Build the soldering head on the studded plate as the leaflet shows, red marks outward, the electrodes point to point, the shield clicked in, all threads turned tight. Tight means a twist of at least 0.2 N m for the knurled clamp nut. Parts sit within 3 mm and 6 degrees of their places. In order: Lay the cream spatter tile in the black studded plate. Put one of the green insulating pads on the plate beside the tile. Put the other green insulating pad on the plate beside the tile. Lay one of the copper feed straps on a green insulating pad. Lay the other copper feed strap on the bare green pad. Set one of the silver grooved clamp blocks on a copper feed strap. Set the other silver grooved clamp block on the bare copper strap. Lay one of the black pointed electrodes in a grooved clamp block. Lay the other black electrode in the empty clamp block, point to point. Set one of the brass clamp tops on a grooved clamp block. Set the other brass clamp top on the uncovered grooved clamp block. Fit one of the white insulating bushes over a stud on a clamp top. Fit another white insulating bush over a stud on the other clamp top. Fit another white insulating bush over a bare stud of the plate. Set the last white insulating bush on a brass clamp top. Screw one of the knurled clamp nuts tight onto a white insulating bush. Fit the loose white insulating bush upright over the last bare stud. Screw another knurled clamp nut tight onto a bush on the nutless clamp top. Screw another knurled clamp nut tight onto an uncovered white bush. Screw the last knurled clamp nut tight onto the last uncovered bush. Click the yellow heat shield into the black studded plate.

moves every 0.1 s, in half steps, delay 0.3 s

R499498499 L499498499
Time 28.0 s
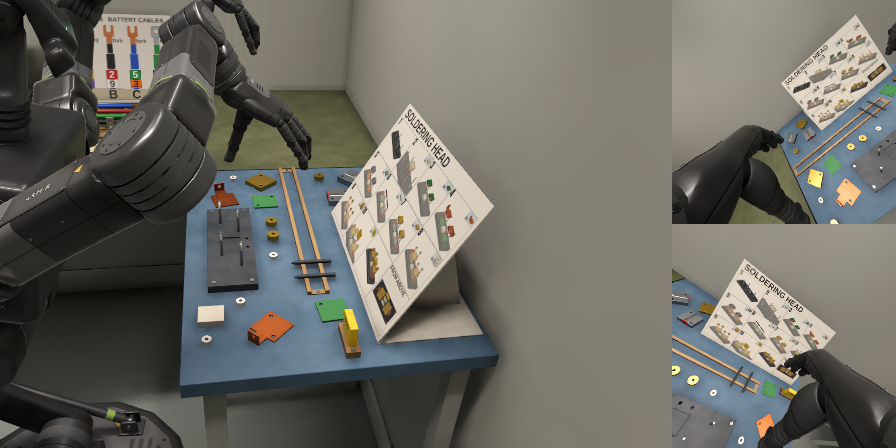C532 R475599465500600500599500510096t515488623i521606624m504606625r487607622l472604602e455563384 L445580546500600499401500490096t515512623i521394624m504394625r487393622l472396602e360570574

hold
Ri501500500r500489501l500498501
Ri502500500m501500500r500458494l502476507
R498498496m502500500r502437467l506446496
Rm502500500r503449447l507439468
Ri501500500r502476456l505461455
Rr501496479l501489465
Rl500501483
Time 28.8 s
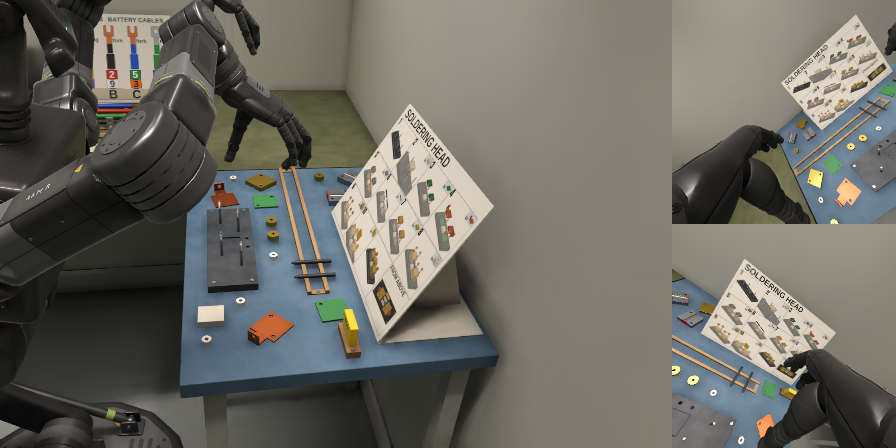C532 R475599465500600500599500510096t515488623i523605624m505606625r488551603l476563606e455563383 L445580546500600499401500490096t515512623i521394624m504394625r487393622l472396602e360570574

Rr500500498
Rr500501496l501500497 Lm500502500
Li498500500m500519499r500511501l500502501
Rr500500498 Li496500500m500544485r500542494l502524507
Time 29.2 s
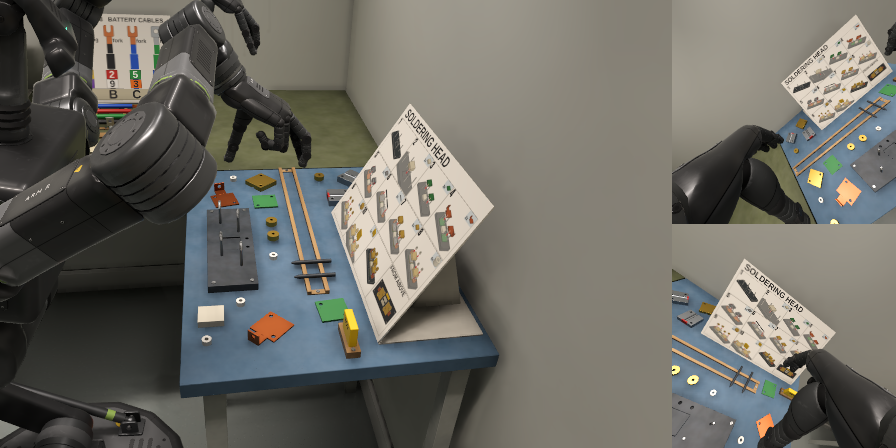C532 R475599465500600500599500510096t515488623i524605624m506606625r490539570l478539562e455563383 L445580546500600499401500490096t515512623i521394624m504394625r487393622l472396602e360570574

Rr500500499 Li495500500m501555462r502564467l506554496
Lm502542456r503551448l507561468
Li498500500m502518468r502524456l504538454
Lm501504487r501504479l502512463
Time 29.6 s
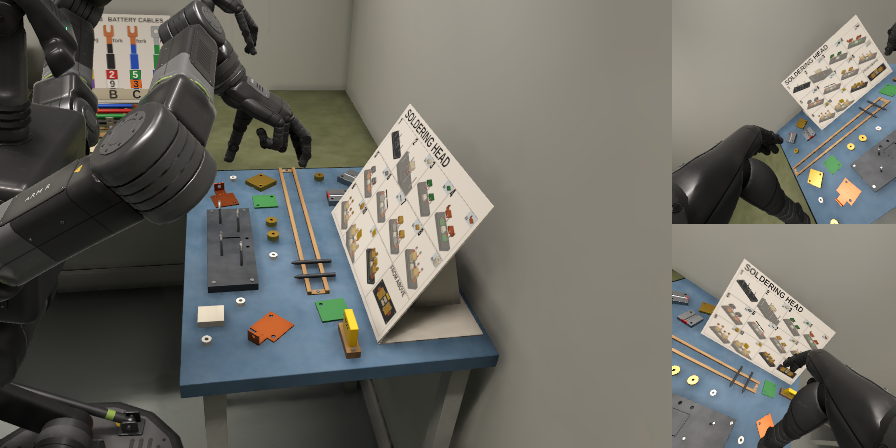C532 R475599465500600500599500510096t515488623i524605624m506606625r490540567l479539560e455563383 L445580546500600499401500490086t515512623i518395624m504427618r487422620l473410608e360570574

Lm500501494l500500483
Ri500498501 Li500501500m500500496r500499495l501500494
R494512492500510500500t500506501i500491501m500494500 L504512496500508500500t500494501i500506501
R485532481500526500500t500511501i500486501m500488500 L513534495500520500500t500489501i500511501
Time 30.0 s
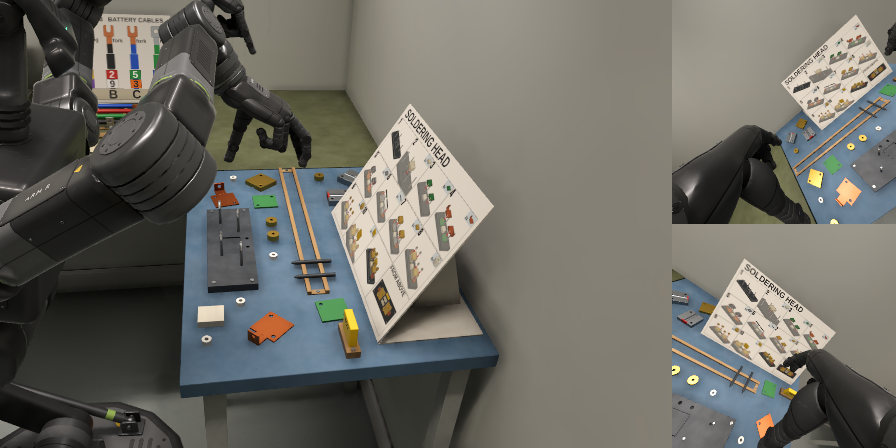C532 R475599465500600500599500510096t515488623i524605624m506606625r490540566l479539560e455563383 L445580546500600499401500490072t515512623i516395624m506456578r490461571l478461563e360570574

R477554471500544500500t500511501i500488500m500488500e489484509 L522562493500534500500t500488501i500515498r500500499
R473568464500556500500t500512500i500490499m500488500e472460513 L529582494500546500500t500489499i499514492
R470574462500560500500t500513500i500489500m500488500e471458523 L534594493500552500500t500489494i499507495
R468574458500562500500t500513500i500490500m500488500e486478528 L535598491501554499500t500494494i500504493
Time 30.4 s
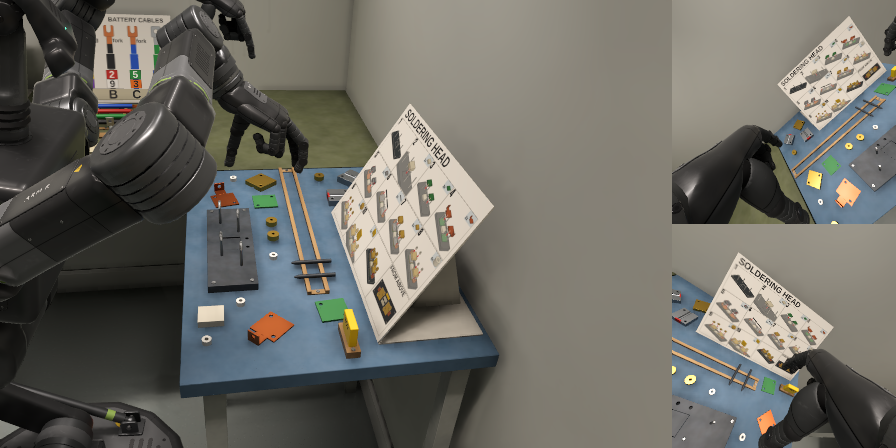C532 R473603462500600500600500498085t515496624i524594626m506598625r490540566l479539560e454562384 L447584546500600499400500499059t515504624i516404625m506456575r490460566l479461559e363576578

R468576458500564500500t500506500i500494500m500494500 L535598491501554499500t500496493
R468576458500564500500t500504500i500497500m500495500 L535598491500554500500t499498495i500501498
R470576459500564500500t500504500i500497500l500500499 L535596491500554500500t500493498i500505500m500500498r500500499l500499499
R470576459500562500500t501520497i499490499m500490498r500500497l500500498 L535596491500556500500t500499498i500500499m500500499l500499500
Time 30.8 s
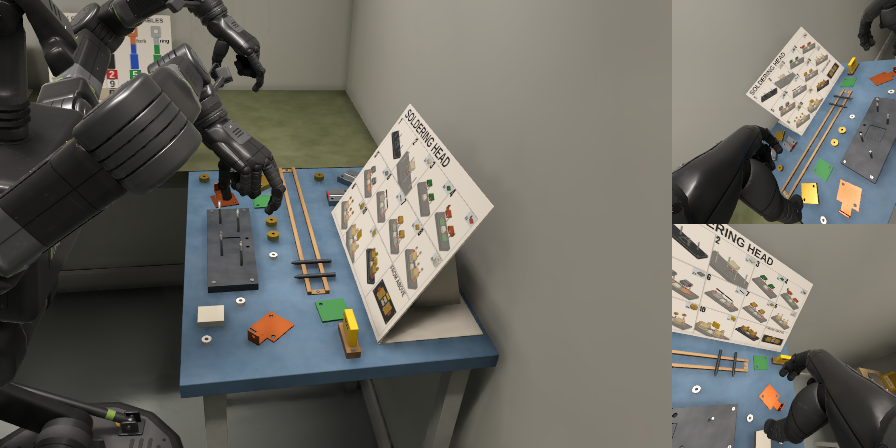C532 R467619455500600500590500457057t515511624i524581625m506583625r490540566l479539560e451558388 L454604545500600500406500535041t515492619i515416617m506456575r490460566l479461559e370591584

R470578459500564500500t500502500i500499500m500498500r500500499l500500499 L535598491501556499500i500499499
R468578460500564500500i500503500m500501500l500500501e518526527 L535598494501556499500m500500501l500500501
R471574463500560500500r500500501l500500501e518528522 L534598493500554497500
R474568469500554500500r500500501e519530515 L534596493499554499500
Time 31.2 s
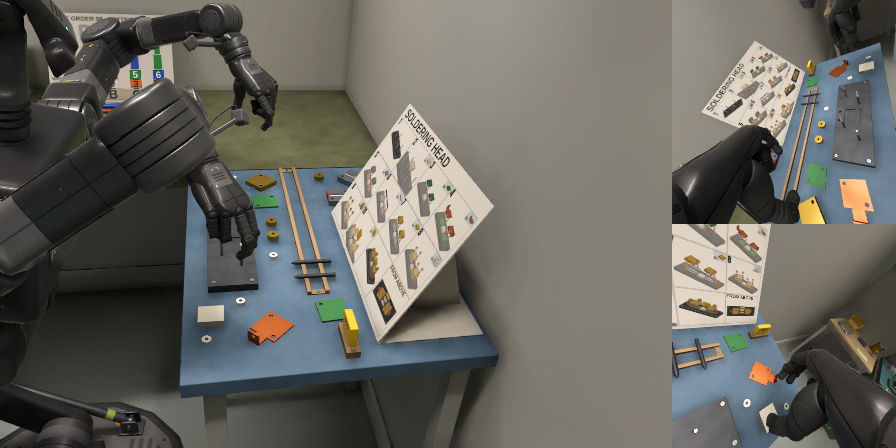C532 R461635447500600500563500422038t516522623i523574625m506576624r490540565l479539559e455562394 L461624544499600500427499568036t515488615i515419615m506456574r490460566l479461559e375591584

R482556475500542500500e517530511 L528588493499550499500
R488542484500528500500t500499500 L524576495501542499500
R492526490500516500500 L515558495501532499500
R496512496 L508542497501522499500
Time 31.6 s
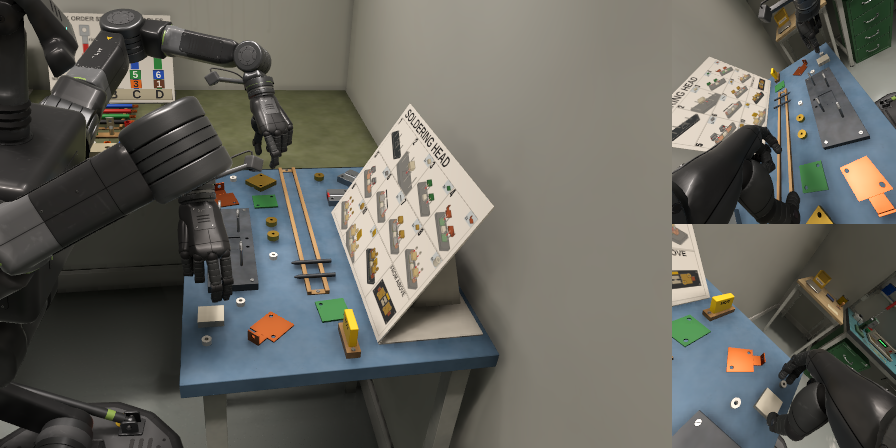C532 R456650440500600500527500404049t515515624i523579625m506579625r490540566l479539560e459568397 L468645543499600500457500590038t515490615i515416615m506456574r490460566l479461560e389586582

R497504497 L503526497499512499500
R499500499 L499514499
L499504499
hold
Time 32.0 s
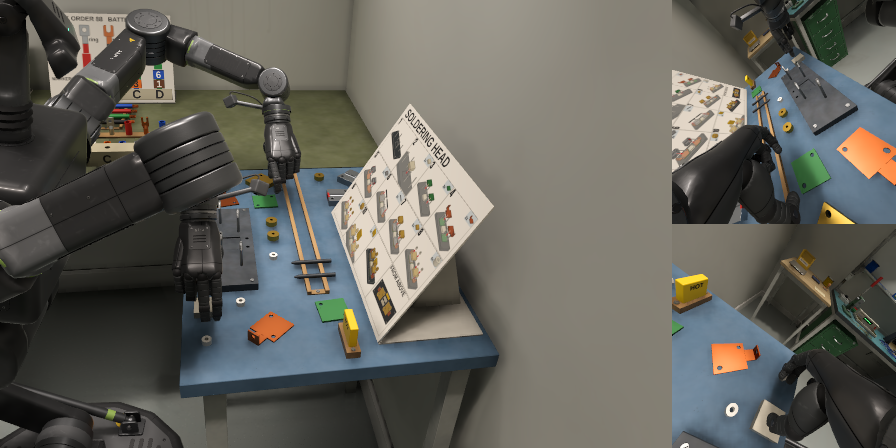C532 R455655438501600500517500401050t515514624i523579625m506579625r490540566l479539560e460570398 L472656542500600500477500597038t515490615i515416615m506456574r490460566l479461560e397587580

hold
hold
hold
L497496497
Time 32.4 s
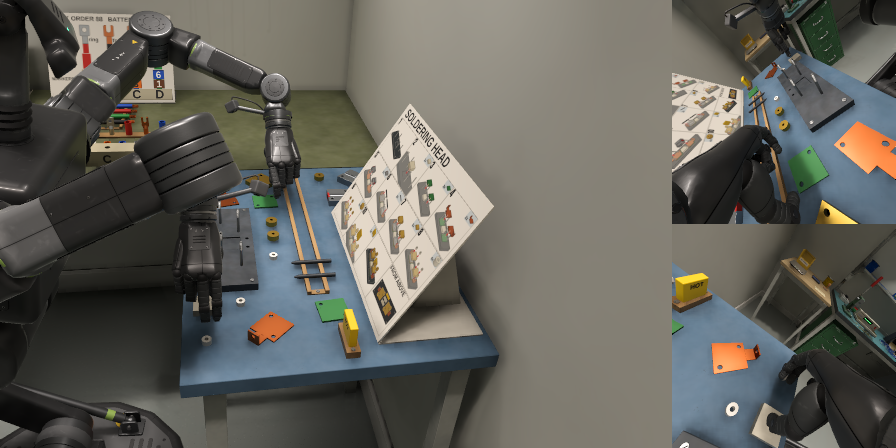C532 R455655438500600500517500401050t515514624i523579625m506579625r490540566l479539560e460570398 L472658542500600499477500597038t515490615i515416615m506456574r490460566l479461560e398588580

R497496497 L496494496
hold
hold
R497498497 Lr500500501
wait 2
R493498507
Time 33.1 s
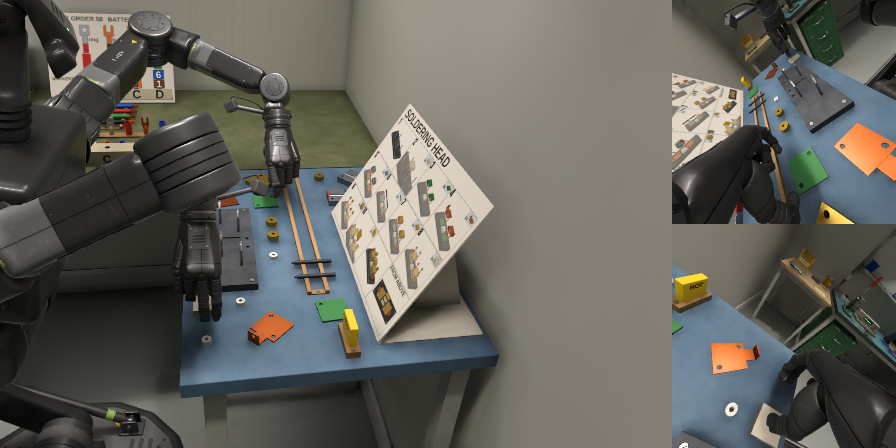C532 R455655438500600500517500401050t515514624i523579625m506579625r490540566l479539560e460570398 L472657542500600499477500597039t515490615i515416615m506456574r490460566l479461560e397587580

R486500525
R479508535
R479520535
R485526522501500501500
R495526509e511526515
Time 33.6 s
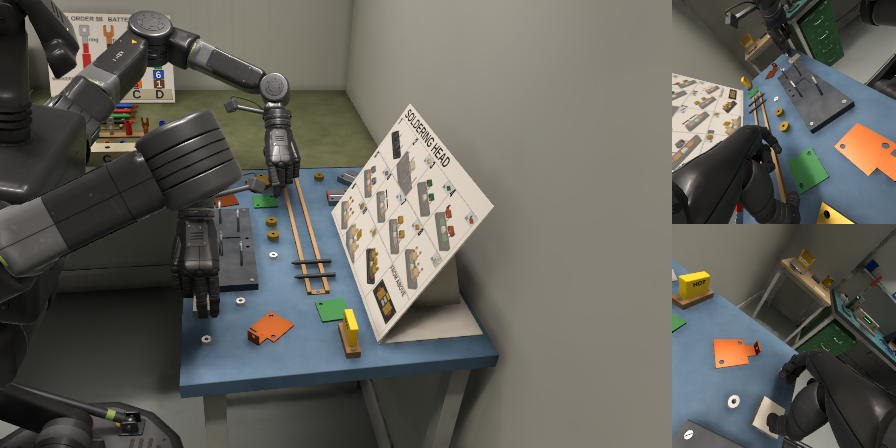C532 R453656443501600500517500401050t515514624i523579625m506579625r490540566l479539560e460571403 L472657542500600500477500597039t515490615i515416615m506456574r490460566l479461560e397587580

R497520500e510524507
R497512497e507518504
Re503508503
hold
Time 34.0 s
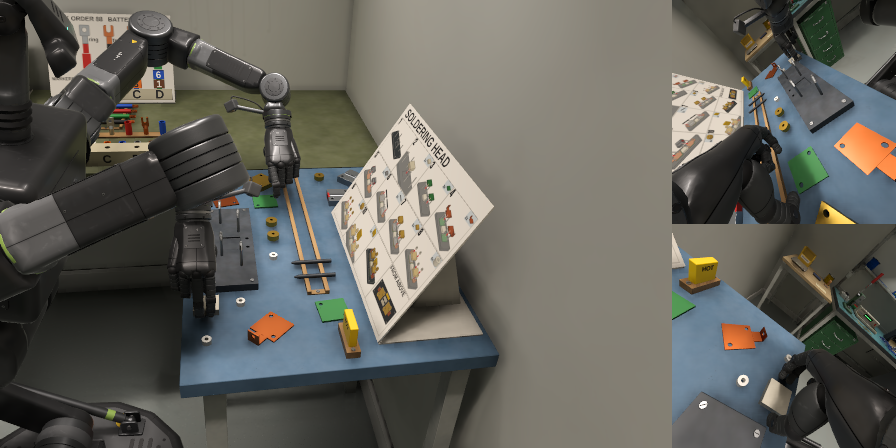C532 R451661446500600500517500401050t515514624i523579625m506579625r490540566l479539560e461575407 L472657542500600500477500597039t515490615i515416615m506456574r490460566l479461560e397587580

hold
hold
R500500497t500504500i500497500m500497500
R501502499t500505500i500495500m500495500
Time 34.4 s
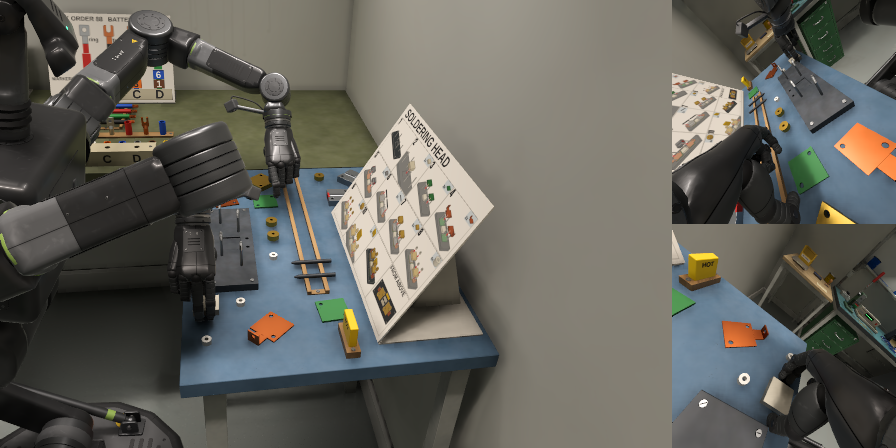C532 R451662446500600500517500401050t515514624i523579625m506579625r490540566l479539560e462576407 L472657542500600499477500597039t515490615i515416615m506456574r490460566l479461560e397587580

Rt500505500
Rt500504500i500496500m500495500
Rt500504500i500496500m500496500
Rt500504500i500496500m500496500
Rt500499500i500496500m500501500
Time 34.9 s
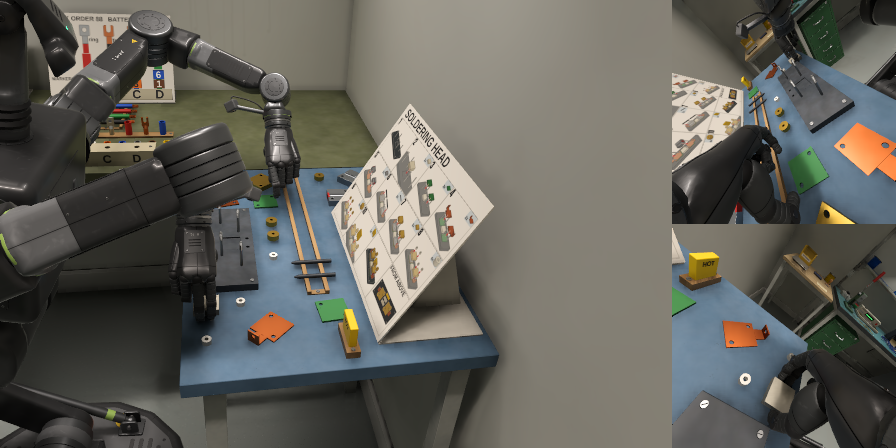C532 R451662446500600500517500401041t515519624i523575625m506575625r490540566l479539560e462577407 L472657542500600499477500597039t515490615i515416615m506456574r490460566l479461560e397587580

Rt500505499i500499500m500498500
Rt501511498i500497499m500496499r500500497l500500498
Rt501516497i499495499m500493498l501500497
R499496499t501514497i499494499r500500497
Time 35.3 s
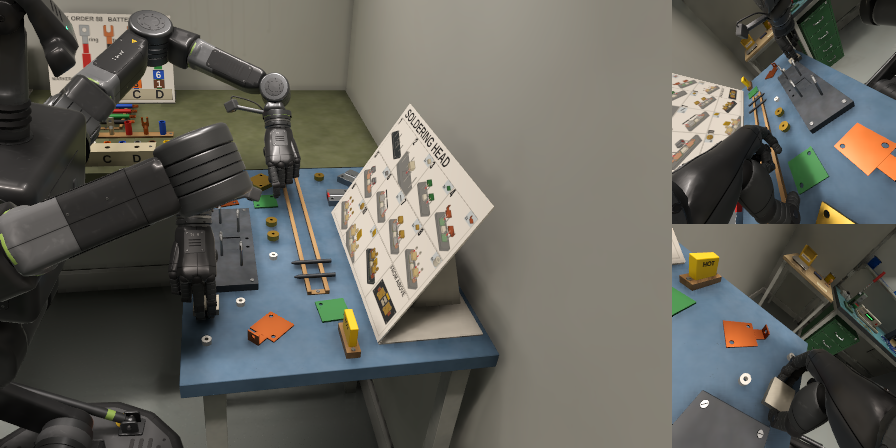C532 R451662446500600500517500401038t515519625i523572625m506573625r490540566l479539560e462577407 L472657542500600499477500597039t515490615i515416615m506456574r490460566l479461560e397587580

R499490499500498500500t501514497i499492499m500492498r500500497l501501497
R499470501500496500500r500500497
R499450510500490500500r500500497l500500498
R501442531500470500500r500500497l500500498e492484506
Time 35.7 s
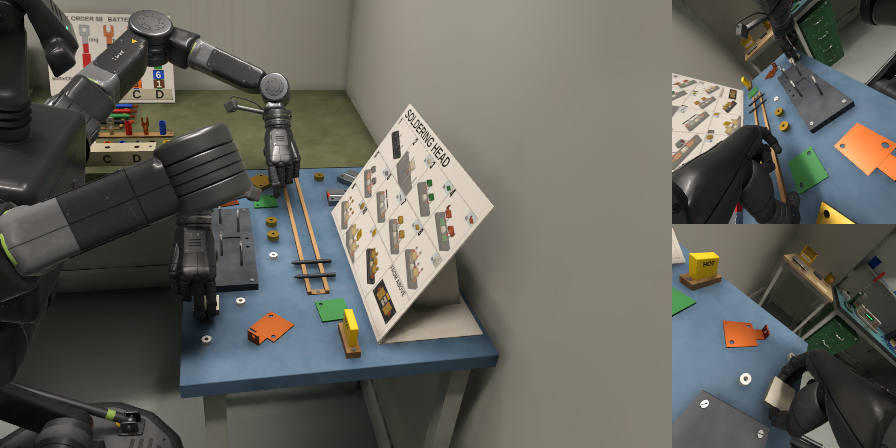C532 R451662446500600500517500401036t515522624i523572625m506572625r490540563l479539557e462576407 L472657542500600499477500597039t515490615i515416615m506456574r490460566l479461560e397587580

R504446552500448500500e505518518
R504452566500436500500r500501497l500501498e506526529
R505458572500434500500e497512536
R503462573501434499500
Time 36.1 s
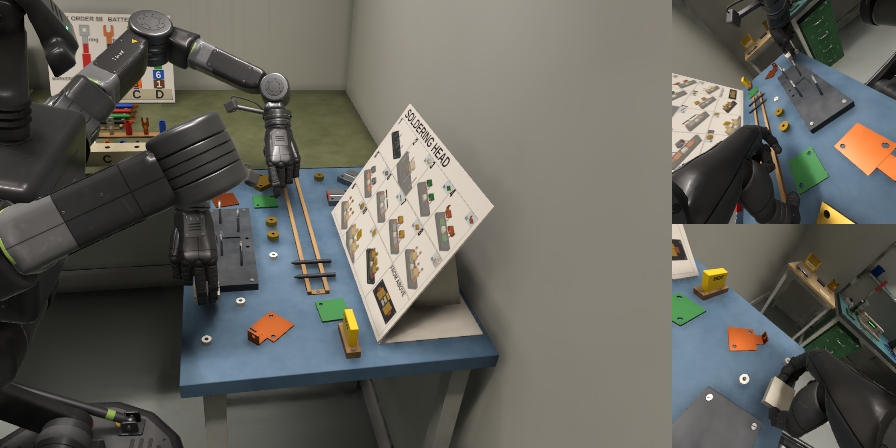C532 R452653450500600500531500405035t515522624i523572626m506572625r490540559l479540554e461575408 L472657542500600500477500597039t515490615i515416615m506456574r490460566l479461560e397587580

R505462575501434499500r500501499l500501498 L499494499501500499500
R505464575501434499500 L497496497
R505466575500434500500
R505470575500434500500r499502499
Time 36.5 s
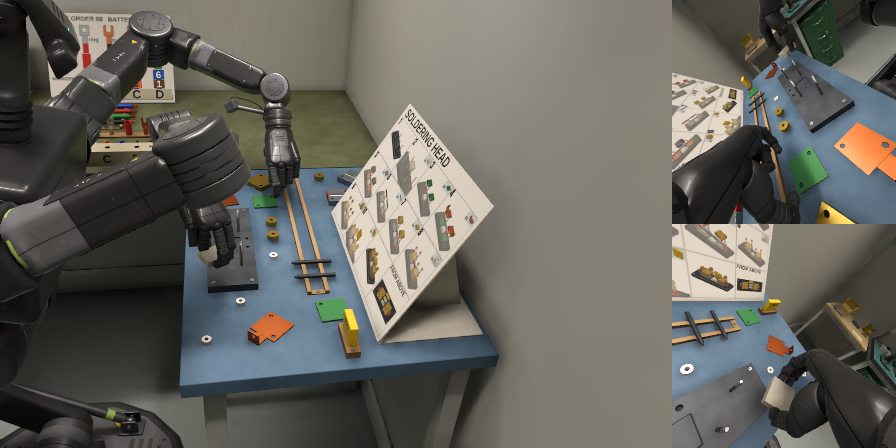C532 R453644465499600500571500429035t515522624i523572626m506572625r490541557l478541552e459575414 L472657542500600499477500597039t515490615i515416615m506456574r490460566l479461560e397587580

R505478578501432499500
R505502569503434500500
R503528559503436500500
R502554534501442501500e528554493
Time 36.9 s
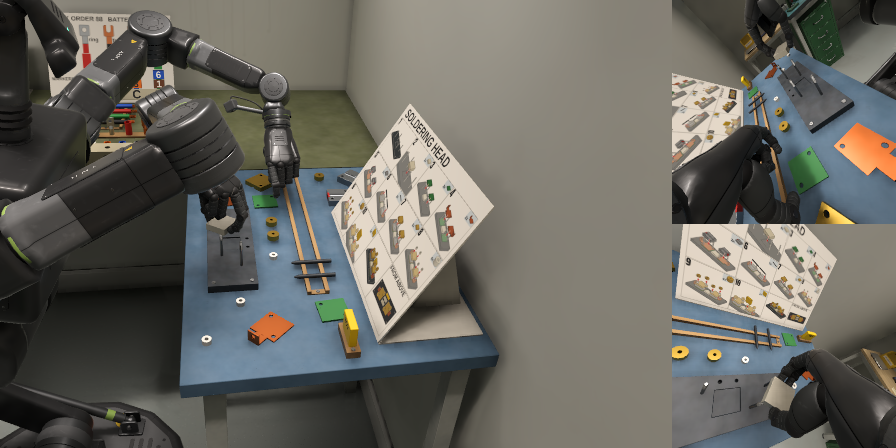C532 R454638481499600499595500469035t515522624i523572626m506572625r490542556l478542551e457573418 L472657542500600500477500597039t515490615i515416615m506456574r490460566l479461560e397587580

R498566511500452500500e537578483
R499562499501472501500e533584487
R498546496503490500500e521572498
R497526497e511550502
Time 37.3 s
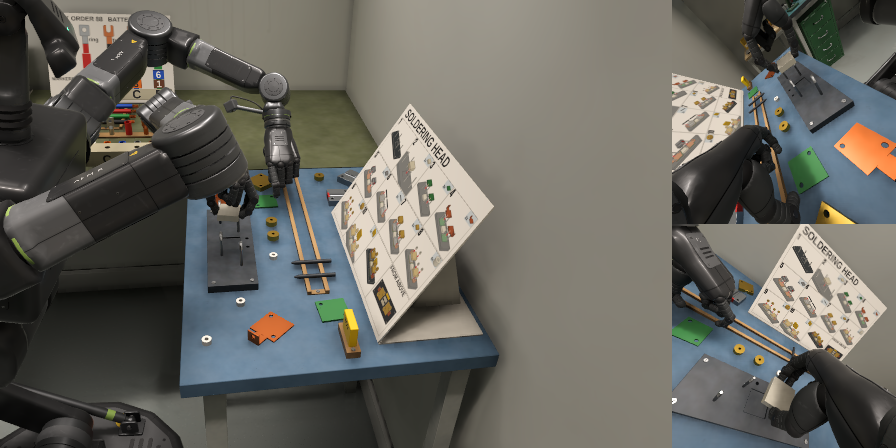C532 R455645492500600499599500511035t515522624i523572626m506572625r490543556l478542551e462583417 L472657542500600500477500597039t515490615i515416615m506456574r490460566l479461560e397587580

R497512497e506532503
Re502518504
hold
hold
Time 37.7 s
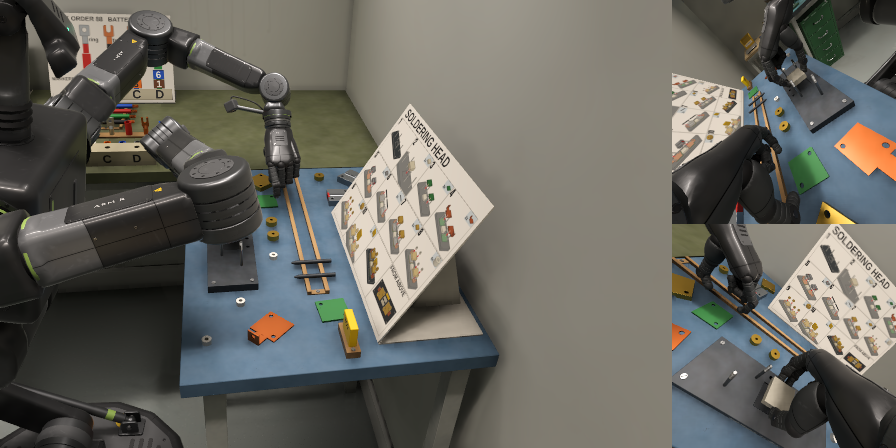C532 R455654492500600500598500520035t515522624i523572626m506572625r490543556l478542551e465594416 L472657542500600500477500597039t515490615i515416615m506456574r490460566l479461560e397587580

hold
R496502499506502508500 L499502499
R496508499512502516500 L499506499
R496514499 L497508497
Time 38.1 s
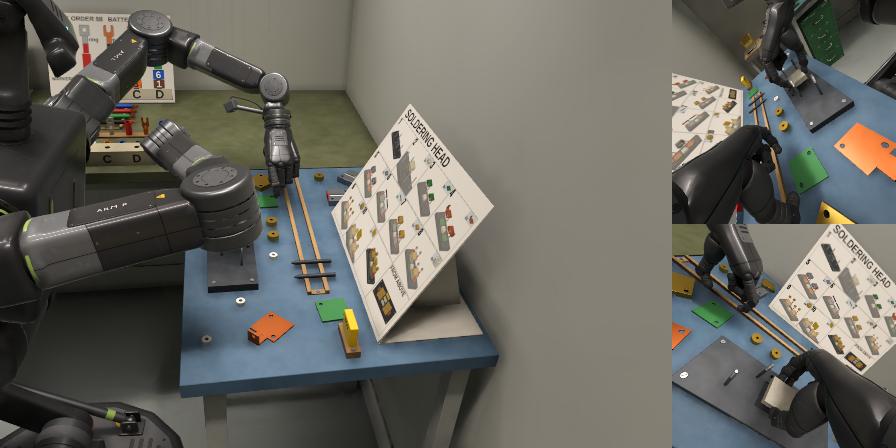C532 R455654492500600500598500519035t515522624i523572626m506572625r490543556l478542551e465595416 L472657542500600500477500597039t515490615i515416615m506456574r490460566l479461560e397587580

R497516500506500505500 L497506497
R497512500 L496506499
R499506499 L497508500
R501502496 L499508499
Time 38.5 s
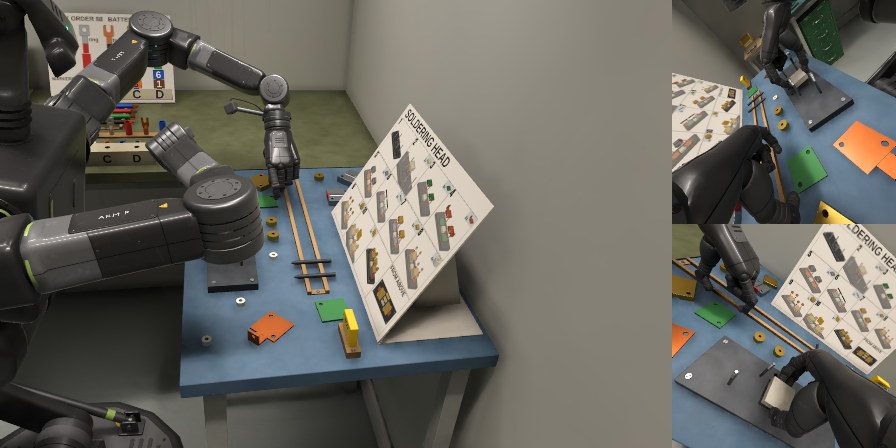C532 R454656492492600505598507519035t515522624i523572626m506572625r490543556l478542551e467599413 L472659542500600500477500597039t515490615i515416615m506456574r490460566l479461560e397588580

R504500493 L499508499
R505500491 L498508496
R505500494499500499500 L497510497
R503502497496500496500e500506506 L499510499
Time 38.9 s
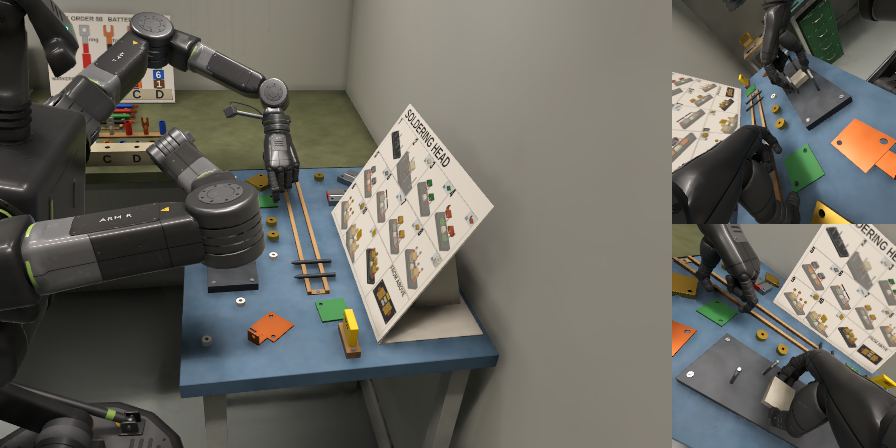C532 R454658492492599506598507519035t515521624i523572626m506571625r490543556l478542551e467600412 L471661542500600500477500597039t515490615i515416615m506456574r490460566l479461560e398588580

R499502499495500493500e498512514 L499510499
R496504499494500492500e497516519 L500510497
R496502499494500492500 L500508497
R496502499e498510514 L499506499
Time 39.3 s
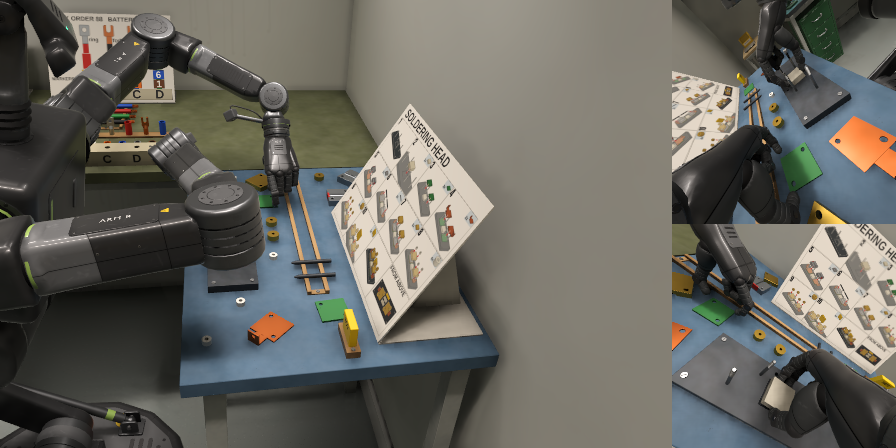C532 R455658492494600505598505519035t516521624i523571625m506571625r490543556l478542551e467600413 L471664542500600500477500597039t515490615i515416615m506456574r490460566l479461560e398589580

Re499510507 L499504499
R497502497500500500500 Lt499500500
hold
hold
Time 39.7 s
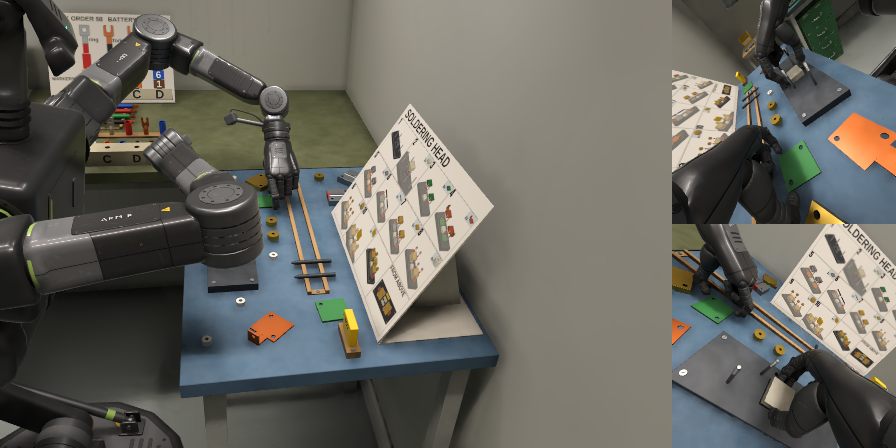C532 R455658492498600502598501519035t516521624i523571625m506571625r490543556l478542551e467602415 L471665542500600500477500597039t516490614i515416615m506456574r490460566l479461560e399589580

R499500499t500511498i500495499m500495499 L499484499
Rt500504500i500498500m500498500 L499462499
Rt500499500i500501500m500501500 L501452499
R497494497t500499500i500502500m500502500 L500458497
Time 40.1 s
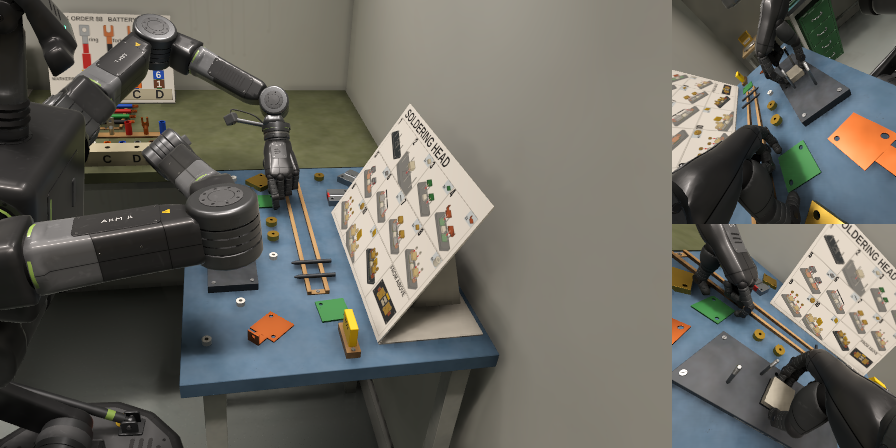C532 R455658492499600502598501519035t516521624i523571625m506571625r490543556l478542551e466602415 L471665542500600500477500597039t515490614i515416615m506456574r490460566l479461560e399589580

R497474497t500499500i500503500m500503500 L499478499
R499450499t500499500i500503500m500503500 L499494499
R499428499t500496500i500506500m500505500r500499501l500499501e491440498
R497420497t500497500r500499502l501497503e483412498
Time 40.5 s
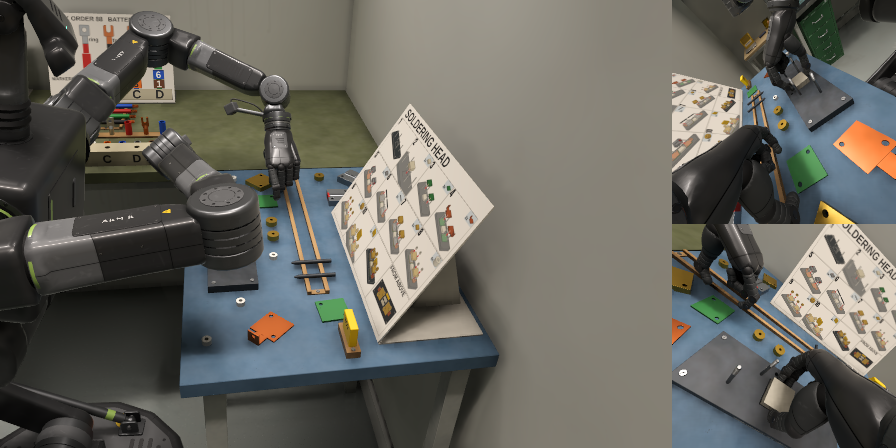C532 R455658492498600501598501519039t515518625i523573625m506573625r490543556l478542551e466601415 L472657542500600500477500597039t515490614i515416615m506456574r490460566l479461560e397587580

R497428497i500503500m500503500r500498506l500499504e480412495
R497442497r500499504l500499503
R499466499l501500506
Rr500498503l501499504
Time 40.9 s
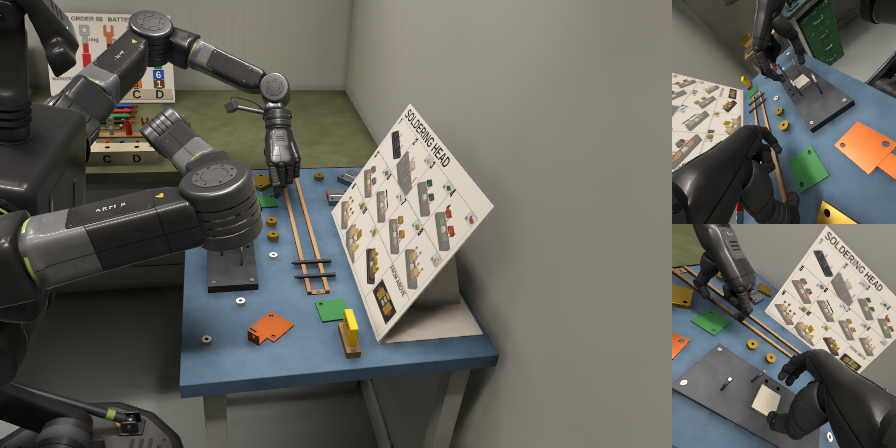C532 R455644492499600502598501519047t515516625i524578625m506577625r490542557l478540552e464587414 L472658542500600500477500597039t515490614i515416615m506456574r490460566l479461560e397588580

R500498497r500498503l501500504
Rr500499503
Rl500500501
Rr500501502 L497508497
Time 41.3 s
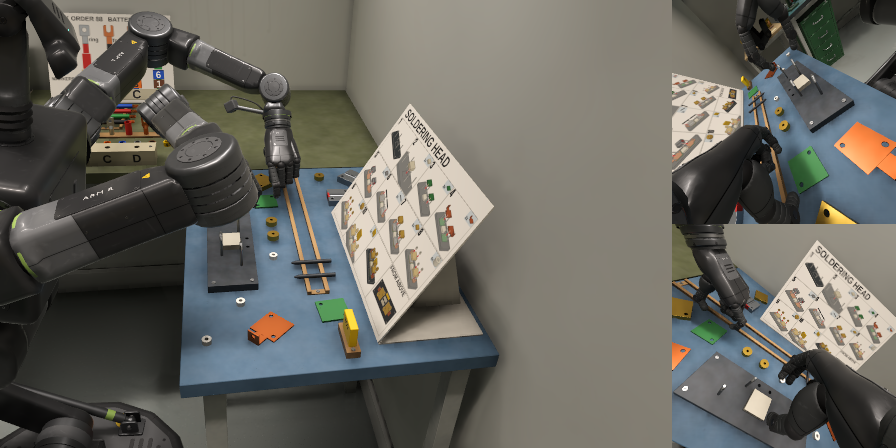C532 R455639492498600502598501519048t515515625i524578625m506578625r490540562l479539558e463584413 L472658542500600500477500597039t515490614i515416615m506456574r490460566l479461560e397588580

L497526497
L496536499
L496534499
L497524497
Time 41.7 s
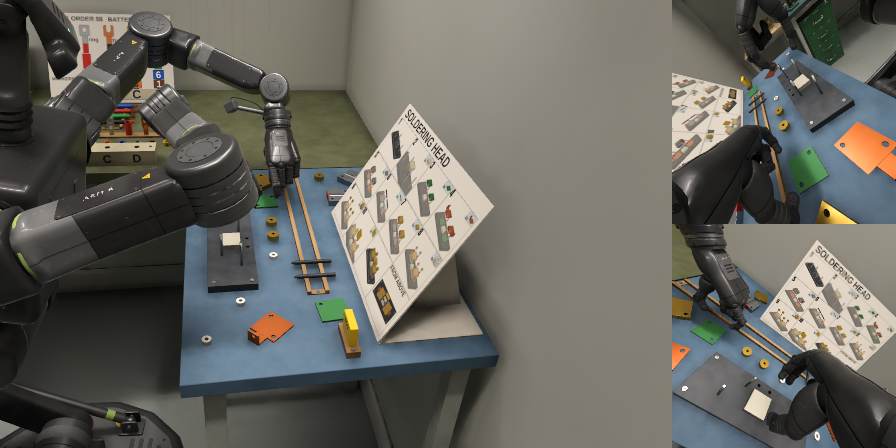C532 R455639491498600502598501519048t515515625i524578625m506578625r490540565l478539559e463584413 L472659542500600500477500597039t515490614i515416615m506456574r490460566l479461560e398589580

L498512496
L499504499
hold
L499504499
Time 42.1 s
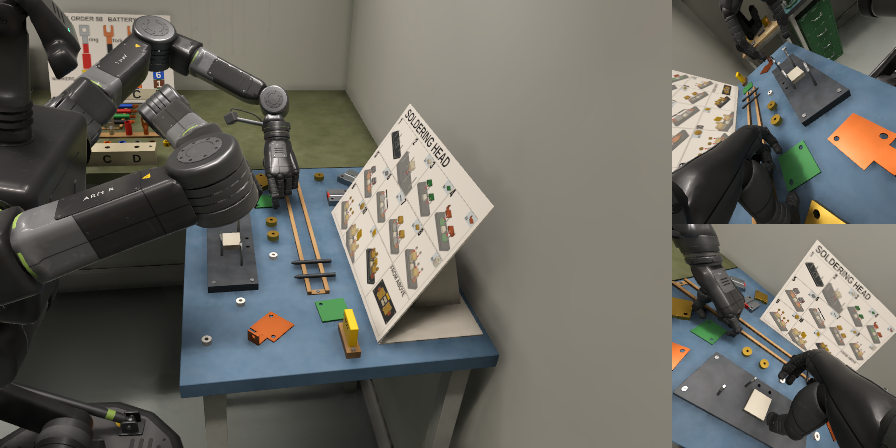C532 R455639492498600502598501519048t515515625i524578625m506578625r490540566l478539559e463584413 L471665542500600500477500597039t515490614i515416615m506456574r490460566l479461560e399590580

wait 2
R499498499 L499510499t501494493i501505493
L499512499
Li501505494
Li499501499
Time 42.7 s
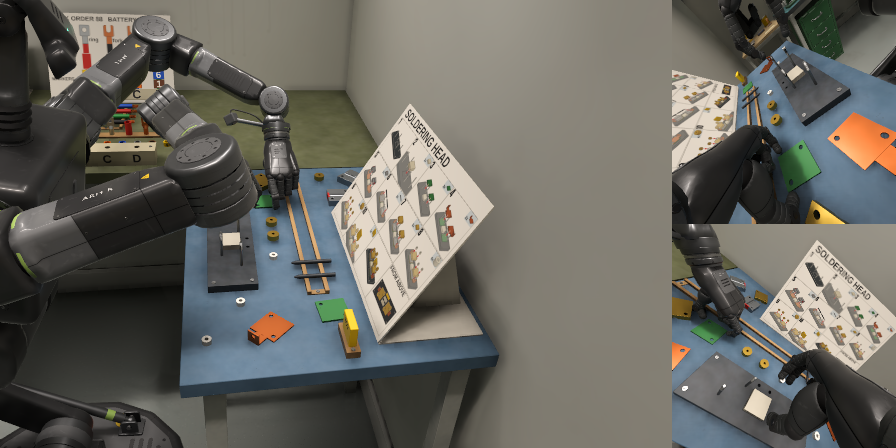C532 R455639491498600502598501519048t515515625i524578625m506578625r490540566l478539559e463584413 L471665542501600500477500597038t515490614i515417615m506456574r490460566l479461560e399590580

L497498497t500496500i500504500m500500499r500500499l500500499
Lm500500498r500500498l500500498
L497496497t500496499i501505499m500500497r500500497
L499496499
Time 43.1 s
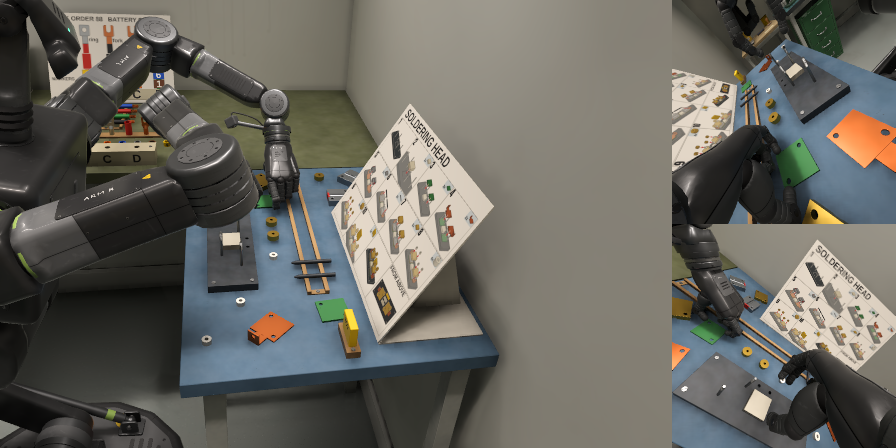C532 R455639492498600502598501519048t515515625i524578625m506578625r490540566l478539559e463584413 L472667542500600500477500597031t516485607i516421608m506456574r490460566l479461560e399591580

L499496499t500496499l501500499
L499494499t500495499m500500499r500499499
L499490499i501506499m500500499r500499499l501500499
L499488499
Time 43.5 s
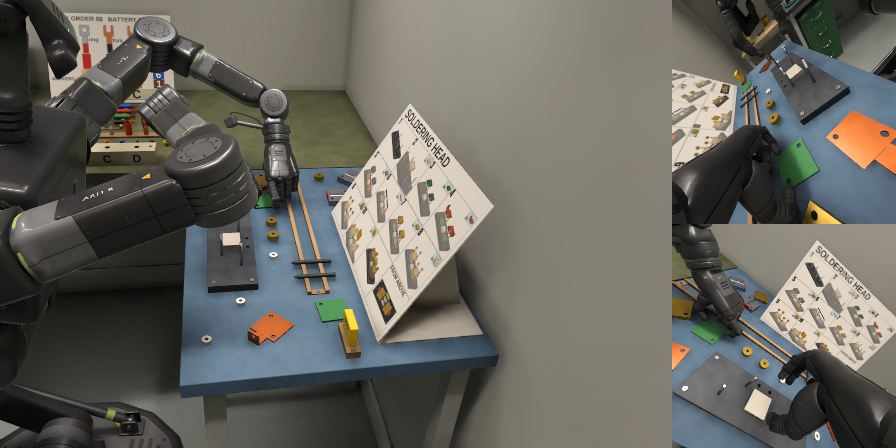C532 R455639492498600502598501519048t515515625i524578625m506578625r490540566l478539559e463584413 L471667542500600500477500597030t516484607i516421608m506456572r490460564l478461558e399591580

L497486497t500493499i501508498m500500498r500500498l500500499e503490497
L497480497e500488497
L497466500t500492498i500509497l500499499
L495454506501494501500
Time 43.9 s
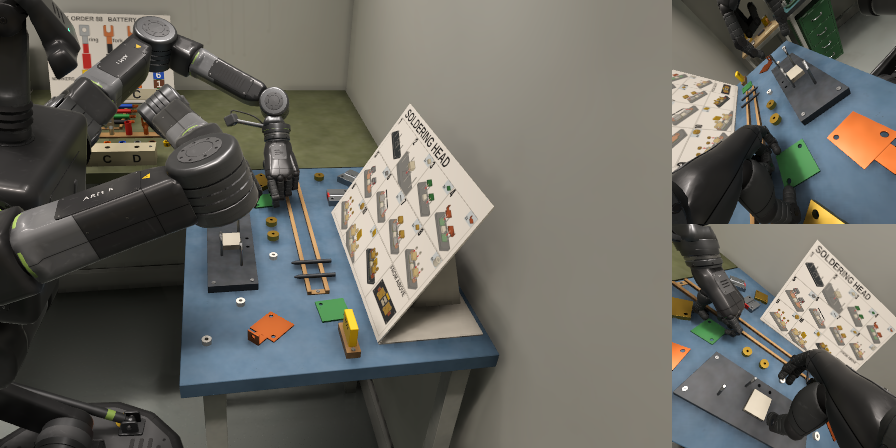C532 R455639492498600502598501519048t515515625i524578625m506578625r490540566l478539559e463583413 L471665542500600500477500597030t516484608i516421608m506456571r490459563l479461557e399590580

L484450521501474501500t500490498i501510497m500500499r500499499l500499499
L473458535500452500500
L467466545500440497500t500489497i502511496m500500499l500500499
L464472548500438500500
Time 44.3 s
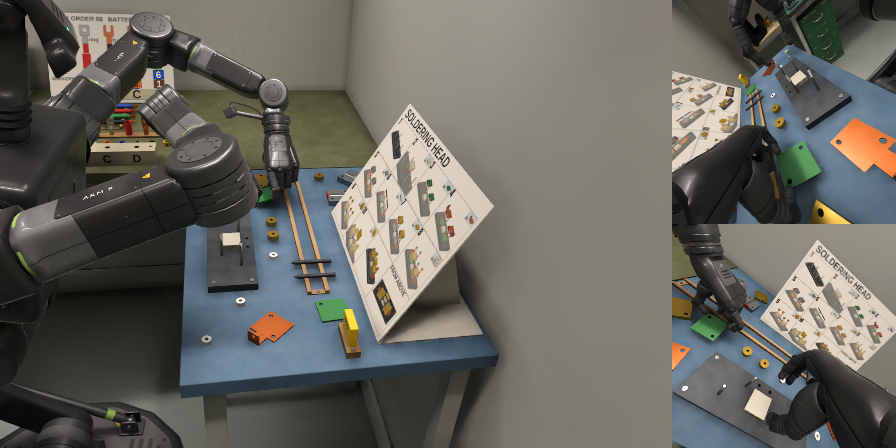C532 R455639492498600502598502519048t515515625i524578625m506578625r490540566l478539559e463583413 L471658543500600501474499597030t516484608i516422608m506456569r490459561l479460556e394588581

L467478545500440500500t501487497i502513496m500500499r500500499
L470480545500440500500e441676500
L470482548500438500500e457654485
L463482555503436503500t500486496i502515495m500500499r500499499l500500499
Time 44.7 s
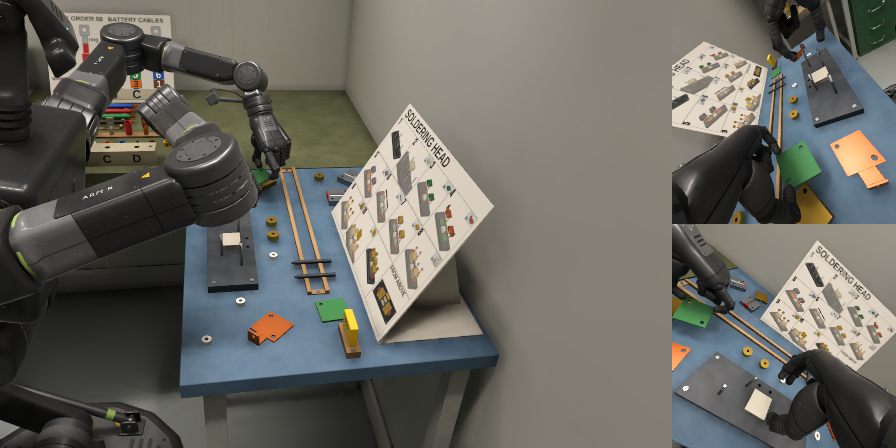C532 R455639492498600502598501519048t515515625i524578625m506578625r490540566l478539559e463583413 L464652553500600500438500578030t516484608i516421608m506456568r490459560l478460555e374607586

L461484554503436503500
L463482553501438501500t500484496i502516495m500500498r499499498
L463482553501438501500
L461482554501438501500t500483495i503517494l501499499
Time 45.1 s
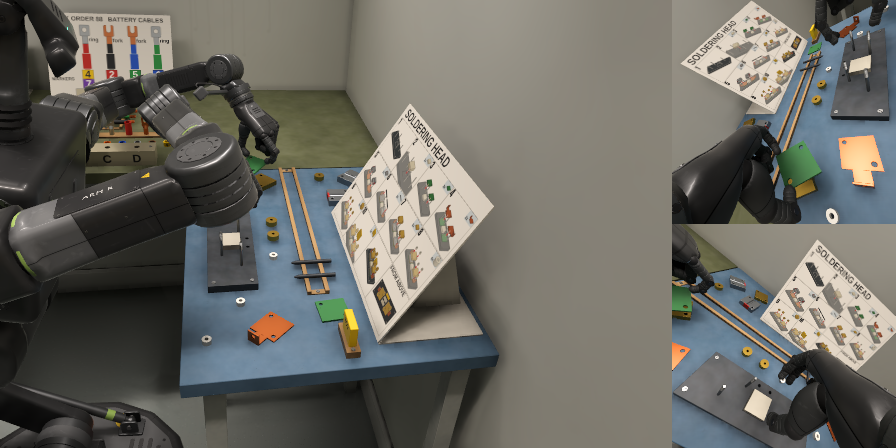C532 R455639492498600502598502519048t515515625i524578625m506578625r490540566l478539559e463583413 L458649563501600500411501545030t516484608i516422608m506456567r490458559l478460554e366632582

L463482553501438501500
L464484551501440501500t500482494i503518493m500499499r500500499e474506493
L465490547499444501500
L467492543499452501500t501480494i503520493l500500499
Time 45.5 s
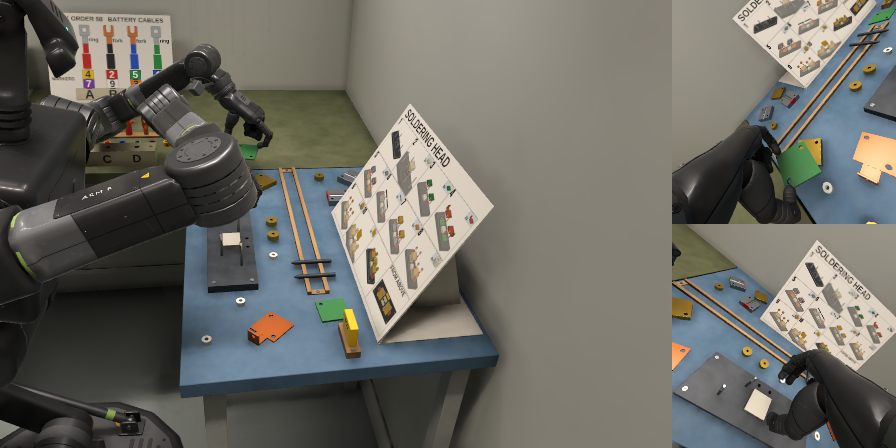C532 R455639492498600502598501519048t515515625i524578625m506578625r490540566l478539559e463583413 L451646574501600500400501503030t516484608i516422608m506456565r490457558l478459553e362640579

L474492528500470500500
L497498497500504500500t500479493i503521492m500500499r500500499 B500500500
B500500500
L500500494500508500500
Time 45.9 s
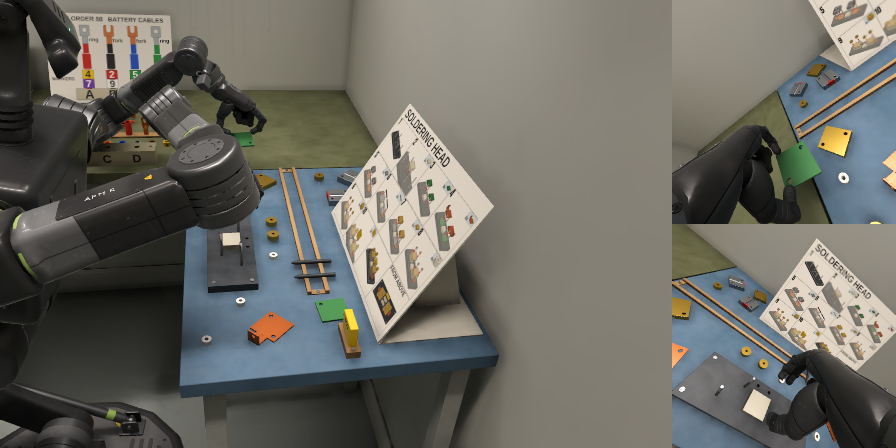C532 R456639491498600502598502519048t515515625i524578625m506578625r490540566l478539559e463583414 L446642582500600501405501468030t516483608i516421608m506455564r490458557l478459552e359640578

hold
hold
L496498499499500499500
Le490486502
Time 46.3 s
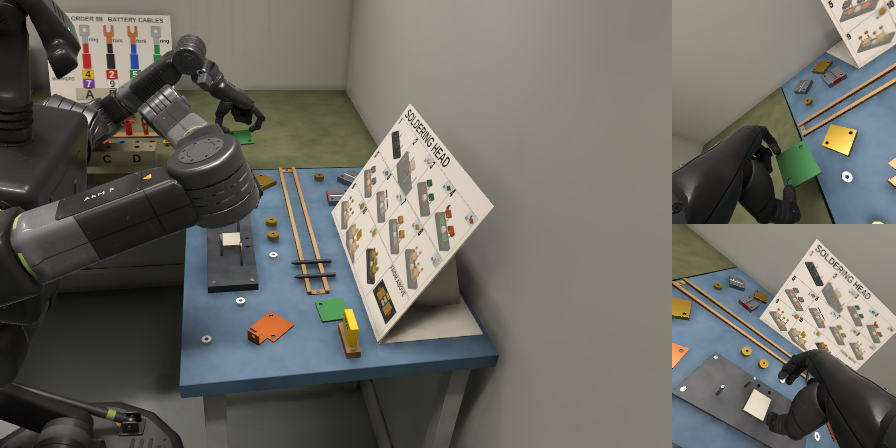C532 R455639491498600502598502518048t515515625i524578625m506578625r490540566l478539559e463583414 L447643581500600501404500472030t516483609i516422608m506455564r490458557l478459552e360640578

L499500499e479472505
Le476460508
Le478460507
Le479462505
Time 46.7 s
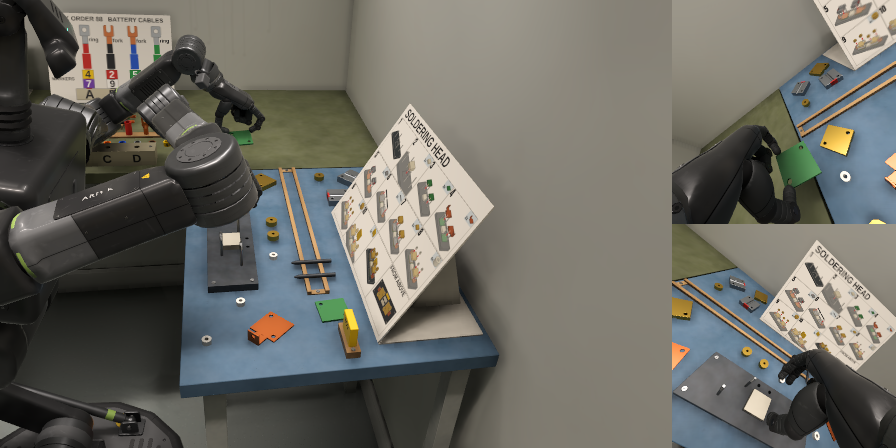C532 R455639492498600501598501519048t515515625i524578625m506578625r490540566l478539559e463583414 L446643582500600500404501472030t516483609i516422608m506455563r490458557l478459552e357637579

Le480462504
Le482466502
Le483470501
Le483470501
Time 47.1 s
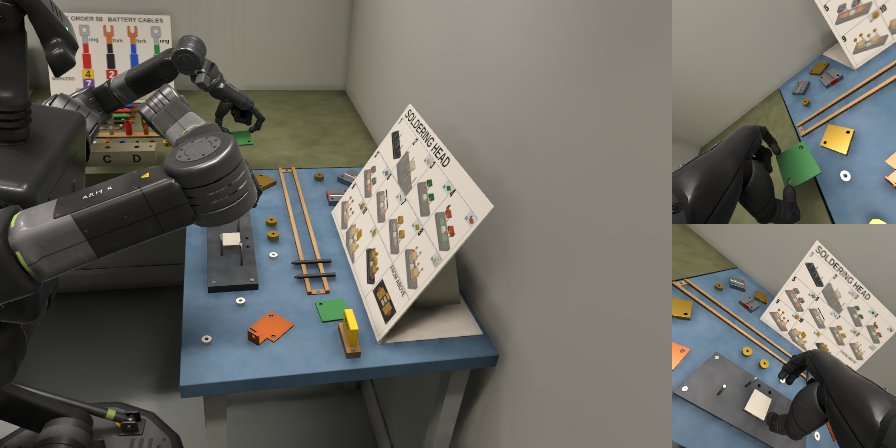C532 R455639491498600502598501519048t515515625i524578625m506578625r490540566l478539559e463584413 L446643581500600501404501472030t516483609i516422608m506455563r490458557l478459552e353629580

L500498497e487466502
R500500497 Le483468501
Le486472501
Le487468502
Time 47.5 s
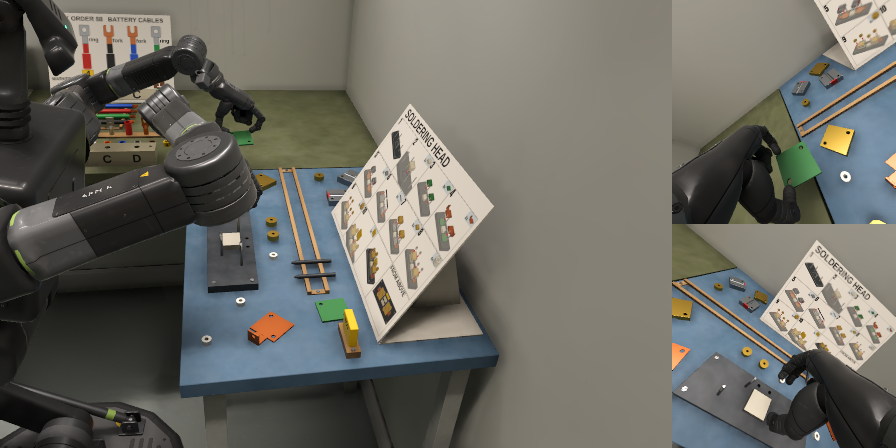C532 R455639492498600502598501518048t515515625i524578625m506578625r490540566l478539559e463583413 L446643582501600501404501472030t516483609i516422608m506455563r490458557l478459552e350623580

Re501502501 Le490470499
L500496497
hold
hold
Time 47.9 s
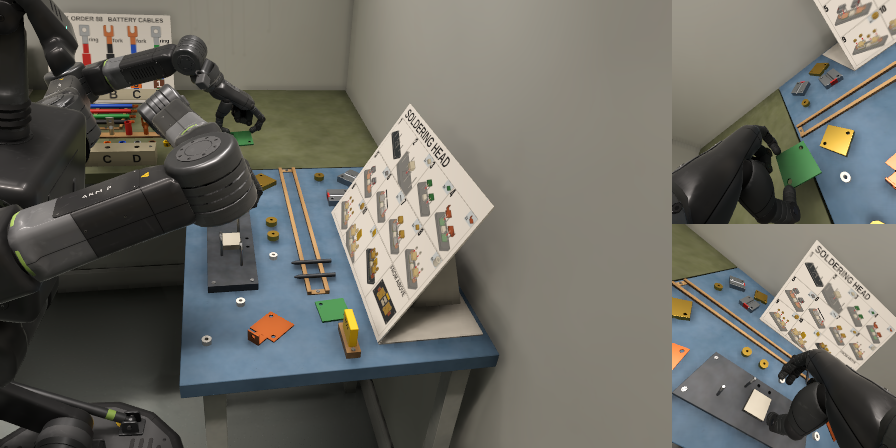C532 R455639491498600502598501518048t515515625i524578625m506578625r490540566l478539559e463583413 L446643581500600501404501472030t516483609i516422608m506455563r490458557l478459552e348616580

hold
B500499500
B498493497
B495482493
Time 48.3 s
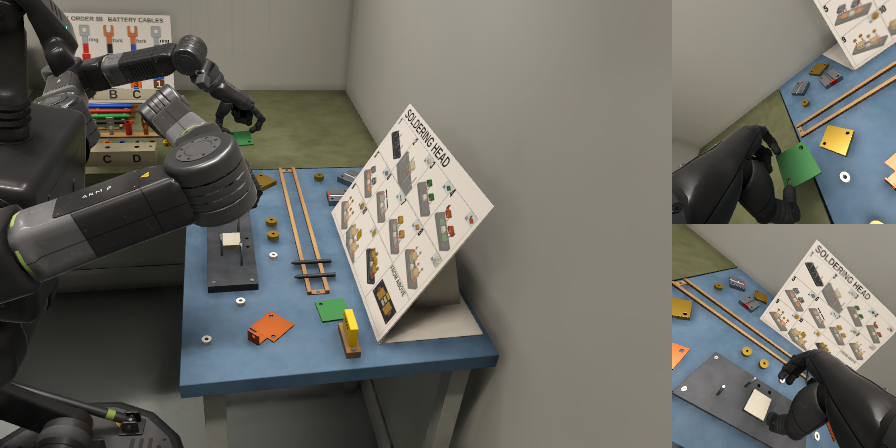C532 R455639491498600502598501518048t515515625i524578625m506578625r490540566l478539559e463583413 L446643581501600501404501472030t516483609i516422608m506455563r490458557l478459552e348616580

B491469487
B487458482
B485449479
B483443477
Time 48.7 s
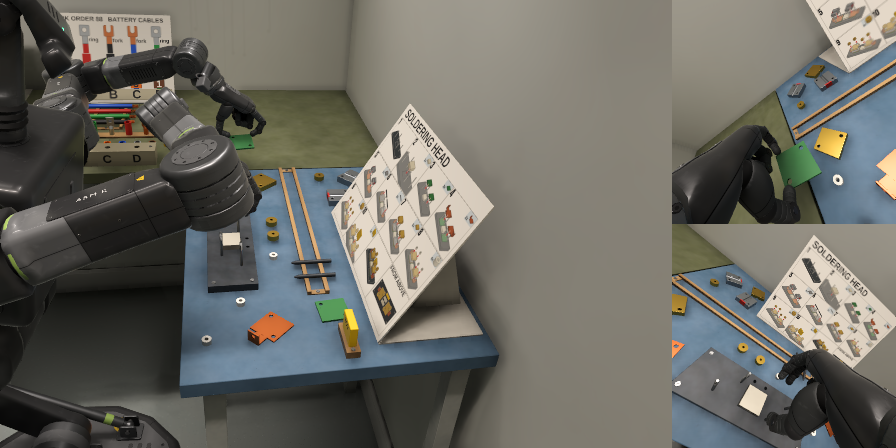C532 R455639483498600501599502517048t515515625i524578625m506578625r490540566l478539559e461583403 L448644573500600500403500474030t516483609i516422608m506455563r490458557l478459552e349616573

B482440476
B482440475
B483444476
B485451479
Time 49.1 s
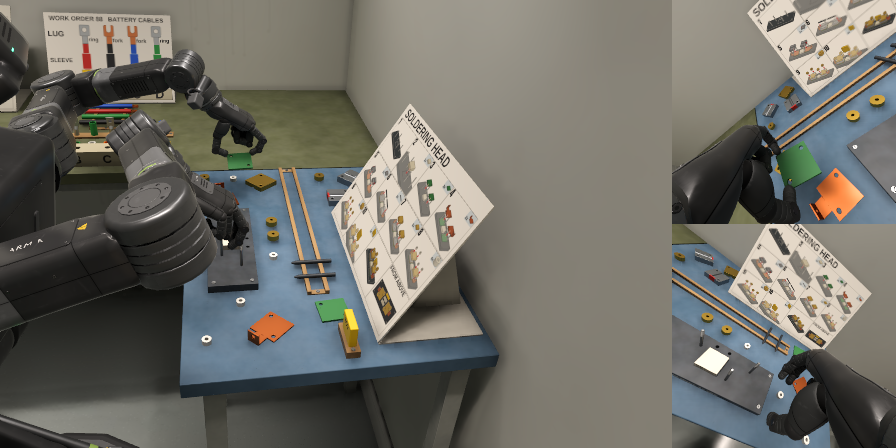C532 R452639452498600502600501510048t515515625i524578625m506578625r490540566l478539559e453583373 L451643542501600501402501481030t516483609i516422608m506455563r490458557l478459552e353616550

Lt501478491m500500499r500499499l500499499 B488458482
B491469487
B495482492
hold
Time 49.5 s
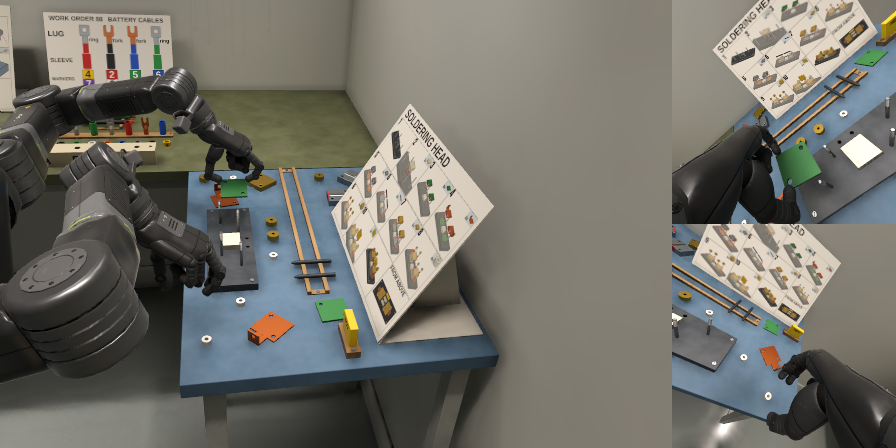C532 R447639423499600502600501503048t515515625i524578625m506578625r490540566l478539559e443583346 L452643514501600501401501487030t516483609i516421608m506455563r490457556l478459552e355616528

Lt499480492i504523491
hold
hold
hold
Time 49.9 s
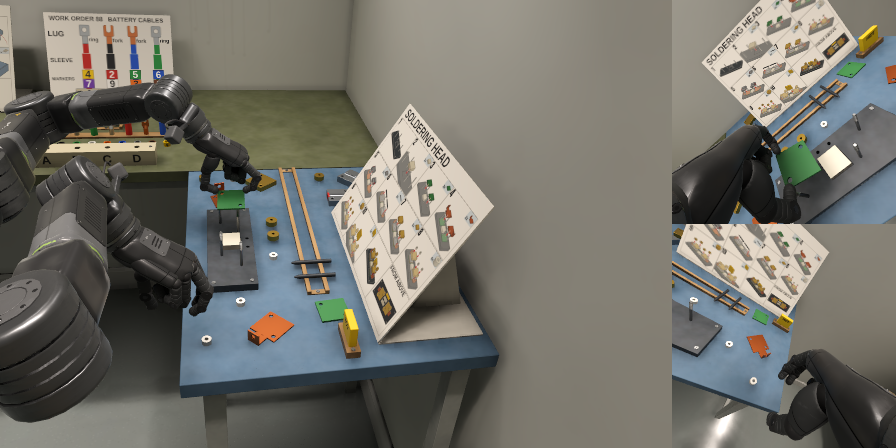C532 R446639418499600502600501502048t515515625i524578625m506578625r490540566l478539559e441583340 L453643508501600501401501488029t517482608i516420609m506455563r490457556l478458551e355616524

hold
hold
hold
hold
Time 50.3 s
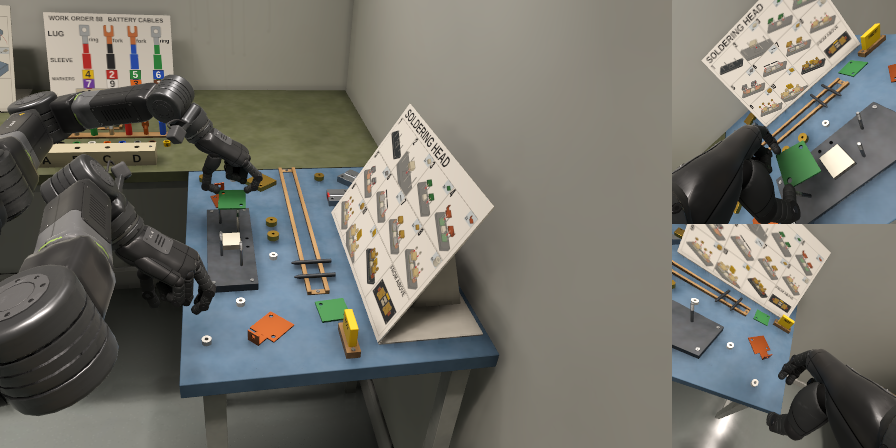C532 R446639418499600502600501502048t515515625i524578625m506578625r490540566l478539559e441583339 L453643508501600501401501488029t516482608i516420609m506455563r490457556l478458551e355616524

hold
hold
hold
hold
hold
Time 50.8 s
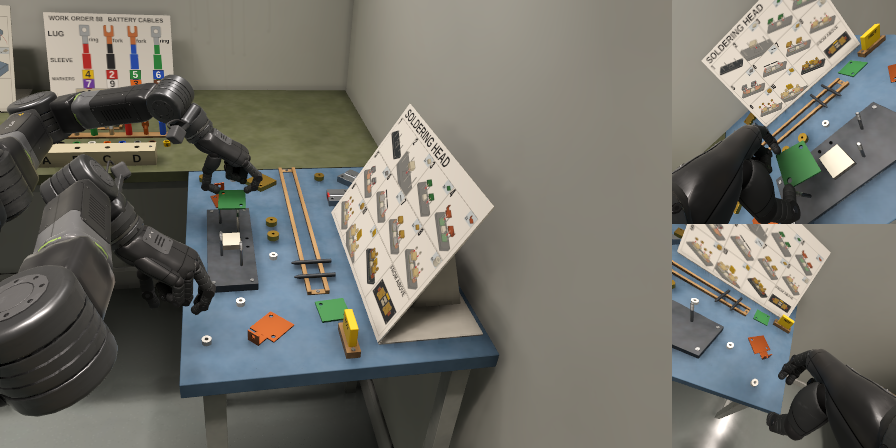C532 R446639418499600502600501502048t515515625i524578625m506578625r490540566l478539559e441583340 L453643508501600500401501488029t516482608i516420609m506455563r490457556l478458551e355616524

L499498499
L496502502497498500500
L494506503496496499500e493514499
L493506505496496499500e491518498
L493506505496498499500e491516498
L496506504496498499500e493516493
L496504504496496499500e493516496
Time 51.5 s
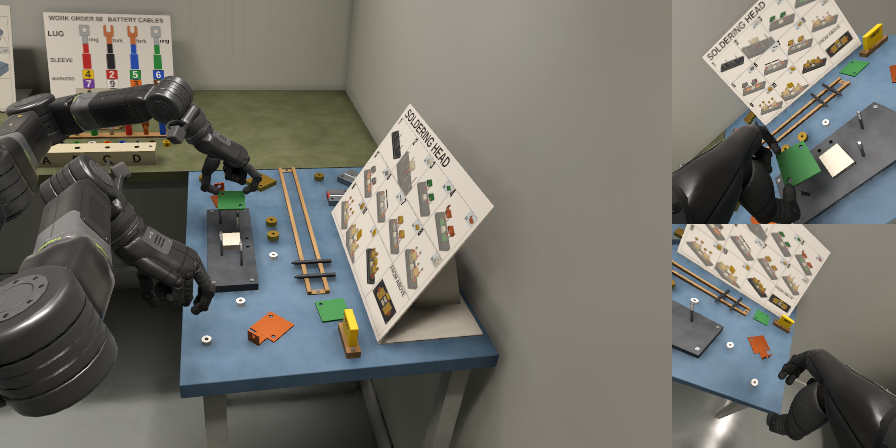C532 R446639418499600502600501502048t515515625i524578625m506578625r490540566l478539559e441583340 L452644509501600498401501486029t516482608i516420609m506455563r490457556l478458551e354618523

L494504503496496499500e493514496
L493504505496496499500e493514496
L493508505496498499500e491520495
L496506504497498500500e496520496
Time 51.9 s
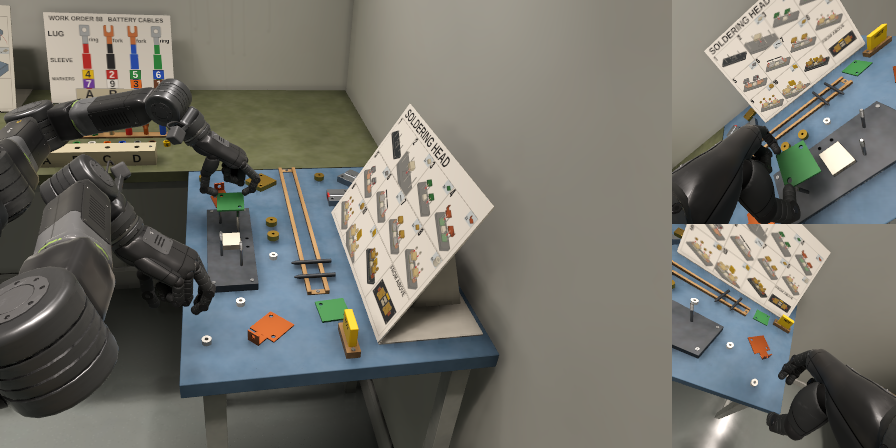C532 R446639418499600502600501502048t515515625i524578625m506578625r490540566l478539559e441583340 L451646510502600495401501484029t516482608i516420609m506455563r490457556l478458551e353621523

L499504501e500516497
L499504499e501512499
L498504496500500500500e499510499
L500502497e499510499
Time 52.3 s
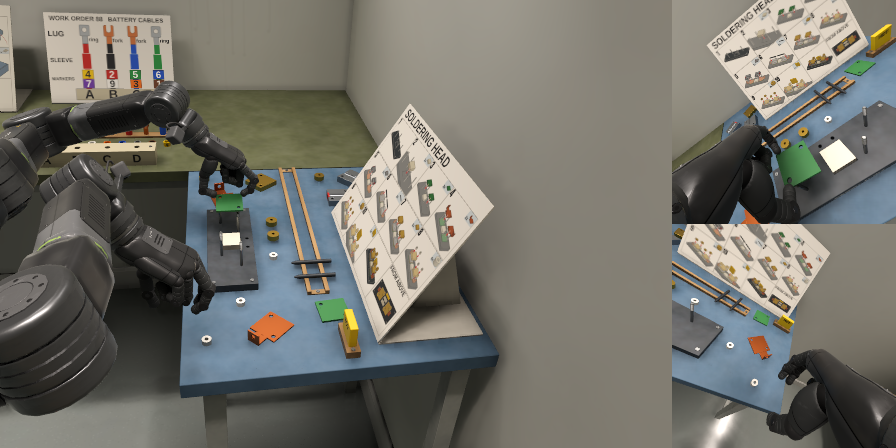C532 R446639418499600502600501502048t515515625i524578625m506578625r490540566l478539559e441583340 L451647511502600493402501483029t516482608i516420609m506455563r490457556l478458551e352624522

L499502499e503514497
L499502499e503512497
L499504499
L500506497
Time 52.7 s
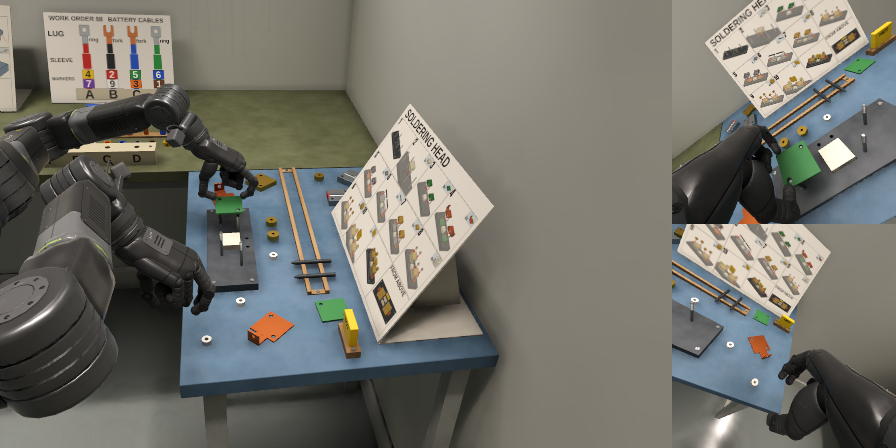C532 R446639418499600502600501502048t515515625i524578625m506578625r490540566l478539559e441583340 L450648511502600493401501483029t516482608i516420609m506455563r490457556l478458551e352626522

R500498497 L501508499
L501508499
L499510499
L500510497
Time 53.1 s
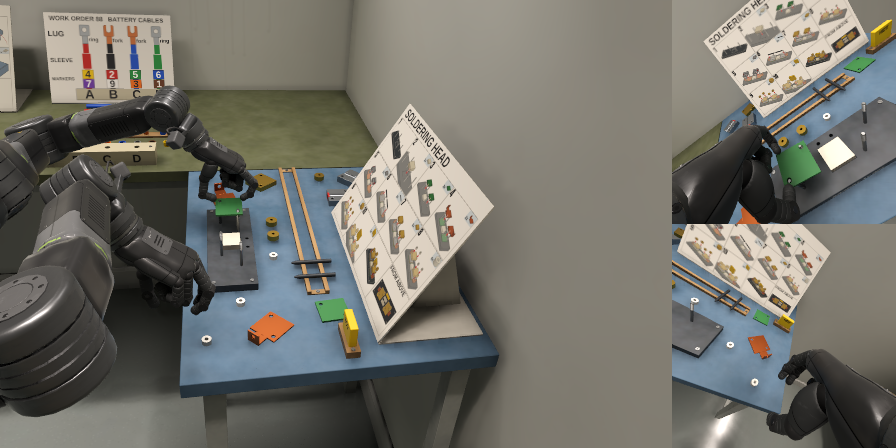C532 R446639418499600502600501502048t515515625i524578625m506578625r490540566l478539559e441583340 L450650511502600493401501483029t516482609i516421609m506455563r490457556l478458551e352627521

L501512499
L501510499
L500510500
L500510500
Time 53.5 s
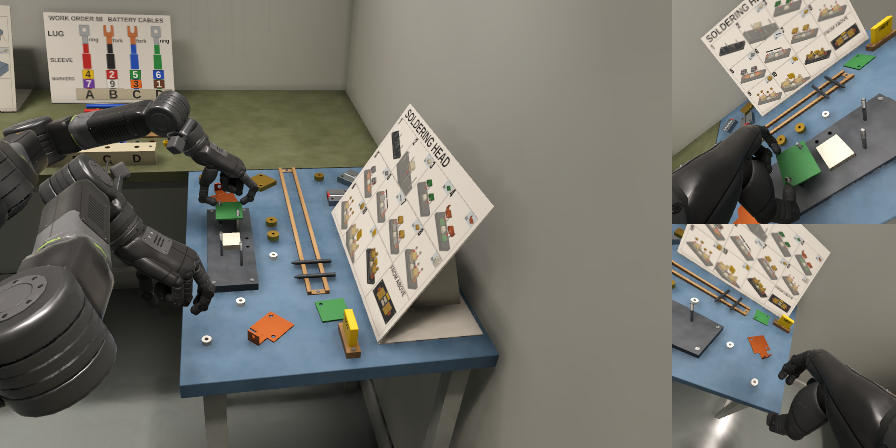C532 R446639418499600502600501502048t515515625i524578625m506578625r490540566l478539559e441583339 L450653511502600493401501483029t516482609i516421609m506455563r490457556l478458551e351628521

L500510497
L500510497
L500510497
L500508500
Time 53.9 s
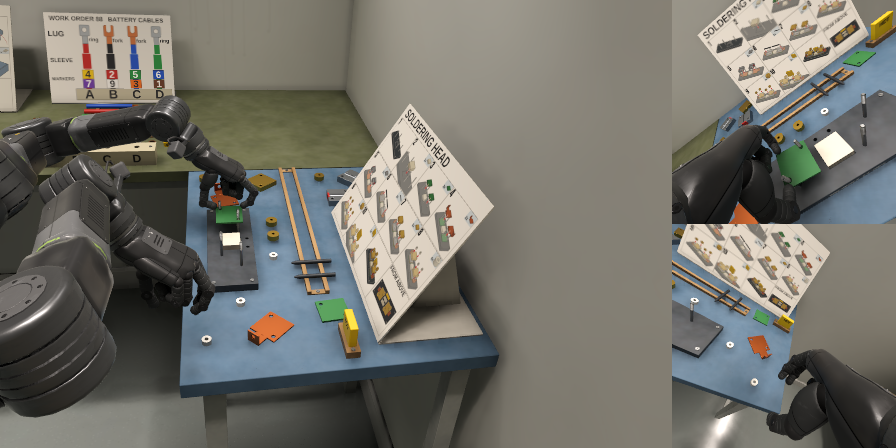C532 R446639418499600502600501502048t515515625i524578625m506578625r490540566l478539559e441583339 L450655511502600493402501483029t516482609i516421609m506455563r490457556l478458551e351628521

L501510499
L501510499
L500510497
L500510500
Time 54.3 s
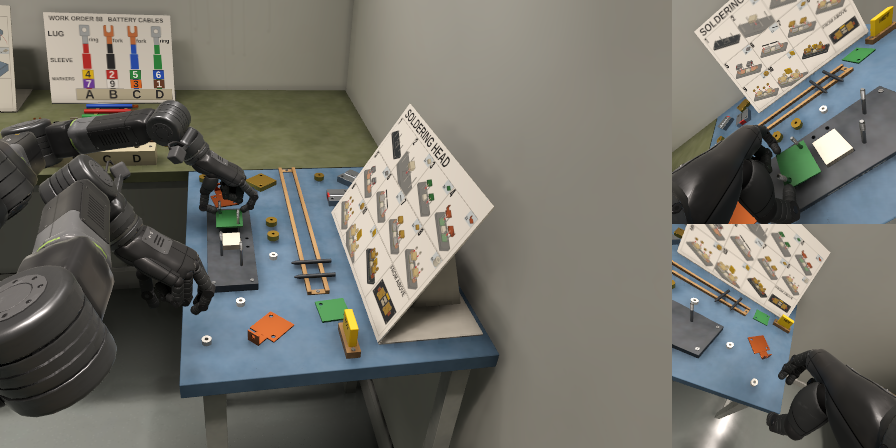C532 R446639418499600502600501502048t515515625i524578625m506578625r490540566l478539559e441583339 L450657511502600493401501483029t516482609i516421609m506455563r490457556l478458551e350629520

L500510500
L501510499
L500510497
L500506497
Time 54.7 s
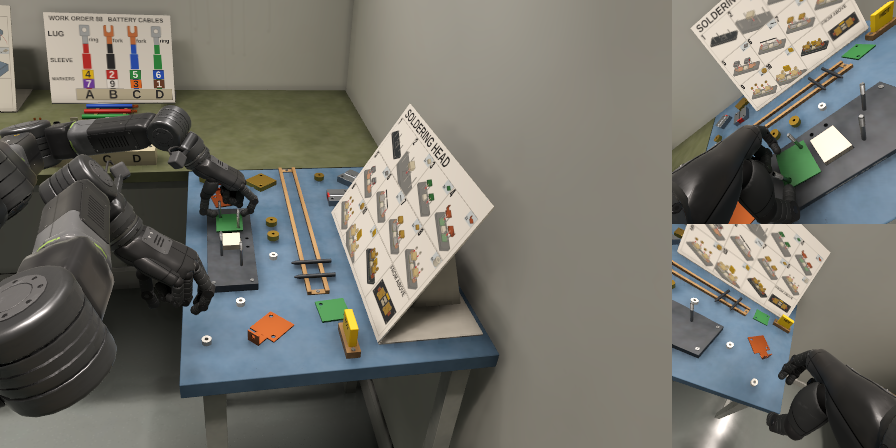C532 R446639418499600502600501502048t515515625i524578625m506578625r490540566l478539559e441583339 L450660511502600493401501483029t516482609i516421609m506455563r490457556l478458551e350629520

hold
hold
Lt499481493i504522491
L500496500t499490497i502511497
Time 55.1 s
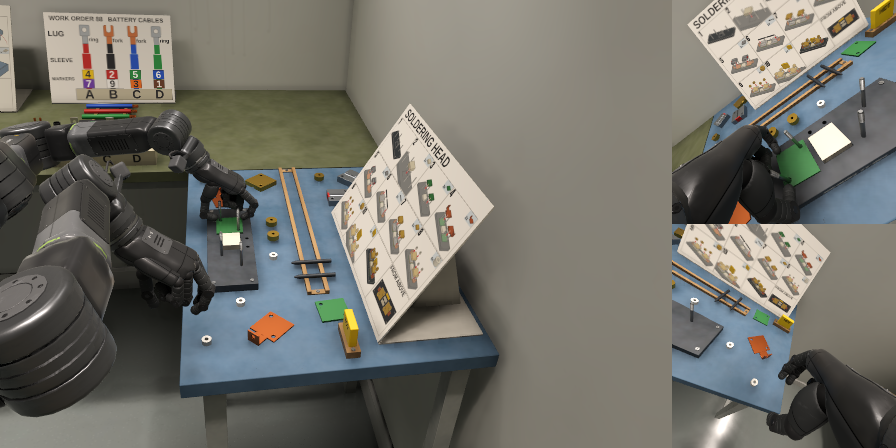C532 R446639418499600502600501502048t515515625i524578625m506578625r490540566l478539559e441583339 L450662511502600493402501483029t516482609i516421609m506455563r490457556l478458551e349629520

L500492500t501500500i499500500
L500490497t501501500i499499502
L500488497t500502501i499498504
L500488497t499503502i500497505
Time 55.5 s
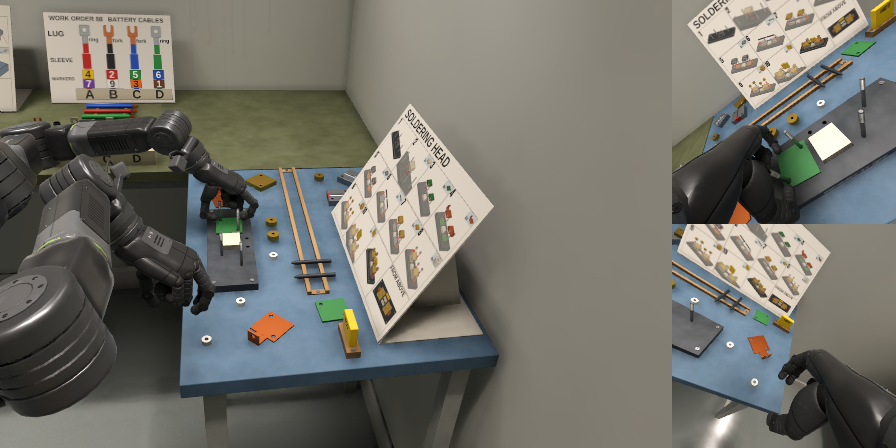C532 R446639418499600502600501502048t515515625i524578625m506578625r490540566l478539559e441583339 L450661511502600493402501483030t515483608i517421609m506455563r490457556l478458551e349629520

L499484499t499506505i500496506m500501504r500501502l500501501
L499466499i499498502m500502507r500502506l501502505
L500444497t500504504m500501508r500501504l501503505
L508420488m500500506r500502506l501501505
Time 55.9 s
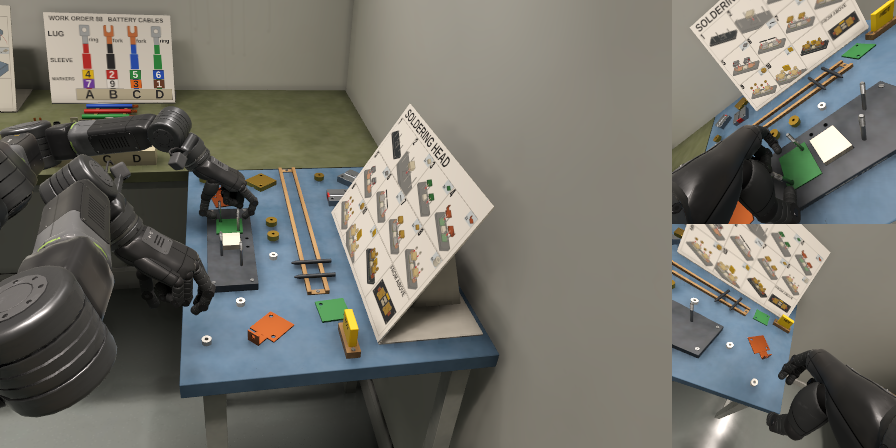C532 R446639418499600502600501502048t515515625i524578625m506578625r490540566l478539559e441583339 L451659511503600493402501483035t515486611i516417615m506455563r490457556l478458551e350629520

L519410476m500500505r500501505
L543430453501498501500m500500503l500500503
L563462433504496501500
L574492419504496501500r500500501
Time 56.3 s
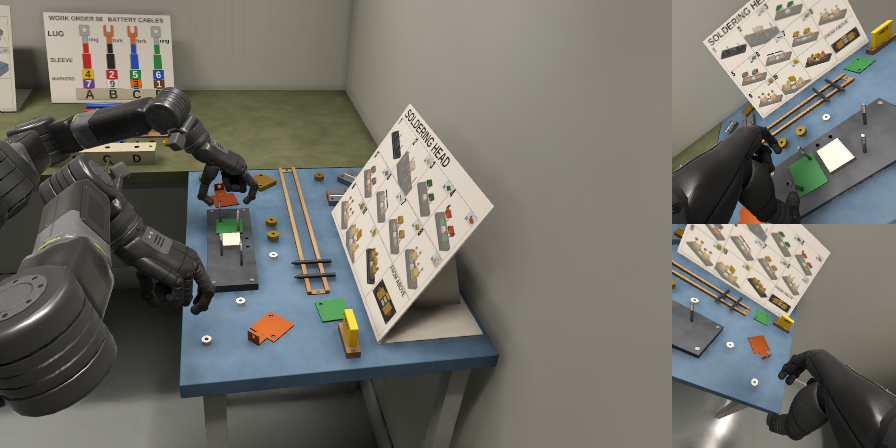C532 R446639418499600502600501502048t515515625i524578625m506578625r490540566l478539559e441583339 L452645509503600493401501483038t515490615i515417615m506457572r490460563l478460557e356626522

L575508417503496500500t500500499l501500501
L574518419503496500500
L574520419503496500500
L575520417503496500500
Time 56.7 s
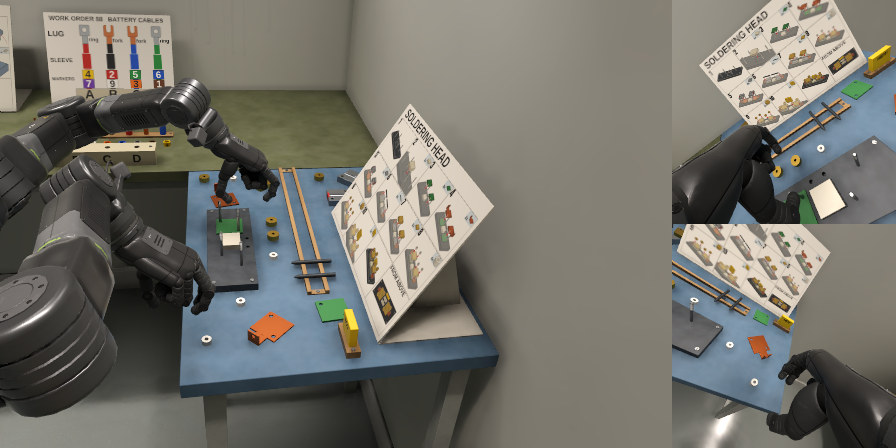C532 R447639418499600502600501502048t515515625i524578625m506578625r490540566l478539559e441583339 L467642494502600495402501480038t515490615i515417615m506457574r490460566l478461559e373614525

L574520419503496500500
L573520420503496500500
L571520419503496500500e601440449
L571520419501496499500e598446440
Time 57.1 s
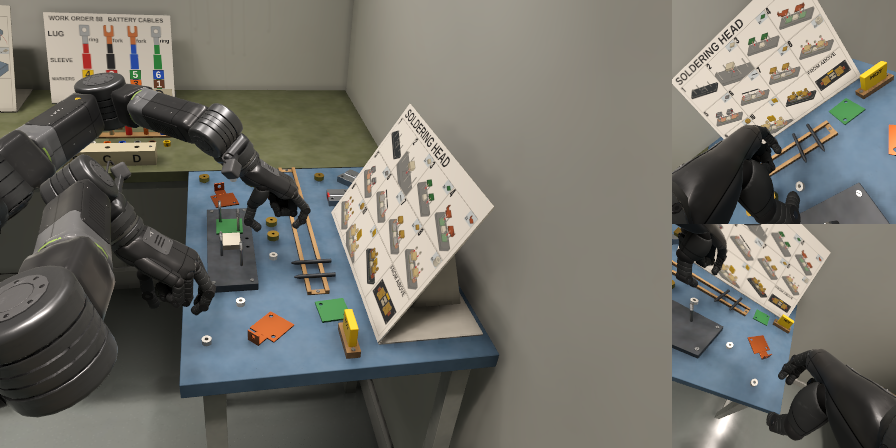C532 R447639418499600502600501502048t515515625i524578625m506578625r490540566l478539559e441583339 L483646478501600497403500477038t515490614i515417615m506457574r490460566l479461559e395600522

L570520423501496499500e594448429
L562524432503496500500e584460428
L551524444
L534522460501498499500
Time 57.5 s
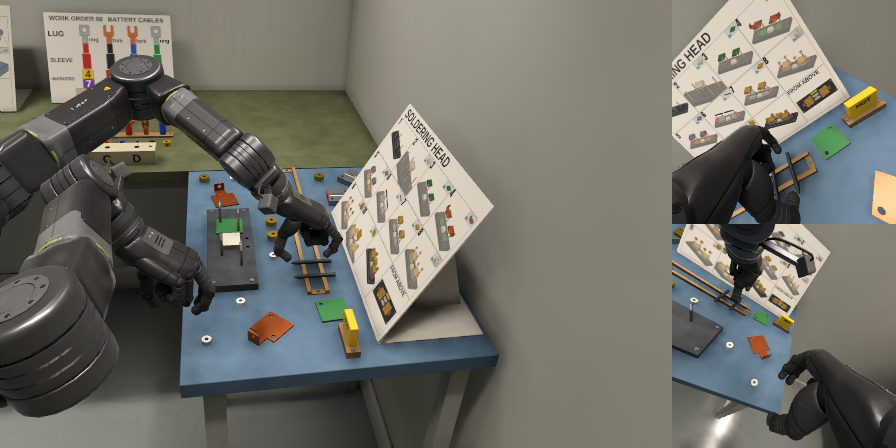C532 R447639418499600502600501502048t515515625i524578625m506578625r490540566l478539559e441583340 L498651463500600499403500474038t515490614i515417615m506457574r490460566l479461559e415589509

L521520474
L509512487
L501506496
L499502499500500500500
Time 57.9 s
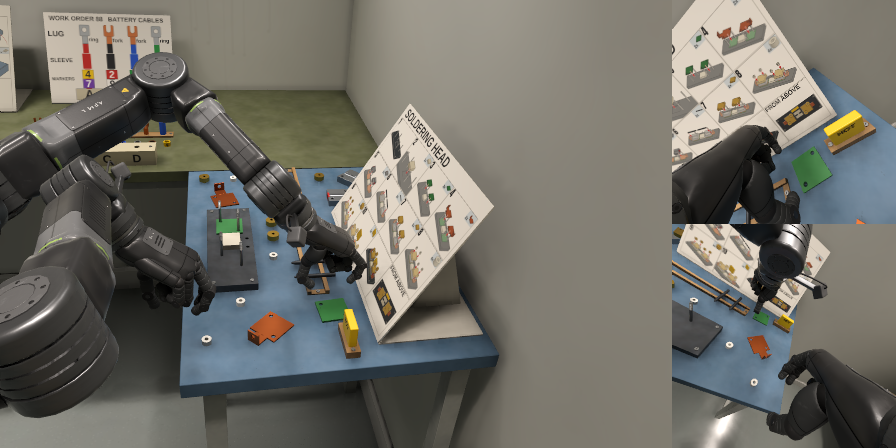C532 R447639418499600502600501502048t515515625i524578625m506578625r490540566l478539559e441583340 L506657454500600500404500473038t515490614i515417615m506457574r490460566l479461559e426586500

hold
hold
hold
L496516499
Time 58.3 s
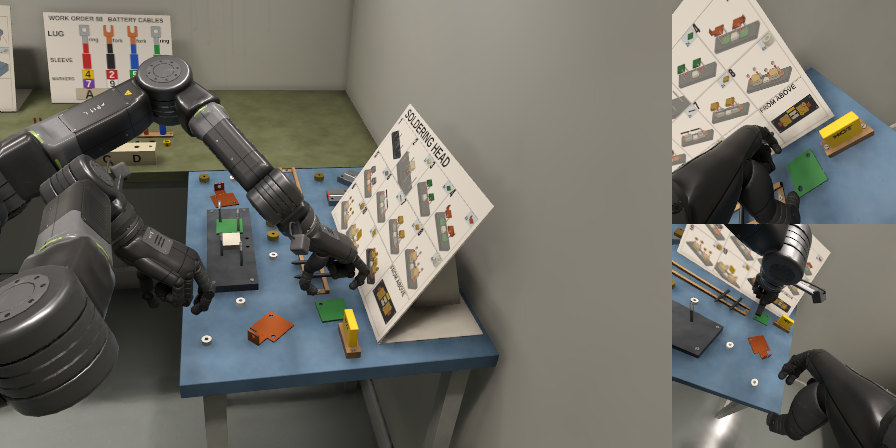C532 R446639418499600502600501502048t515515625i524578625m506578625r490540566l478539559e441583340 L507658454500600500404500473038t515490614i515417615m506457574r490460566l479461559e427587499

L493532499500498500500e508508494
L493538499e509500490
L497526497e507498493
L499514499e505500494
L497508497
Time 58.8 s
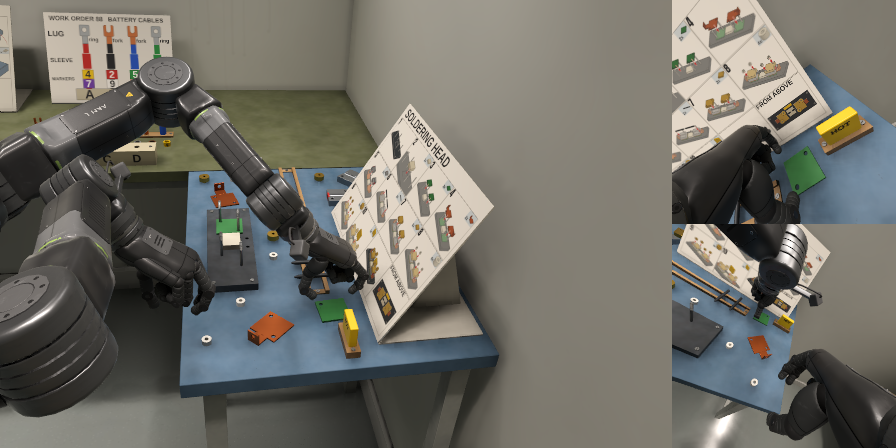C532 R446639418499600502600501502048t515515625i524578625m506578625r490540566l478539559e441583340 L506663454500600500404500472038t515490614i515417615m506457574r490460566l479461559e428587498

hold
Lt500500501
hold
hold
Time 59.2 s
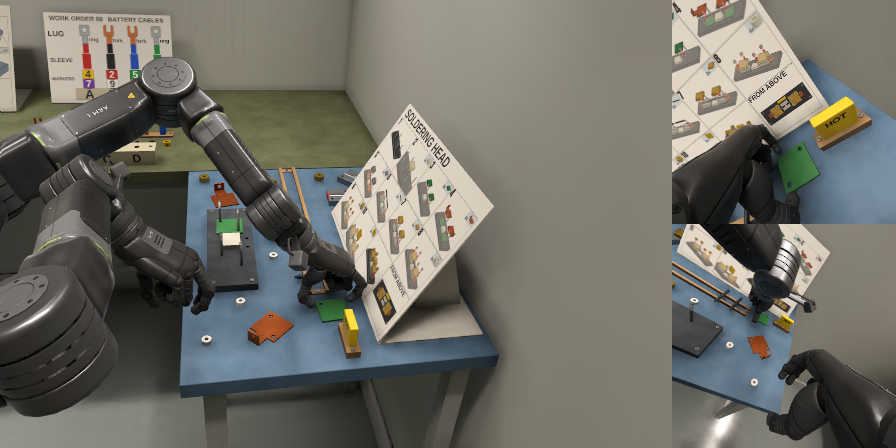C532 R446639418499600502600501502048t515515625i524578625m506578625r490540566l478539559e441583340 L506665453500600500404500472038t515490613i514416615m506457574r490460566l479461559e429587497

R502496480500502500500 L497510500t501497497i501503496
R505496456 L497514500t501495494i501505493
R510494430499504499500 Lt501495494i501505494
R510494417499506499500 Lt501496496i501505497
R511492410499506499500 Lt501499500i500501500
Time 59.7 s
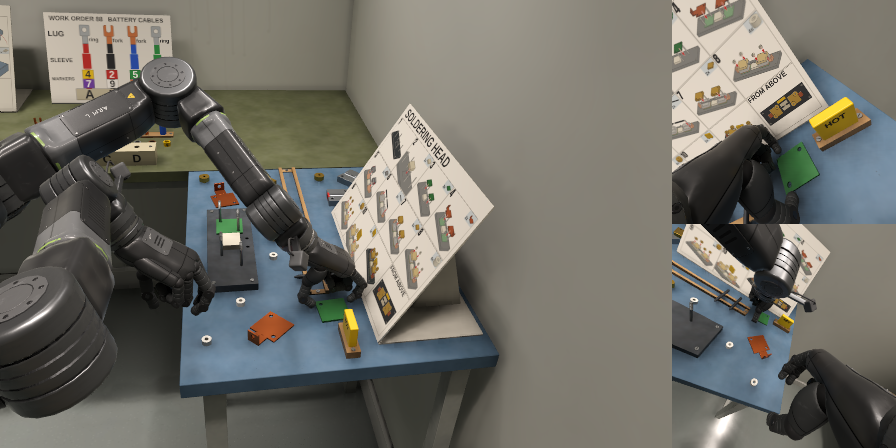C532 R447639416499600502600501501048t515515625i524578625m506578625r490540566l478539559e441583336 L506666453500600500404500472036t515488612i515418613m506457574r490460566l479461559e429587497

R511492410499506499500 L497498500t500496500i500504500m500500499r500500499l500500499
R510494417499506499500 Lm500500498r500500498
R509494427499506499500 L497496500t500496499i501505499l500500498
R507496439 Lm500500498r500500498
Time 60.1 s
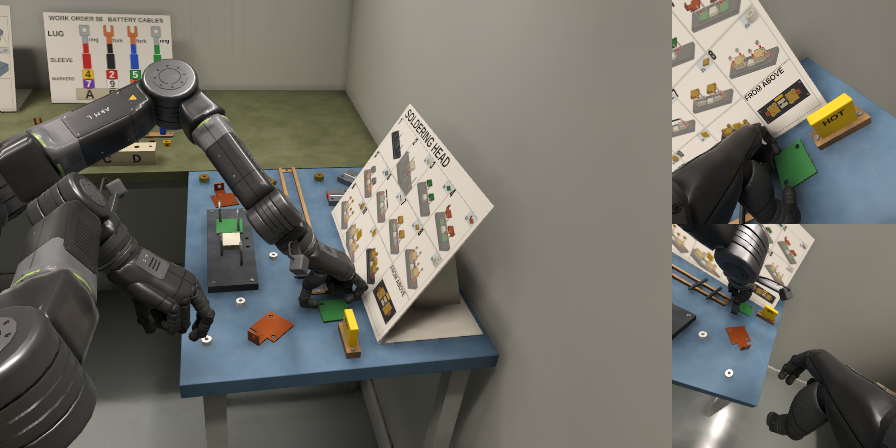C532 R450638399500600501600500498048t515515625i524578625m506578625r490540566l478539559e440583319 L506667453500600500404500472031t516485608i516421608m506457574r490460566l479461559e429587497

R505496453499504501500 L497496500
R502498474499502501500 L497492500t500495499l500500499
L497488500t500494499i500506498m500500499r500499499
R499498499 L499484499
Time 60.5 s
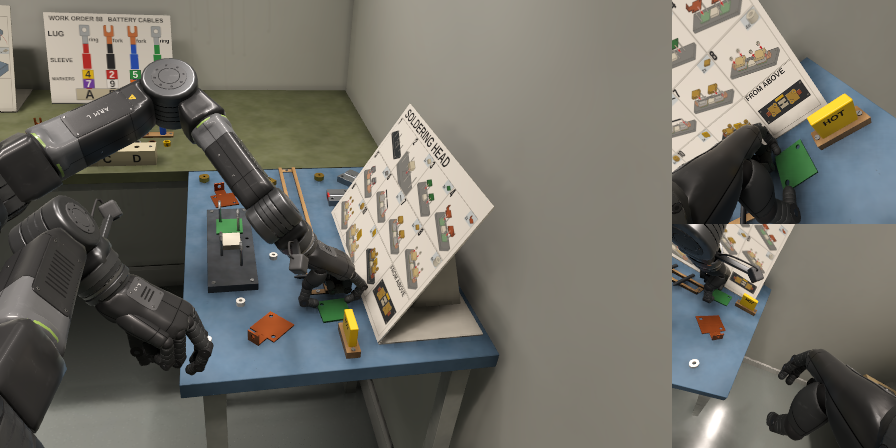C532 R452637385500600501600500494048t515515625i524578625m506578625r490540566l478539559e437583307 L506667453500600500404500472030t516484608i516422608m506457571r490460564l479461557e429587497

L499478499t500493499i501507498m500500498r500499498l500500499
L496464499
L489450503t500491498i501508497l501499499
L464442519500502500500
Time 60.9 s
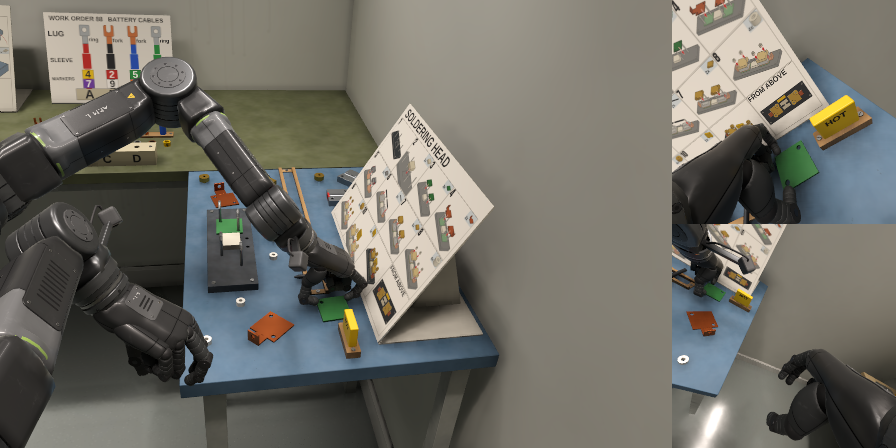C532 R452637383500600500600500494048t515515625i524578625m506578625r490540566l478539559e437583306 L506665454500600500404500472030t516484608i516422608m506457570r490459562l478461557e428586498

L438444535500504500500t500490498i501510497m500500499r500500499l500500499
L421450545500504500500
L414458546500504500500t501489497i502511497l500500499
L413464548501504501500
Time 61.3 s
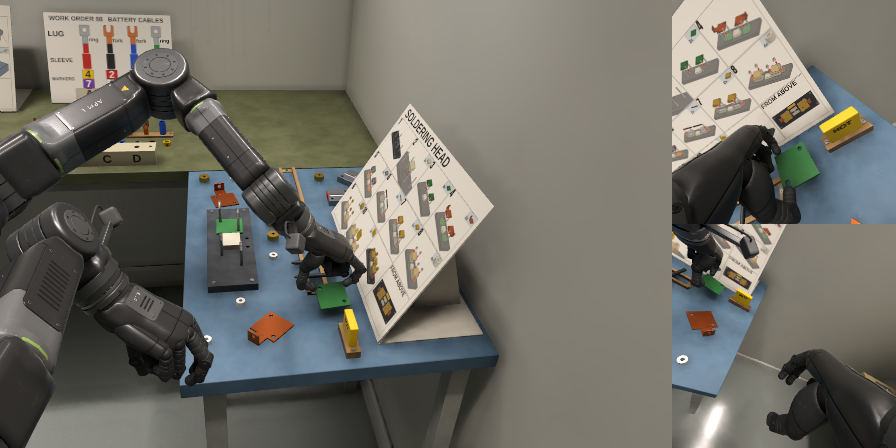C532 R452637383500600500600500493048t515515625i524578625m506578625r490540566l478539559e437583306 L502655456500600500404500473030t516484608i516422608m506457569r490459561l479460556e420583504

L410466551501504501500t501487497i502513496m500499499r500500499e405550562
L410466551501504501500
L407468551501506501500
L412470549t500485496i502515495m500500499r500499499l500499499
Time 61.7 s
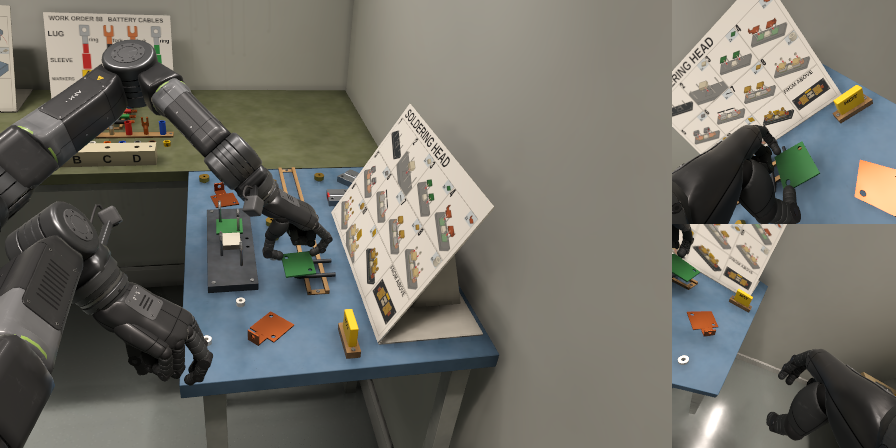C532 R452637383500600500600500494048t515515625i524578625m506578625r490540566l478539559e437583306 L485647466501600500403501476030t516484608i516422608m506457568r490459560l478460555e402588517

L413476548499504501500
L427494542499504501500
L443512532501504501500t500483495i502517494m500500498r500500499l500500499
L467524519
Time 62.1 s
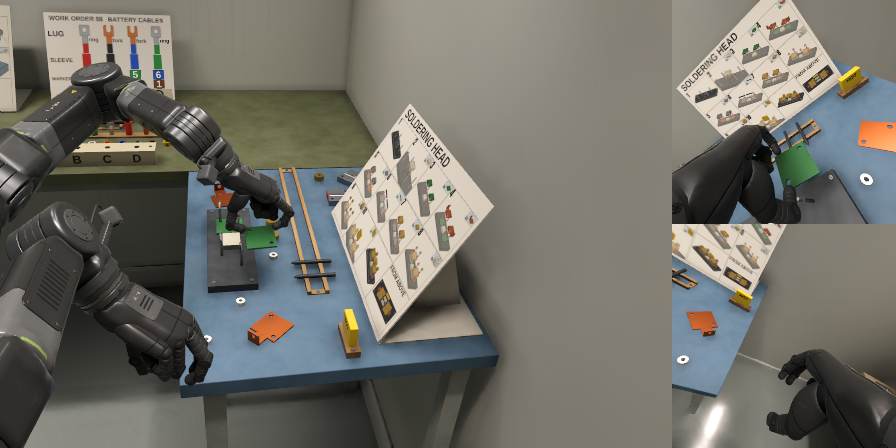C532 R452637383500600500600500494048t515515625i524578625m506578625r490540566l478539559e437583306 L467641476501600500402501479030t516484608i516422608m506456567r490458559l478459554e382607525

L486526506
L497520500t501481494i503518493r499499499e489504501
L500510497
Lt500480494i503520493m500500499r500499499l501499499
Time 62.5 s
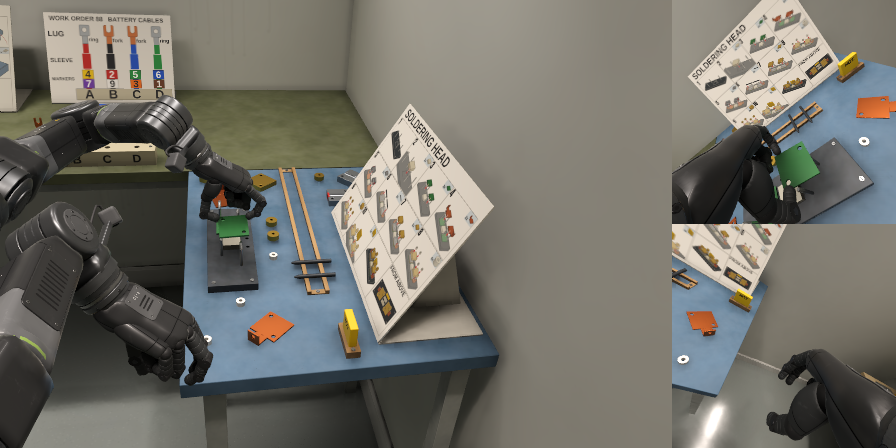C532 R452637383500600500600500493048t515515625i524578625m506578625r490540566l478539559e437584306 L457644482501600500402501481030t516484608i516422608m506456565r490458558l478459553e374621525

L499500499
Lt501479493i504521492m500499499r500500499
hold
hold
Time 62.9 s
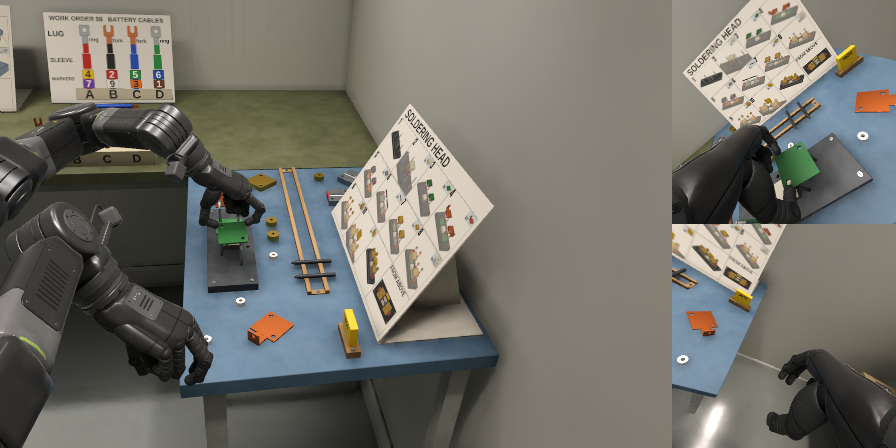C532 R452637383500600500600500493048t515515625i524578625m506578625r490540566l478539559e437583306 L457646482500600500402500481030t516484609i516422608m506456564r490457557l478458552e374620525

L497498497497500500500
L497498497496502499500
L496500499496502499500
L496502499496504499500
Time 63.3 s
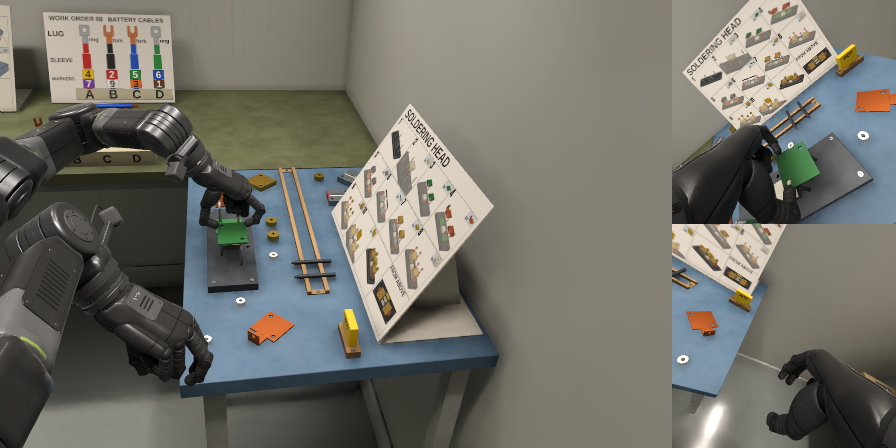C532 R452637383500600500600500493048t515515625i524578625m506578625r490540566l478539559e437583306 L457647482500600500402500481030t516484609i517422608m506455564r490457557l479458552e373620525

L497502497496502499500
L497502497
L499502499
L499502499
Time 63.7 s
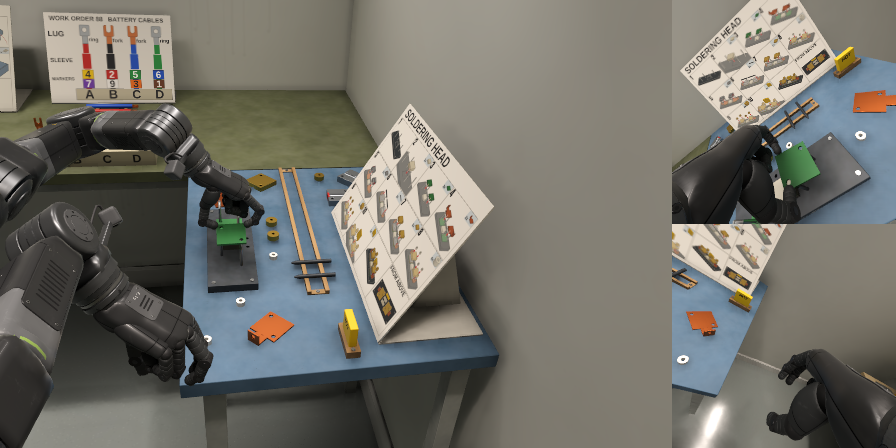C532 R452637383500600500600500493048t515515625i524578625m506578625r490540566l478539559e437583306 L456647482501600497402500483030t516483609i517422608m506455564r490457557l479458552e372623524

L499502499
L497504497
L497504497
L499504499
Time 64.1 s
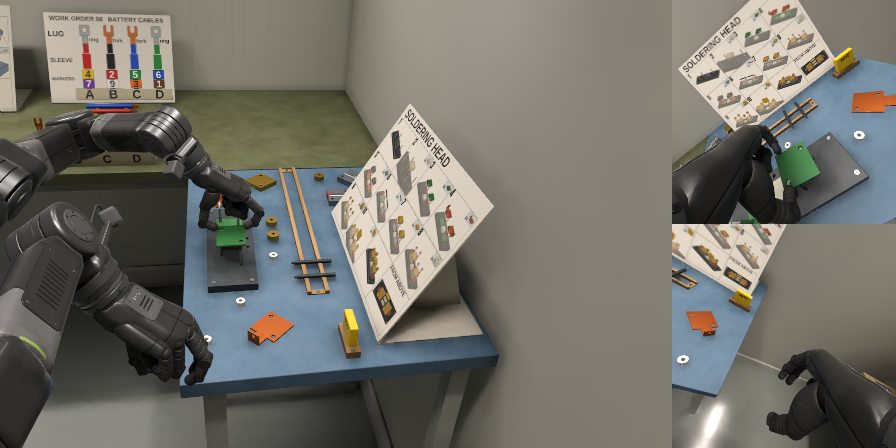C532 R452637383500600500600500493048t515515625i524578625m506578625r490540566l478539559e437583306 L456648482501600496402500482030t516484609i517422608m506455564r490457557l479458552e371624524

L499504499
L499506499
L499508499
L500510497
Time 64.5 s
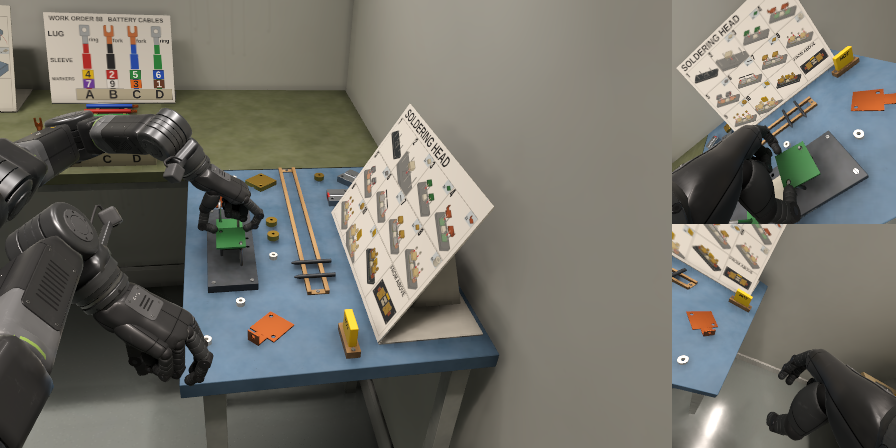C532 R452637383500600500600500493048t515515625i524578625m506578625r490540566l478539559e437583306 L456650482501600496402500482030t516483609i517422608m506455564r490457557l479458552e371624524

L500510497
L499508499
L499510499
L499510499
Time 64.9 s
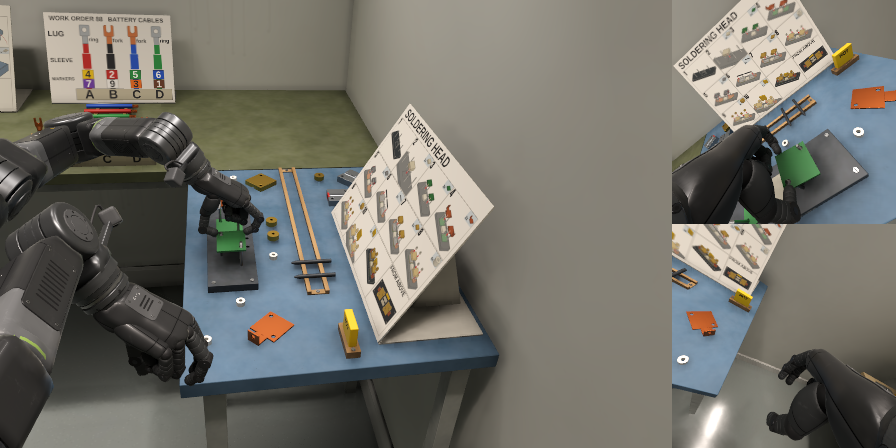C532 R452637383500600500600500493048t515515625i524578625m506578625r490540566l478539559e437583306 L456652482501600496402500482030t516484609i517422608m506455564r490457557l479458552e370625524

L499508499
L499508499
L499510499
L499510499
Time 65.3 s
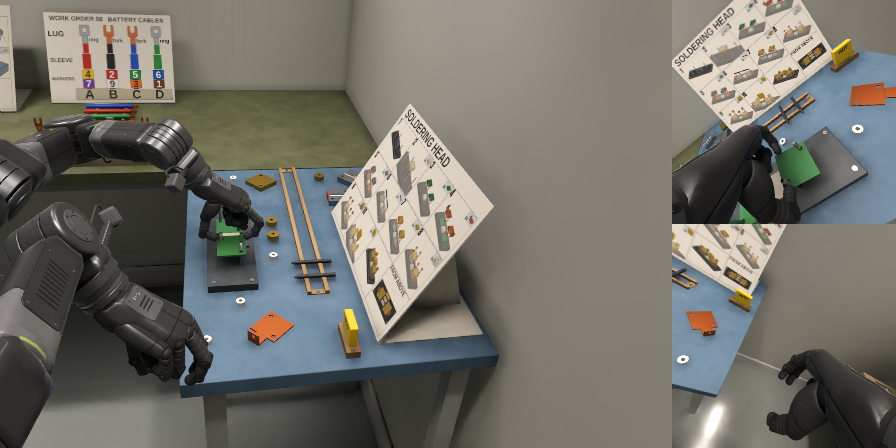C532 R452637383500600500600500493048t515515625i524578625m506578625r490540566l478539559e437583306 L456654482501600496402500482030t516484609i517422608m506455564r490457557l479458552e369626524

L499510499
L499510499
L498510496
L498508496
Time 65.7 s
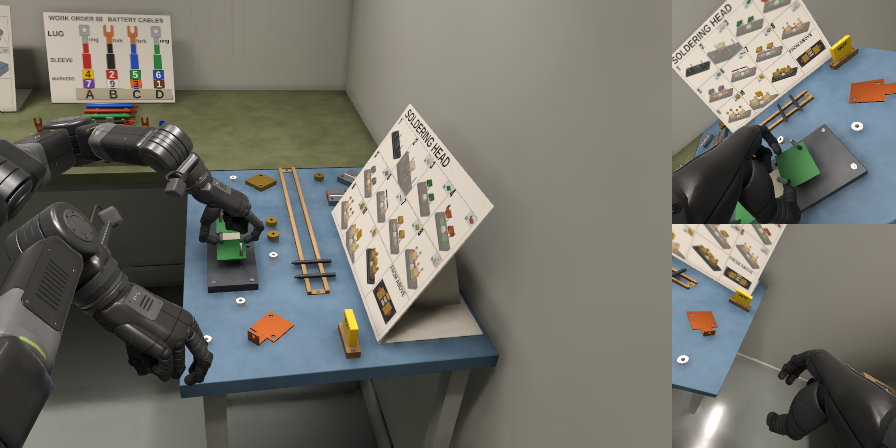C532 R452637383500600500600500493048t515515625i524578625m506578625r490540566l478539559e437583306 L456657482501600496402500482030t516484609i517422608m506455564r490457557l479458552e369627524

L499508499
L499510499500502500500
L499510499
L499510499
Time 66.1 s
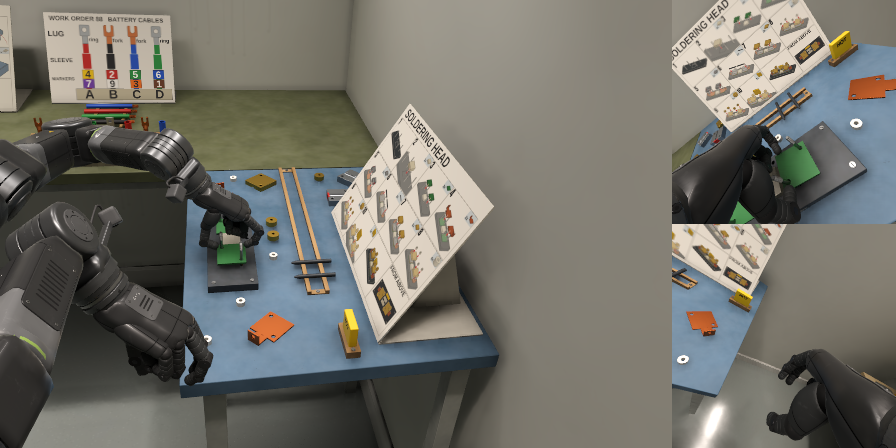C532 R452637383500600500600500493048t515515625i524578625m506578625r490540566l478539559e437583306 L456659482501600496402500482030t516484609i517422608m506455564r490457557l479458552e368627523

L499506499
hold
hold
hold
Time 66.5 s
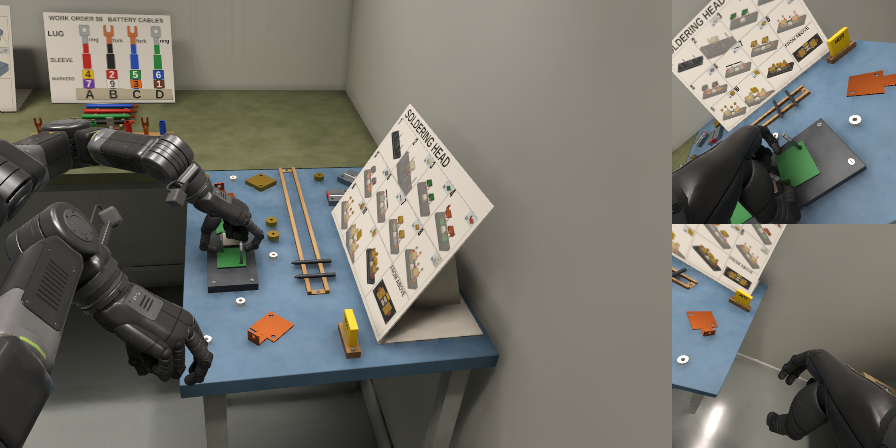C532 R452637383500600500600500493048t515515625i524578625m506578625r490540566l478539559e437583306 L456662482501600496401500483030t516484609i517422608m506455564r490457557l479458552e367628523

L499496499t501488497i501511497
L499492499t499500500i500501500
L500490497t500501502i500499502
L500488497t500502503i500498504
L499488499t500503504i500497504
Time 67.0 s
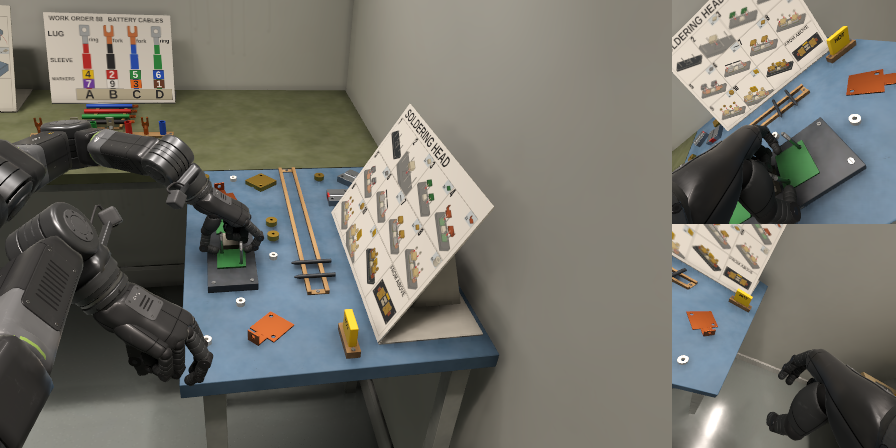C532 R452637383500600500600500493048t515515625i524578625m506578625r490540566l478539559e437583306 L456661482501600496401500483030t516484609i517422608m506455564r490457557l479458552e367628523

L499484499t500503503i499496505m500501505r500500503l500500502
L498466496t499504503m500502507r500502506l501502505
L504444487i498498502m500502508r500501504l500501504
L518438460m500500506r500500503
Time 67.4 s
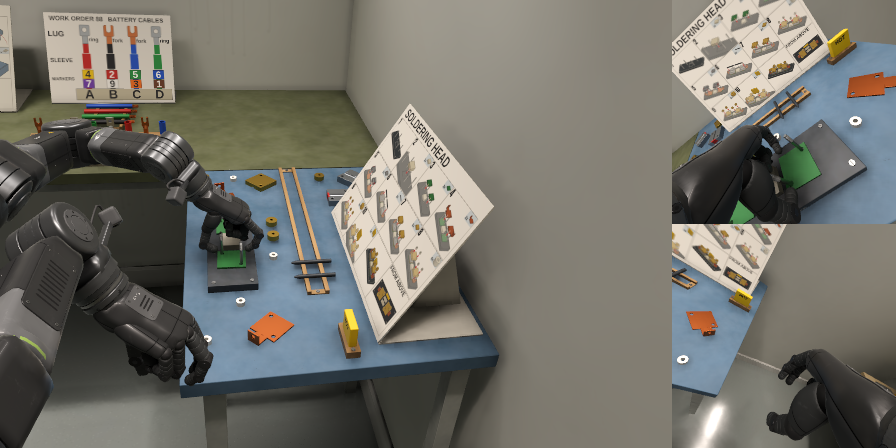C532 R452637383500600500600500493048t515515625i524578625m506578625r490540566l478539559e437583306 L456659482501600496401500483035t516487613i517418613m506455564r490457557l479458552e368628523

L532446429r500500502l500500502
L544470407
L546494402500502500500m500500501r500500502e605356474
L537508415500516500500r500500502l500500501e582408469
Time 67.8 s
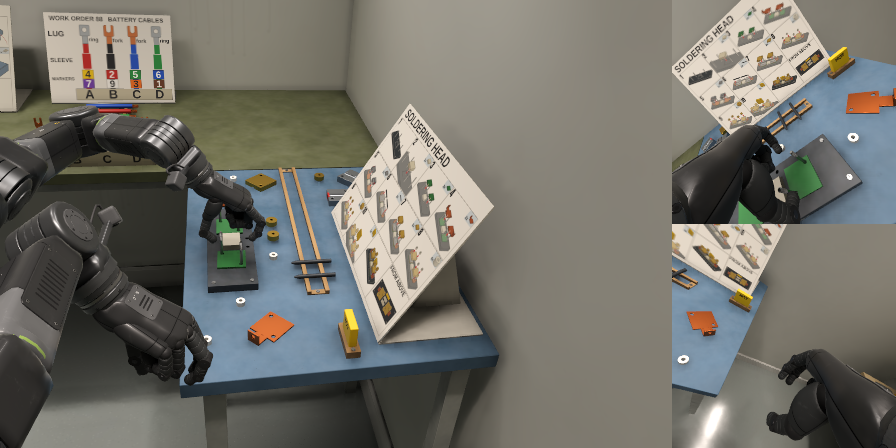C532 R452637383500600500600500493048t515515625i524578625m506578625r490540566l478539559e437583306 L460649475501600496401500483038t515490615i515416615m506456573r490458563l478459556e378614525

L528510434500530500500l500501501
L523508448500538500500r500501501
L522506452501540499500r500501501
L522508449501542499500l501500501
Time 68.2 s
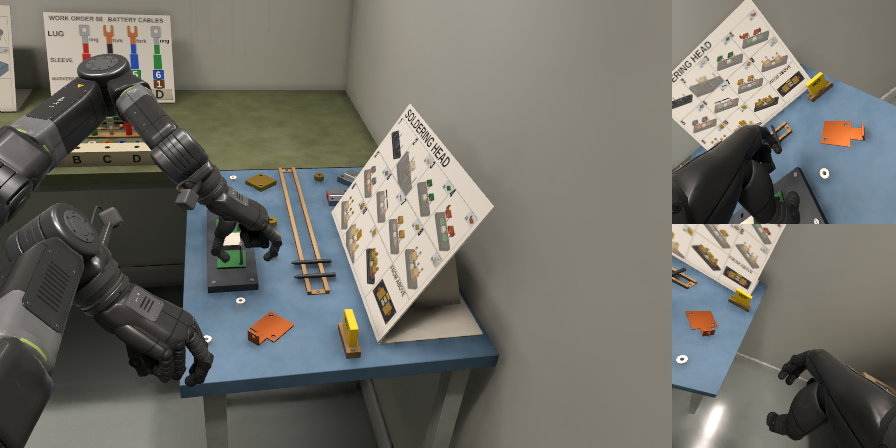C532 R453637383500600500600500493048t515515625i524578625m506578625r490540566l478539559e437583306 L468649458500600497400499493038t515490615i515416615m506456574r490459565l478460558e395592520

L523508448501542499500l501500501
L522510449501540499500
L520510451501540499500
L520512451501540499500
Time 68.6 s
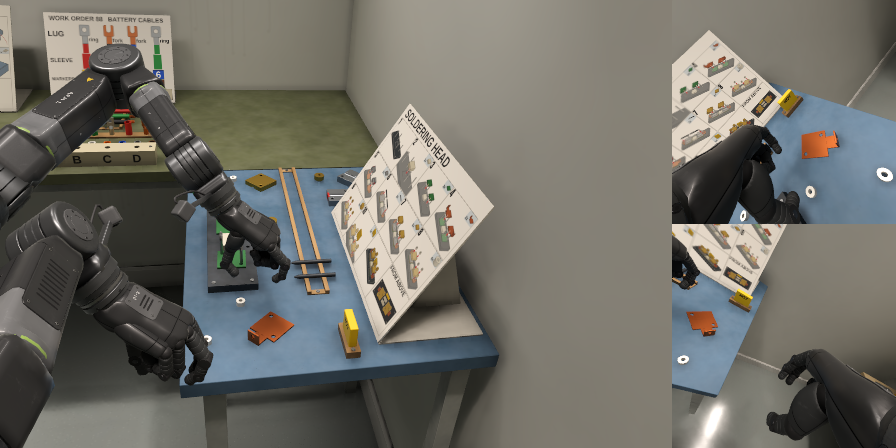C532 R452637383500600500600500493048t515515625i524578625m506578625r490540566l478539559e437583306 L473651448499600498402500522038t515490615i515416615m506456574r490459566l479461559e403587516

L519514452501538499500
L515518460501532499500
L511520470500524500500
L506514484
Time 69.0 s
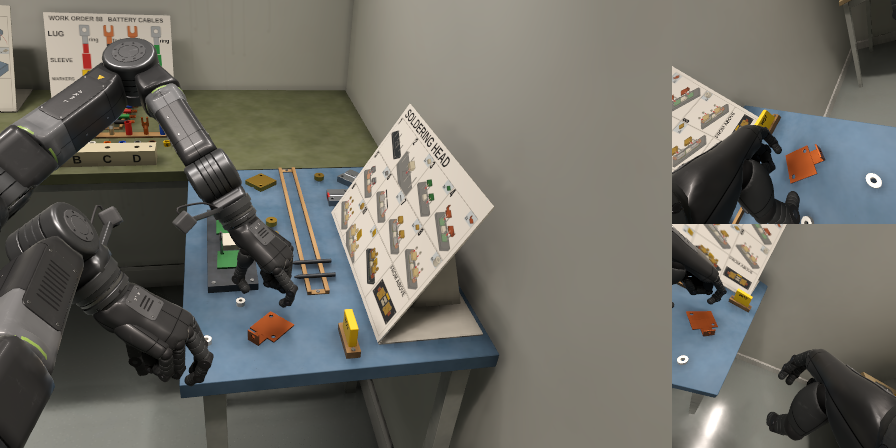C532 R452637383500600500600500493048t515515625i524578625m506578625r490540566l478539559e437583306 L478654438499600500412499548038t515490615i515416615m506456574r490460566l479461560e411583510

L500506494499504499500
hold
L496500499
hold
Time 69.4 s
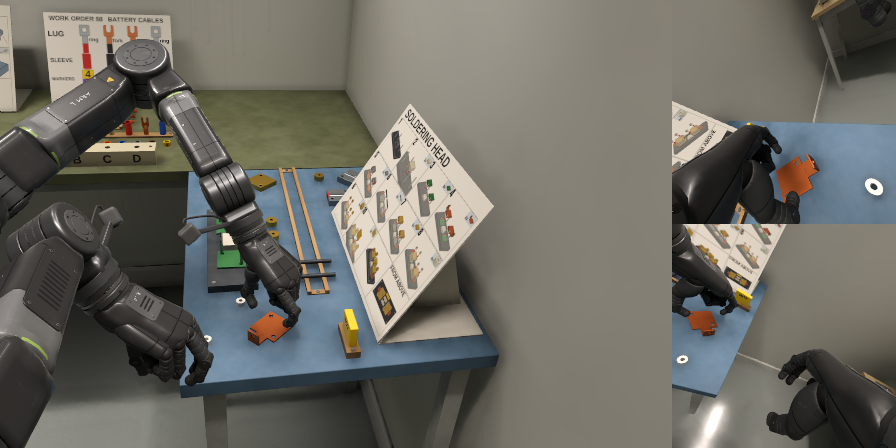C532 R452637383500600500600500493048t515515625i524578625m506578625r490540566l478539559e437583306 L480658434500600500418500557038t515490615i515416615m506456574r490460566l479461560e415583507

hold
hold
L499516499
L497534497e511518499
L496540499
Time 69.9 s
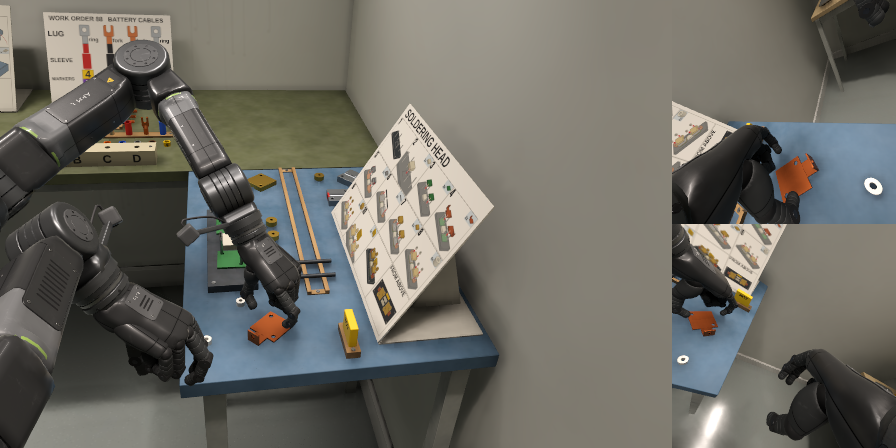C532 R452637383500600500600500494048t515515625i524578625m506578625r490540566l478539559e437583306 L480658434500600500418500558038t515490615i515416615m506456574r490460566l479461560e415583507

L497530497500498500500
L499516499
hold
L497506500
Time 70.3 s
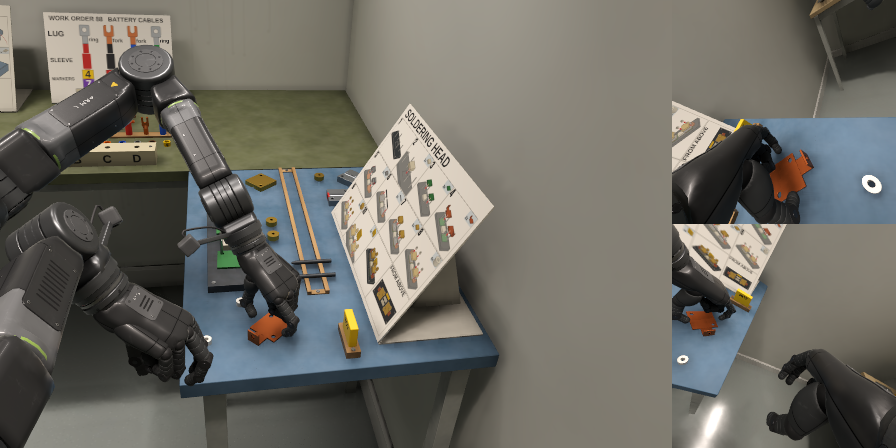C532 R452637383500600500600500493048t515515625i524578625m506578625r490540566l478539559e437583306 L480664434500600500418500557038t515490615i515416615m506456574r490460566l479461560e417586507

Lt501500500
R499498499
hold
hold
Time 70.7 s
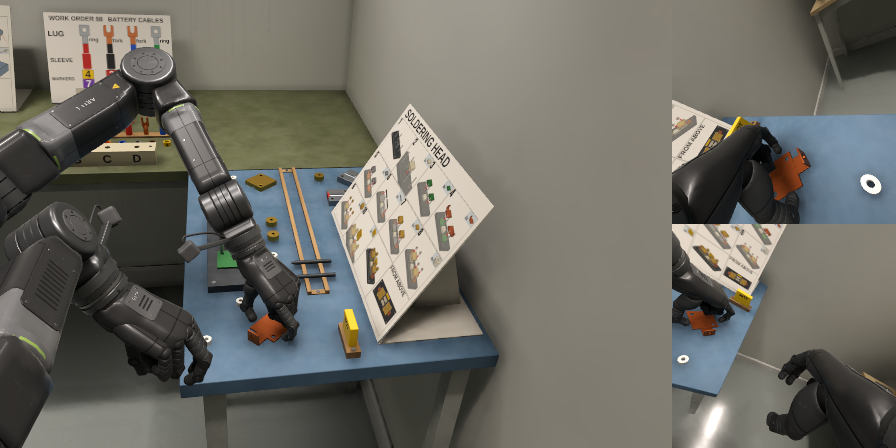C532 R452637383500600500600500493048t515515625i524578625m506578625r490540566l478539559e437583306 L480665434500600500418500557038t514490614i515416615m506456574r490460566l479461560e418586507

L497510500t502495493i501505492
L499514499
L499512499t501495494i501505494
L499502499501500499500t500500499i501505499
Lt500497500i501504500
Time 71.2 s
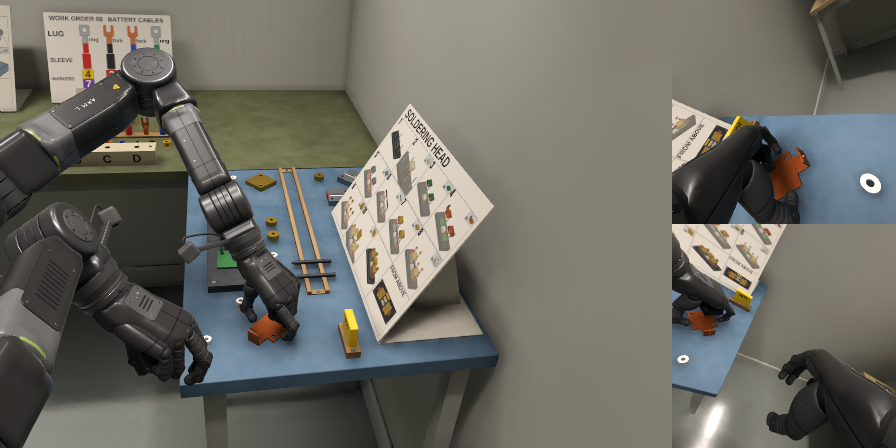C532 R452637383500600500600500493048t515515625i524578625m506578625r490540566l478539559e437583306 L480667434499600500418500557032t516486608i516421609m506456574r490460566l479461560e418587507

Lt500496499i501505499m500500499r500500499l500500499
L497498500t500494499i500504499m500500498r500500498l500500498
L497496500t500495499m500500497
L499494499r500500498
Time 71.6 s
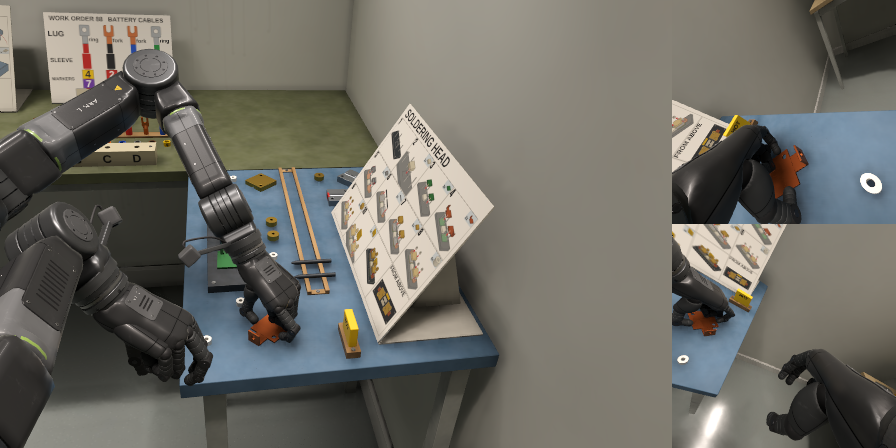C532 R452637383500600500600500493048t515515625i524578625m506578625r490540566l478539559e437583306 L480667434500600500418500557030t516485607i516422608m506456574r490460566l479461559e418587507

hold
L499490499t500495499i501506498m500500499l500500499
L499488499
L497484497t500494499i501508498m500500499r500499498l500500499
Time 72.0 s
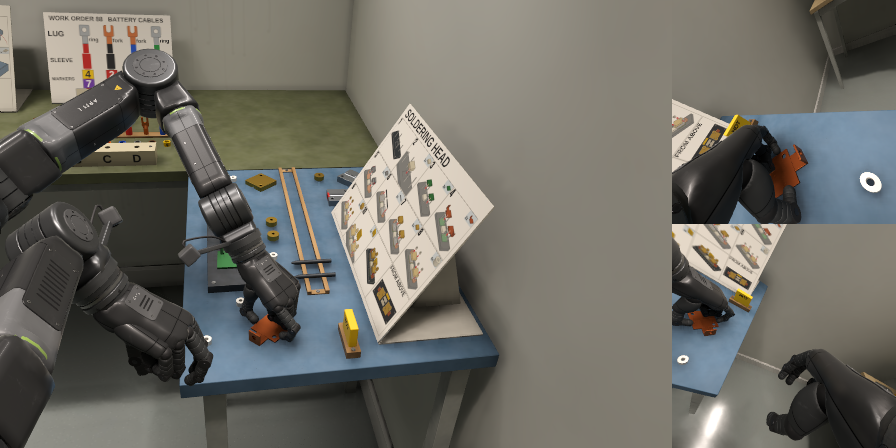C532 R452637383500600500600500493048t515515625i524578625m506578625r490540566l478539559e437583306 L480667434500600500418500557030t516484607i516421608m506456571r490460564l479461558e418587507

L497478497
L497464500t500492498i501509498m500500499l500499499
L495454506500496500500
L486450525500484500500t500490497i501510497m500500498r500500499l501500499
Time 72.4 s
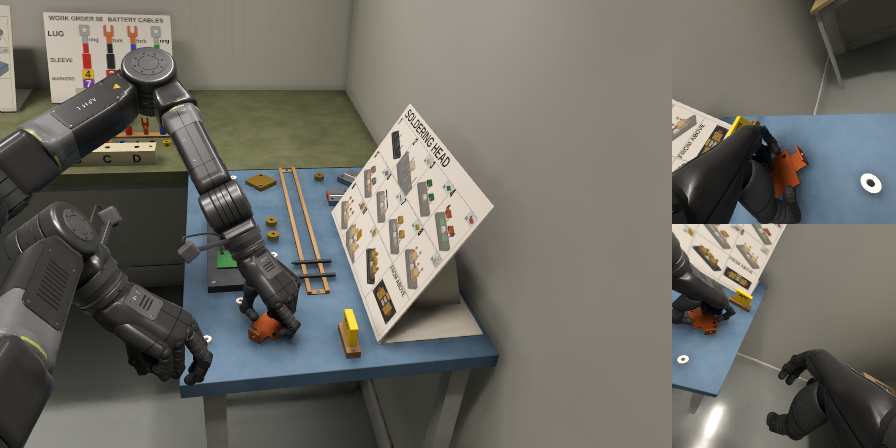C532 R452637383500600500600500493048t515515625i524578625m506578625r490540566l478539559e437583306 L480664434500600500418500557030t516484608i516422608m506456570r490459562l478461557e417585507

L475452542500472500500
L469460555500466500500t500490497i502511496r500500499
L467468557500464500500
L467472560500464500500t499489497i502513496m500500499r500500499l500499499
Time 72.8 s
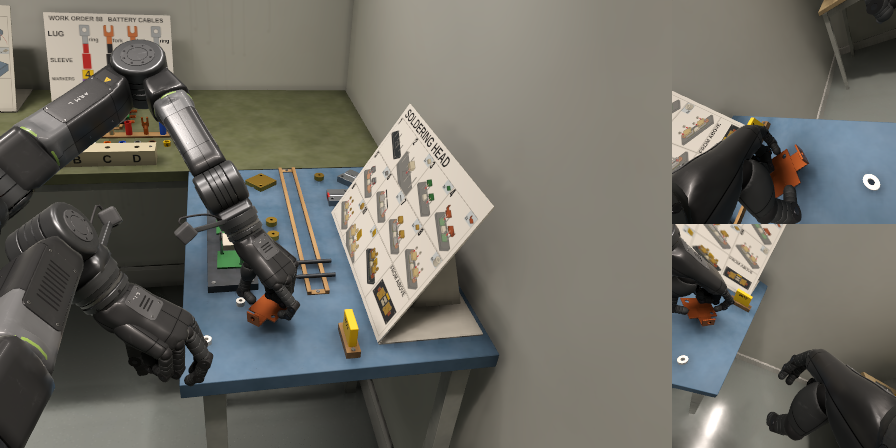C532 R452637383500600500600500493048t515515625i524578625m506578625r490540566l478539559e437583306 L477655439500600500412500548030t517483608i516421608m506456568r490459561l479460555e410584511

L466474561501464501500e441538535
L465476562501464501500t500487496i502514495r500499499l500499499e443550532
L465478562501464501500
L466478564501464499500t500486496i502516495m500499499r500500499l500500499
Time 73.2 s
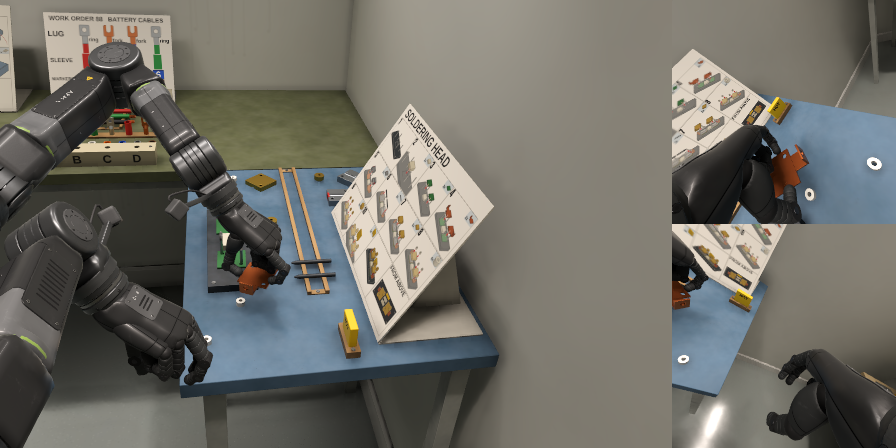C532 R452637383500600500600500494048t515515625i524578625m506578625r490540566l478539559e437583306 L470649452500600500403500524030t517483608i516421608m506456567r490459560l479460555e397589519

L466480564501464499500
L467484560501466501500t500485495i503517494m500500498r499500499l500500499
L469488555501468501500
L475498545501474501500t500483495i503518494m500500499r500499499
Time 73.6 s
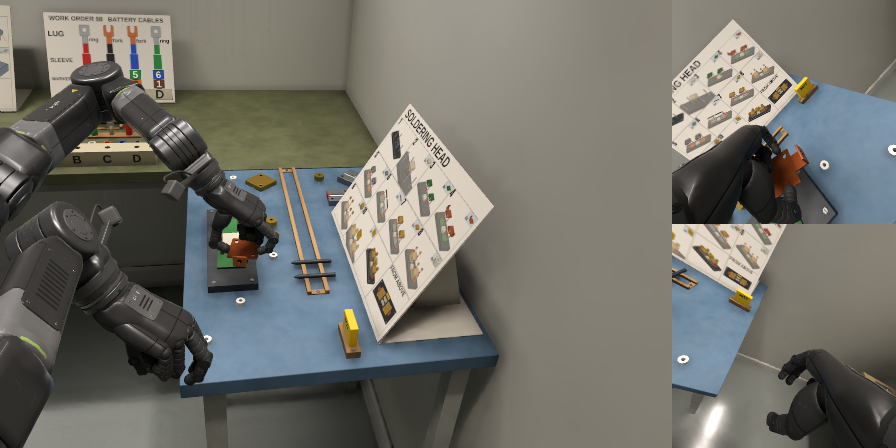C532 R452637383500600500600500493048t515515625i524578625m506578625r490540566l478539559e437583306 L464646465501600499400501499030t517483608i516421608m506456567r490458559l478459554e386602524

L483504528501484501500
L491506513t500482494i503519493m500499499r500499499l500500499
L496504504
Lt501481493i503520492r500500499
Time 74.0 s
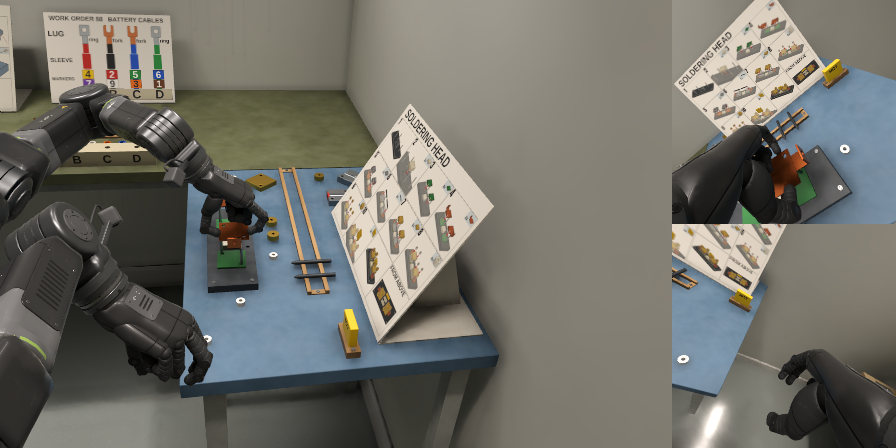C532 R452637383500600500600500493048t515515625i524578625m506578625r490540566l478539559e437583306 L459645474500600500402500481030t517483608i516421608m506456565r490458558l478459553e380611525

hold
Lt500480493i502522492m500500499r500500499l501499499
Lt500479492i503522491
hold
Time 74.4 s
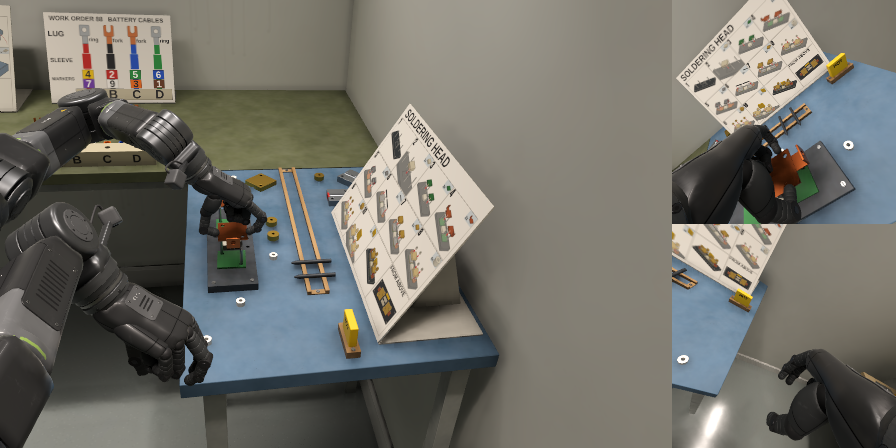C532 R452637383500600500600500493048t515515625i524578625m506578625r490540566l478539559e437583306 L458646475500600500402500481030t517483608i517421608m506455564r490457557l478459552e379612525

L497498497
L496502499
L493504499500498500500
L493504499
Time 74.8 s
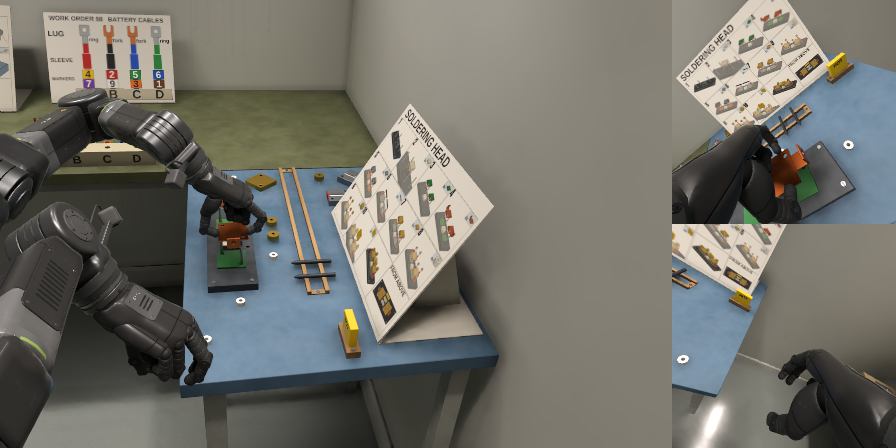C532 R452637383500600500600500493048t515515625i524578625m506578625r490540566l478539559e437583306 L458646475500600500402500481030t517483609i517421608m506455563r490457557l479458551e379612525

L496504499
L497504497
L497502497
L497502497
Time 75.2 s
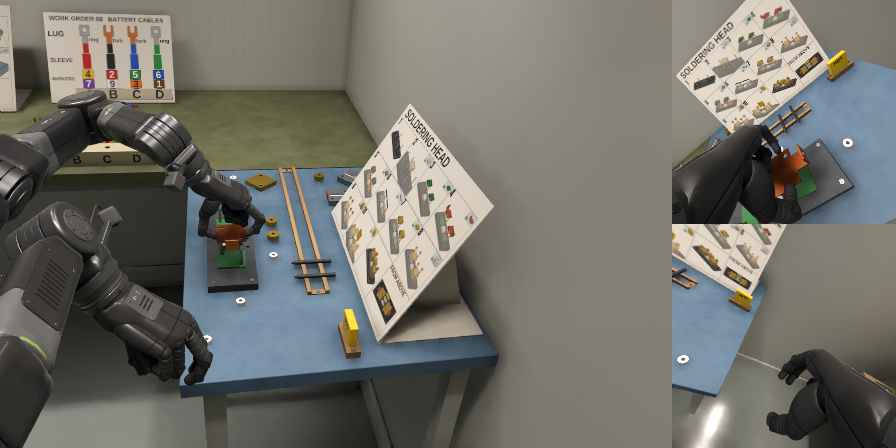C532 R452637383500600500600500493048t515515625i524578625m506578625r490540566l478539559e437583306 L458648475500600500402500480030t517483609i517421608m506455563r490457557l479458551e379614525

L499502499
L499502499
L499502499
L499502499
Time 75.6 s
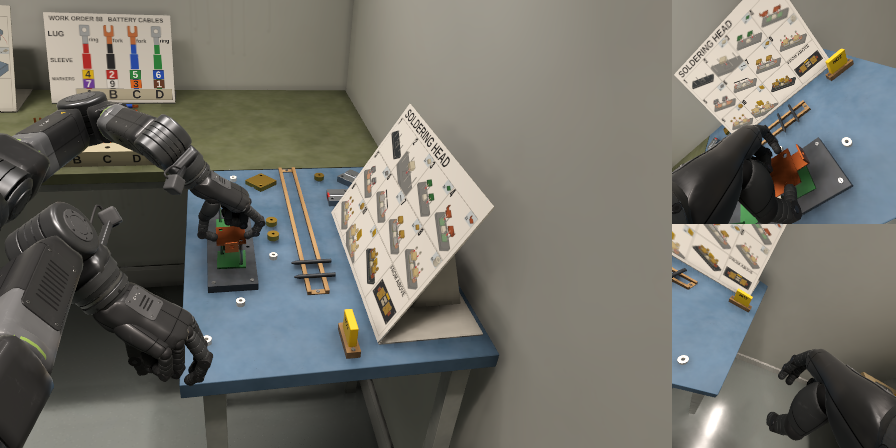C532 R452637383500600500600500493048t515515625i524578625m506578625r490540566l478539559e437583306 L457649475499600500402499480030t517483609i517421608m506455563r490457557l479458551e378614525

L499504499
L497506497
L497506497
L499508499
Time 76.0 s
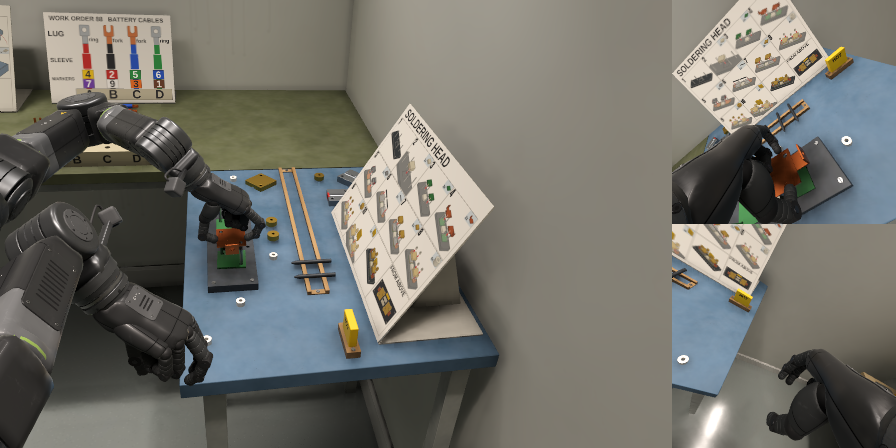C532 R452637383500600500600500493048t515515625i524578625m506578625r490540566l478539559e437583306 L457650475499600500402499480030t517483609i517421608m506455563r490457557l479458551e378615525

L499508499
L499508499
L497508497
L499508499
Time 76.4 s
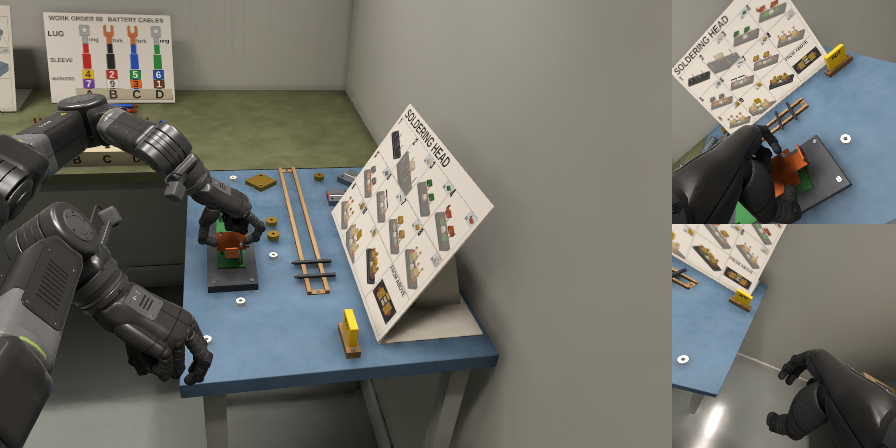C532 R452637383500600500600500493048t515515625i524578625m506578625r490540566l478539559e437583306 L457652475499600500402499480030t517483609i517421608m506455563r490457557l479458551e378615525

L499508499
L499508499
L497508497
L497508497
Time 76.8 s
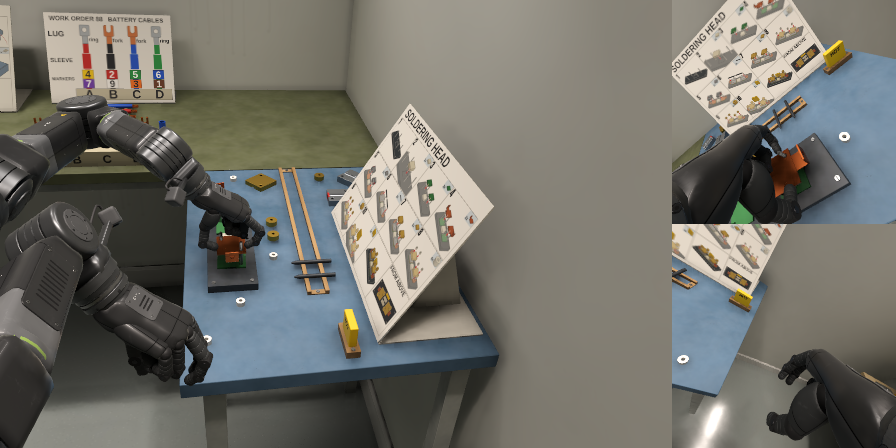C532 R452637383500600500600500493048t515515625i524578625m506578625r490540566l478539559e437583306 L457655475499600500402499480030t517483609i517421608m506455563r490457557l479458551e377616525

L499506499
L499506499
L499508499
L499508499
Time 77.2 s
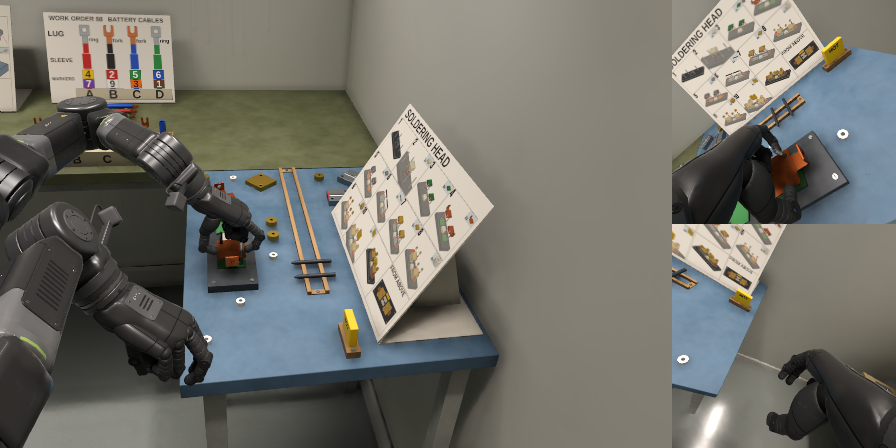C532 R452637383500600500600500493048t515515625i524578625m506578625r490540566l478539559e437583306 L457657475499600500402499480030t517483609i517421608m506455563r490457557l479458551e377617525

L500508497
L499508499
L497508497
L497508497
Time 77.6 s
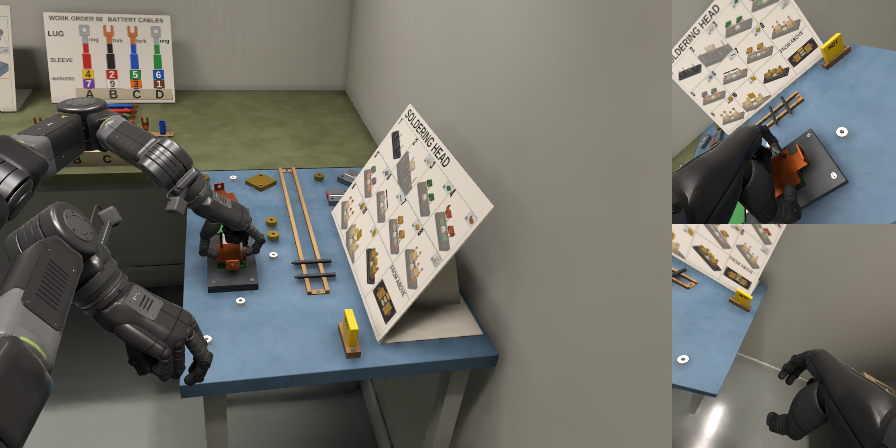C532 R452637383500600500600500493048t515515625i524578625m506578625r490540566l478539559e437583306 L458659475499600500402499480030t517483609i517421608m506455563r490457557l479458551e377617525

L499504499
L499502499
hold
hold
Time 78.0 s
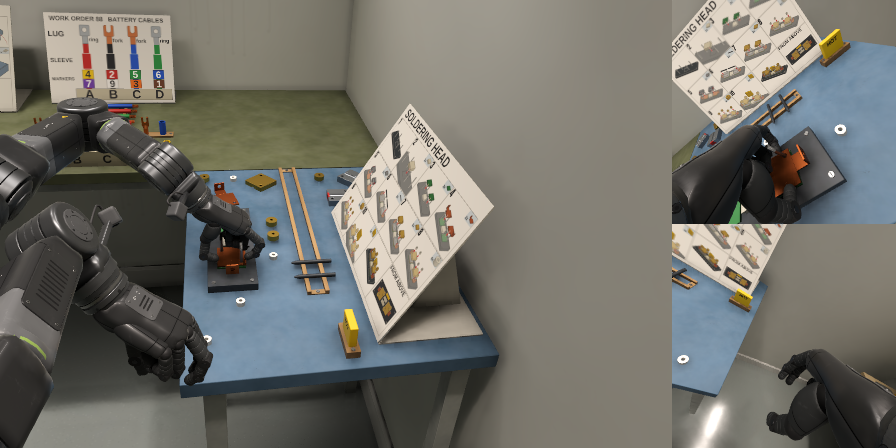C532 R452637383500600500600500493048t515515625i524578625m506578625r490540566l478539559e437583306 L457661475499600500402499480030t517483609i517421608m506455563r490457557l479458551e377617525

hold
L499494499t500489497i500512497
L499492499t500501500i500501500
L499488499i500499502
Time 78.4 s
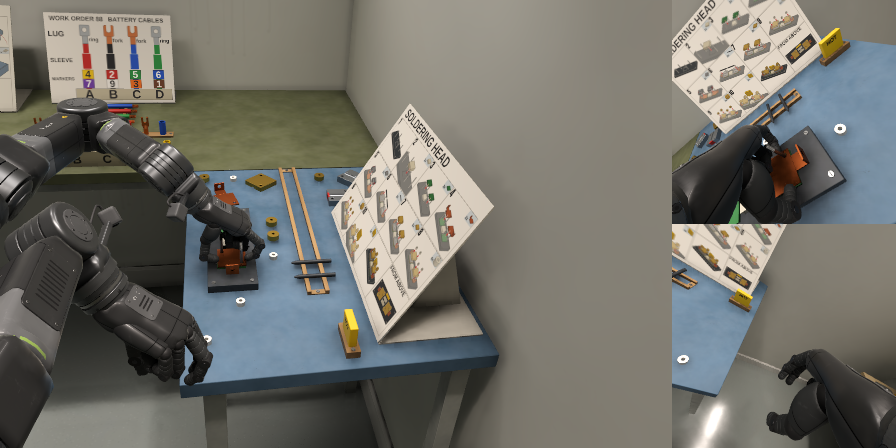C532 R452637383500600500600500493048t515515625i524578625m506578625r490540566l478539559e437583306 L457661475499600500402499480030t517483609i517421608m506455563r490457557l479458551e376617525

L497488497t500502500i500498503
L497488497t499505504i500496506m500500502r500501501l500501501
L499486499t499507507i499496506m500501505r500502503l500502504
L500468500t499505505i499498503m500500506r500503504l500501503
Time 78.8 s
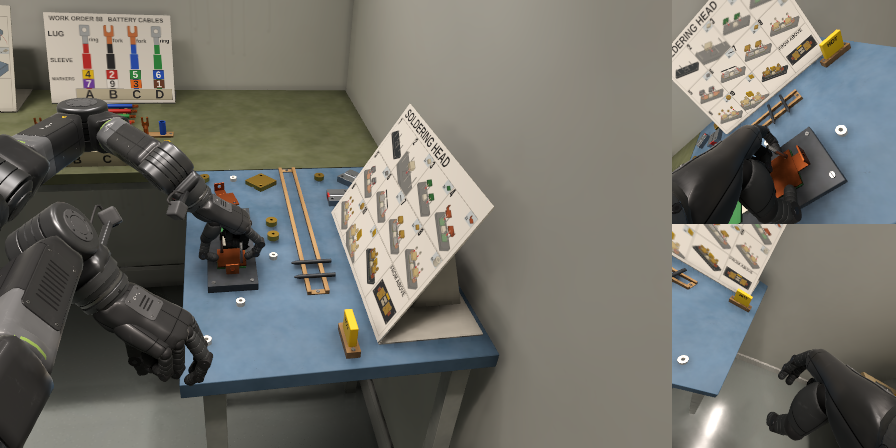C532 R452637383500600500600500493048t515515625i524578625m506578625r490540566l478539559e437583306 L457660475500600500402500480031t517484609i517420610m506455563r490457557l479458551e377617525

L497448506t499502502m500500506r500501506l501502503
L490436532501496499500i499500500m500500505l501501504
L484438562500494500500m500501504e470550494
L480456587500492500500m500501503r500500502l500500503e454568491
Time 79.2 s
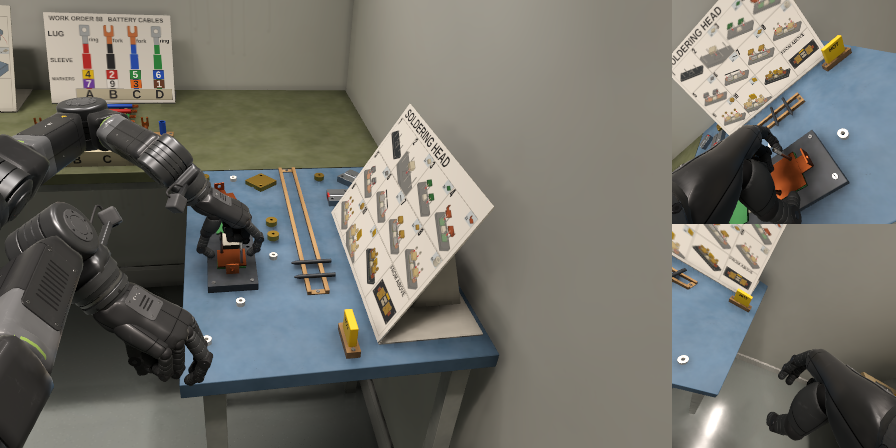C532 R452637383500600500600500493048t515515625i524578625m506578625r490540566l478539559e437583306 L457654475500600500402500480039t516490614i516417615m506455570r490460561l478460555e377617525

L476476600500490500500r500500502
L476494603501490501500
L476502603501490501500l500500501
L476504603503490500500
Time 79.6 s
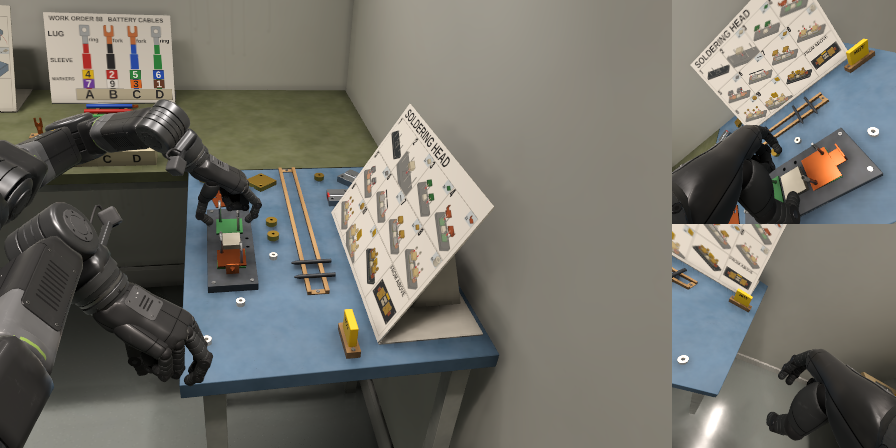C532 R452637383500600500600500494048t515515625i524578625m506578625r490540566l478539559e437583306 L454645491500600500403500475038t515490614i515416615m506457574r490460565l479461559e369630523

L478504604501488499500
L477504606500488500500e471524487
L476506603500490500500
L476510600503490500500
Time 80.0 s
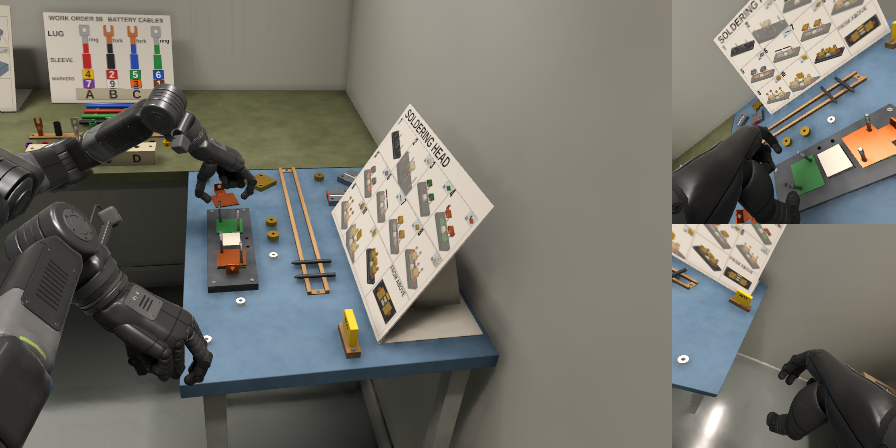C532 R452637383500600500600500493048t515515625i524578625m506578625r490540566l478539559e437583306 L449646513500600500405500468038t515490614i515416615m506457574r490460566l478461560e362641519

L479514597503490500500
L482524579501492501500
L487532559500494500500
L493536531501494499500
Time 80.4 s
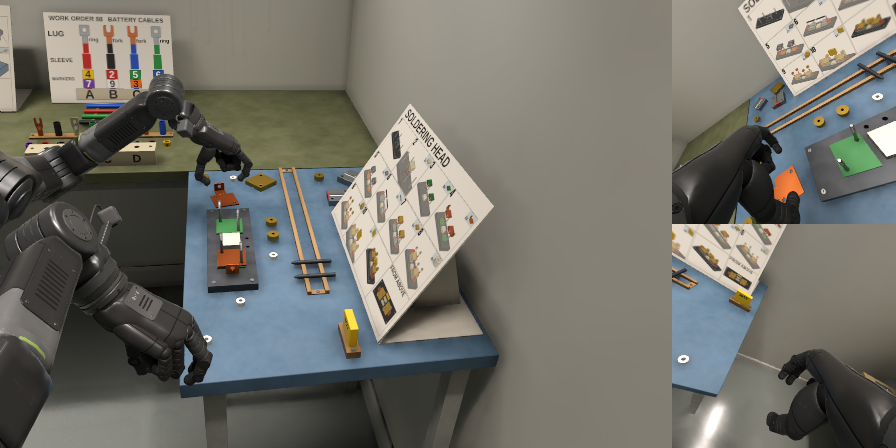C532 R452637383500600500600500493048t515515625i524578625m506578625r490540566l478539559e437583306 L444649534500600500408500461038t515490614i515416615m506457574r490460566l478461560e358644517

L496532510
L499520499
L500508497
hold
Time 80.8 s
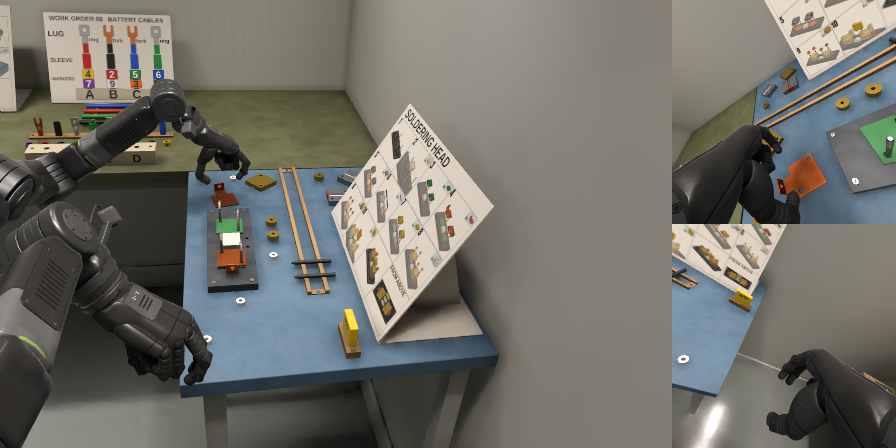C532 R452637383500600500600500493048t515515625i524578625m506578625r490540566l478539559e437583306 L443656542500600500409500458038t515490614i515416615m506457574r490460566l478461560e356647515

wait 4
L500498497
hold
hold
hold
L499516499
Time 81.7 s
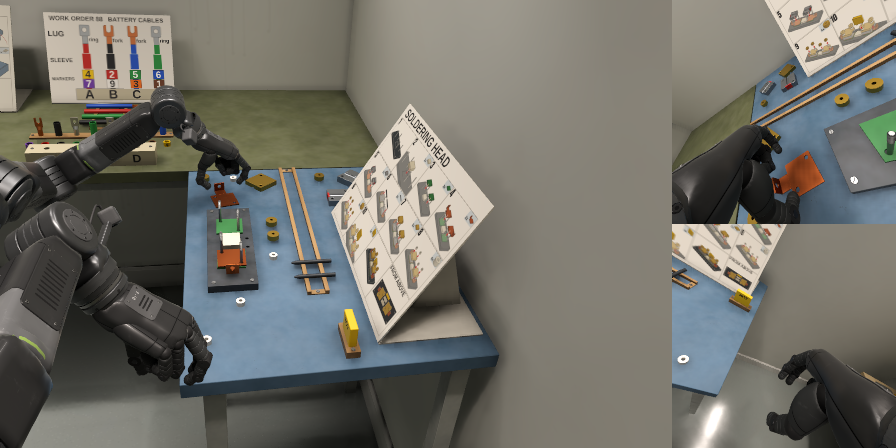C532 R452637383500600500600500493048t515515625i524578625m506578625r490540566l478539559e437583306 L443658542501600500409501458038t515490614i515416615m506457574r490460566l478461560e355648514

L497534500
L497540500
L499530499500502500500
L500518497
L499506499
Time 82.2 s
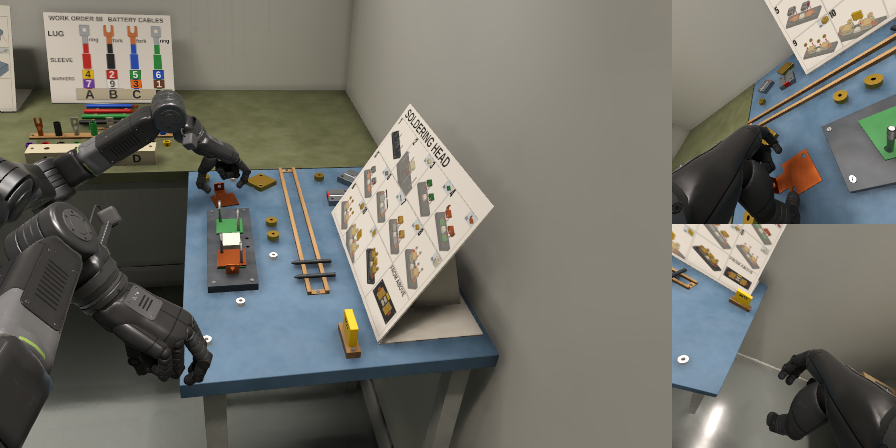C532 R452637383500600500600500493048t515515625i524578625m506578625r490540566l478539559e437583306 L443662542500600500409500458038t515490614i515416615m506457574r490460566l478461560e354650513

L499504499
hold
hold
L499508499t501495493i501505492
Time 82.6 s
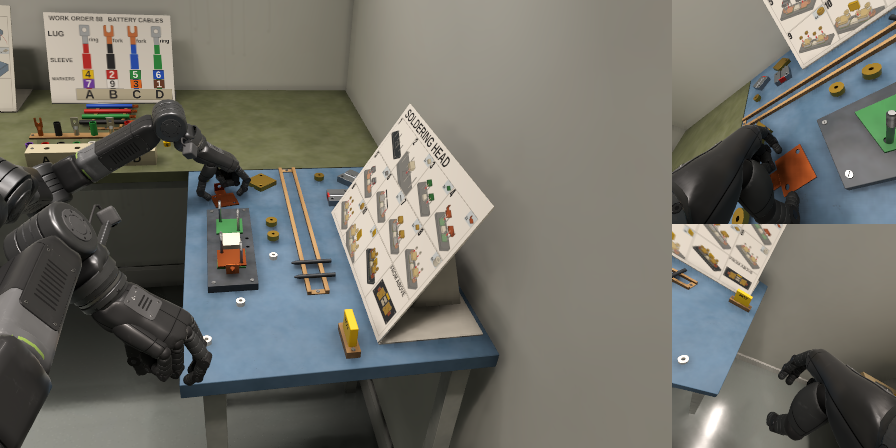C532 R452637383500600500600500493048t515515625i524578625m506578625r490540566l478539559e437583306 L443665542500600500409500459038t515490614i515416615m506457574r490460566l478461560e354651512

L499512499
Lt501495494i501505494
Lt500500499i500505498
Lt500499500i500501500
Lt500495499i500504499m500500499r500500499l501500499
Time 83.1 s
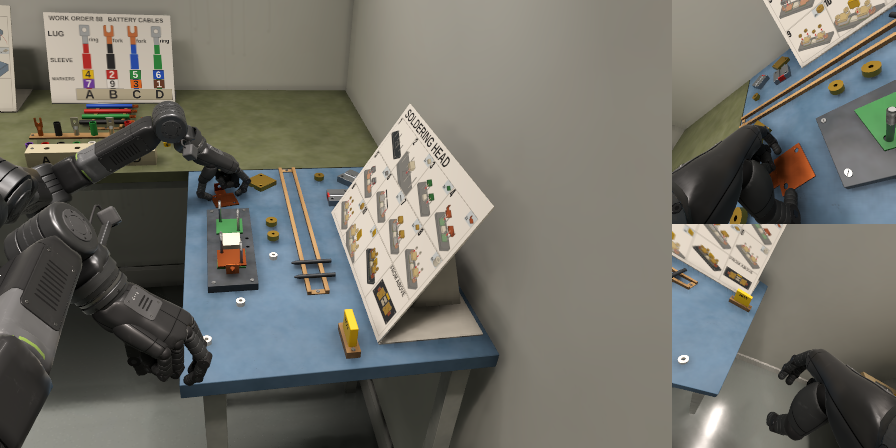C532 R452637383500600500600500493048t515515625i524578625m506578625r490540566l478539559e437583306 L443667542500600500409500458031t516485608i516421608m506457574r490460566l478461560e353651512

L499496499m500500498r500500498l501500498
L499494499i501505499
Lt500495499m500500498r500500498l500499498
L501492499i501507498m500500498
L501490499t500493499i501509498m500500498r500499498
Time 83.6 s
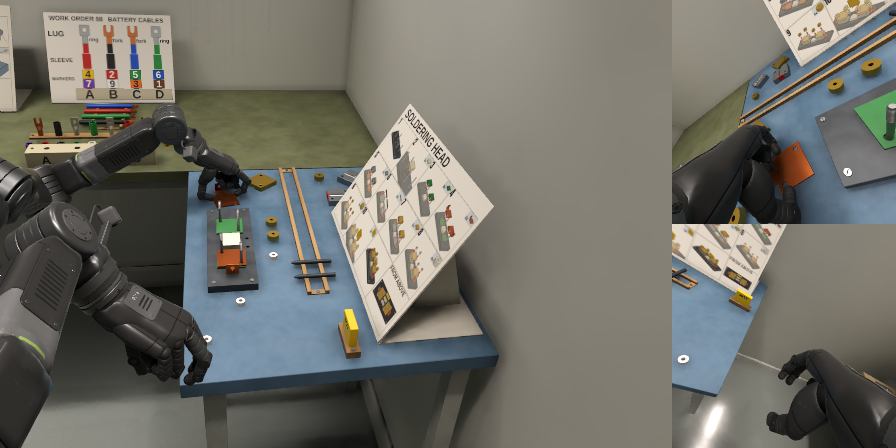C532 R452637383500600500600500493048t515515625i524578625m506578625r490540566l478539559e437583306 L442667542500600500409500458030t516484607i516421608m506457573r490460564l479461558e353651512

L500488497
L499484499t500492498i501509498m500500498l500500499e499488507
L499478499t500490497i501510497r500500499
L498464496
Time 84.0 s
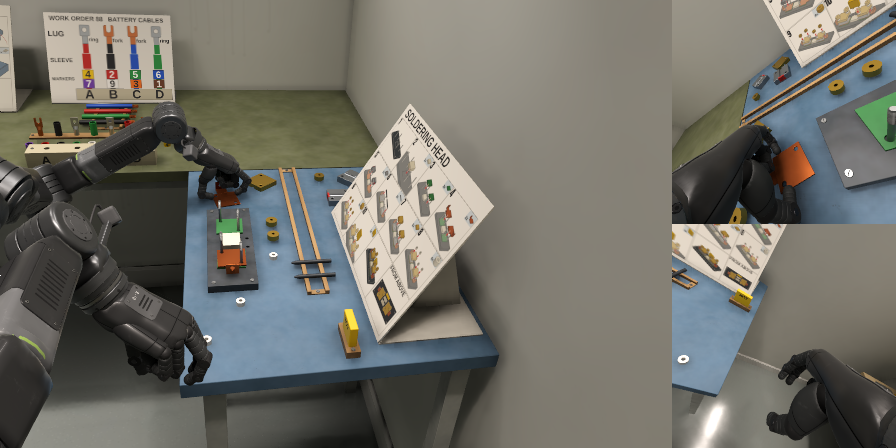C532 R452637383500600500600500493048t515515625i524578625m506578625r490540566l478539559e437583306 L443666542500600500409500458030t516484608i516422608m506456570r490459562l479460557e353651512

L501448487500502500500
L510434463500508500500t500489497i502512496m500500499r500500499l500500499
L517432437500512500500
L522434417500516500500t499488496i502514495m500500499r499499498l500499498
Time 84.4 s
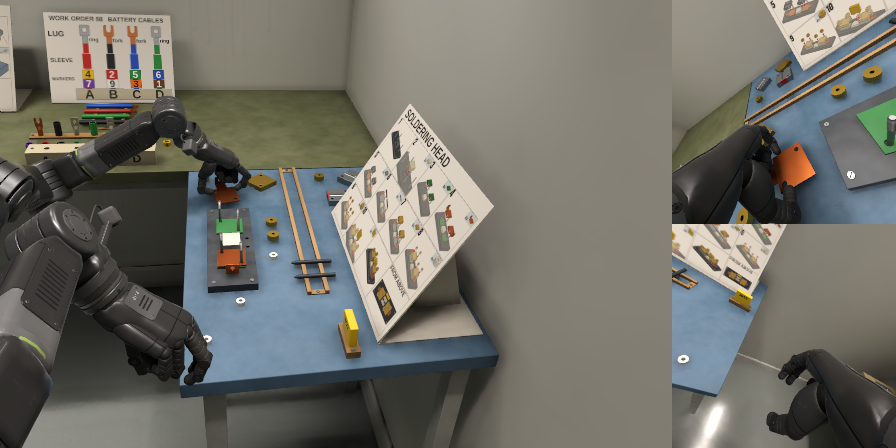C532 R452637383500600500600500493048t515515625i524578625m506578625r490540566l478539559e437584306 L443661542500600500409500459030t517483608i516421608m506456569r490459561l479460556e354648514

L521440408500518500500
L521448406500518500500t499487496i502515495m500499499
L523456407500518500500
L520476418499516501500t500485495i503516494m500500498r500500499
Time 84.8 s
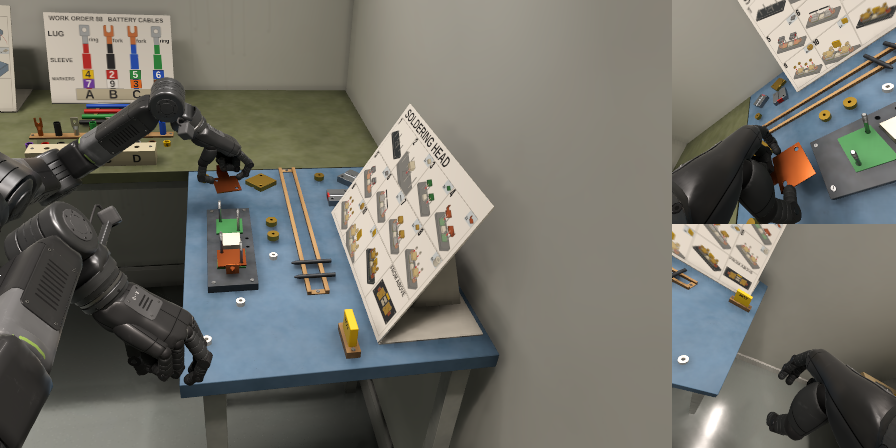C532 R452637383500600500600500493048t515515625i524578625m506578625r490540566l478539559e437584306 L446648529500600500406500467029t517483608i516421608m506456568r490458560l478460554e360642518

L515496436499512501500
L508516461500508500500t500484495i503518494m500500499l501500499e496496502
L501524484
L497520497t500483494i503519493m500499499r500499499
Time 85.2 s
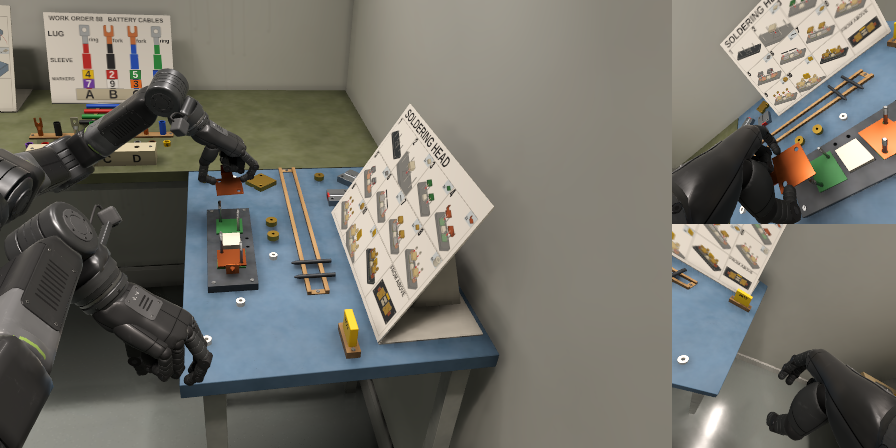C532 R452637383500600500600500493048t515515625i524578625m506578625r490540566l478539559e437583306 L451642512500600501402500478030t517483608i516421608m506456566r490458559l478459554e365637521

L499510499
Lt500481493i503520492l500500499
hold
hold
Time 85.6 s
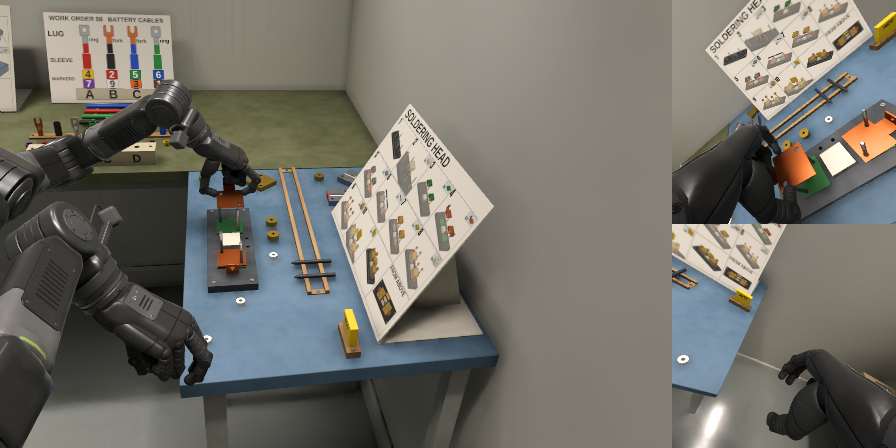C532 R452637383500600500600500493048t515515625i524578625m506578625r490540566l478539559e437583306 L452646509500600501402500481030t517483608i517421608m506455565r490458558l479459553e363638520

L497498500t500480492i503522491m500500499r500500499l500499499
L496502499500502500500
L496504499t501479492i503523491m500500498r500500498
L496504499
L496502499
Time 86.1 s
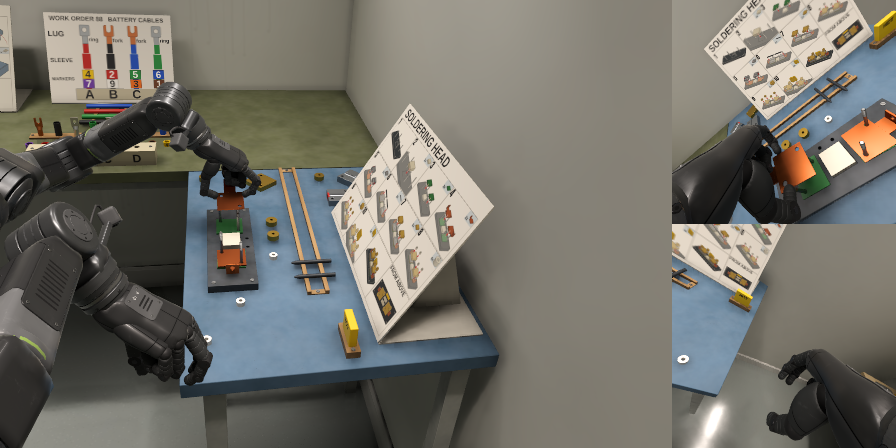C532 R452637383500600500600500493048t515515625i524578625m506578625r490540566l478539559e437583306 L452647509500600501402500481030t516483609i517421608m506455564r490457557l478459552e363638520

L496502499
L497502497
L499502499
L499502499
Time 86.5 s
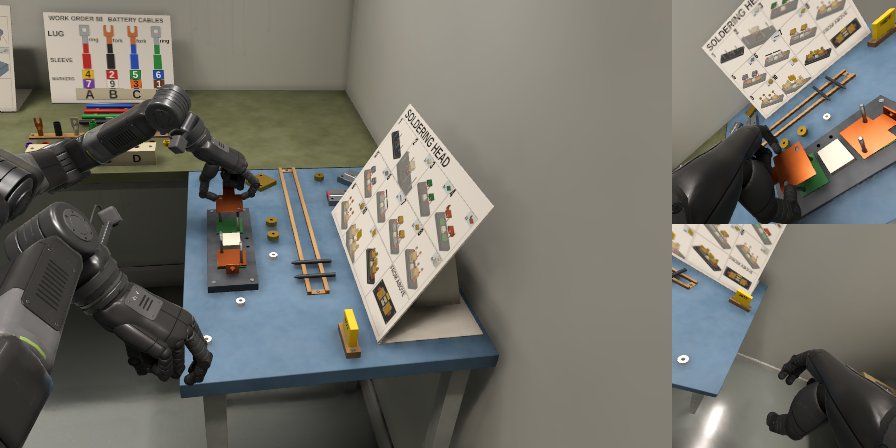C532 R452637383500600500600500493048t515515625i524578625m506578625r490540566l478539559e437583306 L451648509500600501402500482030t517483609i518421608m506455563r490457556l478458551e362640519

L499502499
L499502499
L500502497
L500504497
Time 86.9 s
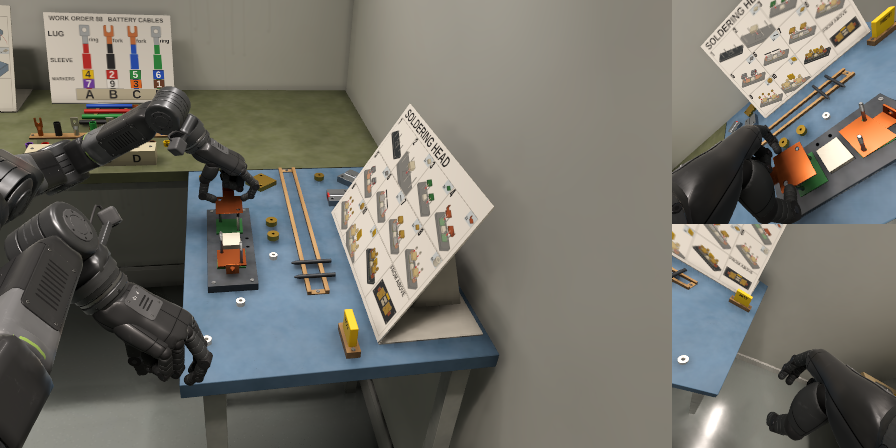C532 R452637383500600500600500493048t515515625i524578625m506578625r490540566l478539559e437583306 L451649509500600500402500481030t517483609i518421608m506455563r490457556l478458551e361640519

L499506499
L499508499
L499508499
L500508497
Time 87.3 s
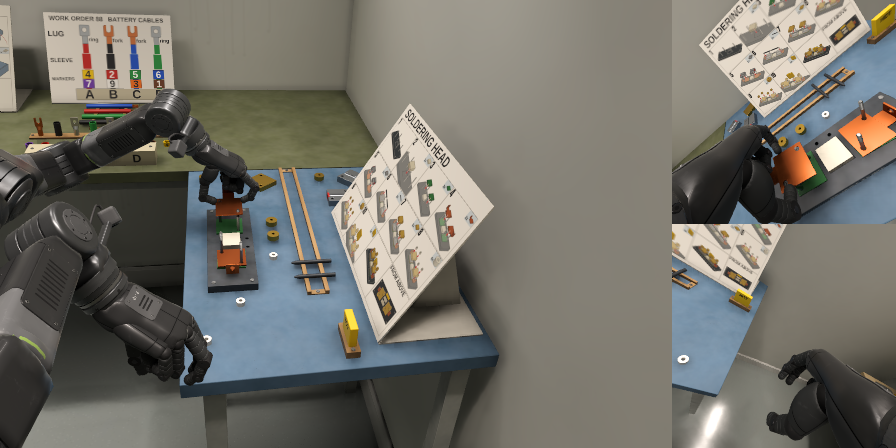C532 R452637383500600500600500493048t515515625i524578625m506578625r490540566l478539559e437583306 L451650509500600500402500481030t517483609i517421608m506455563r490457556l478458551e361641519

L500508497
L499508499
L499508499
L499508499t499478491
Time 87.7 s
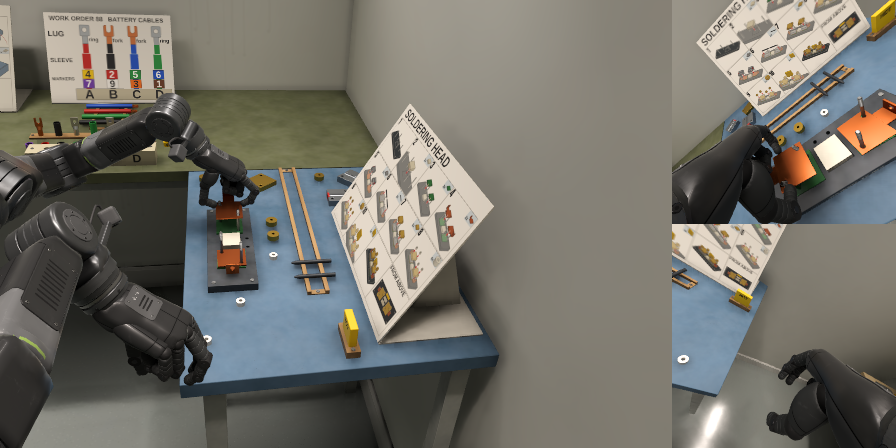C532 R452637383500600500600500493048t515515625i524578625m506578625r490540566l478539559e437583306 L451652509500600501402500481030t517483609i517421608m506455563r490457556l478458551e360642518

L500508497
L500508497
L499508499
L499510499
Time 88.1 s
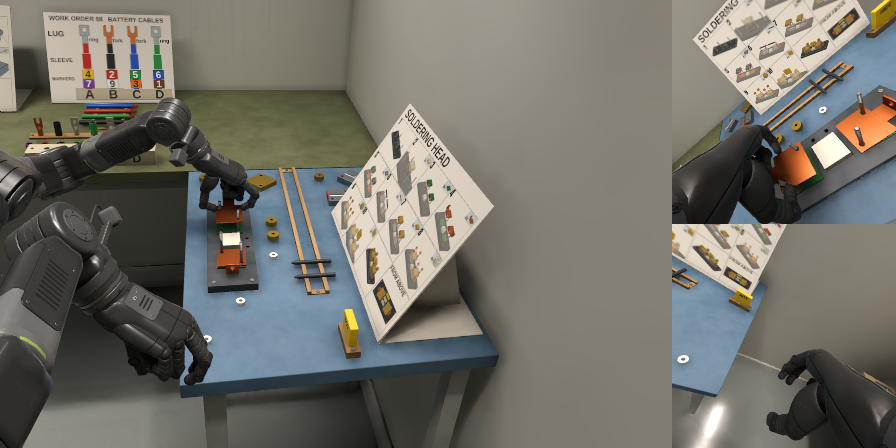C532 R452637383500600500600500493048t515515625i524578625m506578625r490540566l478539559e437583306 L451655509500600500402500481030t517483609i517421608m506455563r490457556l478458551e359643517

L499508499
L500508497
L500506497
L499508499
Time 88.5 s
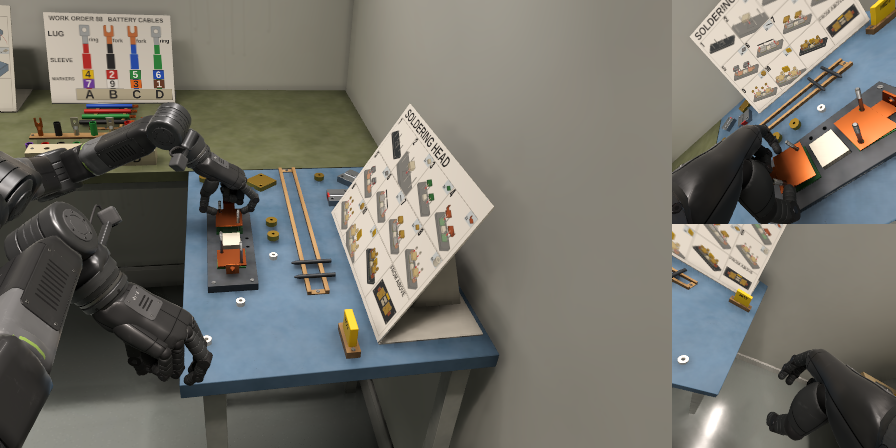C532 R452637383500600500600500493048t515515625i524578625m506578625r490540566l478539559e437583306 L451657509500600500402500481030t516483609i518421608m506455563r490457556l478458551e358644517

L500508500
L500508497
L500508497
L499506499
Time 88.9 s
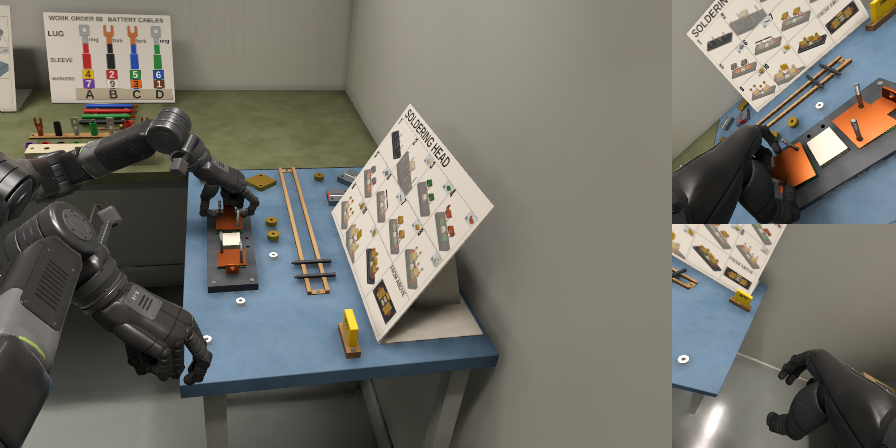C532 R452637383500600500600500493048t515515625i524578625m506578625r490540566l478539559e437583306 L451659509500600500402500481029t516483609i518421608m506455563r490457556l478458551e358645516

L500502500t502479491
hold
hold
hold
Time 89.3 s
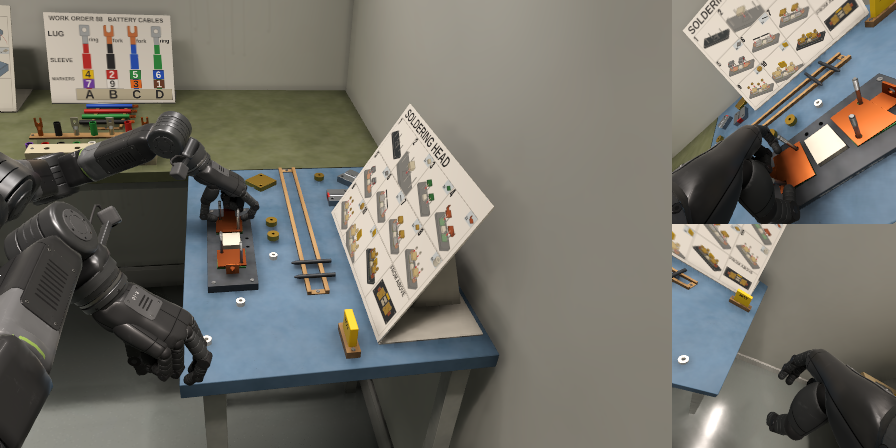C532 R452637383500600500600500493048t515515625i524578625m506578625r490540566l478539559e437583306 L451661509500600500402500481029t516482609i518421609m506455563r490457556l478458551e357645516

R514480497 L500496497t500489496i501512496
R528460496 L500492497t499500500i500501500
R544440494 L500488497t499501502i500499502
R552430493 L500486497i500498503
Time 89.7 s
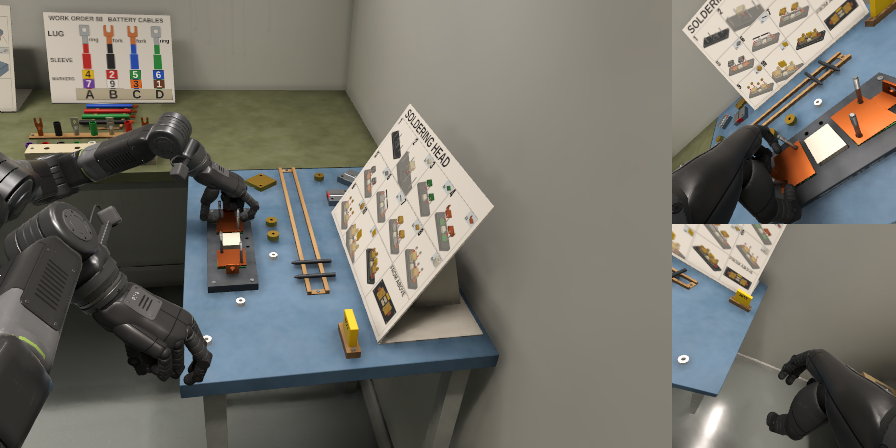C532 R452637383500600500600500494048t515515625i524578625m506578625r490540566l478539559e437583306 L451661509500600500402500481029t517483609i518421609m506455563r490457556l478458551e357645516

R552428493 L499488499t499502505i500497505
R548434495 L499488499t500503503i499497505m500501505r500500503l501502502
R539446495 L499472499t499504502i498498503m500501506r500501504l500501502
R528460496500500497500 L499454499t499504501m500500506r500502507l501502505
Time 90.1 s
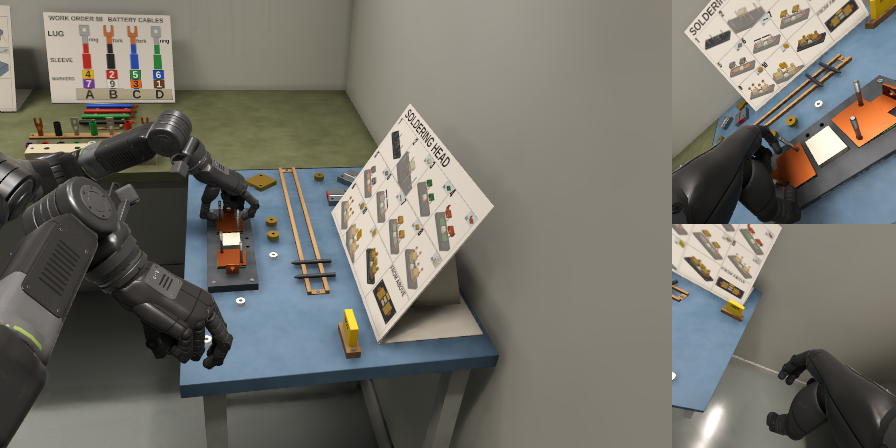C532 R462625382499600500600501493048t515515625i524578625m506578625r490540566l478539559e435579304 L451659509500600501402500481031t516484611i517419611m506455563r490457556l478458551e358645516

R514476497 L499438499m500500506r500501504l500500504
L497430497m500500505r500499503l500501503
L499436499t500501500m500501504r500500502l500500502
L499450499r500500502e516472512
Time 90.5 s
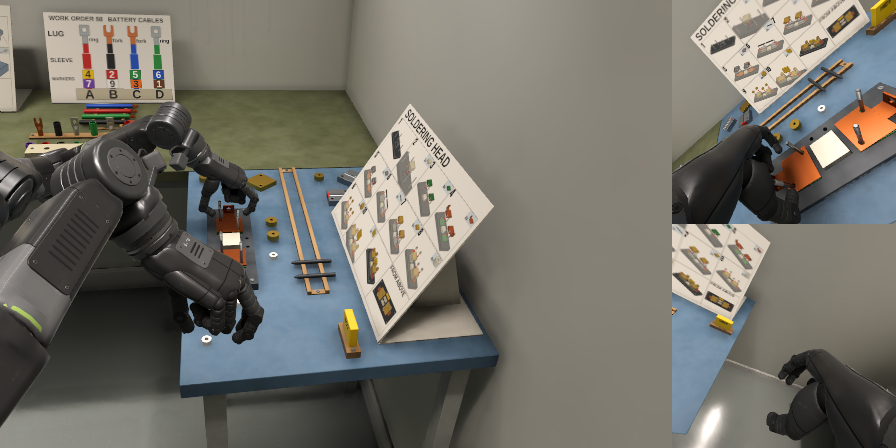C532 R469615382500600500600500494048t515515625i524578625m506578625r490540566l478539559e434576305 L451653509500600500402500481037t515488614i516417615m506456569r490459562l478460555e361642518

L499470499m500500501l501500502e506480508
Lr500500501
Lr500501501
Ll500500501
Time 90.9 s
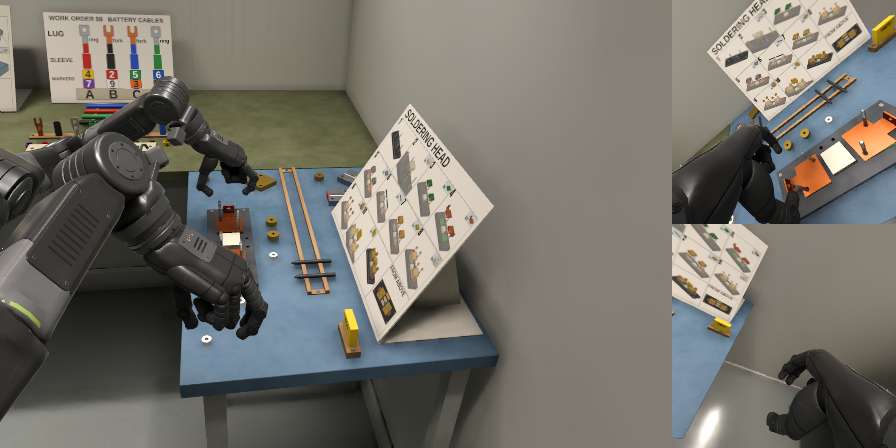C532 R469614382500600500600500494048t515515625i524578625m506578625r490540566l478539559e434576305 L451642509500600501402500481037t515489614i515417615m506457574r490459564l478460558e364636521

Lr500501501
Lt500501501i500499502m500500501
Lt501505505i501493506m499499512
Lt501512509i504485509m498489532
Lt500518508i506485508m499461547
Lt499516504i506489504m501441537
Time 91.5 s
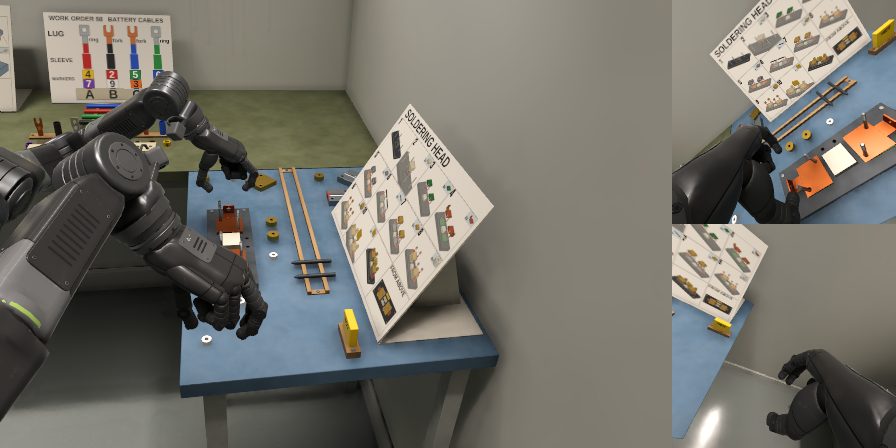C532 R469614382500600500600500494048t515515625i524578625m506578625r490540566l478539559e434576305 L451641509500600500402500481039t515490615i515416616m506457575r490460566l478461559e364636521

Lt501510501i505495501m502453519
Lt500505499i503496499m502471502
hold
Lm500495499
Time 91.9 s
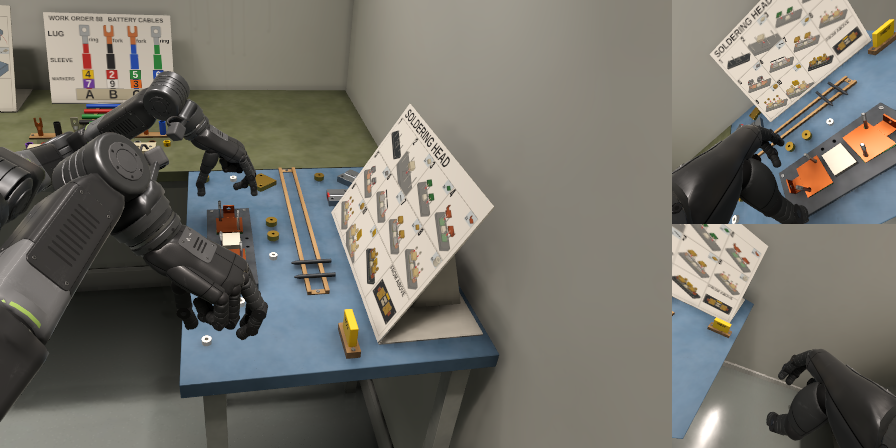C532 R469614382500600500600500493048t515515625i524578625m506578625r490540566l478539559e434576305 L451642509500600500402500481090t515509624i522398625m505411626r490460566l478461559e364636521

Li500497499
hold
L509498505499494499500t499489502i500503500m500505500
L531500520496478499500t499484502i500510501m500511500
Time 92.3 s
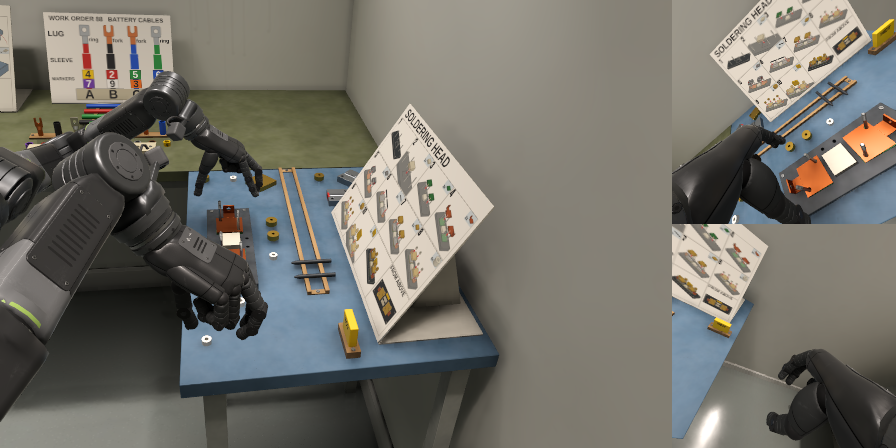C532 R469614382500600500600500493048t515515625i524578625m506578625r490540566l478539559e434576305 L451642509500600500402500481096t516512623i524398625m507394625r490460566l478461559e364636521

L557500536494460497500t500483501i500511500m500512500
L577502549494446497500t500488500m500512500
R500498497 L589502557493438496500t500496500i500507499m500511500
L592502559493434493500t500498500i500504500m500505500
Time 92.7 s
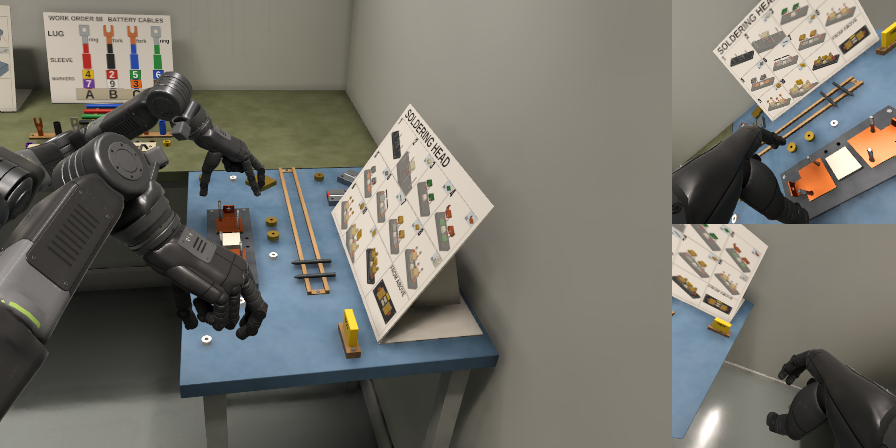C532 R469614382501600500600500493048t515515625i524578625m506578625r490540566l478539559e434576305 L455642512500600498404500472083t515501625i523404627m506401625r490460566l478461559e367632522

L593502561494432492500i500505500m500504500
L591502561495432490500t500493500i500501500m500501500
L591502561495432490500t500499500m500502500
L590504558497434492500i500501500m500501500e607398460
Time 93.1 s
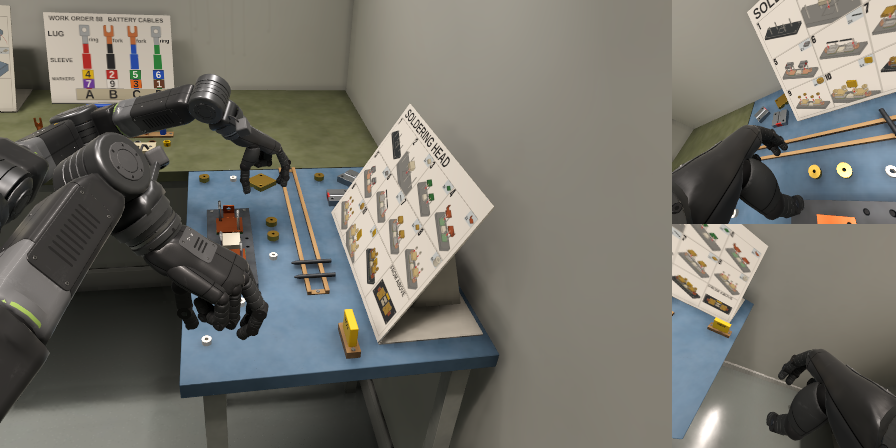C532 R470614382500600500600500493048t515515625i524578625m506578625r490540566l478539559e434576305 L473643524504600494425499434066t515493624i523412626m506412625r490460566l478461559e379612525

L590504558498434490500e622422443
L592510557498432490500e637450427
L586514551499436489500t500501500e638484420
L573526539501444490500
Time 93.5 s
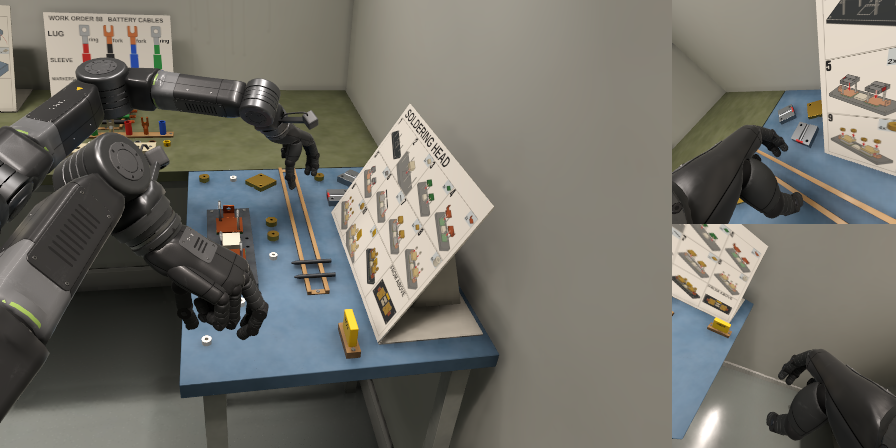C532 R470614382501600500600499493048t515515625i524578625m506578625r490540566l478539559e434576305 L492645537512599494463499407062t515491624i523414626m506414625r490460566l478461559e401591518

L549534526502456491500
L522538512501474493500
L504532501500488497500
L496518499
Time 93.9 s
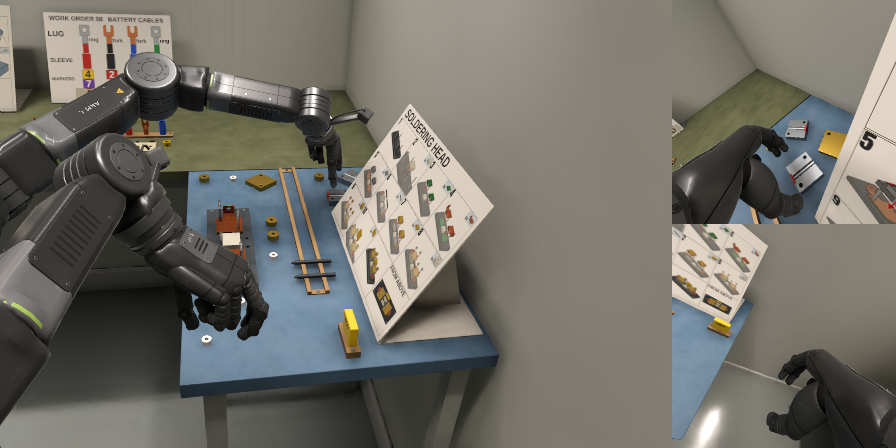C532 R470614382500600500600500493048t515515625i524578625m506578625r490540566l478539559e434576305 L509649547519598501504500400063t515492624i523414625m506414625r490460566l478461559e425591503

hold
hold
L499498499
hold
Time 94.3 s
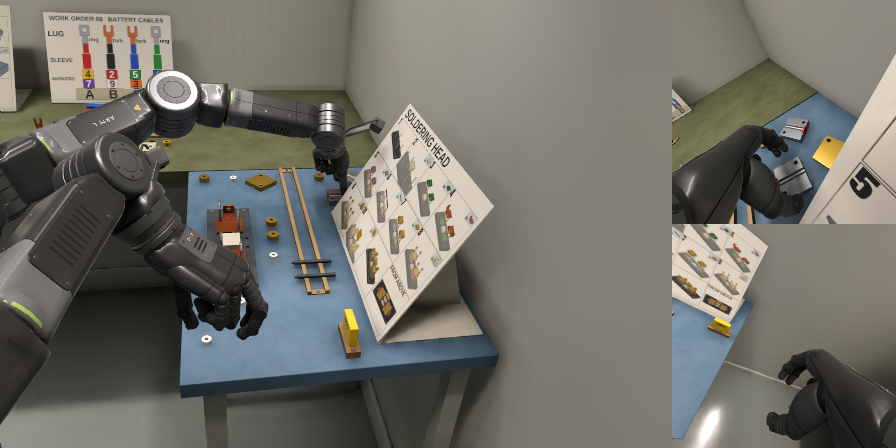C532 R469614382501600500600499494048t515515625i524578625m506578625r490540566l478539559e433576305 L511655548520598502513500401063t515492624i523414625m506414625r490460566l478461559e428594501

hold
L497496497
hold
hold
L494496497
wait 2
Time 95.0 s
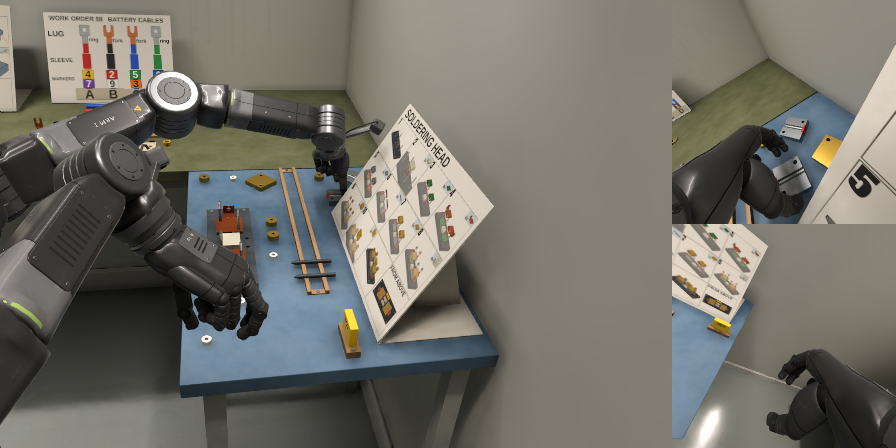C532 R470614382500600500600500493048t515515625i524578625m506578625r490540566l478539559e433576305 L511655548520598502512500401063t515492624i523414625m506414625r490460566l478461559e428594501

hold
L494510497
L491524498
L493528499
L496522499501498499500
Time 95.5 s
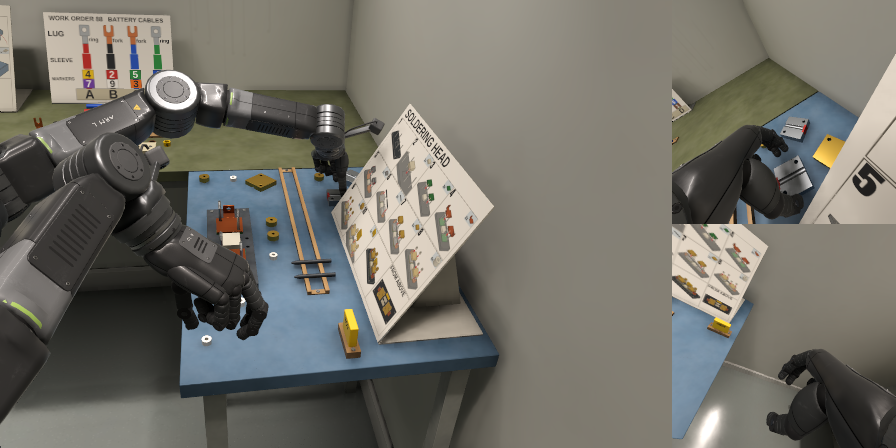C532 R470614382500600500600500494048t515515625i524578625m506578625r490540566l478539559e433576305 L510655548520598502512500401063t515492624i523414625m506414625r490460566l478461559e427594502

L497512497
L497506497
hold
hold
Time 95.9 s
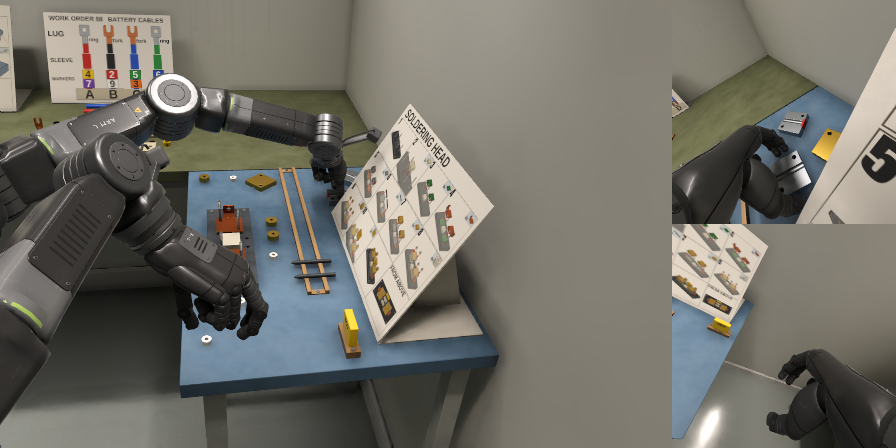C532 R470614382500600500600500493048t515515625i524578625m506578625r490540566l478539559e434576305 L509661548521598503513500401063t515492624i523414625m506414625r490460566l478461559e427596502

hold
Lt500495500i500504500m500505500
L497498500
Li500505500m500505500
Lt500496500i500505500m500505500
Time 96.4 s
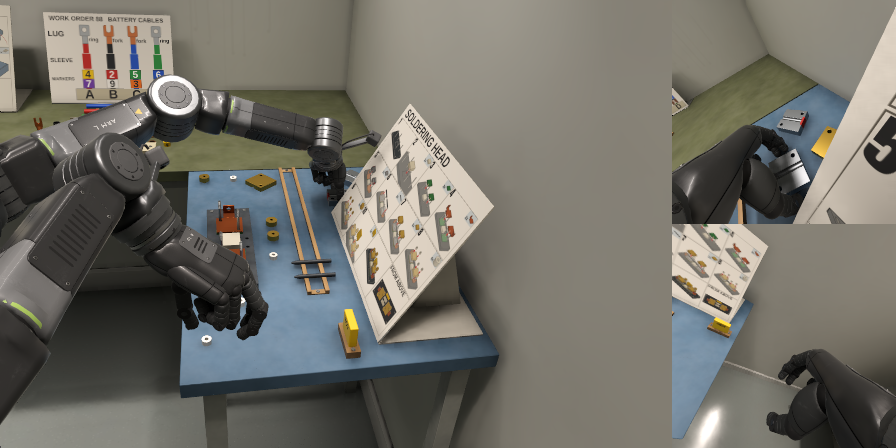C532 R470614382500600500600500494048t515515625i524578625m506578625r490540566l478539559e433576305 L509662548521598503513500401063t515492624i523414625m506414625r490460566l478461559e427596502

Lt500496500i500505500m500505500
Lt500501500i500505500m500505500
Lt500494499i500503499m500503499
Lt501480497i499509499m500509498r500499498l501500498
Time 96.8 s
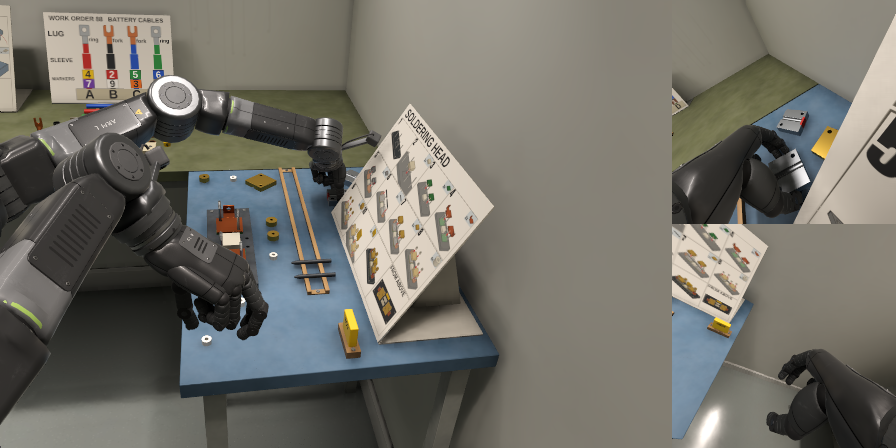C532 R470614382500600500600500493048t515515625i524578625m506578625r490540566l478539559e433576305 L509662549521598503513500401052t515487625i523421626m506421625r490460566l478461559e427596502

Lt503465492i499514498m500514496r500500497
Lt503463490i499516497m499516495l501500497
L497492497t503463490i499519497m499518495r500500497
L497486497i498519496m499519494r500500497l500500498
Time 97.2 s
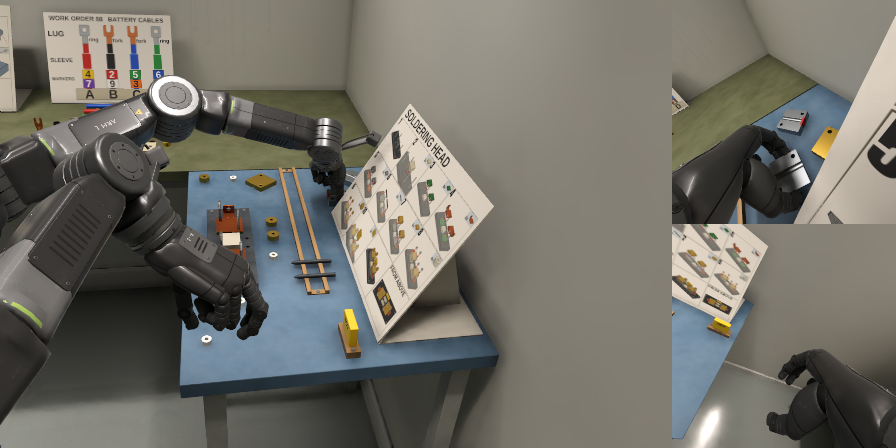C532 R470614382500600500600500494048t515515625i524578625m506578625r490540566l478539559e433576305 L509662549521598503513500401048t515486624i523422625m507422625r490460564l479460558e427596502

L496468496500502500500r500500497l500500498
L488450492500506500500r500500497l500500498
L468444479500522500500
L446448467500538500500r500499497l500499498
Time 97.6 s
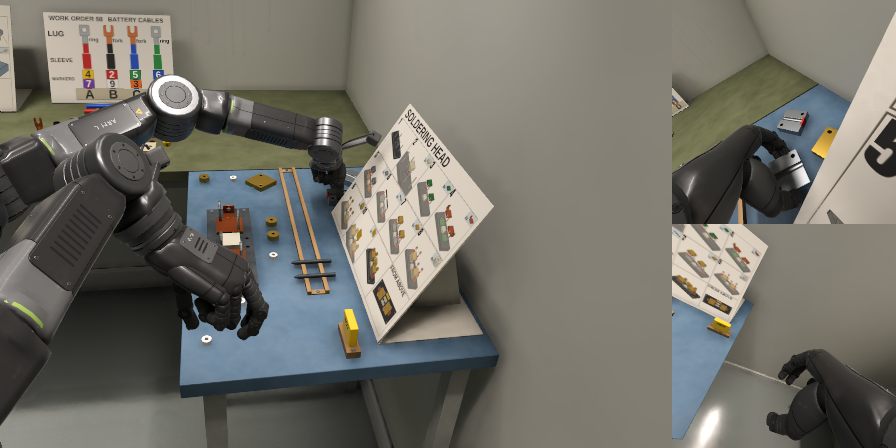C532 R470614382500600500600500494048t515515625i524578625m506578625r490540566l478539559e433576305 L509660548521598503513500401048t515485624i523423625m506422625r490460561l479460555e427595502

L430458455500552500500
L423466448500558500500
L418470441499562501500r500499498l500499498
L418472439499562501500
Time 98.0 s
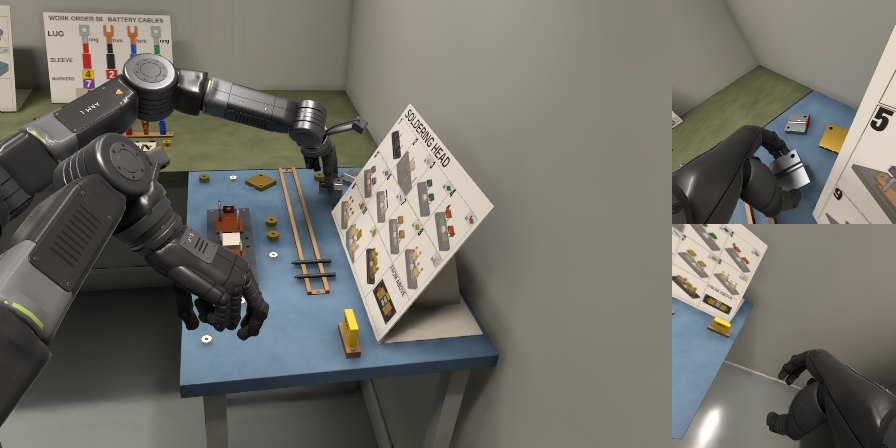C532 R470614382500600500600500494048t515515625i524578625m506578625r490540566l478539559e433576305 L501651543521598498490501401048t515485624i523423625m506423625r490459558l479460553e409589513

L418474439500562500500
L419476440500562500500r499498499
L418476441499562501500e424624503
L417474440499564501500
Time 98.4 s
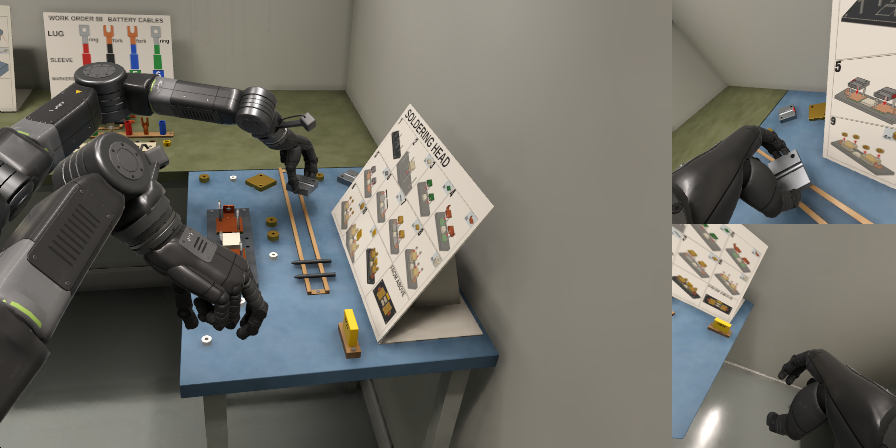C532 R470614382500600500600500494048t515515625i524578625m506578625r490540566l478539559e433576305 L484646530518598490449501414048t515485624i523423625m506423625r490459556l478459551e384605524

L415476442499562501500
L418476441499562501500
L424482447500558503500
L433488455500550503500
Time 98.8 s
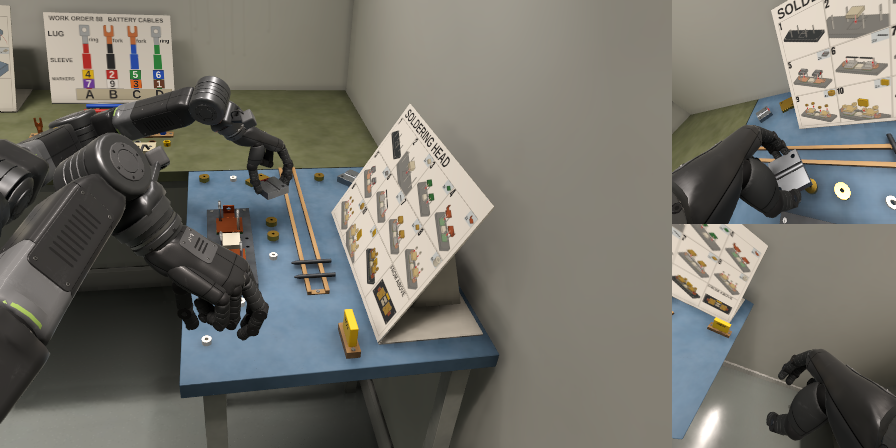C532 R470614382500600500600500493048t515515625i524578625m506578625r490540566l478539559e434576305 L468642518513598483417501443048t515485624i523423625m506423625r490457556l478459551e371628523

L447496463499538501500
L462504473499526501500
L478506485499514501500
L490504493
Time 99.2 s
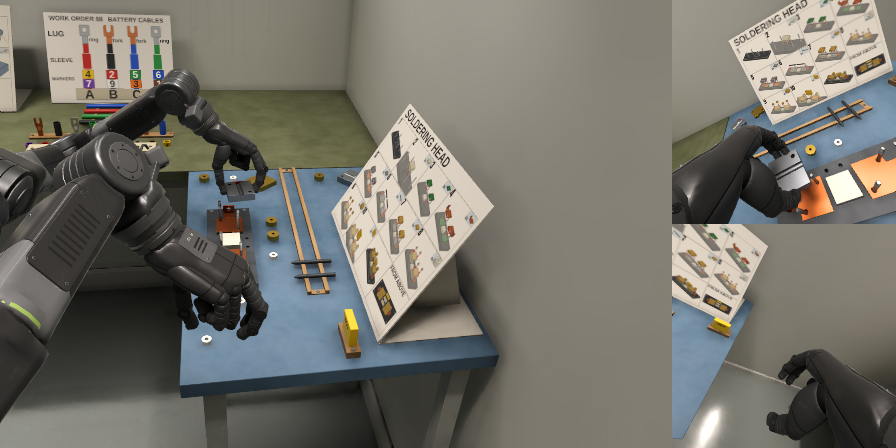C532 R470614382500600500600500493048t515515625i524578625m506578625r490540566l478539559e434576305 L455640508506598480403501475048t515485624i523423625m506423625r490457556l478459551e366639520

hold
L499498499
hold
hold
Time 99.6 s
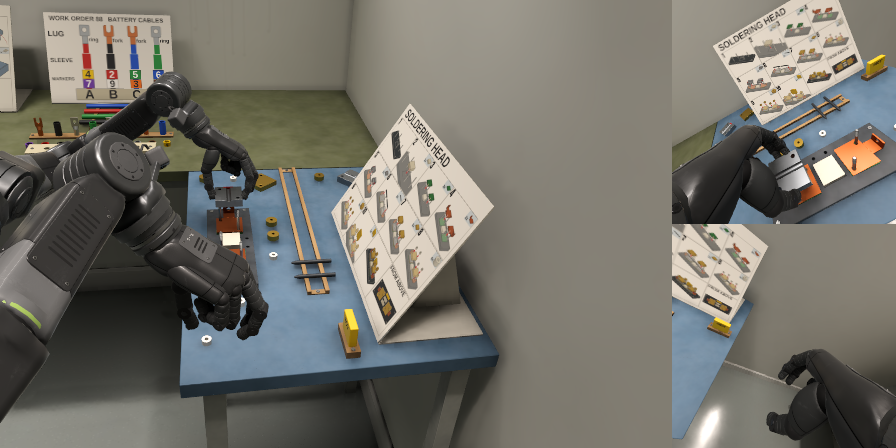C532 R470614382500600500600500493048t515515625i524578625m506578625r490540566l478539559e434576305 L452642507504598479402500481048t515485624i523423625m506423625r490457556l478459551e364641519

hold
hold
hold
L499496499
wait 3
L497496497
L497498497497502497500
L498500496496502499500
L498502496494502500500
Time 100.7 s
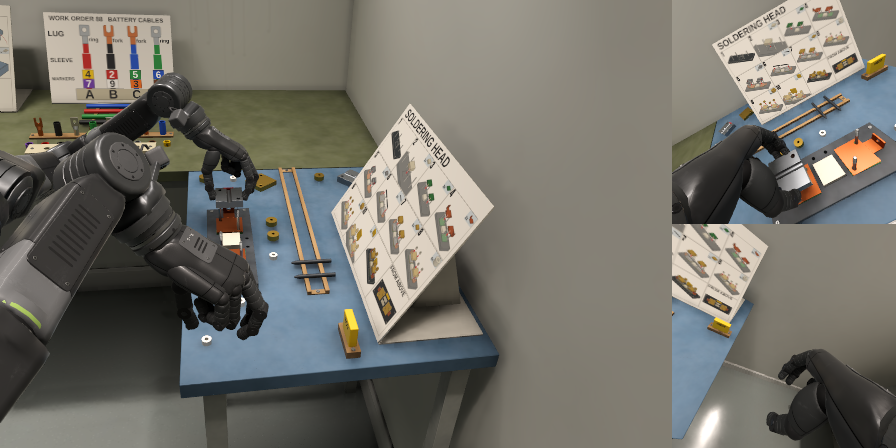C532 R470614382500600500600500494048t515515625i524578625m506578625r490540566l478539559e434576305 L452642507504598479402500481048t515485624i523423625m506423625r490457556l478459551e364641519

L497502497496502499500
L497504497
L497506497
L497508497
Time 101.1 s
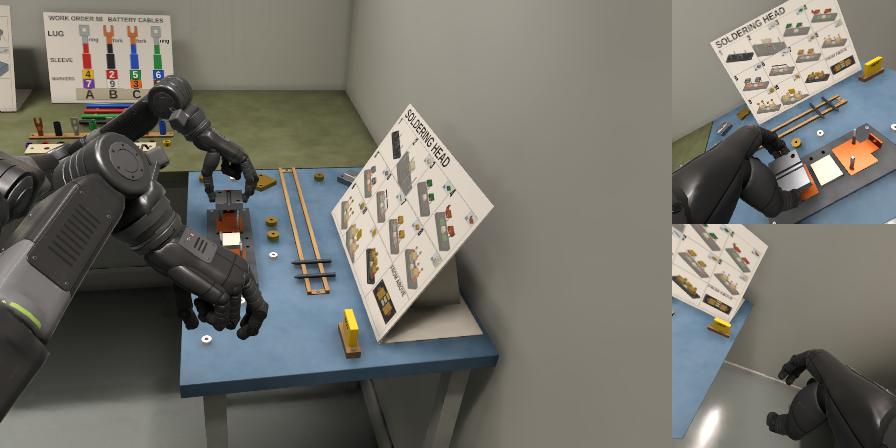C532 R470614382500600500600500493048t515515625i524578625m506578625r490540566l478539559e434576305 L452643506504597476402500482048t515485624i523423625m506423625r490457556l478459551e363643518

L499506499
L499506499e493498499
L499506499
L499508499
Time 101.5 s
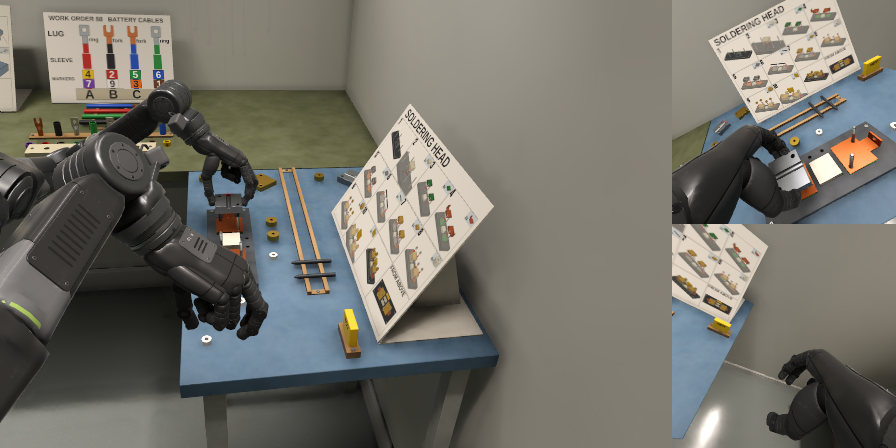C532 R470614382500600500600500493048t515515625i524578625m506578625r490540566l478539559e434576305 L452646506505597476402500482048t515486624i523423625m506423625r490457556l478459551e362644517

L499508499
L499506499
L499506499
L499506499
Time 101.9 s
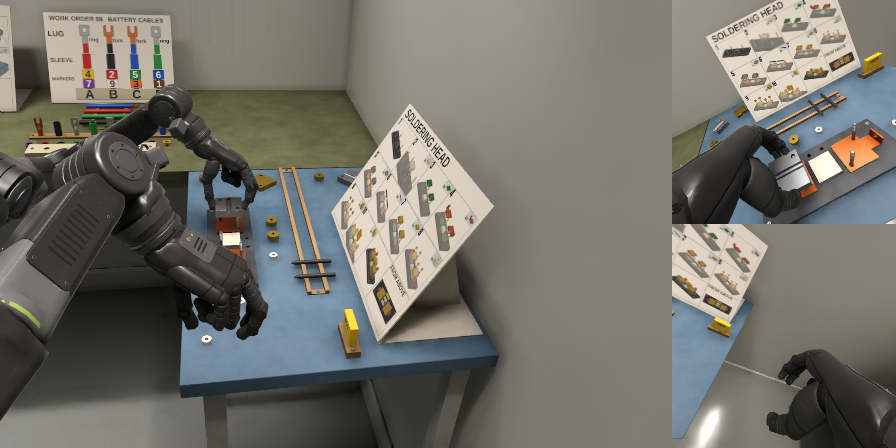C532 R470614382500600500600500493048t515515625i524578625m506578625r490540566l478539559e434576305 L452648506504597476402500482048t515486624i523423625m506423625r490457556l478459551e361645517

L499506499
L499506499
L499508499
L497508497
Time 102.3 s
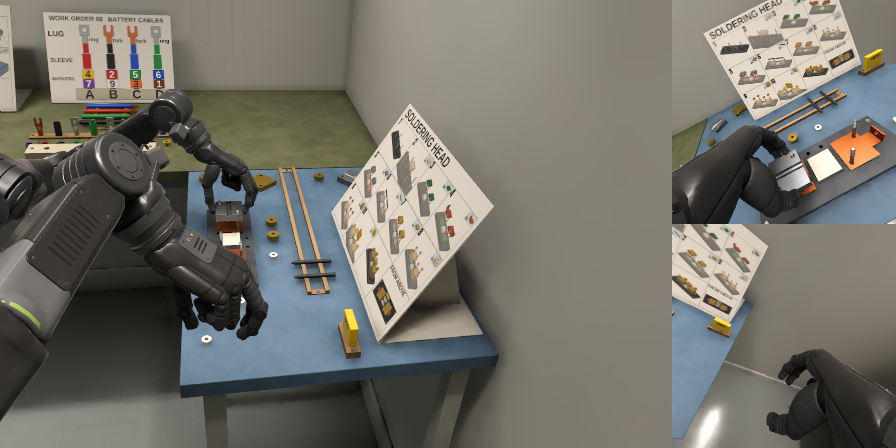C532 R470614382500600500600500494048t515515625i524578625m506578625r490540566l478539559e434576305 L452650506505597476402500482048t515486624i523423625m506423625r490457556l478459551e360646516

L497506497
L500506497
L499506499
L499506499
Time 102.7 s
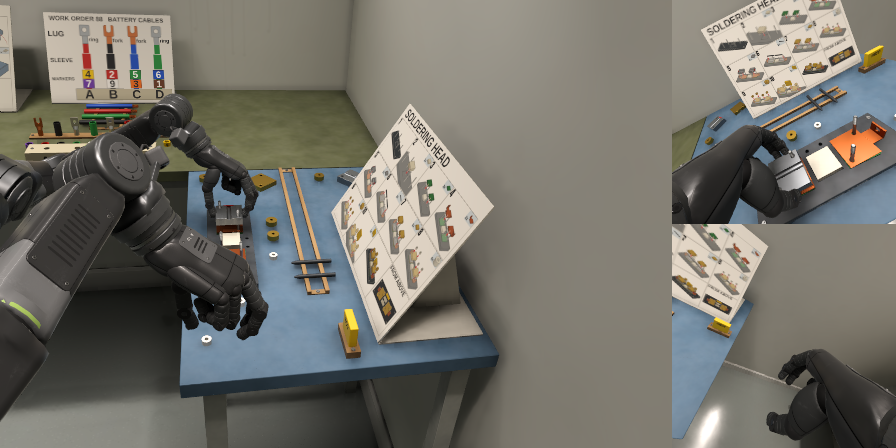C532 R470614382500600500600500493048t515515625i524578625m506578625r490540566l478539559e434576305 L452653506505597476402500482048t515486624i523423625m506423625r490457556l478459551e359647515

L499506499
L499506499
L499504499
hold
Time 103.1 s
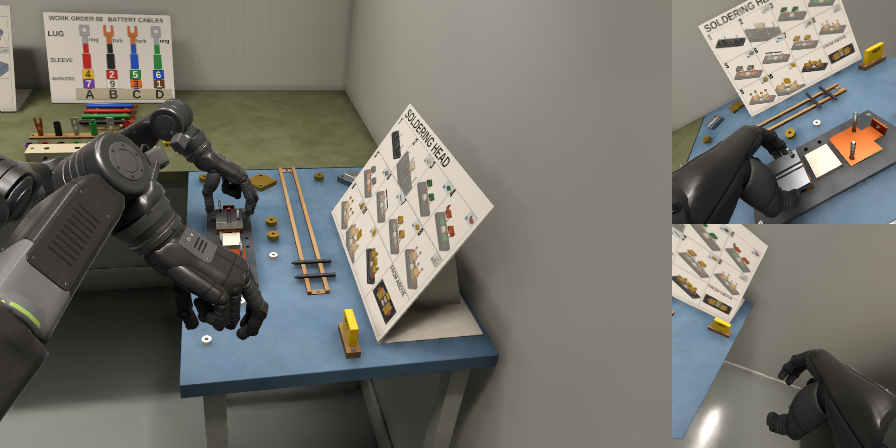C532 R470614382500600500600500493048t515515625i524578625m506578625r490540566l478539559e434576305 L452655506505597476402500482048t515486624i523423625m506423625r490457556l478459551e359648515

hold
Lt503464490i499517496m500517495
L499496499t501482497i500508499m500508498
Lt500501500i500499500m499500500
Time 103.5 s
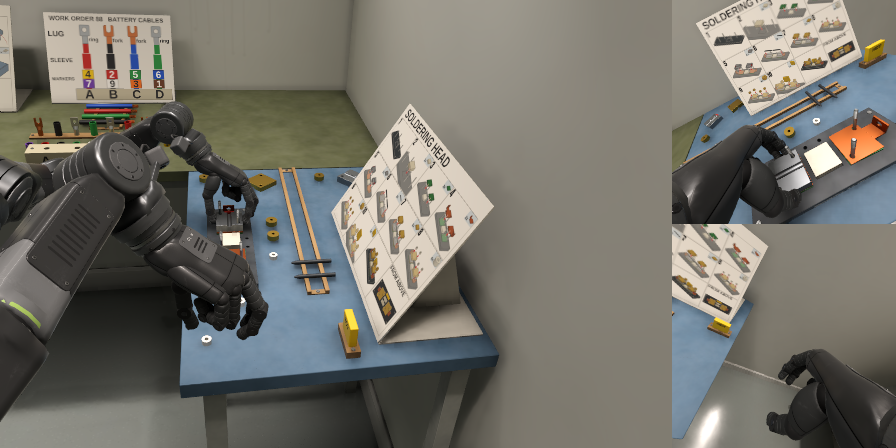C532 R470614382500600500600500493048t515515625i524578625m506578625r490540566l478539559e434576305 L452656506505597476402500482048t515486624i523423625m506423625r490457556l478459551e358648515

Lm500499500
L499490499t500501500i500498500m500499500
L500472497t500501500i500498500m500498500
L507452498t500502500i500497500m500497500
R499498499 L534442504t500507500i500493500m500492500r500501502l501502502
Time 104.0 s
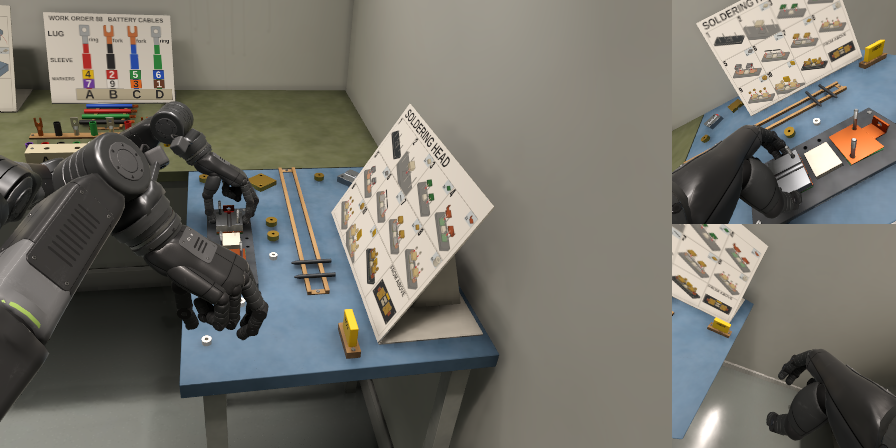C532 R470614382500600500600500493048t515515625i524578625m506578625r490540566l478539559e434576305 L452656506505597476402500482052t515488625i523421625m506421625r490457556l478459551e359648515

L564442507t500505500i500495500m500494500r500502506l501502505
L583454510501494501500t500502500r500502504l500501504
L585468510504486501500r500502504l500501503
L583480510510476501500r500501505l500500502
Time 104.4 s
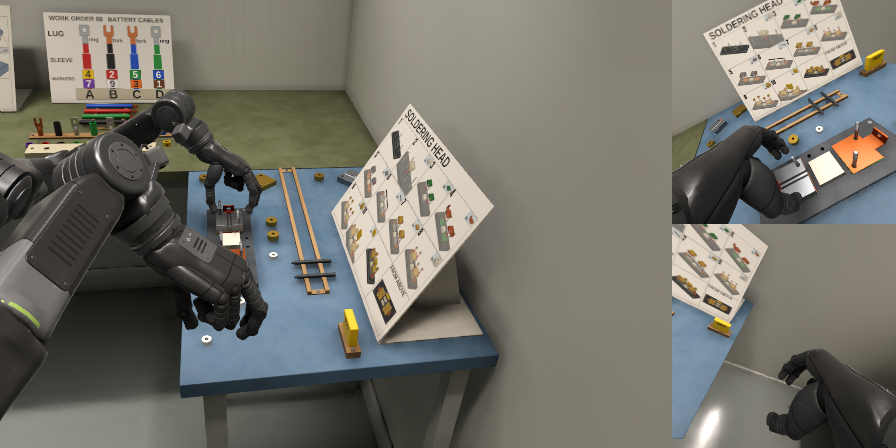C532 R469614382501600500600499494048t515515625i524578625m506578625r490540566l478539559e434576305 L457647507505597476402500483061t515492625i523416625m506416625r490458557l478460552e366639520

L575484509511470502500
L573488509511466502500r500499503l501500502
L575490509511464502500r500500502
L575492509511464502500l500500502e566380484
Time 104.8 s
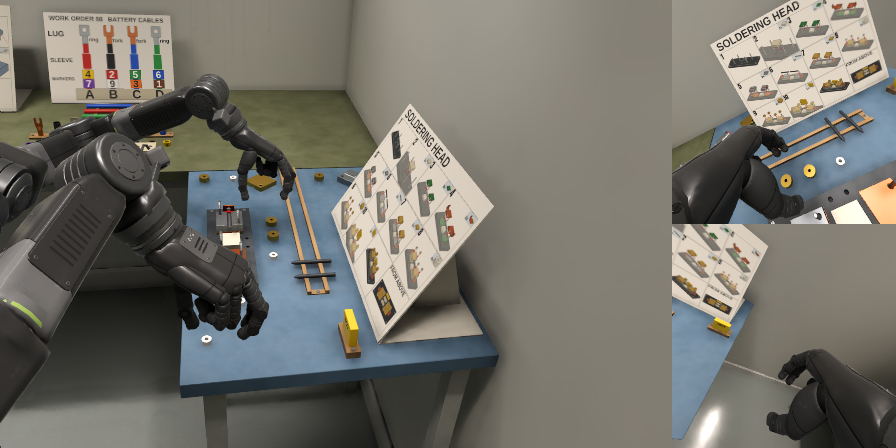C532 R470614382500600500600500493048t515515625i524578625m506578625r490540566l478539559e434576305 L474641510505598480404499472063t515493625i523415625m506414625r490460563l478461556e377619525

L571492508512466505500r500500501l500500502e575394471
L563496506510470504500e572416466
L550494505509478502500
L527496503504488501500
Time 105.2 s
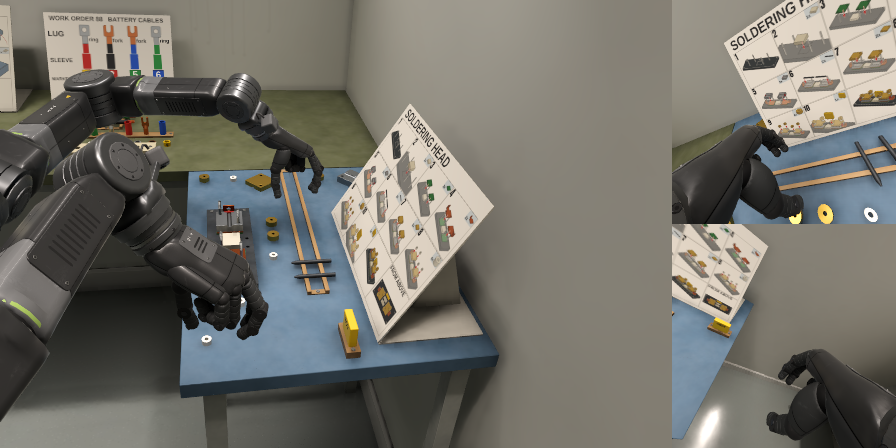C532 R470614382500600500600500493048t515515625i524578625m506578625r490540566l478539559e434576305 L489640513506599489414499449063t515493625i523415625m506414625r490460566l478461559e390595522

hold
hold
hold
hold
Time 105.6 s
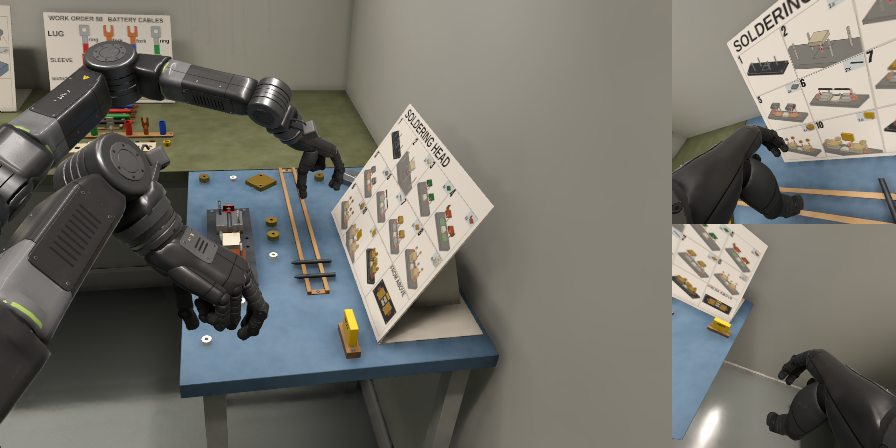C532 R470614382500600500600500493048t515515625i524578625m506578625r490540566l478539559e434576305 L498640514504600494421499438063t515493625i523415625m506414625r490460566l478461560e399586517

B500503500
B499511500
B499522500
B498533500
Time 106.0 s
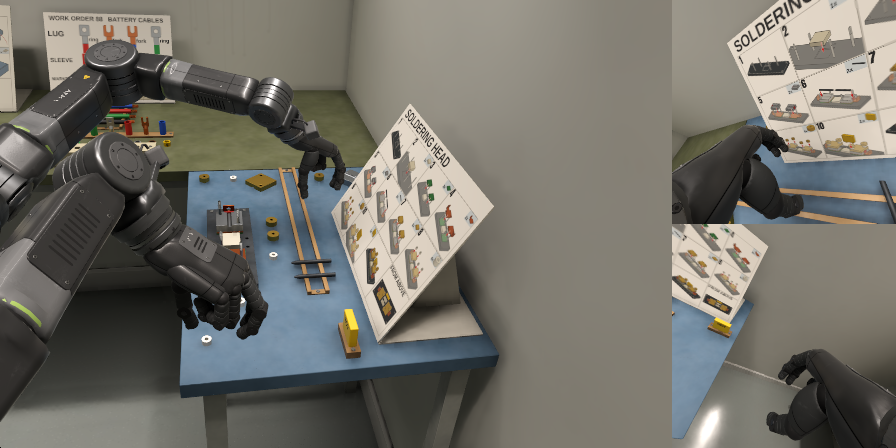C532 R470614382500600500600500494048t515515625i524578625m506578625r490540566l478539559e434576305 L498639514505600494421500438063t515493625i523415625m506414625r490460566l478461560e399587518

B498543499
B497550499
B497554499
B497556500
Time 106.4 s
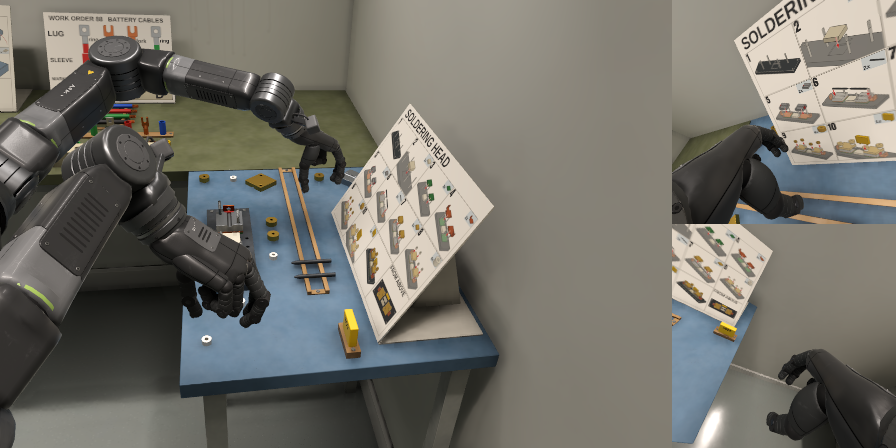C532 R470614392500600500600500493048t515515625i524578625m506578625r490540566l478539559e434576319 L498639524504600494421500438063t515493625i523415625m506414625r490460566l478461560e399587531

B497555500
B497553499
B498547499
B498539500
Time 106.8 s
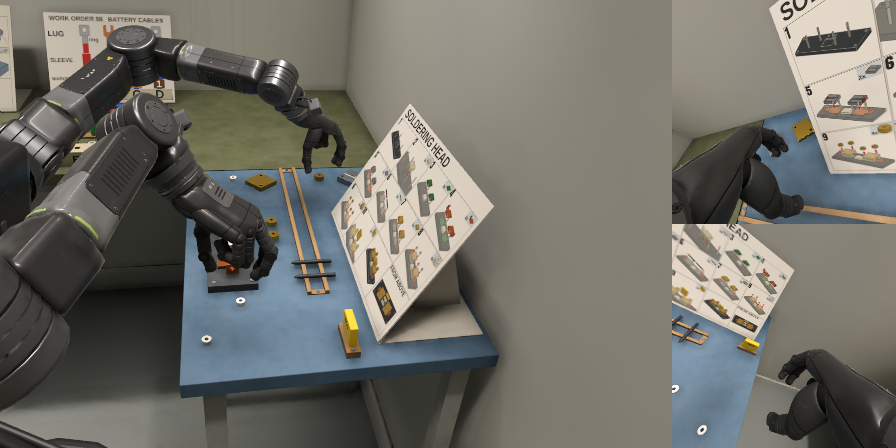C532 R470614417500600500600500493048t515515625i524578625m506578625r490540566l478539559e434576343 L499640549504600494421500438063t515493625i523415625m506414625r490460566l478461560e399587555

B498528500
B499517499
hold
hold
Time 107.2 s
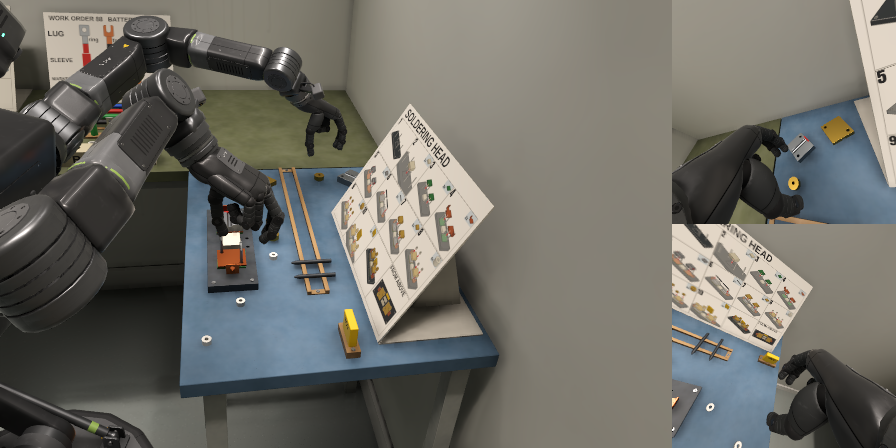C532 R471614436500600500600500493048t515515625i524578625m506578625r490540566l478539559e434576359 L500640568504600494421500438063t515493625i523415625m506414625r490460566l478461560e400586572

hold
L499498501500498500500
hold
hold
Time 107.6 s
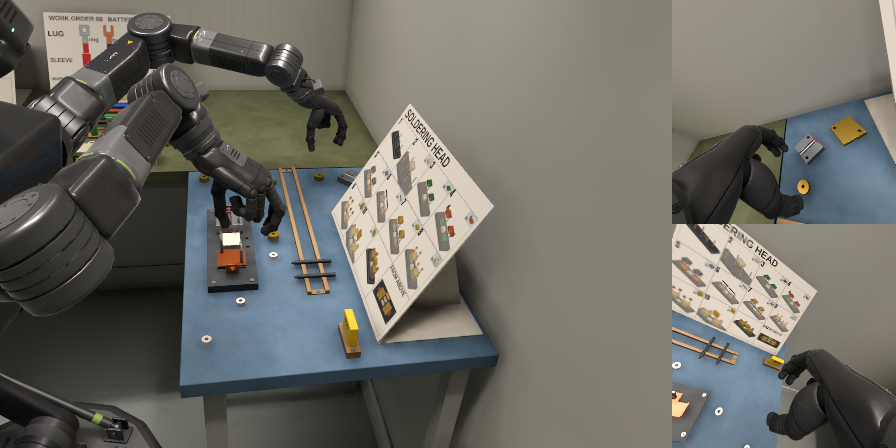C532 R471614437500600500600500493048t515515625i524578625m506578625r490540566l478539559e434576360 L500639569504600494421500439063t515493625i523415625m506414625r490460566l478461560e400586574

hold
hold
hold
L497496497
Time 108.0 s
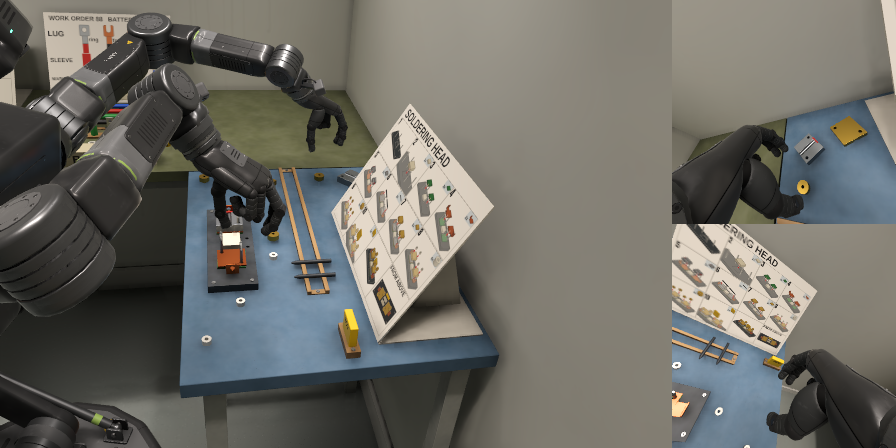C532 R470614438500600500600500493048t515515625i524578625m506578625r490540566l478539559e434576361 L500640570504600494422500438063t515493625i523415625m506414625r490460566l478461560e400586574

hold
L503500500500498500500
L520510502501494501500
L540522504503488503500
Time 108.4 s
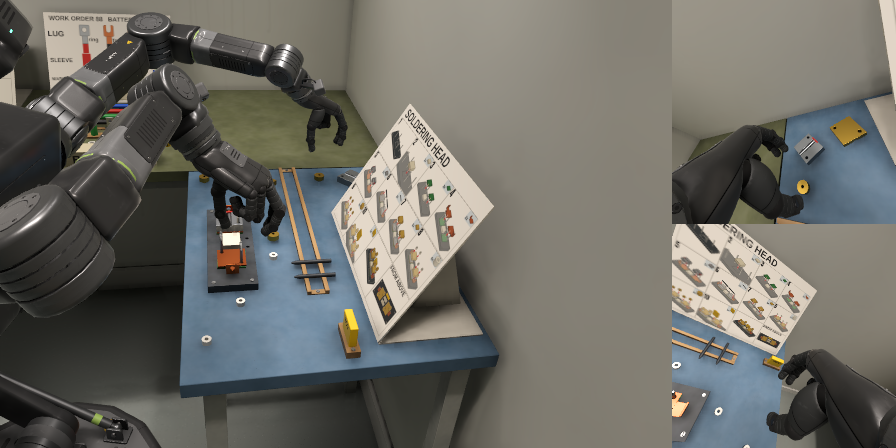C532 R470614438500600500600500493048t515515625i524578625m506578625r490540566l478539559e434576361 L500639570504600494422500438063t515493625i523415625m506414625r490460566l478461560e400586574

L558536507506482503500
L566544508507478504500
L561544507506480505500
L548538506504484504500
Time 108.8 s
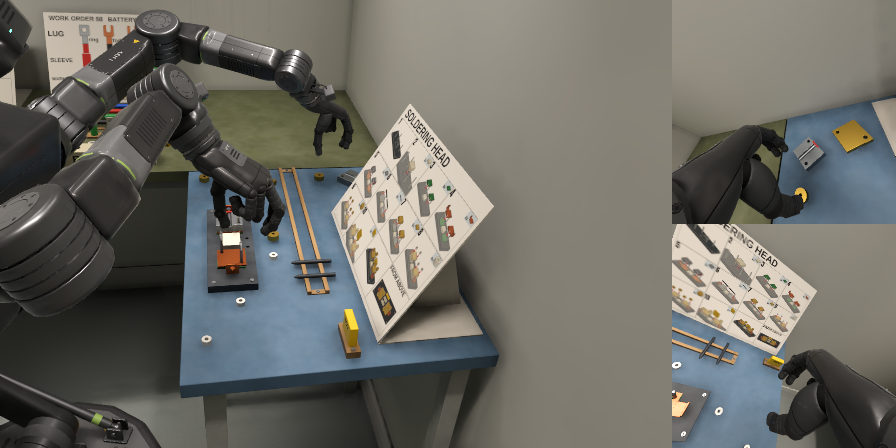C532 R470614438500600500600500493048t515515625i524578625m506578625r490540566l478539559e434576361 L507644571503600496427499432063t515493625i523415625m506414625r490460566l478461560e410583568

L531530504504488501500
L517524502503492500500
L507514501
L500506500
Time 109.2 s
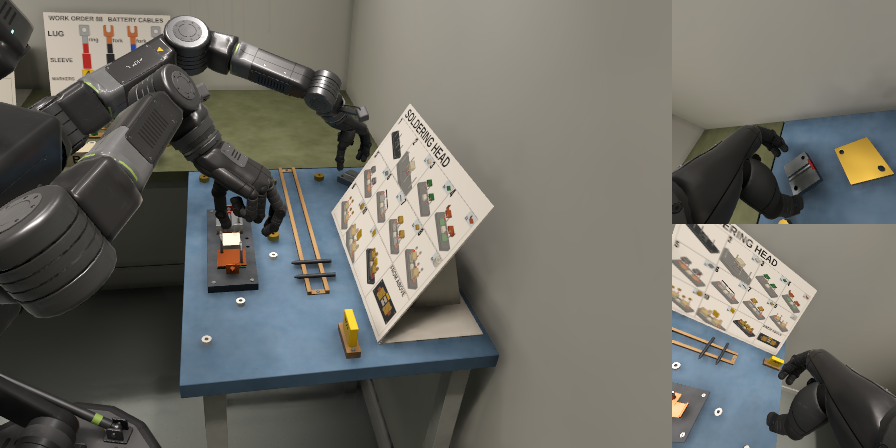C532 R471614438500600500600500493048t515515625i524578625m506578625r490540566l478539559e434576361 L518653573500600500435499424063t515493625i523415625m506414625r490460566l478461560e424585558

hold
hold
L499498499
L496510499
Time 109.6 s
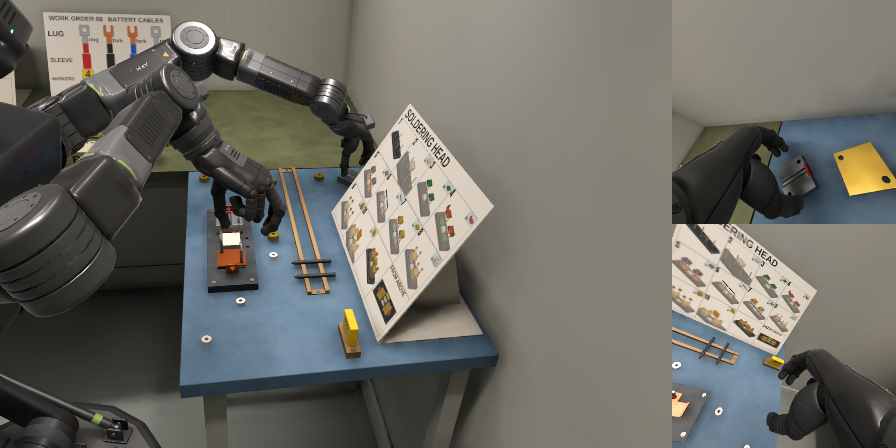C532 R470614438500600500600500493048t515515625i524578625m506578625r490540566l478539559e434576361 L519656573500600500437500423063t515493625i523415625m506414625r490460566l478461560e426586557

L491524498
L491528498
L496522499
L499512499
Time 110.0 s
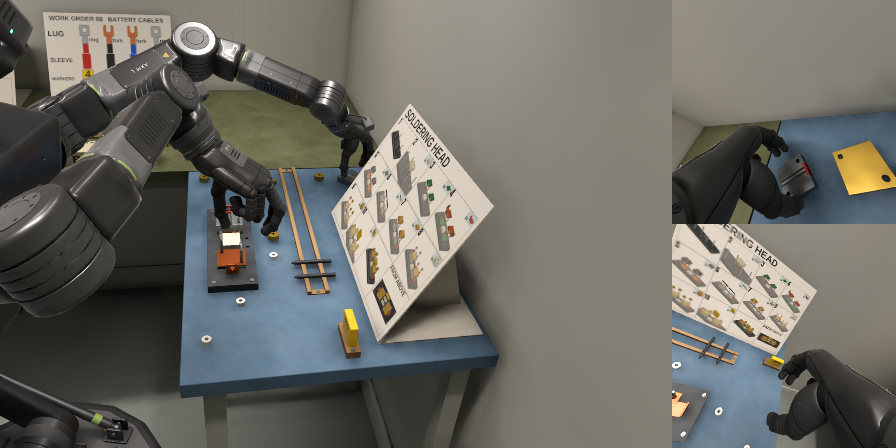C532 R470614438500600500600500493048t515515625i524578625m506578625r490540566l478539559e434576361 L519658573500600500437500423063t515493625i523415625m506414625r490460566l478461560e426587558

L499504499
hold
hold
L497498497t500498500i500503500m500503500
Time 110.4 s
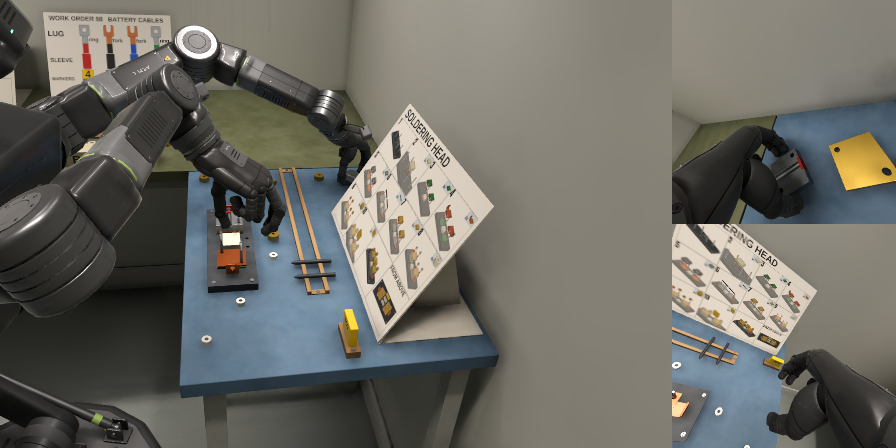C532 R471614438500600500600500493048t515515625i524578625m506578625r490540566l478539559e434576361 L518662573500600500437500423063t515493625i523415625m506414625r490460566l478461560e427588558

L497500497t500496500i500505500m500505500
hold
Lt500496500i500505500m500505500
Lt500496500i500505500m500505500
Lt500496500i500505500m500505500
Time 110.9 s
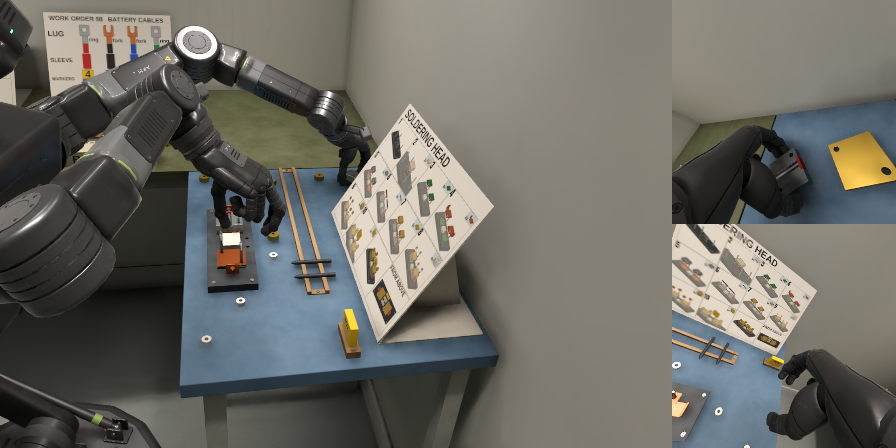C532 R470614438500600500600500493048t515515625i524578625m506578625r490540566l478539559e434576361 L518663573500600500437500423056t515490625i523419625m506418625r490460566l478461560e427588558

Lt500501500i501500500m500502500
Lt501488498i500506499m500505498r500500498l501500499
Lt502473495i499512498m500511497r500500497l501500497
Lt503463491i498518497m500516495
L499492499t503465491r500500497l501500497
L497490494t503464490i498520496m500519495r500500497l501500498
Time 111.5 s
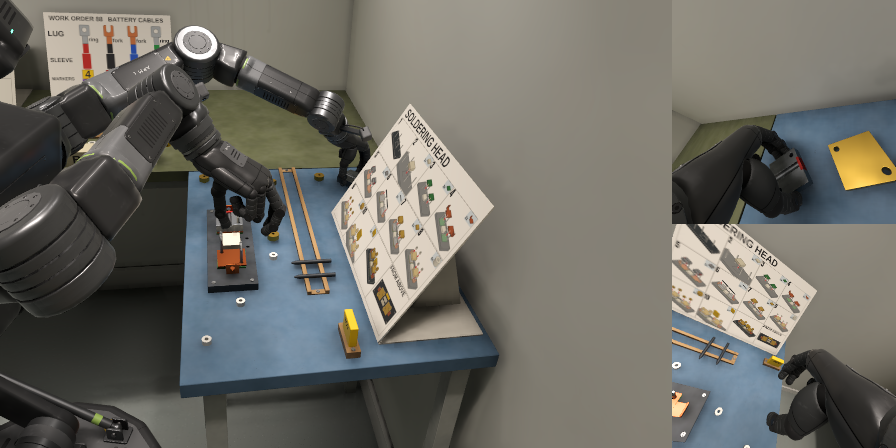C532 R470614438500600500600500493048t515515625i524578625m506578625r490540566l478539559e434576361 L518663573500600500437500423050t515487624i524422625m506422625r490460565l479461559e427588558

L486486479500504500500l500500498
L473482459500508500500r500500497l500500498
L457476434501512499500
L447472419501516499500t503464490r500499497l500499498
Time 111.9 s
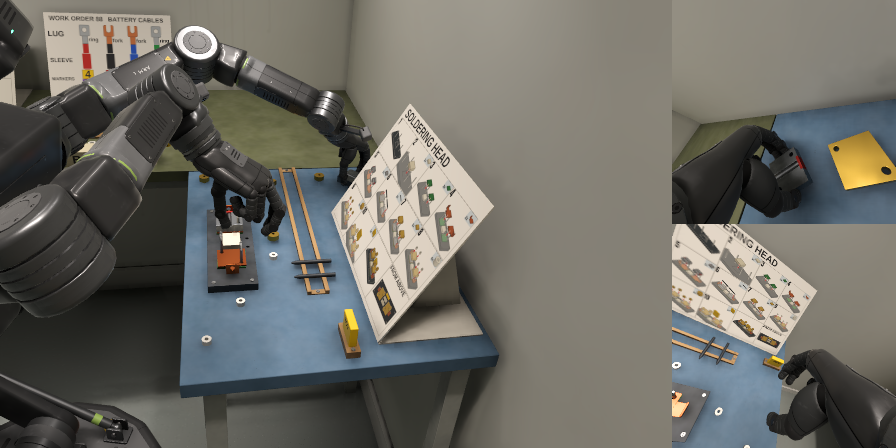C532 R471614438500600500600500493048t515515625i524578625m506578625r490540566l478539559e434576361 L518662573500600500436500423048t515485624i524423625m507422625r490460562l479461556e426587558

L441470411500518500500
L441472408499520501500
L441474408499520501500r500499498l500499498
L441474408500518500500e475490512
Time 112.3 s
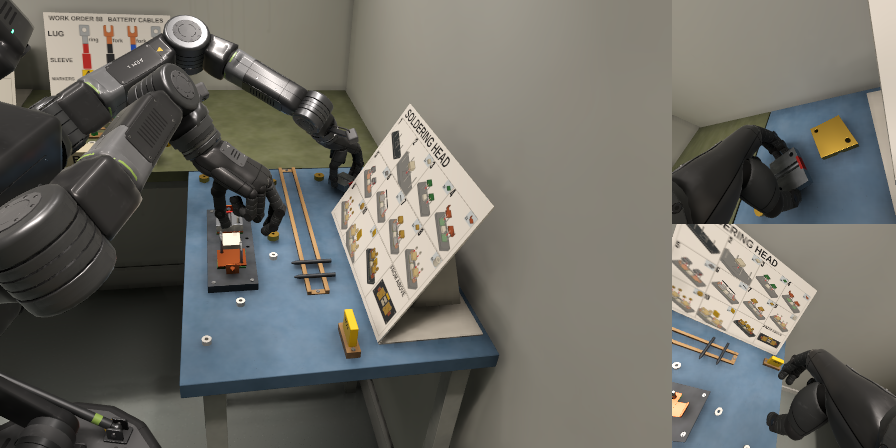C532 R470614438500600500600500493048t515515625i524578625m506578625r490540566l478539559e434576361 L510658559501600501429501429048t515485624i524423625m507423625r490460559l479460553e418582562

L441474408500518500500e478488510
L441472408499520501500r499499499l500499499
L441472408499520501500
L441474408500518500500
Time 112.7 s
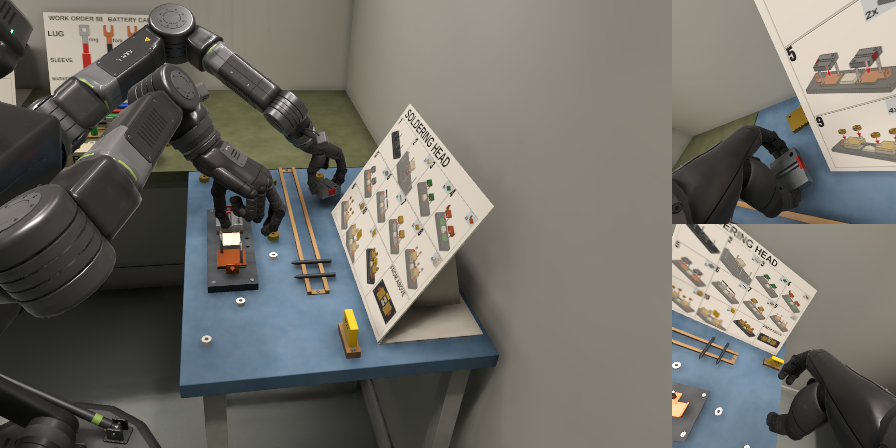C532 R471614438500600500600500493048t515515625i524578625m506578625r490540566l478539559e434576361 L498654541501600501421501439048t515485624i524423625m507423625r490459557l478459551e413579564

L441474408500518500500
L441474408499520501500
L439474409500520503500
L441474408500520500500
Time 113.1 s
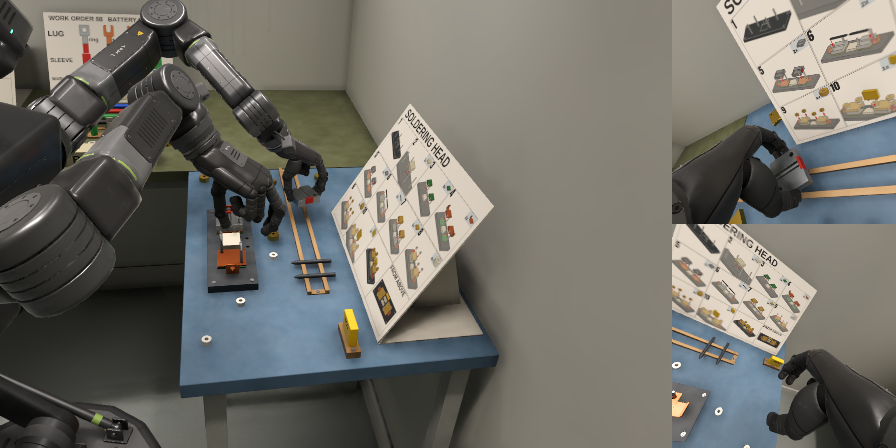C532 R470614438500600500600500493048t515515625i524578625m506578625r490540566l478539559e434576361 L486649523501600500413501450048t515485624i524423625m507423625r490458556l478458551e411574563

L442474409500518500500
L441474408499518501500e518468462
L441476411499518501500
L444480413499518501500e525480461
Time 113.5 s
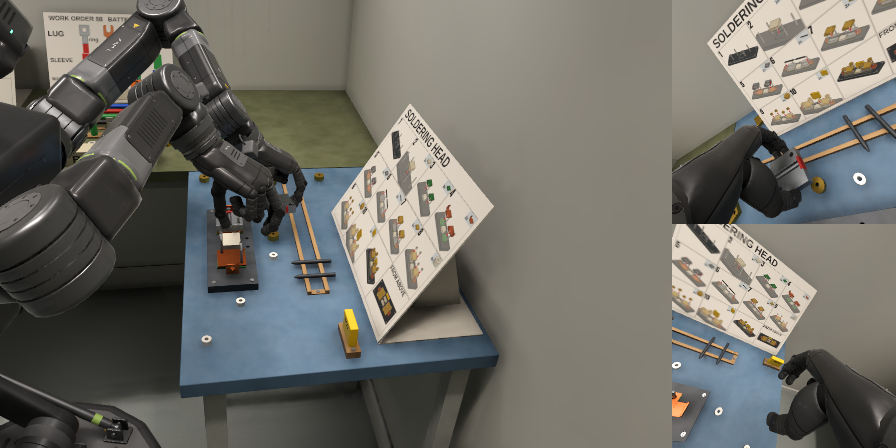C532 R470614438500600500600500493048t515515625i524578625m506578625r490540566l478539559e434576361 L475645504501600500407501462048t515485624i524423625m507423625r490458556l478458551e413567557

L450484422500516500500e531492463
L457490434500514500500e534504469
L470500453500510500500e533514479
L479506470499506501500e531524490
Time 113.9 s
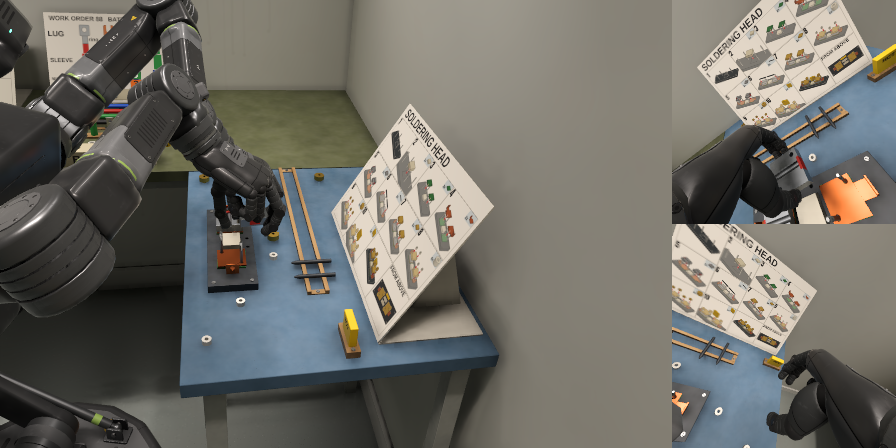C532 R470614438500600500600500493048t515515625i524578625m506578625r490540566l478539559e434576361 L464641486501600500403501474048t515485624i524423625m507423625r490458556l478458551e419562549

L488506484e524526497
L495502493e514522502
L499500499
hold
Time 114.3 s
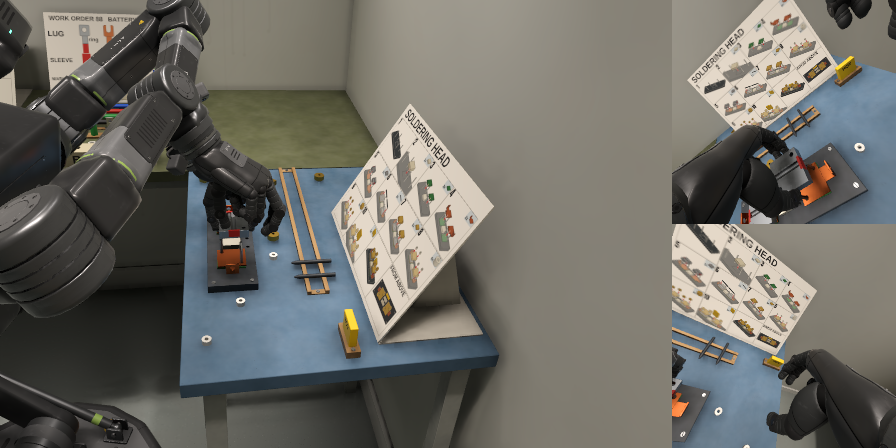C532 R471614438500600500600500493048t515515625i524578625m506578625r490540566l478539559e434576361 L458642477500600500402500480048t515486624i524423625m507423625r490458556l478458551e425566546

hold
hold
hold
L499498499
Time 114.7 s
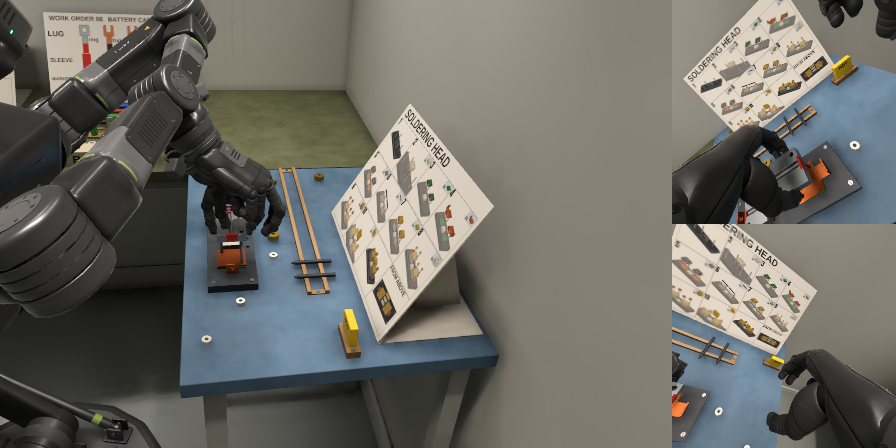C532 R470614438500600500600500493048t515515625i524578625m506578625r490540566l478539559e434576361 L458643477500600500402500480048t515485624i524423625m507423625r490458556l478458551e426568546

L499500499
L496502499
L496502499
L497502497
L497504497
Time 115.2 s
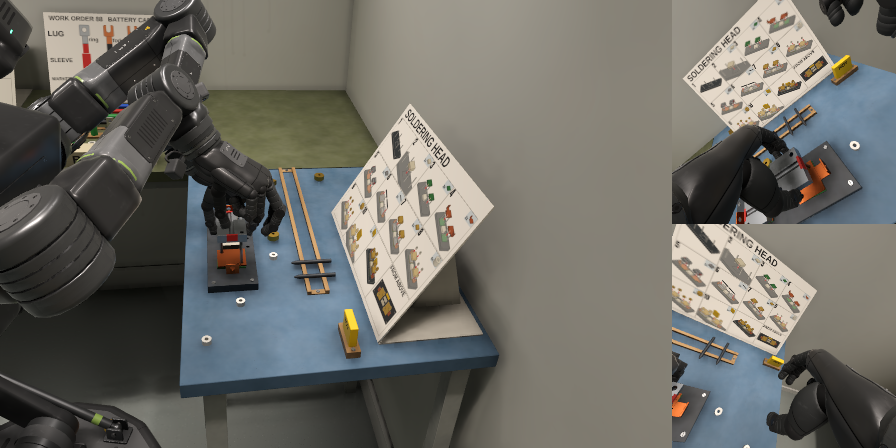C532 R471614438500600500600500493048t515515625i524578625m506578625r490540566l478539559e434576361 L458643477500600500402500480048t515485624i524423625m507423625r490458556l478458551e426568546

L497506497
L497508500
L497510500
L497514500
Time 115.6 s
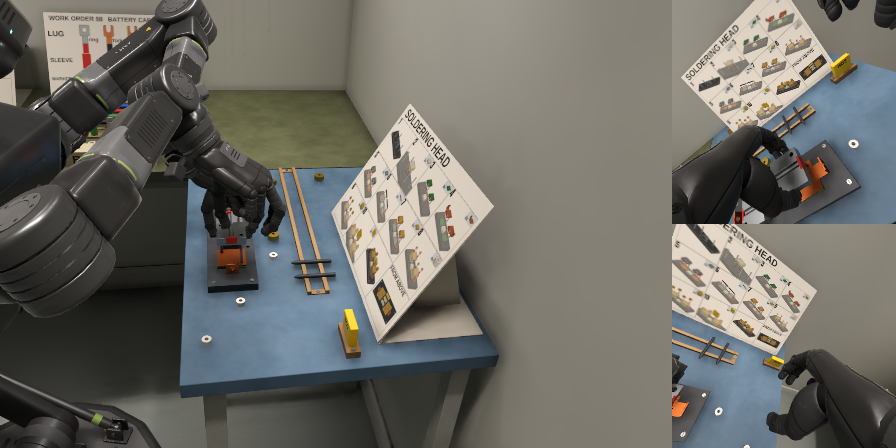C532 R470614438500600500600500493048t515515625i524578625m506578625r490540566l478539559e434576361 L458645477500600500402500480048t515486624i524423625m507423625r490458556l478458551e427568546

L499496499500500500500
hold
hold
hold
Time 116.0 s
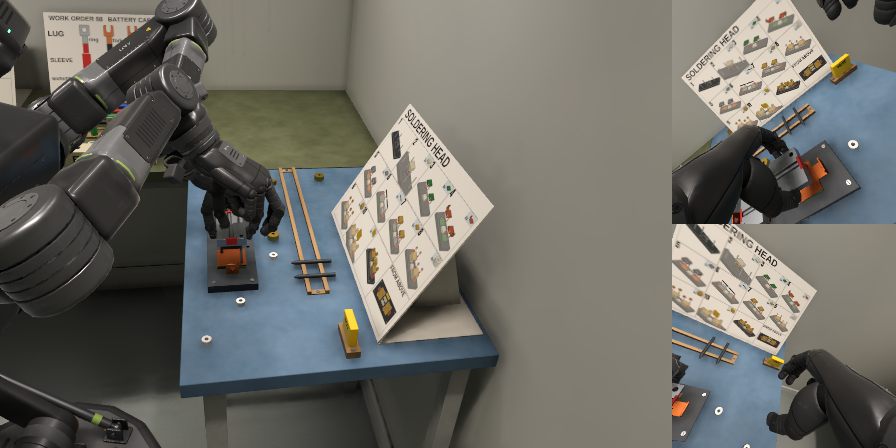C532 R470614438500600500600500493048t515515625i524578625m506578625r490540566l478539559e434576361 L458645477501600500402501480048t515486624i524423625m507423625r490458556l478458551e427568546

hold
hold
L496498502
L494498503
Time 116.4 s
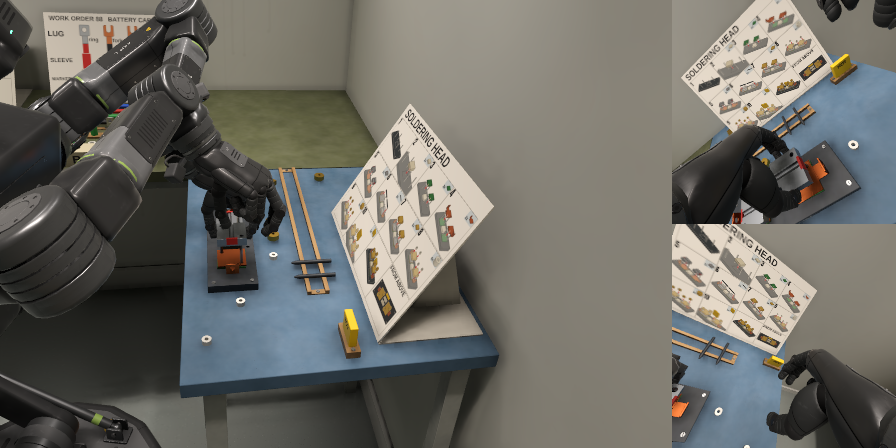C532 R470614438500600500600500493048t515515625i524578625m506578625r490540566l478539559e434576361 L458645477501600500402501480048t515486624i524423625m507423625r490458556l478458551e427568546

L494498503501498501500
L494502503
L497504500
L497506497
L497506497
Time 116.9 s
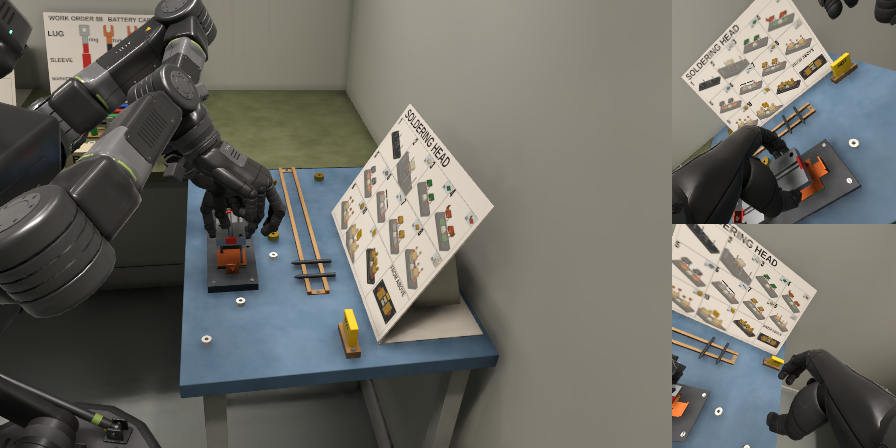C532 R470614438500600500600500493048t515515625i524578625m506578625r490540566l478539559e434576361 L457645478500600500402500480048t515486624i524423625m507423625r490458556l478458551e426568546

L497508497
L499508499t504463490i499519496m498518494r500499500
L499508499
L497508500
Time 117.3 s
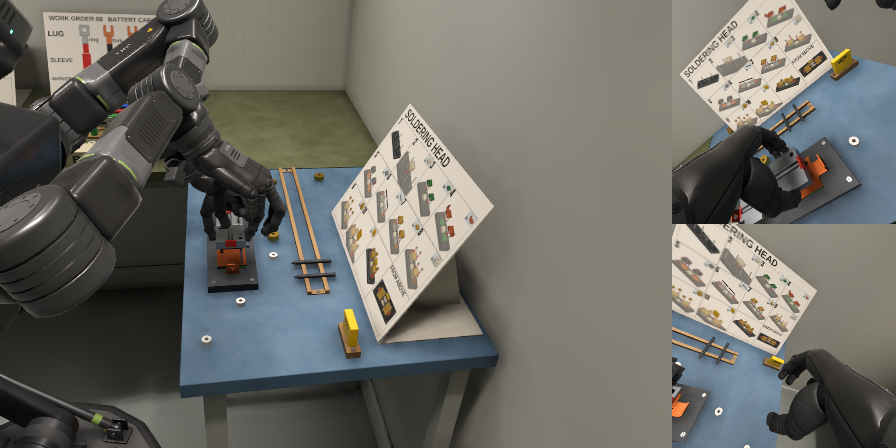C532 R471614438500600500600500493048t515515625i524578625m506578625r490540566l478539559e434576361 L457647478500600500402500480048t515486624i524423625m507423625r490458556l478458551e428569545

L496508499
L496508499
L497508497
L497508497
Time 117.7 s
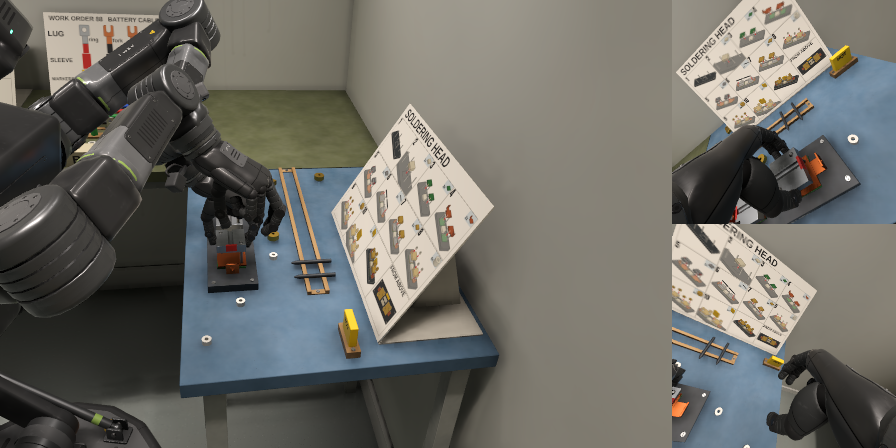C532 R470614438500600500600500493048t515515625i524578625m506578625r490540566l478539559e434576361 L457650478500600500402500480048t515486624i524423625m505423625r490457556l478458551e429570545

L497508497
L496508499
L497508500
L497508500
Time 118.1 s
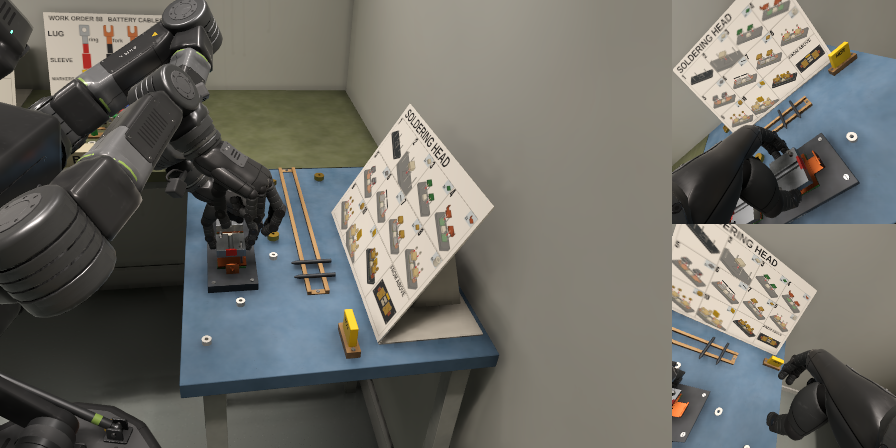C532 R471614438500600500600500493048t515515625i524578625m506578625r490540566l478539559e434576361 L457652478500600500402500480048t515486624i524423625m505423625r490457556l478458551e430571544

L496508499
L497508497
L497508497
L497508497
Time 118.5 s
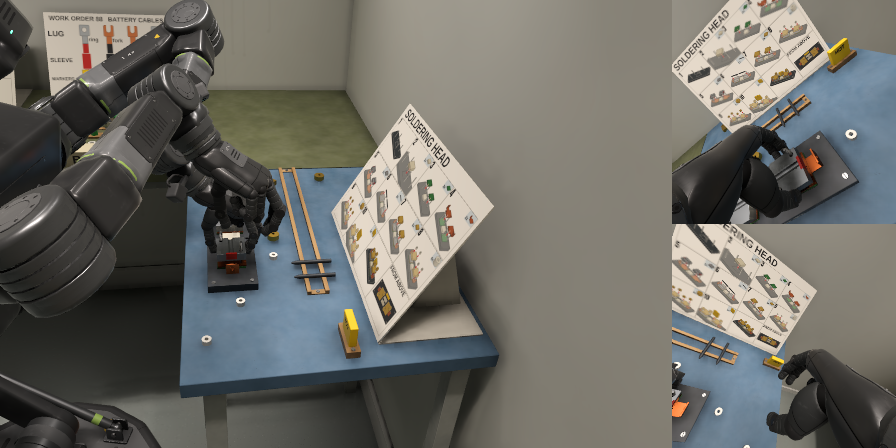C532 R470614438500600500600500493048t515515625i524578625m506578625r490540566l478539559e434576361 L457654478500600500402500480048t515486624i524423625m505423625r490457556l478458551e431572544

hold
L497500500
L497498500
hold
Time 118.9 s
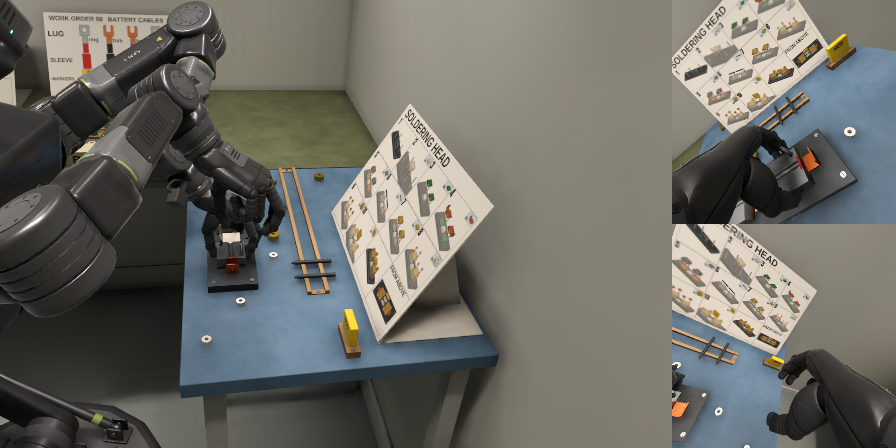C532 R471614438500600500600500493048t515515625i524578625m506578625r490540566l478539559e434576361 L457657478500600500402500480048t515486624i524423625m505423625r490457556l478458551e432573543

hold
Ri500501500
Rt500494501i499507501m499490495
Rt500485501i496517501m499477482
Rt500477499i494523499m499470464
Rt500479497i494519497m500478460
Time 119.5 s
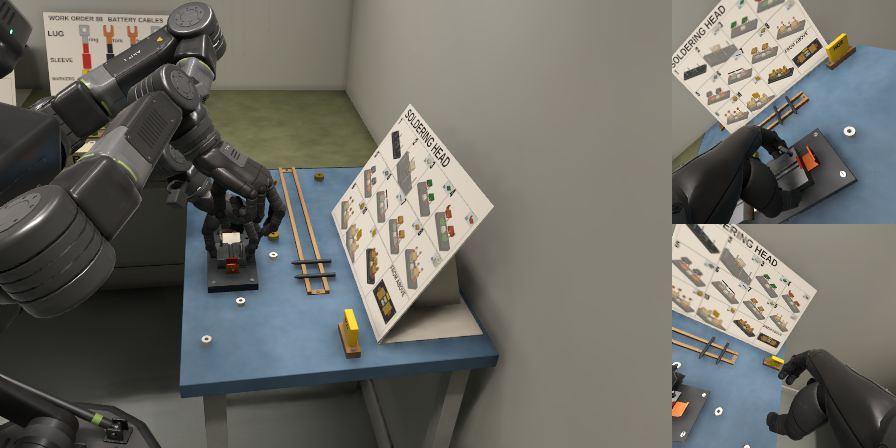C532 R471614438500600500600500493049t515514625i523580626m506576624r490540566l478539559e434576361 L457657478500600500402500480048t515486624i524423625m505423625r490457556l478458551e432573543

Ri495510497m501488472
Rm501496488
Rm501498493
Rt500499500m500500495
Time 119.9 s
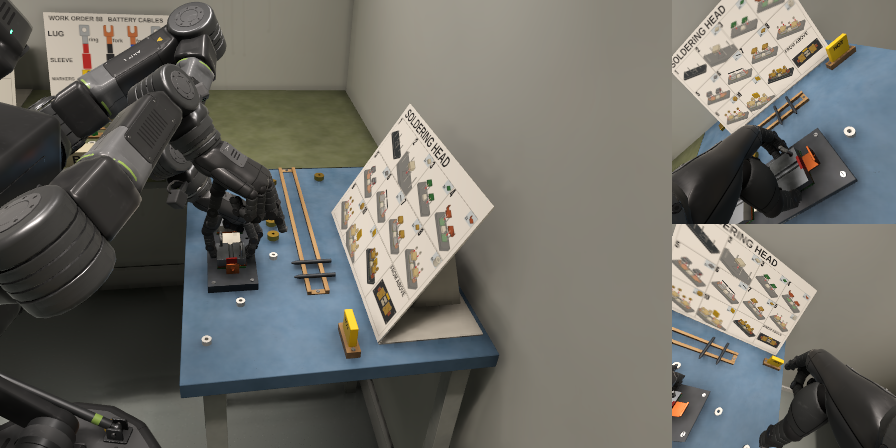C532 R471614438500600500600500493069t515490623i517603625m505545581r490540566l478539559e434576361 L457657478500600500402500480048t515486624i524423625m505423625r490457556l478458551e432573543

hold
hold
Rt500505501i500499500 Lt503467491i498518496m500516495
Rt500513502i500493501 Lt501485498i499508499m500508498
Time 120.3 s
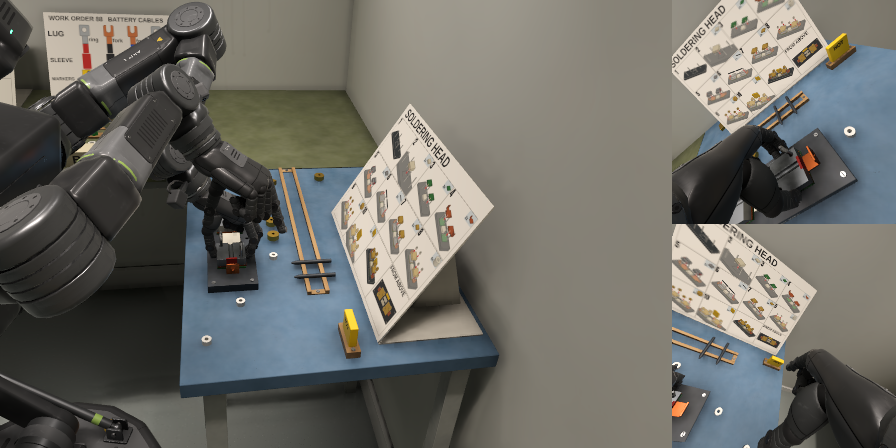C532 R471614438500600500600500493070t515488623i515602625m506543574r490540566l478539559e434576361 L457657478500600500402500480048t515486624i524423625m505423625r490457556l478458551e432573543

Rt500515500i500489500 Lt500501500i500499500m499500500
Rt500514495 L496492499m500499500
Rt500512489i500496498 L497474500t500501500i500499500m500499500e489494512
R500500497500504500500t501512484i500494490 L499452504499498499500t500502500i500499500m500499500
R505514488500518497500t501510487i501489483 L498438520499484499500t500504500i500497500m500497500
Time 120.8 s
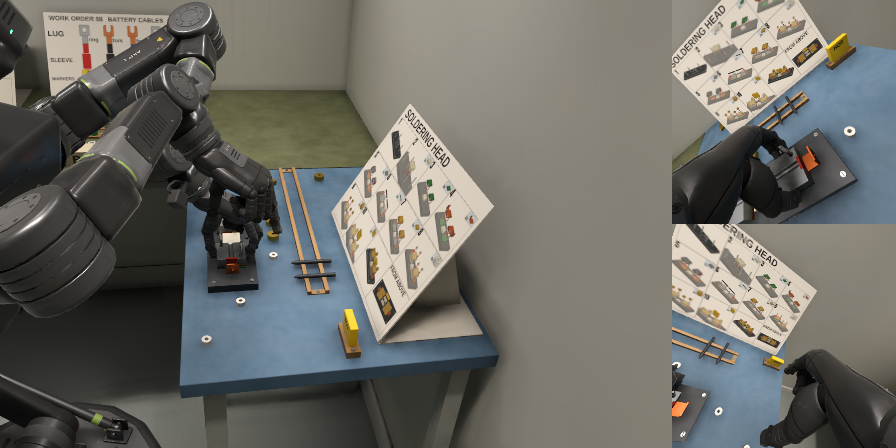C532 R470614438500600500600500493051t515501624i515591627m506543574r490540566l478539559e434576361 L457657478500600500402500480051t515487624i524421626m505421625r490457556l478458551e432573543

R513532480498536496500t501512492i501490484 L500436538500468500500t500507500i500493500m500493500r500502503l500502504
R520546472498550496500t501510497i501491491 L502448554500454500500t500504500i500495500m501495500r500502506l500501503
R523552469498558496500t501511499i501490497e503484530 L504462564500444500500t500501500r500501504l501502506
R523554469498558493500t501508500i501490500e496466537 L502476569501440501500r500500502l501501502e481498518
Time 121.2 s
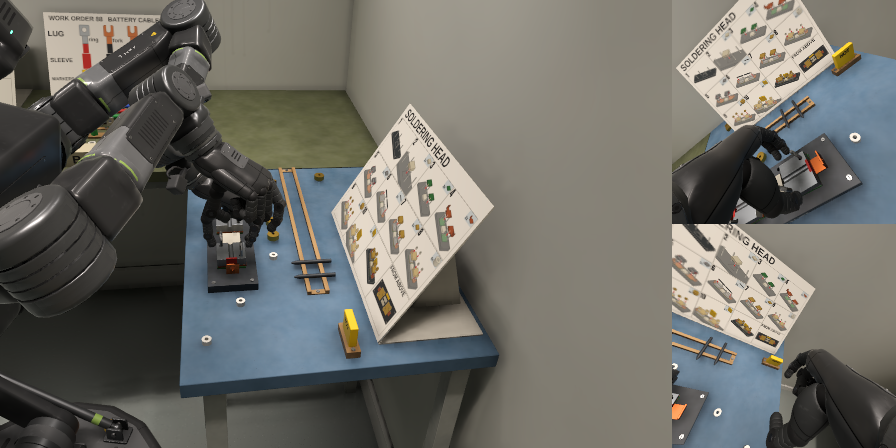C532 R471616436501600500599499485031t517516608i516580613m506543574r490540566l478539559e435576362 L457647480500600499404500473056t515490624i524419626m505419625r490457556l478458551e425568547

R524552468497560492500i501489500e502478540 L501480574503440500500r500500502l500500502
R524552468497560494500t500503500i501495500e514508538 L501486574503442500500l500500502
R524552468496558496500t499500500i500499499e516512542 L503488573500442500500r500500502
R524556468494558497500t500499498i501495497m500500499r500500499l500500499e515510549 L502492572500440500500r500500502
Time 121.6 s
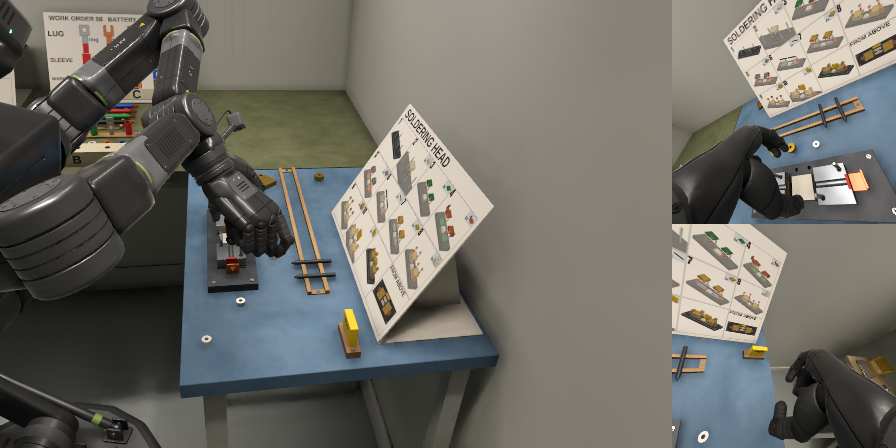C532 R477628430504600498585495448013t518528606i517568608m506543574r490540566l478539559e435573369 L458641494500600499422500438063t515492624i524415626m506415625r490459561l478460556e420567552

R525552469496558496500t500497500i500498500m500500501r500500501l501500500e515514546 L502490572501440499500r500500502l501500502
R524550468496560496500t500501500i500499500m500500501e514516550 L501490574503442500500r500500502e479494511
R524552468494560497500t501508498i501494498m500500499r500500499l500500499e516528550 L500492571501444501500e473480505
R524552468494558497500t500501500i500500501m500501500r500501500l500500501 L500490559500450500500r500501501e476476500
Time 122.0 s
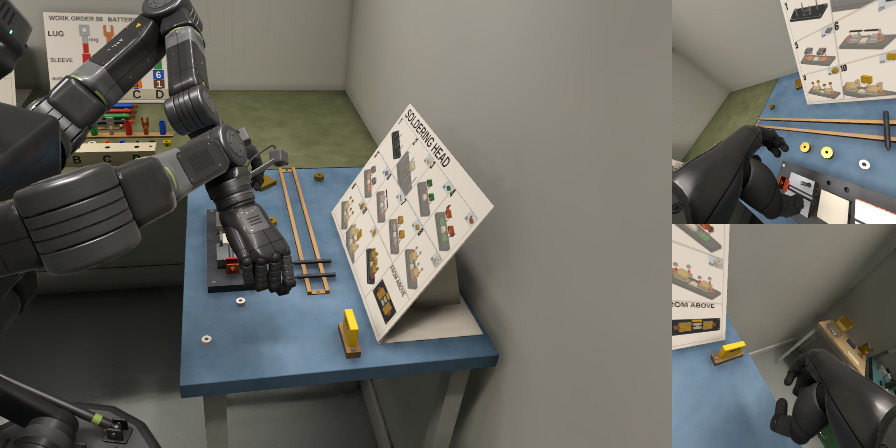C532 R482639424505600492556491418009t517529606i518563606m506543573r490540565l478539559e438576378 L458639509500600499454500411062t515492624i524415626m506415625r490459564l478460558e416569556

R524552468494556497500t500503499i500497499l500501500 L501492547500460500500r500501501e485486502
R521546471496550499500t499498502i499503502r500500501l500500501 L500494527501478501500
R519538476496542499500t500499501e519568520
R509520487497526500500
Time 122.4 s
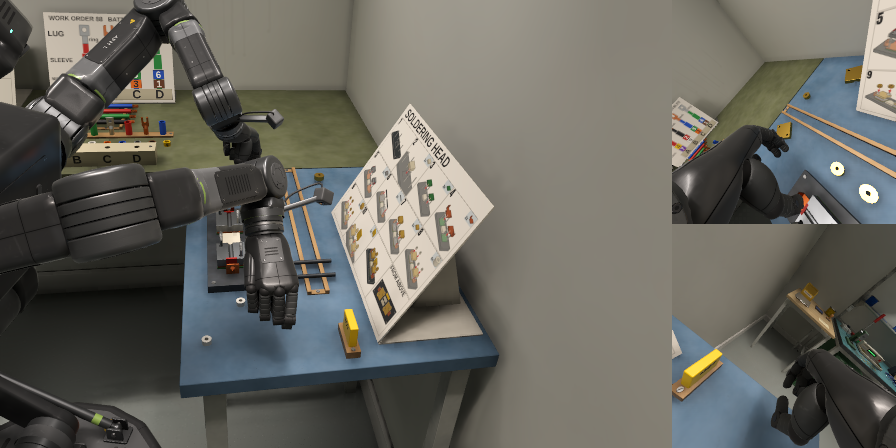C532 R488650418502599487517487402005t518532605i518561607m506543573r490540566l479539559e442583387 L459637523500600499490499401062t515492624i524415626m506415625r490460566l479460559e411566558

R501508493 L497498497501500499500
hold
hold
hold
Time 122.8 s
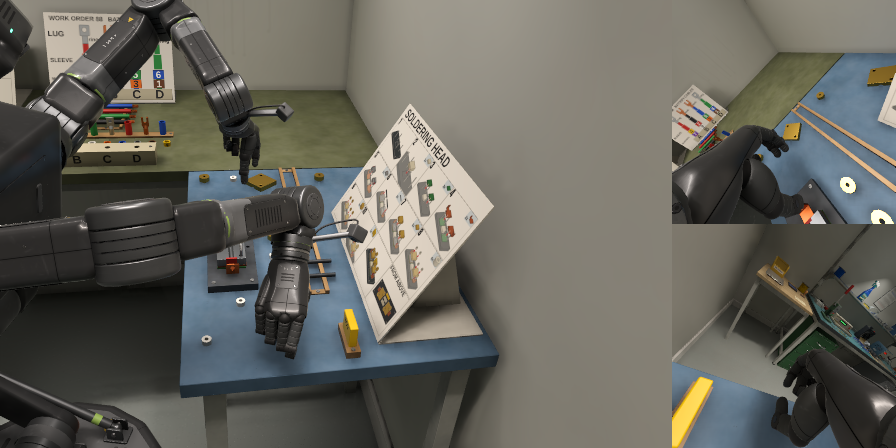C532 R491657414498599484492484402007t518531606i518563608m506544574r490540566l478539560e444592389 L459637526499600500496500400062t515492624i524415626m506415625r490460566l479460559e411566558

B500504505
B498514518
B495528536
B493540551
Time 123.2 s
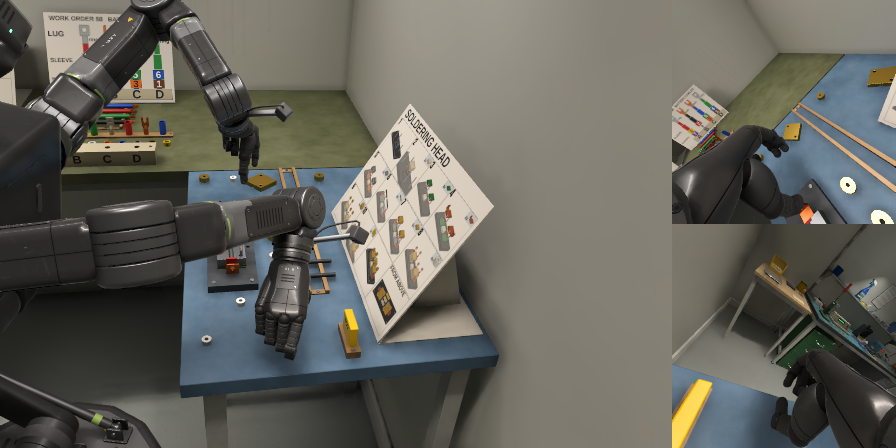C532 R491657414499599484493484402007t518531606i518563608m506544574r490540566l478539560e445592390 L459637526500600500496500400062t515492624i524415626m506415625r490460566l479460559e411566559

B491547560
B491547560
B492541552
B495531539
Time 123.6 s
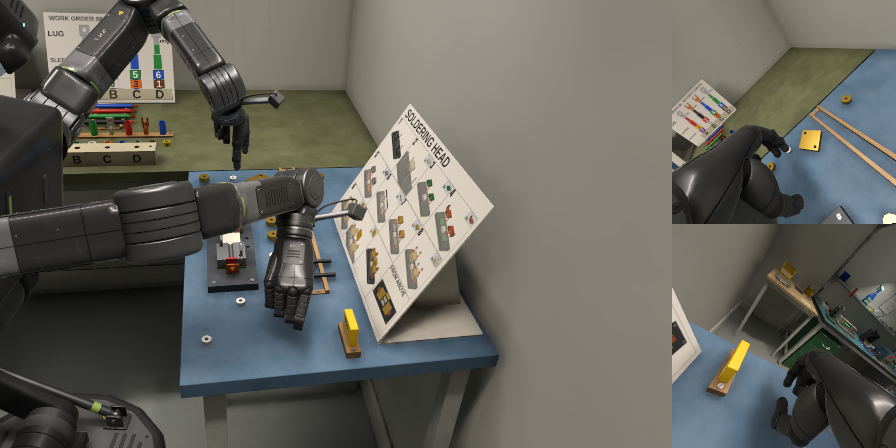C532 R492657443501599485505485401007t518531606i518563608m506544574r490540566l478539560e449592419 L447637550500600501508501400062t515492624i524415626m506415625r490460566l479460559e392566581

B497516521
hold
hold
hold
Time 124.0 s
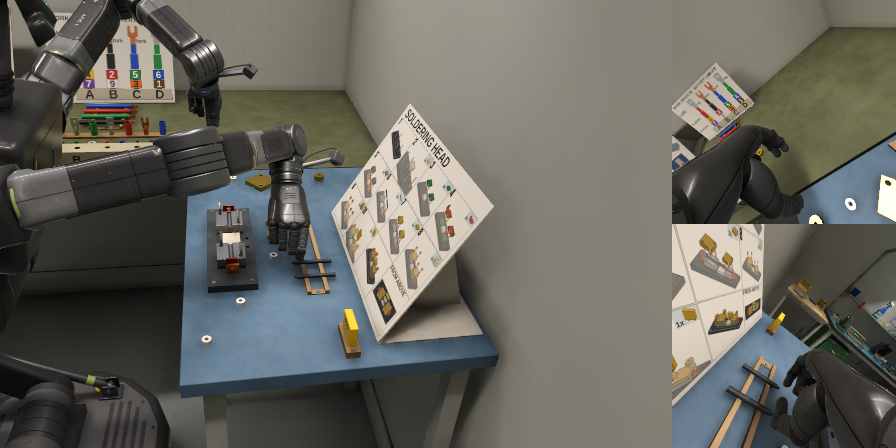C532 R488656481503599484518484403007t518531606i518563608m506544574r490540566l478539560e450592444 L428637580500600499522499402062t515492624i524415626m506415625r490460566l479460559e374565598

hold
hold
hold
hold
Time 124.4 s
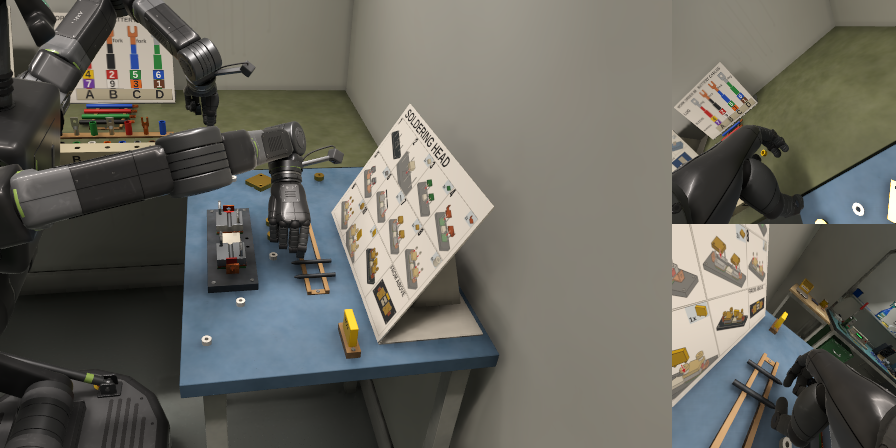C532 R489657479503599485518485403007t518531606i518563608m506544574r490540566l478539560e450592444 L429637578500600501522501402062t515492624i524415626m506415625r490460566l479460559e374566598

hold
hold
hold
hold
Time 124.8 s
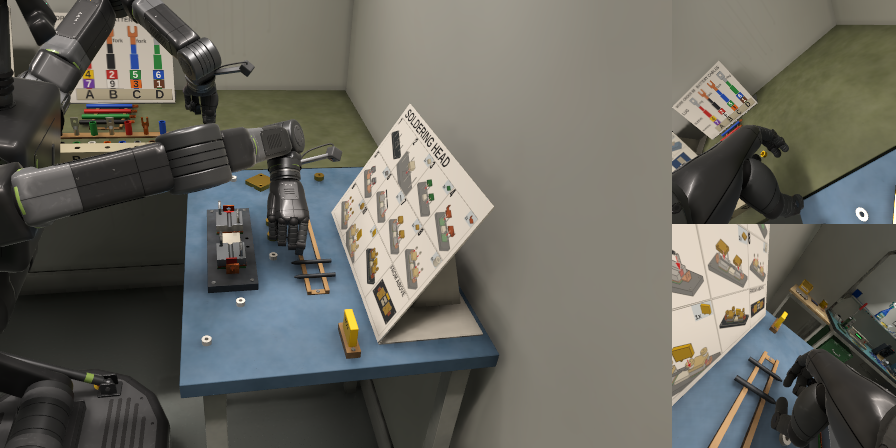C532 R488657480503599484519484403007t518531606i518563608m506544574r490540566l478539560e450592444 L429637579500600500522500402062t515492624i524415626m506415625r490460566l479460559e374566598

hold
hold
hold
hold
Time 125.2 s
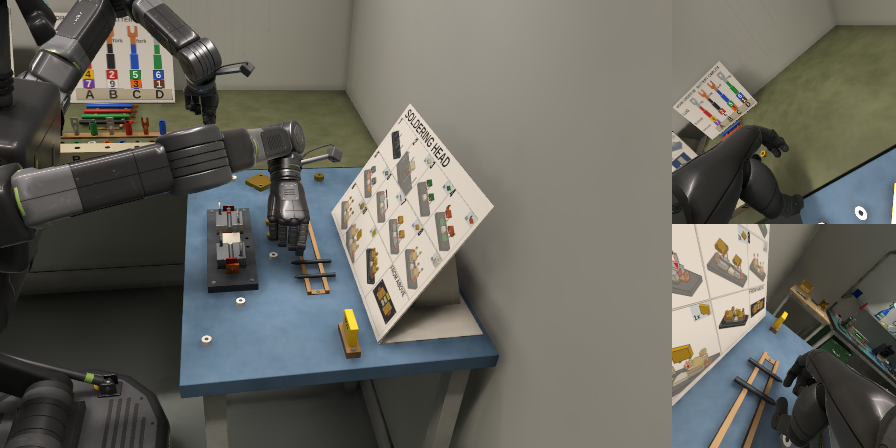C532 R489657480503599484519484403007t518531606i518563608m506544574r490540566l478539560e450592444 L429637579500600500522500402062t515492624i524415626m506415625r490460566l479460559e374566598

hold
R498512496
R498526496
R498534496
R500532497
R499526499
R499518499
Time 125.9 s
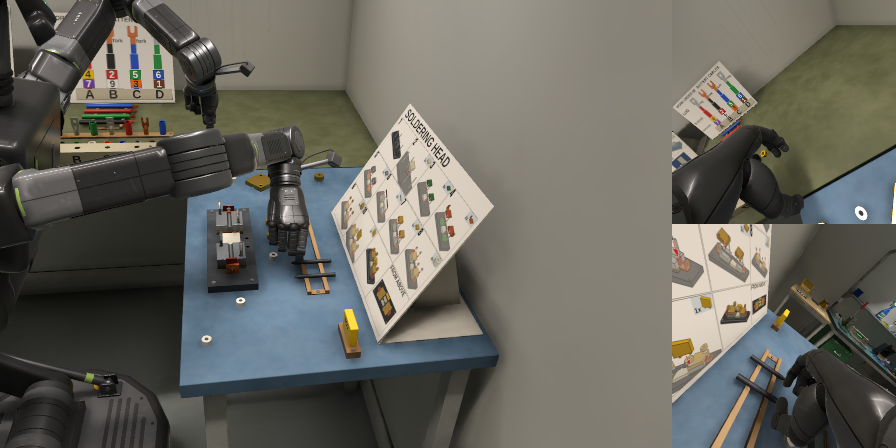C532 R489661479503599484518484403007t518531606i518563608m506544574r490540566l478539560e451595444 L429637579500600500522500402062t515492624i524415626m506415625r490460566l479460559e374566598

R499510499
R499506499e501514499
hold
hold
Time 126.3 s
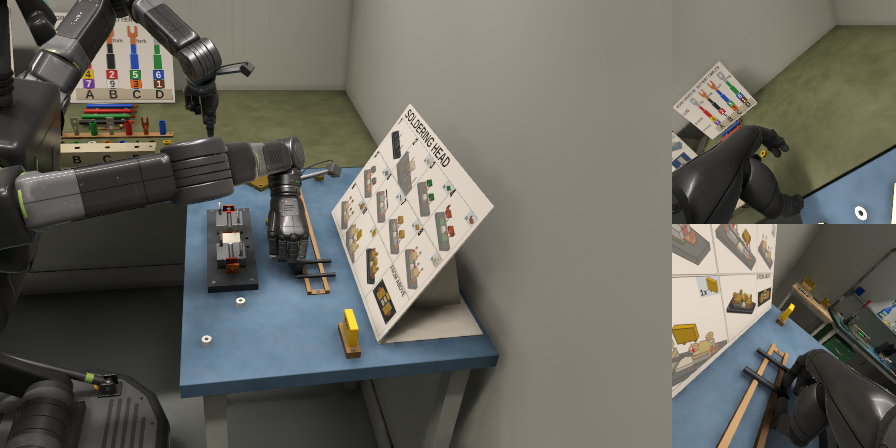C532 R489666479503599484519484403007t517531606i518563608m506544574r490540566l478539560e451598445 L429637579500600500522500402062t515492624i524415626m506415625r490460566l479460559e374566598

hold
R498500496t500505500i501495500
R500500494
Ri501494500
Rt500498500i500494500
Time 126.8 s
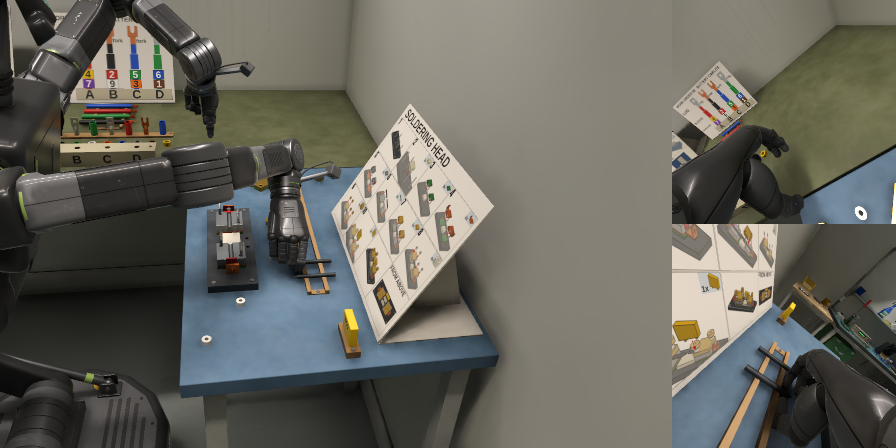C532 R489666480503599484519484403006t517532606i518562608m506544574r490540566l478539560e451599444 L429637579500600500522500402062t515492624i524415626m506415625r490460566l479460559e374566598

Ri500494500
Ri501494499
Rt501502499i501498498m500500499r500500499l501500499
Rm500500497r500500497l501500497
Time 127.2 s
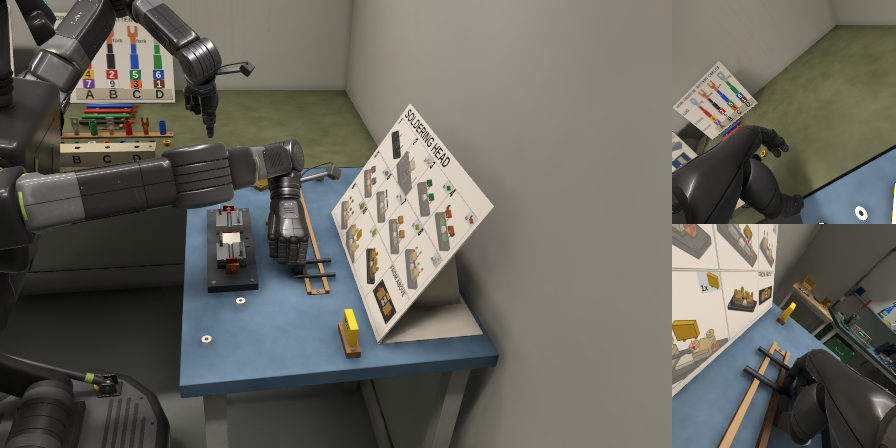C532 R489666479503599484519484403002t517533606i519555609m506544574r490540566l478539560e451599444 L429637579500600500522500402062t515492624i524415626m506415625r490460566l479460559e374566598

Rt501504499i500498498
Rt500503499m500500497r500500497
Ri500496499m500500497r500500497l500500498
Rt500502499i500497499m500500497
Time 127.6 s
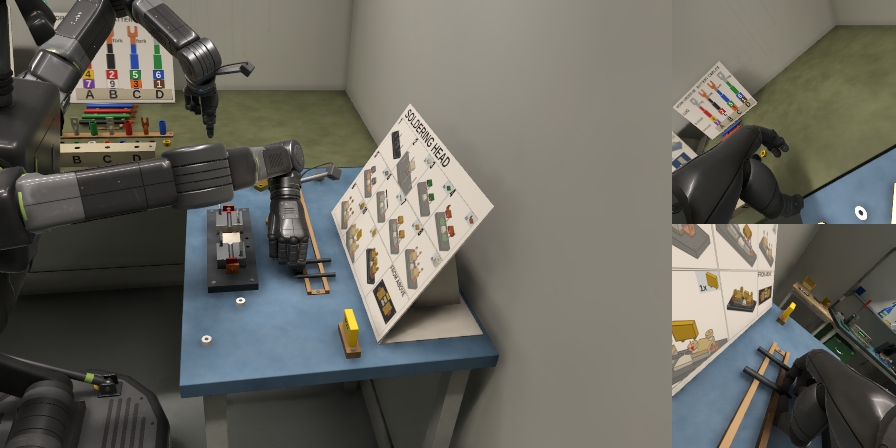C532 R489667479503599484519484403000t518534606i519554608m506544572r490540564l479539557e451599444 L429637579500600500522500402062t515492624i524415626m506415625r490460566l479460559e374566598

R499496499r500501498l500501498
R496492499500496500500
R485480505503482500500
R468468511504464501500
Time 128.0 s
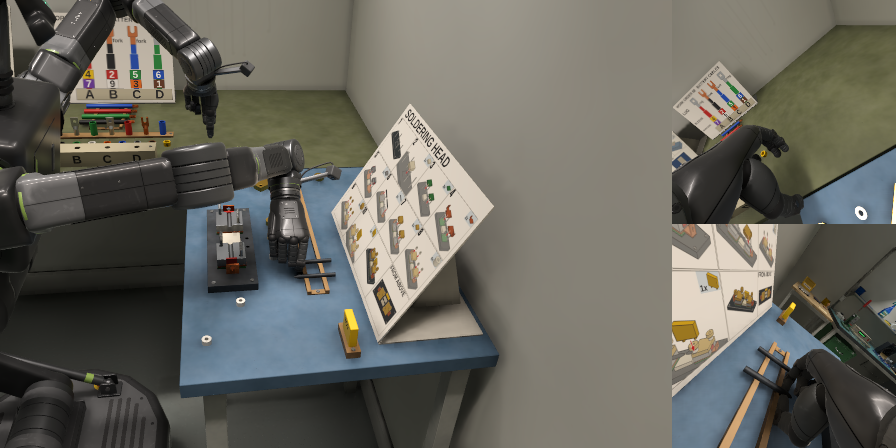C532 R489666479503599484519484403000t517534606i519554608m506544568r490540561l479539555e451599444 L429637579500600500522500402062t515492624i524415626m506415625r490460566l479460559e374566598

R455458516506450503500
R448454518506442503500
R447450519506440503500i501497498
R448452518504440504500t501503499m500500499r500501499l500500499
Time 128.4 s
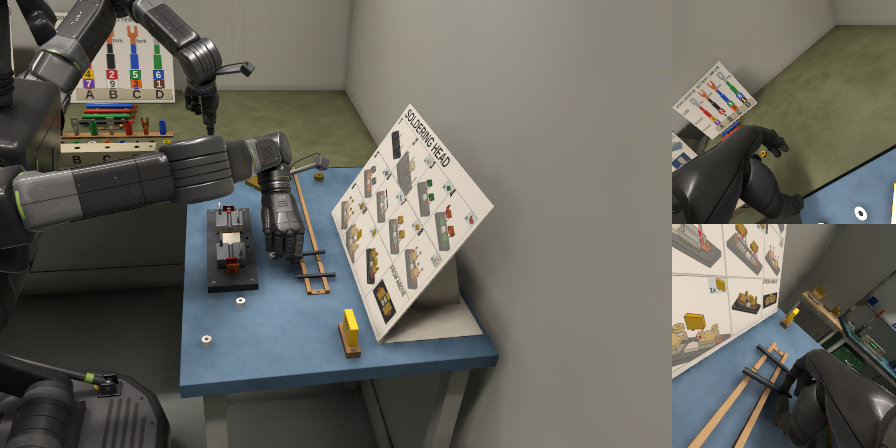C532 R484661482505599488539487409000t517535606i519554608m506544568r490541561l479540555e451592439 L429637579500600500522500402062t515492624i524415626m506415625r490460566l479460559e374566598

R449452521504440504500i501496497m500500498r500501498
R450454519503442506500t500504498m500500497l500501498
R450452519503442506500m500500497r500501497
R449452521503440506500t500503498i500497499
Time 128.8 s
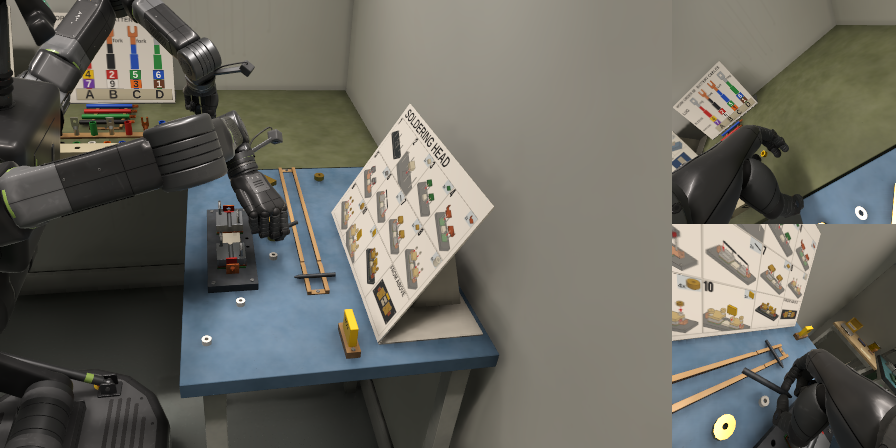C532 R473652486507600494574490434000t518534606i519554608m506544567r490542560l478540554e450582431 L429637579500600500522500402062t515492624i524415626m506415625r490460566l479460559e374566598

R446456521503440506500t500502499i500498500m500500501r499500500
R446466521502440507500r500499502l501499501
R453496519502440507500m500500503l501499502
R464528516502440507500r500500502
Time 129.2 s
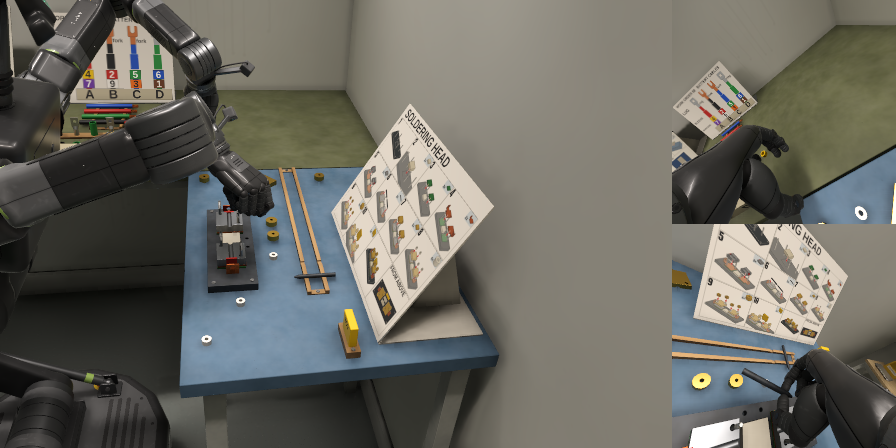C532 R463643491505600498595494470000t517535606i519554608m506544565r490542557l478541552e447575424 L429637579500600500522500402062t515492624i524415626m506415625r490460566l479460559e374566598

R479552508500450506500
R492558500500462506500
R497550497500480503500
R499536499
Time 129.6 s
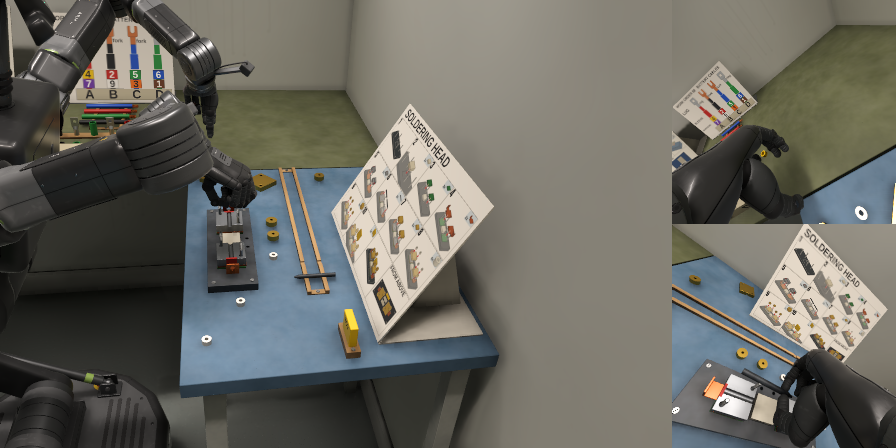C532 R455646494501600500599499510000t517535606i519554609m506544567r490542560l479540554e449578417 L429637579500600500522500402062t515492624i524415626m506415625r490460566l479460559e374566598

R499520499
R499510499
hold
hold
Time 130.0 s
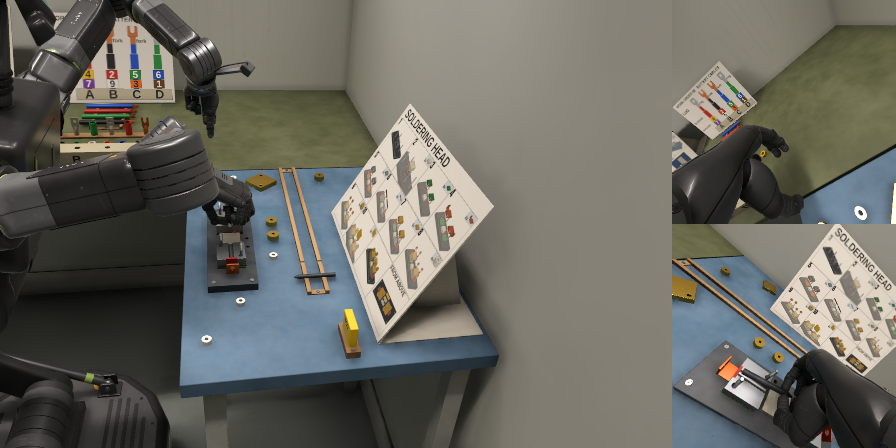C532 R455655494500600500598500519000t517535606i519554609m506544567r490542560l479540554e450583416 L429637579500600500522500402062t515492624i524415626m506415625r490460566l479460559e374566598

hold
R497500497
R498500496500506500500
R497502494500510500500
R497502494500512500500
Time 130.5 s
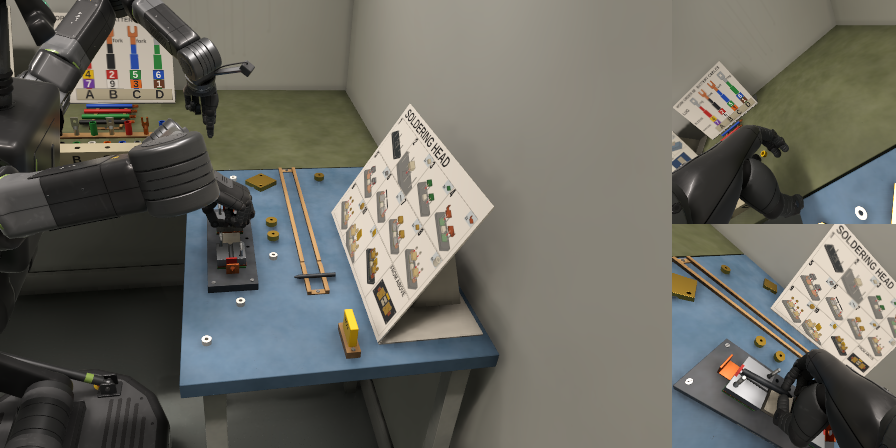C532 R455655494500600500598500519000t517535606i519554609m506544567r490542560l479540554e451584416 L429637579500600500522500402062t515492624i524415626m506415625r490460566l479460559e374566598

R496504496499508499500
R497506497
R499508499
R500508497
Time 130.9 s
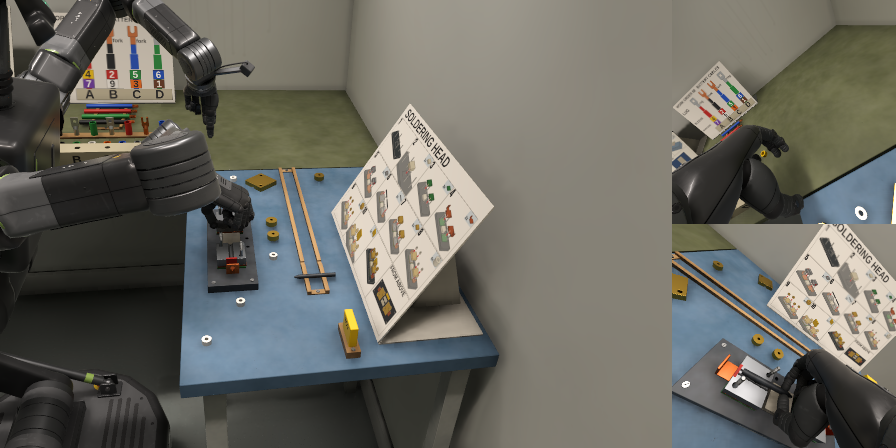C532 R455656494500600500599500512000t517535606i519554609m506544567r490542560l479540554e451584418 L429637579500600500522500402062t515492624i524415626m506415625r490460566l479460559e374566598

R500508497
R499508499
R497506500
hold
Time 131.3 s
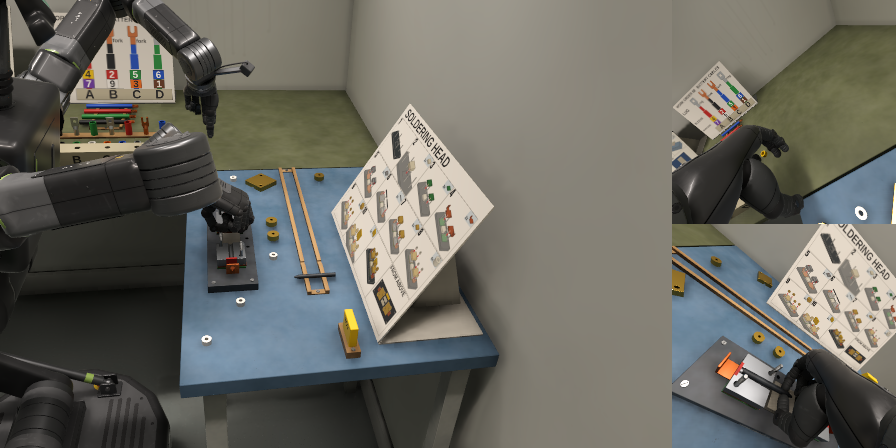C532 R455658494501600499599500512000t517535606i519554609m506544567r490542560l479540554e451585419 L429637579500600500522500402062t515492624i524415626m506415625r490460566l479460559e374566598

R499498501
R499498501
R499498501
hold
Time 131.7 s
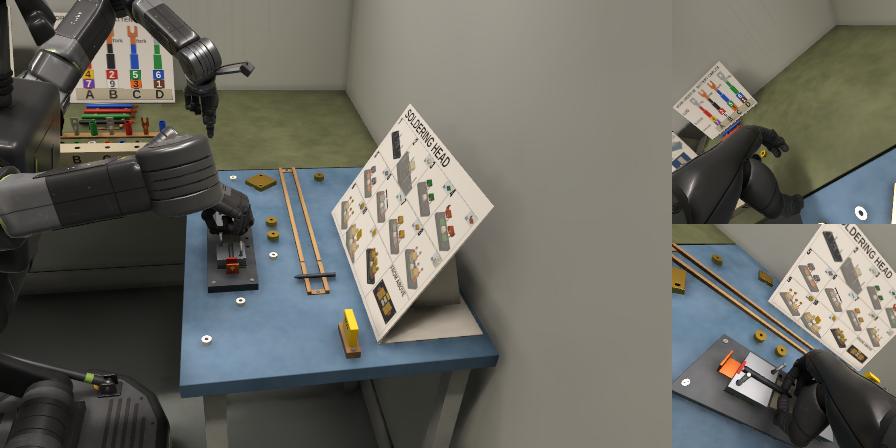C532 R455659494501600499599500512000t517535606i519554609m506544567r490542560l479540554e451586420 L429637579500600500522500402062t515492624i524415626m506415625r490460566l479460559e374566598

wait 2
Li499499500m500501500
Lt500504501i498494501m499512496
Lt500512500i495486500m499530481
Lt500517499i493483498m499536463
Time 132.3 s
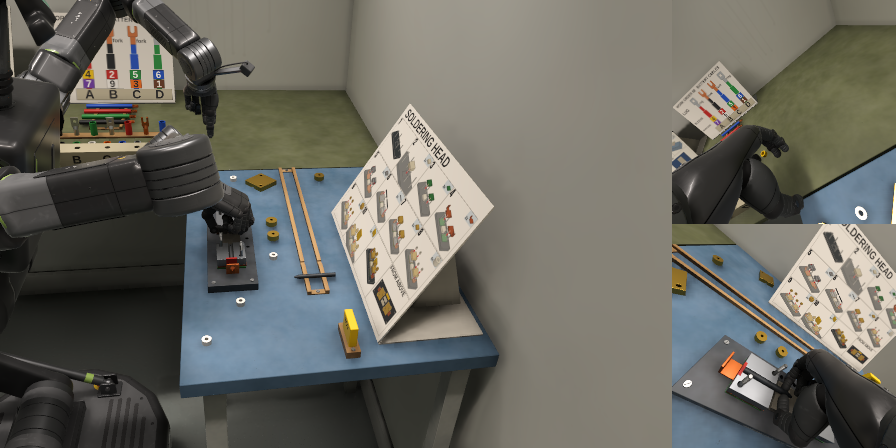C532 R455659495501600499599500512000t517535606i519554609m506544567r490542560l479540554e451586420 L429637579500600500522500402062t515492624i524415626m506415625r490460566l479460559e374566598

Lt500515498i493487497m500527460
Li498493498m501512472
Li498497499m501504489
Lm501502493
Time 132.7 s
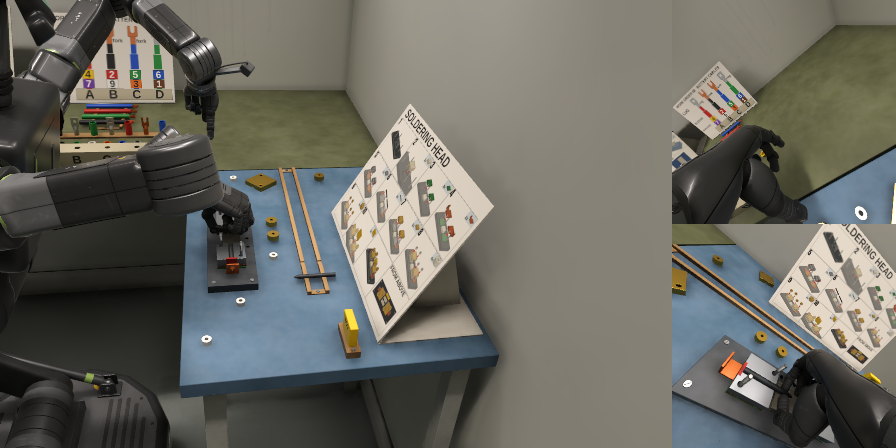C532 R455659495501600499599500512000t517535606i519554609m506544567r490542560l479540554e451586420 L429637579500600500522500402069t515509624i517397624m505453590r490460566l479460559e374566598

Li499500500m500500495
hold
Rt501501500i501497498 Lt500499500i500506502
Rt500501500i500499499 L496494516502492504500t500494501i500514502e498492496
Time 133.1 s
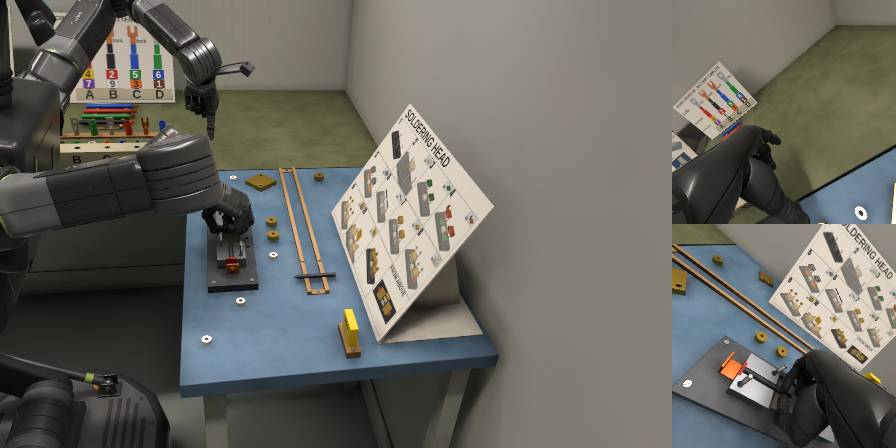C532 R455659495501600499599500512000t517535606i519554609m506544567r490542560l479540554e451586420 L429637579500600500522500402071t515512623i515394623m506457576r490460566l479460559e374566598

R499496499t500499500i500501500 L498488538503484508500t500488501i500517497e495484490
L497482560506476511500t500486500i500513495e494484492
R499494499t500498500i500502500 L496480572506470514500t500487495i500510487
R499478499t500497500i500502500 L494478578505466515500t500488489i501511486e505490491
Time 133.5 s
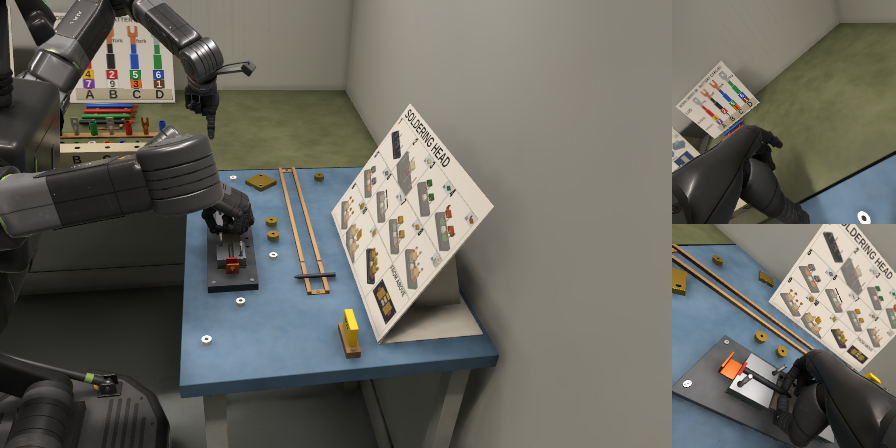C532 R455659495501600499599500512000t517534606i519555609m506544567r490542560l479540554e451586420 L428636583497600501527502404058t515506624i515408625m506456574r490460566l479460559e374564597

R501456499501498501500t500495500i499505500 L494480578505466515500t501488484i501510489e511486485
R508440500501486501500t500491500i499511499m500500502r500500502l500500502 L494478578505468515500t501490487i501510495
R517438499500474500500t500494500i499510499m500499504e485468460 L495480574503468514500t501489492i501509498
R523438502500466500500t500499500m500500505r500500503 L496482564502472513500t501490497i502511499
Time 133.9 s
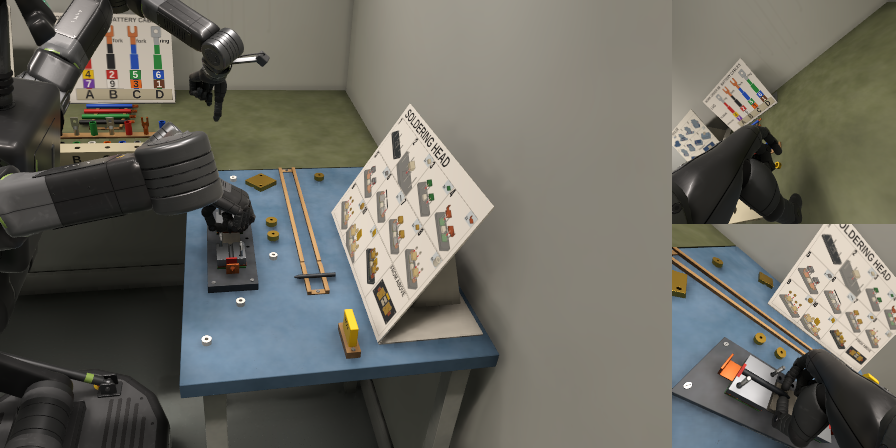C532 R455655495500600499599500512005t517531606i519558609m506544568r490542560l479540554e451583419 L427633599486599502547508412033t516488614i516423609m506456574r490460566l479460559e374562595

R527440503501462499500m500500504l500500502 L497486554503478511500t501489499i501505500
R527448503501466501500m500500503r500500502 L496492531502486507500t501492500i501505500
R526454502501472501500r500500502l500500502 L498494511i500503500
R516468501503482500500 Lt500501500i500502499
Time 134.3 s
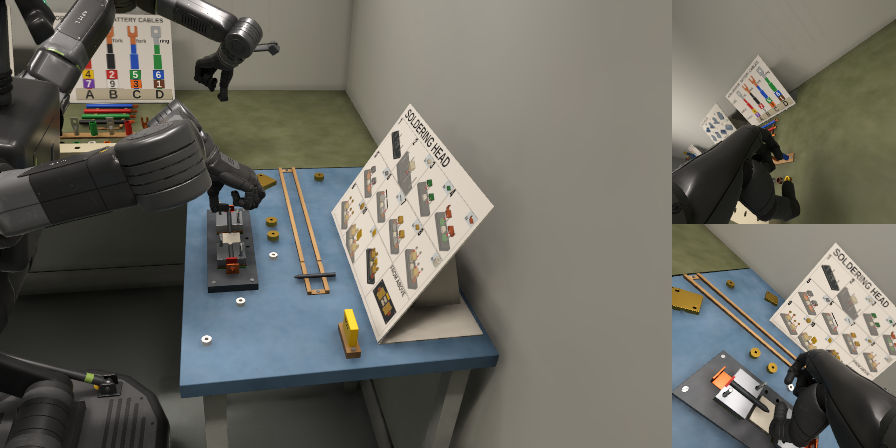C532 R459643496500600500594500533014t517526606i518567608m506544573r490542563l479540557e448578410 L426630613477597499563514423015t517475607i518434608m506456574r490460566l479460559e378563595

R506486500501492499500r500499501 Lt500499498i501507497m500500498r500500498l500500499
Rr500499501l500499501 Lt500500499i500501500m501500500r500499500l500501500
R499498499 Lt500498499i500502500
Rr500499501 Lt501491497i501507497m500500498r500500498l500500499
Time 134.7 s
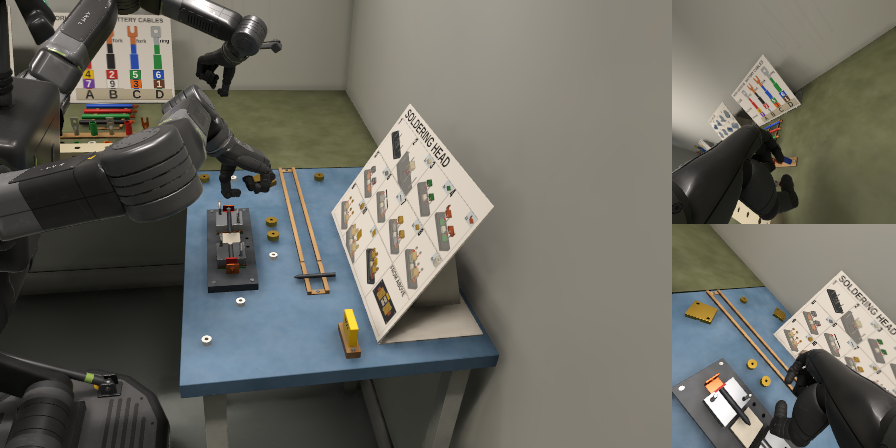C532 R463637496500600501589500546013t517527606i518568608m506543574r490541565l478540559e447578405 L426629614476597499564515425009t517472606i518438607m506456574r490460566l479460559e379563595

Rl501500500 Lt500500501i500499500m499500501r500500501l500500501 B500499499
Lt500500501i499497501 B501492494
Li499494503m500500502 B502482485
Lt500501501 B503471476
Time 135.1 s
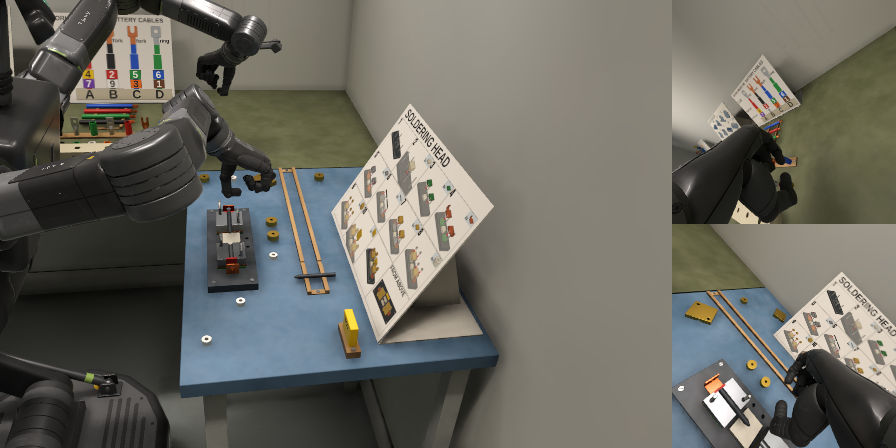C532 R463637496500600500589500546013t517527606i518568608m506543574r490540566l478539559e447578405 L426629614476597499564515425001t518466604i519443605m506456572r490460565l478461559e379563595

B504461468
B505452460
B505445455
B506439450
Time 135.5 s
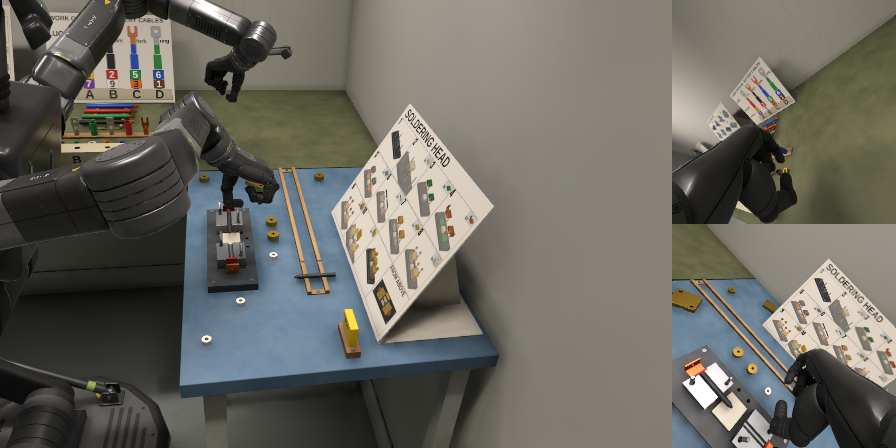C532 R468637478500600500592500540013t517527606i518568608m506543574r490540566l479539559e445578387 L438629598476597500559515421007t518469606i518437608m506456574r490459566l478461560e390563581

B506435447
B505433444
B505433444
B505434445
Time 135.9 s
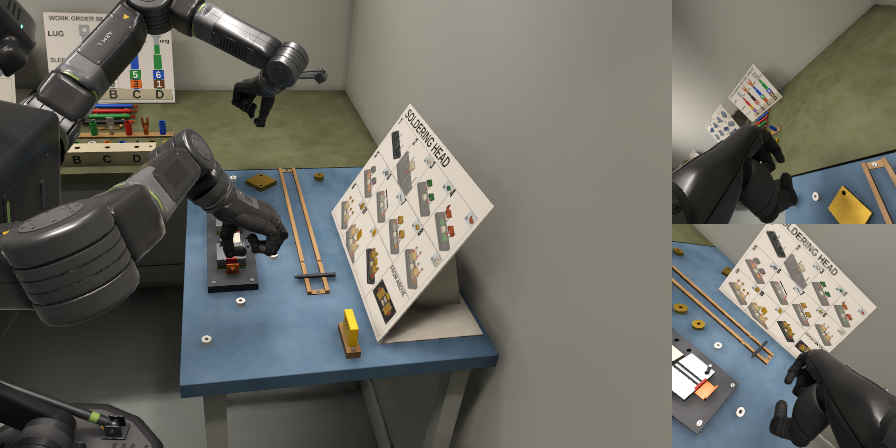C532 R473637435500600500597500526013t517527606i518568608m506543574r490540566l479539559e438578349 L462629558476597504547515413007t518469606i518437608m506456574r490459566l478461560e412563549

B505438449
B505441452
B505449458
B504457464
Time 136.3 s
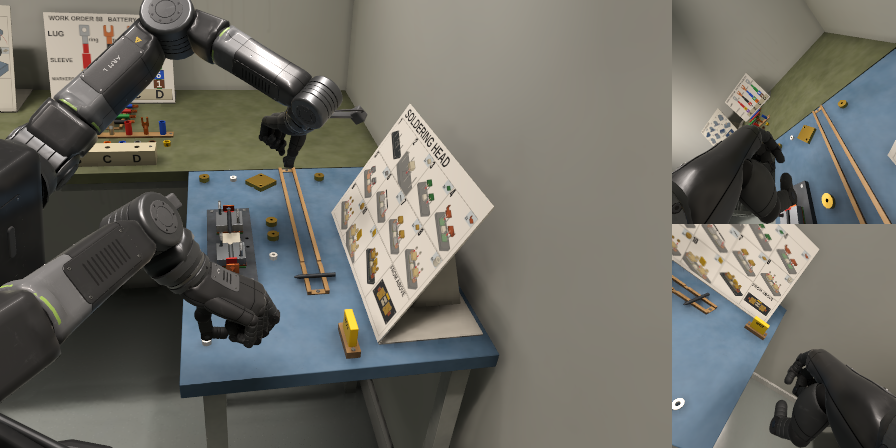C532 R472637387500600500600500510013t517527606i518568608m506543574r490540566l479539559e423578309 L481629510477597508532515406007t518469606i518437608m506456574r490459566l478461560e430563510

B504466471
B503476479
B502486488
hold
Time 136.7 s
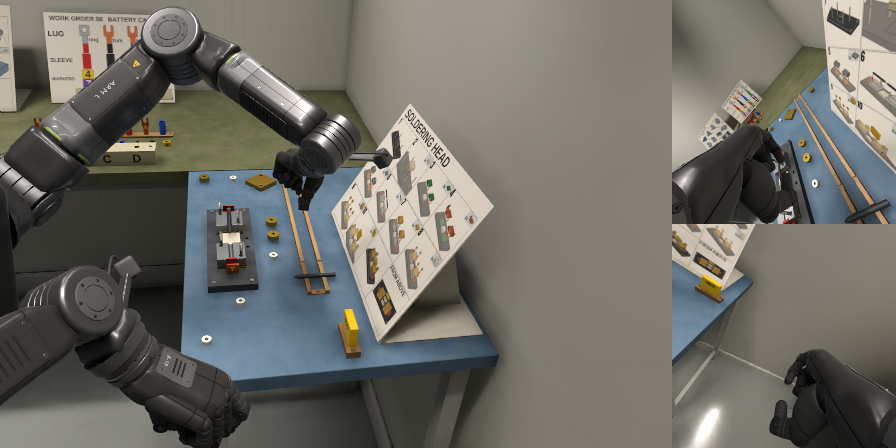C532 R466637354500600501600500499013t517527606i518568608m506543574r490540566l479539559e409578282 L489629475478597511521516404007t518469606i518437608m506456574r490459566l478461560e438563481

hold
hold
hold
hold
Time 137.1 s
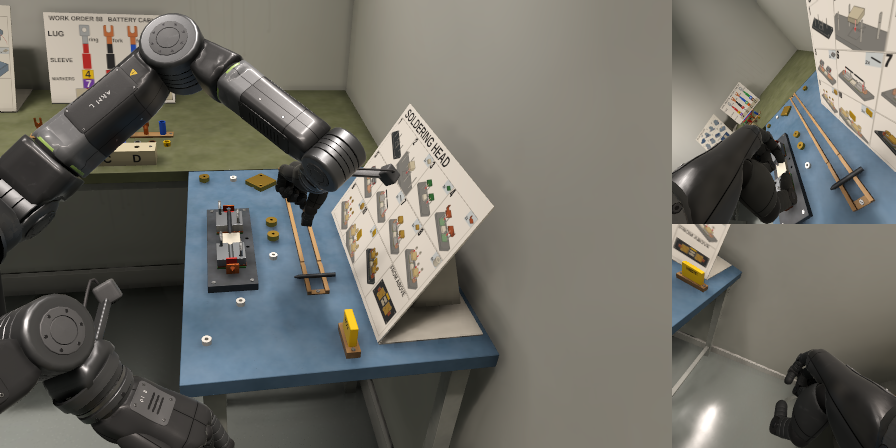C532 R465637349500600500600500497013t517527606i518568608m506543574r490540566l479539559e406578278 L490629470478597511519515403007t518469606i518437608m506456574r490459566l478461560e440563476

L497522494
L496552499
L496582502
L497594500
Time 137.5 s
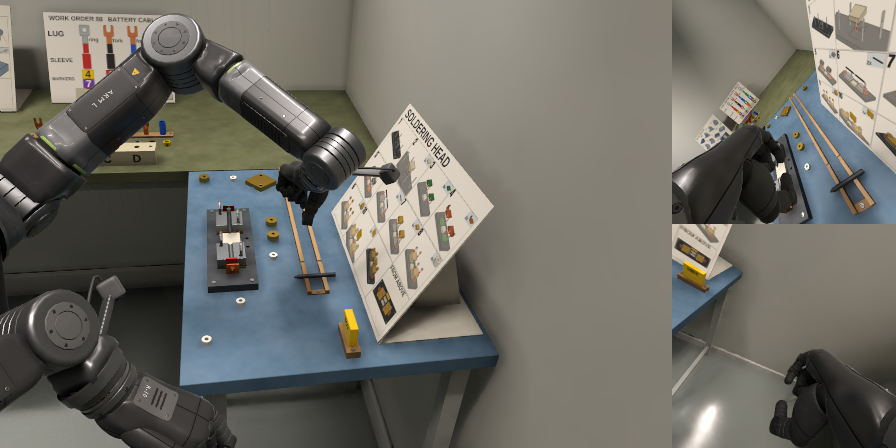C532 R465637349500600500600500497013t517527606i518568608m506543574r490540566l479539559e406578278 L490631470479597511519515403007t518469606i518437608m506456574r490459566l478461560e440564476

L496592499
L497580497
L497556497
L497540497
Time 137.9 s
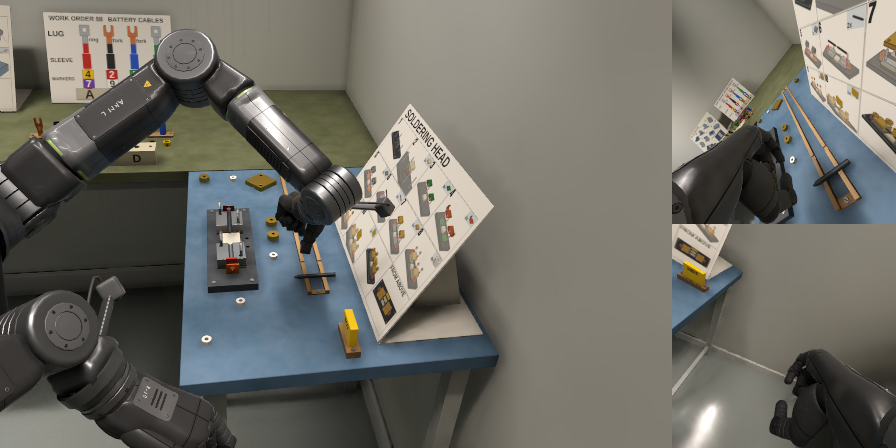C532 R465637349500600500600500497013t517527606i518568608m506543574r490540566l479539559e406578278 L490649470478597511519516403007t518469606i518437608m506456574r490459566l478461560e445570475

L496522499500502500500
L497510500
hold
hold
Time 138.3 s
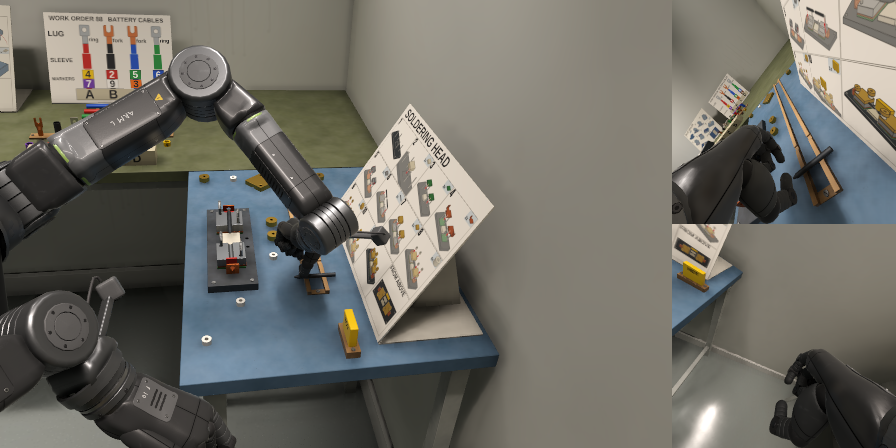C532 R465637349500600500600500497013t517527606i518568608m506543574r490540566l479539559e406578278 L490659470478597511519516403007t518469606i518437608m506456574r490459566l478461560e448574474

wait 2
L499510499
L499526499
L499530499501500499500
L499522499
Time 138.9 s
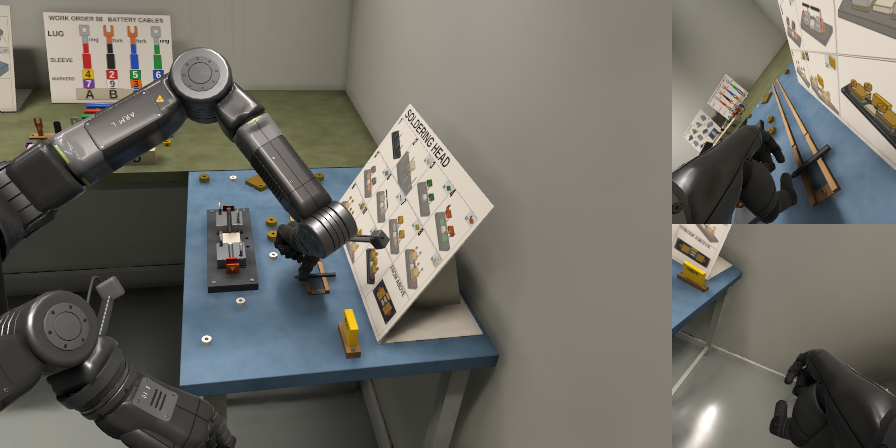C532 R465637349500600500600500497013t517527606i518568608m506543574r490540566l479539559e406578278 L490660470478597511519515403007t518469606i518437608m506456574r490459566l478461560e449575474

L497512500
L496506499
hold
hold
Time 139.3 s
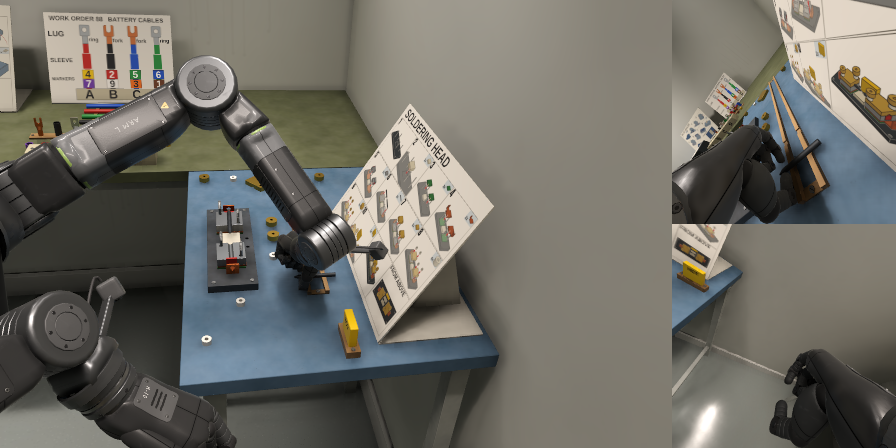C532 R465637349500600500600500497013t517527606i518568608m506543574r490540566l479539559e406578278 L490665470479597512519516403006t517468606i518437608m506456574r490459566l478461560e451577473

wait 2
L500498500t500495500i500505500
L500498503
Li500505500
L499498501i501506500
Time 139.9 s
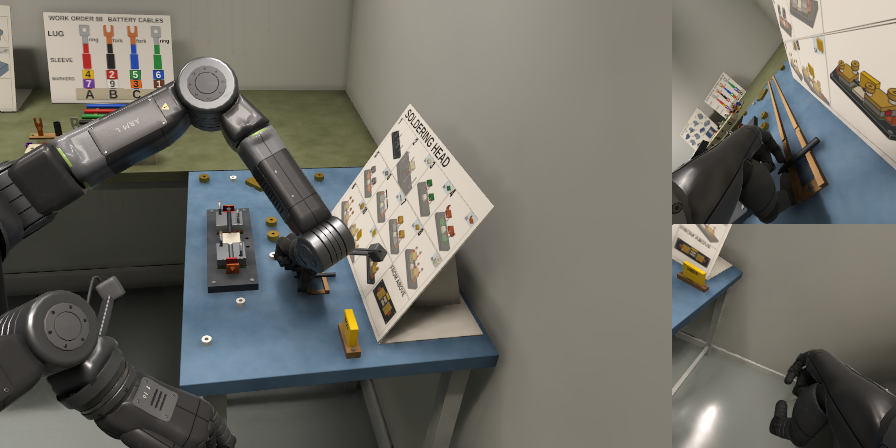C532 R465637349500600500600500497013t517527606i518568608m506543574r490540566l479539559e406578278 L490666470479597512519516403006t517469606i518437608m506456574r490459566l478461560e451578473

Lt501503500
Li501506499
Lt501500499i500502498r500500499l501500499
Lt501496498i501503497m500500498r500500498l501500498
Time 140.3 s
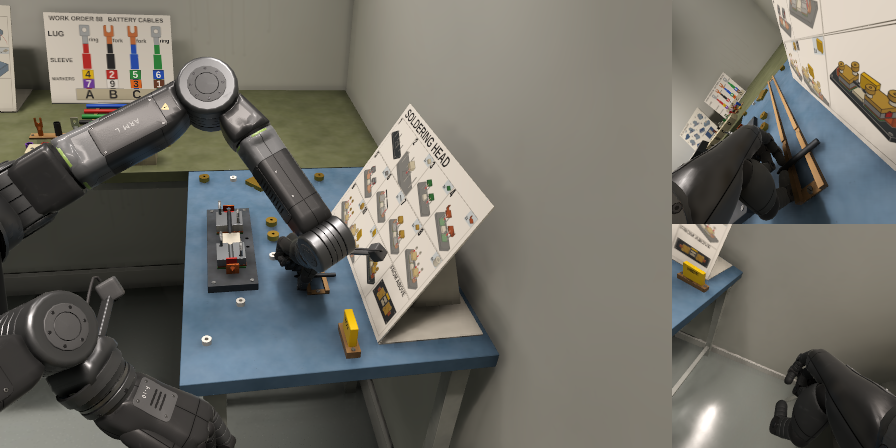C532 R465637349500600500600500497013t517527606i518568608m506543574r490540566l479539559e406578278 L490666470479597512519516403000t517465607i518443609m506456574r490459566l478461560e451578473

L500498497t501495498i501503497m500500497r500500497l501500497
Lm500500497r500500497
Lt501496499i500505498m500500497r500500497l501500497
Lm500500497r500500497
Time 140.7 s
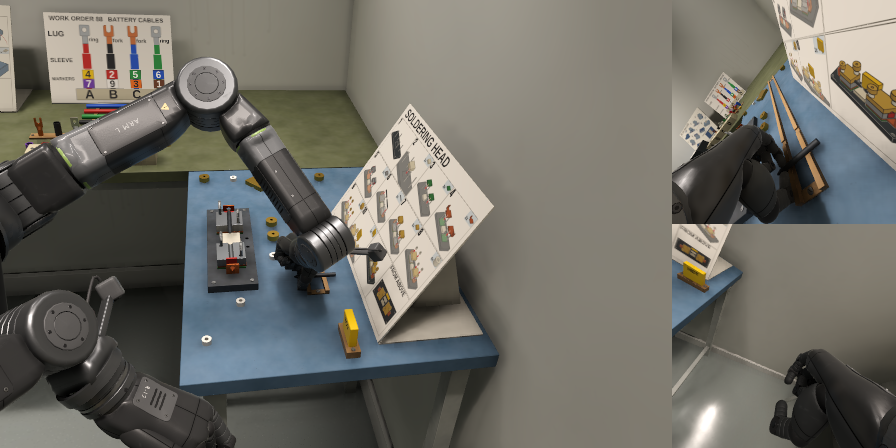C532 R465637349500600500600500497013t517527606i518568608m506543574r490540566l479539559e406578278 L490666471479597512519516403000t517466606i519445608m506456573r490459565l479461559e451578473

L500494497m500500497r500500497l501500498
L499488499t501495498i501505498m500500497r500500497l500500498
L497470500500502500500
L490450505500510500500m500500497r500499497l500500498
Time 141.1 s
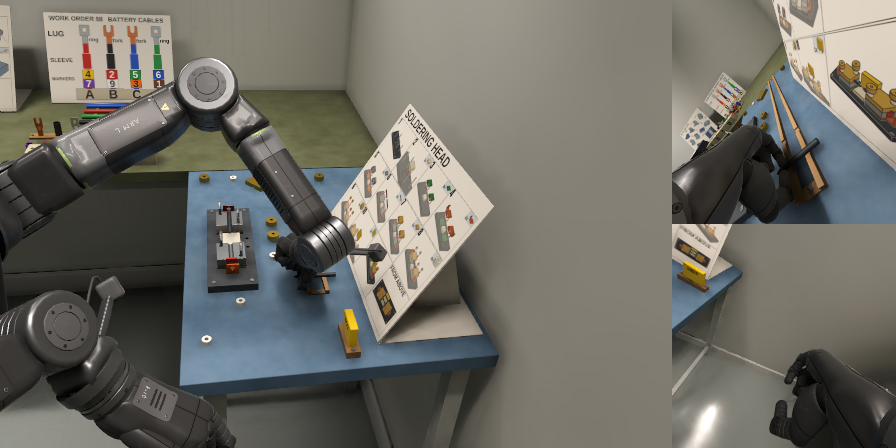C532 R465637349500600500600500497013t517527606i518568608m506543574r490540566l479539559e406578278 L490666471479597512519516403000t517465606i519446608m506456569r490460561l480461556e451578473

L472440513497530500500t501497499i501503499m500500497l500499498
L456440522494550500500i500502499m500499498r500499499l500499499
L445446528494562500500m500500501r499499501l500499501
L442452531496564502500
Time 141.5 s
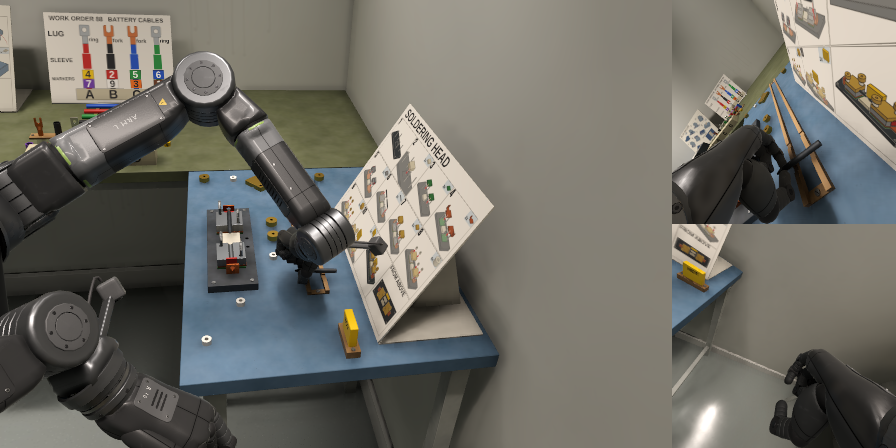C532 R465637349500600500600500497013t517527606i518568608m506543574r490540566l479539559e406578278 L489660471480597513514516402000t517465606i519446608m507456566r490459558l479461553e445573478

L446460527496558502500i501504498
L453466522496552502500t501496498e403516571
L457468520497550503500t501495498i501505497m500499499r500499499l500499499e400486544
L454464523497552503500m500499498r500499498l500499498e386444515
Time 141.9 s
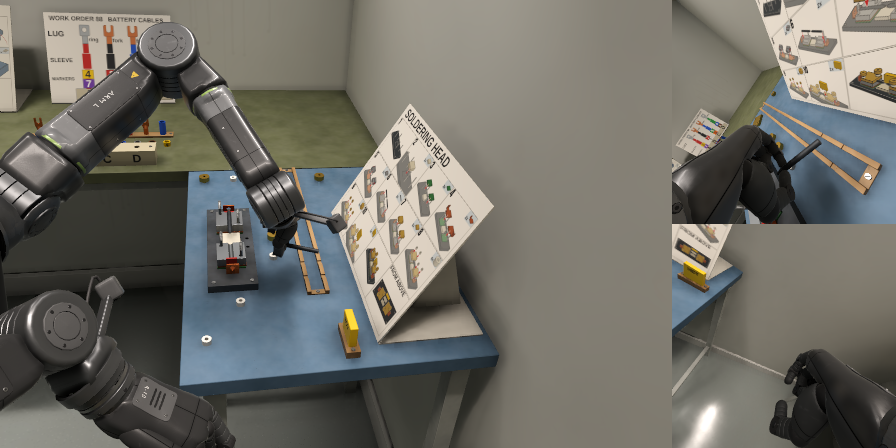C532 R465637349500600500600500497013t517527606i518568608m506543574r490540566l479539559e406578278 L479650477485598516472511405000t517465606i519446608m507456566r490458559l479460554e425571496

L449462526497552503500e368430499
L439464531496556504500t500495498m500500498r500499498e351448497
L436472534496560507500e339476499
L442494534497562506500e348516510
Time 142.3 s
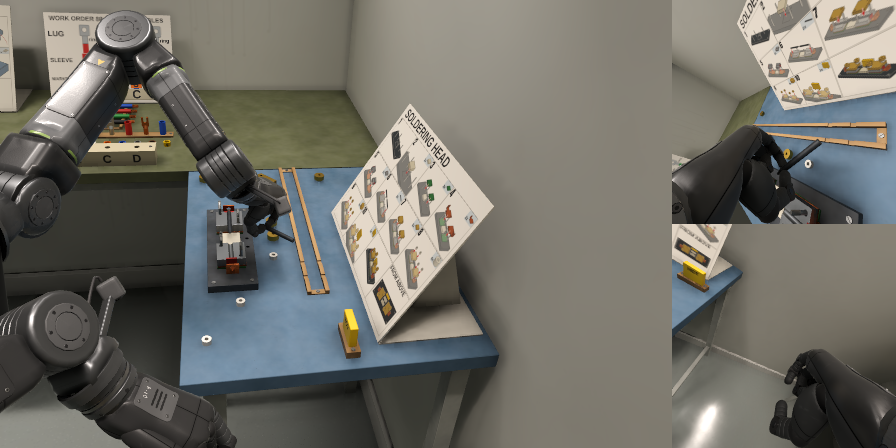C532 R465637349500600500600500497013t517527606i518568608m506543574r490540566l479539559e406578278 L470644482490598517439508421000t517465606i519446608m507455565r490458558l478459552e401564501

L450524528497564506500e372546516
L468550517497558506500e417560522
L485562505499548504500e463546520
L497558497500530503500e501530517
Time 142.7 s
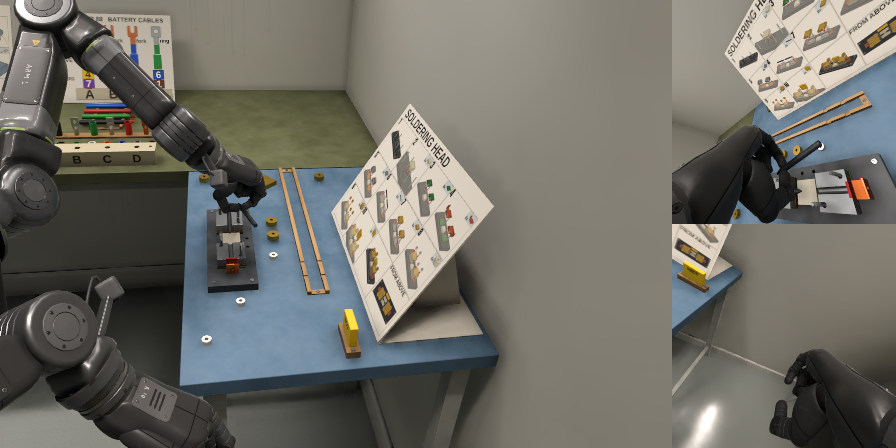C532 R465637349500600500600500497013t517527606i518568608m506543574r490540566l479539559e406578278 L458641488494598518412503453000t517465606i519446608m507455563r490457557l478459552e372565503

L500544497e512520514
L501526499t501497499i501503499
L499512499t501498499m500500501r500501501l501500501
Li500502499m500500503r500501502l501501502
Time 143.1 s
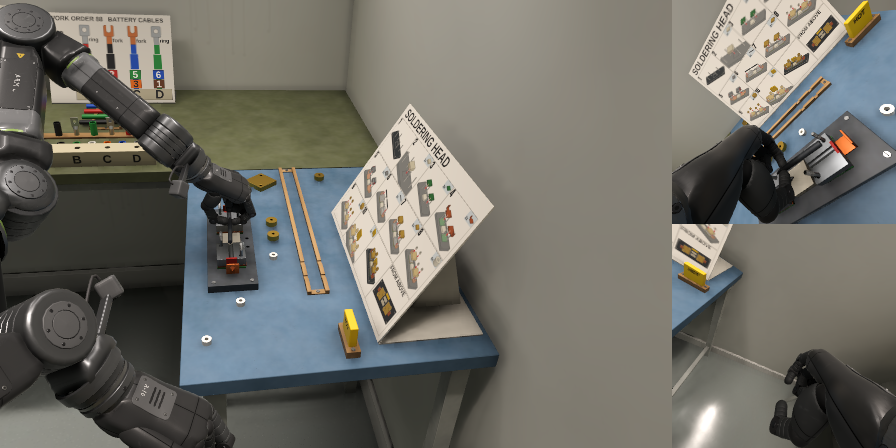C532 R465637349500600500600500497013t517527606i518568608m506543574r490540566l479539559e406578278 L456653490497598519402501481000t517465606i519446608m507455563r490457557l478459552e368572506

L499498499r500501503
Lm500501503l500501502
hold
hold
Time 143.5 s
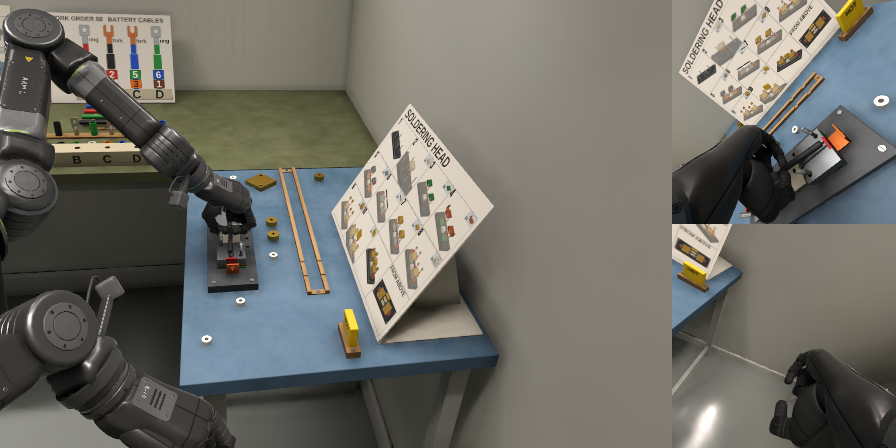C532 R465637349500600500600500497013t517527606i518568608m506543574r490540566l479539559e406578278 L456655490497598519402501481000t517465606i519446608m507456565r490458558l479459553e369573507

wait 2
L499498499504498501500
L499500499507496501500
L497500500507494501500
L497500500508494500500
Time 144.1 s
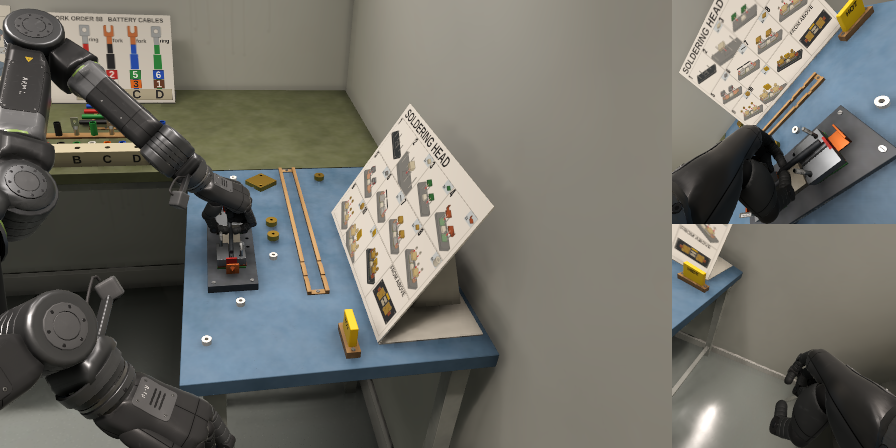C532 R465637349500600500600500497013t517527606i518568608m506543574r490540566l479539559e406578278 L456655490497598520402500480000t517465606i519446608m507457567r490458560l478460554e369573507

L499500499510494501500
L499500499509496502500
L497502500506496503500
L499506499
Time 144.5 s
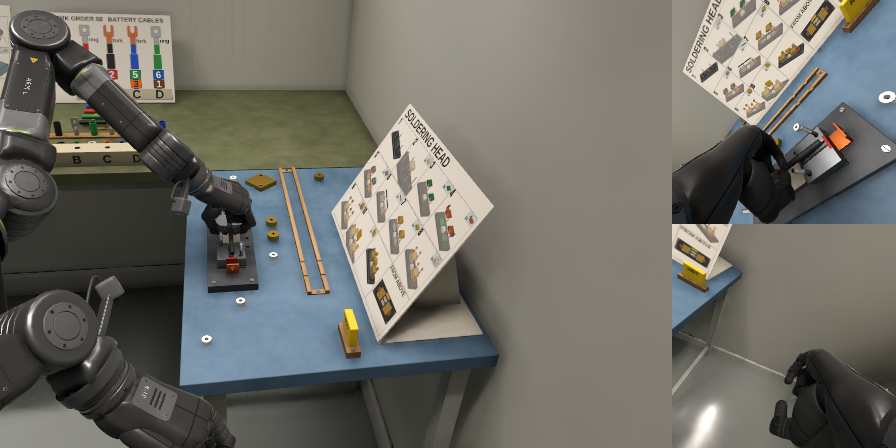C532 R465637349500600500600500497013t517527606i518568608m506543574r490540566l479539559e406578278 L455656490495597525403501476000t517465606i519446608m507457567r490458560l478460554e372574508

L499508499
L499508499
L499508499
L499508499
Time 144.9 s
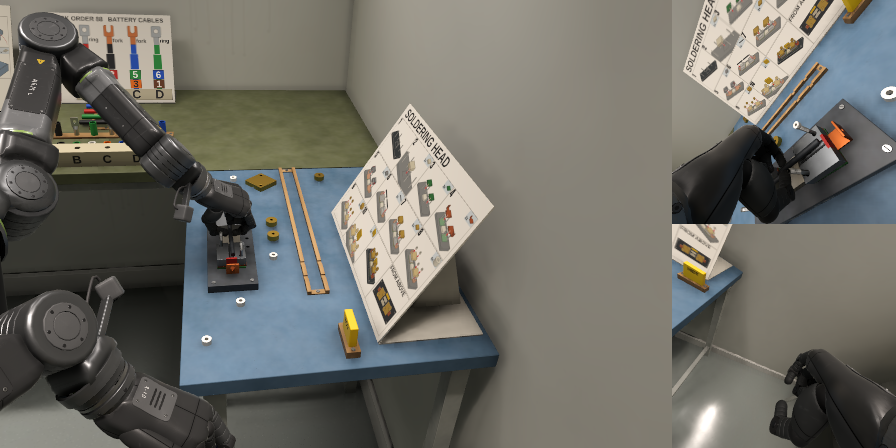C532 R465637349500600500600500497013t517527606i518568608m506543574r490540566l479539559e406578278 L455657490493596527403501475000t517465606i519446608m507457567r490458560l478460554e374575509

L500504497
L501500496
L500498494
L500498494
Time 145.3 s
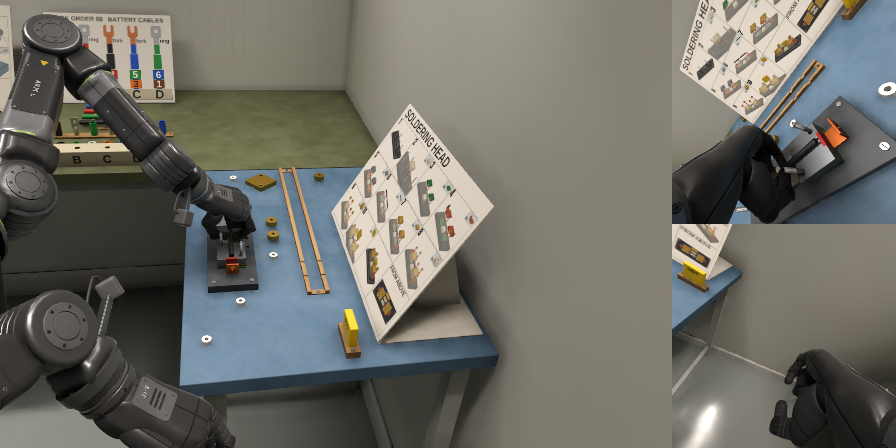C532 R465637349500600500600500497013t517527606i518568608m506543574r490540566l479539559e406578278 L455659490493596527403501475000t517465606i519446608m507457567r490458560l478460554e375576509

hold
hold
hold
hold
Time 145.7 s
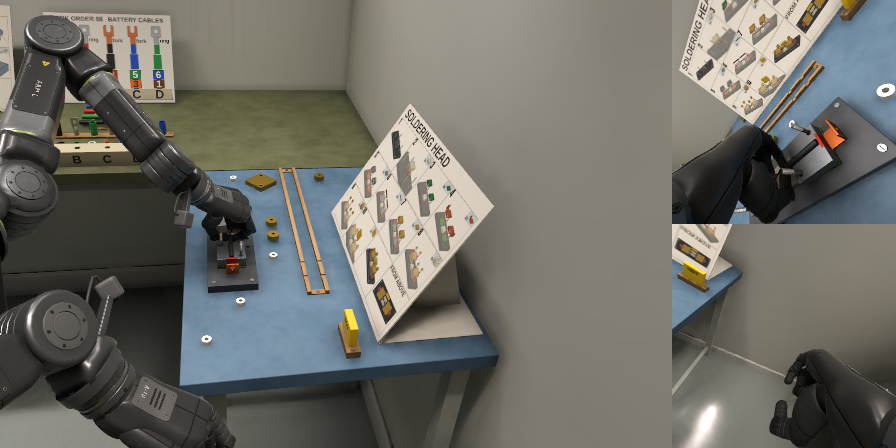C532 R465637349500600500600500497013t517527606i518568608m506543574r490540566l479539559e406578278 L455659490493596527403501475000t517465606i519446608m507457567r490458560l478460554e376576509

hold
hold
L501498499
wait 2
L499498499
hold
R507498495 Lt500498499i500501499
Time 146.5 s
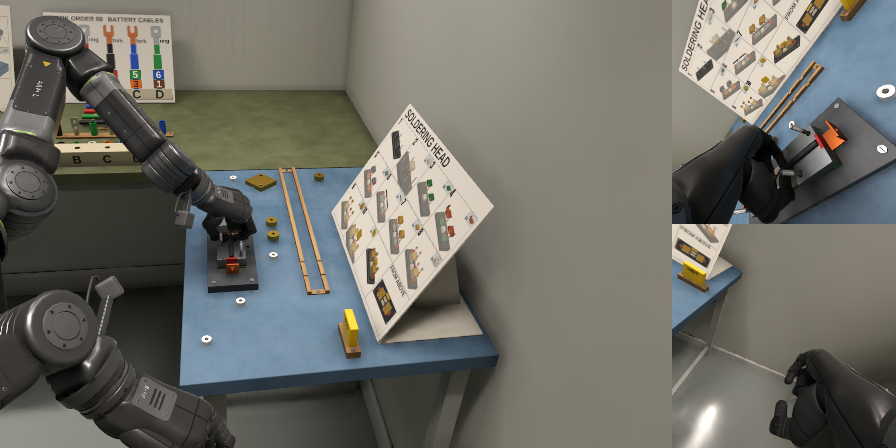C532 R465637349500600500600500497013t517527606i518568608m506543574r490540566l479539559e406578278 L456659490493596527403501475000t517465606i519446608m507457567r490458560l478460554e376576509

R526498489 L499496499t500499500i500501500
R546500482 Lt500501500i500499500
R561500477500498500500 Lt500502500i500498500
R561498477 L501486499t500503500i500498500
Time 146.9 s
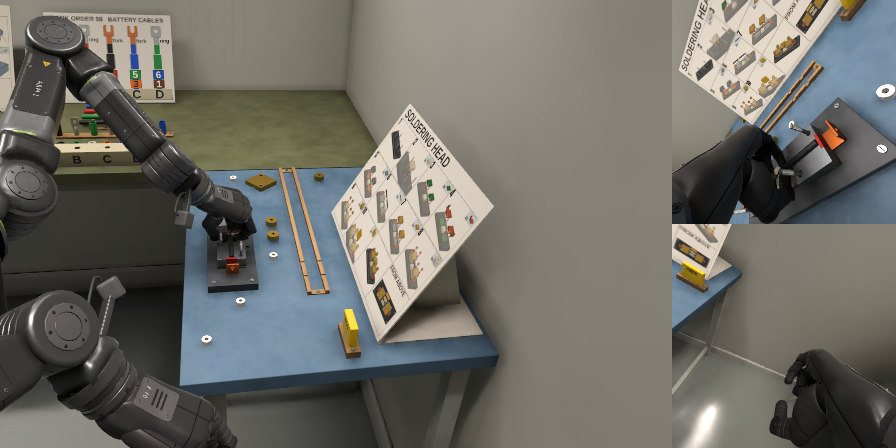C532 R467636348500600500600500497013t517527606i518568608m506543574r490540566l479539559e406578278 L455659490493596527403501475000t517465606i519445608m507457567r490458560l478460554e376576509

R551498479 L504466498500502500500t500503500i499497500
R535498486 L514450502499510499500t500504500i499493500m500500502r500500502l500500502
R517498491 L530446506496522499500t500501500m500499503r500502503l501501503
L546448509493530499500t501499500i500496499m500499504r500502504
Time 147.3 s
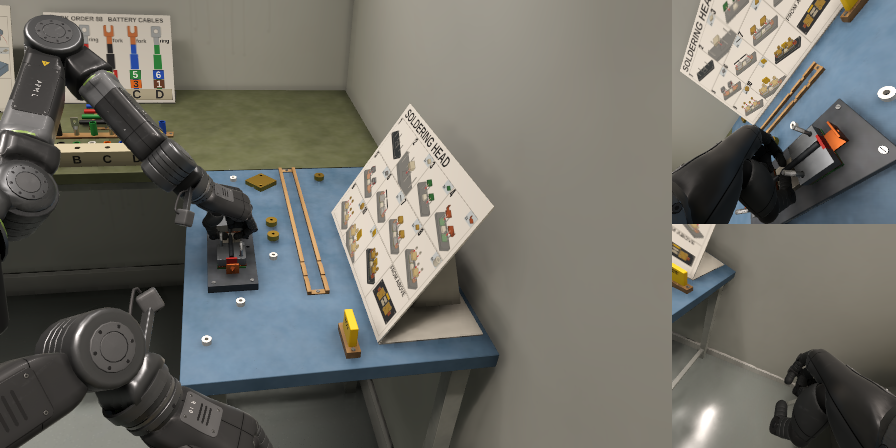C532 R479637344500600500600500498013t517527606i518568608m506543574r490540566l479539559e409581279 L456656490494596527403501475004t517468606i518443608m507457567r490458560l478460554e375575509

L557452512492534500500m500500505l501501503e501492496
L561458513492536500500r500500502
L564462513490536499500r500500502
L564462513491536498500
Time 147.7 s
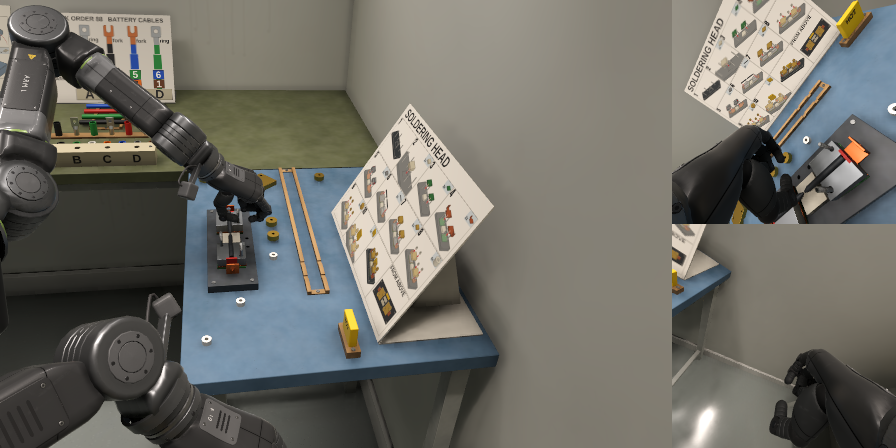C532 R481637343500600500600500498013t517527606i518568608m506543574r490540566l479539559e409582279 L465646492498597524400500493007t518469606i518437608m507456572r490460564l479461558e373571507

L564464513492534500500
L566466511493536502500r500500501l500500501
L566466511493536502500
L566466511493536502500
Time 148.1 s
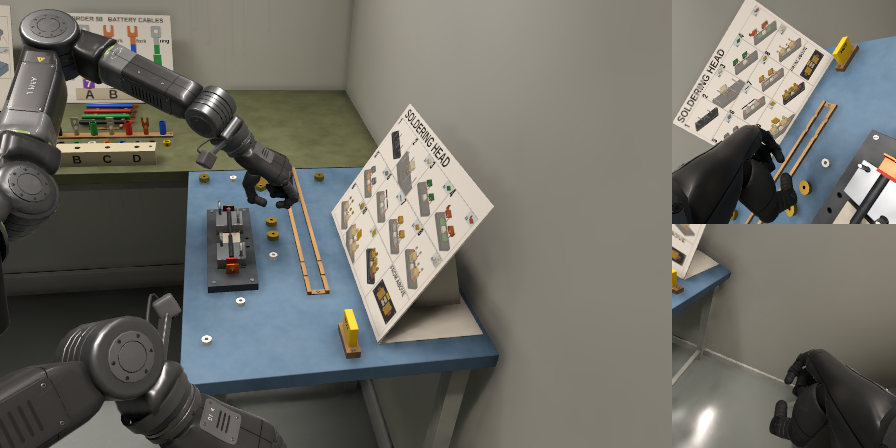C532 R481637343500600500600500498013t517527606i518568608m506543574r490540566l479539559e409582279 L478639494504598517402501518007t518469606i518437607m507456574r490460565l479461559e379575509

L563466511494534503500
L559466510494534503500
L550472508494528503500
L536480505496520502500
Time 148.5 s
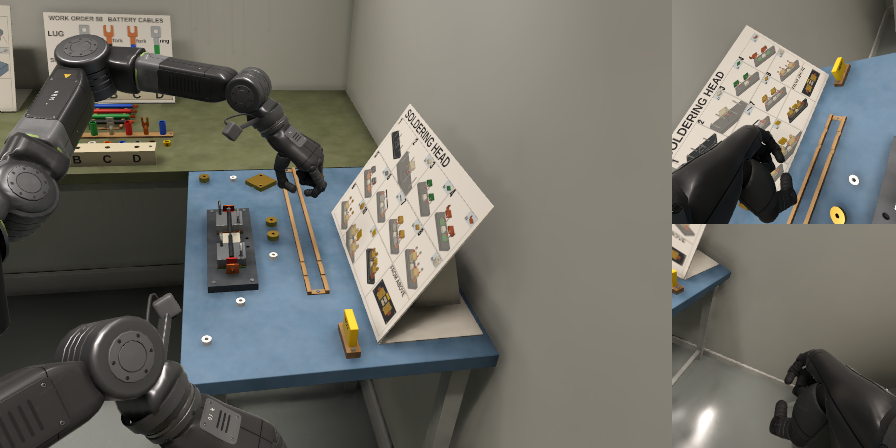C532 R481637343500600500600500498013t517527606i518568608m506543574r490540566l479539559e409582279 L492633497505599511409500542007t518468606i518437607m507456574r490460566l479461560e392587514

hold
L501494501
hold
hold
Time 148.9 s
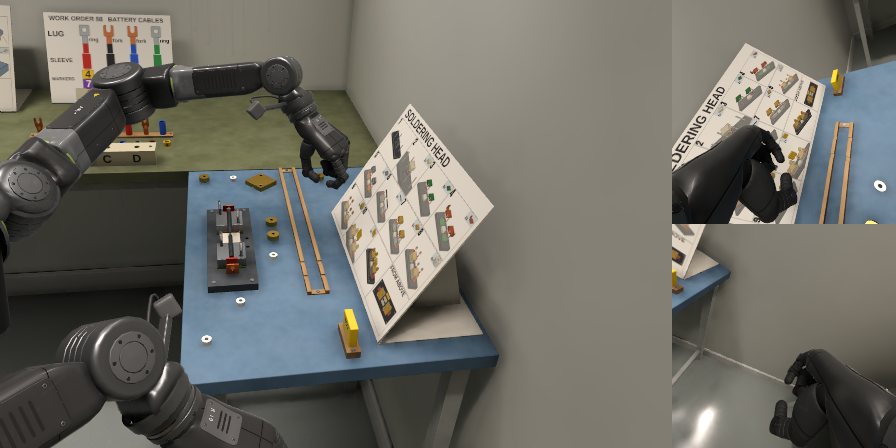C532 R481637343500600500600500498013t517527606i518568608m506543574r490540566l479539559e409582279 L500629498505600507416500555007t518468606i518437607m507456574r490460566l479461560e403596514

B500501500
B499506500
B498515500
B497527499
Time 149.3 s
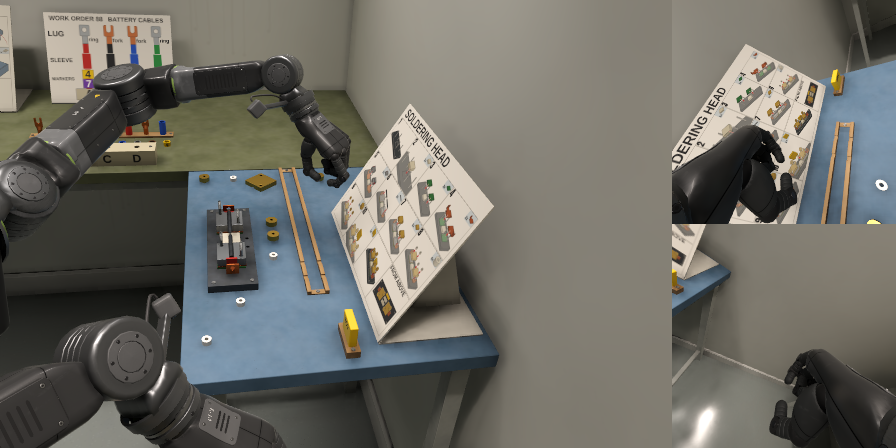C532 R481637343500600500600500498013t517527606i518568608m506543574r490540566l479539559e409582279 L500629498505600507416500555007t518468606i518437607m507456574r490460566l479461560e403596514

B495538499
B494547499
B494553499
B494555499
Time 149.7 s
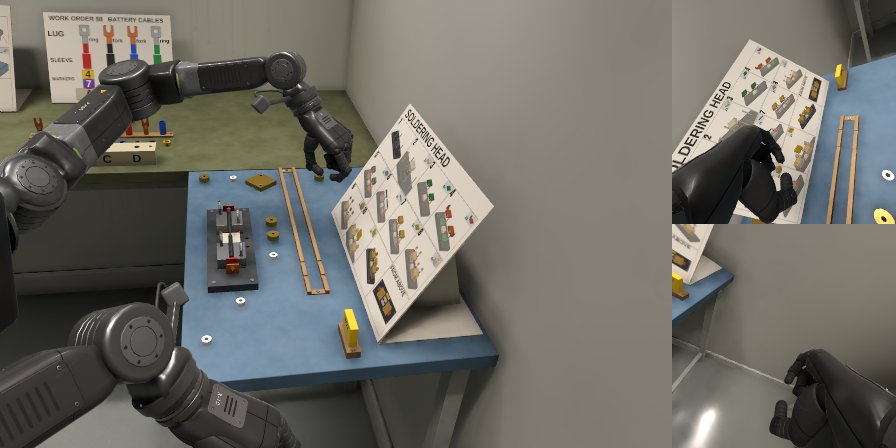C532 R483637353500600501600500497013t517527606i518568608m506543574r490540566l479539559e411582290 L502628508505600507416500555007t518468606i518437607m507456574r490460566l479461560e406596524

B493554499
B493551499
B494546499
B495538499
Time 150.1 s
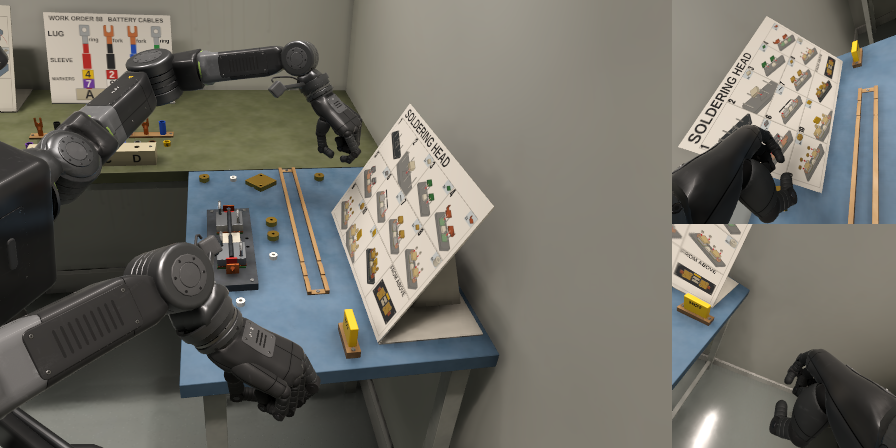C532 R488637377500600500600500497013t517527606i518568608m506543574r490540566l479539559e416582313 L508629531505600507416501555007t518468606i518437607m507456574r490460566l479461560e411596547

B497528499
B498517500
hold
hold
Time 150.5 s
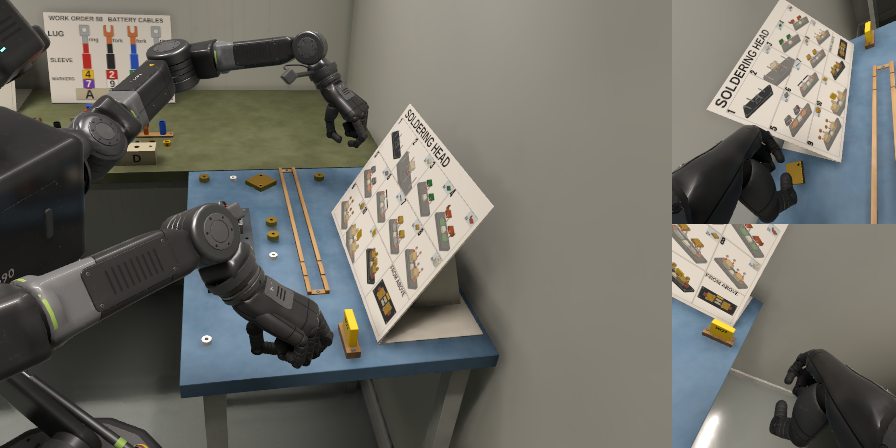C532 R491637393500600500600500497013t517527606i518568608m506543574r490540566l479539559e418582329 L512629548505600507417501555007t518468606i518437607m507456574r490460566l479461560e415596564

hold
hold
hold
hold
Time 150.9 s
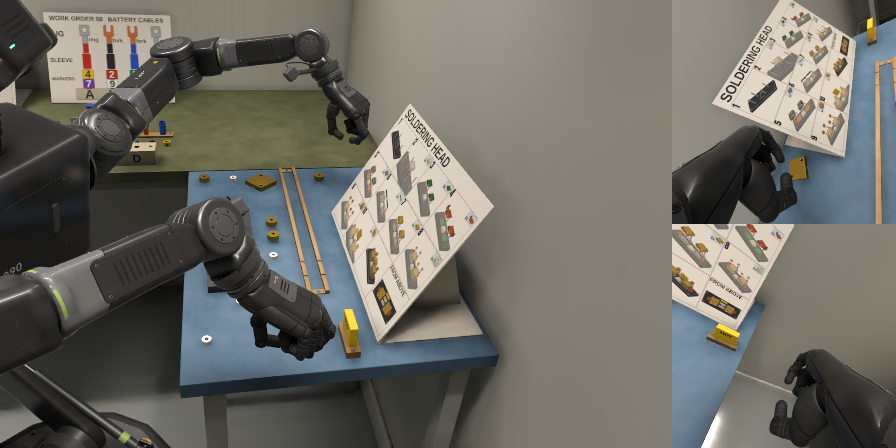C532 R491637393500600500600500497013t517527606i518568608m506543574r490540566l479539559e419582330 L511628548505600507417500555007t518468606i518437607m507456574r490460566l479461560e415595565

hold
hold
L497496497
Lt500502502i499498504m499500502
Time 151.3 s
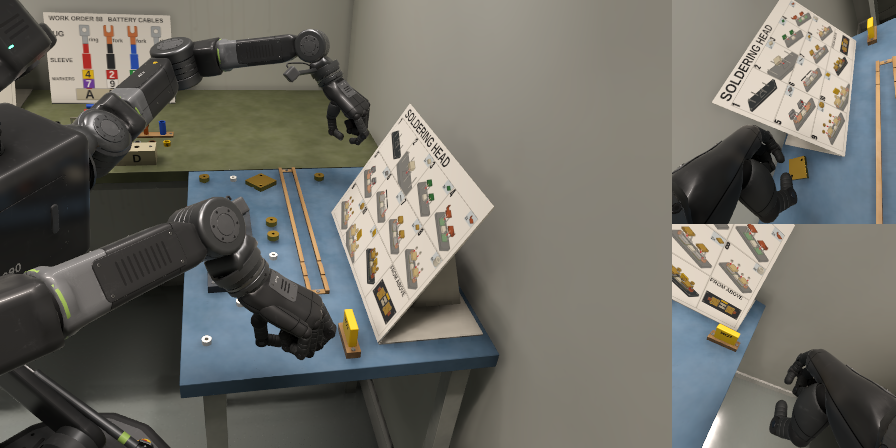C532 R492637395500600500600500497013t517527606i518568608m506543574r490540566l479539559e419582331 L512629549505600507417501555007t518468606i518437607m507456574r490460566l479461560e415596565

Lt500510511i499488513m499498516
Lt499525518i500472518m498485537
Lt498537514i505464511m498453546
Lt499532506i505474504m501442534
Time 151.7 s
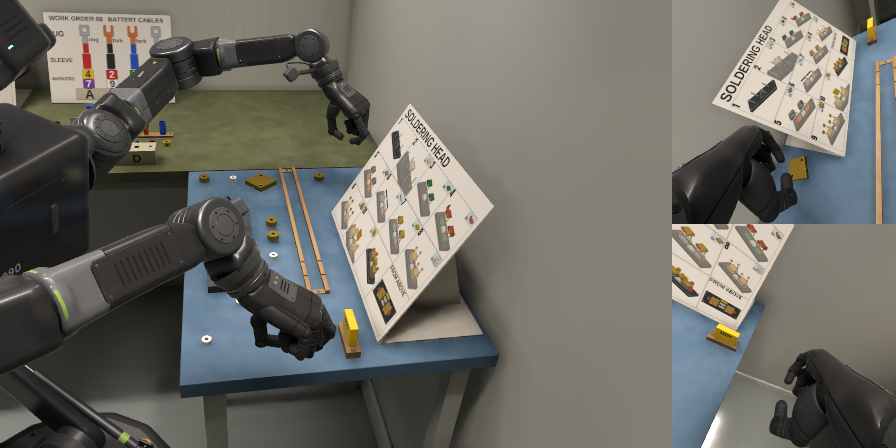C532 R492637394500600500600500497013t517527606i518568608m506543574r490540566l479539559e419582331 L512629549505600507417501555011t518471610i517433613m506457578r490460566l479461560e415596565

Lt498519500i505488500m502453514
Lt499508498i503494499m502477501
hold
Lt499498501i501500500m500500499
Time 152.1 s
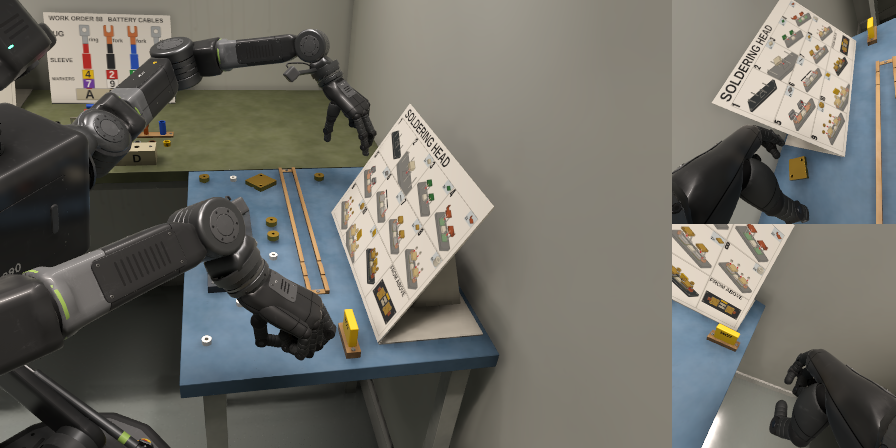C532 R492637394500600500600500497013t517527606i518568608m506543574r490540566l479539559e419582331 L512629549505600507417500555095t516510624i522397625m506401626r490460566l479461560e415596565

L507508501499504501500t499492501i500507501m500507500
L520524502499512501500t500486501i500511501m500513500
L538544505497520503500t500486501i500512500m500513500
L550558508496526504500t500489500i500510499m500512500
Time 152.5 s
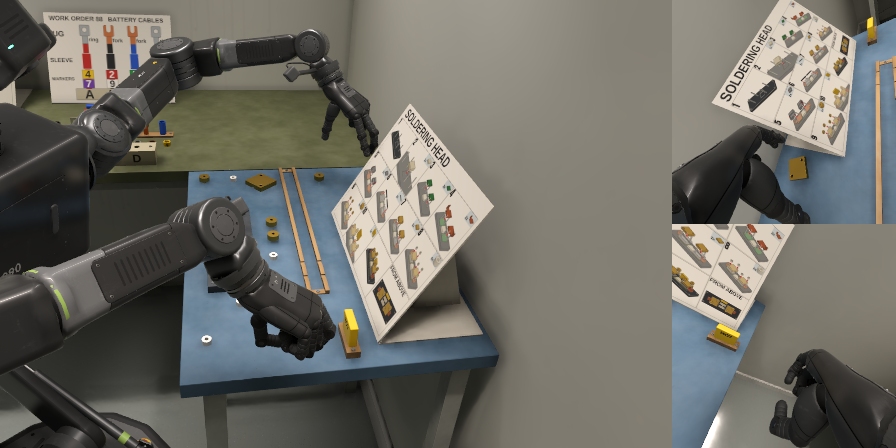C532 R491637394500600500600500497013t517527606i518568608m506543574r490540566l479539559e419582331 L512630549505600507417500556096t515509624i524398625m506397625r490460566l479461560e416596565

L554566509496528504500t500495500i500503500m500505500
L553568507496530504500t500496500i500504500m500505500
L544560505496526504500t500495500m500502500r500500499l500499499
L537554501497522503500t499500500i501500500m500501500
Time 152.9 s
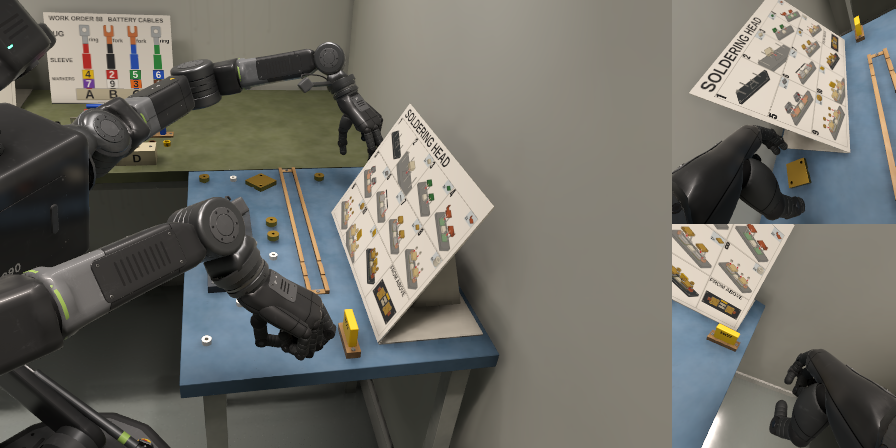C532 R492637394500600500600500497013t517527606i518568608m506543574r490540566l479539559e419582331 L522641551503600503427500569067t515494624i523411625m506412625r490460566l479461560e431611561

L524540500500516503500t500501500i501500500m500501500r500499500
L513530501500510503500t500501500i500501500r500500501l501500501
L504518501501506501500
L500508500
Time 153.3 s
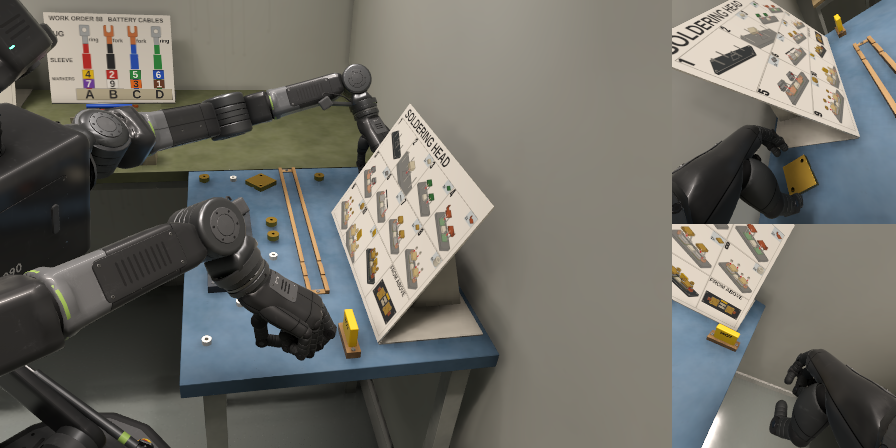C532 R492637394500600500600500497013t517527606i518568608m506543574r490540566l479539559e419582331 L530653552500600500439500580064t515492625i524412626m506414625r490460565l478461559e446620551

L499502499
hold
hold
hold
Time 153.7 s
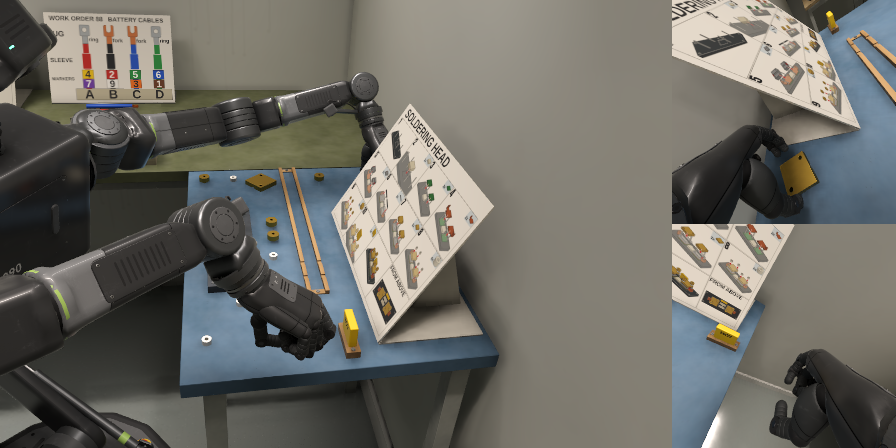C532 R492637394500600500600500497013t517527606i518568608m506543574r490540566l479539559e419582331 L531656552500600500442500581063t515492625i524414625m506414625r490460566l479461560e449621549

L496496499
hold
L496506499
L497520497499500499500
L497526497
L497524497
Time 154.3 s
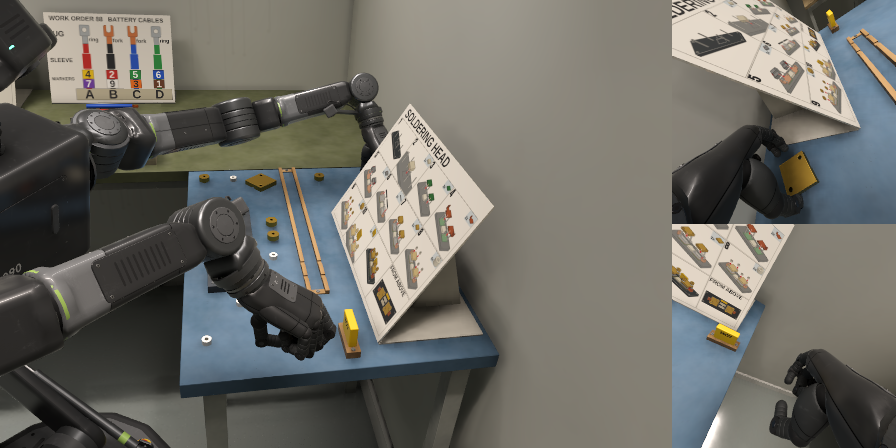C532 R492637394500600500600500497013t517527606i518568608m506543574r490540566l479539559e419582331 L531656552500600500442500581063t515492625i524414625m506414625r490460566l479461560e448621549

L496514499
L497506497
hold
hold
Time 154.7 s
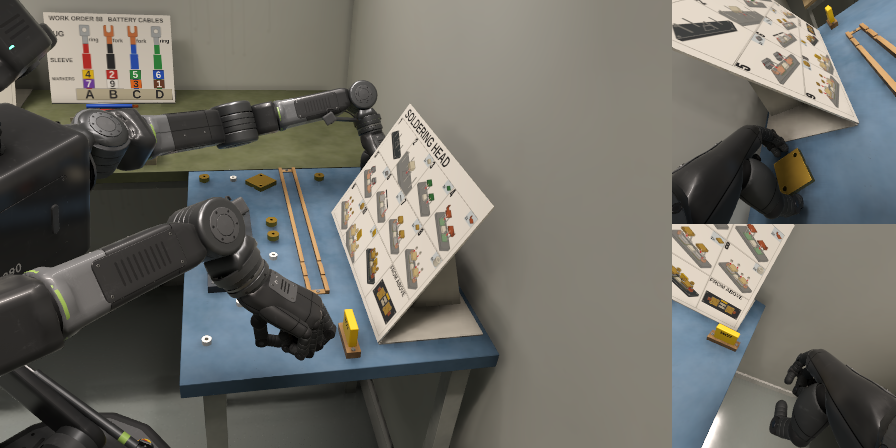C532 R492637394500600500600500497013t517527606i518568608m506543574r490540566l479539559e419582331 L531662552500600500442500581063t515492625i524414625m506414625r490460566l479461560e447623549

L497498500
hold
hold
hold
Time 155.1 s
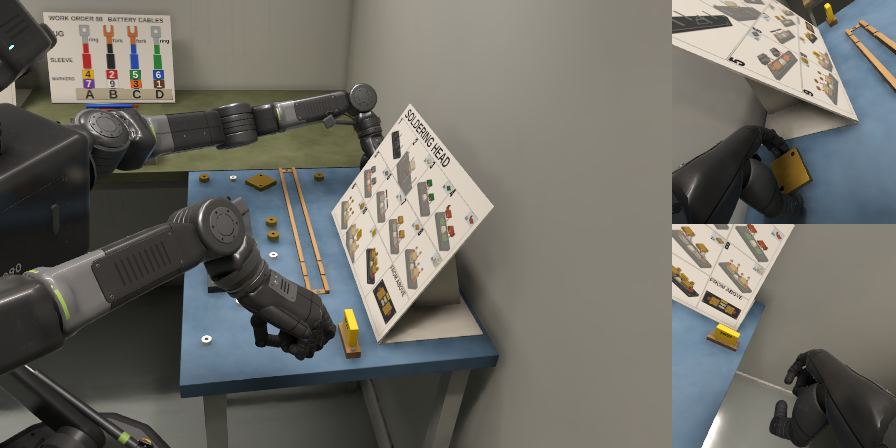C532 R492637394500600500600500497013t517527606i518568608m506543574r490540566l479539559e419582331 L531662552500600500442500581063t515492625i524414625m506414625r490460566l479461560e448623549

hold
L496496496
hold
L494494497
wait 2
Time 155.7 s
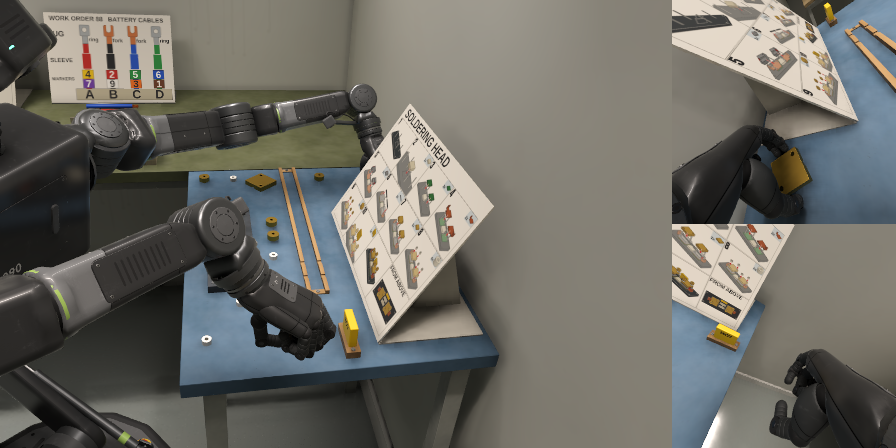C532 R492637394500600500600500497013t517527606i518568608m506543574r490540566l479539559e419582331 L531663551500600500442500581063t515492625i524414625m506414625r490460566l479461560e447623549

hold
L500500500t500497500i500504500m500504500
L500502500t500496500i500505500m500505500
Lt500496500i500505500m500505500
L497498500t500496500i500505500m500505500
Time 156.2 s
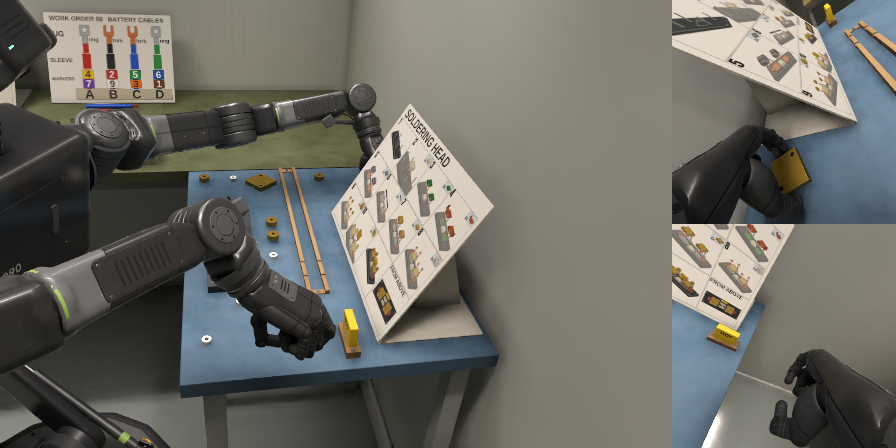C532 R492637394500600500600500497013t517527606i518568608m506543574r490540566l479539559e419582331 L531662552500600500442500581063t515492625i524414625m506414625r490460566l479461560e447623549

Lt500496500i500505500m500505500
Lt500496500i500505500m500499500
Lt500499500i500501500m501500500
Lt501488499i499505499m500506499r500500498l500500498
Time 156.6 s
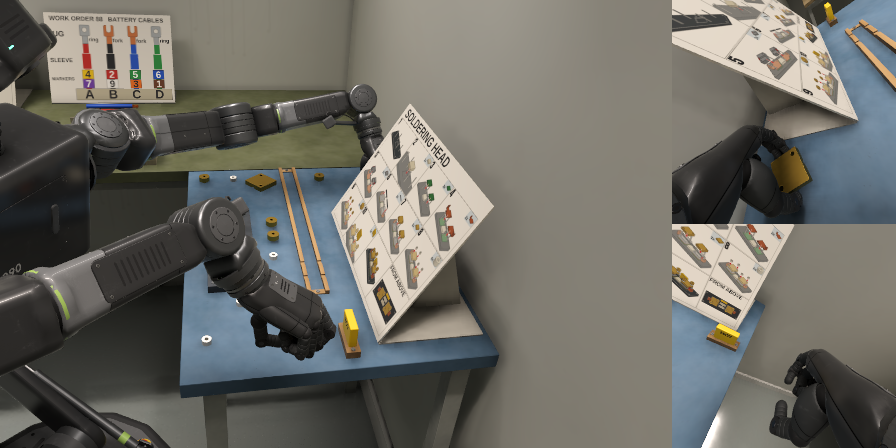C532 R492637394500600500600500497013t517527606i518568608m506543574r490540566l479539559e419582331 L531663552500600500442500581053t515488625i524420626m506420625r490460566l479461560e448623549

Lt502476496i499511498m500512497r500500497
Lt502468492i499516497m499515496l500500497
L499496499r500500497l501500497
L497490497t502468492i499517497m499516496r500500497
L491470498r500500497l501499498
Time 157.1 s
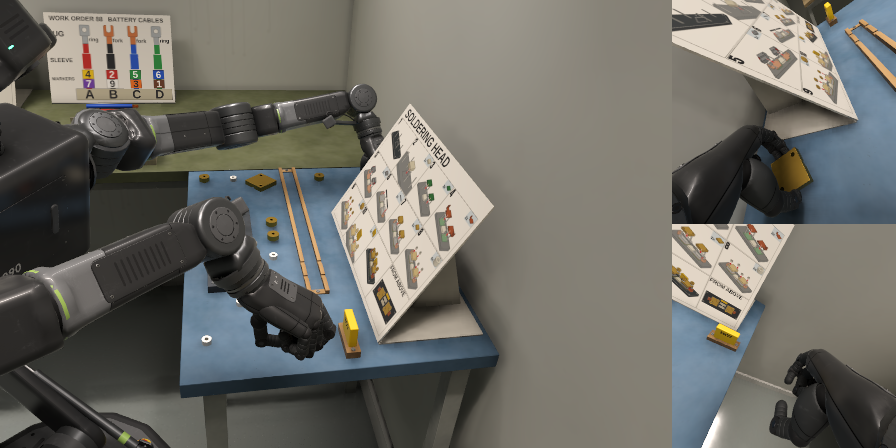C532 R492637394500600500600500497013t517527606i518568608m506543574r490540566l479539559e419582331 L531663552500600500442500581048t515485624i524422625m506422625r490460564l479461558e448623549

L480450498500498500500r500500497l500500498
L450448501501494499500e435460554
L418460498501490499500r500499497l500500498e386428580
L392476496500488500500
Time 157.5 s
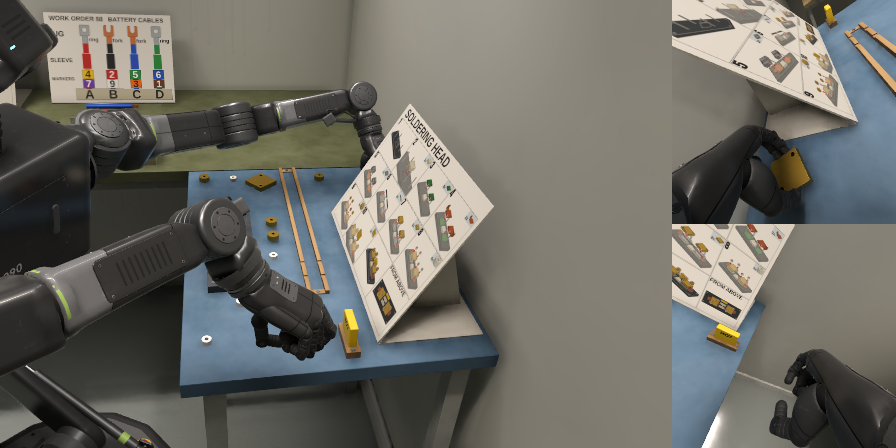C532 R492637394500600500600500497013t517527606i518568608m506543574r490540566l479539559e419582331 L530658552500600500441500581048t515485624i524422625m506422625r490460561l479460555e446622550

L385488490497486500500
L387494475497486500500t503468492r499499498l500499498
L393494460497484500500
L413490435497484500500
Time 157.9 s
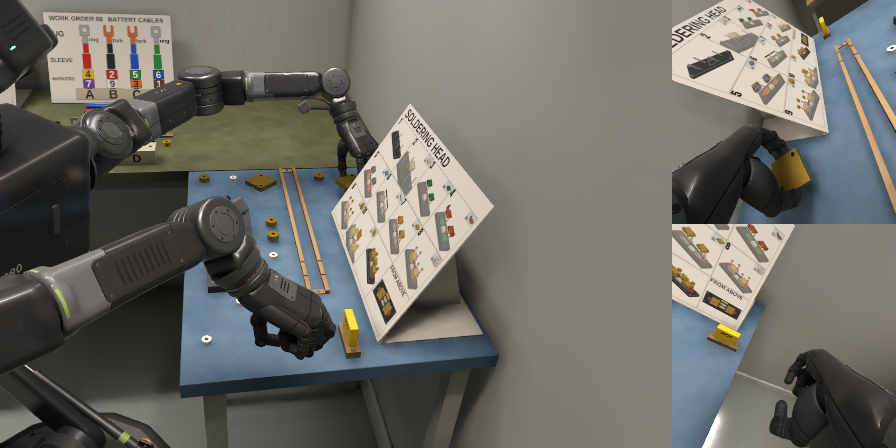C532 R491636395500600500600500497013t517527606i518568608m506543574r490540566l479539559e419582331 L511654551500600501435500576048t515485624i524422625m506422625r490459558l479460553e421601564

L434486415499484501500m500516496r500498499l500499499
L456484397500486500500
L471482389500486500500
L481480388500486500500
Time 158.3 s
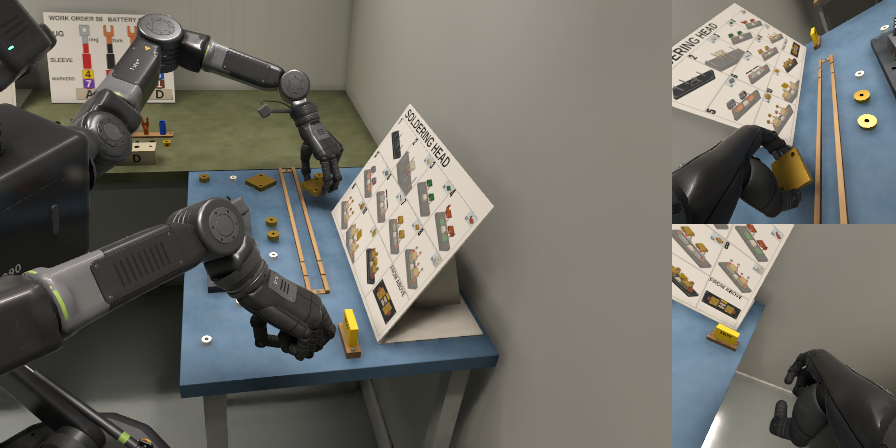C532 R491637394500600500600500497013t517527606i518568608m506543574r490540566l479539559e419582331 L494653539500600500427500569048t515485624i524422625m506422625r490458556l478459551e404582563

L485480389500486500500
L484480387499486499500e536420449
L482480386499486499500e545402424
L482480386499486499500e553386394
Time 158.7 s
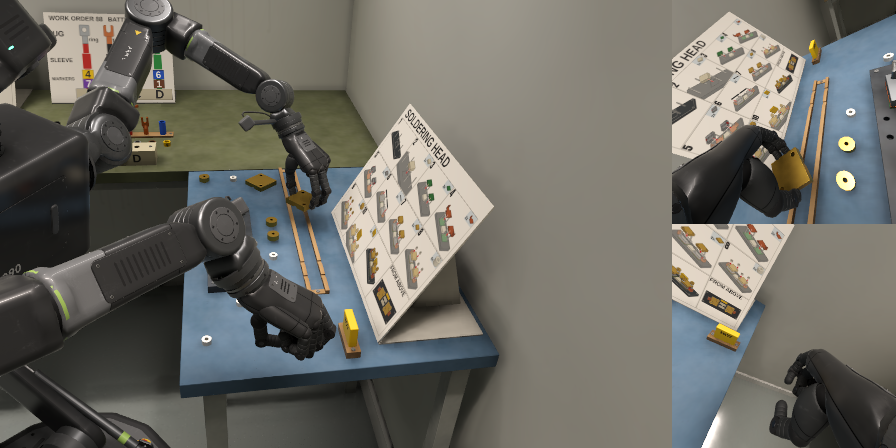C532 R492637394500600500600500497013t517527606i518568608m506543574r490540566l479539559e419582331 L489650517500600501421499561048t515485624i524422625m507422625r490457556l478458551e405570558

L484482387497486500500e557384363
L486484411497488500500e543418382
L489490441e522462434
L493490461499496499500e509492481
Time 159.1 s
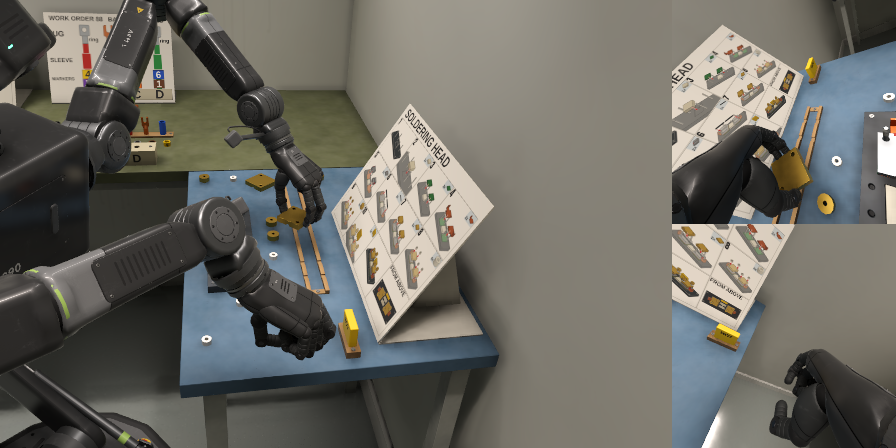C532 R492637394500600500600500497013t517527606i518568608m506543574r490540566l479539559e419582331 L486647494500600500415500553048t515485624i524422625m507422625r490457556l478458551e416547536

L493492466499494501500e508508510
L496490466499494499500e508520527
L495490463499494499500e511526532
L492488447499492499500e523536534
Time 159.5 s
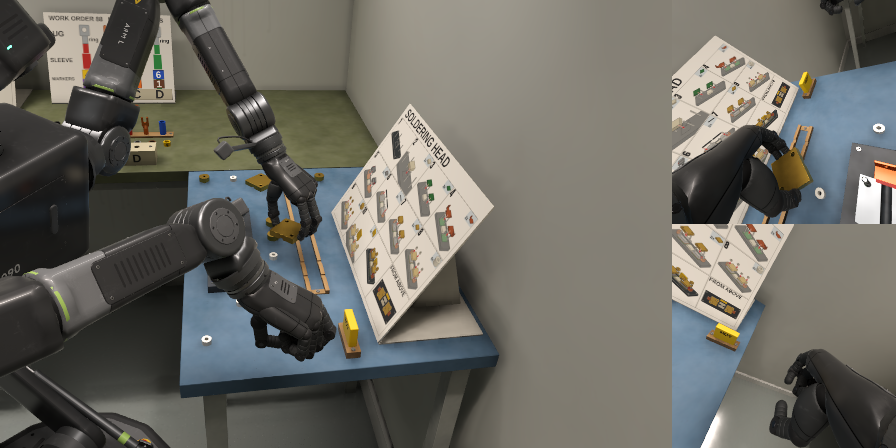C532 R492637394500600500600500497013t517527606i518568608m506543574r490540566l479539559e419582331 L484646483499600500413499550048t515485624i524422625m507422625r490457556l478458551e419542528

L486486417500490500500e549546529
L484484393500488500500e577542505
L484482387500486500500e587530473
L484480387499486499500e584518449
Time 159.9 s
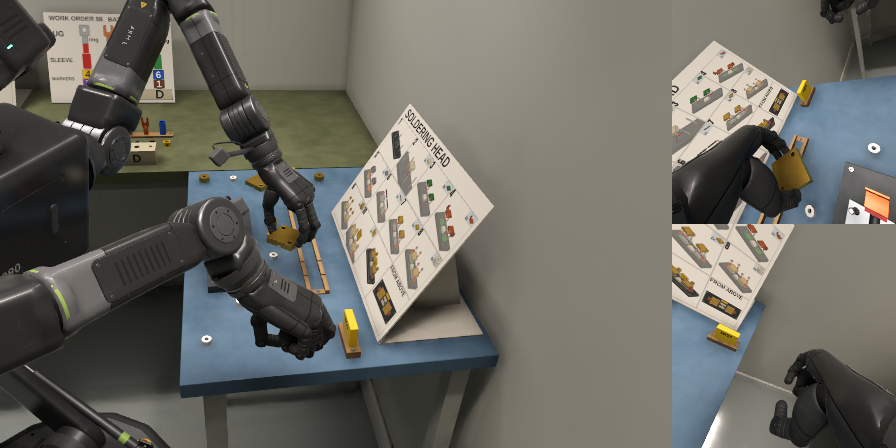C532 R492637394500600500600500497013t517527606i518568608m506543574r490540566l479539559e419582331 L483644472500600500411500545048t515485624i524422625m507422625r490457556l478458551e424549535

L484480396499486499500e576514437
L485482410499488499500e565510438
L487486428499492499500e550510445
L489488452499496499500e532506462
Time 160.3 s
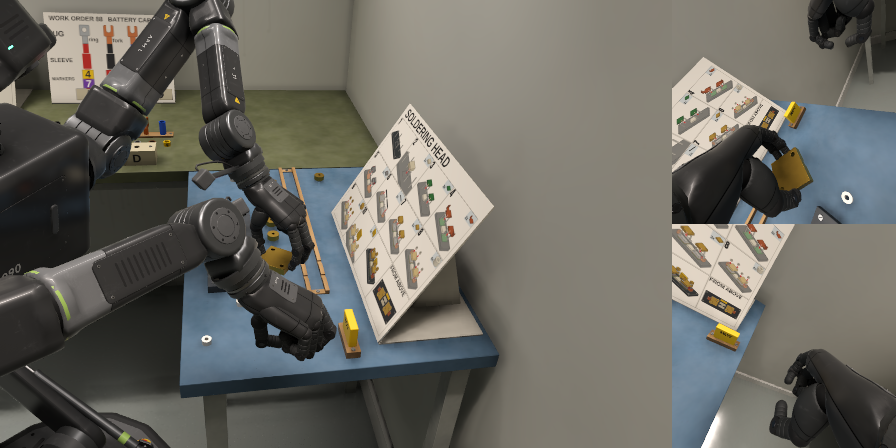C532 R492637394500600500600500497013t517527606i518568608m506543574r490540566l479539559e419582331 L481641451500600501407500536048t515485624i524422625m507422625r490457556l478458551e441553526

L493492478e515506481
L497494494
hold
hold
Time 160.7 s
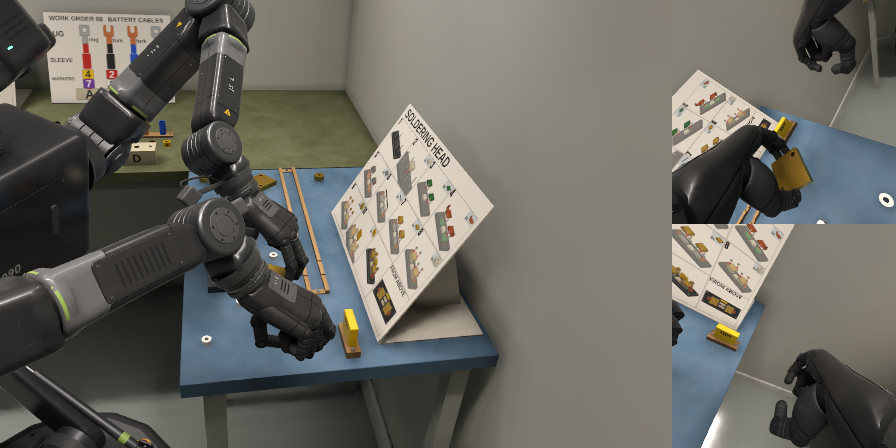C532 R492637394500600500600500497013t517527606i518568608m506543574r490540566l479539559e419582331 L479640440500600500405500532048t515485624i524422625m507422625r490457556l478458551e449554518

hold
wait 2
L497498500
hold
hold
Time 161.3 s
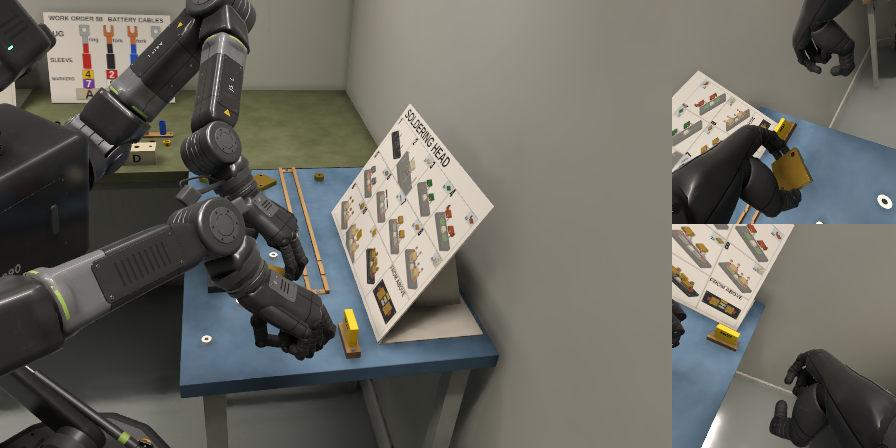C532 R492637394500600500600500497013t517527606i518568608m506543574r490540566l479539559e419582331 L479640440500600500405500532048t515485624i524422625m507422625r490457556l478458551e449554518

hold
B500500501
B500498508
B499494521
B498490535
B498487548
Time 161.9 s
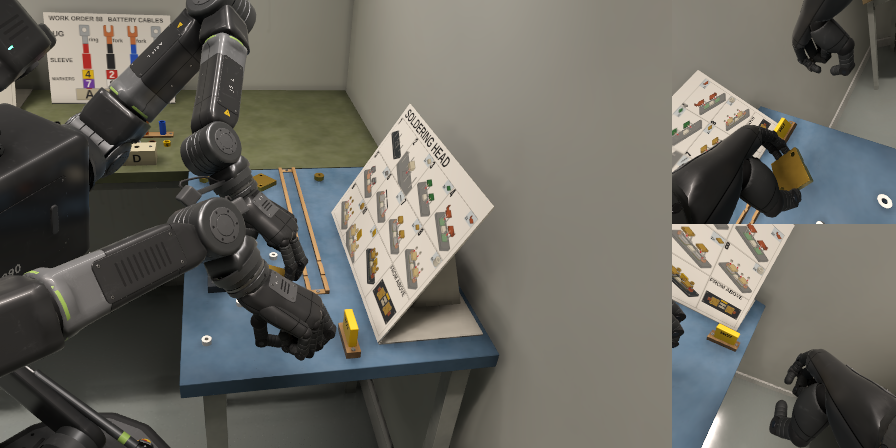C532 R492637395500600500600500498013t517527606i518568608m506543574r490540566l479539559e420582331 L479640441500600500405500531048t515485624i524422625m507422625r490457556l478458551e448555519

B498483559
L499496499 B497481566
B497480571
B498480573
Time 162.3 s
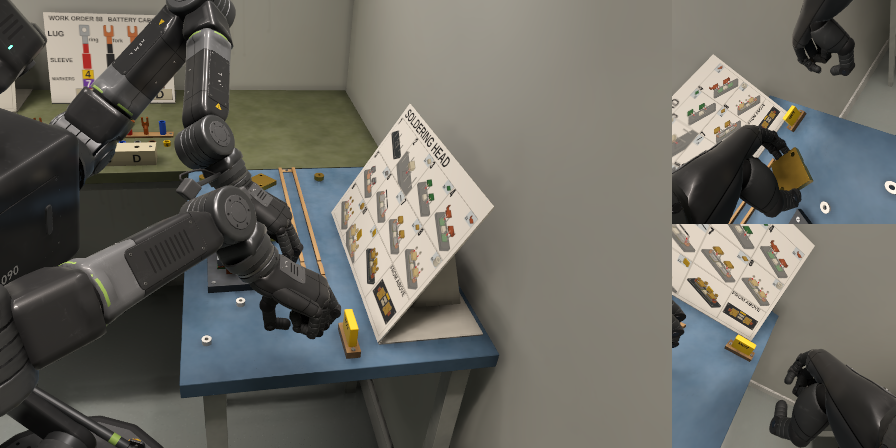C532 R494637408500600500599500511013t517527606i518568608m506543574r490540566l479539559e432582335 L475640452500600500402500518048t515485624i524422625m507422625r490457556l478458551e434554524

Lt504468492i498517497m499516495 B498480572
B497482565
B497484558
B498487548
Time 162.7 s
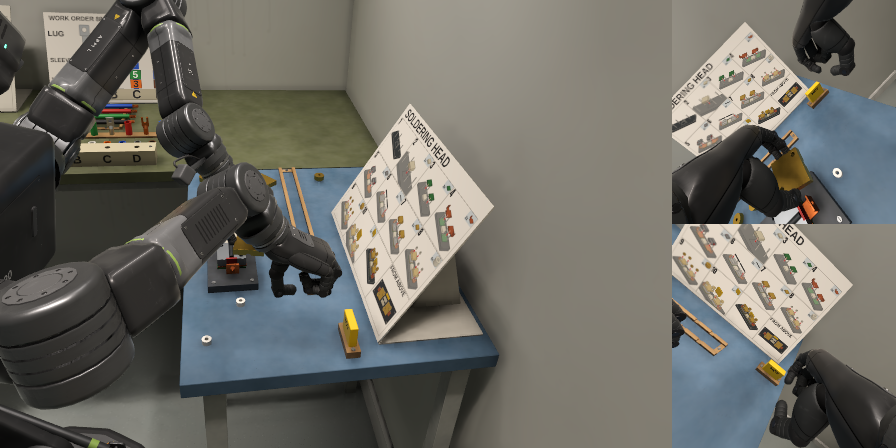C532 R494637428500600500595500533013t517527606i518568608m506543574r490540566l479539559e449582344 L466640467500600500400500496048t515485624i524422625m507422625r490457556l478458551e410555529

B499491535
B499495520
hold
hold
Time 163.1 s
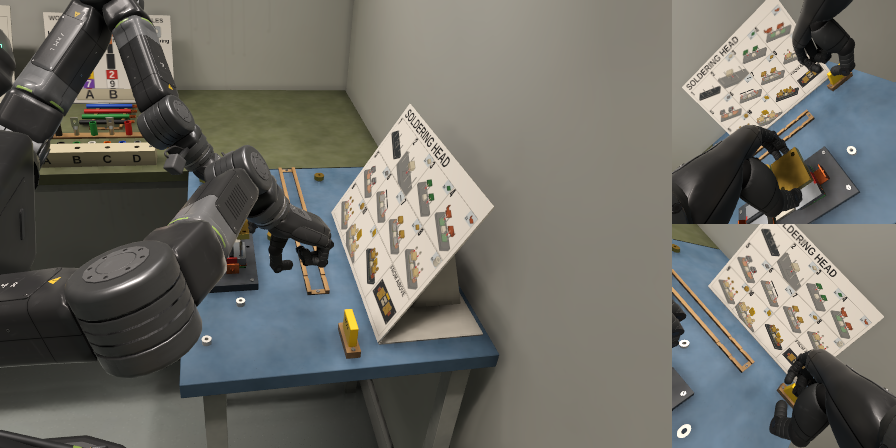C532 R491637442500600500589500546013t517527606i518568608m506543574r490540566l479539559e459582352 L458640476500600500402500481048t516485625i524422625m506423625r490457556l478458551e394555530

hold
Lt501467492
hold
hold
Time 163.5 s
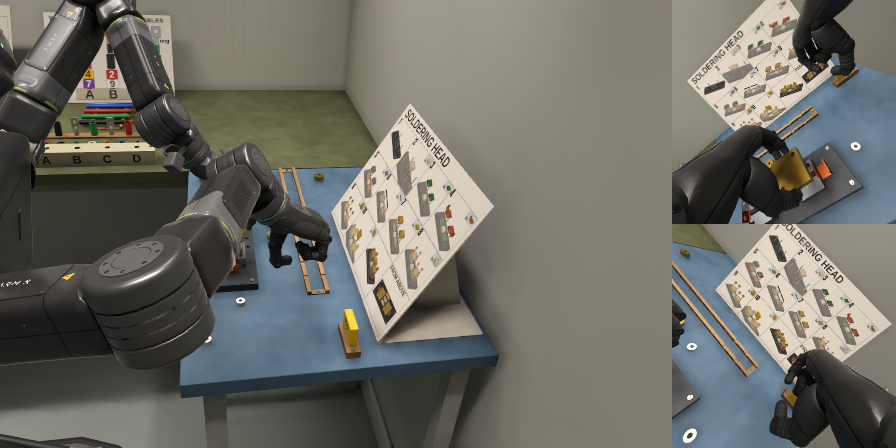C532 R491637444500600500588500547013t517527606i518568608m506543574r490540566l479539559e460582353 L458640477500600500402500480048t516485625i524422625m506423625r490457556l478458551e392555530

hold
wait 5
L499500499e505510507
L499504499e509516511
L497508500500502500500e511522515
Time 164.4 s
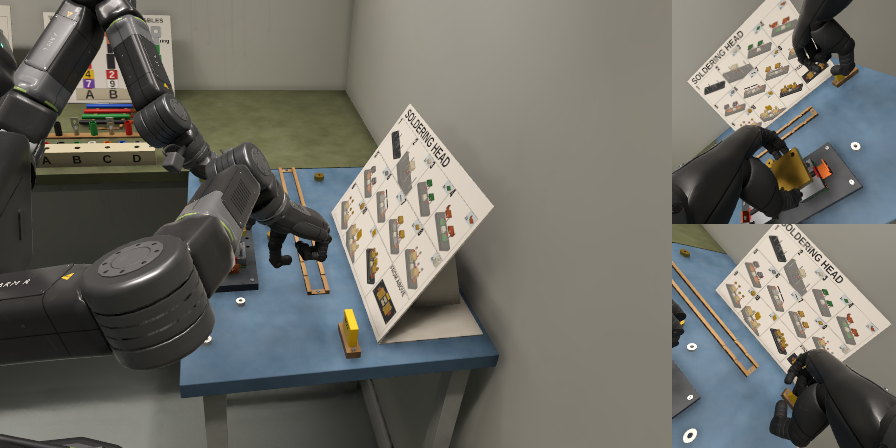C532 R491637444500600500588500547013t517527606i518568608m506543574r490540566l479539559e460582353 L458640477500600500402500480048t515485625i524422625m506422625r490457556l478458551e392555530

L497506500e509520514
L496506499e508520512
L499506499e508520512
L499506499e509522514
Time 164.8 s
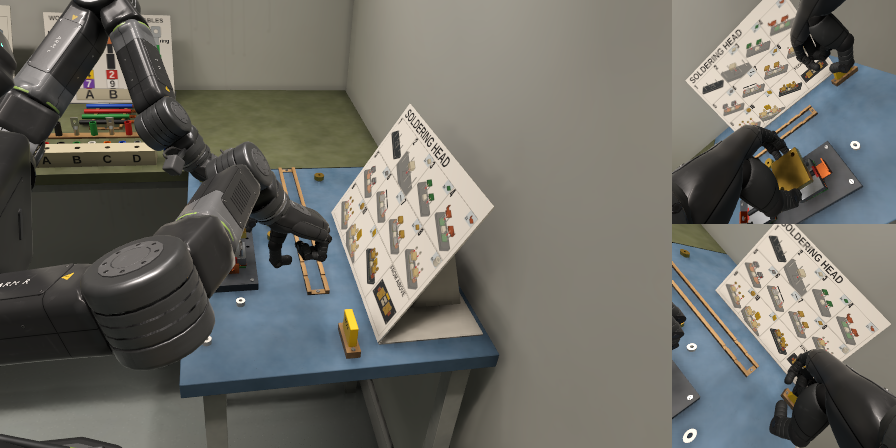C532 R491637444500600500588500547013t517527606i518568608m506543574r490540566l479539559e460582353 L457642477500600500402500481048t515485625i524422625m506422625r490457556l478458551e394558532

L499504499e508520512
L496506499e509520511
L497508497e509520511
L499506499e510520507
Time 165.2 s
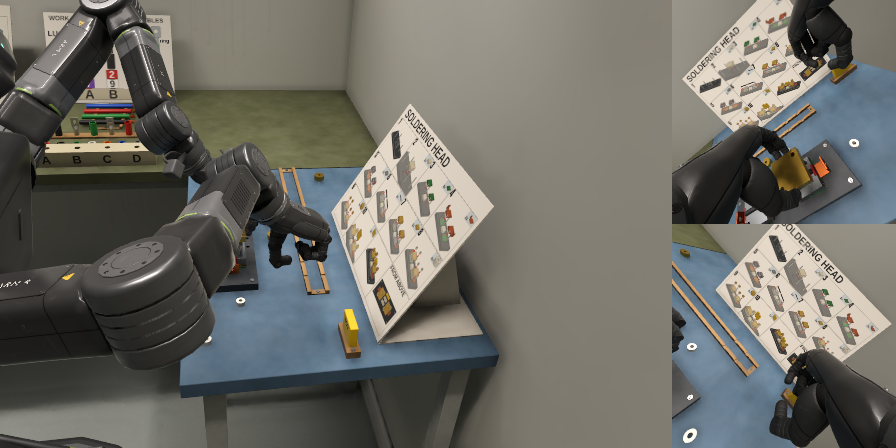C532 R491637444500600500588500547013t517527606i518568608m506543574r490540566l479539559e460582353 L457644478500600500402500481048t515485625i524422625m506422625r490457556l478458551e396562535

L499508499e509518508
L499506499
L497508497
L499506499
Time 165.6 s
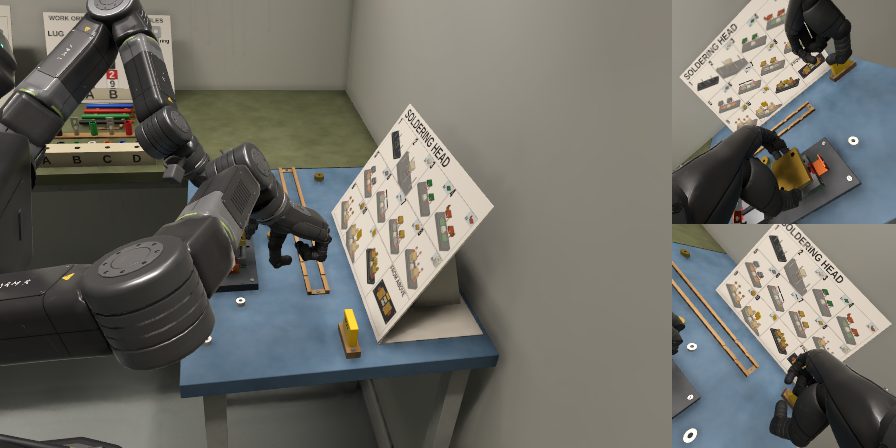C532 R491637444500600500588500547013t517527606i518568608m506543574r490540566l479539559e460582353 L457646478500600500402500481048t515485625i524422625m506422625r490457556l478458551e397566537

L499506499
L499508499
L497508497
L499506499
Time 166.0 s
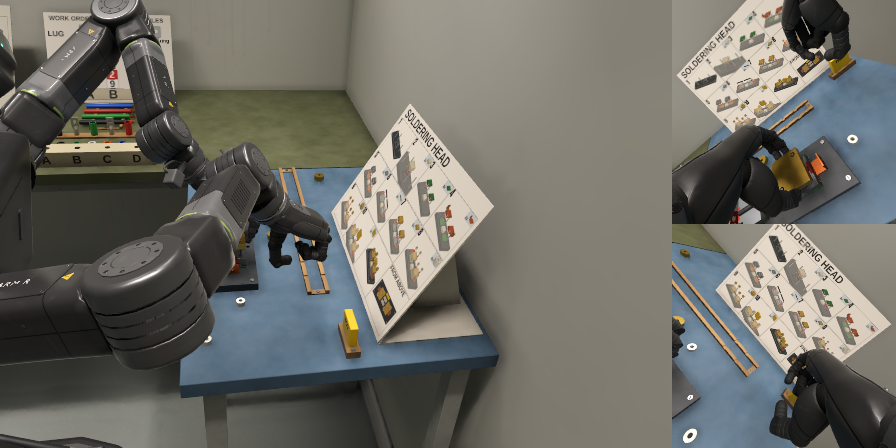C532 R491637444500600500588500547013t517527606i518568608m506543574r490540566l479539559e460582353 L457648478500600500402500481048t515485625i524422625m506422625r490457556l478458551e398567537

L499506499
L499506499
L499508499
L499508499t501467491
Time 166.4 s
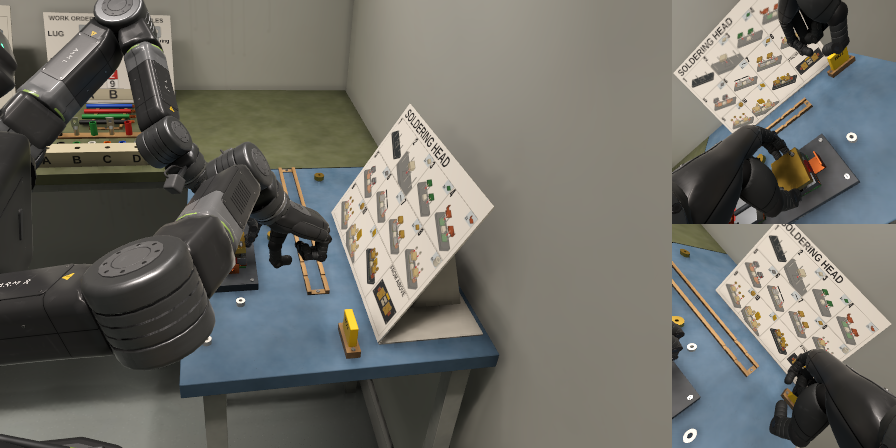C532 R491637444500600500588500547013t517527606i518568608m506543574r490540566l479539559e460582353 L457650478500600500402500481048t515485625i524422625m506422625r490457556l478458551e400568537

L497506497
hold
hold
Lt502471493i499515498m500514496
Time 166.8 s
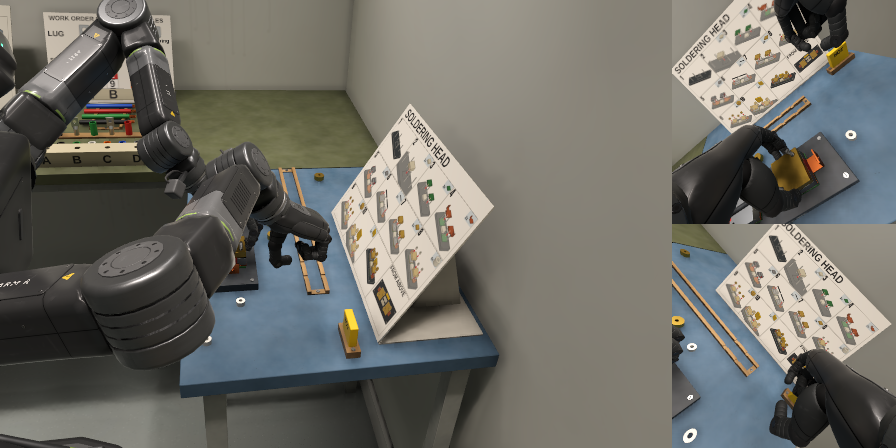C532 R491637444500600500588500547013t517527606i518568608m506543574r490540566l479539559e460582353 L457653478500600500402500481048t514485624i524422625m506422625r490457556l478458551e401569537

L499496499t501487498i499507499m500507498
Lt500501500i500500499m500501500
L499490499t500501500i500499500m500499500
L497470500t500501500i500498500m500498500
L499448507500502500500t500501500i500498500m500498500
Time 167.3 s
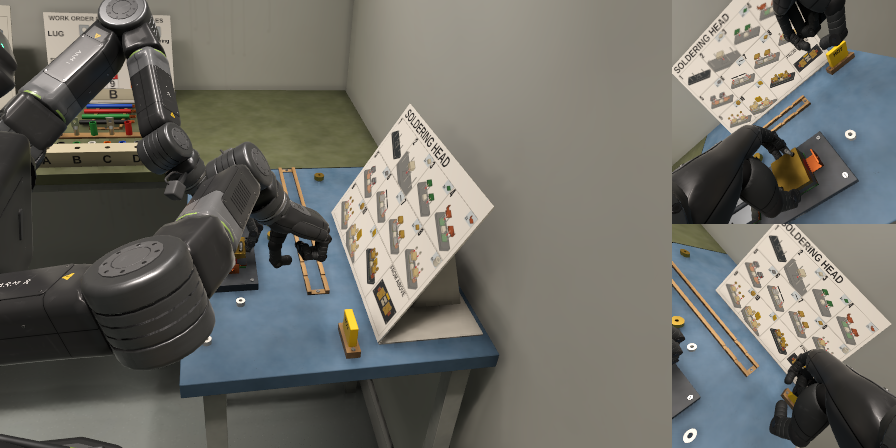C532 R491637444500600500588500547013t517527606i518568608m506543574r490540566l479539559e460582353 L457653478500600500402500481050t514486624i523422625m506422625r490457556l478458551e401569537

L500440535500510500500t500504500i500496500m500496500r500501501l500501501
L503446568500520500500t500506500i500494500m500493500r500501502e409528558
L504468593500528500500m500495500r500502506l501502505e400560571
L505490605500530500500t501502500r500501504l501501504e405576565
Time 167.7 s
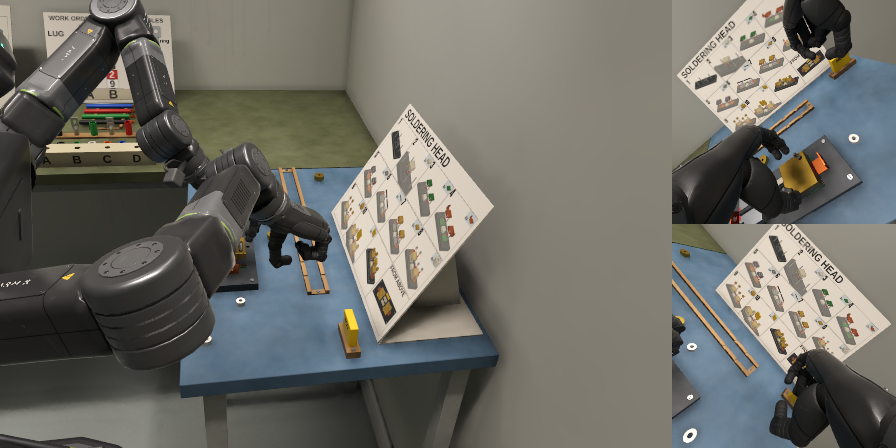C532 R491637443500600500588500547013t517527606i518568608m506543574r490540566l479539559e460582353 L458645480500600500401500484055t514488624i524419625m506419625r490457556l478459551e394567539

L506506609500532500500r500503504l501502504e415580552
L506514606501534501500r500502503l500501504e428578540
L506516603503534500500r500501503l500500504e442572528
L505516605503534500500e453562519
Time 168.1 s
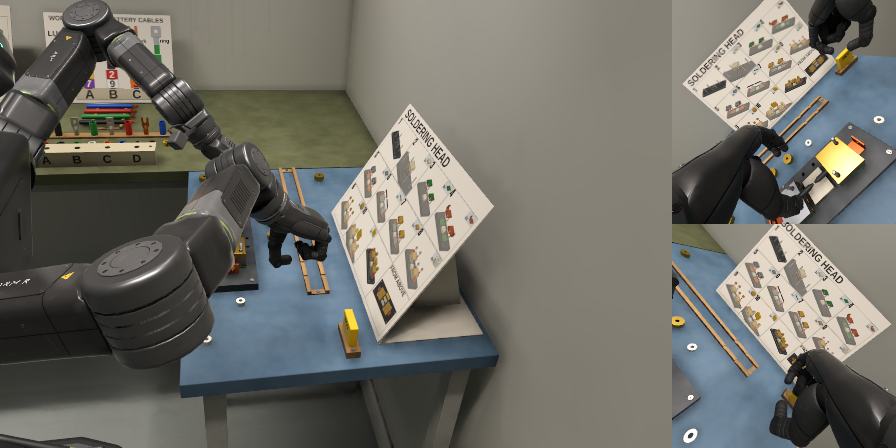C532 R491637444500600500588500547013t517527606i518568608m506543574r490540566l479539559e460582353 L459641501500600499400500504064t515493624i524414625m506414625r490460561l479461555e374581552

L505516607503534500500r500499502
L506516606501532499500
L506516606501532499500
L505516605503534500500r500500501
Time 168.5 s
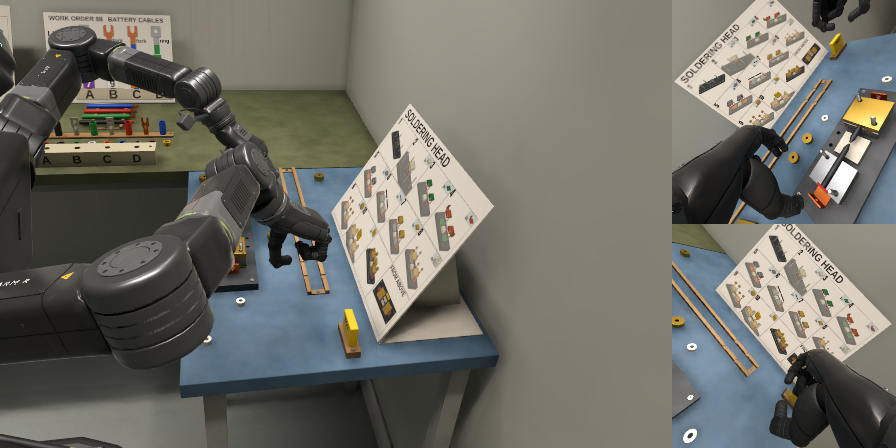C532 R491637444500600500588500547013t517527606i518568608m506543574r490540566l479539559e460582353 L460645523500600499404500527064t515493624i524414625m506414625r490461564l478461559e364594557

L506516603503534500500
L507518599503532500500
L505518586501528499500
L503518571501524499500
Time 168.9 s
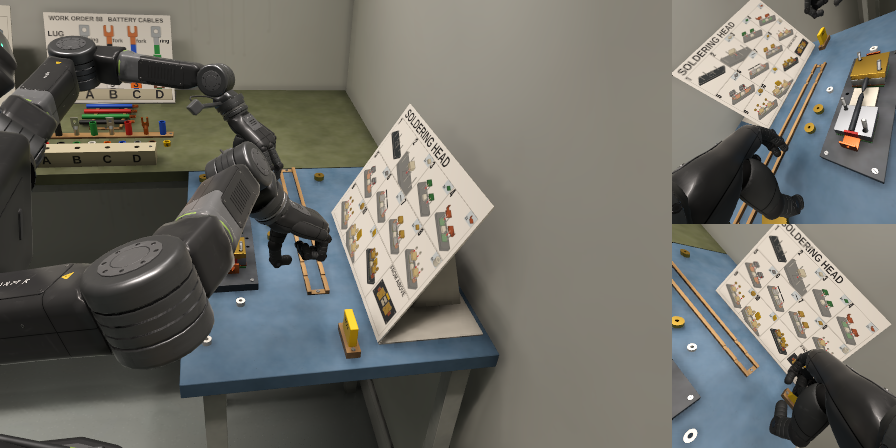C532 R491637444500600500588500547013t517527606i518568608m506543574r490540566l479539559e460582352 L461649545500600499412500548064t515493624i524414625m506414625r490460566l478461559e364597557

L502520551501518499500
L501518531501512501500
L499512513
L499506501
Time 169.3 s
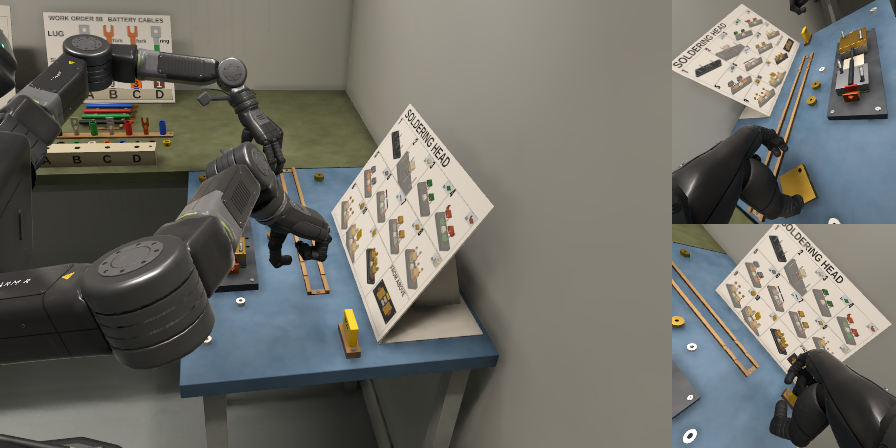C532 R491637444500600500588500547013t517527606i518568608m506543574r490540566l479539559e460582352 L462654560500600499422501562064t515493624i524414625m506414625r490460566l478461559e372596556

hold
hold
hold
L499512499
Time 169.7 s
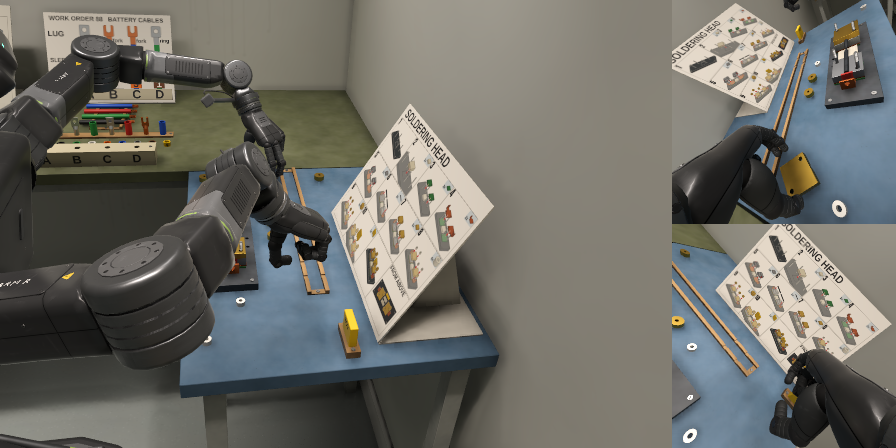C532 R491637444500600500588500547013t517527606i518568608m506543574r490540566l479539559e460582352 L462656562500600500423500564064t515493624i524414625m506414625r490460566l478461559e374596556

L499526499501498499500
L497530497
L497520497
L497512497
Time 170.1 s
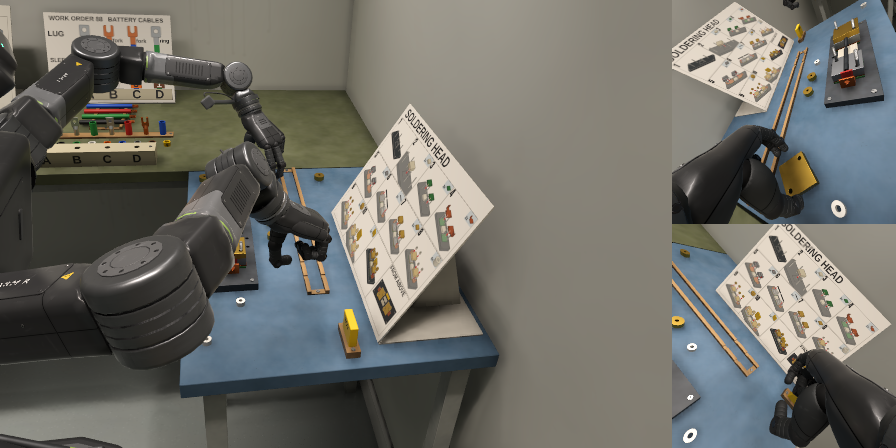C532 R491637444500600500588500547013t517527606i518568608m506543574r490540566l479539559e460582352 L462659562500600500423500564064t515493624i524414625m506414625r490460566l478461559e374597556

L499504499
hold
hold
R482512502 Lt500495500i500506500m500505500
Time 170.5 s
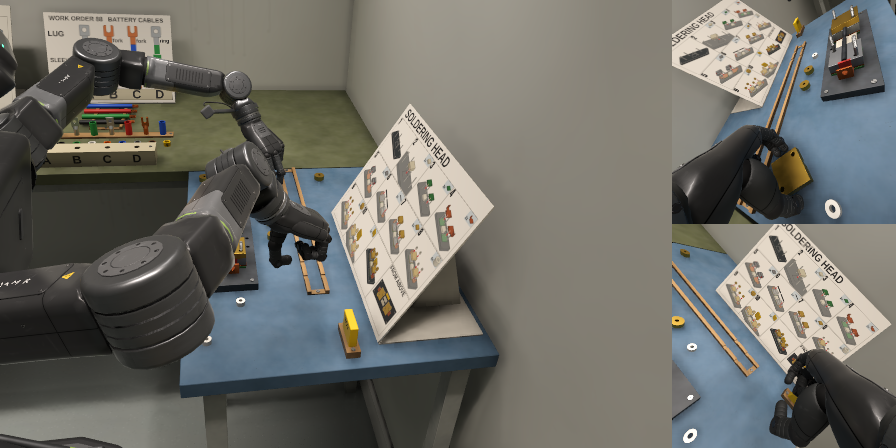C532 R491637444500600500588500547013t517527606i518568608m506543574r490540566l479539559e460582352 L462663562500600500423500563064t515493624i524414625m506414625r490460566l478461559e374598556

R462526506500502500500 L497500497
R441544514 Lt500495500m500505500
R431552516500502500500 Lt500496500i500505500m500505500
R427558517500502500500 L499500499t500496500i500505500m500505500
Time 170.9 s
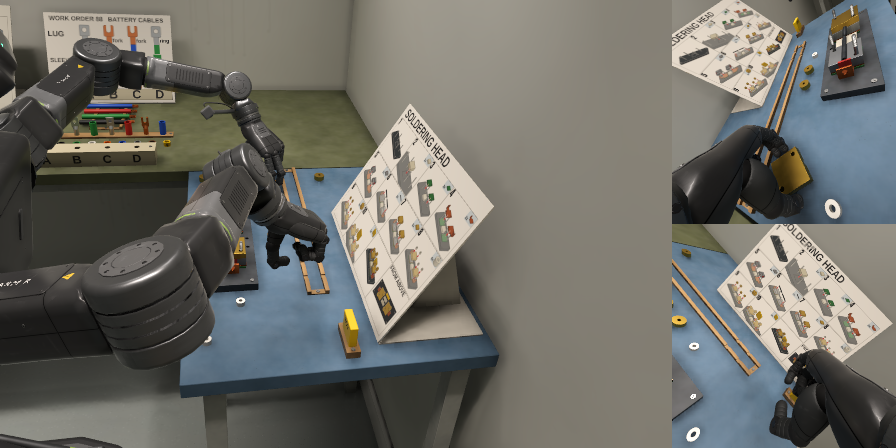C532 R488639444500600500588500547013t517527606i518568608m506543574r490540566l479539559e460583353 L462663562500600500423500563057t515489624i524418625m506417625r490460566l478461559e374598556

R429556516500502500500 Lt500496500i500501500m500505500
R438552514500502500500 Lt500494500i500502500m500502500
R452544511500502500500 Lt501482497i499507499m500507498r500499498l501500498
R468536506 Lt502471494i499514498m499512497r500500497
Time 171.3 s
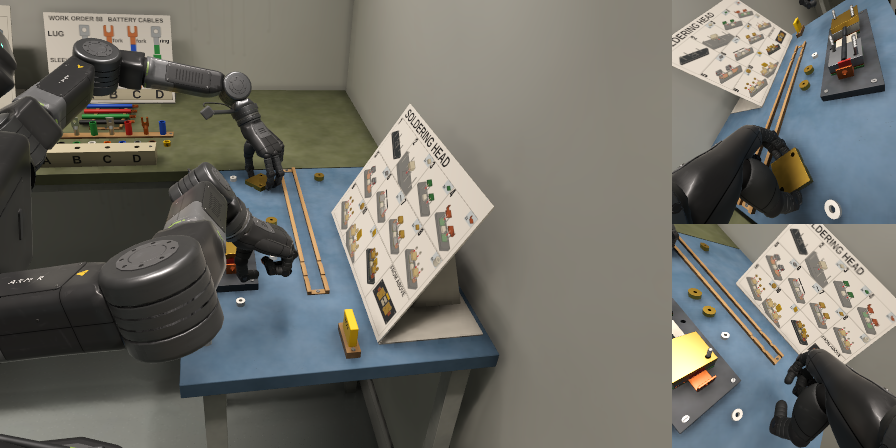C532 R474651448500600500589500545013t517527606i518568608m506543574r490540566l479539559e462586359 L462663562500600500423500563052t515488624i524421625m506421625r490460566l478461559e374598556

R479528502 Lt502468492i499515497m499514496l501500497
R489518501 L497496497t502468492i499518497m499517496r500500497
R496508499 L497490497r500500497l500500498
L497470492500498500500r500500497l500500498
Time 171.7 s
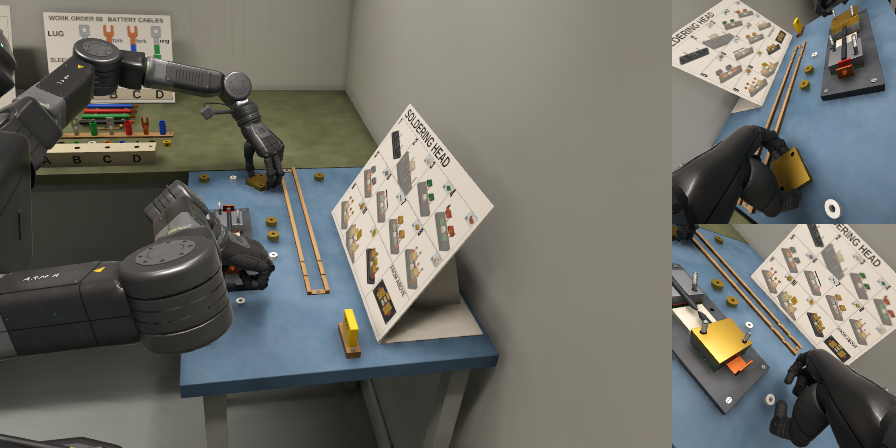C532 R467659450500600500590500545013t517527606i518568608m506543574r490540566l479539559e464590364 L462663562500600500423500563048t515485624i524421625m506421625r490460563l479461557e374598556

L496448483500494500500i498517497r500500497l500500498
L491440459500480500500
R497498497500502500500 L487444434500468500500r500499497l500499498
R499498499 L483454417501462499500
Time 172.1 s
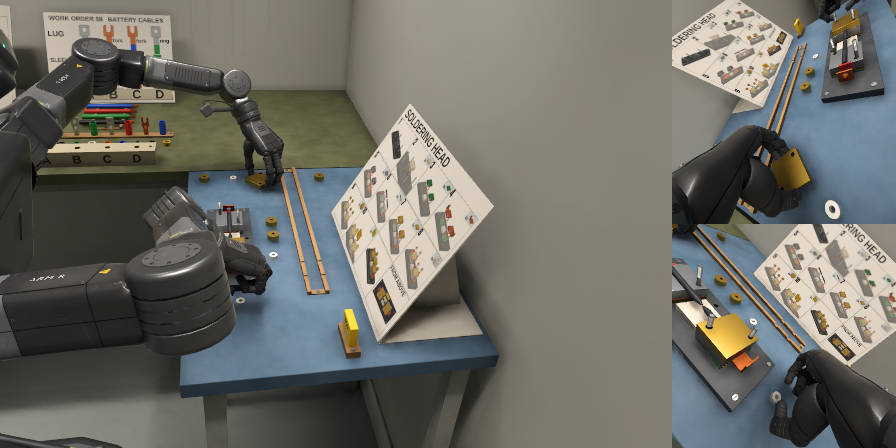C532 R466660450500600500589500545013t517527606i518568608m506543574r490540566l479539559e464590364 L462658561500600500421500562048t515485624i524422625m506422625r490460560l479460555e372597557

R499498499500500500500 L483462412501460499500
L482470410499460499500r499499499l500499498
L482470410497460500500e476518503
L482472410497460500500
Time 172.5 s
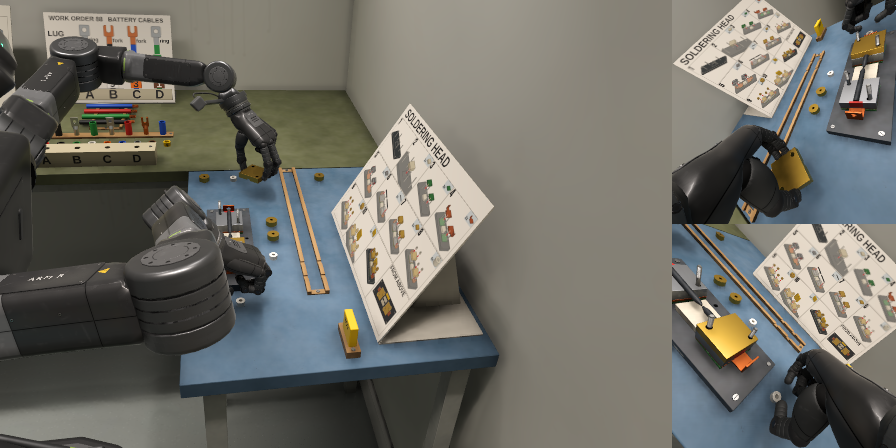C532 R466660450500600500590500544013t517527606i518568608m506543574r490540566l479539559e464590365 L459650546500600501409500541048t515485624i523422625m506422625r490459557l479460553e361598557

L482474410500460500500r500498499
L483474409500460500500
L482474410499460501500
L482480413497462500500
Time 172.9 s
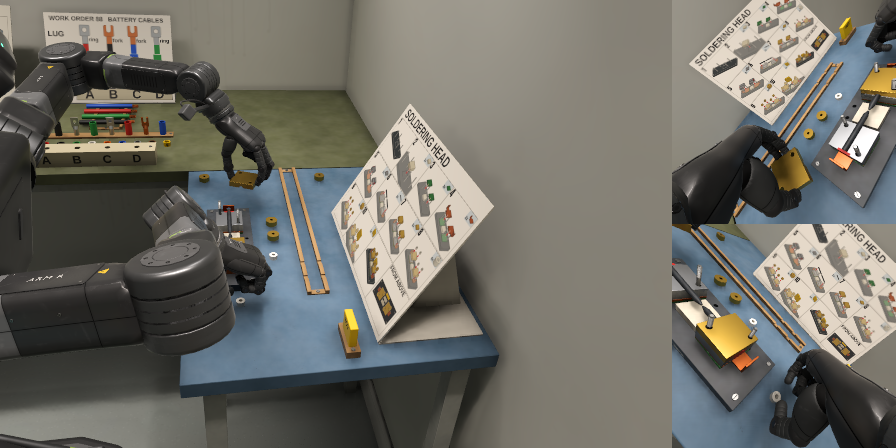C532 R466660450500600500590500544013t517527606i518568608m506543574r490540566l479539559e464590365 L456645528500600500401500515048t515485624i523422625m506422625r490458557l478459551e358599557

L484486423499466499500e541450488
L489496441499474499500
L491504459499482501500
L495506479
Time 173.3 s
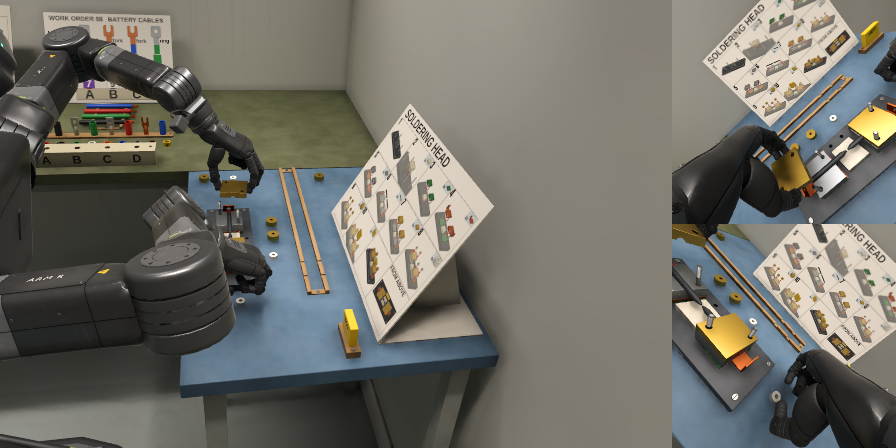C532 R466660450500600500590500544013t517527606i518568608m506543574r490540566l479539559e464590365 L453641511500600500401500489048t515485624i523422625m506422625r490457556l478459551e365589556

L498504490
hold
hold
hold
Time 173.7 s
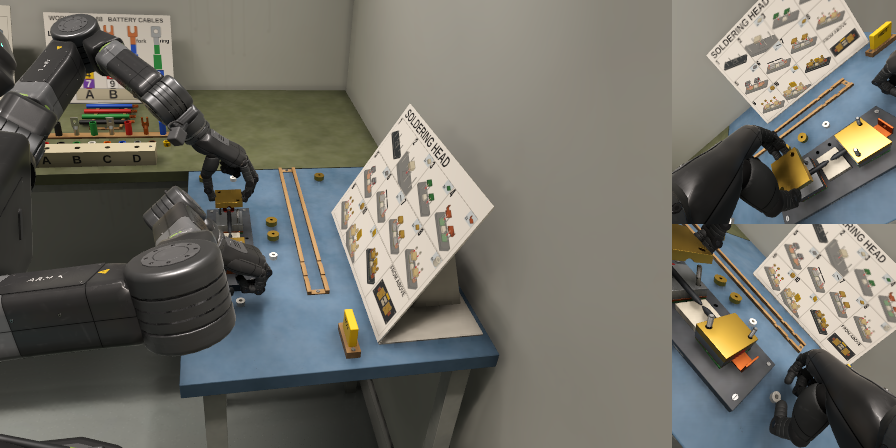C532 R466660450500600500590500544013t517527606i518568608m506543574r490540566l479539559e464590365 L452643506500600500402500481048t515485624i523422625m506422625r490457556l478459551e369585554

R500500497 L497498497
R500504497 L497502500
R498508496 L497504500500502500500
R497510497 L499506499
R497510497 L500506497
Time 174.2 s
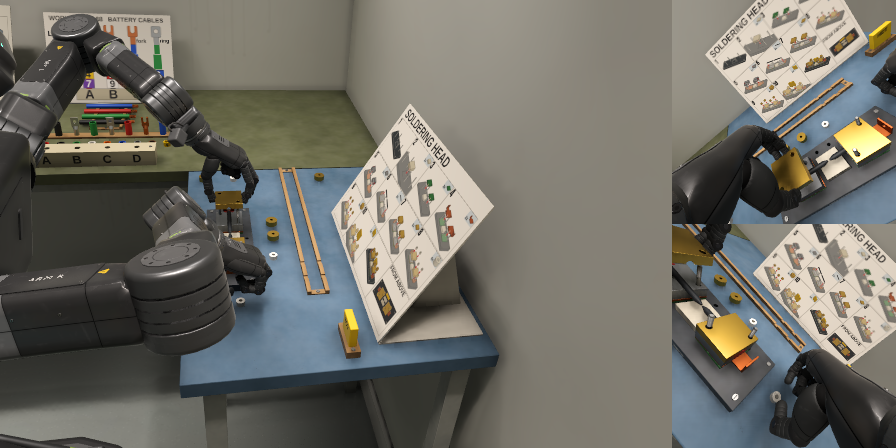C532 R466661450500600500590500544013t517527606i518568608m506543574r490540566l479539559e464591365 L452644506500600500402500481048t515485624i523422625m506422625r490457556l478459551e369585554

R499510499 L498506496
R500510497 L497506497
R500510497 L497508497
R499510499 L499508499t501467491m500516495
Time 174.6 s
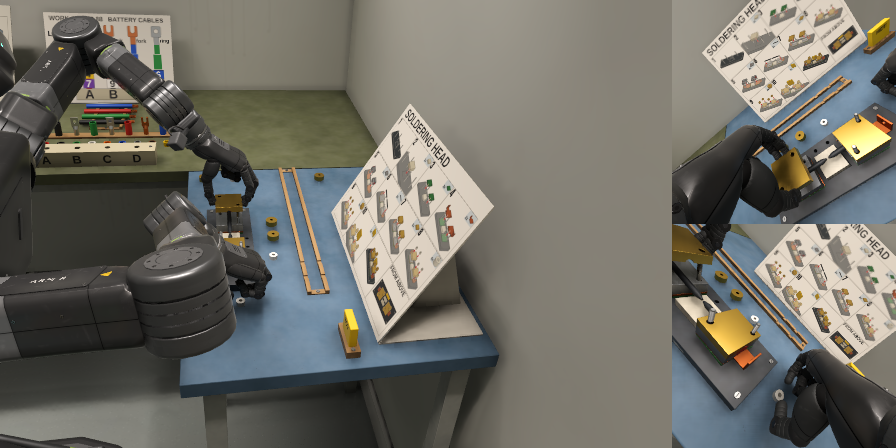C532 R466663450500600500590500544013t517527606i518568608m506543574r490540566l479539559e464592365 L452646506500600500402500482048t515485624i523422625m506422625r490457556l478459551e369586554

R499510499 L499506499
R497508497 L499506499
R497506497 L500506497
L498506496
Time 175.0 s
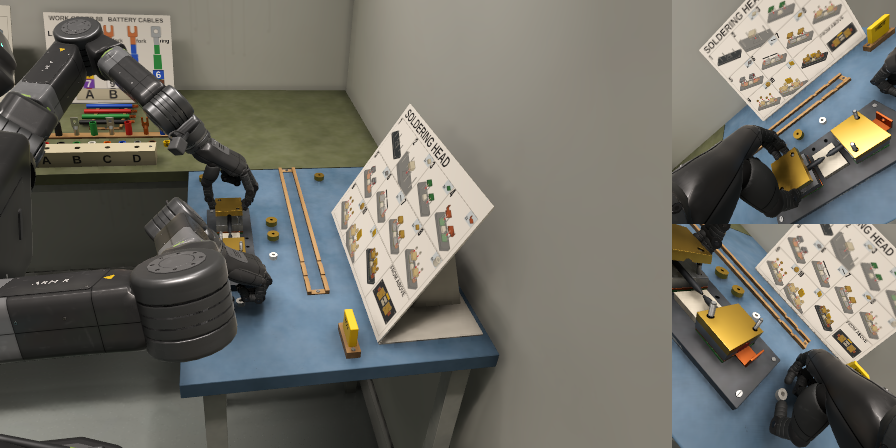C532 R466666450500600500590500544013t517527606i518568608m506543574r490540566l479539559e465594365 L452648506500600500402499482048t514485624i523422625m506422625r490457556l478459551e370587555

L497506497
R500498497 L499508499
L499508499
L500506497
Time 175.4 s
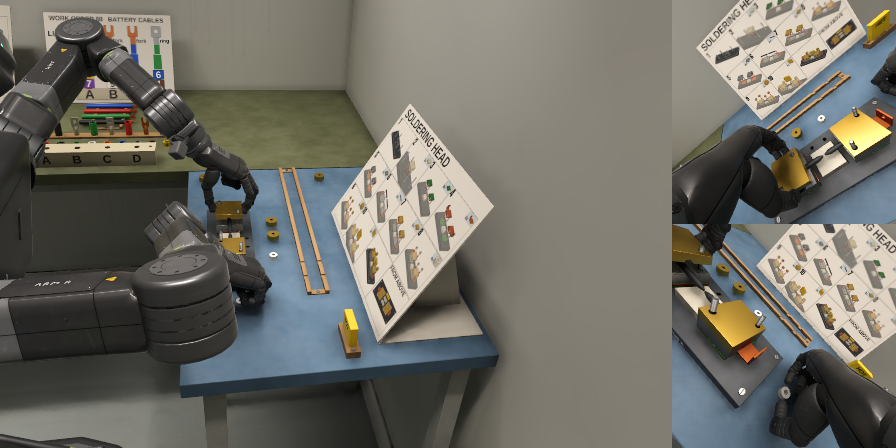C532 R466667450500600500590500544013t517527606i518568608m506543574r490540566l479539559e465594366 L452650506500600500402499482048t514485624i523422625m506422625r490457556l478459551e370587555

L498506496
L499504499
Lt503467492
hold
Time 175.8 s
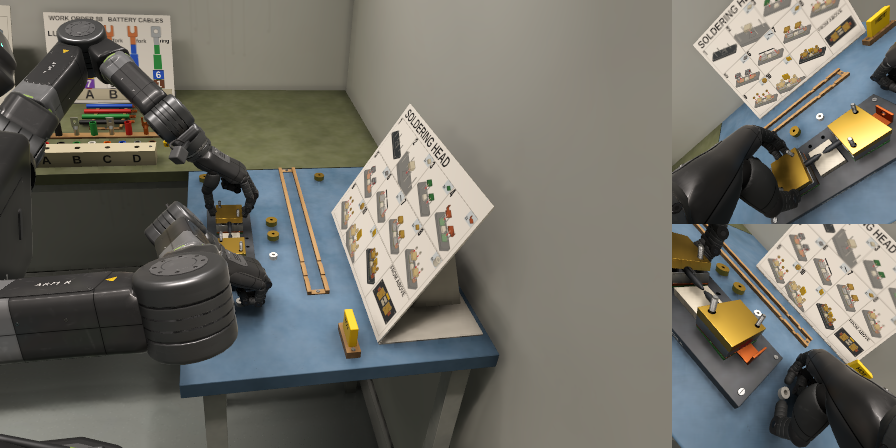C532 R466667450500600500590500544013t517527606i518568608m506543574r490540566l479539559e465594366 L452652506500600500402500482048t514485624i523422625m506422625r490457556l478459551e371587555

hold
R499498499t500505500i500495500 Lt501483497i499508499m500508498
R499500499 Lt499500500i500500501m500501500
Ri500495500 Lt500501500i500499500m500499500
Ri501495500 L497490497t500501500i500499500m500499500
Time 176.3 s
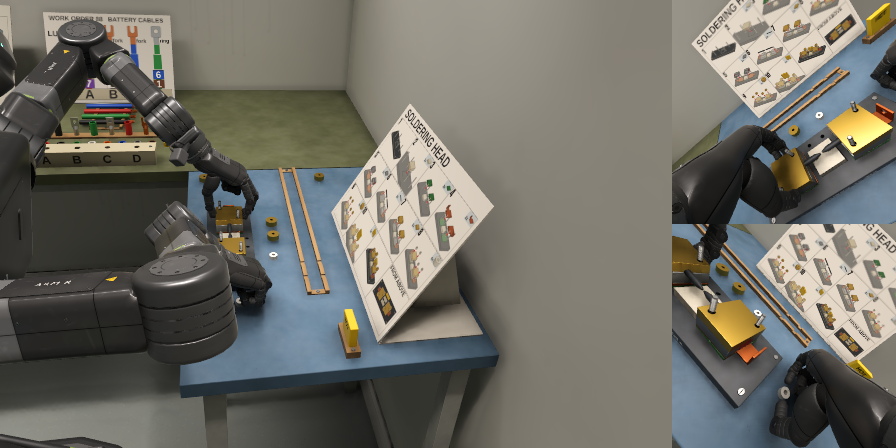C532 R466667450500600500590500544012t517528606i518567608m506543574r490540566l479539559e465594366 L452653506500600500402500482048t514485624i523422625m506422625r490457556l478459551e371588555

Ri501495500 L497470500t500501500i500498500m500498500
Rt501501500i501495500 L497448506501496499500t500502500i500497500m500497500
Rt501498500i500499500 L495444536501480499500t500507500i500493500m500493500r500502503l500500502
Rt501501499i500498499m500500499r500500499l500500499 L490456567500460500500t501505500i500495500m500495500r500503504l500501503
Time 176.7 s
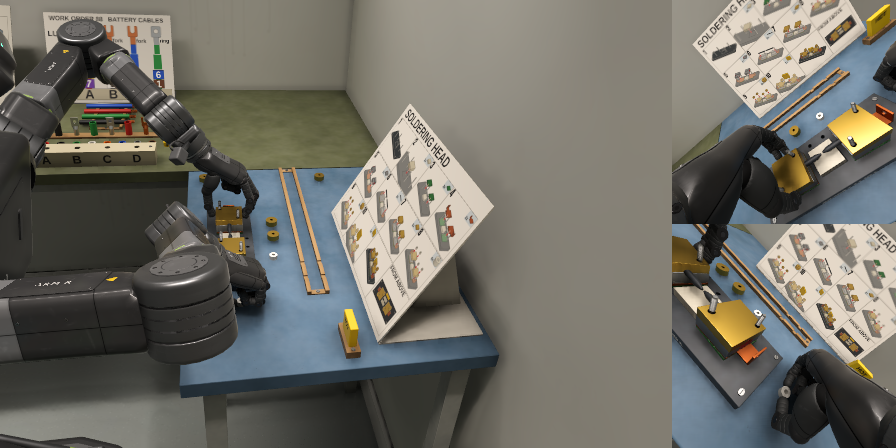C532 R466667450500600500590500544005t517532606i518560608m506543574r490540566l479539559e465595366 L452651507500600500402500482053t514488624i523420626m506420626r490457556l478459551e370587555

Rt500504497i500497497m500500497r500500497l500500497 L489482590500446500500t501502500i500498500r500502506l501502506
L486504595500440500500
Rt500505498i501495498m500500497r500500497 L486520598500436500500l500500503e483530506
Rm500500497r500500497l501501498 L487526597500434500500r500500502l500500502e492528506
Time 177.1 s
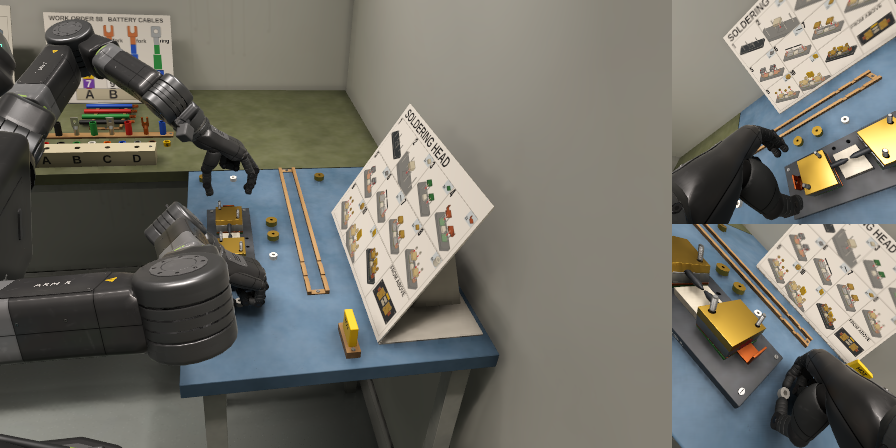C532 R466667450500600500590500544004t518532606i518559607m506543573r490540565l479539558e465595366 L450642518500600500409500459063t514493624i523414626m506414626r490460560l478460554e364589556

R499494499m500500497l501501498 L489530595501436501500r500500502l500500502
R499490499m500500497r500500497l501501498 L487530597503434500500r500500502l501501502
R500474500m500500497r500500497l500500498 L487530597503434500500r500500502
R499454504500502500500 L486530593503436500500
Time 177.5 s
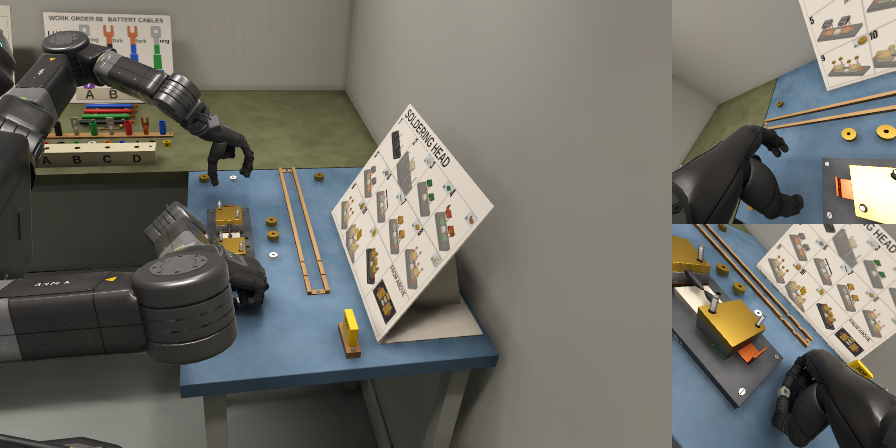C532 R466667450500600500590500544003t518533606i518559608m507543569r490540561l479540555e465594366 L448648538500600499436499423062t515492624i523415626m506414626r490460564l478461558e361595557

R496438526500510500500i501494497m500500497r500501497l500500498 L488532584501442501500r500500501
R492430550500520500500e489456560 L490530570500452500500
R489434568500526500500e483458587 L492528550501464499500
R488442576500526500500m500501498r499501499l500501499 L494524530503478500500
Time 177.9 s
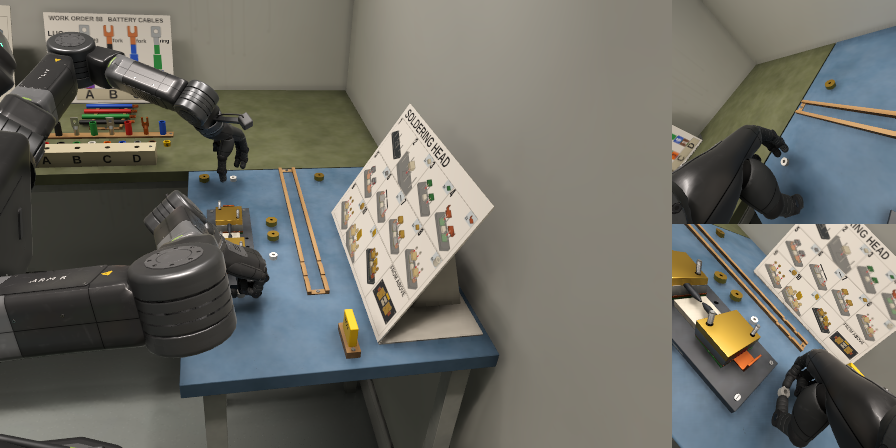C532 R466659452500600500591500542003t518533606i518559608m507543566r490540558l479540553e464590367 L445654557500600500475500403062t515492624i523415626m506414626r490460566l479461559e364594557

R489456568501522499500 L498514511503490500500
R491468557501518499500e485504570 L499506501
R495484541501512499500r500502499e492518550 L498500496500500500500
R496500529500506500500e499528534
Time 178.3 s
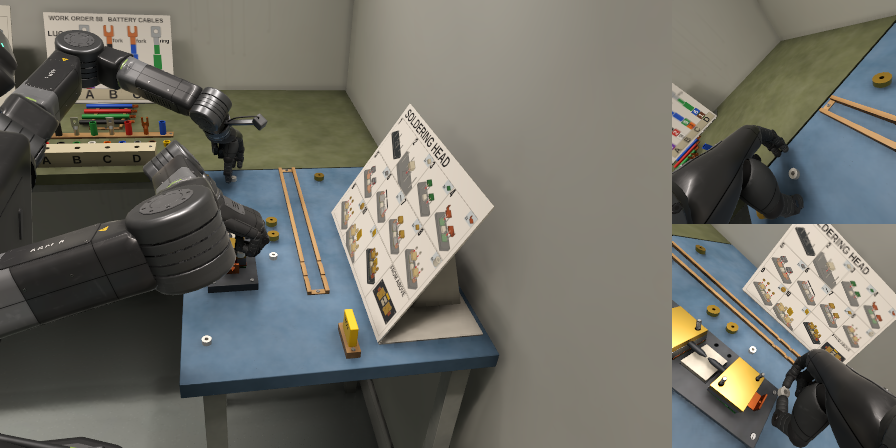C532 R464648467500600500597500525003t518533606i518559608m507544563r490541557l478541552e460583384 L444660565500600500493500400062t515492624i523415626m506414626r490460566l479461559e367594556

R496506513e502530521
R497504503e505524507
R499500499
hold
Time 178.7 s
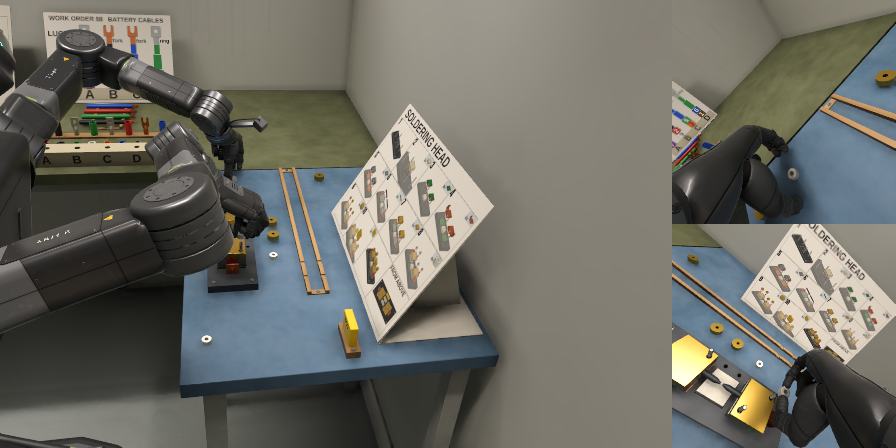C532 R463647473500600500598500520003t518533606i518559608m507544563r490543556l478541551e459588392 L444661565500600500493500400062t515492624i523415626m506414626r490460566l479461559e367594556

L499498499
hold
hold
Li500499500m500501500
R498498496500502500500 Lt500505501i498493501m499512496
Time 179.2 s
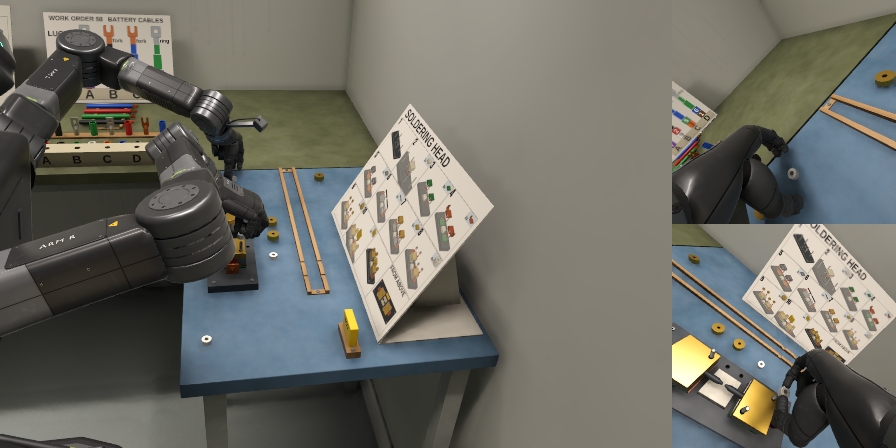C532 R463647474500600500598500520003t518533606i518559608m507544563r490543556l478541551e459589392 L444660565500600500493500400062t515492624i523415626m506414626r490460566l479461559e367594556

Lt500512500i495486500m499533479
Lt500517499i493483498m499538461
R499498499 Lt501515498i494487497m500527457
Rt499503499m500501500 Li498493498
Li498497499m501503490
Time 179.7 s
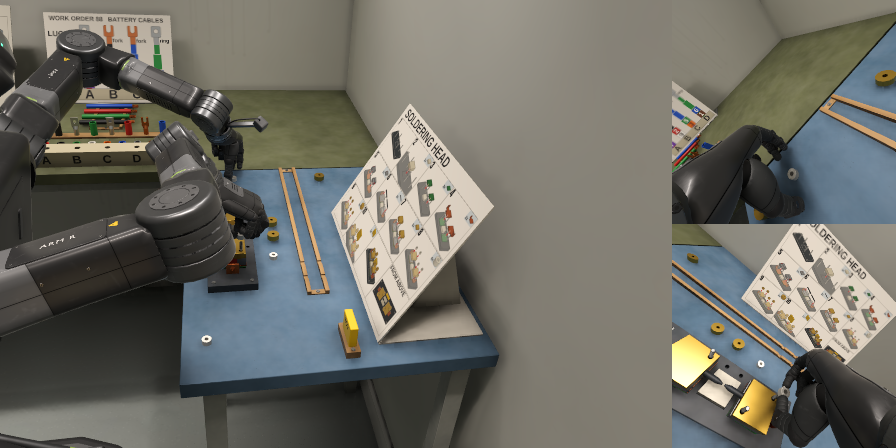C532 R463647473500600500598500519003t518533606i518559608m507544563r490543556l478541551e459589392 L444660565500600500493500400063t515500625i520404626m506439613r490460566l479461559e367594556

Lt500501500i499499500m501500495
hold
Lt500498501i500508502m500500497
R500500497 Lt500493502i500512502
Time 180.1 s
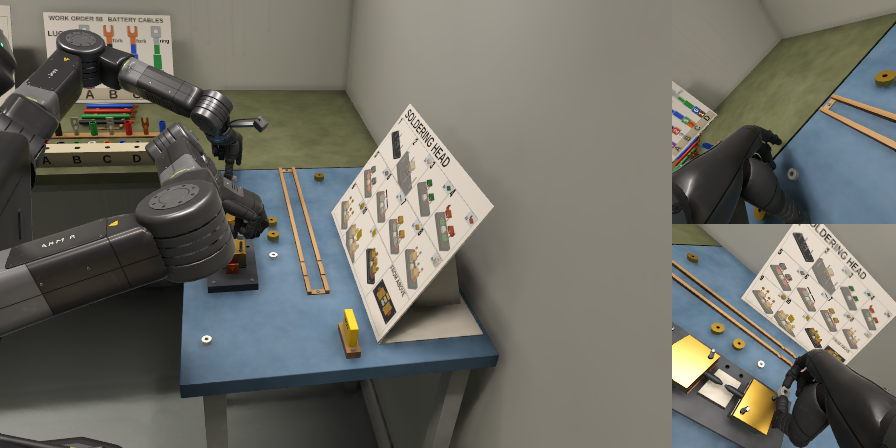C532 R463647474500600500598500519004t517533606i518559608m507545563r490543556l478541551e459589392 L444660565500600500493500400071t516512623i516394624m506457578r490460566l479461559e367594556

R498502496e506518497 L499500499t500488501i500511501
R498504496e507526498 Lt500488501i500511496
R497504497e506526500 Lt500490498i500511489
R499504499e503518503 Lt499492493i500513483
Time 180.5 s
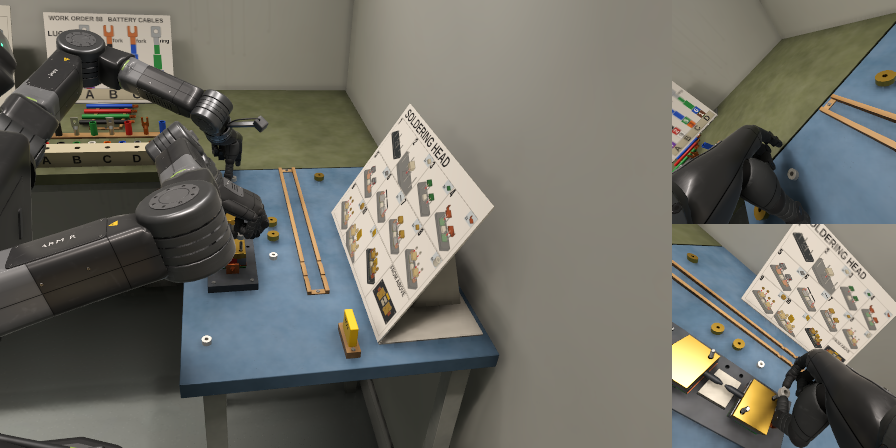C532 R463648473500600500598500519004t517533606i518559608m507545563r490543556l478541551e460590392 L444660565500600500493500400063t516508624i515404626m506457574r490460566l479461559e367594556

R497504497e501508501 Lt500490486i501511486
R497504497 Lt500489484i501510493
R499502499 L500498497t501490488i502510498
R499502499 Lt501488494i501505500
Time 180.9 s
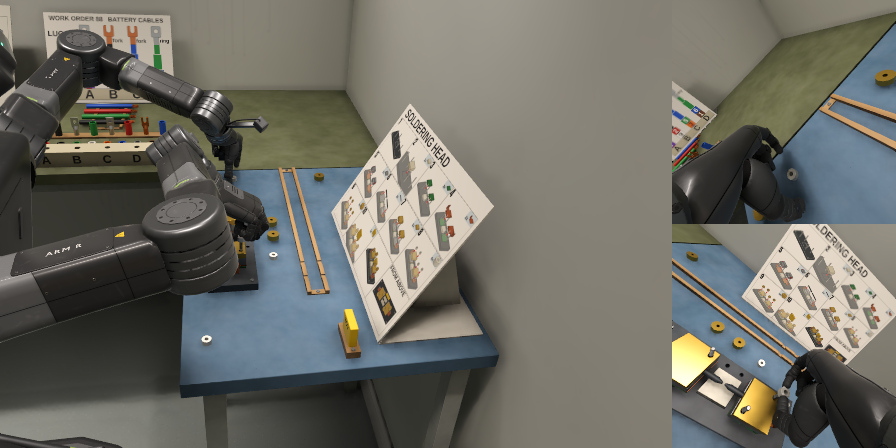C532 R463649473500600500598500519004t517533606i518559608m507545563r490543556l478541551e461594392 L444661565500600500493500400040t515493621i515420612m506457574r490460566l479461559e367594557

R499504499 Lt501490498i500505500
Lt500499499i500501499
R498504496 Lt500500499i501503499m500500498r500500499l500499499
R498506496 Lt500501500i500501500m500500501r500500501l500500501
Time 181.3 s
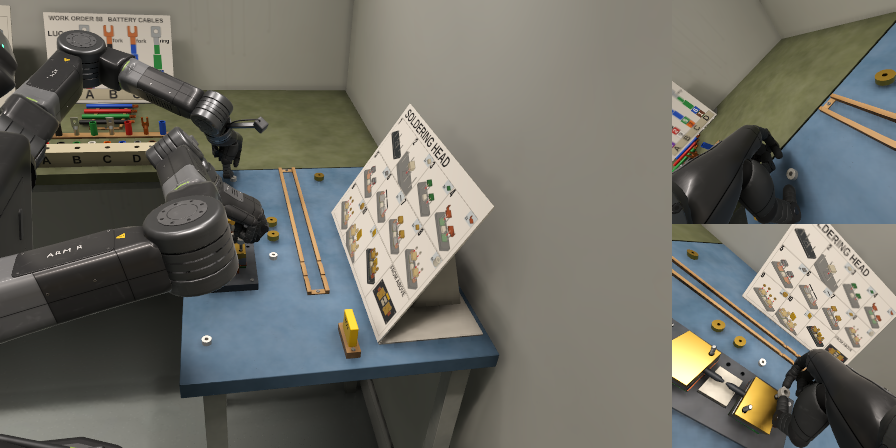C532 R463650473500600500598500519004t517533606i518559608m507545563r490543556l478541551e461594392 L444661565500600500493500400021t517479607i517430608m506457574r490460566l479461559e367594556

R499508499 Lt500498500m500500501l500500501
R499510499 Lt501496501r500500501l500500501
R499510499e503522500 L499498499t500499500i500501500
R497510497e504530501 Lt500497499i500504499m500500498r500500498l500500498
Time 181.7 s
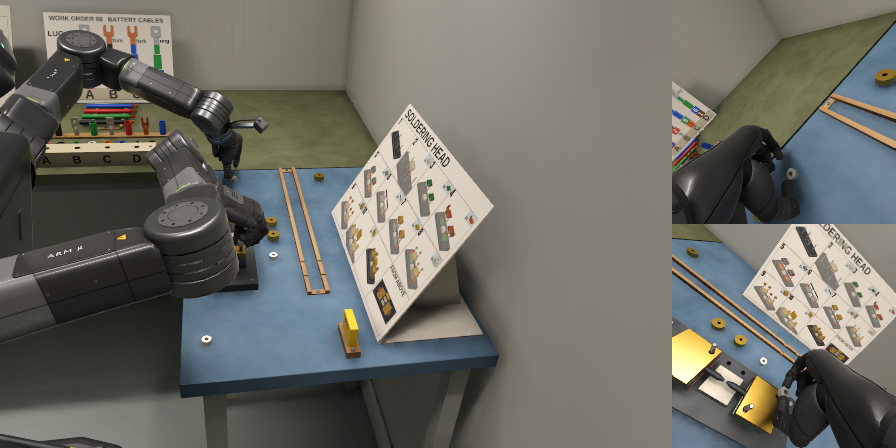C532 R463651473500600500598500519004t517533606i518559608m507545563r490543556l478541551e461595392 L444661565500600500493500400018t517478606i517433607m506457574r490460566l479461559e367594556

R499508499e503528503 Lt500499500i500501500m500499500r500500499l500500499
R499506499e501518501 Lt500498499i500502499m500500499
L500498497t501499500i500498500m500500501r500500501l500500501
L497502497t500499500
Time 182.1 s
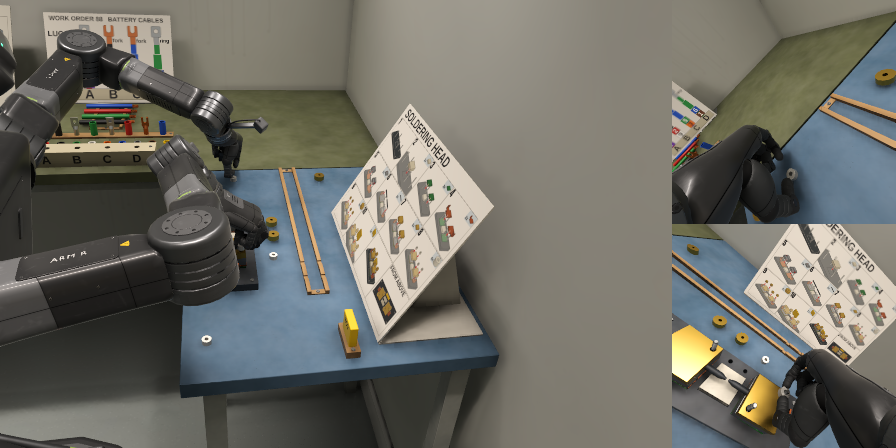C532 R463654473500600500598500519004t517533606i518559608m507545563r490543556l478541551e461600392 L444661565500600500493500400014t517474606i517434607m506457573r490460565l479461559e367594556

L497508497
L499510499
L500510497
L499508499
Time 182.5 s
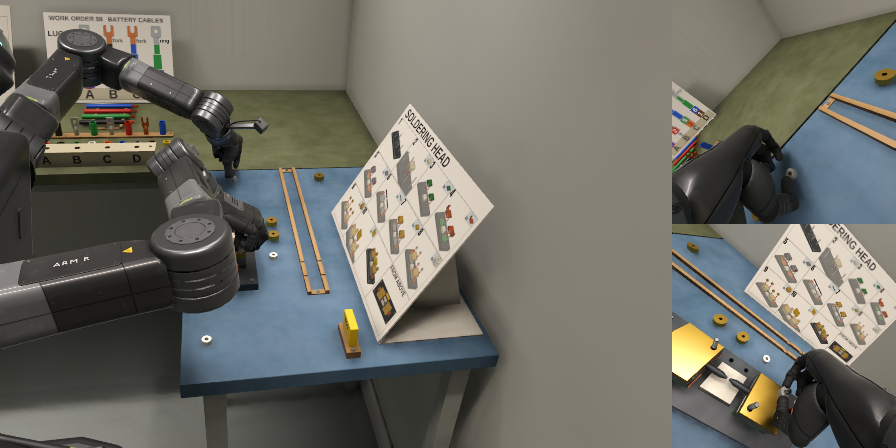C532 R463654473500600500598500519004t517533606i518559608m507545563r490543556l478541551e461601392 L444662565500600500493500400013t517473606i517433607m506457574r490460566l478461560e367594556

L499508499
L499508499
L500508497
L500506497
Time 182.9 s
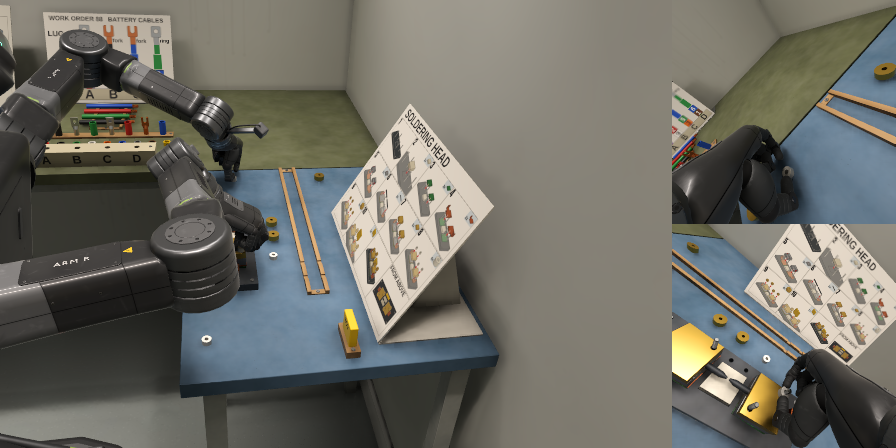C532 R463654473500600500598500519004t517533606i518559608m507545563r490543556l478541551e461601392 L444664565500600500493500400013t517473606i517433607m506457574r490460566l478461560e368594556

L499504499
hold
hold
hold
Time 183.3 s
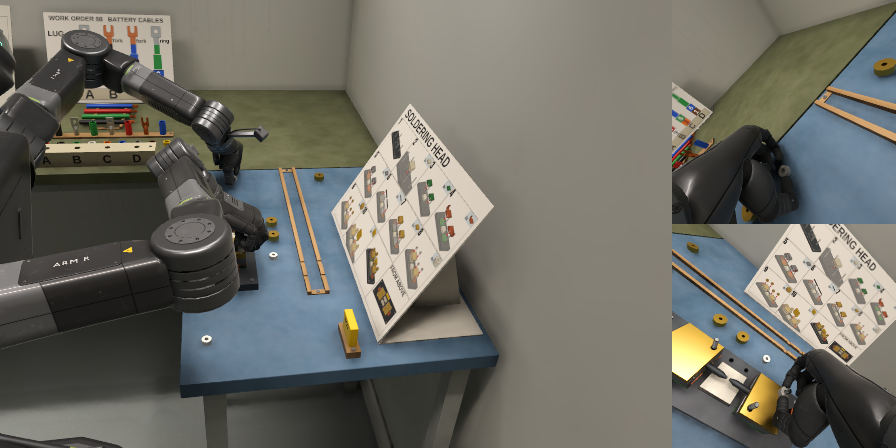C532 R463654473500600500598500519004t517533606i518559608m507545563r490543556l478541551e461601392 L445667565500600500493500400013t517473606i517433607m506457574r490460566l478461560e369594556

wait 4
Rt500502499i501496498 Lt500495500i500504500
R498496496t500501500i500499500 L498498496
Rt500499500i500501500 Li500504500
R500492497t500498500i500502500 Li500505500
R498476493500498500500t500497500i500502499 L499498499
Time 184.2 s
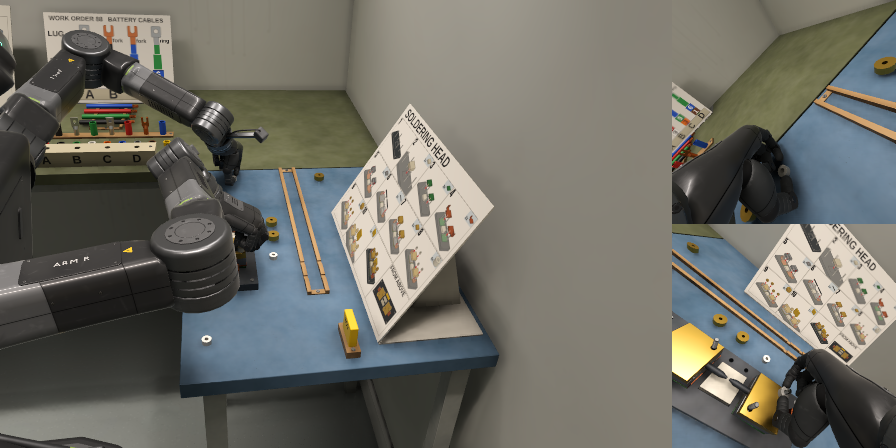C532 R463654473500600500598500519004t517533606i518559608m507545563r490543556l478541551e461601392 L444667565500600500493500400008t517469606i518435607m506457574r490460566l478461560e369594556

R496460483500492500500t500497500i500503500 Lt500499500i500505500
R491466451501474499500t500495500i499506500m500499504r500499502l500499502 Lt500498500i500505500
R489484420503454500500m500499506r500498506l500499503 Lt500501500i500501500
R487500399501442501500t500498500m500500506r500499504 Lt501499499i501502499m500500499r500500499l501500499
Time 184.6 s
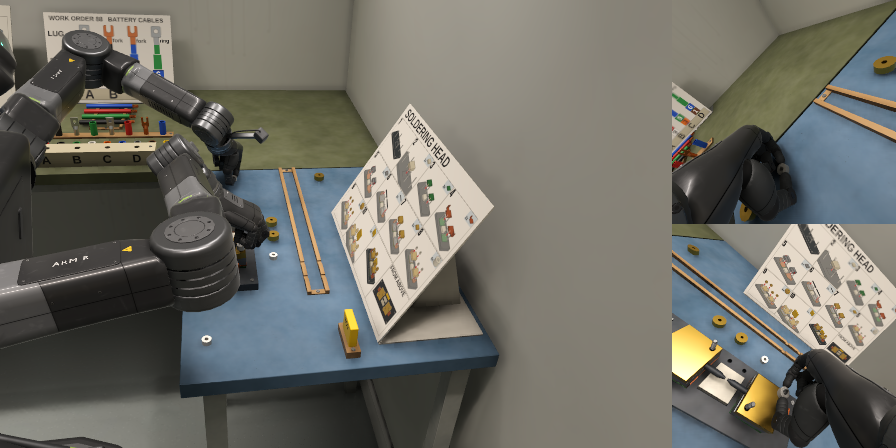C532 R463650472500600499598500521009t517530606i518562608m507545563r490543556l478541551e462598390 L445667565500600500493500400004t517468606i518439608m506457574r490460566l478461560e369594556

R485512397500440500500m500500506r500499502l501499505 Lt501496497i501504497m500500497r500500497l501500497
R484518402500440500500m500499505r500498504
R484520404499440501500m500499504l500499504 Lt500495498i500505498m500500497r500500497l501500497
R484522404499440501500l500500502 L499494499m500500497r500500497l501500497
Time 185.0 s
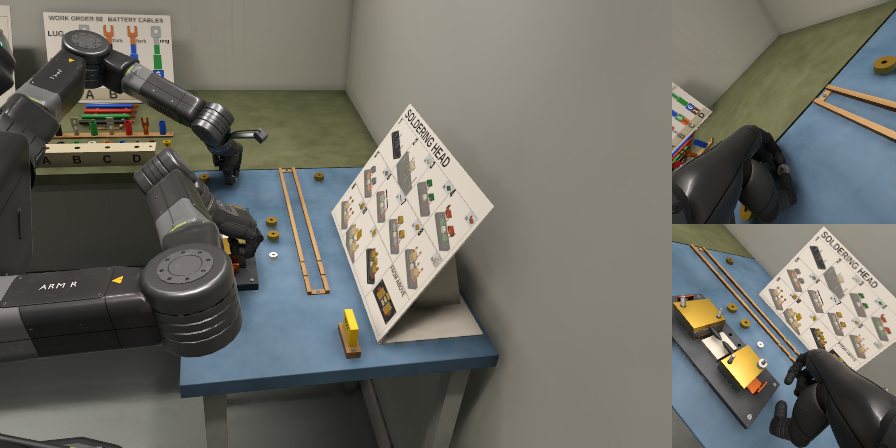C532 R461650454501600501584499555014t517527606i517567608m507545570r490541560l478540555e465599365 L445667565500600500493500400003t518467606i519441608m506457573r490460565l479461559e369594556

R486522406500442500500r500500502 L500490494i501506498m500500497
R488524418500450500500m500500501l501500501 L499484477500502500500m500500497r500500497l500500498
R491524432500458500500r500501501 L498478455500506500500m500500497r500500497l500500498
R492524452500470500500r500501501 L500468429500510500500
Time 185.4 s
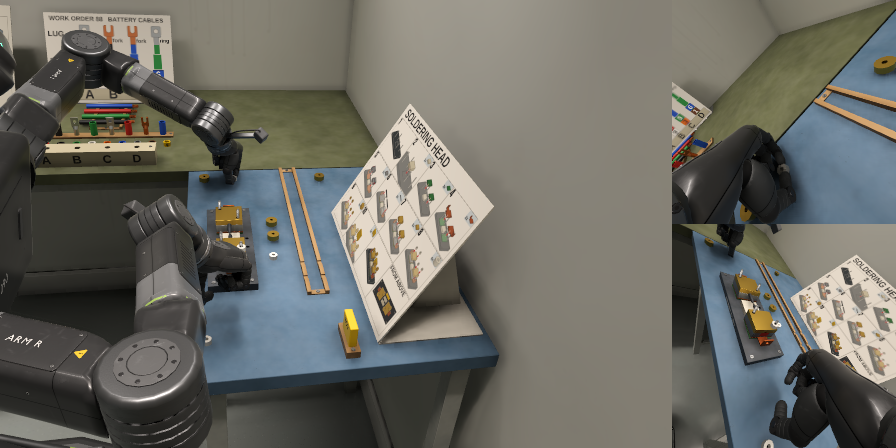C532 R458654435500600500554500584014t517527606i517567608m507544574r490539564l478539559e460604336 L445667565500600500493500400003t517467606i518441608m506457569r490460561l479461555e369594556

R496520469500480500500 L502460412500512500500m500500497r500499498l500499498e521478492
R496514483 L503456402500514500500e529474489
R498508493 L501458401500514500500
L500456400499514501500m500499498r499499499l500499499
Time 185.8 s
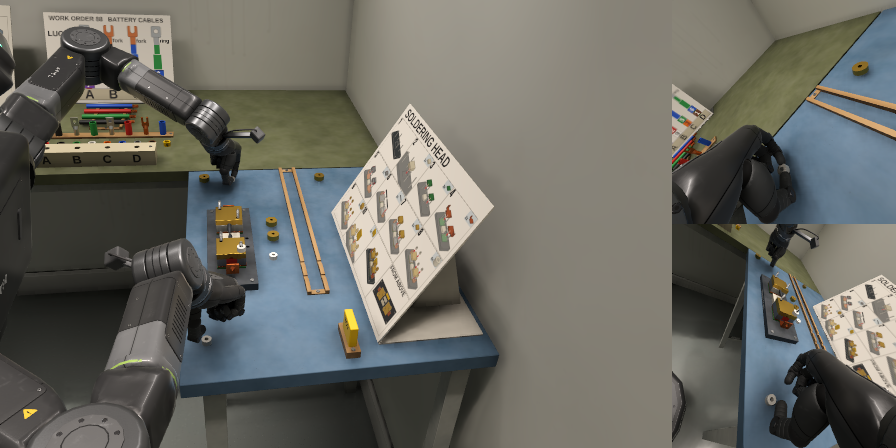C532 R457659425500600501533499594014t517527606i517567608m507544574r490540566l479539560e453607323 L445661552501600500487500401003t517467606i518441608m506457566r491460558l479461553e371591556

R499500499 L501456401499514501500
L502458399500514500500
L501462404500512500500m500499500r500499499l500499499
L500468414499512501500
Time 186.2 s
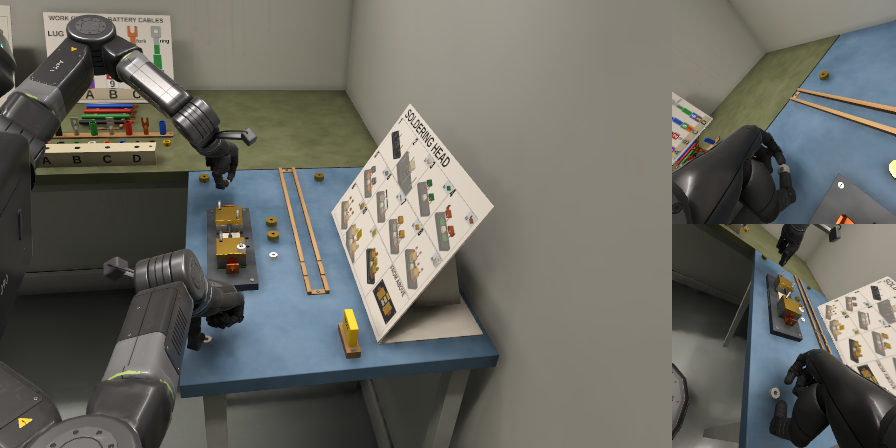C532 R456661424500600501532499595014t517527606i517567608m507544574r490540566l479539560e453608322 L446652532500600500478500403003t517467606i518441608m506456563r490459557l478459551e378582552

L501476425499510501500e543470471
L500490443
L498500463500504500500
L499504483
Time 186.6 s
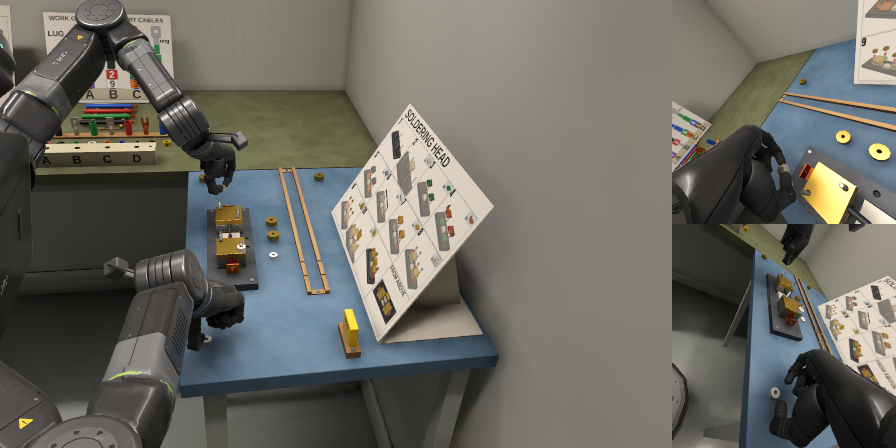C532 R457661424500600500532499595014t517527606i517567608m507544574r490540566l479539560e453608322 L446646515500600501470500405004t517467606i518441608m506455563r490458556l478458551e388573545

L498504493
L499502499497500500500
hold
hold
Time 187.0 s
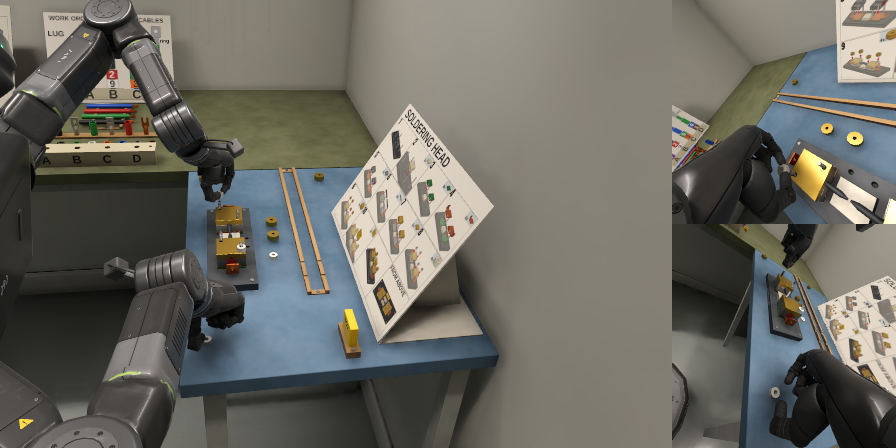C532 R457661424500600500532499595014t517527606i517567608m507544574r490540566l479539560e453608322 L446647510500600501468501405004t517467606i518441608m506455563r490458556l478458551e392572543

hold
hold
hold
L499498501
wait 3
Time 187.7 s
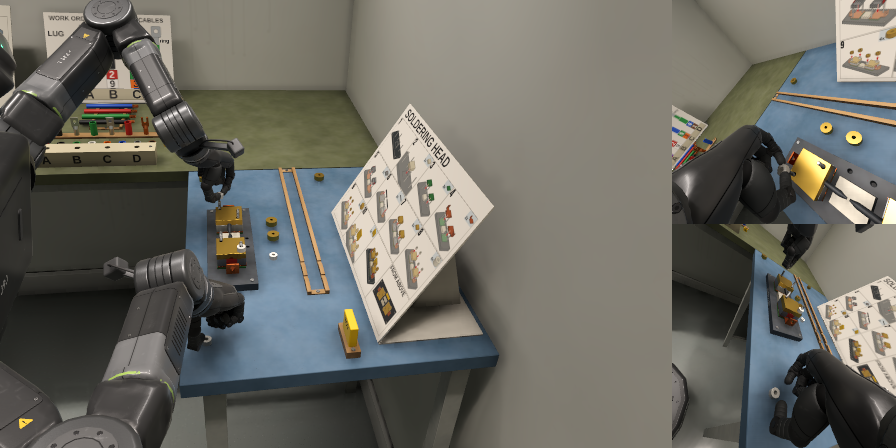C532 R457661424500600500532499595014t517527606i517567608m507544574r490540566l479539560e453608322 L446647510500600500468499405004t517467606i518441608m506455563r490458556l478458551e392572543

L499500499
L497502497
L497504497
L497504497
L499504499
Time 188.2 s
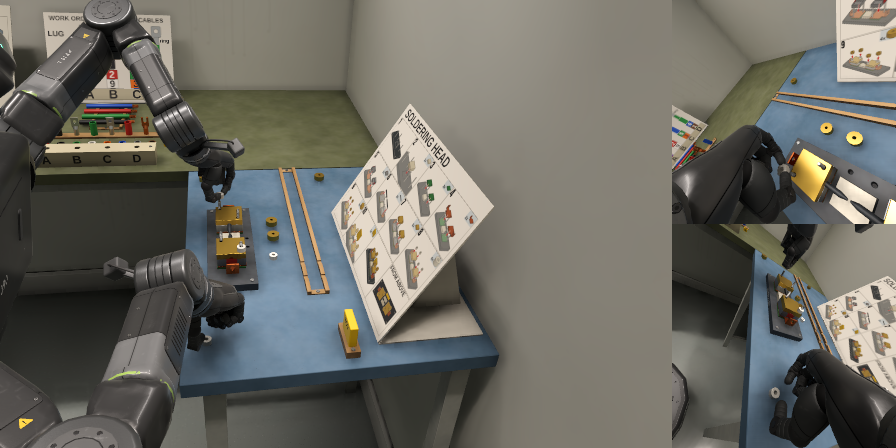C532 R457661424500600500532499595014t517527606i517567608m507544574r490540566l479539560e453608322 L446648510500600500468499405004t517467606i518441608m506455563r490458556l478458551e392572543

L499504499
L499504499
L497504500
L497504500
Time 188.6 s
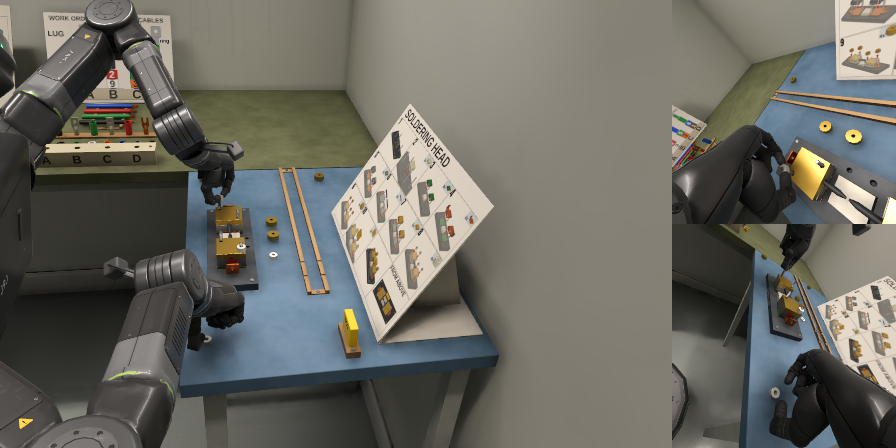C532 R457661424500600500532499595014t517527606i517567608m507544574r490540566l479539560e453608322 L446649510500600500468499405004t517467606i518441608m506455563r490458556l478458551e392573543

L499504499
L499502499
L499502499
L499504499
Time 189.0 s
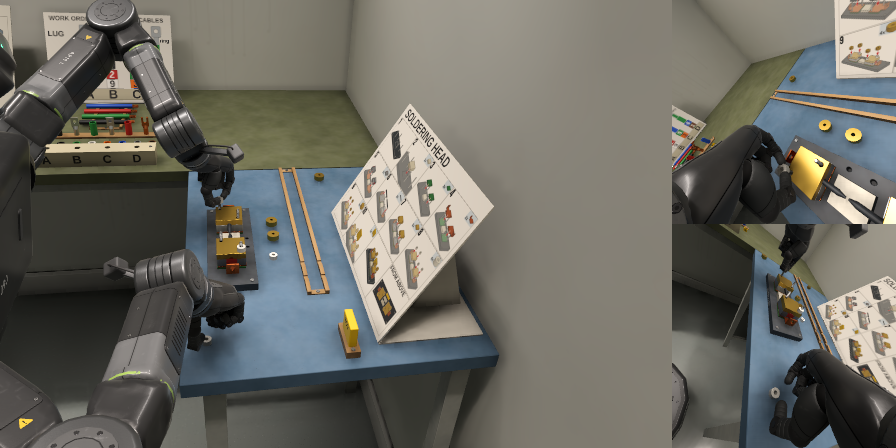C532 R457661424500600500532499595014t517527606i517567608m507544574r490540566l479539560e453608322 L446650510500600500468499405004t517467606i518441608m506455563r490458556l478458551e393573543

L499508499
L499510499
L499510499
L499508499
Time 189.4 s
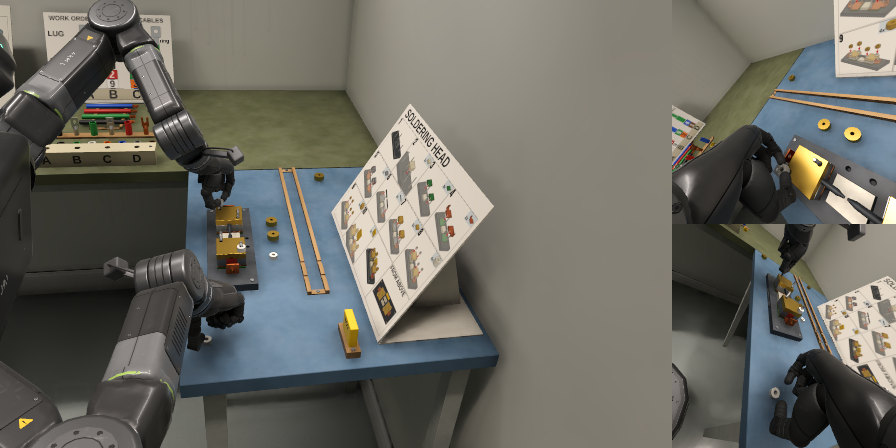C532 R457661424500600500532499595014t517527606i517567608m507544574r490540566l479539560e453608322 L446651510500600500468500405004t517467606i518441608m506455563r490458556l478458551e394574543

L499508499
L499506499
hold
L497500500
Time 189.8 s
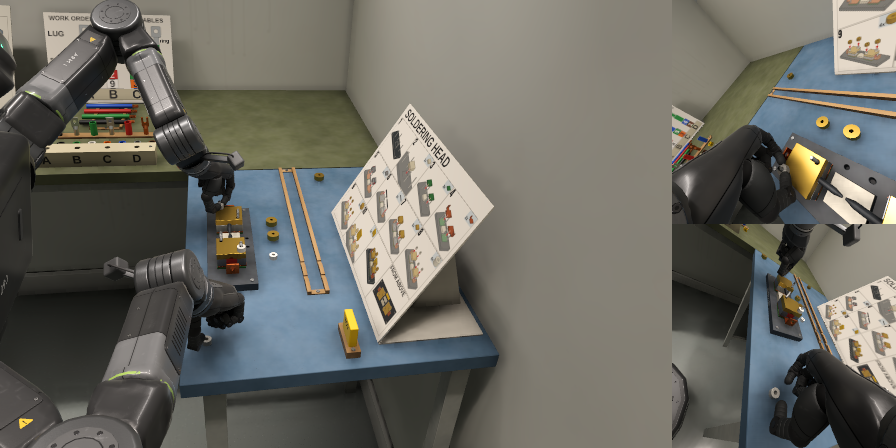C532 R457661424500600500532499595014t517527606i517567608m507544574r490540566l479539560e453608322 L446654510500600500468500405004t517467606i518441608m506455563r490458556l478458551e395574543

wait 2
L499498499t500497499i501505497r500499500
Lt500499500i500502499
L500496500t500501500i500499500r500501500
L500492500t500501500i500498500r500501500
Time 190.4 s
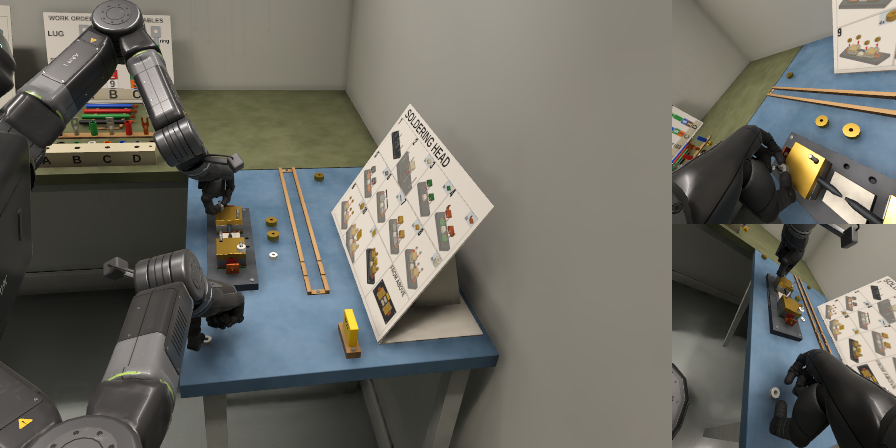C532 R457661424500600500532499595014t517527606i517567608m507544574r490540566l479539560e453608322 L446654510500600500468500405004t517467606i518441608m506455563r490458556l478458551e395575543

L501476496500504500500t500502500i500498500
L507458493500510500500t500503500i500498500
L516462485501530499500t500506500i499494500m500501502r500500501l500501501
L526476478501550499500t500504500m500501505r500502503l500501503
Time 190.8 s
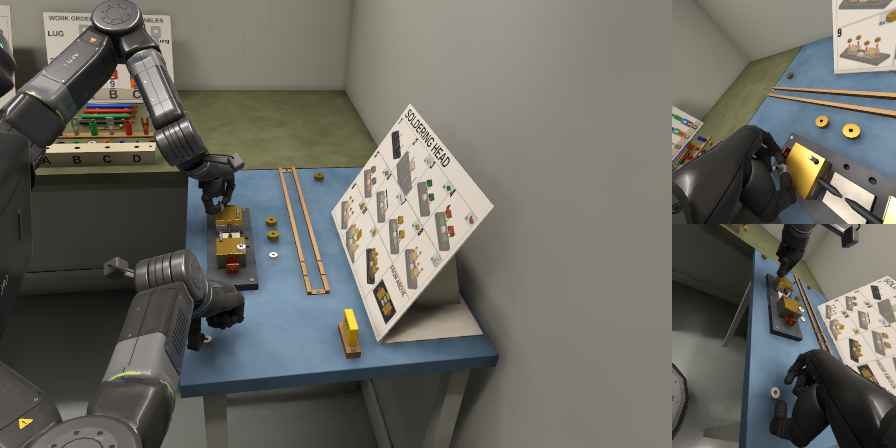C532 R457661424500600500532499595014t517527606i517567608m507544574r490540566l479539560e453608322 L446654510499600500468499405006t517468606i518439608m506455563r490458556l478458551e394574543

L531490474500562500500m500502507r500501506l501503504e482512514
L533494473500564500500m500501507r500501504l501502505e482518516
L533498473500564500500m500500506r500500503e485522516
L534500472500564500500r500500502
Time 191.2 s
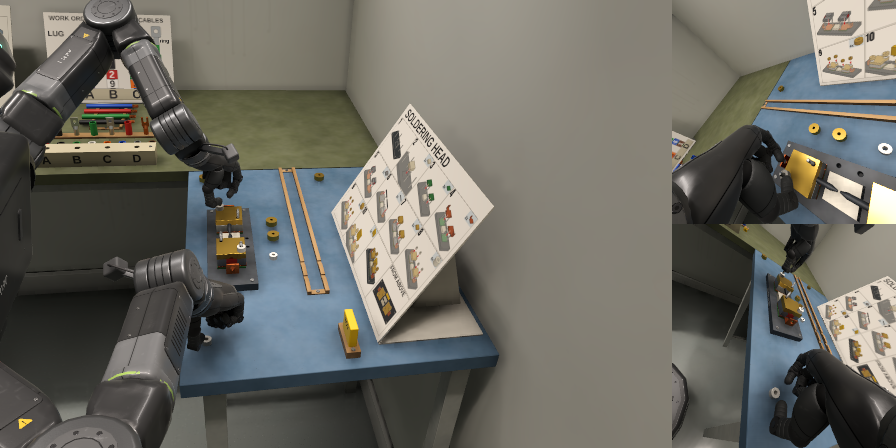C532 R456661424500600501532499595014t517527606i517567608m507544574r490540566l479539560e453608322 L451647506500600500445500416013t517473606i517434608m506456566r490460558l478459552e390573544

L533502473500562500500r500500502l500500502
L533504473499562499500m500500501r500500502
L533504473499564499500r500500502l500500502
L533506473499564499500r500500502
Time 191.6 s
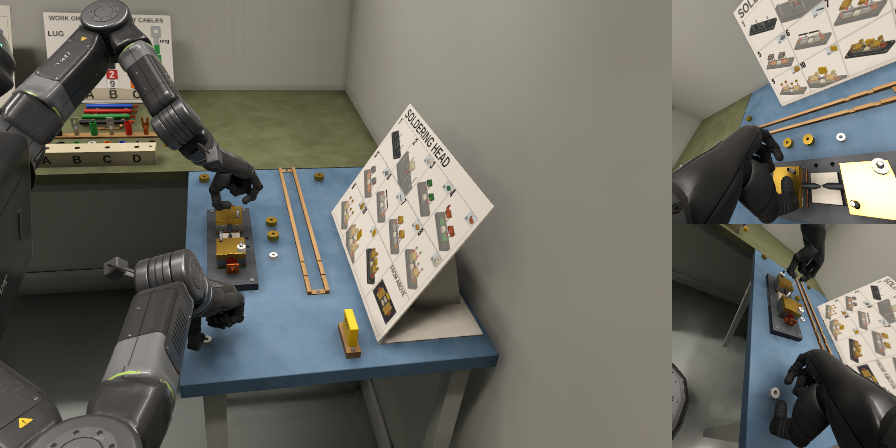C532 R457661424500600500532499595014t517527606i517567608m507544574r490540566l479539560e453608322 L458647501499600500414499448013t517473606i517433608m506456573r490460563l479461557e388576547

L533506473500564500500r500500502l500500502
L533508473500562500500e511514502
L533508473499562499500
L531510474499564499500
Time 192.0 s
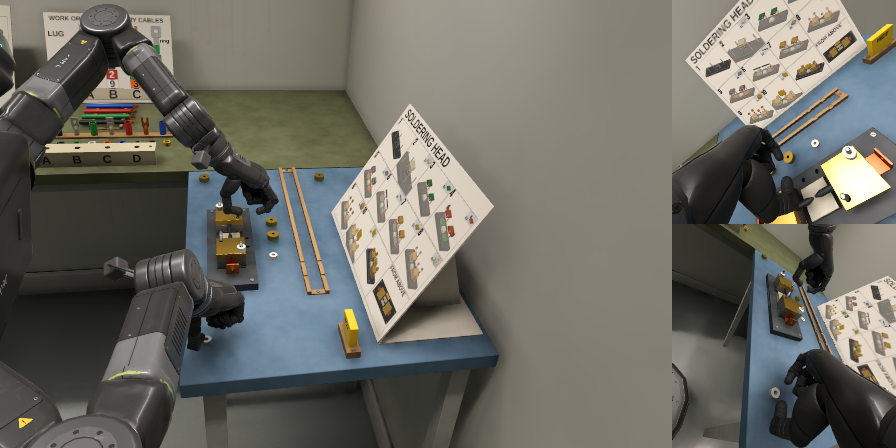C532 R457661424500600500532499595014t517527606i517567608m507544574r490540566l479539560e453608322 L465649496499600500400499491013t517473606i517433608m506457574r490460565l478461559e388579548

L531512474500564497500
L529516475501564499500e539528493
L526522478500564500500
L520528483500562500500
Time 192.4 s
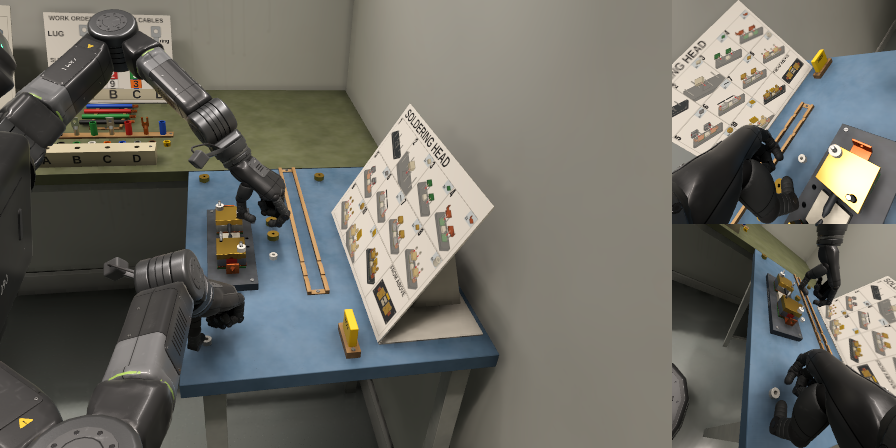C532 R457661424500600500532499595014t517527606i517567608m507544574r490540566l479539560e453608322 L472651491499600500406499535013t517473606i517433608m506457574r490460566l478461560e392581547

L511532491499544499500e529522492
L501530496499524499500e519504491
L497520497501510499500e508494494
L496510499e508496494
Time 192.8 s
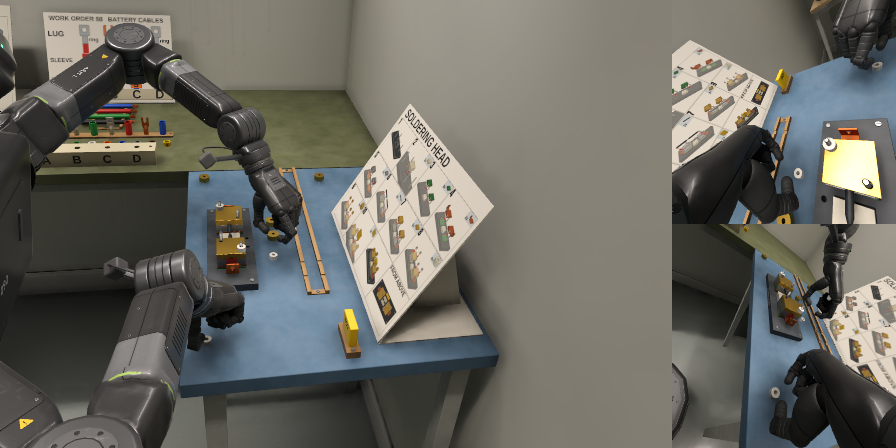C532 R457661424500600500532499595014t517527606i517567608m507544574r490540566l479539560e453608322 L478656487499600500429500570013t517473606i517433608m506457574r490460566l478461560e400588546

Le503496497
hold
hold
hold
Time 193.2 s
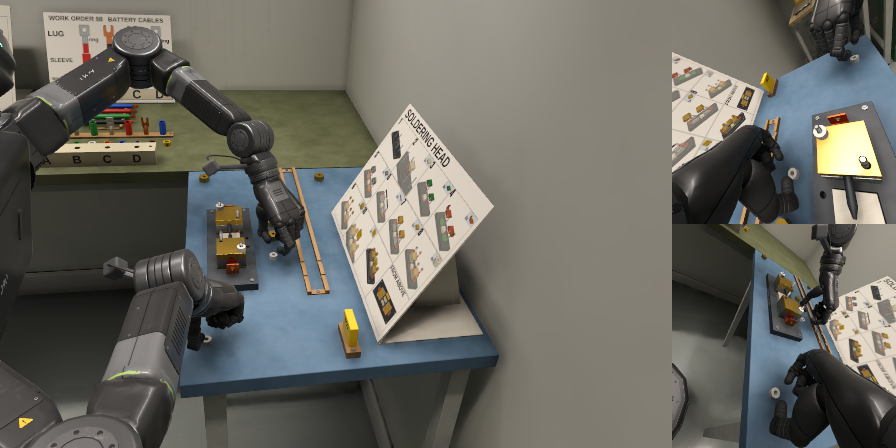C532 R457661424500600500532499595014t517527606i517567608m507544574r490540566l479539560e453608322 L477660487500600500434500575013t517473606i517433608m506457574r490460566l478461560e401587545

hold
L499512499
L499526499
L497530500
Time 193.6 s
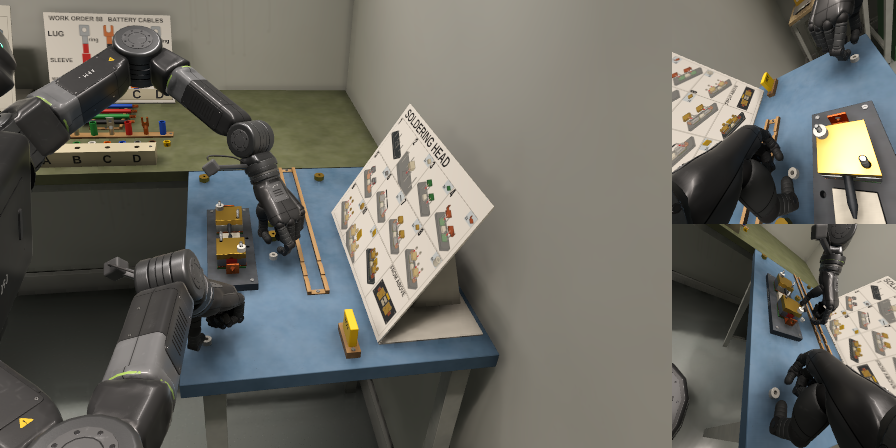C532 R457661424500600500532499595014t517527606i517567608m507544574r490540566l479539560e453608322 L477660487500600500434500575013t517473606i517433608m506457574r490460566l478461560e401587545

L499522501499500499500
L499512499
L499504499
L499500499
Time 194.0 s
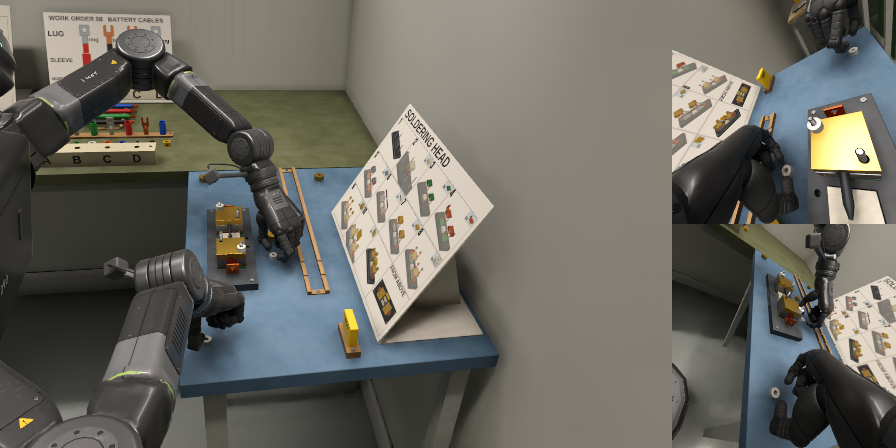C532 R457661424500600500532499595014t517527606i517567608m507544574r490540566l479539560e453608322 L477666487500600500434500575013t517473606i517433608m506457574r490460566l478461560e402589545

hold
hold
L499498499
hold
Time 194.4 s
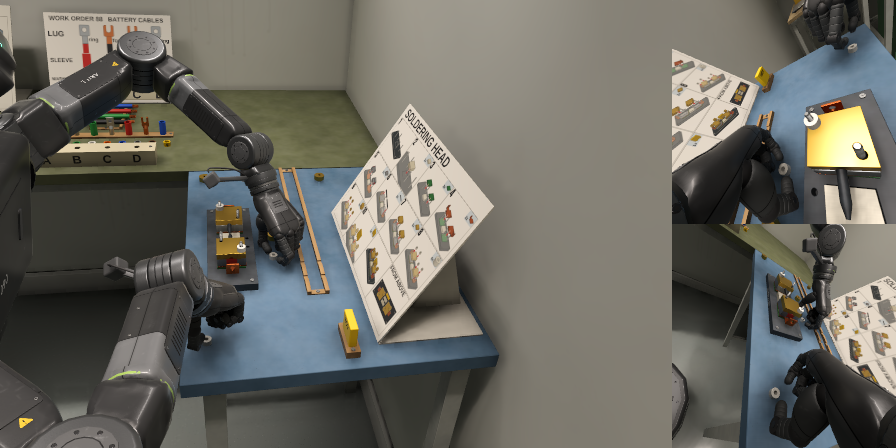C532 R457661424500600500532499595014t517527606i517567608m507544574r490540566l479539560e453608322 L478667487500600500434500575013t517473606i517433608m506457574r490460566l478461560e402590545

Lt500495500i501505500
L497500497
Li501505500
Lt500498500i500505500
Li500505500
Li500503500
Lt500500499i500501499l501500499
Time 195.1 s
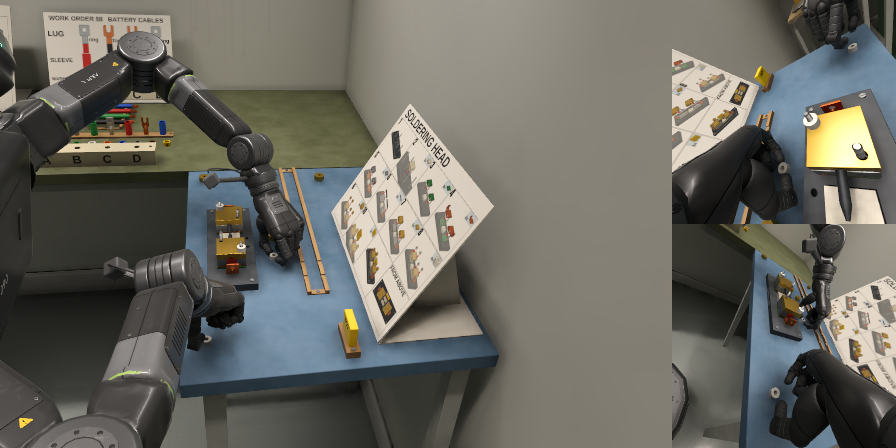C532 R457661424500600500532499595014t517527606i517567608m507544574r490540566l479539560e453608322 L477667487500600500434500575006t517469606i518438608m506457574r490460566l478461560e403590545

Lt501497498i501503498m500500497r500500497l501500497
Lt501496497i501504497
Lt501495498i501506498m500500497r500500497l501500497
Lt500496499m500500497r500500497l501499497
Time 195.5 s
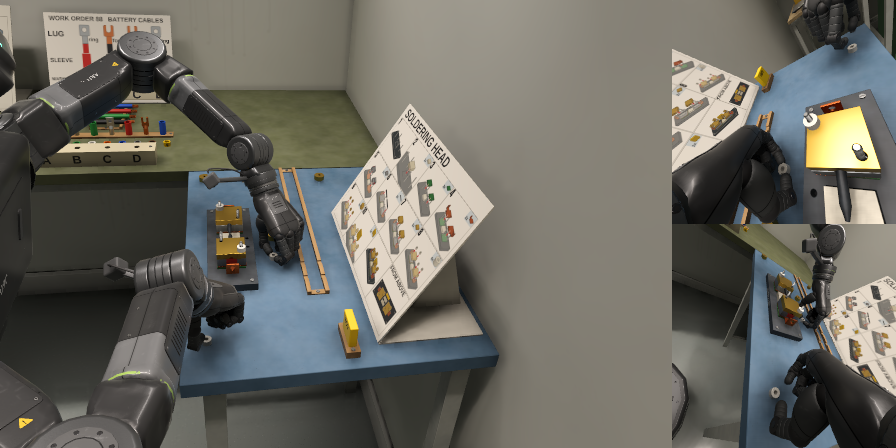C532 R457661424500600500532499595014t517527606i517567608m507544574r490540566l479539560e453608322 L477667487500600500434500575005t517469606i518440608m506457574r490460566l479461559e403590545

Lm500500497r500500497
L499496499m500500497r500500497l500500498
L499494499m500500497r500500497l500500498
L497482500
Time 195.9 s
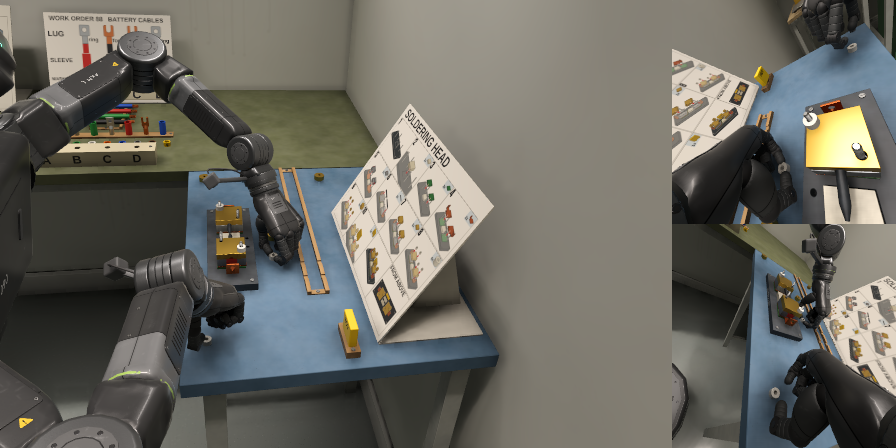C532 R457661424500600500532499595014t517527606i517567608m507544574r490540566l479539560e453608322 L477667487500600500434500575003t518467606i518441608m506456570r490460562l479461555e403590545

L496464502i501506497m500500497r500499497l500499498
L490448508500508500500
L477444517500522500500
L466448526500532500500m500499498r499499499l500499499e468494514
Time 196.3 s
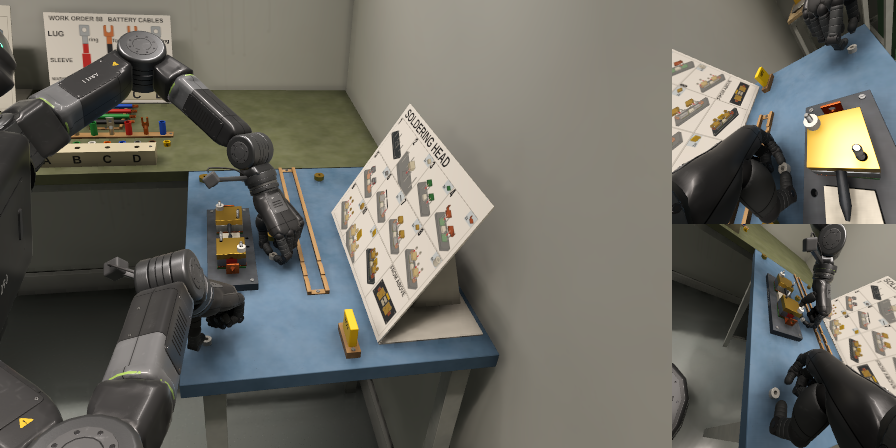C532 R457661424500600500532499595014t517527606i517567608m507544574r490540566l479539560e453608322 L477665487500600500434500575003t518467606i518441608m506456566r491460559l479460553e401588545

L459454533500534500500
L455458535501534501500
L451462536501536501500t499496498r500498499l500499499
L454466536501534501500
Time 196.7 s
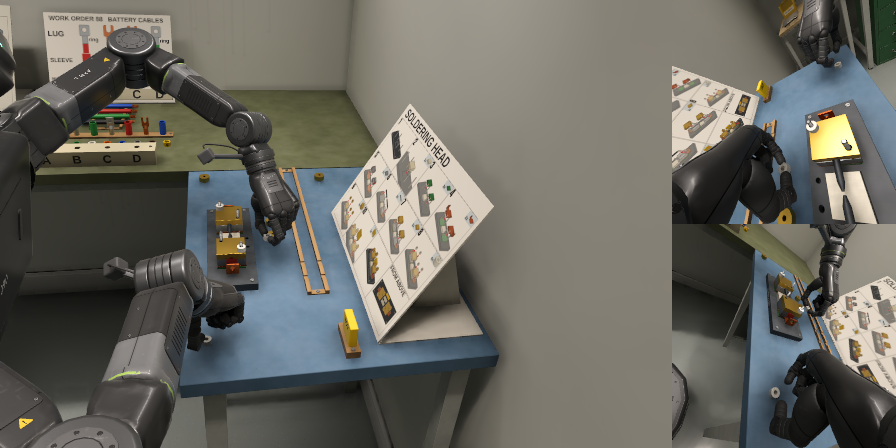C532 R457661424500600501532499595014t517527606i517567608m507544574r490540566l479539560e453608322 L472655491501600500447501585003t518467606i518441608m506456564r490459557l479459552e395587548

L454470536500534500500
L459480530499528501500
L468494523499520501500
L482504514501510501500
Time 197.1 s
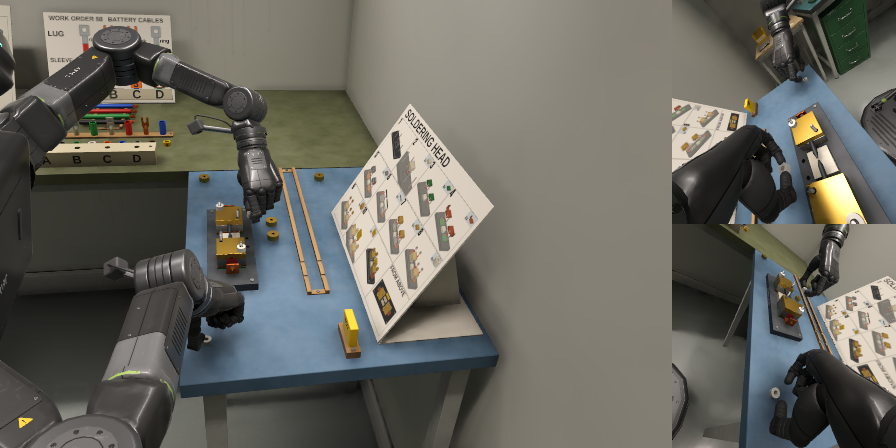C532 R457661424500600500532499595014t517527606i517567608m507544574r490540566l479539560e453608322 L463648498500600500468500595003t518467606i518441608m506455563r490457556l478458551e387590552

L490506505
hold
L500500497
hold
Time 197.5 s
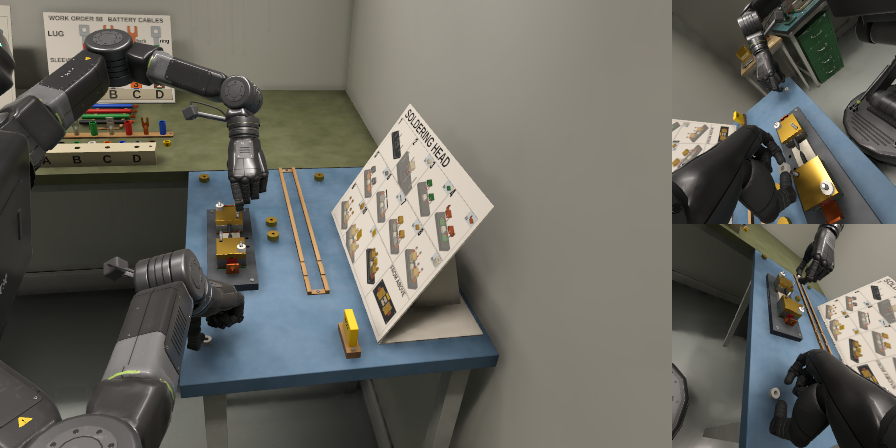C532 R457661424500600500532499595014t517527606i517567608m507544574r490540566l479539560e453608322 L458647503500600500481500598003t518467606i518441608m506455563r490457556l478458550e384591553

hold
hold
L497500497
L497504497
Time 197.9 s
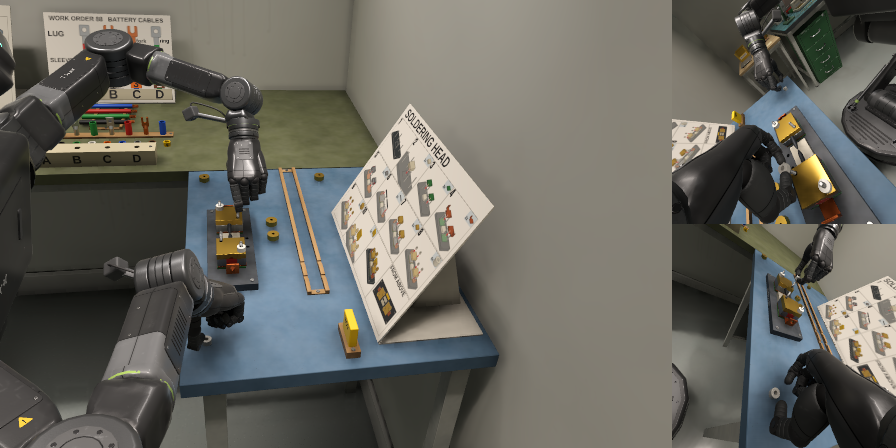C532 R457661424500600500532499595014t517527606i517567608m507544574r490540566l479539560e453608322 L458647502500600500481500598003t518467606i518441608m506455563r490457556l478458550e385591553

L499508499
L499506499
L499504499
L499502499
L499504499
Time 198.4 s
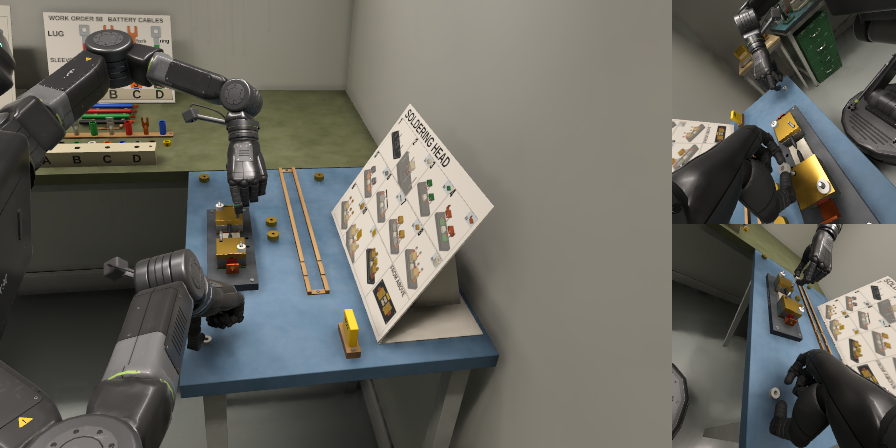C532 R457661424500600500532499595014t517527606i517567608m507544574r490540566l479539560e453608322 L458649502500600500480500598003t518467606i518441608m506455563r490457556l478458550e385592553

L499504499
L499504499
L499502499
L499504499
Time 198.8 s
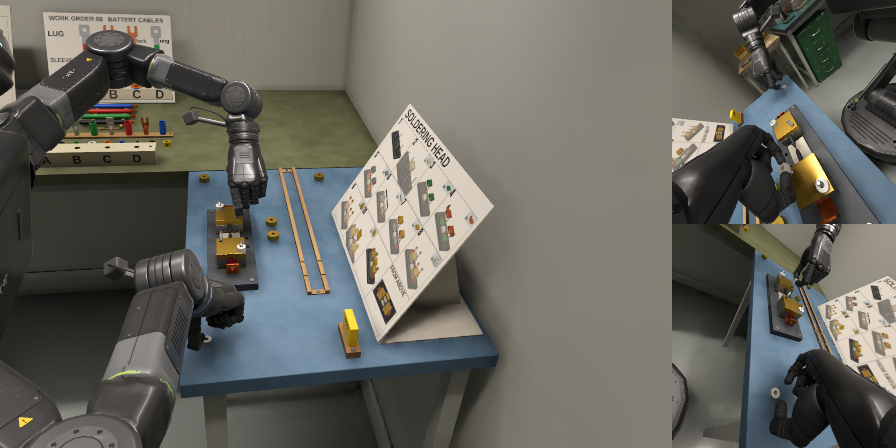C532 R457661424500600500532499595014t517527606i517567608m507544574r490540566l479539560e453608322 L458650502500600500480500598003t518467606i518441608m506455563r490457556l478458550e385592553

L499506499
L499508499
L500508497
L498510496
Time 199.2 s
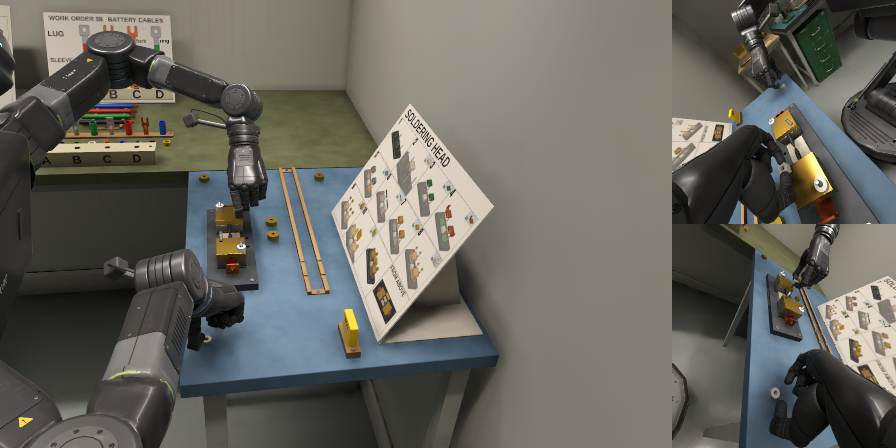C532 R457661424500600500532499595014t517527606i517567608m507544574r490540566l479539560e453608322 L458651502500600500481500598003t518467606i518441608m506455563r490457556l478458550e385592553

L497510497
L499508499
L499502499
hold
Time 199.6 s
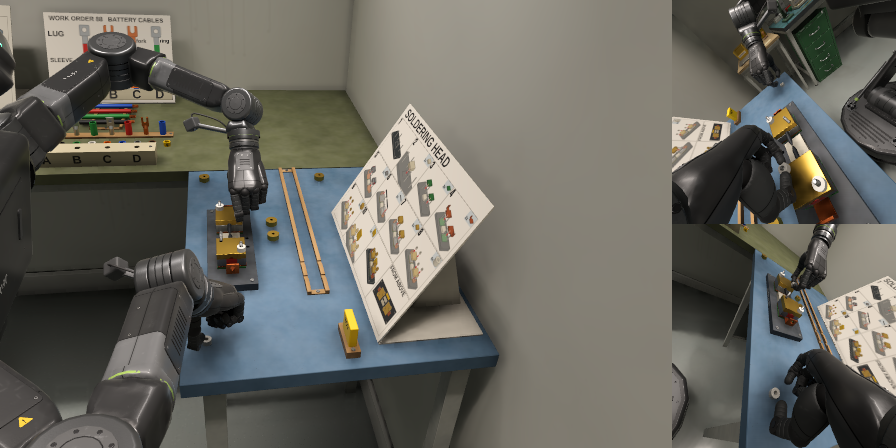C532 R457661424500600500532499595014t517527606i517567608m507544574r490540566l479539560e453608322 L458654502500600500481500598003t518467606i518441608m506455563r490457556l478458550e385593553

hold
R496512502
R495524506
R495528506
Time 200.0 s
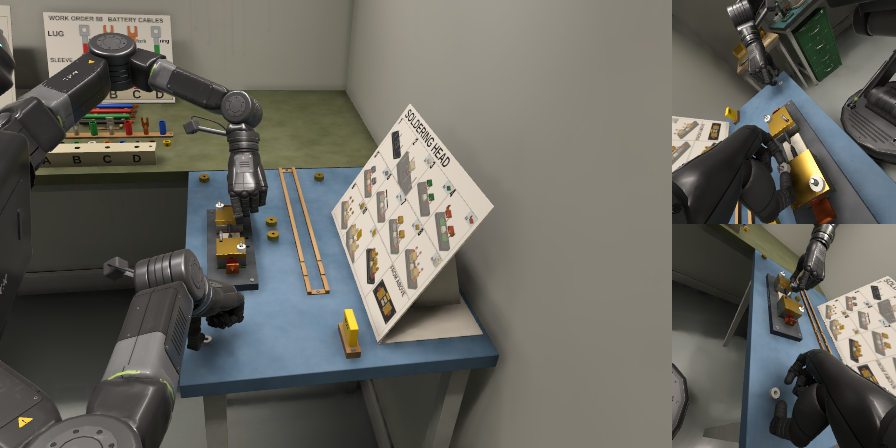C532 R457661424500600500532499595014t517527606i517567608m507544574r490540566l479539560e453608322 L458654502500600500480500598003t518467606i518441608m506455563r490457556l478458550e385593553

R496522502
R499514499500500500500
R500506497
hold
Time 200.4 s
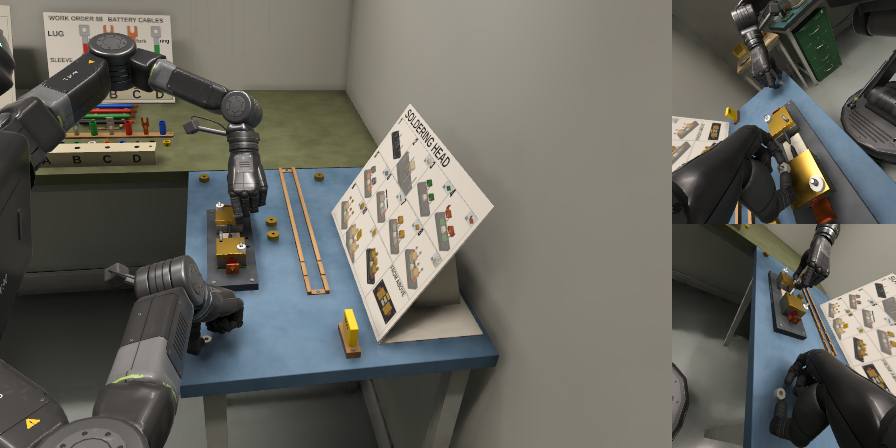C532 R456665425500600500532500595014t517527606i517567608m507544574r490540566l479539560e454611323 L458654502500600500480500598003t518467606i518441608m506455563r490457556l478458550e385593553

R499500499
hold
hold
hold
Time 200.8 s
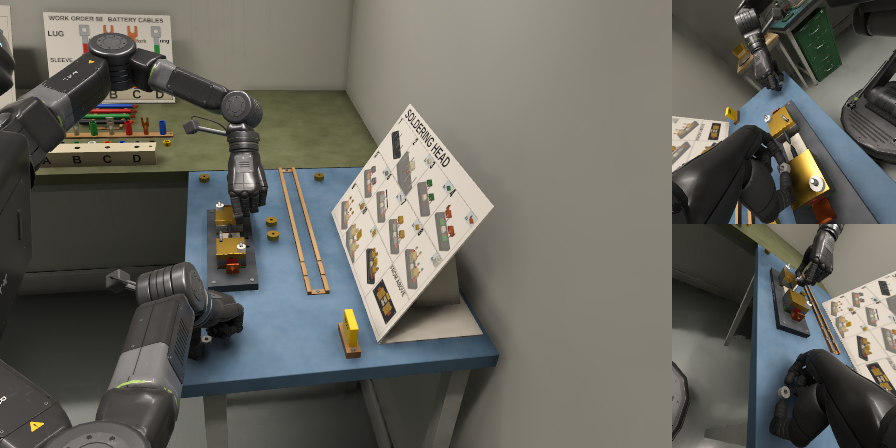C532 R456667425500600500532500595014t517527606i517567608m507544574r490540566l479539560e453612323 L458654502500600500480500598003t518467606i518441608m506455563r490457556l478458550e385593553

Rt500505500i500495500 Lt500499499i501503498
R499500499 L499496499t500499500i500501500
Ri500495500 Lt500501500i500499500
Ri501495500 L499492499t500502500i500498500
Rt500501500i500495500 L496474504500498500500t500503500i500498499
Rt500502500i500495500 L491456513500494500500t500504500i500497499
Rt501499500i500499500 L477458544500478500500t499505500i499494500m500501504r500502504l500502503
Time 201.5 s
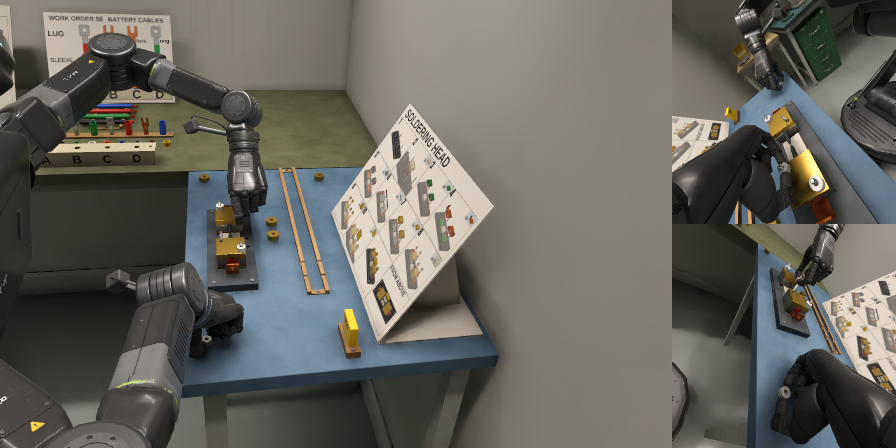C532 R456667425500600500532500595006t517532606i518562608m507544574r490540566l479539560e454612323 L458654502500600500480500598005t518468606i518440609m506455563r490457556l478458550e385593553

R497500497t501502498i501498498m500500498r500500499l500500499 L460474574500462500500t499503500m500501507r500501504l500501503
Rt501504497i501496497m500500497r500500497l500500497 L450490593500452500500m500501509r500502507l501502506
Rm500500497 L449500597500450500500l501501503
Rt500505499i500495499m500500497r500500497 L452506594500450500500m500500504r500500504l500500502
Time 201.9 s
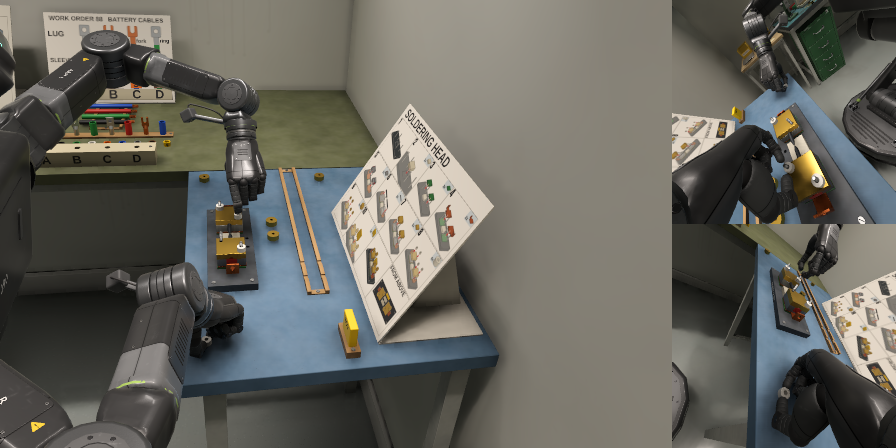C532 R456667425500600500532500595005t517531607i518559608m507544574r490540566l479539560e453612323 L455647508500600500471500596012t517473606i518435608m506456565r490458558l478459552e375594556

Rm500500497r500500497l501501498 L452508594501450501500i500501500r500500502l500500502
R500496497t500504498m500500497l501501498 L450508593501450501500m500500502r500500502
R499492501i501495498m500500497r500500497l501501498 L450508593501452501500
R498486520m500500497r500500497l500500498 L452508591501452501500r500500502l500500502
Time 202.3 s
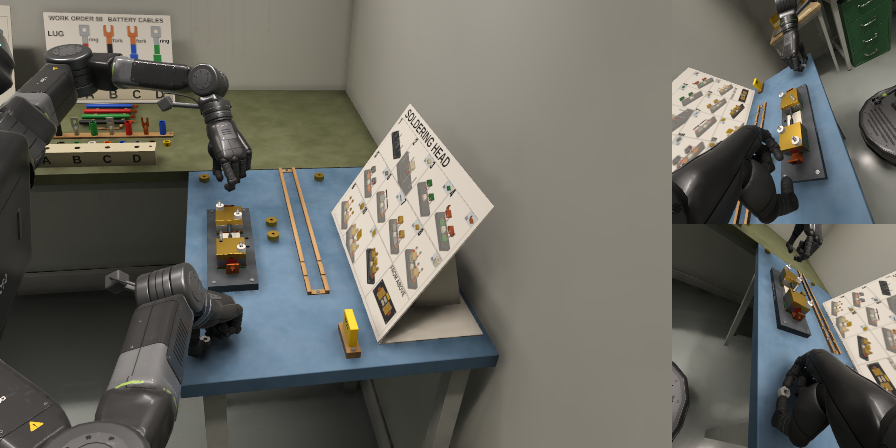C532 R456667425500600500532500595003t518533606i518559607m507544570r490540562l479539557e453612323 L444648528500600499439501579013t517473606i517433608m506457573r490459564l478460556e354606558

R498478544 L455510591501454501500
R496468570m500500497r500501497l500500498 L458512581501458499500
R495462585 L468514565501466499500l501501501e465528485
R494458595 L477516544501476501500
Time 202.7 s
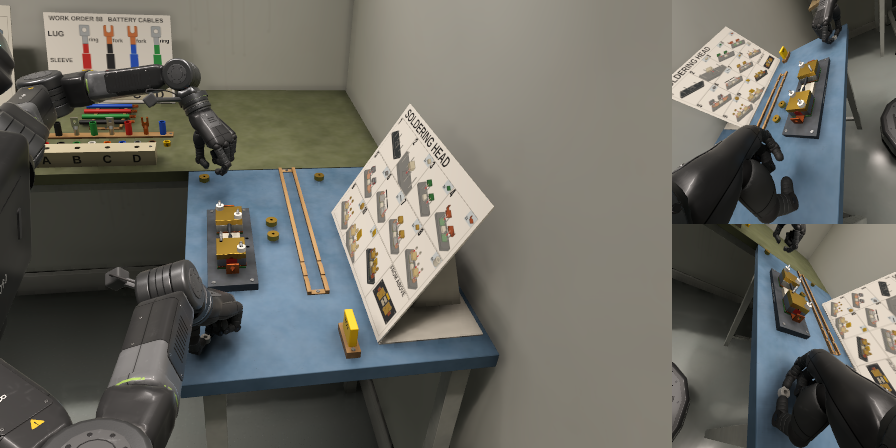C532 R456666428500600500532500595003t518533606i518559608m507544567r491540559l479540554e456611328 L434650547500600499416500554013t517473606i517434608m506457574r490459566l478460559e340620554

R495456598m500501498r499501499l500501499e532470605 L484516526501484501500
R496456596 L492510512
R493456597 L497506503
R493458597i501494497r500502499l500501499
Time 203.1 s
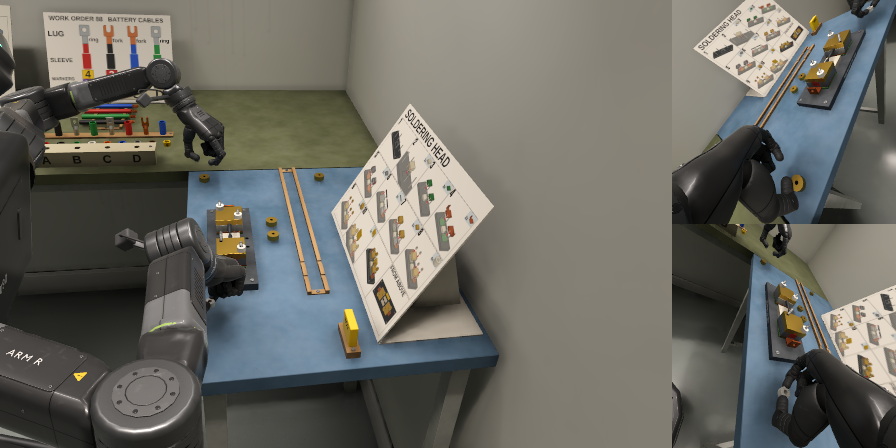C532 R455658446500600500532500595003t518533606i518559608m507544564r491541557l479540552e464607348 L428654560500600499406500534013t517473606i517434608m506457574r490459566l479461560e334625551

R493460594
R494468584
R495478571
R497490551
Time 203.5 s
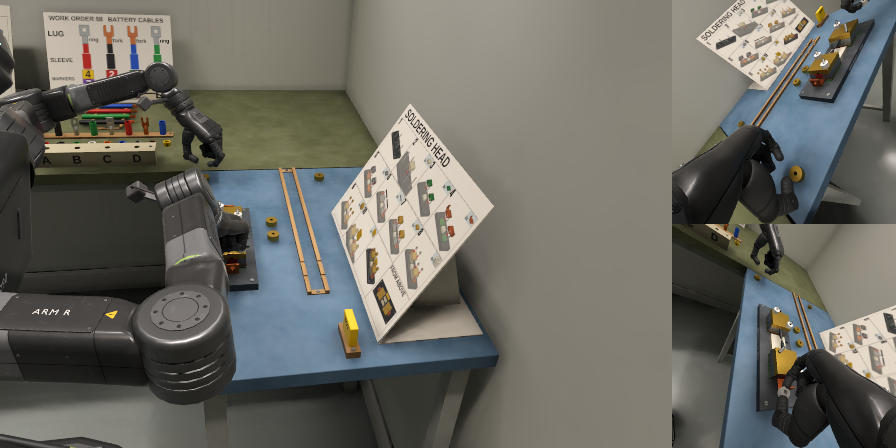C532 R453650466500600500532500595004t518533606i518559608m507545563r490542556l478542551e466601368 L428656561500600500405500532013t517473606i517434608m506457574r490459566l479461560e334625551

R497498533
R499504516
R499504504
hold
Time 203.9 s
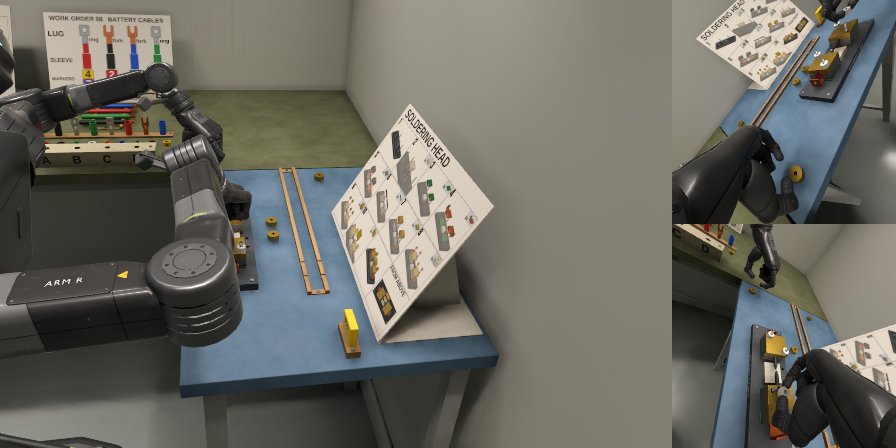C532 R453646480500600500532500595004t518533606i518559608m507545563r490543556l478542551e464600380 L428656561500600500405500532013t517473606i517434608m506457574r490459566l479461560e334625551

hold
hold
Lt501500502i500499502
Lt501506509i499491510m499499511
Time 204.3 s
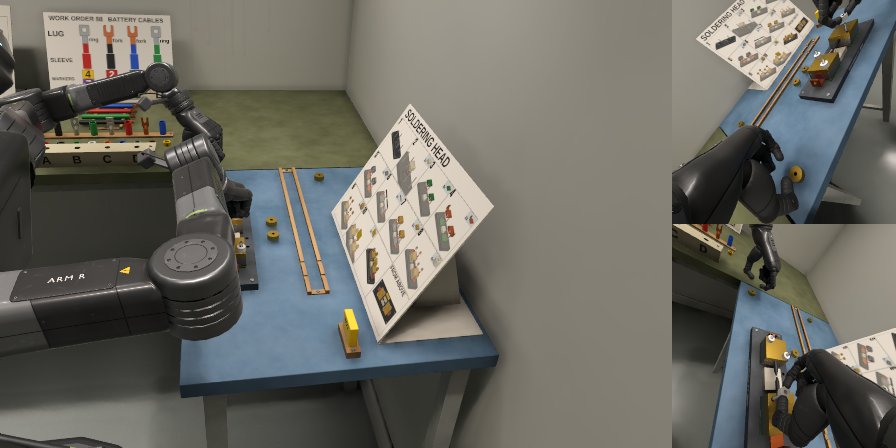C532 R453647481500600500532500595004t518533606i518559608m507545563r490543556l478542551e464601381 L428656561500600500405500532013t517473606i517434608m506457574r490459566l479461560e334625551

Lt502520517i500476517m498489532
Lt500532515i504467513m499460547
Lt498531507i504474505m501440537
Li506488501m502453518
Lt497509498i504494499m502471502
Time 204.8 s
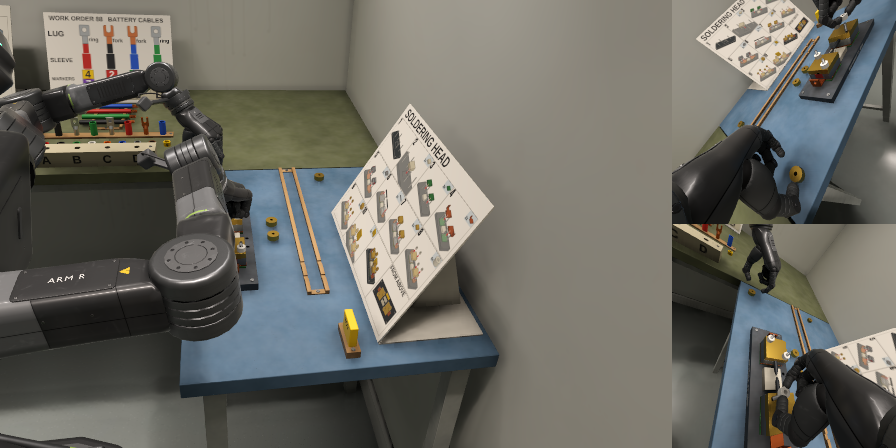C532 R453647481500600500532500595004t518533606i518559608m507545563r490543556l478542551e464601381 L428656561500600500405500532049t519492623i517409625m505446607r490459566l479461560e334625551

hold
Lt499502500m500495500
Lt500491501i501503500m500504500
R500502497t499503498i501494496 L497500497t500485502i500509501m500511501
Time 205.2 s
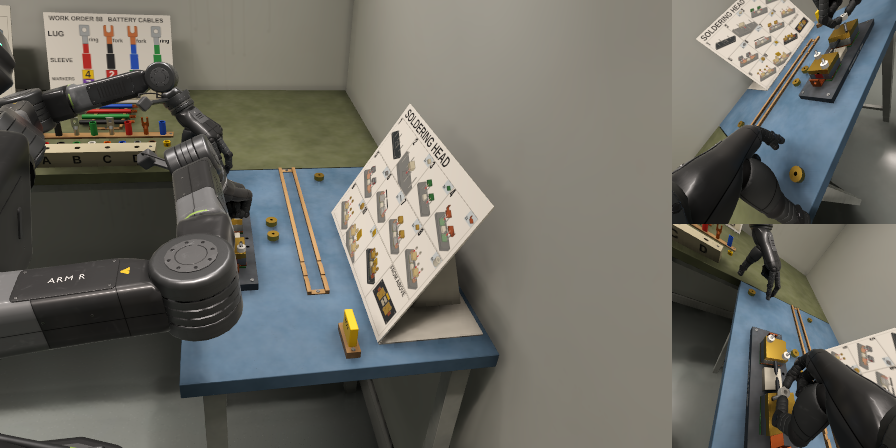C532 R453647481500600500532500595004t518533606i518559608m507545563r490543556l478542551e464601381 L428656561500600500405500532096t515511623i523396625m507395625r490459566l479461560e334625551

R500504497 Lt500484501i500511500m500512500
R500506497 Lt500487500m500512500
R500504497 L500498497t500488500i500508499m500511500
R500504497 Lt500487500i500511500m500512500
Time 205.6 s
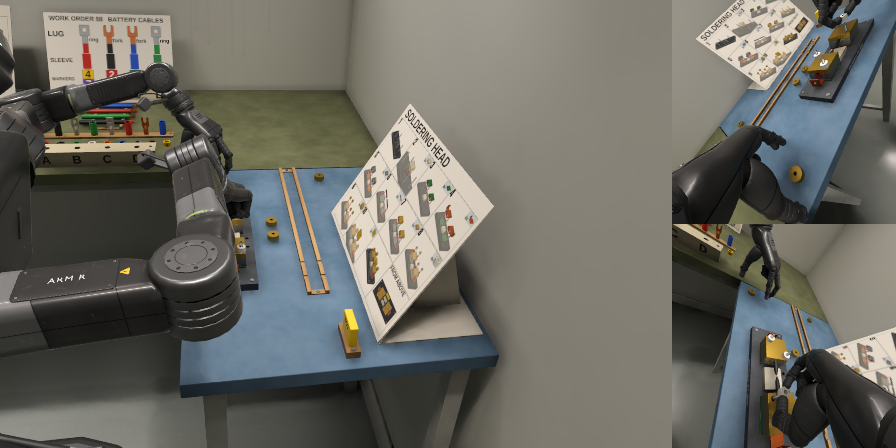C532 R453648481500600500532500595004t517533606i518559608m507545563r490543556l478542551e464601381 L428656561500600500405500532079t515499624i523405626m507403626r490459566l479461560e334625551

R499504499 Lt500487500i500513500m500512500
R499504499 L499498499i500512500m500512500
R499502499 Lt500498500i500511500m500510500
R499502499 Lt500499500i500505500m500505500
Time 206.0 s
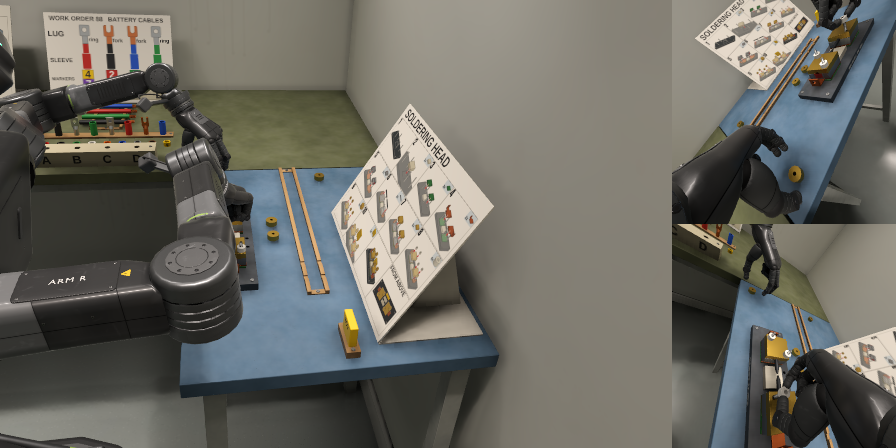C532 R453649481500600500532500595004t517533606i518559608m507545563r490543556l478542551e464602380 L428656561500600500405500532051t515484624i523417625m507418625r490459566l479461560e334625551

R499504499 Lt500502500i501500500m500501500
R499506499 L499498499t500495499i500501499m500502499r500500499l500499499
R499504499 Lt500499500i500502500m500501500
R499504499 Lt500498500i500502500m500502500
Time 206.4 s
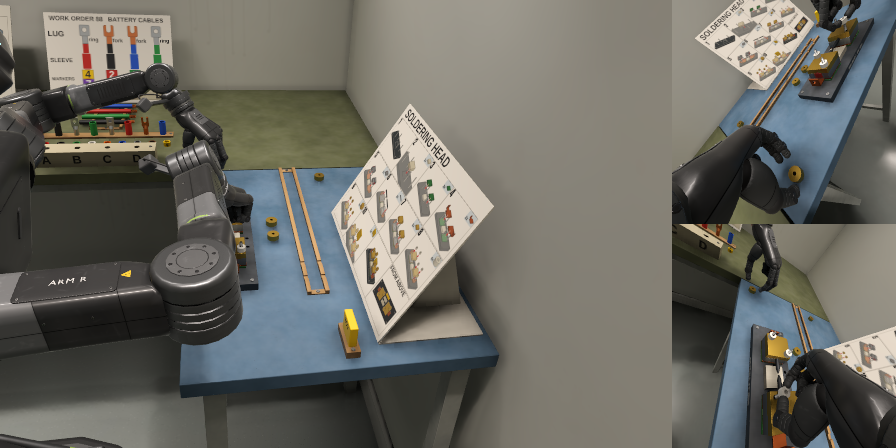C532 R453650481500600500532500595003t517533606i518559607m507545563r490543556l478542551e464602381 L428656561500600500405500532039t515480624i524426625m507427625r490459566l479461560e334625551

R500508497 Lt500495499i500503500m500503499r500500498l500500499
R499510499 L500500497t500499500i500501500m500501500r500501500l500501501
R499510499 Lt500501500m500499500
R499510499 L499504499l500500501
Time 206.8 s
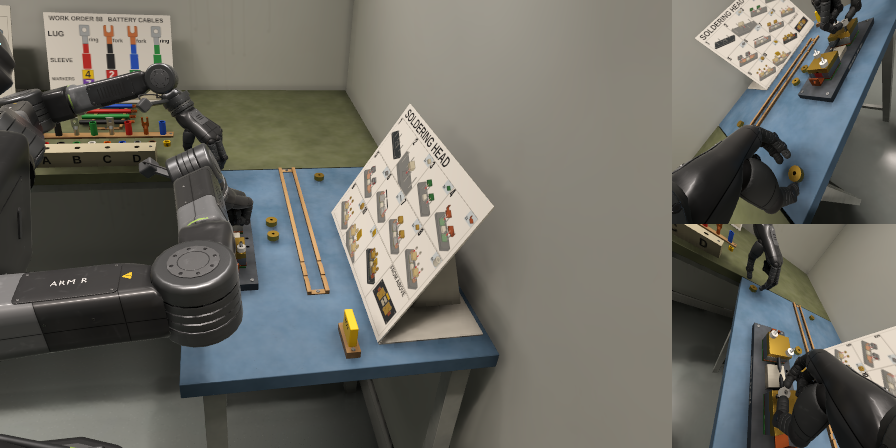C532 R453652481500600500532500595003t517533606i518559607m507545563r490543556l478542551e464603381 L428656561500600500405500532034t515477624i524428625m506429625r490459565l479460559e334625551

R499510499 L499506499r500500501
L499510499
L500510497
L497510497
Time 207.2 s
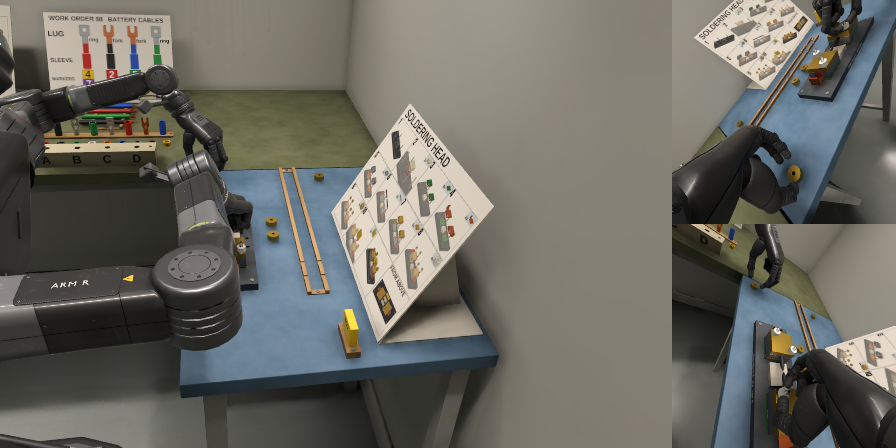C532 R453654481500600500532500595003t517533606i518559607m507545563r490543556l478542551e465604381 L428658561500600500405500532035t515478624i524429625m507428625r490460566l479461560e334625551

L497508497
L499508499
L500508497
L500508497
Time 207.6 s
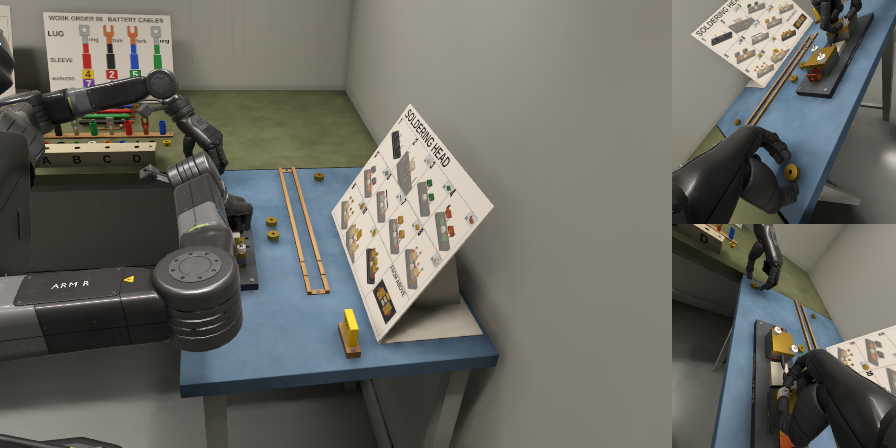C532 R453655481500600500532500595003t517533606i518559607m507545563r490543556l478542551e465605381 L428660561500600500405500532035t515478624i524429625m507428625r490460566l479461560e333626551

L499504499
L499500499
hold
hold
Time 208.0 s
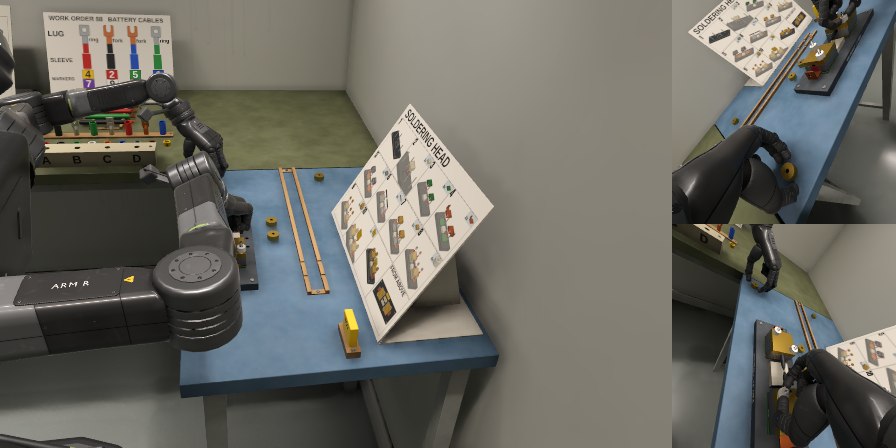C532 R453655481500600500532500595003t517533606i518559607m507545563r490543556l478542551e465605381 L428662561500600500405500532035t515478624i524429625m507428625r490460566l479461560e333626551

hold
Rt501502499i501496498 L499498499t500498500i500502500m500502500
Rt500501500i500498500 L500500497t500496500i500504500m500505500
R499496499t500499500i500501500 Li500504500
R500492497t500499500 Lt500496500i500504500m500505500
R497472492500504500500t500498500i500502500 L499496499t500497500i500504500m500505500
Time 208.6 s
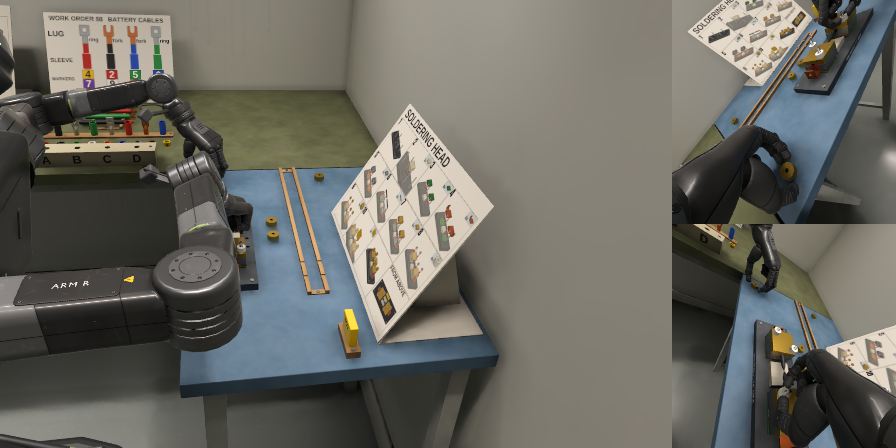C532 R453655481500600500532500595004t517533606i518559607m507545563r490543556l478542551e465605381 L428662561500600500405500532031t515477624i524431625m506430625r490460566l479461560e333626550

R493452480500512500500t500497500i500502500 Lt500497500i500504500m500505500
R484444450500532500500t499494500i499506500m500500502r500499501l500499501 Lt500497500i500504500m500505500
R474452419500550500500t500496500i499505499m500499506r500499502 Lt500497500i500505500m500505500
R470462399500562500500r500498506l500499504 Lt500501500i500505500m499500500
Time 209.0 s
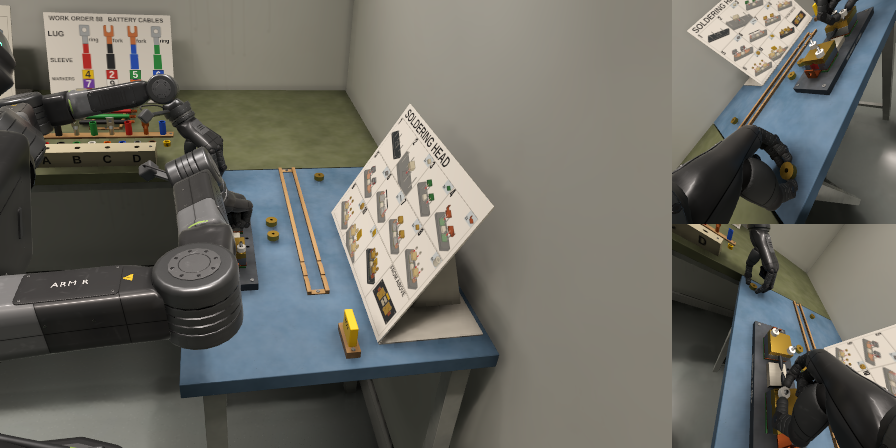C532 R453650480500600500536500593008t517531606i518562608m507545563r490543556l478542551e465602380 L428662561500600500405500532022t515473624i524436625m506436625r490460566l479461560e333626551

R470472397500566500500i500501500m500500506r500499504l501498506 Lt500494499i500502499m500502499r500500499l500500499
R468476395499568501500m500500506r500497504 L499496499t501487496i499503498m500504497r500500497l500500497
R468478395497566500500r500499505l500500503 L501492496500498500500t501486496m500505498l501500497
R470480399497562500500l500500502 L506484478500486500500t501491498m500504499r500500497
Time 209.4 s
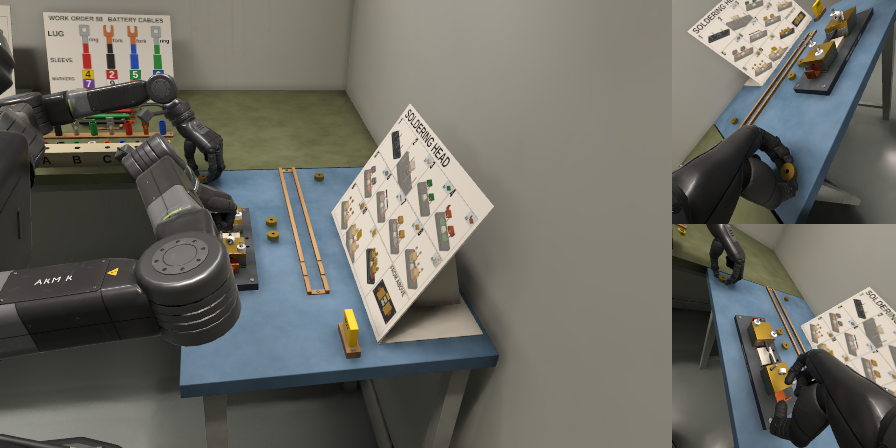C532 R447642462500600501569500573014t517527606i517567607m507544569r490541560l478540555e464593371 L428662561500600500405500532020t515473624i524439626m506438625r490460566l479461560e333626550

R472482406497558500500e487458494 L514476458500474500500t501491498i499506498m500505498r500500497l501499498
R477486422497550500500m499500501r500500502l501499502e484448494 L521468433501458501500r500500497l501500498e496502499
R482488440497538500500r500500501e480444495 L527460417501448499500t501490498r500500497l500500498e509484505
R488492465500522500500m500500501e487464496 L533456408501442499500t501488497m499505498r500500497l500500498
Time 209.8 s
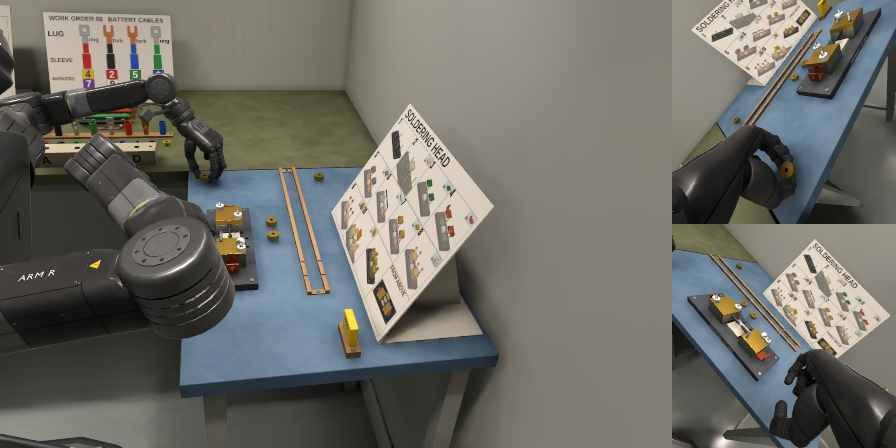C532 R441638442500600501593500537013t517527606i517566607m507544573r490540565l478540558e462585367 L429660557500600500403500524017t515470624i524437625m506439625r490460562l479461556e333626550

Re493484502 L532456405499440499500t502486496i499507498m499506498l500500498
L535456405499438499500t502485495m499507497r500499498l500499498
L535456405499438499500i498508498l500499498
L534458406499440499500t502485496i498509498m500507498r499499498
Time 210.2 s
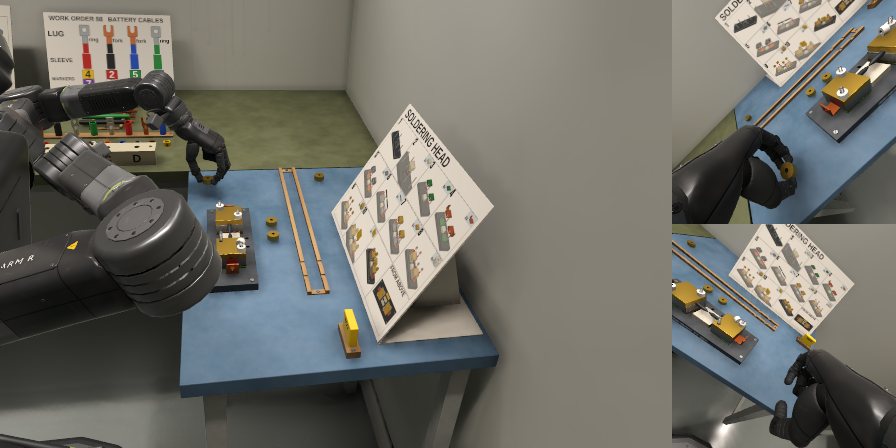C532 R439637434500600501598500519013t517527606i517566607m506544574r490540566l479539560e460578365 L435652540500600501401500486016t515470624i524438625m506439625r491460559l479460554e337621553

R500500497 L531460409499442499500l500499499
L526468418500448500500
L522476428500456500500i498510497m500507497r500498499l500499499e621412477
L517490448499470499500e589444473
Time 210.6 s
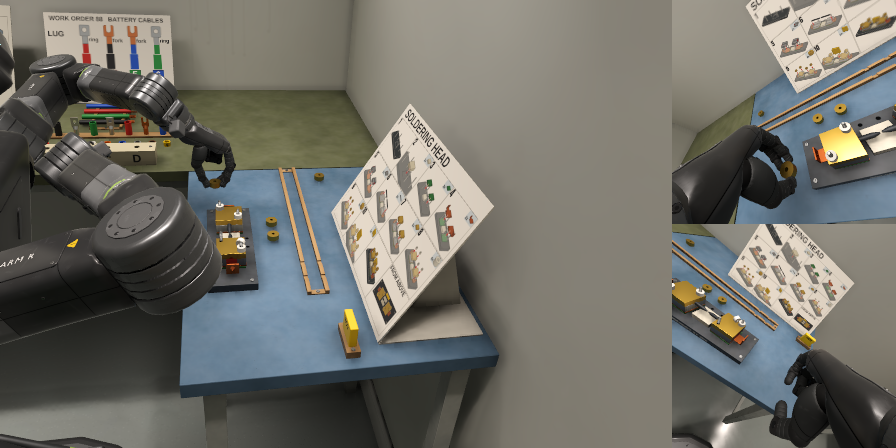C532 R439637434500600500598500519013t517527606i517566607m506544574r490540566l479539560e460577365 L442644521500600501415500447016t516469624i524437625m505440625r490459557l479459552e360601558

L511502464497482500500
L503504481
L500504492499496501500
hold
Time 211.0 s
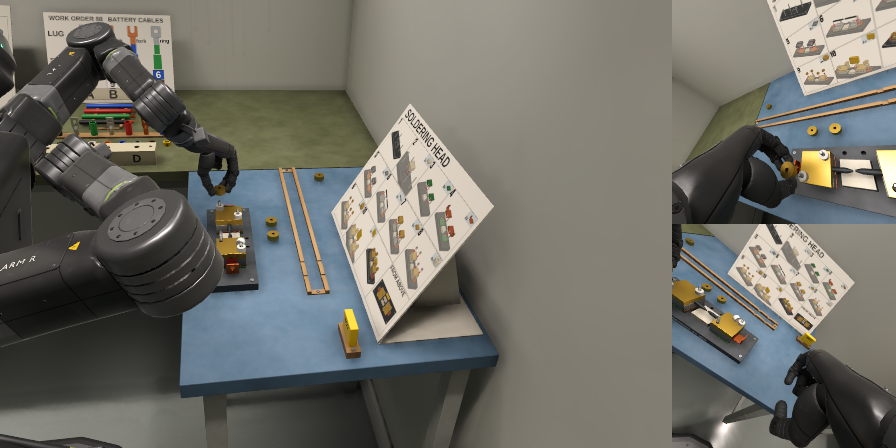C532 R439637434500600500598500519013t517527606i517566607m506544574r490540566l479539560e460578366 L446642510500600501430500429016t516470624i524438626m505440625r490458556l478458551e379587553

hold
hold
hold
Lt500485495
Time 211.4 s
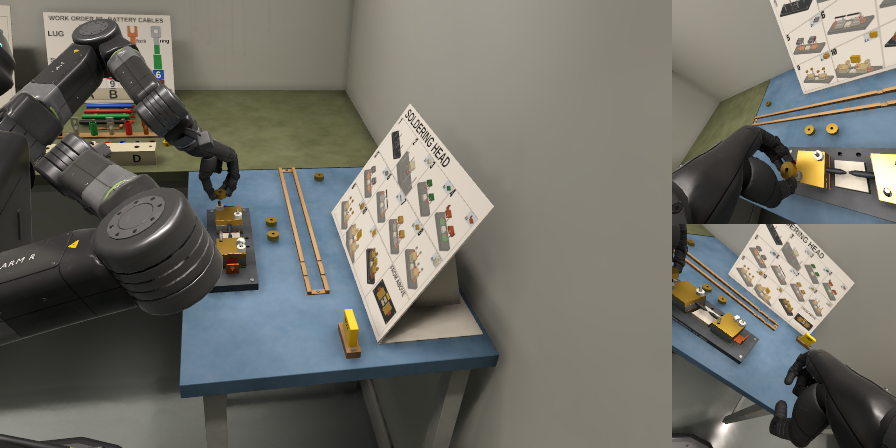C532 R439637434500600500598500519013t517527606i517566607m506544574r490540566l479539560e460578366 L447643510499600500431499428016t516470624i524438625m505440625r490458556l478458551e380586553

L497500500501500501500
L497502500500500503500
L497502500500500506500
L496502499500500506500
L497504497
L497506497
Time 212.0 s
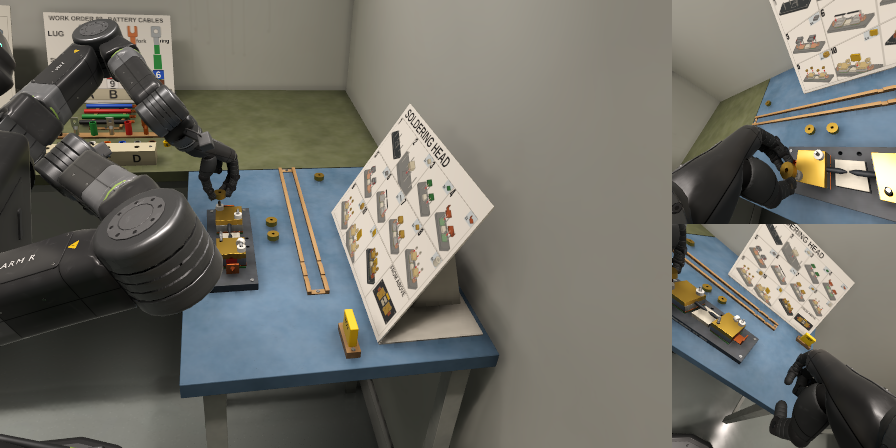C532 R439637434500600500598500519013t517527606i517566607m506544574r490540566l479539560e460578365 L446643510498600500431499428016t515470624i524438625m505440625r490458556l478458551e381586553

L499506499
L499506499
L499508499
L500508497
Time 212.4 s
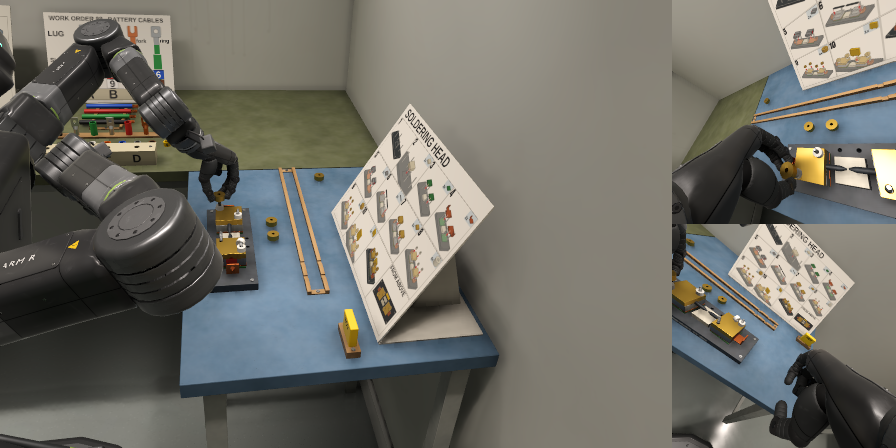C532 R439637434500600500598500519013t517527606i517566607m506544574r490540566l479539560e460578365 L446645510496600500431497428016t515470624i524438625m505440625r490458556l478458551e381586553

hold
L497500497
hold
hold
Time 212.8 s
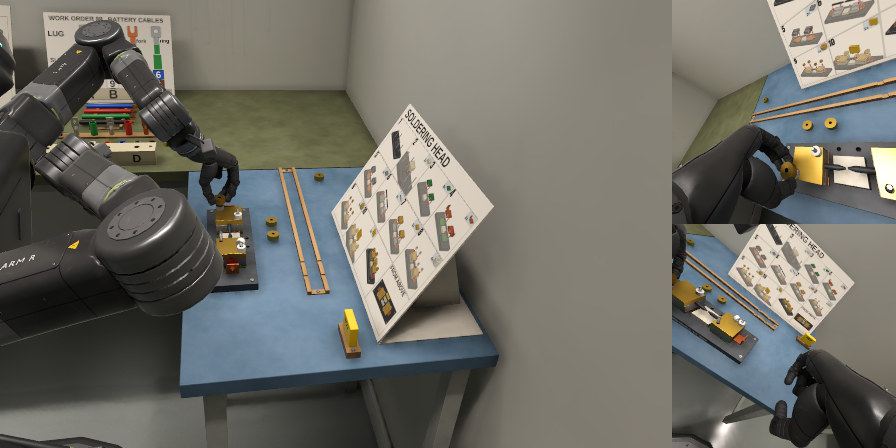C532 R439637434500600500598500519013t517527606i517566607m506544574r490540566l479539560e460578366 L446647510496600500431497428016t514470624i523438625m505441624r490458556l478458551e382587553

L501500501500500500500t501492498i499504499m500503499
L506500503500500497500t500499500i500500501m500501500
L509500505500500494500t500501500i500499500m500499500
L509500508500500492500i500497500m500497500
L502500521t500499499i500497499m500496500
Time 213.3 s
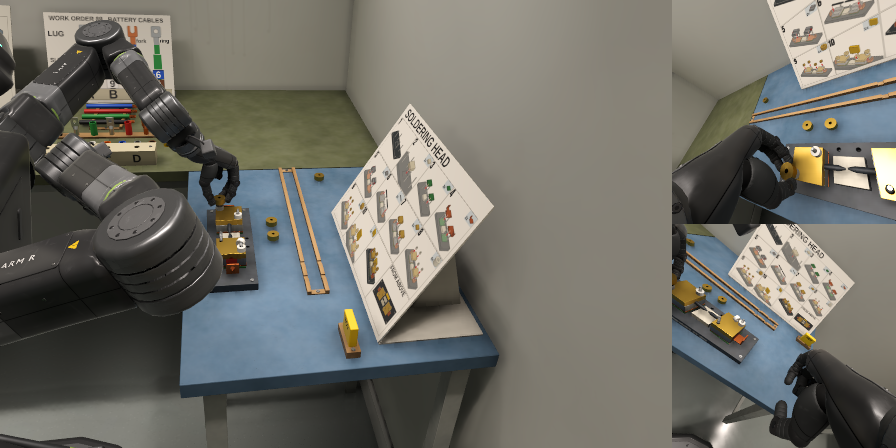C532 R439637434500600501598500519013t517527606i517566607m506544574r490540566l479539560e460578366 L447647510497600500431498428017t514472624i523439625m505441624r490458556l478458551e381587553

L497500533t501498499i500496500m500496500
L509498538t500499499i500493500m500491501r500500503l500501503
L523498534t501497499r500501504
L535496515m501494500r500503504l501502506
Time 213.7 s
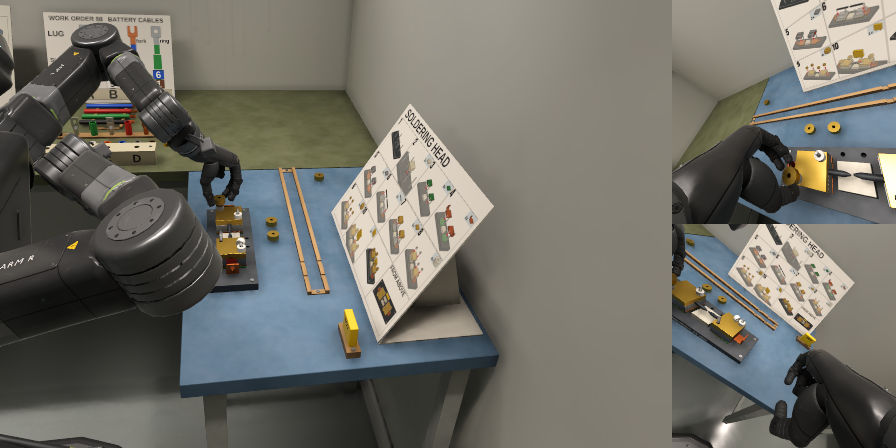C532 R439637434500600501598500519013t517527606i517566607m506544574r490540566l479539560e460578366 L447647514500600500431500428029t514481625i523435625m505438624r490458556l478458551e377590554

L539496495t504494499m501498500r500502505l500501503
R501498496500500500500 L533496473r500500504l500500503e541484488
L518496460t508498500r500500504l500500502e542488487
L495498458t508503501e529490489
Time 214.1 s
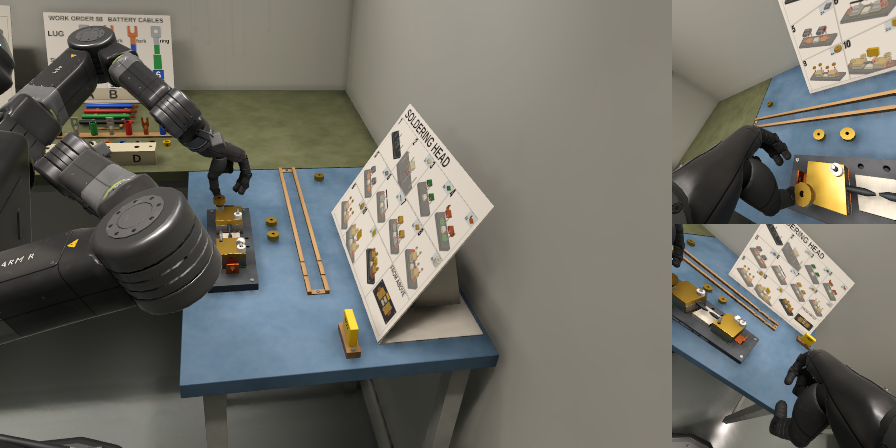C532 R439637435500600500598500519013t517527606i517566607m506544574r490540566l479539560e460578365 L452647518500600500431500428033t510478623i523430625m506430625r490460561l478460556e378589554

L476498464t505506502r500500502
L464498483t501505501l500500501
L460498502t498504501r500500501
L470498521t496502500
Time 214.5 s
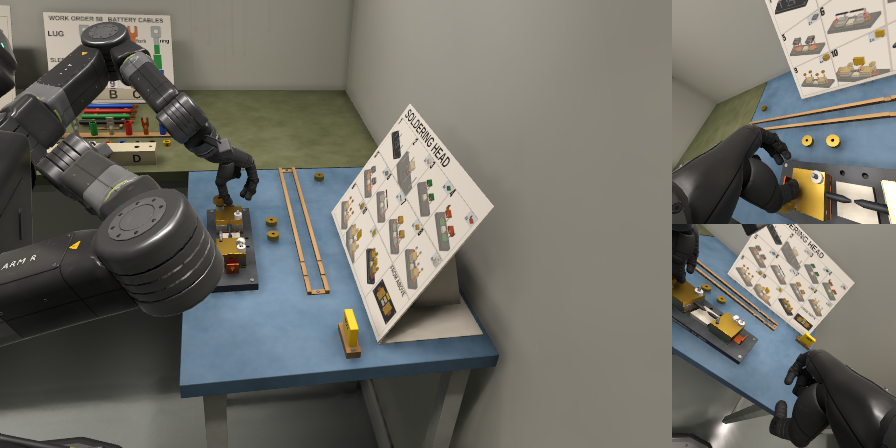C532 R439637434500600500598500519013t517527606i517566607m506544574r490540566l479539560e460578365 L453647511500600500431500428031t519475624i523429625m506430625r490460565l478460558e384587552

L483498533
L502498537t493497500l501501501
L521498533t494493499
L535496515t497491499
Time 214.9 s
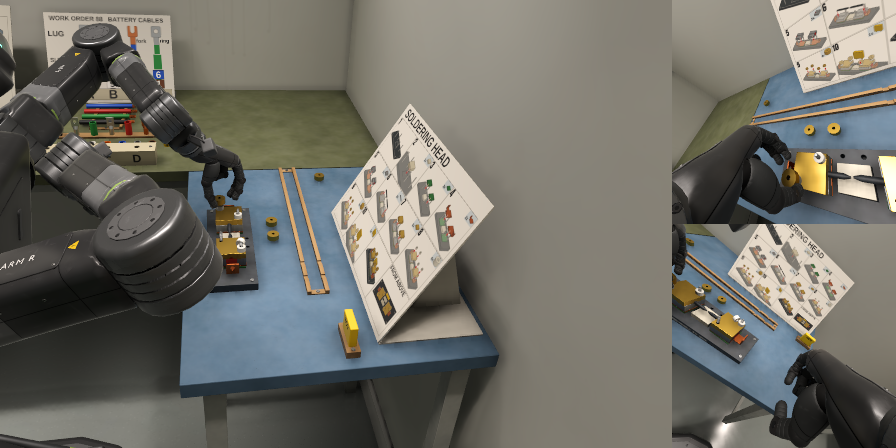C532 R439637434500600500598500519013t517527606i517566607m506544574r490540566l479539560e460578366 L447647514500600500431500428040t518484625i523429625m506430625r490460566l478460559e377590554

L541496497t501492499
L531496474t503496500
L517498461t506498501
L495498458t507502501e529490489
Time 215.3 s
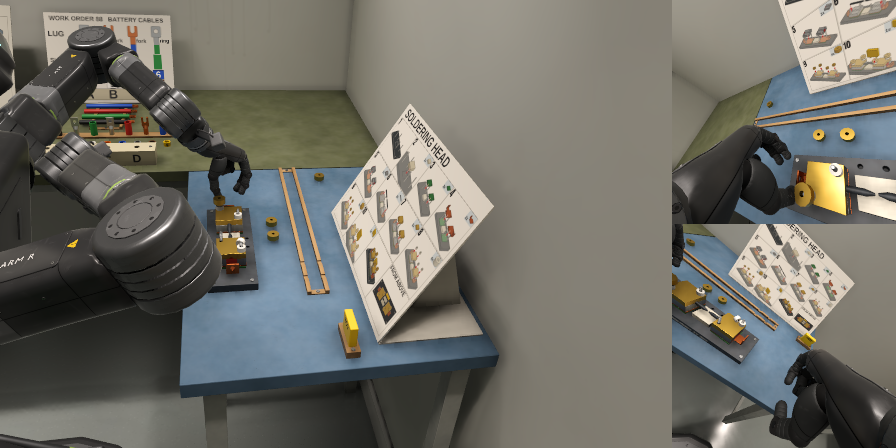C532 R439637435500600500598500519013t517527606i517566607m506544574r490540566l479539560e460578365 L452647518500600500431500428033t508477623i523429625m506430625r490460566l479461560e378589554

L476500464t506506502e513500495
L462500482t503509502
L459500500t500510501
L466498520t497509501
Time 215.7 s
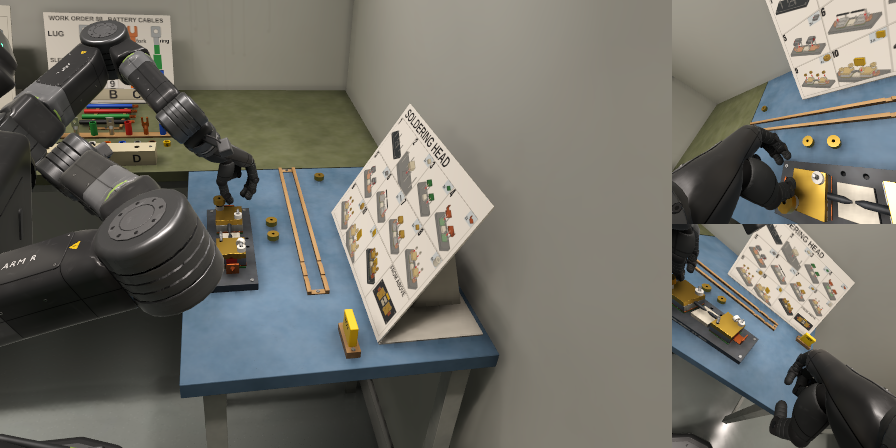C532 R440637434500600500598500519013t517527606i517566607m506544574r490540566l479539560e460578365 L454647511500600500431500428026t517470623i523429625m506430625r490460566l479461560e384587552

L479498532t494506500
L500498538t493501500
L521498533t493496499
L535498515t497494499
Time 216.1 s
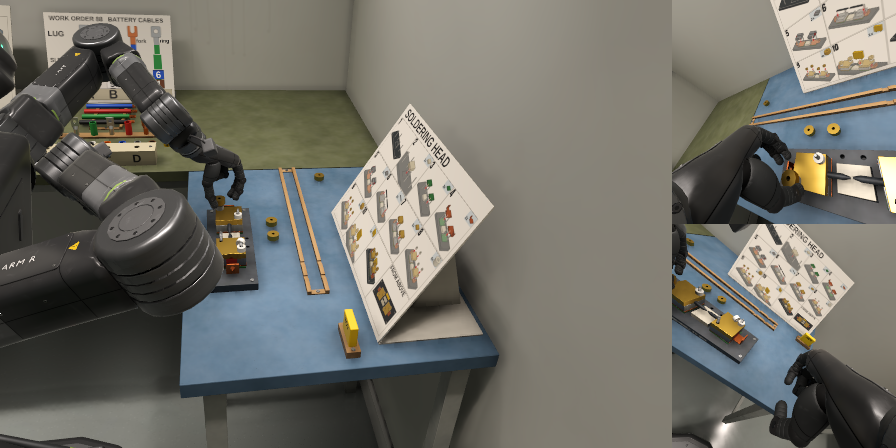C532 R439637434500600500598500519013t517527606i517566607m506544574r490540566l479539560e460578366 L447647514500600500431500428040t520485625i523429625m506430625r490460566l479461560e377590554

L539496495t500492499
L531496474t504492500
L519496461t508494500
L497498456t510500501
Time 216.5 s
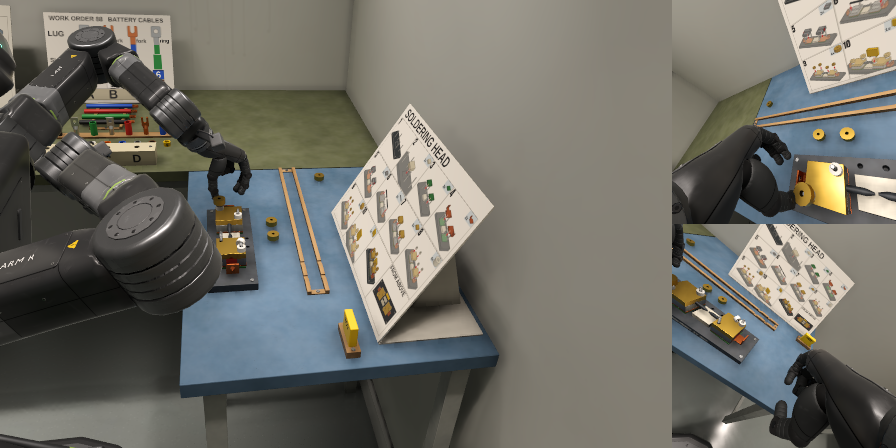C532 R439637435500600500598500519013t517527606i517566607m506544574r490540566l479539560e460578365 L452647518500600500431500428037t507482624i523429625m506430625r490460566l479461560e378590554

L476500461t509505501e513496495
L461500481t506507502e490510505
L457500499t501508501
L468498520t499506501
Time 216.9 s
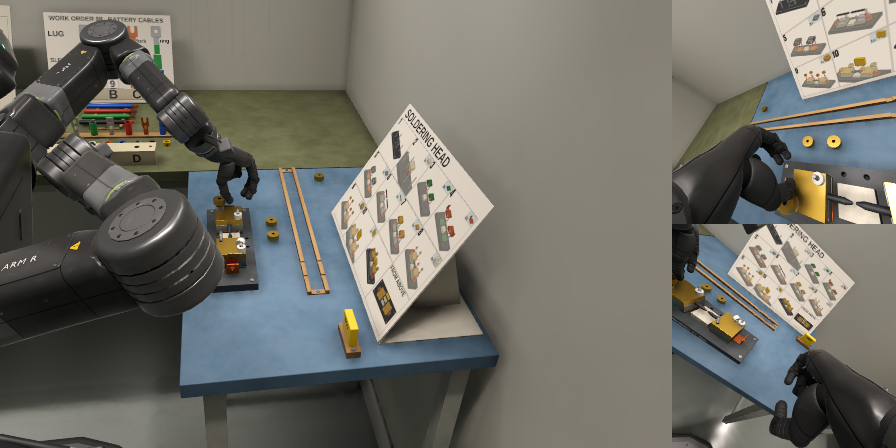C532 R440637434500600500598500519013t517527606i517566607m506544574r490540566l479539560e460578365 L454647511500600500431500428027t517471623i523429625m506430625r490460566l479461560e384586552

L482498532t495504500
L502498537t493501500
L521498533t492496500
L535498518t495491499
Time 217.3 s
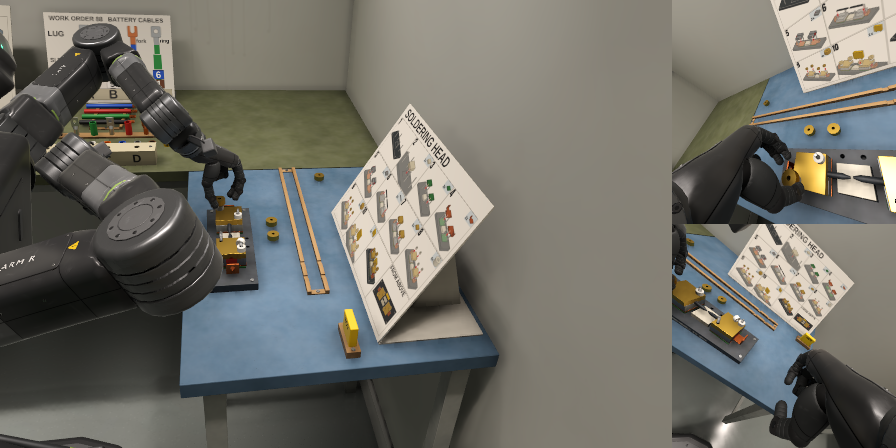C532 R439637434500600500598500519013t517527606i517566607m506544574r490540566l479539560e460578366 L447647514500600500431500428040t522485625i523429625m506430625r490460566l479461560e377590554

L541498497t499489499
L533496476t504489499
L521496459t508492500
L499498456t510498501
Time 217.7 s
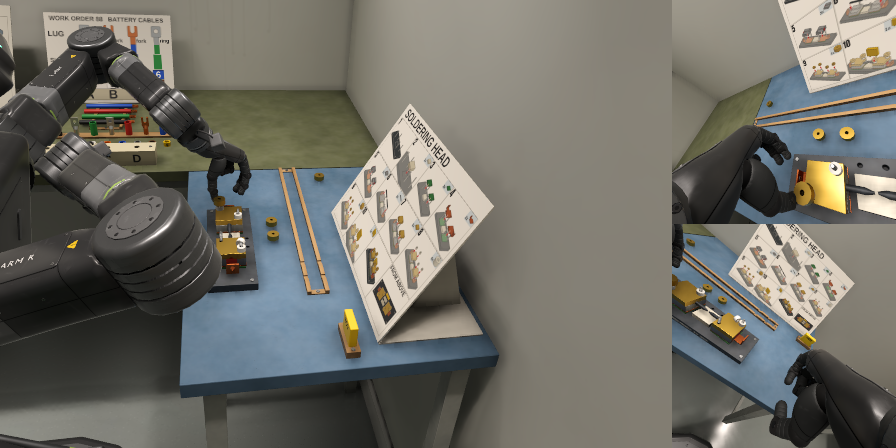C532 R439637435500600500598500519013t517527606i517566607m506544574r490540566l479539560e460578366 L452648518500600500431500428037t507482624i523429625m506430625r490460566l479461560e378590554

L478500461t508504502
L464498480t505507502e489506506
L459498498t502509502e478518510
L470498503t498508501
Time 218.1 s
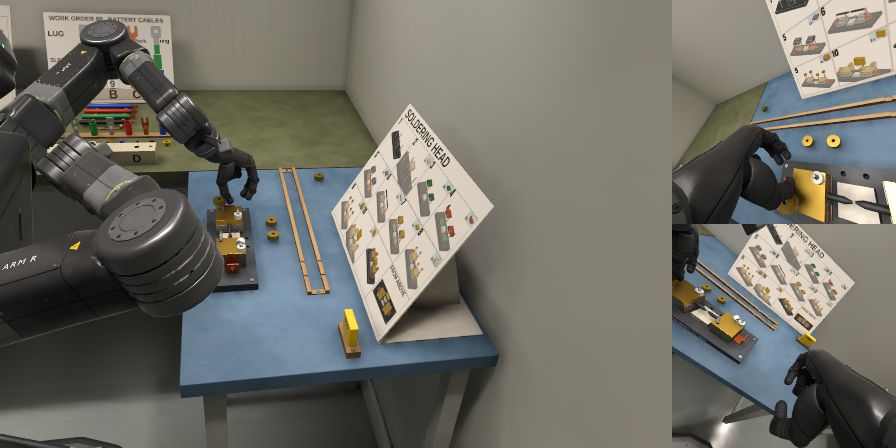C532 R440637434500600500598500519013t517527606i517566607m506544574r490540566l479539560e460578365 L454647511500600500431500428025t517470623i523429625m506430625r490460566l479461560e384586552

L486500501t495506500
L496500499t494503500
Lt496500499
Lt498497500
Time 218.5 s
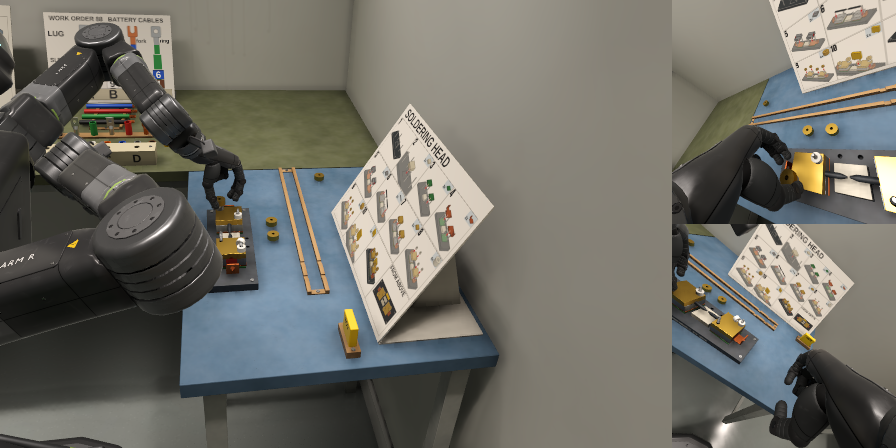C532 R439637434500600500598500519013t517527606i517566607m506544574r490540566l479539560e460577366 L448647511501600500431500428035t519480625i523429625m506430625r490460566l479461560e381588553

Lt499496500
hold
hold
L496496516t499497499
L496496531
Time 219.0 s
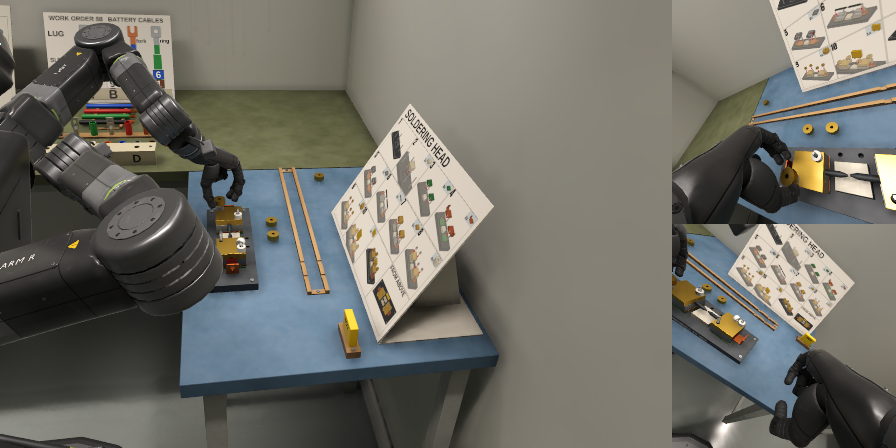C532 R439637434500600500598500519013t517527606i517566607m506544574r490540566l479539560e460578365 L448647511500600500431500428034t515479625i523429625m506430625r490460566l479461560e380588553

L506498538t499495499
L521496533t499492499
L535496515t501490499
L539496495t503491499
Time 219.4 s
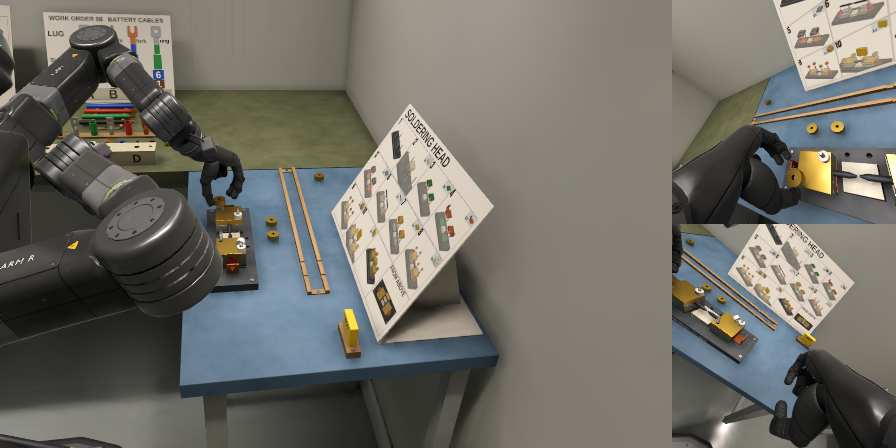C532 R439637434500600500598500519013t517527606i517566607m506544574r490540566l479539560e460577366 L447648516500600500431500428038t514483625i523429625m506430625r490460566l479461560e376591555

L531498474t505493499
L518498462t506498500
L495498461
L476496467t502503501
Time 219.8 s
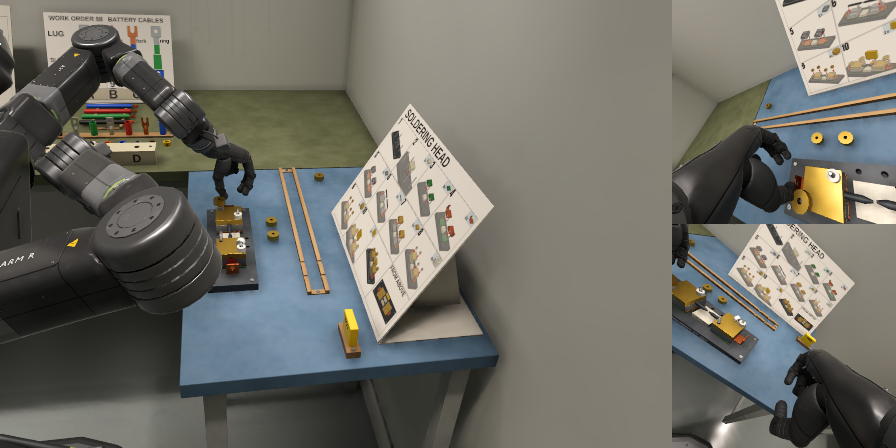C532 R439637434500600500598500519013t517527606i517566607m506544574r490540566l479539560e460578365 L454647517500600500431500428027t513472623i523429625m506430625r490460566l479461560e381588553

L465496485500500500500t499505501
L462498500t497507501
L468500520t495506501
L479500535t492505500e458532516
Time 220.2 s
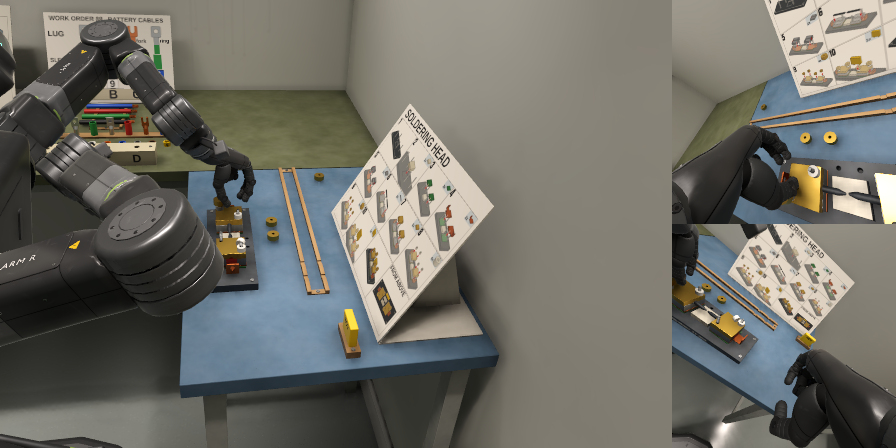C532 R439637434500600500598500519013t517527606i517566607m506544574r490540566l479539560e460577366 L452647510500600500431500428028t519472624i523429625m506430625r490460566l479461560e383586552

L500498541t491500499
L520498534t493495499
L535496515t498493499
L539498495t501493500
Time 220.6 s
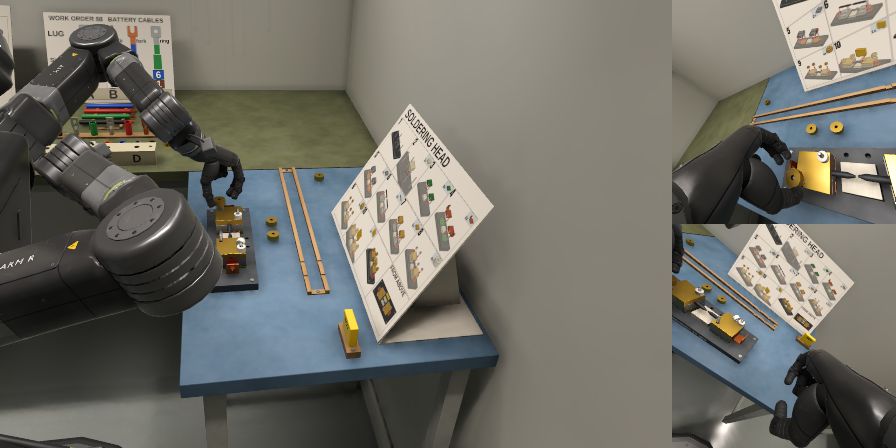C532 R439637434500600500598500519013t517527606i517566607m506544574r490540566l479539560e460578366 L447648516500600500431500428040t513484625i523429625m506430625r490460566l479461560e376591555

L531498474t503495500
L517498461t507497500
L495498458t508501501
L474498463t507504501
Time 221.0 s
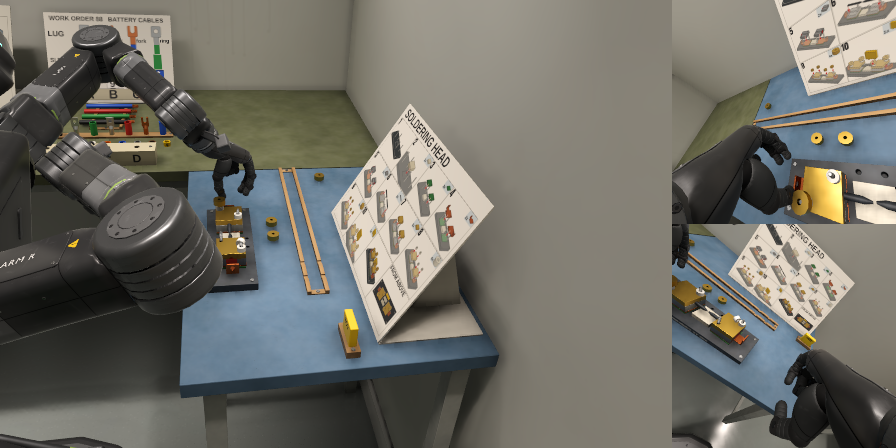C532 R439637434500600500598500519013t517527606i517566607m506544574r490540566l479539560e460578365 L454647517500600500431500428029t508474623i523429625m506430625r490460566l479461560e381588553

L461498481t503506501
L459498498500496500500
L469498504500478500500t498505501
L483498501500456500500t496503501
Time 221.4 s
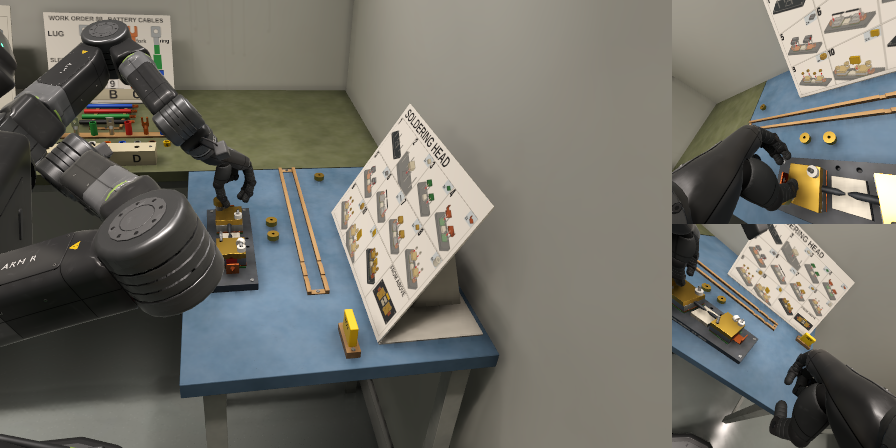C532 R439637434500600500598500519013t517527606i517566607m506544574r490540566l479539560e460578365 L452647510500600500431500428029t519474624i523429625m506430625r490460566l479461560e384586552

L494498495500444500500t495501500
L497496492500442500500t498499500e556456462
L497494492500444500500e549448458
L494494495501448501500t500498500e541458464
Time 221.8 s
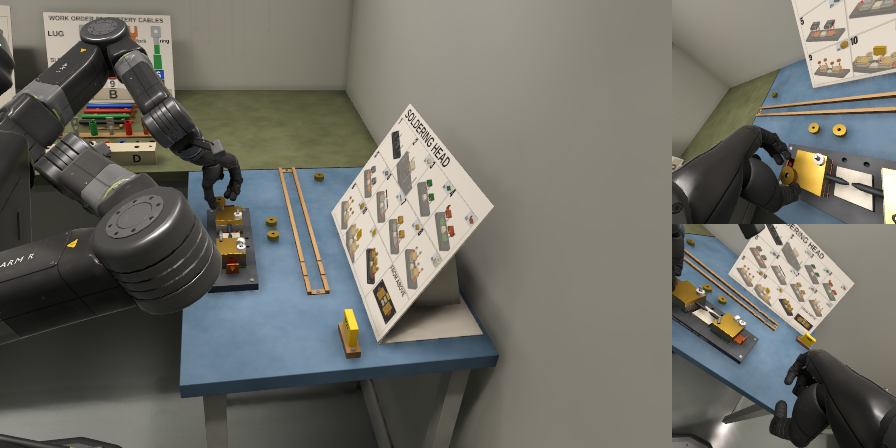C532 R439637434500600500598500519013t517527606i517566607m506544574r490540566l479539560e460578365 L447648511500600500451500413035t516479625i523429625m506430625r490460566l479461560e388583550

L496496496501464501500e527478479
hold
hold
hold
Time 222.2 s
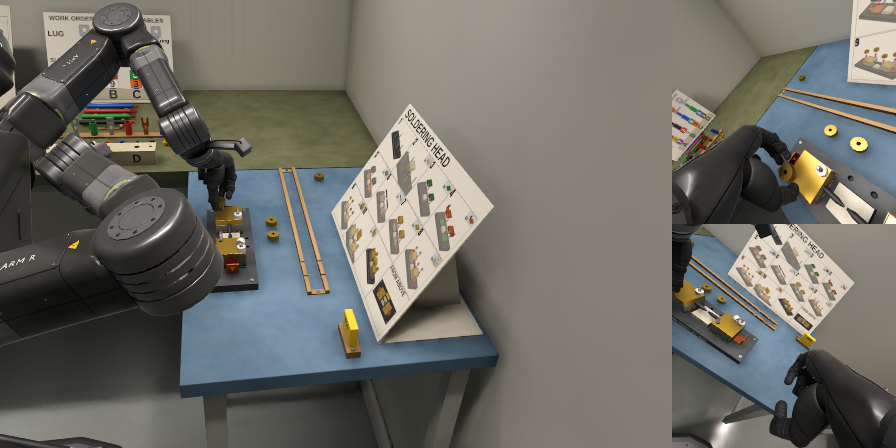C532 R439637434500600500598500519013t517527606i517566607m506544574r490540566l479539560e460577366 L447647510500600500484500401033t515477625i523429625m506430625r490460566l479461560e396576543

L497498497
Lt500493500i500505500m500505500
L499500499t500488500i500511500m500511500
Lt500488500i500512500m500512500
Lt500495498i500501499m500501499
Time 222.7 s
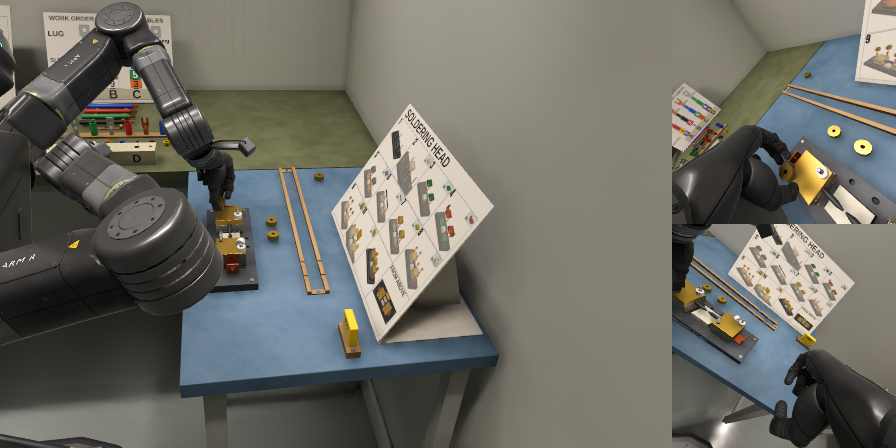C532 R439637434500600500598500519013t517527606i517566607m506544574r490540566l479539560e460578366 L447647510500600500485500401030t515476625i523430625m506430625r490460566l479461560e397575543

L499498499t502481493i499503497m499505496r500500498l500500498
Lt504466484i498511494m499512492r500500497
Lt505459479i498517493m499517491l501500497
Lt504462480r500500497
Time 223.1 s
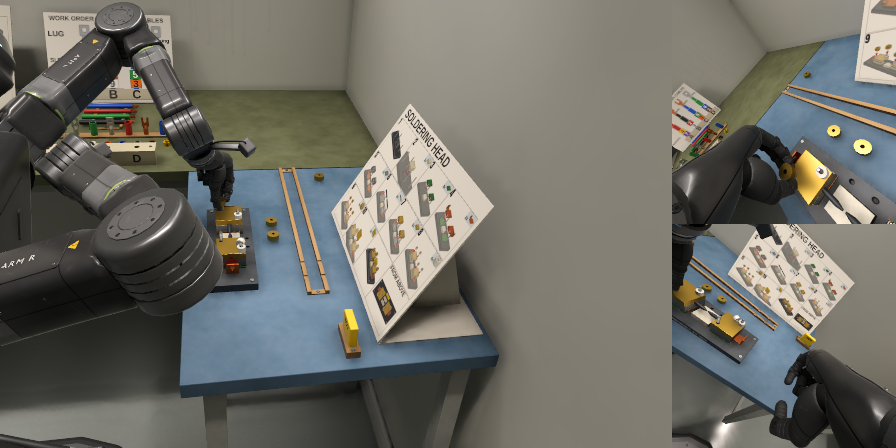C532 R439637434500600500598500519013t517527606i517566607m506544574r490540566l479539560e460578366 L447648510500600500485500401018t515470625i523438624m506437625r490460566l479461559e397576543

Lt504461479i497518493m499519491r500500497l501499497
L499496501501504499500r500500497
L499496501501526499500r500500497l500500498
L496496502500550500500r500500497l500500498
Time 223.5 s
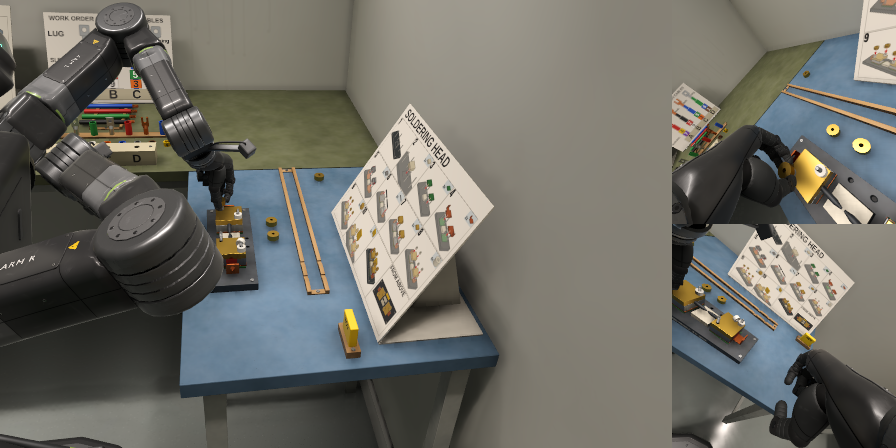C532 R439637434500600500598500519013t517527606i517566607m506544574r490540566l479539560e460578366 L447648509499600500484500401014t516467624i524439624m505437624r490460562l479461556e397576543

L494496503500564500500
L496496502500566500500t499464481m503518491r500499498l500499498
L497496503501568499500
L499494501501568499500t493466481
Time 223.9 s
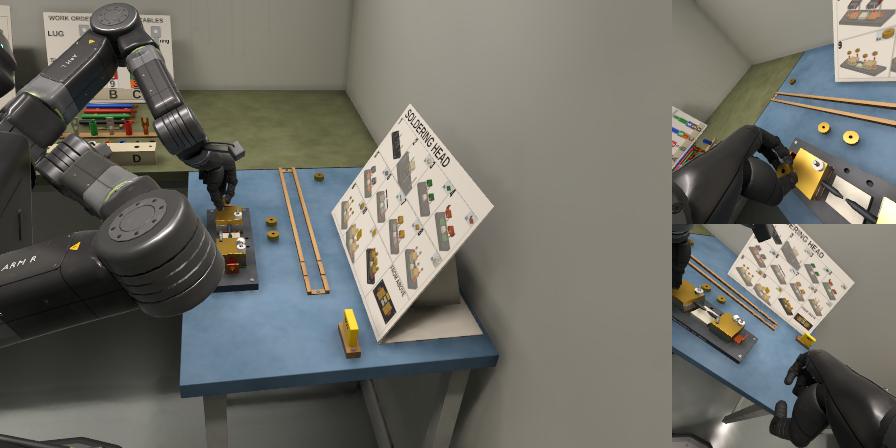C532 R439637434500600500598500519013t517527606i517566607m506544574r490540566l479539560e460577366 L447648509500600500457500410009t522464623i523441623m502440623r491460559l479460553e390577547

L499494501501568499500r499499499l500499499e422554535
L499496501500568500500t491465481
L500496503500568500500
L500496503501568499500t490465481r500499499
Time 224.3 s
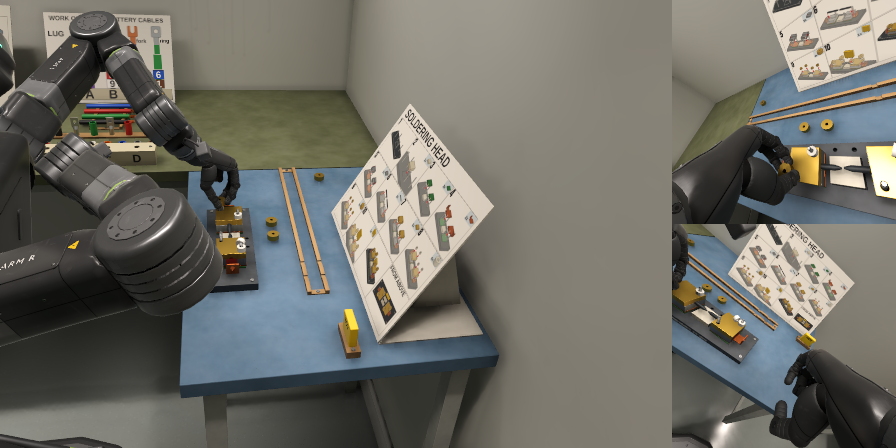C532 R439637434500600500598500519013t517527606i517566607m506544574r490540566l479539560e460578366 L447648509500600500421500438008t524464623i523441623m503440623r490459557l479459552e376585553

L500496503501568499500
L500496503501568499500t488465481r500498499
L502496504501568499500
L502496504501568499500
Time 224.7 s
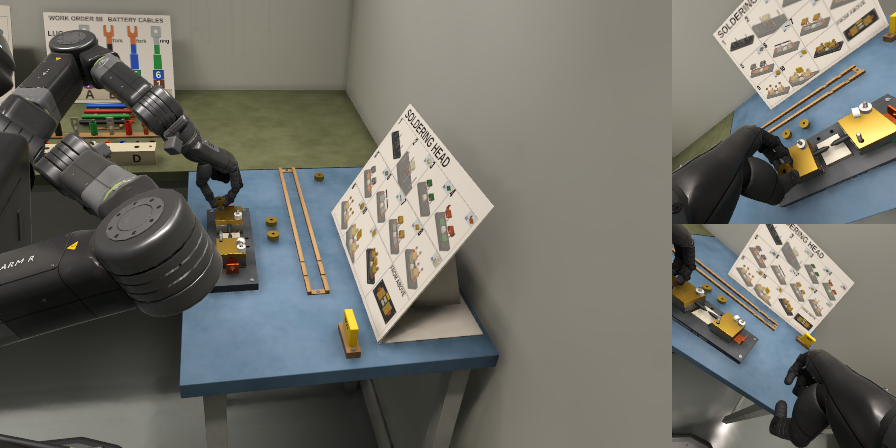C532 R439637434500600500598500519013t517527606i517566607m506544574r490540566l479539560e460578366 L446648509499600500402499481008t524464623i523441623m503440623r490458556l478459551e363596557

L502496504501570499500
L503496503500570500500
L503496503500568500500
L503496503501568499500
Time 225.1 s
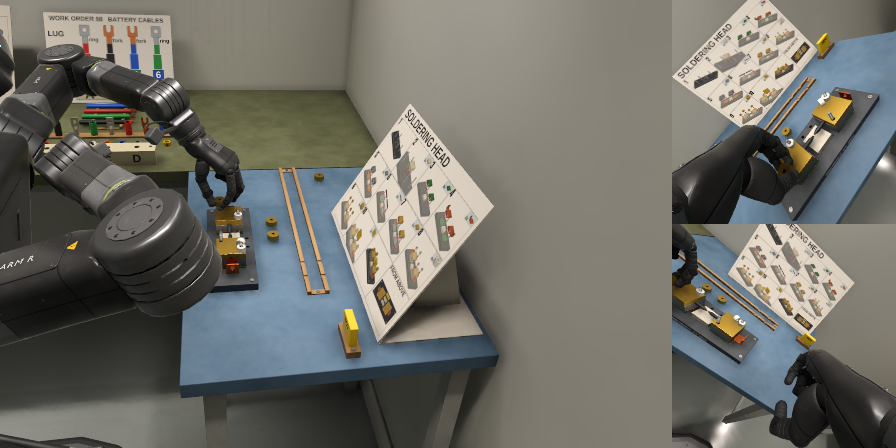C532 R439637434500600500598500519013t517527606i517566607m506544574r490540566l479539560e460578366 L446648509499600500404499528008t524464623i523441624m503440624r490457556l478459551e357602558

L503496503500570497500e524486500
L504496501499566499500
L504496501500552500500
L503494500501536499500
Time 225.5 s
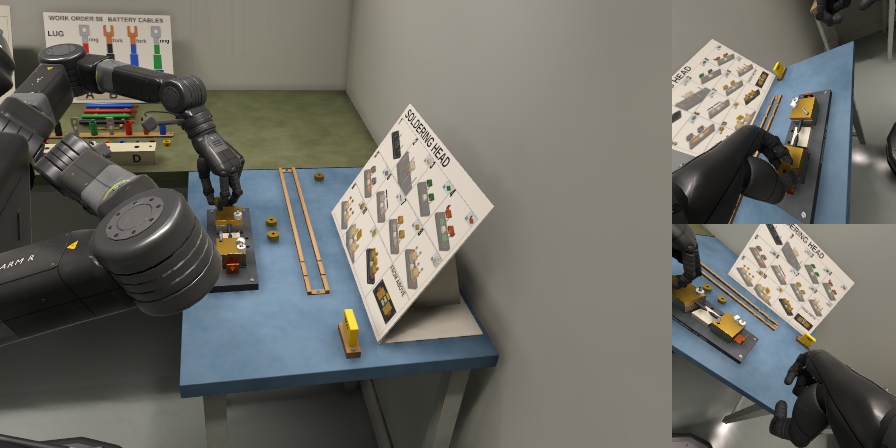C532 R439637434500600500598500519013t517527606i517566607m506544574r490540566l479539560e460578366 L446648509500600500427499568007t526462622i523440624m503440623r490457556l478459551e359600558

L503494500501528499500t494465480i497520493m502517492
L503494500500526500500
L506494505501524499500t494471483
L504496504501526499500t493475485i498516493m501516492
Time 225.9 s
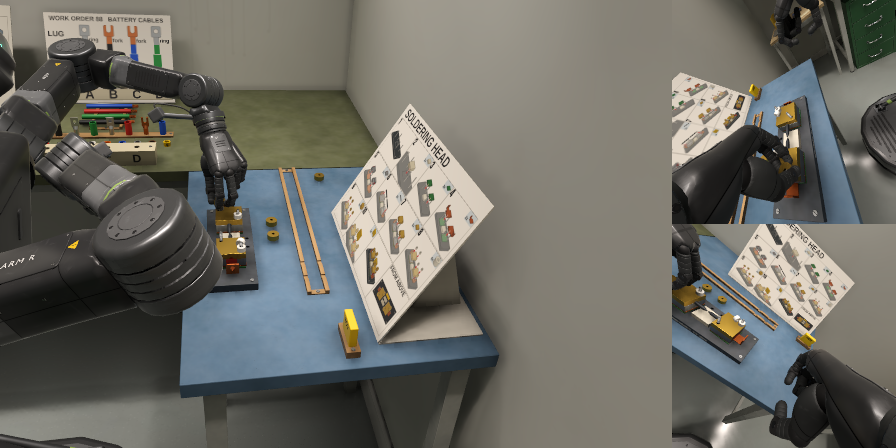C532 R439637434500600500598500519013t517527606i517566607m506544574r490540566l479539560e460578365 L446648509500600500449500586000t527455620i523442624m504441623r490457556l478459551e364597557

L503496506501540499500t491484491i498514494m501513493
L503496506500556500500t490489494i498512495m501511495
L502496504500564500500t488493497i498509496m500508496
L500496506500566500500t488497499i498508497m500506497e557486487
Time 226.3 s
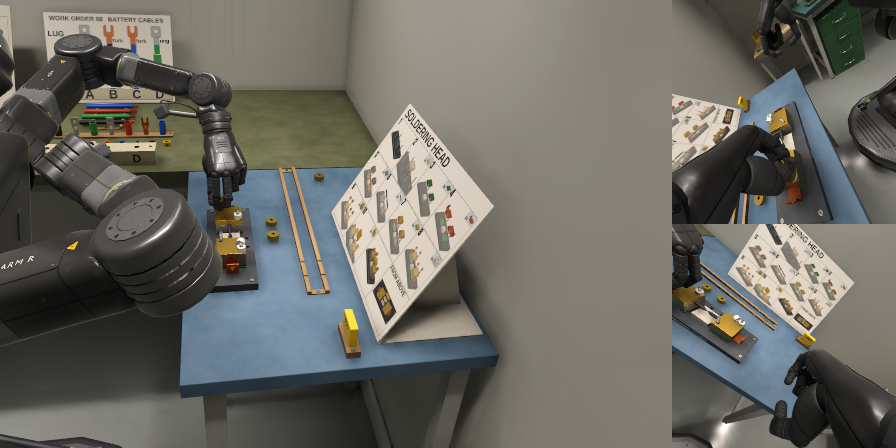C532 R439637434500600500598500519013t517527606i517566607m506544574r490540566l479539560e460578366 L446648509500600500468500595000t531447617i524442624m506443623r490457556l478459551e369595556

L500496506501568499500t487500501i499507498m500504498
L500494506501568499500t487502501
L499494507503570500500
L503496508501568501500t488499501i499510497m500507498
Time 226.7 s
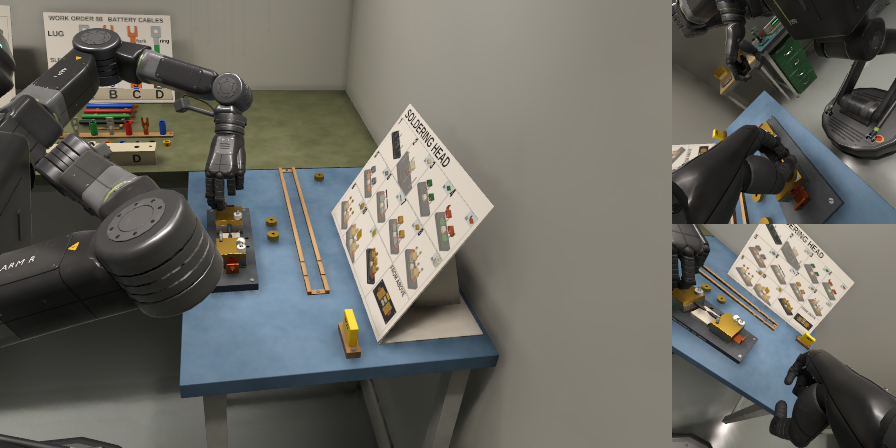C532 R439637434500600500598500519013t517527606i517566607m506544574r490540566l479539560e460578366 L447648508500600500513500599000t531444616i523441624m505445623r490457556l478459551e381591554

L505498507501568501500t488497500i499511496m500508497
L505498507500568500500t489496499i499513495
L503498508501568499500t488499500i499512496e550476469
L503498508501564499500t487504503i499511497m500504499
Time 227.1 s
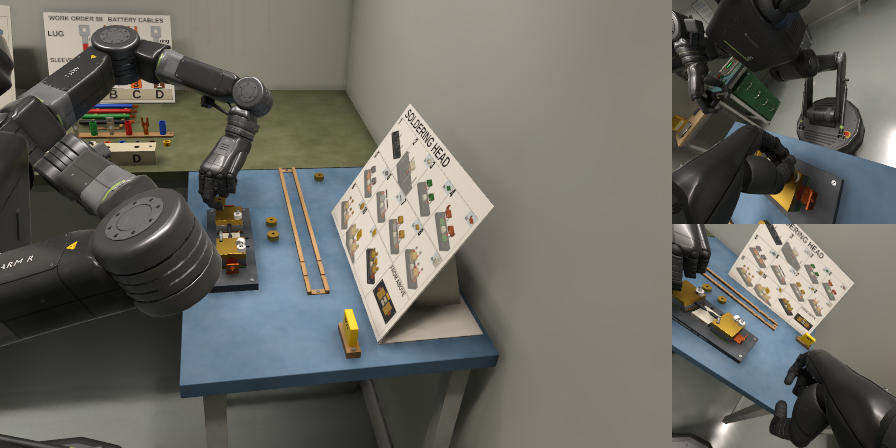C532 R439637434500600500598500519013t517527606i517566607m506544574r490540566l479539560e460578366 L446647508500600500556500583000t530444616i523440625m506445623r490457556l478459551e392588550

L503496511503542500500t487507504i499510497m500502499
Lt486511506i499509498m500499500
L505496513501504499500t486514507i500508498m500498501
Lt486516507m500497501
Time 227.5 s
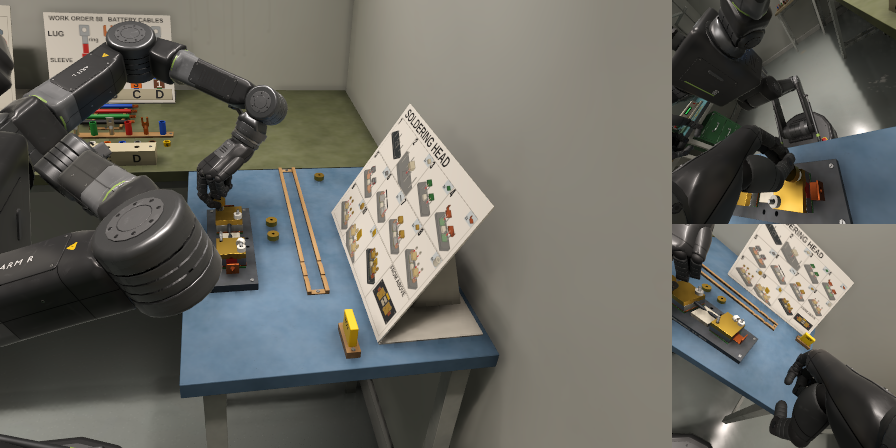C532 R439637434500600500598500519013t517527606i517566607m506544574r490540566l479539560e460578366 L446648508500600500584500554000t530441615i523438626m506449623r490457556l478459551e400585545

Lt486518508i500507498r500501501l500500501
Lt487519508i500506498m501496501r500501502
Lt489526509i501501499m501491502r500501504l501501503
L507496507t488532508i501495499m500487501r500503505l501503504
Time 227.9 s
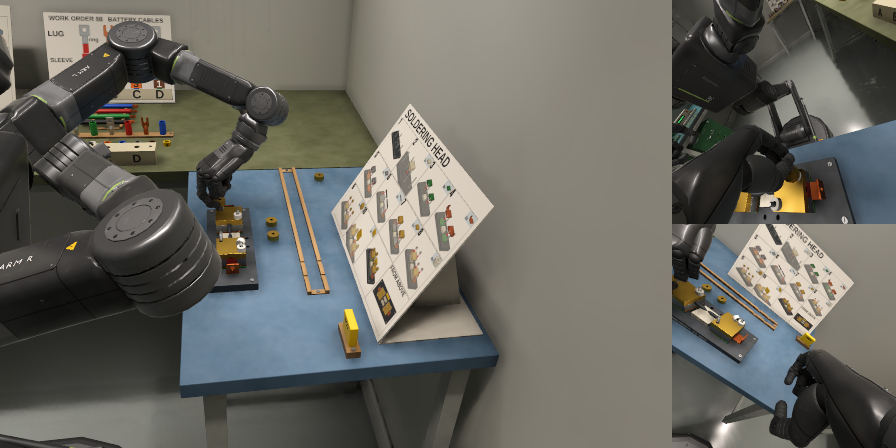C532 R439637434500600500598500519013t517527606i517566607m506544574r490540566l479539560e460578366 L446647508500600500585500552000t529442616i523437626m506447623r490457556l478459551e400585545

L510496504t490534509i500493499m500487501r500502507l500501504
L513496504501480499500t489540509m500491500r500500504l500501503
L516496504500442497500t488546509r500499503
L517496502500412497500t487552508r500500502l500500502
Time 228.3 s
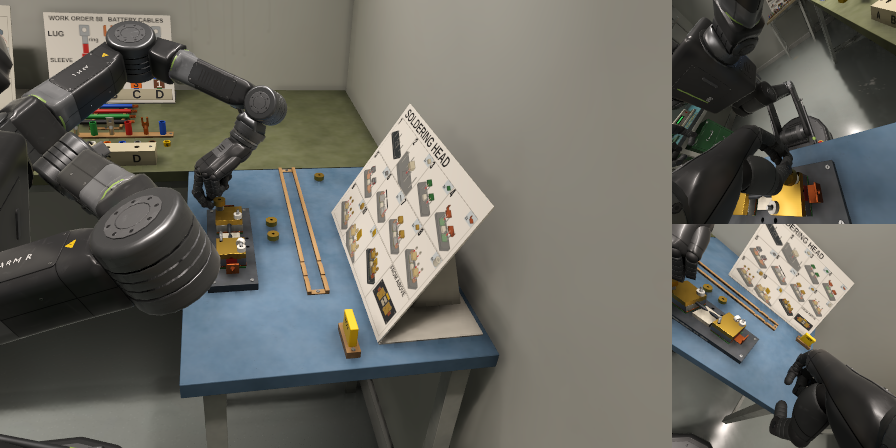C532 R439637434500600500598500519013t517527606i517566607m506544574r490540566l479539560e460578366 L444647509499600500585501552000t523445615i524432626m506433625r490460562l479461555e400585545

L519496503501400496500t485556507
L520498508501398496500t484556507l500500502
L522500512501398496500t482553506r500500501
L522502515501400496500t480550504l501500501
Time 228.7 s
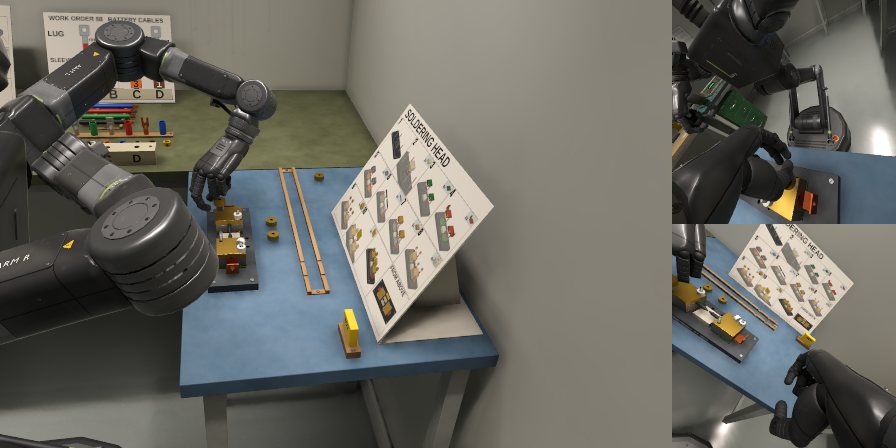C532 R438636434500600500598500519013t517527606i517566607m506544574r490540566l479539560e460578366 L444647508499600500550501587008t524453616i524429625m506429625r490460565l478461558e390586550

L516508512500400497500t478540499
L503498500499400499500t501491500
L495492493500400497500t508476502
L494492492500402497500t510475502
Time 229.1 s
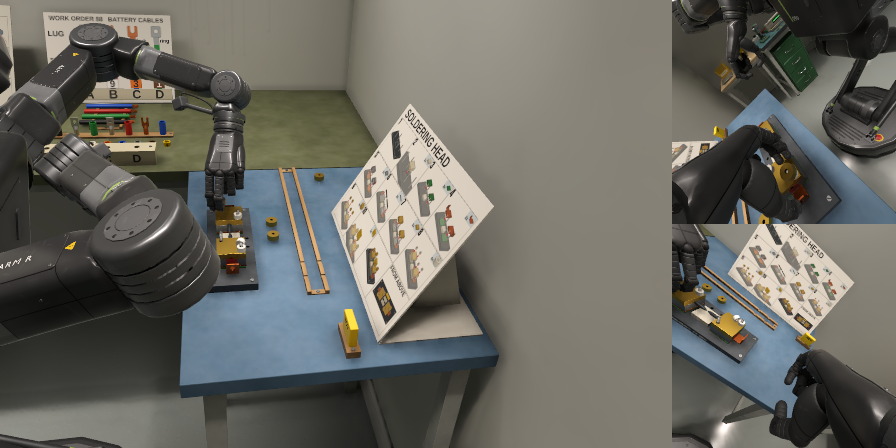C532 R440637435500600500598500519013t517527606i517566607m506544574r490540566l479539560e460578365 L447648510500600501482499598060t506504623i524429625m506429625r490460566l479461559e373591555

L497496494499408499500t506486500
L501498499499422499500
L501498499500454500500
Lt500499500
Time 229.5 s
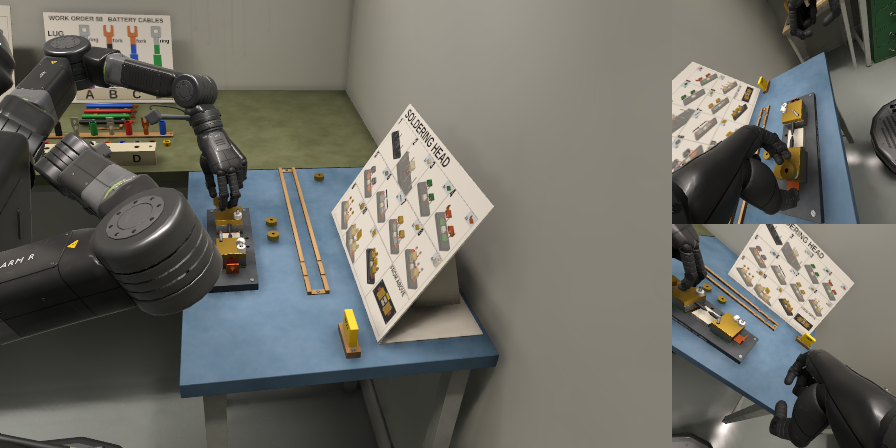C532 R439637434500600500598500519013t517527606i517566607m506544574r490540566l479539560e460578365 L446647509500600500424500565036t514480625i524429625m506429625r490460566l479461559e359599557

L499496499500498500500
L499496499
Lt500498500i500502500m500501500
L499500499t500493500i500507500m500507500
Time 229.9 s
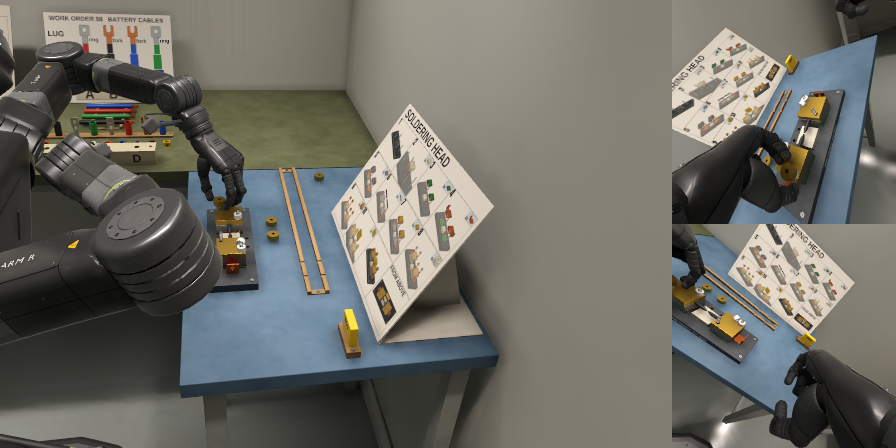C532 R439637434500600500598500519013t517527606i517566607m506544574r490540566l479539560e460578365 L447647510500600500412500548034t515478624i524429625m506429625r490460566l479461559e357600557

Lt500488500i500512500m500512500
Lt500488500i500511500m500512500
Lt501492498i500504499m500503499r500500499
Lt503477491i498509496m499506496r500500497l500500498
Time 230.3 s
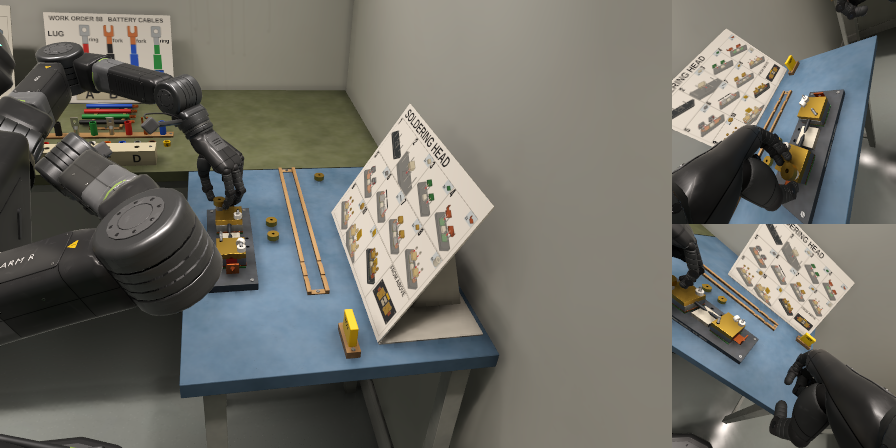C532 R439637434500600500598500519013t517527606i517566607m506544574r490540566l479539560e460578365 L447647510500600500412500548021t515472625i524435626m506435625r490460566l479461559e357600557

Lt505463481i497517492m499513491
L500498497t505460479i497520491m499516491r500500497l501500497
Lt506459478i496523490m499518491r500500497
Lt506460479m499517492r500500497l501499498
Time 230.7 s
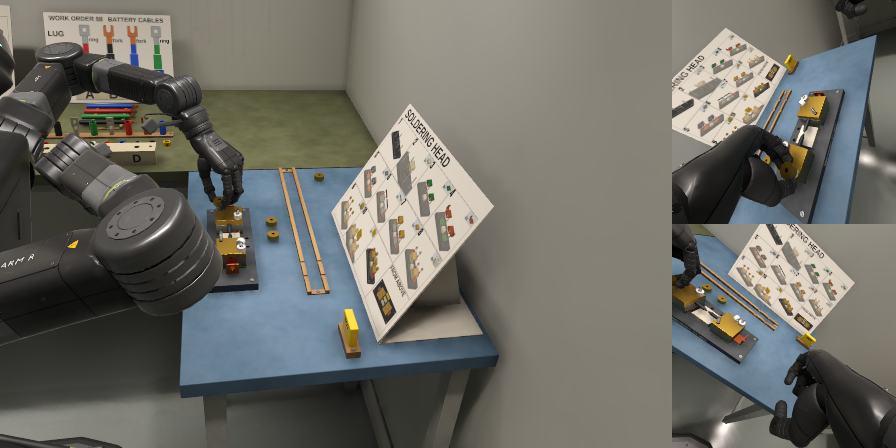C532 R439637434500600500598500519013t517527606i517566607m506544574r490540566l479539560e460578365 L446648510500600500412500548015t515468624i524437625m506439624r490460564l479461558e357601557

L503496497500506500500r500500497l500500498
L501496499500520500500r500500497l500500498
L501496499500534500500e510496501
L501496499501542499500t506459478r500499497l500499498
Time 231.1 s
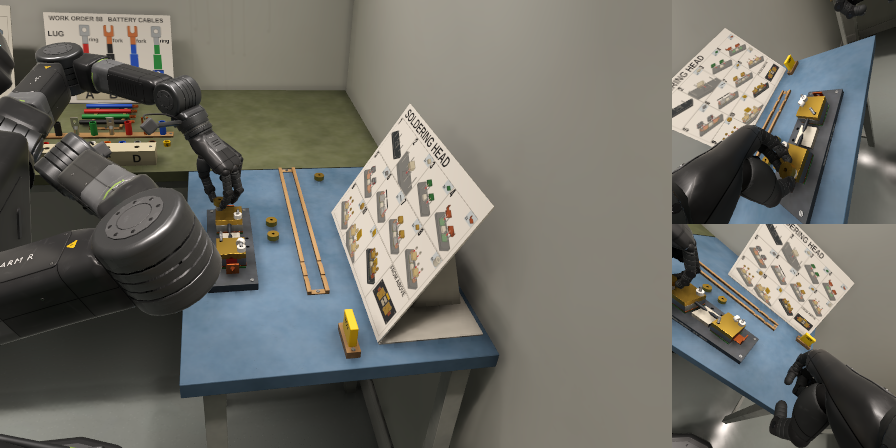C532 R439637434500600500598500519013t517527606i517566607m506544574r490540566l479539560e460578365 L446648510500600500413500550014t514468624i521437625m503441624r490460561l479460555e357600557

L501496499501544499500
L503496497500544500500
L501496496500542500500t501460478i499524490m502513493r499499499l500499498
L501496496500542500500
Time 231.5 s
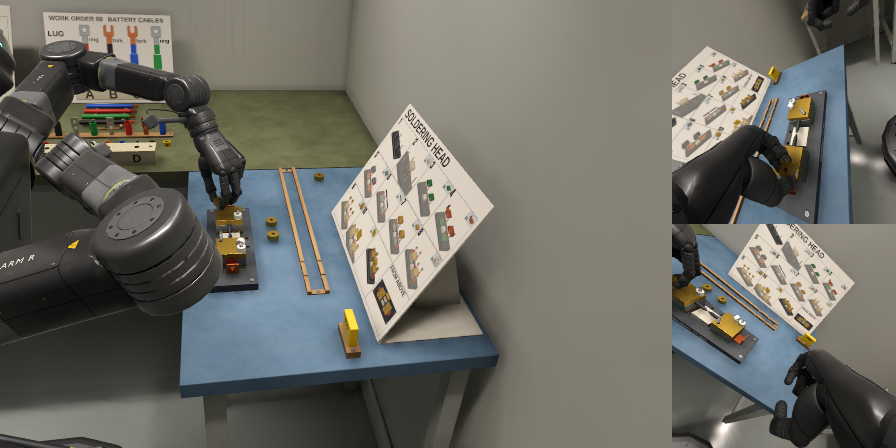C532 R439637434500600500598500519013t517527606i517566607m506544574r490540566l479539560e460578365 L446648510500600500429500571013t518467624i521437625m503442623r491459558l479459553e360598557

L498496496500544500500t497460479r499499499
L498496493500544500500
L498496493500540500500t493461479m501511494r500498499
L495496493500530500500
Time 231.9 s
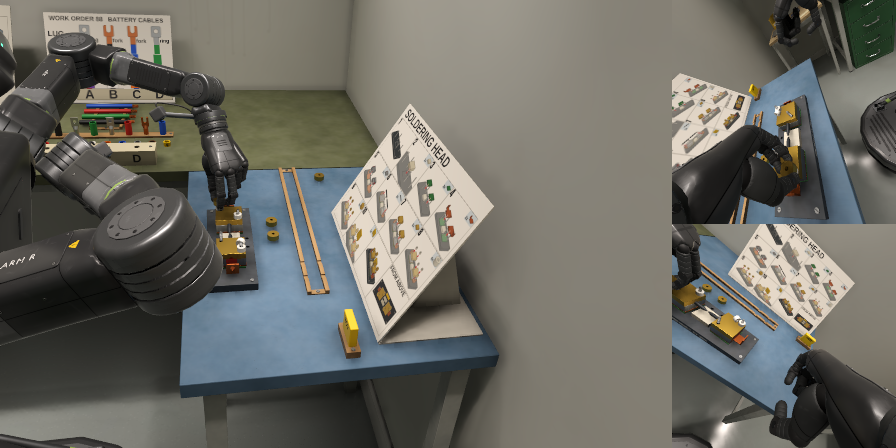C532 R439637434500600500598500519013t517527606i517566607m506544574r490540566l479539560e460578365 L447648510500600500452500588011t523466623i524437625m504444623r490458557l478459551e365594557

L495496493500522500500t489462479i496525489m501508495
L495496493500518500500
L497496497500494500500t487462479i499527489
Lt486462479i504529488m501508496
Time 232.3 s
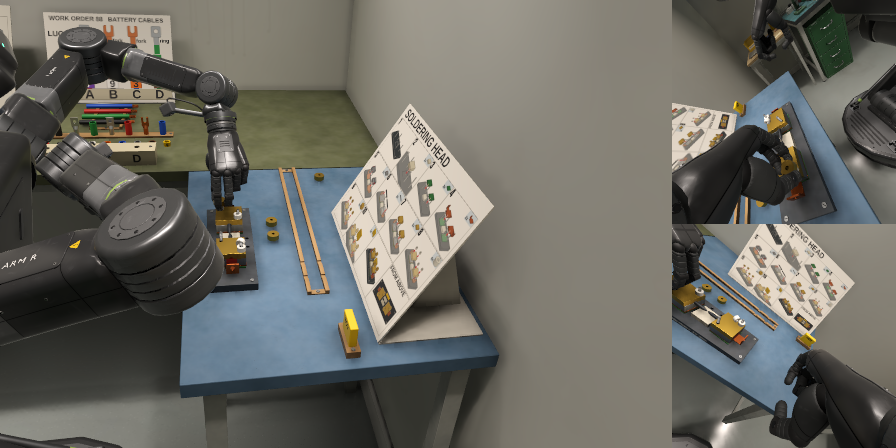C532 R439637434500600500598500519013t517527606i517566607m506544574r490540566l479539560e460578365 L447648510500600500471500596010t526465623i521436625m504446622r490457556l478458551e370591556

hold
hold
Lt487463479i498527488
Rt500500501i499501502
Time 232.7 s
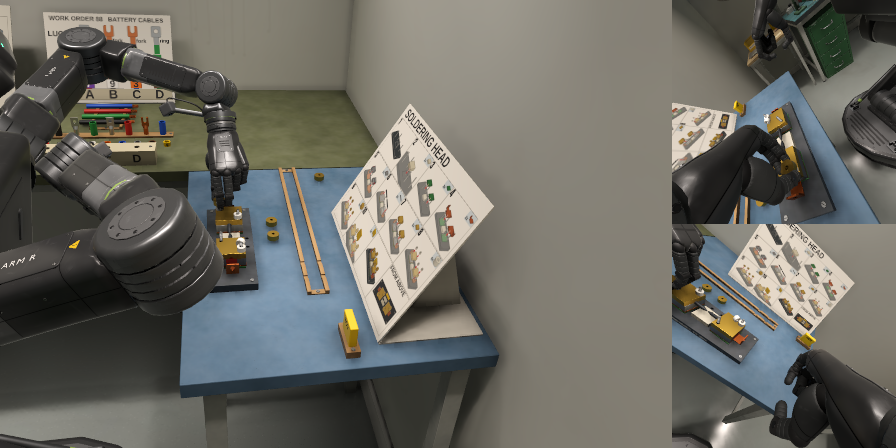C532 R439637434500600500598500519013t517527606i517566607m506544574r490540566l479539560e460578365 L447648510500600500468500595010t525465623i521435626m504445623r490457556l478459551e369592556

Rt501495508i498508510 Li495525489
Rt501482516i497522517 Li490513495m502512493
Rt502469516i499529514
Rt498467508i500528505 Lt488464480i490516494
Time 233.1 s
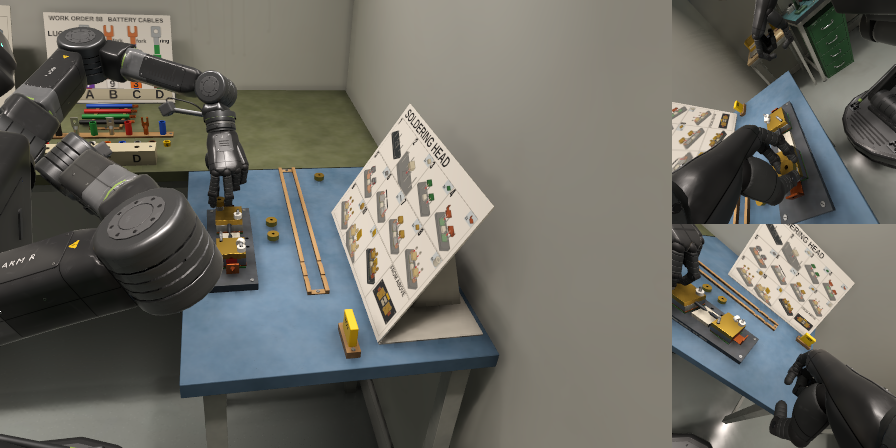C532 R439637434500600500598500519016t517526609i516569611m506544574r490540566l479539560e460578365 L447648511500600500468500595006t523464623i532442624m504444623r490457556l478459551e369592556

Ri501517499 Li491522491m500511494
Rt497490499
hold
hold
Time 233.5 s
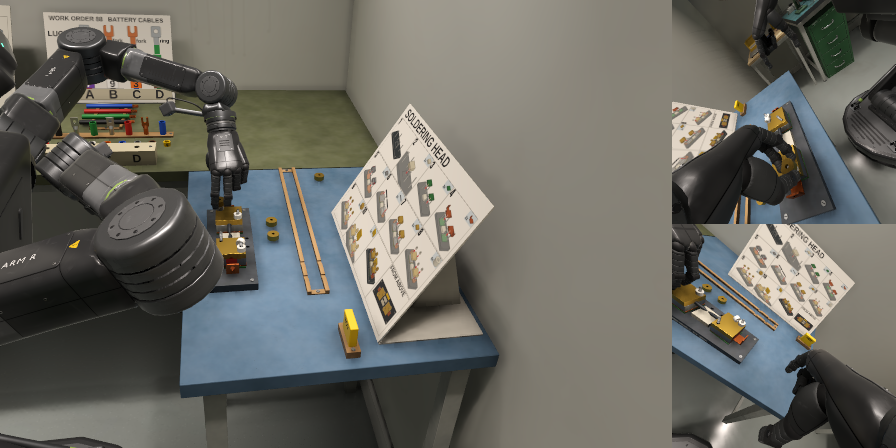C532 R439637434500600500598500519068t517491624i515603624m506544574r490540566l479539560e460578365 L447648511500600500468500595009t524464623i530437626m506443623r490457556l478459551e369592556

Lt487466481m501512494
Rt500505502i500495502 Lt491470485i492518493m501510495
R509500514503504500500t500511502i500486502e491484516 Lt494487496i496507498m501504498
R521500536504510501500t500515501i500483501e489474527 Lt499500500i500499500m500499500
R534500561506516500500t500511500i500488500e491484551 L498494493t499501500
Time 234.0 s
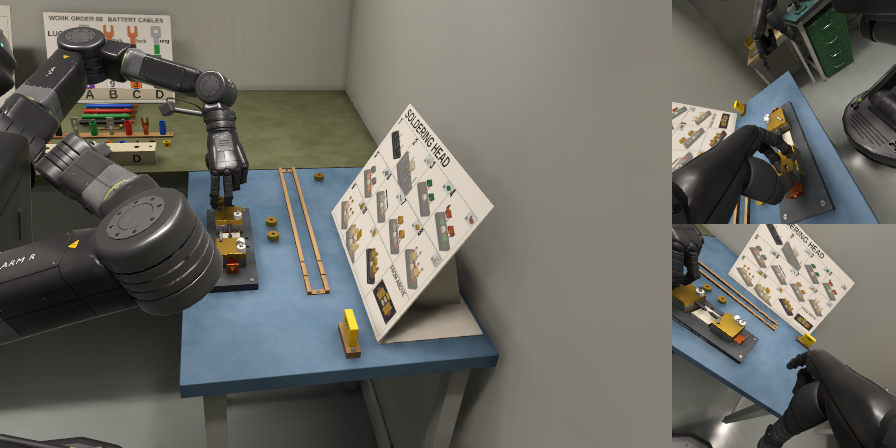C532 R439637434500600500598500519072t515488623i515605624m506544574r490540566l479539560e460578365 L447648511500600500468500595008t524464623i530438625m505443623r490457556l478459551e369592556

R542502579507518501500i500491500 L500494494t499501499i500498500m500497500
R547504588508520500500i500489500 L511484494t498501499i500498499m500496500
R548502590510522498500t500502498i500488500 L525472493500498500500t497503500i500496500m500494501
R549504588510522498500t500507500i500489500 L539460493t493508500i497492499m501489501r500501502l501502503
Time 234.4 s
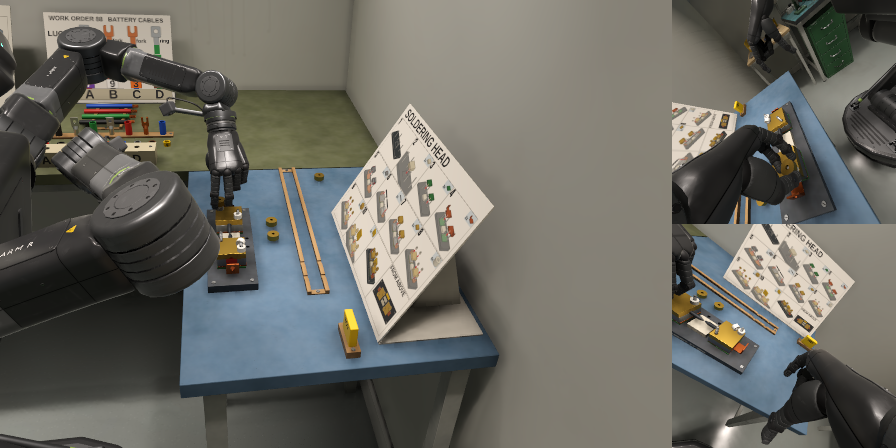C532 R445637444500600503599500511047t515503627i515588625m506544574r490540566l479539560e458575374 L447648510500600500468500595013t526467624i530436626m504443623r490457556l478459551e370592556

R549506588511522499500t500512500i500488500e496530572 L546456494501496499500t491508500i496495500m501491501r500502506l500502505
R545508579510520498500t500511500i500495500e493534567 L545460495501496499500t493506501i496498500m502493501r500502504l500501504
R537510566507516498500t500510500i500495500 L537466495500496500500t496502501i497500501r500502506l500501506
R525512547506512497500t500510500 L521478498r500501505
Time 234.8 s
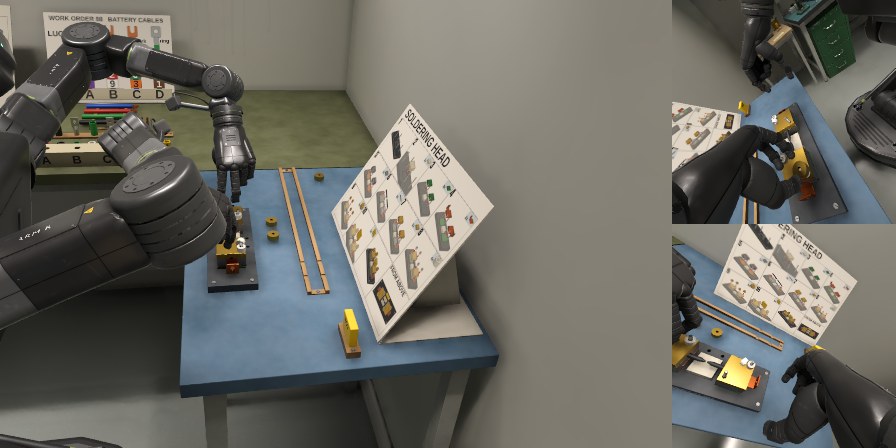C532 R454639463500600509600500497036t515508625i515574626m506544574r490540566l479539560e457579388 L453642510500600500468500595027t521474624i529430625m505434624r490457557l479460552e376586554

R514516529504508498500t500510500 Li498500500
R506514514t500503499i500494499m500500499r500500499 L500496497r500500502
R502508504503502500500t500501500i500499500m499500500r500501500e503520508 Lr500500501
Rt500501500i500498500e504518504
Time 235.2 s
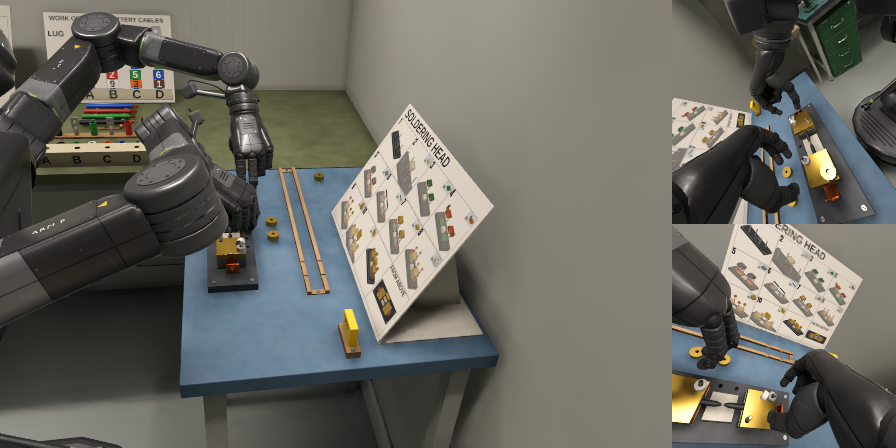C532 R461641476502599513599500486020t515521625i515568626m507544574r490540566l479539560e456584398 L460637510500600500466500594034t516478625i525429626m506430625r490460564l478461559e380583552

Rt500509498i501494498m500500499r500500499l500500499
Rt500503500i500501500m501500500r499500500l499500500
Ri499503500l500500501
Rm500500501r500500501l500500501
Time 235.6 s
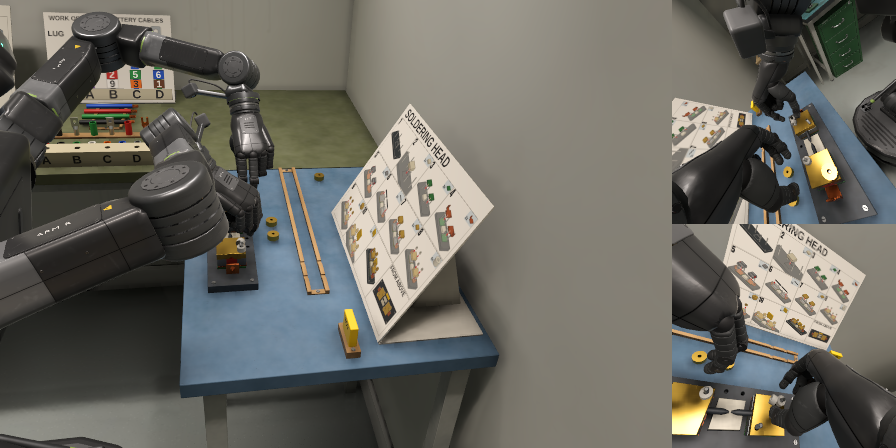C532 R462643477502599514599500484015t515525624i516565625m506544574r490541566l479539560e456587398 L460637509500600500466500594033t516478625i524429625m506430625r490460566l478461559e380583552

R500502497t499496500i499505500l501500500
R500508497t500497500
R500516497
R499518499e504522504
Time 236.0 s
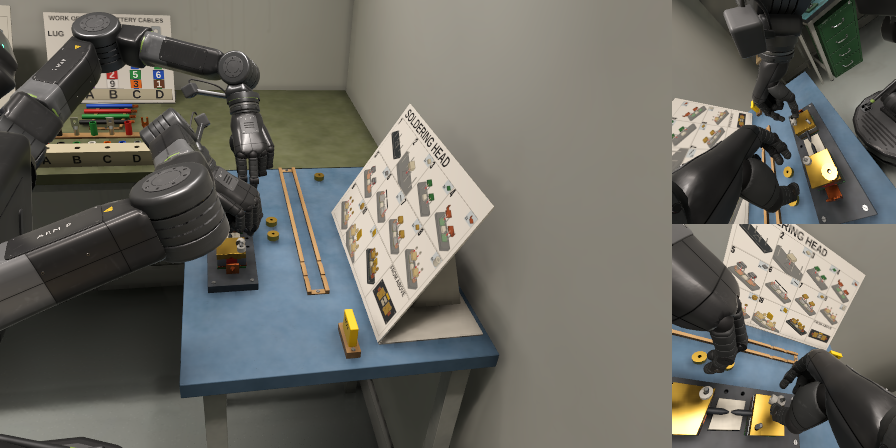C532 R462643477502599514599500484013t515527624i515567625m507544574r490540566l478539560e456587398 L460637509500600500466500594033t516478625i524429625m506430625r490460566l478461559e380583552

R499518499e507530501
R497518497e506528503
R498514496e504526504
R500510497
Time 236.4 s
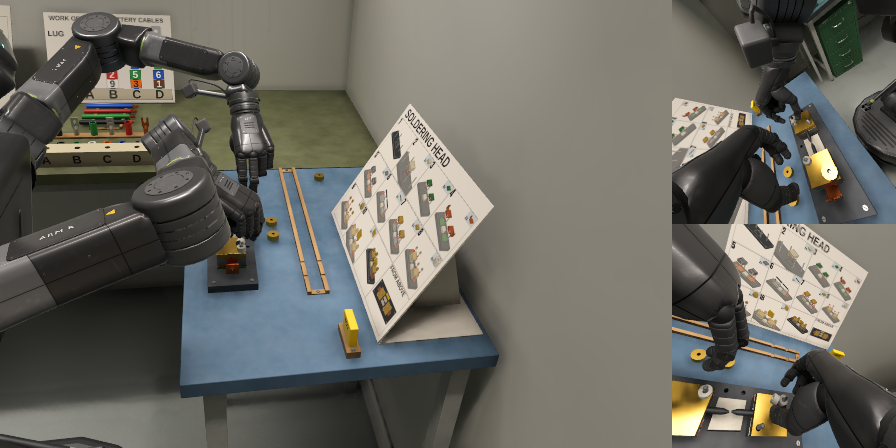C532 R462647477502599514599500484017t515524624i515570625m506544574r490540566l479539560e457591398 L460637509500600500465500594033t516478625i524429625m506430625r490460566l478461559e380583552

R499504499
R499500499
hold
Rt500499500
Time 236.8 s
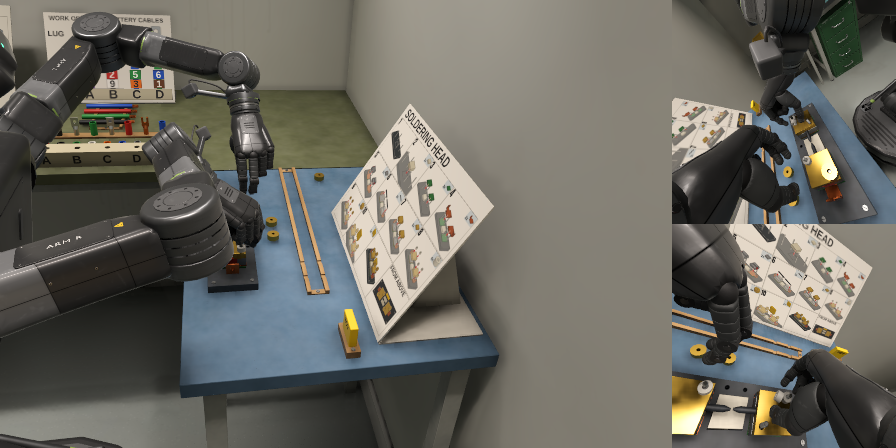C532 R462650477502599514599500484018t515524624i515570625m506544574r490540566l479539560e458594398 L460637509500600500465500594033t516478625i524429625m506430625r490460566l478461559e380583552

hold
Rt500501500i500499500
Rt500504500i500496500
R497498497
Rt500504500i500496500
R499494499t500504500i500496500
R500488497t500504500i500496500
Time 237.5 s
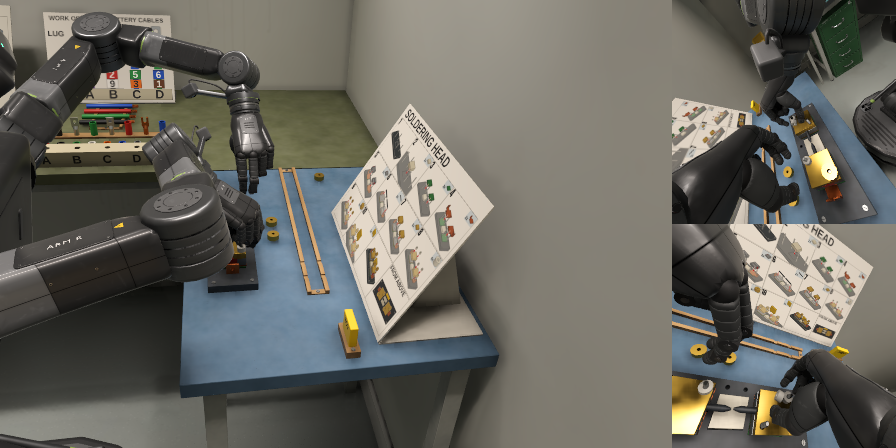C532 R462650477502599514599500484014t515526624i515567625m506544574r490540566l479539560e458594399 L460637509500600500465500594033t516478625i524429625m506430625r490460566l478461559e380583552

R499484499t500504500i501496500
R497480497t500504500i501496500
R497478497t500504500i501496500
R500478497t500504500i500496500
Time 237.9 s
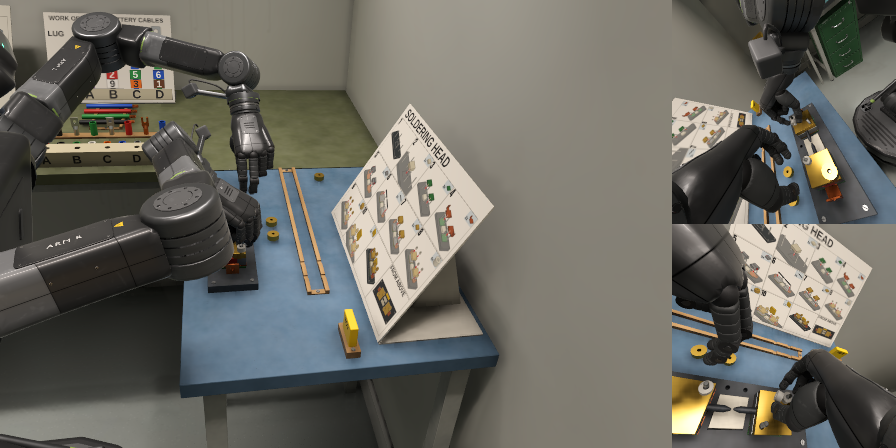C532 R462648477502599514599500484007t515531624i515563625m506544574r490540566l479539560e458593398 L460637509500600500465500594033t516478625i524429625m506430625r490460566l478461559e380583552

R500480497t500504500i500496500
Rt500504500i500496500
Rt499504500i500496500
Rt499504500i500495500
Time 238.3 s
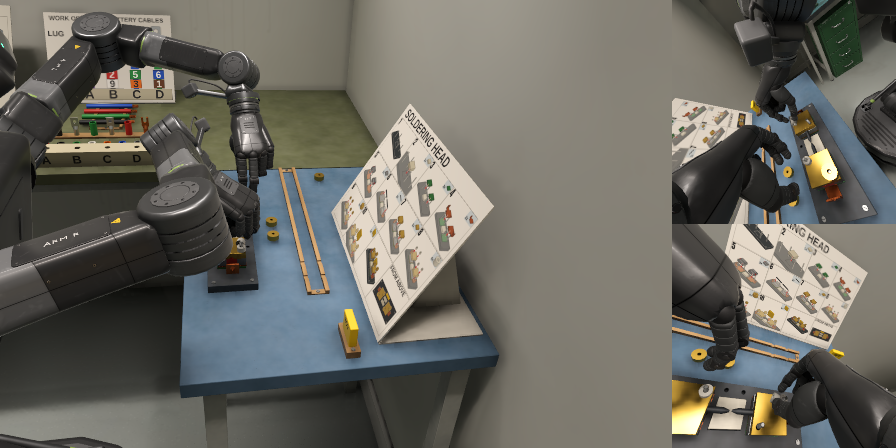C532 R462644477502599514599500484000t515536624i516558625m506544574r490540566l479539560e457591398 L460637509500600500466500594033t516478625i524429625m506430625r490460566l478461559e380583552

Rt500504500i501495500
Rt500504500
Rt500501500i500499500
Rt500495500i499505500
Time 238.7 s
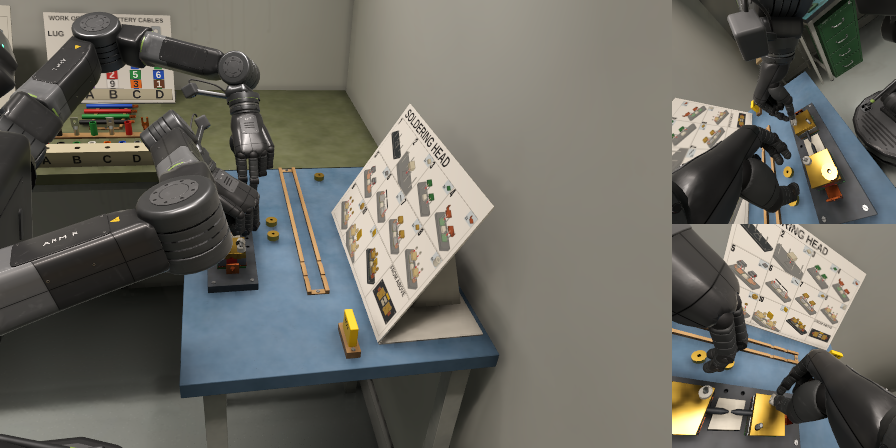C532 R462644477502599514599500484000t515540624i516553626m506544574r490540566l479539560e457591398 L460637509500600500465500594033t516478625i524429625m506430625r490460566l478461559e380583552

R499500499t500488500i498512500
R499502499t500486500i498516500
Ri499512499
R497500497
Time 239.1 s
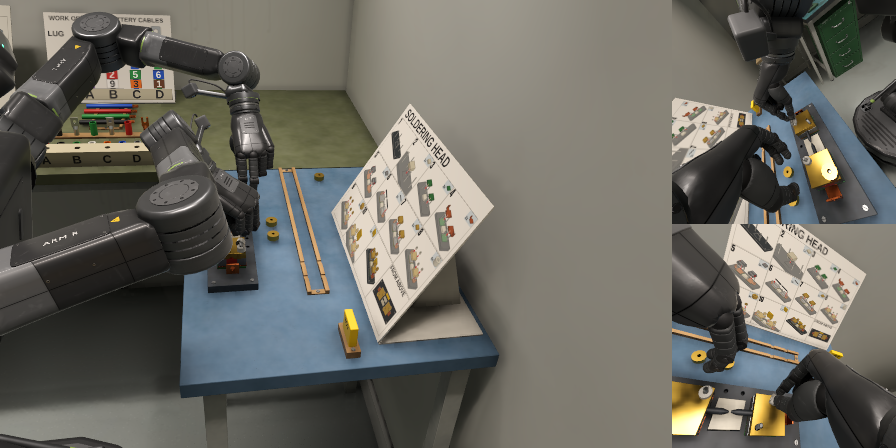C532 R462644477502599514599500484000t515536625i516556627m506544574r490540566l479539560e457591398 L460637509500600500465500594033t516478625i524429625m506430625r490460566l478461559e380583552

R497500497
R499502499
R500502497
hold
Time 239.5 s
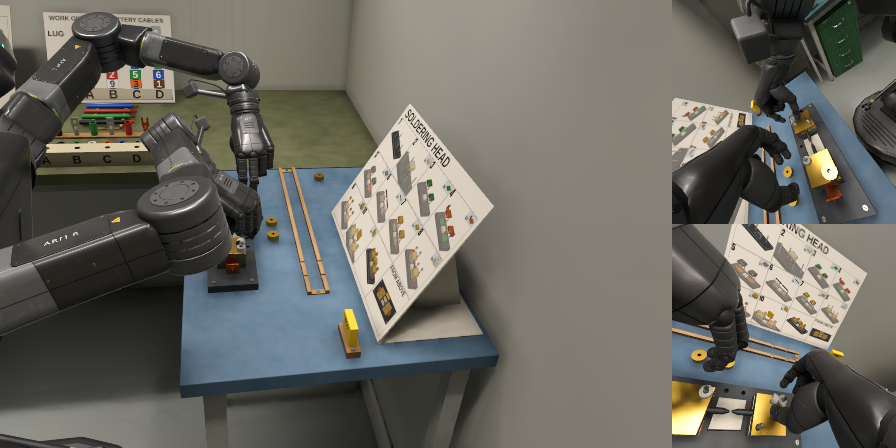C532 R462645477502599514599500484015t515526625i515568626m506544575r490540566l479539560e457591398 L460637509500600500465500594033t516478625i524429625m506430625r490460566l478461559e380583552

R499502499
R499504499
R497508497
R497508497
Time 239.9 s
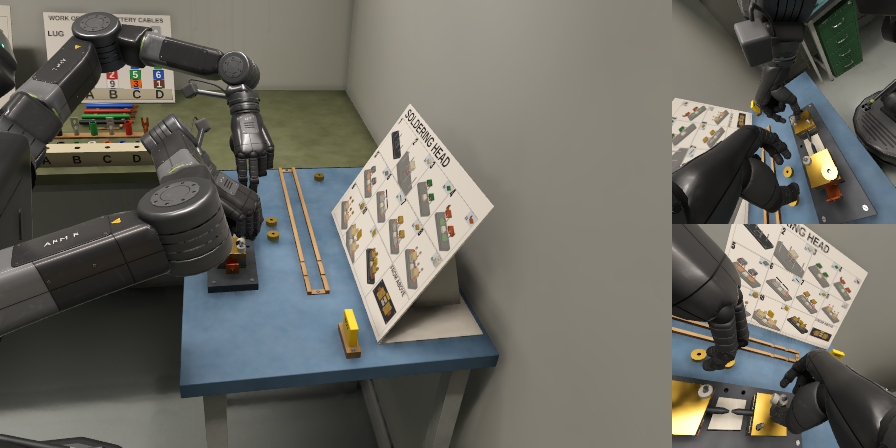C532 R462646477502599514599500484016t515525625i515568626m506544575r490540566l479539560e458592398 L460637509500600500465500594033t516478625i524429625m506430625r490460566l478461559e380583552

R500508497
R500508497
R500508497
R497508497
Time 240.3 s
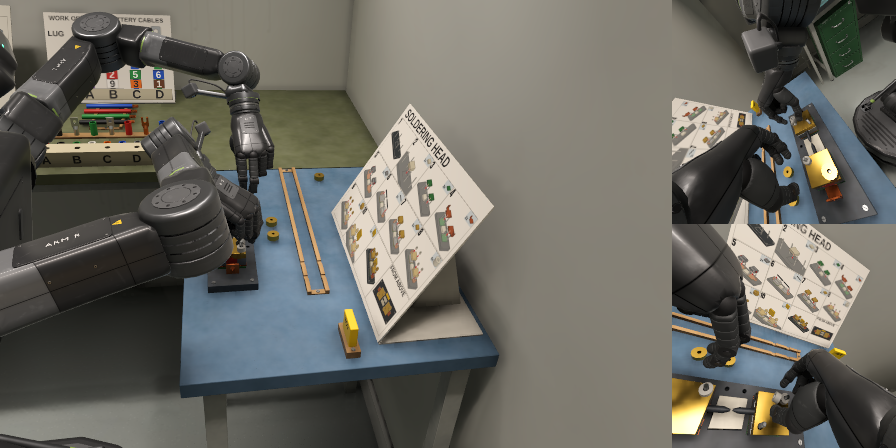C532 R462648477502599514599500485016t515525625i515568626m506544575r490540566l479539560e458593398 L460637509500600500465500594033t516478625i524429625m506430625r490460566l478461559e380583552

R497506497
hold
hold
R497500500t500506500i500494500
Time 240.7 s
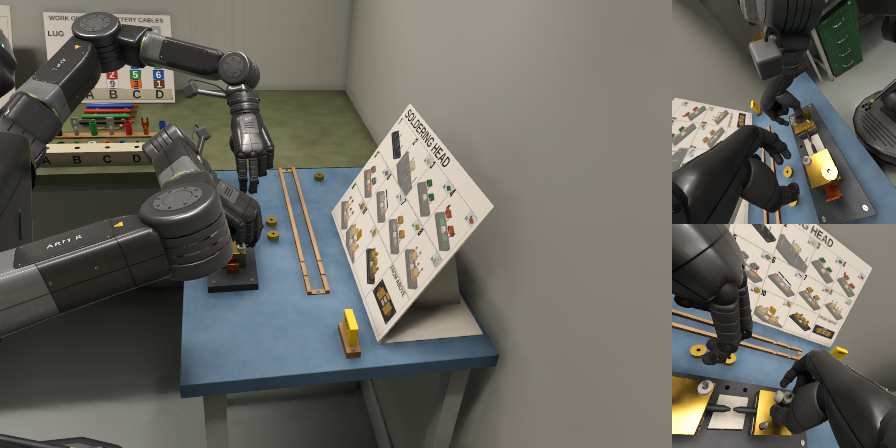C532 R462650477502599514599500484015t515525625i515568626m506544575r490540566l479539560e458594399 L460637509500600500465500594033t516478625i524429625m506430625r490460566l478461559e380583552

Rt500507500i500493500
R496500499i501493500
Rt501507499i501493499
Rt501506500i501493500
Rt500506500
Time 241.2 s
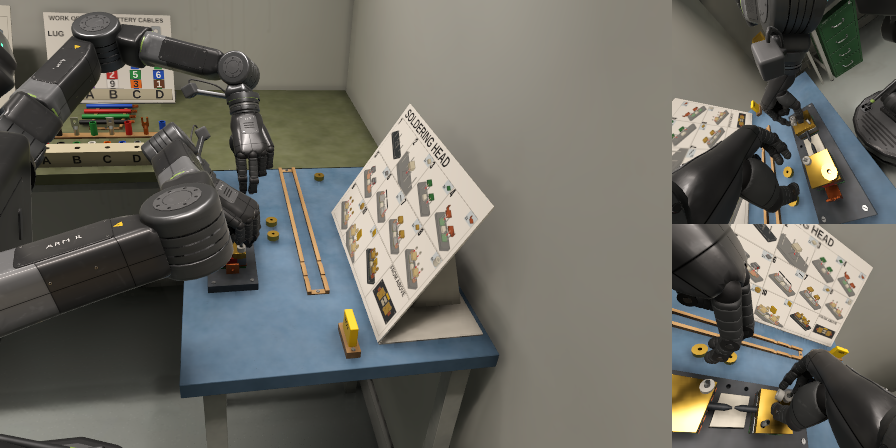C532 R462650477502599514599500484008t515530625i515562626m506544574r490540566l479539560e458594399 L460637509500600500465500594033t516478625i524429625m506430625r490460566l478461559e380583552

Rt500504498i500496498m500500499r500500499
Rt501509496i501492496m500500497r500500497l500500498
Rt501511496i502490496
Rm500500497r500500497l501500497
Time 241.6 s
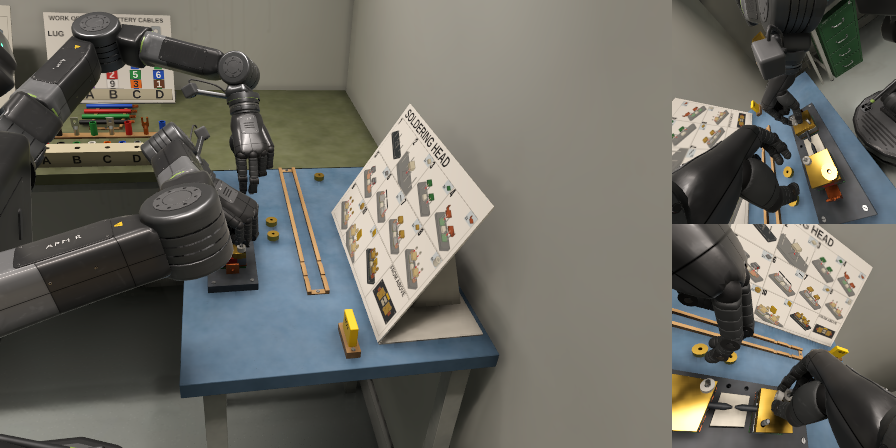C532 R462649477502599514599500484004t515532625i516558627m506544574r490540566l479539560e458594399 L460637509500600500465500594033t516478625i524429625m506430625r490460566l478461559e380583552

R499498499m500500497r500500497
Rm500500497r500500497l501501497
Rm500500497r500500497
hold
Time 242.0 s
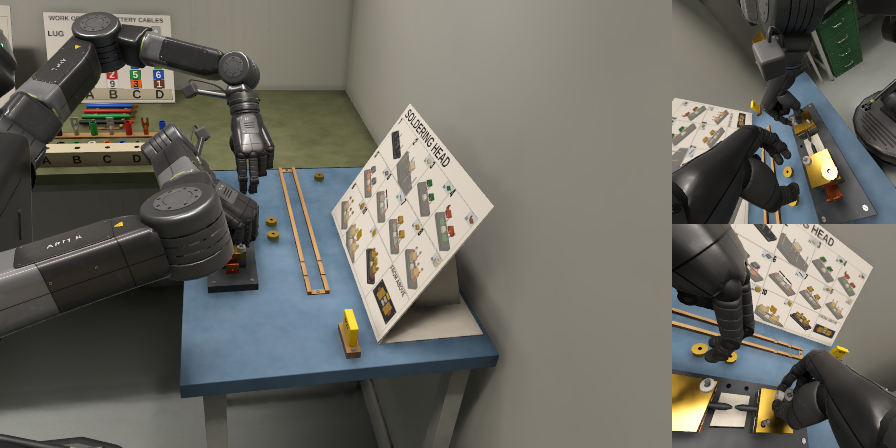C532 R462650477502599514599500484003t515533624i516558626m506544571r490540563l479539557e458594399 L460637509500600500466500594033t516478625i524429625m506430625r490460566l478461559e380583552

Rm500500497r500500497l500500498
hold
hold
R499494499m500500497r500501498l500501498
R499490499
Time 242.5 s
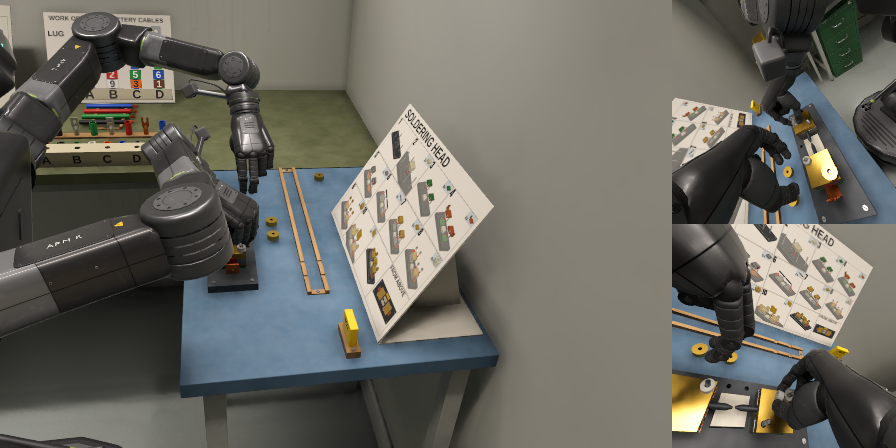C532 R462650477502599514599500484003t515533624i516558626m507544566r491540558l479540553e458594399 L460637509500600500466500594033t516478625i524429625m506430625r490460566l478461559e380583552

R499482499
R498476496499498499500t502510497m500501499r499501499l500501499
R501466493492492500500
R505462488485486502500
R513468480479480502500r500502500
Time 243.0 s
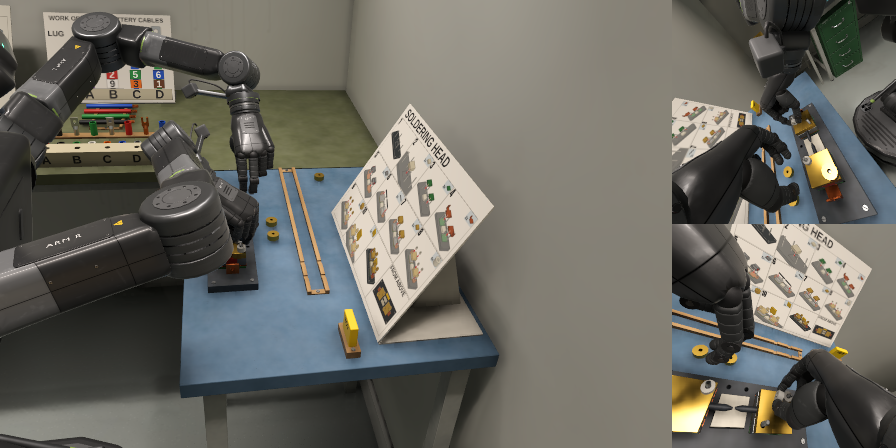C532 R462648478502599514599500485003t515533624i516558626m507544564r491541557l479541551e457592399 L460637509500600500465500594033t516478625i524429625m506430625r490460566l478461559e380583552

R521484468475476501500
R525496461470474500500
R524502459469472499500
R524504459470472497500
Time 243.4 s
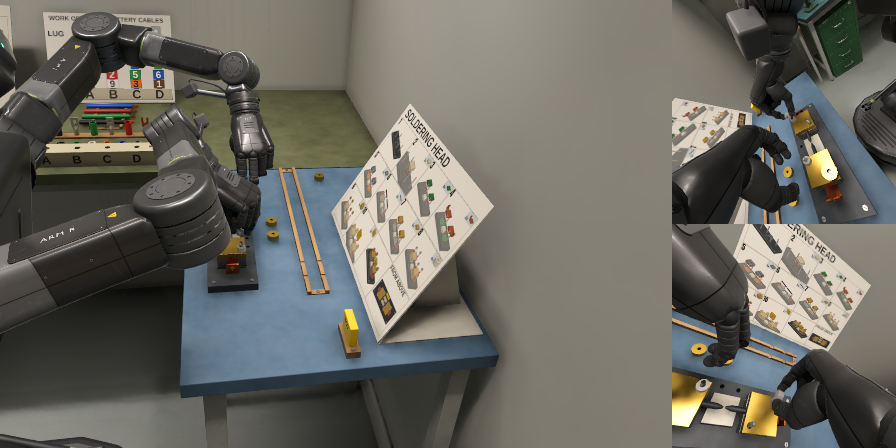C532 R464642474500600502600500496003t515533624i516558626m507545563r490542556l478542551e457587397 L460637509500600500465500594033t516478625i524429625m506430625r490460566l478461559e380583552

R525504461471474496500
R522506461470474494500e506504484
R522508461470472494500e509516487
R521510459471472493500e513526482
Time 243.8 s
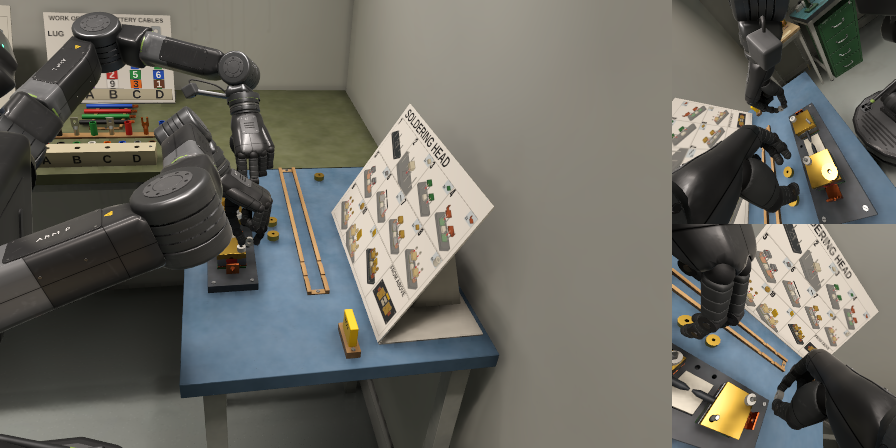C532 R469642466503598481599500515003t515533624i516558626m507545563r490543556l478542551e458585393 L460637509500600500465500594033t516478625i524429625m506430625r490460566l478461559e380583552

R521510459471474490500e509516484
R519516461473474489500e506506484
R517520464472472486500
R514532470472472486500
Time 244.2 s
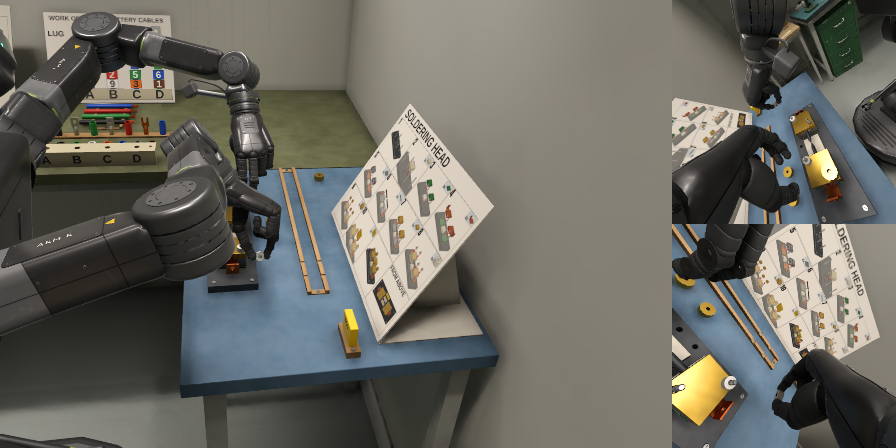C532 R475644457513592463594500534003t515533624i516558626m507545563r490543556l478542551e460589389 L460637509500600500465500594033t516478625i524429625m506430625r490460566l478461559e380583552

R509538478474474484500
R502546489475472486500e501518514
R496550496477474484500e506542514
R494546497482480487500e509558511
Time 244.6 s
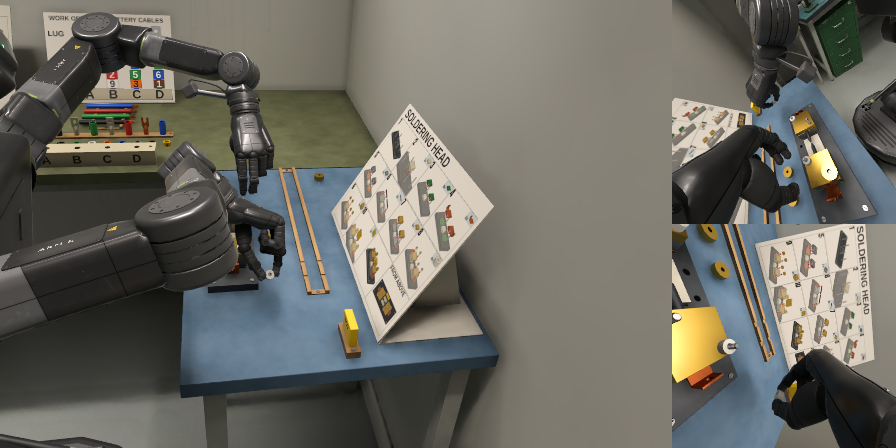C532 R479649450530581450586500551003t515533624i516558626m507545563r490543556l478542551e461588387 L460637509500600500465500594033t516478625i524429625m506430625r490460566l478461559e380583552

R496540499490486491500e509558505
R499526499e506544503
R497516497e504532498
hold
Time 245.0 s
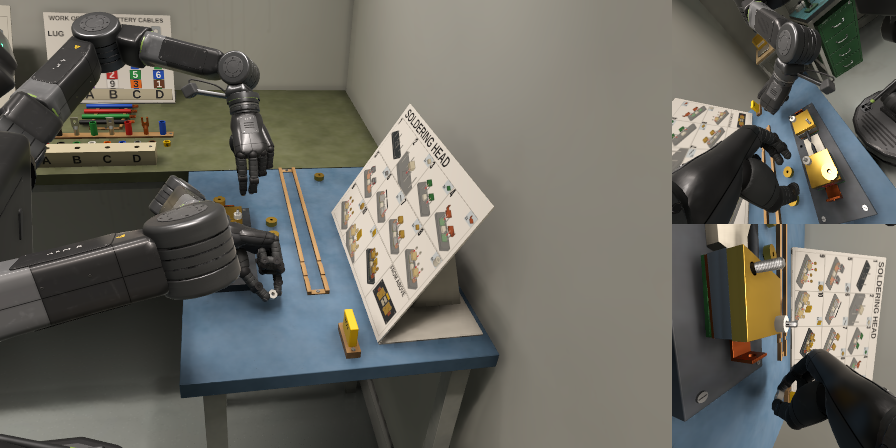C532 R479659449547569445576500565003t515533624i516558626m507545563r490543556l478542551e462598389 L460637510500600500465500594033t516478625i524429625m506430625r490460566l478461559e380583552

R499500499
hold
hold
hold
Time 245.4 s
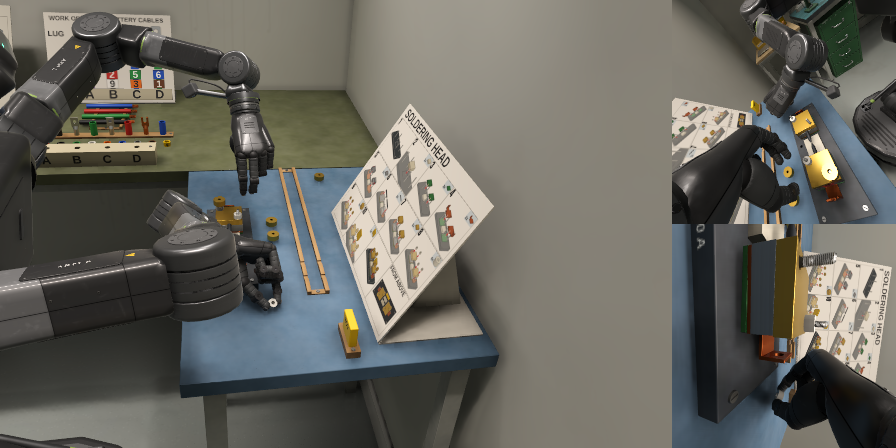C532 R479662449548568445575500566003t515533624i516558626m507545563r490543556l478542551e463602389 L460637509500600500466500594033t516478625i524429625m506430625r490460566l478461559e380583552

hold
R497500497
R497502497
R499504499t501509498i501489496e501516501
Re501518499
R500500497
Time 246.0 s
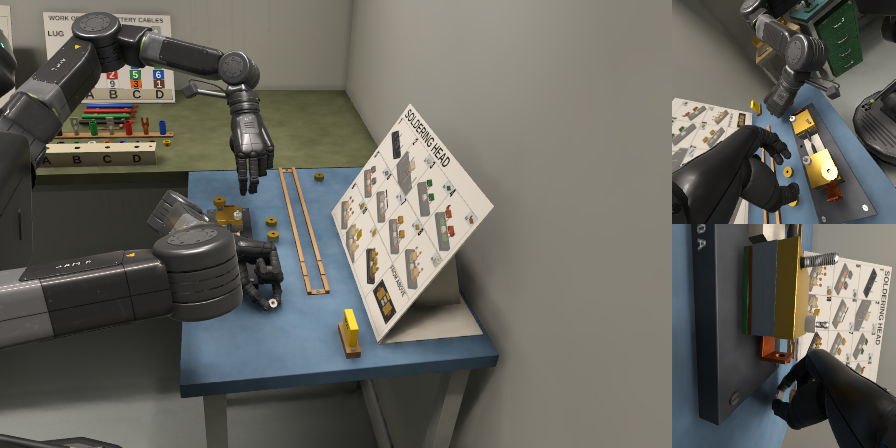C532 R479662449548568445575500566003t515533624i516558626m507545563r490543556l478542551e463602389 L460637509500600500465500594033t516478625i524429625m506430625r490460566l478461559e380583552

Ri501492497
Rt501508498i501494498
Rm500500501l500500501
Rt501505499i501496499m500499502r500499501l500499502
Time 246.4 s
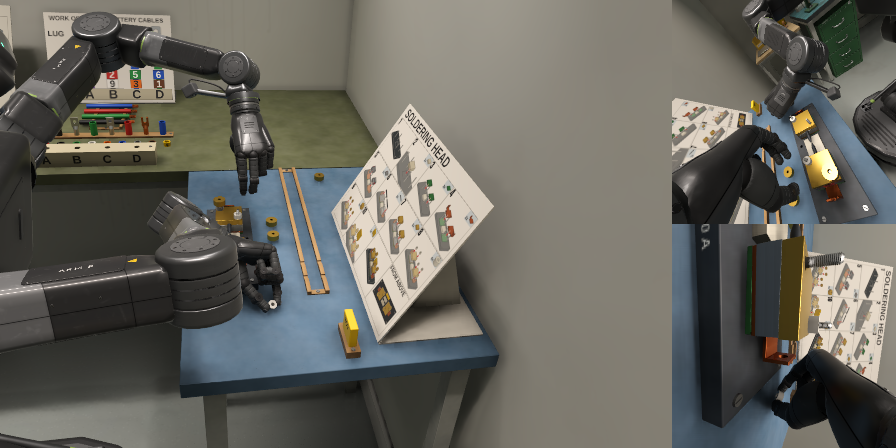C532 R479663450548568445575500566004t515532625i516557625m507545563r490543556l478542551e463604389 L460637509500600500465500594033t516478625i524429625m506430625r490460566l478461559e380583552

Rm500499503r500499502
Rt501504499m500500502
Rt500501500i500499500m500501499r500501500l500501500
Rt500499500i499500500m500500498r500501498l500501499
Rt500499500i500501500m500500498
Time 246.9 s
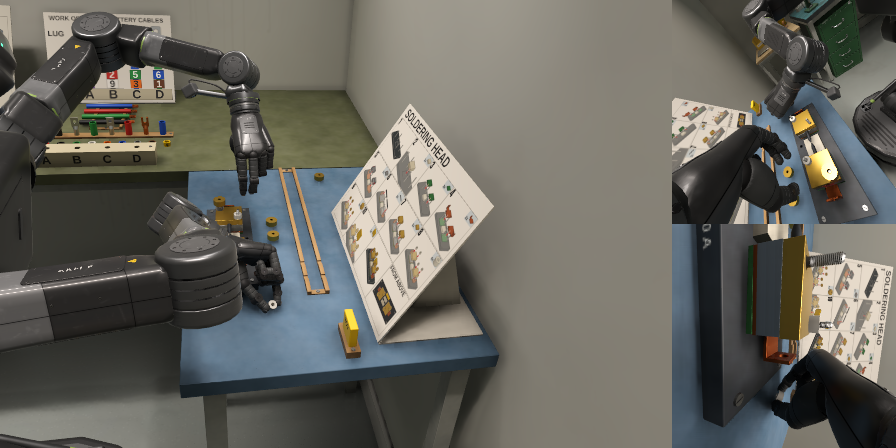C532 R479663449548568445575500566004t515532625i516558625m507544565r490542558l478541553e463604389 L460637509500600500465500594033t516478625i524429625m506430625r490460566l478461559e380583552

Rt500498500i500502500r500500499
Rt500498500i500503500
Rt500495500i499507500m500500502r500499501l501499501
Rt500494499i499511499m500500504r500498503l500500503
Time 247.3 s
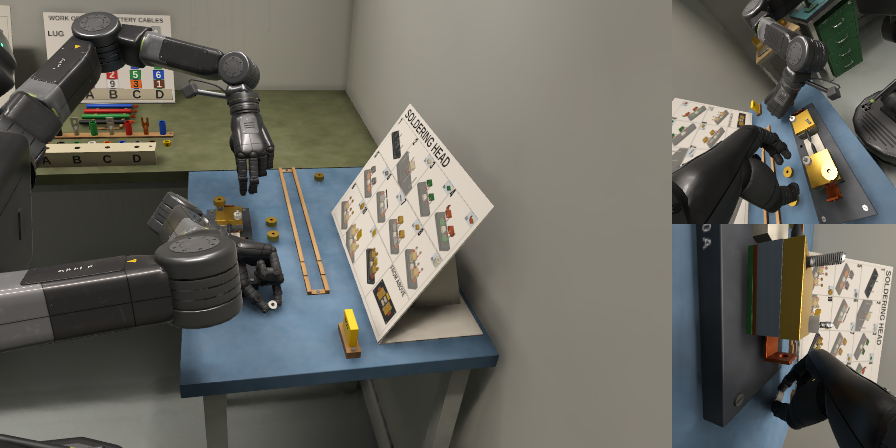C532 R479663450548568445575500566006t515531625i516559626m507545564r490543556l478542552e463604389 L460637509500600500465500594033t516478625i524429625m506430625r490460566l478461559e380583552

Ri499511499m500499504r500497504l501498505
Ri500505500m500497505r500499506l500499503
Rt500499500i500500501m499500506l500500503
Rm499500506r500500504l500500502
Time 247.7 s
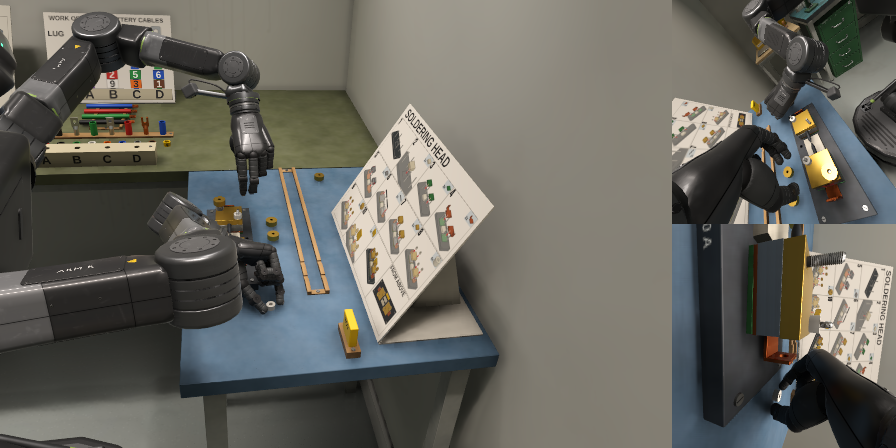C532 R479663449548568445575500566016t515526624i515567625m507544566r490541559l478541553e463604389 L460637509500600500466500594033t516478625i524429625m506430625r490460566l478461559e380583552

hold
Rr500500502
R498494496504498504500l501500501
R500490494513494512500
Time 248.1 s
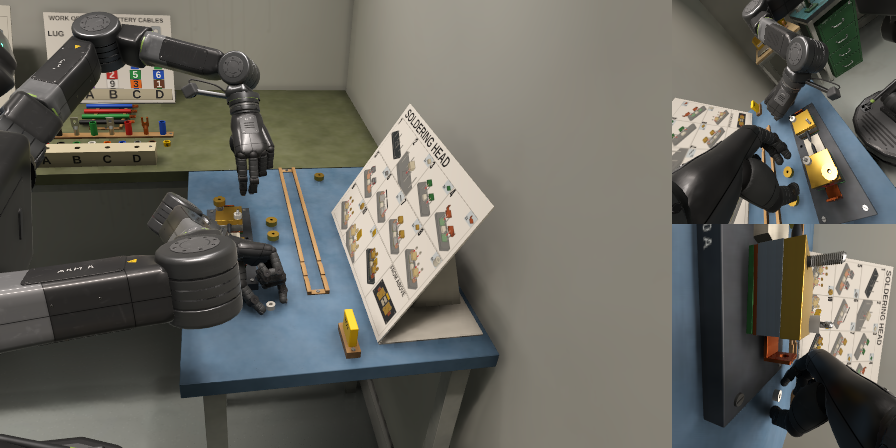C532 R479663449548568445575500566018t515524624i515570626m506543573r490540564l478540557e463604389 L460637509500600500466500594033t516478625i524429625m506430625r490460566l478461559e380583552

R501486493524490522500
R502484491534486531500l500499501
R504484490539482538500
R505486488542482543500
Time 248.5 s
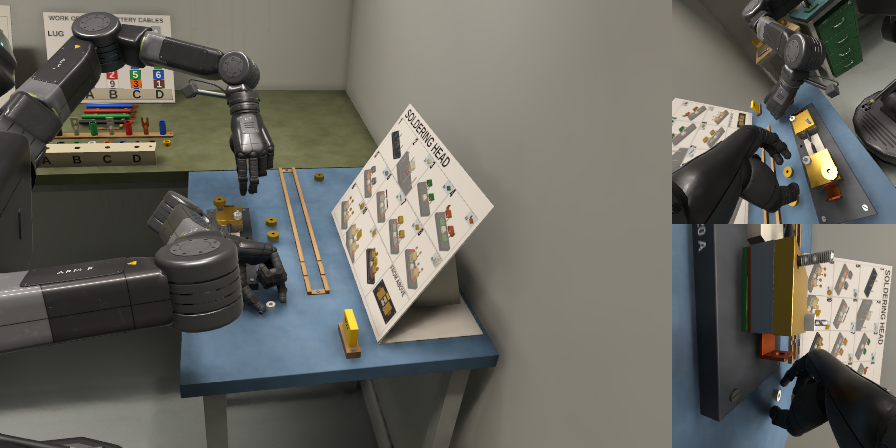C532 R479662449546574451573500568018t515524624i515570626m506543574r490541566l479540558e464604382 L460637510500600500465500594033t516478625i524429625m506430625r490460566l478461559e380583552

R507490490539482544500
R505494491536482544500
R505494491530484538500
R504496493524488533500
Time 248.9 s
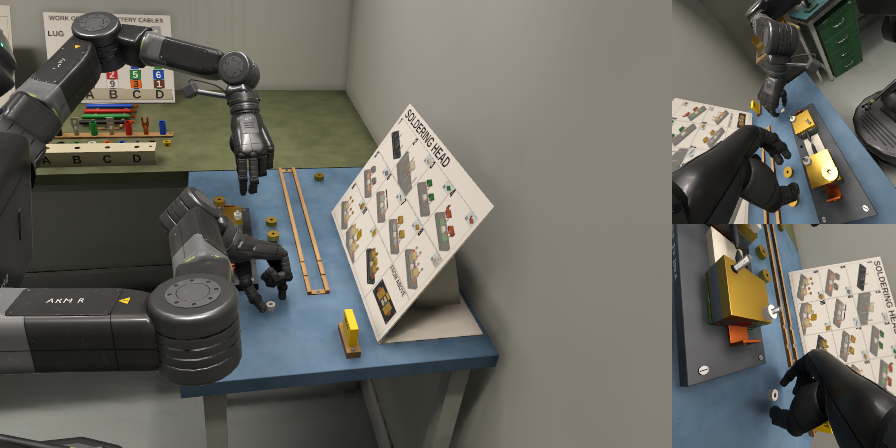C532 R480660449527594477565500576018t515524624i515570626m506543574r490541566l479539559e466607361 L460637509500600500465500594033t516478625i524429625m506430625r490460566l478461559e380583552

R503498494517492523500
R500500497509496511500
R500500497
hold
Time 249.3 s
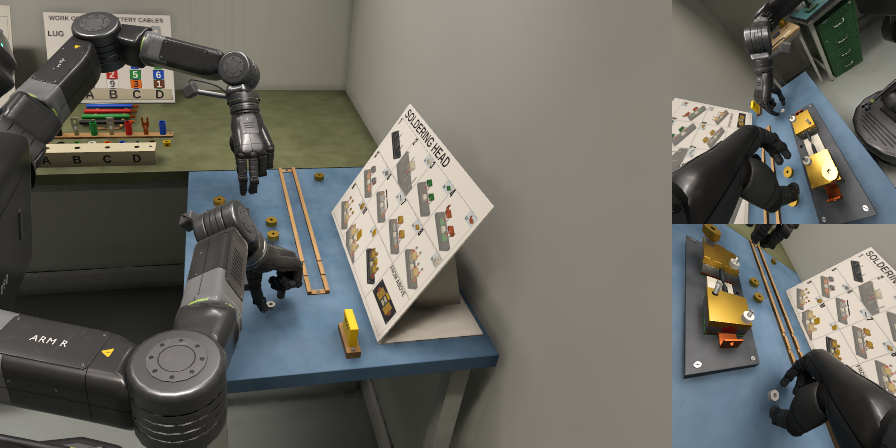C532 R480660448503600497556500583018t515524624i515570626m506543574r490541566l479539559e464612349 L460637509500600500465500594033t516478625i524429625m506430625r490460566l478461559e380583552

hold
Ri500501500
Rt500492502i499510502
Rt500479502i499523501
Rt500470499i500530498
Rt501472497i501525496
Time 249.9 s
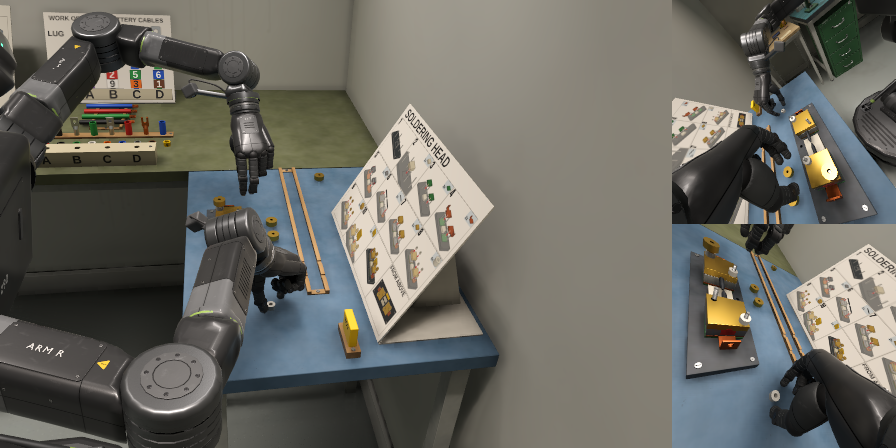C532 R480660448500600500556500583018t515524624i515571626m506543574r490541566l479539559e464613349 L460637509500600500465500594033t516478625i524429625m506430625r490460566l478461559e380583552

hold
hold
hold
hold
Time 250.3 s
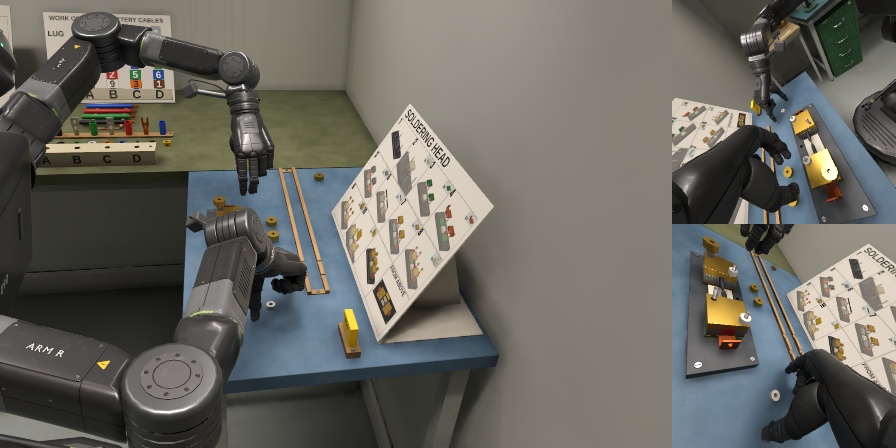C532 R480660448500600500556500583066t515492624i515603625m506543574r490541566l479539559e464613349 L460637509500600500465500594033t516478625i524429625m506430625r490460566l478461559e380583552

Rt500505501i500490501
R499500499t500511501i500484501
Rt500513501i500484497
Rt500512499i500487489
Rt500511493i501488483
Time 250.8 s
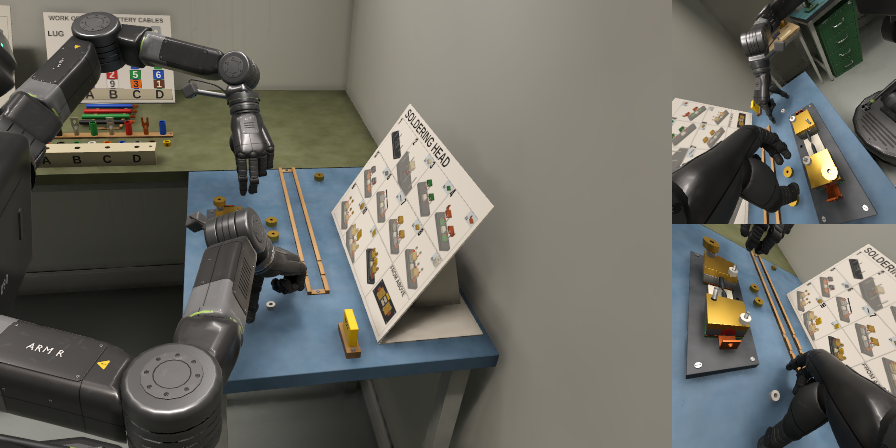C532 R480660448500600500556500583062t516493624i515596625m506543574r490541566l479539559e464613349 L460637509500600500465500594033t516478625i524429625m506430625r490460566l478461559e380583552

Rt500512486i501490487
R499500499t500511484i501490493
Rt500509488i501490498
Rt501511494i501495499
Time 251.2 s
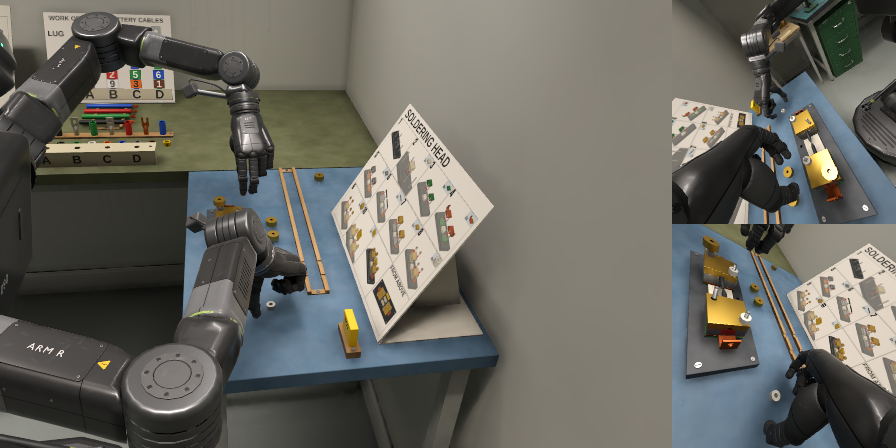C532 R480661448500600500556500583036t516510618i516578609m506543574r490541566l479539559e464613349 L460637509500600500465500594033t516478625i524429625m506430625r490460566l478461559e380583552

Rt501510498i500495500
Rt500504500
hold
R497498497t500499500i500499500
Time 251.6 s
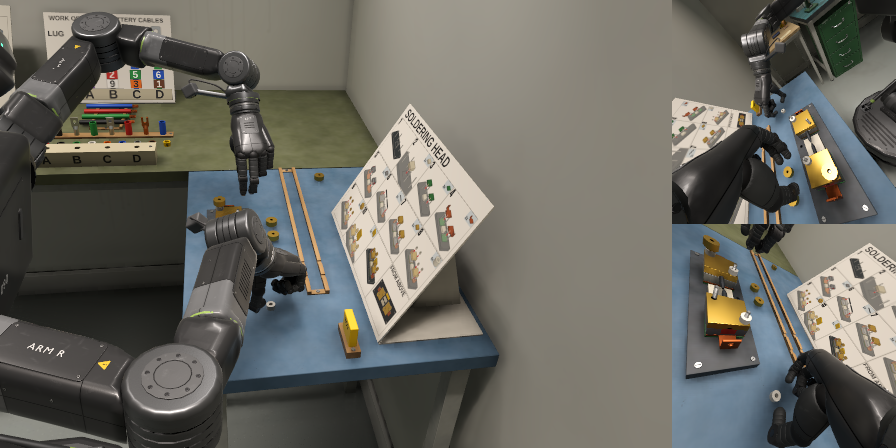C532 R480661448500600500556500583019t517523606i517569607m506543574r490541566l479539559e464613349 L460637509500600500465500594033t516478625i524429625m506430625r490460566l478461559e380583552

Rt501503500
R499500499t500501500
Rt500502499i500497499m500500499r500500499l500500499
Rt500501500i500499500m500501500r500500501l501500500
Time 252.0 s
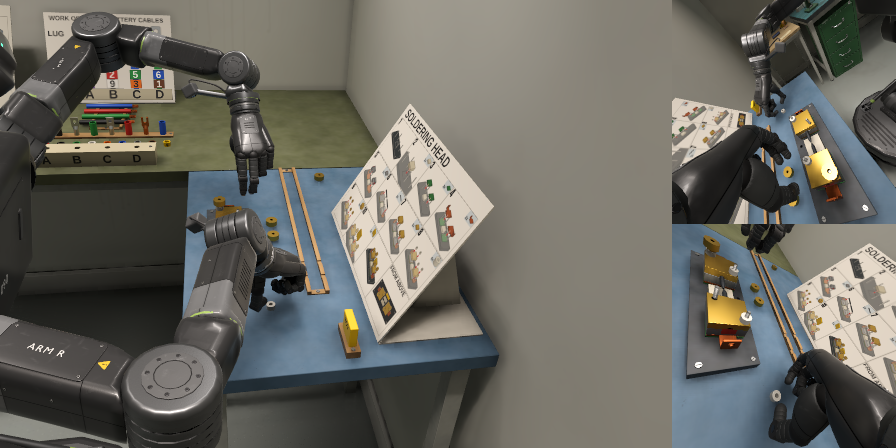C532 R480661448500600500556500583016t517524607i517567608m506543574r490541566l479539559e464613349 L460637509500600500465500594033t516478625i524429625m506430625r490460566l478461559e380583552

Rt500502499i500498499r499500500
Rt501501500i500501500m500500501r500500501l500500501
R497500497
R497508497
R499518499
R500522497
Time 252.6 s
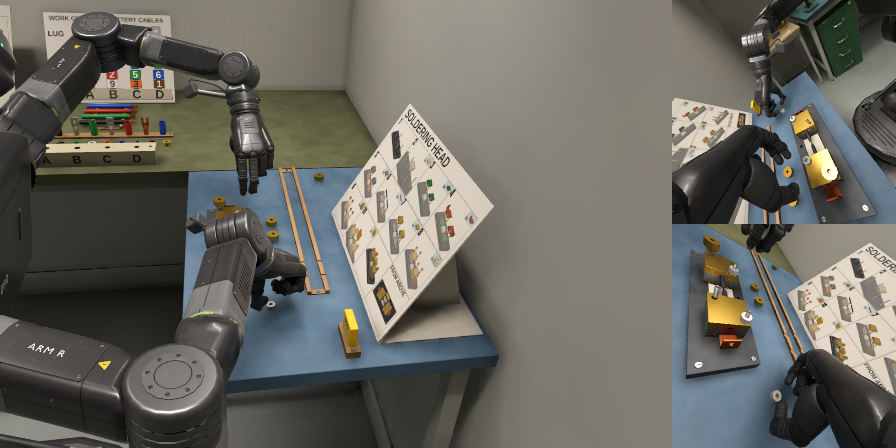C532 R480661449500600500556500583013t517527606i517566607m506544574r490540566l479539559e464613349 L460637509500600500465500594033t516478625i524429625m506430625r490460566l478461559e380583552

R499520499
R499514499
R499506499
hold
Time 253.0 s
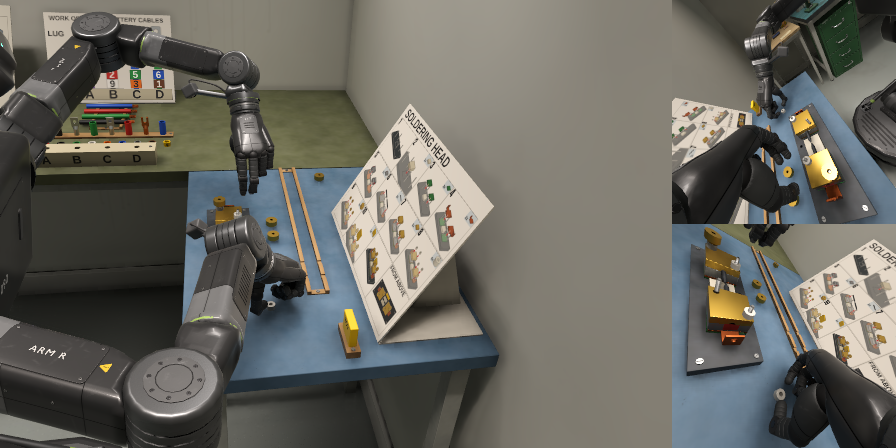C532 R480665448500600500556500583013t518527606i517567607m506543574r490540566l478539560e464616349 L460637509500600500465500594033t516478625i524429625m506430625r490460566l478461559e380583552

hold
R497500497t500502500i500498500 L504498501500474500500i500499500m500499500
R499502499t500505500i500495500 L507500504500450500500
L509500505500440500500
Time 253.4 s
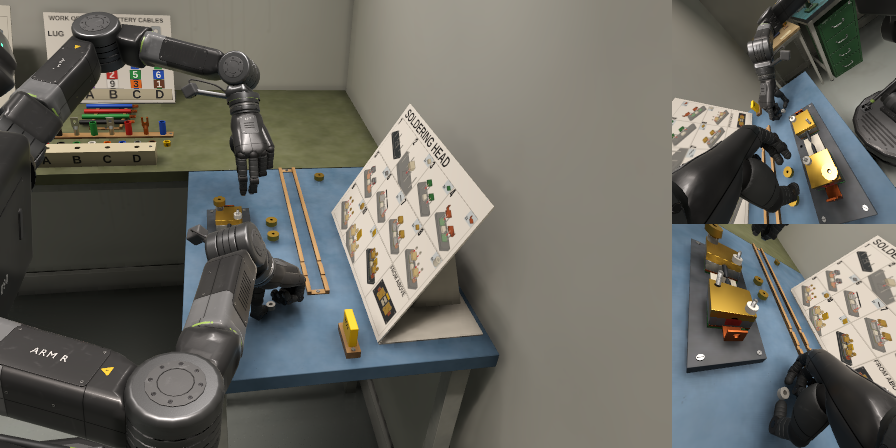C532 R480667449500600500556500583013t518527606i517567607m506543574r490540566l478539560e464616349 L460637509500600500466500594033t516478625i524429625m506430625r490460566l478461559e380583552

Ri501495500 L510500504501438499500
Rt500502500i501495500 L513502504501438499500
L513502504500438497500
Rt500502500 L513500504499438499500
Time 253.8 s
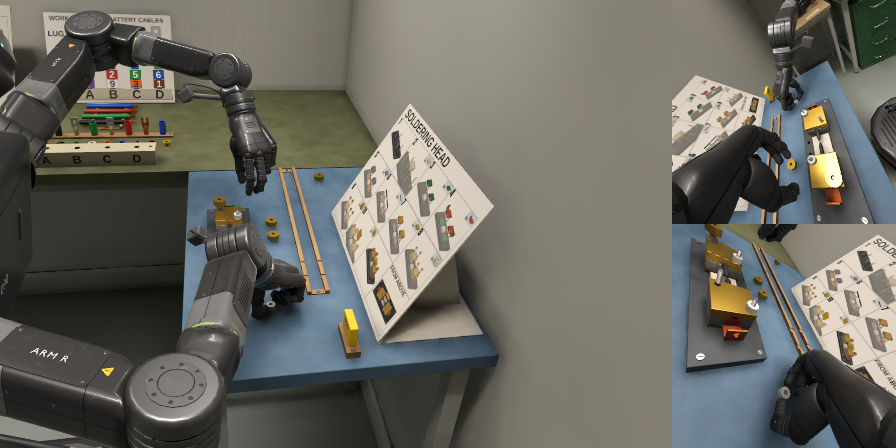C532 R480667449500600500556500583007t518531606i518563608m506543574r490540566l478539560e464616349 L461637511499600500437500578034t516478625i524428625m506429625r490460566l478461559e374582553

Rt500500499i500499499r500500499 L510500504500438500500
Rt500502498i500497498m500500497r500500497l501500498 L510500504500438500500
Rt500503498i500496498 L511500502500436500500e511440467
Rm500500497r500500497l501500497 L513500504500436500500e521436459
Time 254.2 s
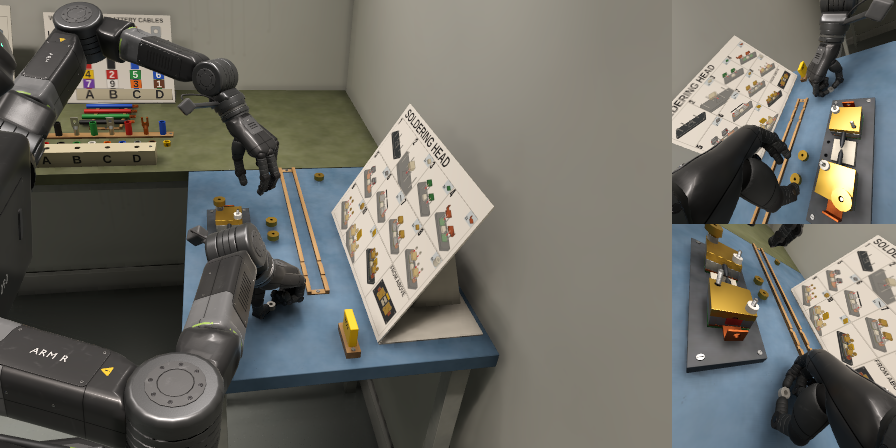C532 R480667449500600500556500583004t518532606i519560608m506543574r490540566l478539560e464616349 L464638512500600500410500544034t516478625i524428625m506429625r490460566l478461559e372575550

Rt501504499i501495499m500500497r500500497l501500497 L513500504500438500500
R497496497m500500497 L512500505500438500500
R497490497t501504498i501494498m500500497r500500497l500500498 L510500504499436499500e537474471
R497474500t500505498m500500497r500500497l500500498 L513500504500436497500e542498487
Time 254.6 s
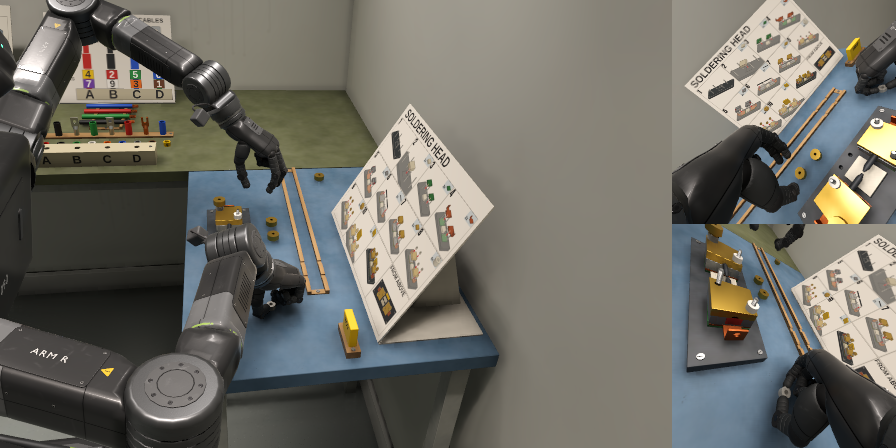C532 R480667449500600500556500583003t517533606i518559607m506543571r490540563l479539557e464617349 L467639513500600500400500501034t516478625i524428625m506429625r490460566l478461559e375563542

R493454507 L512502505501438499500e548516498
R477440525500494500500m500500497r499501497l500501498 L512502505500438500500e552524499
R460436544500488500500 L512500505499438499500e554530500
R448440560500484500500m500501497l500501498 L513500504499438499500e558524493
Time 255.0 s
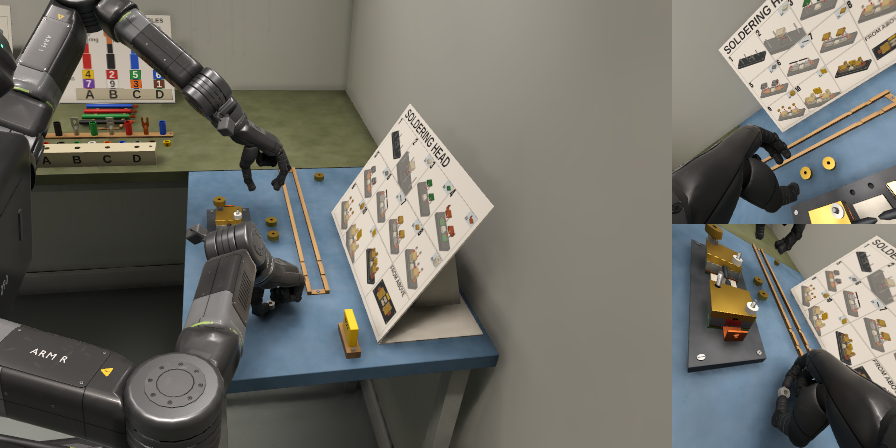C532 R480664449500600500556500583003t518533606i518559608m506543567r491540559l479539554e464614350 L470639515500600500409500459034t516478625i524428625m506429625r490460566l478461559e383560538

R444444568500484500500 L510500504500442500500e556522489
R439452569500484500500r500501499l500501499 L506500500500462500500e538516491
R439456569500484500500 L501500499
R439458569501484501500
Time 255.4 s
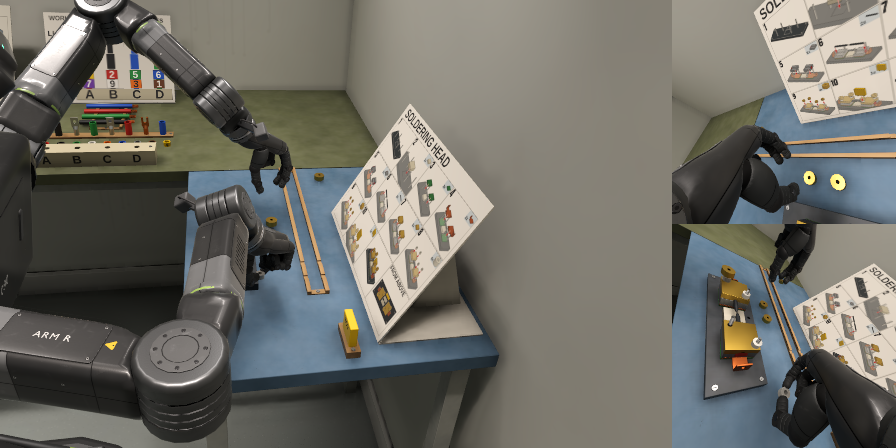C532 R471652459500600500548500587003t517533606i518559608m506544564r490541557l479540552e466607360 L472640516500600500435500424034t516478625i524428625m506429625r490460566l478461559e394565538

R439466566501486501500m500501499r500501499l500501499
R450484555501488499500
R462502544501490499500
R478520524
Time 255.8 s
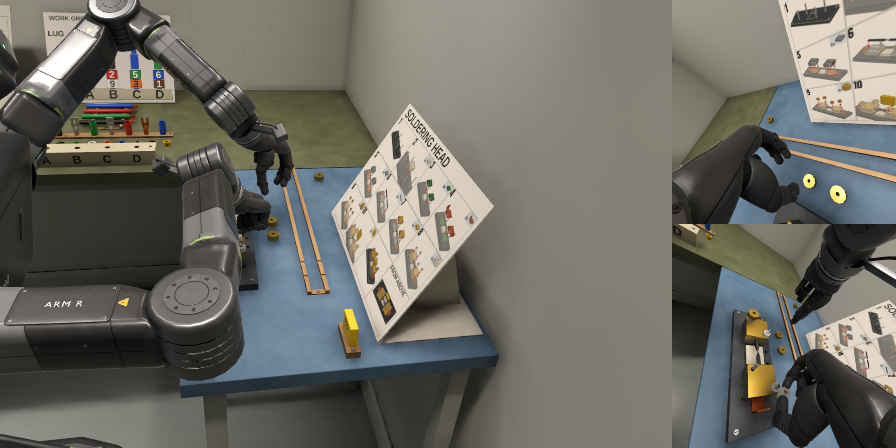C532 R459644473500600500538500592003t517533606i518559608m506544563r490542557l478541551e465602375 L473640516500600500444500417034t516478625i524428625m506429625r490460566l478461559e396566537

R492526506501496501500
R497520497
R500510497
hold
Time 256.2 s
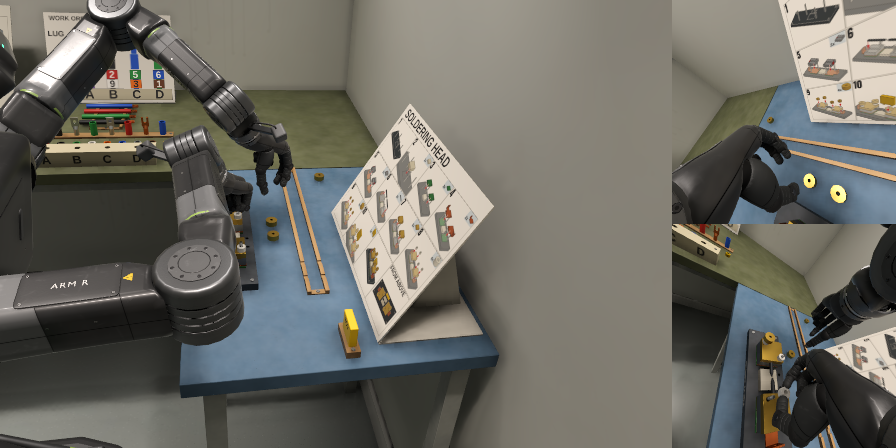C532 R453645481500600500533500594004t517533606i518559608m506545562r490542556l478542551e465604381 L473640516500600500444500417034t516478625i524428625m506429625r490460566l478461559e396566537

hold
hold
hold
R498500496
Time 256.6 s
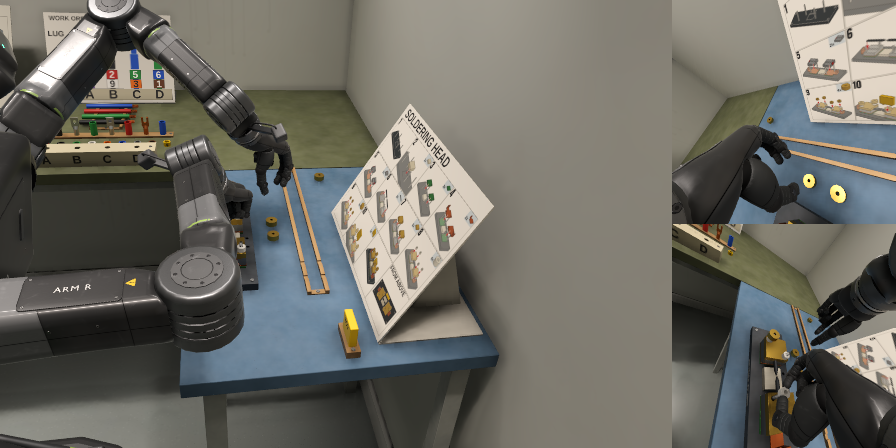C532 R453647481500600500532500595004t517533606i518559608m506545562r490542556l478542551e465605381 L473640516500600500444500417034t516478625i524428625m506429625r490460566l478461559e396566537

R498504496
R500508497
R499506499
R499504499
R499502499
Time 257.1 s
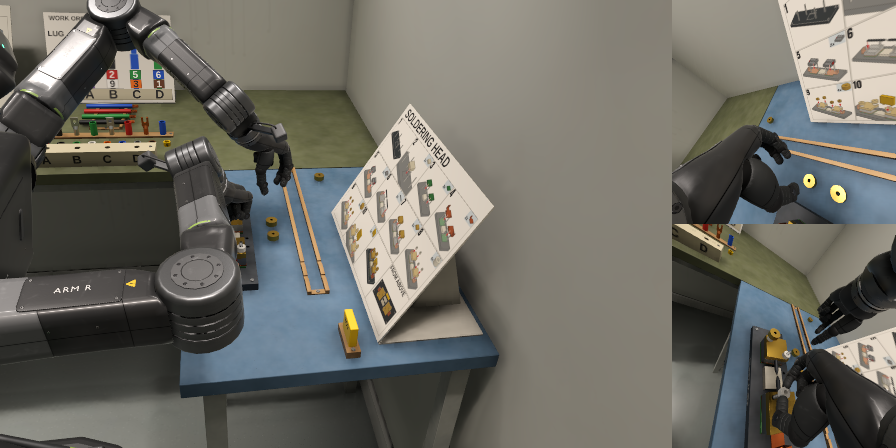C532 R453649481500600500532500595004t517533606i518559608m506545562r490542556l478542551e465606381 L473640516500600500444500417034t516478625i524428625m506429625r490460566l478461559e396566537

R499502499
R499502499
R497502497
R497504497
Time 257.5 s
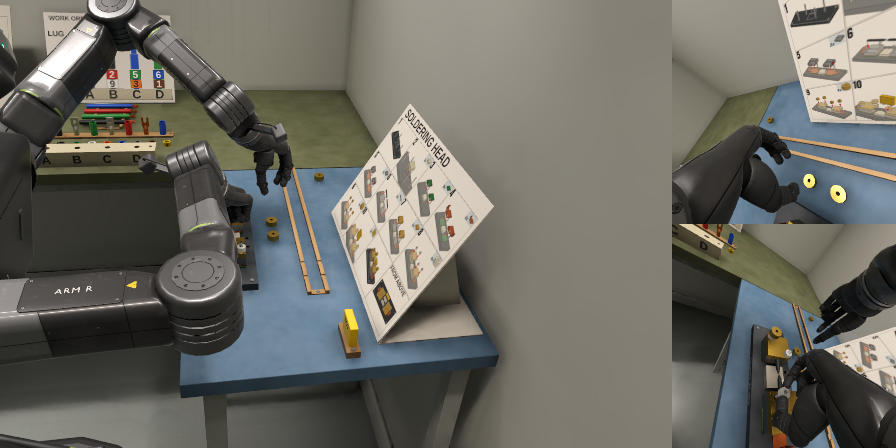C532 R453650481500600500532500595004t517533606i518559608m506545562r490542556l478542551e465606381 L473640516500600500444500417034t516478625i524428625m506429625r490460566l478461559e396566537

R500506497
R500508497
R500508497
R499508499
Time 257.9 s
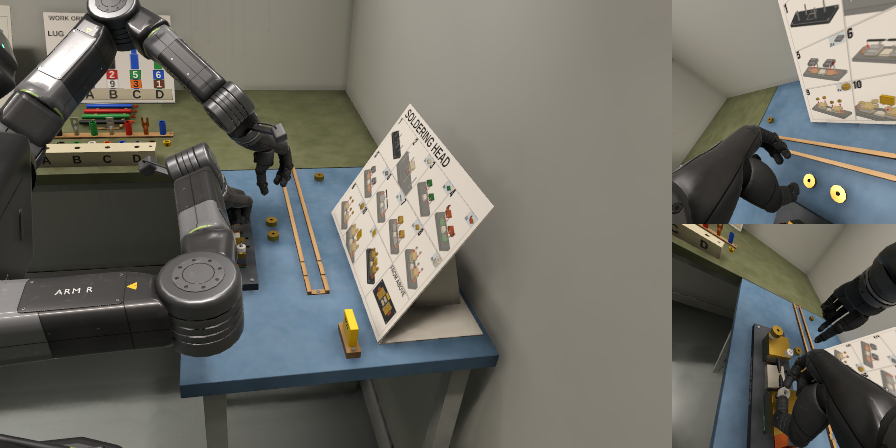C532 R453651481500600500532500595004t517533606i518559608m506545562r490542556l478542551e465607381 L473640516500600500444500417034t516478625i524428625m506429625r490460566l478461559e396566537

R499510499
R497510497
R497508497
hold
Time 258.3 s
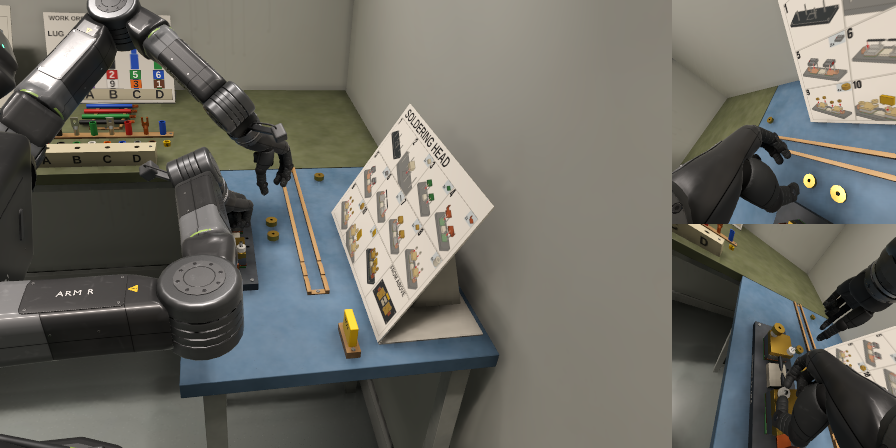C532 R453653481500600500532500595004t517533606i518559608m506545562r490542556l478542551e465608381 L473640516500600500444500417034t516478625i524428625m506429625r490460566l478461559e396566537

hold
R500498497t501503499i501495498 L499518499
R500496497t500501499i500498499 L499540499
Rt500499500i500501500 L499554499501500501500e522532509
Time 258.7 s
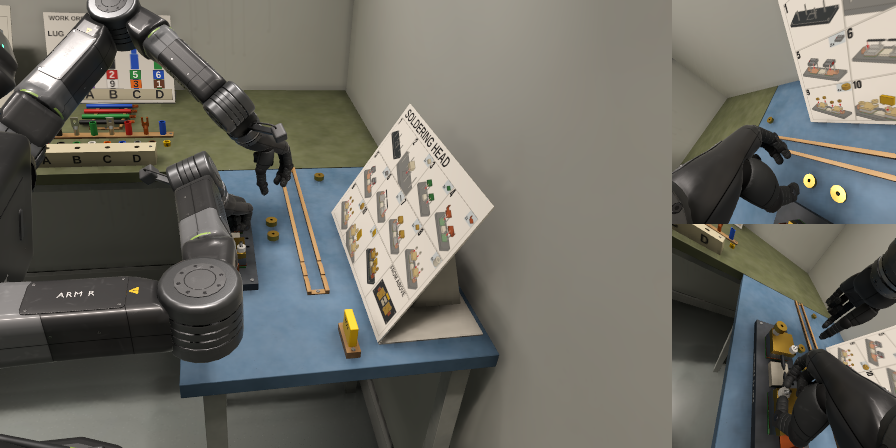C532 R453654481500600500532500595004t517533606i518559608m506545562r490542556l478542551e465609381 L473640516500600500444500417034t516478625i524428625m506429625r490460566l478461559e396566537

R499492499t500498500 L499554499e522542515
R497472492500504500500t500497500i500502500 L499544499e516534512
R492450482500512500500t500497500i500502500 L497532497e512522505
R484444450500532500500t499495500i499507500m500499502r500499502l500499501 L497518497
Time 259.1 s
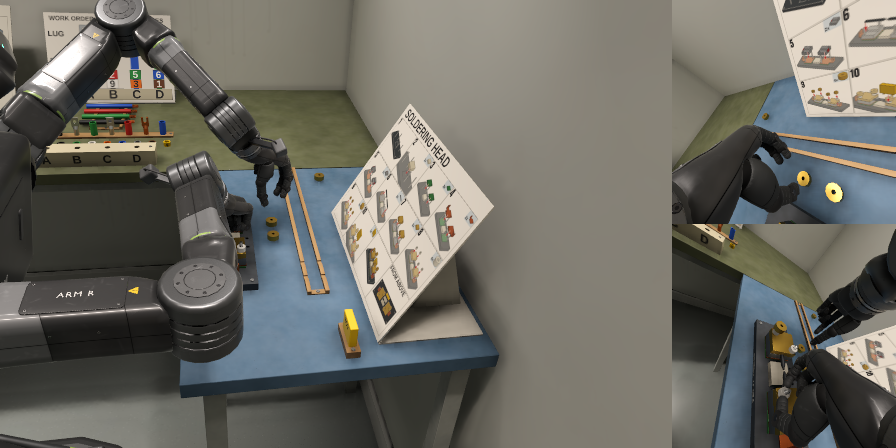C532 R453654481500600500532500595006t518532606i518560608m506545562r490542556l478542551e465608381 L473650517500600500444500417034t516478625i524428625m506429625r490460566l478461559e400572539

R474454419500552500500t499497500m500499506r500497503 L497508497
R470464402499562499500r500498506l501498505
R466472398499566499500i500501500m500500506r500499504l501499503e500468467
R465476395500566500500m500500506r500500503l501499506
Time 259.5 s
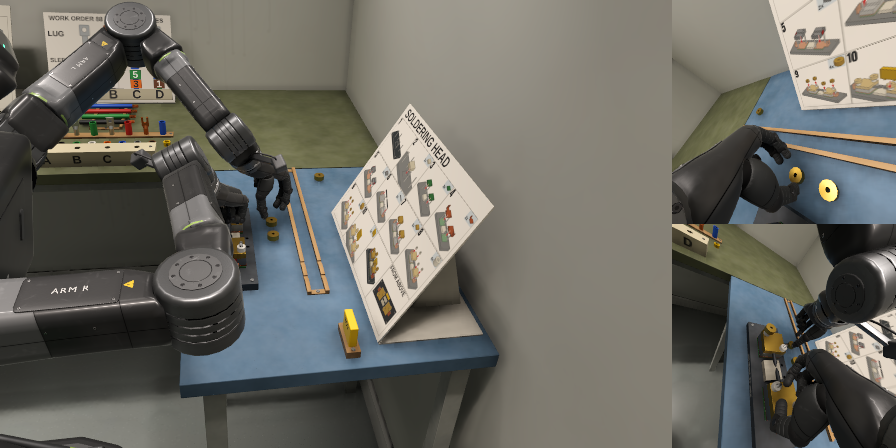C532 R450645472500600500551500586013t517527606i517566608m506544565r490541557l478541551e465601376 L473655517500600500444500417034t516478625i524428625m506429625r490460566l478461559e401575539

R467478397500566500500r500500502
R470482399497564500500t501500500m500500504r500500502l500499504e488432481
R470482408497558500500r500500502l500500502e476402481
R475484423497548500500r500500502e468404484
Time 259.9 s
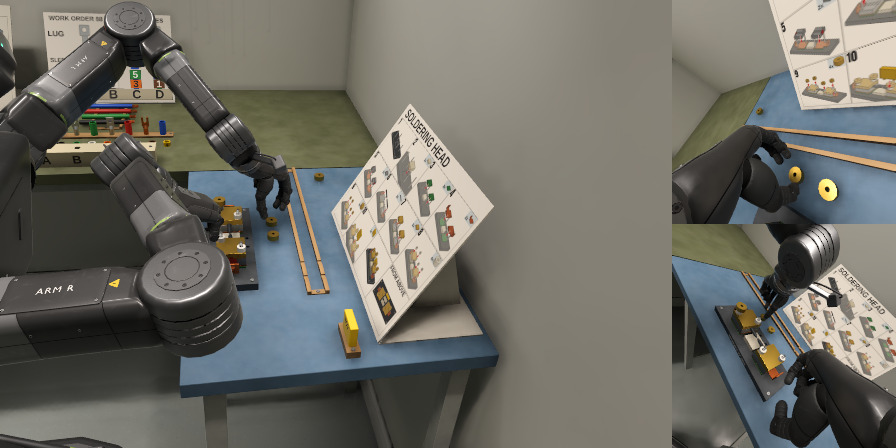C532 R444640452500600501584499555014t517527606i517567608m506544572r490540562l479540557e465595370 L473656517500600500444500417034t516478625i524428625m506429625r490460566l478461559e401574539

R480488441497538500500r500500502l501500501e475428488
R490494464499522501500r500500502e483460492
hold
hold
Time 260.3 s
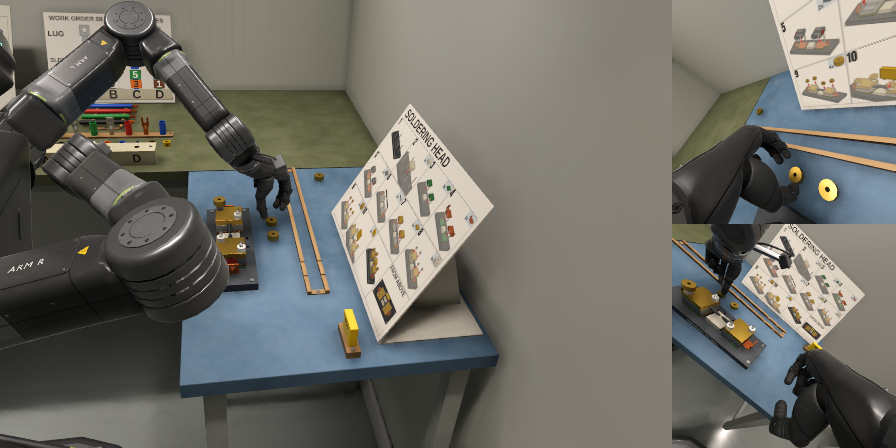C532 R439637436501600500597499523014t518527606i517567608m506544574r490540565l478539559e460578366 L473655517500600500444500417034t516478625i524428625m506429625r490460566l478461559e401574539

hold
hold
hold
hold
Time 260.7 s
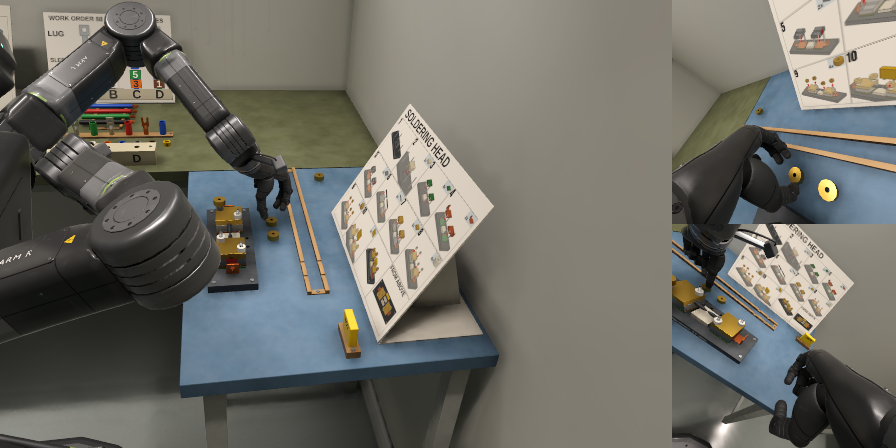C532 R439637434500600500598500519014t518527606i517567608m506544574r490540566l479539560e459576366 L473655517500600500444500417034t516478625i524428625m506429625r490460566l478461559e402574539

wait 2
L498512496
L498526496
L500528497
L500520497
L499512499
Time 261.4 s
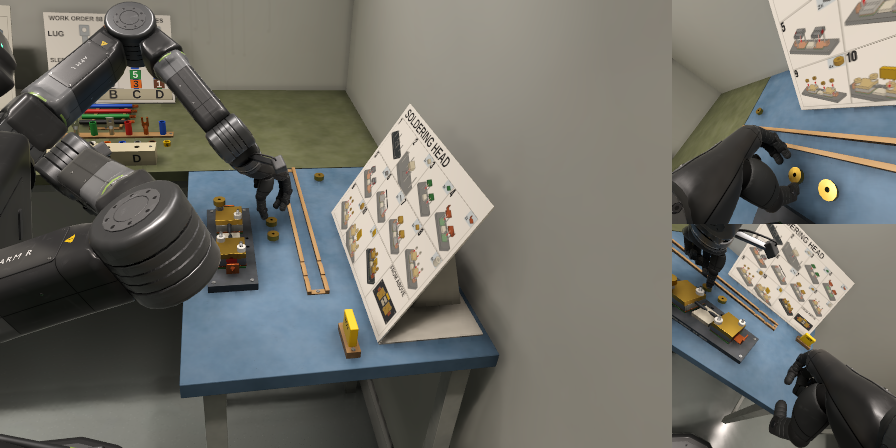C532 R439637434500600500598500519014t518527606i517567608m506544574r490540566l479539560e459576366 L473657516500600500444500417034t516478625i524428625m506429625r490460566l478461559e403575539

L499506499
L499500499
hold
hold
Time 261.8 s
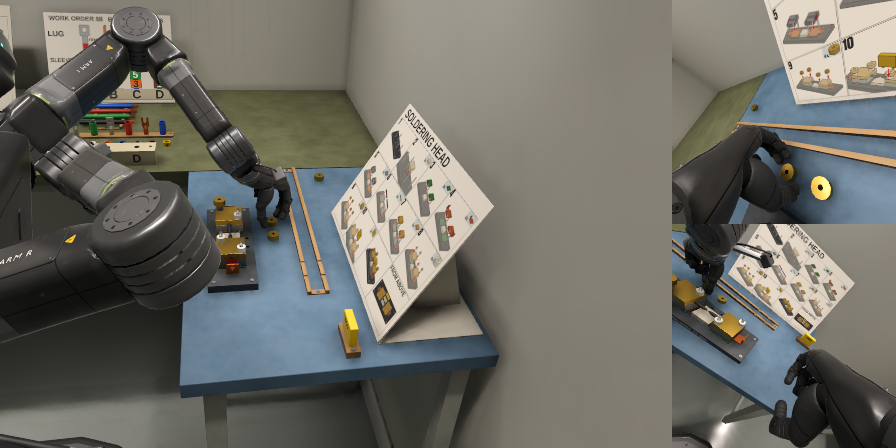C532 R439637434500600500598500519014t518527606i517567608m506544574r490540566l479539560e459576366 L473662516500600500444500417034t516478625i524428625m506429625r490460566l478461559e404577539

L499500499t499494500i500505500m500504500
hold
L499500499i500505500m500504500
L499498499t500495500i500505500m500504500
Lt500495500i500505500m500504500
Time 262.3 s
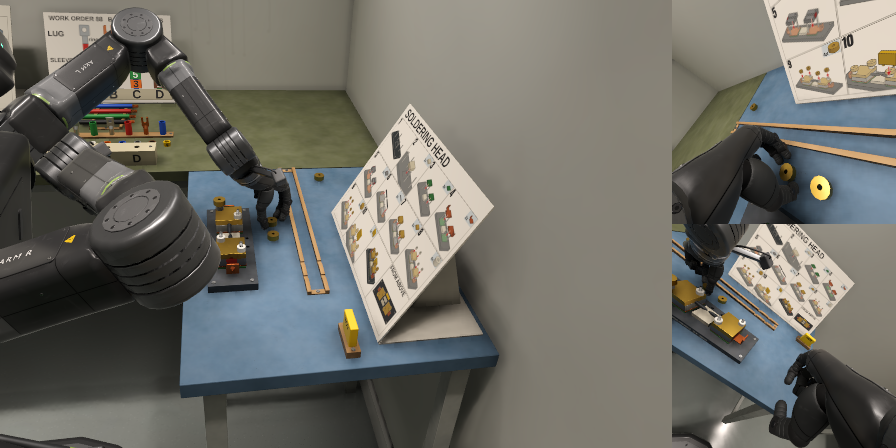C532 R439637434500600500598500519014t518527606i517567608m506544574r490540566l479539560e459576366 L473662516500600500444500417027t515474625i524431625m506431625r490460566l478461559e404577539

Li500505500m500504500
Lt500500499i500505500m500499500
Lt500498499i500501500m500501500
Lt501491498i499503499m500503499r500500499
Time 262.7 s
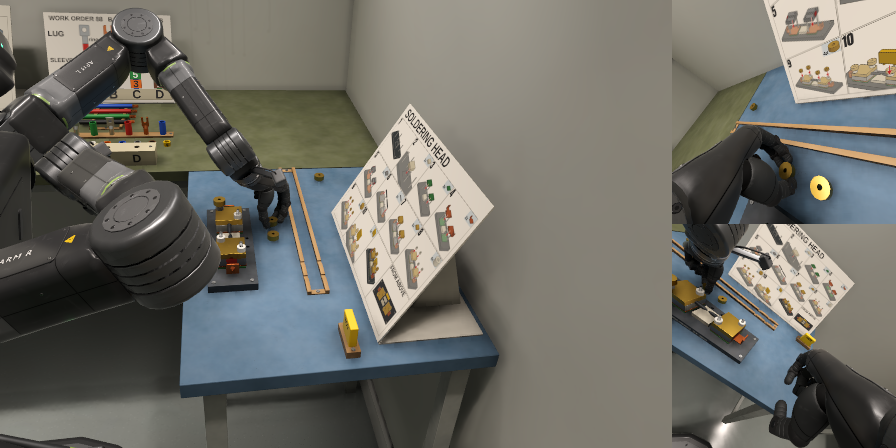C532 R439637434500600500598500519014t518527606i517567608m506544574r490540566l479539560e459576366 L473662516500600500444500417019t515470625i524437626m506435625r490460566l478461559e404577539

Lt502484496i499505498m500507498r500500497l501499498
L499494499t501486496m500506498
L499488499i499506498r500500497l501499497
L497468497t501488497r500500497
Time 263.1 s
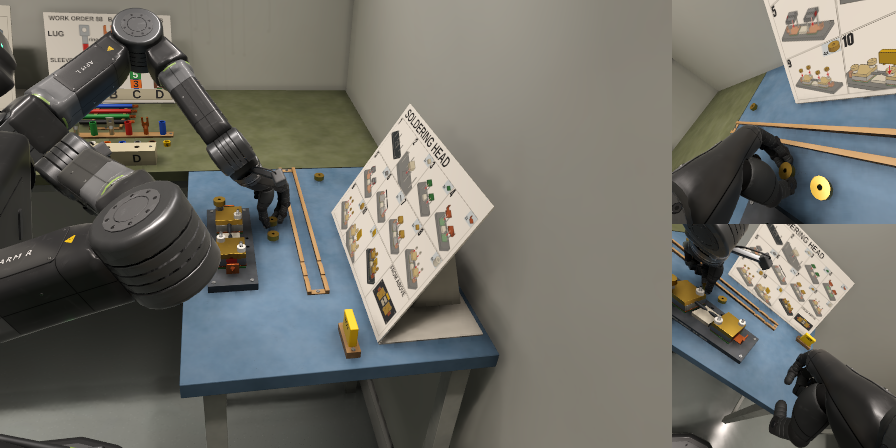C532 R439637434500600500598500519014t518527606i517567608m506544574r490540566l479539560e459576366 L473662516500600500444500417017t515468624i524438626m506435625r490460565l479461559e404577539

L494446492m499507498l500500498
L482426470500510500500r500500497l500500498
R497498497 L469420445500520500500
L455432424500528500500t501487496i499506498m500507497r500499497l500499498
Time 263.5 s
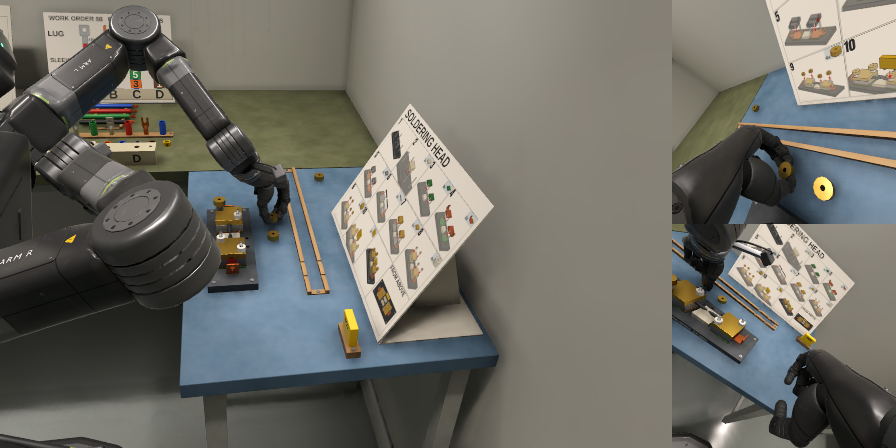C532 R439637434500600500598500519014t518527606i517567608m506544574r490540566l479539560e459576366 L473657516500600500444500417016t515468624i524438625m506435625r490460561l479460556e402575539

L448452412500532500500t501486496i499507498l500499498e480476495
L445468406500532500500t501484495i499508498m500508497r500499498l500499498
L445476406500532500500t501483494l500499498
L449484413500528500500i499508497r500499499
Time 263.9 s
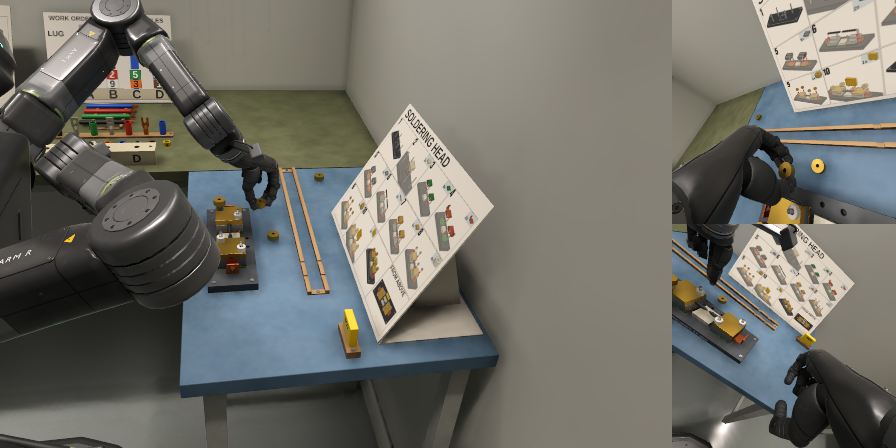C532 R439637434500600500598500519014t518527606i517567608m506544574r490540566l479539560e459576366 L465644502500600500430500428016t515468624i524438625m506436625r490459558l478459553e396568538

L456492427499524501500m500508496e514494488
L468500446499518501500m500509496r499499499e520514499
L479508464499512501500e519518503
L489510482
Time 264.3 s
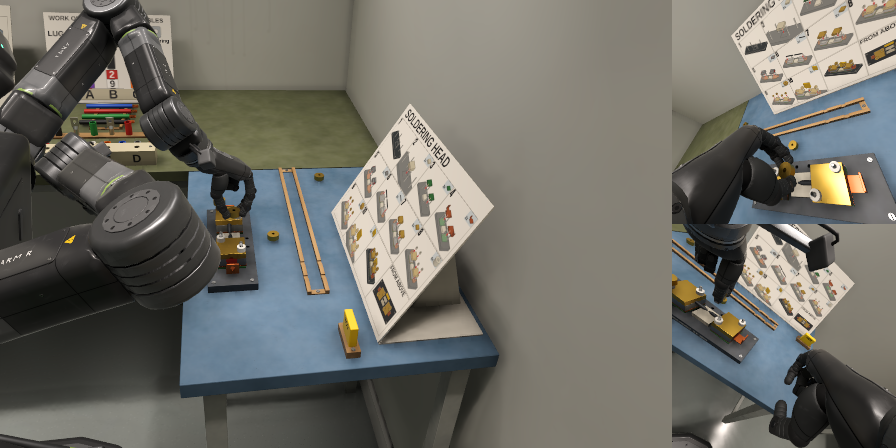C532 R439637434500600500598500519014t518527606i517567608m506544574r490540566l479539560e459576366 L455641485501600501417501444015t515468624i524439625m506436625r490458557l478458551e397563535

L495506493
hold
hold
hold
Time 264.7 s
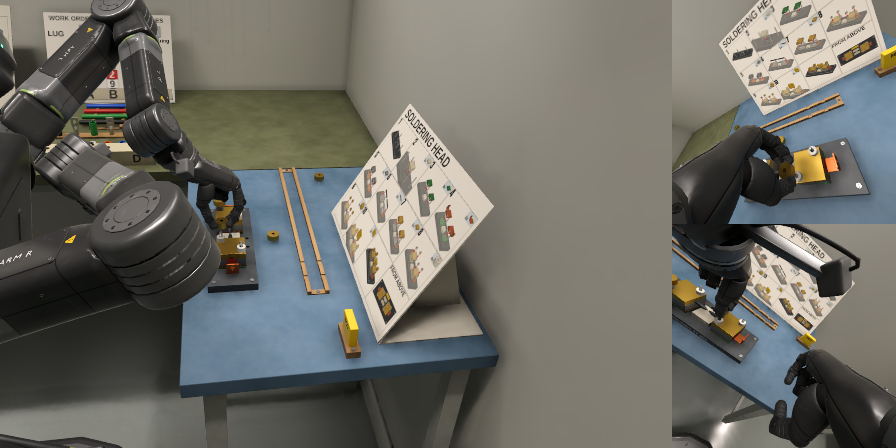C532 R439637434500600500598500519014t518527606i517567608m506544574r490540566l479539560e459576366 L452643481500600500415500448015t515468624i524439625m507436625r490458556l478458551e400566535

hold
L500500497
L498502496
L498504496
L496504496503500500500
L496504496
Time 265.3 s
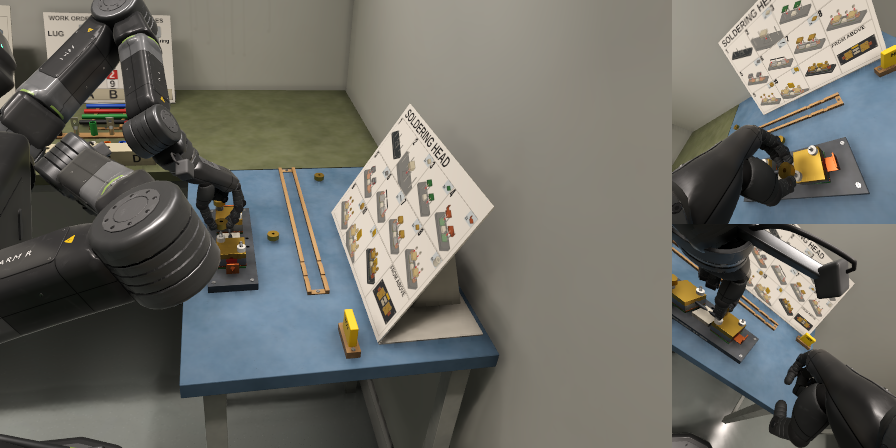C532 R439637434500600500598500520014t518527606i517567608m506544574r490540566l479539560e459576366 L452643481500600500415500448015t515468624i524439625m507436625r490458556l478458551e400566535

L498506496e510510501
L500506497e509520511
L499508499e509524511
L499508499e509516505
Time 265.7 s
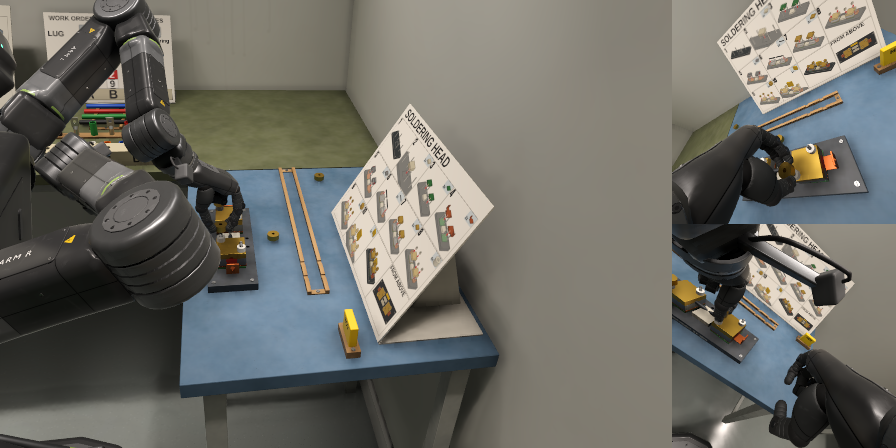C532 R439637434500600500598500519014t518527606i517567608m506544574r490540566l479539560e459576366 L452644480500600501415500448015t515468624i524439625m507436625r490458556l478458551e402567534

L499508499t503483495r500499499e506510503
hold
L499502499
hold
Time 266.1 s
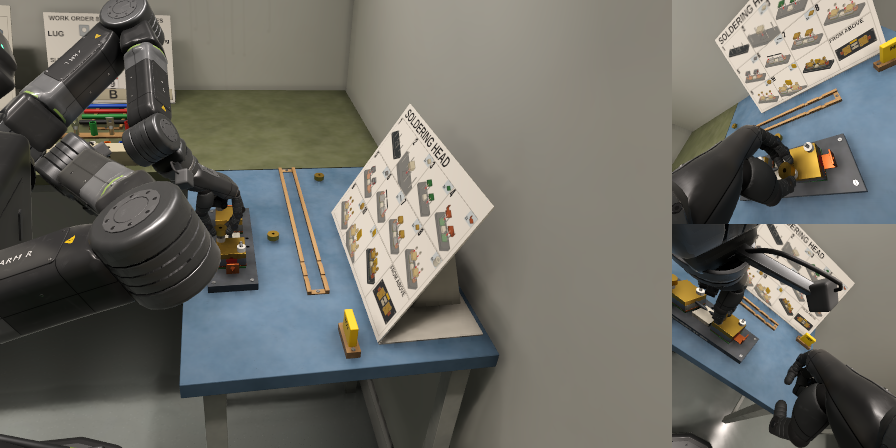C532 R439637434500600500598500520014t518527606i517567608m506544574r490540566l479539560e459576366 L452646480500600501415500448015t515468624i524439625m507436625r490458556l478458551e404570535

hold
L503502500t502487496i499505499m499506498
L507502504t501496499i500502500m500502500
L510500507499500499500t500501500i500499500m500499500
L512500511i500497500m501497500
L510500525t500499499i500496500m500496500
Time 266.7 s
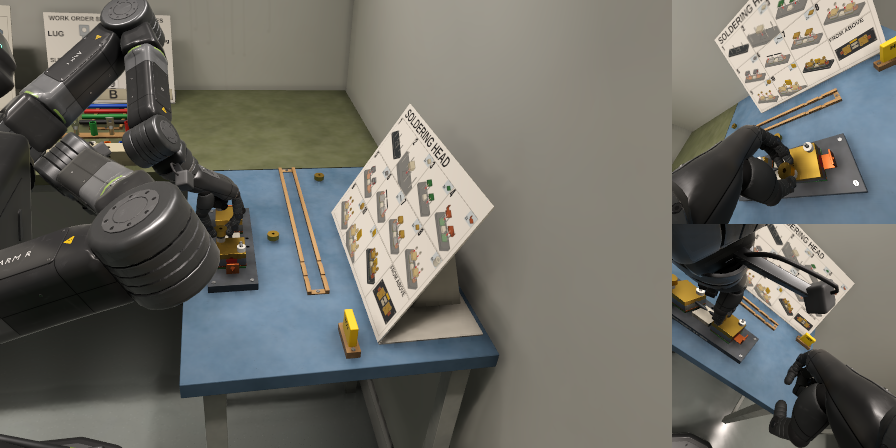C532 R439637434500600500598500519014t518527606i517567608m506544574r490540566l479539560e459576366 L452647480500600501415500448016t515469624i524440625m506437625r490457556l478458551e403570536

L507500536t500497499i500496500m500496500
L517500537t499498498i500494500m500494500r500501501l500501501
L530500527t499495498i500494500r500501502
L538498505i500495501m500498501r500502506l501502505
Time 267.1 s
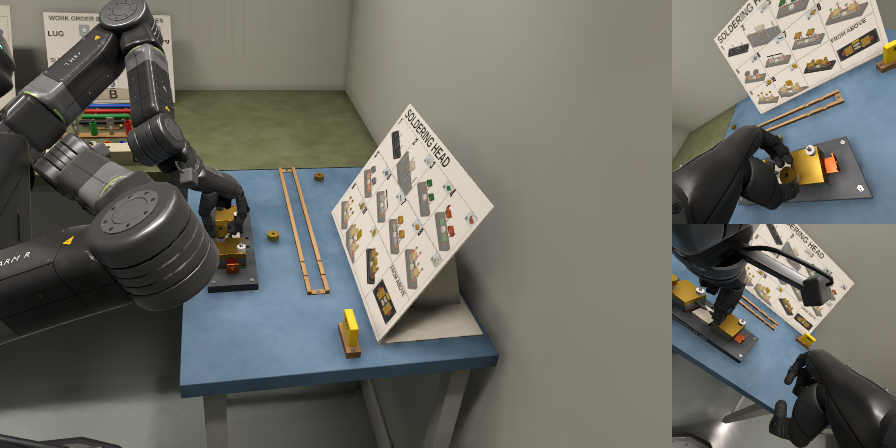C532 R439637434500600500598500519014t518527606i517567608m506544574r490540566l479539560e459576366 L454647483500600500414500448030t516480626i524437625m507434625r490457556l478458551e400572539

L538496486t504494499r500501504l501501503
L525496466t506495499l501501503
L507498457t508498501i500499500r500502503l500501504e534494474
L484498461t507502502r500502503
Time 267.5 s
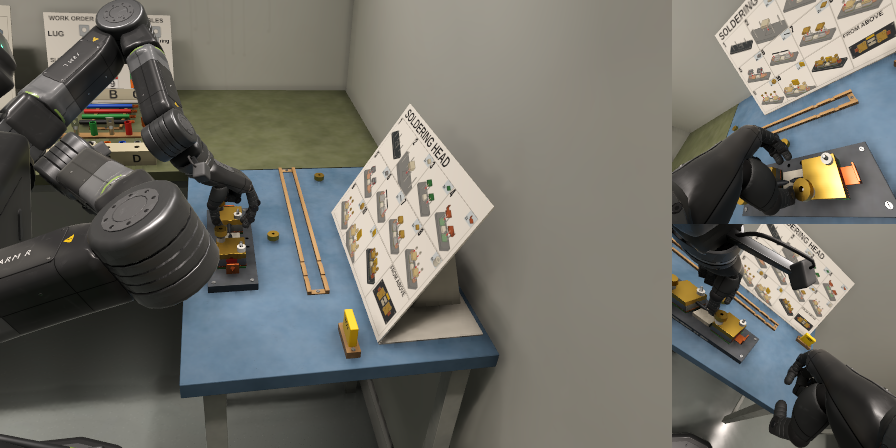C532 R439637435500600500598500520014t518527606i517567608m506544574r490540566l479539560e459576366 L459647488500600500415500448033t510478624i524430625m507429625r490459560l478460554e401573539

L469498472t504505502r500501503l500500504
L463498493t500504501r500500502l501500502
L464498510
L474498528t497503500r500499501
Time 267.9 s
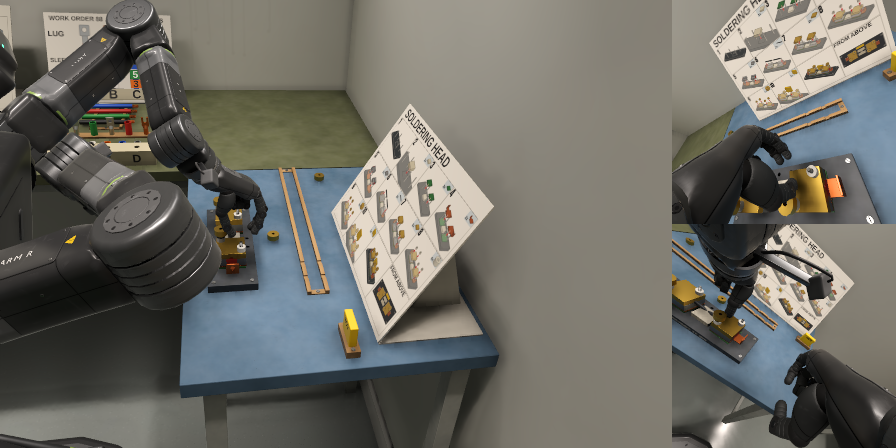C532 R439637434500600500598500519014t518527606i517567608m506544574r490540566l479539560e459576366 L460647481500600500415500448028t518473624i524429626m507430626r490461563l478461558e406571535

L490500537t494503500r500499501
L512500538t492499500r500499501
L528498528t493494499
L540496509t496491499
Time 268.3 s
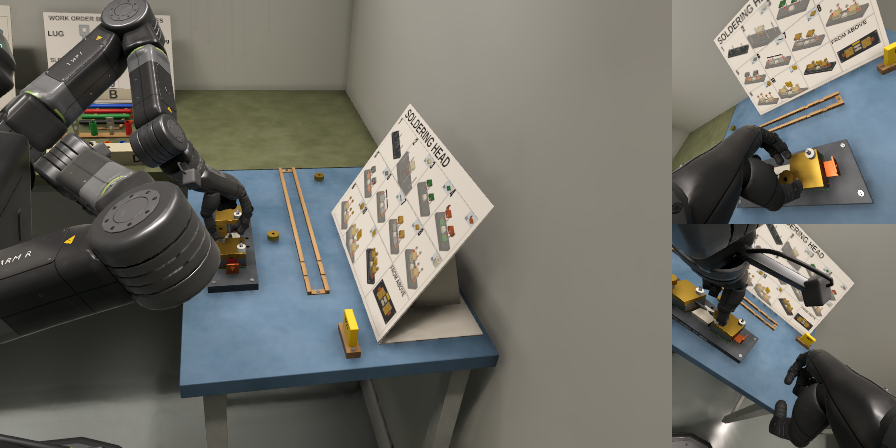C532 R439637434500600500598500519014t518527606i517567608m506544574r490540566l479539560e459576366 L454647483501600500415501448037t521482625i524429626m507430626r490460565l479461560e400572539

L539498487t501490499
L527498468t504491499e536498476
L509496457t507494500
L487498461t508500501
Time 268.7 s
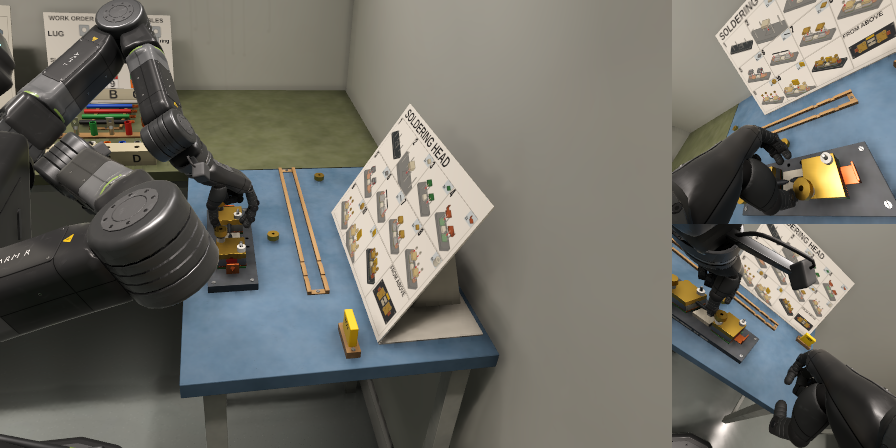C532 R439637435500600500598500520014t518527606i517567608m506544574r490540566l479539560e459576366 L459647488500600500415500448036t508481624i524429626m507430626r490460566l479461560e401573539

L469498472t507505501
L460500491t505508501
L459500509t501510502
L473500527t497510502
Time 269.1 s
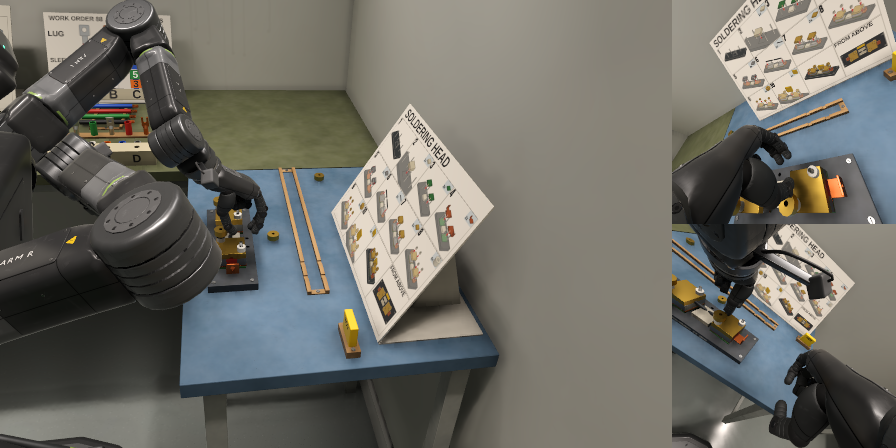C532 R439637434500600500598500519014t518527606i517567608m506544574r490540566l479539560e459576366 L460647481500600500415501448024t515468623i524429626m507430626r490460566l479461560e406571535

L490500537t494507501
L512500538t492502500
L528498528t492496499
L539496508t494492499
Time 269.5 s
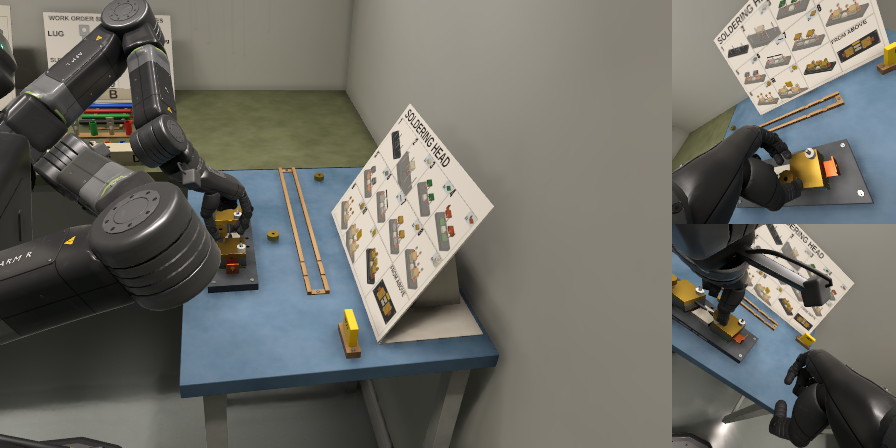C532 R439637434500600500598500519014t518527606i517567608m506544574r490540566l479539560e459576366 L454647483501600500415501448037t522482625i524429626m507430626r490460566l479461560e400572539

L539496487t499489499
L527496468t504489499e534496477
L511496458t509491500
L488498459t511498501
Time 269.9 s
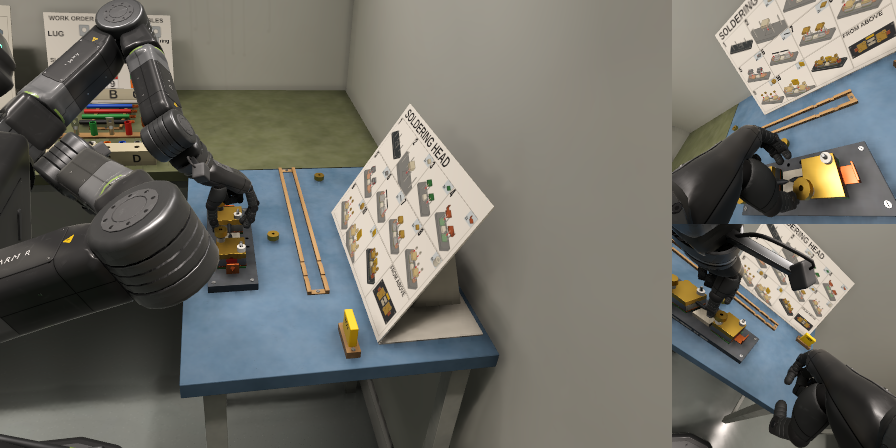C532 R439637435500600500598500520014t518527606i517567608m506544574r490540566l479539560e459576366 L459647488500600500415500448040t507484624i524429626m507430626r490460566l479461560e401573539

L469500469t509504502
L460500491t506507502
L461500510t502509502
L474500528t498508501
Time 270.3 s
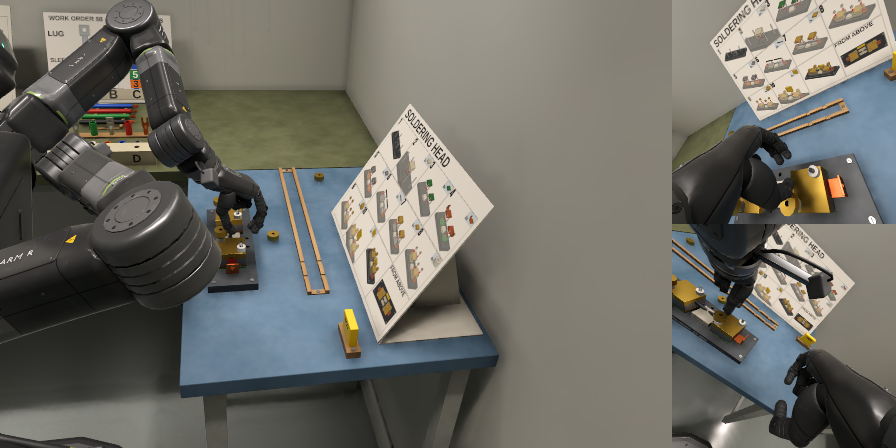C532 R439637434500600500598500519014t518527606i517567608m506544574r490540566l479539560e459576366 L460647481500600500414500448024t515468623i524429626m507430626r490460566l479461560e406571535

L490500537t494506500
L512500538t491501500
L528498528t491496499
L539496508t494491499
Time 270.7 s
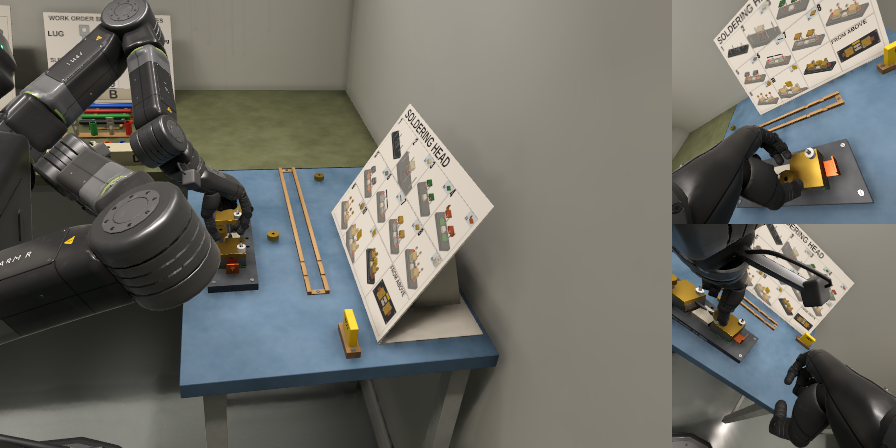C532 R439637434500600500598500519014t518527606i517567608m506544574r490540566l479539560e459576366 L454647483501600500415501448037t523481625i524429626m507430626r490460566l479461560e400572539

L539496487t499489499e526502486
L527496468t504489499
L511498458t508492500
L488498459t510499501
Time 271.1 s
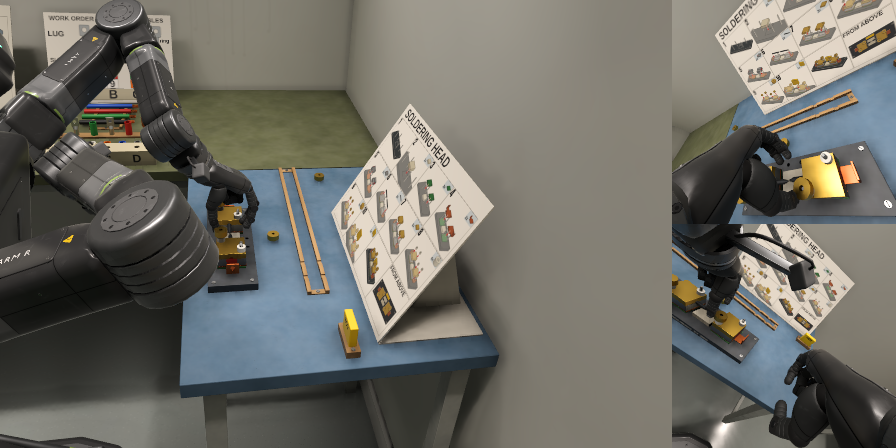C532 R439637435500600500598500520014t518527606i517567608m506544574r490540566l479539560e459576366 L459647488500600500415500448039t508483624i524429626m507430626r490460566l479461560e401573539

L470500470t508504501
L460500491t506507502
L461500507t502509502
L472498510t498510502
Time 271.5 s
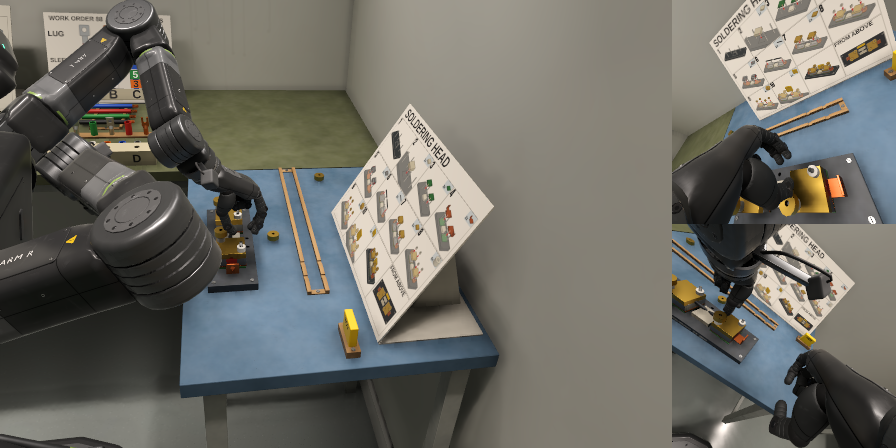C532 R439637434500600500598500519014t518527606i517567608m506544574r490540566l479539560e459576366 L460647481500600500415501448024t515468623i524429626m507430626r490460566l479461560e406571535

L485498505t494508501
Lt493504500
Lt495500500
Lt498498500
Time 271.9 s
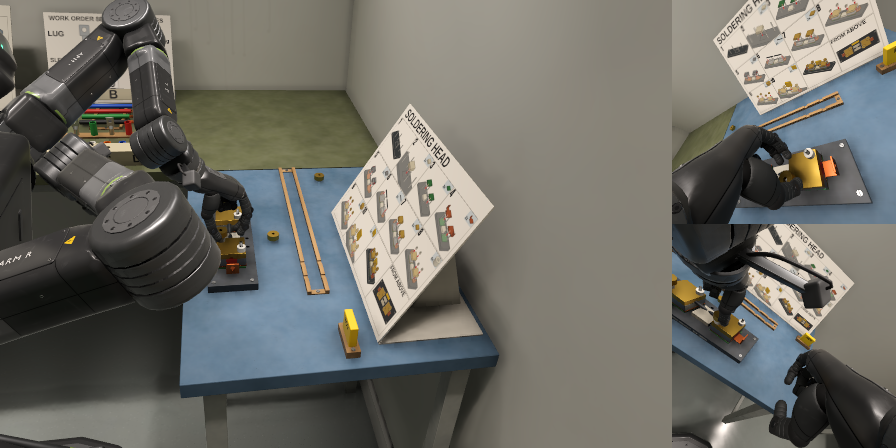C532 R439637434500600500598500520014t518527606i517567608m506544574r490540566l479539560e459576366 L454647481501600500415501448034t521478625i524429626m507430626r490460566l479461560e403571536

hold
hold
L499498516t500498499
L503498532t500497499
L516498536t499496499
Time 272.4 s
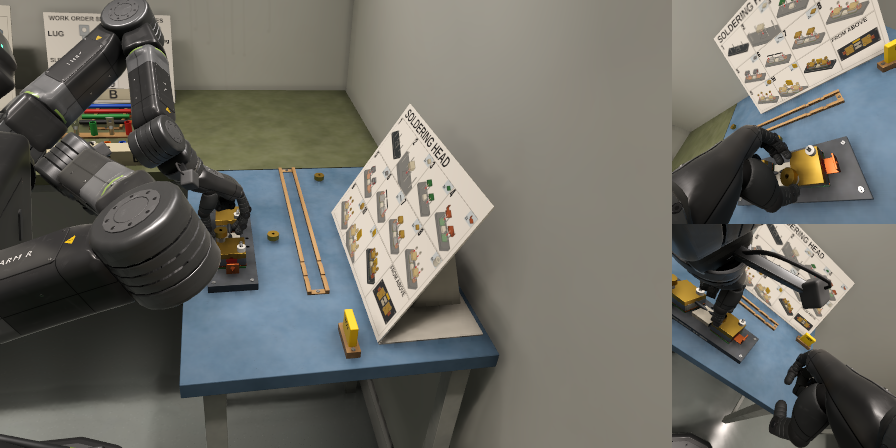C532 R439637434500600500598500519014t518527606i517567608m506544574r490540566l479539560e459576366 L454647482500600500415500448035t515479625i524429626m507430626r490460566l479461560e403571536

L530498527t498493499
L540498507t500491499e513508498
L538498486t503491499
L525496466t505493499
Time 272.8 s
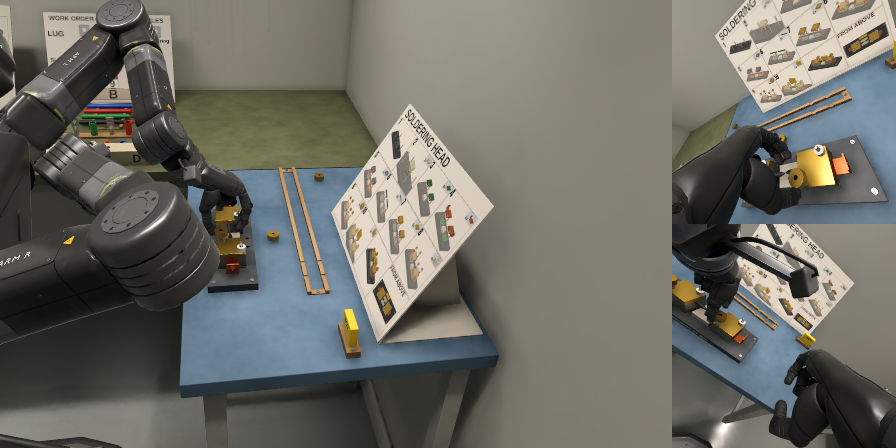C532 R439637434500600500598500520014t518527606i517567608m506544574r490540566l479539560e459576366 L455648487500600500415500448038t513483625i524429626m507430626r490460566l479461560e399573540

L508496456t506497500
L485498460t506501501
L469498475t503503501
L462498495t500504501
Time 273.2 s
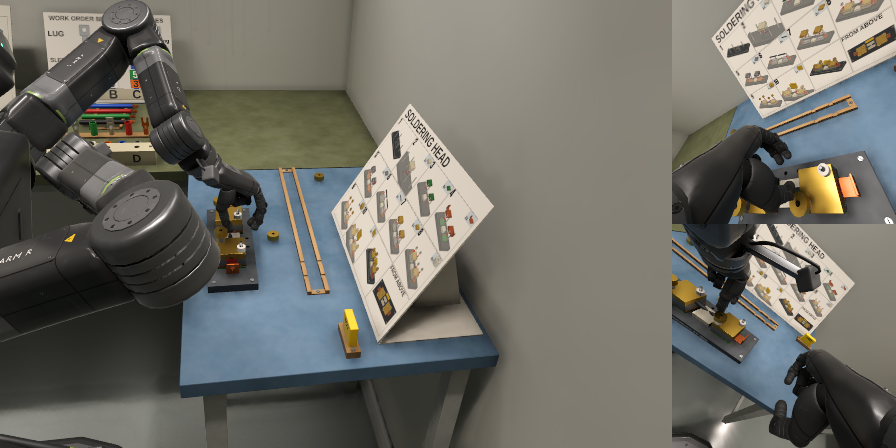C532 R439637434500600500598500519014t518527606i517567608m506544574r490540566l479539560e459576366 L462648485500600500415500448027t514472623i524429626m507430626r490460566l479461560e405572536

L461498507499498501500t497506501
L471498508500482500500t495505501
L483498504500462500500t492504500e523492478
L493498499500452500500t494502500e538500470
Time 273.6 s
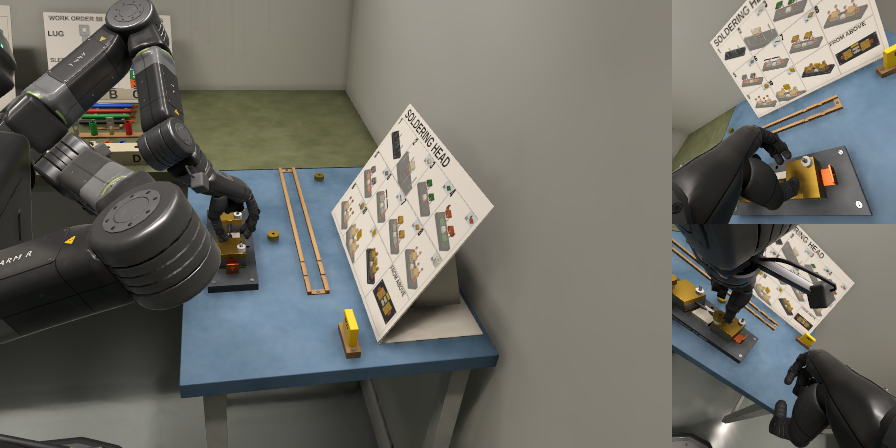C532 R439637434500600500598500519014t518527606i517567608m506544574r490540566l479539560e459576366 L456647481501600500415501448029t520474624i524429626m507430626r490460566l479461560e404571535

L497498494500450500500t499500500e544516475
L494496495500452500500t501499500
L494496495500454500500e537518477
L494496497500470500500e525520488
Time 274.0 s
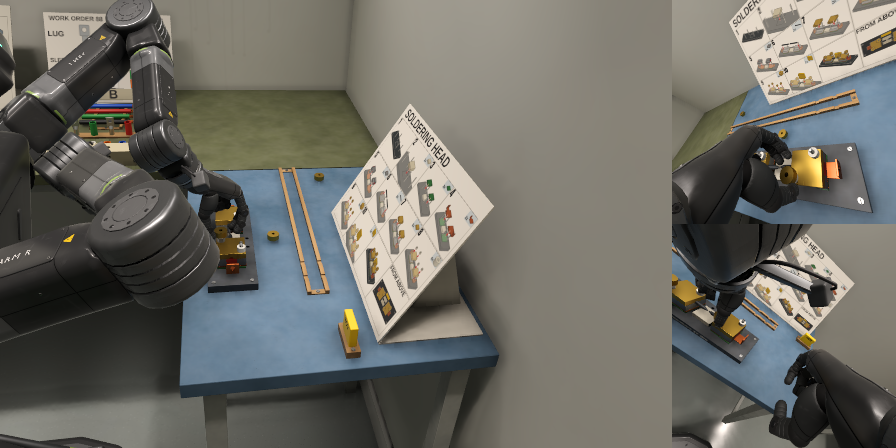C532 R439637434500600500598500520014t518527606i517567608m506544574r490540566l479539560e459576366 L453647482500600500431500428034t513479625i524429626m507430626r490460566l479461560e410571531

hold
hold
hold
hold
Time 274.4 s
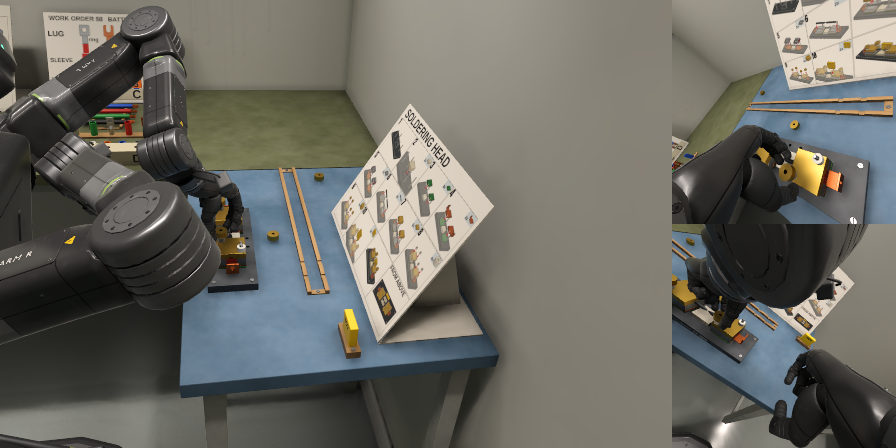C532 R439637434500600500598500519014t518527606i517567608m506544574r490540566l479539560e459576366 L452647481501600500452500412033t514478625i524429626m507430626r490460566l479461560e415574528

Lt501494500i500506500m500506500
L500500497t501488500i500512500m500512500
Lt500487500i500513500m500512500
Lt500495499i499502499m499502499
Lt502482493i498504497m499507495r500500498l500500498
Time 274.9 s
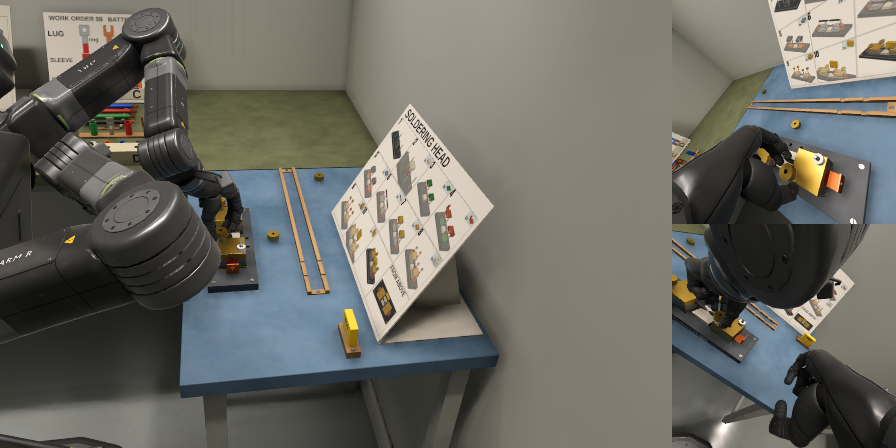C532 R439637434500600500598500520014t518527606i517567608m506544574r490540566l479539560e459576366 L452647481500600500452500412023t515473625i524434626m507435626r490460566l479461560e415574528

Lt504469486i497511494m499513492r500500497
Lt504468486i498513495m499515493l501500497
Lt503469486i498513495m499515493r500500497
Lt501469486i498514495m500516492r500500497l501499497
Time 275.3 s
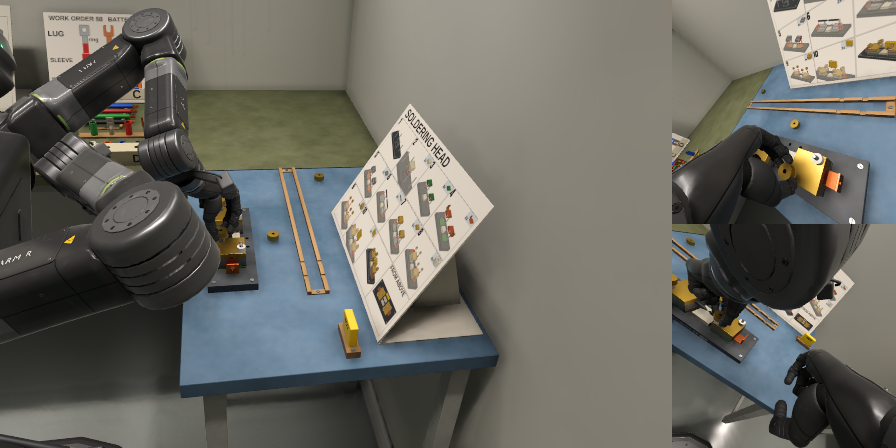C532 R439637434500600500598500519014t518527606i517567608m506544574r490540566l479539560e459576366 L452648481500600500452500412016t516469624i523438624m506437625r490460564l479461558e415574528

L496496502501514501500t500467485i498516494m500518491
L496496502501538501500m500519491r500500497l500500498
L496496502500556500500t499468485i498514495l500500498e462512541
L496496502501564499500r500499497l500500498
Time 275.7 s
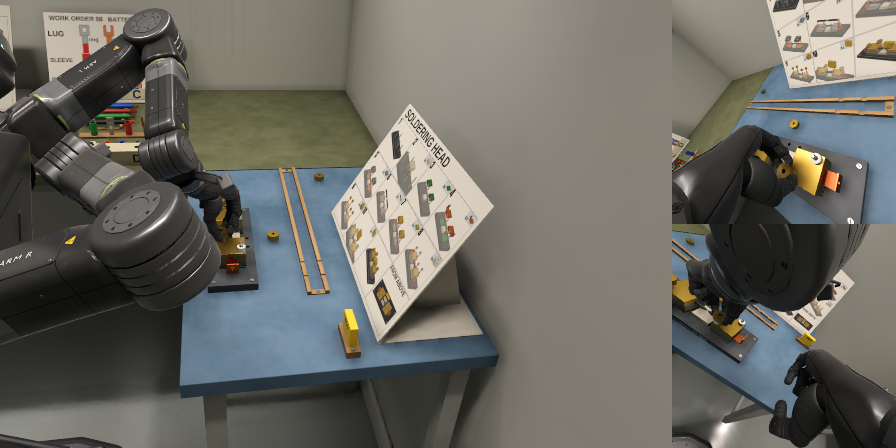C532 R439637434500600500598500519014t518527606i517567608m506544574r490540566l479539560e459576366 L453648480500600500449500414013t519467623i524440624m506437625r490460561l479460555e415574528

L497496503501566499500
L499496501500566500500t497468484i497512495l500499498
L499496501500566500500e437534557
L499496501500566500500t496468484r499499499
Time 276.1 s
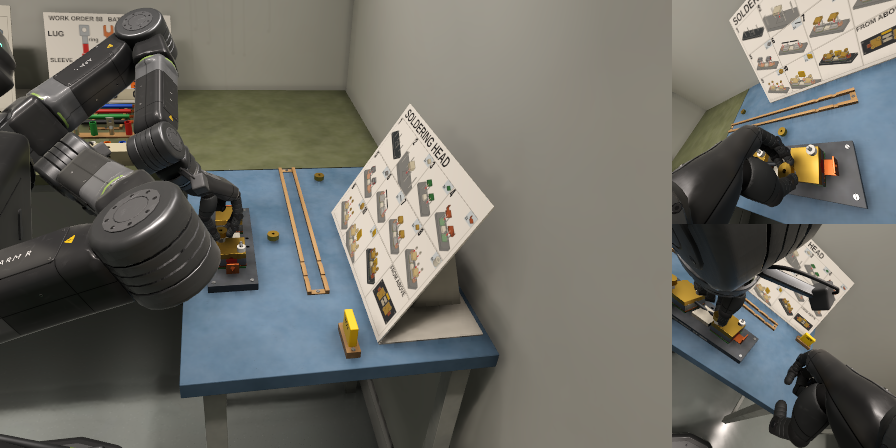C532 R439637434500600500598500520014t518527606i517567608m506544574r490540566l479539560e459576366 L452648480500600500418500442012t520467624i525442624m506438625r490459558l479460553e407576537

L500496503500566497500
L500496503500566497500t495468484r500499499l500499499
L500496503501566499500
L501496501500566500500e449534529
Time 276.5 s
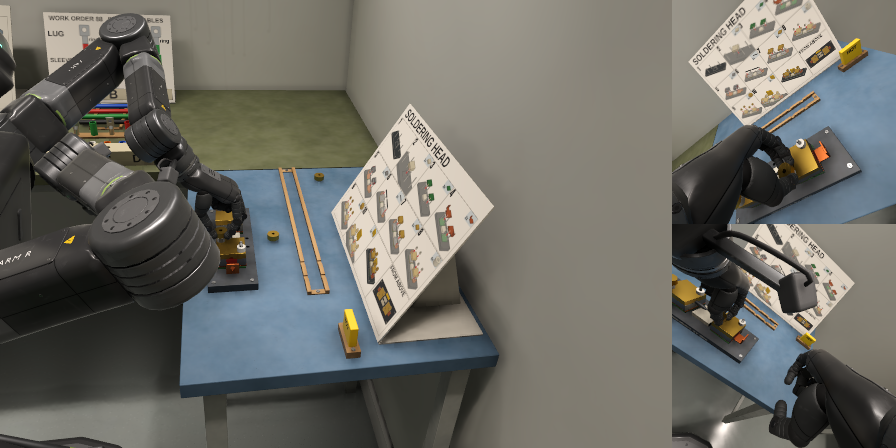C532 R439637434500600500598500520014t518527606i517567608m506544574r490540566l479539560e459576366 L452648480499600500401499484012t520467623i525442624m506438625r490458557l479459552e395582547

L501496501500568500500t494468484r500499499
L503496503499568499500
L503496503500558497500t492468485
L504496501500542497500
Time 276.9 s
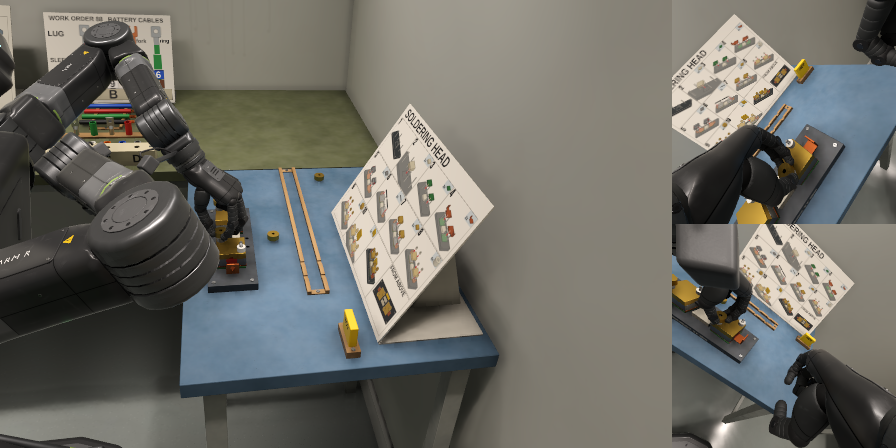C532 R439637434500600500598500519014t518527606i517567608m506544574r490540566l479539560e459576366 L452648480499600500404499529012t520466623i525442624m506438625r490458556l478459551e385588552

L503496500500528497500
L503496500500524500500t489468484
L503496500500524500500
L503496500501524499500
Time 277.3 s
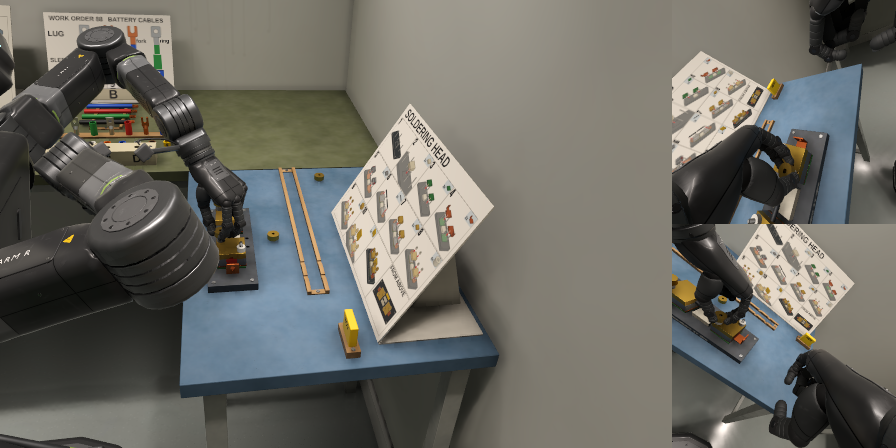C532 R439637434500600500598500519014t518527606i517567608m506544574r490540566l479539560e459576366 L452648481500600500418500557011t522467623i525441624m506439625r490457556l478459551e381590554

L503496500500522497500t488468484i497511496
L503496500500524500500
L503496500500524500500
L503496500501524499500e506494497
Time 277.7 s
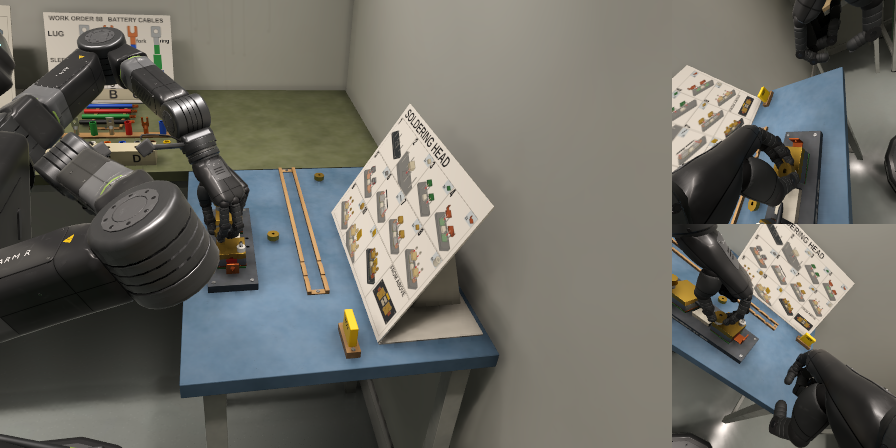C532 R439637434500600500598500519014t518527606i517567608m506544574r490540566l479539560e459576366 L452648481500600500427500568011t522466623i524441624m506439625r490457556l478459551e382591554

L500498497500498500500e499500501
hold
hold
Lt487468484
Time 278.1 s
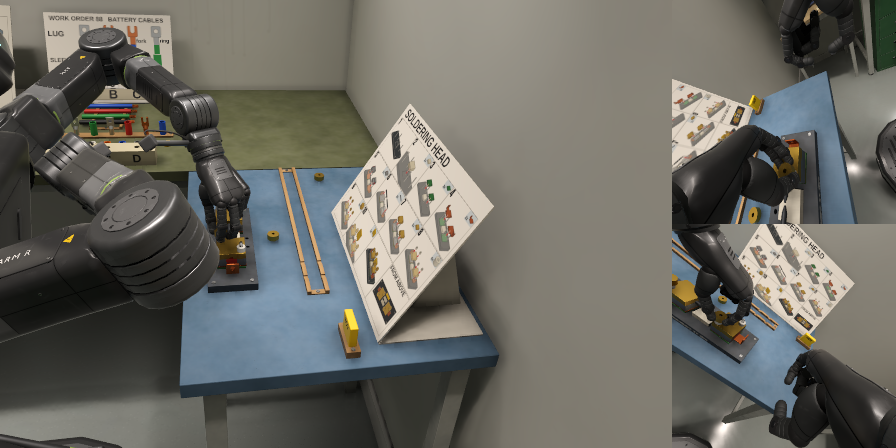C532 R439637434500600500598500519014t518527606i517567608m506544574r490540566l479539560e459576366 L452648481500600500434500575012t522466623i524441624m506439625r490457556l478459551e382591554

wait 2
Rt500498503i499503504m500500503
Rt500489513i500514514m499503520
Rt500475518i502527517m498525543
Rt498468513i504532510m500549545
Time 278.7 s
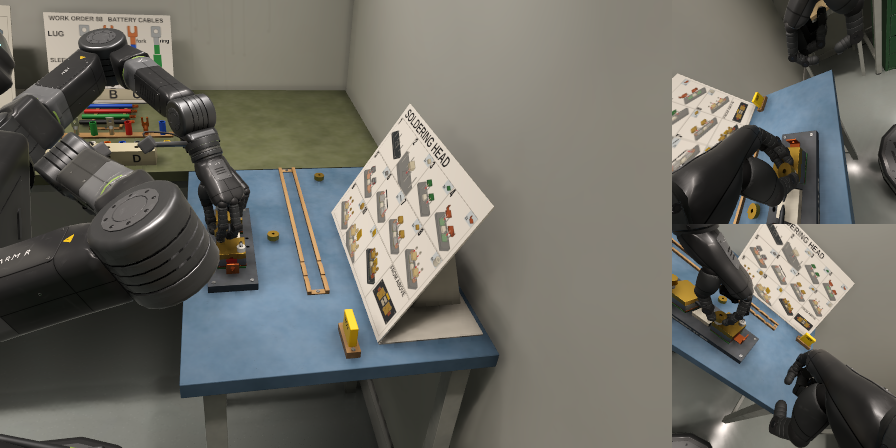C532 R439637434500600500598500520014t518527607i517568609m506544575r490540566l479539560e459576366 L452648481499600500431500573012t521466623i524441624m506438625r490457556l478459551e382591554

Rt499472504i505520503m501551529
Rt498484499i505510499m502540509
Ri503504499m501520500
hold
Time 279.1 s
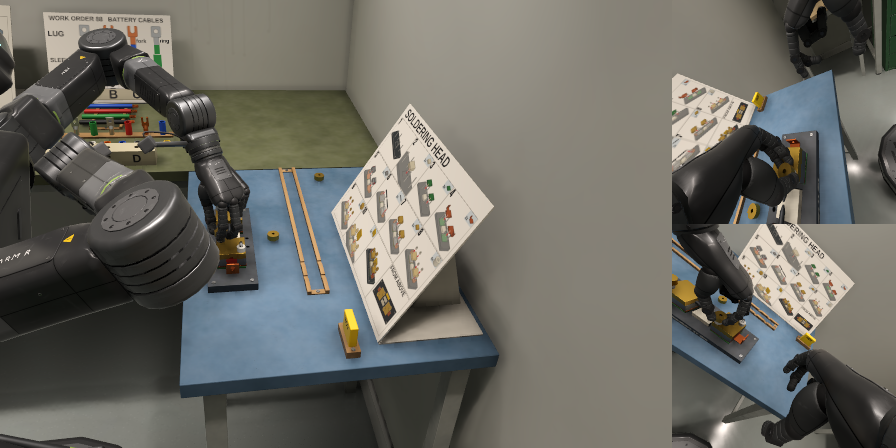C532 R439637434500600500598500519085t516495624i520602625m505586625r490540566l479539560e459576366 L452648481499600500431500573012t521466623i524441624m506438625r490457556l478459551e382591554

Rt499502500i501498500m500498499 Lt492473488i498508497m500514493
Rt500508501i501493500m500490500 Lt495490497i499503499m500506498
Rt500513501i501490500m500487500 L501496499t500501500i500499500m500499500
Rt500515500i500492499m500487500 Li500499500
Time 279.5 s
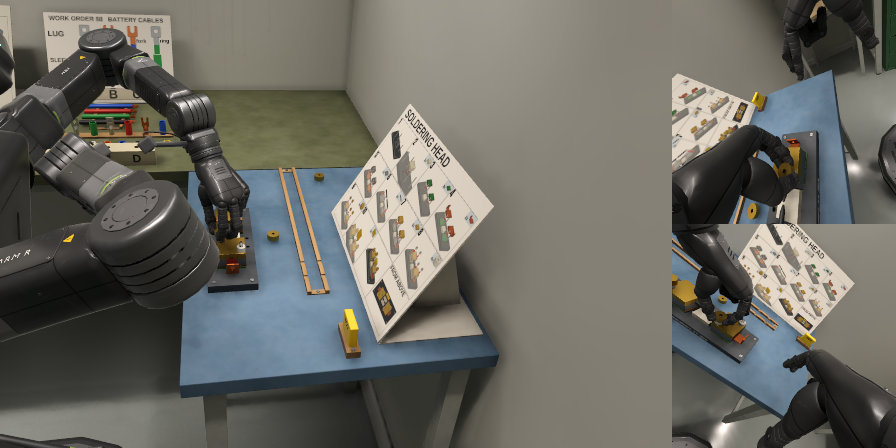C532 R439637434500600500598500519096t515489623i523602625m506605625r490540566l479539560e459576366 L452648481499600500431500573012t521466623i524441624m506438625r490457556l478459551e382591554

R500498500t500513500i500491499m500488500 L499492499t499501500i500499500m500498500
R509500517500492500500t500513500i500489500m500488500 L500472500t498502500i500498500m500498500
R523500537500482500500t500514500i500488500m500488500 L503448506t497505500i500495500m500495500r500500501l500500501
R535502556500472500500t500513500i500488500m500488500 L519442533500494500500t495510500i500489500m500491500r500500503l500501503
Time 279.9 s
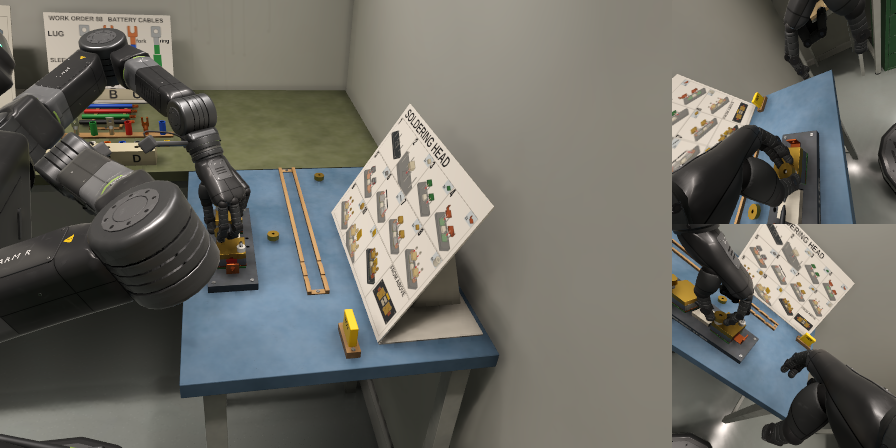C532 R439637434500600500598500519070t515505624i524591625m506588625r490540566l479539560e459576366 L452647481499600500432500573016t523469624i524439625m506436625r490457556l478459551e382591554

R543502569500466500500t500501500i500496500m500497500 L535452562500488500500t495508500i500492500m501494500r500503505l501503504
R547504576501464499500t500503500i500498500m500499500r500500499l500500499 L548478584500484500500r500502506l501502505
R549502577501464499500t500499500i500498500m500499500r500501500l500500499 L552504591500482500500t497501500r500501503l500501503
R549504577503462500500t500503500i500495500m500495500l500499500 L554522595503480500500r500500502l500500502
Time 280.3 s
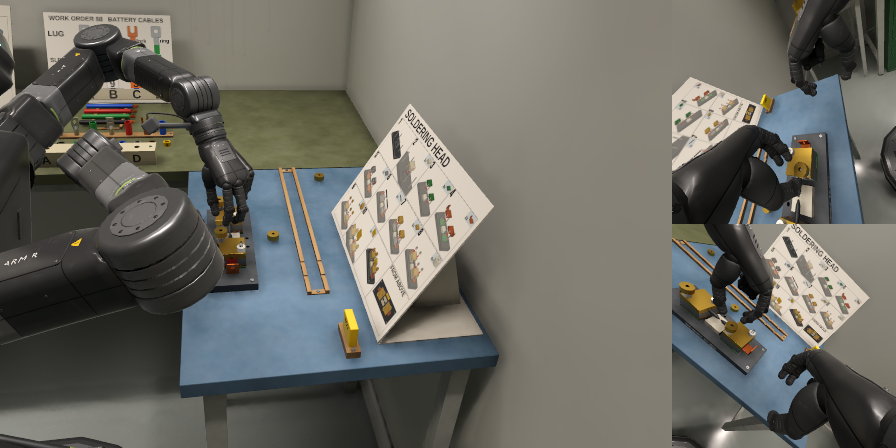C532 R445638445500600499593501536043t515518624i524577625m506575625r490540566l479539560e460579368 L456638487500600500429500570033t518477624i524429625m506429625r490458559l478460553e379589554

R547502576503462500500t500504500i500495500m500496500r500500501l500500501 L554526592501480499500r500500502l500500502e502520504
R547502576501462499500i500499500m500499500r499500500l501500500 L552528594501480499500e507514501
R547502576501464499500t500501500i500499500m500499500l500501500 L551528593501480499500r500500502l501500502e513504498
R546502574501464499500t500501500i500499500 L552526594501480499500r500500502e517500496
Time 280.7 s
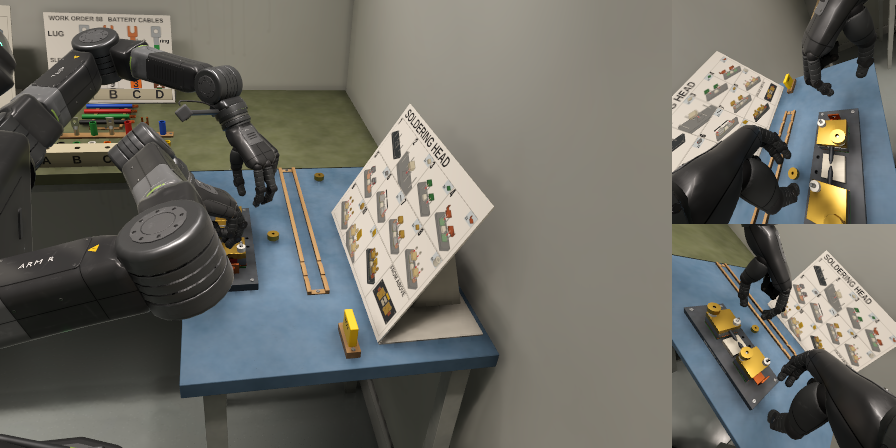C532 R456639461500600500581500559039t515519624i524573625m506572625r490541566l479539560e462585372 L467641507500600500420500560035t515478624i524429625m507428625r490460563l478461557e378592555

R543502569503466500500t500505499i500496499m500497499r500500499l500500499 L554528592501482499500l500500502e529494492
R537502558503472500500t500501500i500499500m500499500r501500500l500499500 L554528592503482500500i500499500r500500502l500500501e534496490
R529502545503478500500m500501500 L554528592503480500500e539494487
R517500526 L549526588501480499500e543496485
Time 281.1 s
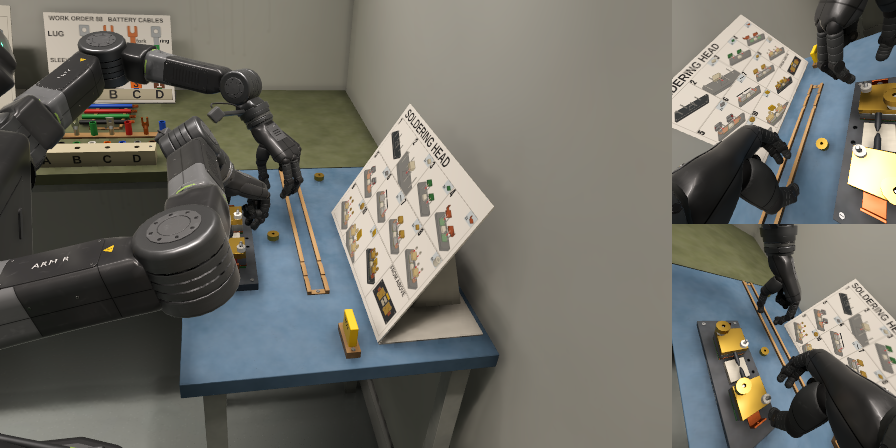C532 R465639477500600499564500577034t515522624i524572625m506571625r489540566l478539559e463590379 L477647526500600499413500549035t515478624i524429625m507428625r490460565l479461559e382592554

R503496508500496500500 L545520579501484499500
L536518565501486499500
L528512547501490499500
L515506528501494499500
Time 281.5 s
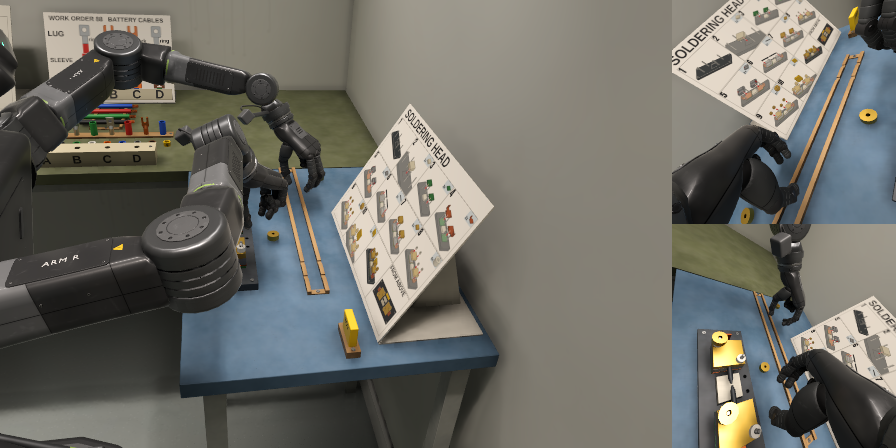C532 R469640483500600500556500583034t515523624i524572625m506572625r490540566l478539560e462593384 L488653545500600500407500537035t515478624i524428625m507428625r490460566l479461560e390592551

L506500508
hold
hold
hold
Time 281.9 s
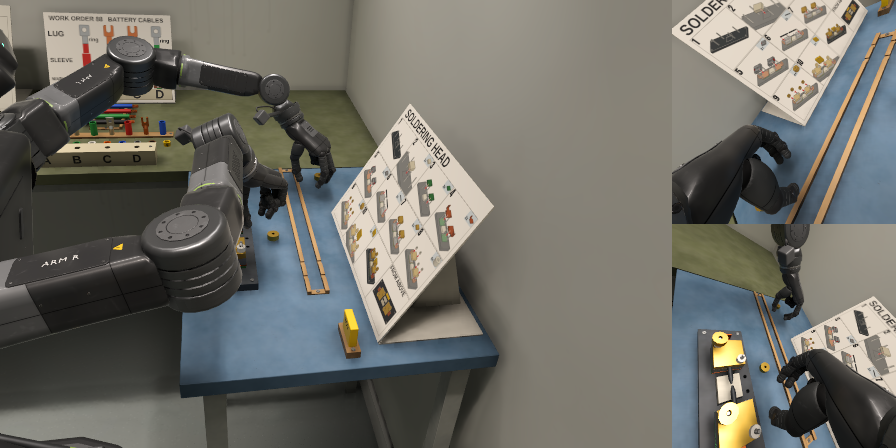C532 R469640483500600500556500583035t515522624i524572625m506572625r490540566l478539560e462592383 L492655552500600500406500533035t515478624i524428625m507428625r490460566l479461560e395594550

B502503500
B507513500
B513527499
B518537499
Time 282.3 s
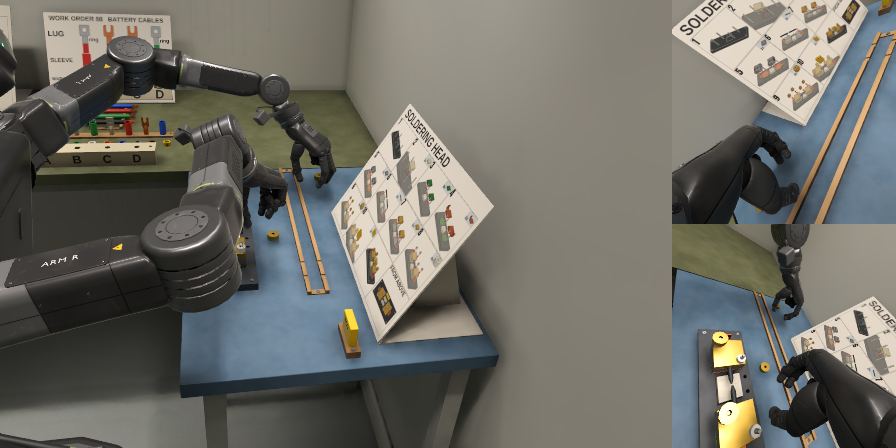C532 R469640483500600500556500583035t515522624i524572625m506572625r490540566l478539560e463592384 L492655552500600500406500533035t515478624i524428625m507428625r490460566l479461560e395594550

B520539499
B517532500
B510519500
hold
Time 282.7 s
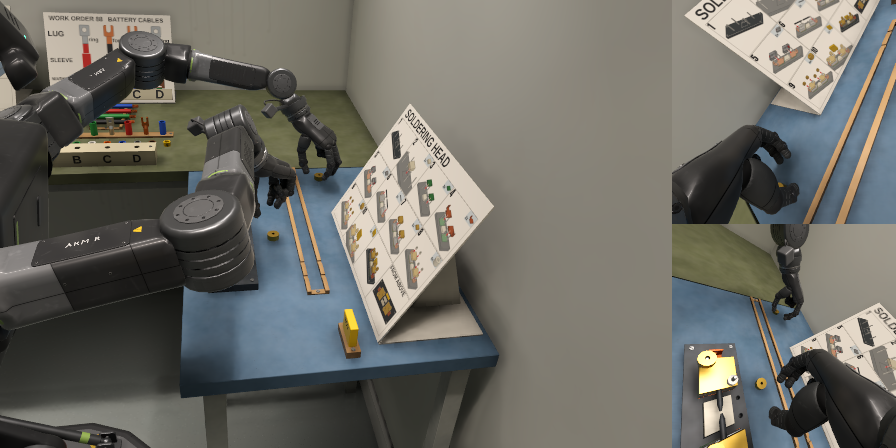C532 R474640499500600499556501583035t515522624i524572625m506572625r490540566l478539560e467593399 L497656568500600500406500533035t515478624i524428625m507428625r490460566l479461560e400594565

hold
R497496492
hold
hold
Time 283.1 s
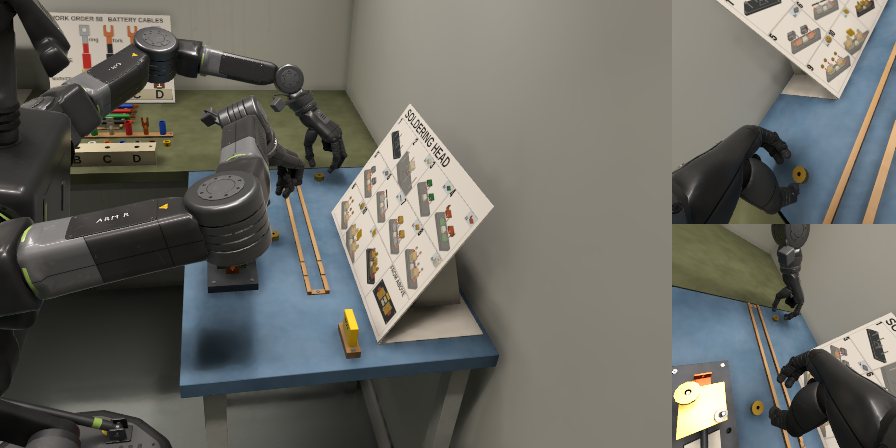C532 R475639503500600500556500583035t515522624i524572625m506572625r490540566l478539560e468592403 L498654572500600501406500533035t515478624i524428625m507428625r490460566l479461560e400593570

hold
hold
hold
hold
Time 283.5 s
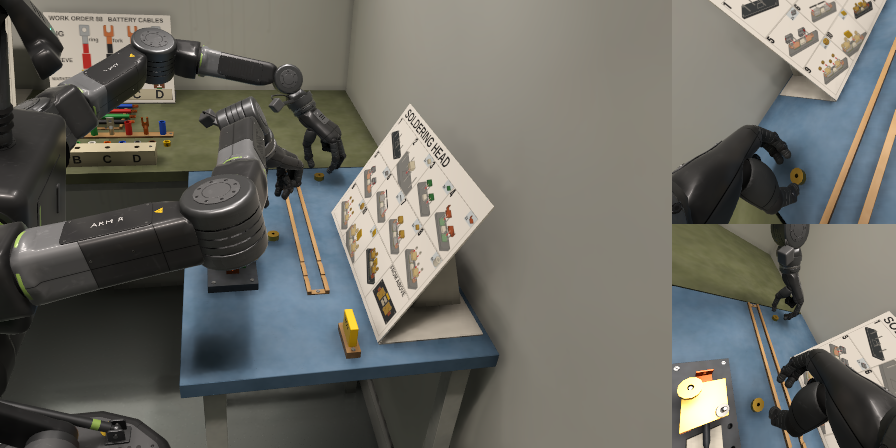C532 R475640504500600499556501583035t515522624i524572625m506572625r490540566l478539560e468593404 L498656573500600500406500533035t515478624i524428625m507428625r490460566l479461560e401594570

hold
hold
R499520499 L496496499
R498542496 L493496499500498500500
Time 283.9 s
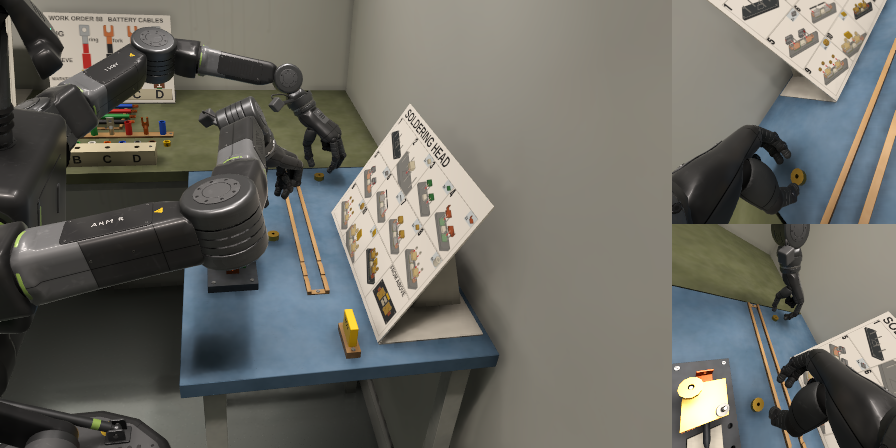C532 R475640503500600500556500583035t515522624i524572625m506572625r490540566l478539560e468592404 L498655572500600500406500533035t515478624i524428625m507428625r490460566l479461560e401594570

R498556496 Le499490499
R500556497 L497500497
R499546499
R497534497
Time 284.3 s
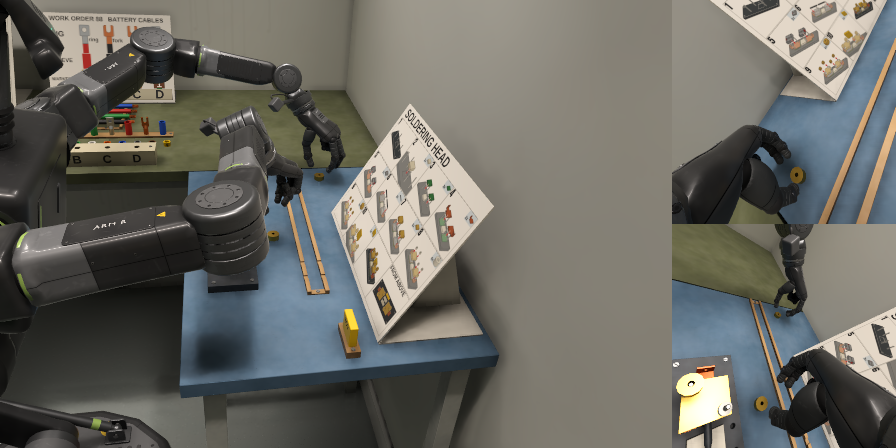C532 R475647503500600500556500583035t515522624i524572625m506572625r490540566l478539560e469596404 L498655573500600500405500532035t515478624i524428625m507428625r490460566l479461560e400593570

R497518497
R497510497
hold
hold
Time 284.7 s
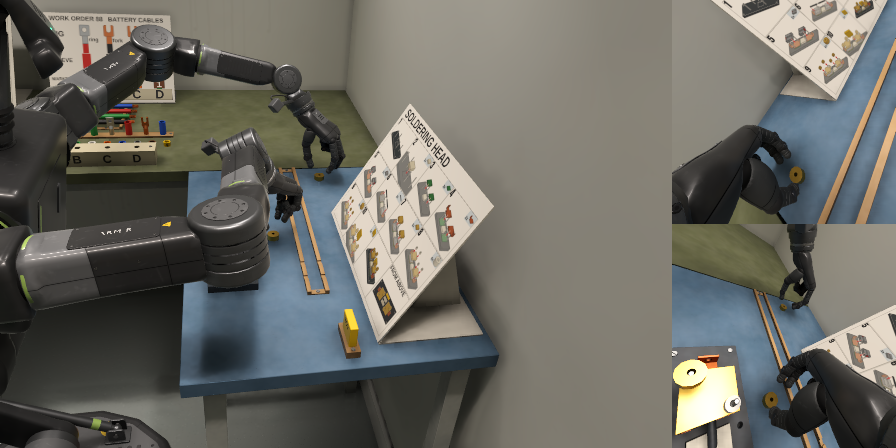C532 R475655503500600500556500583035t515522624i524572625m506572625r490540566l478539560e469600404 L498656572500600500405500532035t515478624i524428625m507428625r490460566l479461560e400592570

hold
R500510497
R498524496
R498528496
R498522496
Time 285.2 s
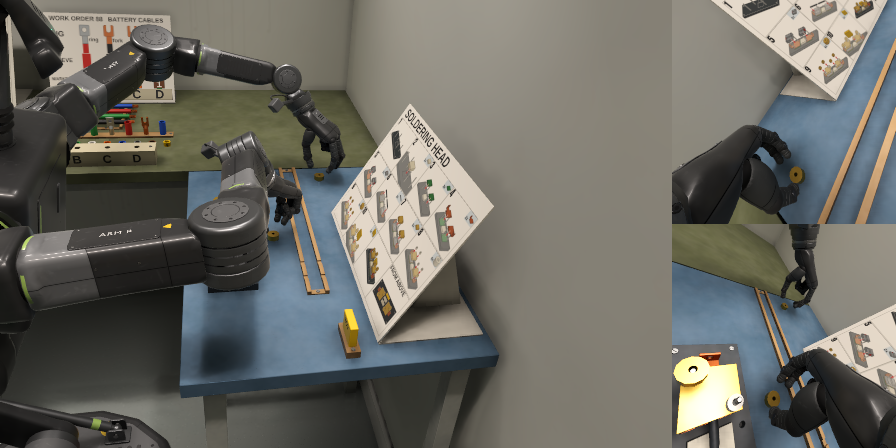C532 R475656503500600500556500583035t515522624i524572625m506572625r490540566l478539560e469601404 L498656572500600500405500532035t515478624i524428625m507428625r490460566l479461560e400592570

R500514497
hold
R499500499
hold
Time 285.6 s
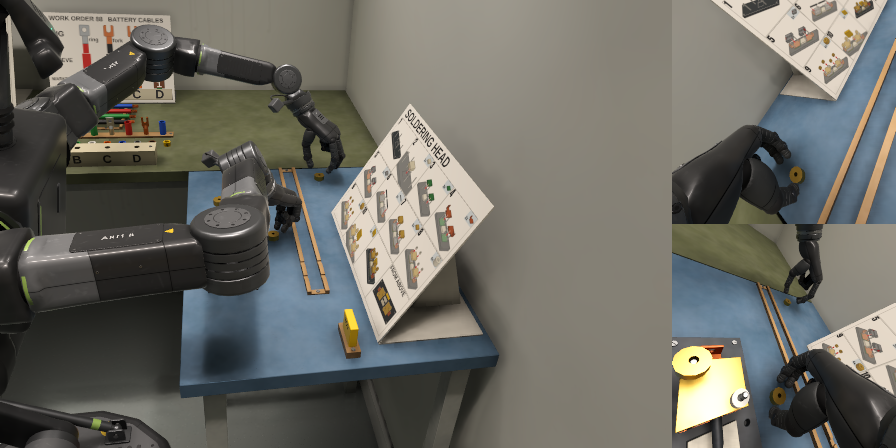C532 R475661503500600500556500583035t515522624i524572625m506572625r490540566l478539560e470604404 L498656572500600500405500532035t515478624i524428625m507428625r490460566l479461560e400592570

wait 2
R497500497t500505500i500495500m500496500
hold
Ri500495500m500496500
R498498496t500504500i500495500m500496500
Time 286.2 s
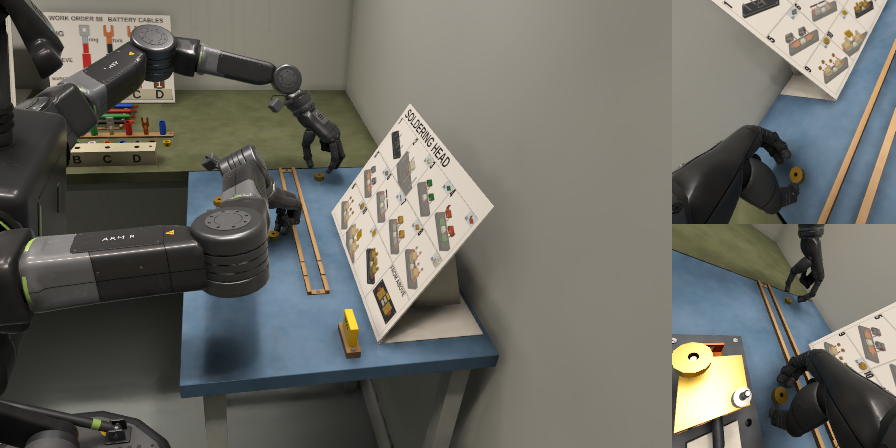C532 R475662503500600500556500583033t515523624i524571625m506572625r490540566l478539560e470604404 L498656572500600500405500532035t515478624i524428625m507428625r490460566l479461560e400592570

Rt500504500i500495500m500496500
Ri500495500m500496500
Rt500501500m500496500
Rt500499500i499500500m500496501
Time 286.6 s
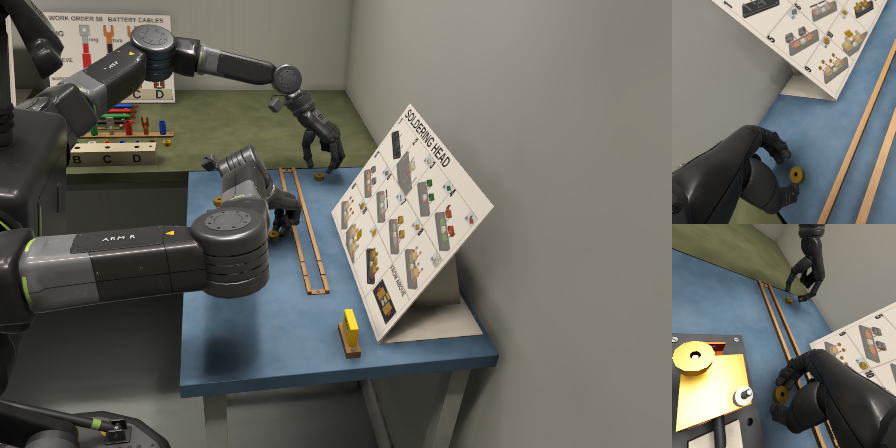C532 R475662503500600500556500583021t515529624i524564626m506566625r490540566l478539560e470604404 L498656572500600500405500532035t515478624i524428625m507428625r490460566l479461560e400592570

Rt500502499i500498499m500501500
Rt500509498i499496499m500499499r500500499l501501499
R499496499t501515496i499493498m500496497r500500497l501500497
R499488499t501515496i499492498m500494497
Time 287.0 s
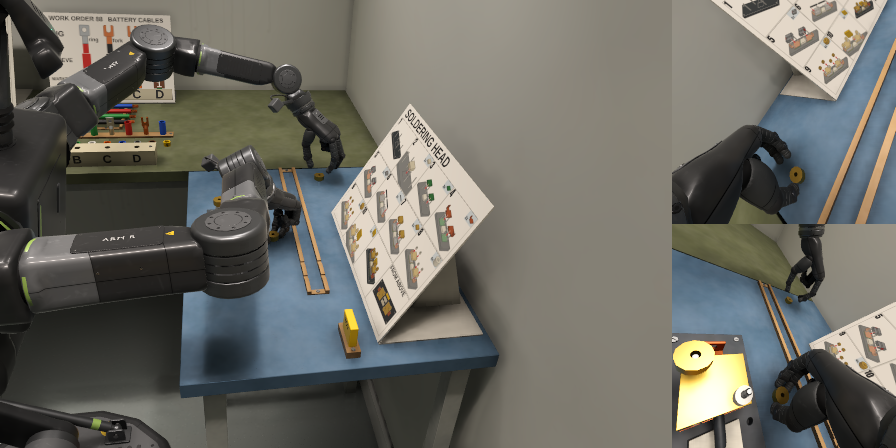C532 R475662503500600500556500583020t515528625i524562626m506563626r490540566l478539560e470604404 L498656572500600500405500532035t515478624i524428625m507428625r490460566l479461560e400592570

R497468494t502514496m500493497r500500497l501500497
R494448486501498499500i499492498r499500497l501501497
R483434460501496499500t502514496 L497496497
R469434431500492500500t502515496r500500497l500500498
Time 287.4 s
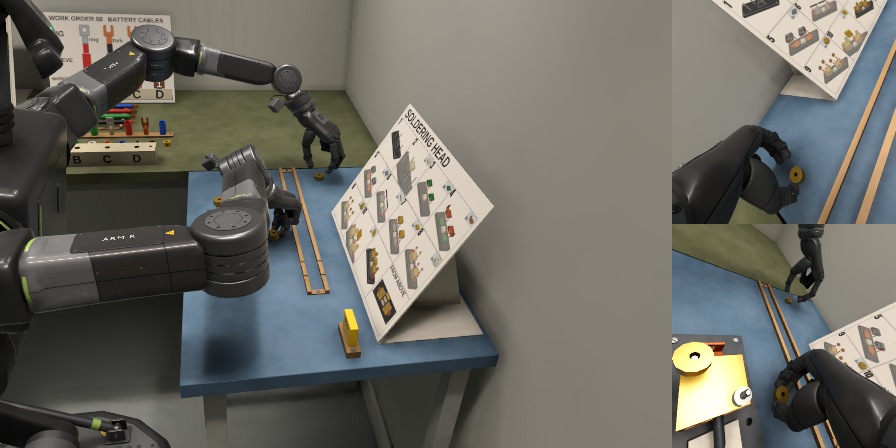C532 R475660503500600500556501583016t515531624i524561625m506563625r491540563l479539557e470603403 L498656572500600500405500532035t515478624i524428625m507428625r490460566l479461560e400592570

R462436411501492501500t502516495i498492497m499493497r500501497l500500498
R460448407499492501500i498491497l500500498
R462458414499492501500r500501498l500501498
R467470426499492501500t503516495r500501498
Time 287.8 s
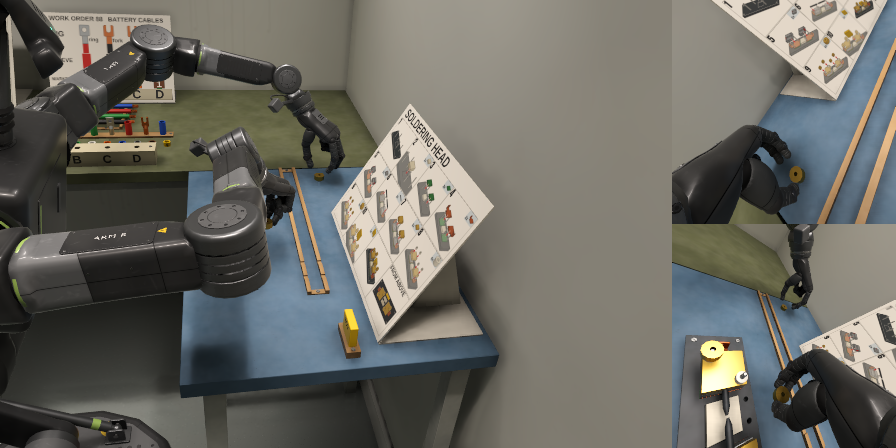C532 R470647491500600501552499585016t515531624i524561626m506563625r490540559l479539554e470596391 L498656572500600500405500532035t515478624i524428625m507428625r490460566l479461560e400592570

R475486445
R481500461500498500500
R489506479m500493498r499501499l500501499
R497506492
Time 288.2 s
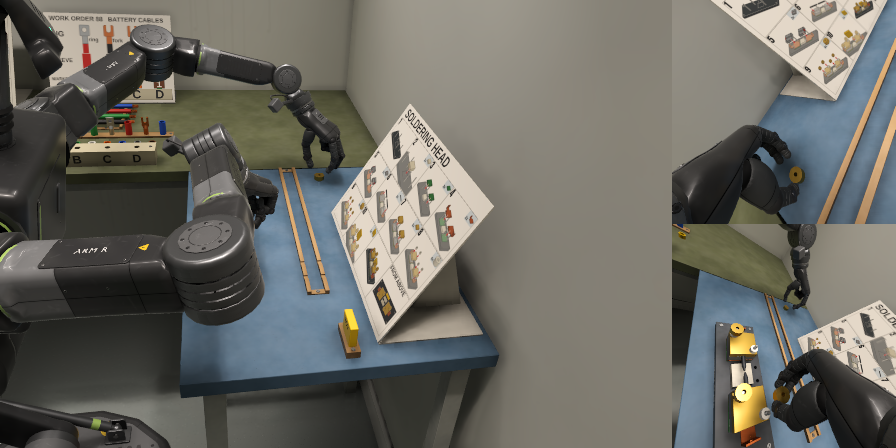C532 R464641476500600500548500587016t515531624i524561626m506563624r490542557l479540552e469592377 L498656572500600500405500532035t515478624i524428625m507428625r490460566l479461560e400592570

hold
R499500499
hold
hold
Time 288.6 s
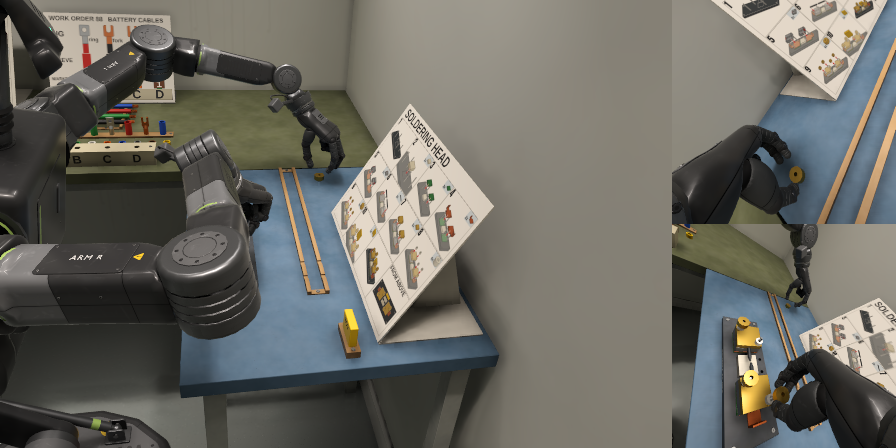C532 R463643474500600500548500588016t515531624i524561626m506563625r490542556l478541551e469593374 L498656572500600500405500532035t515478624i524428625m507428625r490460566l479461560e400592570

hold
L497498497
R497500497 L497502497
R497504497 L497506497
R497506497499500499500 L497508497
R497504497 L497510497
R496504499 L499510499
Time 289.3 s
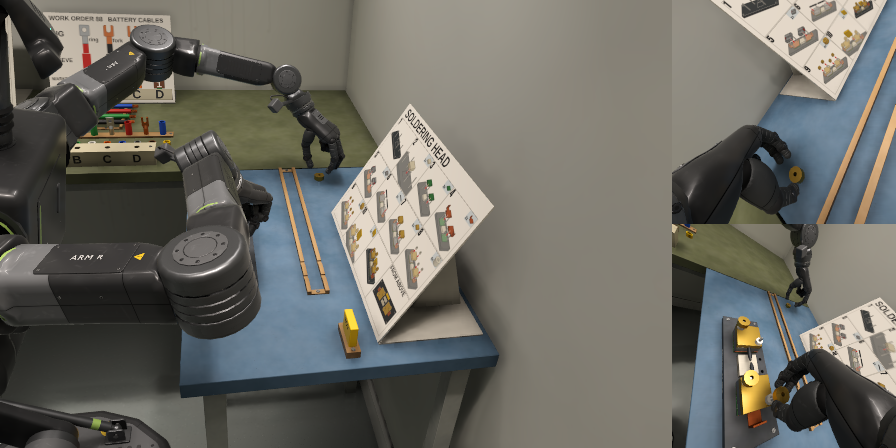C532 R463643474500600500548500588016t515531624i524561626m506563625r490542556l478541551e469593374 L497656572500600500405500532035t515478624i524428625m507428625r490460566l479461560e400593570

R499506499 L499510499
R499508499 L500508497
R500508497 L498508496
R497508497 L497508497
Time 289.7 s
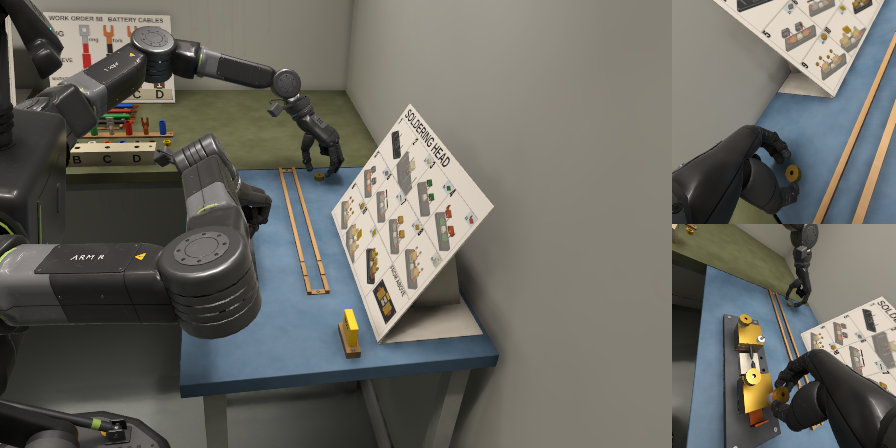C532 R462645474501600500548500588016t515531624i524561626m506563625r490542556l478541551e469594375 L497659572500600500405500532035t515478624i524428625m507428625r490460566l479461560e401594570

L499508499
L499506499
R500502497
hold
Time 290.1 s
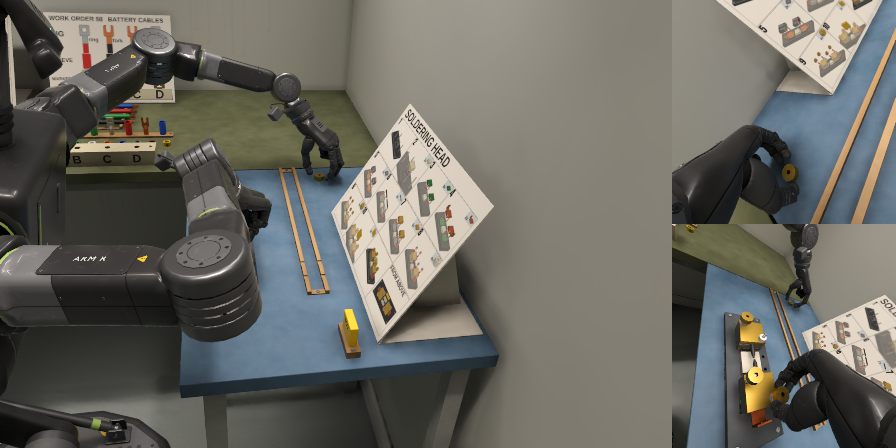C532 R462646474501600500548500588016t516531624i524561625m506563625r490542556l478541551e470595375 L497661572500600500405500532035t515478624i524428625m507428625r490460566l479461560e401595570

hold
R501502501t500508498i499495499m500497499
R504502504t500499500i500499500m500499500
R507502507501500501500i500501500m500501500
R508502510t500500499i500503500m500503500
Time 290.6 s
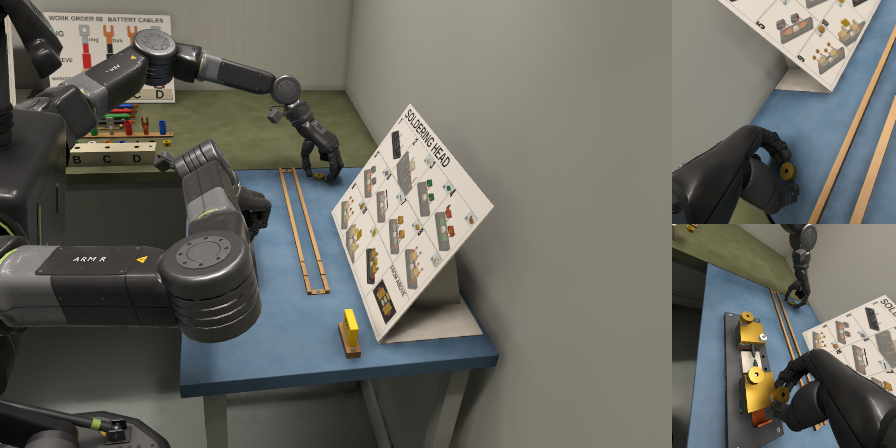C532 R462647474501600500548500588016t516531624i524561625m506563625r490542556l478541551e470595375 L497662572500600500405500532035t515478624i524428625m507428625r490460566l479461560e401595570

R497500519t500501499i500504500m500504500
R489498530t499502499i500504500m500504500
R496498537t500501499i500508500m500506500r500500503l500500502
R513496536i500507500r500499504l500499503
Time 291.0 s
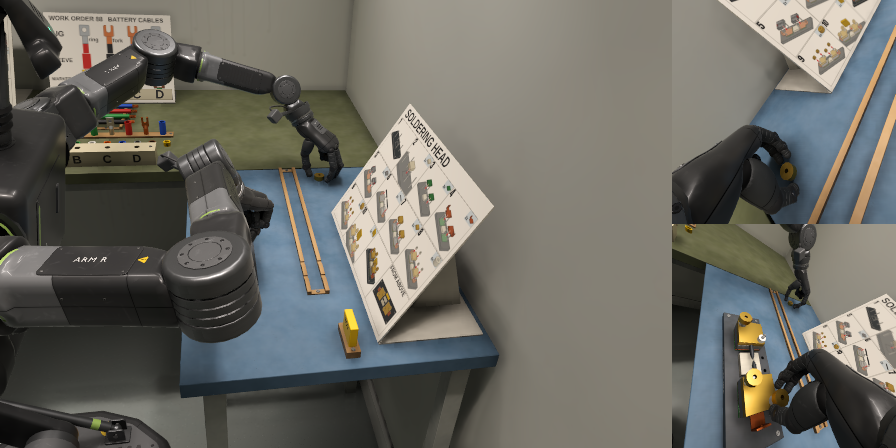C532 R463647475500600500548500588025t516523625i524562625m506564625r490542556l478541551e470596377 L497662572500600500405500532035t515478624i524428625m507428625r490460566l479461560e401595570

R528496523r501497504l501498506
R538496505t497506499r500499505l500499503
R537496483t494505499 L500496497500500500500
R531498466t491502500r500500504l500500502
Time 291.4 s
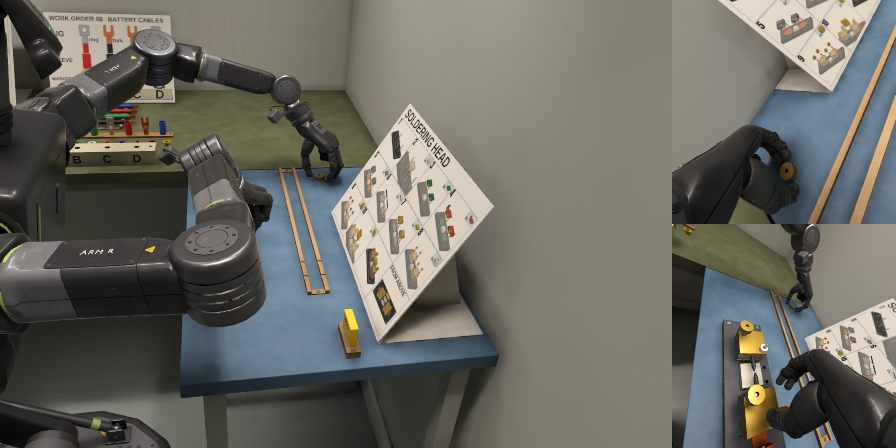C532 R463647483500600500548500588036t518519625i524570625m506570625r490542559l478541553e471596384 L497662572500600500405500532035t515478624i524428625m507428625r490460566l479461560e401595570

R509500457t490496501r500500502
R487502458t493492502r500500502
R468500473t497492501r500500502l501500502
R461498492t501496501 L496496499
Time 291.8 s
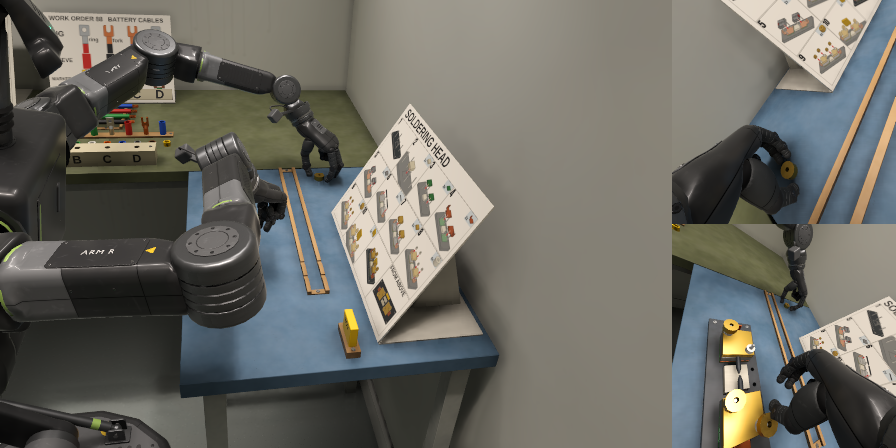C532 R470647480500600500548500587026t515530623i524571625m506571625r490540564l478540557e470597378 L497662573500600500405500532035t515478624i524428625m507428625r490460566l479461560e401595570

R464496513t504499500
R473498527
R493498534t505503500
R513496536500500500500t504506500
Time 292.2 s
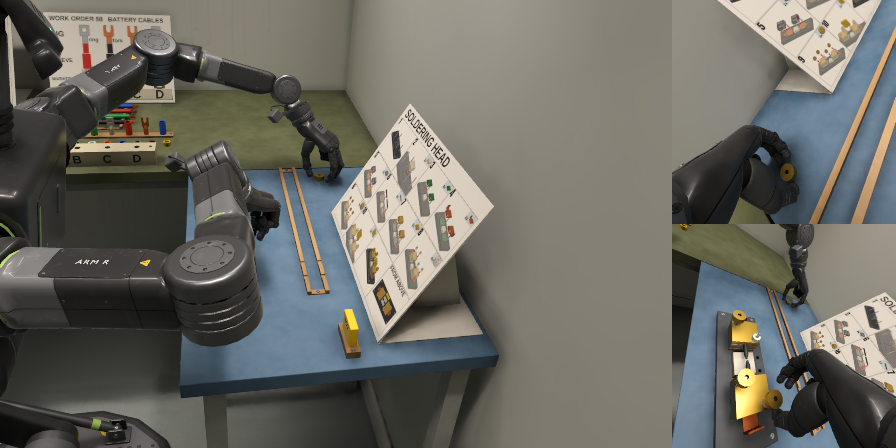C532 R464647476500600500548500588035t510521624i524571625m506571625r490540566l479540559e470596377 L497662572500600500405500532035t515478624i524428625m507428625r490460566l479461560e401595570

R529496524t503508499e501496520
R540498507t500509499
R539498484t497507499
R530498467t494504499
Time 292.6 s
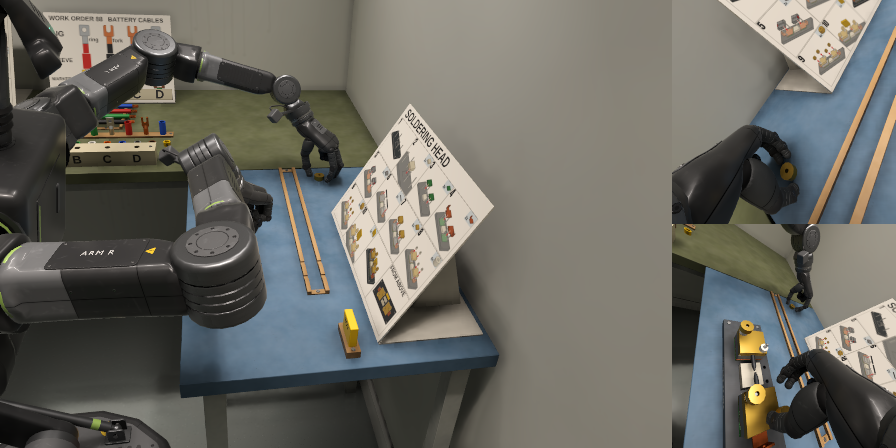C532 R463647482500600500548500588038t518518625i524571625m506571625r490540566l479540559e471596384 L497662572500600500405500532035t515478624i524428625m507428625r490460566l479461560e401595570

R509500457t492499500
R488502457t493494501
R470502470t495490502
R460500488t498488502
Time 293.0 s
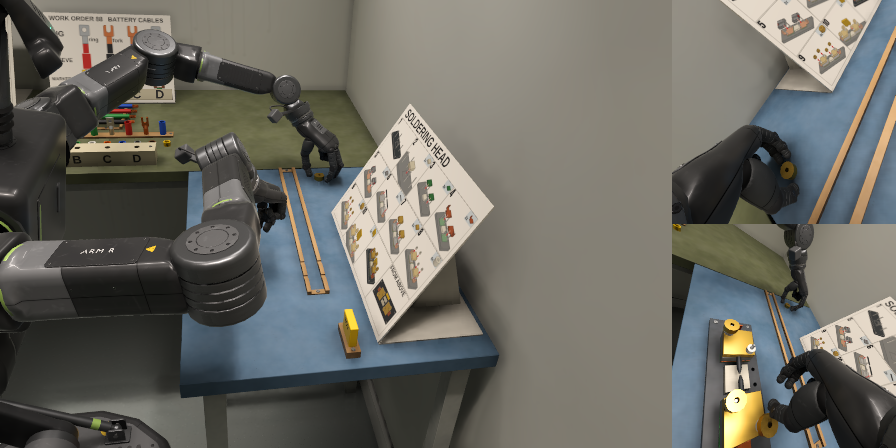C532 R470647480500600500548500588024t518532623i524571625m506571625r490540566l479540559e470596379 L497662572500600500405500532035t515478624i524428625m507428625r490460566l479461560e401595570

R461498510t502490501
R470498527t505494501
R492498536t506499500
R512498535t505503500
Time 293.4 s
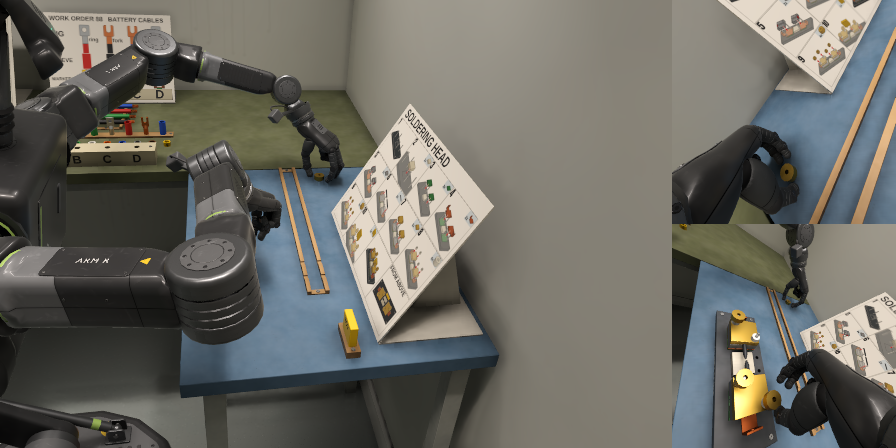C532 R465647475500600500548500588033t508522624i524571625m506571625r490540566l479540559e470596377 L497662572500600500405500532035t515478624i524428625m507428625r490460566l479461560e401595570

R529498521t503506500
R538498505t500509500
R539498484t496510499
R532498467t491508499
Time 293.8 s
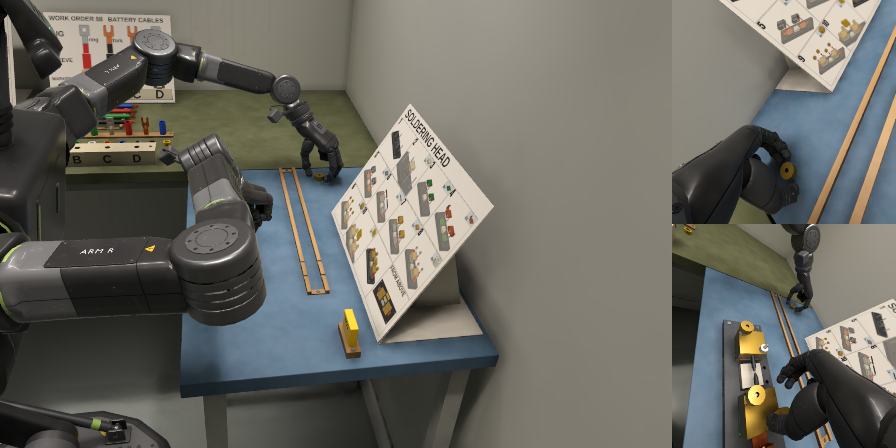C532 R463647483500600500548500588042t518514625i524571625m506571625r490540566l479540559e471596384 L497662572500600500405500532035t515478624i524428625m507428625r490460566l479461560e401595570

R512500454t489501499
R489502455t490495501
R469502469t494491501
R458500489t498490502
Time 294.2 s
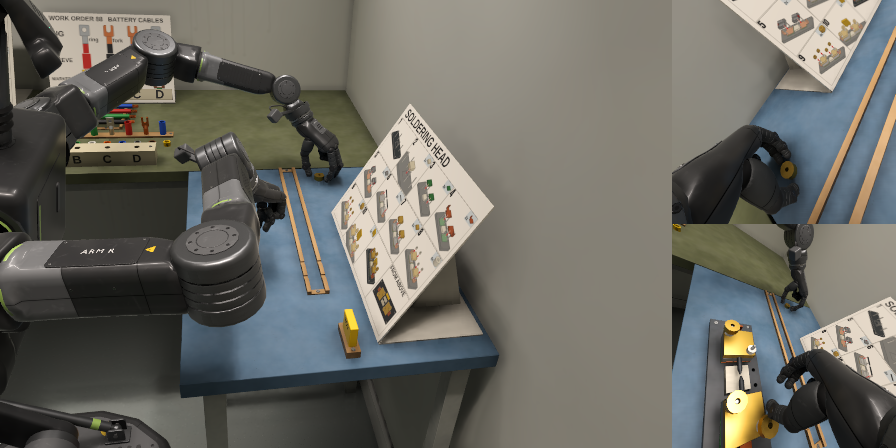C532 R470647481500600500548500588024t519531623i524571625m506571625r490540566l479540559e470596379 L497662573500600500405500532035t515478624i524428625m507428625r490460566l479461560e401595570

R462498512t501493501
R472498528t504496501
R493498534t505500500
R512496535t506505500 L500498497
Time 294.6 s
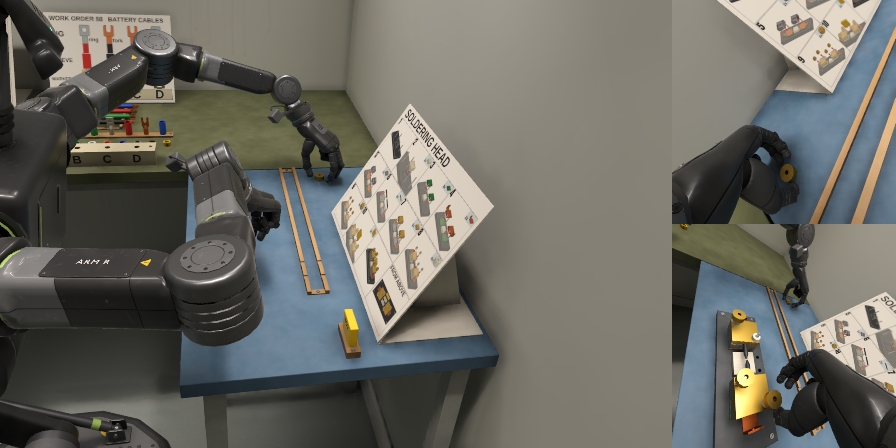C532 R464647476500600500548500588034t509522624i524571625m506571625r490540566l479540559e470596377 L497662572500600500405500532035t515478624i524428625m507428625r490460566l479461560e401595570

R529496524t505509499
R540498507t501512499
R539498484t497511499
R532500465t493507499
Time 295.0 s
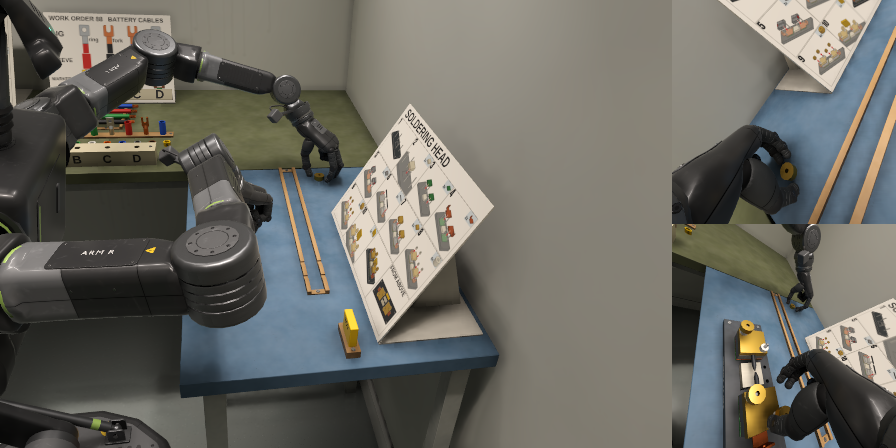C532 R463647482500600500548500588042t517513625i524571625m506571625r490540566l479540559e471596384 L497662572500600500405500532035t515478624i524428625m507428625r490460566l479461560e401595570

R514500455t491500500
R491502457t492495501e496496466
R470500470t495491502
R460500485t498489502
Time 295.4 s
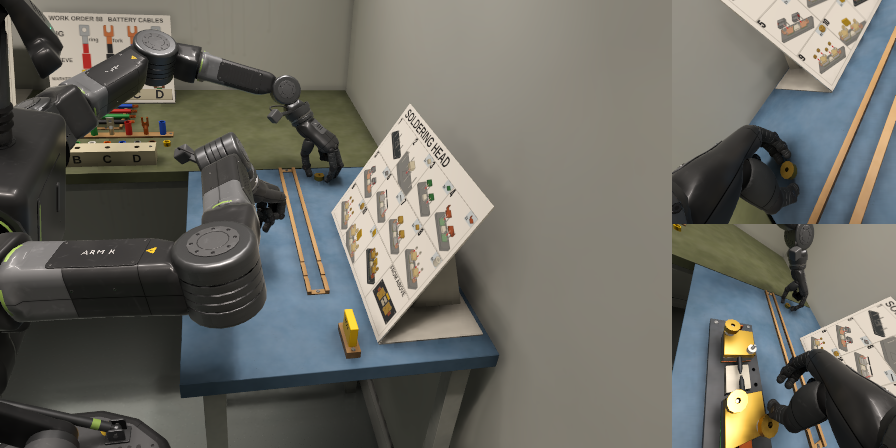C532 R470647480500600500548500588023t519532623i524571625m506571625r490540566l479540559e470597379 L497662573500600500405500532035t515478624i524428625m507428625r490460566l479461560e401595570

R469498496t501492501
R483498498t504495500
Rt504498500
Rt503501500
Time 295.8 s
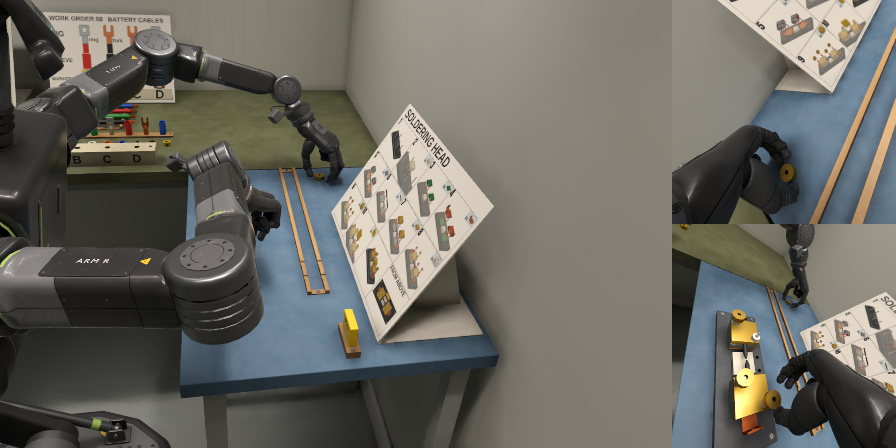C532 R465647475500600500548500588033t509523624i524571625m506571625r490540566l479540559e470596376 L497662572500600500405500532035t515478624i524428625m507428625r490460566l479461560e401595570

Rt502502500
hold
Rt501502500
R495498506
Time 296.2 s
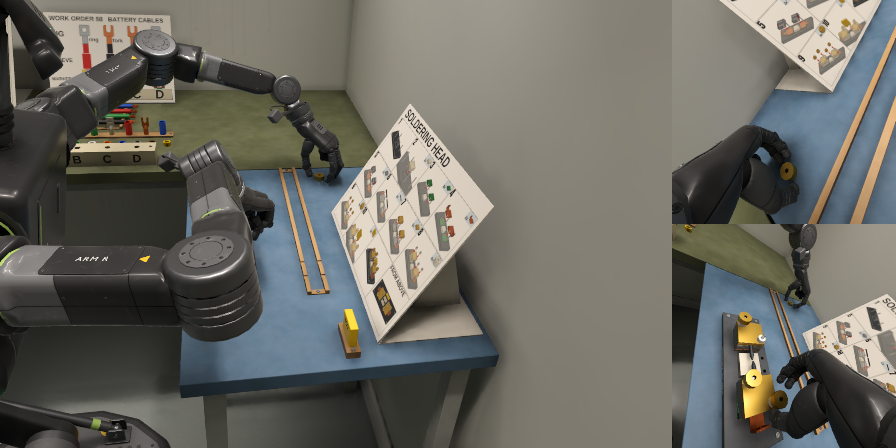C532 R464647475500600500548500588035t514521624i524571625m506571625r490540566l479540559e470596376 L497662572500600500405500532035t515478624i524428625m507428625r490460566l479461560e401595570

R488498522
R490498534
R503498538t501504500
R520498529t501507500
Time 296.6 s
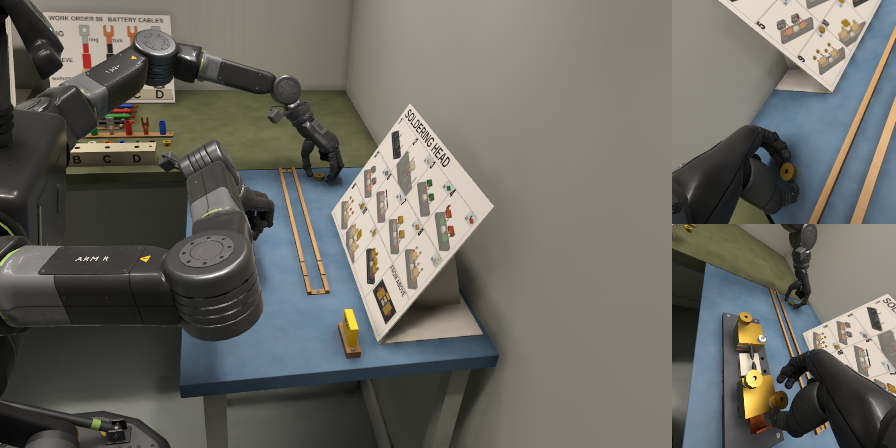C532 R463647477500600500548500588036t514520625i524571625m506571625r490540566l479540559e470596378 L497662572500600500405500532035t515478624i524428625m507428625r490460566l479461560e401595570

R536498514t499508499
R541498494t497507499
R534498474t494504499
R518500460t493500500
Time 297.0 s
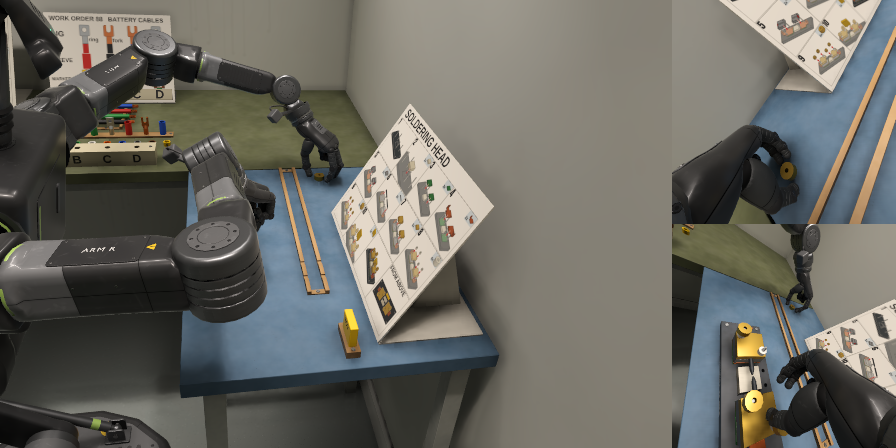C532 R465647483500600500548500588033t520523625i524571625m506571625r490540566l479540559e471596384 L497662572500600500405500532035t515478624i524428625m507428625r490460566l479461560e401595570

R498500455t494496500
R479500464t496493501
R462498479t498491501
R460498502t501493501
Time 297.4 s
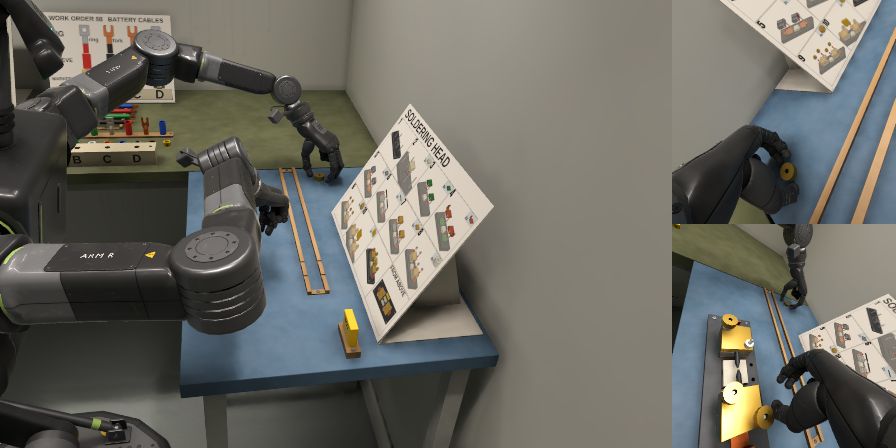C532 R470647478500600500548500588024t513531623i524571625m506571625r490540566l479540559e470597377 L498662572500600500405500532035t515478624i524428625m507428625r490460566l479461560e401595570

R466498520t503495501
R483498533t505498501
R502496537t506502500
R521496530t506506500
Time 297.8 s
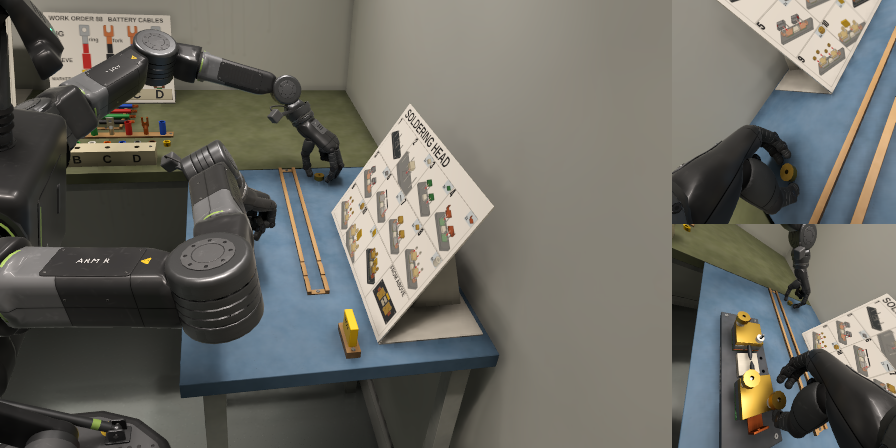C532 R463648477500600500548500588038t509518624i524571625m506571625r490540566l479540559e470596378 L497662572500600500405500532035t515478624i524428625m507428625r490460566l479461560e401595570

R535498515t502510499
R539498495t499511499
R537498474t494509499
R524500459t491504499
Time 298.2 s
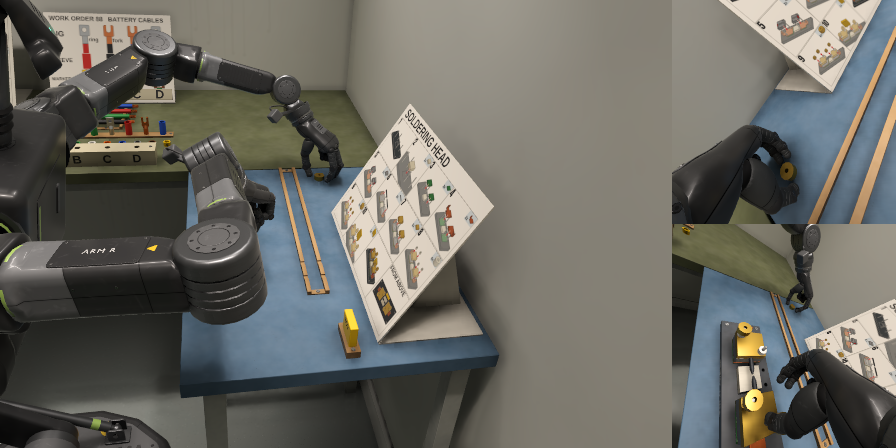C532 R465648483500600500548500588039t522517625i524571625m506571625r490540566l479540559e471596384 L497662572500600500405500532035t515478624i524428625m507428625r490460566l479461560e401595570

R502502453t490497500
R478502461t492492501
R462500476t496488502e497490489
R463496490500492500500t499490501
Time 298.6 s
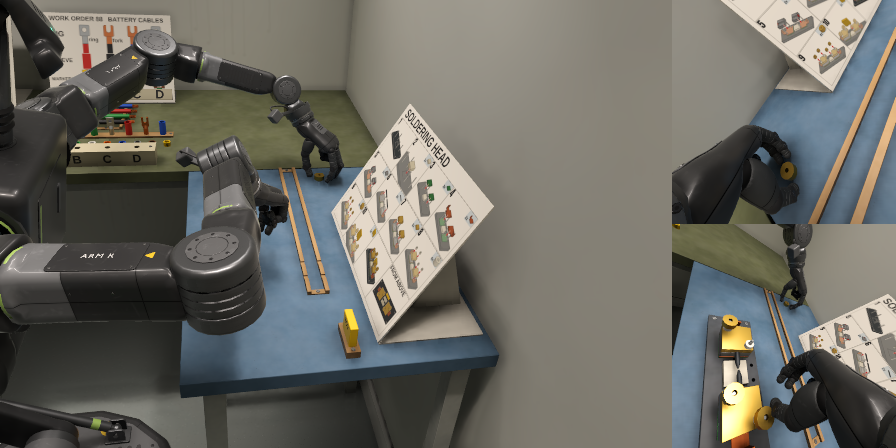C532 R470647478500600500548500588021t515535622i524571625m506571625r490540566l479540559e470597377 L498662572500600500405500532035t515478624i524428625m507428625r490460566l479461560e401595570

R477496495500478500500t502493501
R491498492500468500500t503496501
R497498489500464500500t503501501
R497496492500470500500t503503500
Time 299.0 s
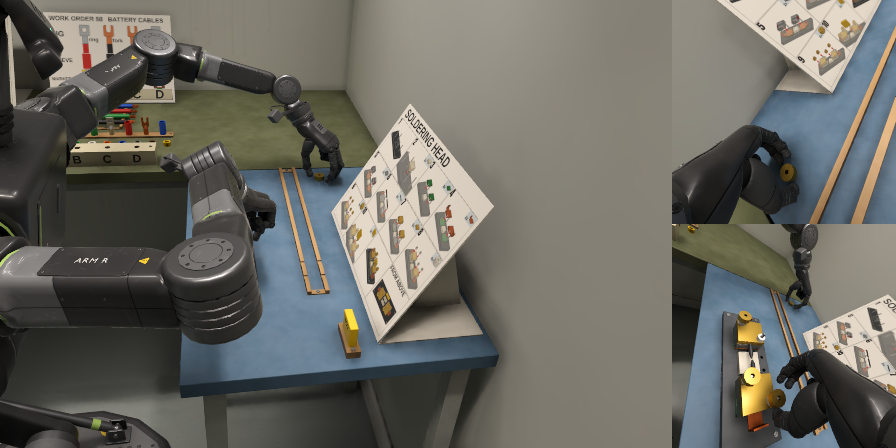C532 R463647475500600500542500591035t511521624i524571625m506571625r490540566l479540559e470596375 L497662572500600500405500532035t515478624i524428625m507428625r490460566l479461560e401595570

R497496494
hold
hold
hold
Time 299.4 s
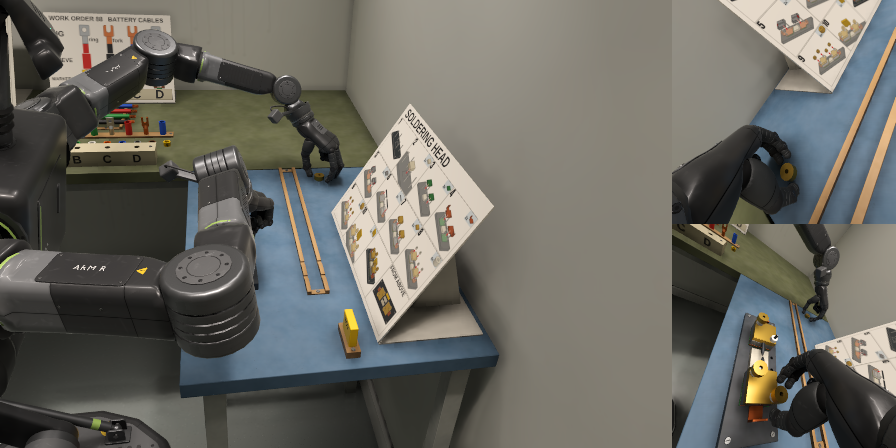C532 R463647474500600500524500597034t514522624i524571625m506571625r490540566l479540559e470598372 L497662572500600500405500532035t515478624i524428625m507428625r490460566l479461560e401595570

Rt500502500i500497500m500498501
R500500497t500508500i500491500m500493501
Rt500512500i500488500m500489500
Rt500511500i500494500m500489500
Rt500499500i500499500m500494500
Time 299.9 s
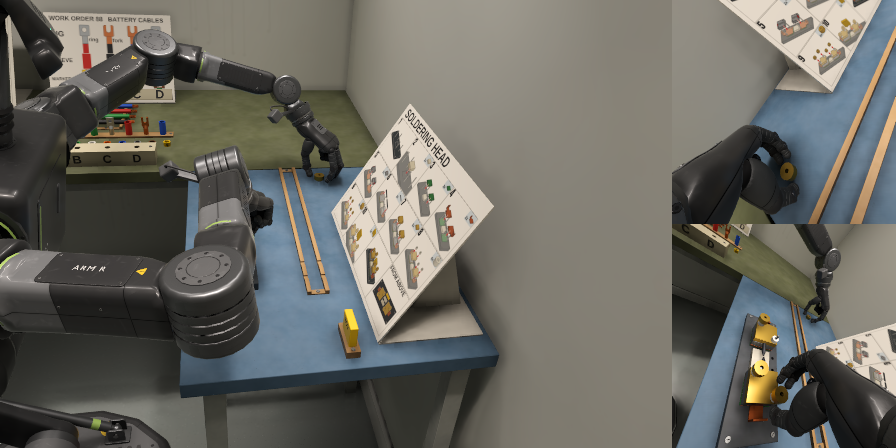C532 R463647474500600500524500597028t515525624i524568626m506568626r490540566l479540559e470598372 L497662572500600500405500532035t515478624i524428625m507428625r490460566l479461560e401595570

Rt501507497i499494498m500497498r500500499
R497500497t502521492i498487495m500491494r500500497l500500498
Rt503528489i497485494m500488493
Rt503526490i497486495r500500497l501500497
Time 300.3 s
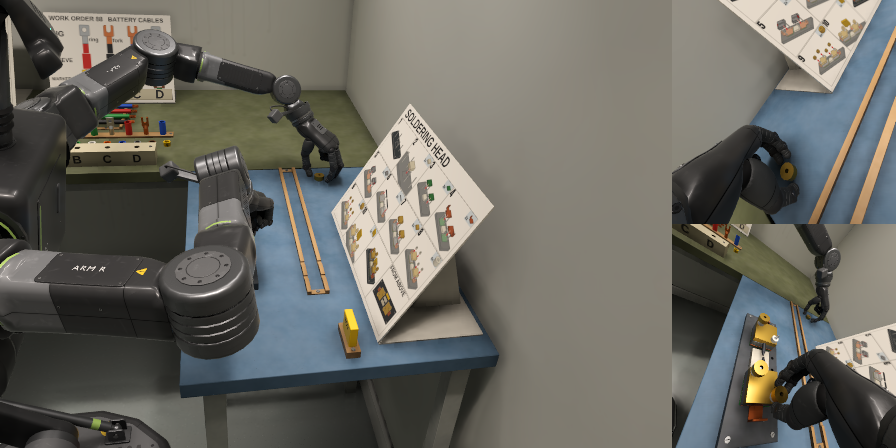C532 R463647474500600500524500597019t515529625i524563626m506562626r490540566l479540559e470598372 L497662572500600500405500532035t515478624i524428625m507428625r490460566l479461560e401595570

R497496497500512500500t503528489i497485495m499488495r500500497
R497496497500538500500t503530488i497483494m499487494r500500497l501501498
R497496497500556500500t504530487m499486493r500500497l500500498
R499496499501564499500t505530487i497482493r500500497l500500498
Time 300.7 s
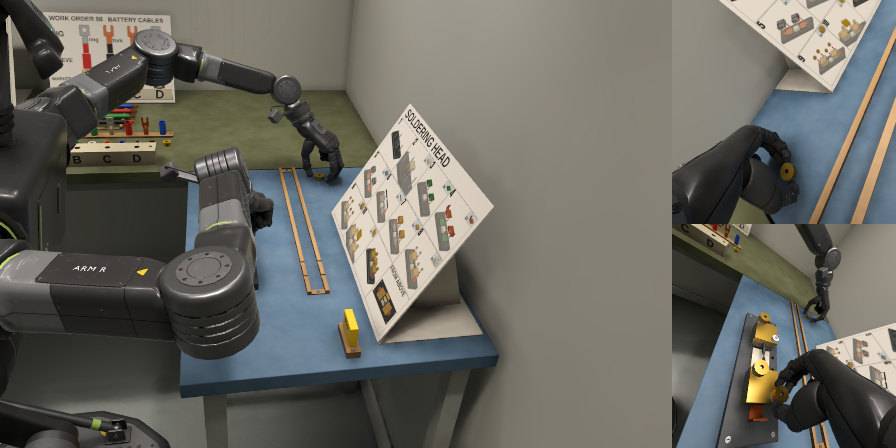C532 R463648474500600500527500596015t515531624i524562625m506561625r490540563l479540556e470598372 L497662572500600500405500532035t515478624i524428625m507428625r490460566l479461560e401595570

R500498497501566499500t507530487m500485493l500500498
R500496497500566500500t508531486i497482493r500501497l500501498
R501496499500566500500t509533485i496481492m501484492l500501498
R501496499500566500500t509534484m501483492
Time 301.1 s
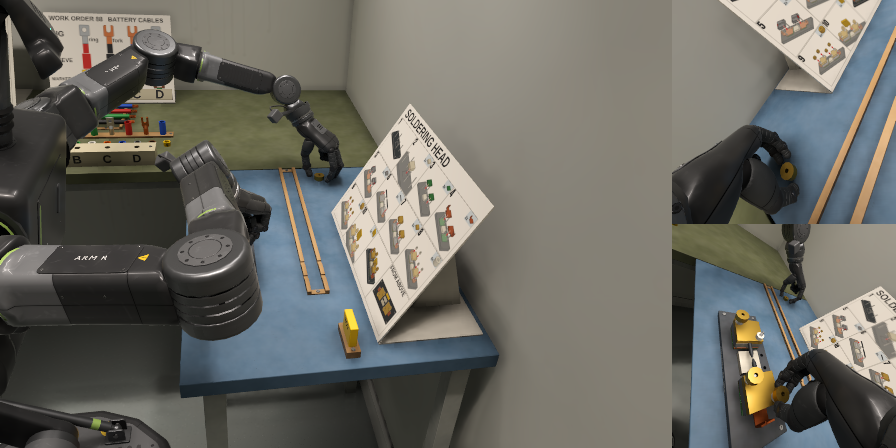C532 R463648474500600500563500577014t511532623i524561625m505561625r490540559l479540554e470594378 L497662572500600500405500532035t515478624i524428625m507428625r490460566l479461560e401595570

R500496497500566500500t510534484r500501499l500501499
R500496497500566500500l500501499
R500498497500566500500
R497498497500566500500t513535483r499501499e489484566
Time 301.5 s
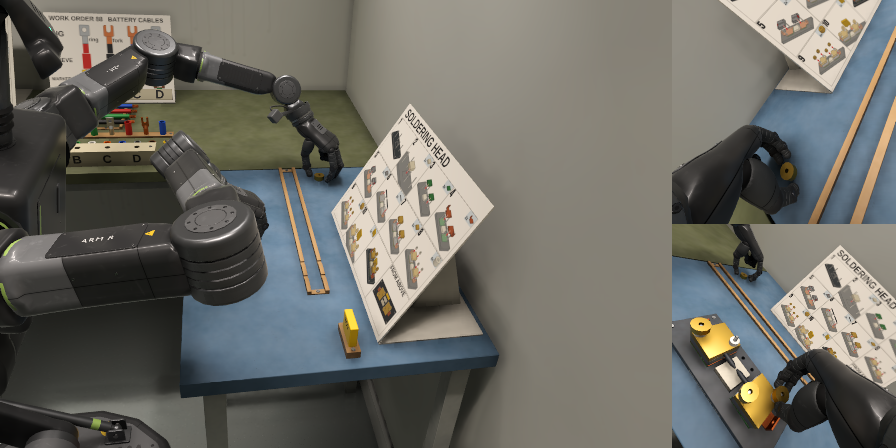C532 R463648474500600501591500541014t510532623i525561625m508561625r490541557l478541552e470591389 L497662572500600500405500532035t515478624i524428625m507428625r490460566l479461560e401595570

R497496497499564501500e479460565
R497496497497564500500t517534483m496483491r499501499e470444565
R499496499500566500500
R499496499500566500500
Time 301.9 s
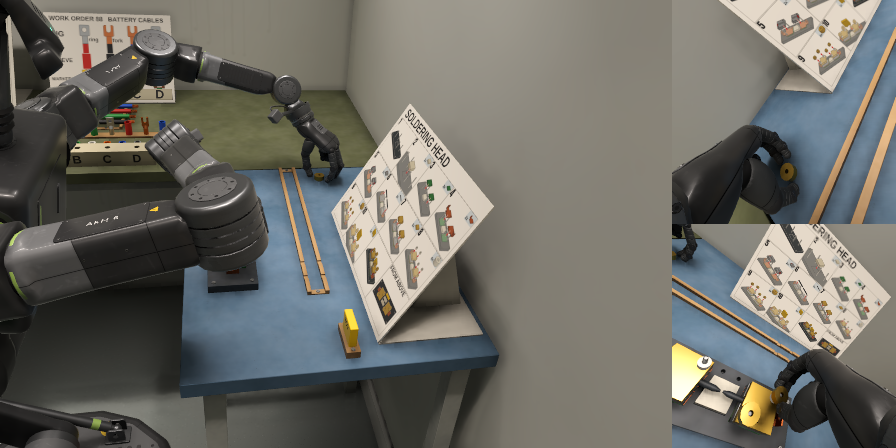C532 R463648474500600500600500497013t507533623i524560625m509561625r490542556l478542551e467587402 L497662572500600500405500532035t515478624i524428625m507428625r490460566l479461560e401595570

R500496500500558500500t518534483i496480491m500488494r500501500
R499496501500542500500t519534484i496479491m500491496
R500496500503528500500
R501496501503522500500
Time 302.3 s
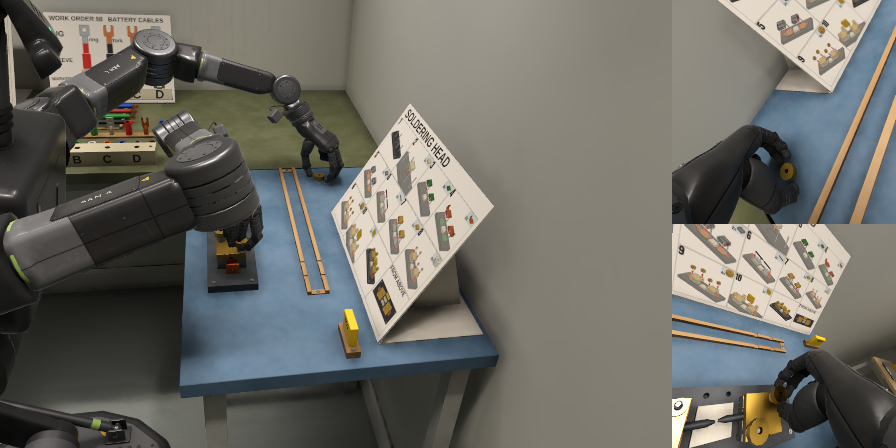C532 R463648473500600499589500455010t508534622i524561625m505556623r489543556l478542551e463583412 L497662572500600500405500532035t515478624i524428625m507428625r490460566l479461560e401595570

R501496501500522500500t520532484i493479491
R503496503500522500500t521530485m501492496
R503496503501522501500t522529486i494481492m501493497
R503496503503522500500t522529486i498479491m501495497
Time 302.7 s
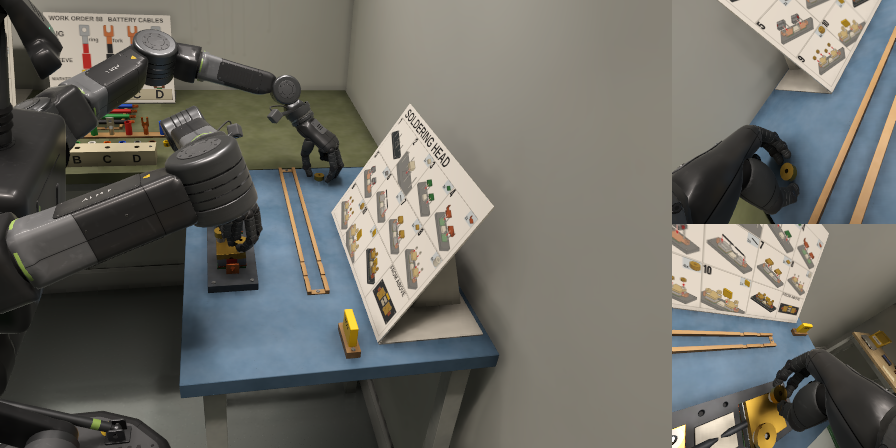C532 R462648473500600500580499440008t507535622i526561625m505556623r490543556l478542551e463584415 L497662572500600500405500532035t515478624i524428625m507428625r490460566l479461560e401595570

R506496505503524500500m500494497
R507496507503524500500i496478491m500497499
R507496507503522500500t508525489i496483494m500496498
R509496505503522500500t508524490i497484494m500497499
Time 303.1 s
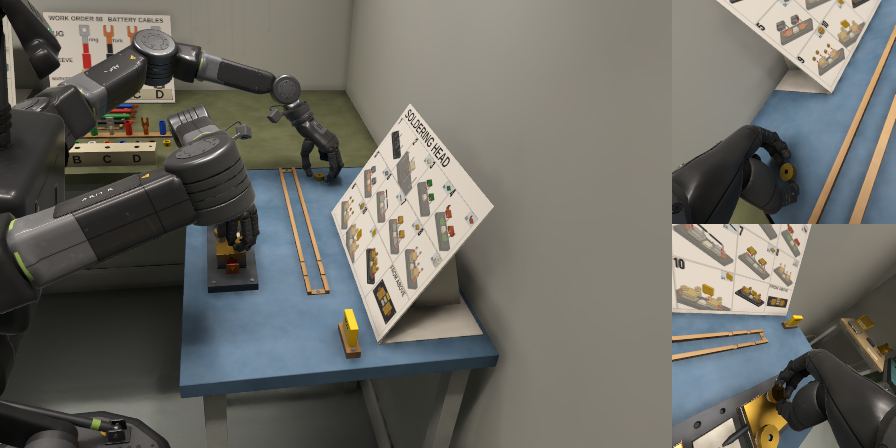C532 R462648472500600499570499428006t510536623i525561626m506552621r490543556l478542551e462586417 L497662572500600500405500532035t515478624i524428625m507428625r490460566l479461560e401595570

R509496505503532500500t509522491m500498499
R506496505503548500500t510523491i498481494m499495498e488494522
R506496505504560498500t511521492i497482494e484484523
R506496505504564498500t512520493m500494498e485488522
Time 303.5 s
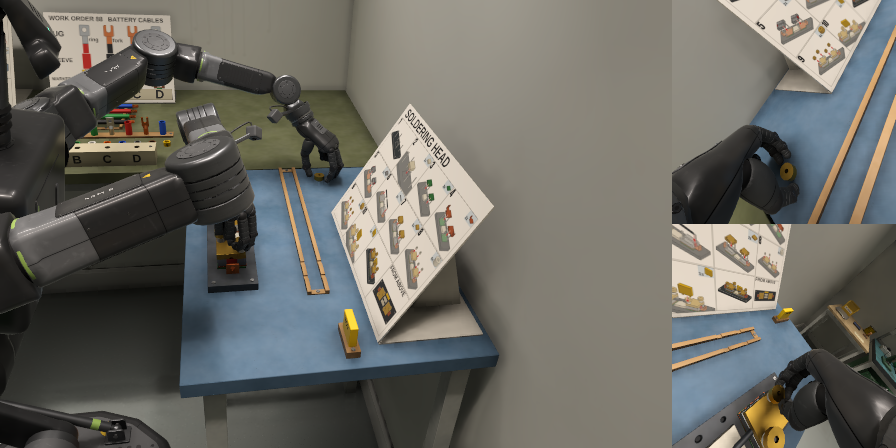C532 R462648473500600499556499417003t506538621i524561626m506552621r490543556l478542551e461587420 L497662572500600500405500532035t515478624i524428625m507428625r490460566l479461560e401595570

R507498504503564500500t513515496i496485495m500495499e490498520
R507498504503566500500t513509498i497487496m501496499e492502517
R507498504503566500500t513503501i498489497m500497500e496506513
R507500504503566500500t513498502i498492497m500499499
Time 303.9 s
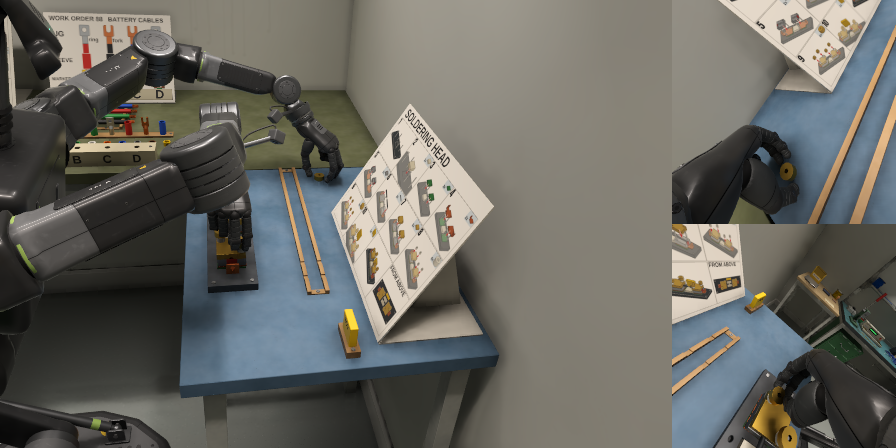C532 R462647473500600499516499401000t503546619i524559626m506553623r490543556l478542551e459585424 L497662572500600500405500532035t515478624i524428625m507428625r490460566l479461560e401595570

R507500504503566500500t512494504i498493498m500499500
R507500504504566498500t512491504i499495498m500499499
R509502502504566498500t511489505r500499501l501499501e516528488
R509502502503566500500t511487506i499496499m500497499r500499502l501499502e522540479
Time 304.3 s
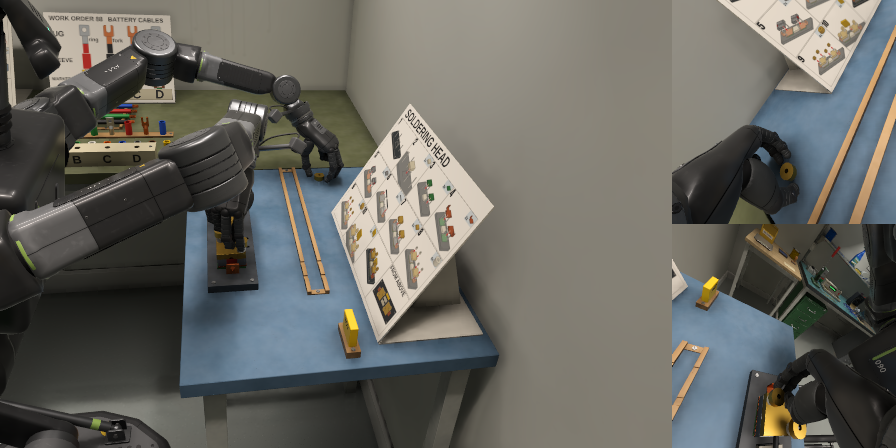C532 R462647473500600499471499404000t504550618i524558626m506557625r490543556l478542551e459586425 L497662572500600500405500532035t515478624i524428625m507428625r490460566l479461560e401595570

R510502501501554499500t511486507m500497499r500499503l501499503e520542483
R510504501501530499500r500499503l500499503
Rt510485507i499497499r500499503l500499503
R511504499m499497499r500499503
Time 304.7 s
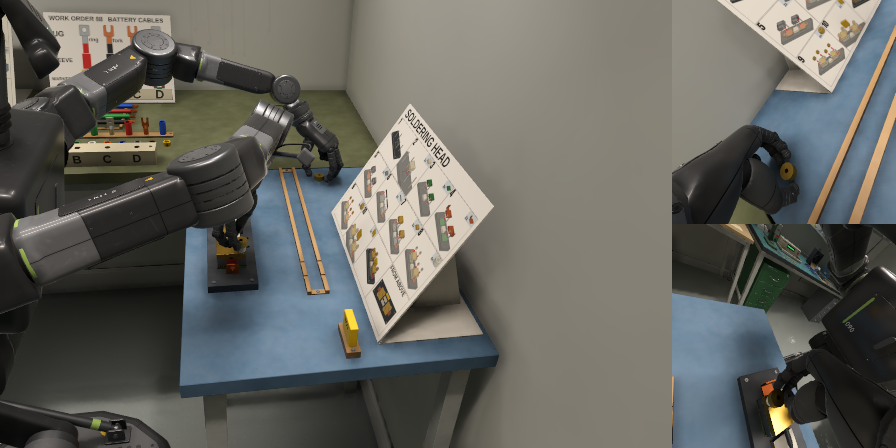C532 R461647473500600499434499425000t505552617i524558626m507559626r490542558l479541553e462592421 L497662572500600500405500532035t515478624i524428625m507428625r490460566l479461560e401595570

Rt509484507l501500502
Rr500500502
Rt508481507i500501500m500500499r500500502l501500501
Rt508475507i500508500m500506499r500500502l500500502
R513502498t507472507i500512499m500510499r500500502l500499503
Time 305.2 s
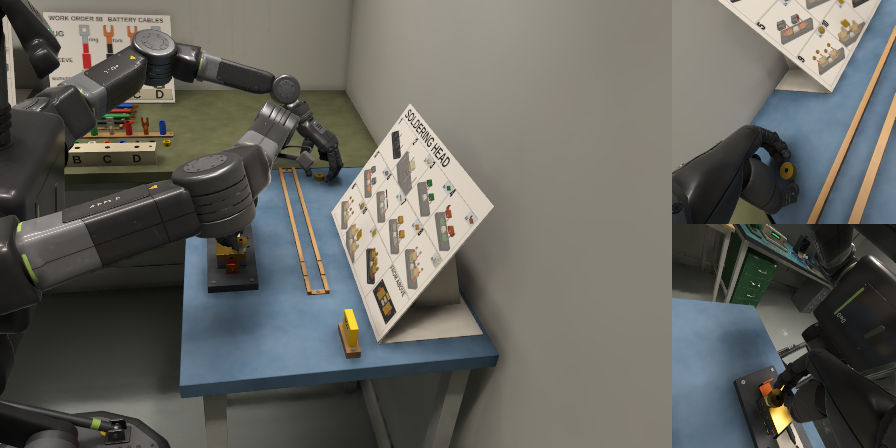C532 R461647473500600499432499427000t506552618i524558626m506560626r490541563l479540556e463593421 L497662572500600500405500532035t515478624i524428625m507428625r490460566l479461560e401595570

R513502498501496499500t508469507i500511499m500509499r500500502
R513504498501464499500t510465508e485476519
R510510498501426499500t514467506r500499501e475460531
R508512497501406499500t517467505e476462529
R500504497500400500500t507490501e484472515
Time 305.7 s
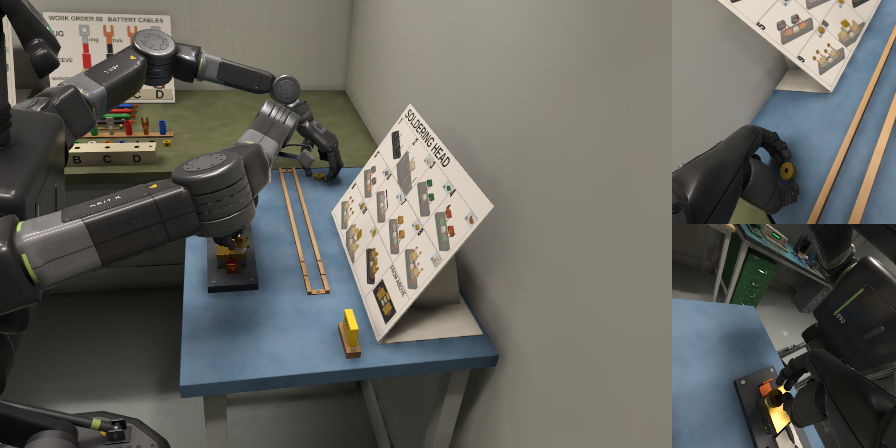C532 R461646474499600500434499425014t505541619i524569625m506570625r490541565l479539559e462591422 L497662572500600500405500532035t515478624i524428625m507428625r490460566l479461560e401595570

R496496496500402500500t498506500
R496494496500402500500t495512500e504494487
R498498496500400500500t496510499e513504477
R500500500500402500500
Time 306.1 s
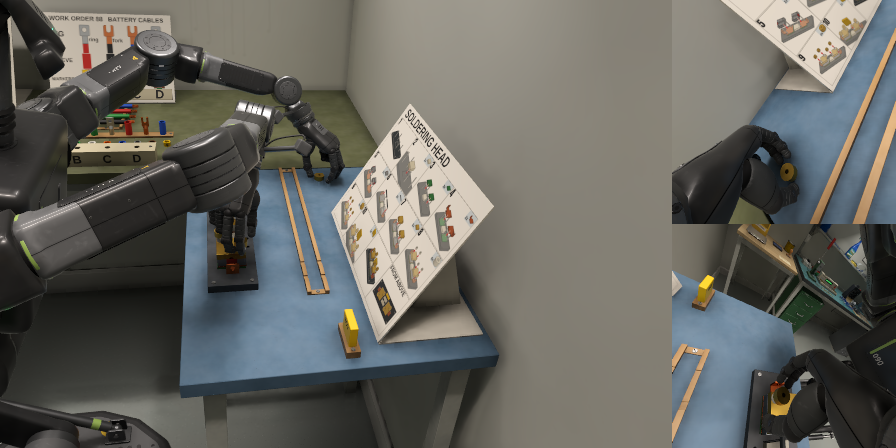C532 R463647474500600500493500400045t520510625i524571625m506571625r490540566l479539560e458584424 L498662572500600500405500532035t515478624i524428625m507428625r490460566l479461560e401595570

R500500500500402500500
R499496499500402500500
R497496497500402500500
R497498497500408500500e510478444
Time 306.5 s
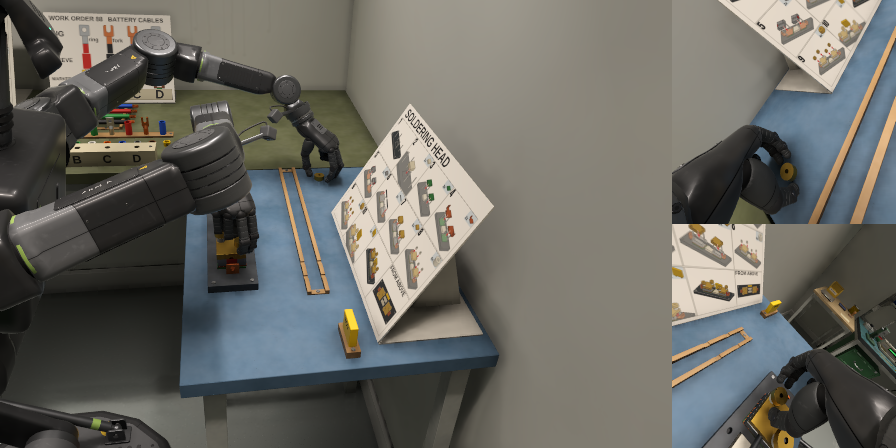C532 R463648474500600500559500419034t516522624i524571625m506571625r490540566l479539560e461583418 L497662572500600500405500532035t515478624i524428625m507428625r490460566l479461560e401595570

R497498497500438500500
hold
hold
hold
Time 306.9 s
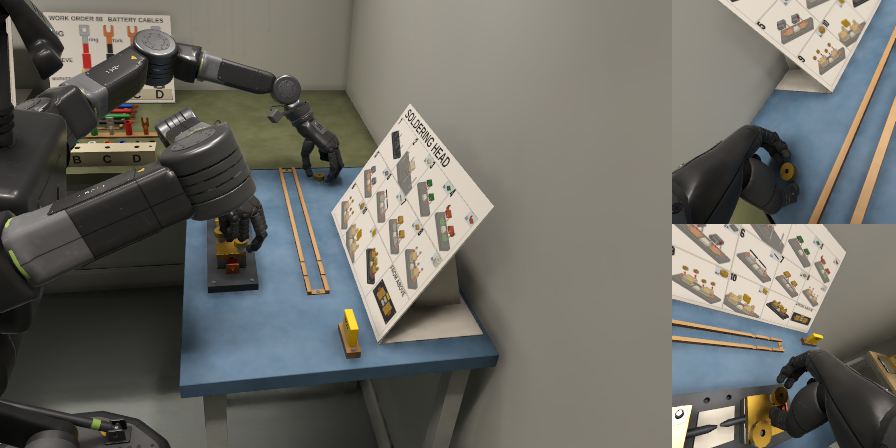C532 R463647474500600500596500472034t515522624i524571625m506571625r490540566l479539560e463578408 L497662572500600500405500532035t515478624i524428625m507428625r490460566l479461560e401595570

hold
R498500496t500503500i500495500m500495500
Rt500509500i500490500m500489500
Rt500510500i500489500m500488500
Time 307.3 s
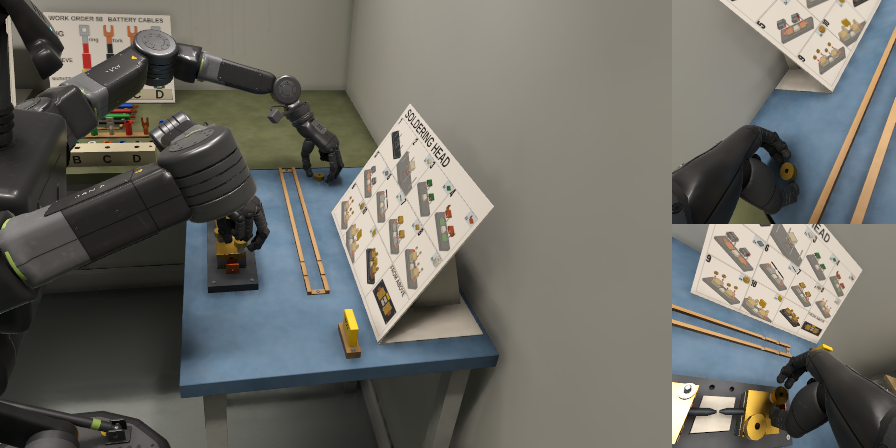C532 R463647474500600500597500477034t515522624i524571625m506571625r490540566l479539560e463578408 L497662572500600500405500532035t515478624i524428625m507428625r490460566l479461560e401595570

Rt499510500i500495500m500495500
Rt500499500i499500500
Rt501512496i498494498m500494497r500500499l500500499
Rt503526490i498486495m499487494r500500497l501500497
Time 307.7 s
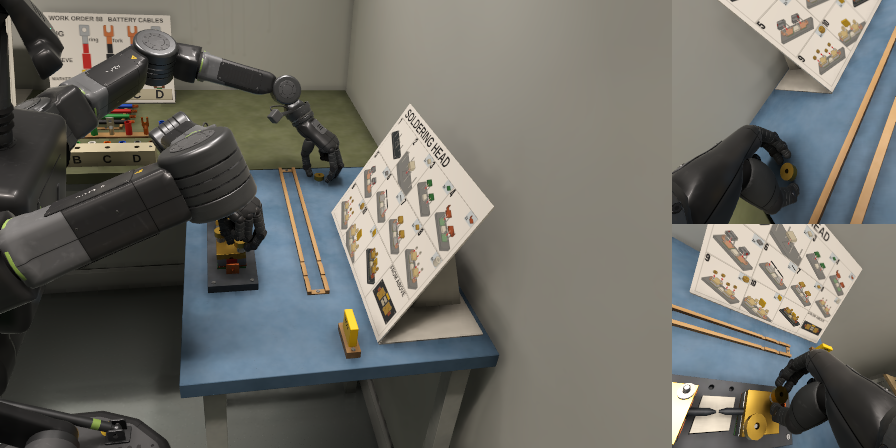C532 R463647473500600500597500476019t515528624i524562626m506561626r490540566l479539560e463578407 L497662572500600500405500532035t515478624i524428625m507428625r490460566l479461560e401595570

Rt504535484i497481493m499482491
Rr500500497l501501497
R499498499500508500500t506535484i497481492m499482491r500500497l501501497e503512508
R500498500500524500500e505526518
R500498500500538500500r500500497l500500498
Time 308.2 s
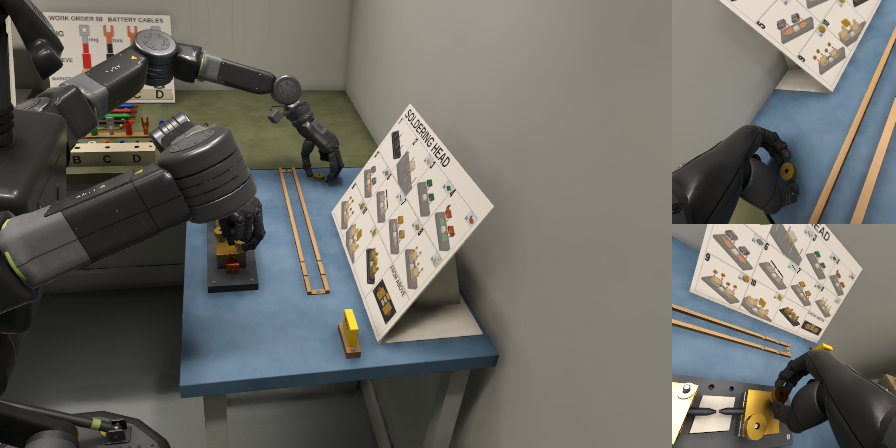C532 R463648473500600500597500476015t513531623i523561625m507560625r490540563l479539557e463578407 L497662572500600500405500532035t515478624i524428625m507428625r490460566l479461560e401595570

R500498500500542500500t508535484i496482493r500501497l500500498
R499496499501544499500
R499498499501544499500t513535484r500501498l500501498
R497498497500544500500
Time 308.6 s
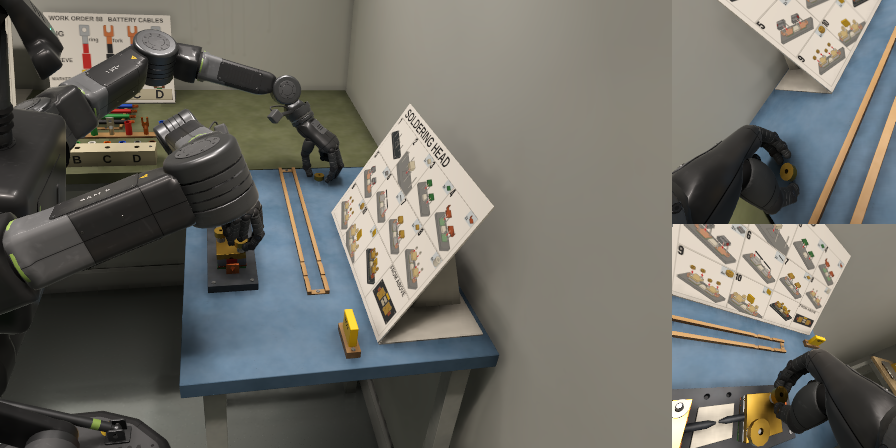C532 R463648473500600500590500456014t509531623i524559625m508560625r490540559l479540554e463582412 L497662572500600500405500532035t515478624i524428625m507428625r490460566l479461560e401595570

R497496497500542500500t517535484m497480490r500501498
R497496497500538500500t519535483l500501499
R496498499500526500500t520535483m495479489r499501499
R496498499500520500500t521535483m494478488r499501499
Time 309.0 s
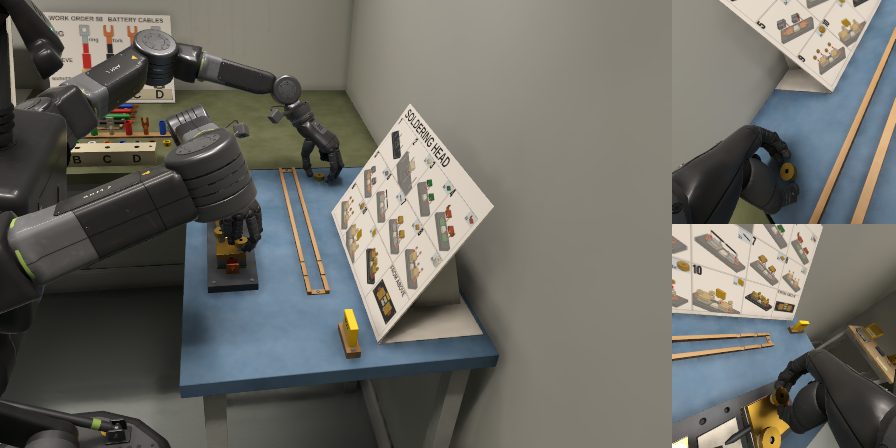C532 R463648473500600500573500432013t505532623i524559625m510561625r490541557l479541552e462584417 L497662572500600500405500532035t515478624i524428625m507428625r490460566l479461560e401595570

R497496500501516501500t522535483r499502499
R499496499501516501500t523535483i496482492m498482490
R503496503503516500500i497479491m501489495r500501500
R509496502501522499500i497475489m501503502
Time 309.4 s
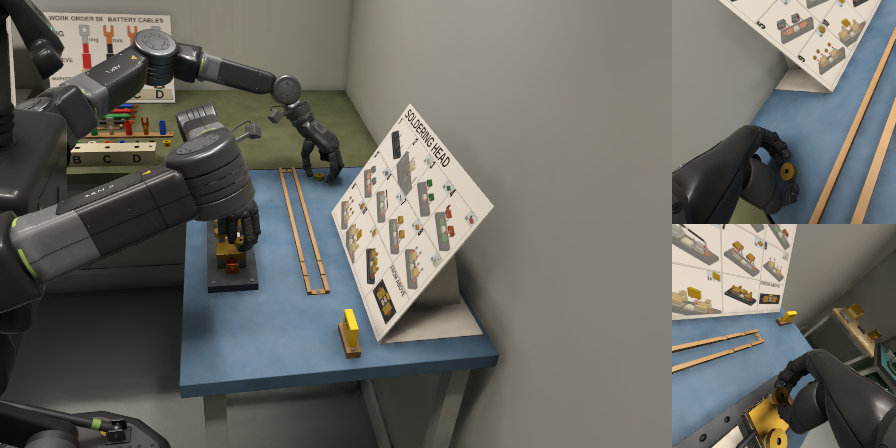C532 R462648473500600499562499421010t508533622i523561625m504555623r490542556l478542551e461585419 L497662572500600500405500532035t515478624i524428625m507428625r490460566l479461560e401595570

R510496504501532499500t518532484m501504504
R510496504501540499500t518530485m500502502e491496516
R513496504501544499500t508530486i502477492m500493497e488492519
R514496502503544497500e491492513
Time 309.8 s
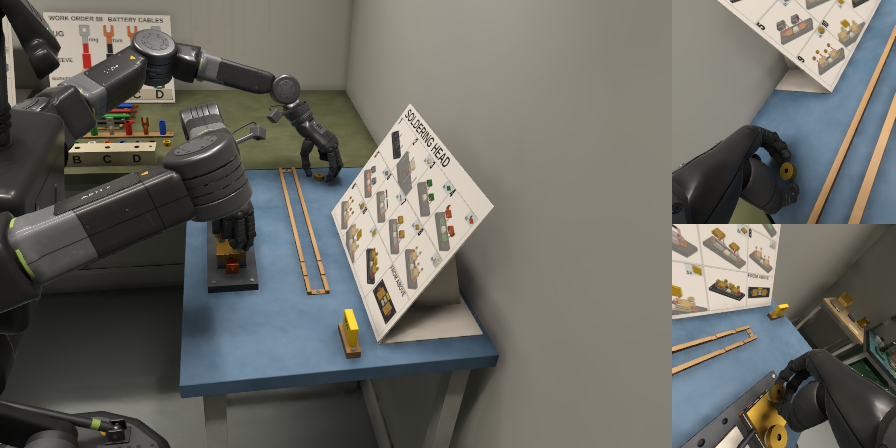C532 R461648473499600499550500413005t511536622i519563626m505549620r490543556l478542551e461586421 L497662572500600500405500532035t515478624i524428625m507428625r490460566l479461560e401595570

R516496501503544497500t508526489i502478493e492494512
R516498504503544497500t508520492i497481494m499495498e492496515
R516496506503544497500t508514495i496487495m499497499e493498510
R514498505503542497500t508505499i496490496m500500501e496502510
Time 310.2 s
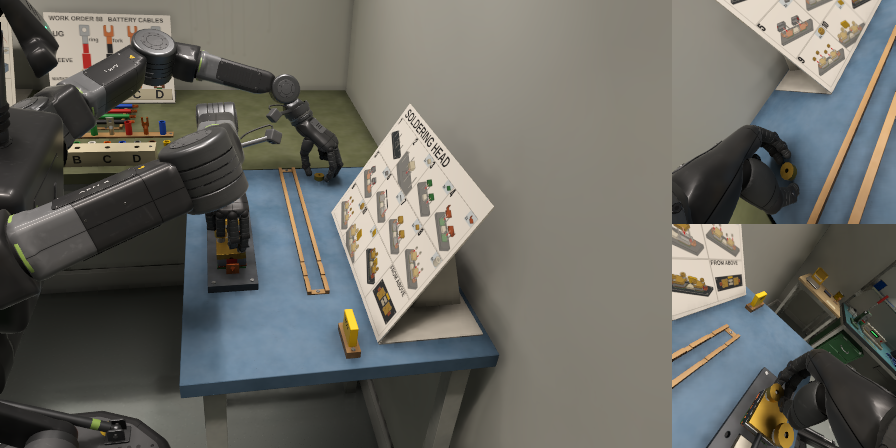C532 R461648472499600499522499402000t509540621i526560626m506549621r490543556l478542551e459585423 L497662572500600500405500532035t515478624i524428625m507428625r490460566l479461560e401595570

R512498505501542499500t508498501i497492497m500498499e497504503
R512498505501544499500t508495503i498494498m500498499e499508507
R513496504501544499500t508492504i499495499m500498499
R513496504503544497500
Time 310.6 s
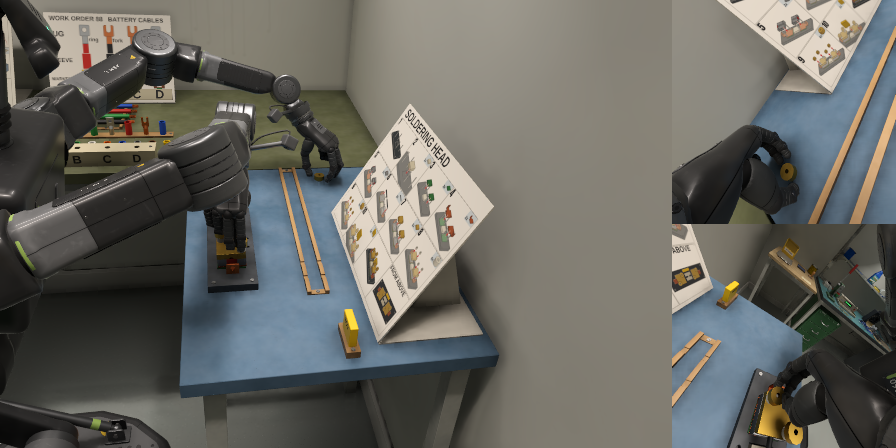C532 R461648473500600499492499400000t507547619i524559626m506555625r490543556l478542551e458585425 L497662572500600500405500532035t515478624i524428625m507428625r490460566l479461560e401595570

R513498504503544497500r500499501l500500501
R513498504503544497500t510491504i499494498m500494498
R513498504501546499500t510489505r500499502l501499501e510520492
R513496504501540499500t509488506i499495499m500495499l501499502e512528490
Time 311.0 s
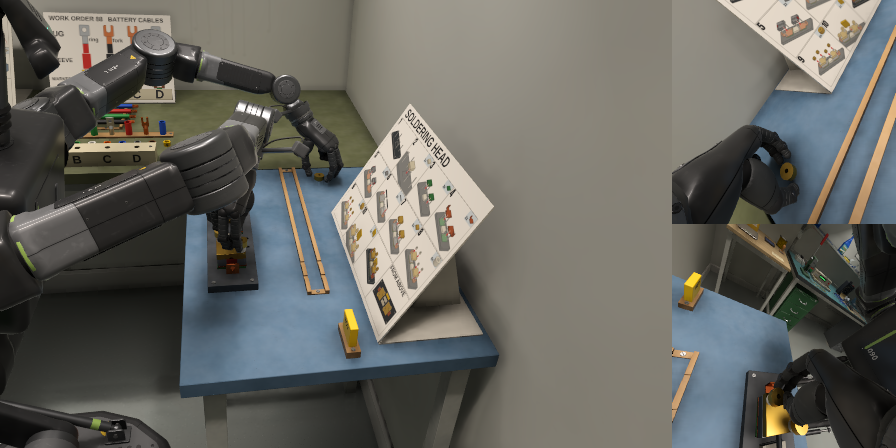C532 R461648473500600499464499407000t506549618i524558626m506558626r490543556l478542551e459587425 L497662572500600500405500532035t515478624i524428625m507428625r490460566l479461560e401595570

R514496502501530499500t509486506i499496499r500499503l501499502e510522492
R514496502503520497500r500499503l501499503e505510494
R514498502503516497500i499496499r500499503
R516496501503516497500t509484507m499495498l500499502
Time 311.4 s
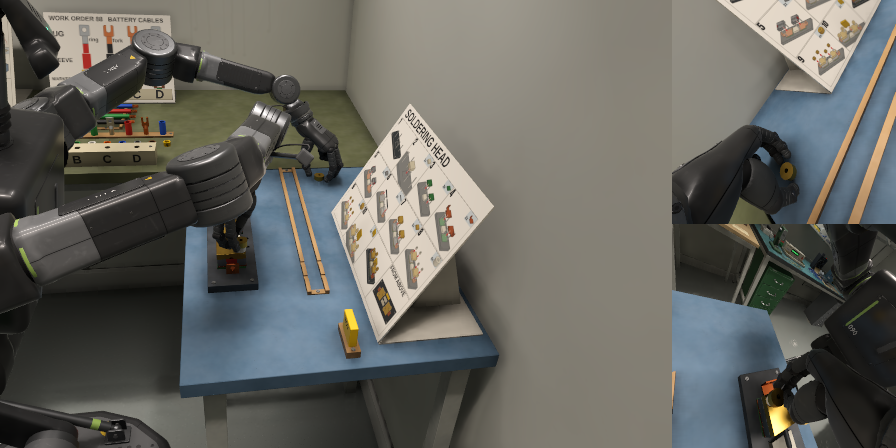C532 R461648473499600499442499419000t506551617i524558626m507558627r490542559l478541553e461591423 L497662572500600500405500532035t515478624i524428625m507428625r490460566l479461560e401595570

R516496501501518499500r500500502l500500502
R516496501501514499500i499497499r500500502
hold
Rt508483507
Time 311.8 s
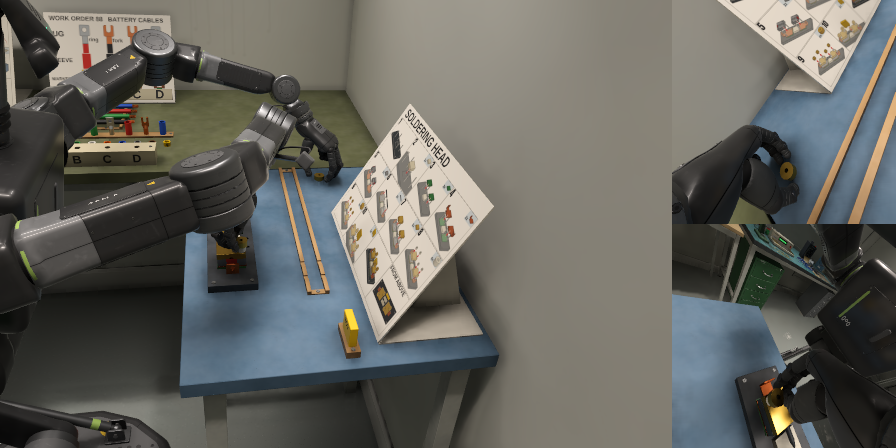C532 R461648473499600499434499425000t506552617i524558626m506559627r490541562l478539556e462592421 L497662572500600500405500532035t515478624i524428625m507428625r490460566l479461560e401595570

Rr500500501l500500501
hold
Rm500495498
Rt508480507i500501499m500499498
Rt507475507i500508500m500507499r500499501l501500501
Rt507471507i501512499m500511498r500500502
R515494498503496497500t507468508i500511500r500500502
R517494499503464497500t509462509r500500501l500499501e488482516
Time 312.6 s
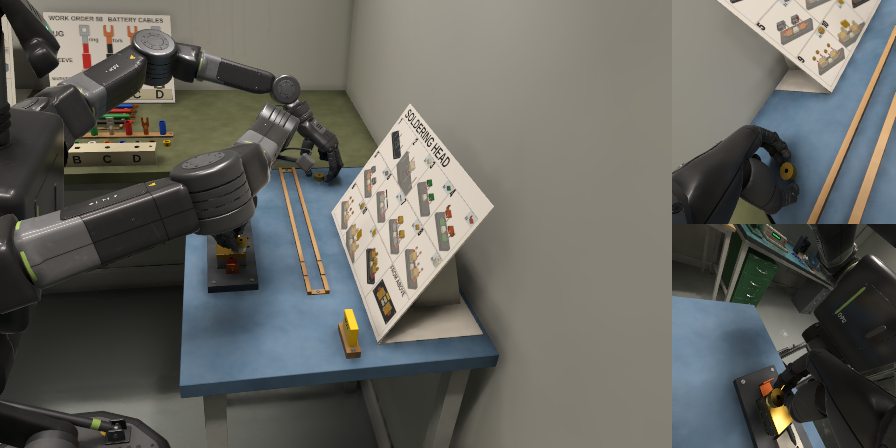C532 R461648473499600499432499427000t507553617i524558626m507560627r490541564l478540558e462592421 L497662572500600500405500532035t515478624i524428625m507428625r490460566l479461560e401595570

R518494501503428497500t511458508m500502500e477464528
R517494502501408496500t513453508e474458528
R516500504500402497500t517451506e480466517
R510510501497400500500t519463501e493488505
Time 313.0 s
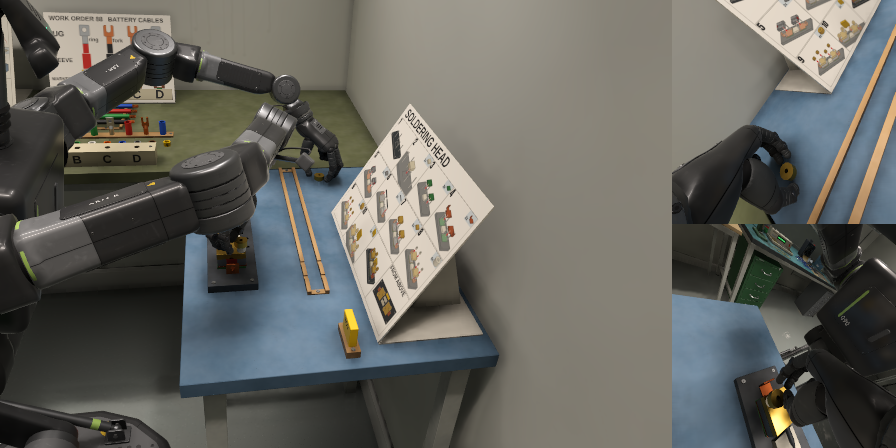C532 R461647473499600500445499416006t507549617i524570626m507570625r490540566l479539559e460589423 L497662572500600500405500532035t515478624i524428625m507428625r490460566l479461560e401595570

R501500496499400501500t500505500e502490489
R495494493500402500500t494520501e512500478
R496492496501402499500t492522501e513496471 Lt500499500i499499500
R496498499500402500500 Lt500493499i499502500m500503499r500500498l500500499
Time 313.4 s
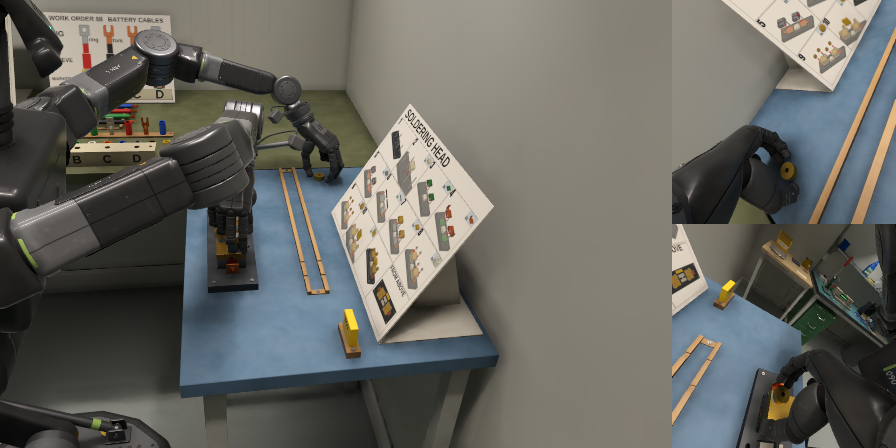C532 R463648474500600500511500401057t524499623i524570626m507570625r490540566l479539560e459584424 L498663573500600500405500532035t515478624i524428625m507429625r490460566l479461560e402595570

R499498499500402500500t498505500 Lt500500501i500500501m500499500r499500500l501500500
R499498499500402500500t499502500e510474447
R500498497500408500500e509472443 Lm500498501r500500501l500500501
R498498496500440500500 Lt500501500
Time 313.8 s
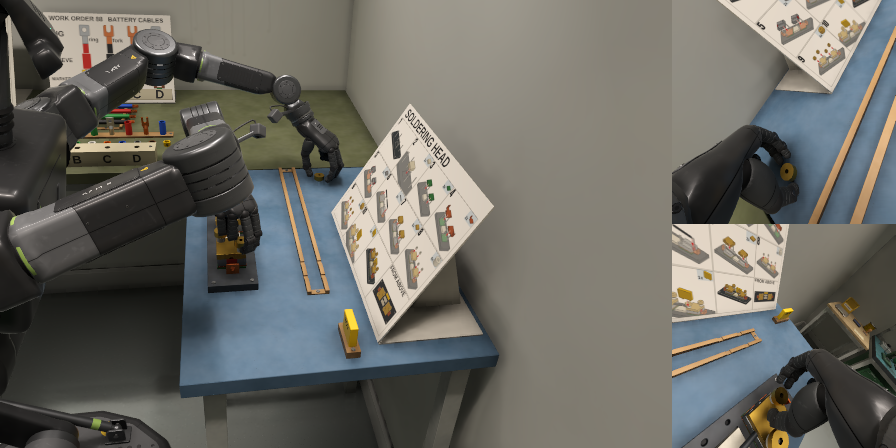C532 R463647474500600500572500431034t516521625i524570626m507570625r490540566l479539560e462582416 L497662572500600500405500532031t515475624i523429625m507430625r490460565l479461559e401595570

R497498497500476500500
hold
hold
hold
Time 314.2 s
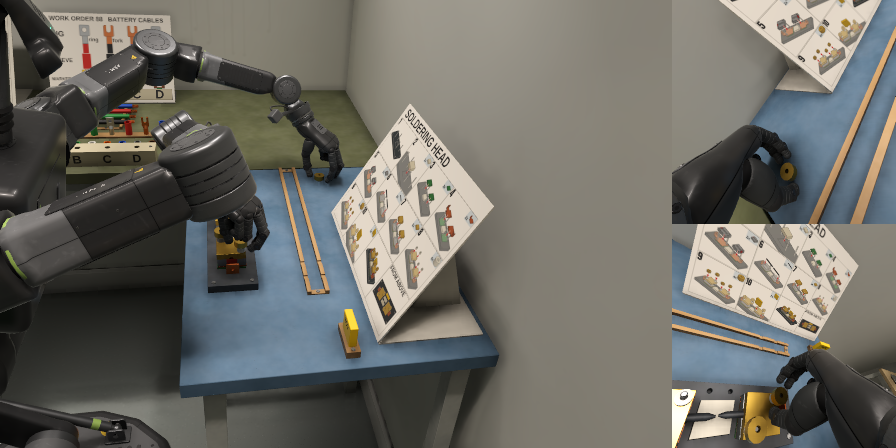C532 R463647473500600500597500476033t515522625i524570626m507570625r490540566l479539560e463578407 L497662572500600500405500532035t515478625i524428626m507428625r490460566l479461560e401595570

Rt500507500i500494500m500495501
Rt500513500i500488500m500489501
Rt500513500i500488500m500488500
Rt501509498i499496499m500496498l500500499
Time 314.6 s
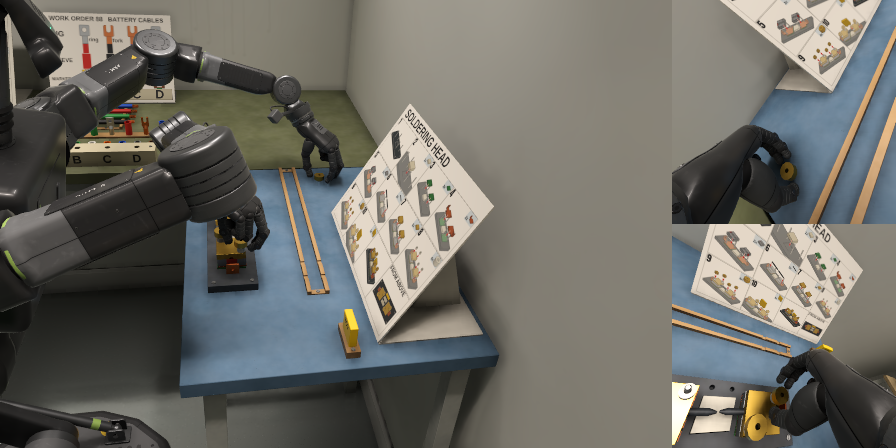C532 R463647474500600500597500477033t515523625i524570626m507570625r490540566l479539560e463578408 L497662572500600500405500532035t515478625i524428626m507428625r490460566l479461560e401595570

R500500497t502521492i498492496m499494495r500500497l501501498
Rt504533484i497486493m499489492l501500497
Rt504534484i497485493m499488493r500500497l501501497
Rt505533484i497484493m499488494r500500497
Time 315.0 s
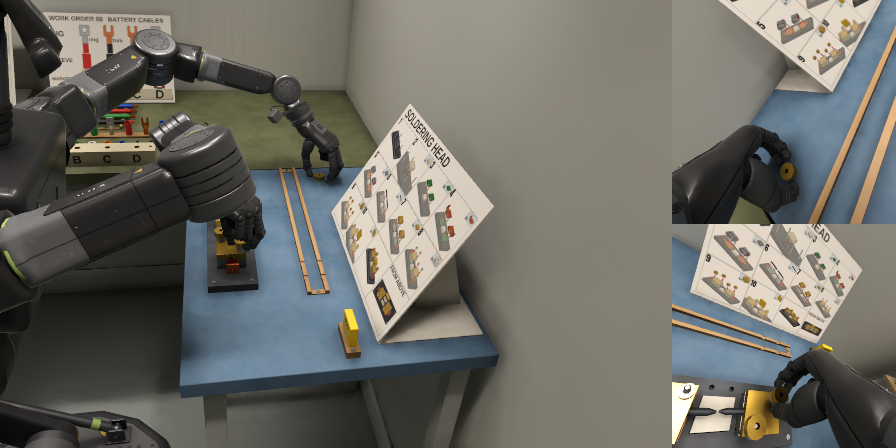C532 R463647474500600500597500477018t515530625i524562626m507562626r490540566l478539559e463578408 L497662572500600500405500532035t515478625i524428626m507428625r490460566l479461560e401595570

Rr500500497l500500498
R503496497501510499500r500500497l500500498e502510507
R503496497501526499500r500500497l500500498e505528518
R501496496500538500500
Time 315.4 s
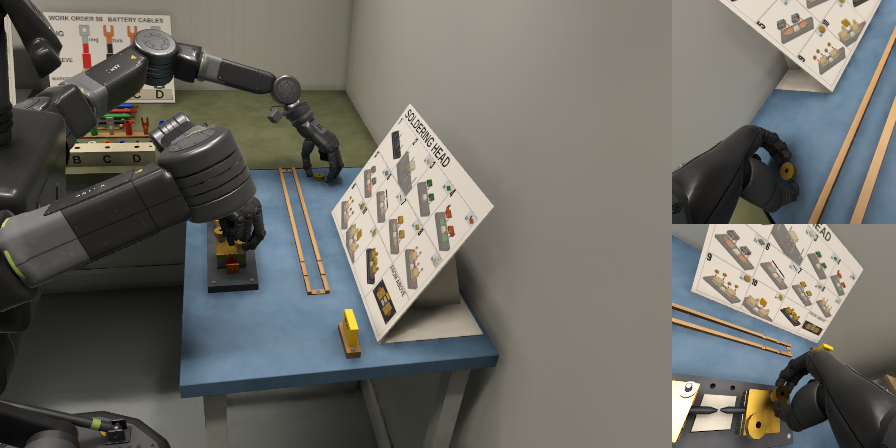C532 R462648474500600500597500477015t514532624i523562625m505561624r490540561l479540555e463579408 L497662572500600500405500532035t515478625i524428626m507428625r490460566l479461560e401595570

R501496496499542499500r500501497l500501498
R501496496499544499500
R500496494500544500500t511533485l500501498
R500496494500546500500
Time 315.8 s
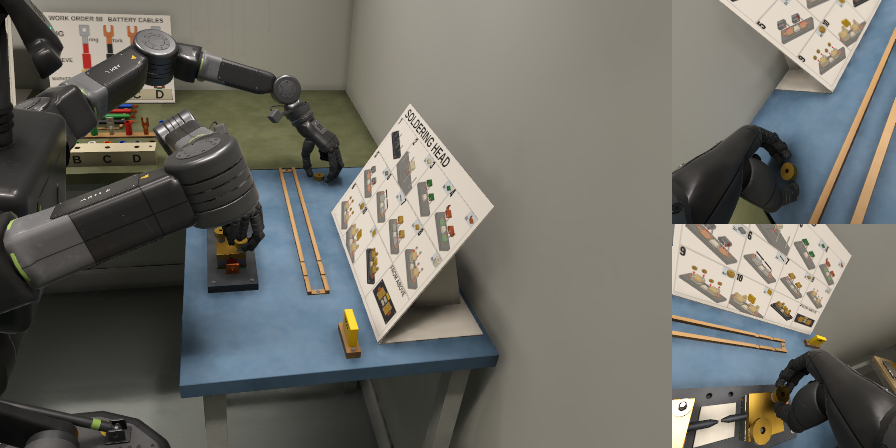C532 R463648474500600500590500457015t510532623i523561624m505562624r490540558l479540553e463583412 L497662572500600500405500532035t515478625i524428626m507428625r490460566l479461560e401595570

R500496494500544500500t514533485i498486495m500486494r499501499l500501499
R501496496500540500500
R501494496500528500500i497485494m500489495r500502499
R501496496499520499500t516533485
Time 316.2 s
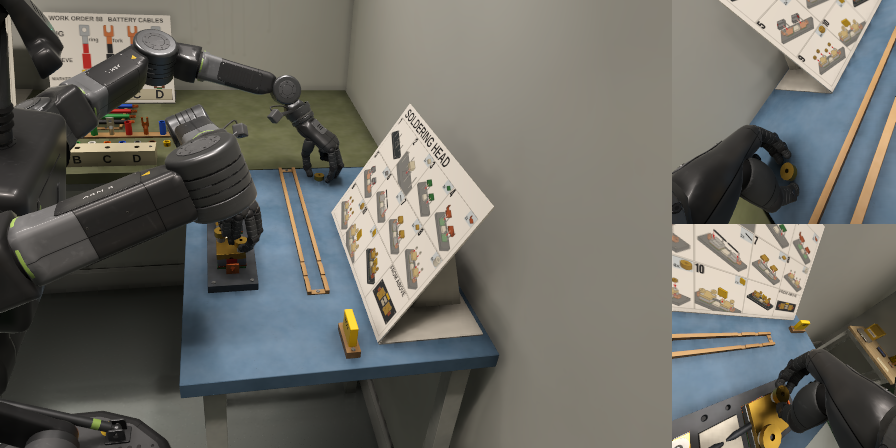C532 R463648474500600500573500432013t507533623i524561624m505560623r490541557l478541551e462584417 L497662572500600500405500532035t515478625i524428626m507428625r490460566l479461560e401595570

R501496496499516499500
R500496494500516500500t517533484
R500496494500516500500
R500496494500516500500
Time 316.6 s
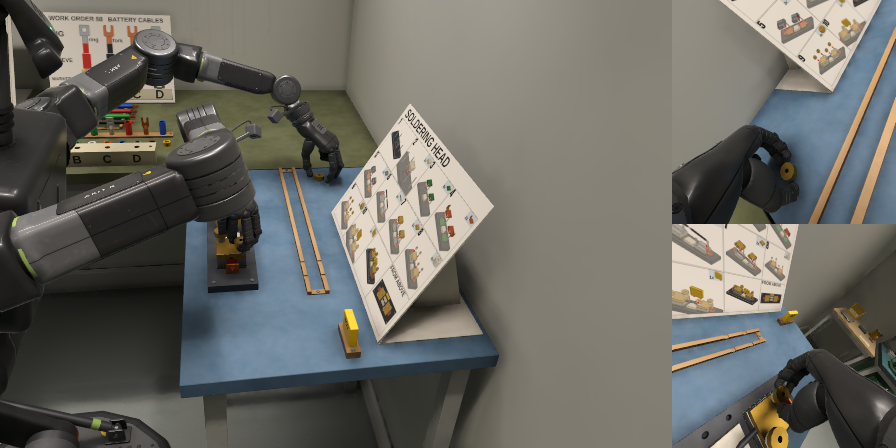C532 R463648474500600500562500422013t511532623i525560624m505561624r490543556l478542551e461585419 L497662572500600500405500532035t515478625i524428626m507428625r490460566l479461560e401595570

R498496493500518500500
R500496492500518500500
R500496492500516500500
R497498497500498500500
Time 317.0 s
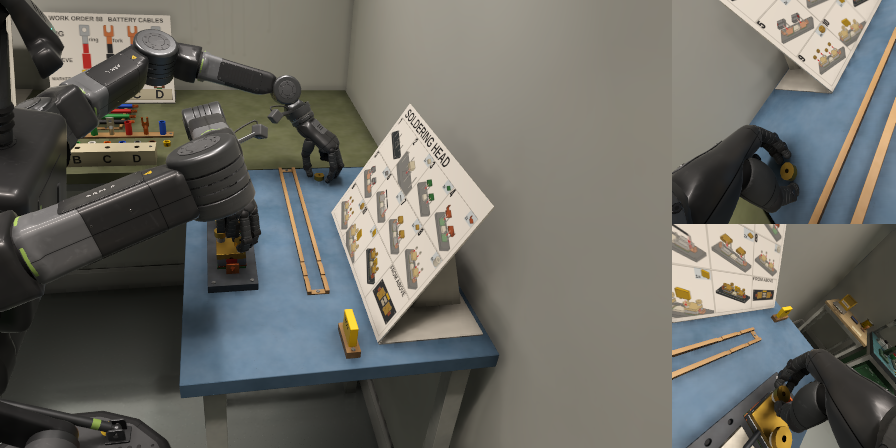C532 R463648474500600500554500416013t511533623i525560624m505562624r490543556l478542551e461586420 L497662572500600500405500532035t515478625i524428626m507428625r490460566l479461560e401595570

Rt515533484i496485494m501486494r499500500
hold
hold
hold
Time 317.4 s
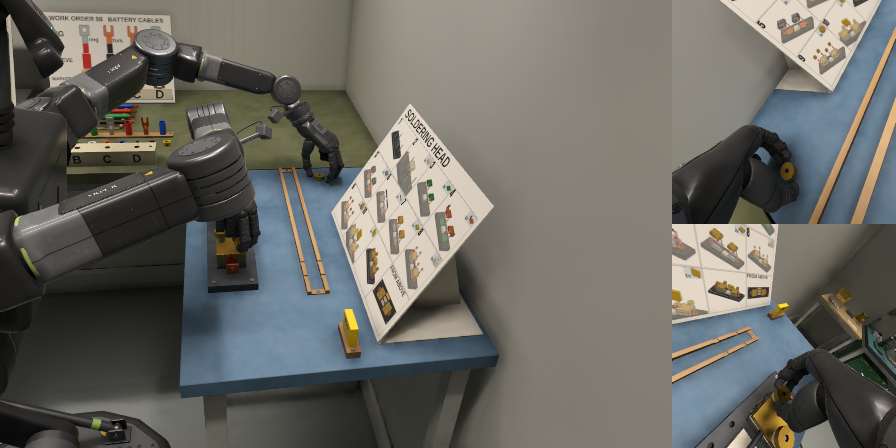C532 R463648474500600500553500415013t512533623i525560624m505563624r490543556l478542551e461586420 L497662572500600500405500532035t515478625i524428626m507428625r490460566l479461560e401595570

R498496496t511525490i497487495m499488495 Lt500497500i500504500m500503500
Rt504509498i499496499m500496499 L497498497t500494500i500506500m500505500
Rt500499500i500501500m500501500 Li500506500m500505500
R500492494t500499500i499502500 Lt500495500i500506500m500505500
R504472493500498500500t501499500i499502500m500502500 Lt500495500i500506500m500505500
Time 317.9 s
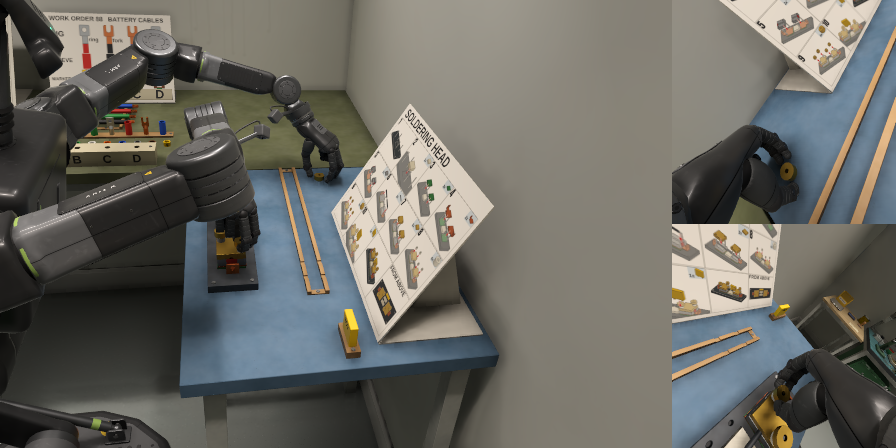C532 R463648474500600500553500415014t513533623i526560624m506563624r490543556l478542551e461586420 L497662572500600500405500532030t515475625i524431626m507430625r490460566l479461560e401595570

R513454485500492500500t501499500i500502500m500502500e496464480 Lt500495500i500506500m500506500
R538458461501474499500t501495499i500506500m500506500r500499501l500499501 L500496497t500500499i500502500m500506500
R564474439500456500500t501493500i500506500m500506500r500499502e513458417 Lt500497499i499503499m500501499
R579490426500446500500t502494501i499505501m500503501r500498506l501498505e507446398 Lt501490497i499505498m500503498r500500499l500500499
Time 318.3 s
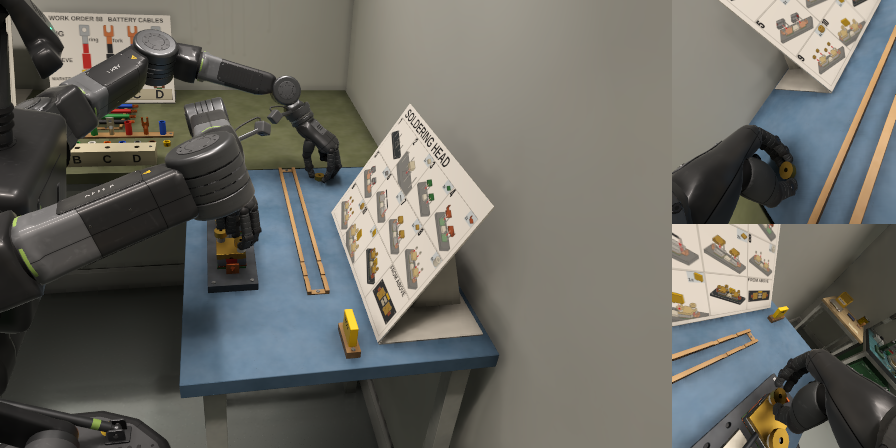C532 R464643473500600500555500416020t512530624i525563625m506566625r490543556l478542551e461583418 L497662572500600500405500532019t515471625i524437626m507436626r490460566l479461560e401595570

R581498423500444500500i499503501m500501501r500499504l501499503e501452395 Lt501483495i499507497m499504497r500500497l501500497
R580504421500444500500r501498504l501499506e503476389 L496494499t502482495i499508497m499506497
R580506424500444500500r500498503 L496488499i498509497r500500497l501499497
R580504424500442500500r500499503l501499504e506522378 L495468493500498500500m500507498r500500497l501499497
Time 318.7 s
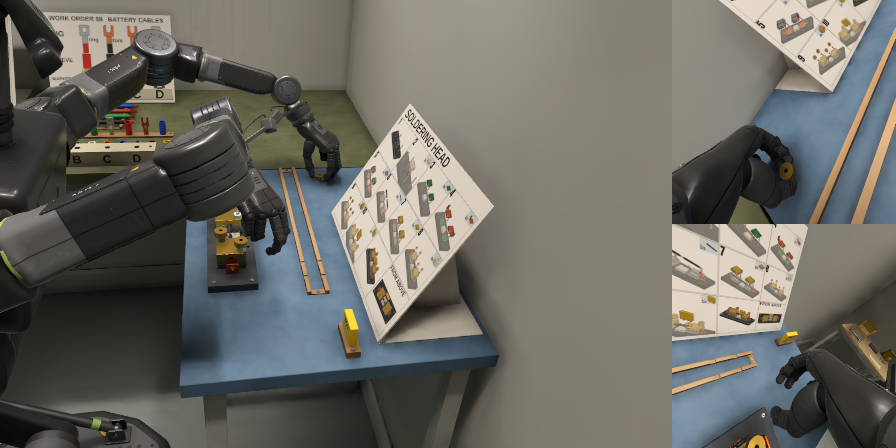C532 R479640460500600500580500440032t514523624i524570625m506571625r490541561l478540555e463573399 L498662572500600500405500532017t515470624i524438626m507438625r490460565l479461559e401595570

R581506423500442500500l500500502e501536377 L491450483500494500500r500500497
R577508424500444497500r500500502 L475444456500484500500r500500497l500500498
R576510426500446497500r500500502 L454450428500474500500i499510497m500507497r500500497l500500498
R568510435501452499500r500501501 L443460408500468500500t502483495l500500498
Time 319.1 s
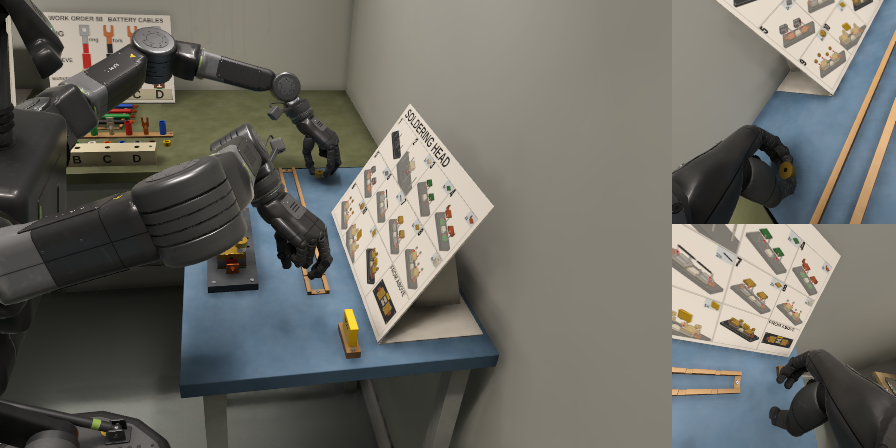C532 R496642445499600500597501476033t514523625i524570625m506571625r490539564l479539559e464576373 L497657571500600500405500531017t515469624i524438625m506438625r490460561l479460555e399592571

R558514445500460500500r500501501 L442468404500464500500r500499497l500499498
R541516461500470500500 L443474402500464500500t502482495i498510497
R526518475500482500500 L443478402500464500500l500499499e480432474
R511514488501490499500 L440478399499464501500r499499499l500499499
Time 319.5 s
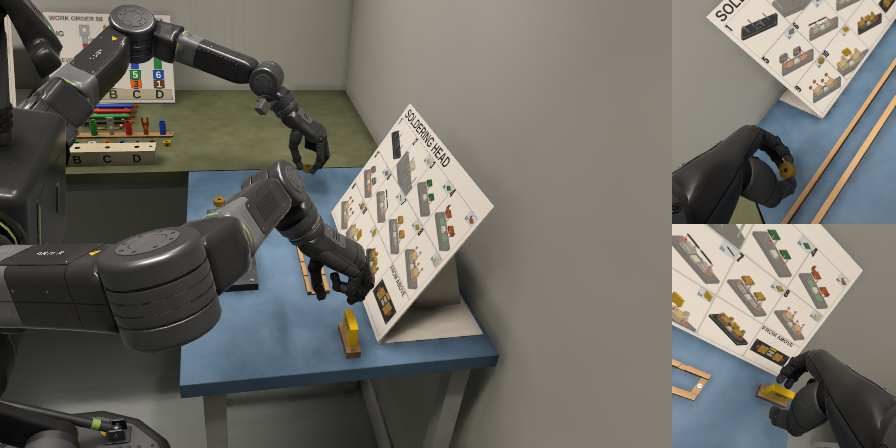C532 R510644432500600500599500510033t515523625i524570625m506571625r490540565l478539560e461583354 L487649554500600500401500510016t515469624i525438625m506438625r491460558l479460553e389579570

R503508494 L442478401499464501500
L443476402500464500500
L442478401499464499500r500498499
L442480401497464500500e530472467
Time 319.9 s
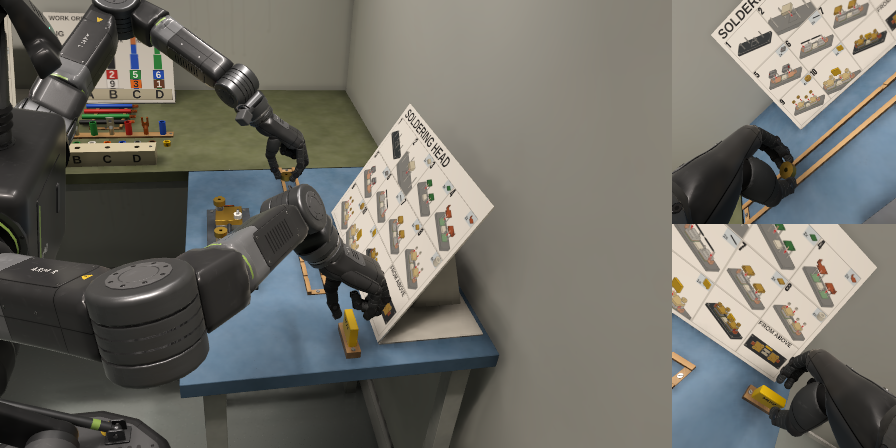C532 R514648429500600500598500519033t515523625i524570625m506571625r490540566l478539560e460587351 L476645535500600501401500486016t515469624i524438626m507438625r490458557l478459551e386566564

L443482402499464501500e546492477
L451488414499468501500e554500479
L457492428499474501500e555500475
L468502446499482501500e550508481
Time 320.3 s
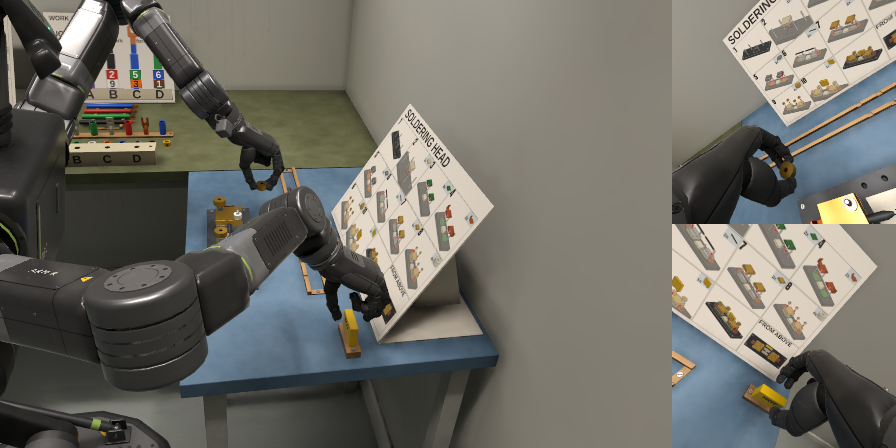C532 R514648429500600500598500519033t515523625i524570625m506571625r490540566l478539560e460587351 L464641515500600501408501462016t515469624i524438626m507438625r490457556l478458551e392560558

L477508463499488501500e542516490
L488510481e528522502
L495506493t502488497i498508498m499505498e516520506
hold
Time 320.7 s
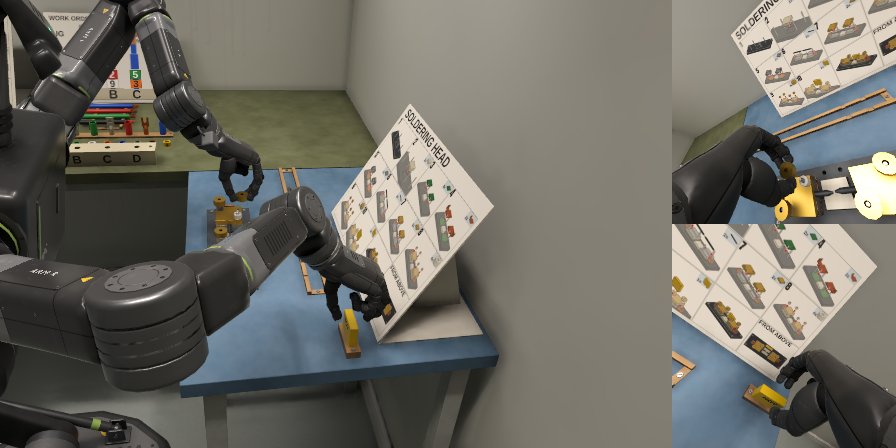C532 R514648429500600500598500519033t515523625i524570625m506571625r490540566l478539560e460587351 L458641503500600501414500449016t515469624i524438626m507438625r490457556l478458551e402561554

hold
Lt502487496m500505498
hold
hold
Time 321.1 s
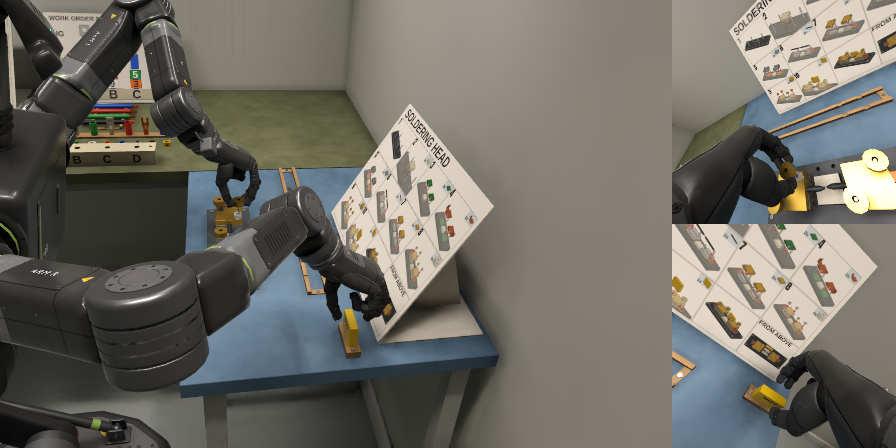C532 R514648429500600500598500519033t515523625i524570625m506571625r490540566l478539560e460587351 L457643502500600500414500448017t515470625i524438626m506438625r490457556l478458551e404563555

hold
hold
R499498501 L499500501
hold
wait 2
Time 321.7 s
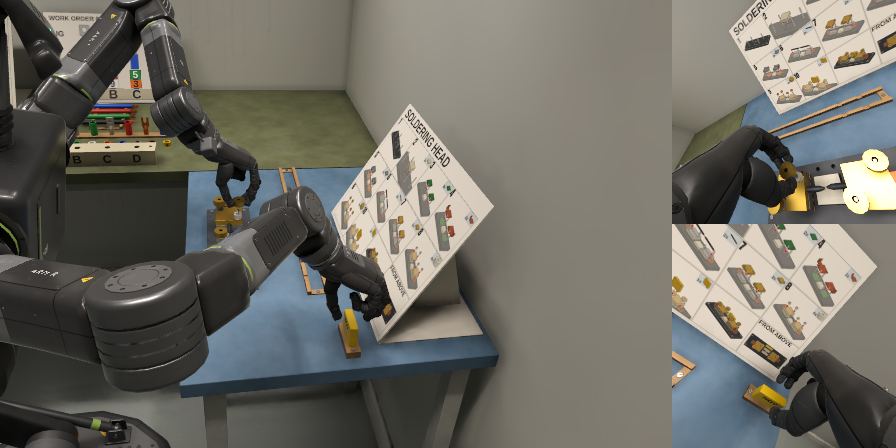C532 R514648429500600500598500519033t515523625i524570625m506571625r490540566l478539560e460587351 L457642502500600500414500448017t515470624i524438626m506438625r490457556l478458551e404563555

R497498500t500504500i500497500m500497500
R499500501t501505499m500498499 L496500499
R497504503t500502500m500498500 L496502499
R499506501t501505499i499497499m500497499 L494504500
R497508500t501510498i499495499m500495499r500500497l501500498 L496504499
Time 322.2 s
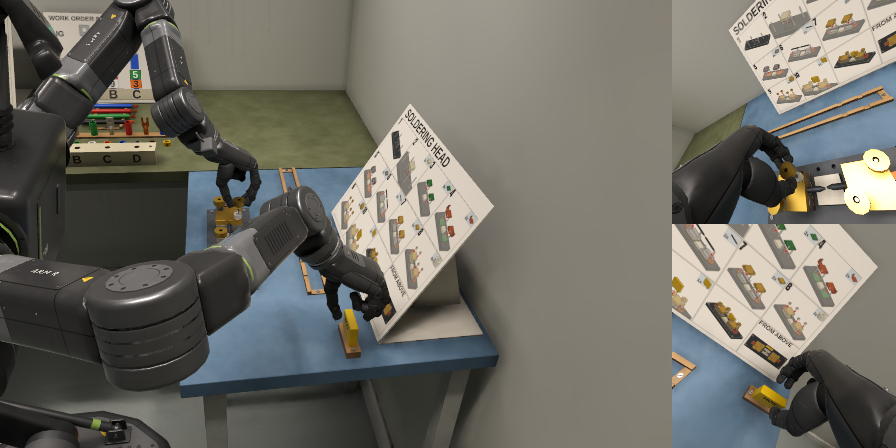C532 R514648429500600500598500519030t515524625i524569626m506569625r490540566l478539560e460587351 L457643503500600500414500448017t515470624i524438626m506438625r490457556l478458551e404563555

R499508499t500499500i500501500m500499500r500500501l501500500 L496504499t501487496e506510505
R499510499t499496501i500502501m500501501r500500501 L497506500e509518508
R500510500499500499500l500500501 L497506500e510522509
R499510501 L499508499e510520509
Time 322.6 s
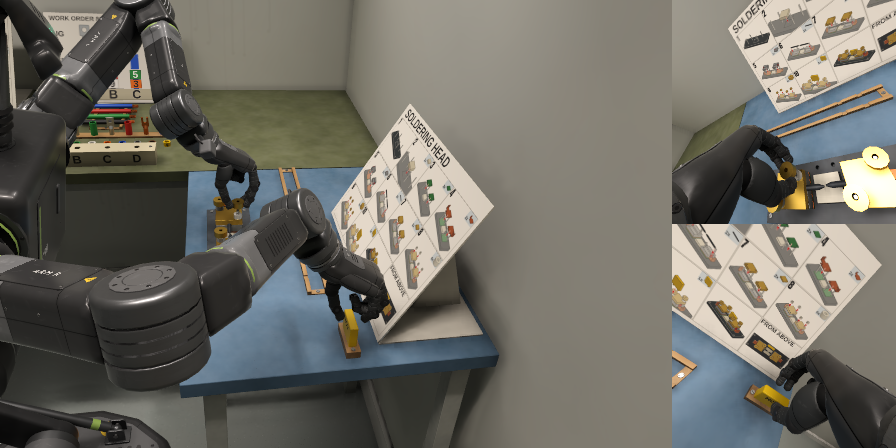C532 R514650429500600500598500519018t516532623i523564625m506565624r490540565l479539559e461588351 L457644502499600500414500448017t515470624i524438626m506438625r490457556l478458551e404564555

R497508500m500501500 L499508499
R497510497 L497508500
R499506499
R499504499 L499500499
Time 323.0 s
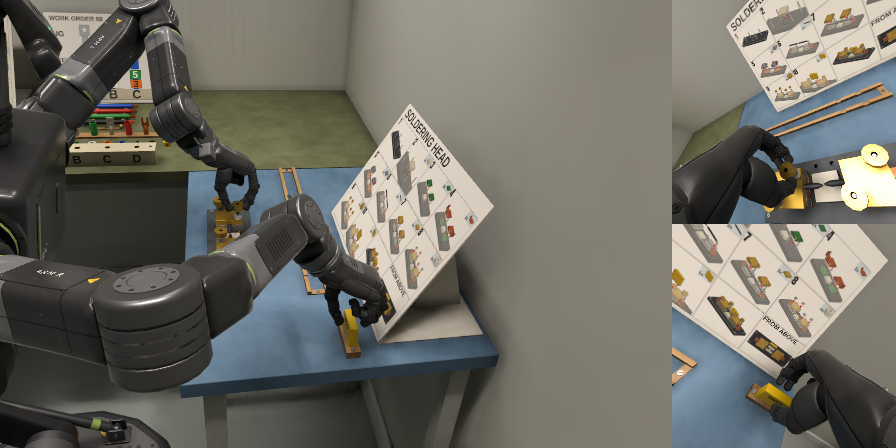C532 R514652429500600500598500519026t515526624i523567626m506567625r490540566l479539560e461589352 L457646502500600500414500448017t515470624i524438626m506438625r490457556l478458551e406568557

Lt501486496i499509497
Lt501484496i499510497m500506498
Lt501482495i498511497m500507497
hold
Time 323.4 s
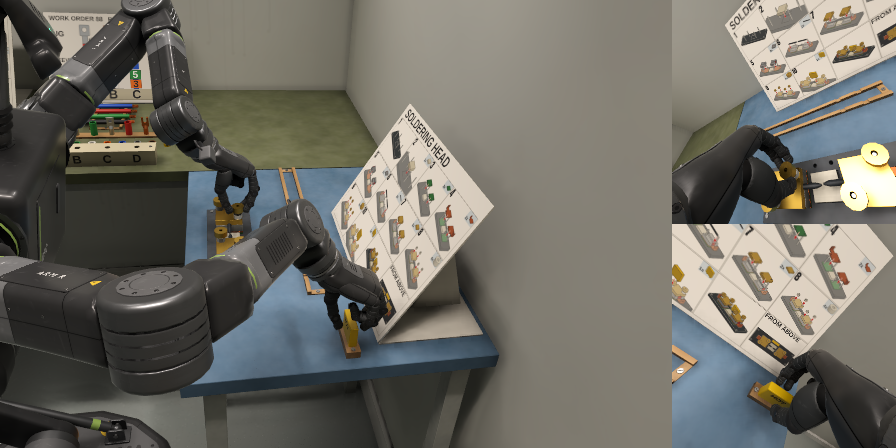C532 R514654429500600500598500519027t515526625i523567626m506568625r490540566l479539560e461589352 L457647502500600500414500448017t515470624i524438626m506438625r490457556l478458551e406568557

hold
L501500501t501491498i499505498m500503499
L507500504t501500500i501500500m500500501
L510500507t500501500i501499500m500499500
L512500511t500500499i500497500m500497500
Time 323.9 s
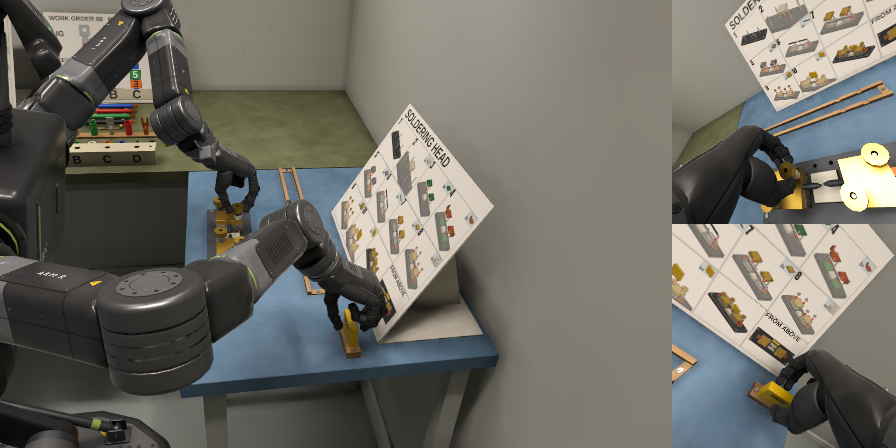C532 R514654429500600500598500519027t515526625i523567626m506568625r490540566l479539560e461589352 L457647502500600500414500448016t514469624i524438626m506438625r490457556l478458551e406568557

L510500522500498497500t501499499i500496500m500497500
L507498534t501498499i500496500m500496500
L516498536t501499499i500492500m500493500r500502503l500501501
L530496527t502497499i500494500r500501503l501502505
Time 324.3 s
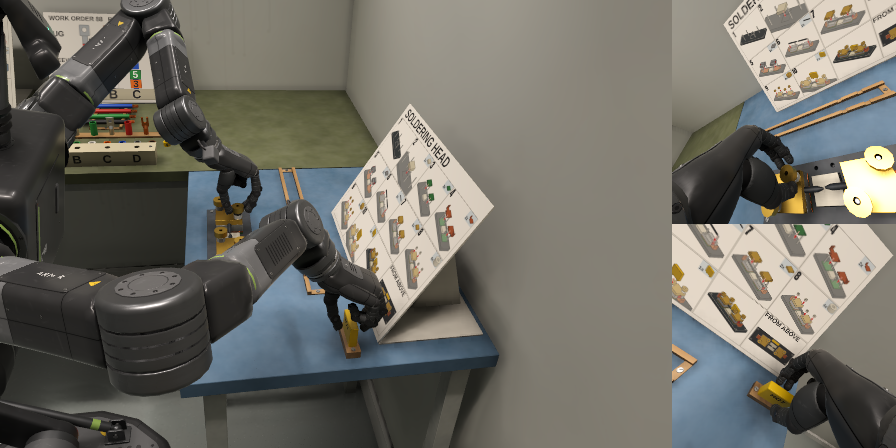C532 R514654429500600500598500519027t515526625i523567626m506568625r490540566l479539560e461589352 L458647504499600500414499448026t513477625i524437626m506437625r490457556l478458551e405569558

L537496507t503496499r500502506l500501504
L536496487t504494499r500501503l500501503
L525496469t506494499l500500502
L509496457t509497500r500500502
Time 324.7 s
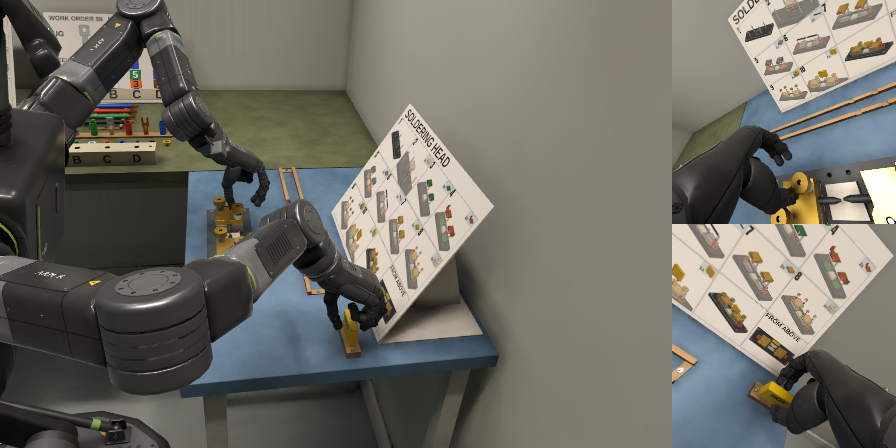C532 R514654429500600500598500519027t515526625i523567626m506568625r490540566l479539560e461589352 L462647510500600500415500448037t511482625i524429626m506430625r490458559l479460554e403571560

L485498460500500500500t508502501l500500502
L467500470t506505501r500500502e512496490
L461498492t501505501r500500502l500500502e493502507
L464498513t498504501r500500502
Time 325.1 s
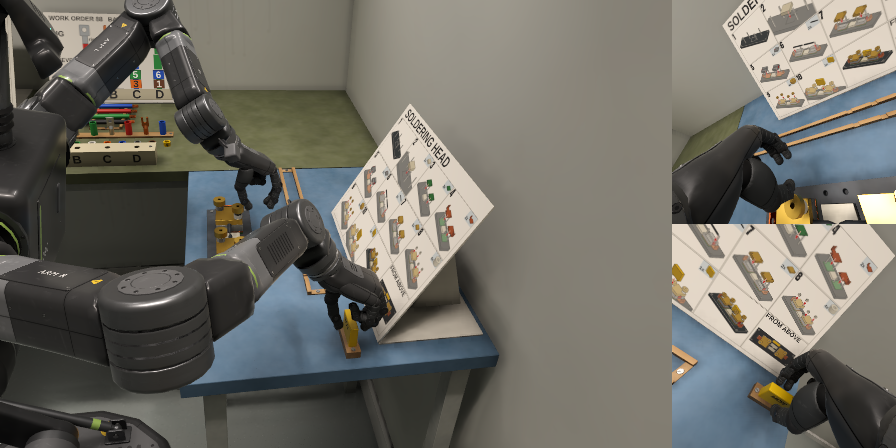C532 R514654429500600500598500519027t515526625i523567626m506568625r490540566l479539560e461589352 L466647504500600500415500448028t516472623i524429626m506429625r490459562l478460556e409568555

L476498529t496502501r500500502l501500501
L492498539t493501500
L512498538t492498500r500501501l501501501
L530498530t493494499
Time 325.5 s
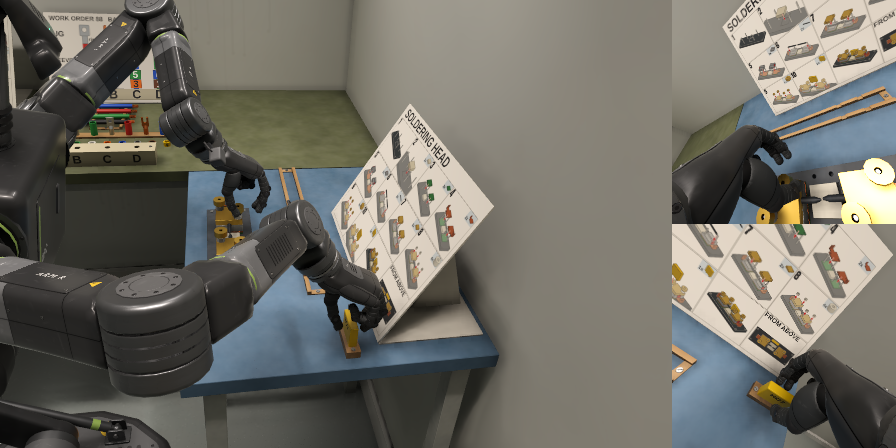C532 R514654429500600500598500519027t515526625i523567626m506568625r490540566l479539560e461589352 L460647503500600500415500448034t522478624i524429626m506429625r490459565l478460559e406569558

L537498510t497491499
L538498488t501490499
L525498469t504493499
L508498459t506497500
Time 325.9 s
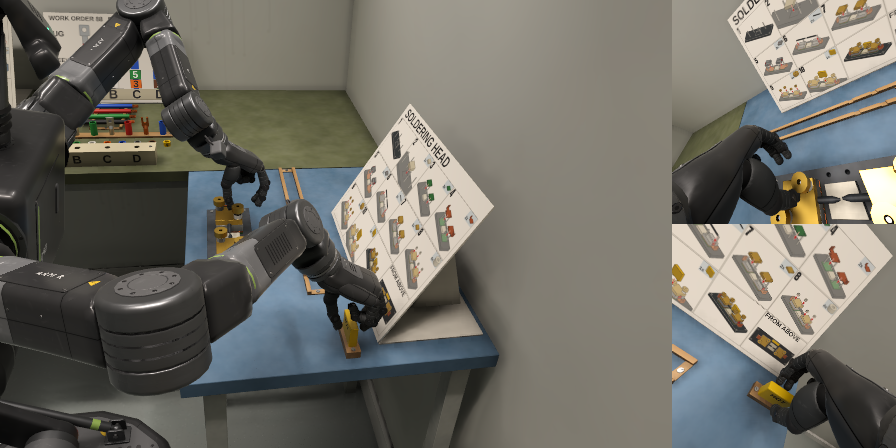C532 R514654429500600500598500519027t515526625i523567626m506568625r490540566l479539560e461589352 L462647510500600500415500448038t510482625i524429626m506429625r490460566l479461560e403571560

L484498461t507501501
L469498472t506505502
L459500492t504508502e493500505
L459500512t500510502e480510519
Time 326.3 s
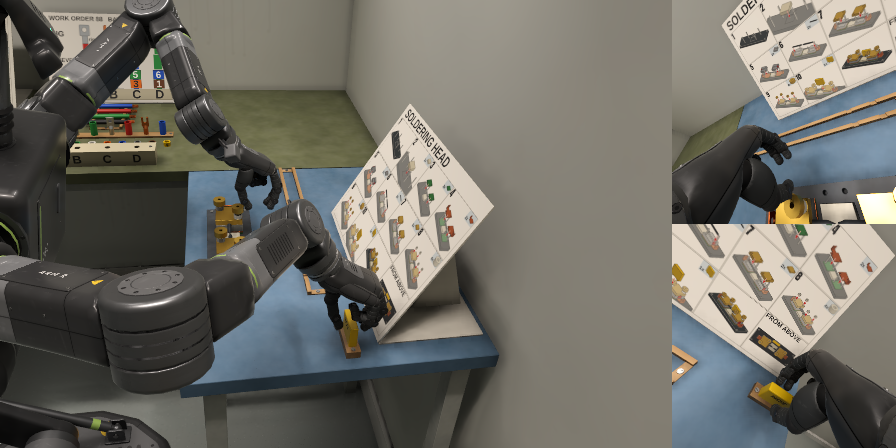C532 R514654429500600500598500519027t515526625i523567626m506568625r490540566l479539560e461589352 L466647504500600500415500448025t512469623i524429626m506429625r490460566l479461560e409568555

L473500530t497510501
L491500540t493507501
L510498539t492502500
L527498530t492496499
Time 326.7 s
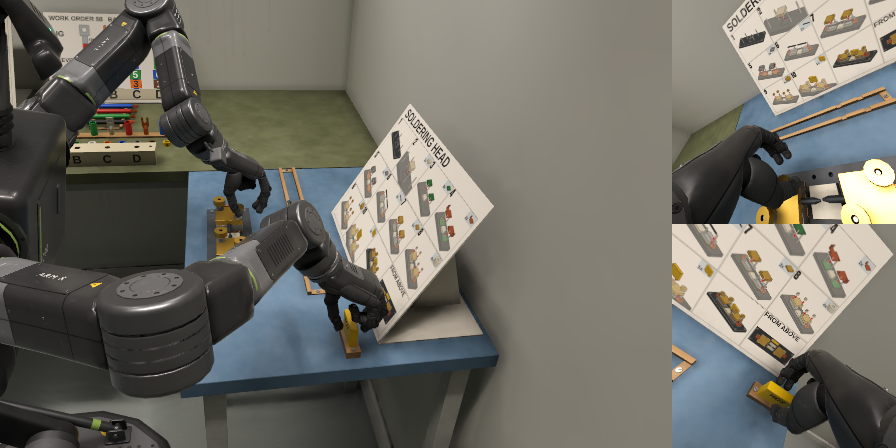C532 R514654429500600500598500519027t515526625i523567626m506568625r490540566l479539560e461589352 L460647503500600500415500448032t522476625i524429626m506429625r490460566l479461560e406569558

L537498510t495492499
L538498488t499490499
L527496470t503490499
L509496460t508492500
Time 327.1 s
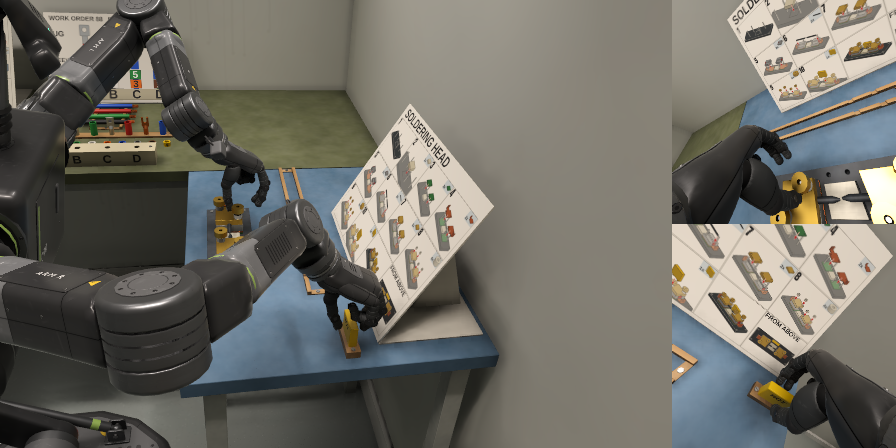C532 R514654429500600500598500519027t515526625i523567626m506568625r490540566l479539560e461589352 L462647510500600500415500448042t511486625i524429626m506429625r490460566l479461560e403571560

L485498460t510498500
L469500469t509504501
L460500491t506508502e496502504
L461500510t502511502
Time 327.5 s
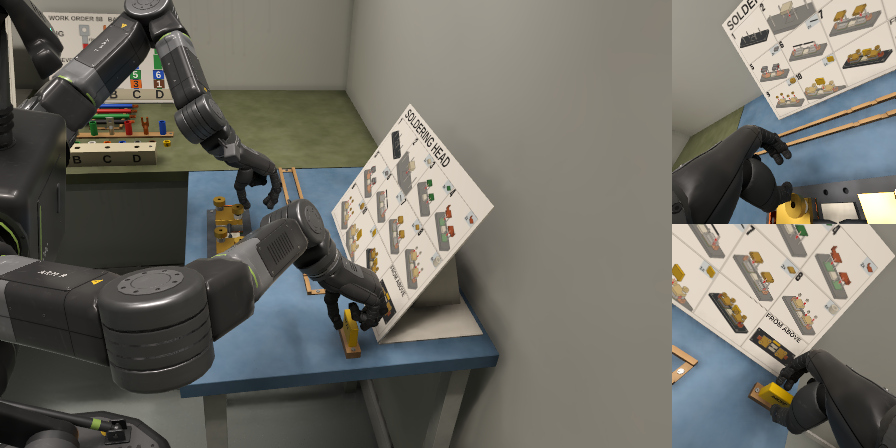C532 R514654430500600500598500519027t515526625i523567626m506568625r490540566l479539560e461589352 L466647505500600500414500448025t510469623i524429626m506429625r490460566l479461560e409569555

L472500531t498510502
L488500540t494508501
L510500539t491503500
L528498528t491497500
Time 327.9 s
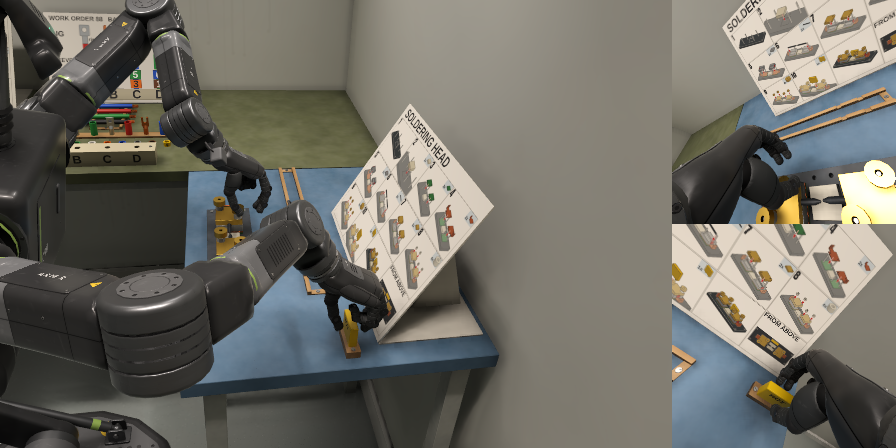C532 R514654429500600500598500519027t515526625i523567626m506568625r490540566l479539560e461589352 L460647503500600500415500448031t524475624i524429626m506429625r490460566l479461560e406569558

L537498510t494492499
L539498490t499489499
L527496470t504488499
L511496458t509491500
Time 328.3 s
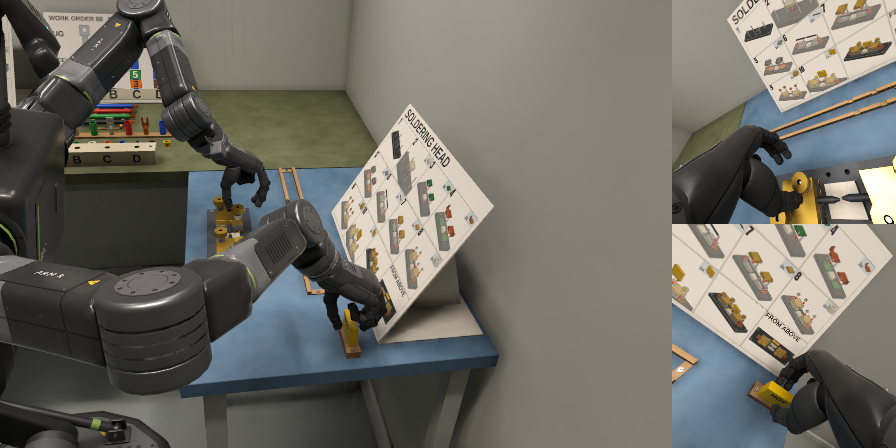C532 R514654429500600500598500519027t515526625i523567626m506568625r490540566l479539560e461589352 L462647510500600500415500448043t512487625i524429626m506429625r490460566l479461560e403571560

L487498458t510497501
L469500469t508503502e514496488
L459500492t505506502
L459500509t502508502
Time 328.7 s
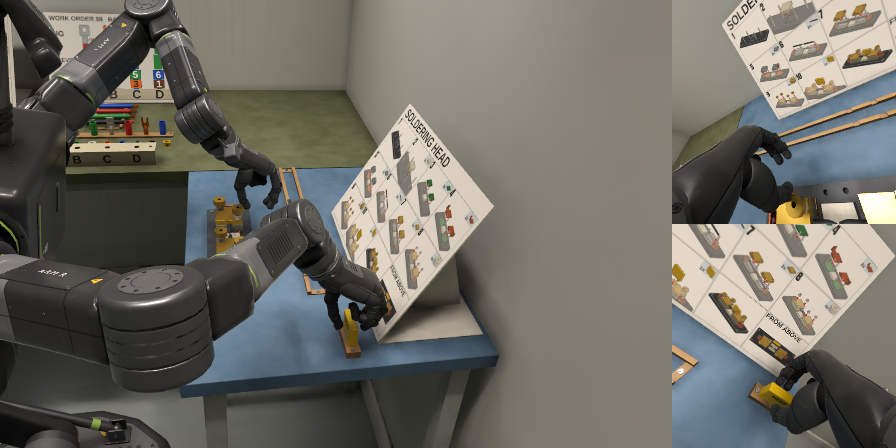C532 R514654430500600500598500519027t515526625i523567626m506568625r490540566l479539560e461589352 L466647505500600500414500448026t511470623i524429626m506429625r490460566l479461560e409568555

L471498511t498509501
L485500508t494508500
L494500503t493504500
Lt495501500
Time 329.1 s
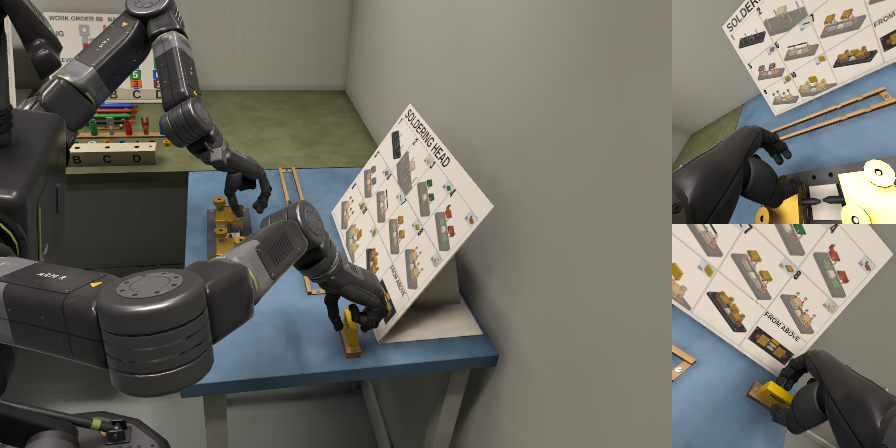C532 R514654429500600500598500519027t515526625i523567626m506568625r490540566l479539560e461589352 L460647503500600500415500448030t523474625i524429626m506429625r490460566l479461560e407569557

Lt498498500
hold
hold
L499498518t500498499
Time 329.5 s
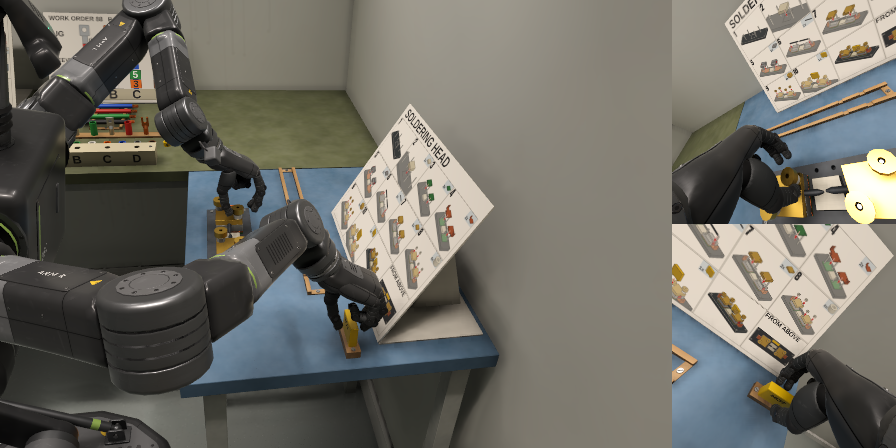C532 R514654429500600500598500519027t515526625i523567626m506568625r490540566l479539560e461589352 L459647503500600500415500448035t515480625i524429626m506429625r490460566l479461560e407569557

L502498534t500497499
L514498538
L530498527t498493499
L539498508t500491499
L539498487t503491499
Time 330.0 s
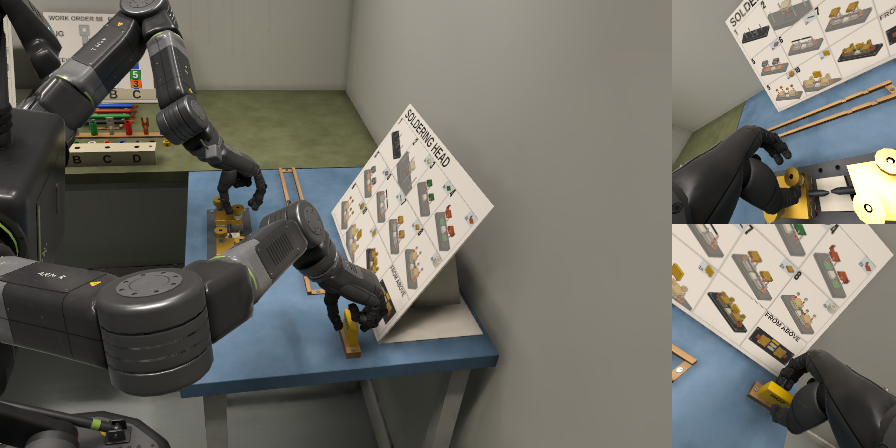C532 R514654429500600500598500519027t515526625i523567626m506568625r490540566l479539560e461589352 L459647507500600500415500448039t516483625i524429626m506429625r490460566l479461560e403571560

L527496468t505493500
L508496459
L484498461t503501501e525494479
L468498473t501503501
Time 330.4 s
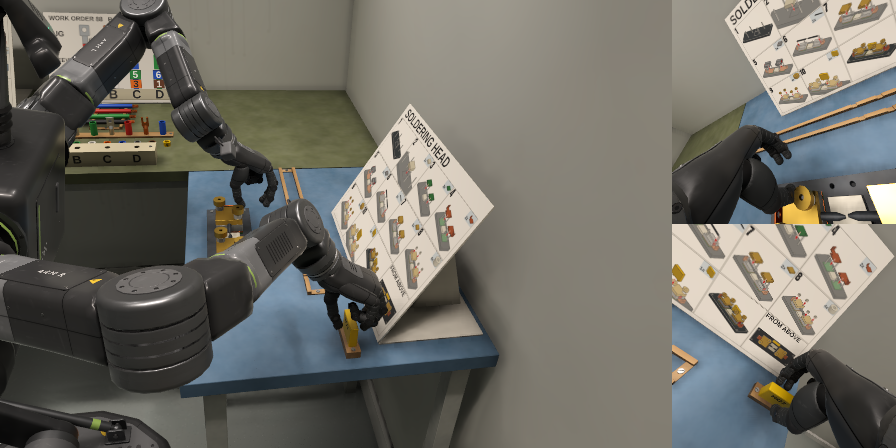C532 R514654430500600500598500519027t515526625i523567626m506568625r490540566l479539560e461589352 L466647509500600500415500448030t512474623i524429626m506429625r490460566l479461560e407570558

L459498495t500504500
L461496510500498500500t498505500
L472498513500482500500t496505500e500506503
L483498506500462500500t494503500e528514490
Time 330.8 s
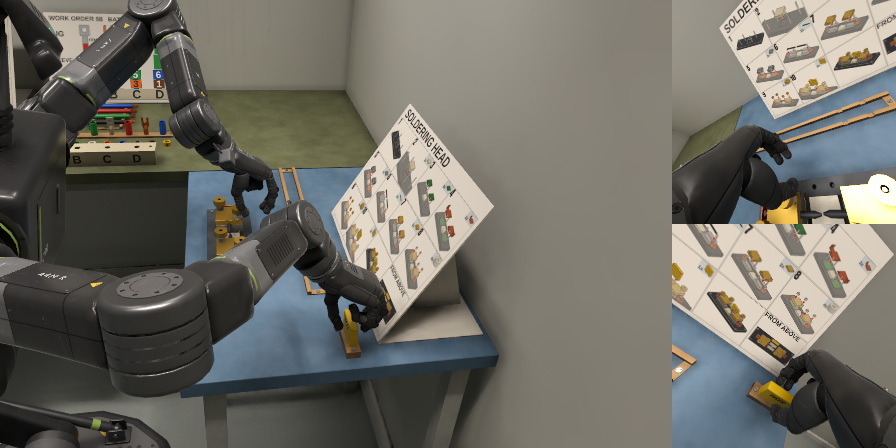C532 R514654429500600500598500519027t515526625i523567626m506568625r490540566l479539560e461589352 L463647502500600500415500448029t517473624i524429626m506429625r490460566l479461560e409568555

L493498499500452500500t495501500e543508474
L496500496500450500500t499499500
L494498495500452500500
L493496496500456500500e533500470
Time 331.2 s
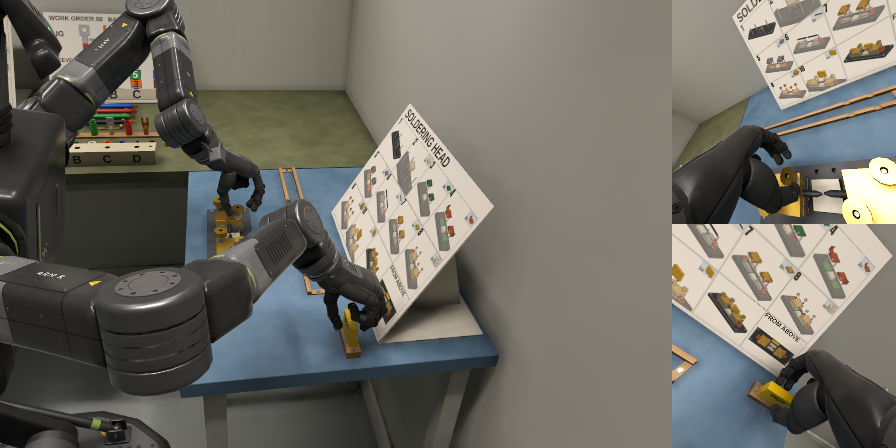C532 R514654429500600500598500519027t515526625i523567626m506568625r490540566l479539560e461589352 L458647503500600500425500434034t515478624i524429626m506429625r490460566l479461560e412570554

L494496497500470500500t501499500e525510485
hold
hold
hold
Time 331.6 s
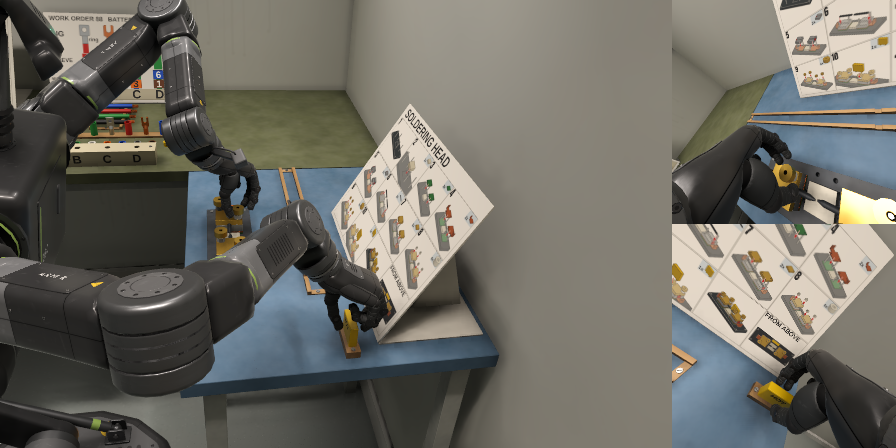C532 R514654429500600500598500519027t515526625i523567626m506568625r490540566l479539560e461589352 L457647502501600500450500414034t514478624i524429626m506429625r490460566l479461560e419569548

hold
L497498500t500494500i499507500m500505500
L497500500t500489500i499513500m500511500
Lt500488500i500513500m500512500
Lt500496500i500507499m500505500
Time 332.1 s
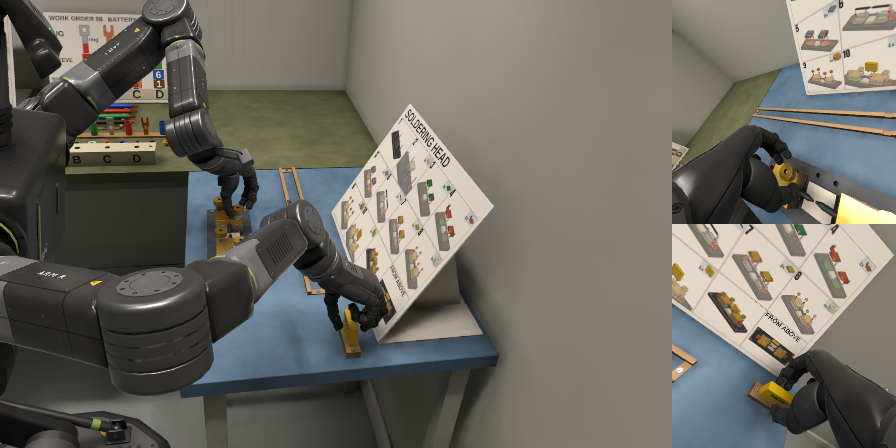C532 R514654429500600500598500519027t515526625i523567626m506568625r490540566l479539560e461589352 L457647502500600500452500412031t515476624i524430626m506430625r490460566l479461560e419570548

Lt501494498i499505498m500503498
Lt502479492i498511495m500509495r500500498l500499498
Lt504466485i497517493m499515492r500500497l501500497
Lt504463483i497519493m499517492
Li496519492m499518492r500500497l501500497
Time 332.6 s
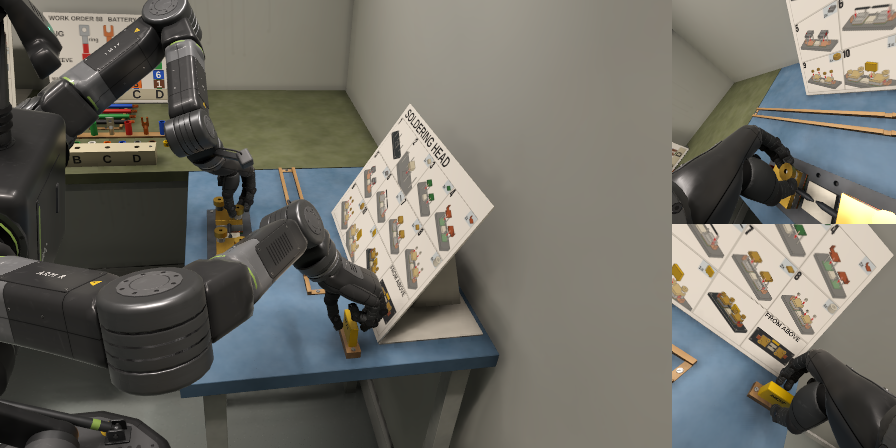C532 R514654429500600500598500519027t515526625i523567626m506568625r490540566l479539560e461589352 L457647503500600500452500412017t515471625i524439626m506437625r490460566l479461560e419570548

L499498501500514500500r500500497
L499498501500538500500l500500498
L497498500500556500500r500500497l500500498
L497498500500564500500e454520550
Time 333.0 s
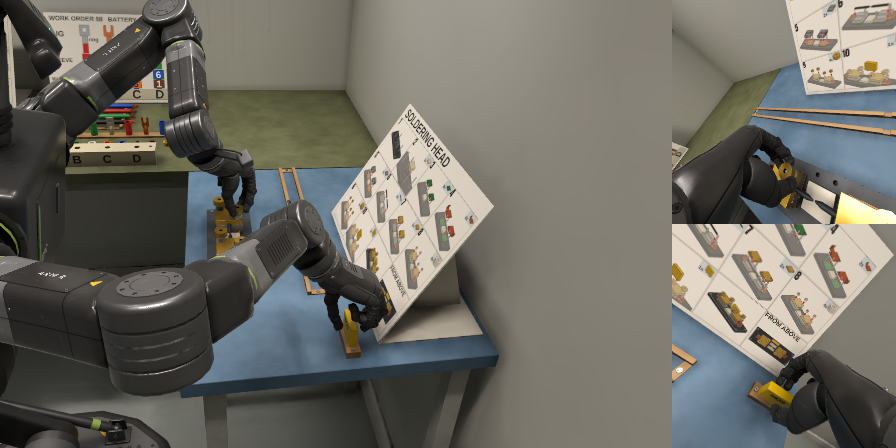C532 R514654429500600500598500519027t515526625i523567626m506568625r490540566l479539560e461589352 L457647502500600500451500413014t515469624i524441625m506438625r490460562l479461556e419570548

L499498501500564500500t504464483r500499497l500499498
L499498501500564500500
L499498501500566500500
L499498501500566500500r499499499l500499499e437536551
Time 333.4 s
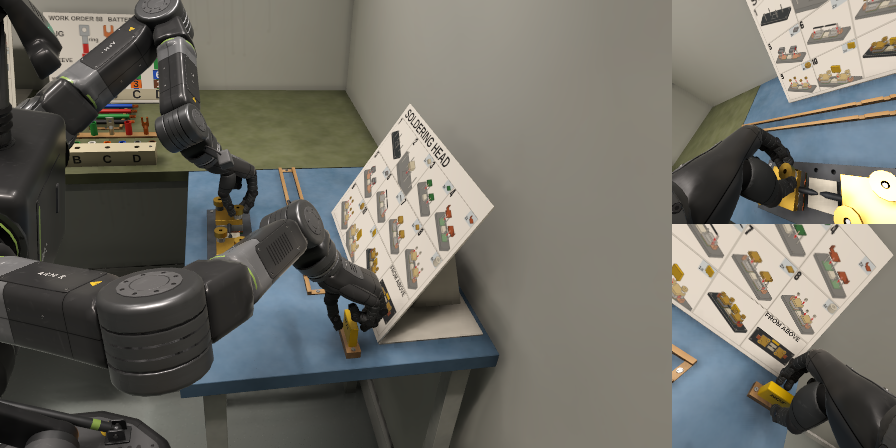C532 R514654429500600500598500519027t515526625i523567626m506568625r490540566l479539560e461589352 L457647502500600500422500437014t515469624i524441625m507438625r491460559l479461554e410573557

L499498501500564500500
L499498501500564500500
L499498501499566499500t501464483m499516492r500499499l500499499
L499498501499566499500e449540529
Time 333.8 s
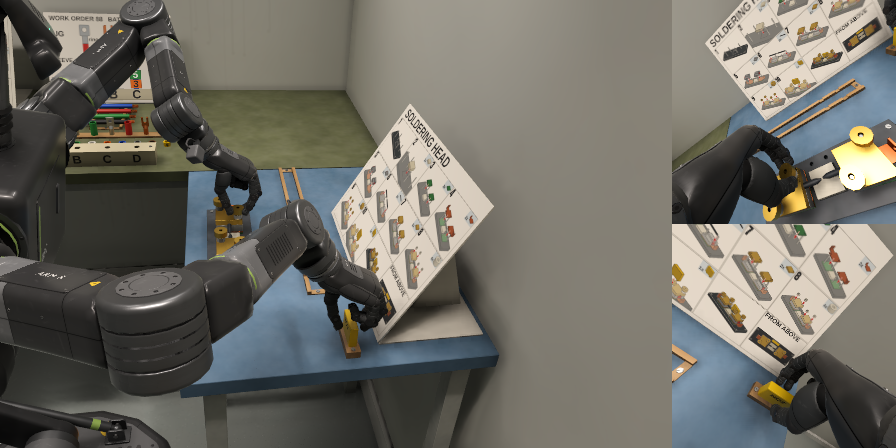C532 R514654429500600500598500519027t515526625i523567626m506568625r490540566l479539560e461589352 L457647502499600500402500479014t517469624i524441625m507439625r490459557l479459552e398579567

L499498501500564500500
L499498501500566500500
L500498500500566500500
L500498500500566500500t497464483r500499499e493520507
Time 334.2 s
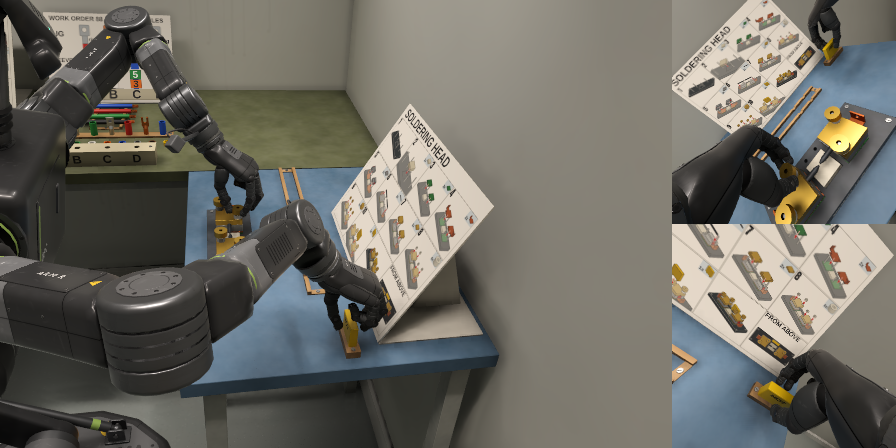C532 R514654429500600500598500519027t515526625i523567626m506568625r490540566l479539560e461589352 L457647502500600500403500524014t519469624i524440626m507440625r490458556l478458551e388586573

L500498500500566500500
L499498501499566501500
L500498500499566501500t495465483m499514493
L499498499499566501500
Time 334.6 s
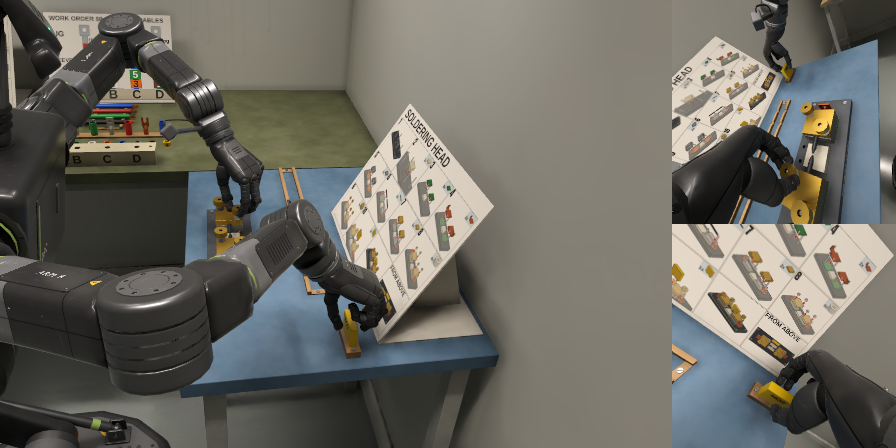C532 R514654429500600500598500519027t515526625i523567626m506568625r490540566l479539560e461589352 L457647503500600501424500564014t521469624i523439626m507440625r490458556l478458551e386589574

L499498499500558500500t492465483e529496492
L499498499500542500500
L500498500500528500500t489466484
L500498500499524501500
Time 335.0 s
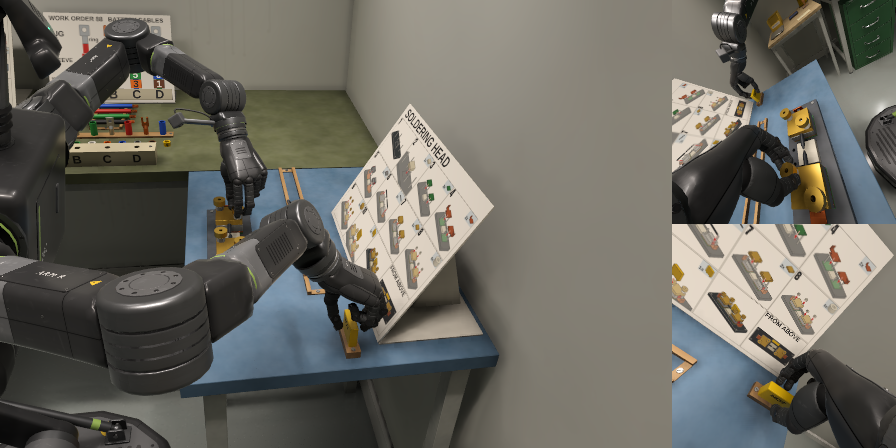C532 R514654429500600500598500519027t515526625i523567626m506568625r490540566l479539560e461589352 L457647503500600500459500591013t523468624i523438626m506441624r490457556l478458551e390590573

L500498500499524501500e518492492
L500498500501524501500t487467484
L500498500501522501500
L499498499500522500500t485467484
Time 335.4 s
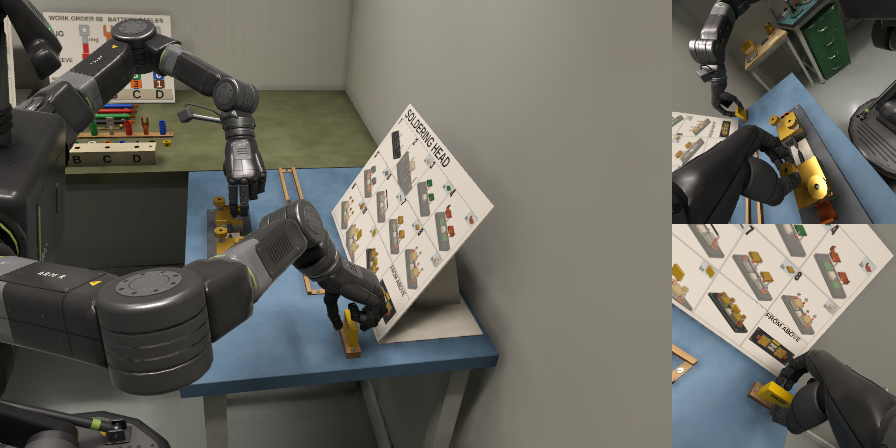C532 R514654429500600500598500519027t515526625i523567626m506568625r490540566l479539560e461589352 L457648503500600500478501598012t524467624i524439626m506440625r490457556l478458551e393590572

L499498499500524500500
L497498497501524501500
L497498497501524501500
L499498499500496500500
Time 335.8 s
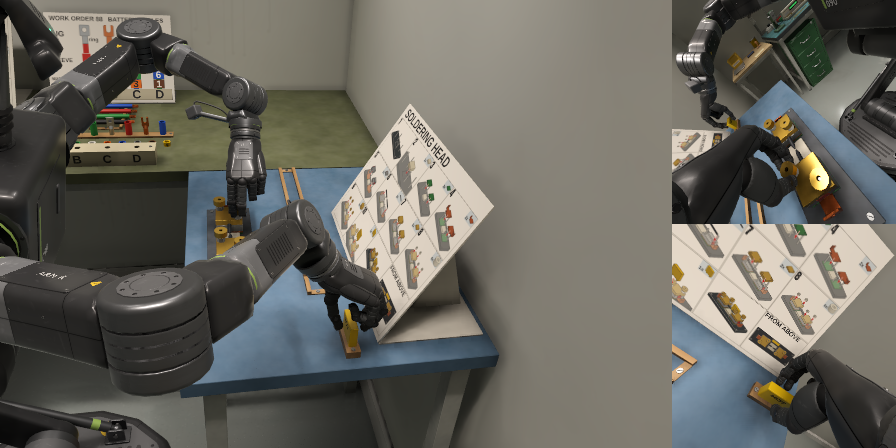C532 R514654429500600500598500519027t515526625i523567626m506568625r490540566l479539560e461589352 L457647503501600500493500600014t515468624i524438626m506440625r490457556l478458551e397589571

hold
hold
Lt497466483
hold
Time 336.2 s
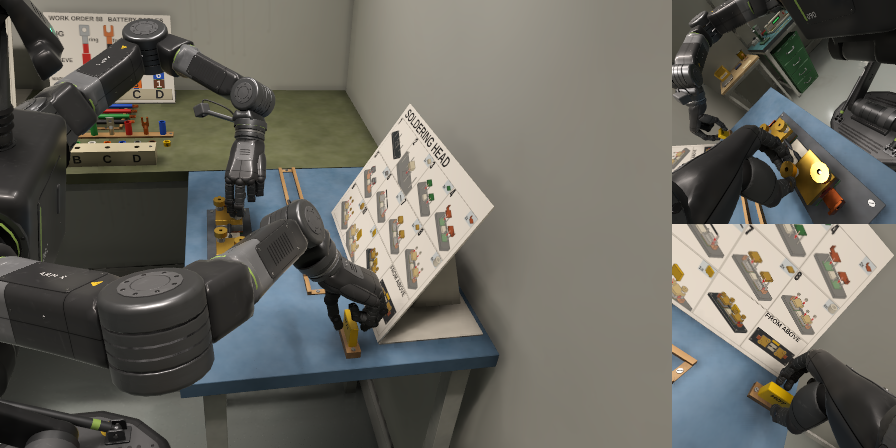C532 R514654429500600500598500519027t515526625i523567626m506568625r490540566l479539560e461589352 L457647503500600500497500600014t514468624i524438626m506440624r490457556l478458551e397589571

Rt500504500i500495500m500496500 Lt497475490i497516495m500510496
R500500500t500506500i500494500m500495500 L499496499t499493498i499505499m500503499
R500502500i500494500m500495500 Lt500501500i500499500m500499500
Rt500505500i500493500m500495500 L499496499t499501500i500499500m500499500
Rt500505500i500494500m500495500 L499490499t499501500i500498500m500498500
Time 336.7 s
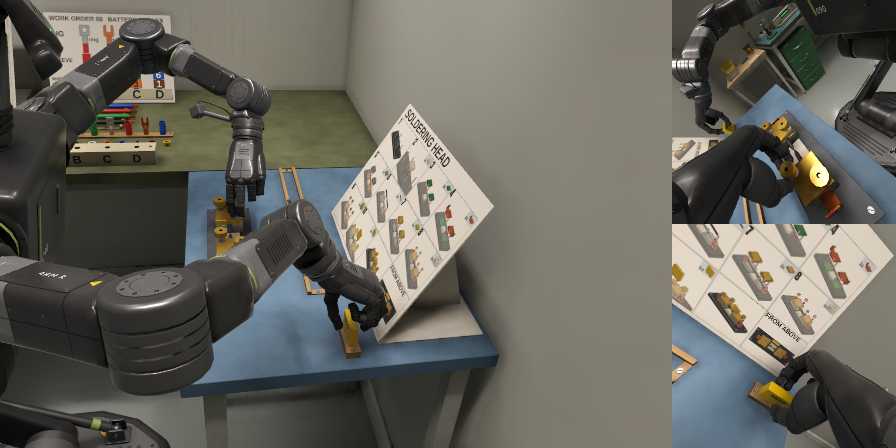C532 R514654429500600500598500519023t515528625i523565626m506566625r490540566l479539560e461589352 L457647503500600500496500600014t514468624i525438626m506440625r490457556l478458551e397589571

Rt500505500i500493500m500495500 L497474500t499502500m500498500
Rt500500499i500498499m500494500 L500456508t500505500i499494499m500494500r500501502l500501501
Rt501506498i499496498m500498499r500500499 L510448534500496500500t501507500i499493499m500490500r500501504l500502504
Rt502512496i499494497m500497497r500500497l500500498 L520454559500492500500t501505500i499495499m500493500r500502507l501503504
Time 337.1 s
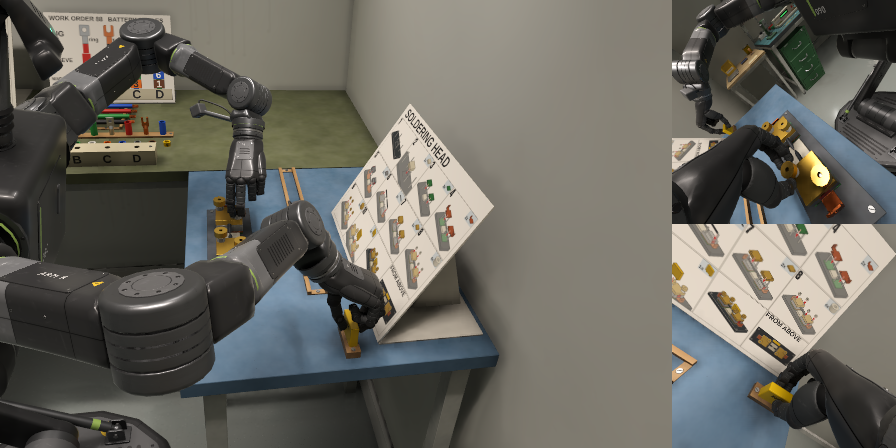C532 R514654429500600500598500519012t515532625i524558626m506560626r490540566l479539560e461590352 L457646503500600500497500600020t514471624i525435627m506437625r490457556l478458551e397588570

Rt502519494i499492497m500496496 L528464577500488500500l501501505
Rt502517495r500500497l501500497 L529476581500488500500r500501503
R497494500r500500497 L528486577501490501500t501500500r500500502l500500503
R499490499t502515495m499494498r500500497l501501497 L523494567503492500500r500500502
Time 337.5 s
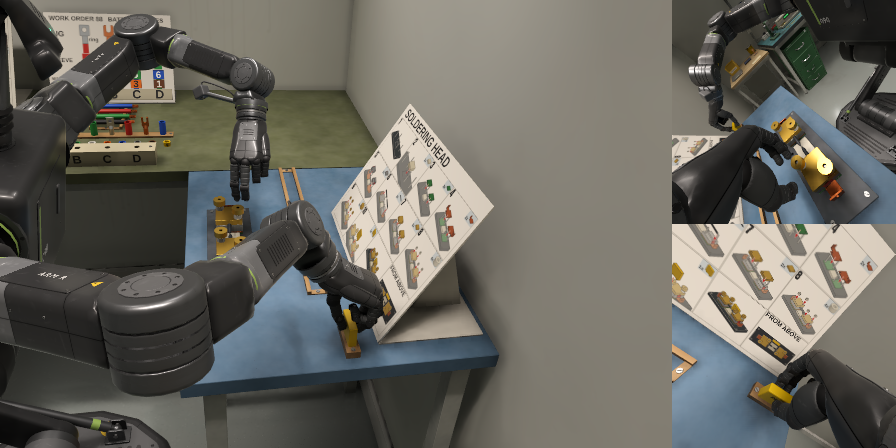C532 R514654429500600500598500519010t515533624i524557626m507559625r490540564l479539559e461590352 L460637511501600500493500600033t514477624i524429625m506429625r490459561l478461555e393587571

R499484499i498491497r500500497 L516504550501494499500r500500502l500500502
R494480503 L510510534500496500500r500500502
R482478519r500501497l500500498 L504508517
R468480538 L502502504
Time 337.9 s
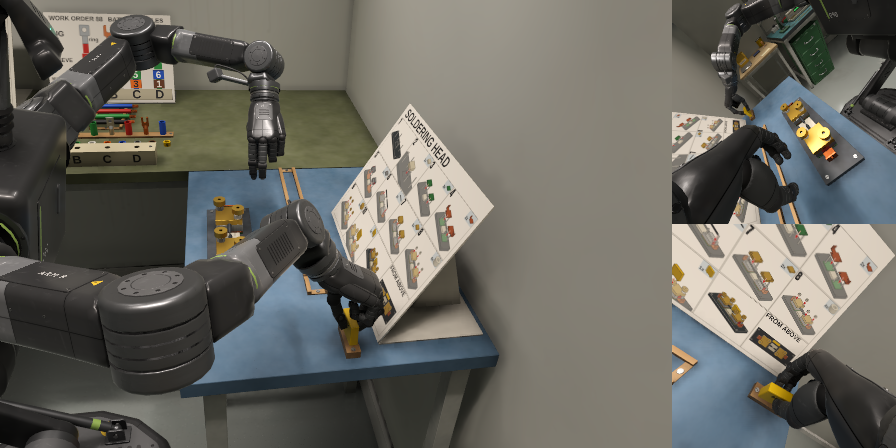C532 R514653430500600500598500519009t515534624i525557626m507559625r490540561l479540555e461589352 L466635526500600500486500599033t515477624i524429625m506429625r490460564l478461558e392588572

R450480560
R440476575r500501498l500501498
R433472582
R432472584e512470570
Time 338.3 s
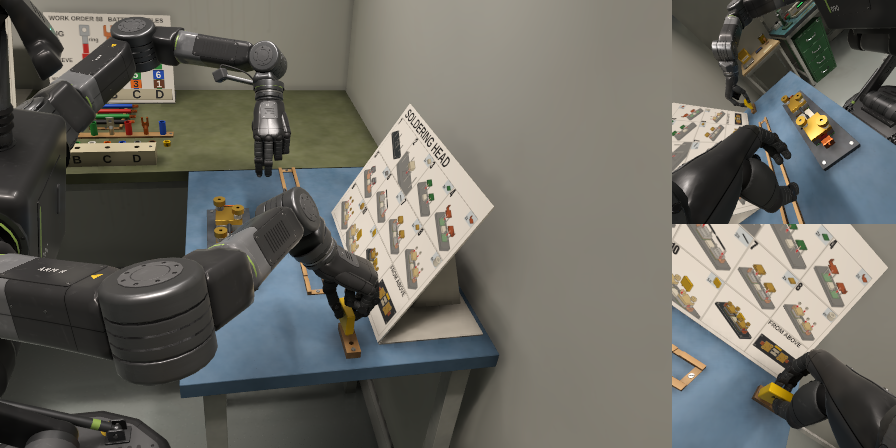C532 R510650435500600500598500519009t515534624i525557626m506559625r490541558l479540553e462586356 L467637530500600500485500599033t515477624i524429625m506429625r490460566l478461559e392589572

R432474581r499501499l500501499e509470579
R432474581e506472579
R434474581e502476583 Le501504501
R434472581
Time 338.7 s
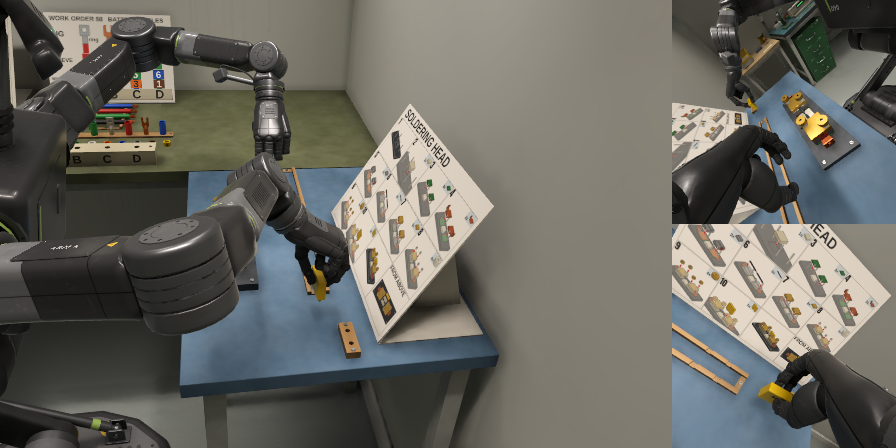C532 R497645452500600500598500519009t515534624i525557626m506559625r490541556l478541551e465581371 L467637530500600500485500599033t515477624i524429625m506429625r490460566l478461559e392589572

R433474582
R432472584
R432474581
R434476578
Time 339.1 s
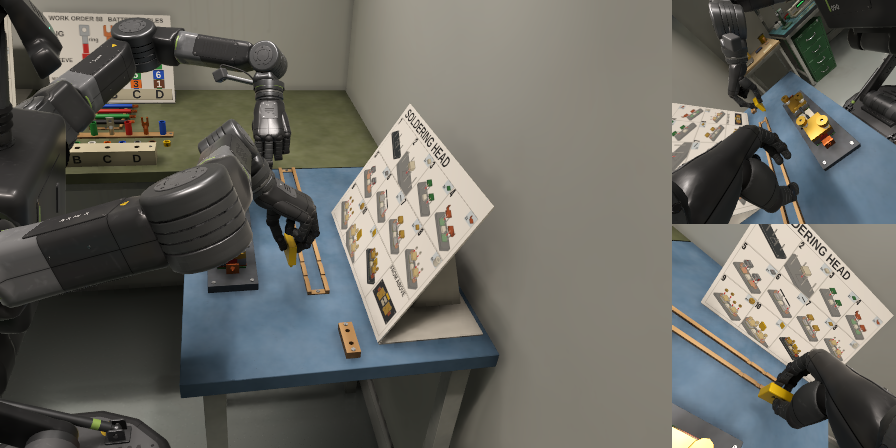C532 R483640469500600500598500519009t515534624i525557626m506559625r490542556l478542551e465576388 L467637530500600500485500599033t515477624i524429625m506429625r490460566l478461559e392589572

R442482569
R452492556e493522567
R465500538e504540549
R477508525e510546534
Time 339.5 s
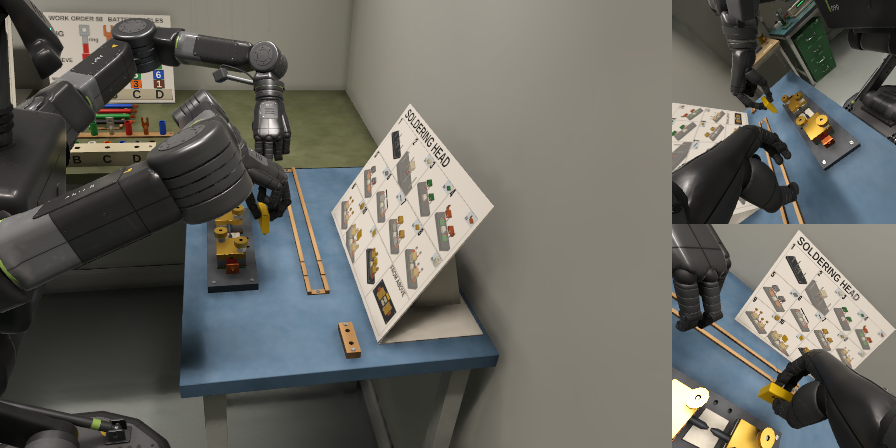C532 R470635486500600499598500519009t515534624i525557626m506559625r490542556l478542551e461573406 L467637530500600500485500599033t515477624i524429625m506429625r490460566l478461559e392589572

R489506512
R494504503
hold
hold
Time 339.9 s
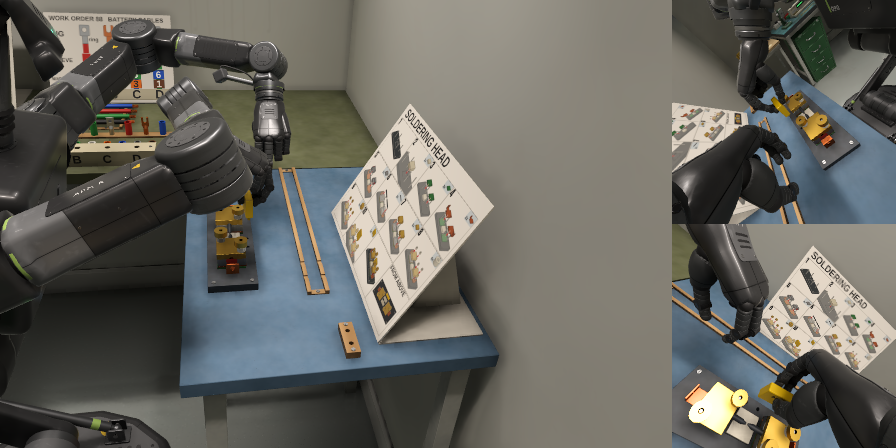C532 R463636493500600499598500519009t515534624i525557626m506559625r490542556l478542551e462580413 L467637530500600500485500599033t515477624i524429625m506429625r490460566l478461559e392589572

hold
hold
hold
R498496496 L498496496
R500496494
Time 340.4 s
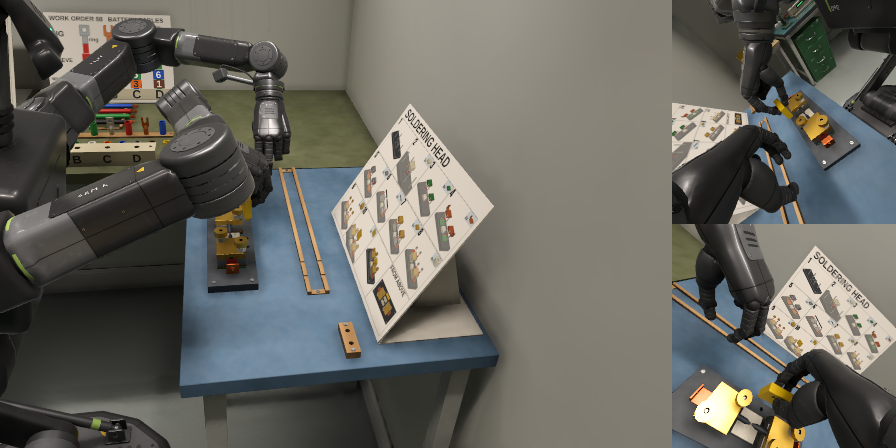C532 R463636494500600500598500519009t515534624i525557626m506559625r490542556l478542551e462580413 L467637530500600500485500599033t515477624i524429625m506429625r490460566l478461559e392589572

hold
hold
hold
R499510499500502500500
R499522499500504500500
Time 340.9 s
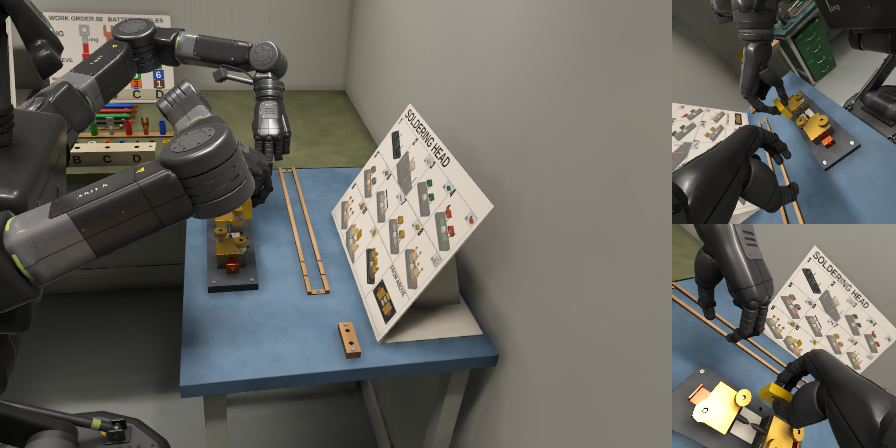C532 R463636493500600500598500519009t515534624i525557626m506559625r490542556l478542551e462580413 L467637530500600500485500599033t515477624i524429625m506429625r490460566l478461559e393589572

R497532497500506500500
R497534497503506500500e509538511
R497536497503506500500e512548511
R500536497501506499500t503515495i497490496r500501500e509544511
R500532497500506500500
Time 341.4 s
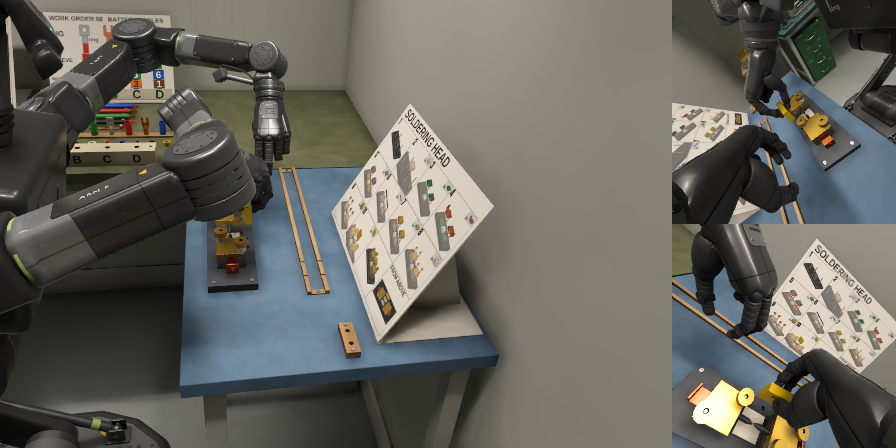C532 R463641493500600499599500516009t515534624i525557626m506559625r490542556l478542551e463584414 L467637530500600500485500599033t515477624i524429625m506429625r490460566l478461559e393589572

R497522497500506500500
R497514497
R499506499
hold
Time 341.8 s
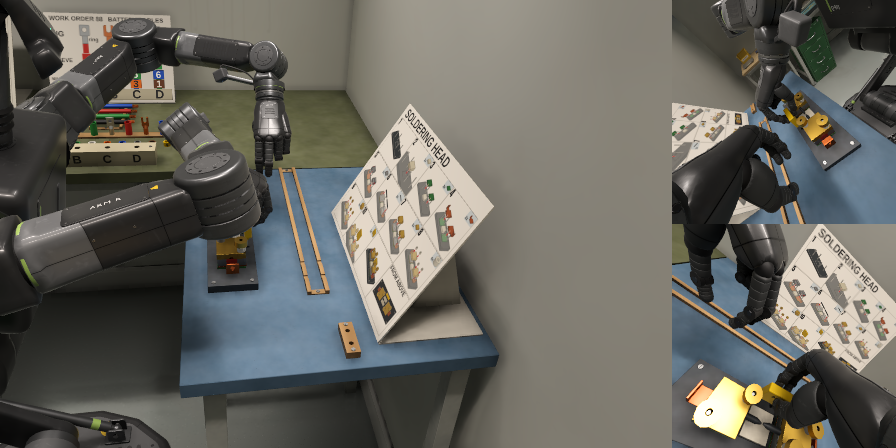C532 R463649493500600500599500512009t515534624i524557626m506559625r490543556l478542551e464591416 L467637530500600500485500599033t515477624i524429625m506429625r490460566l478461559e392589572

hold
hold
R497498497500498500500
R497500497500496500500e503512500
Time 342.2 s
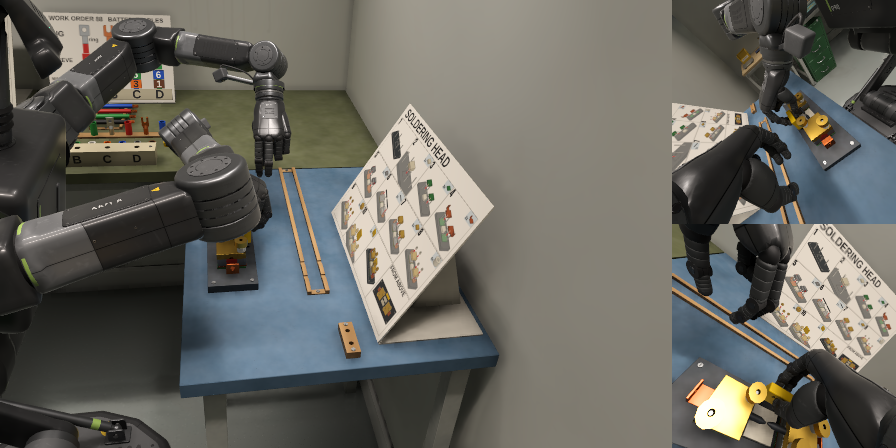C532 R463650493500600500599500511009t515534624i524557626m506559625r490543556l478542551e464591416 L467637530500600500485500599033t515477624i524429625m506429625r490460566l478461559e393589572

R499502499e506522500
R499504499e506526500
R499506499e504522501
R500506497
R497508497
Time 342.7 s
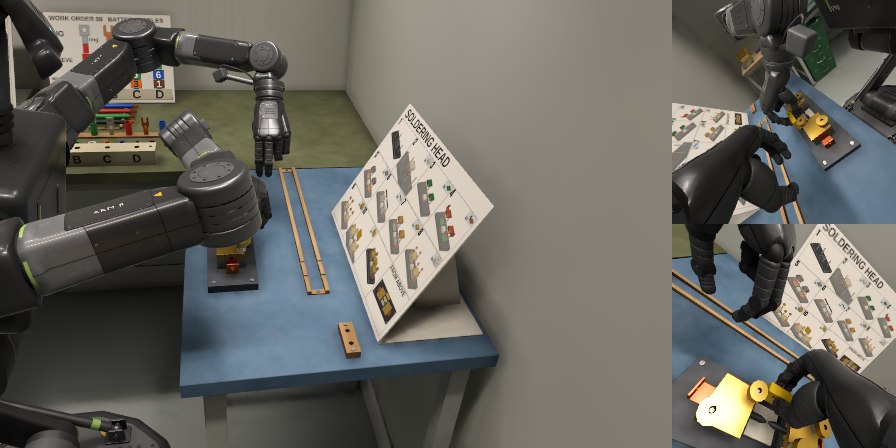C532 R463651493500600500599500513009t515534624i524557626m506559625r490543556l478542551e465595416 L467637530500600500485500599033t515477624i524429625m506429625r490460566l478461559e393589572

R499508499
R497506497
hold
hold
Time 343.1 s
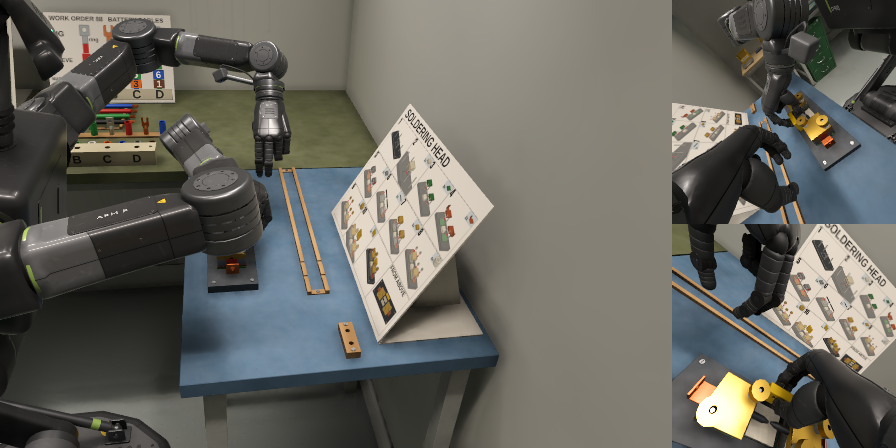C532 R463653493500600500599500513009t515534624i524557626m506559625r490543556l478542551e465596416 L467637530500600500485500599033t515477624i524429625m506429625r490460566l478461559e392589572

R499498499
hold
Rt503518494i498489496m500492496
Rt505529487i497483493m499487493r500500501l500499501
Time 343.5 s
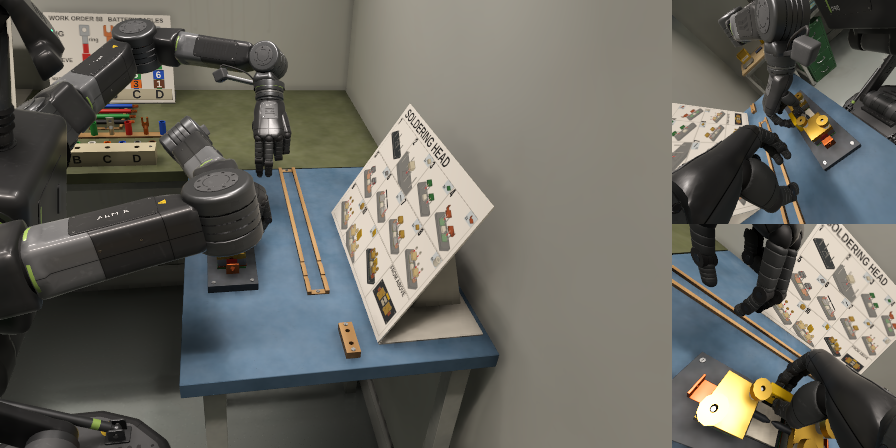C532 R463654493500600500599500513009t515534624i524557626m506559625r490543556l478542551e465597416 L467637530500600500485500599033t515477624i524429625m506429625r490460566l478461559e392589572

R497500497t506535483i496480491m499484491
hold
Rr500500499l501501499
R500502497
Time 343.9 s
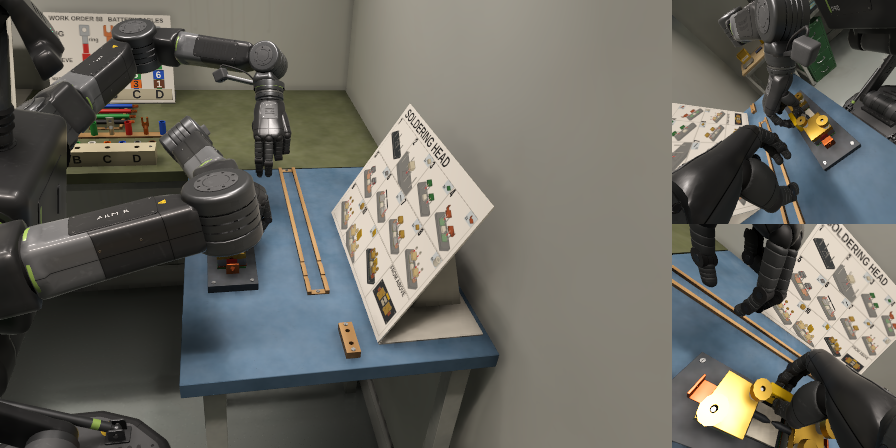C532 R463654493500600500599500513008t515535624i523557626m507558625r490543557l478541552e465597416 L467637530500600500485500599033t515477624i524429625m506429625r490460566l478461559e392589572

R500504497
R497508497
R497510497
R497512497
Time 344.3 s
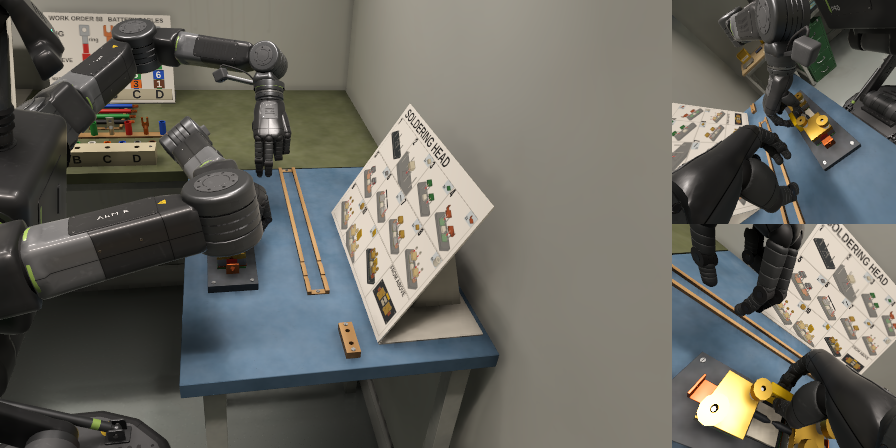C532 R463654493500600500599500513008t515535624i520557625m508558624r490543556l478542551e466597416 L467637530500600500485500599033t515477624i524429625m506429625r490460566l478461559e392589572

R499514499
R497516497
R497518497
Rt505534483m497485493
hold
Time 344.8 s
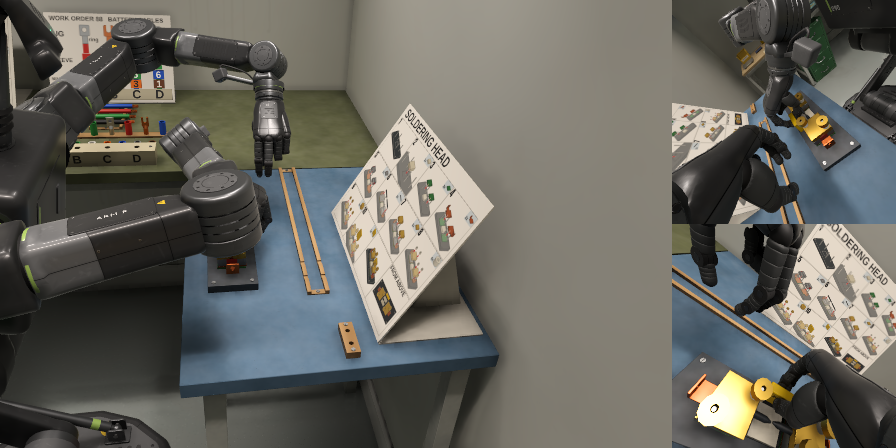C532 R463654493501600501599499513008t514535624i520557625m508558624r490543556l478542551e465597416 L467637530500600500485500599033t515477624i524429625m506429625r490460566l478461559e393589572

hold
hold
hold
R498520496e501520501
R498524496e502528504
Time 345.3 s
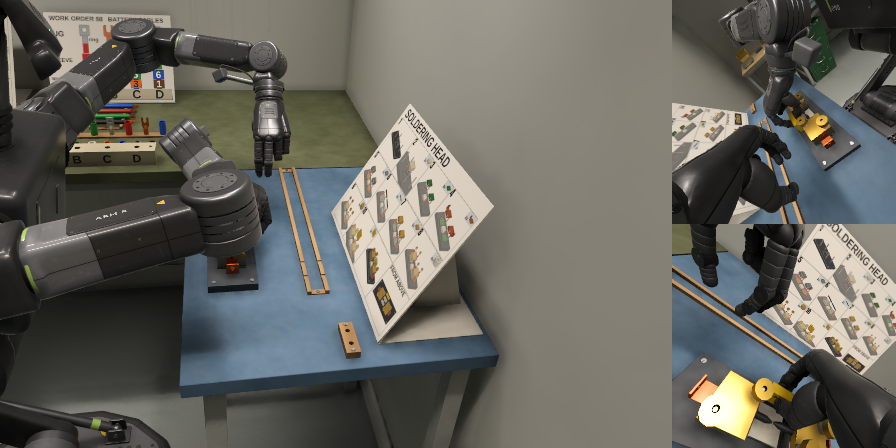C532 R463654494501600501599499513008t513535624i519557625m505558624r490543556l478542551e465597416 L467637530500600500485500599033t515477624i524429625m506429625r490460566l478461559e393590572

R498526496e503534503
R500528494e504534501
Re503526500
R498526496
hold
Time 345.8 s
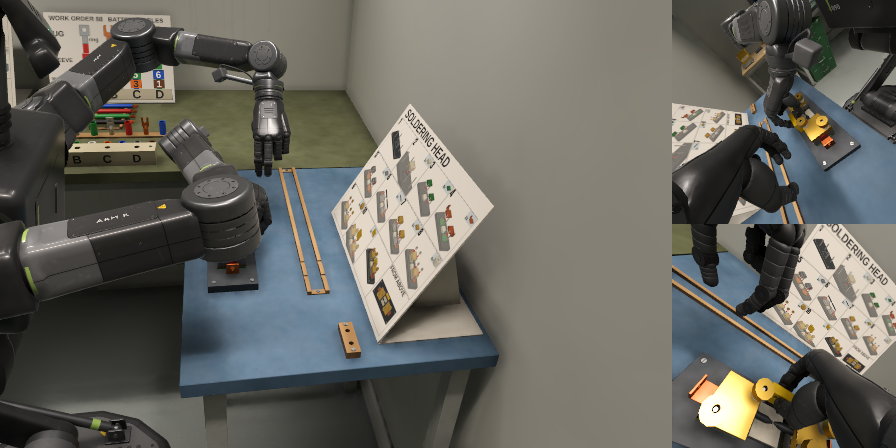C532 R463655494501600501599499513008t513535624i519557625m505558624r490543556l478542551e466601416 L467637529500600500485500599033t515477624i524429625m506429625r490460566l478461559e393589572

hold
R498516496500500500500
R499506499
R499504499
R499502499
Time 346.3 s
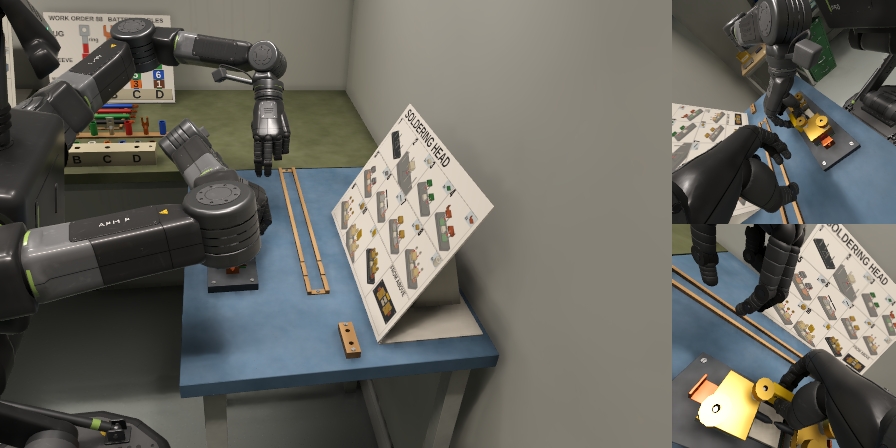C532 R463655494501600501599499513008t513535623i519557625m505558624r490543556l478542551e466601416 L467637530500600500485500599033t515477624i524429625m506429625r490460566l478461559e393589572

hold
hold
R499500499
R499496499
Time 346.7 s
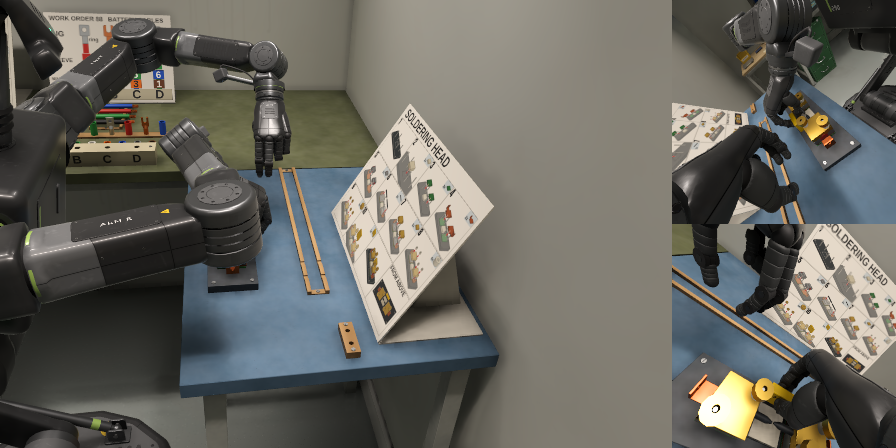C532 R463654494501600501599499513008t513535624i519557625m505558624r490543556l478542551e466601416 L467637530500600500485500599033t515477624i524429625m506429625r490460566l478461559e393589572

hold
R499496499
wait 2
R499494499t503518493i501488496m500492496
Rt500501500i500499500m500499500
Rt500499500i500501500m500501500
R497490497t500499500i499502500m500502500
R497474494t500499499i499502499m500502499
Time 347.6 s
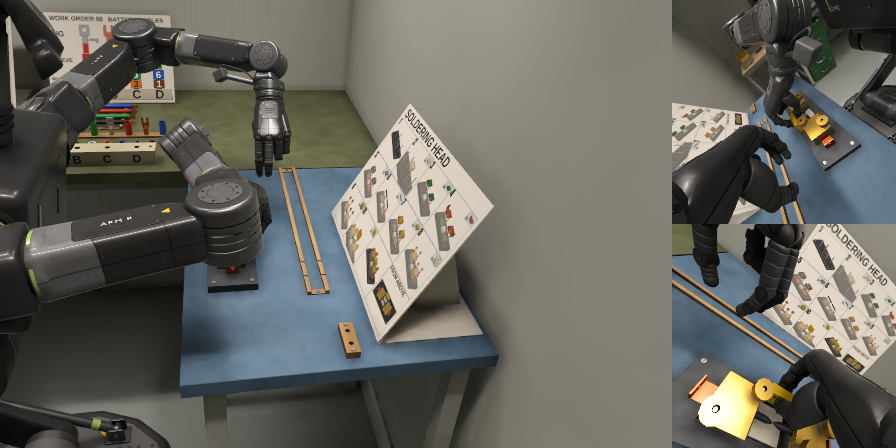C532 R463654494501600501599499513009t513534624i519558626m505558625r490543556l478542551e466601416 L467637530500600500485500599033t515477624i524429625m506429625r490460566l478461559e392589572

R497456489t500498500i499502500m500502500
R496440469t501495500i501505500m500505500r500500503l500498503e500446473
R492434447t502496501i503505500m501505501r500499504e498420455
R488434430m501503500r500498507l501498506e496418442
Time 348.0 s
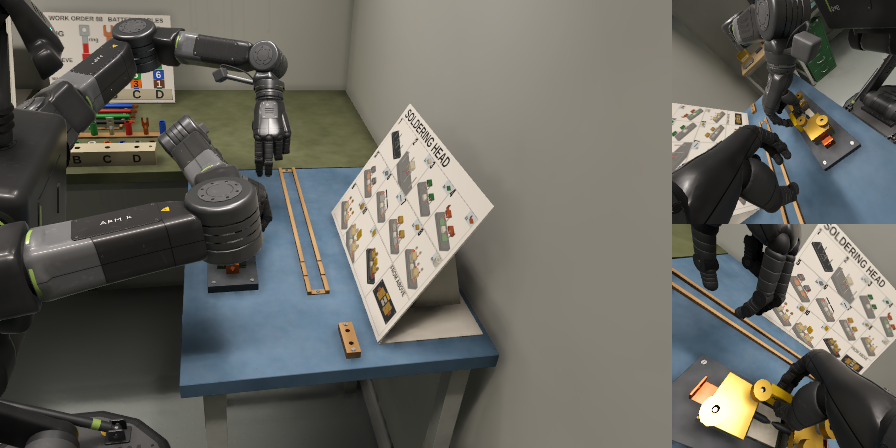C532 R463651494501600501599499513014t513532624i518561626m505561625r490543556l478542551e466598415 L467637530500600500485500599033t515477624i524429625m506429625r490460566l478461559e392589572

R487438423i503501500l500500504e498438434
R486442420i503500500r500500504l500500502e494444427
R488446418m501500500r500500502l500500502e489442423
R488450424r500500502e487452428
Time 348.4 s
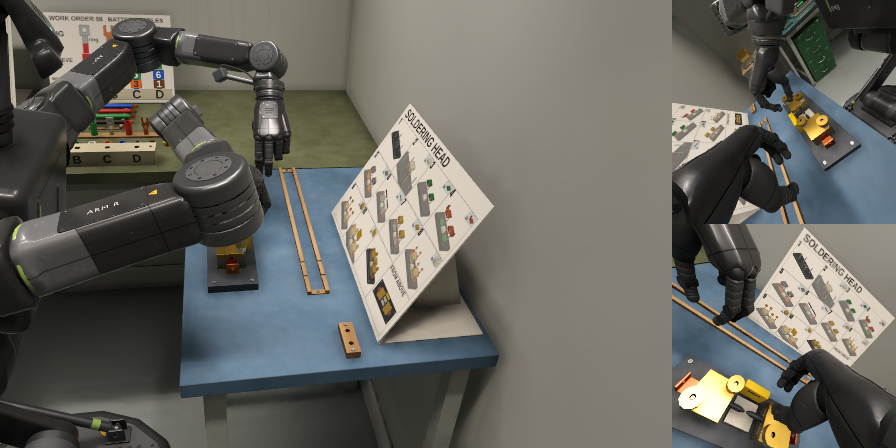C532 R461638483501600501599498513023t514528624i521565625m506566625r490541561l479540555e466583404 L467637530500600500485500599033t515477624i524429625m506429625r490460566l478461559e393589572

R488458433
R492466447r500500502l500500501
R494470459
R495484476
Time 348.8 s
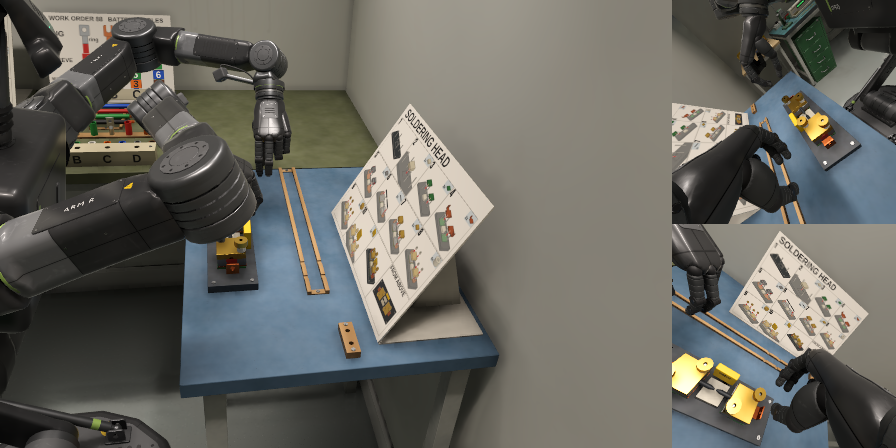C532 R459628467501600502599498513023t514528625i524565625m506566625r490541565l478540558e464574389 L467637530500600500485500599033t515477624i524429625m506429625r490460566l478461559e393590572

Rl501499501
hold
R499498499
hold
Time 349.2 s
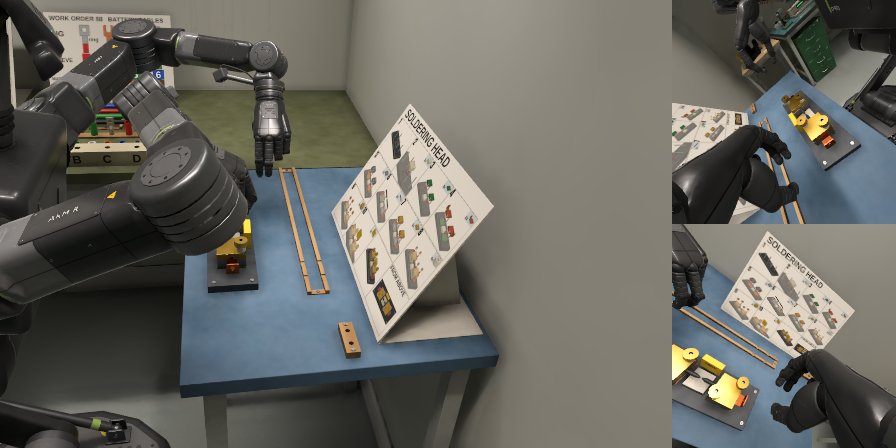C532 R458623460501600501599499513023t514528625i524565625m507566625r490541566l478540559e463572383 L467637530500600500485500599033t515477624i524429625m506429625r490460566l478461559e392590572

L488492495
L473480491
L453468489
L436458487
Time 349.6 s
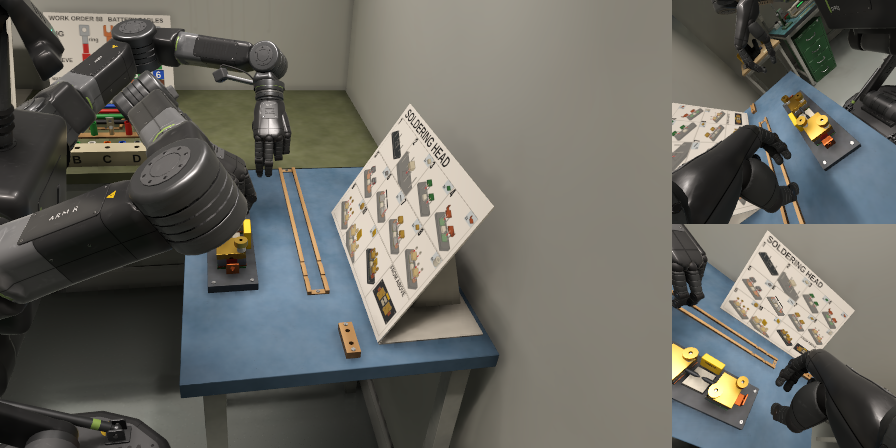C532 R458623461501600501599499513023t514528625i524565625m507566625r490541566l479539560e463572383 L467637530500600500485500599033t515477624i524429625m506429625r490460566l478461559e392590573

L430454485
L434456486
L446462488
L456470489
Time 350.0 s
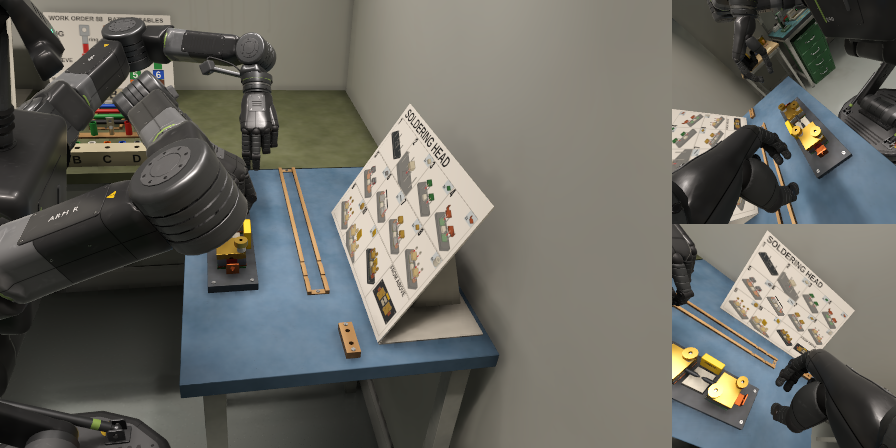C532 R458623461501600501599499513023t514528625i524565625m507566625r490541566l479539560e463572383 L457630528500600500485500599033t515477624i524429625m506429625r490460566l478461559e382590575

L470480491
L486488495
hold
L499498499
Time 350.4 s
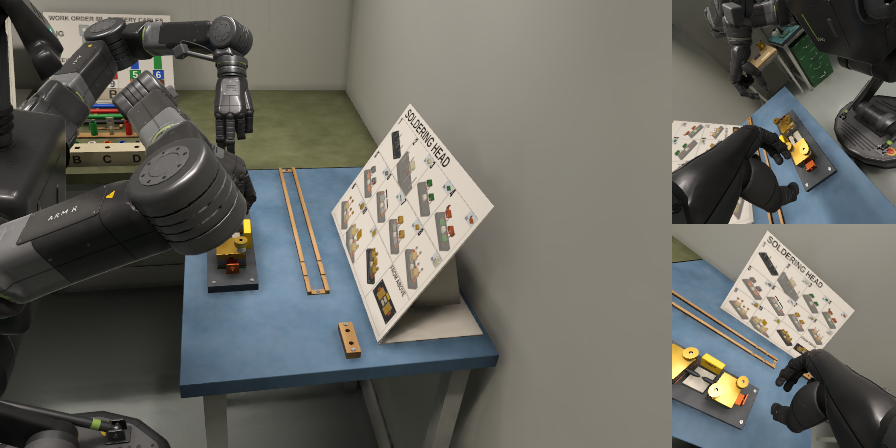C532 R458623461501600501599499513023t514528625i524565625m507566625r490541566l479539560e463572383 L446624526501600500485500599033t515477624i524429625m506429625r490460566l478461559e376591576

hold
hold
hold
hold
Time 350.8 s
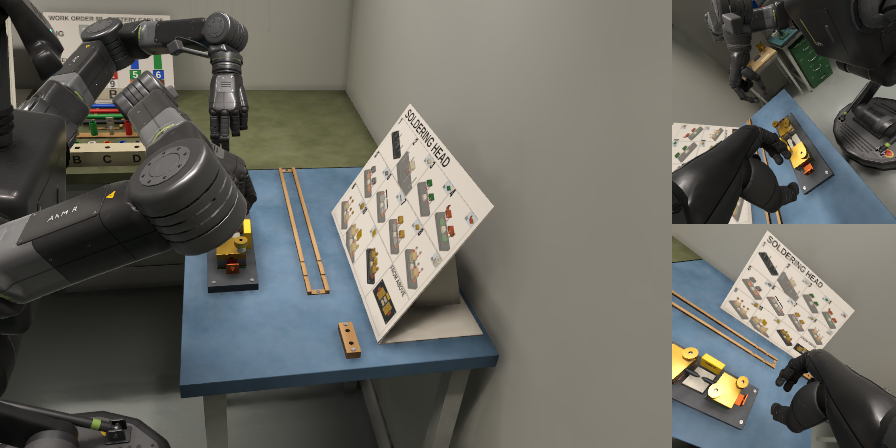C532 R458623461501600501599499513023t514528625i524565625m507566625r490541566l479539560e463572383 L446623526500600500485500599033t515477624i524429625m506429625r490460566l478461559e376591576

hold
hold
hold
hold
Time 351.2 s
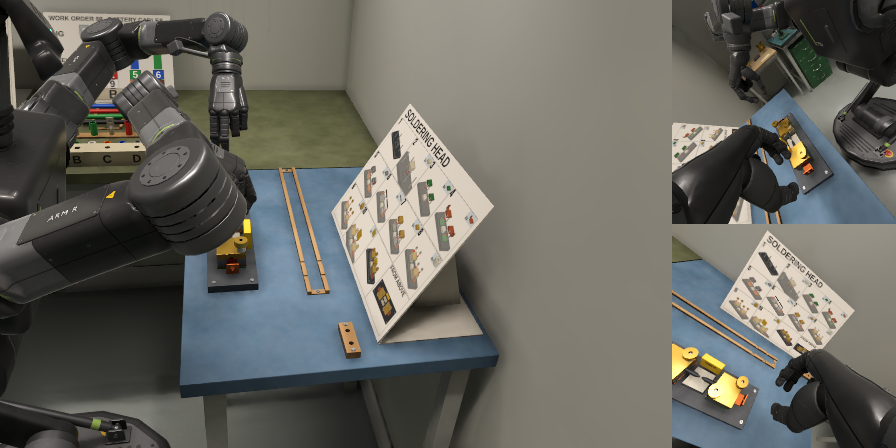C532 R458623461501600501599499513023t514528625i524565625m507566625r490541566l479539560e463572383 L445623526500600500485500599033t515477624i524429625m506429625r490460566l478461559e376591576

hold
hold
hold
hold
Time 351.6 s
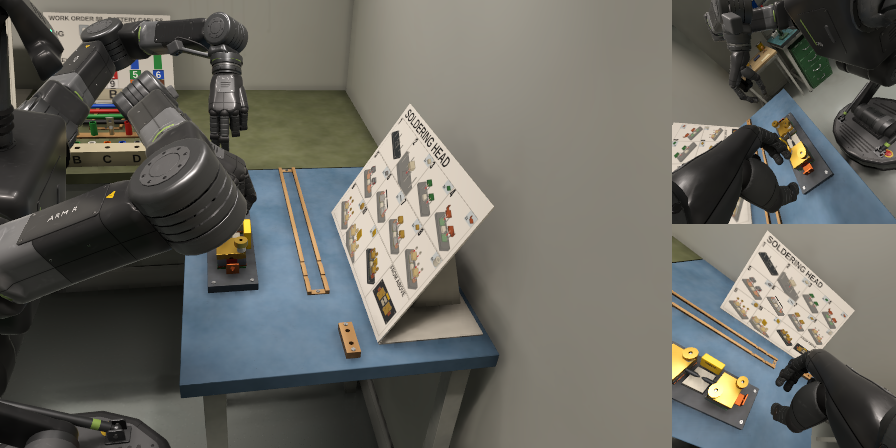C532 R458623461501600501599499513023t514528625i524565625m507566625r490541566l479539560e463572383 L445623526500600500485500599033t515477624i524429625m506429625r490460566l478461559e376591576

done
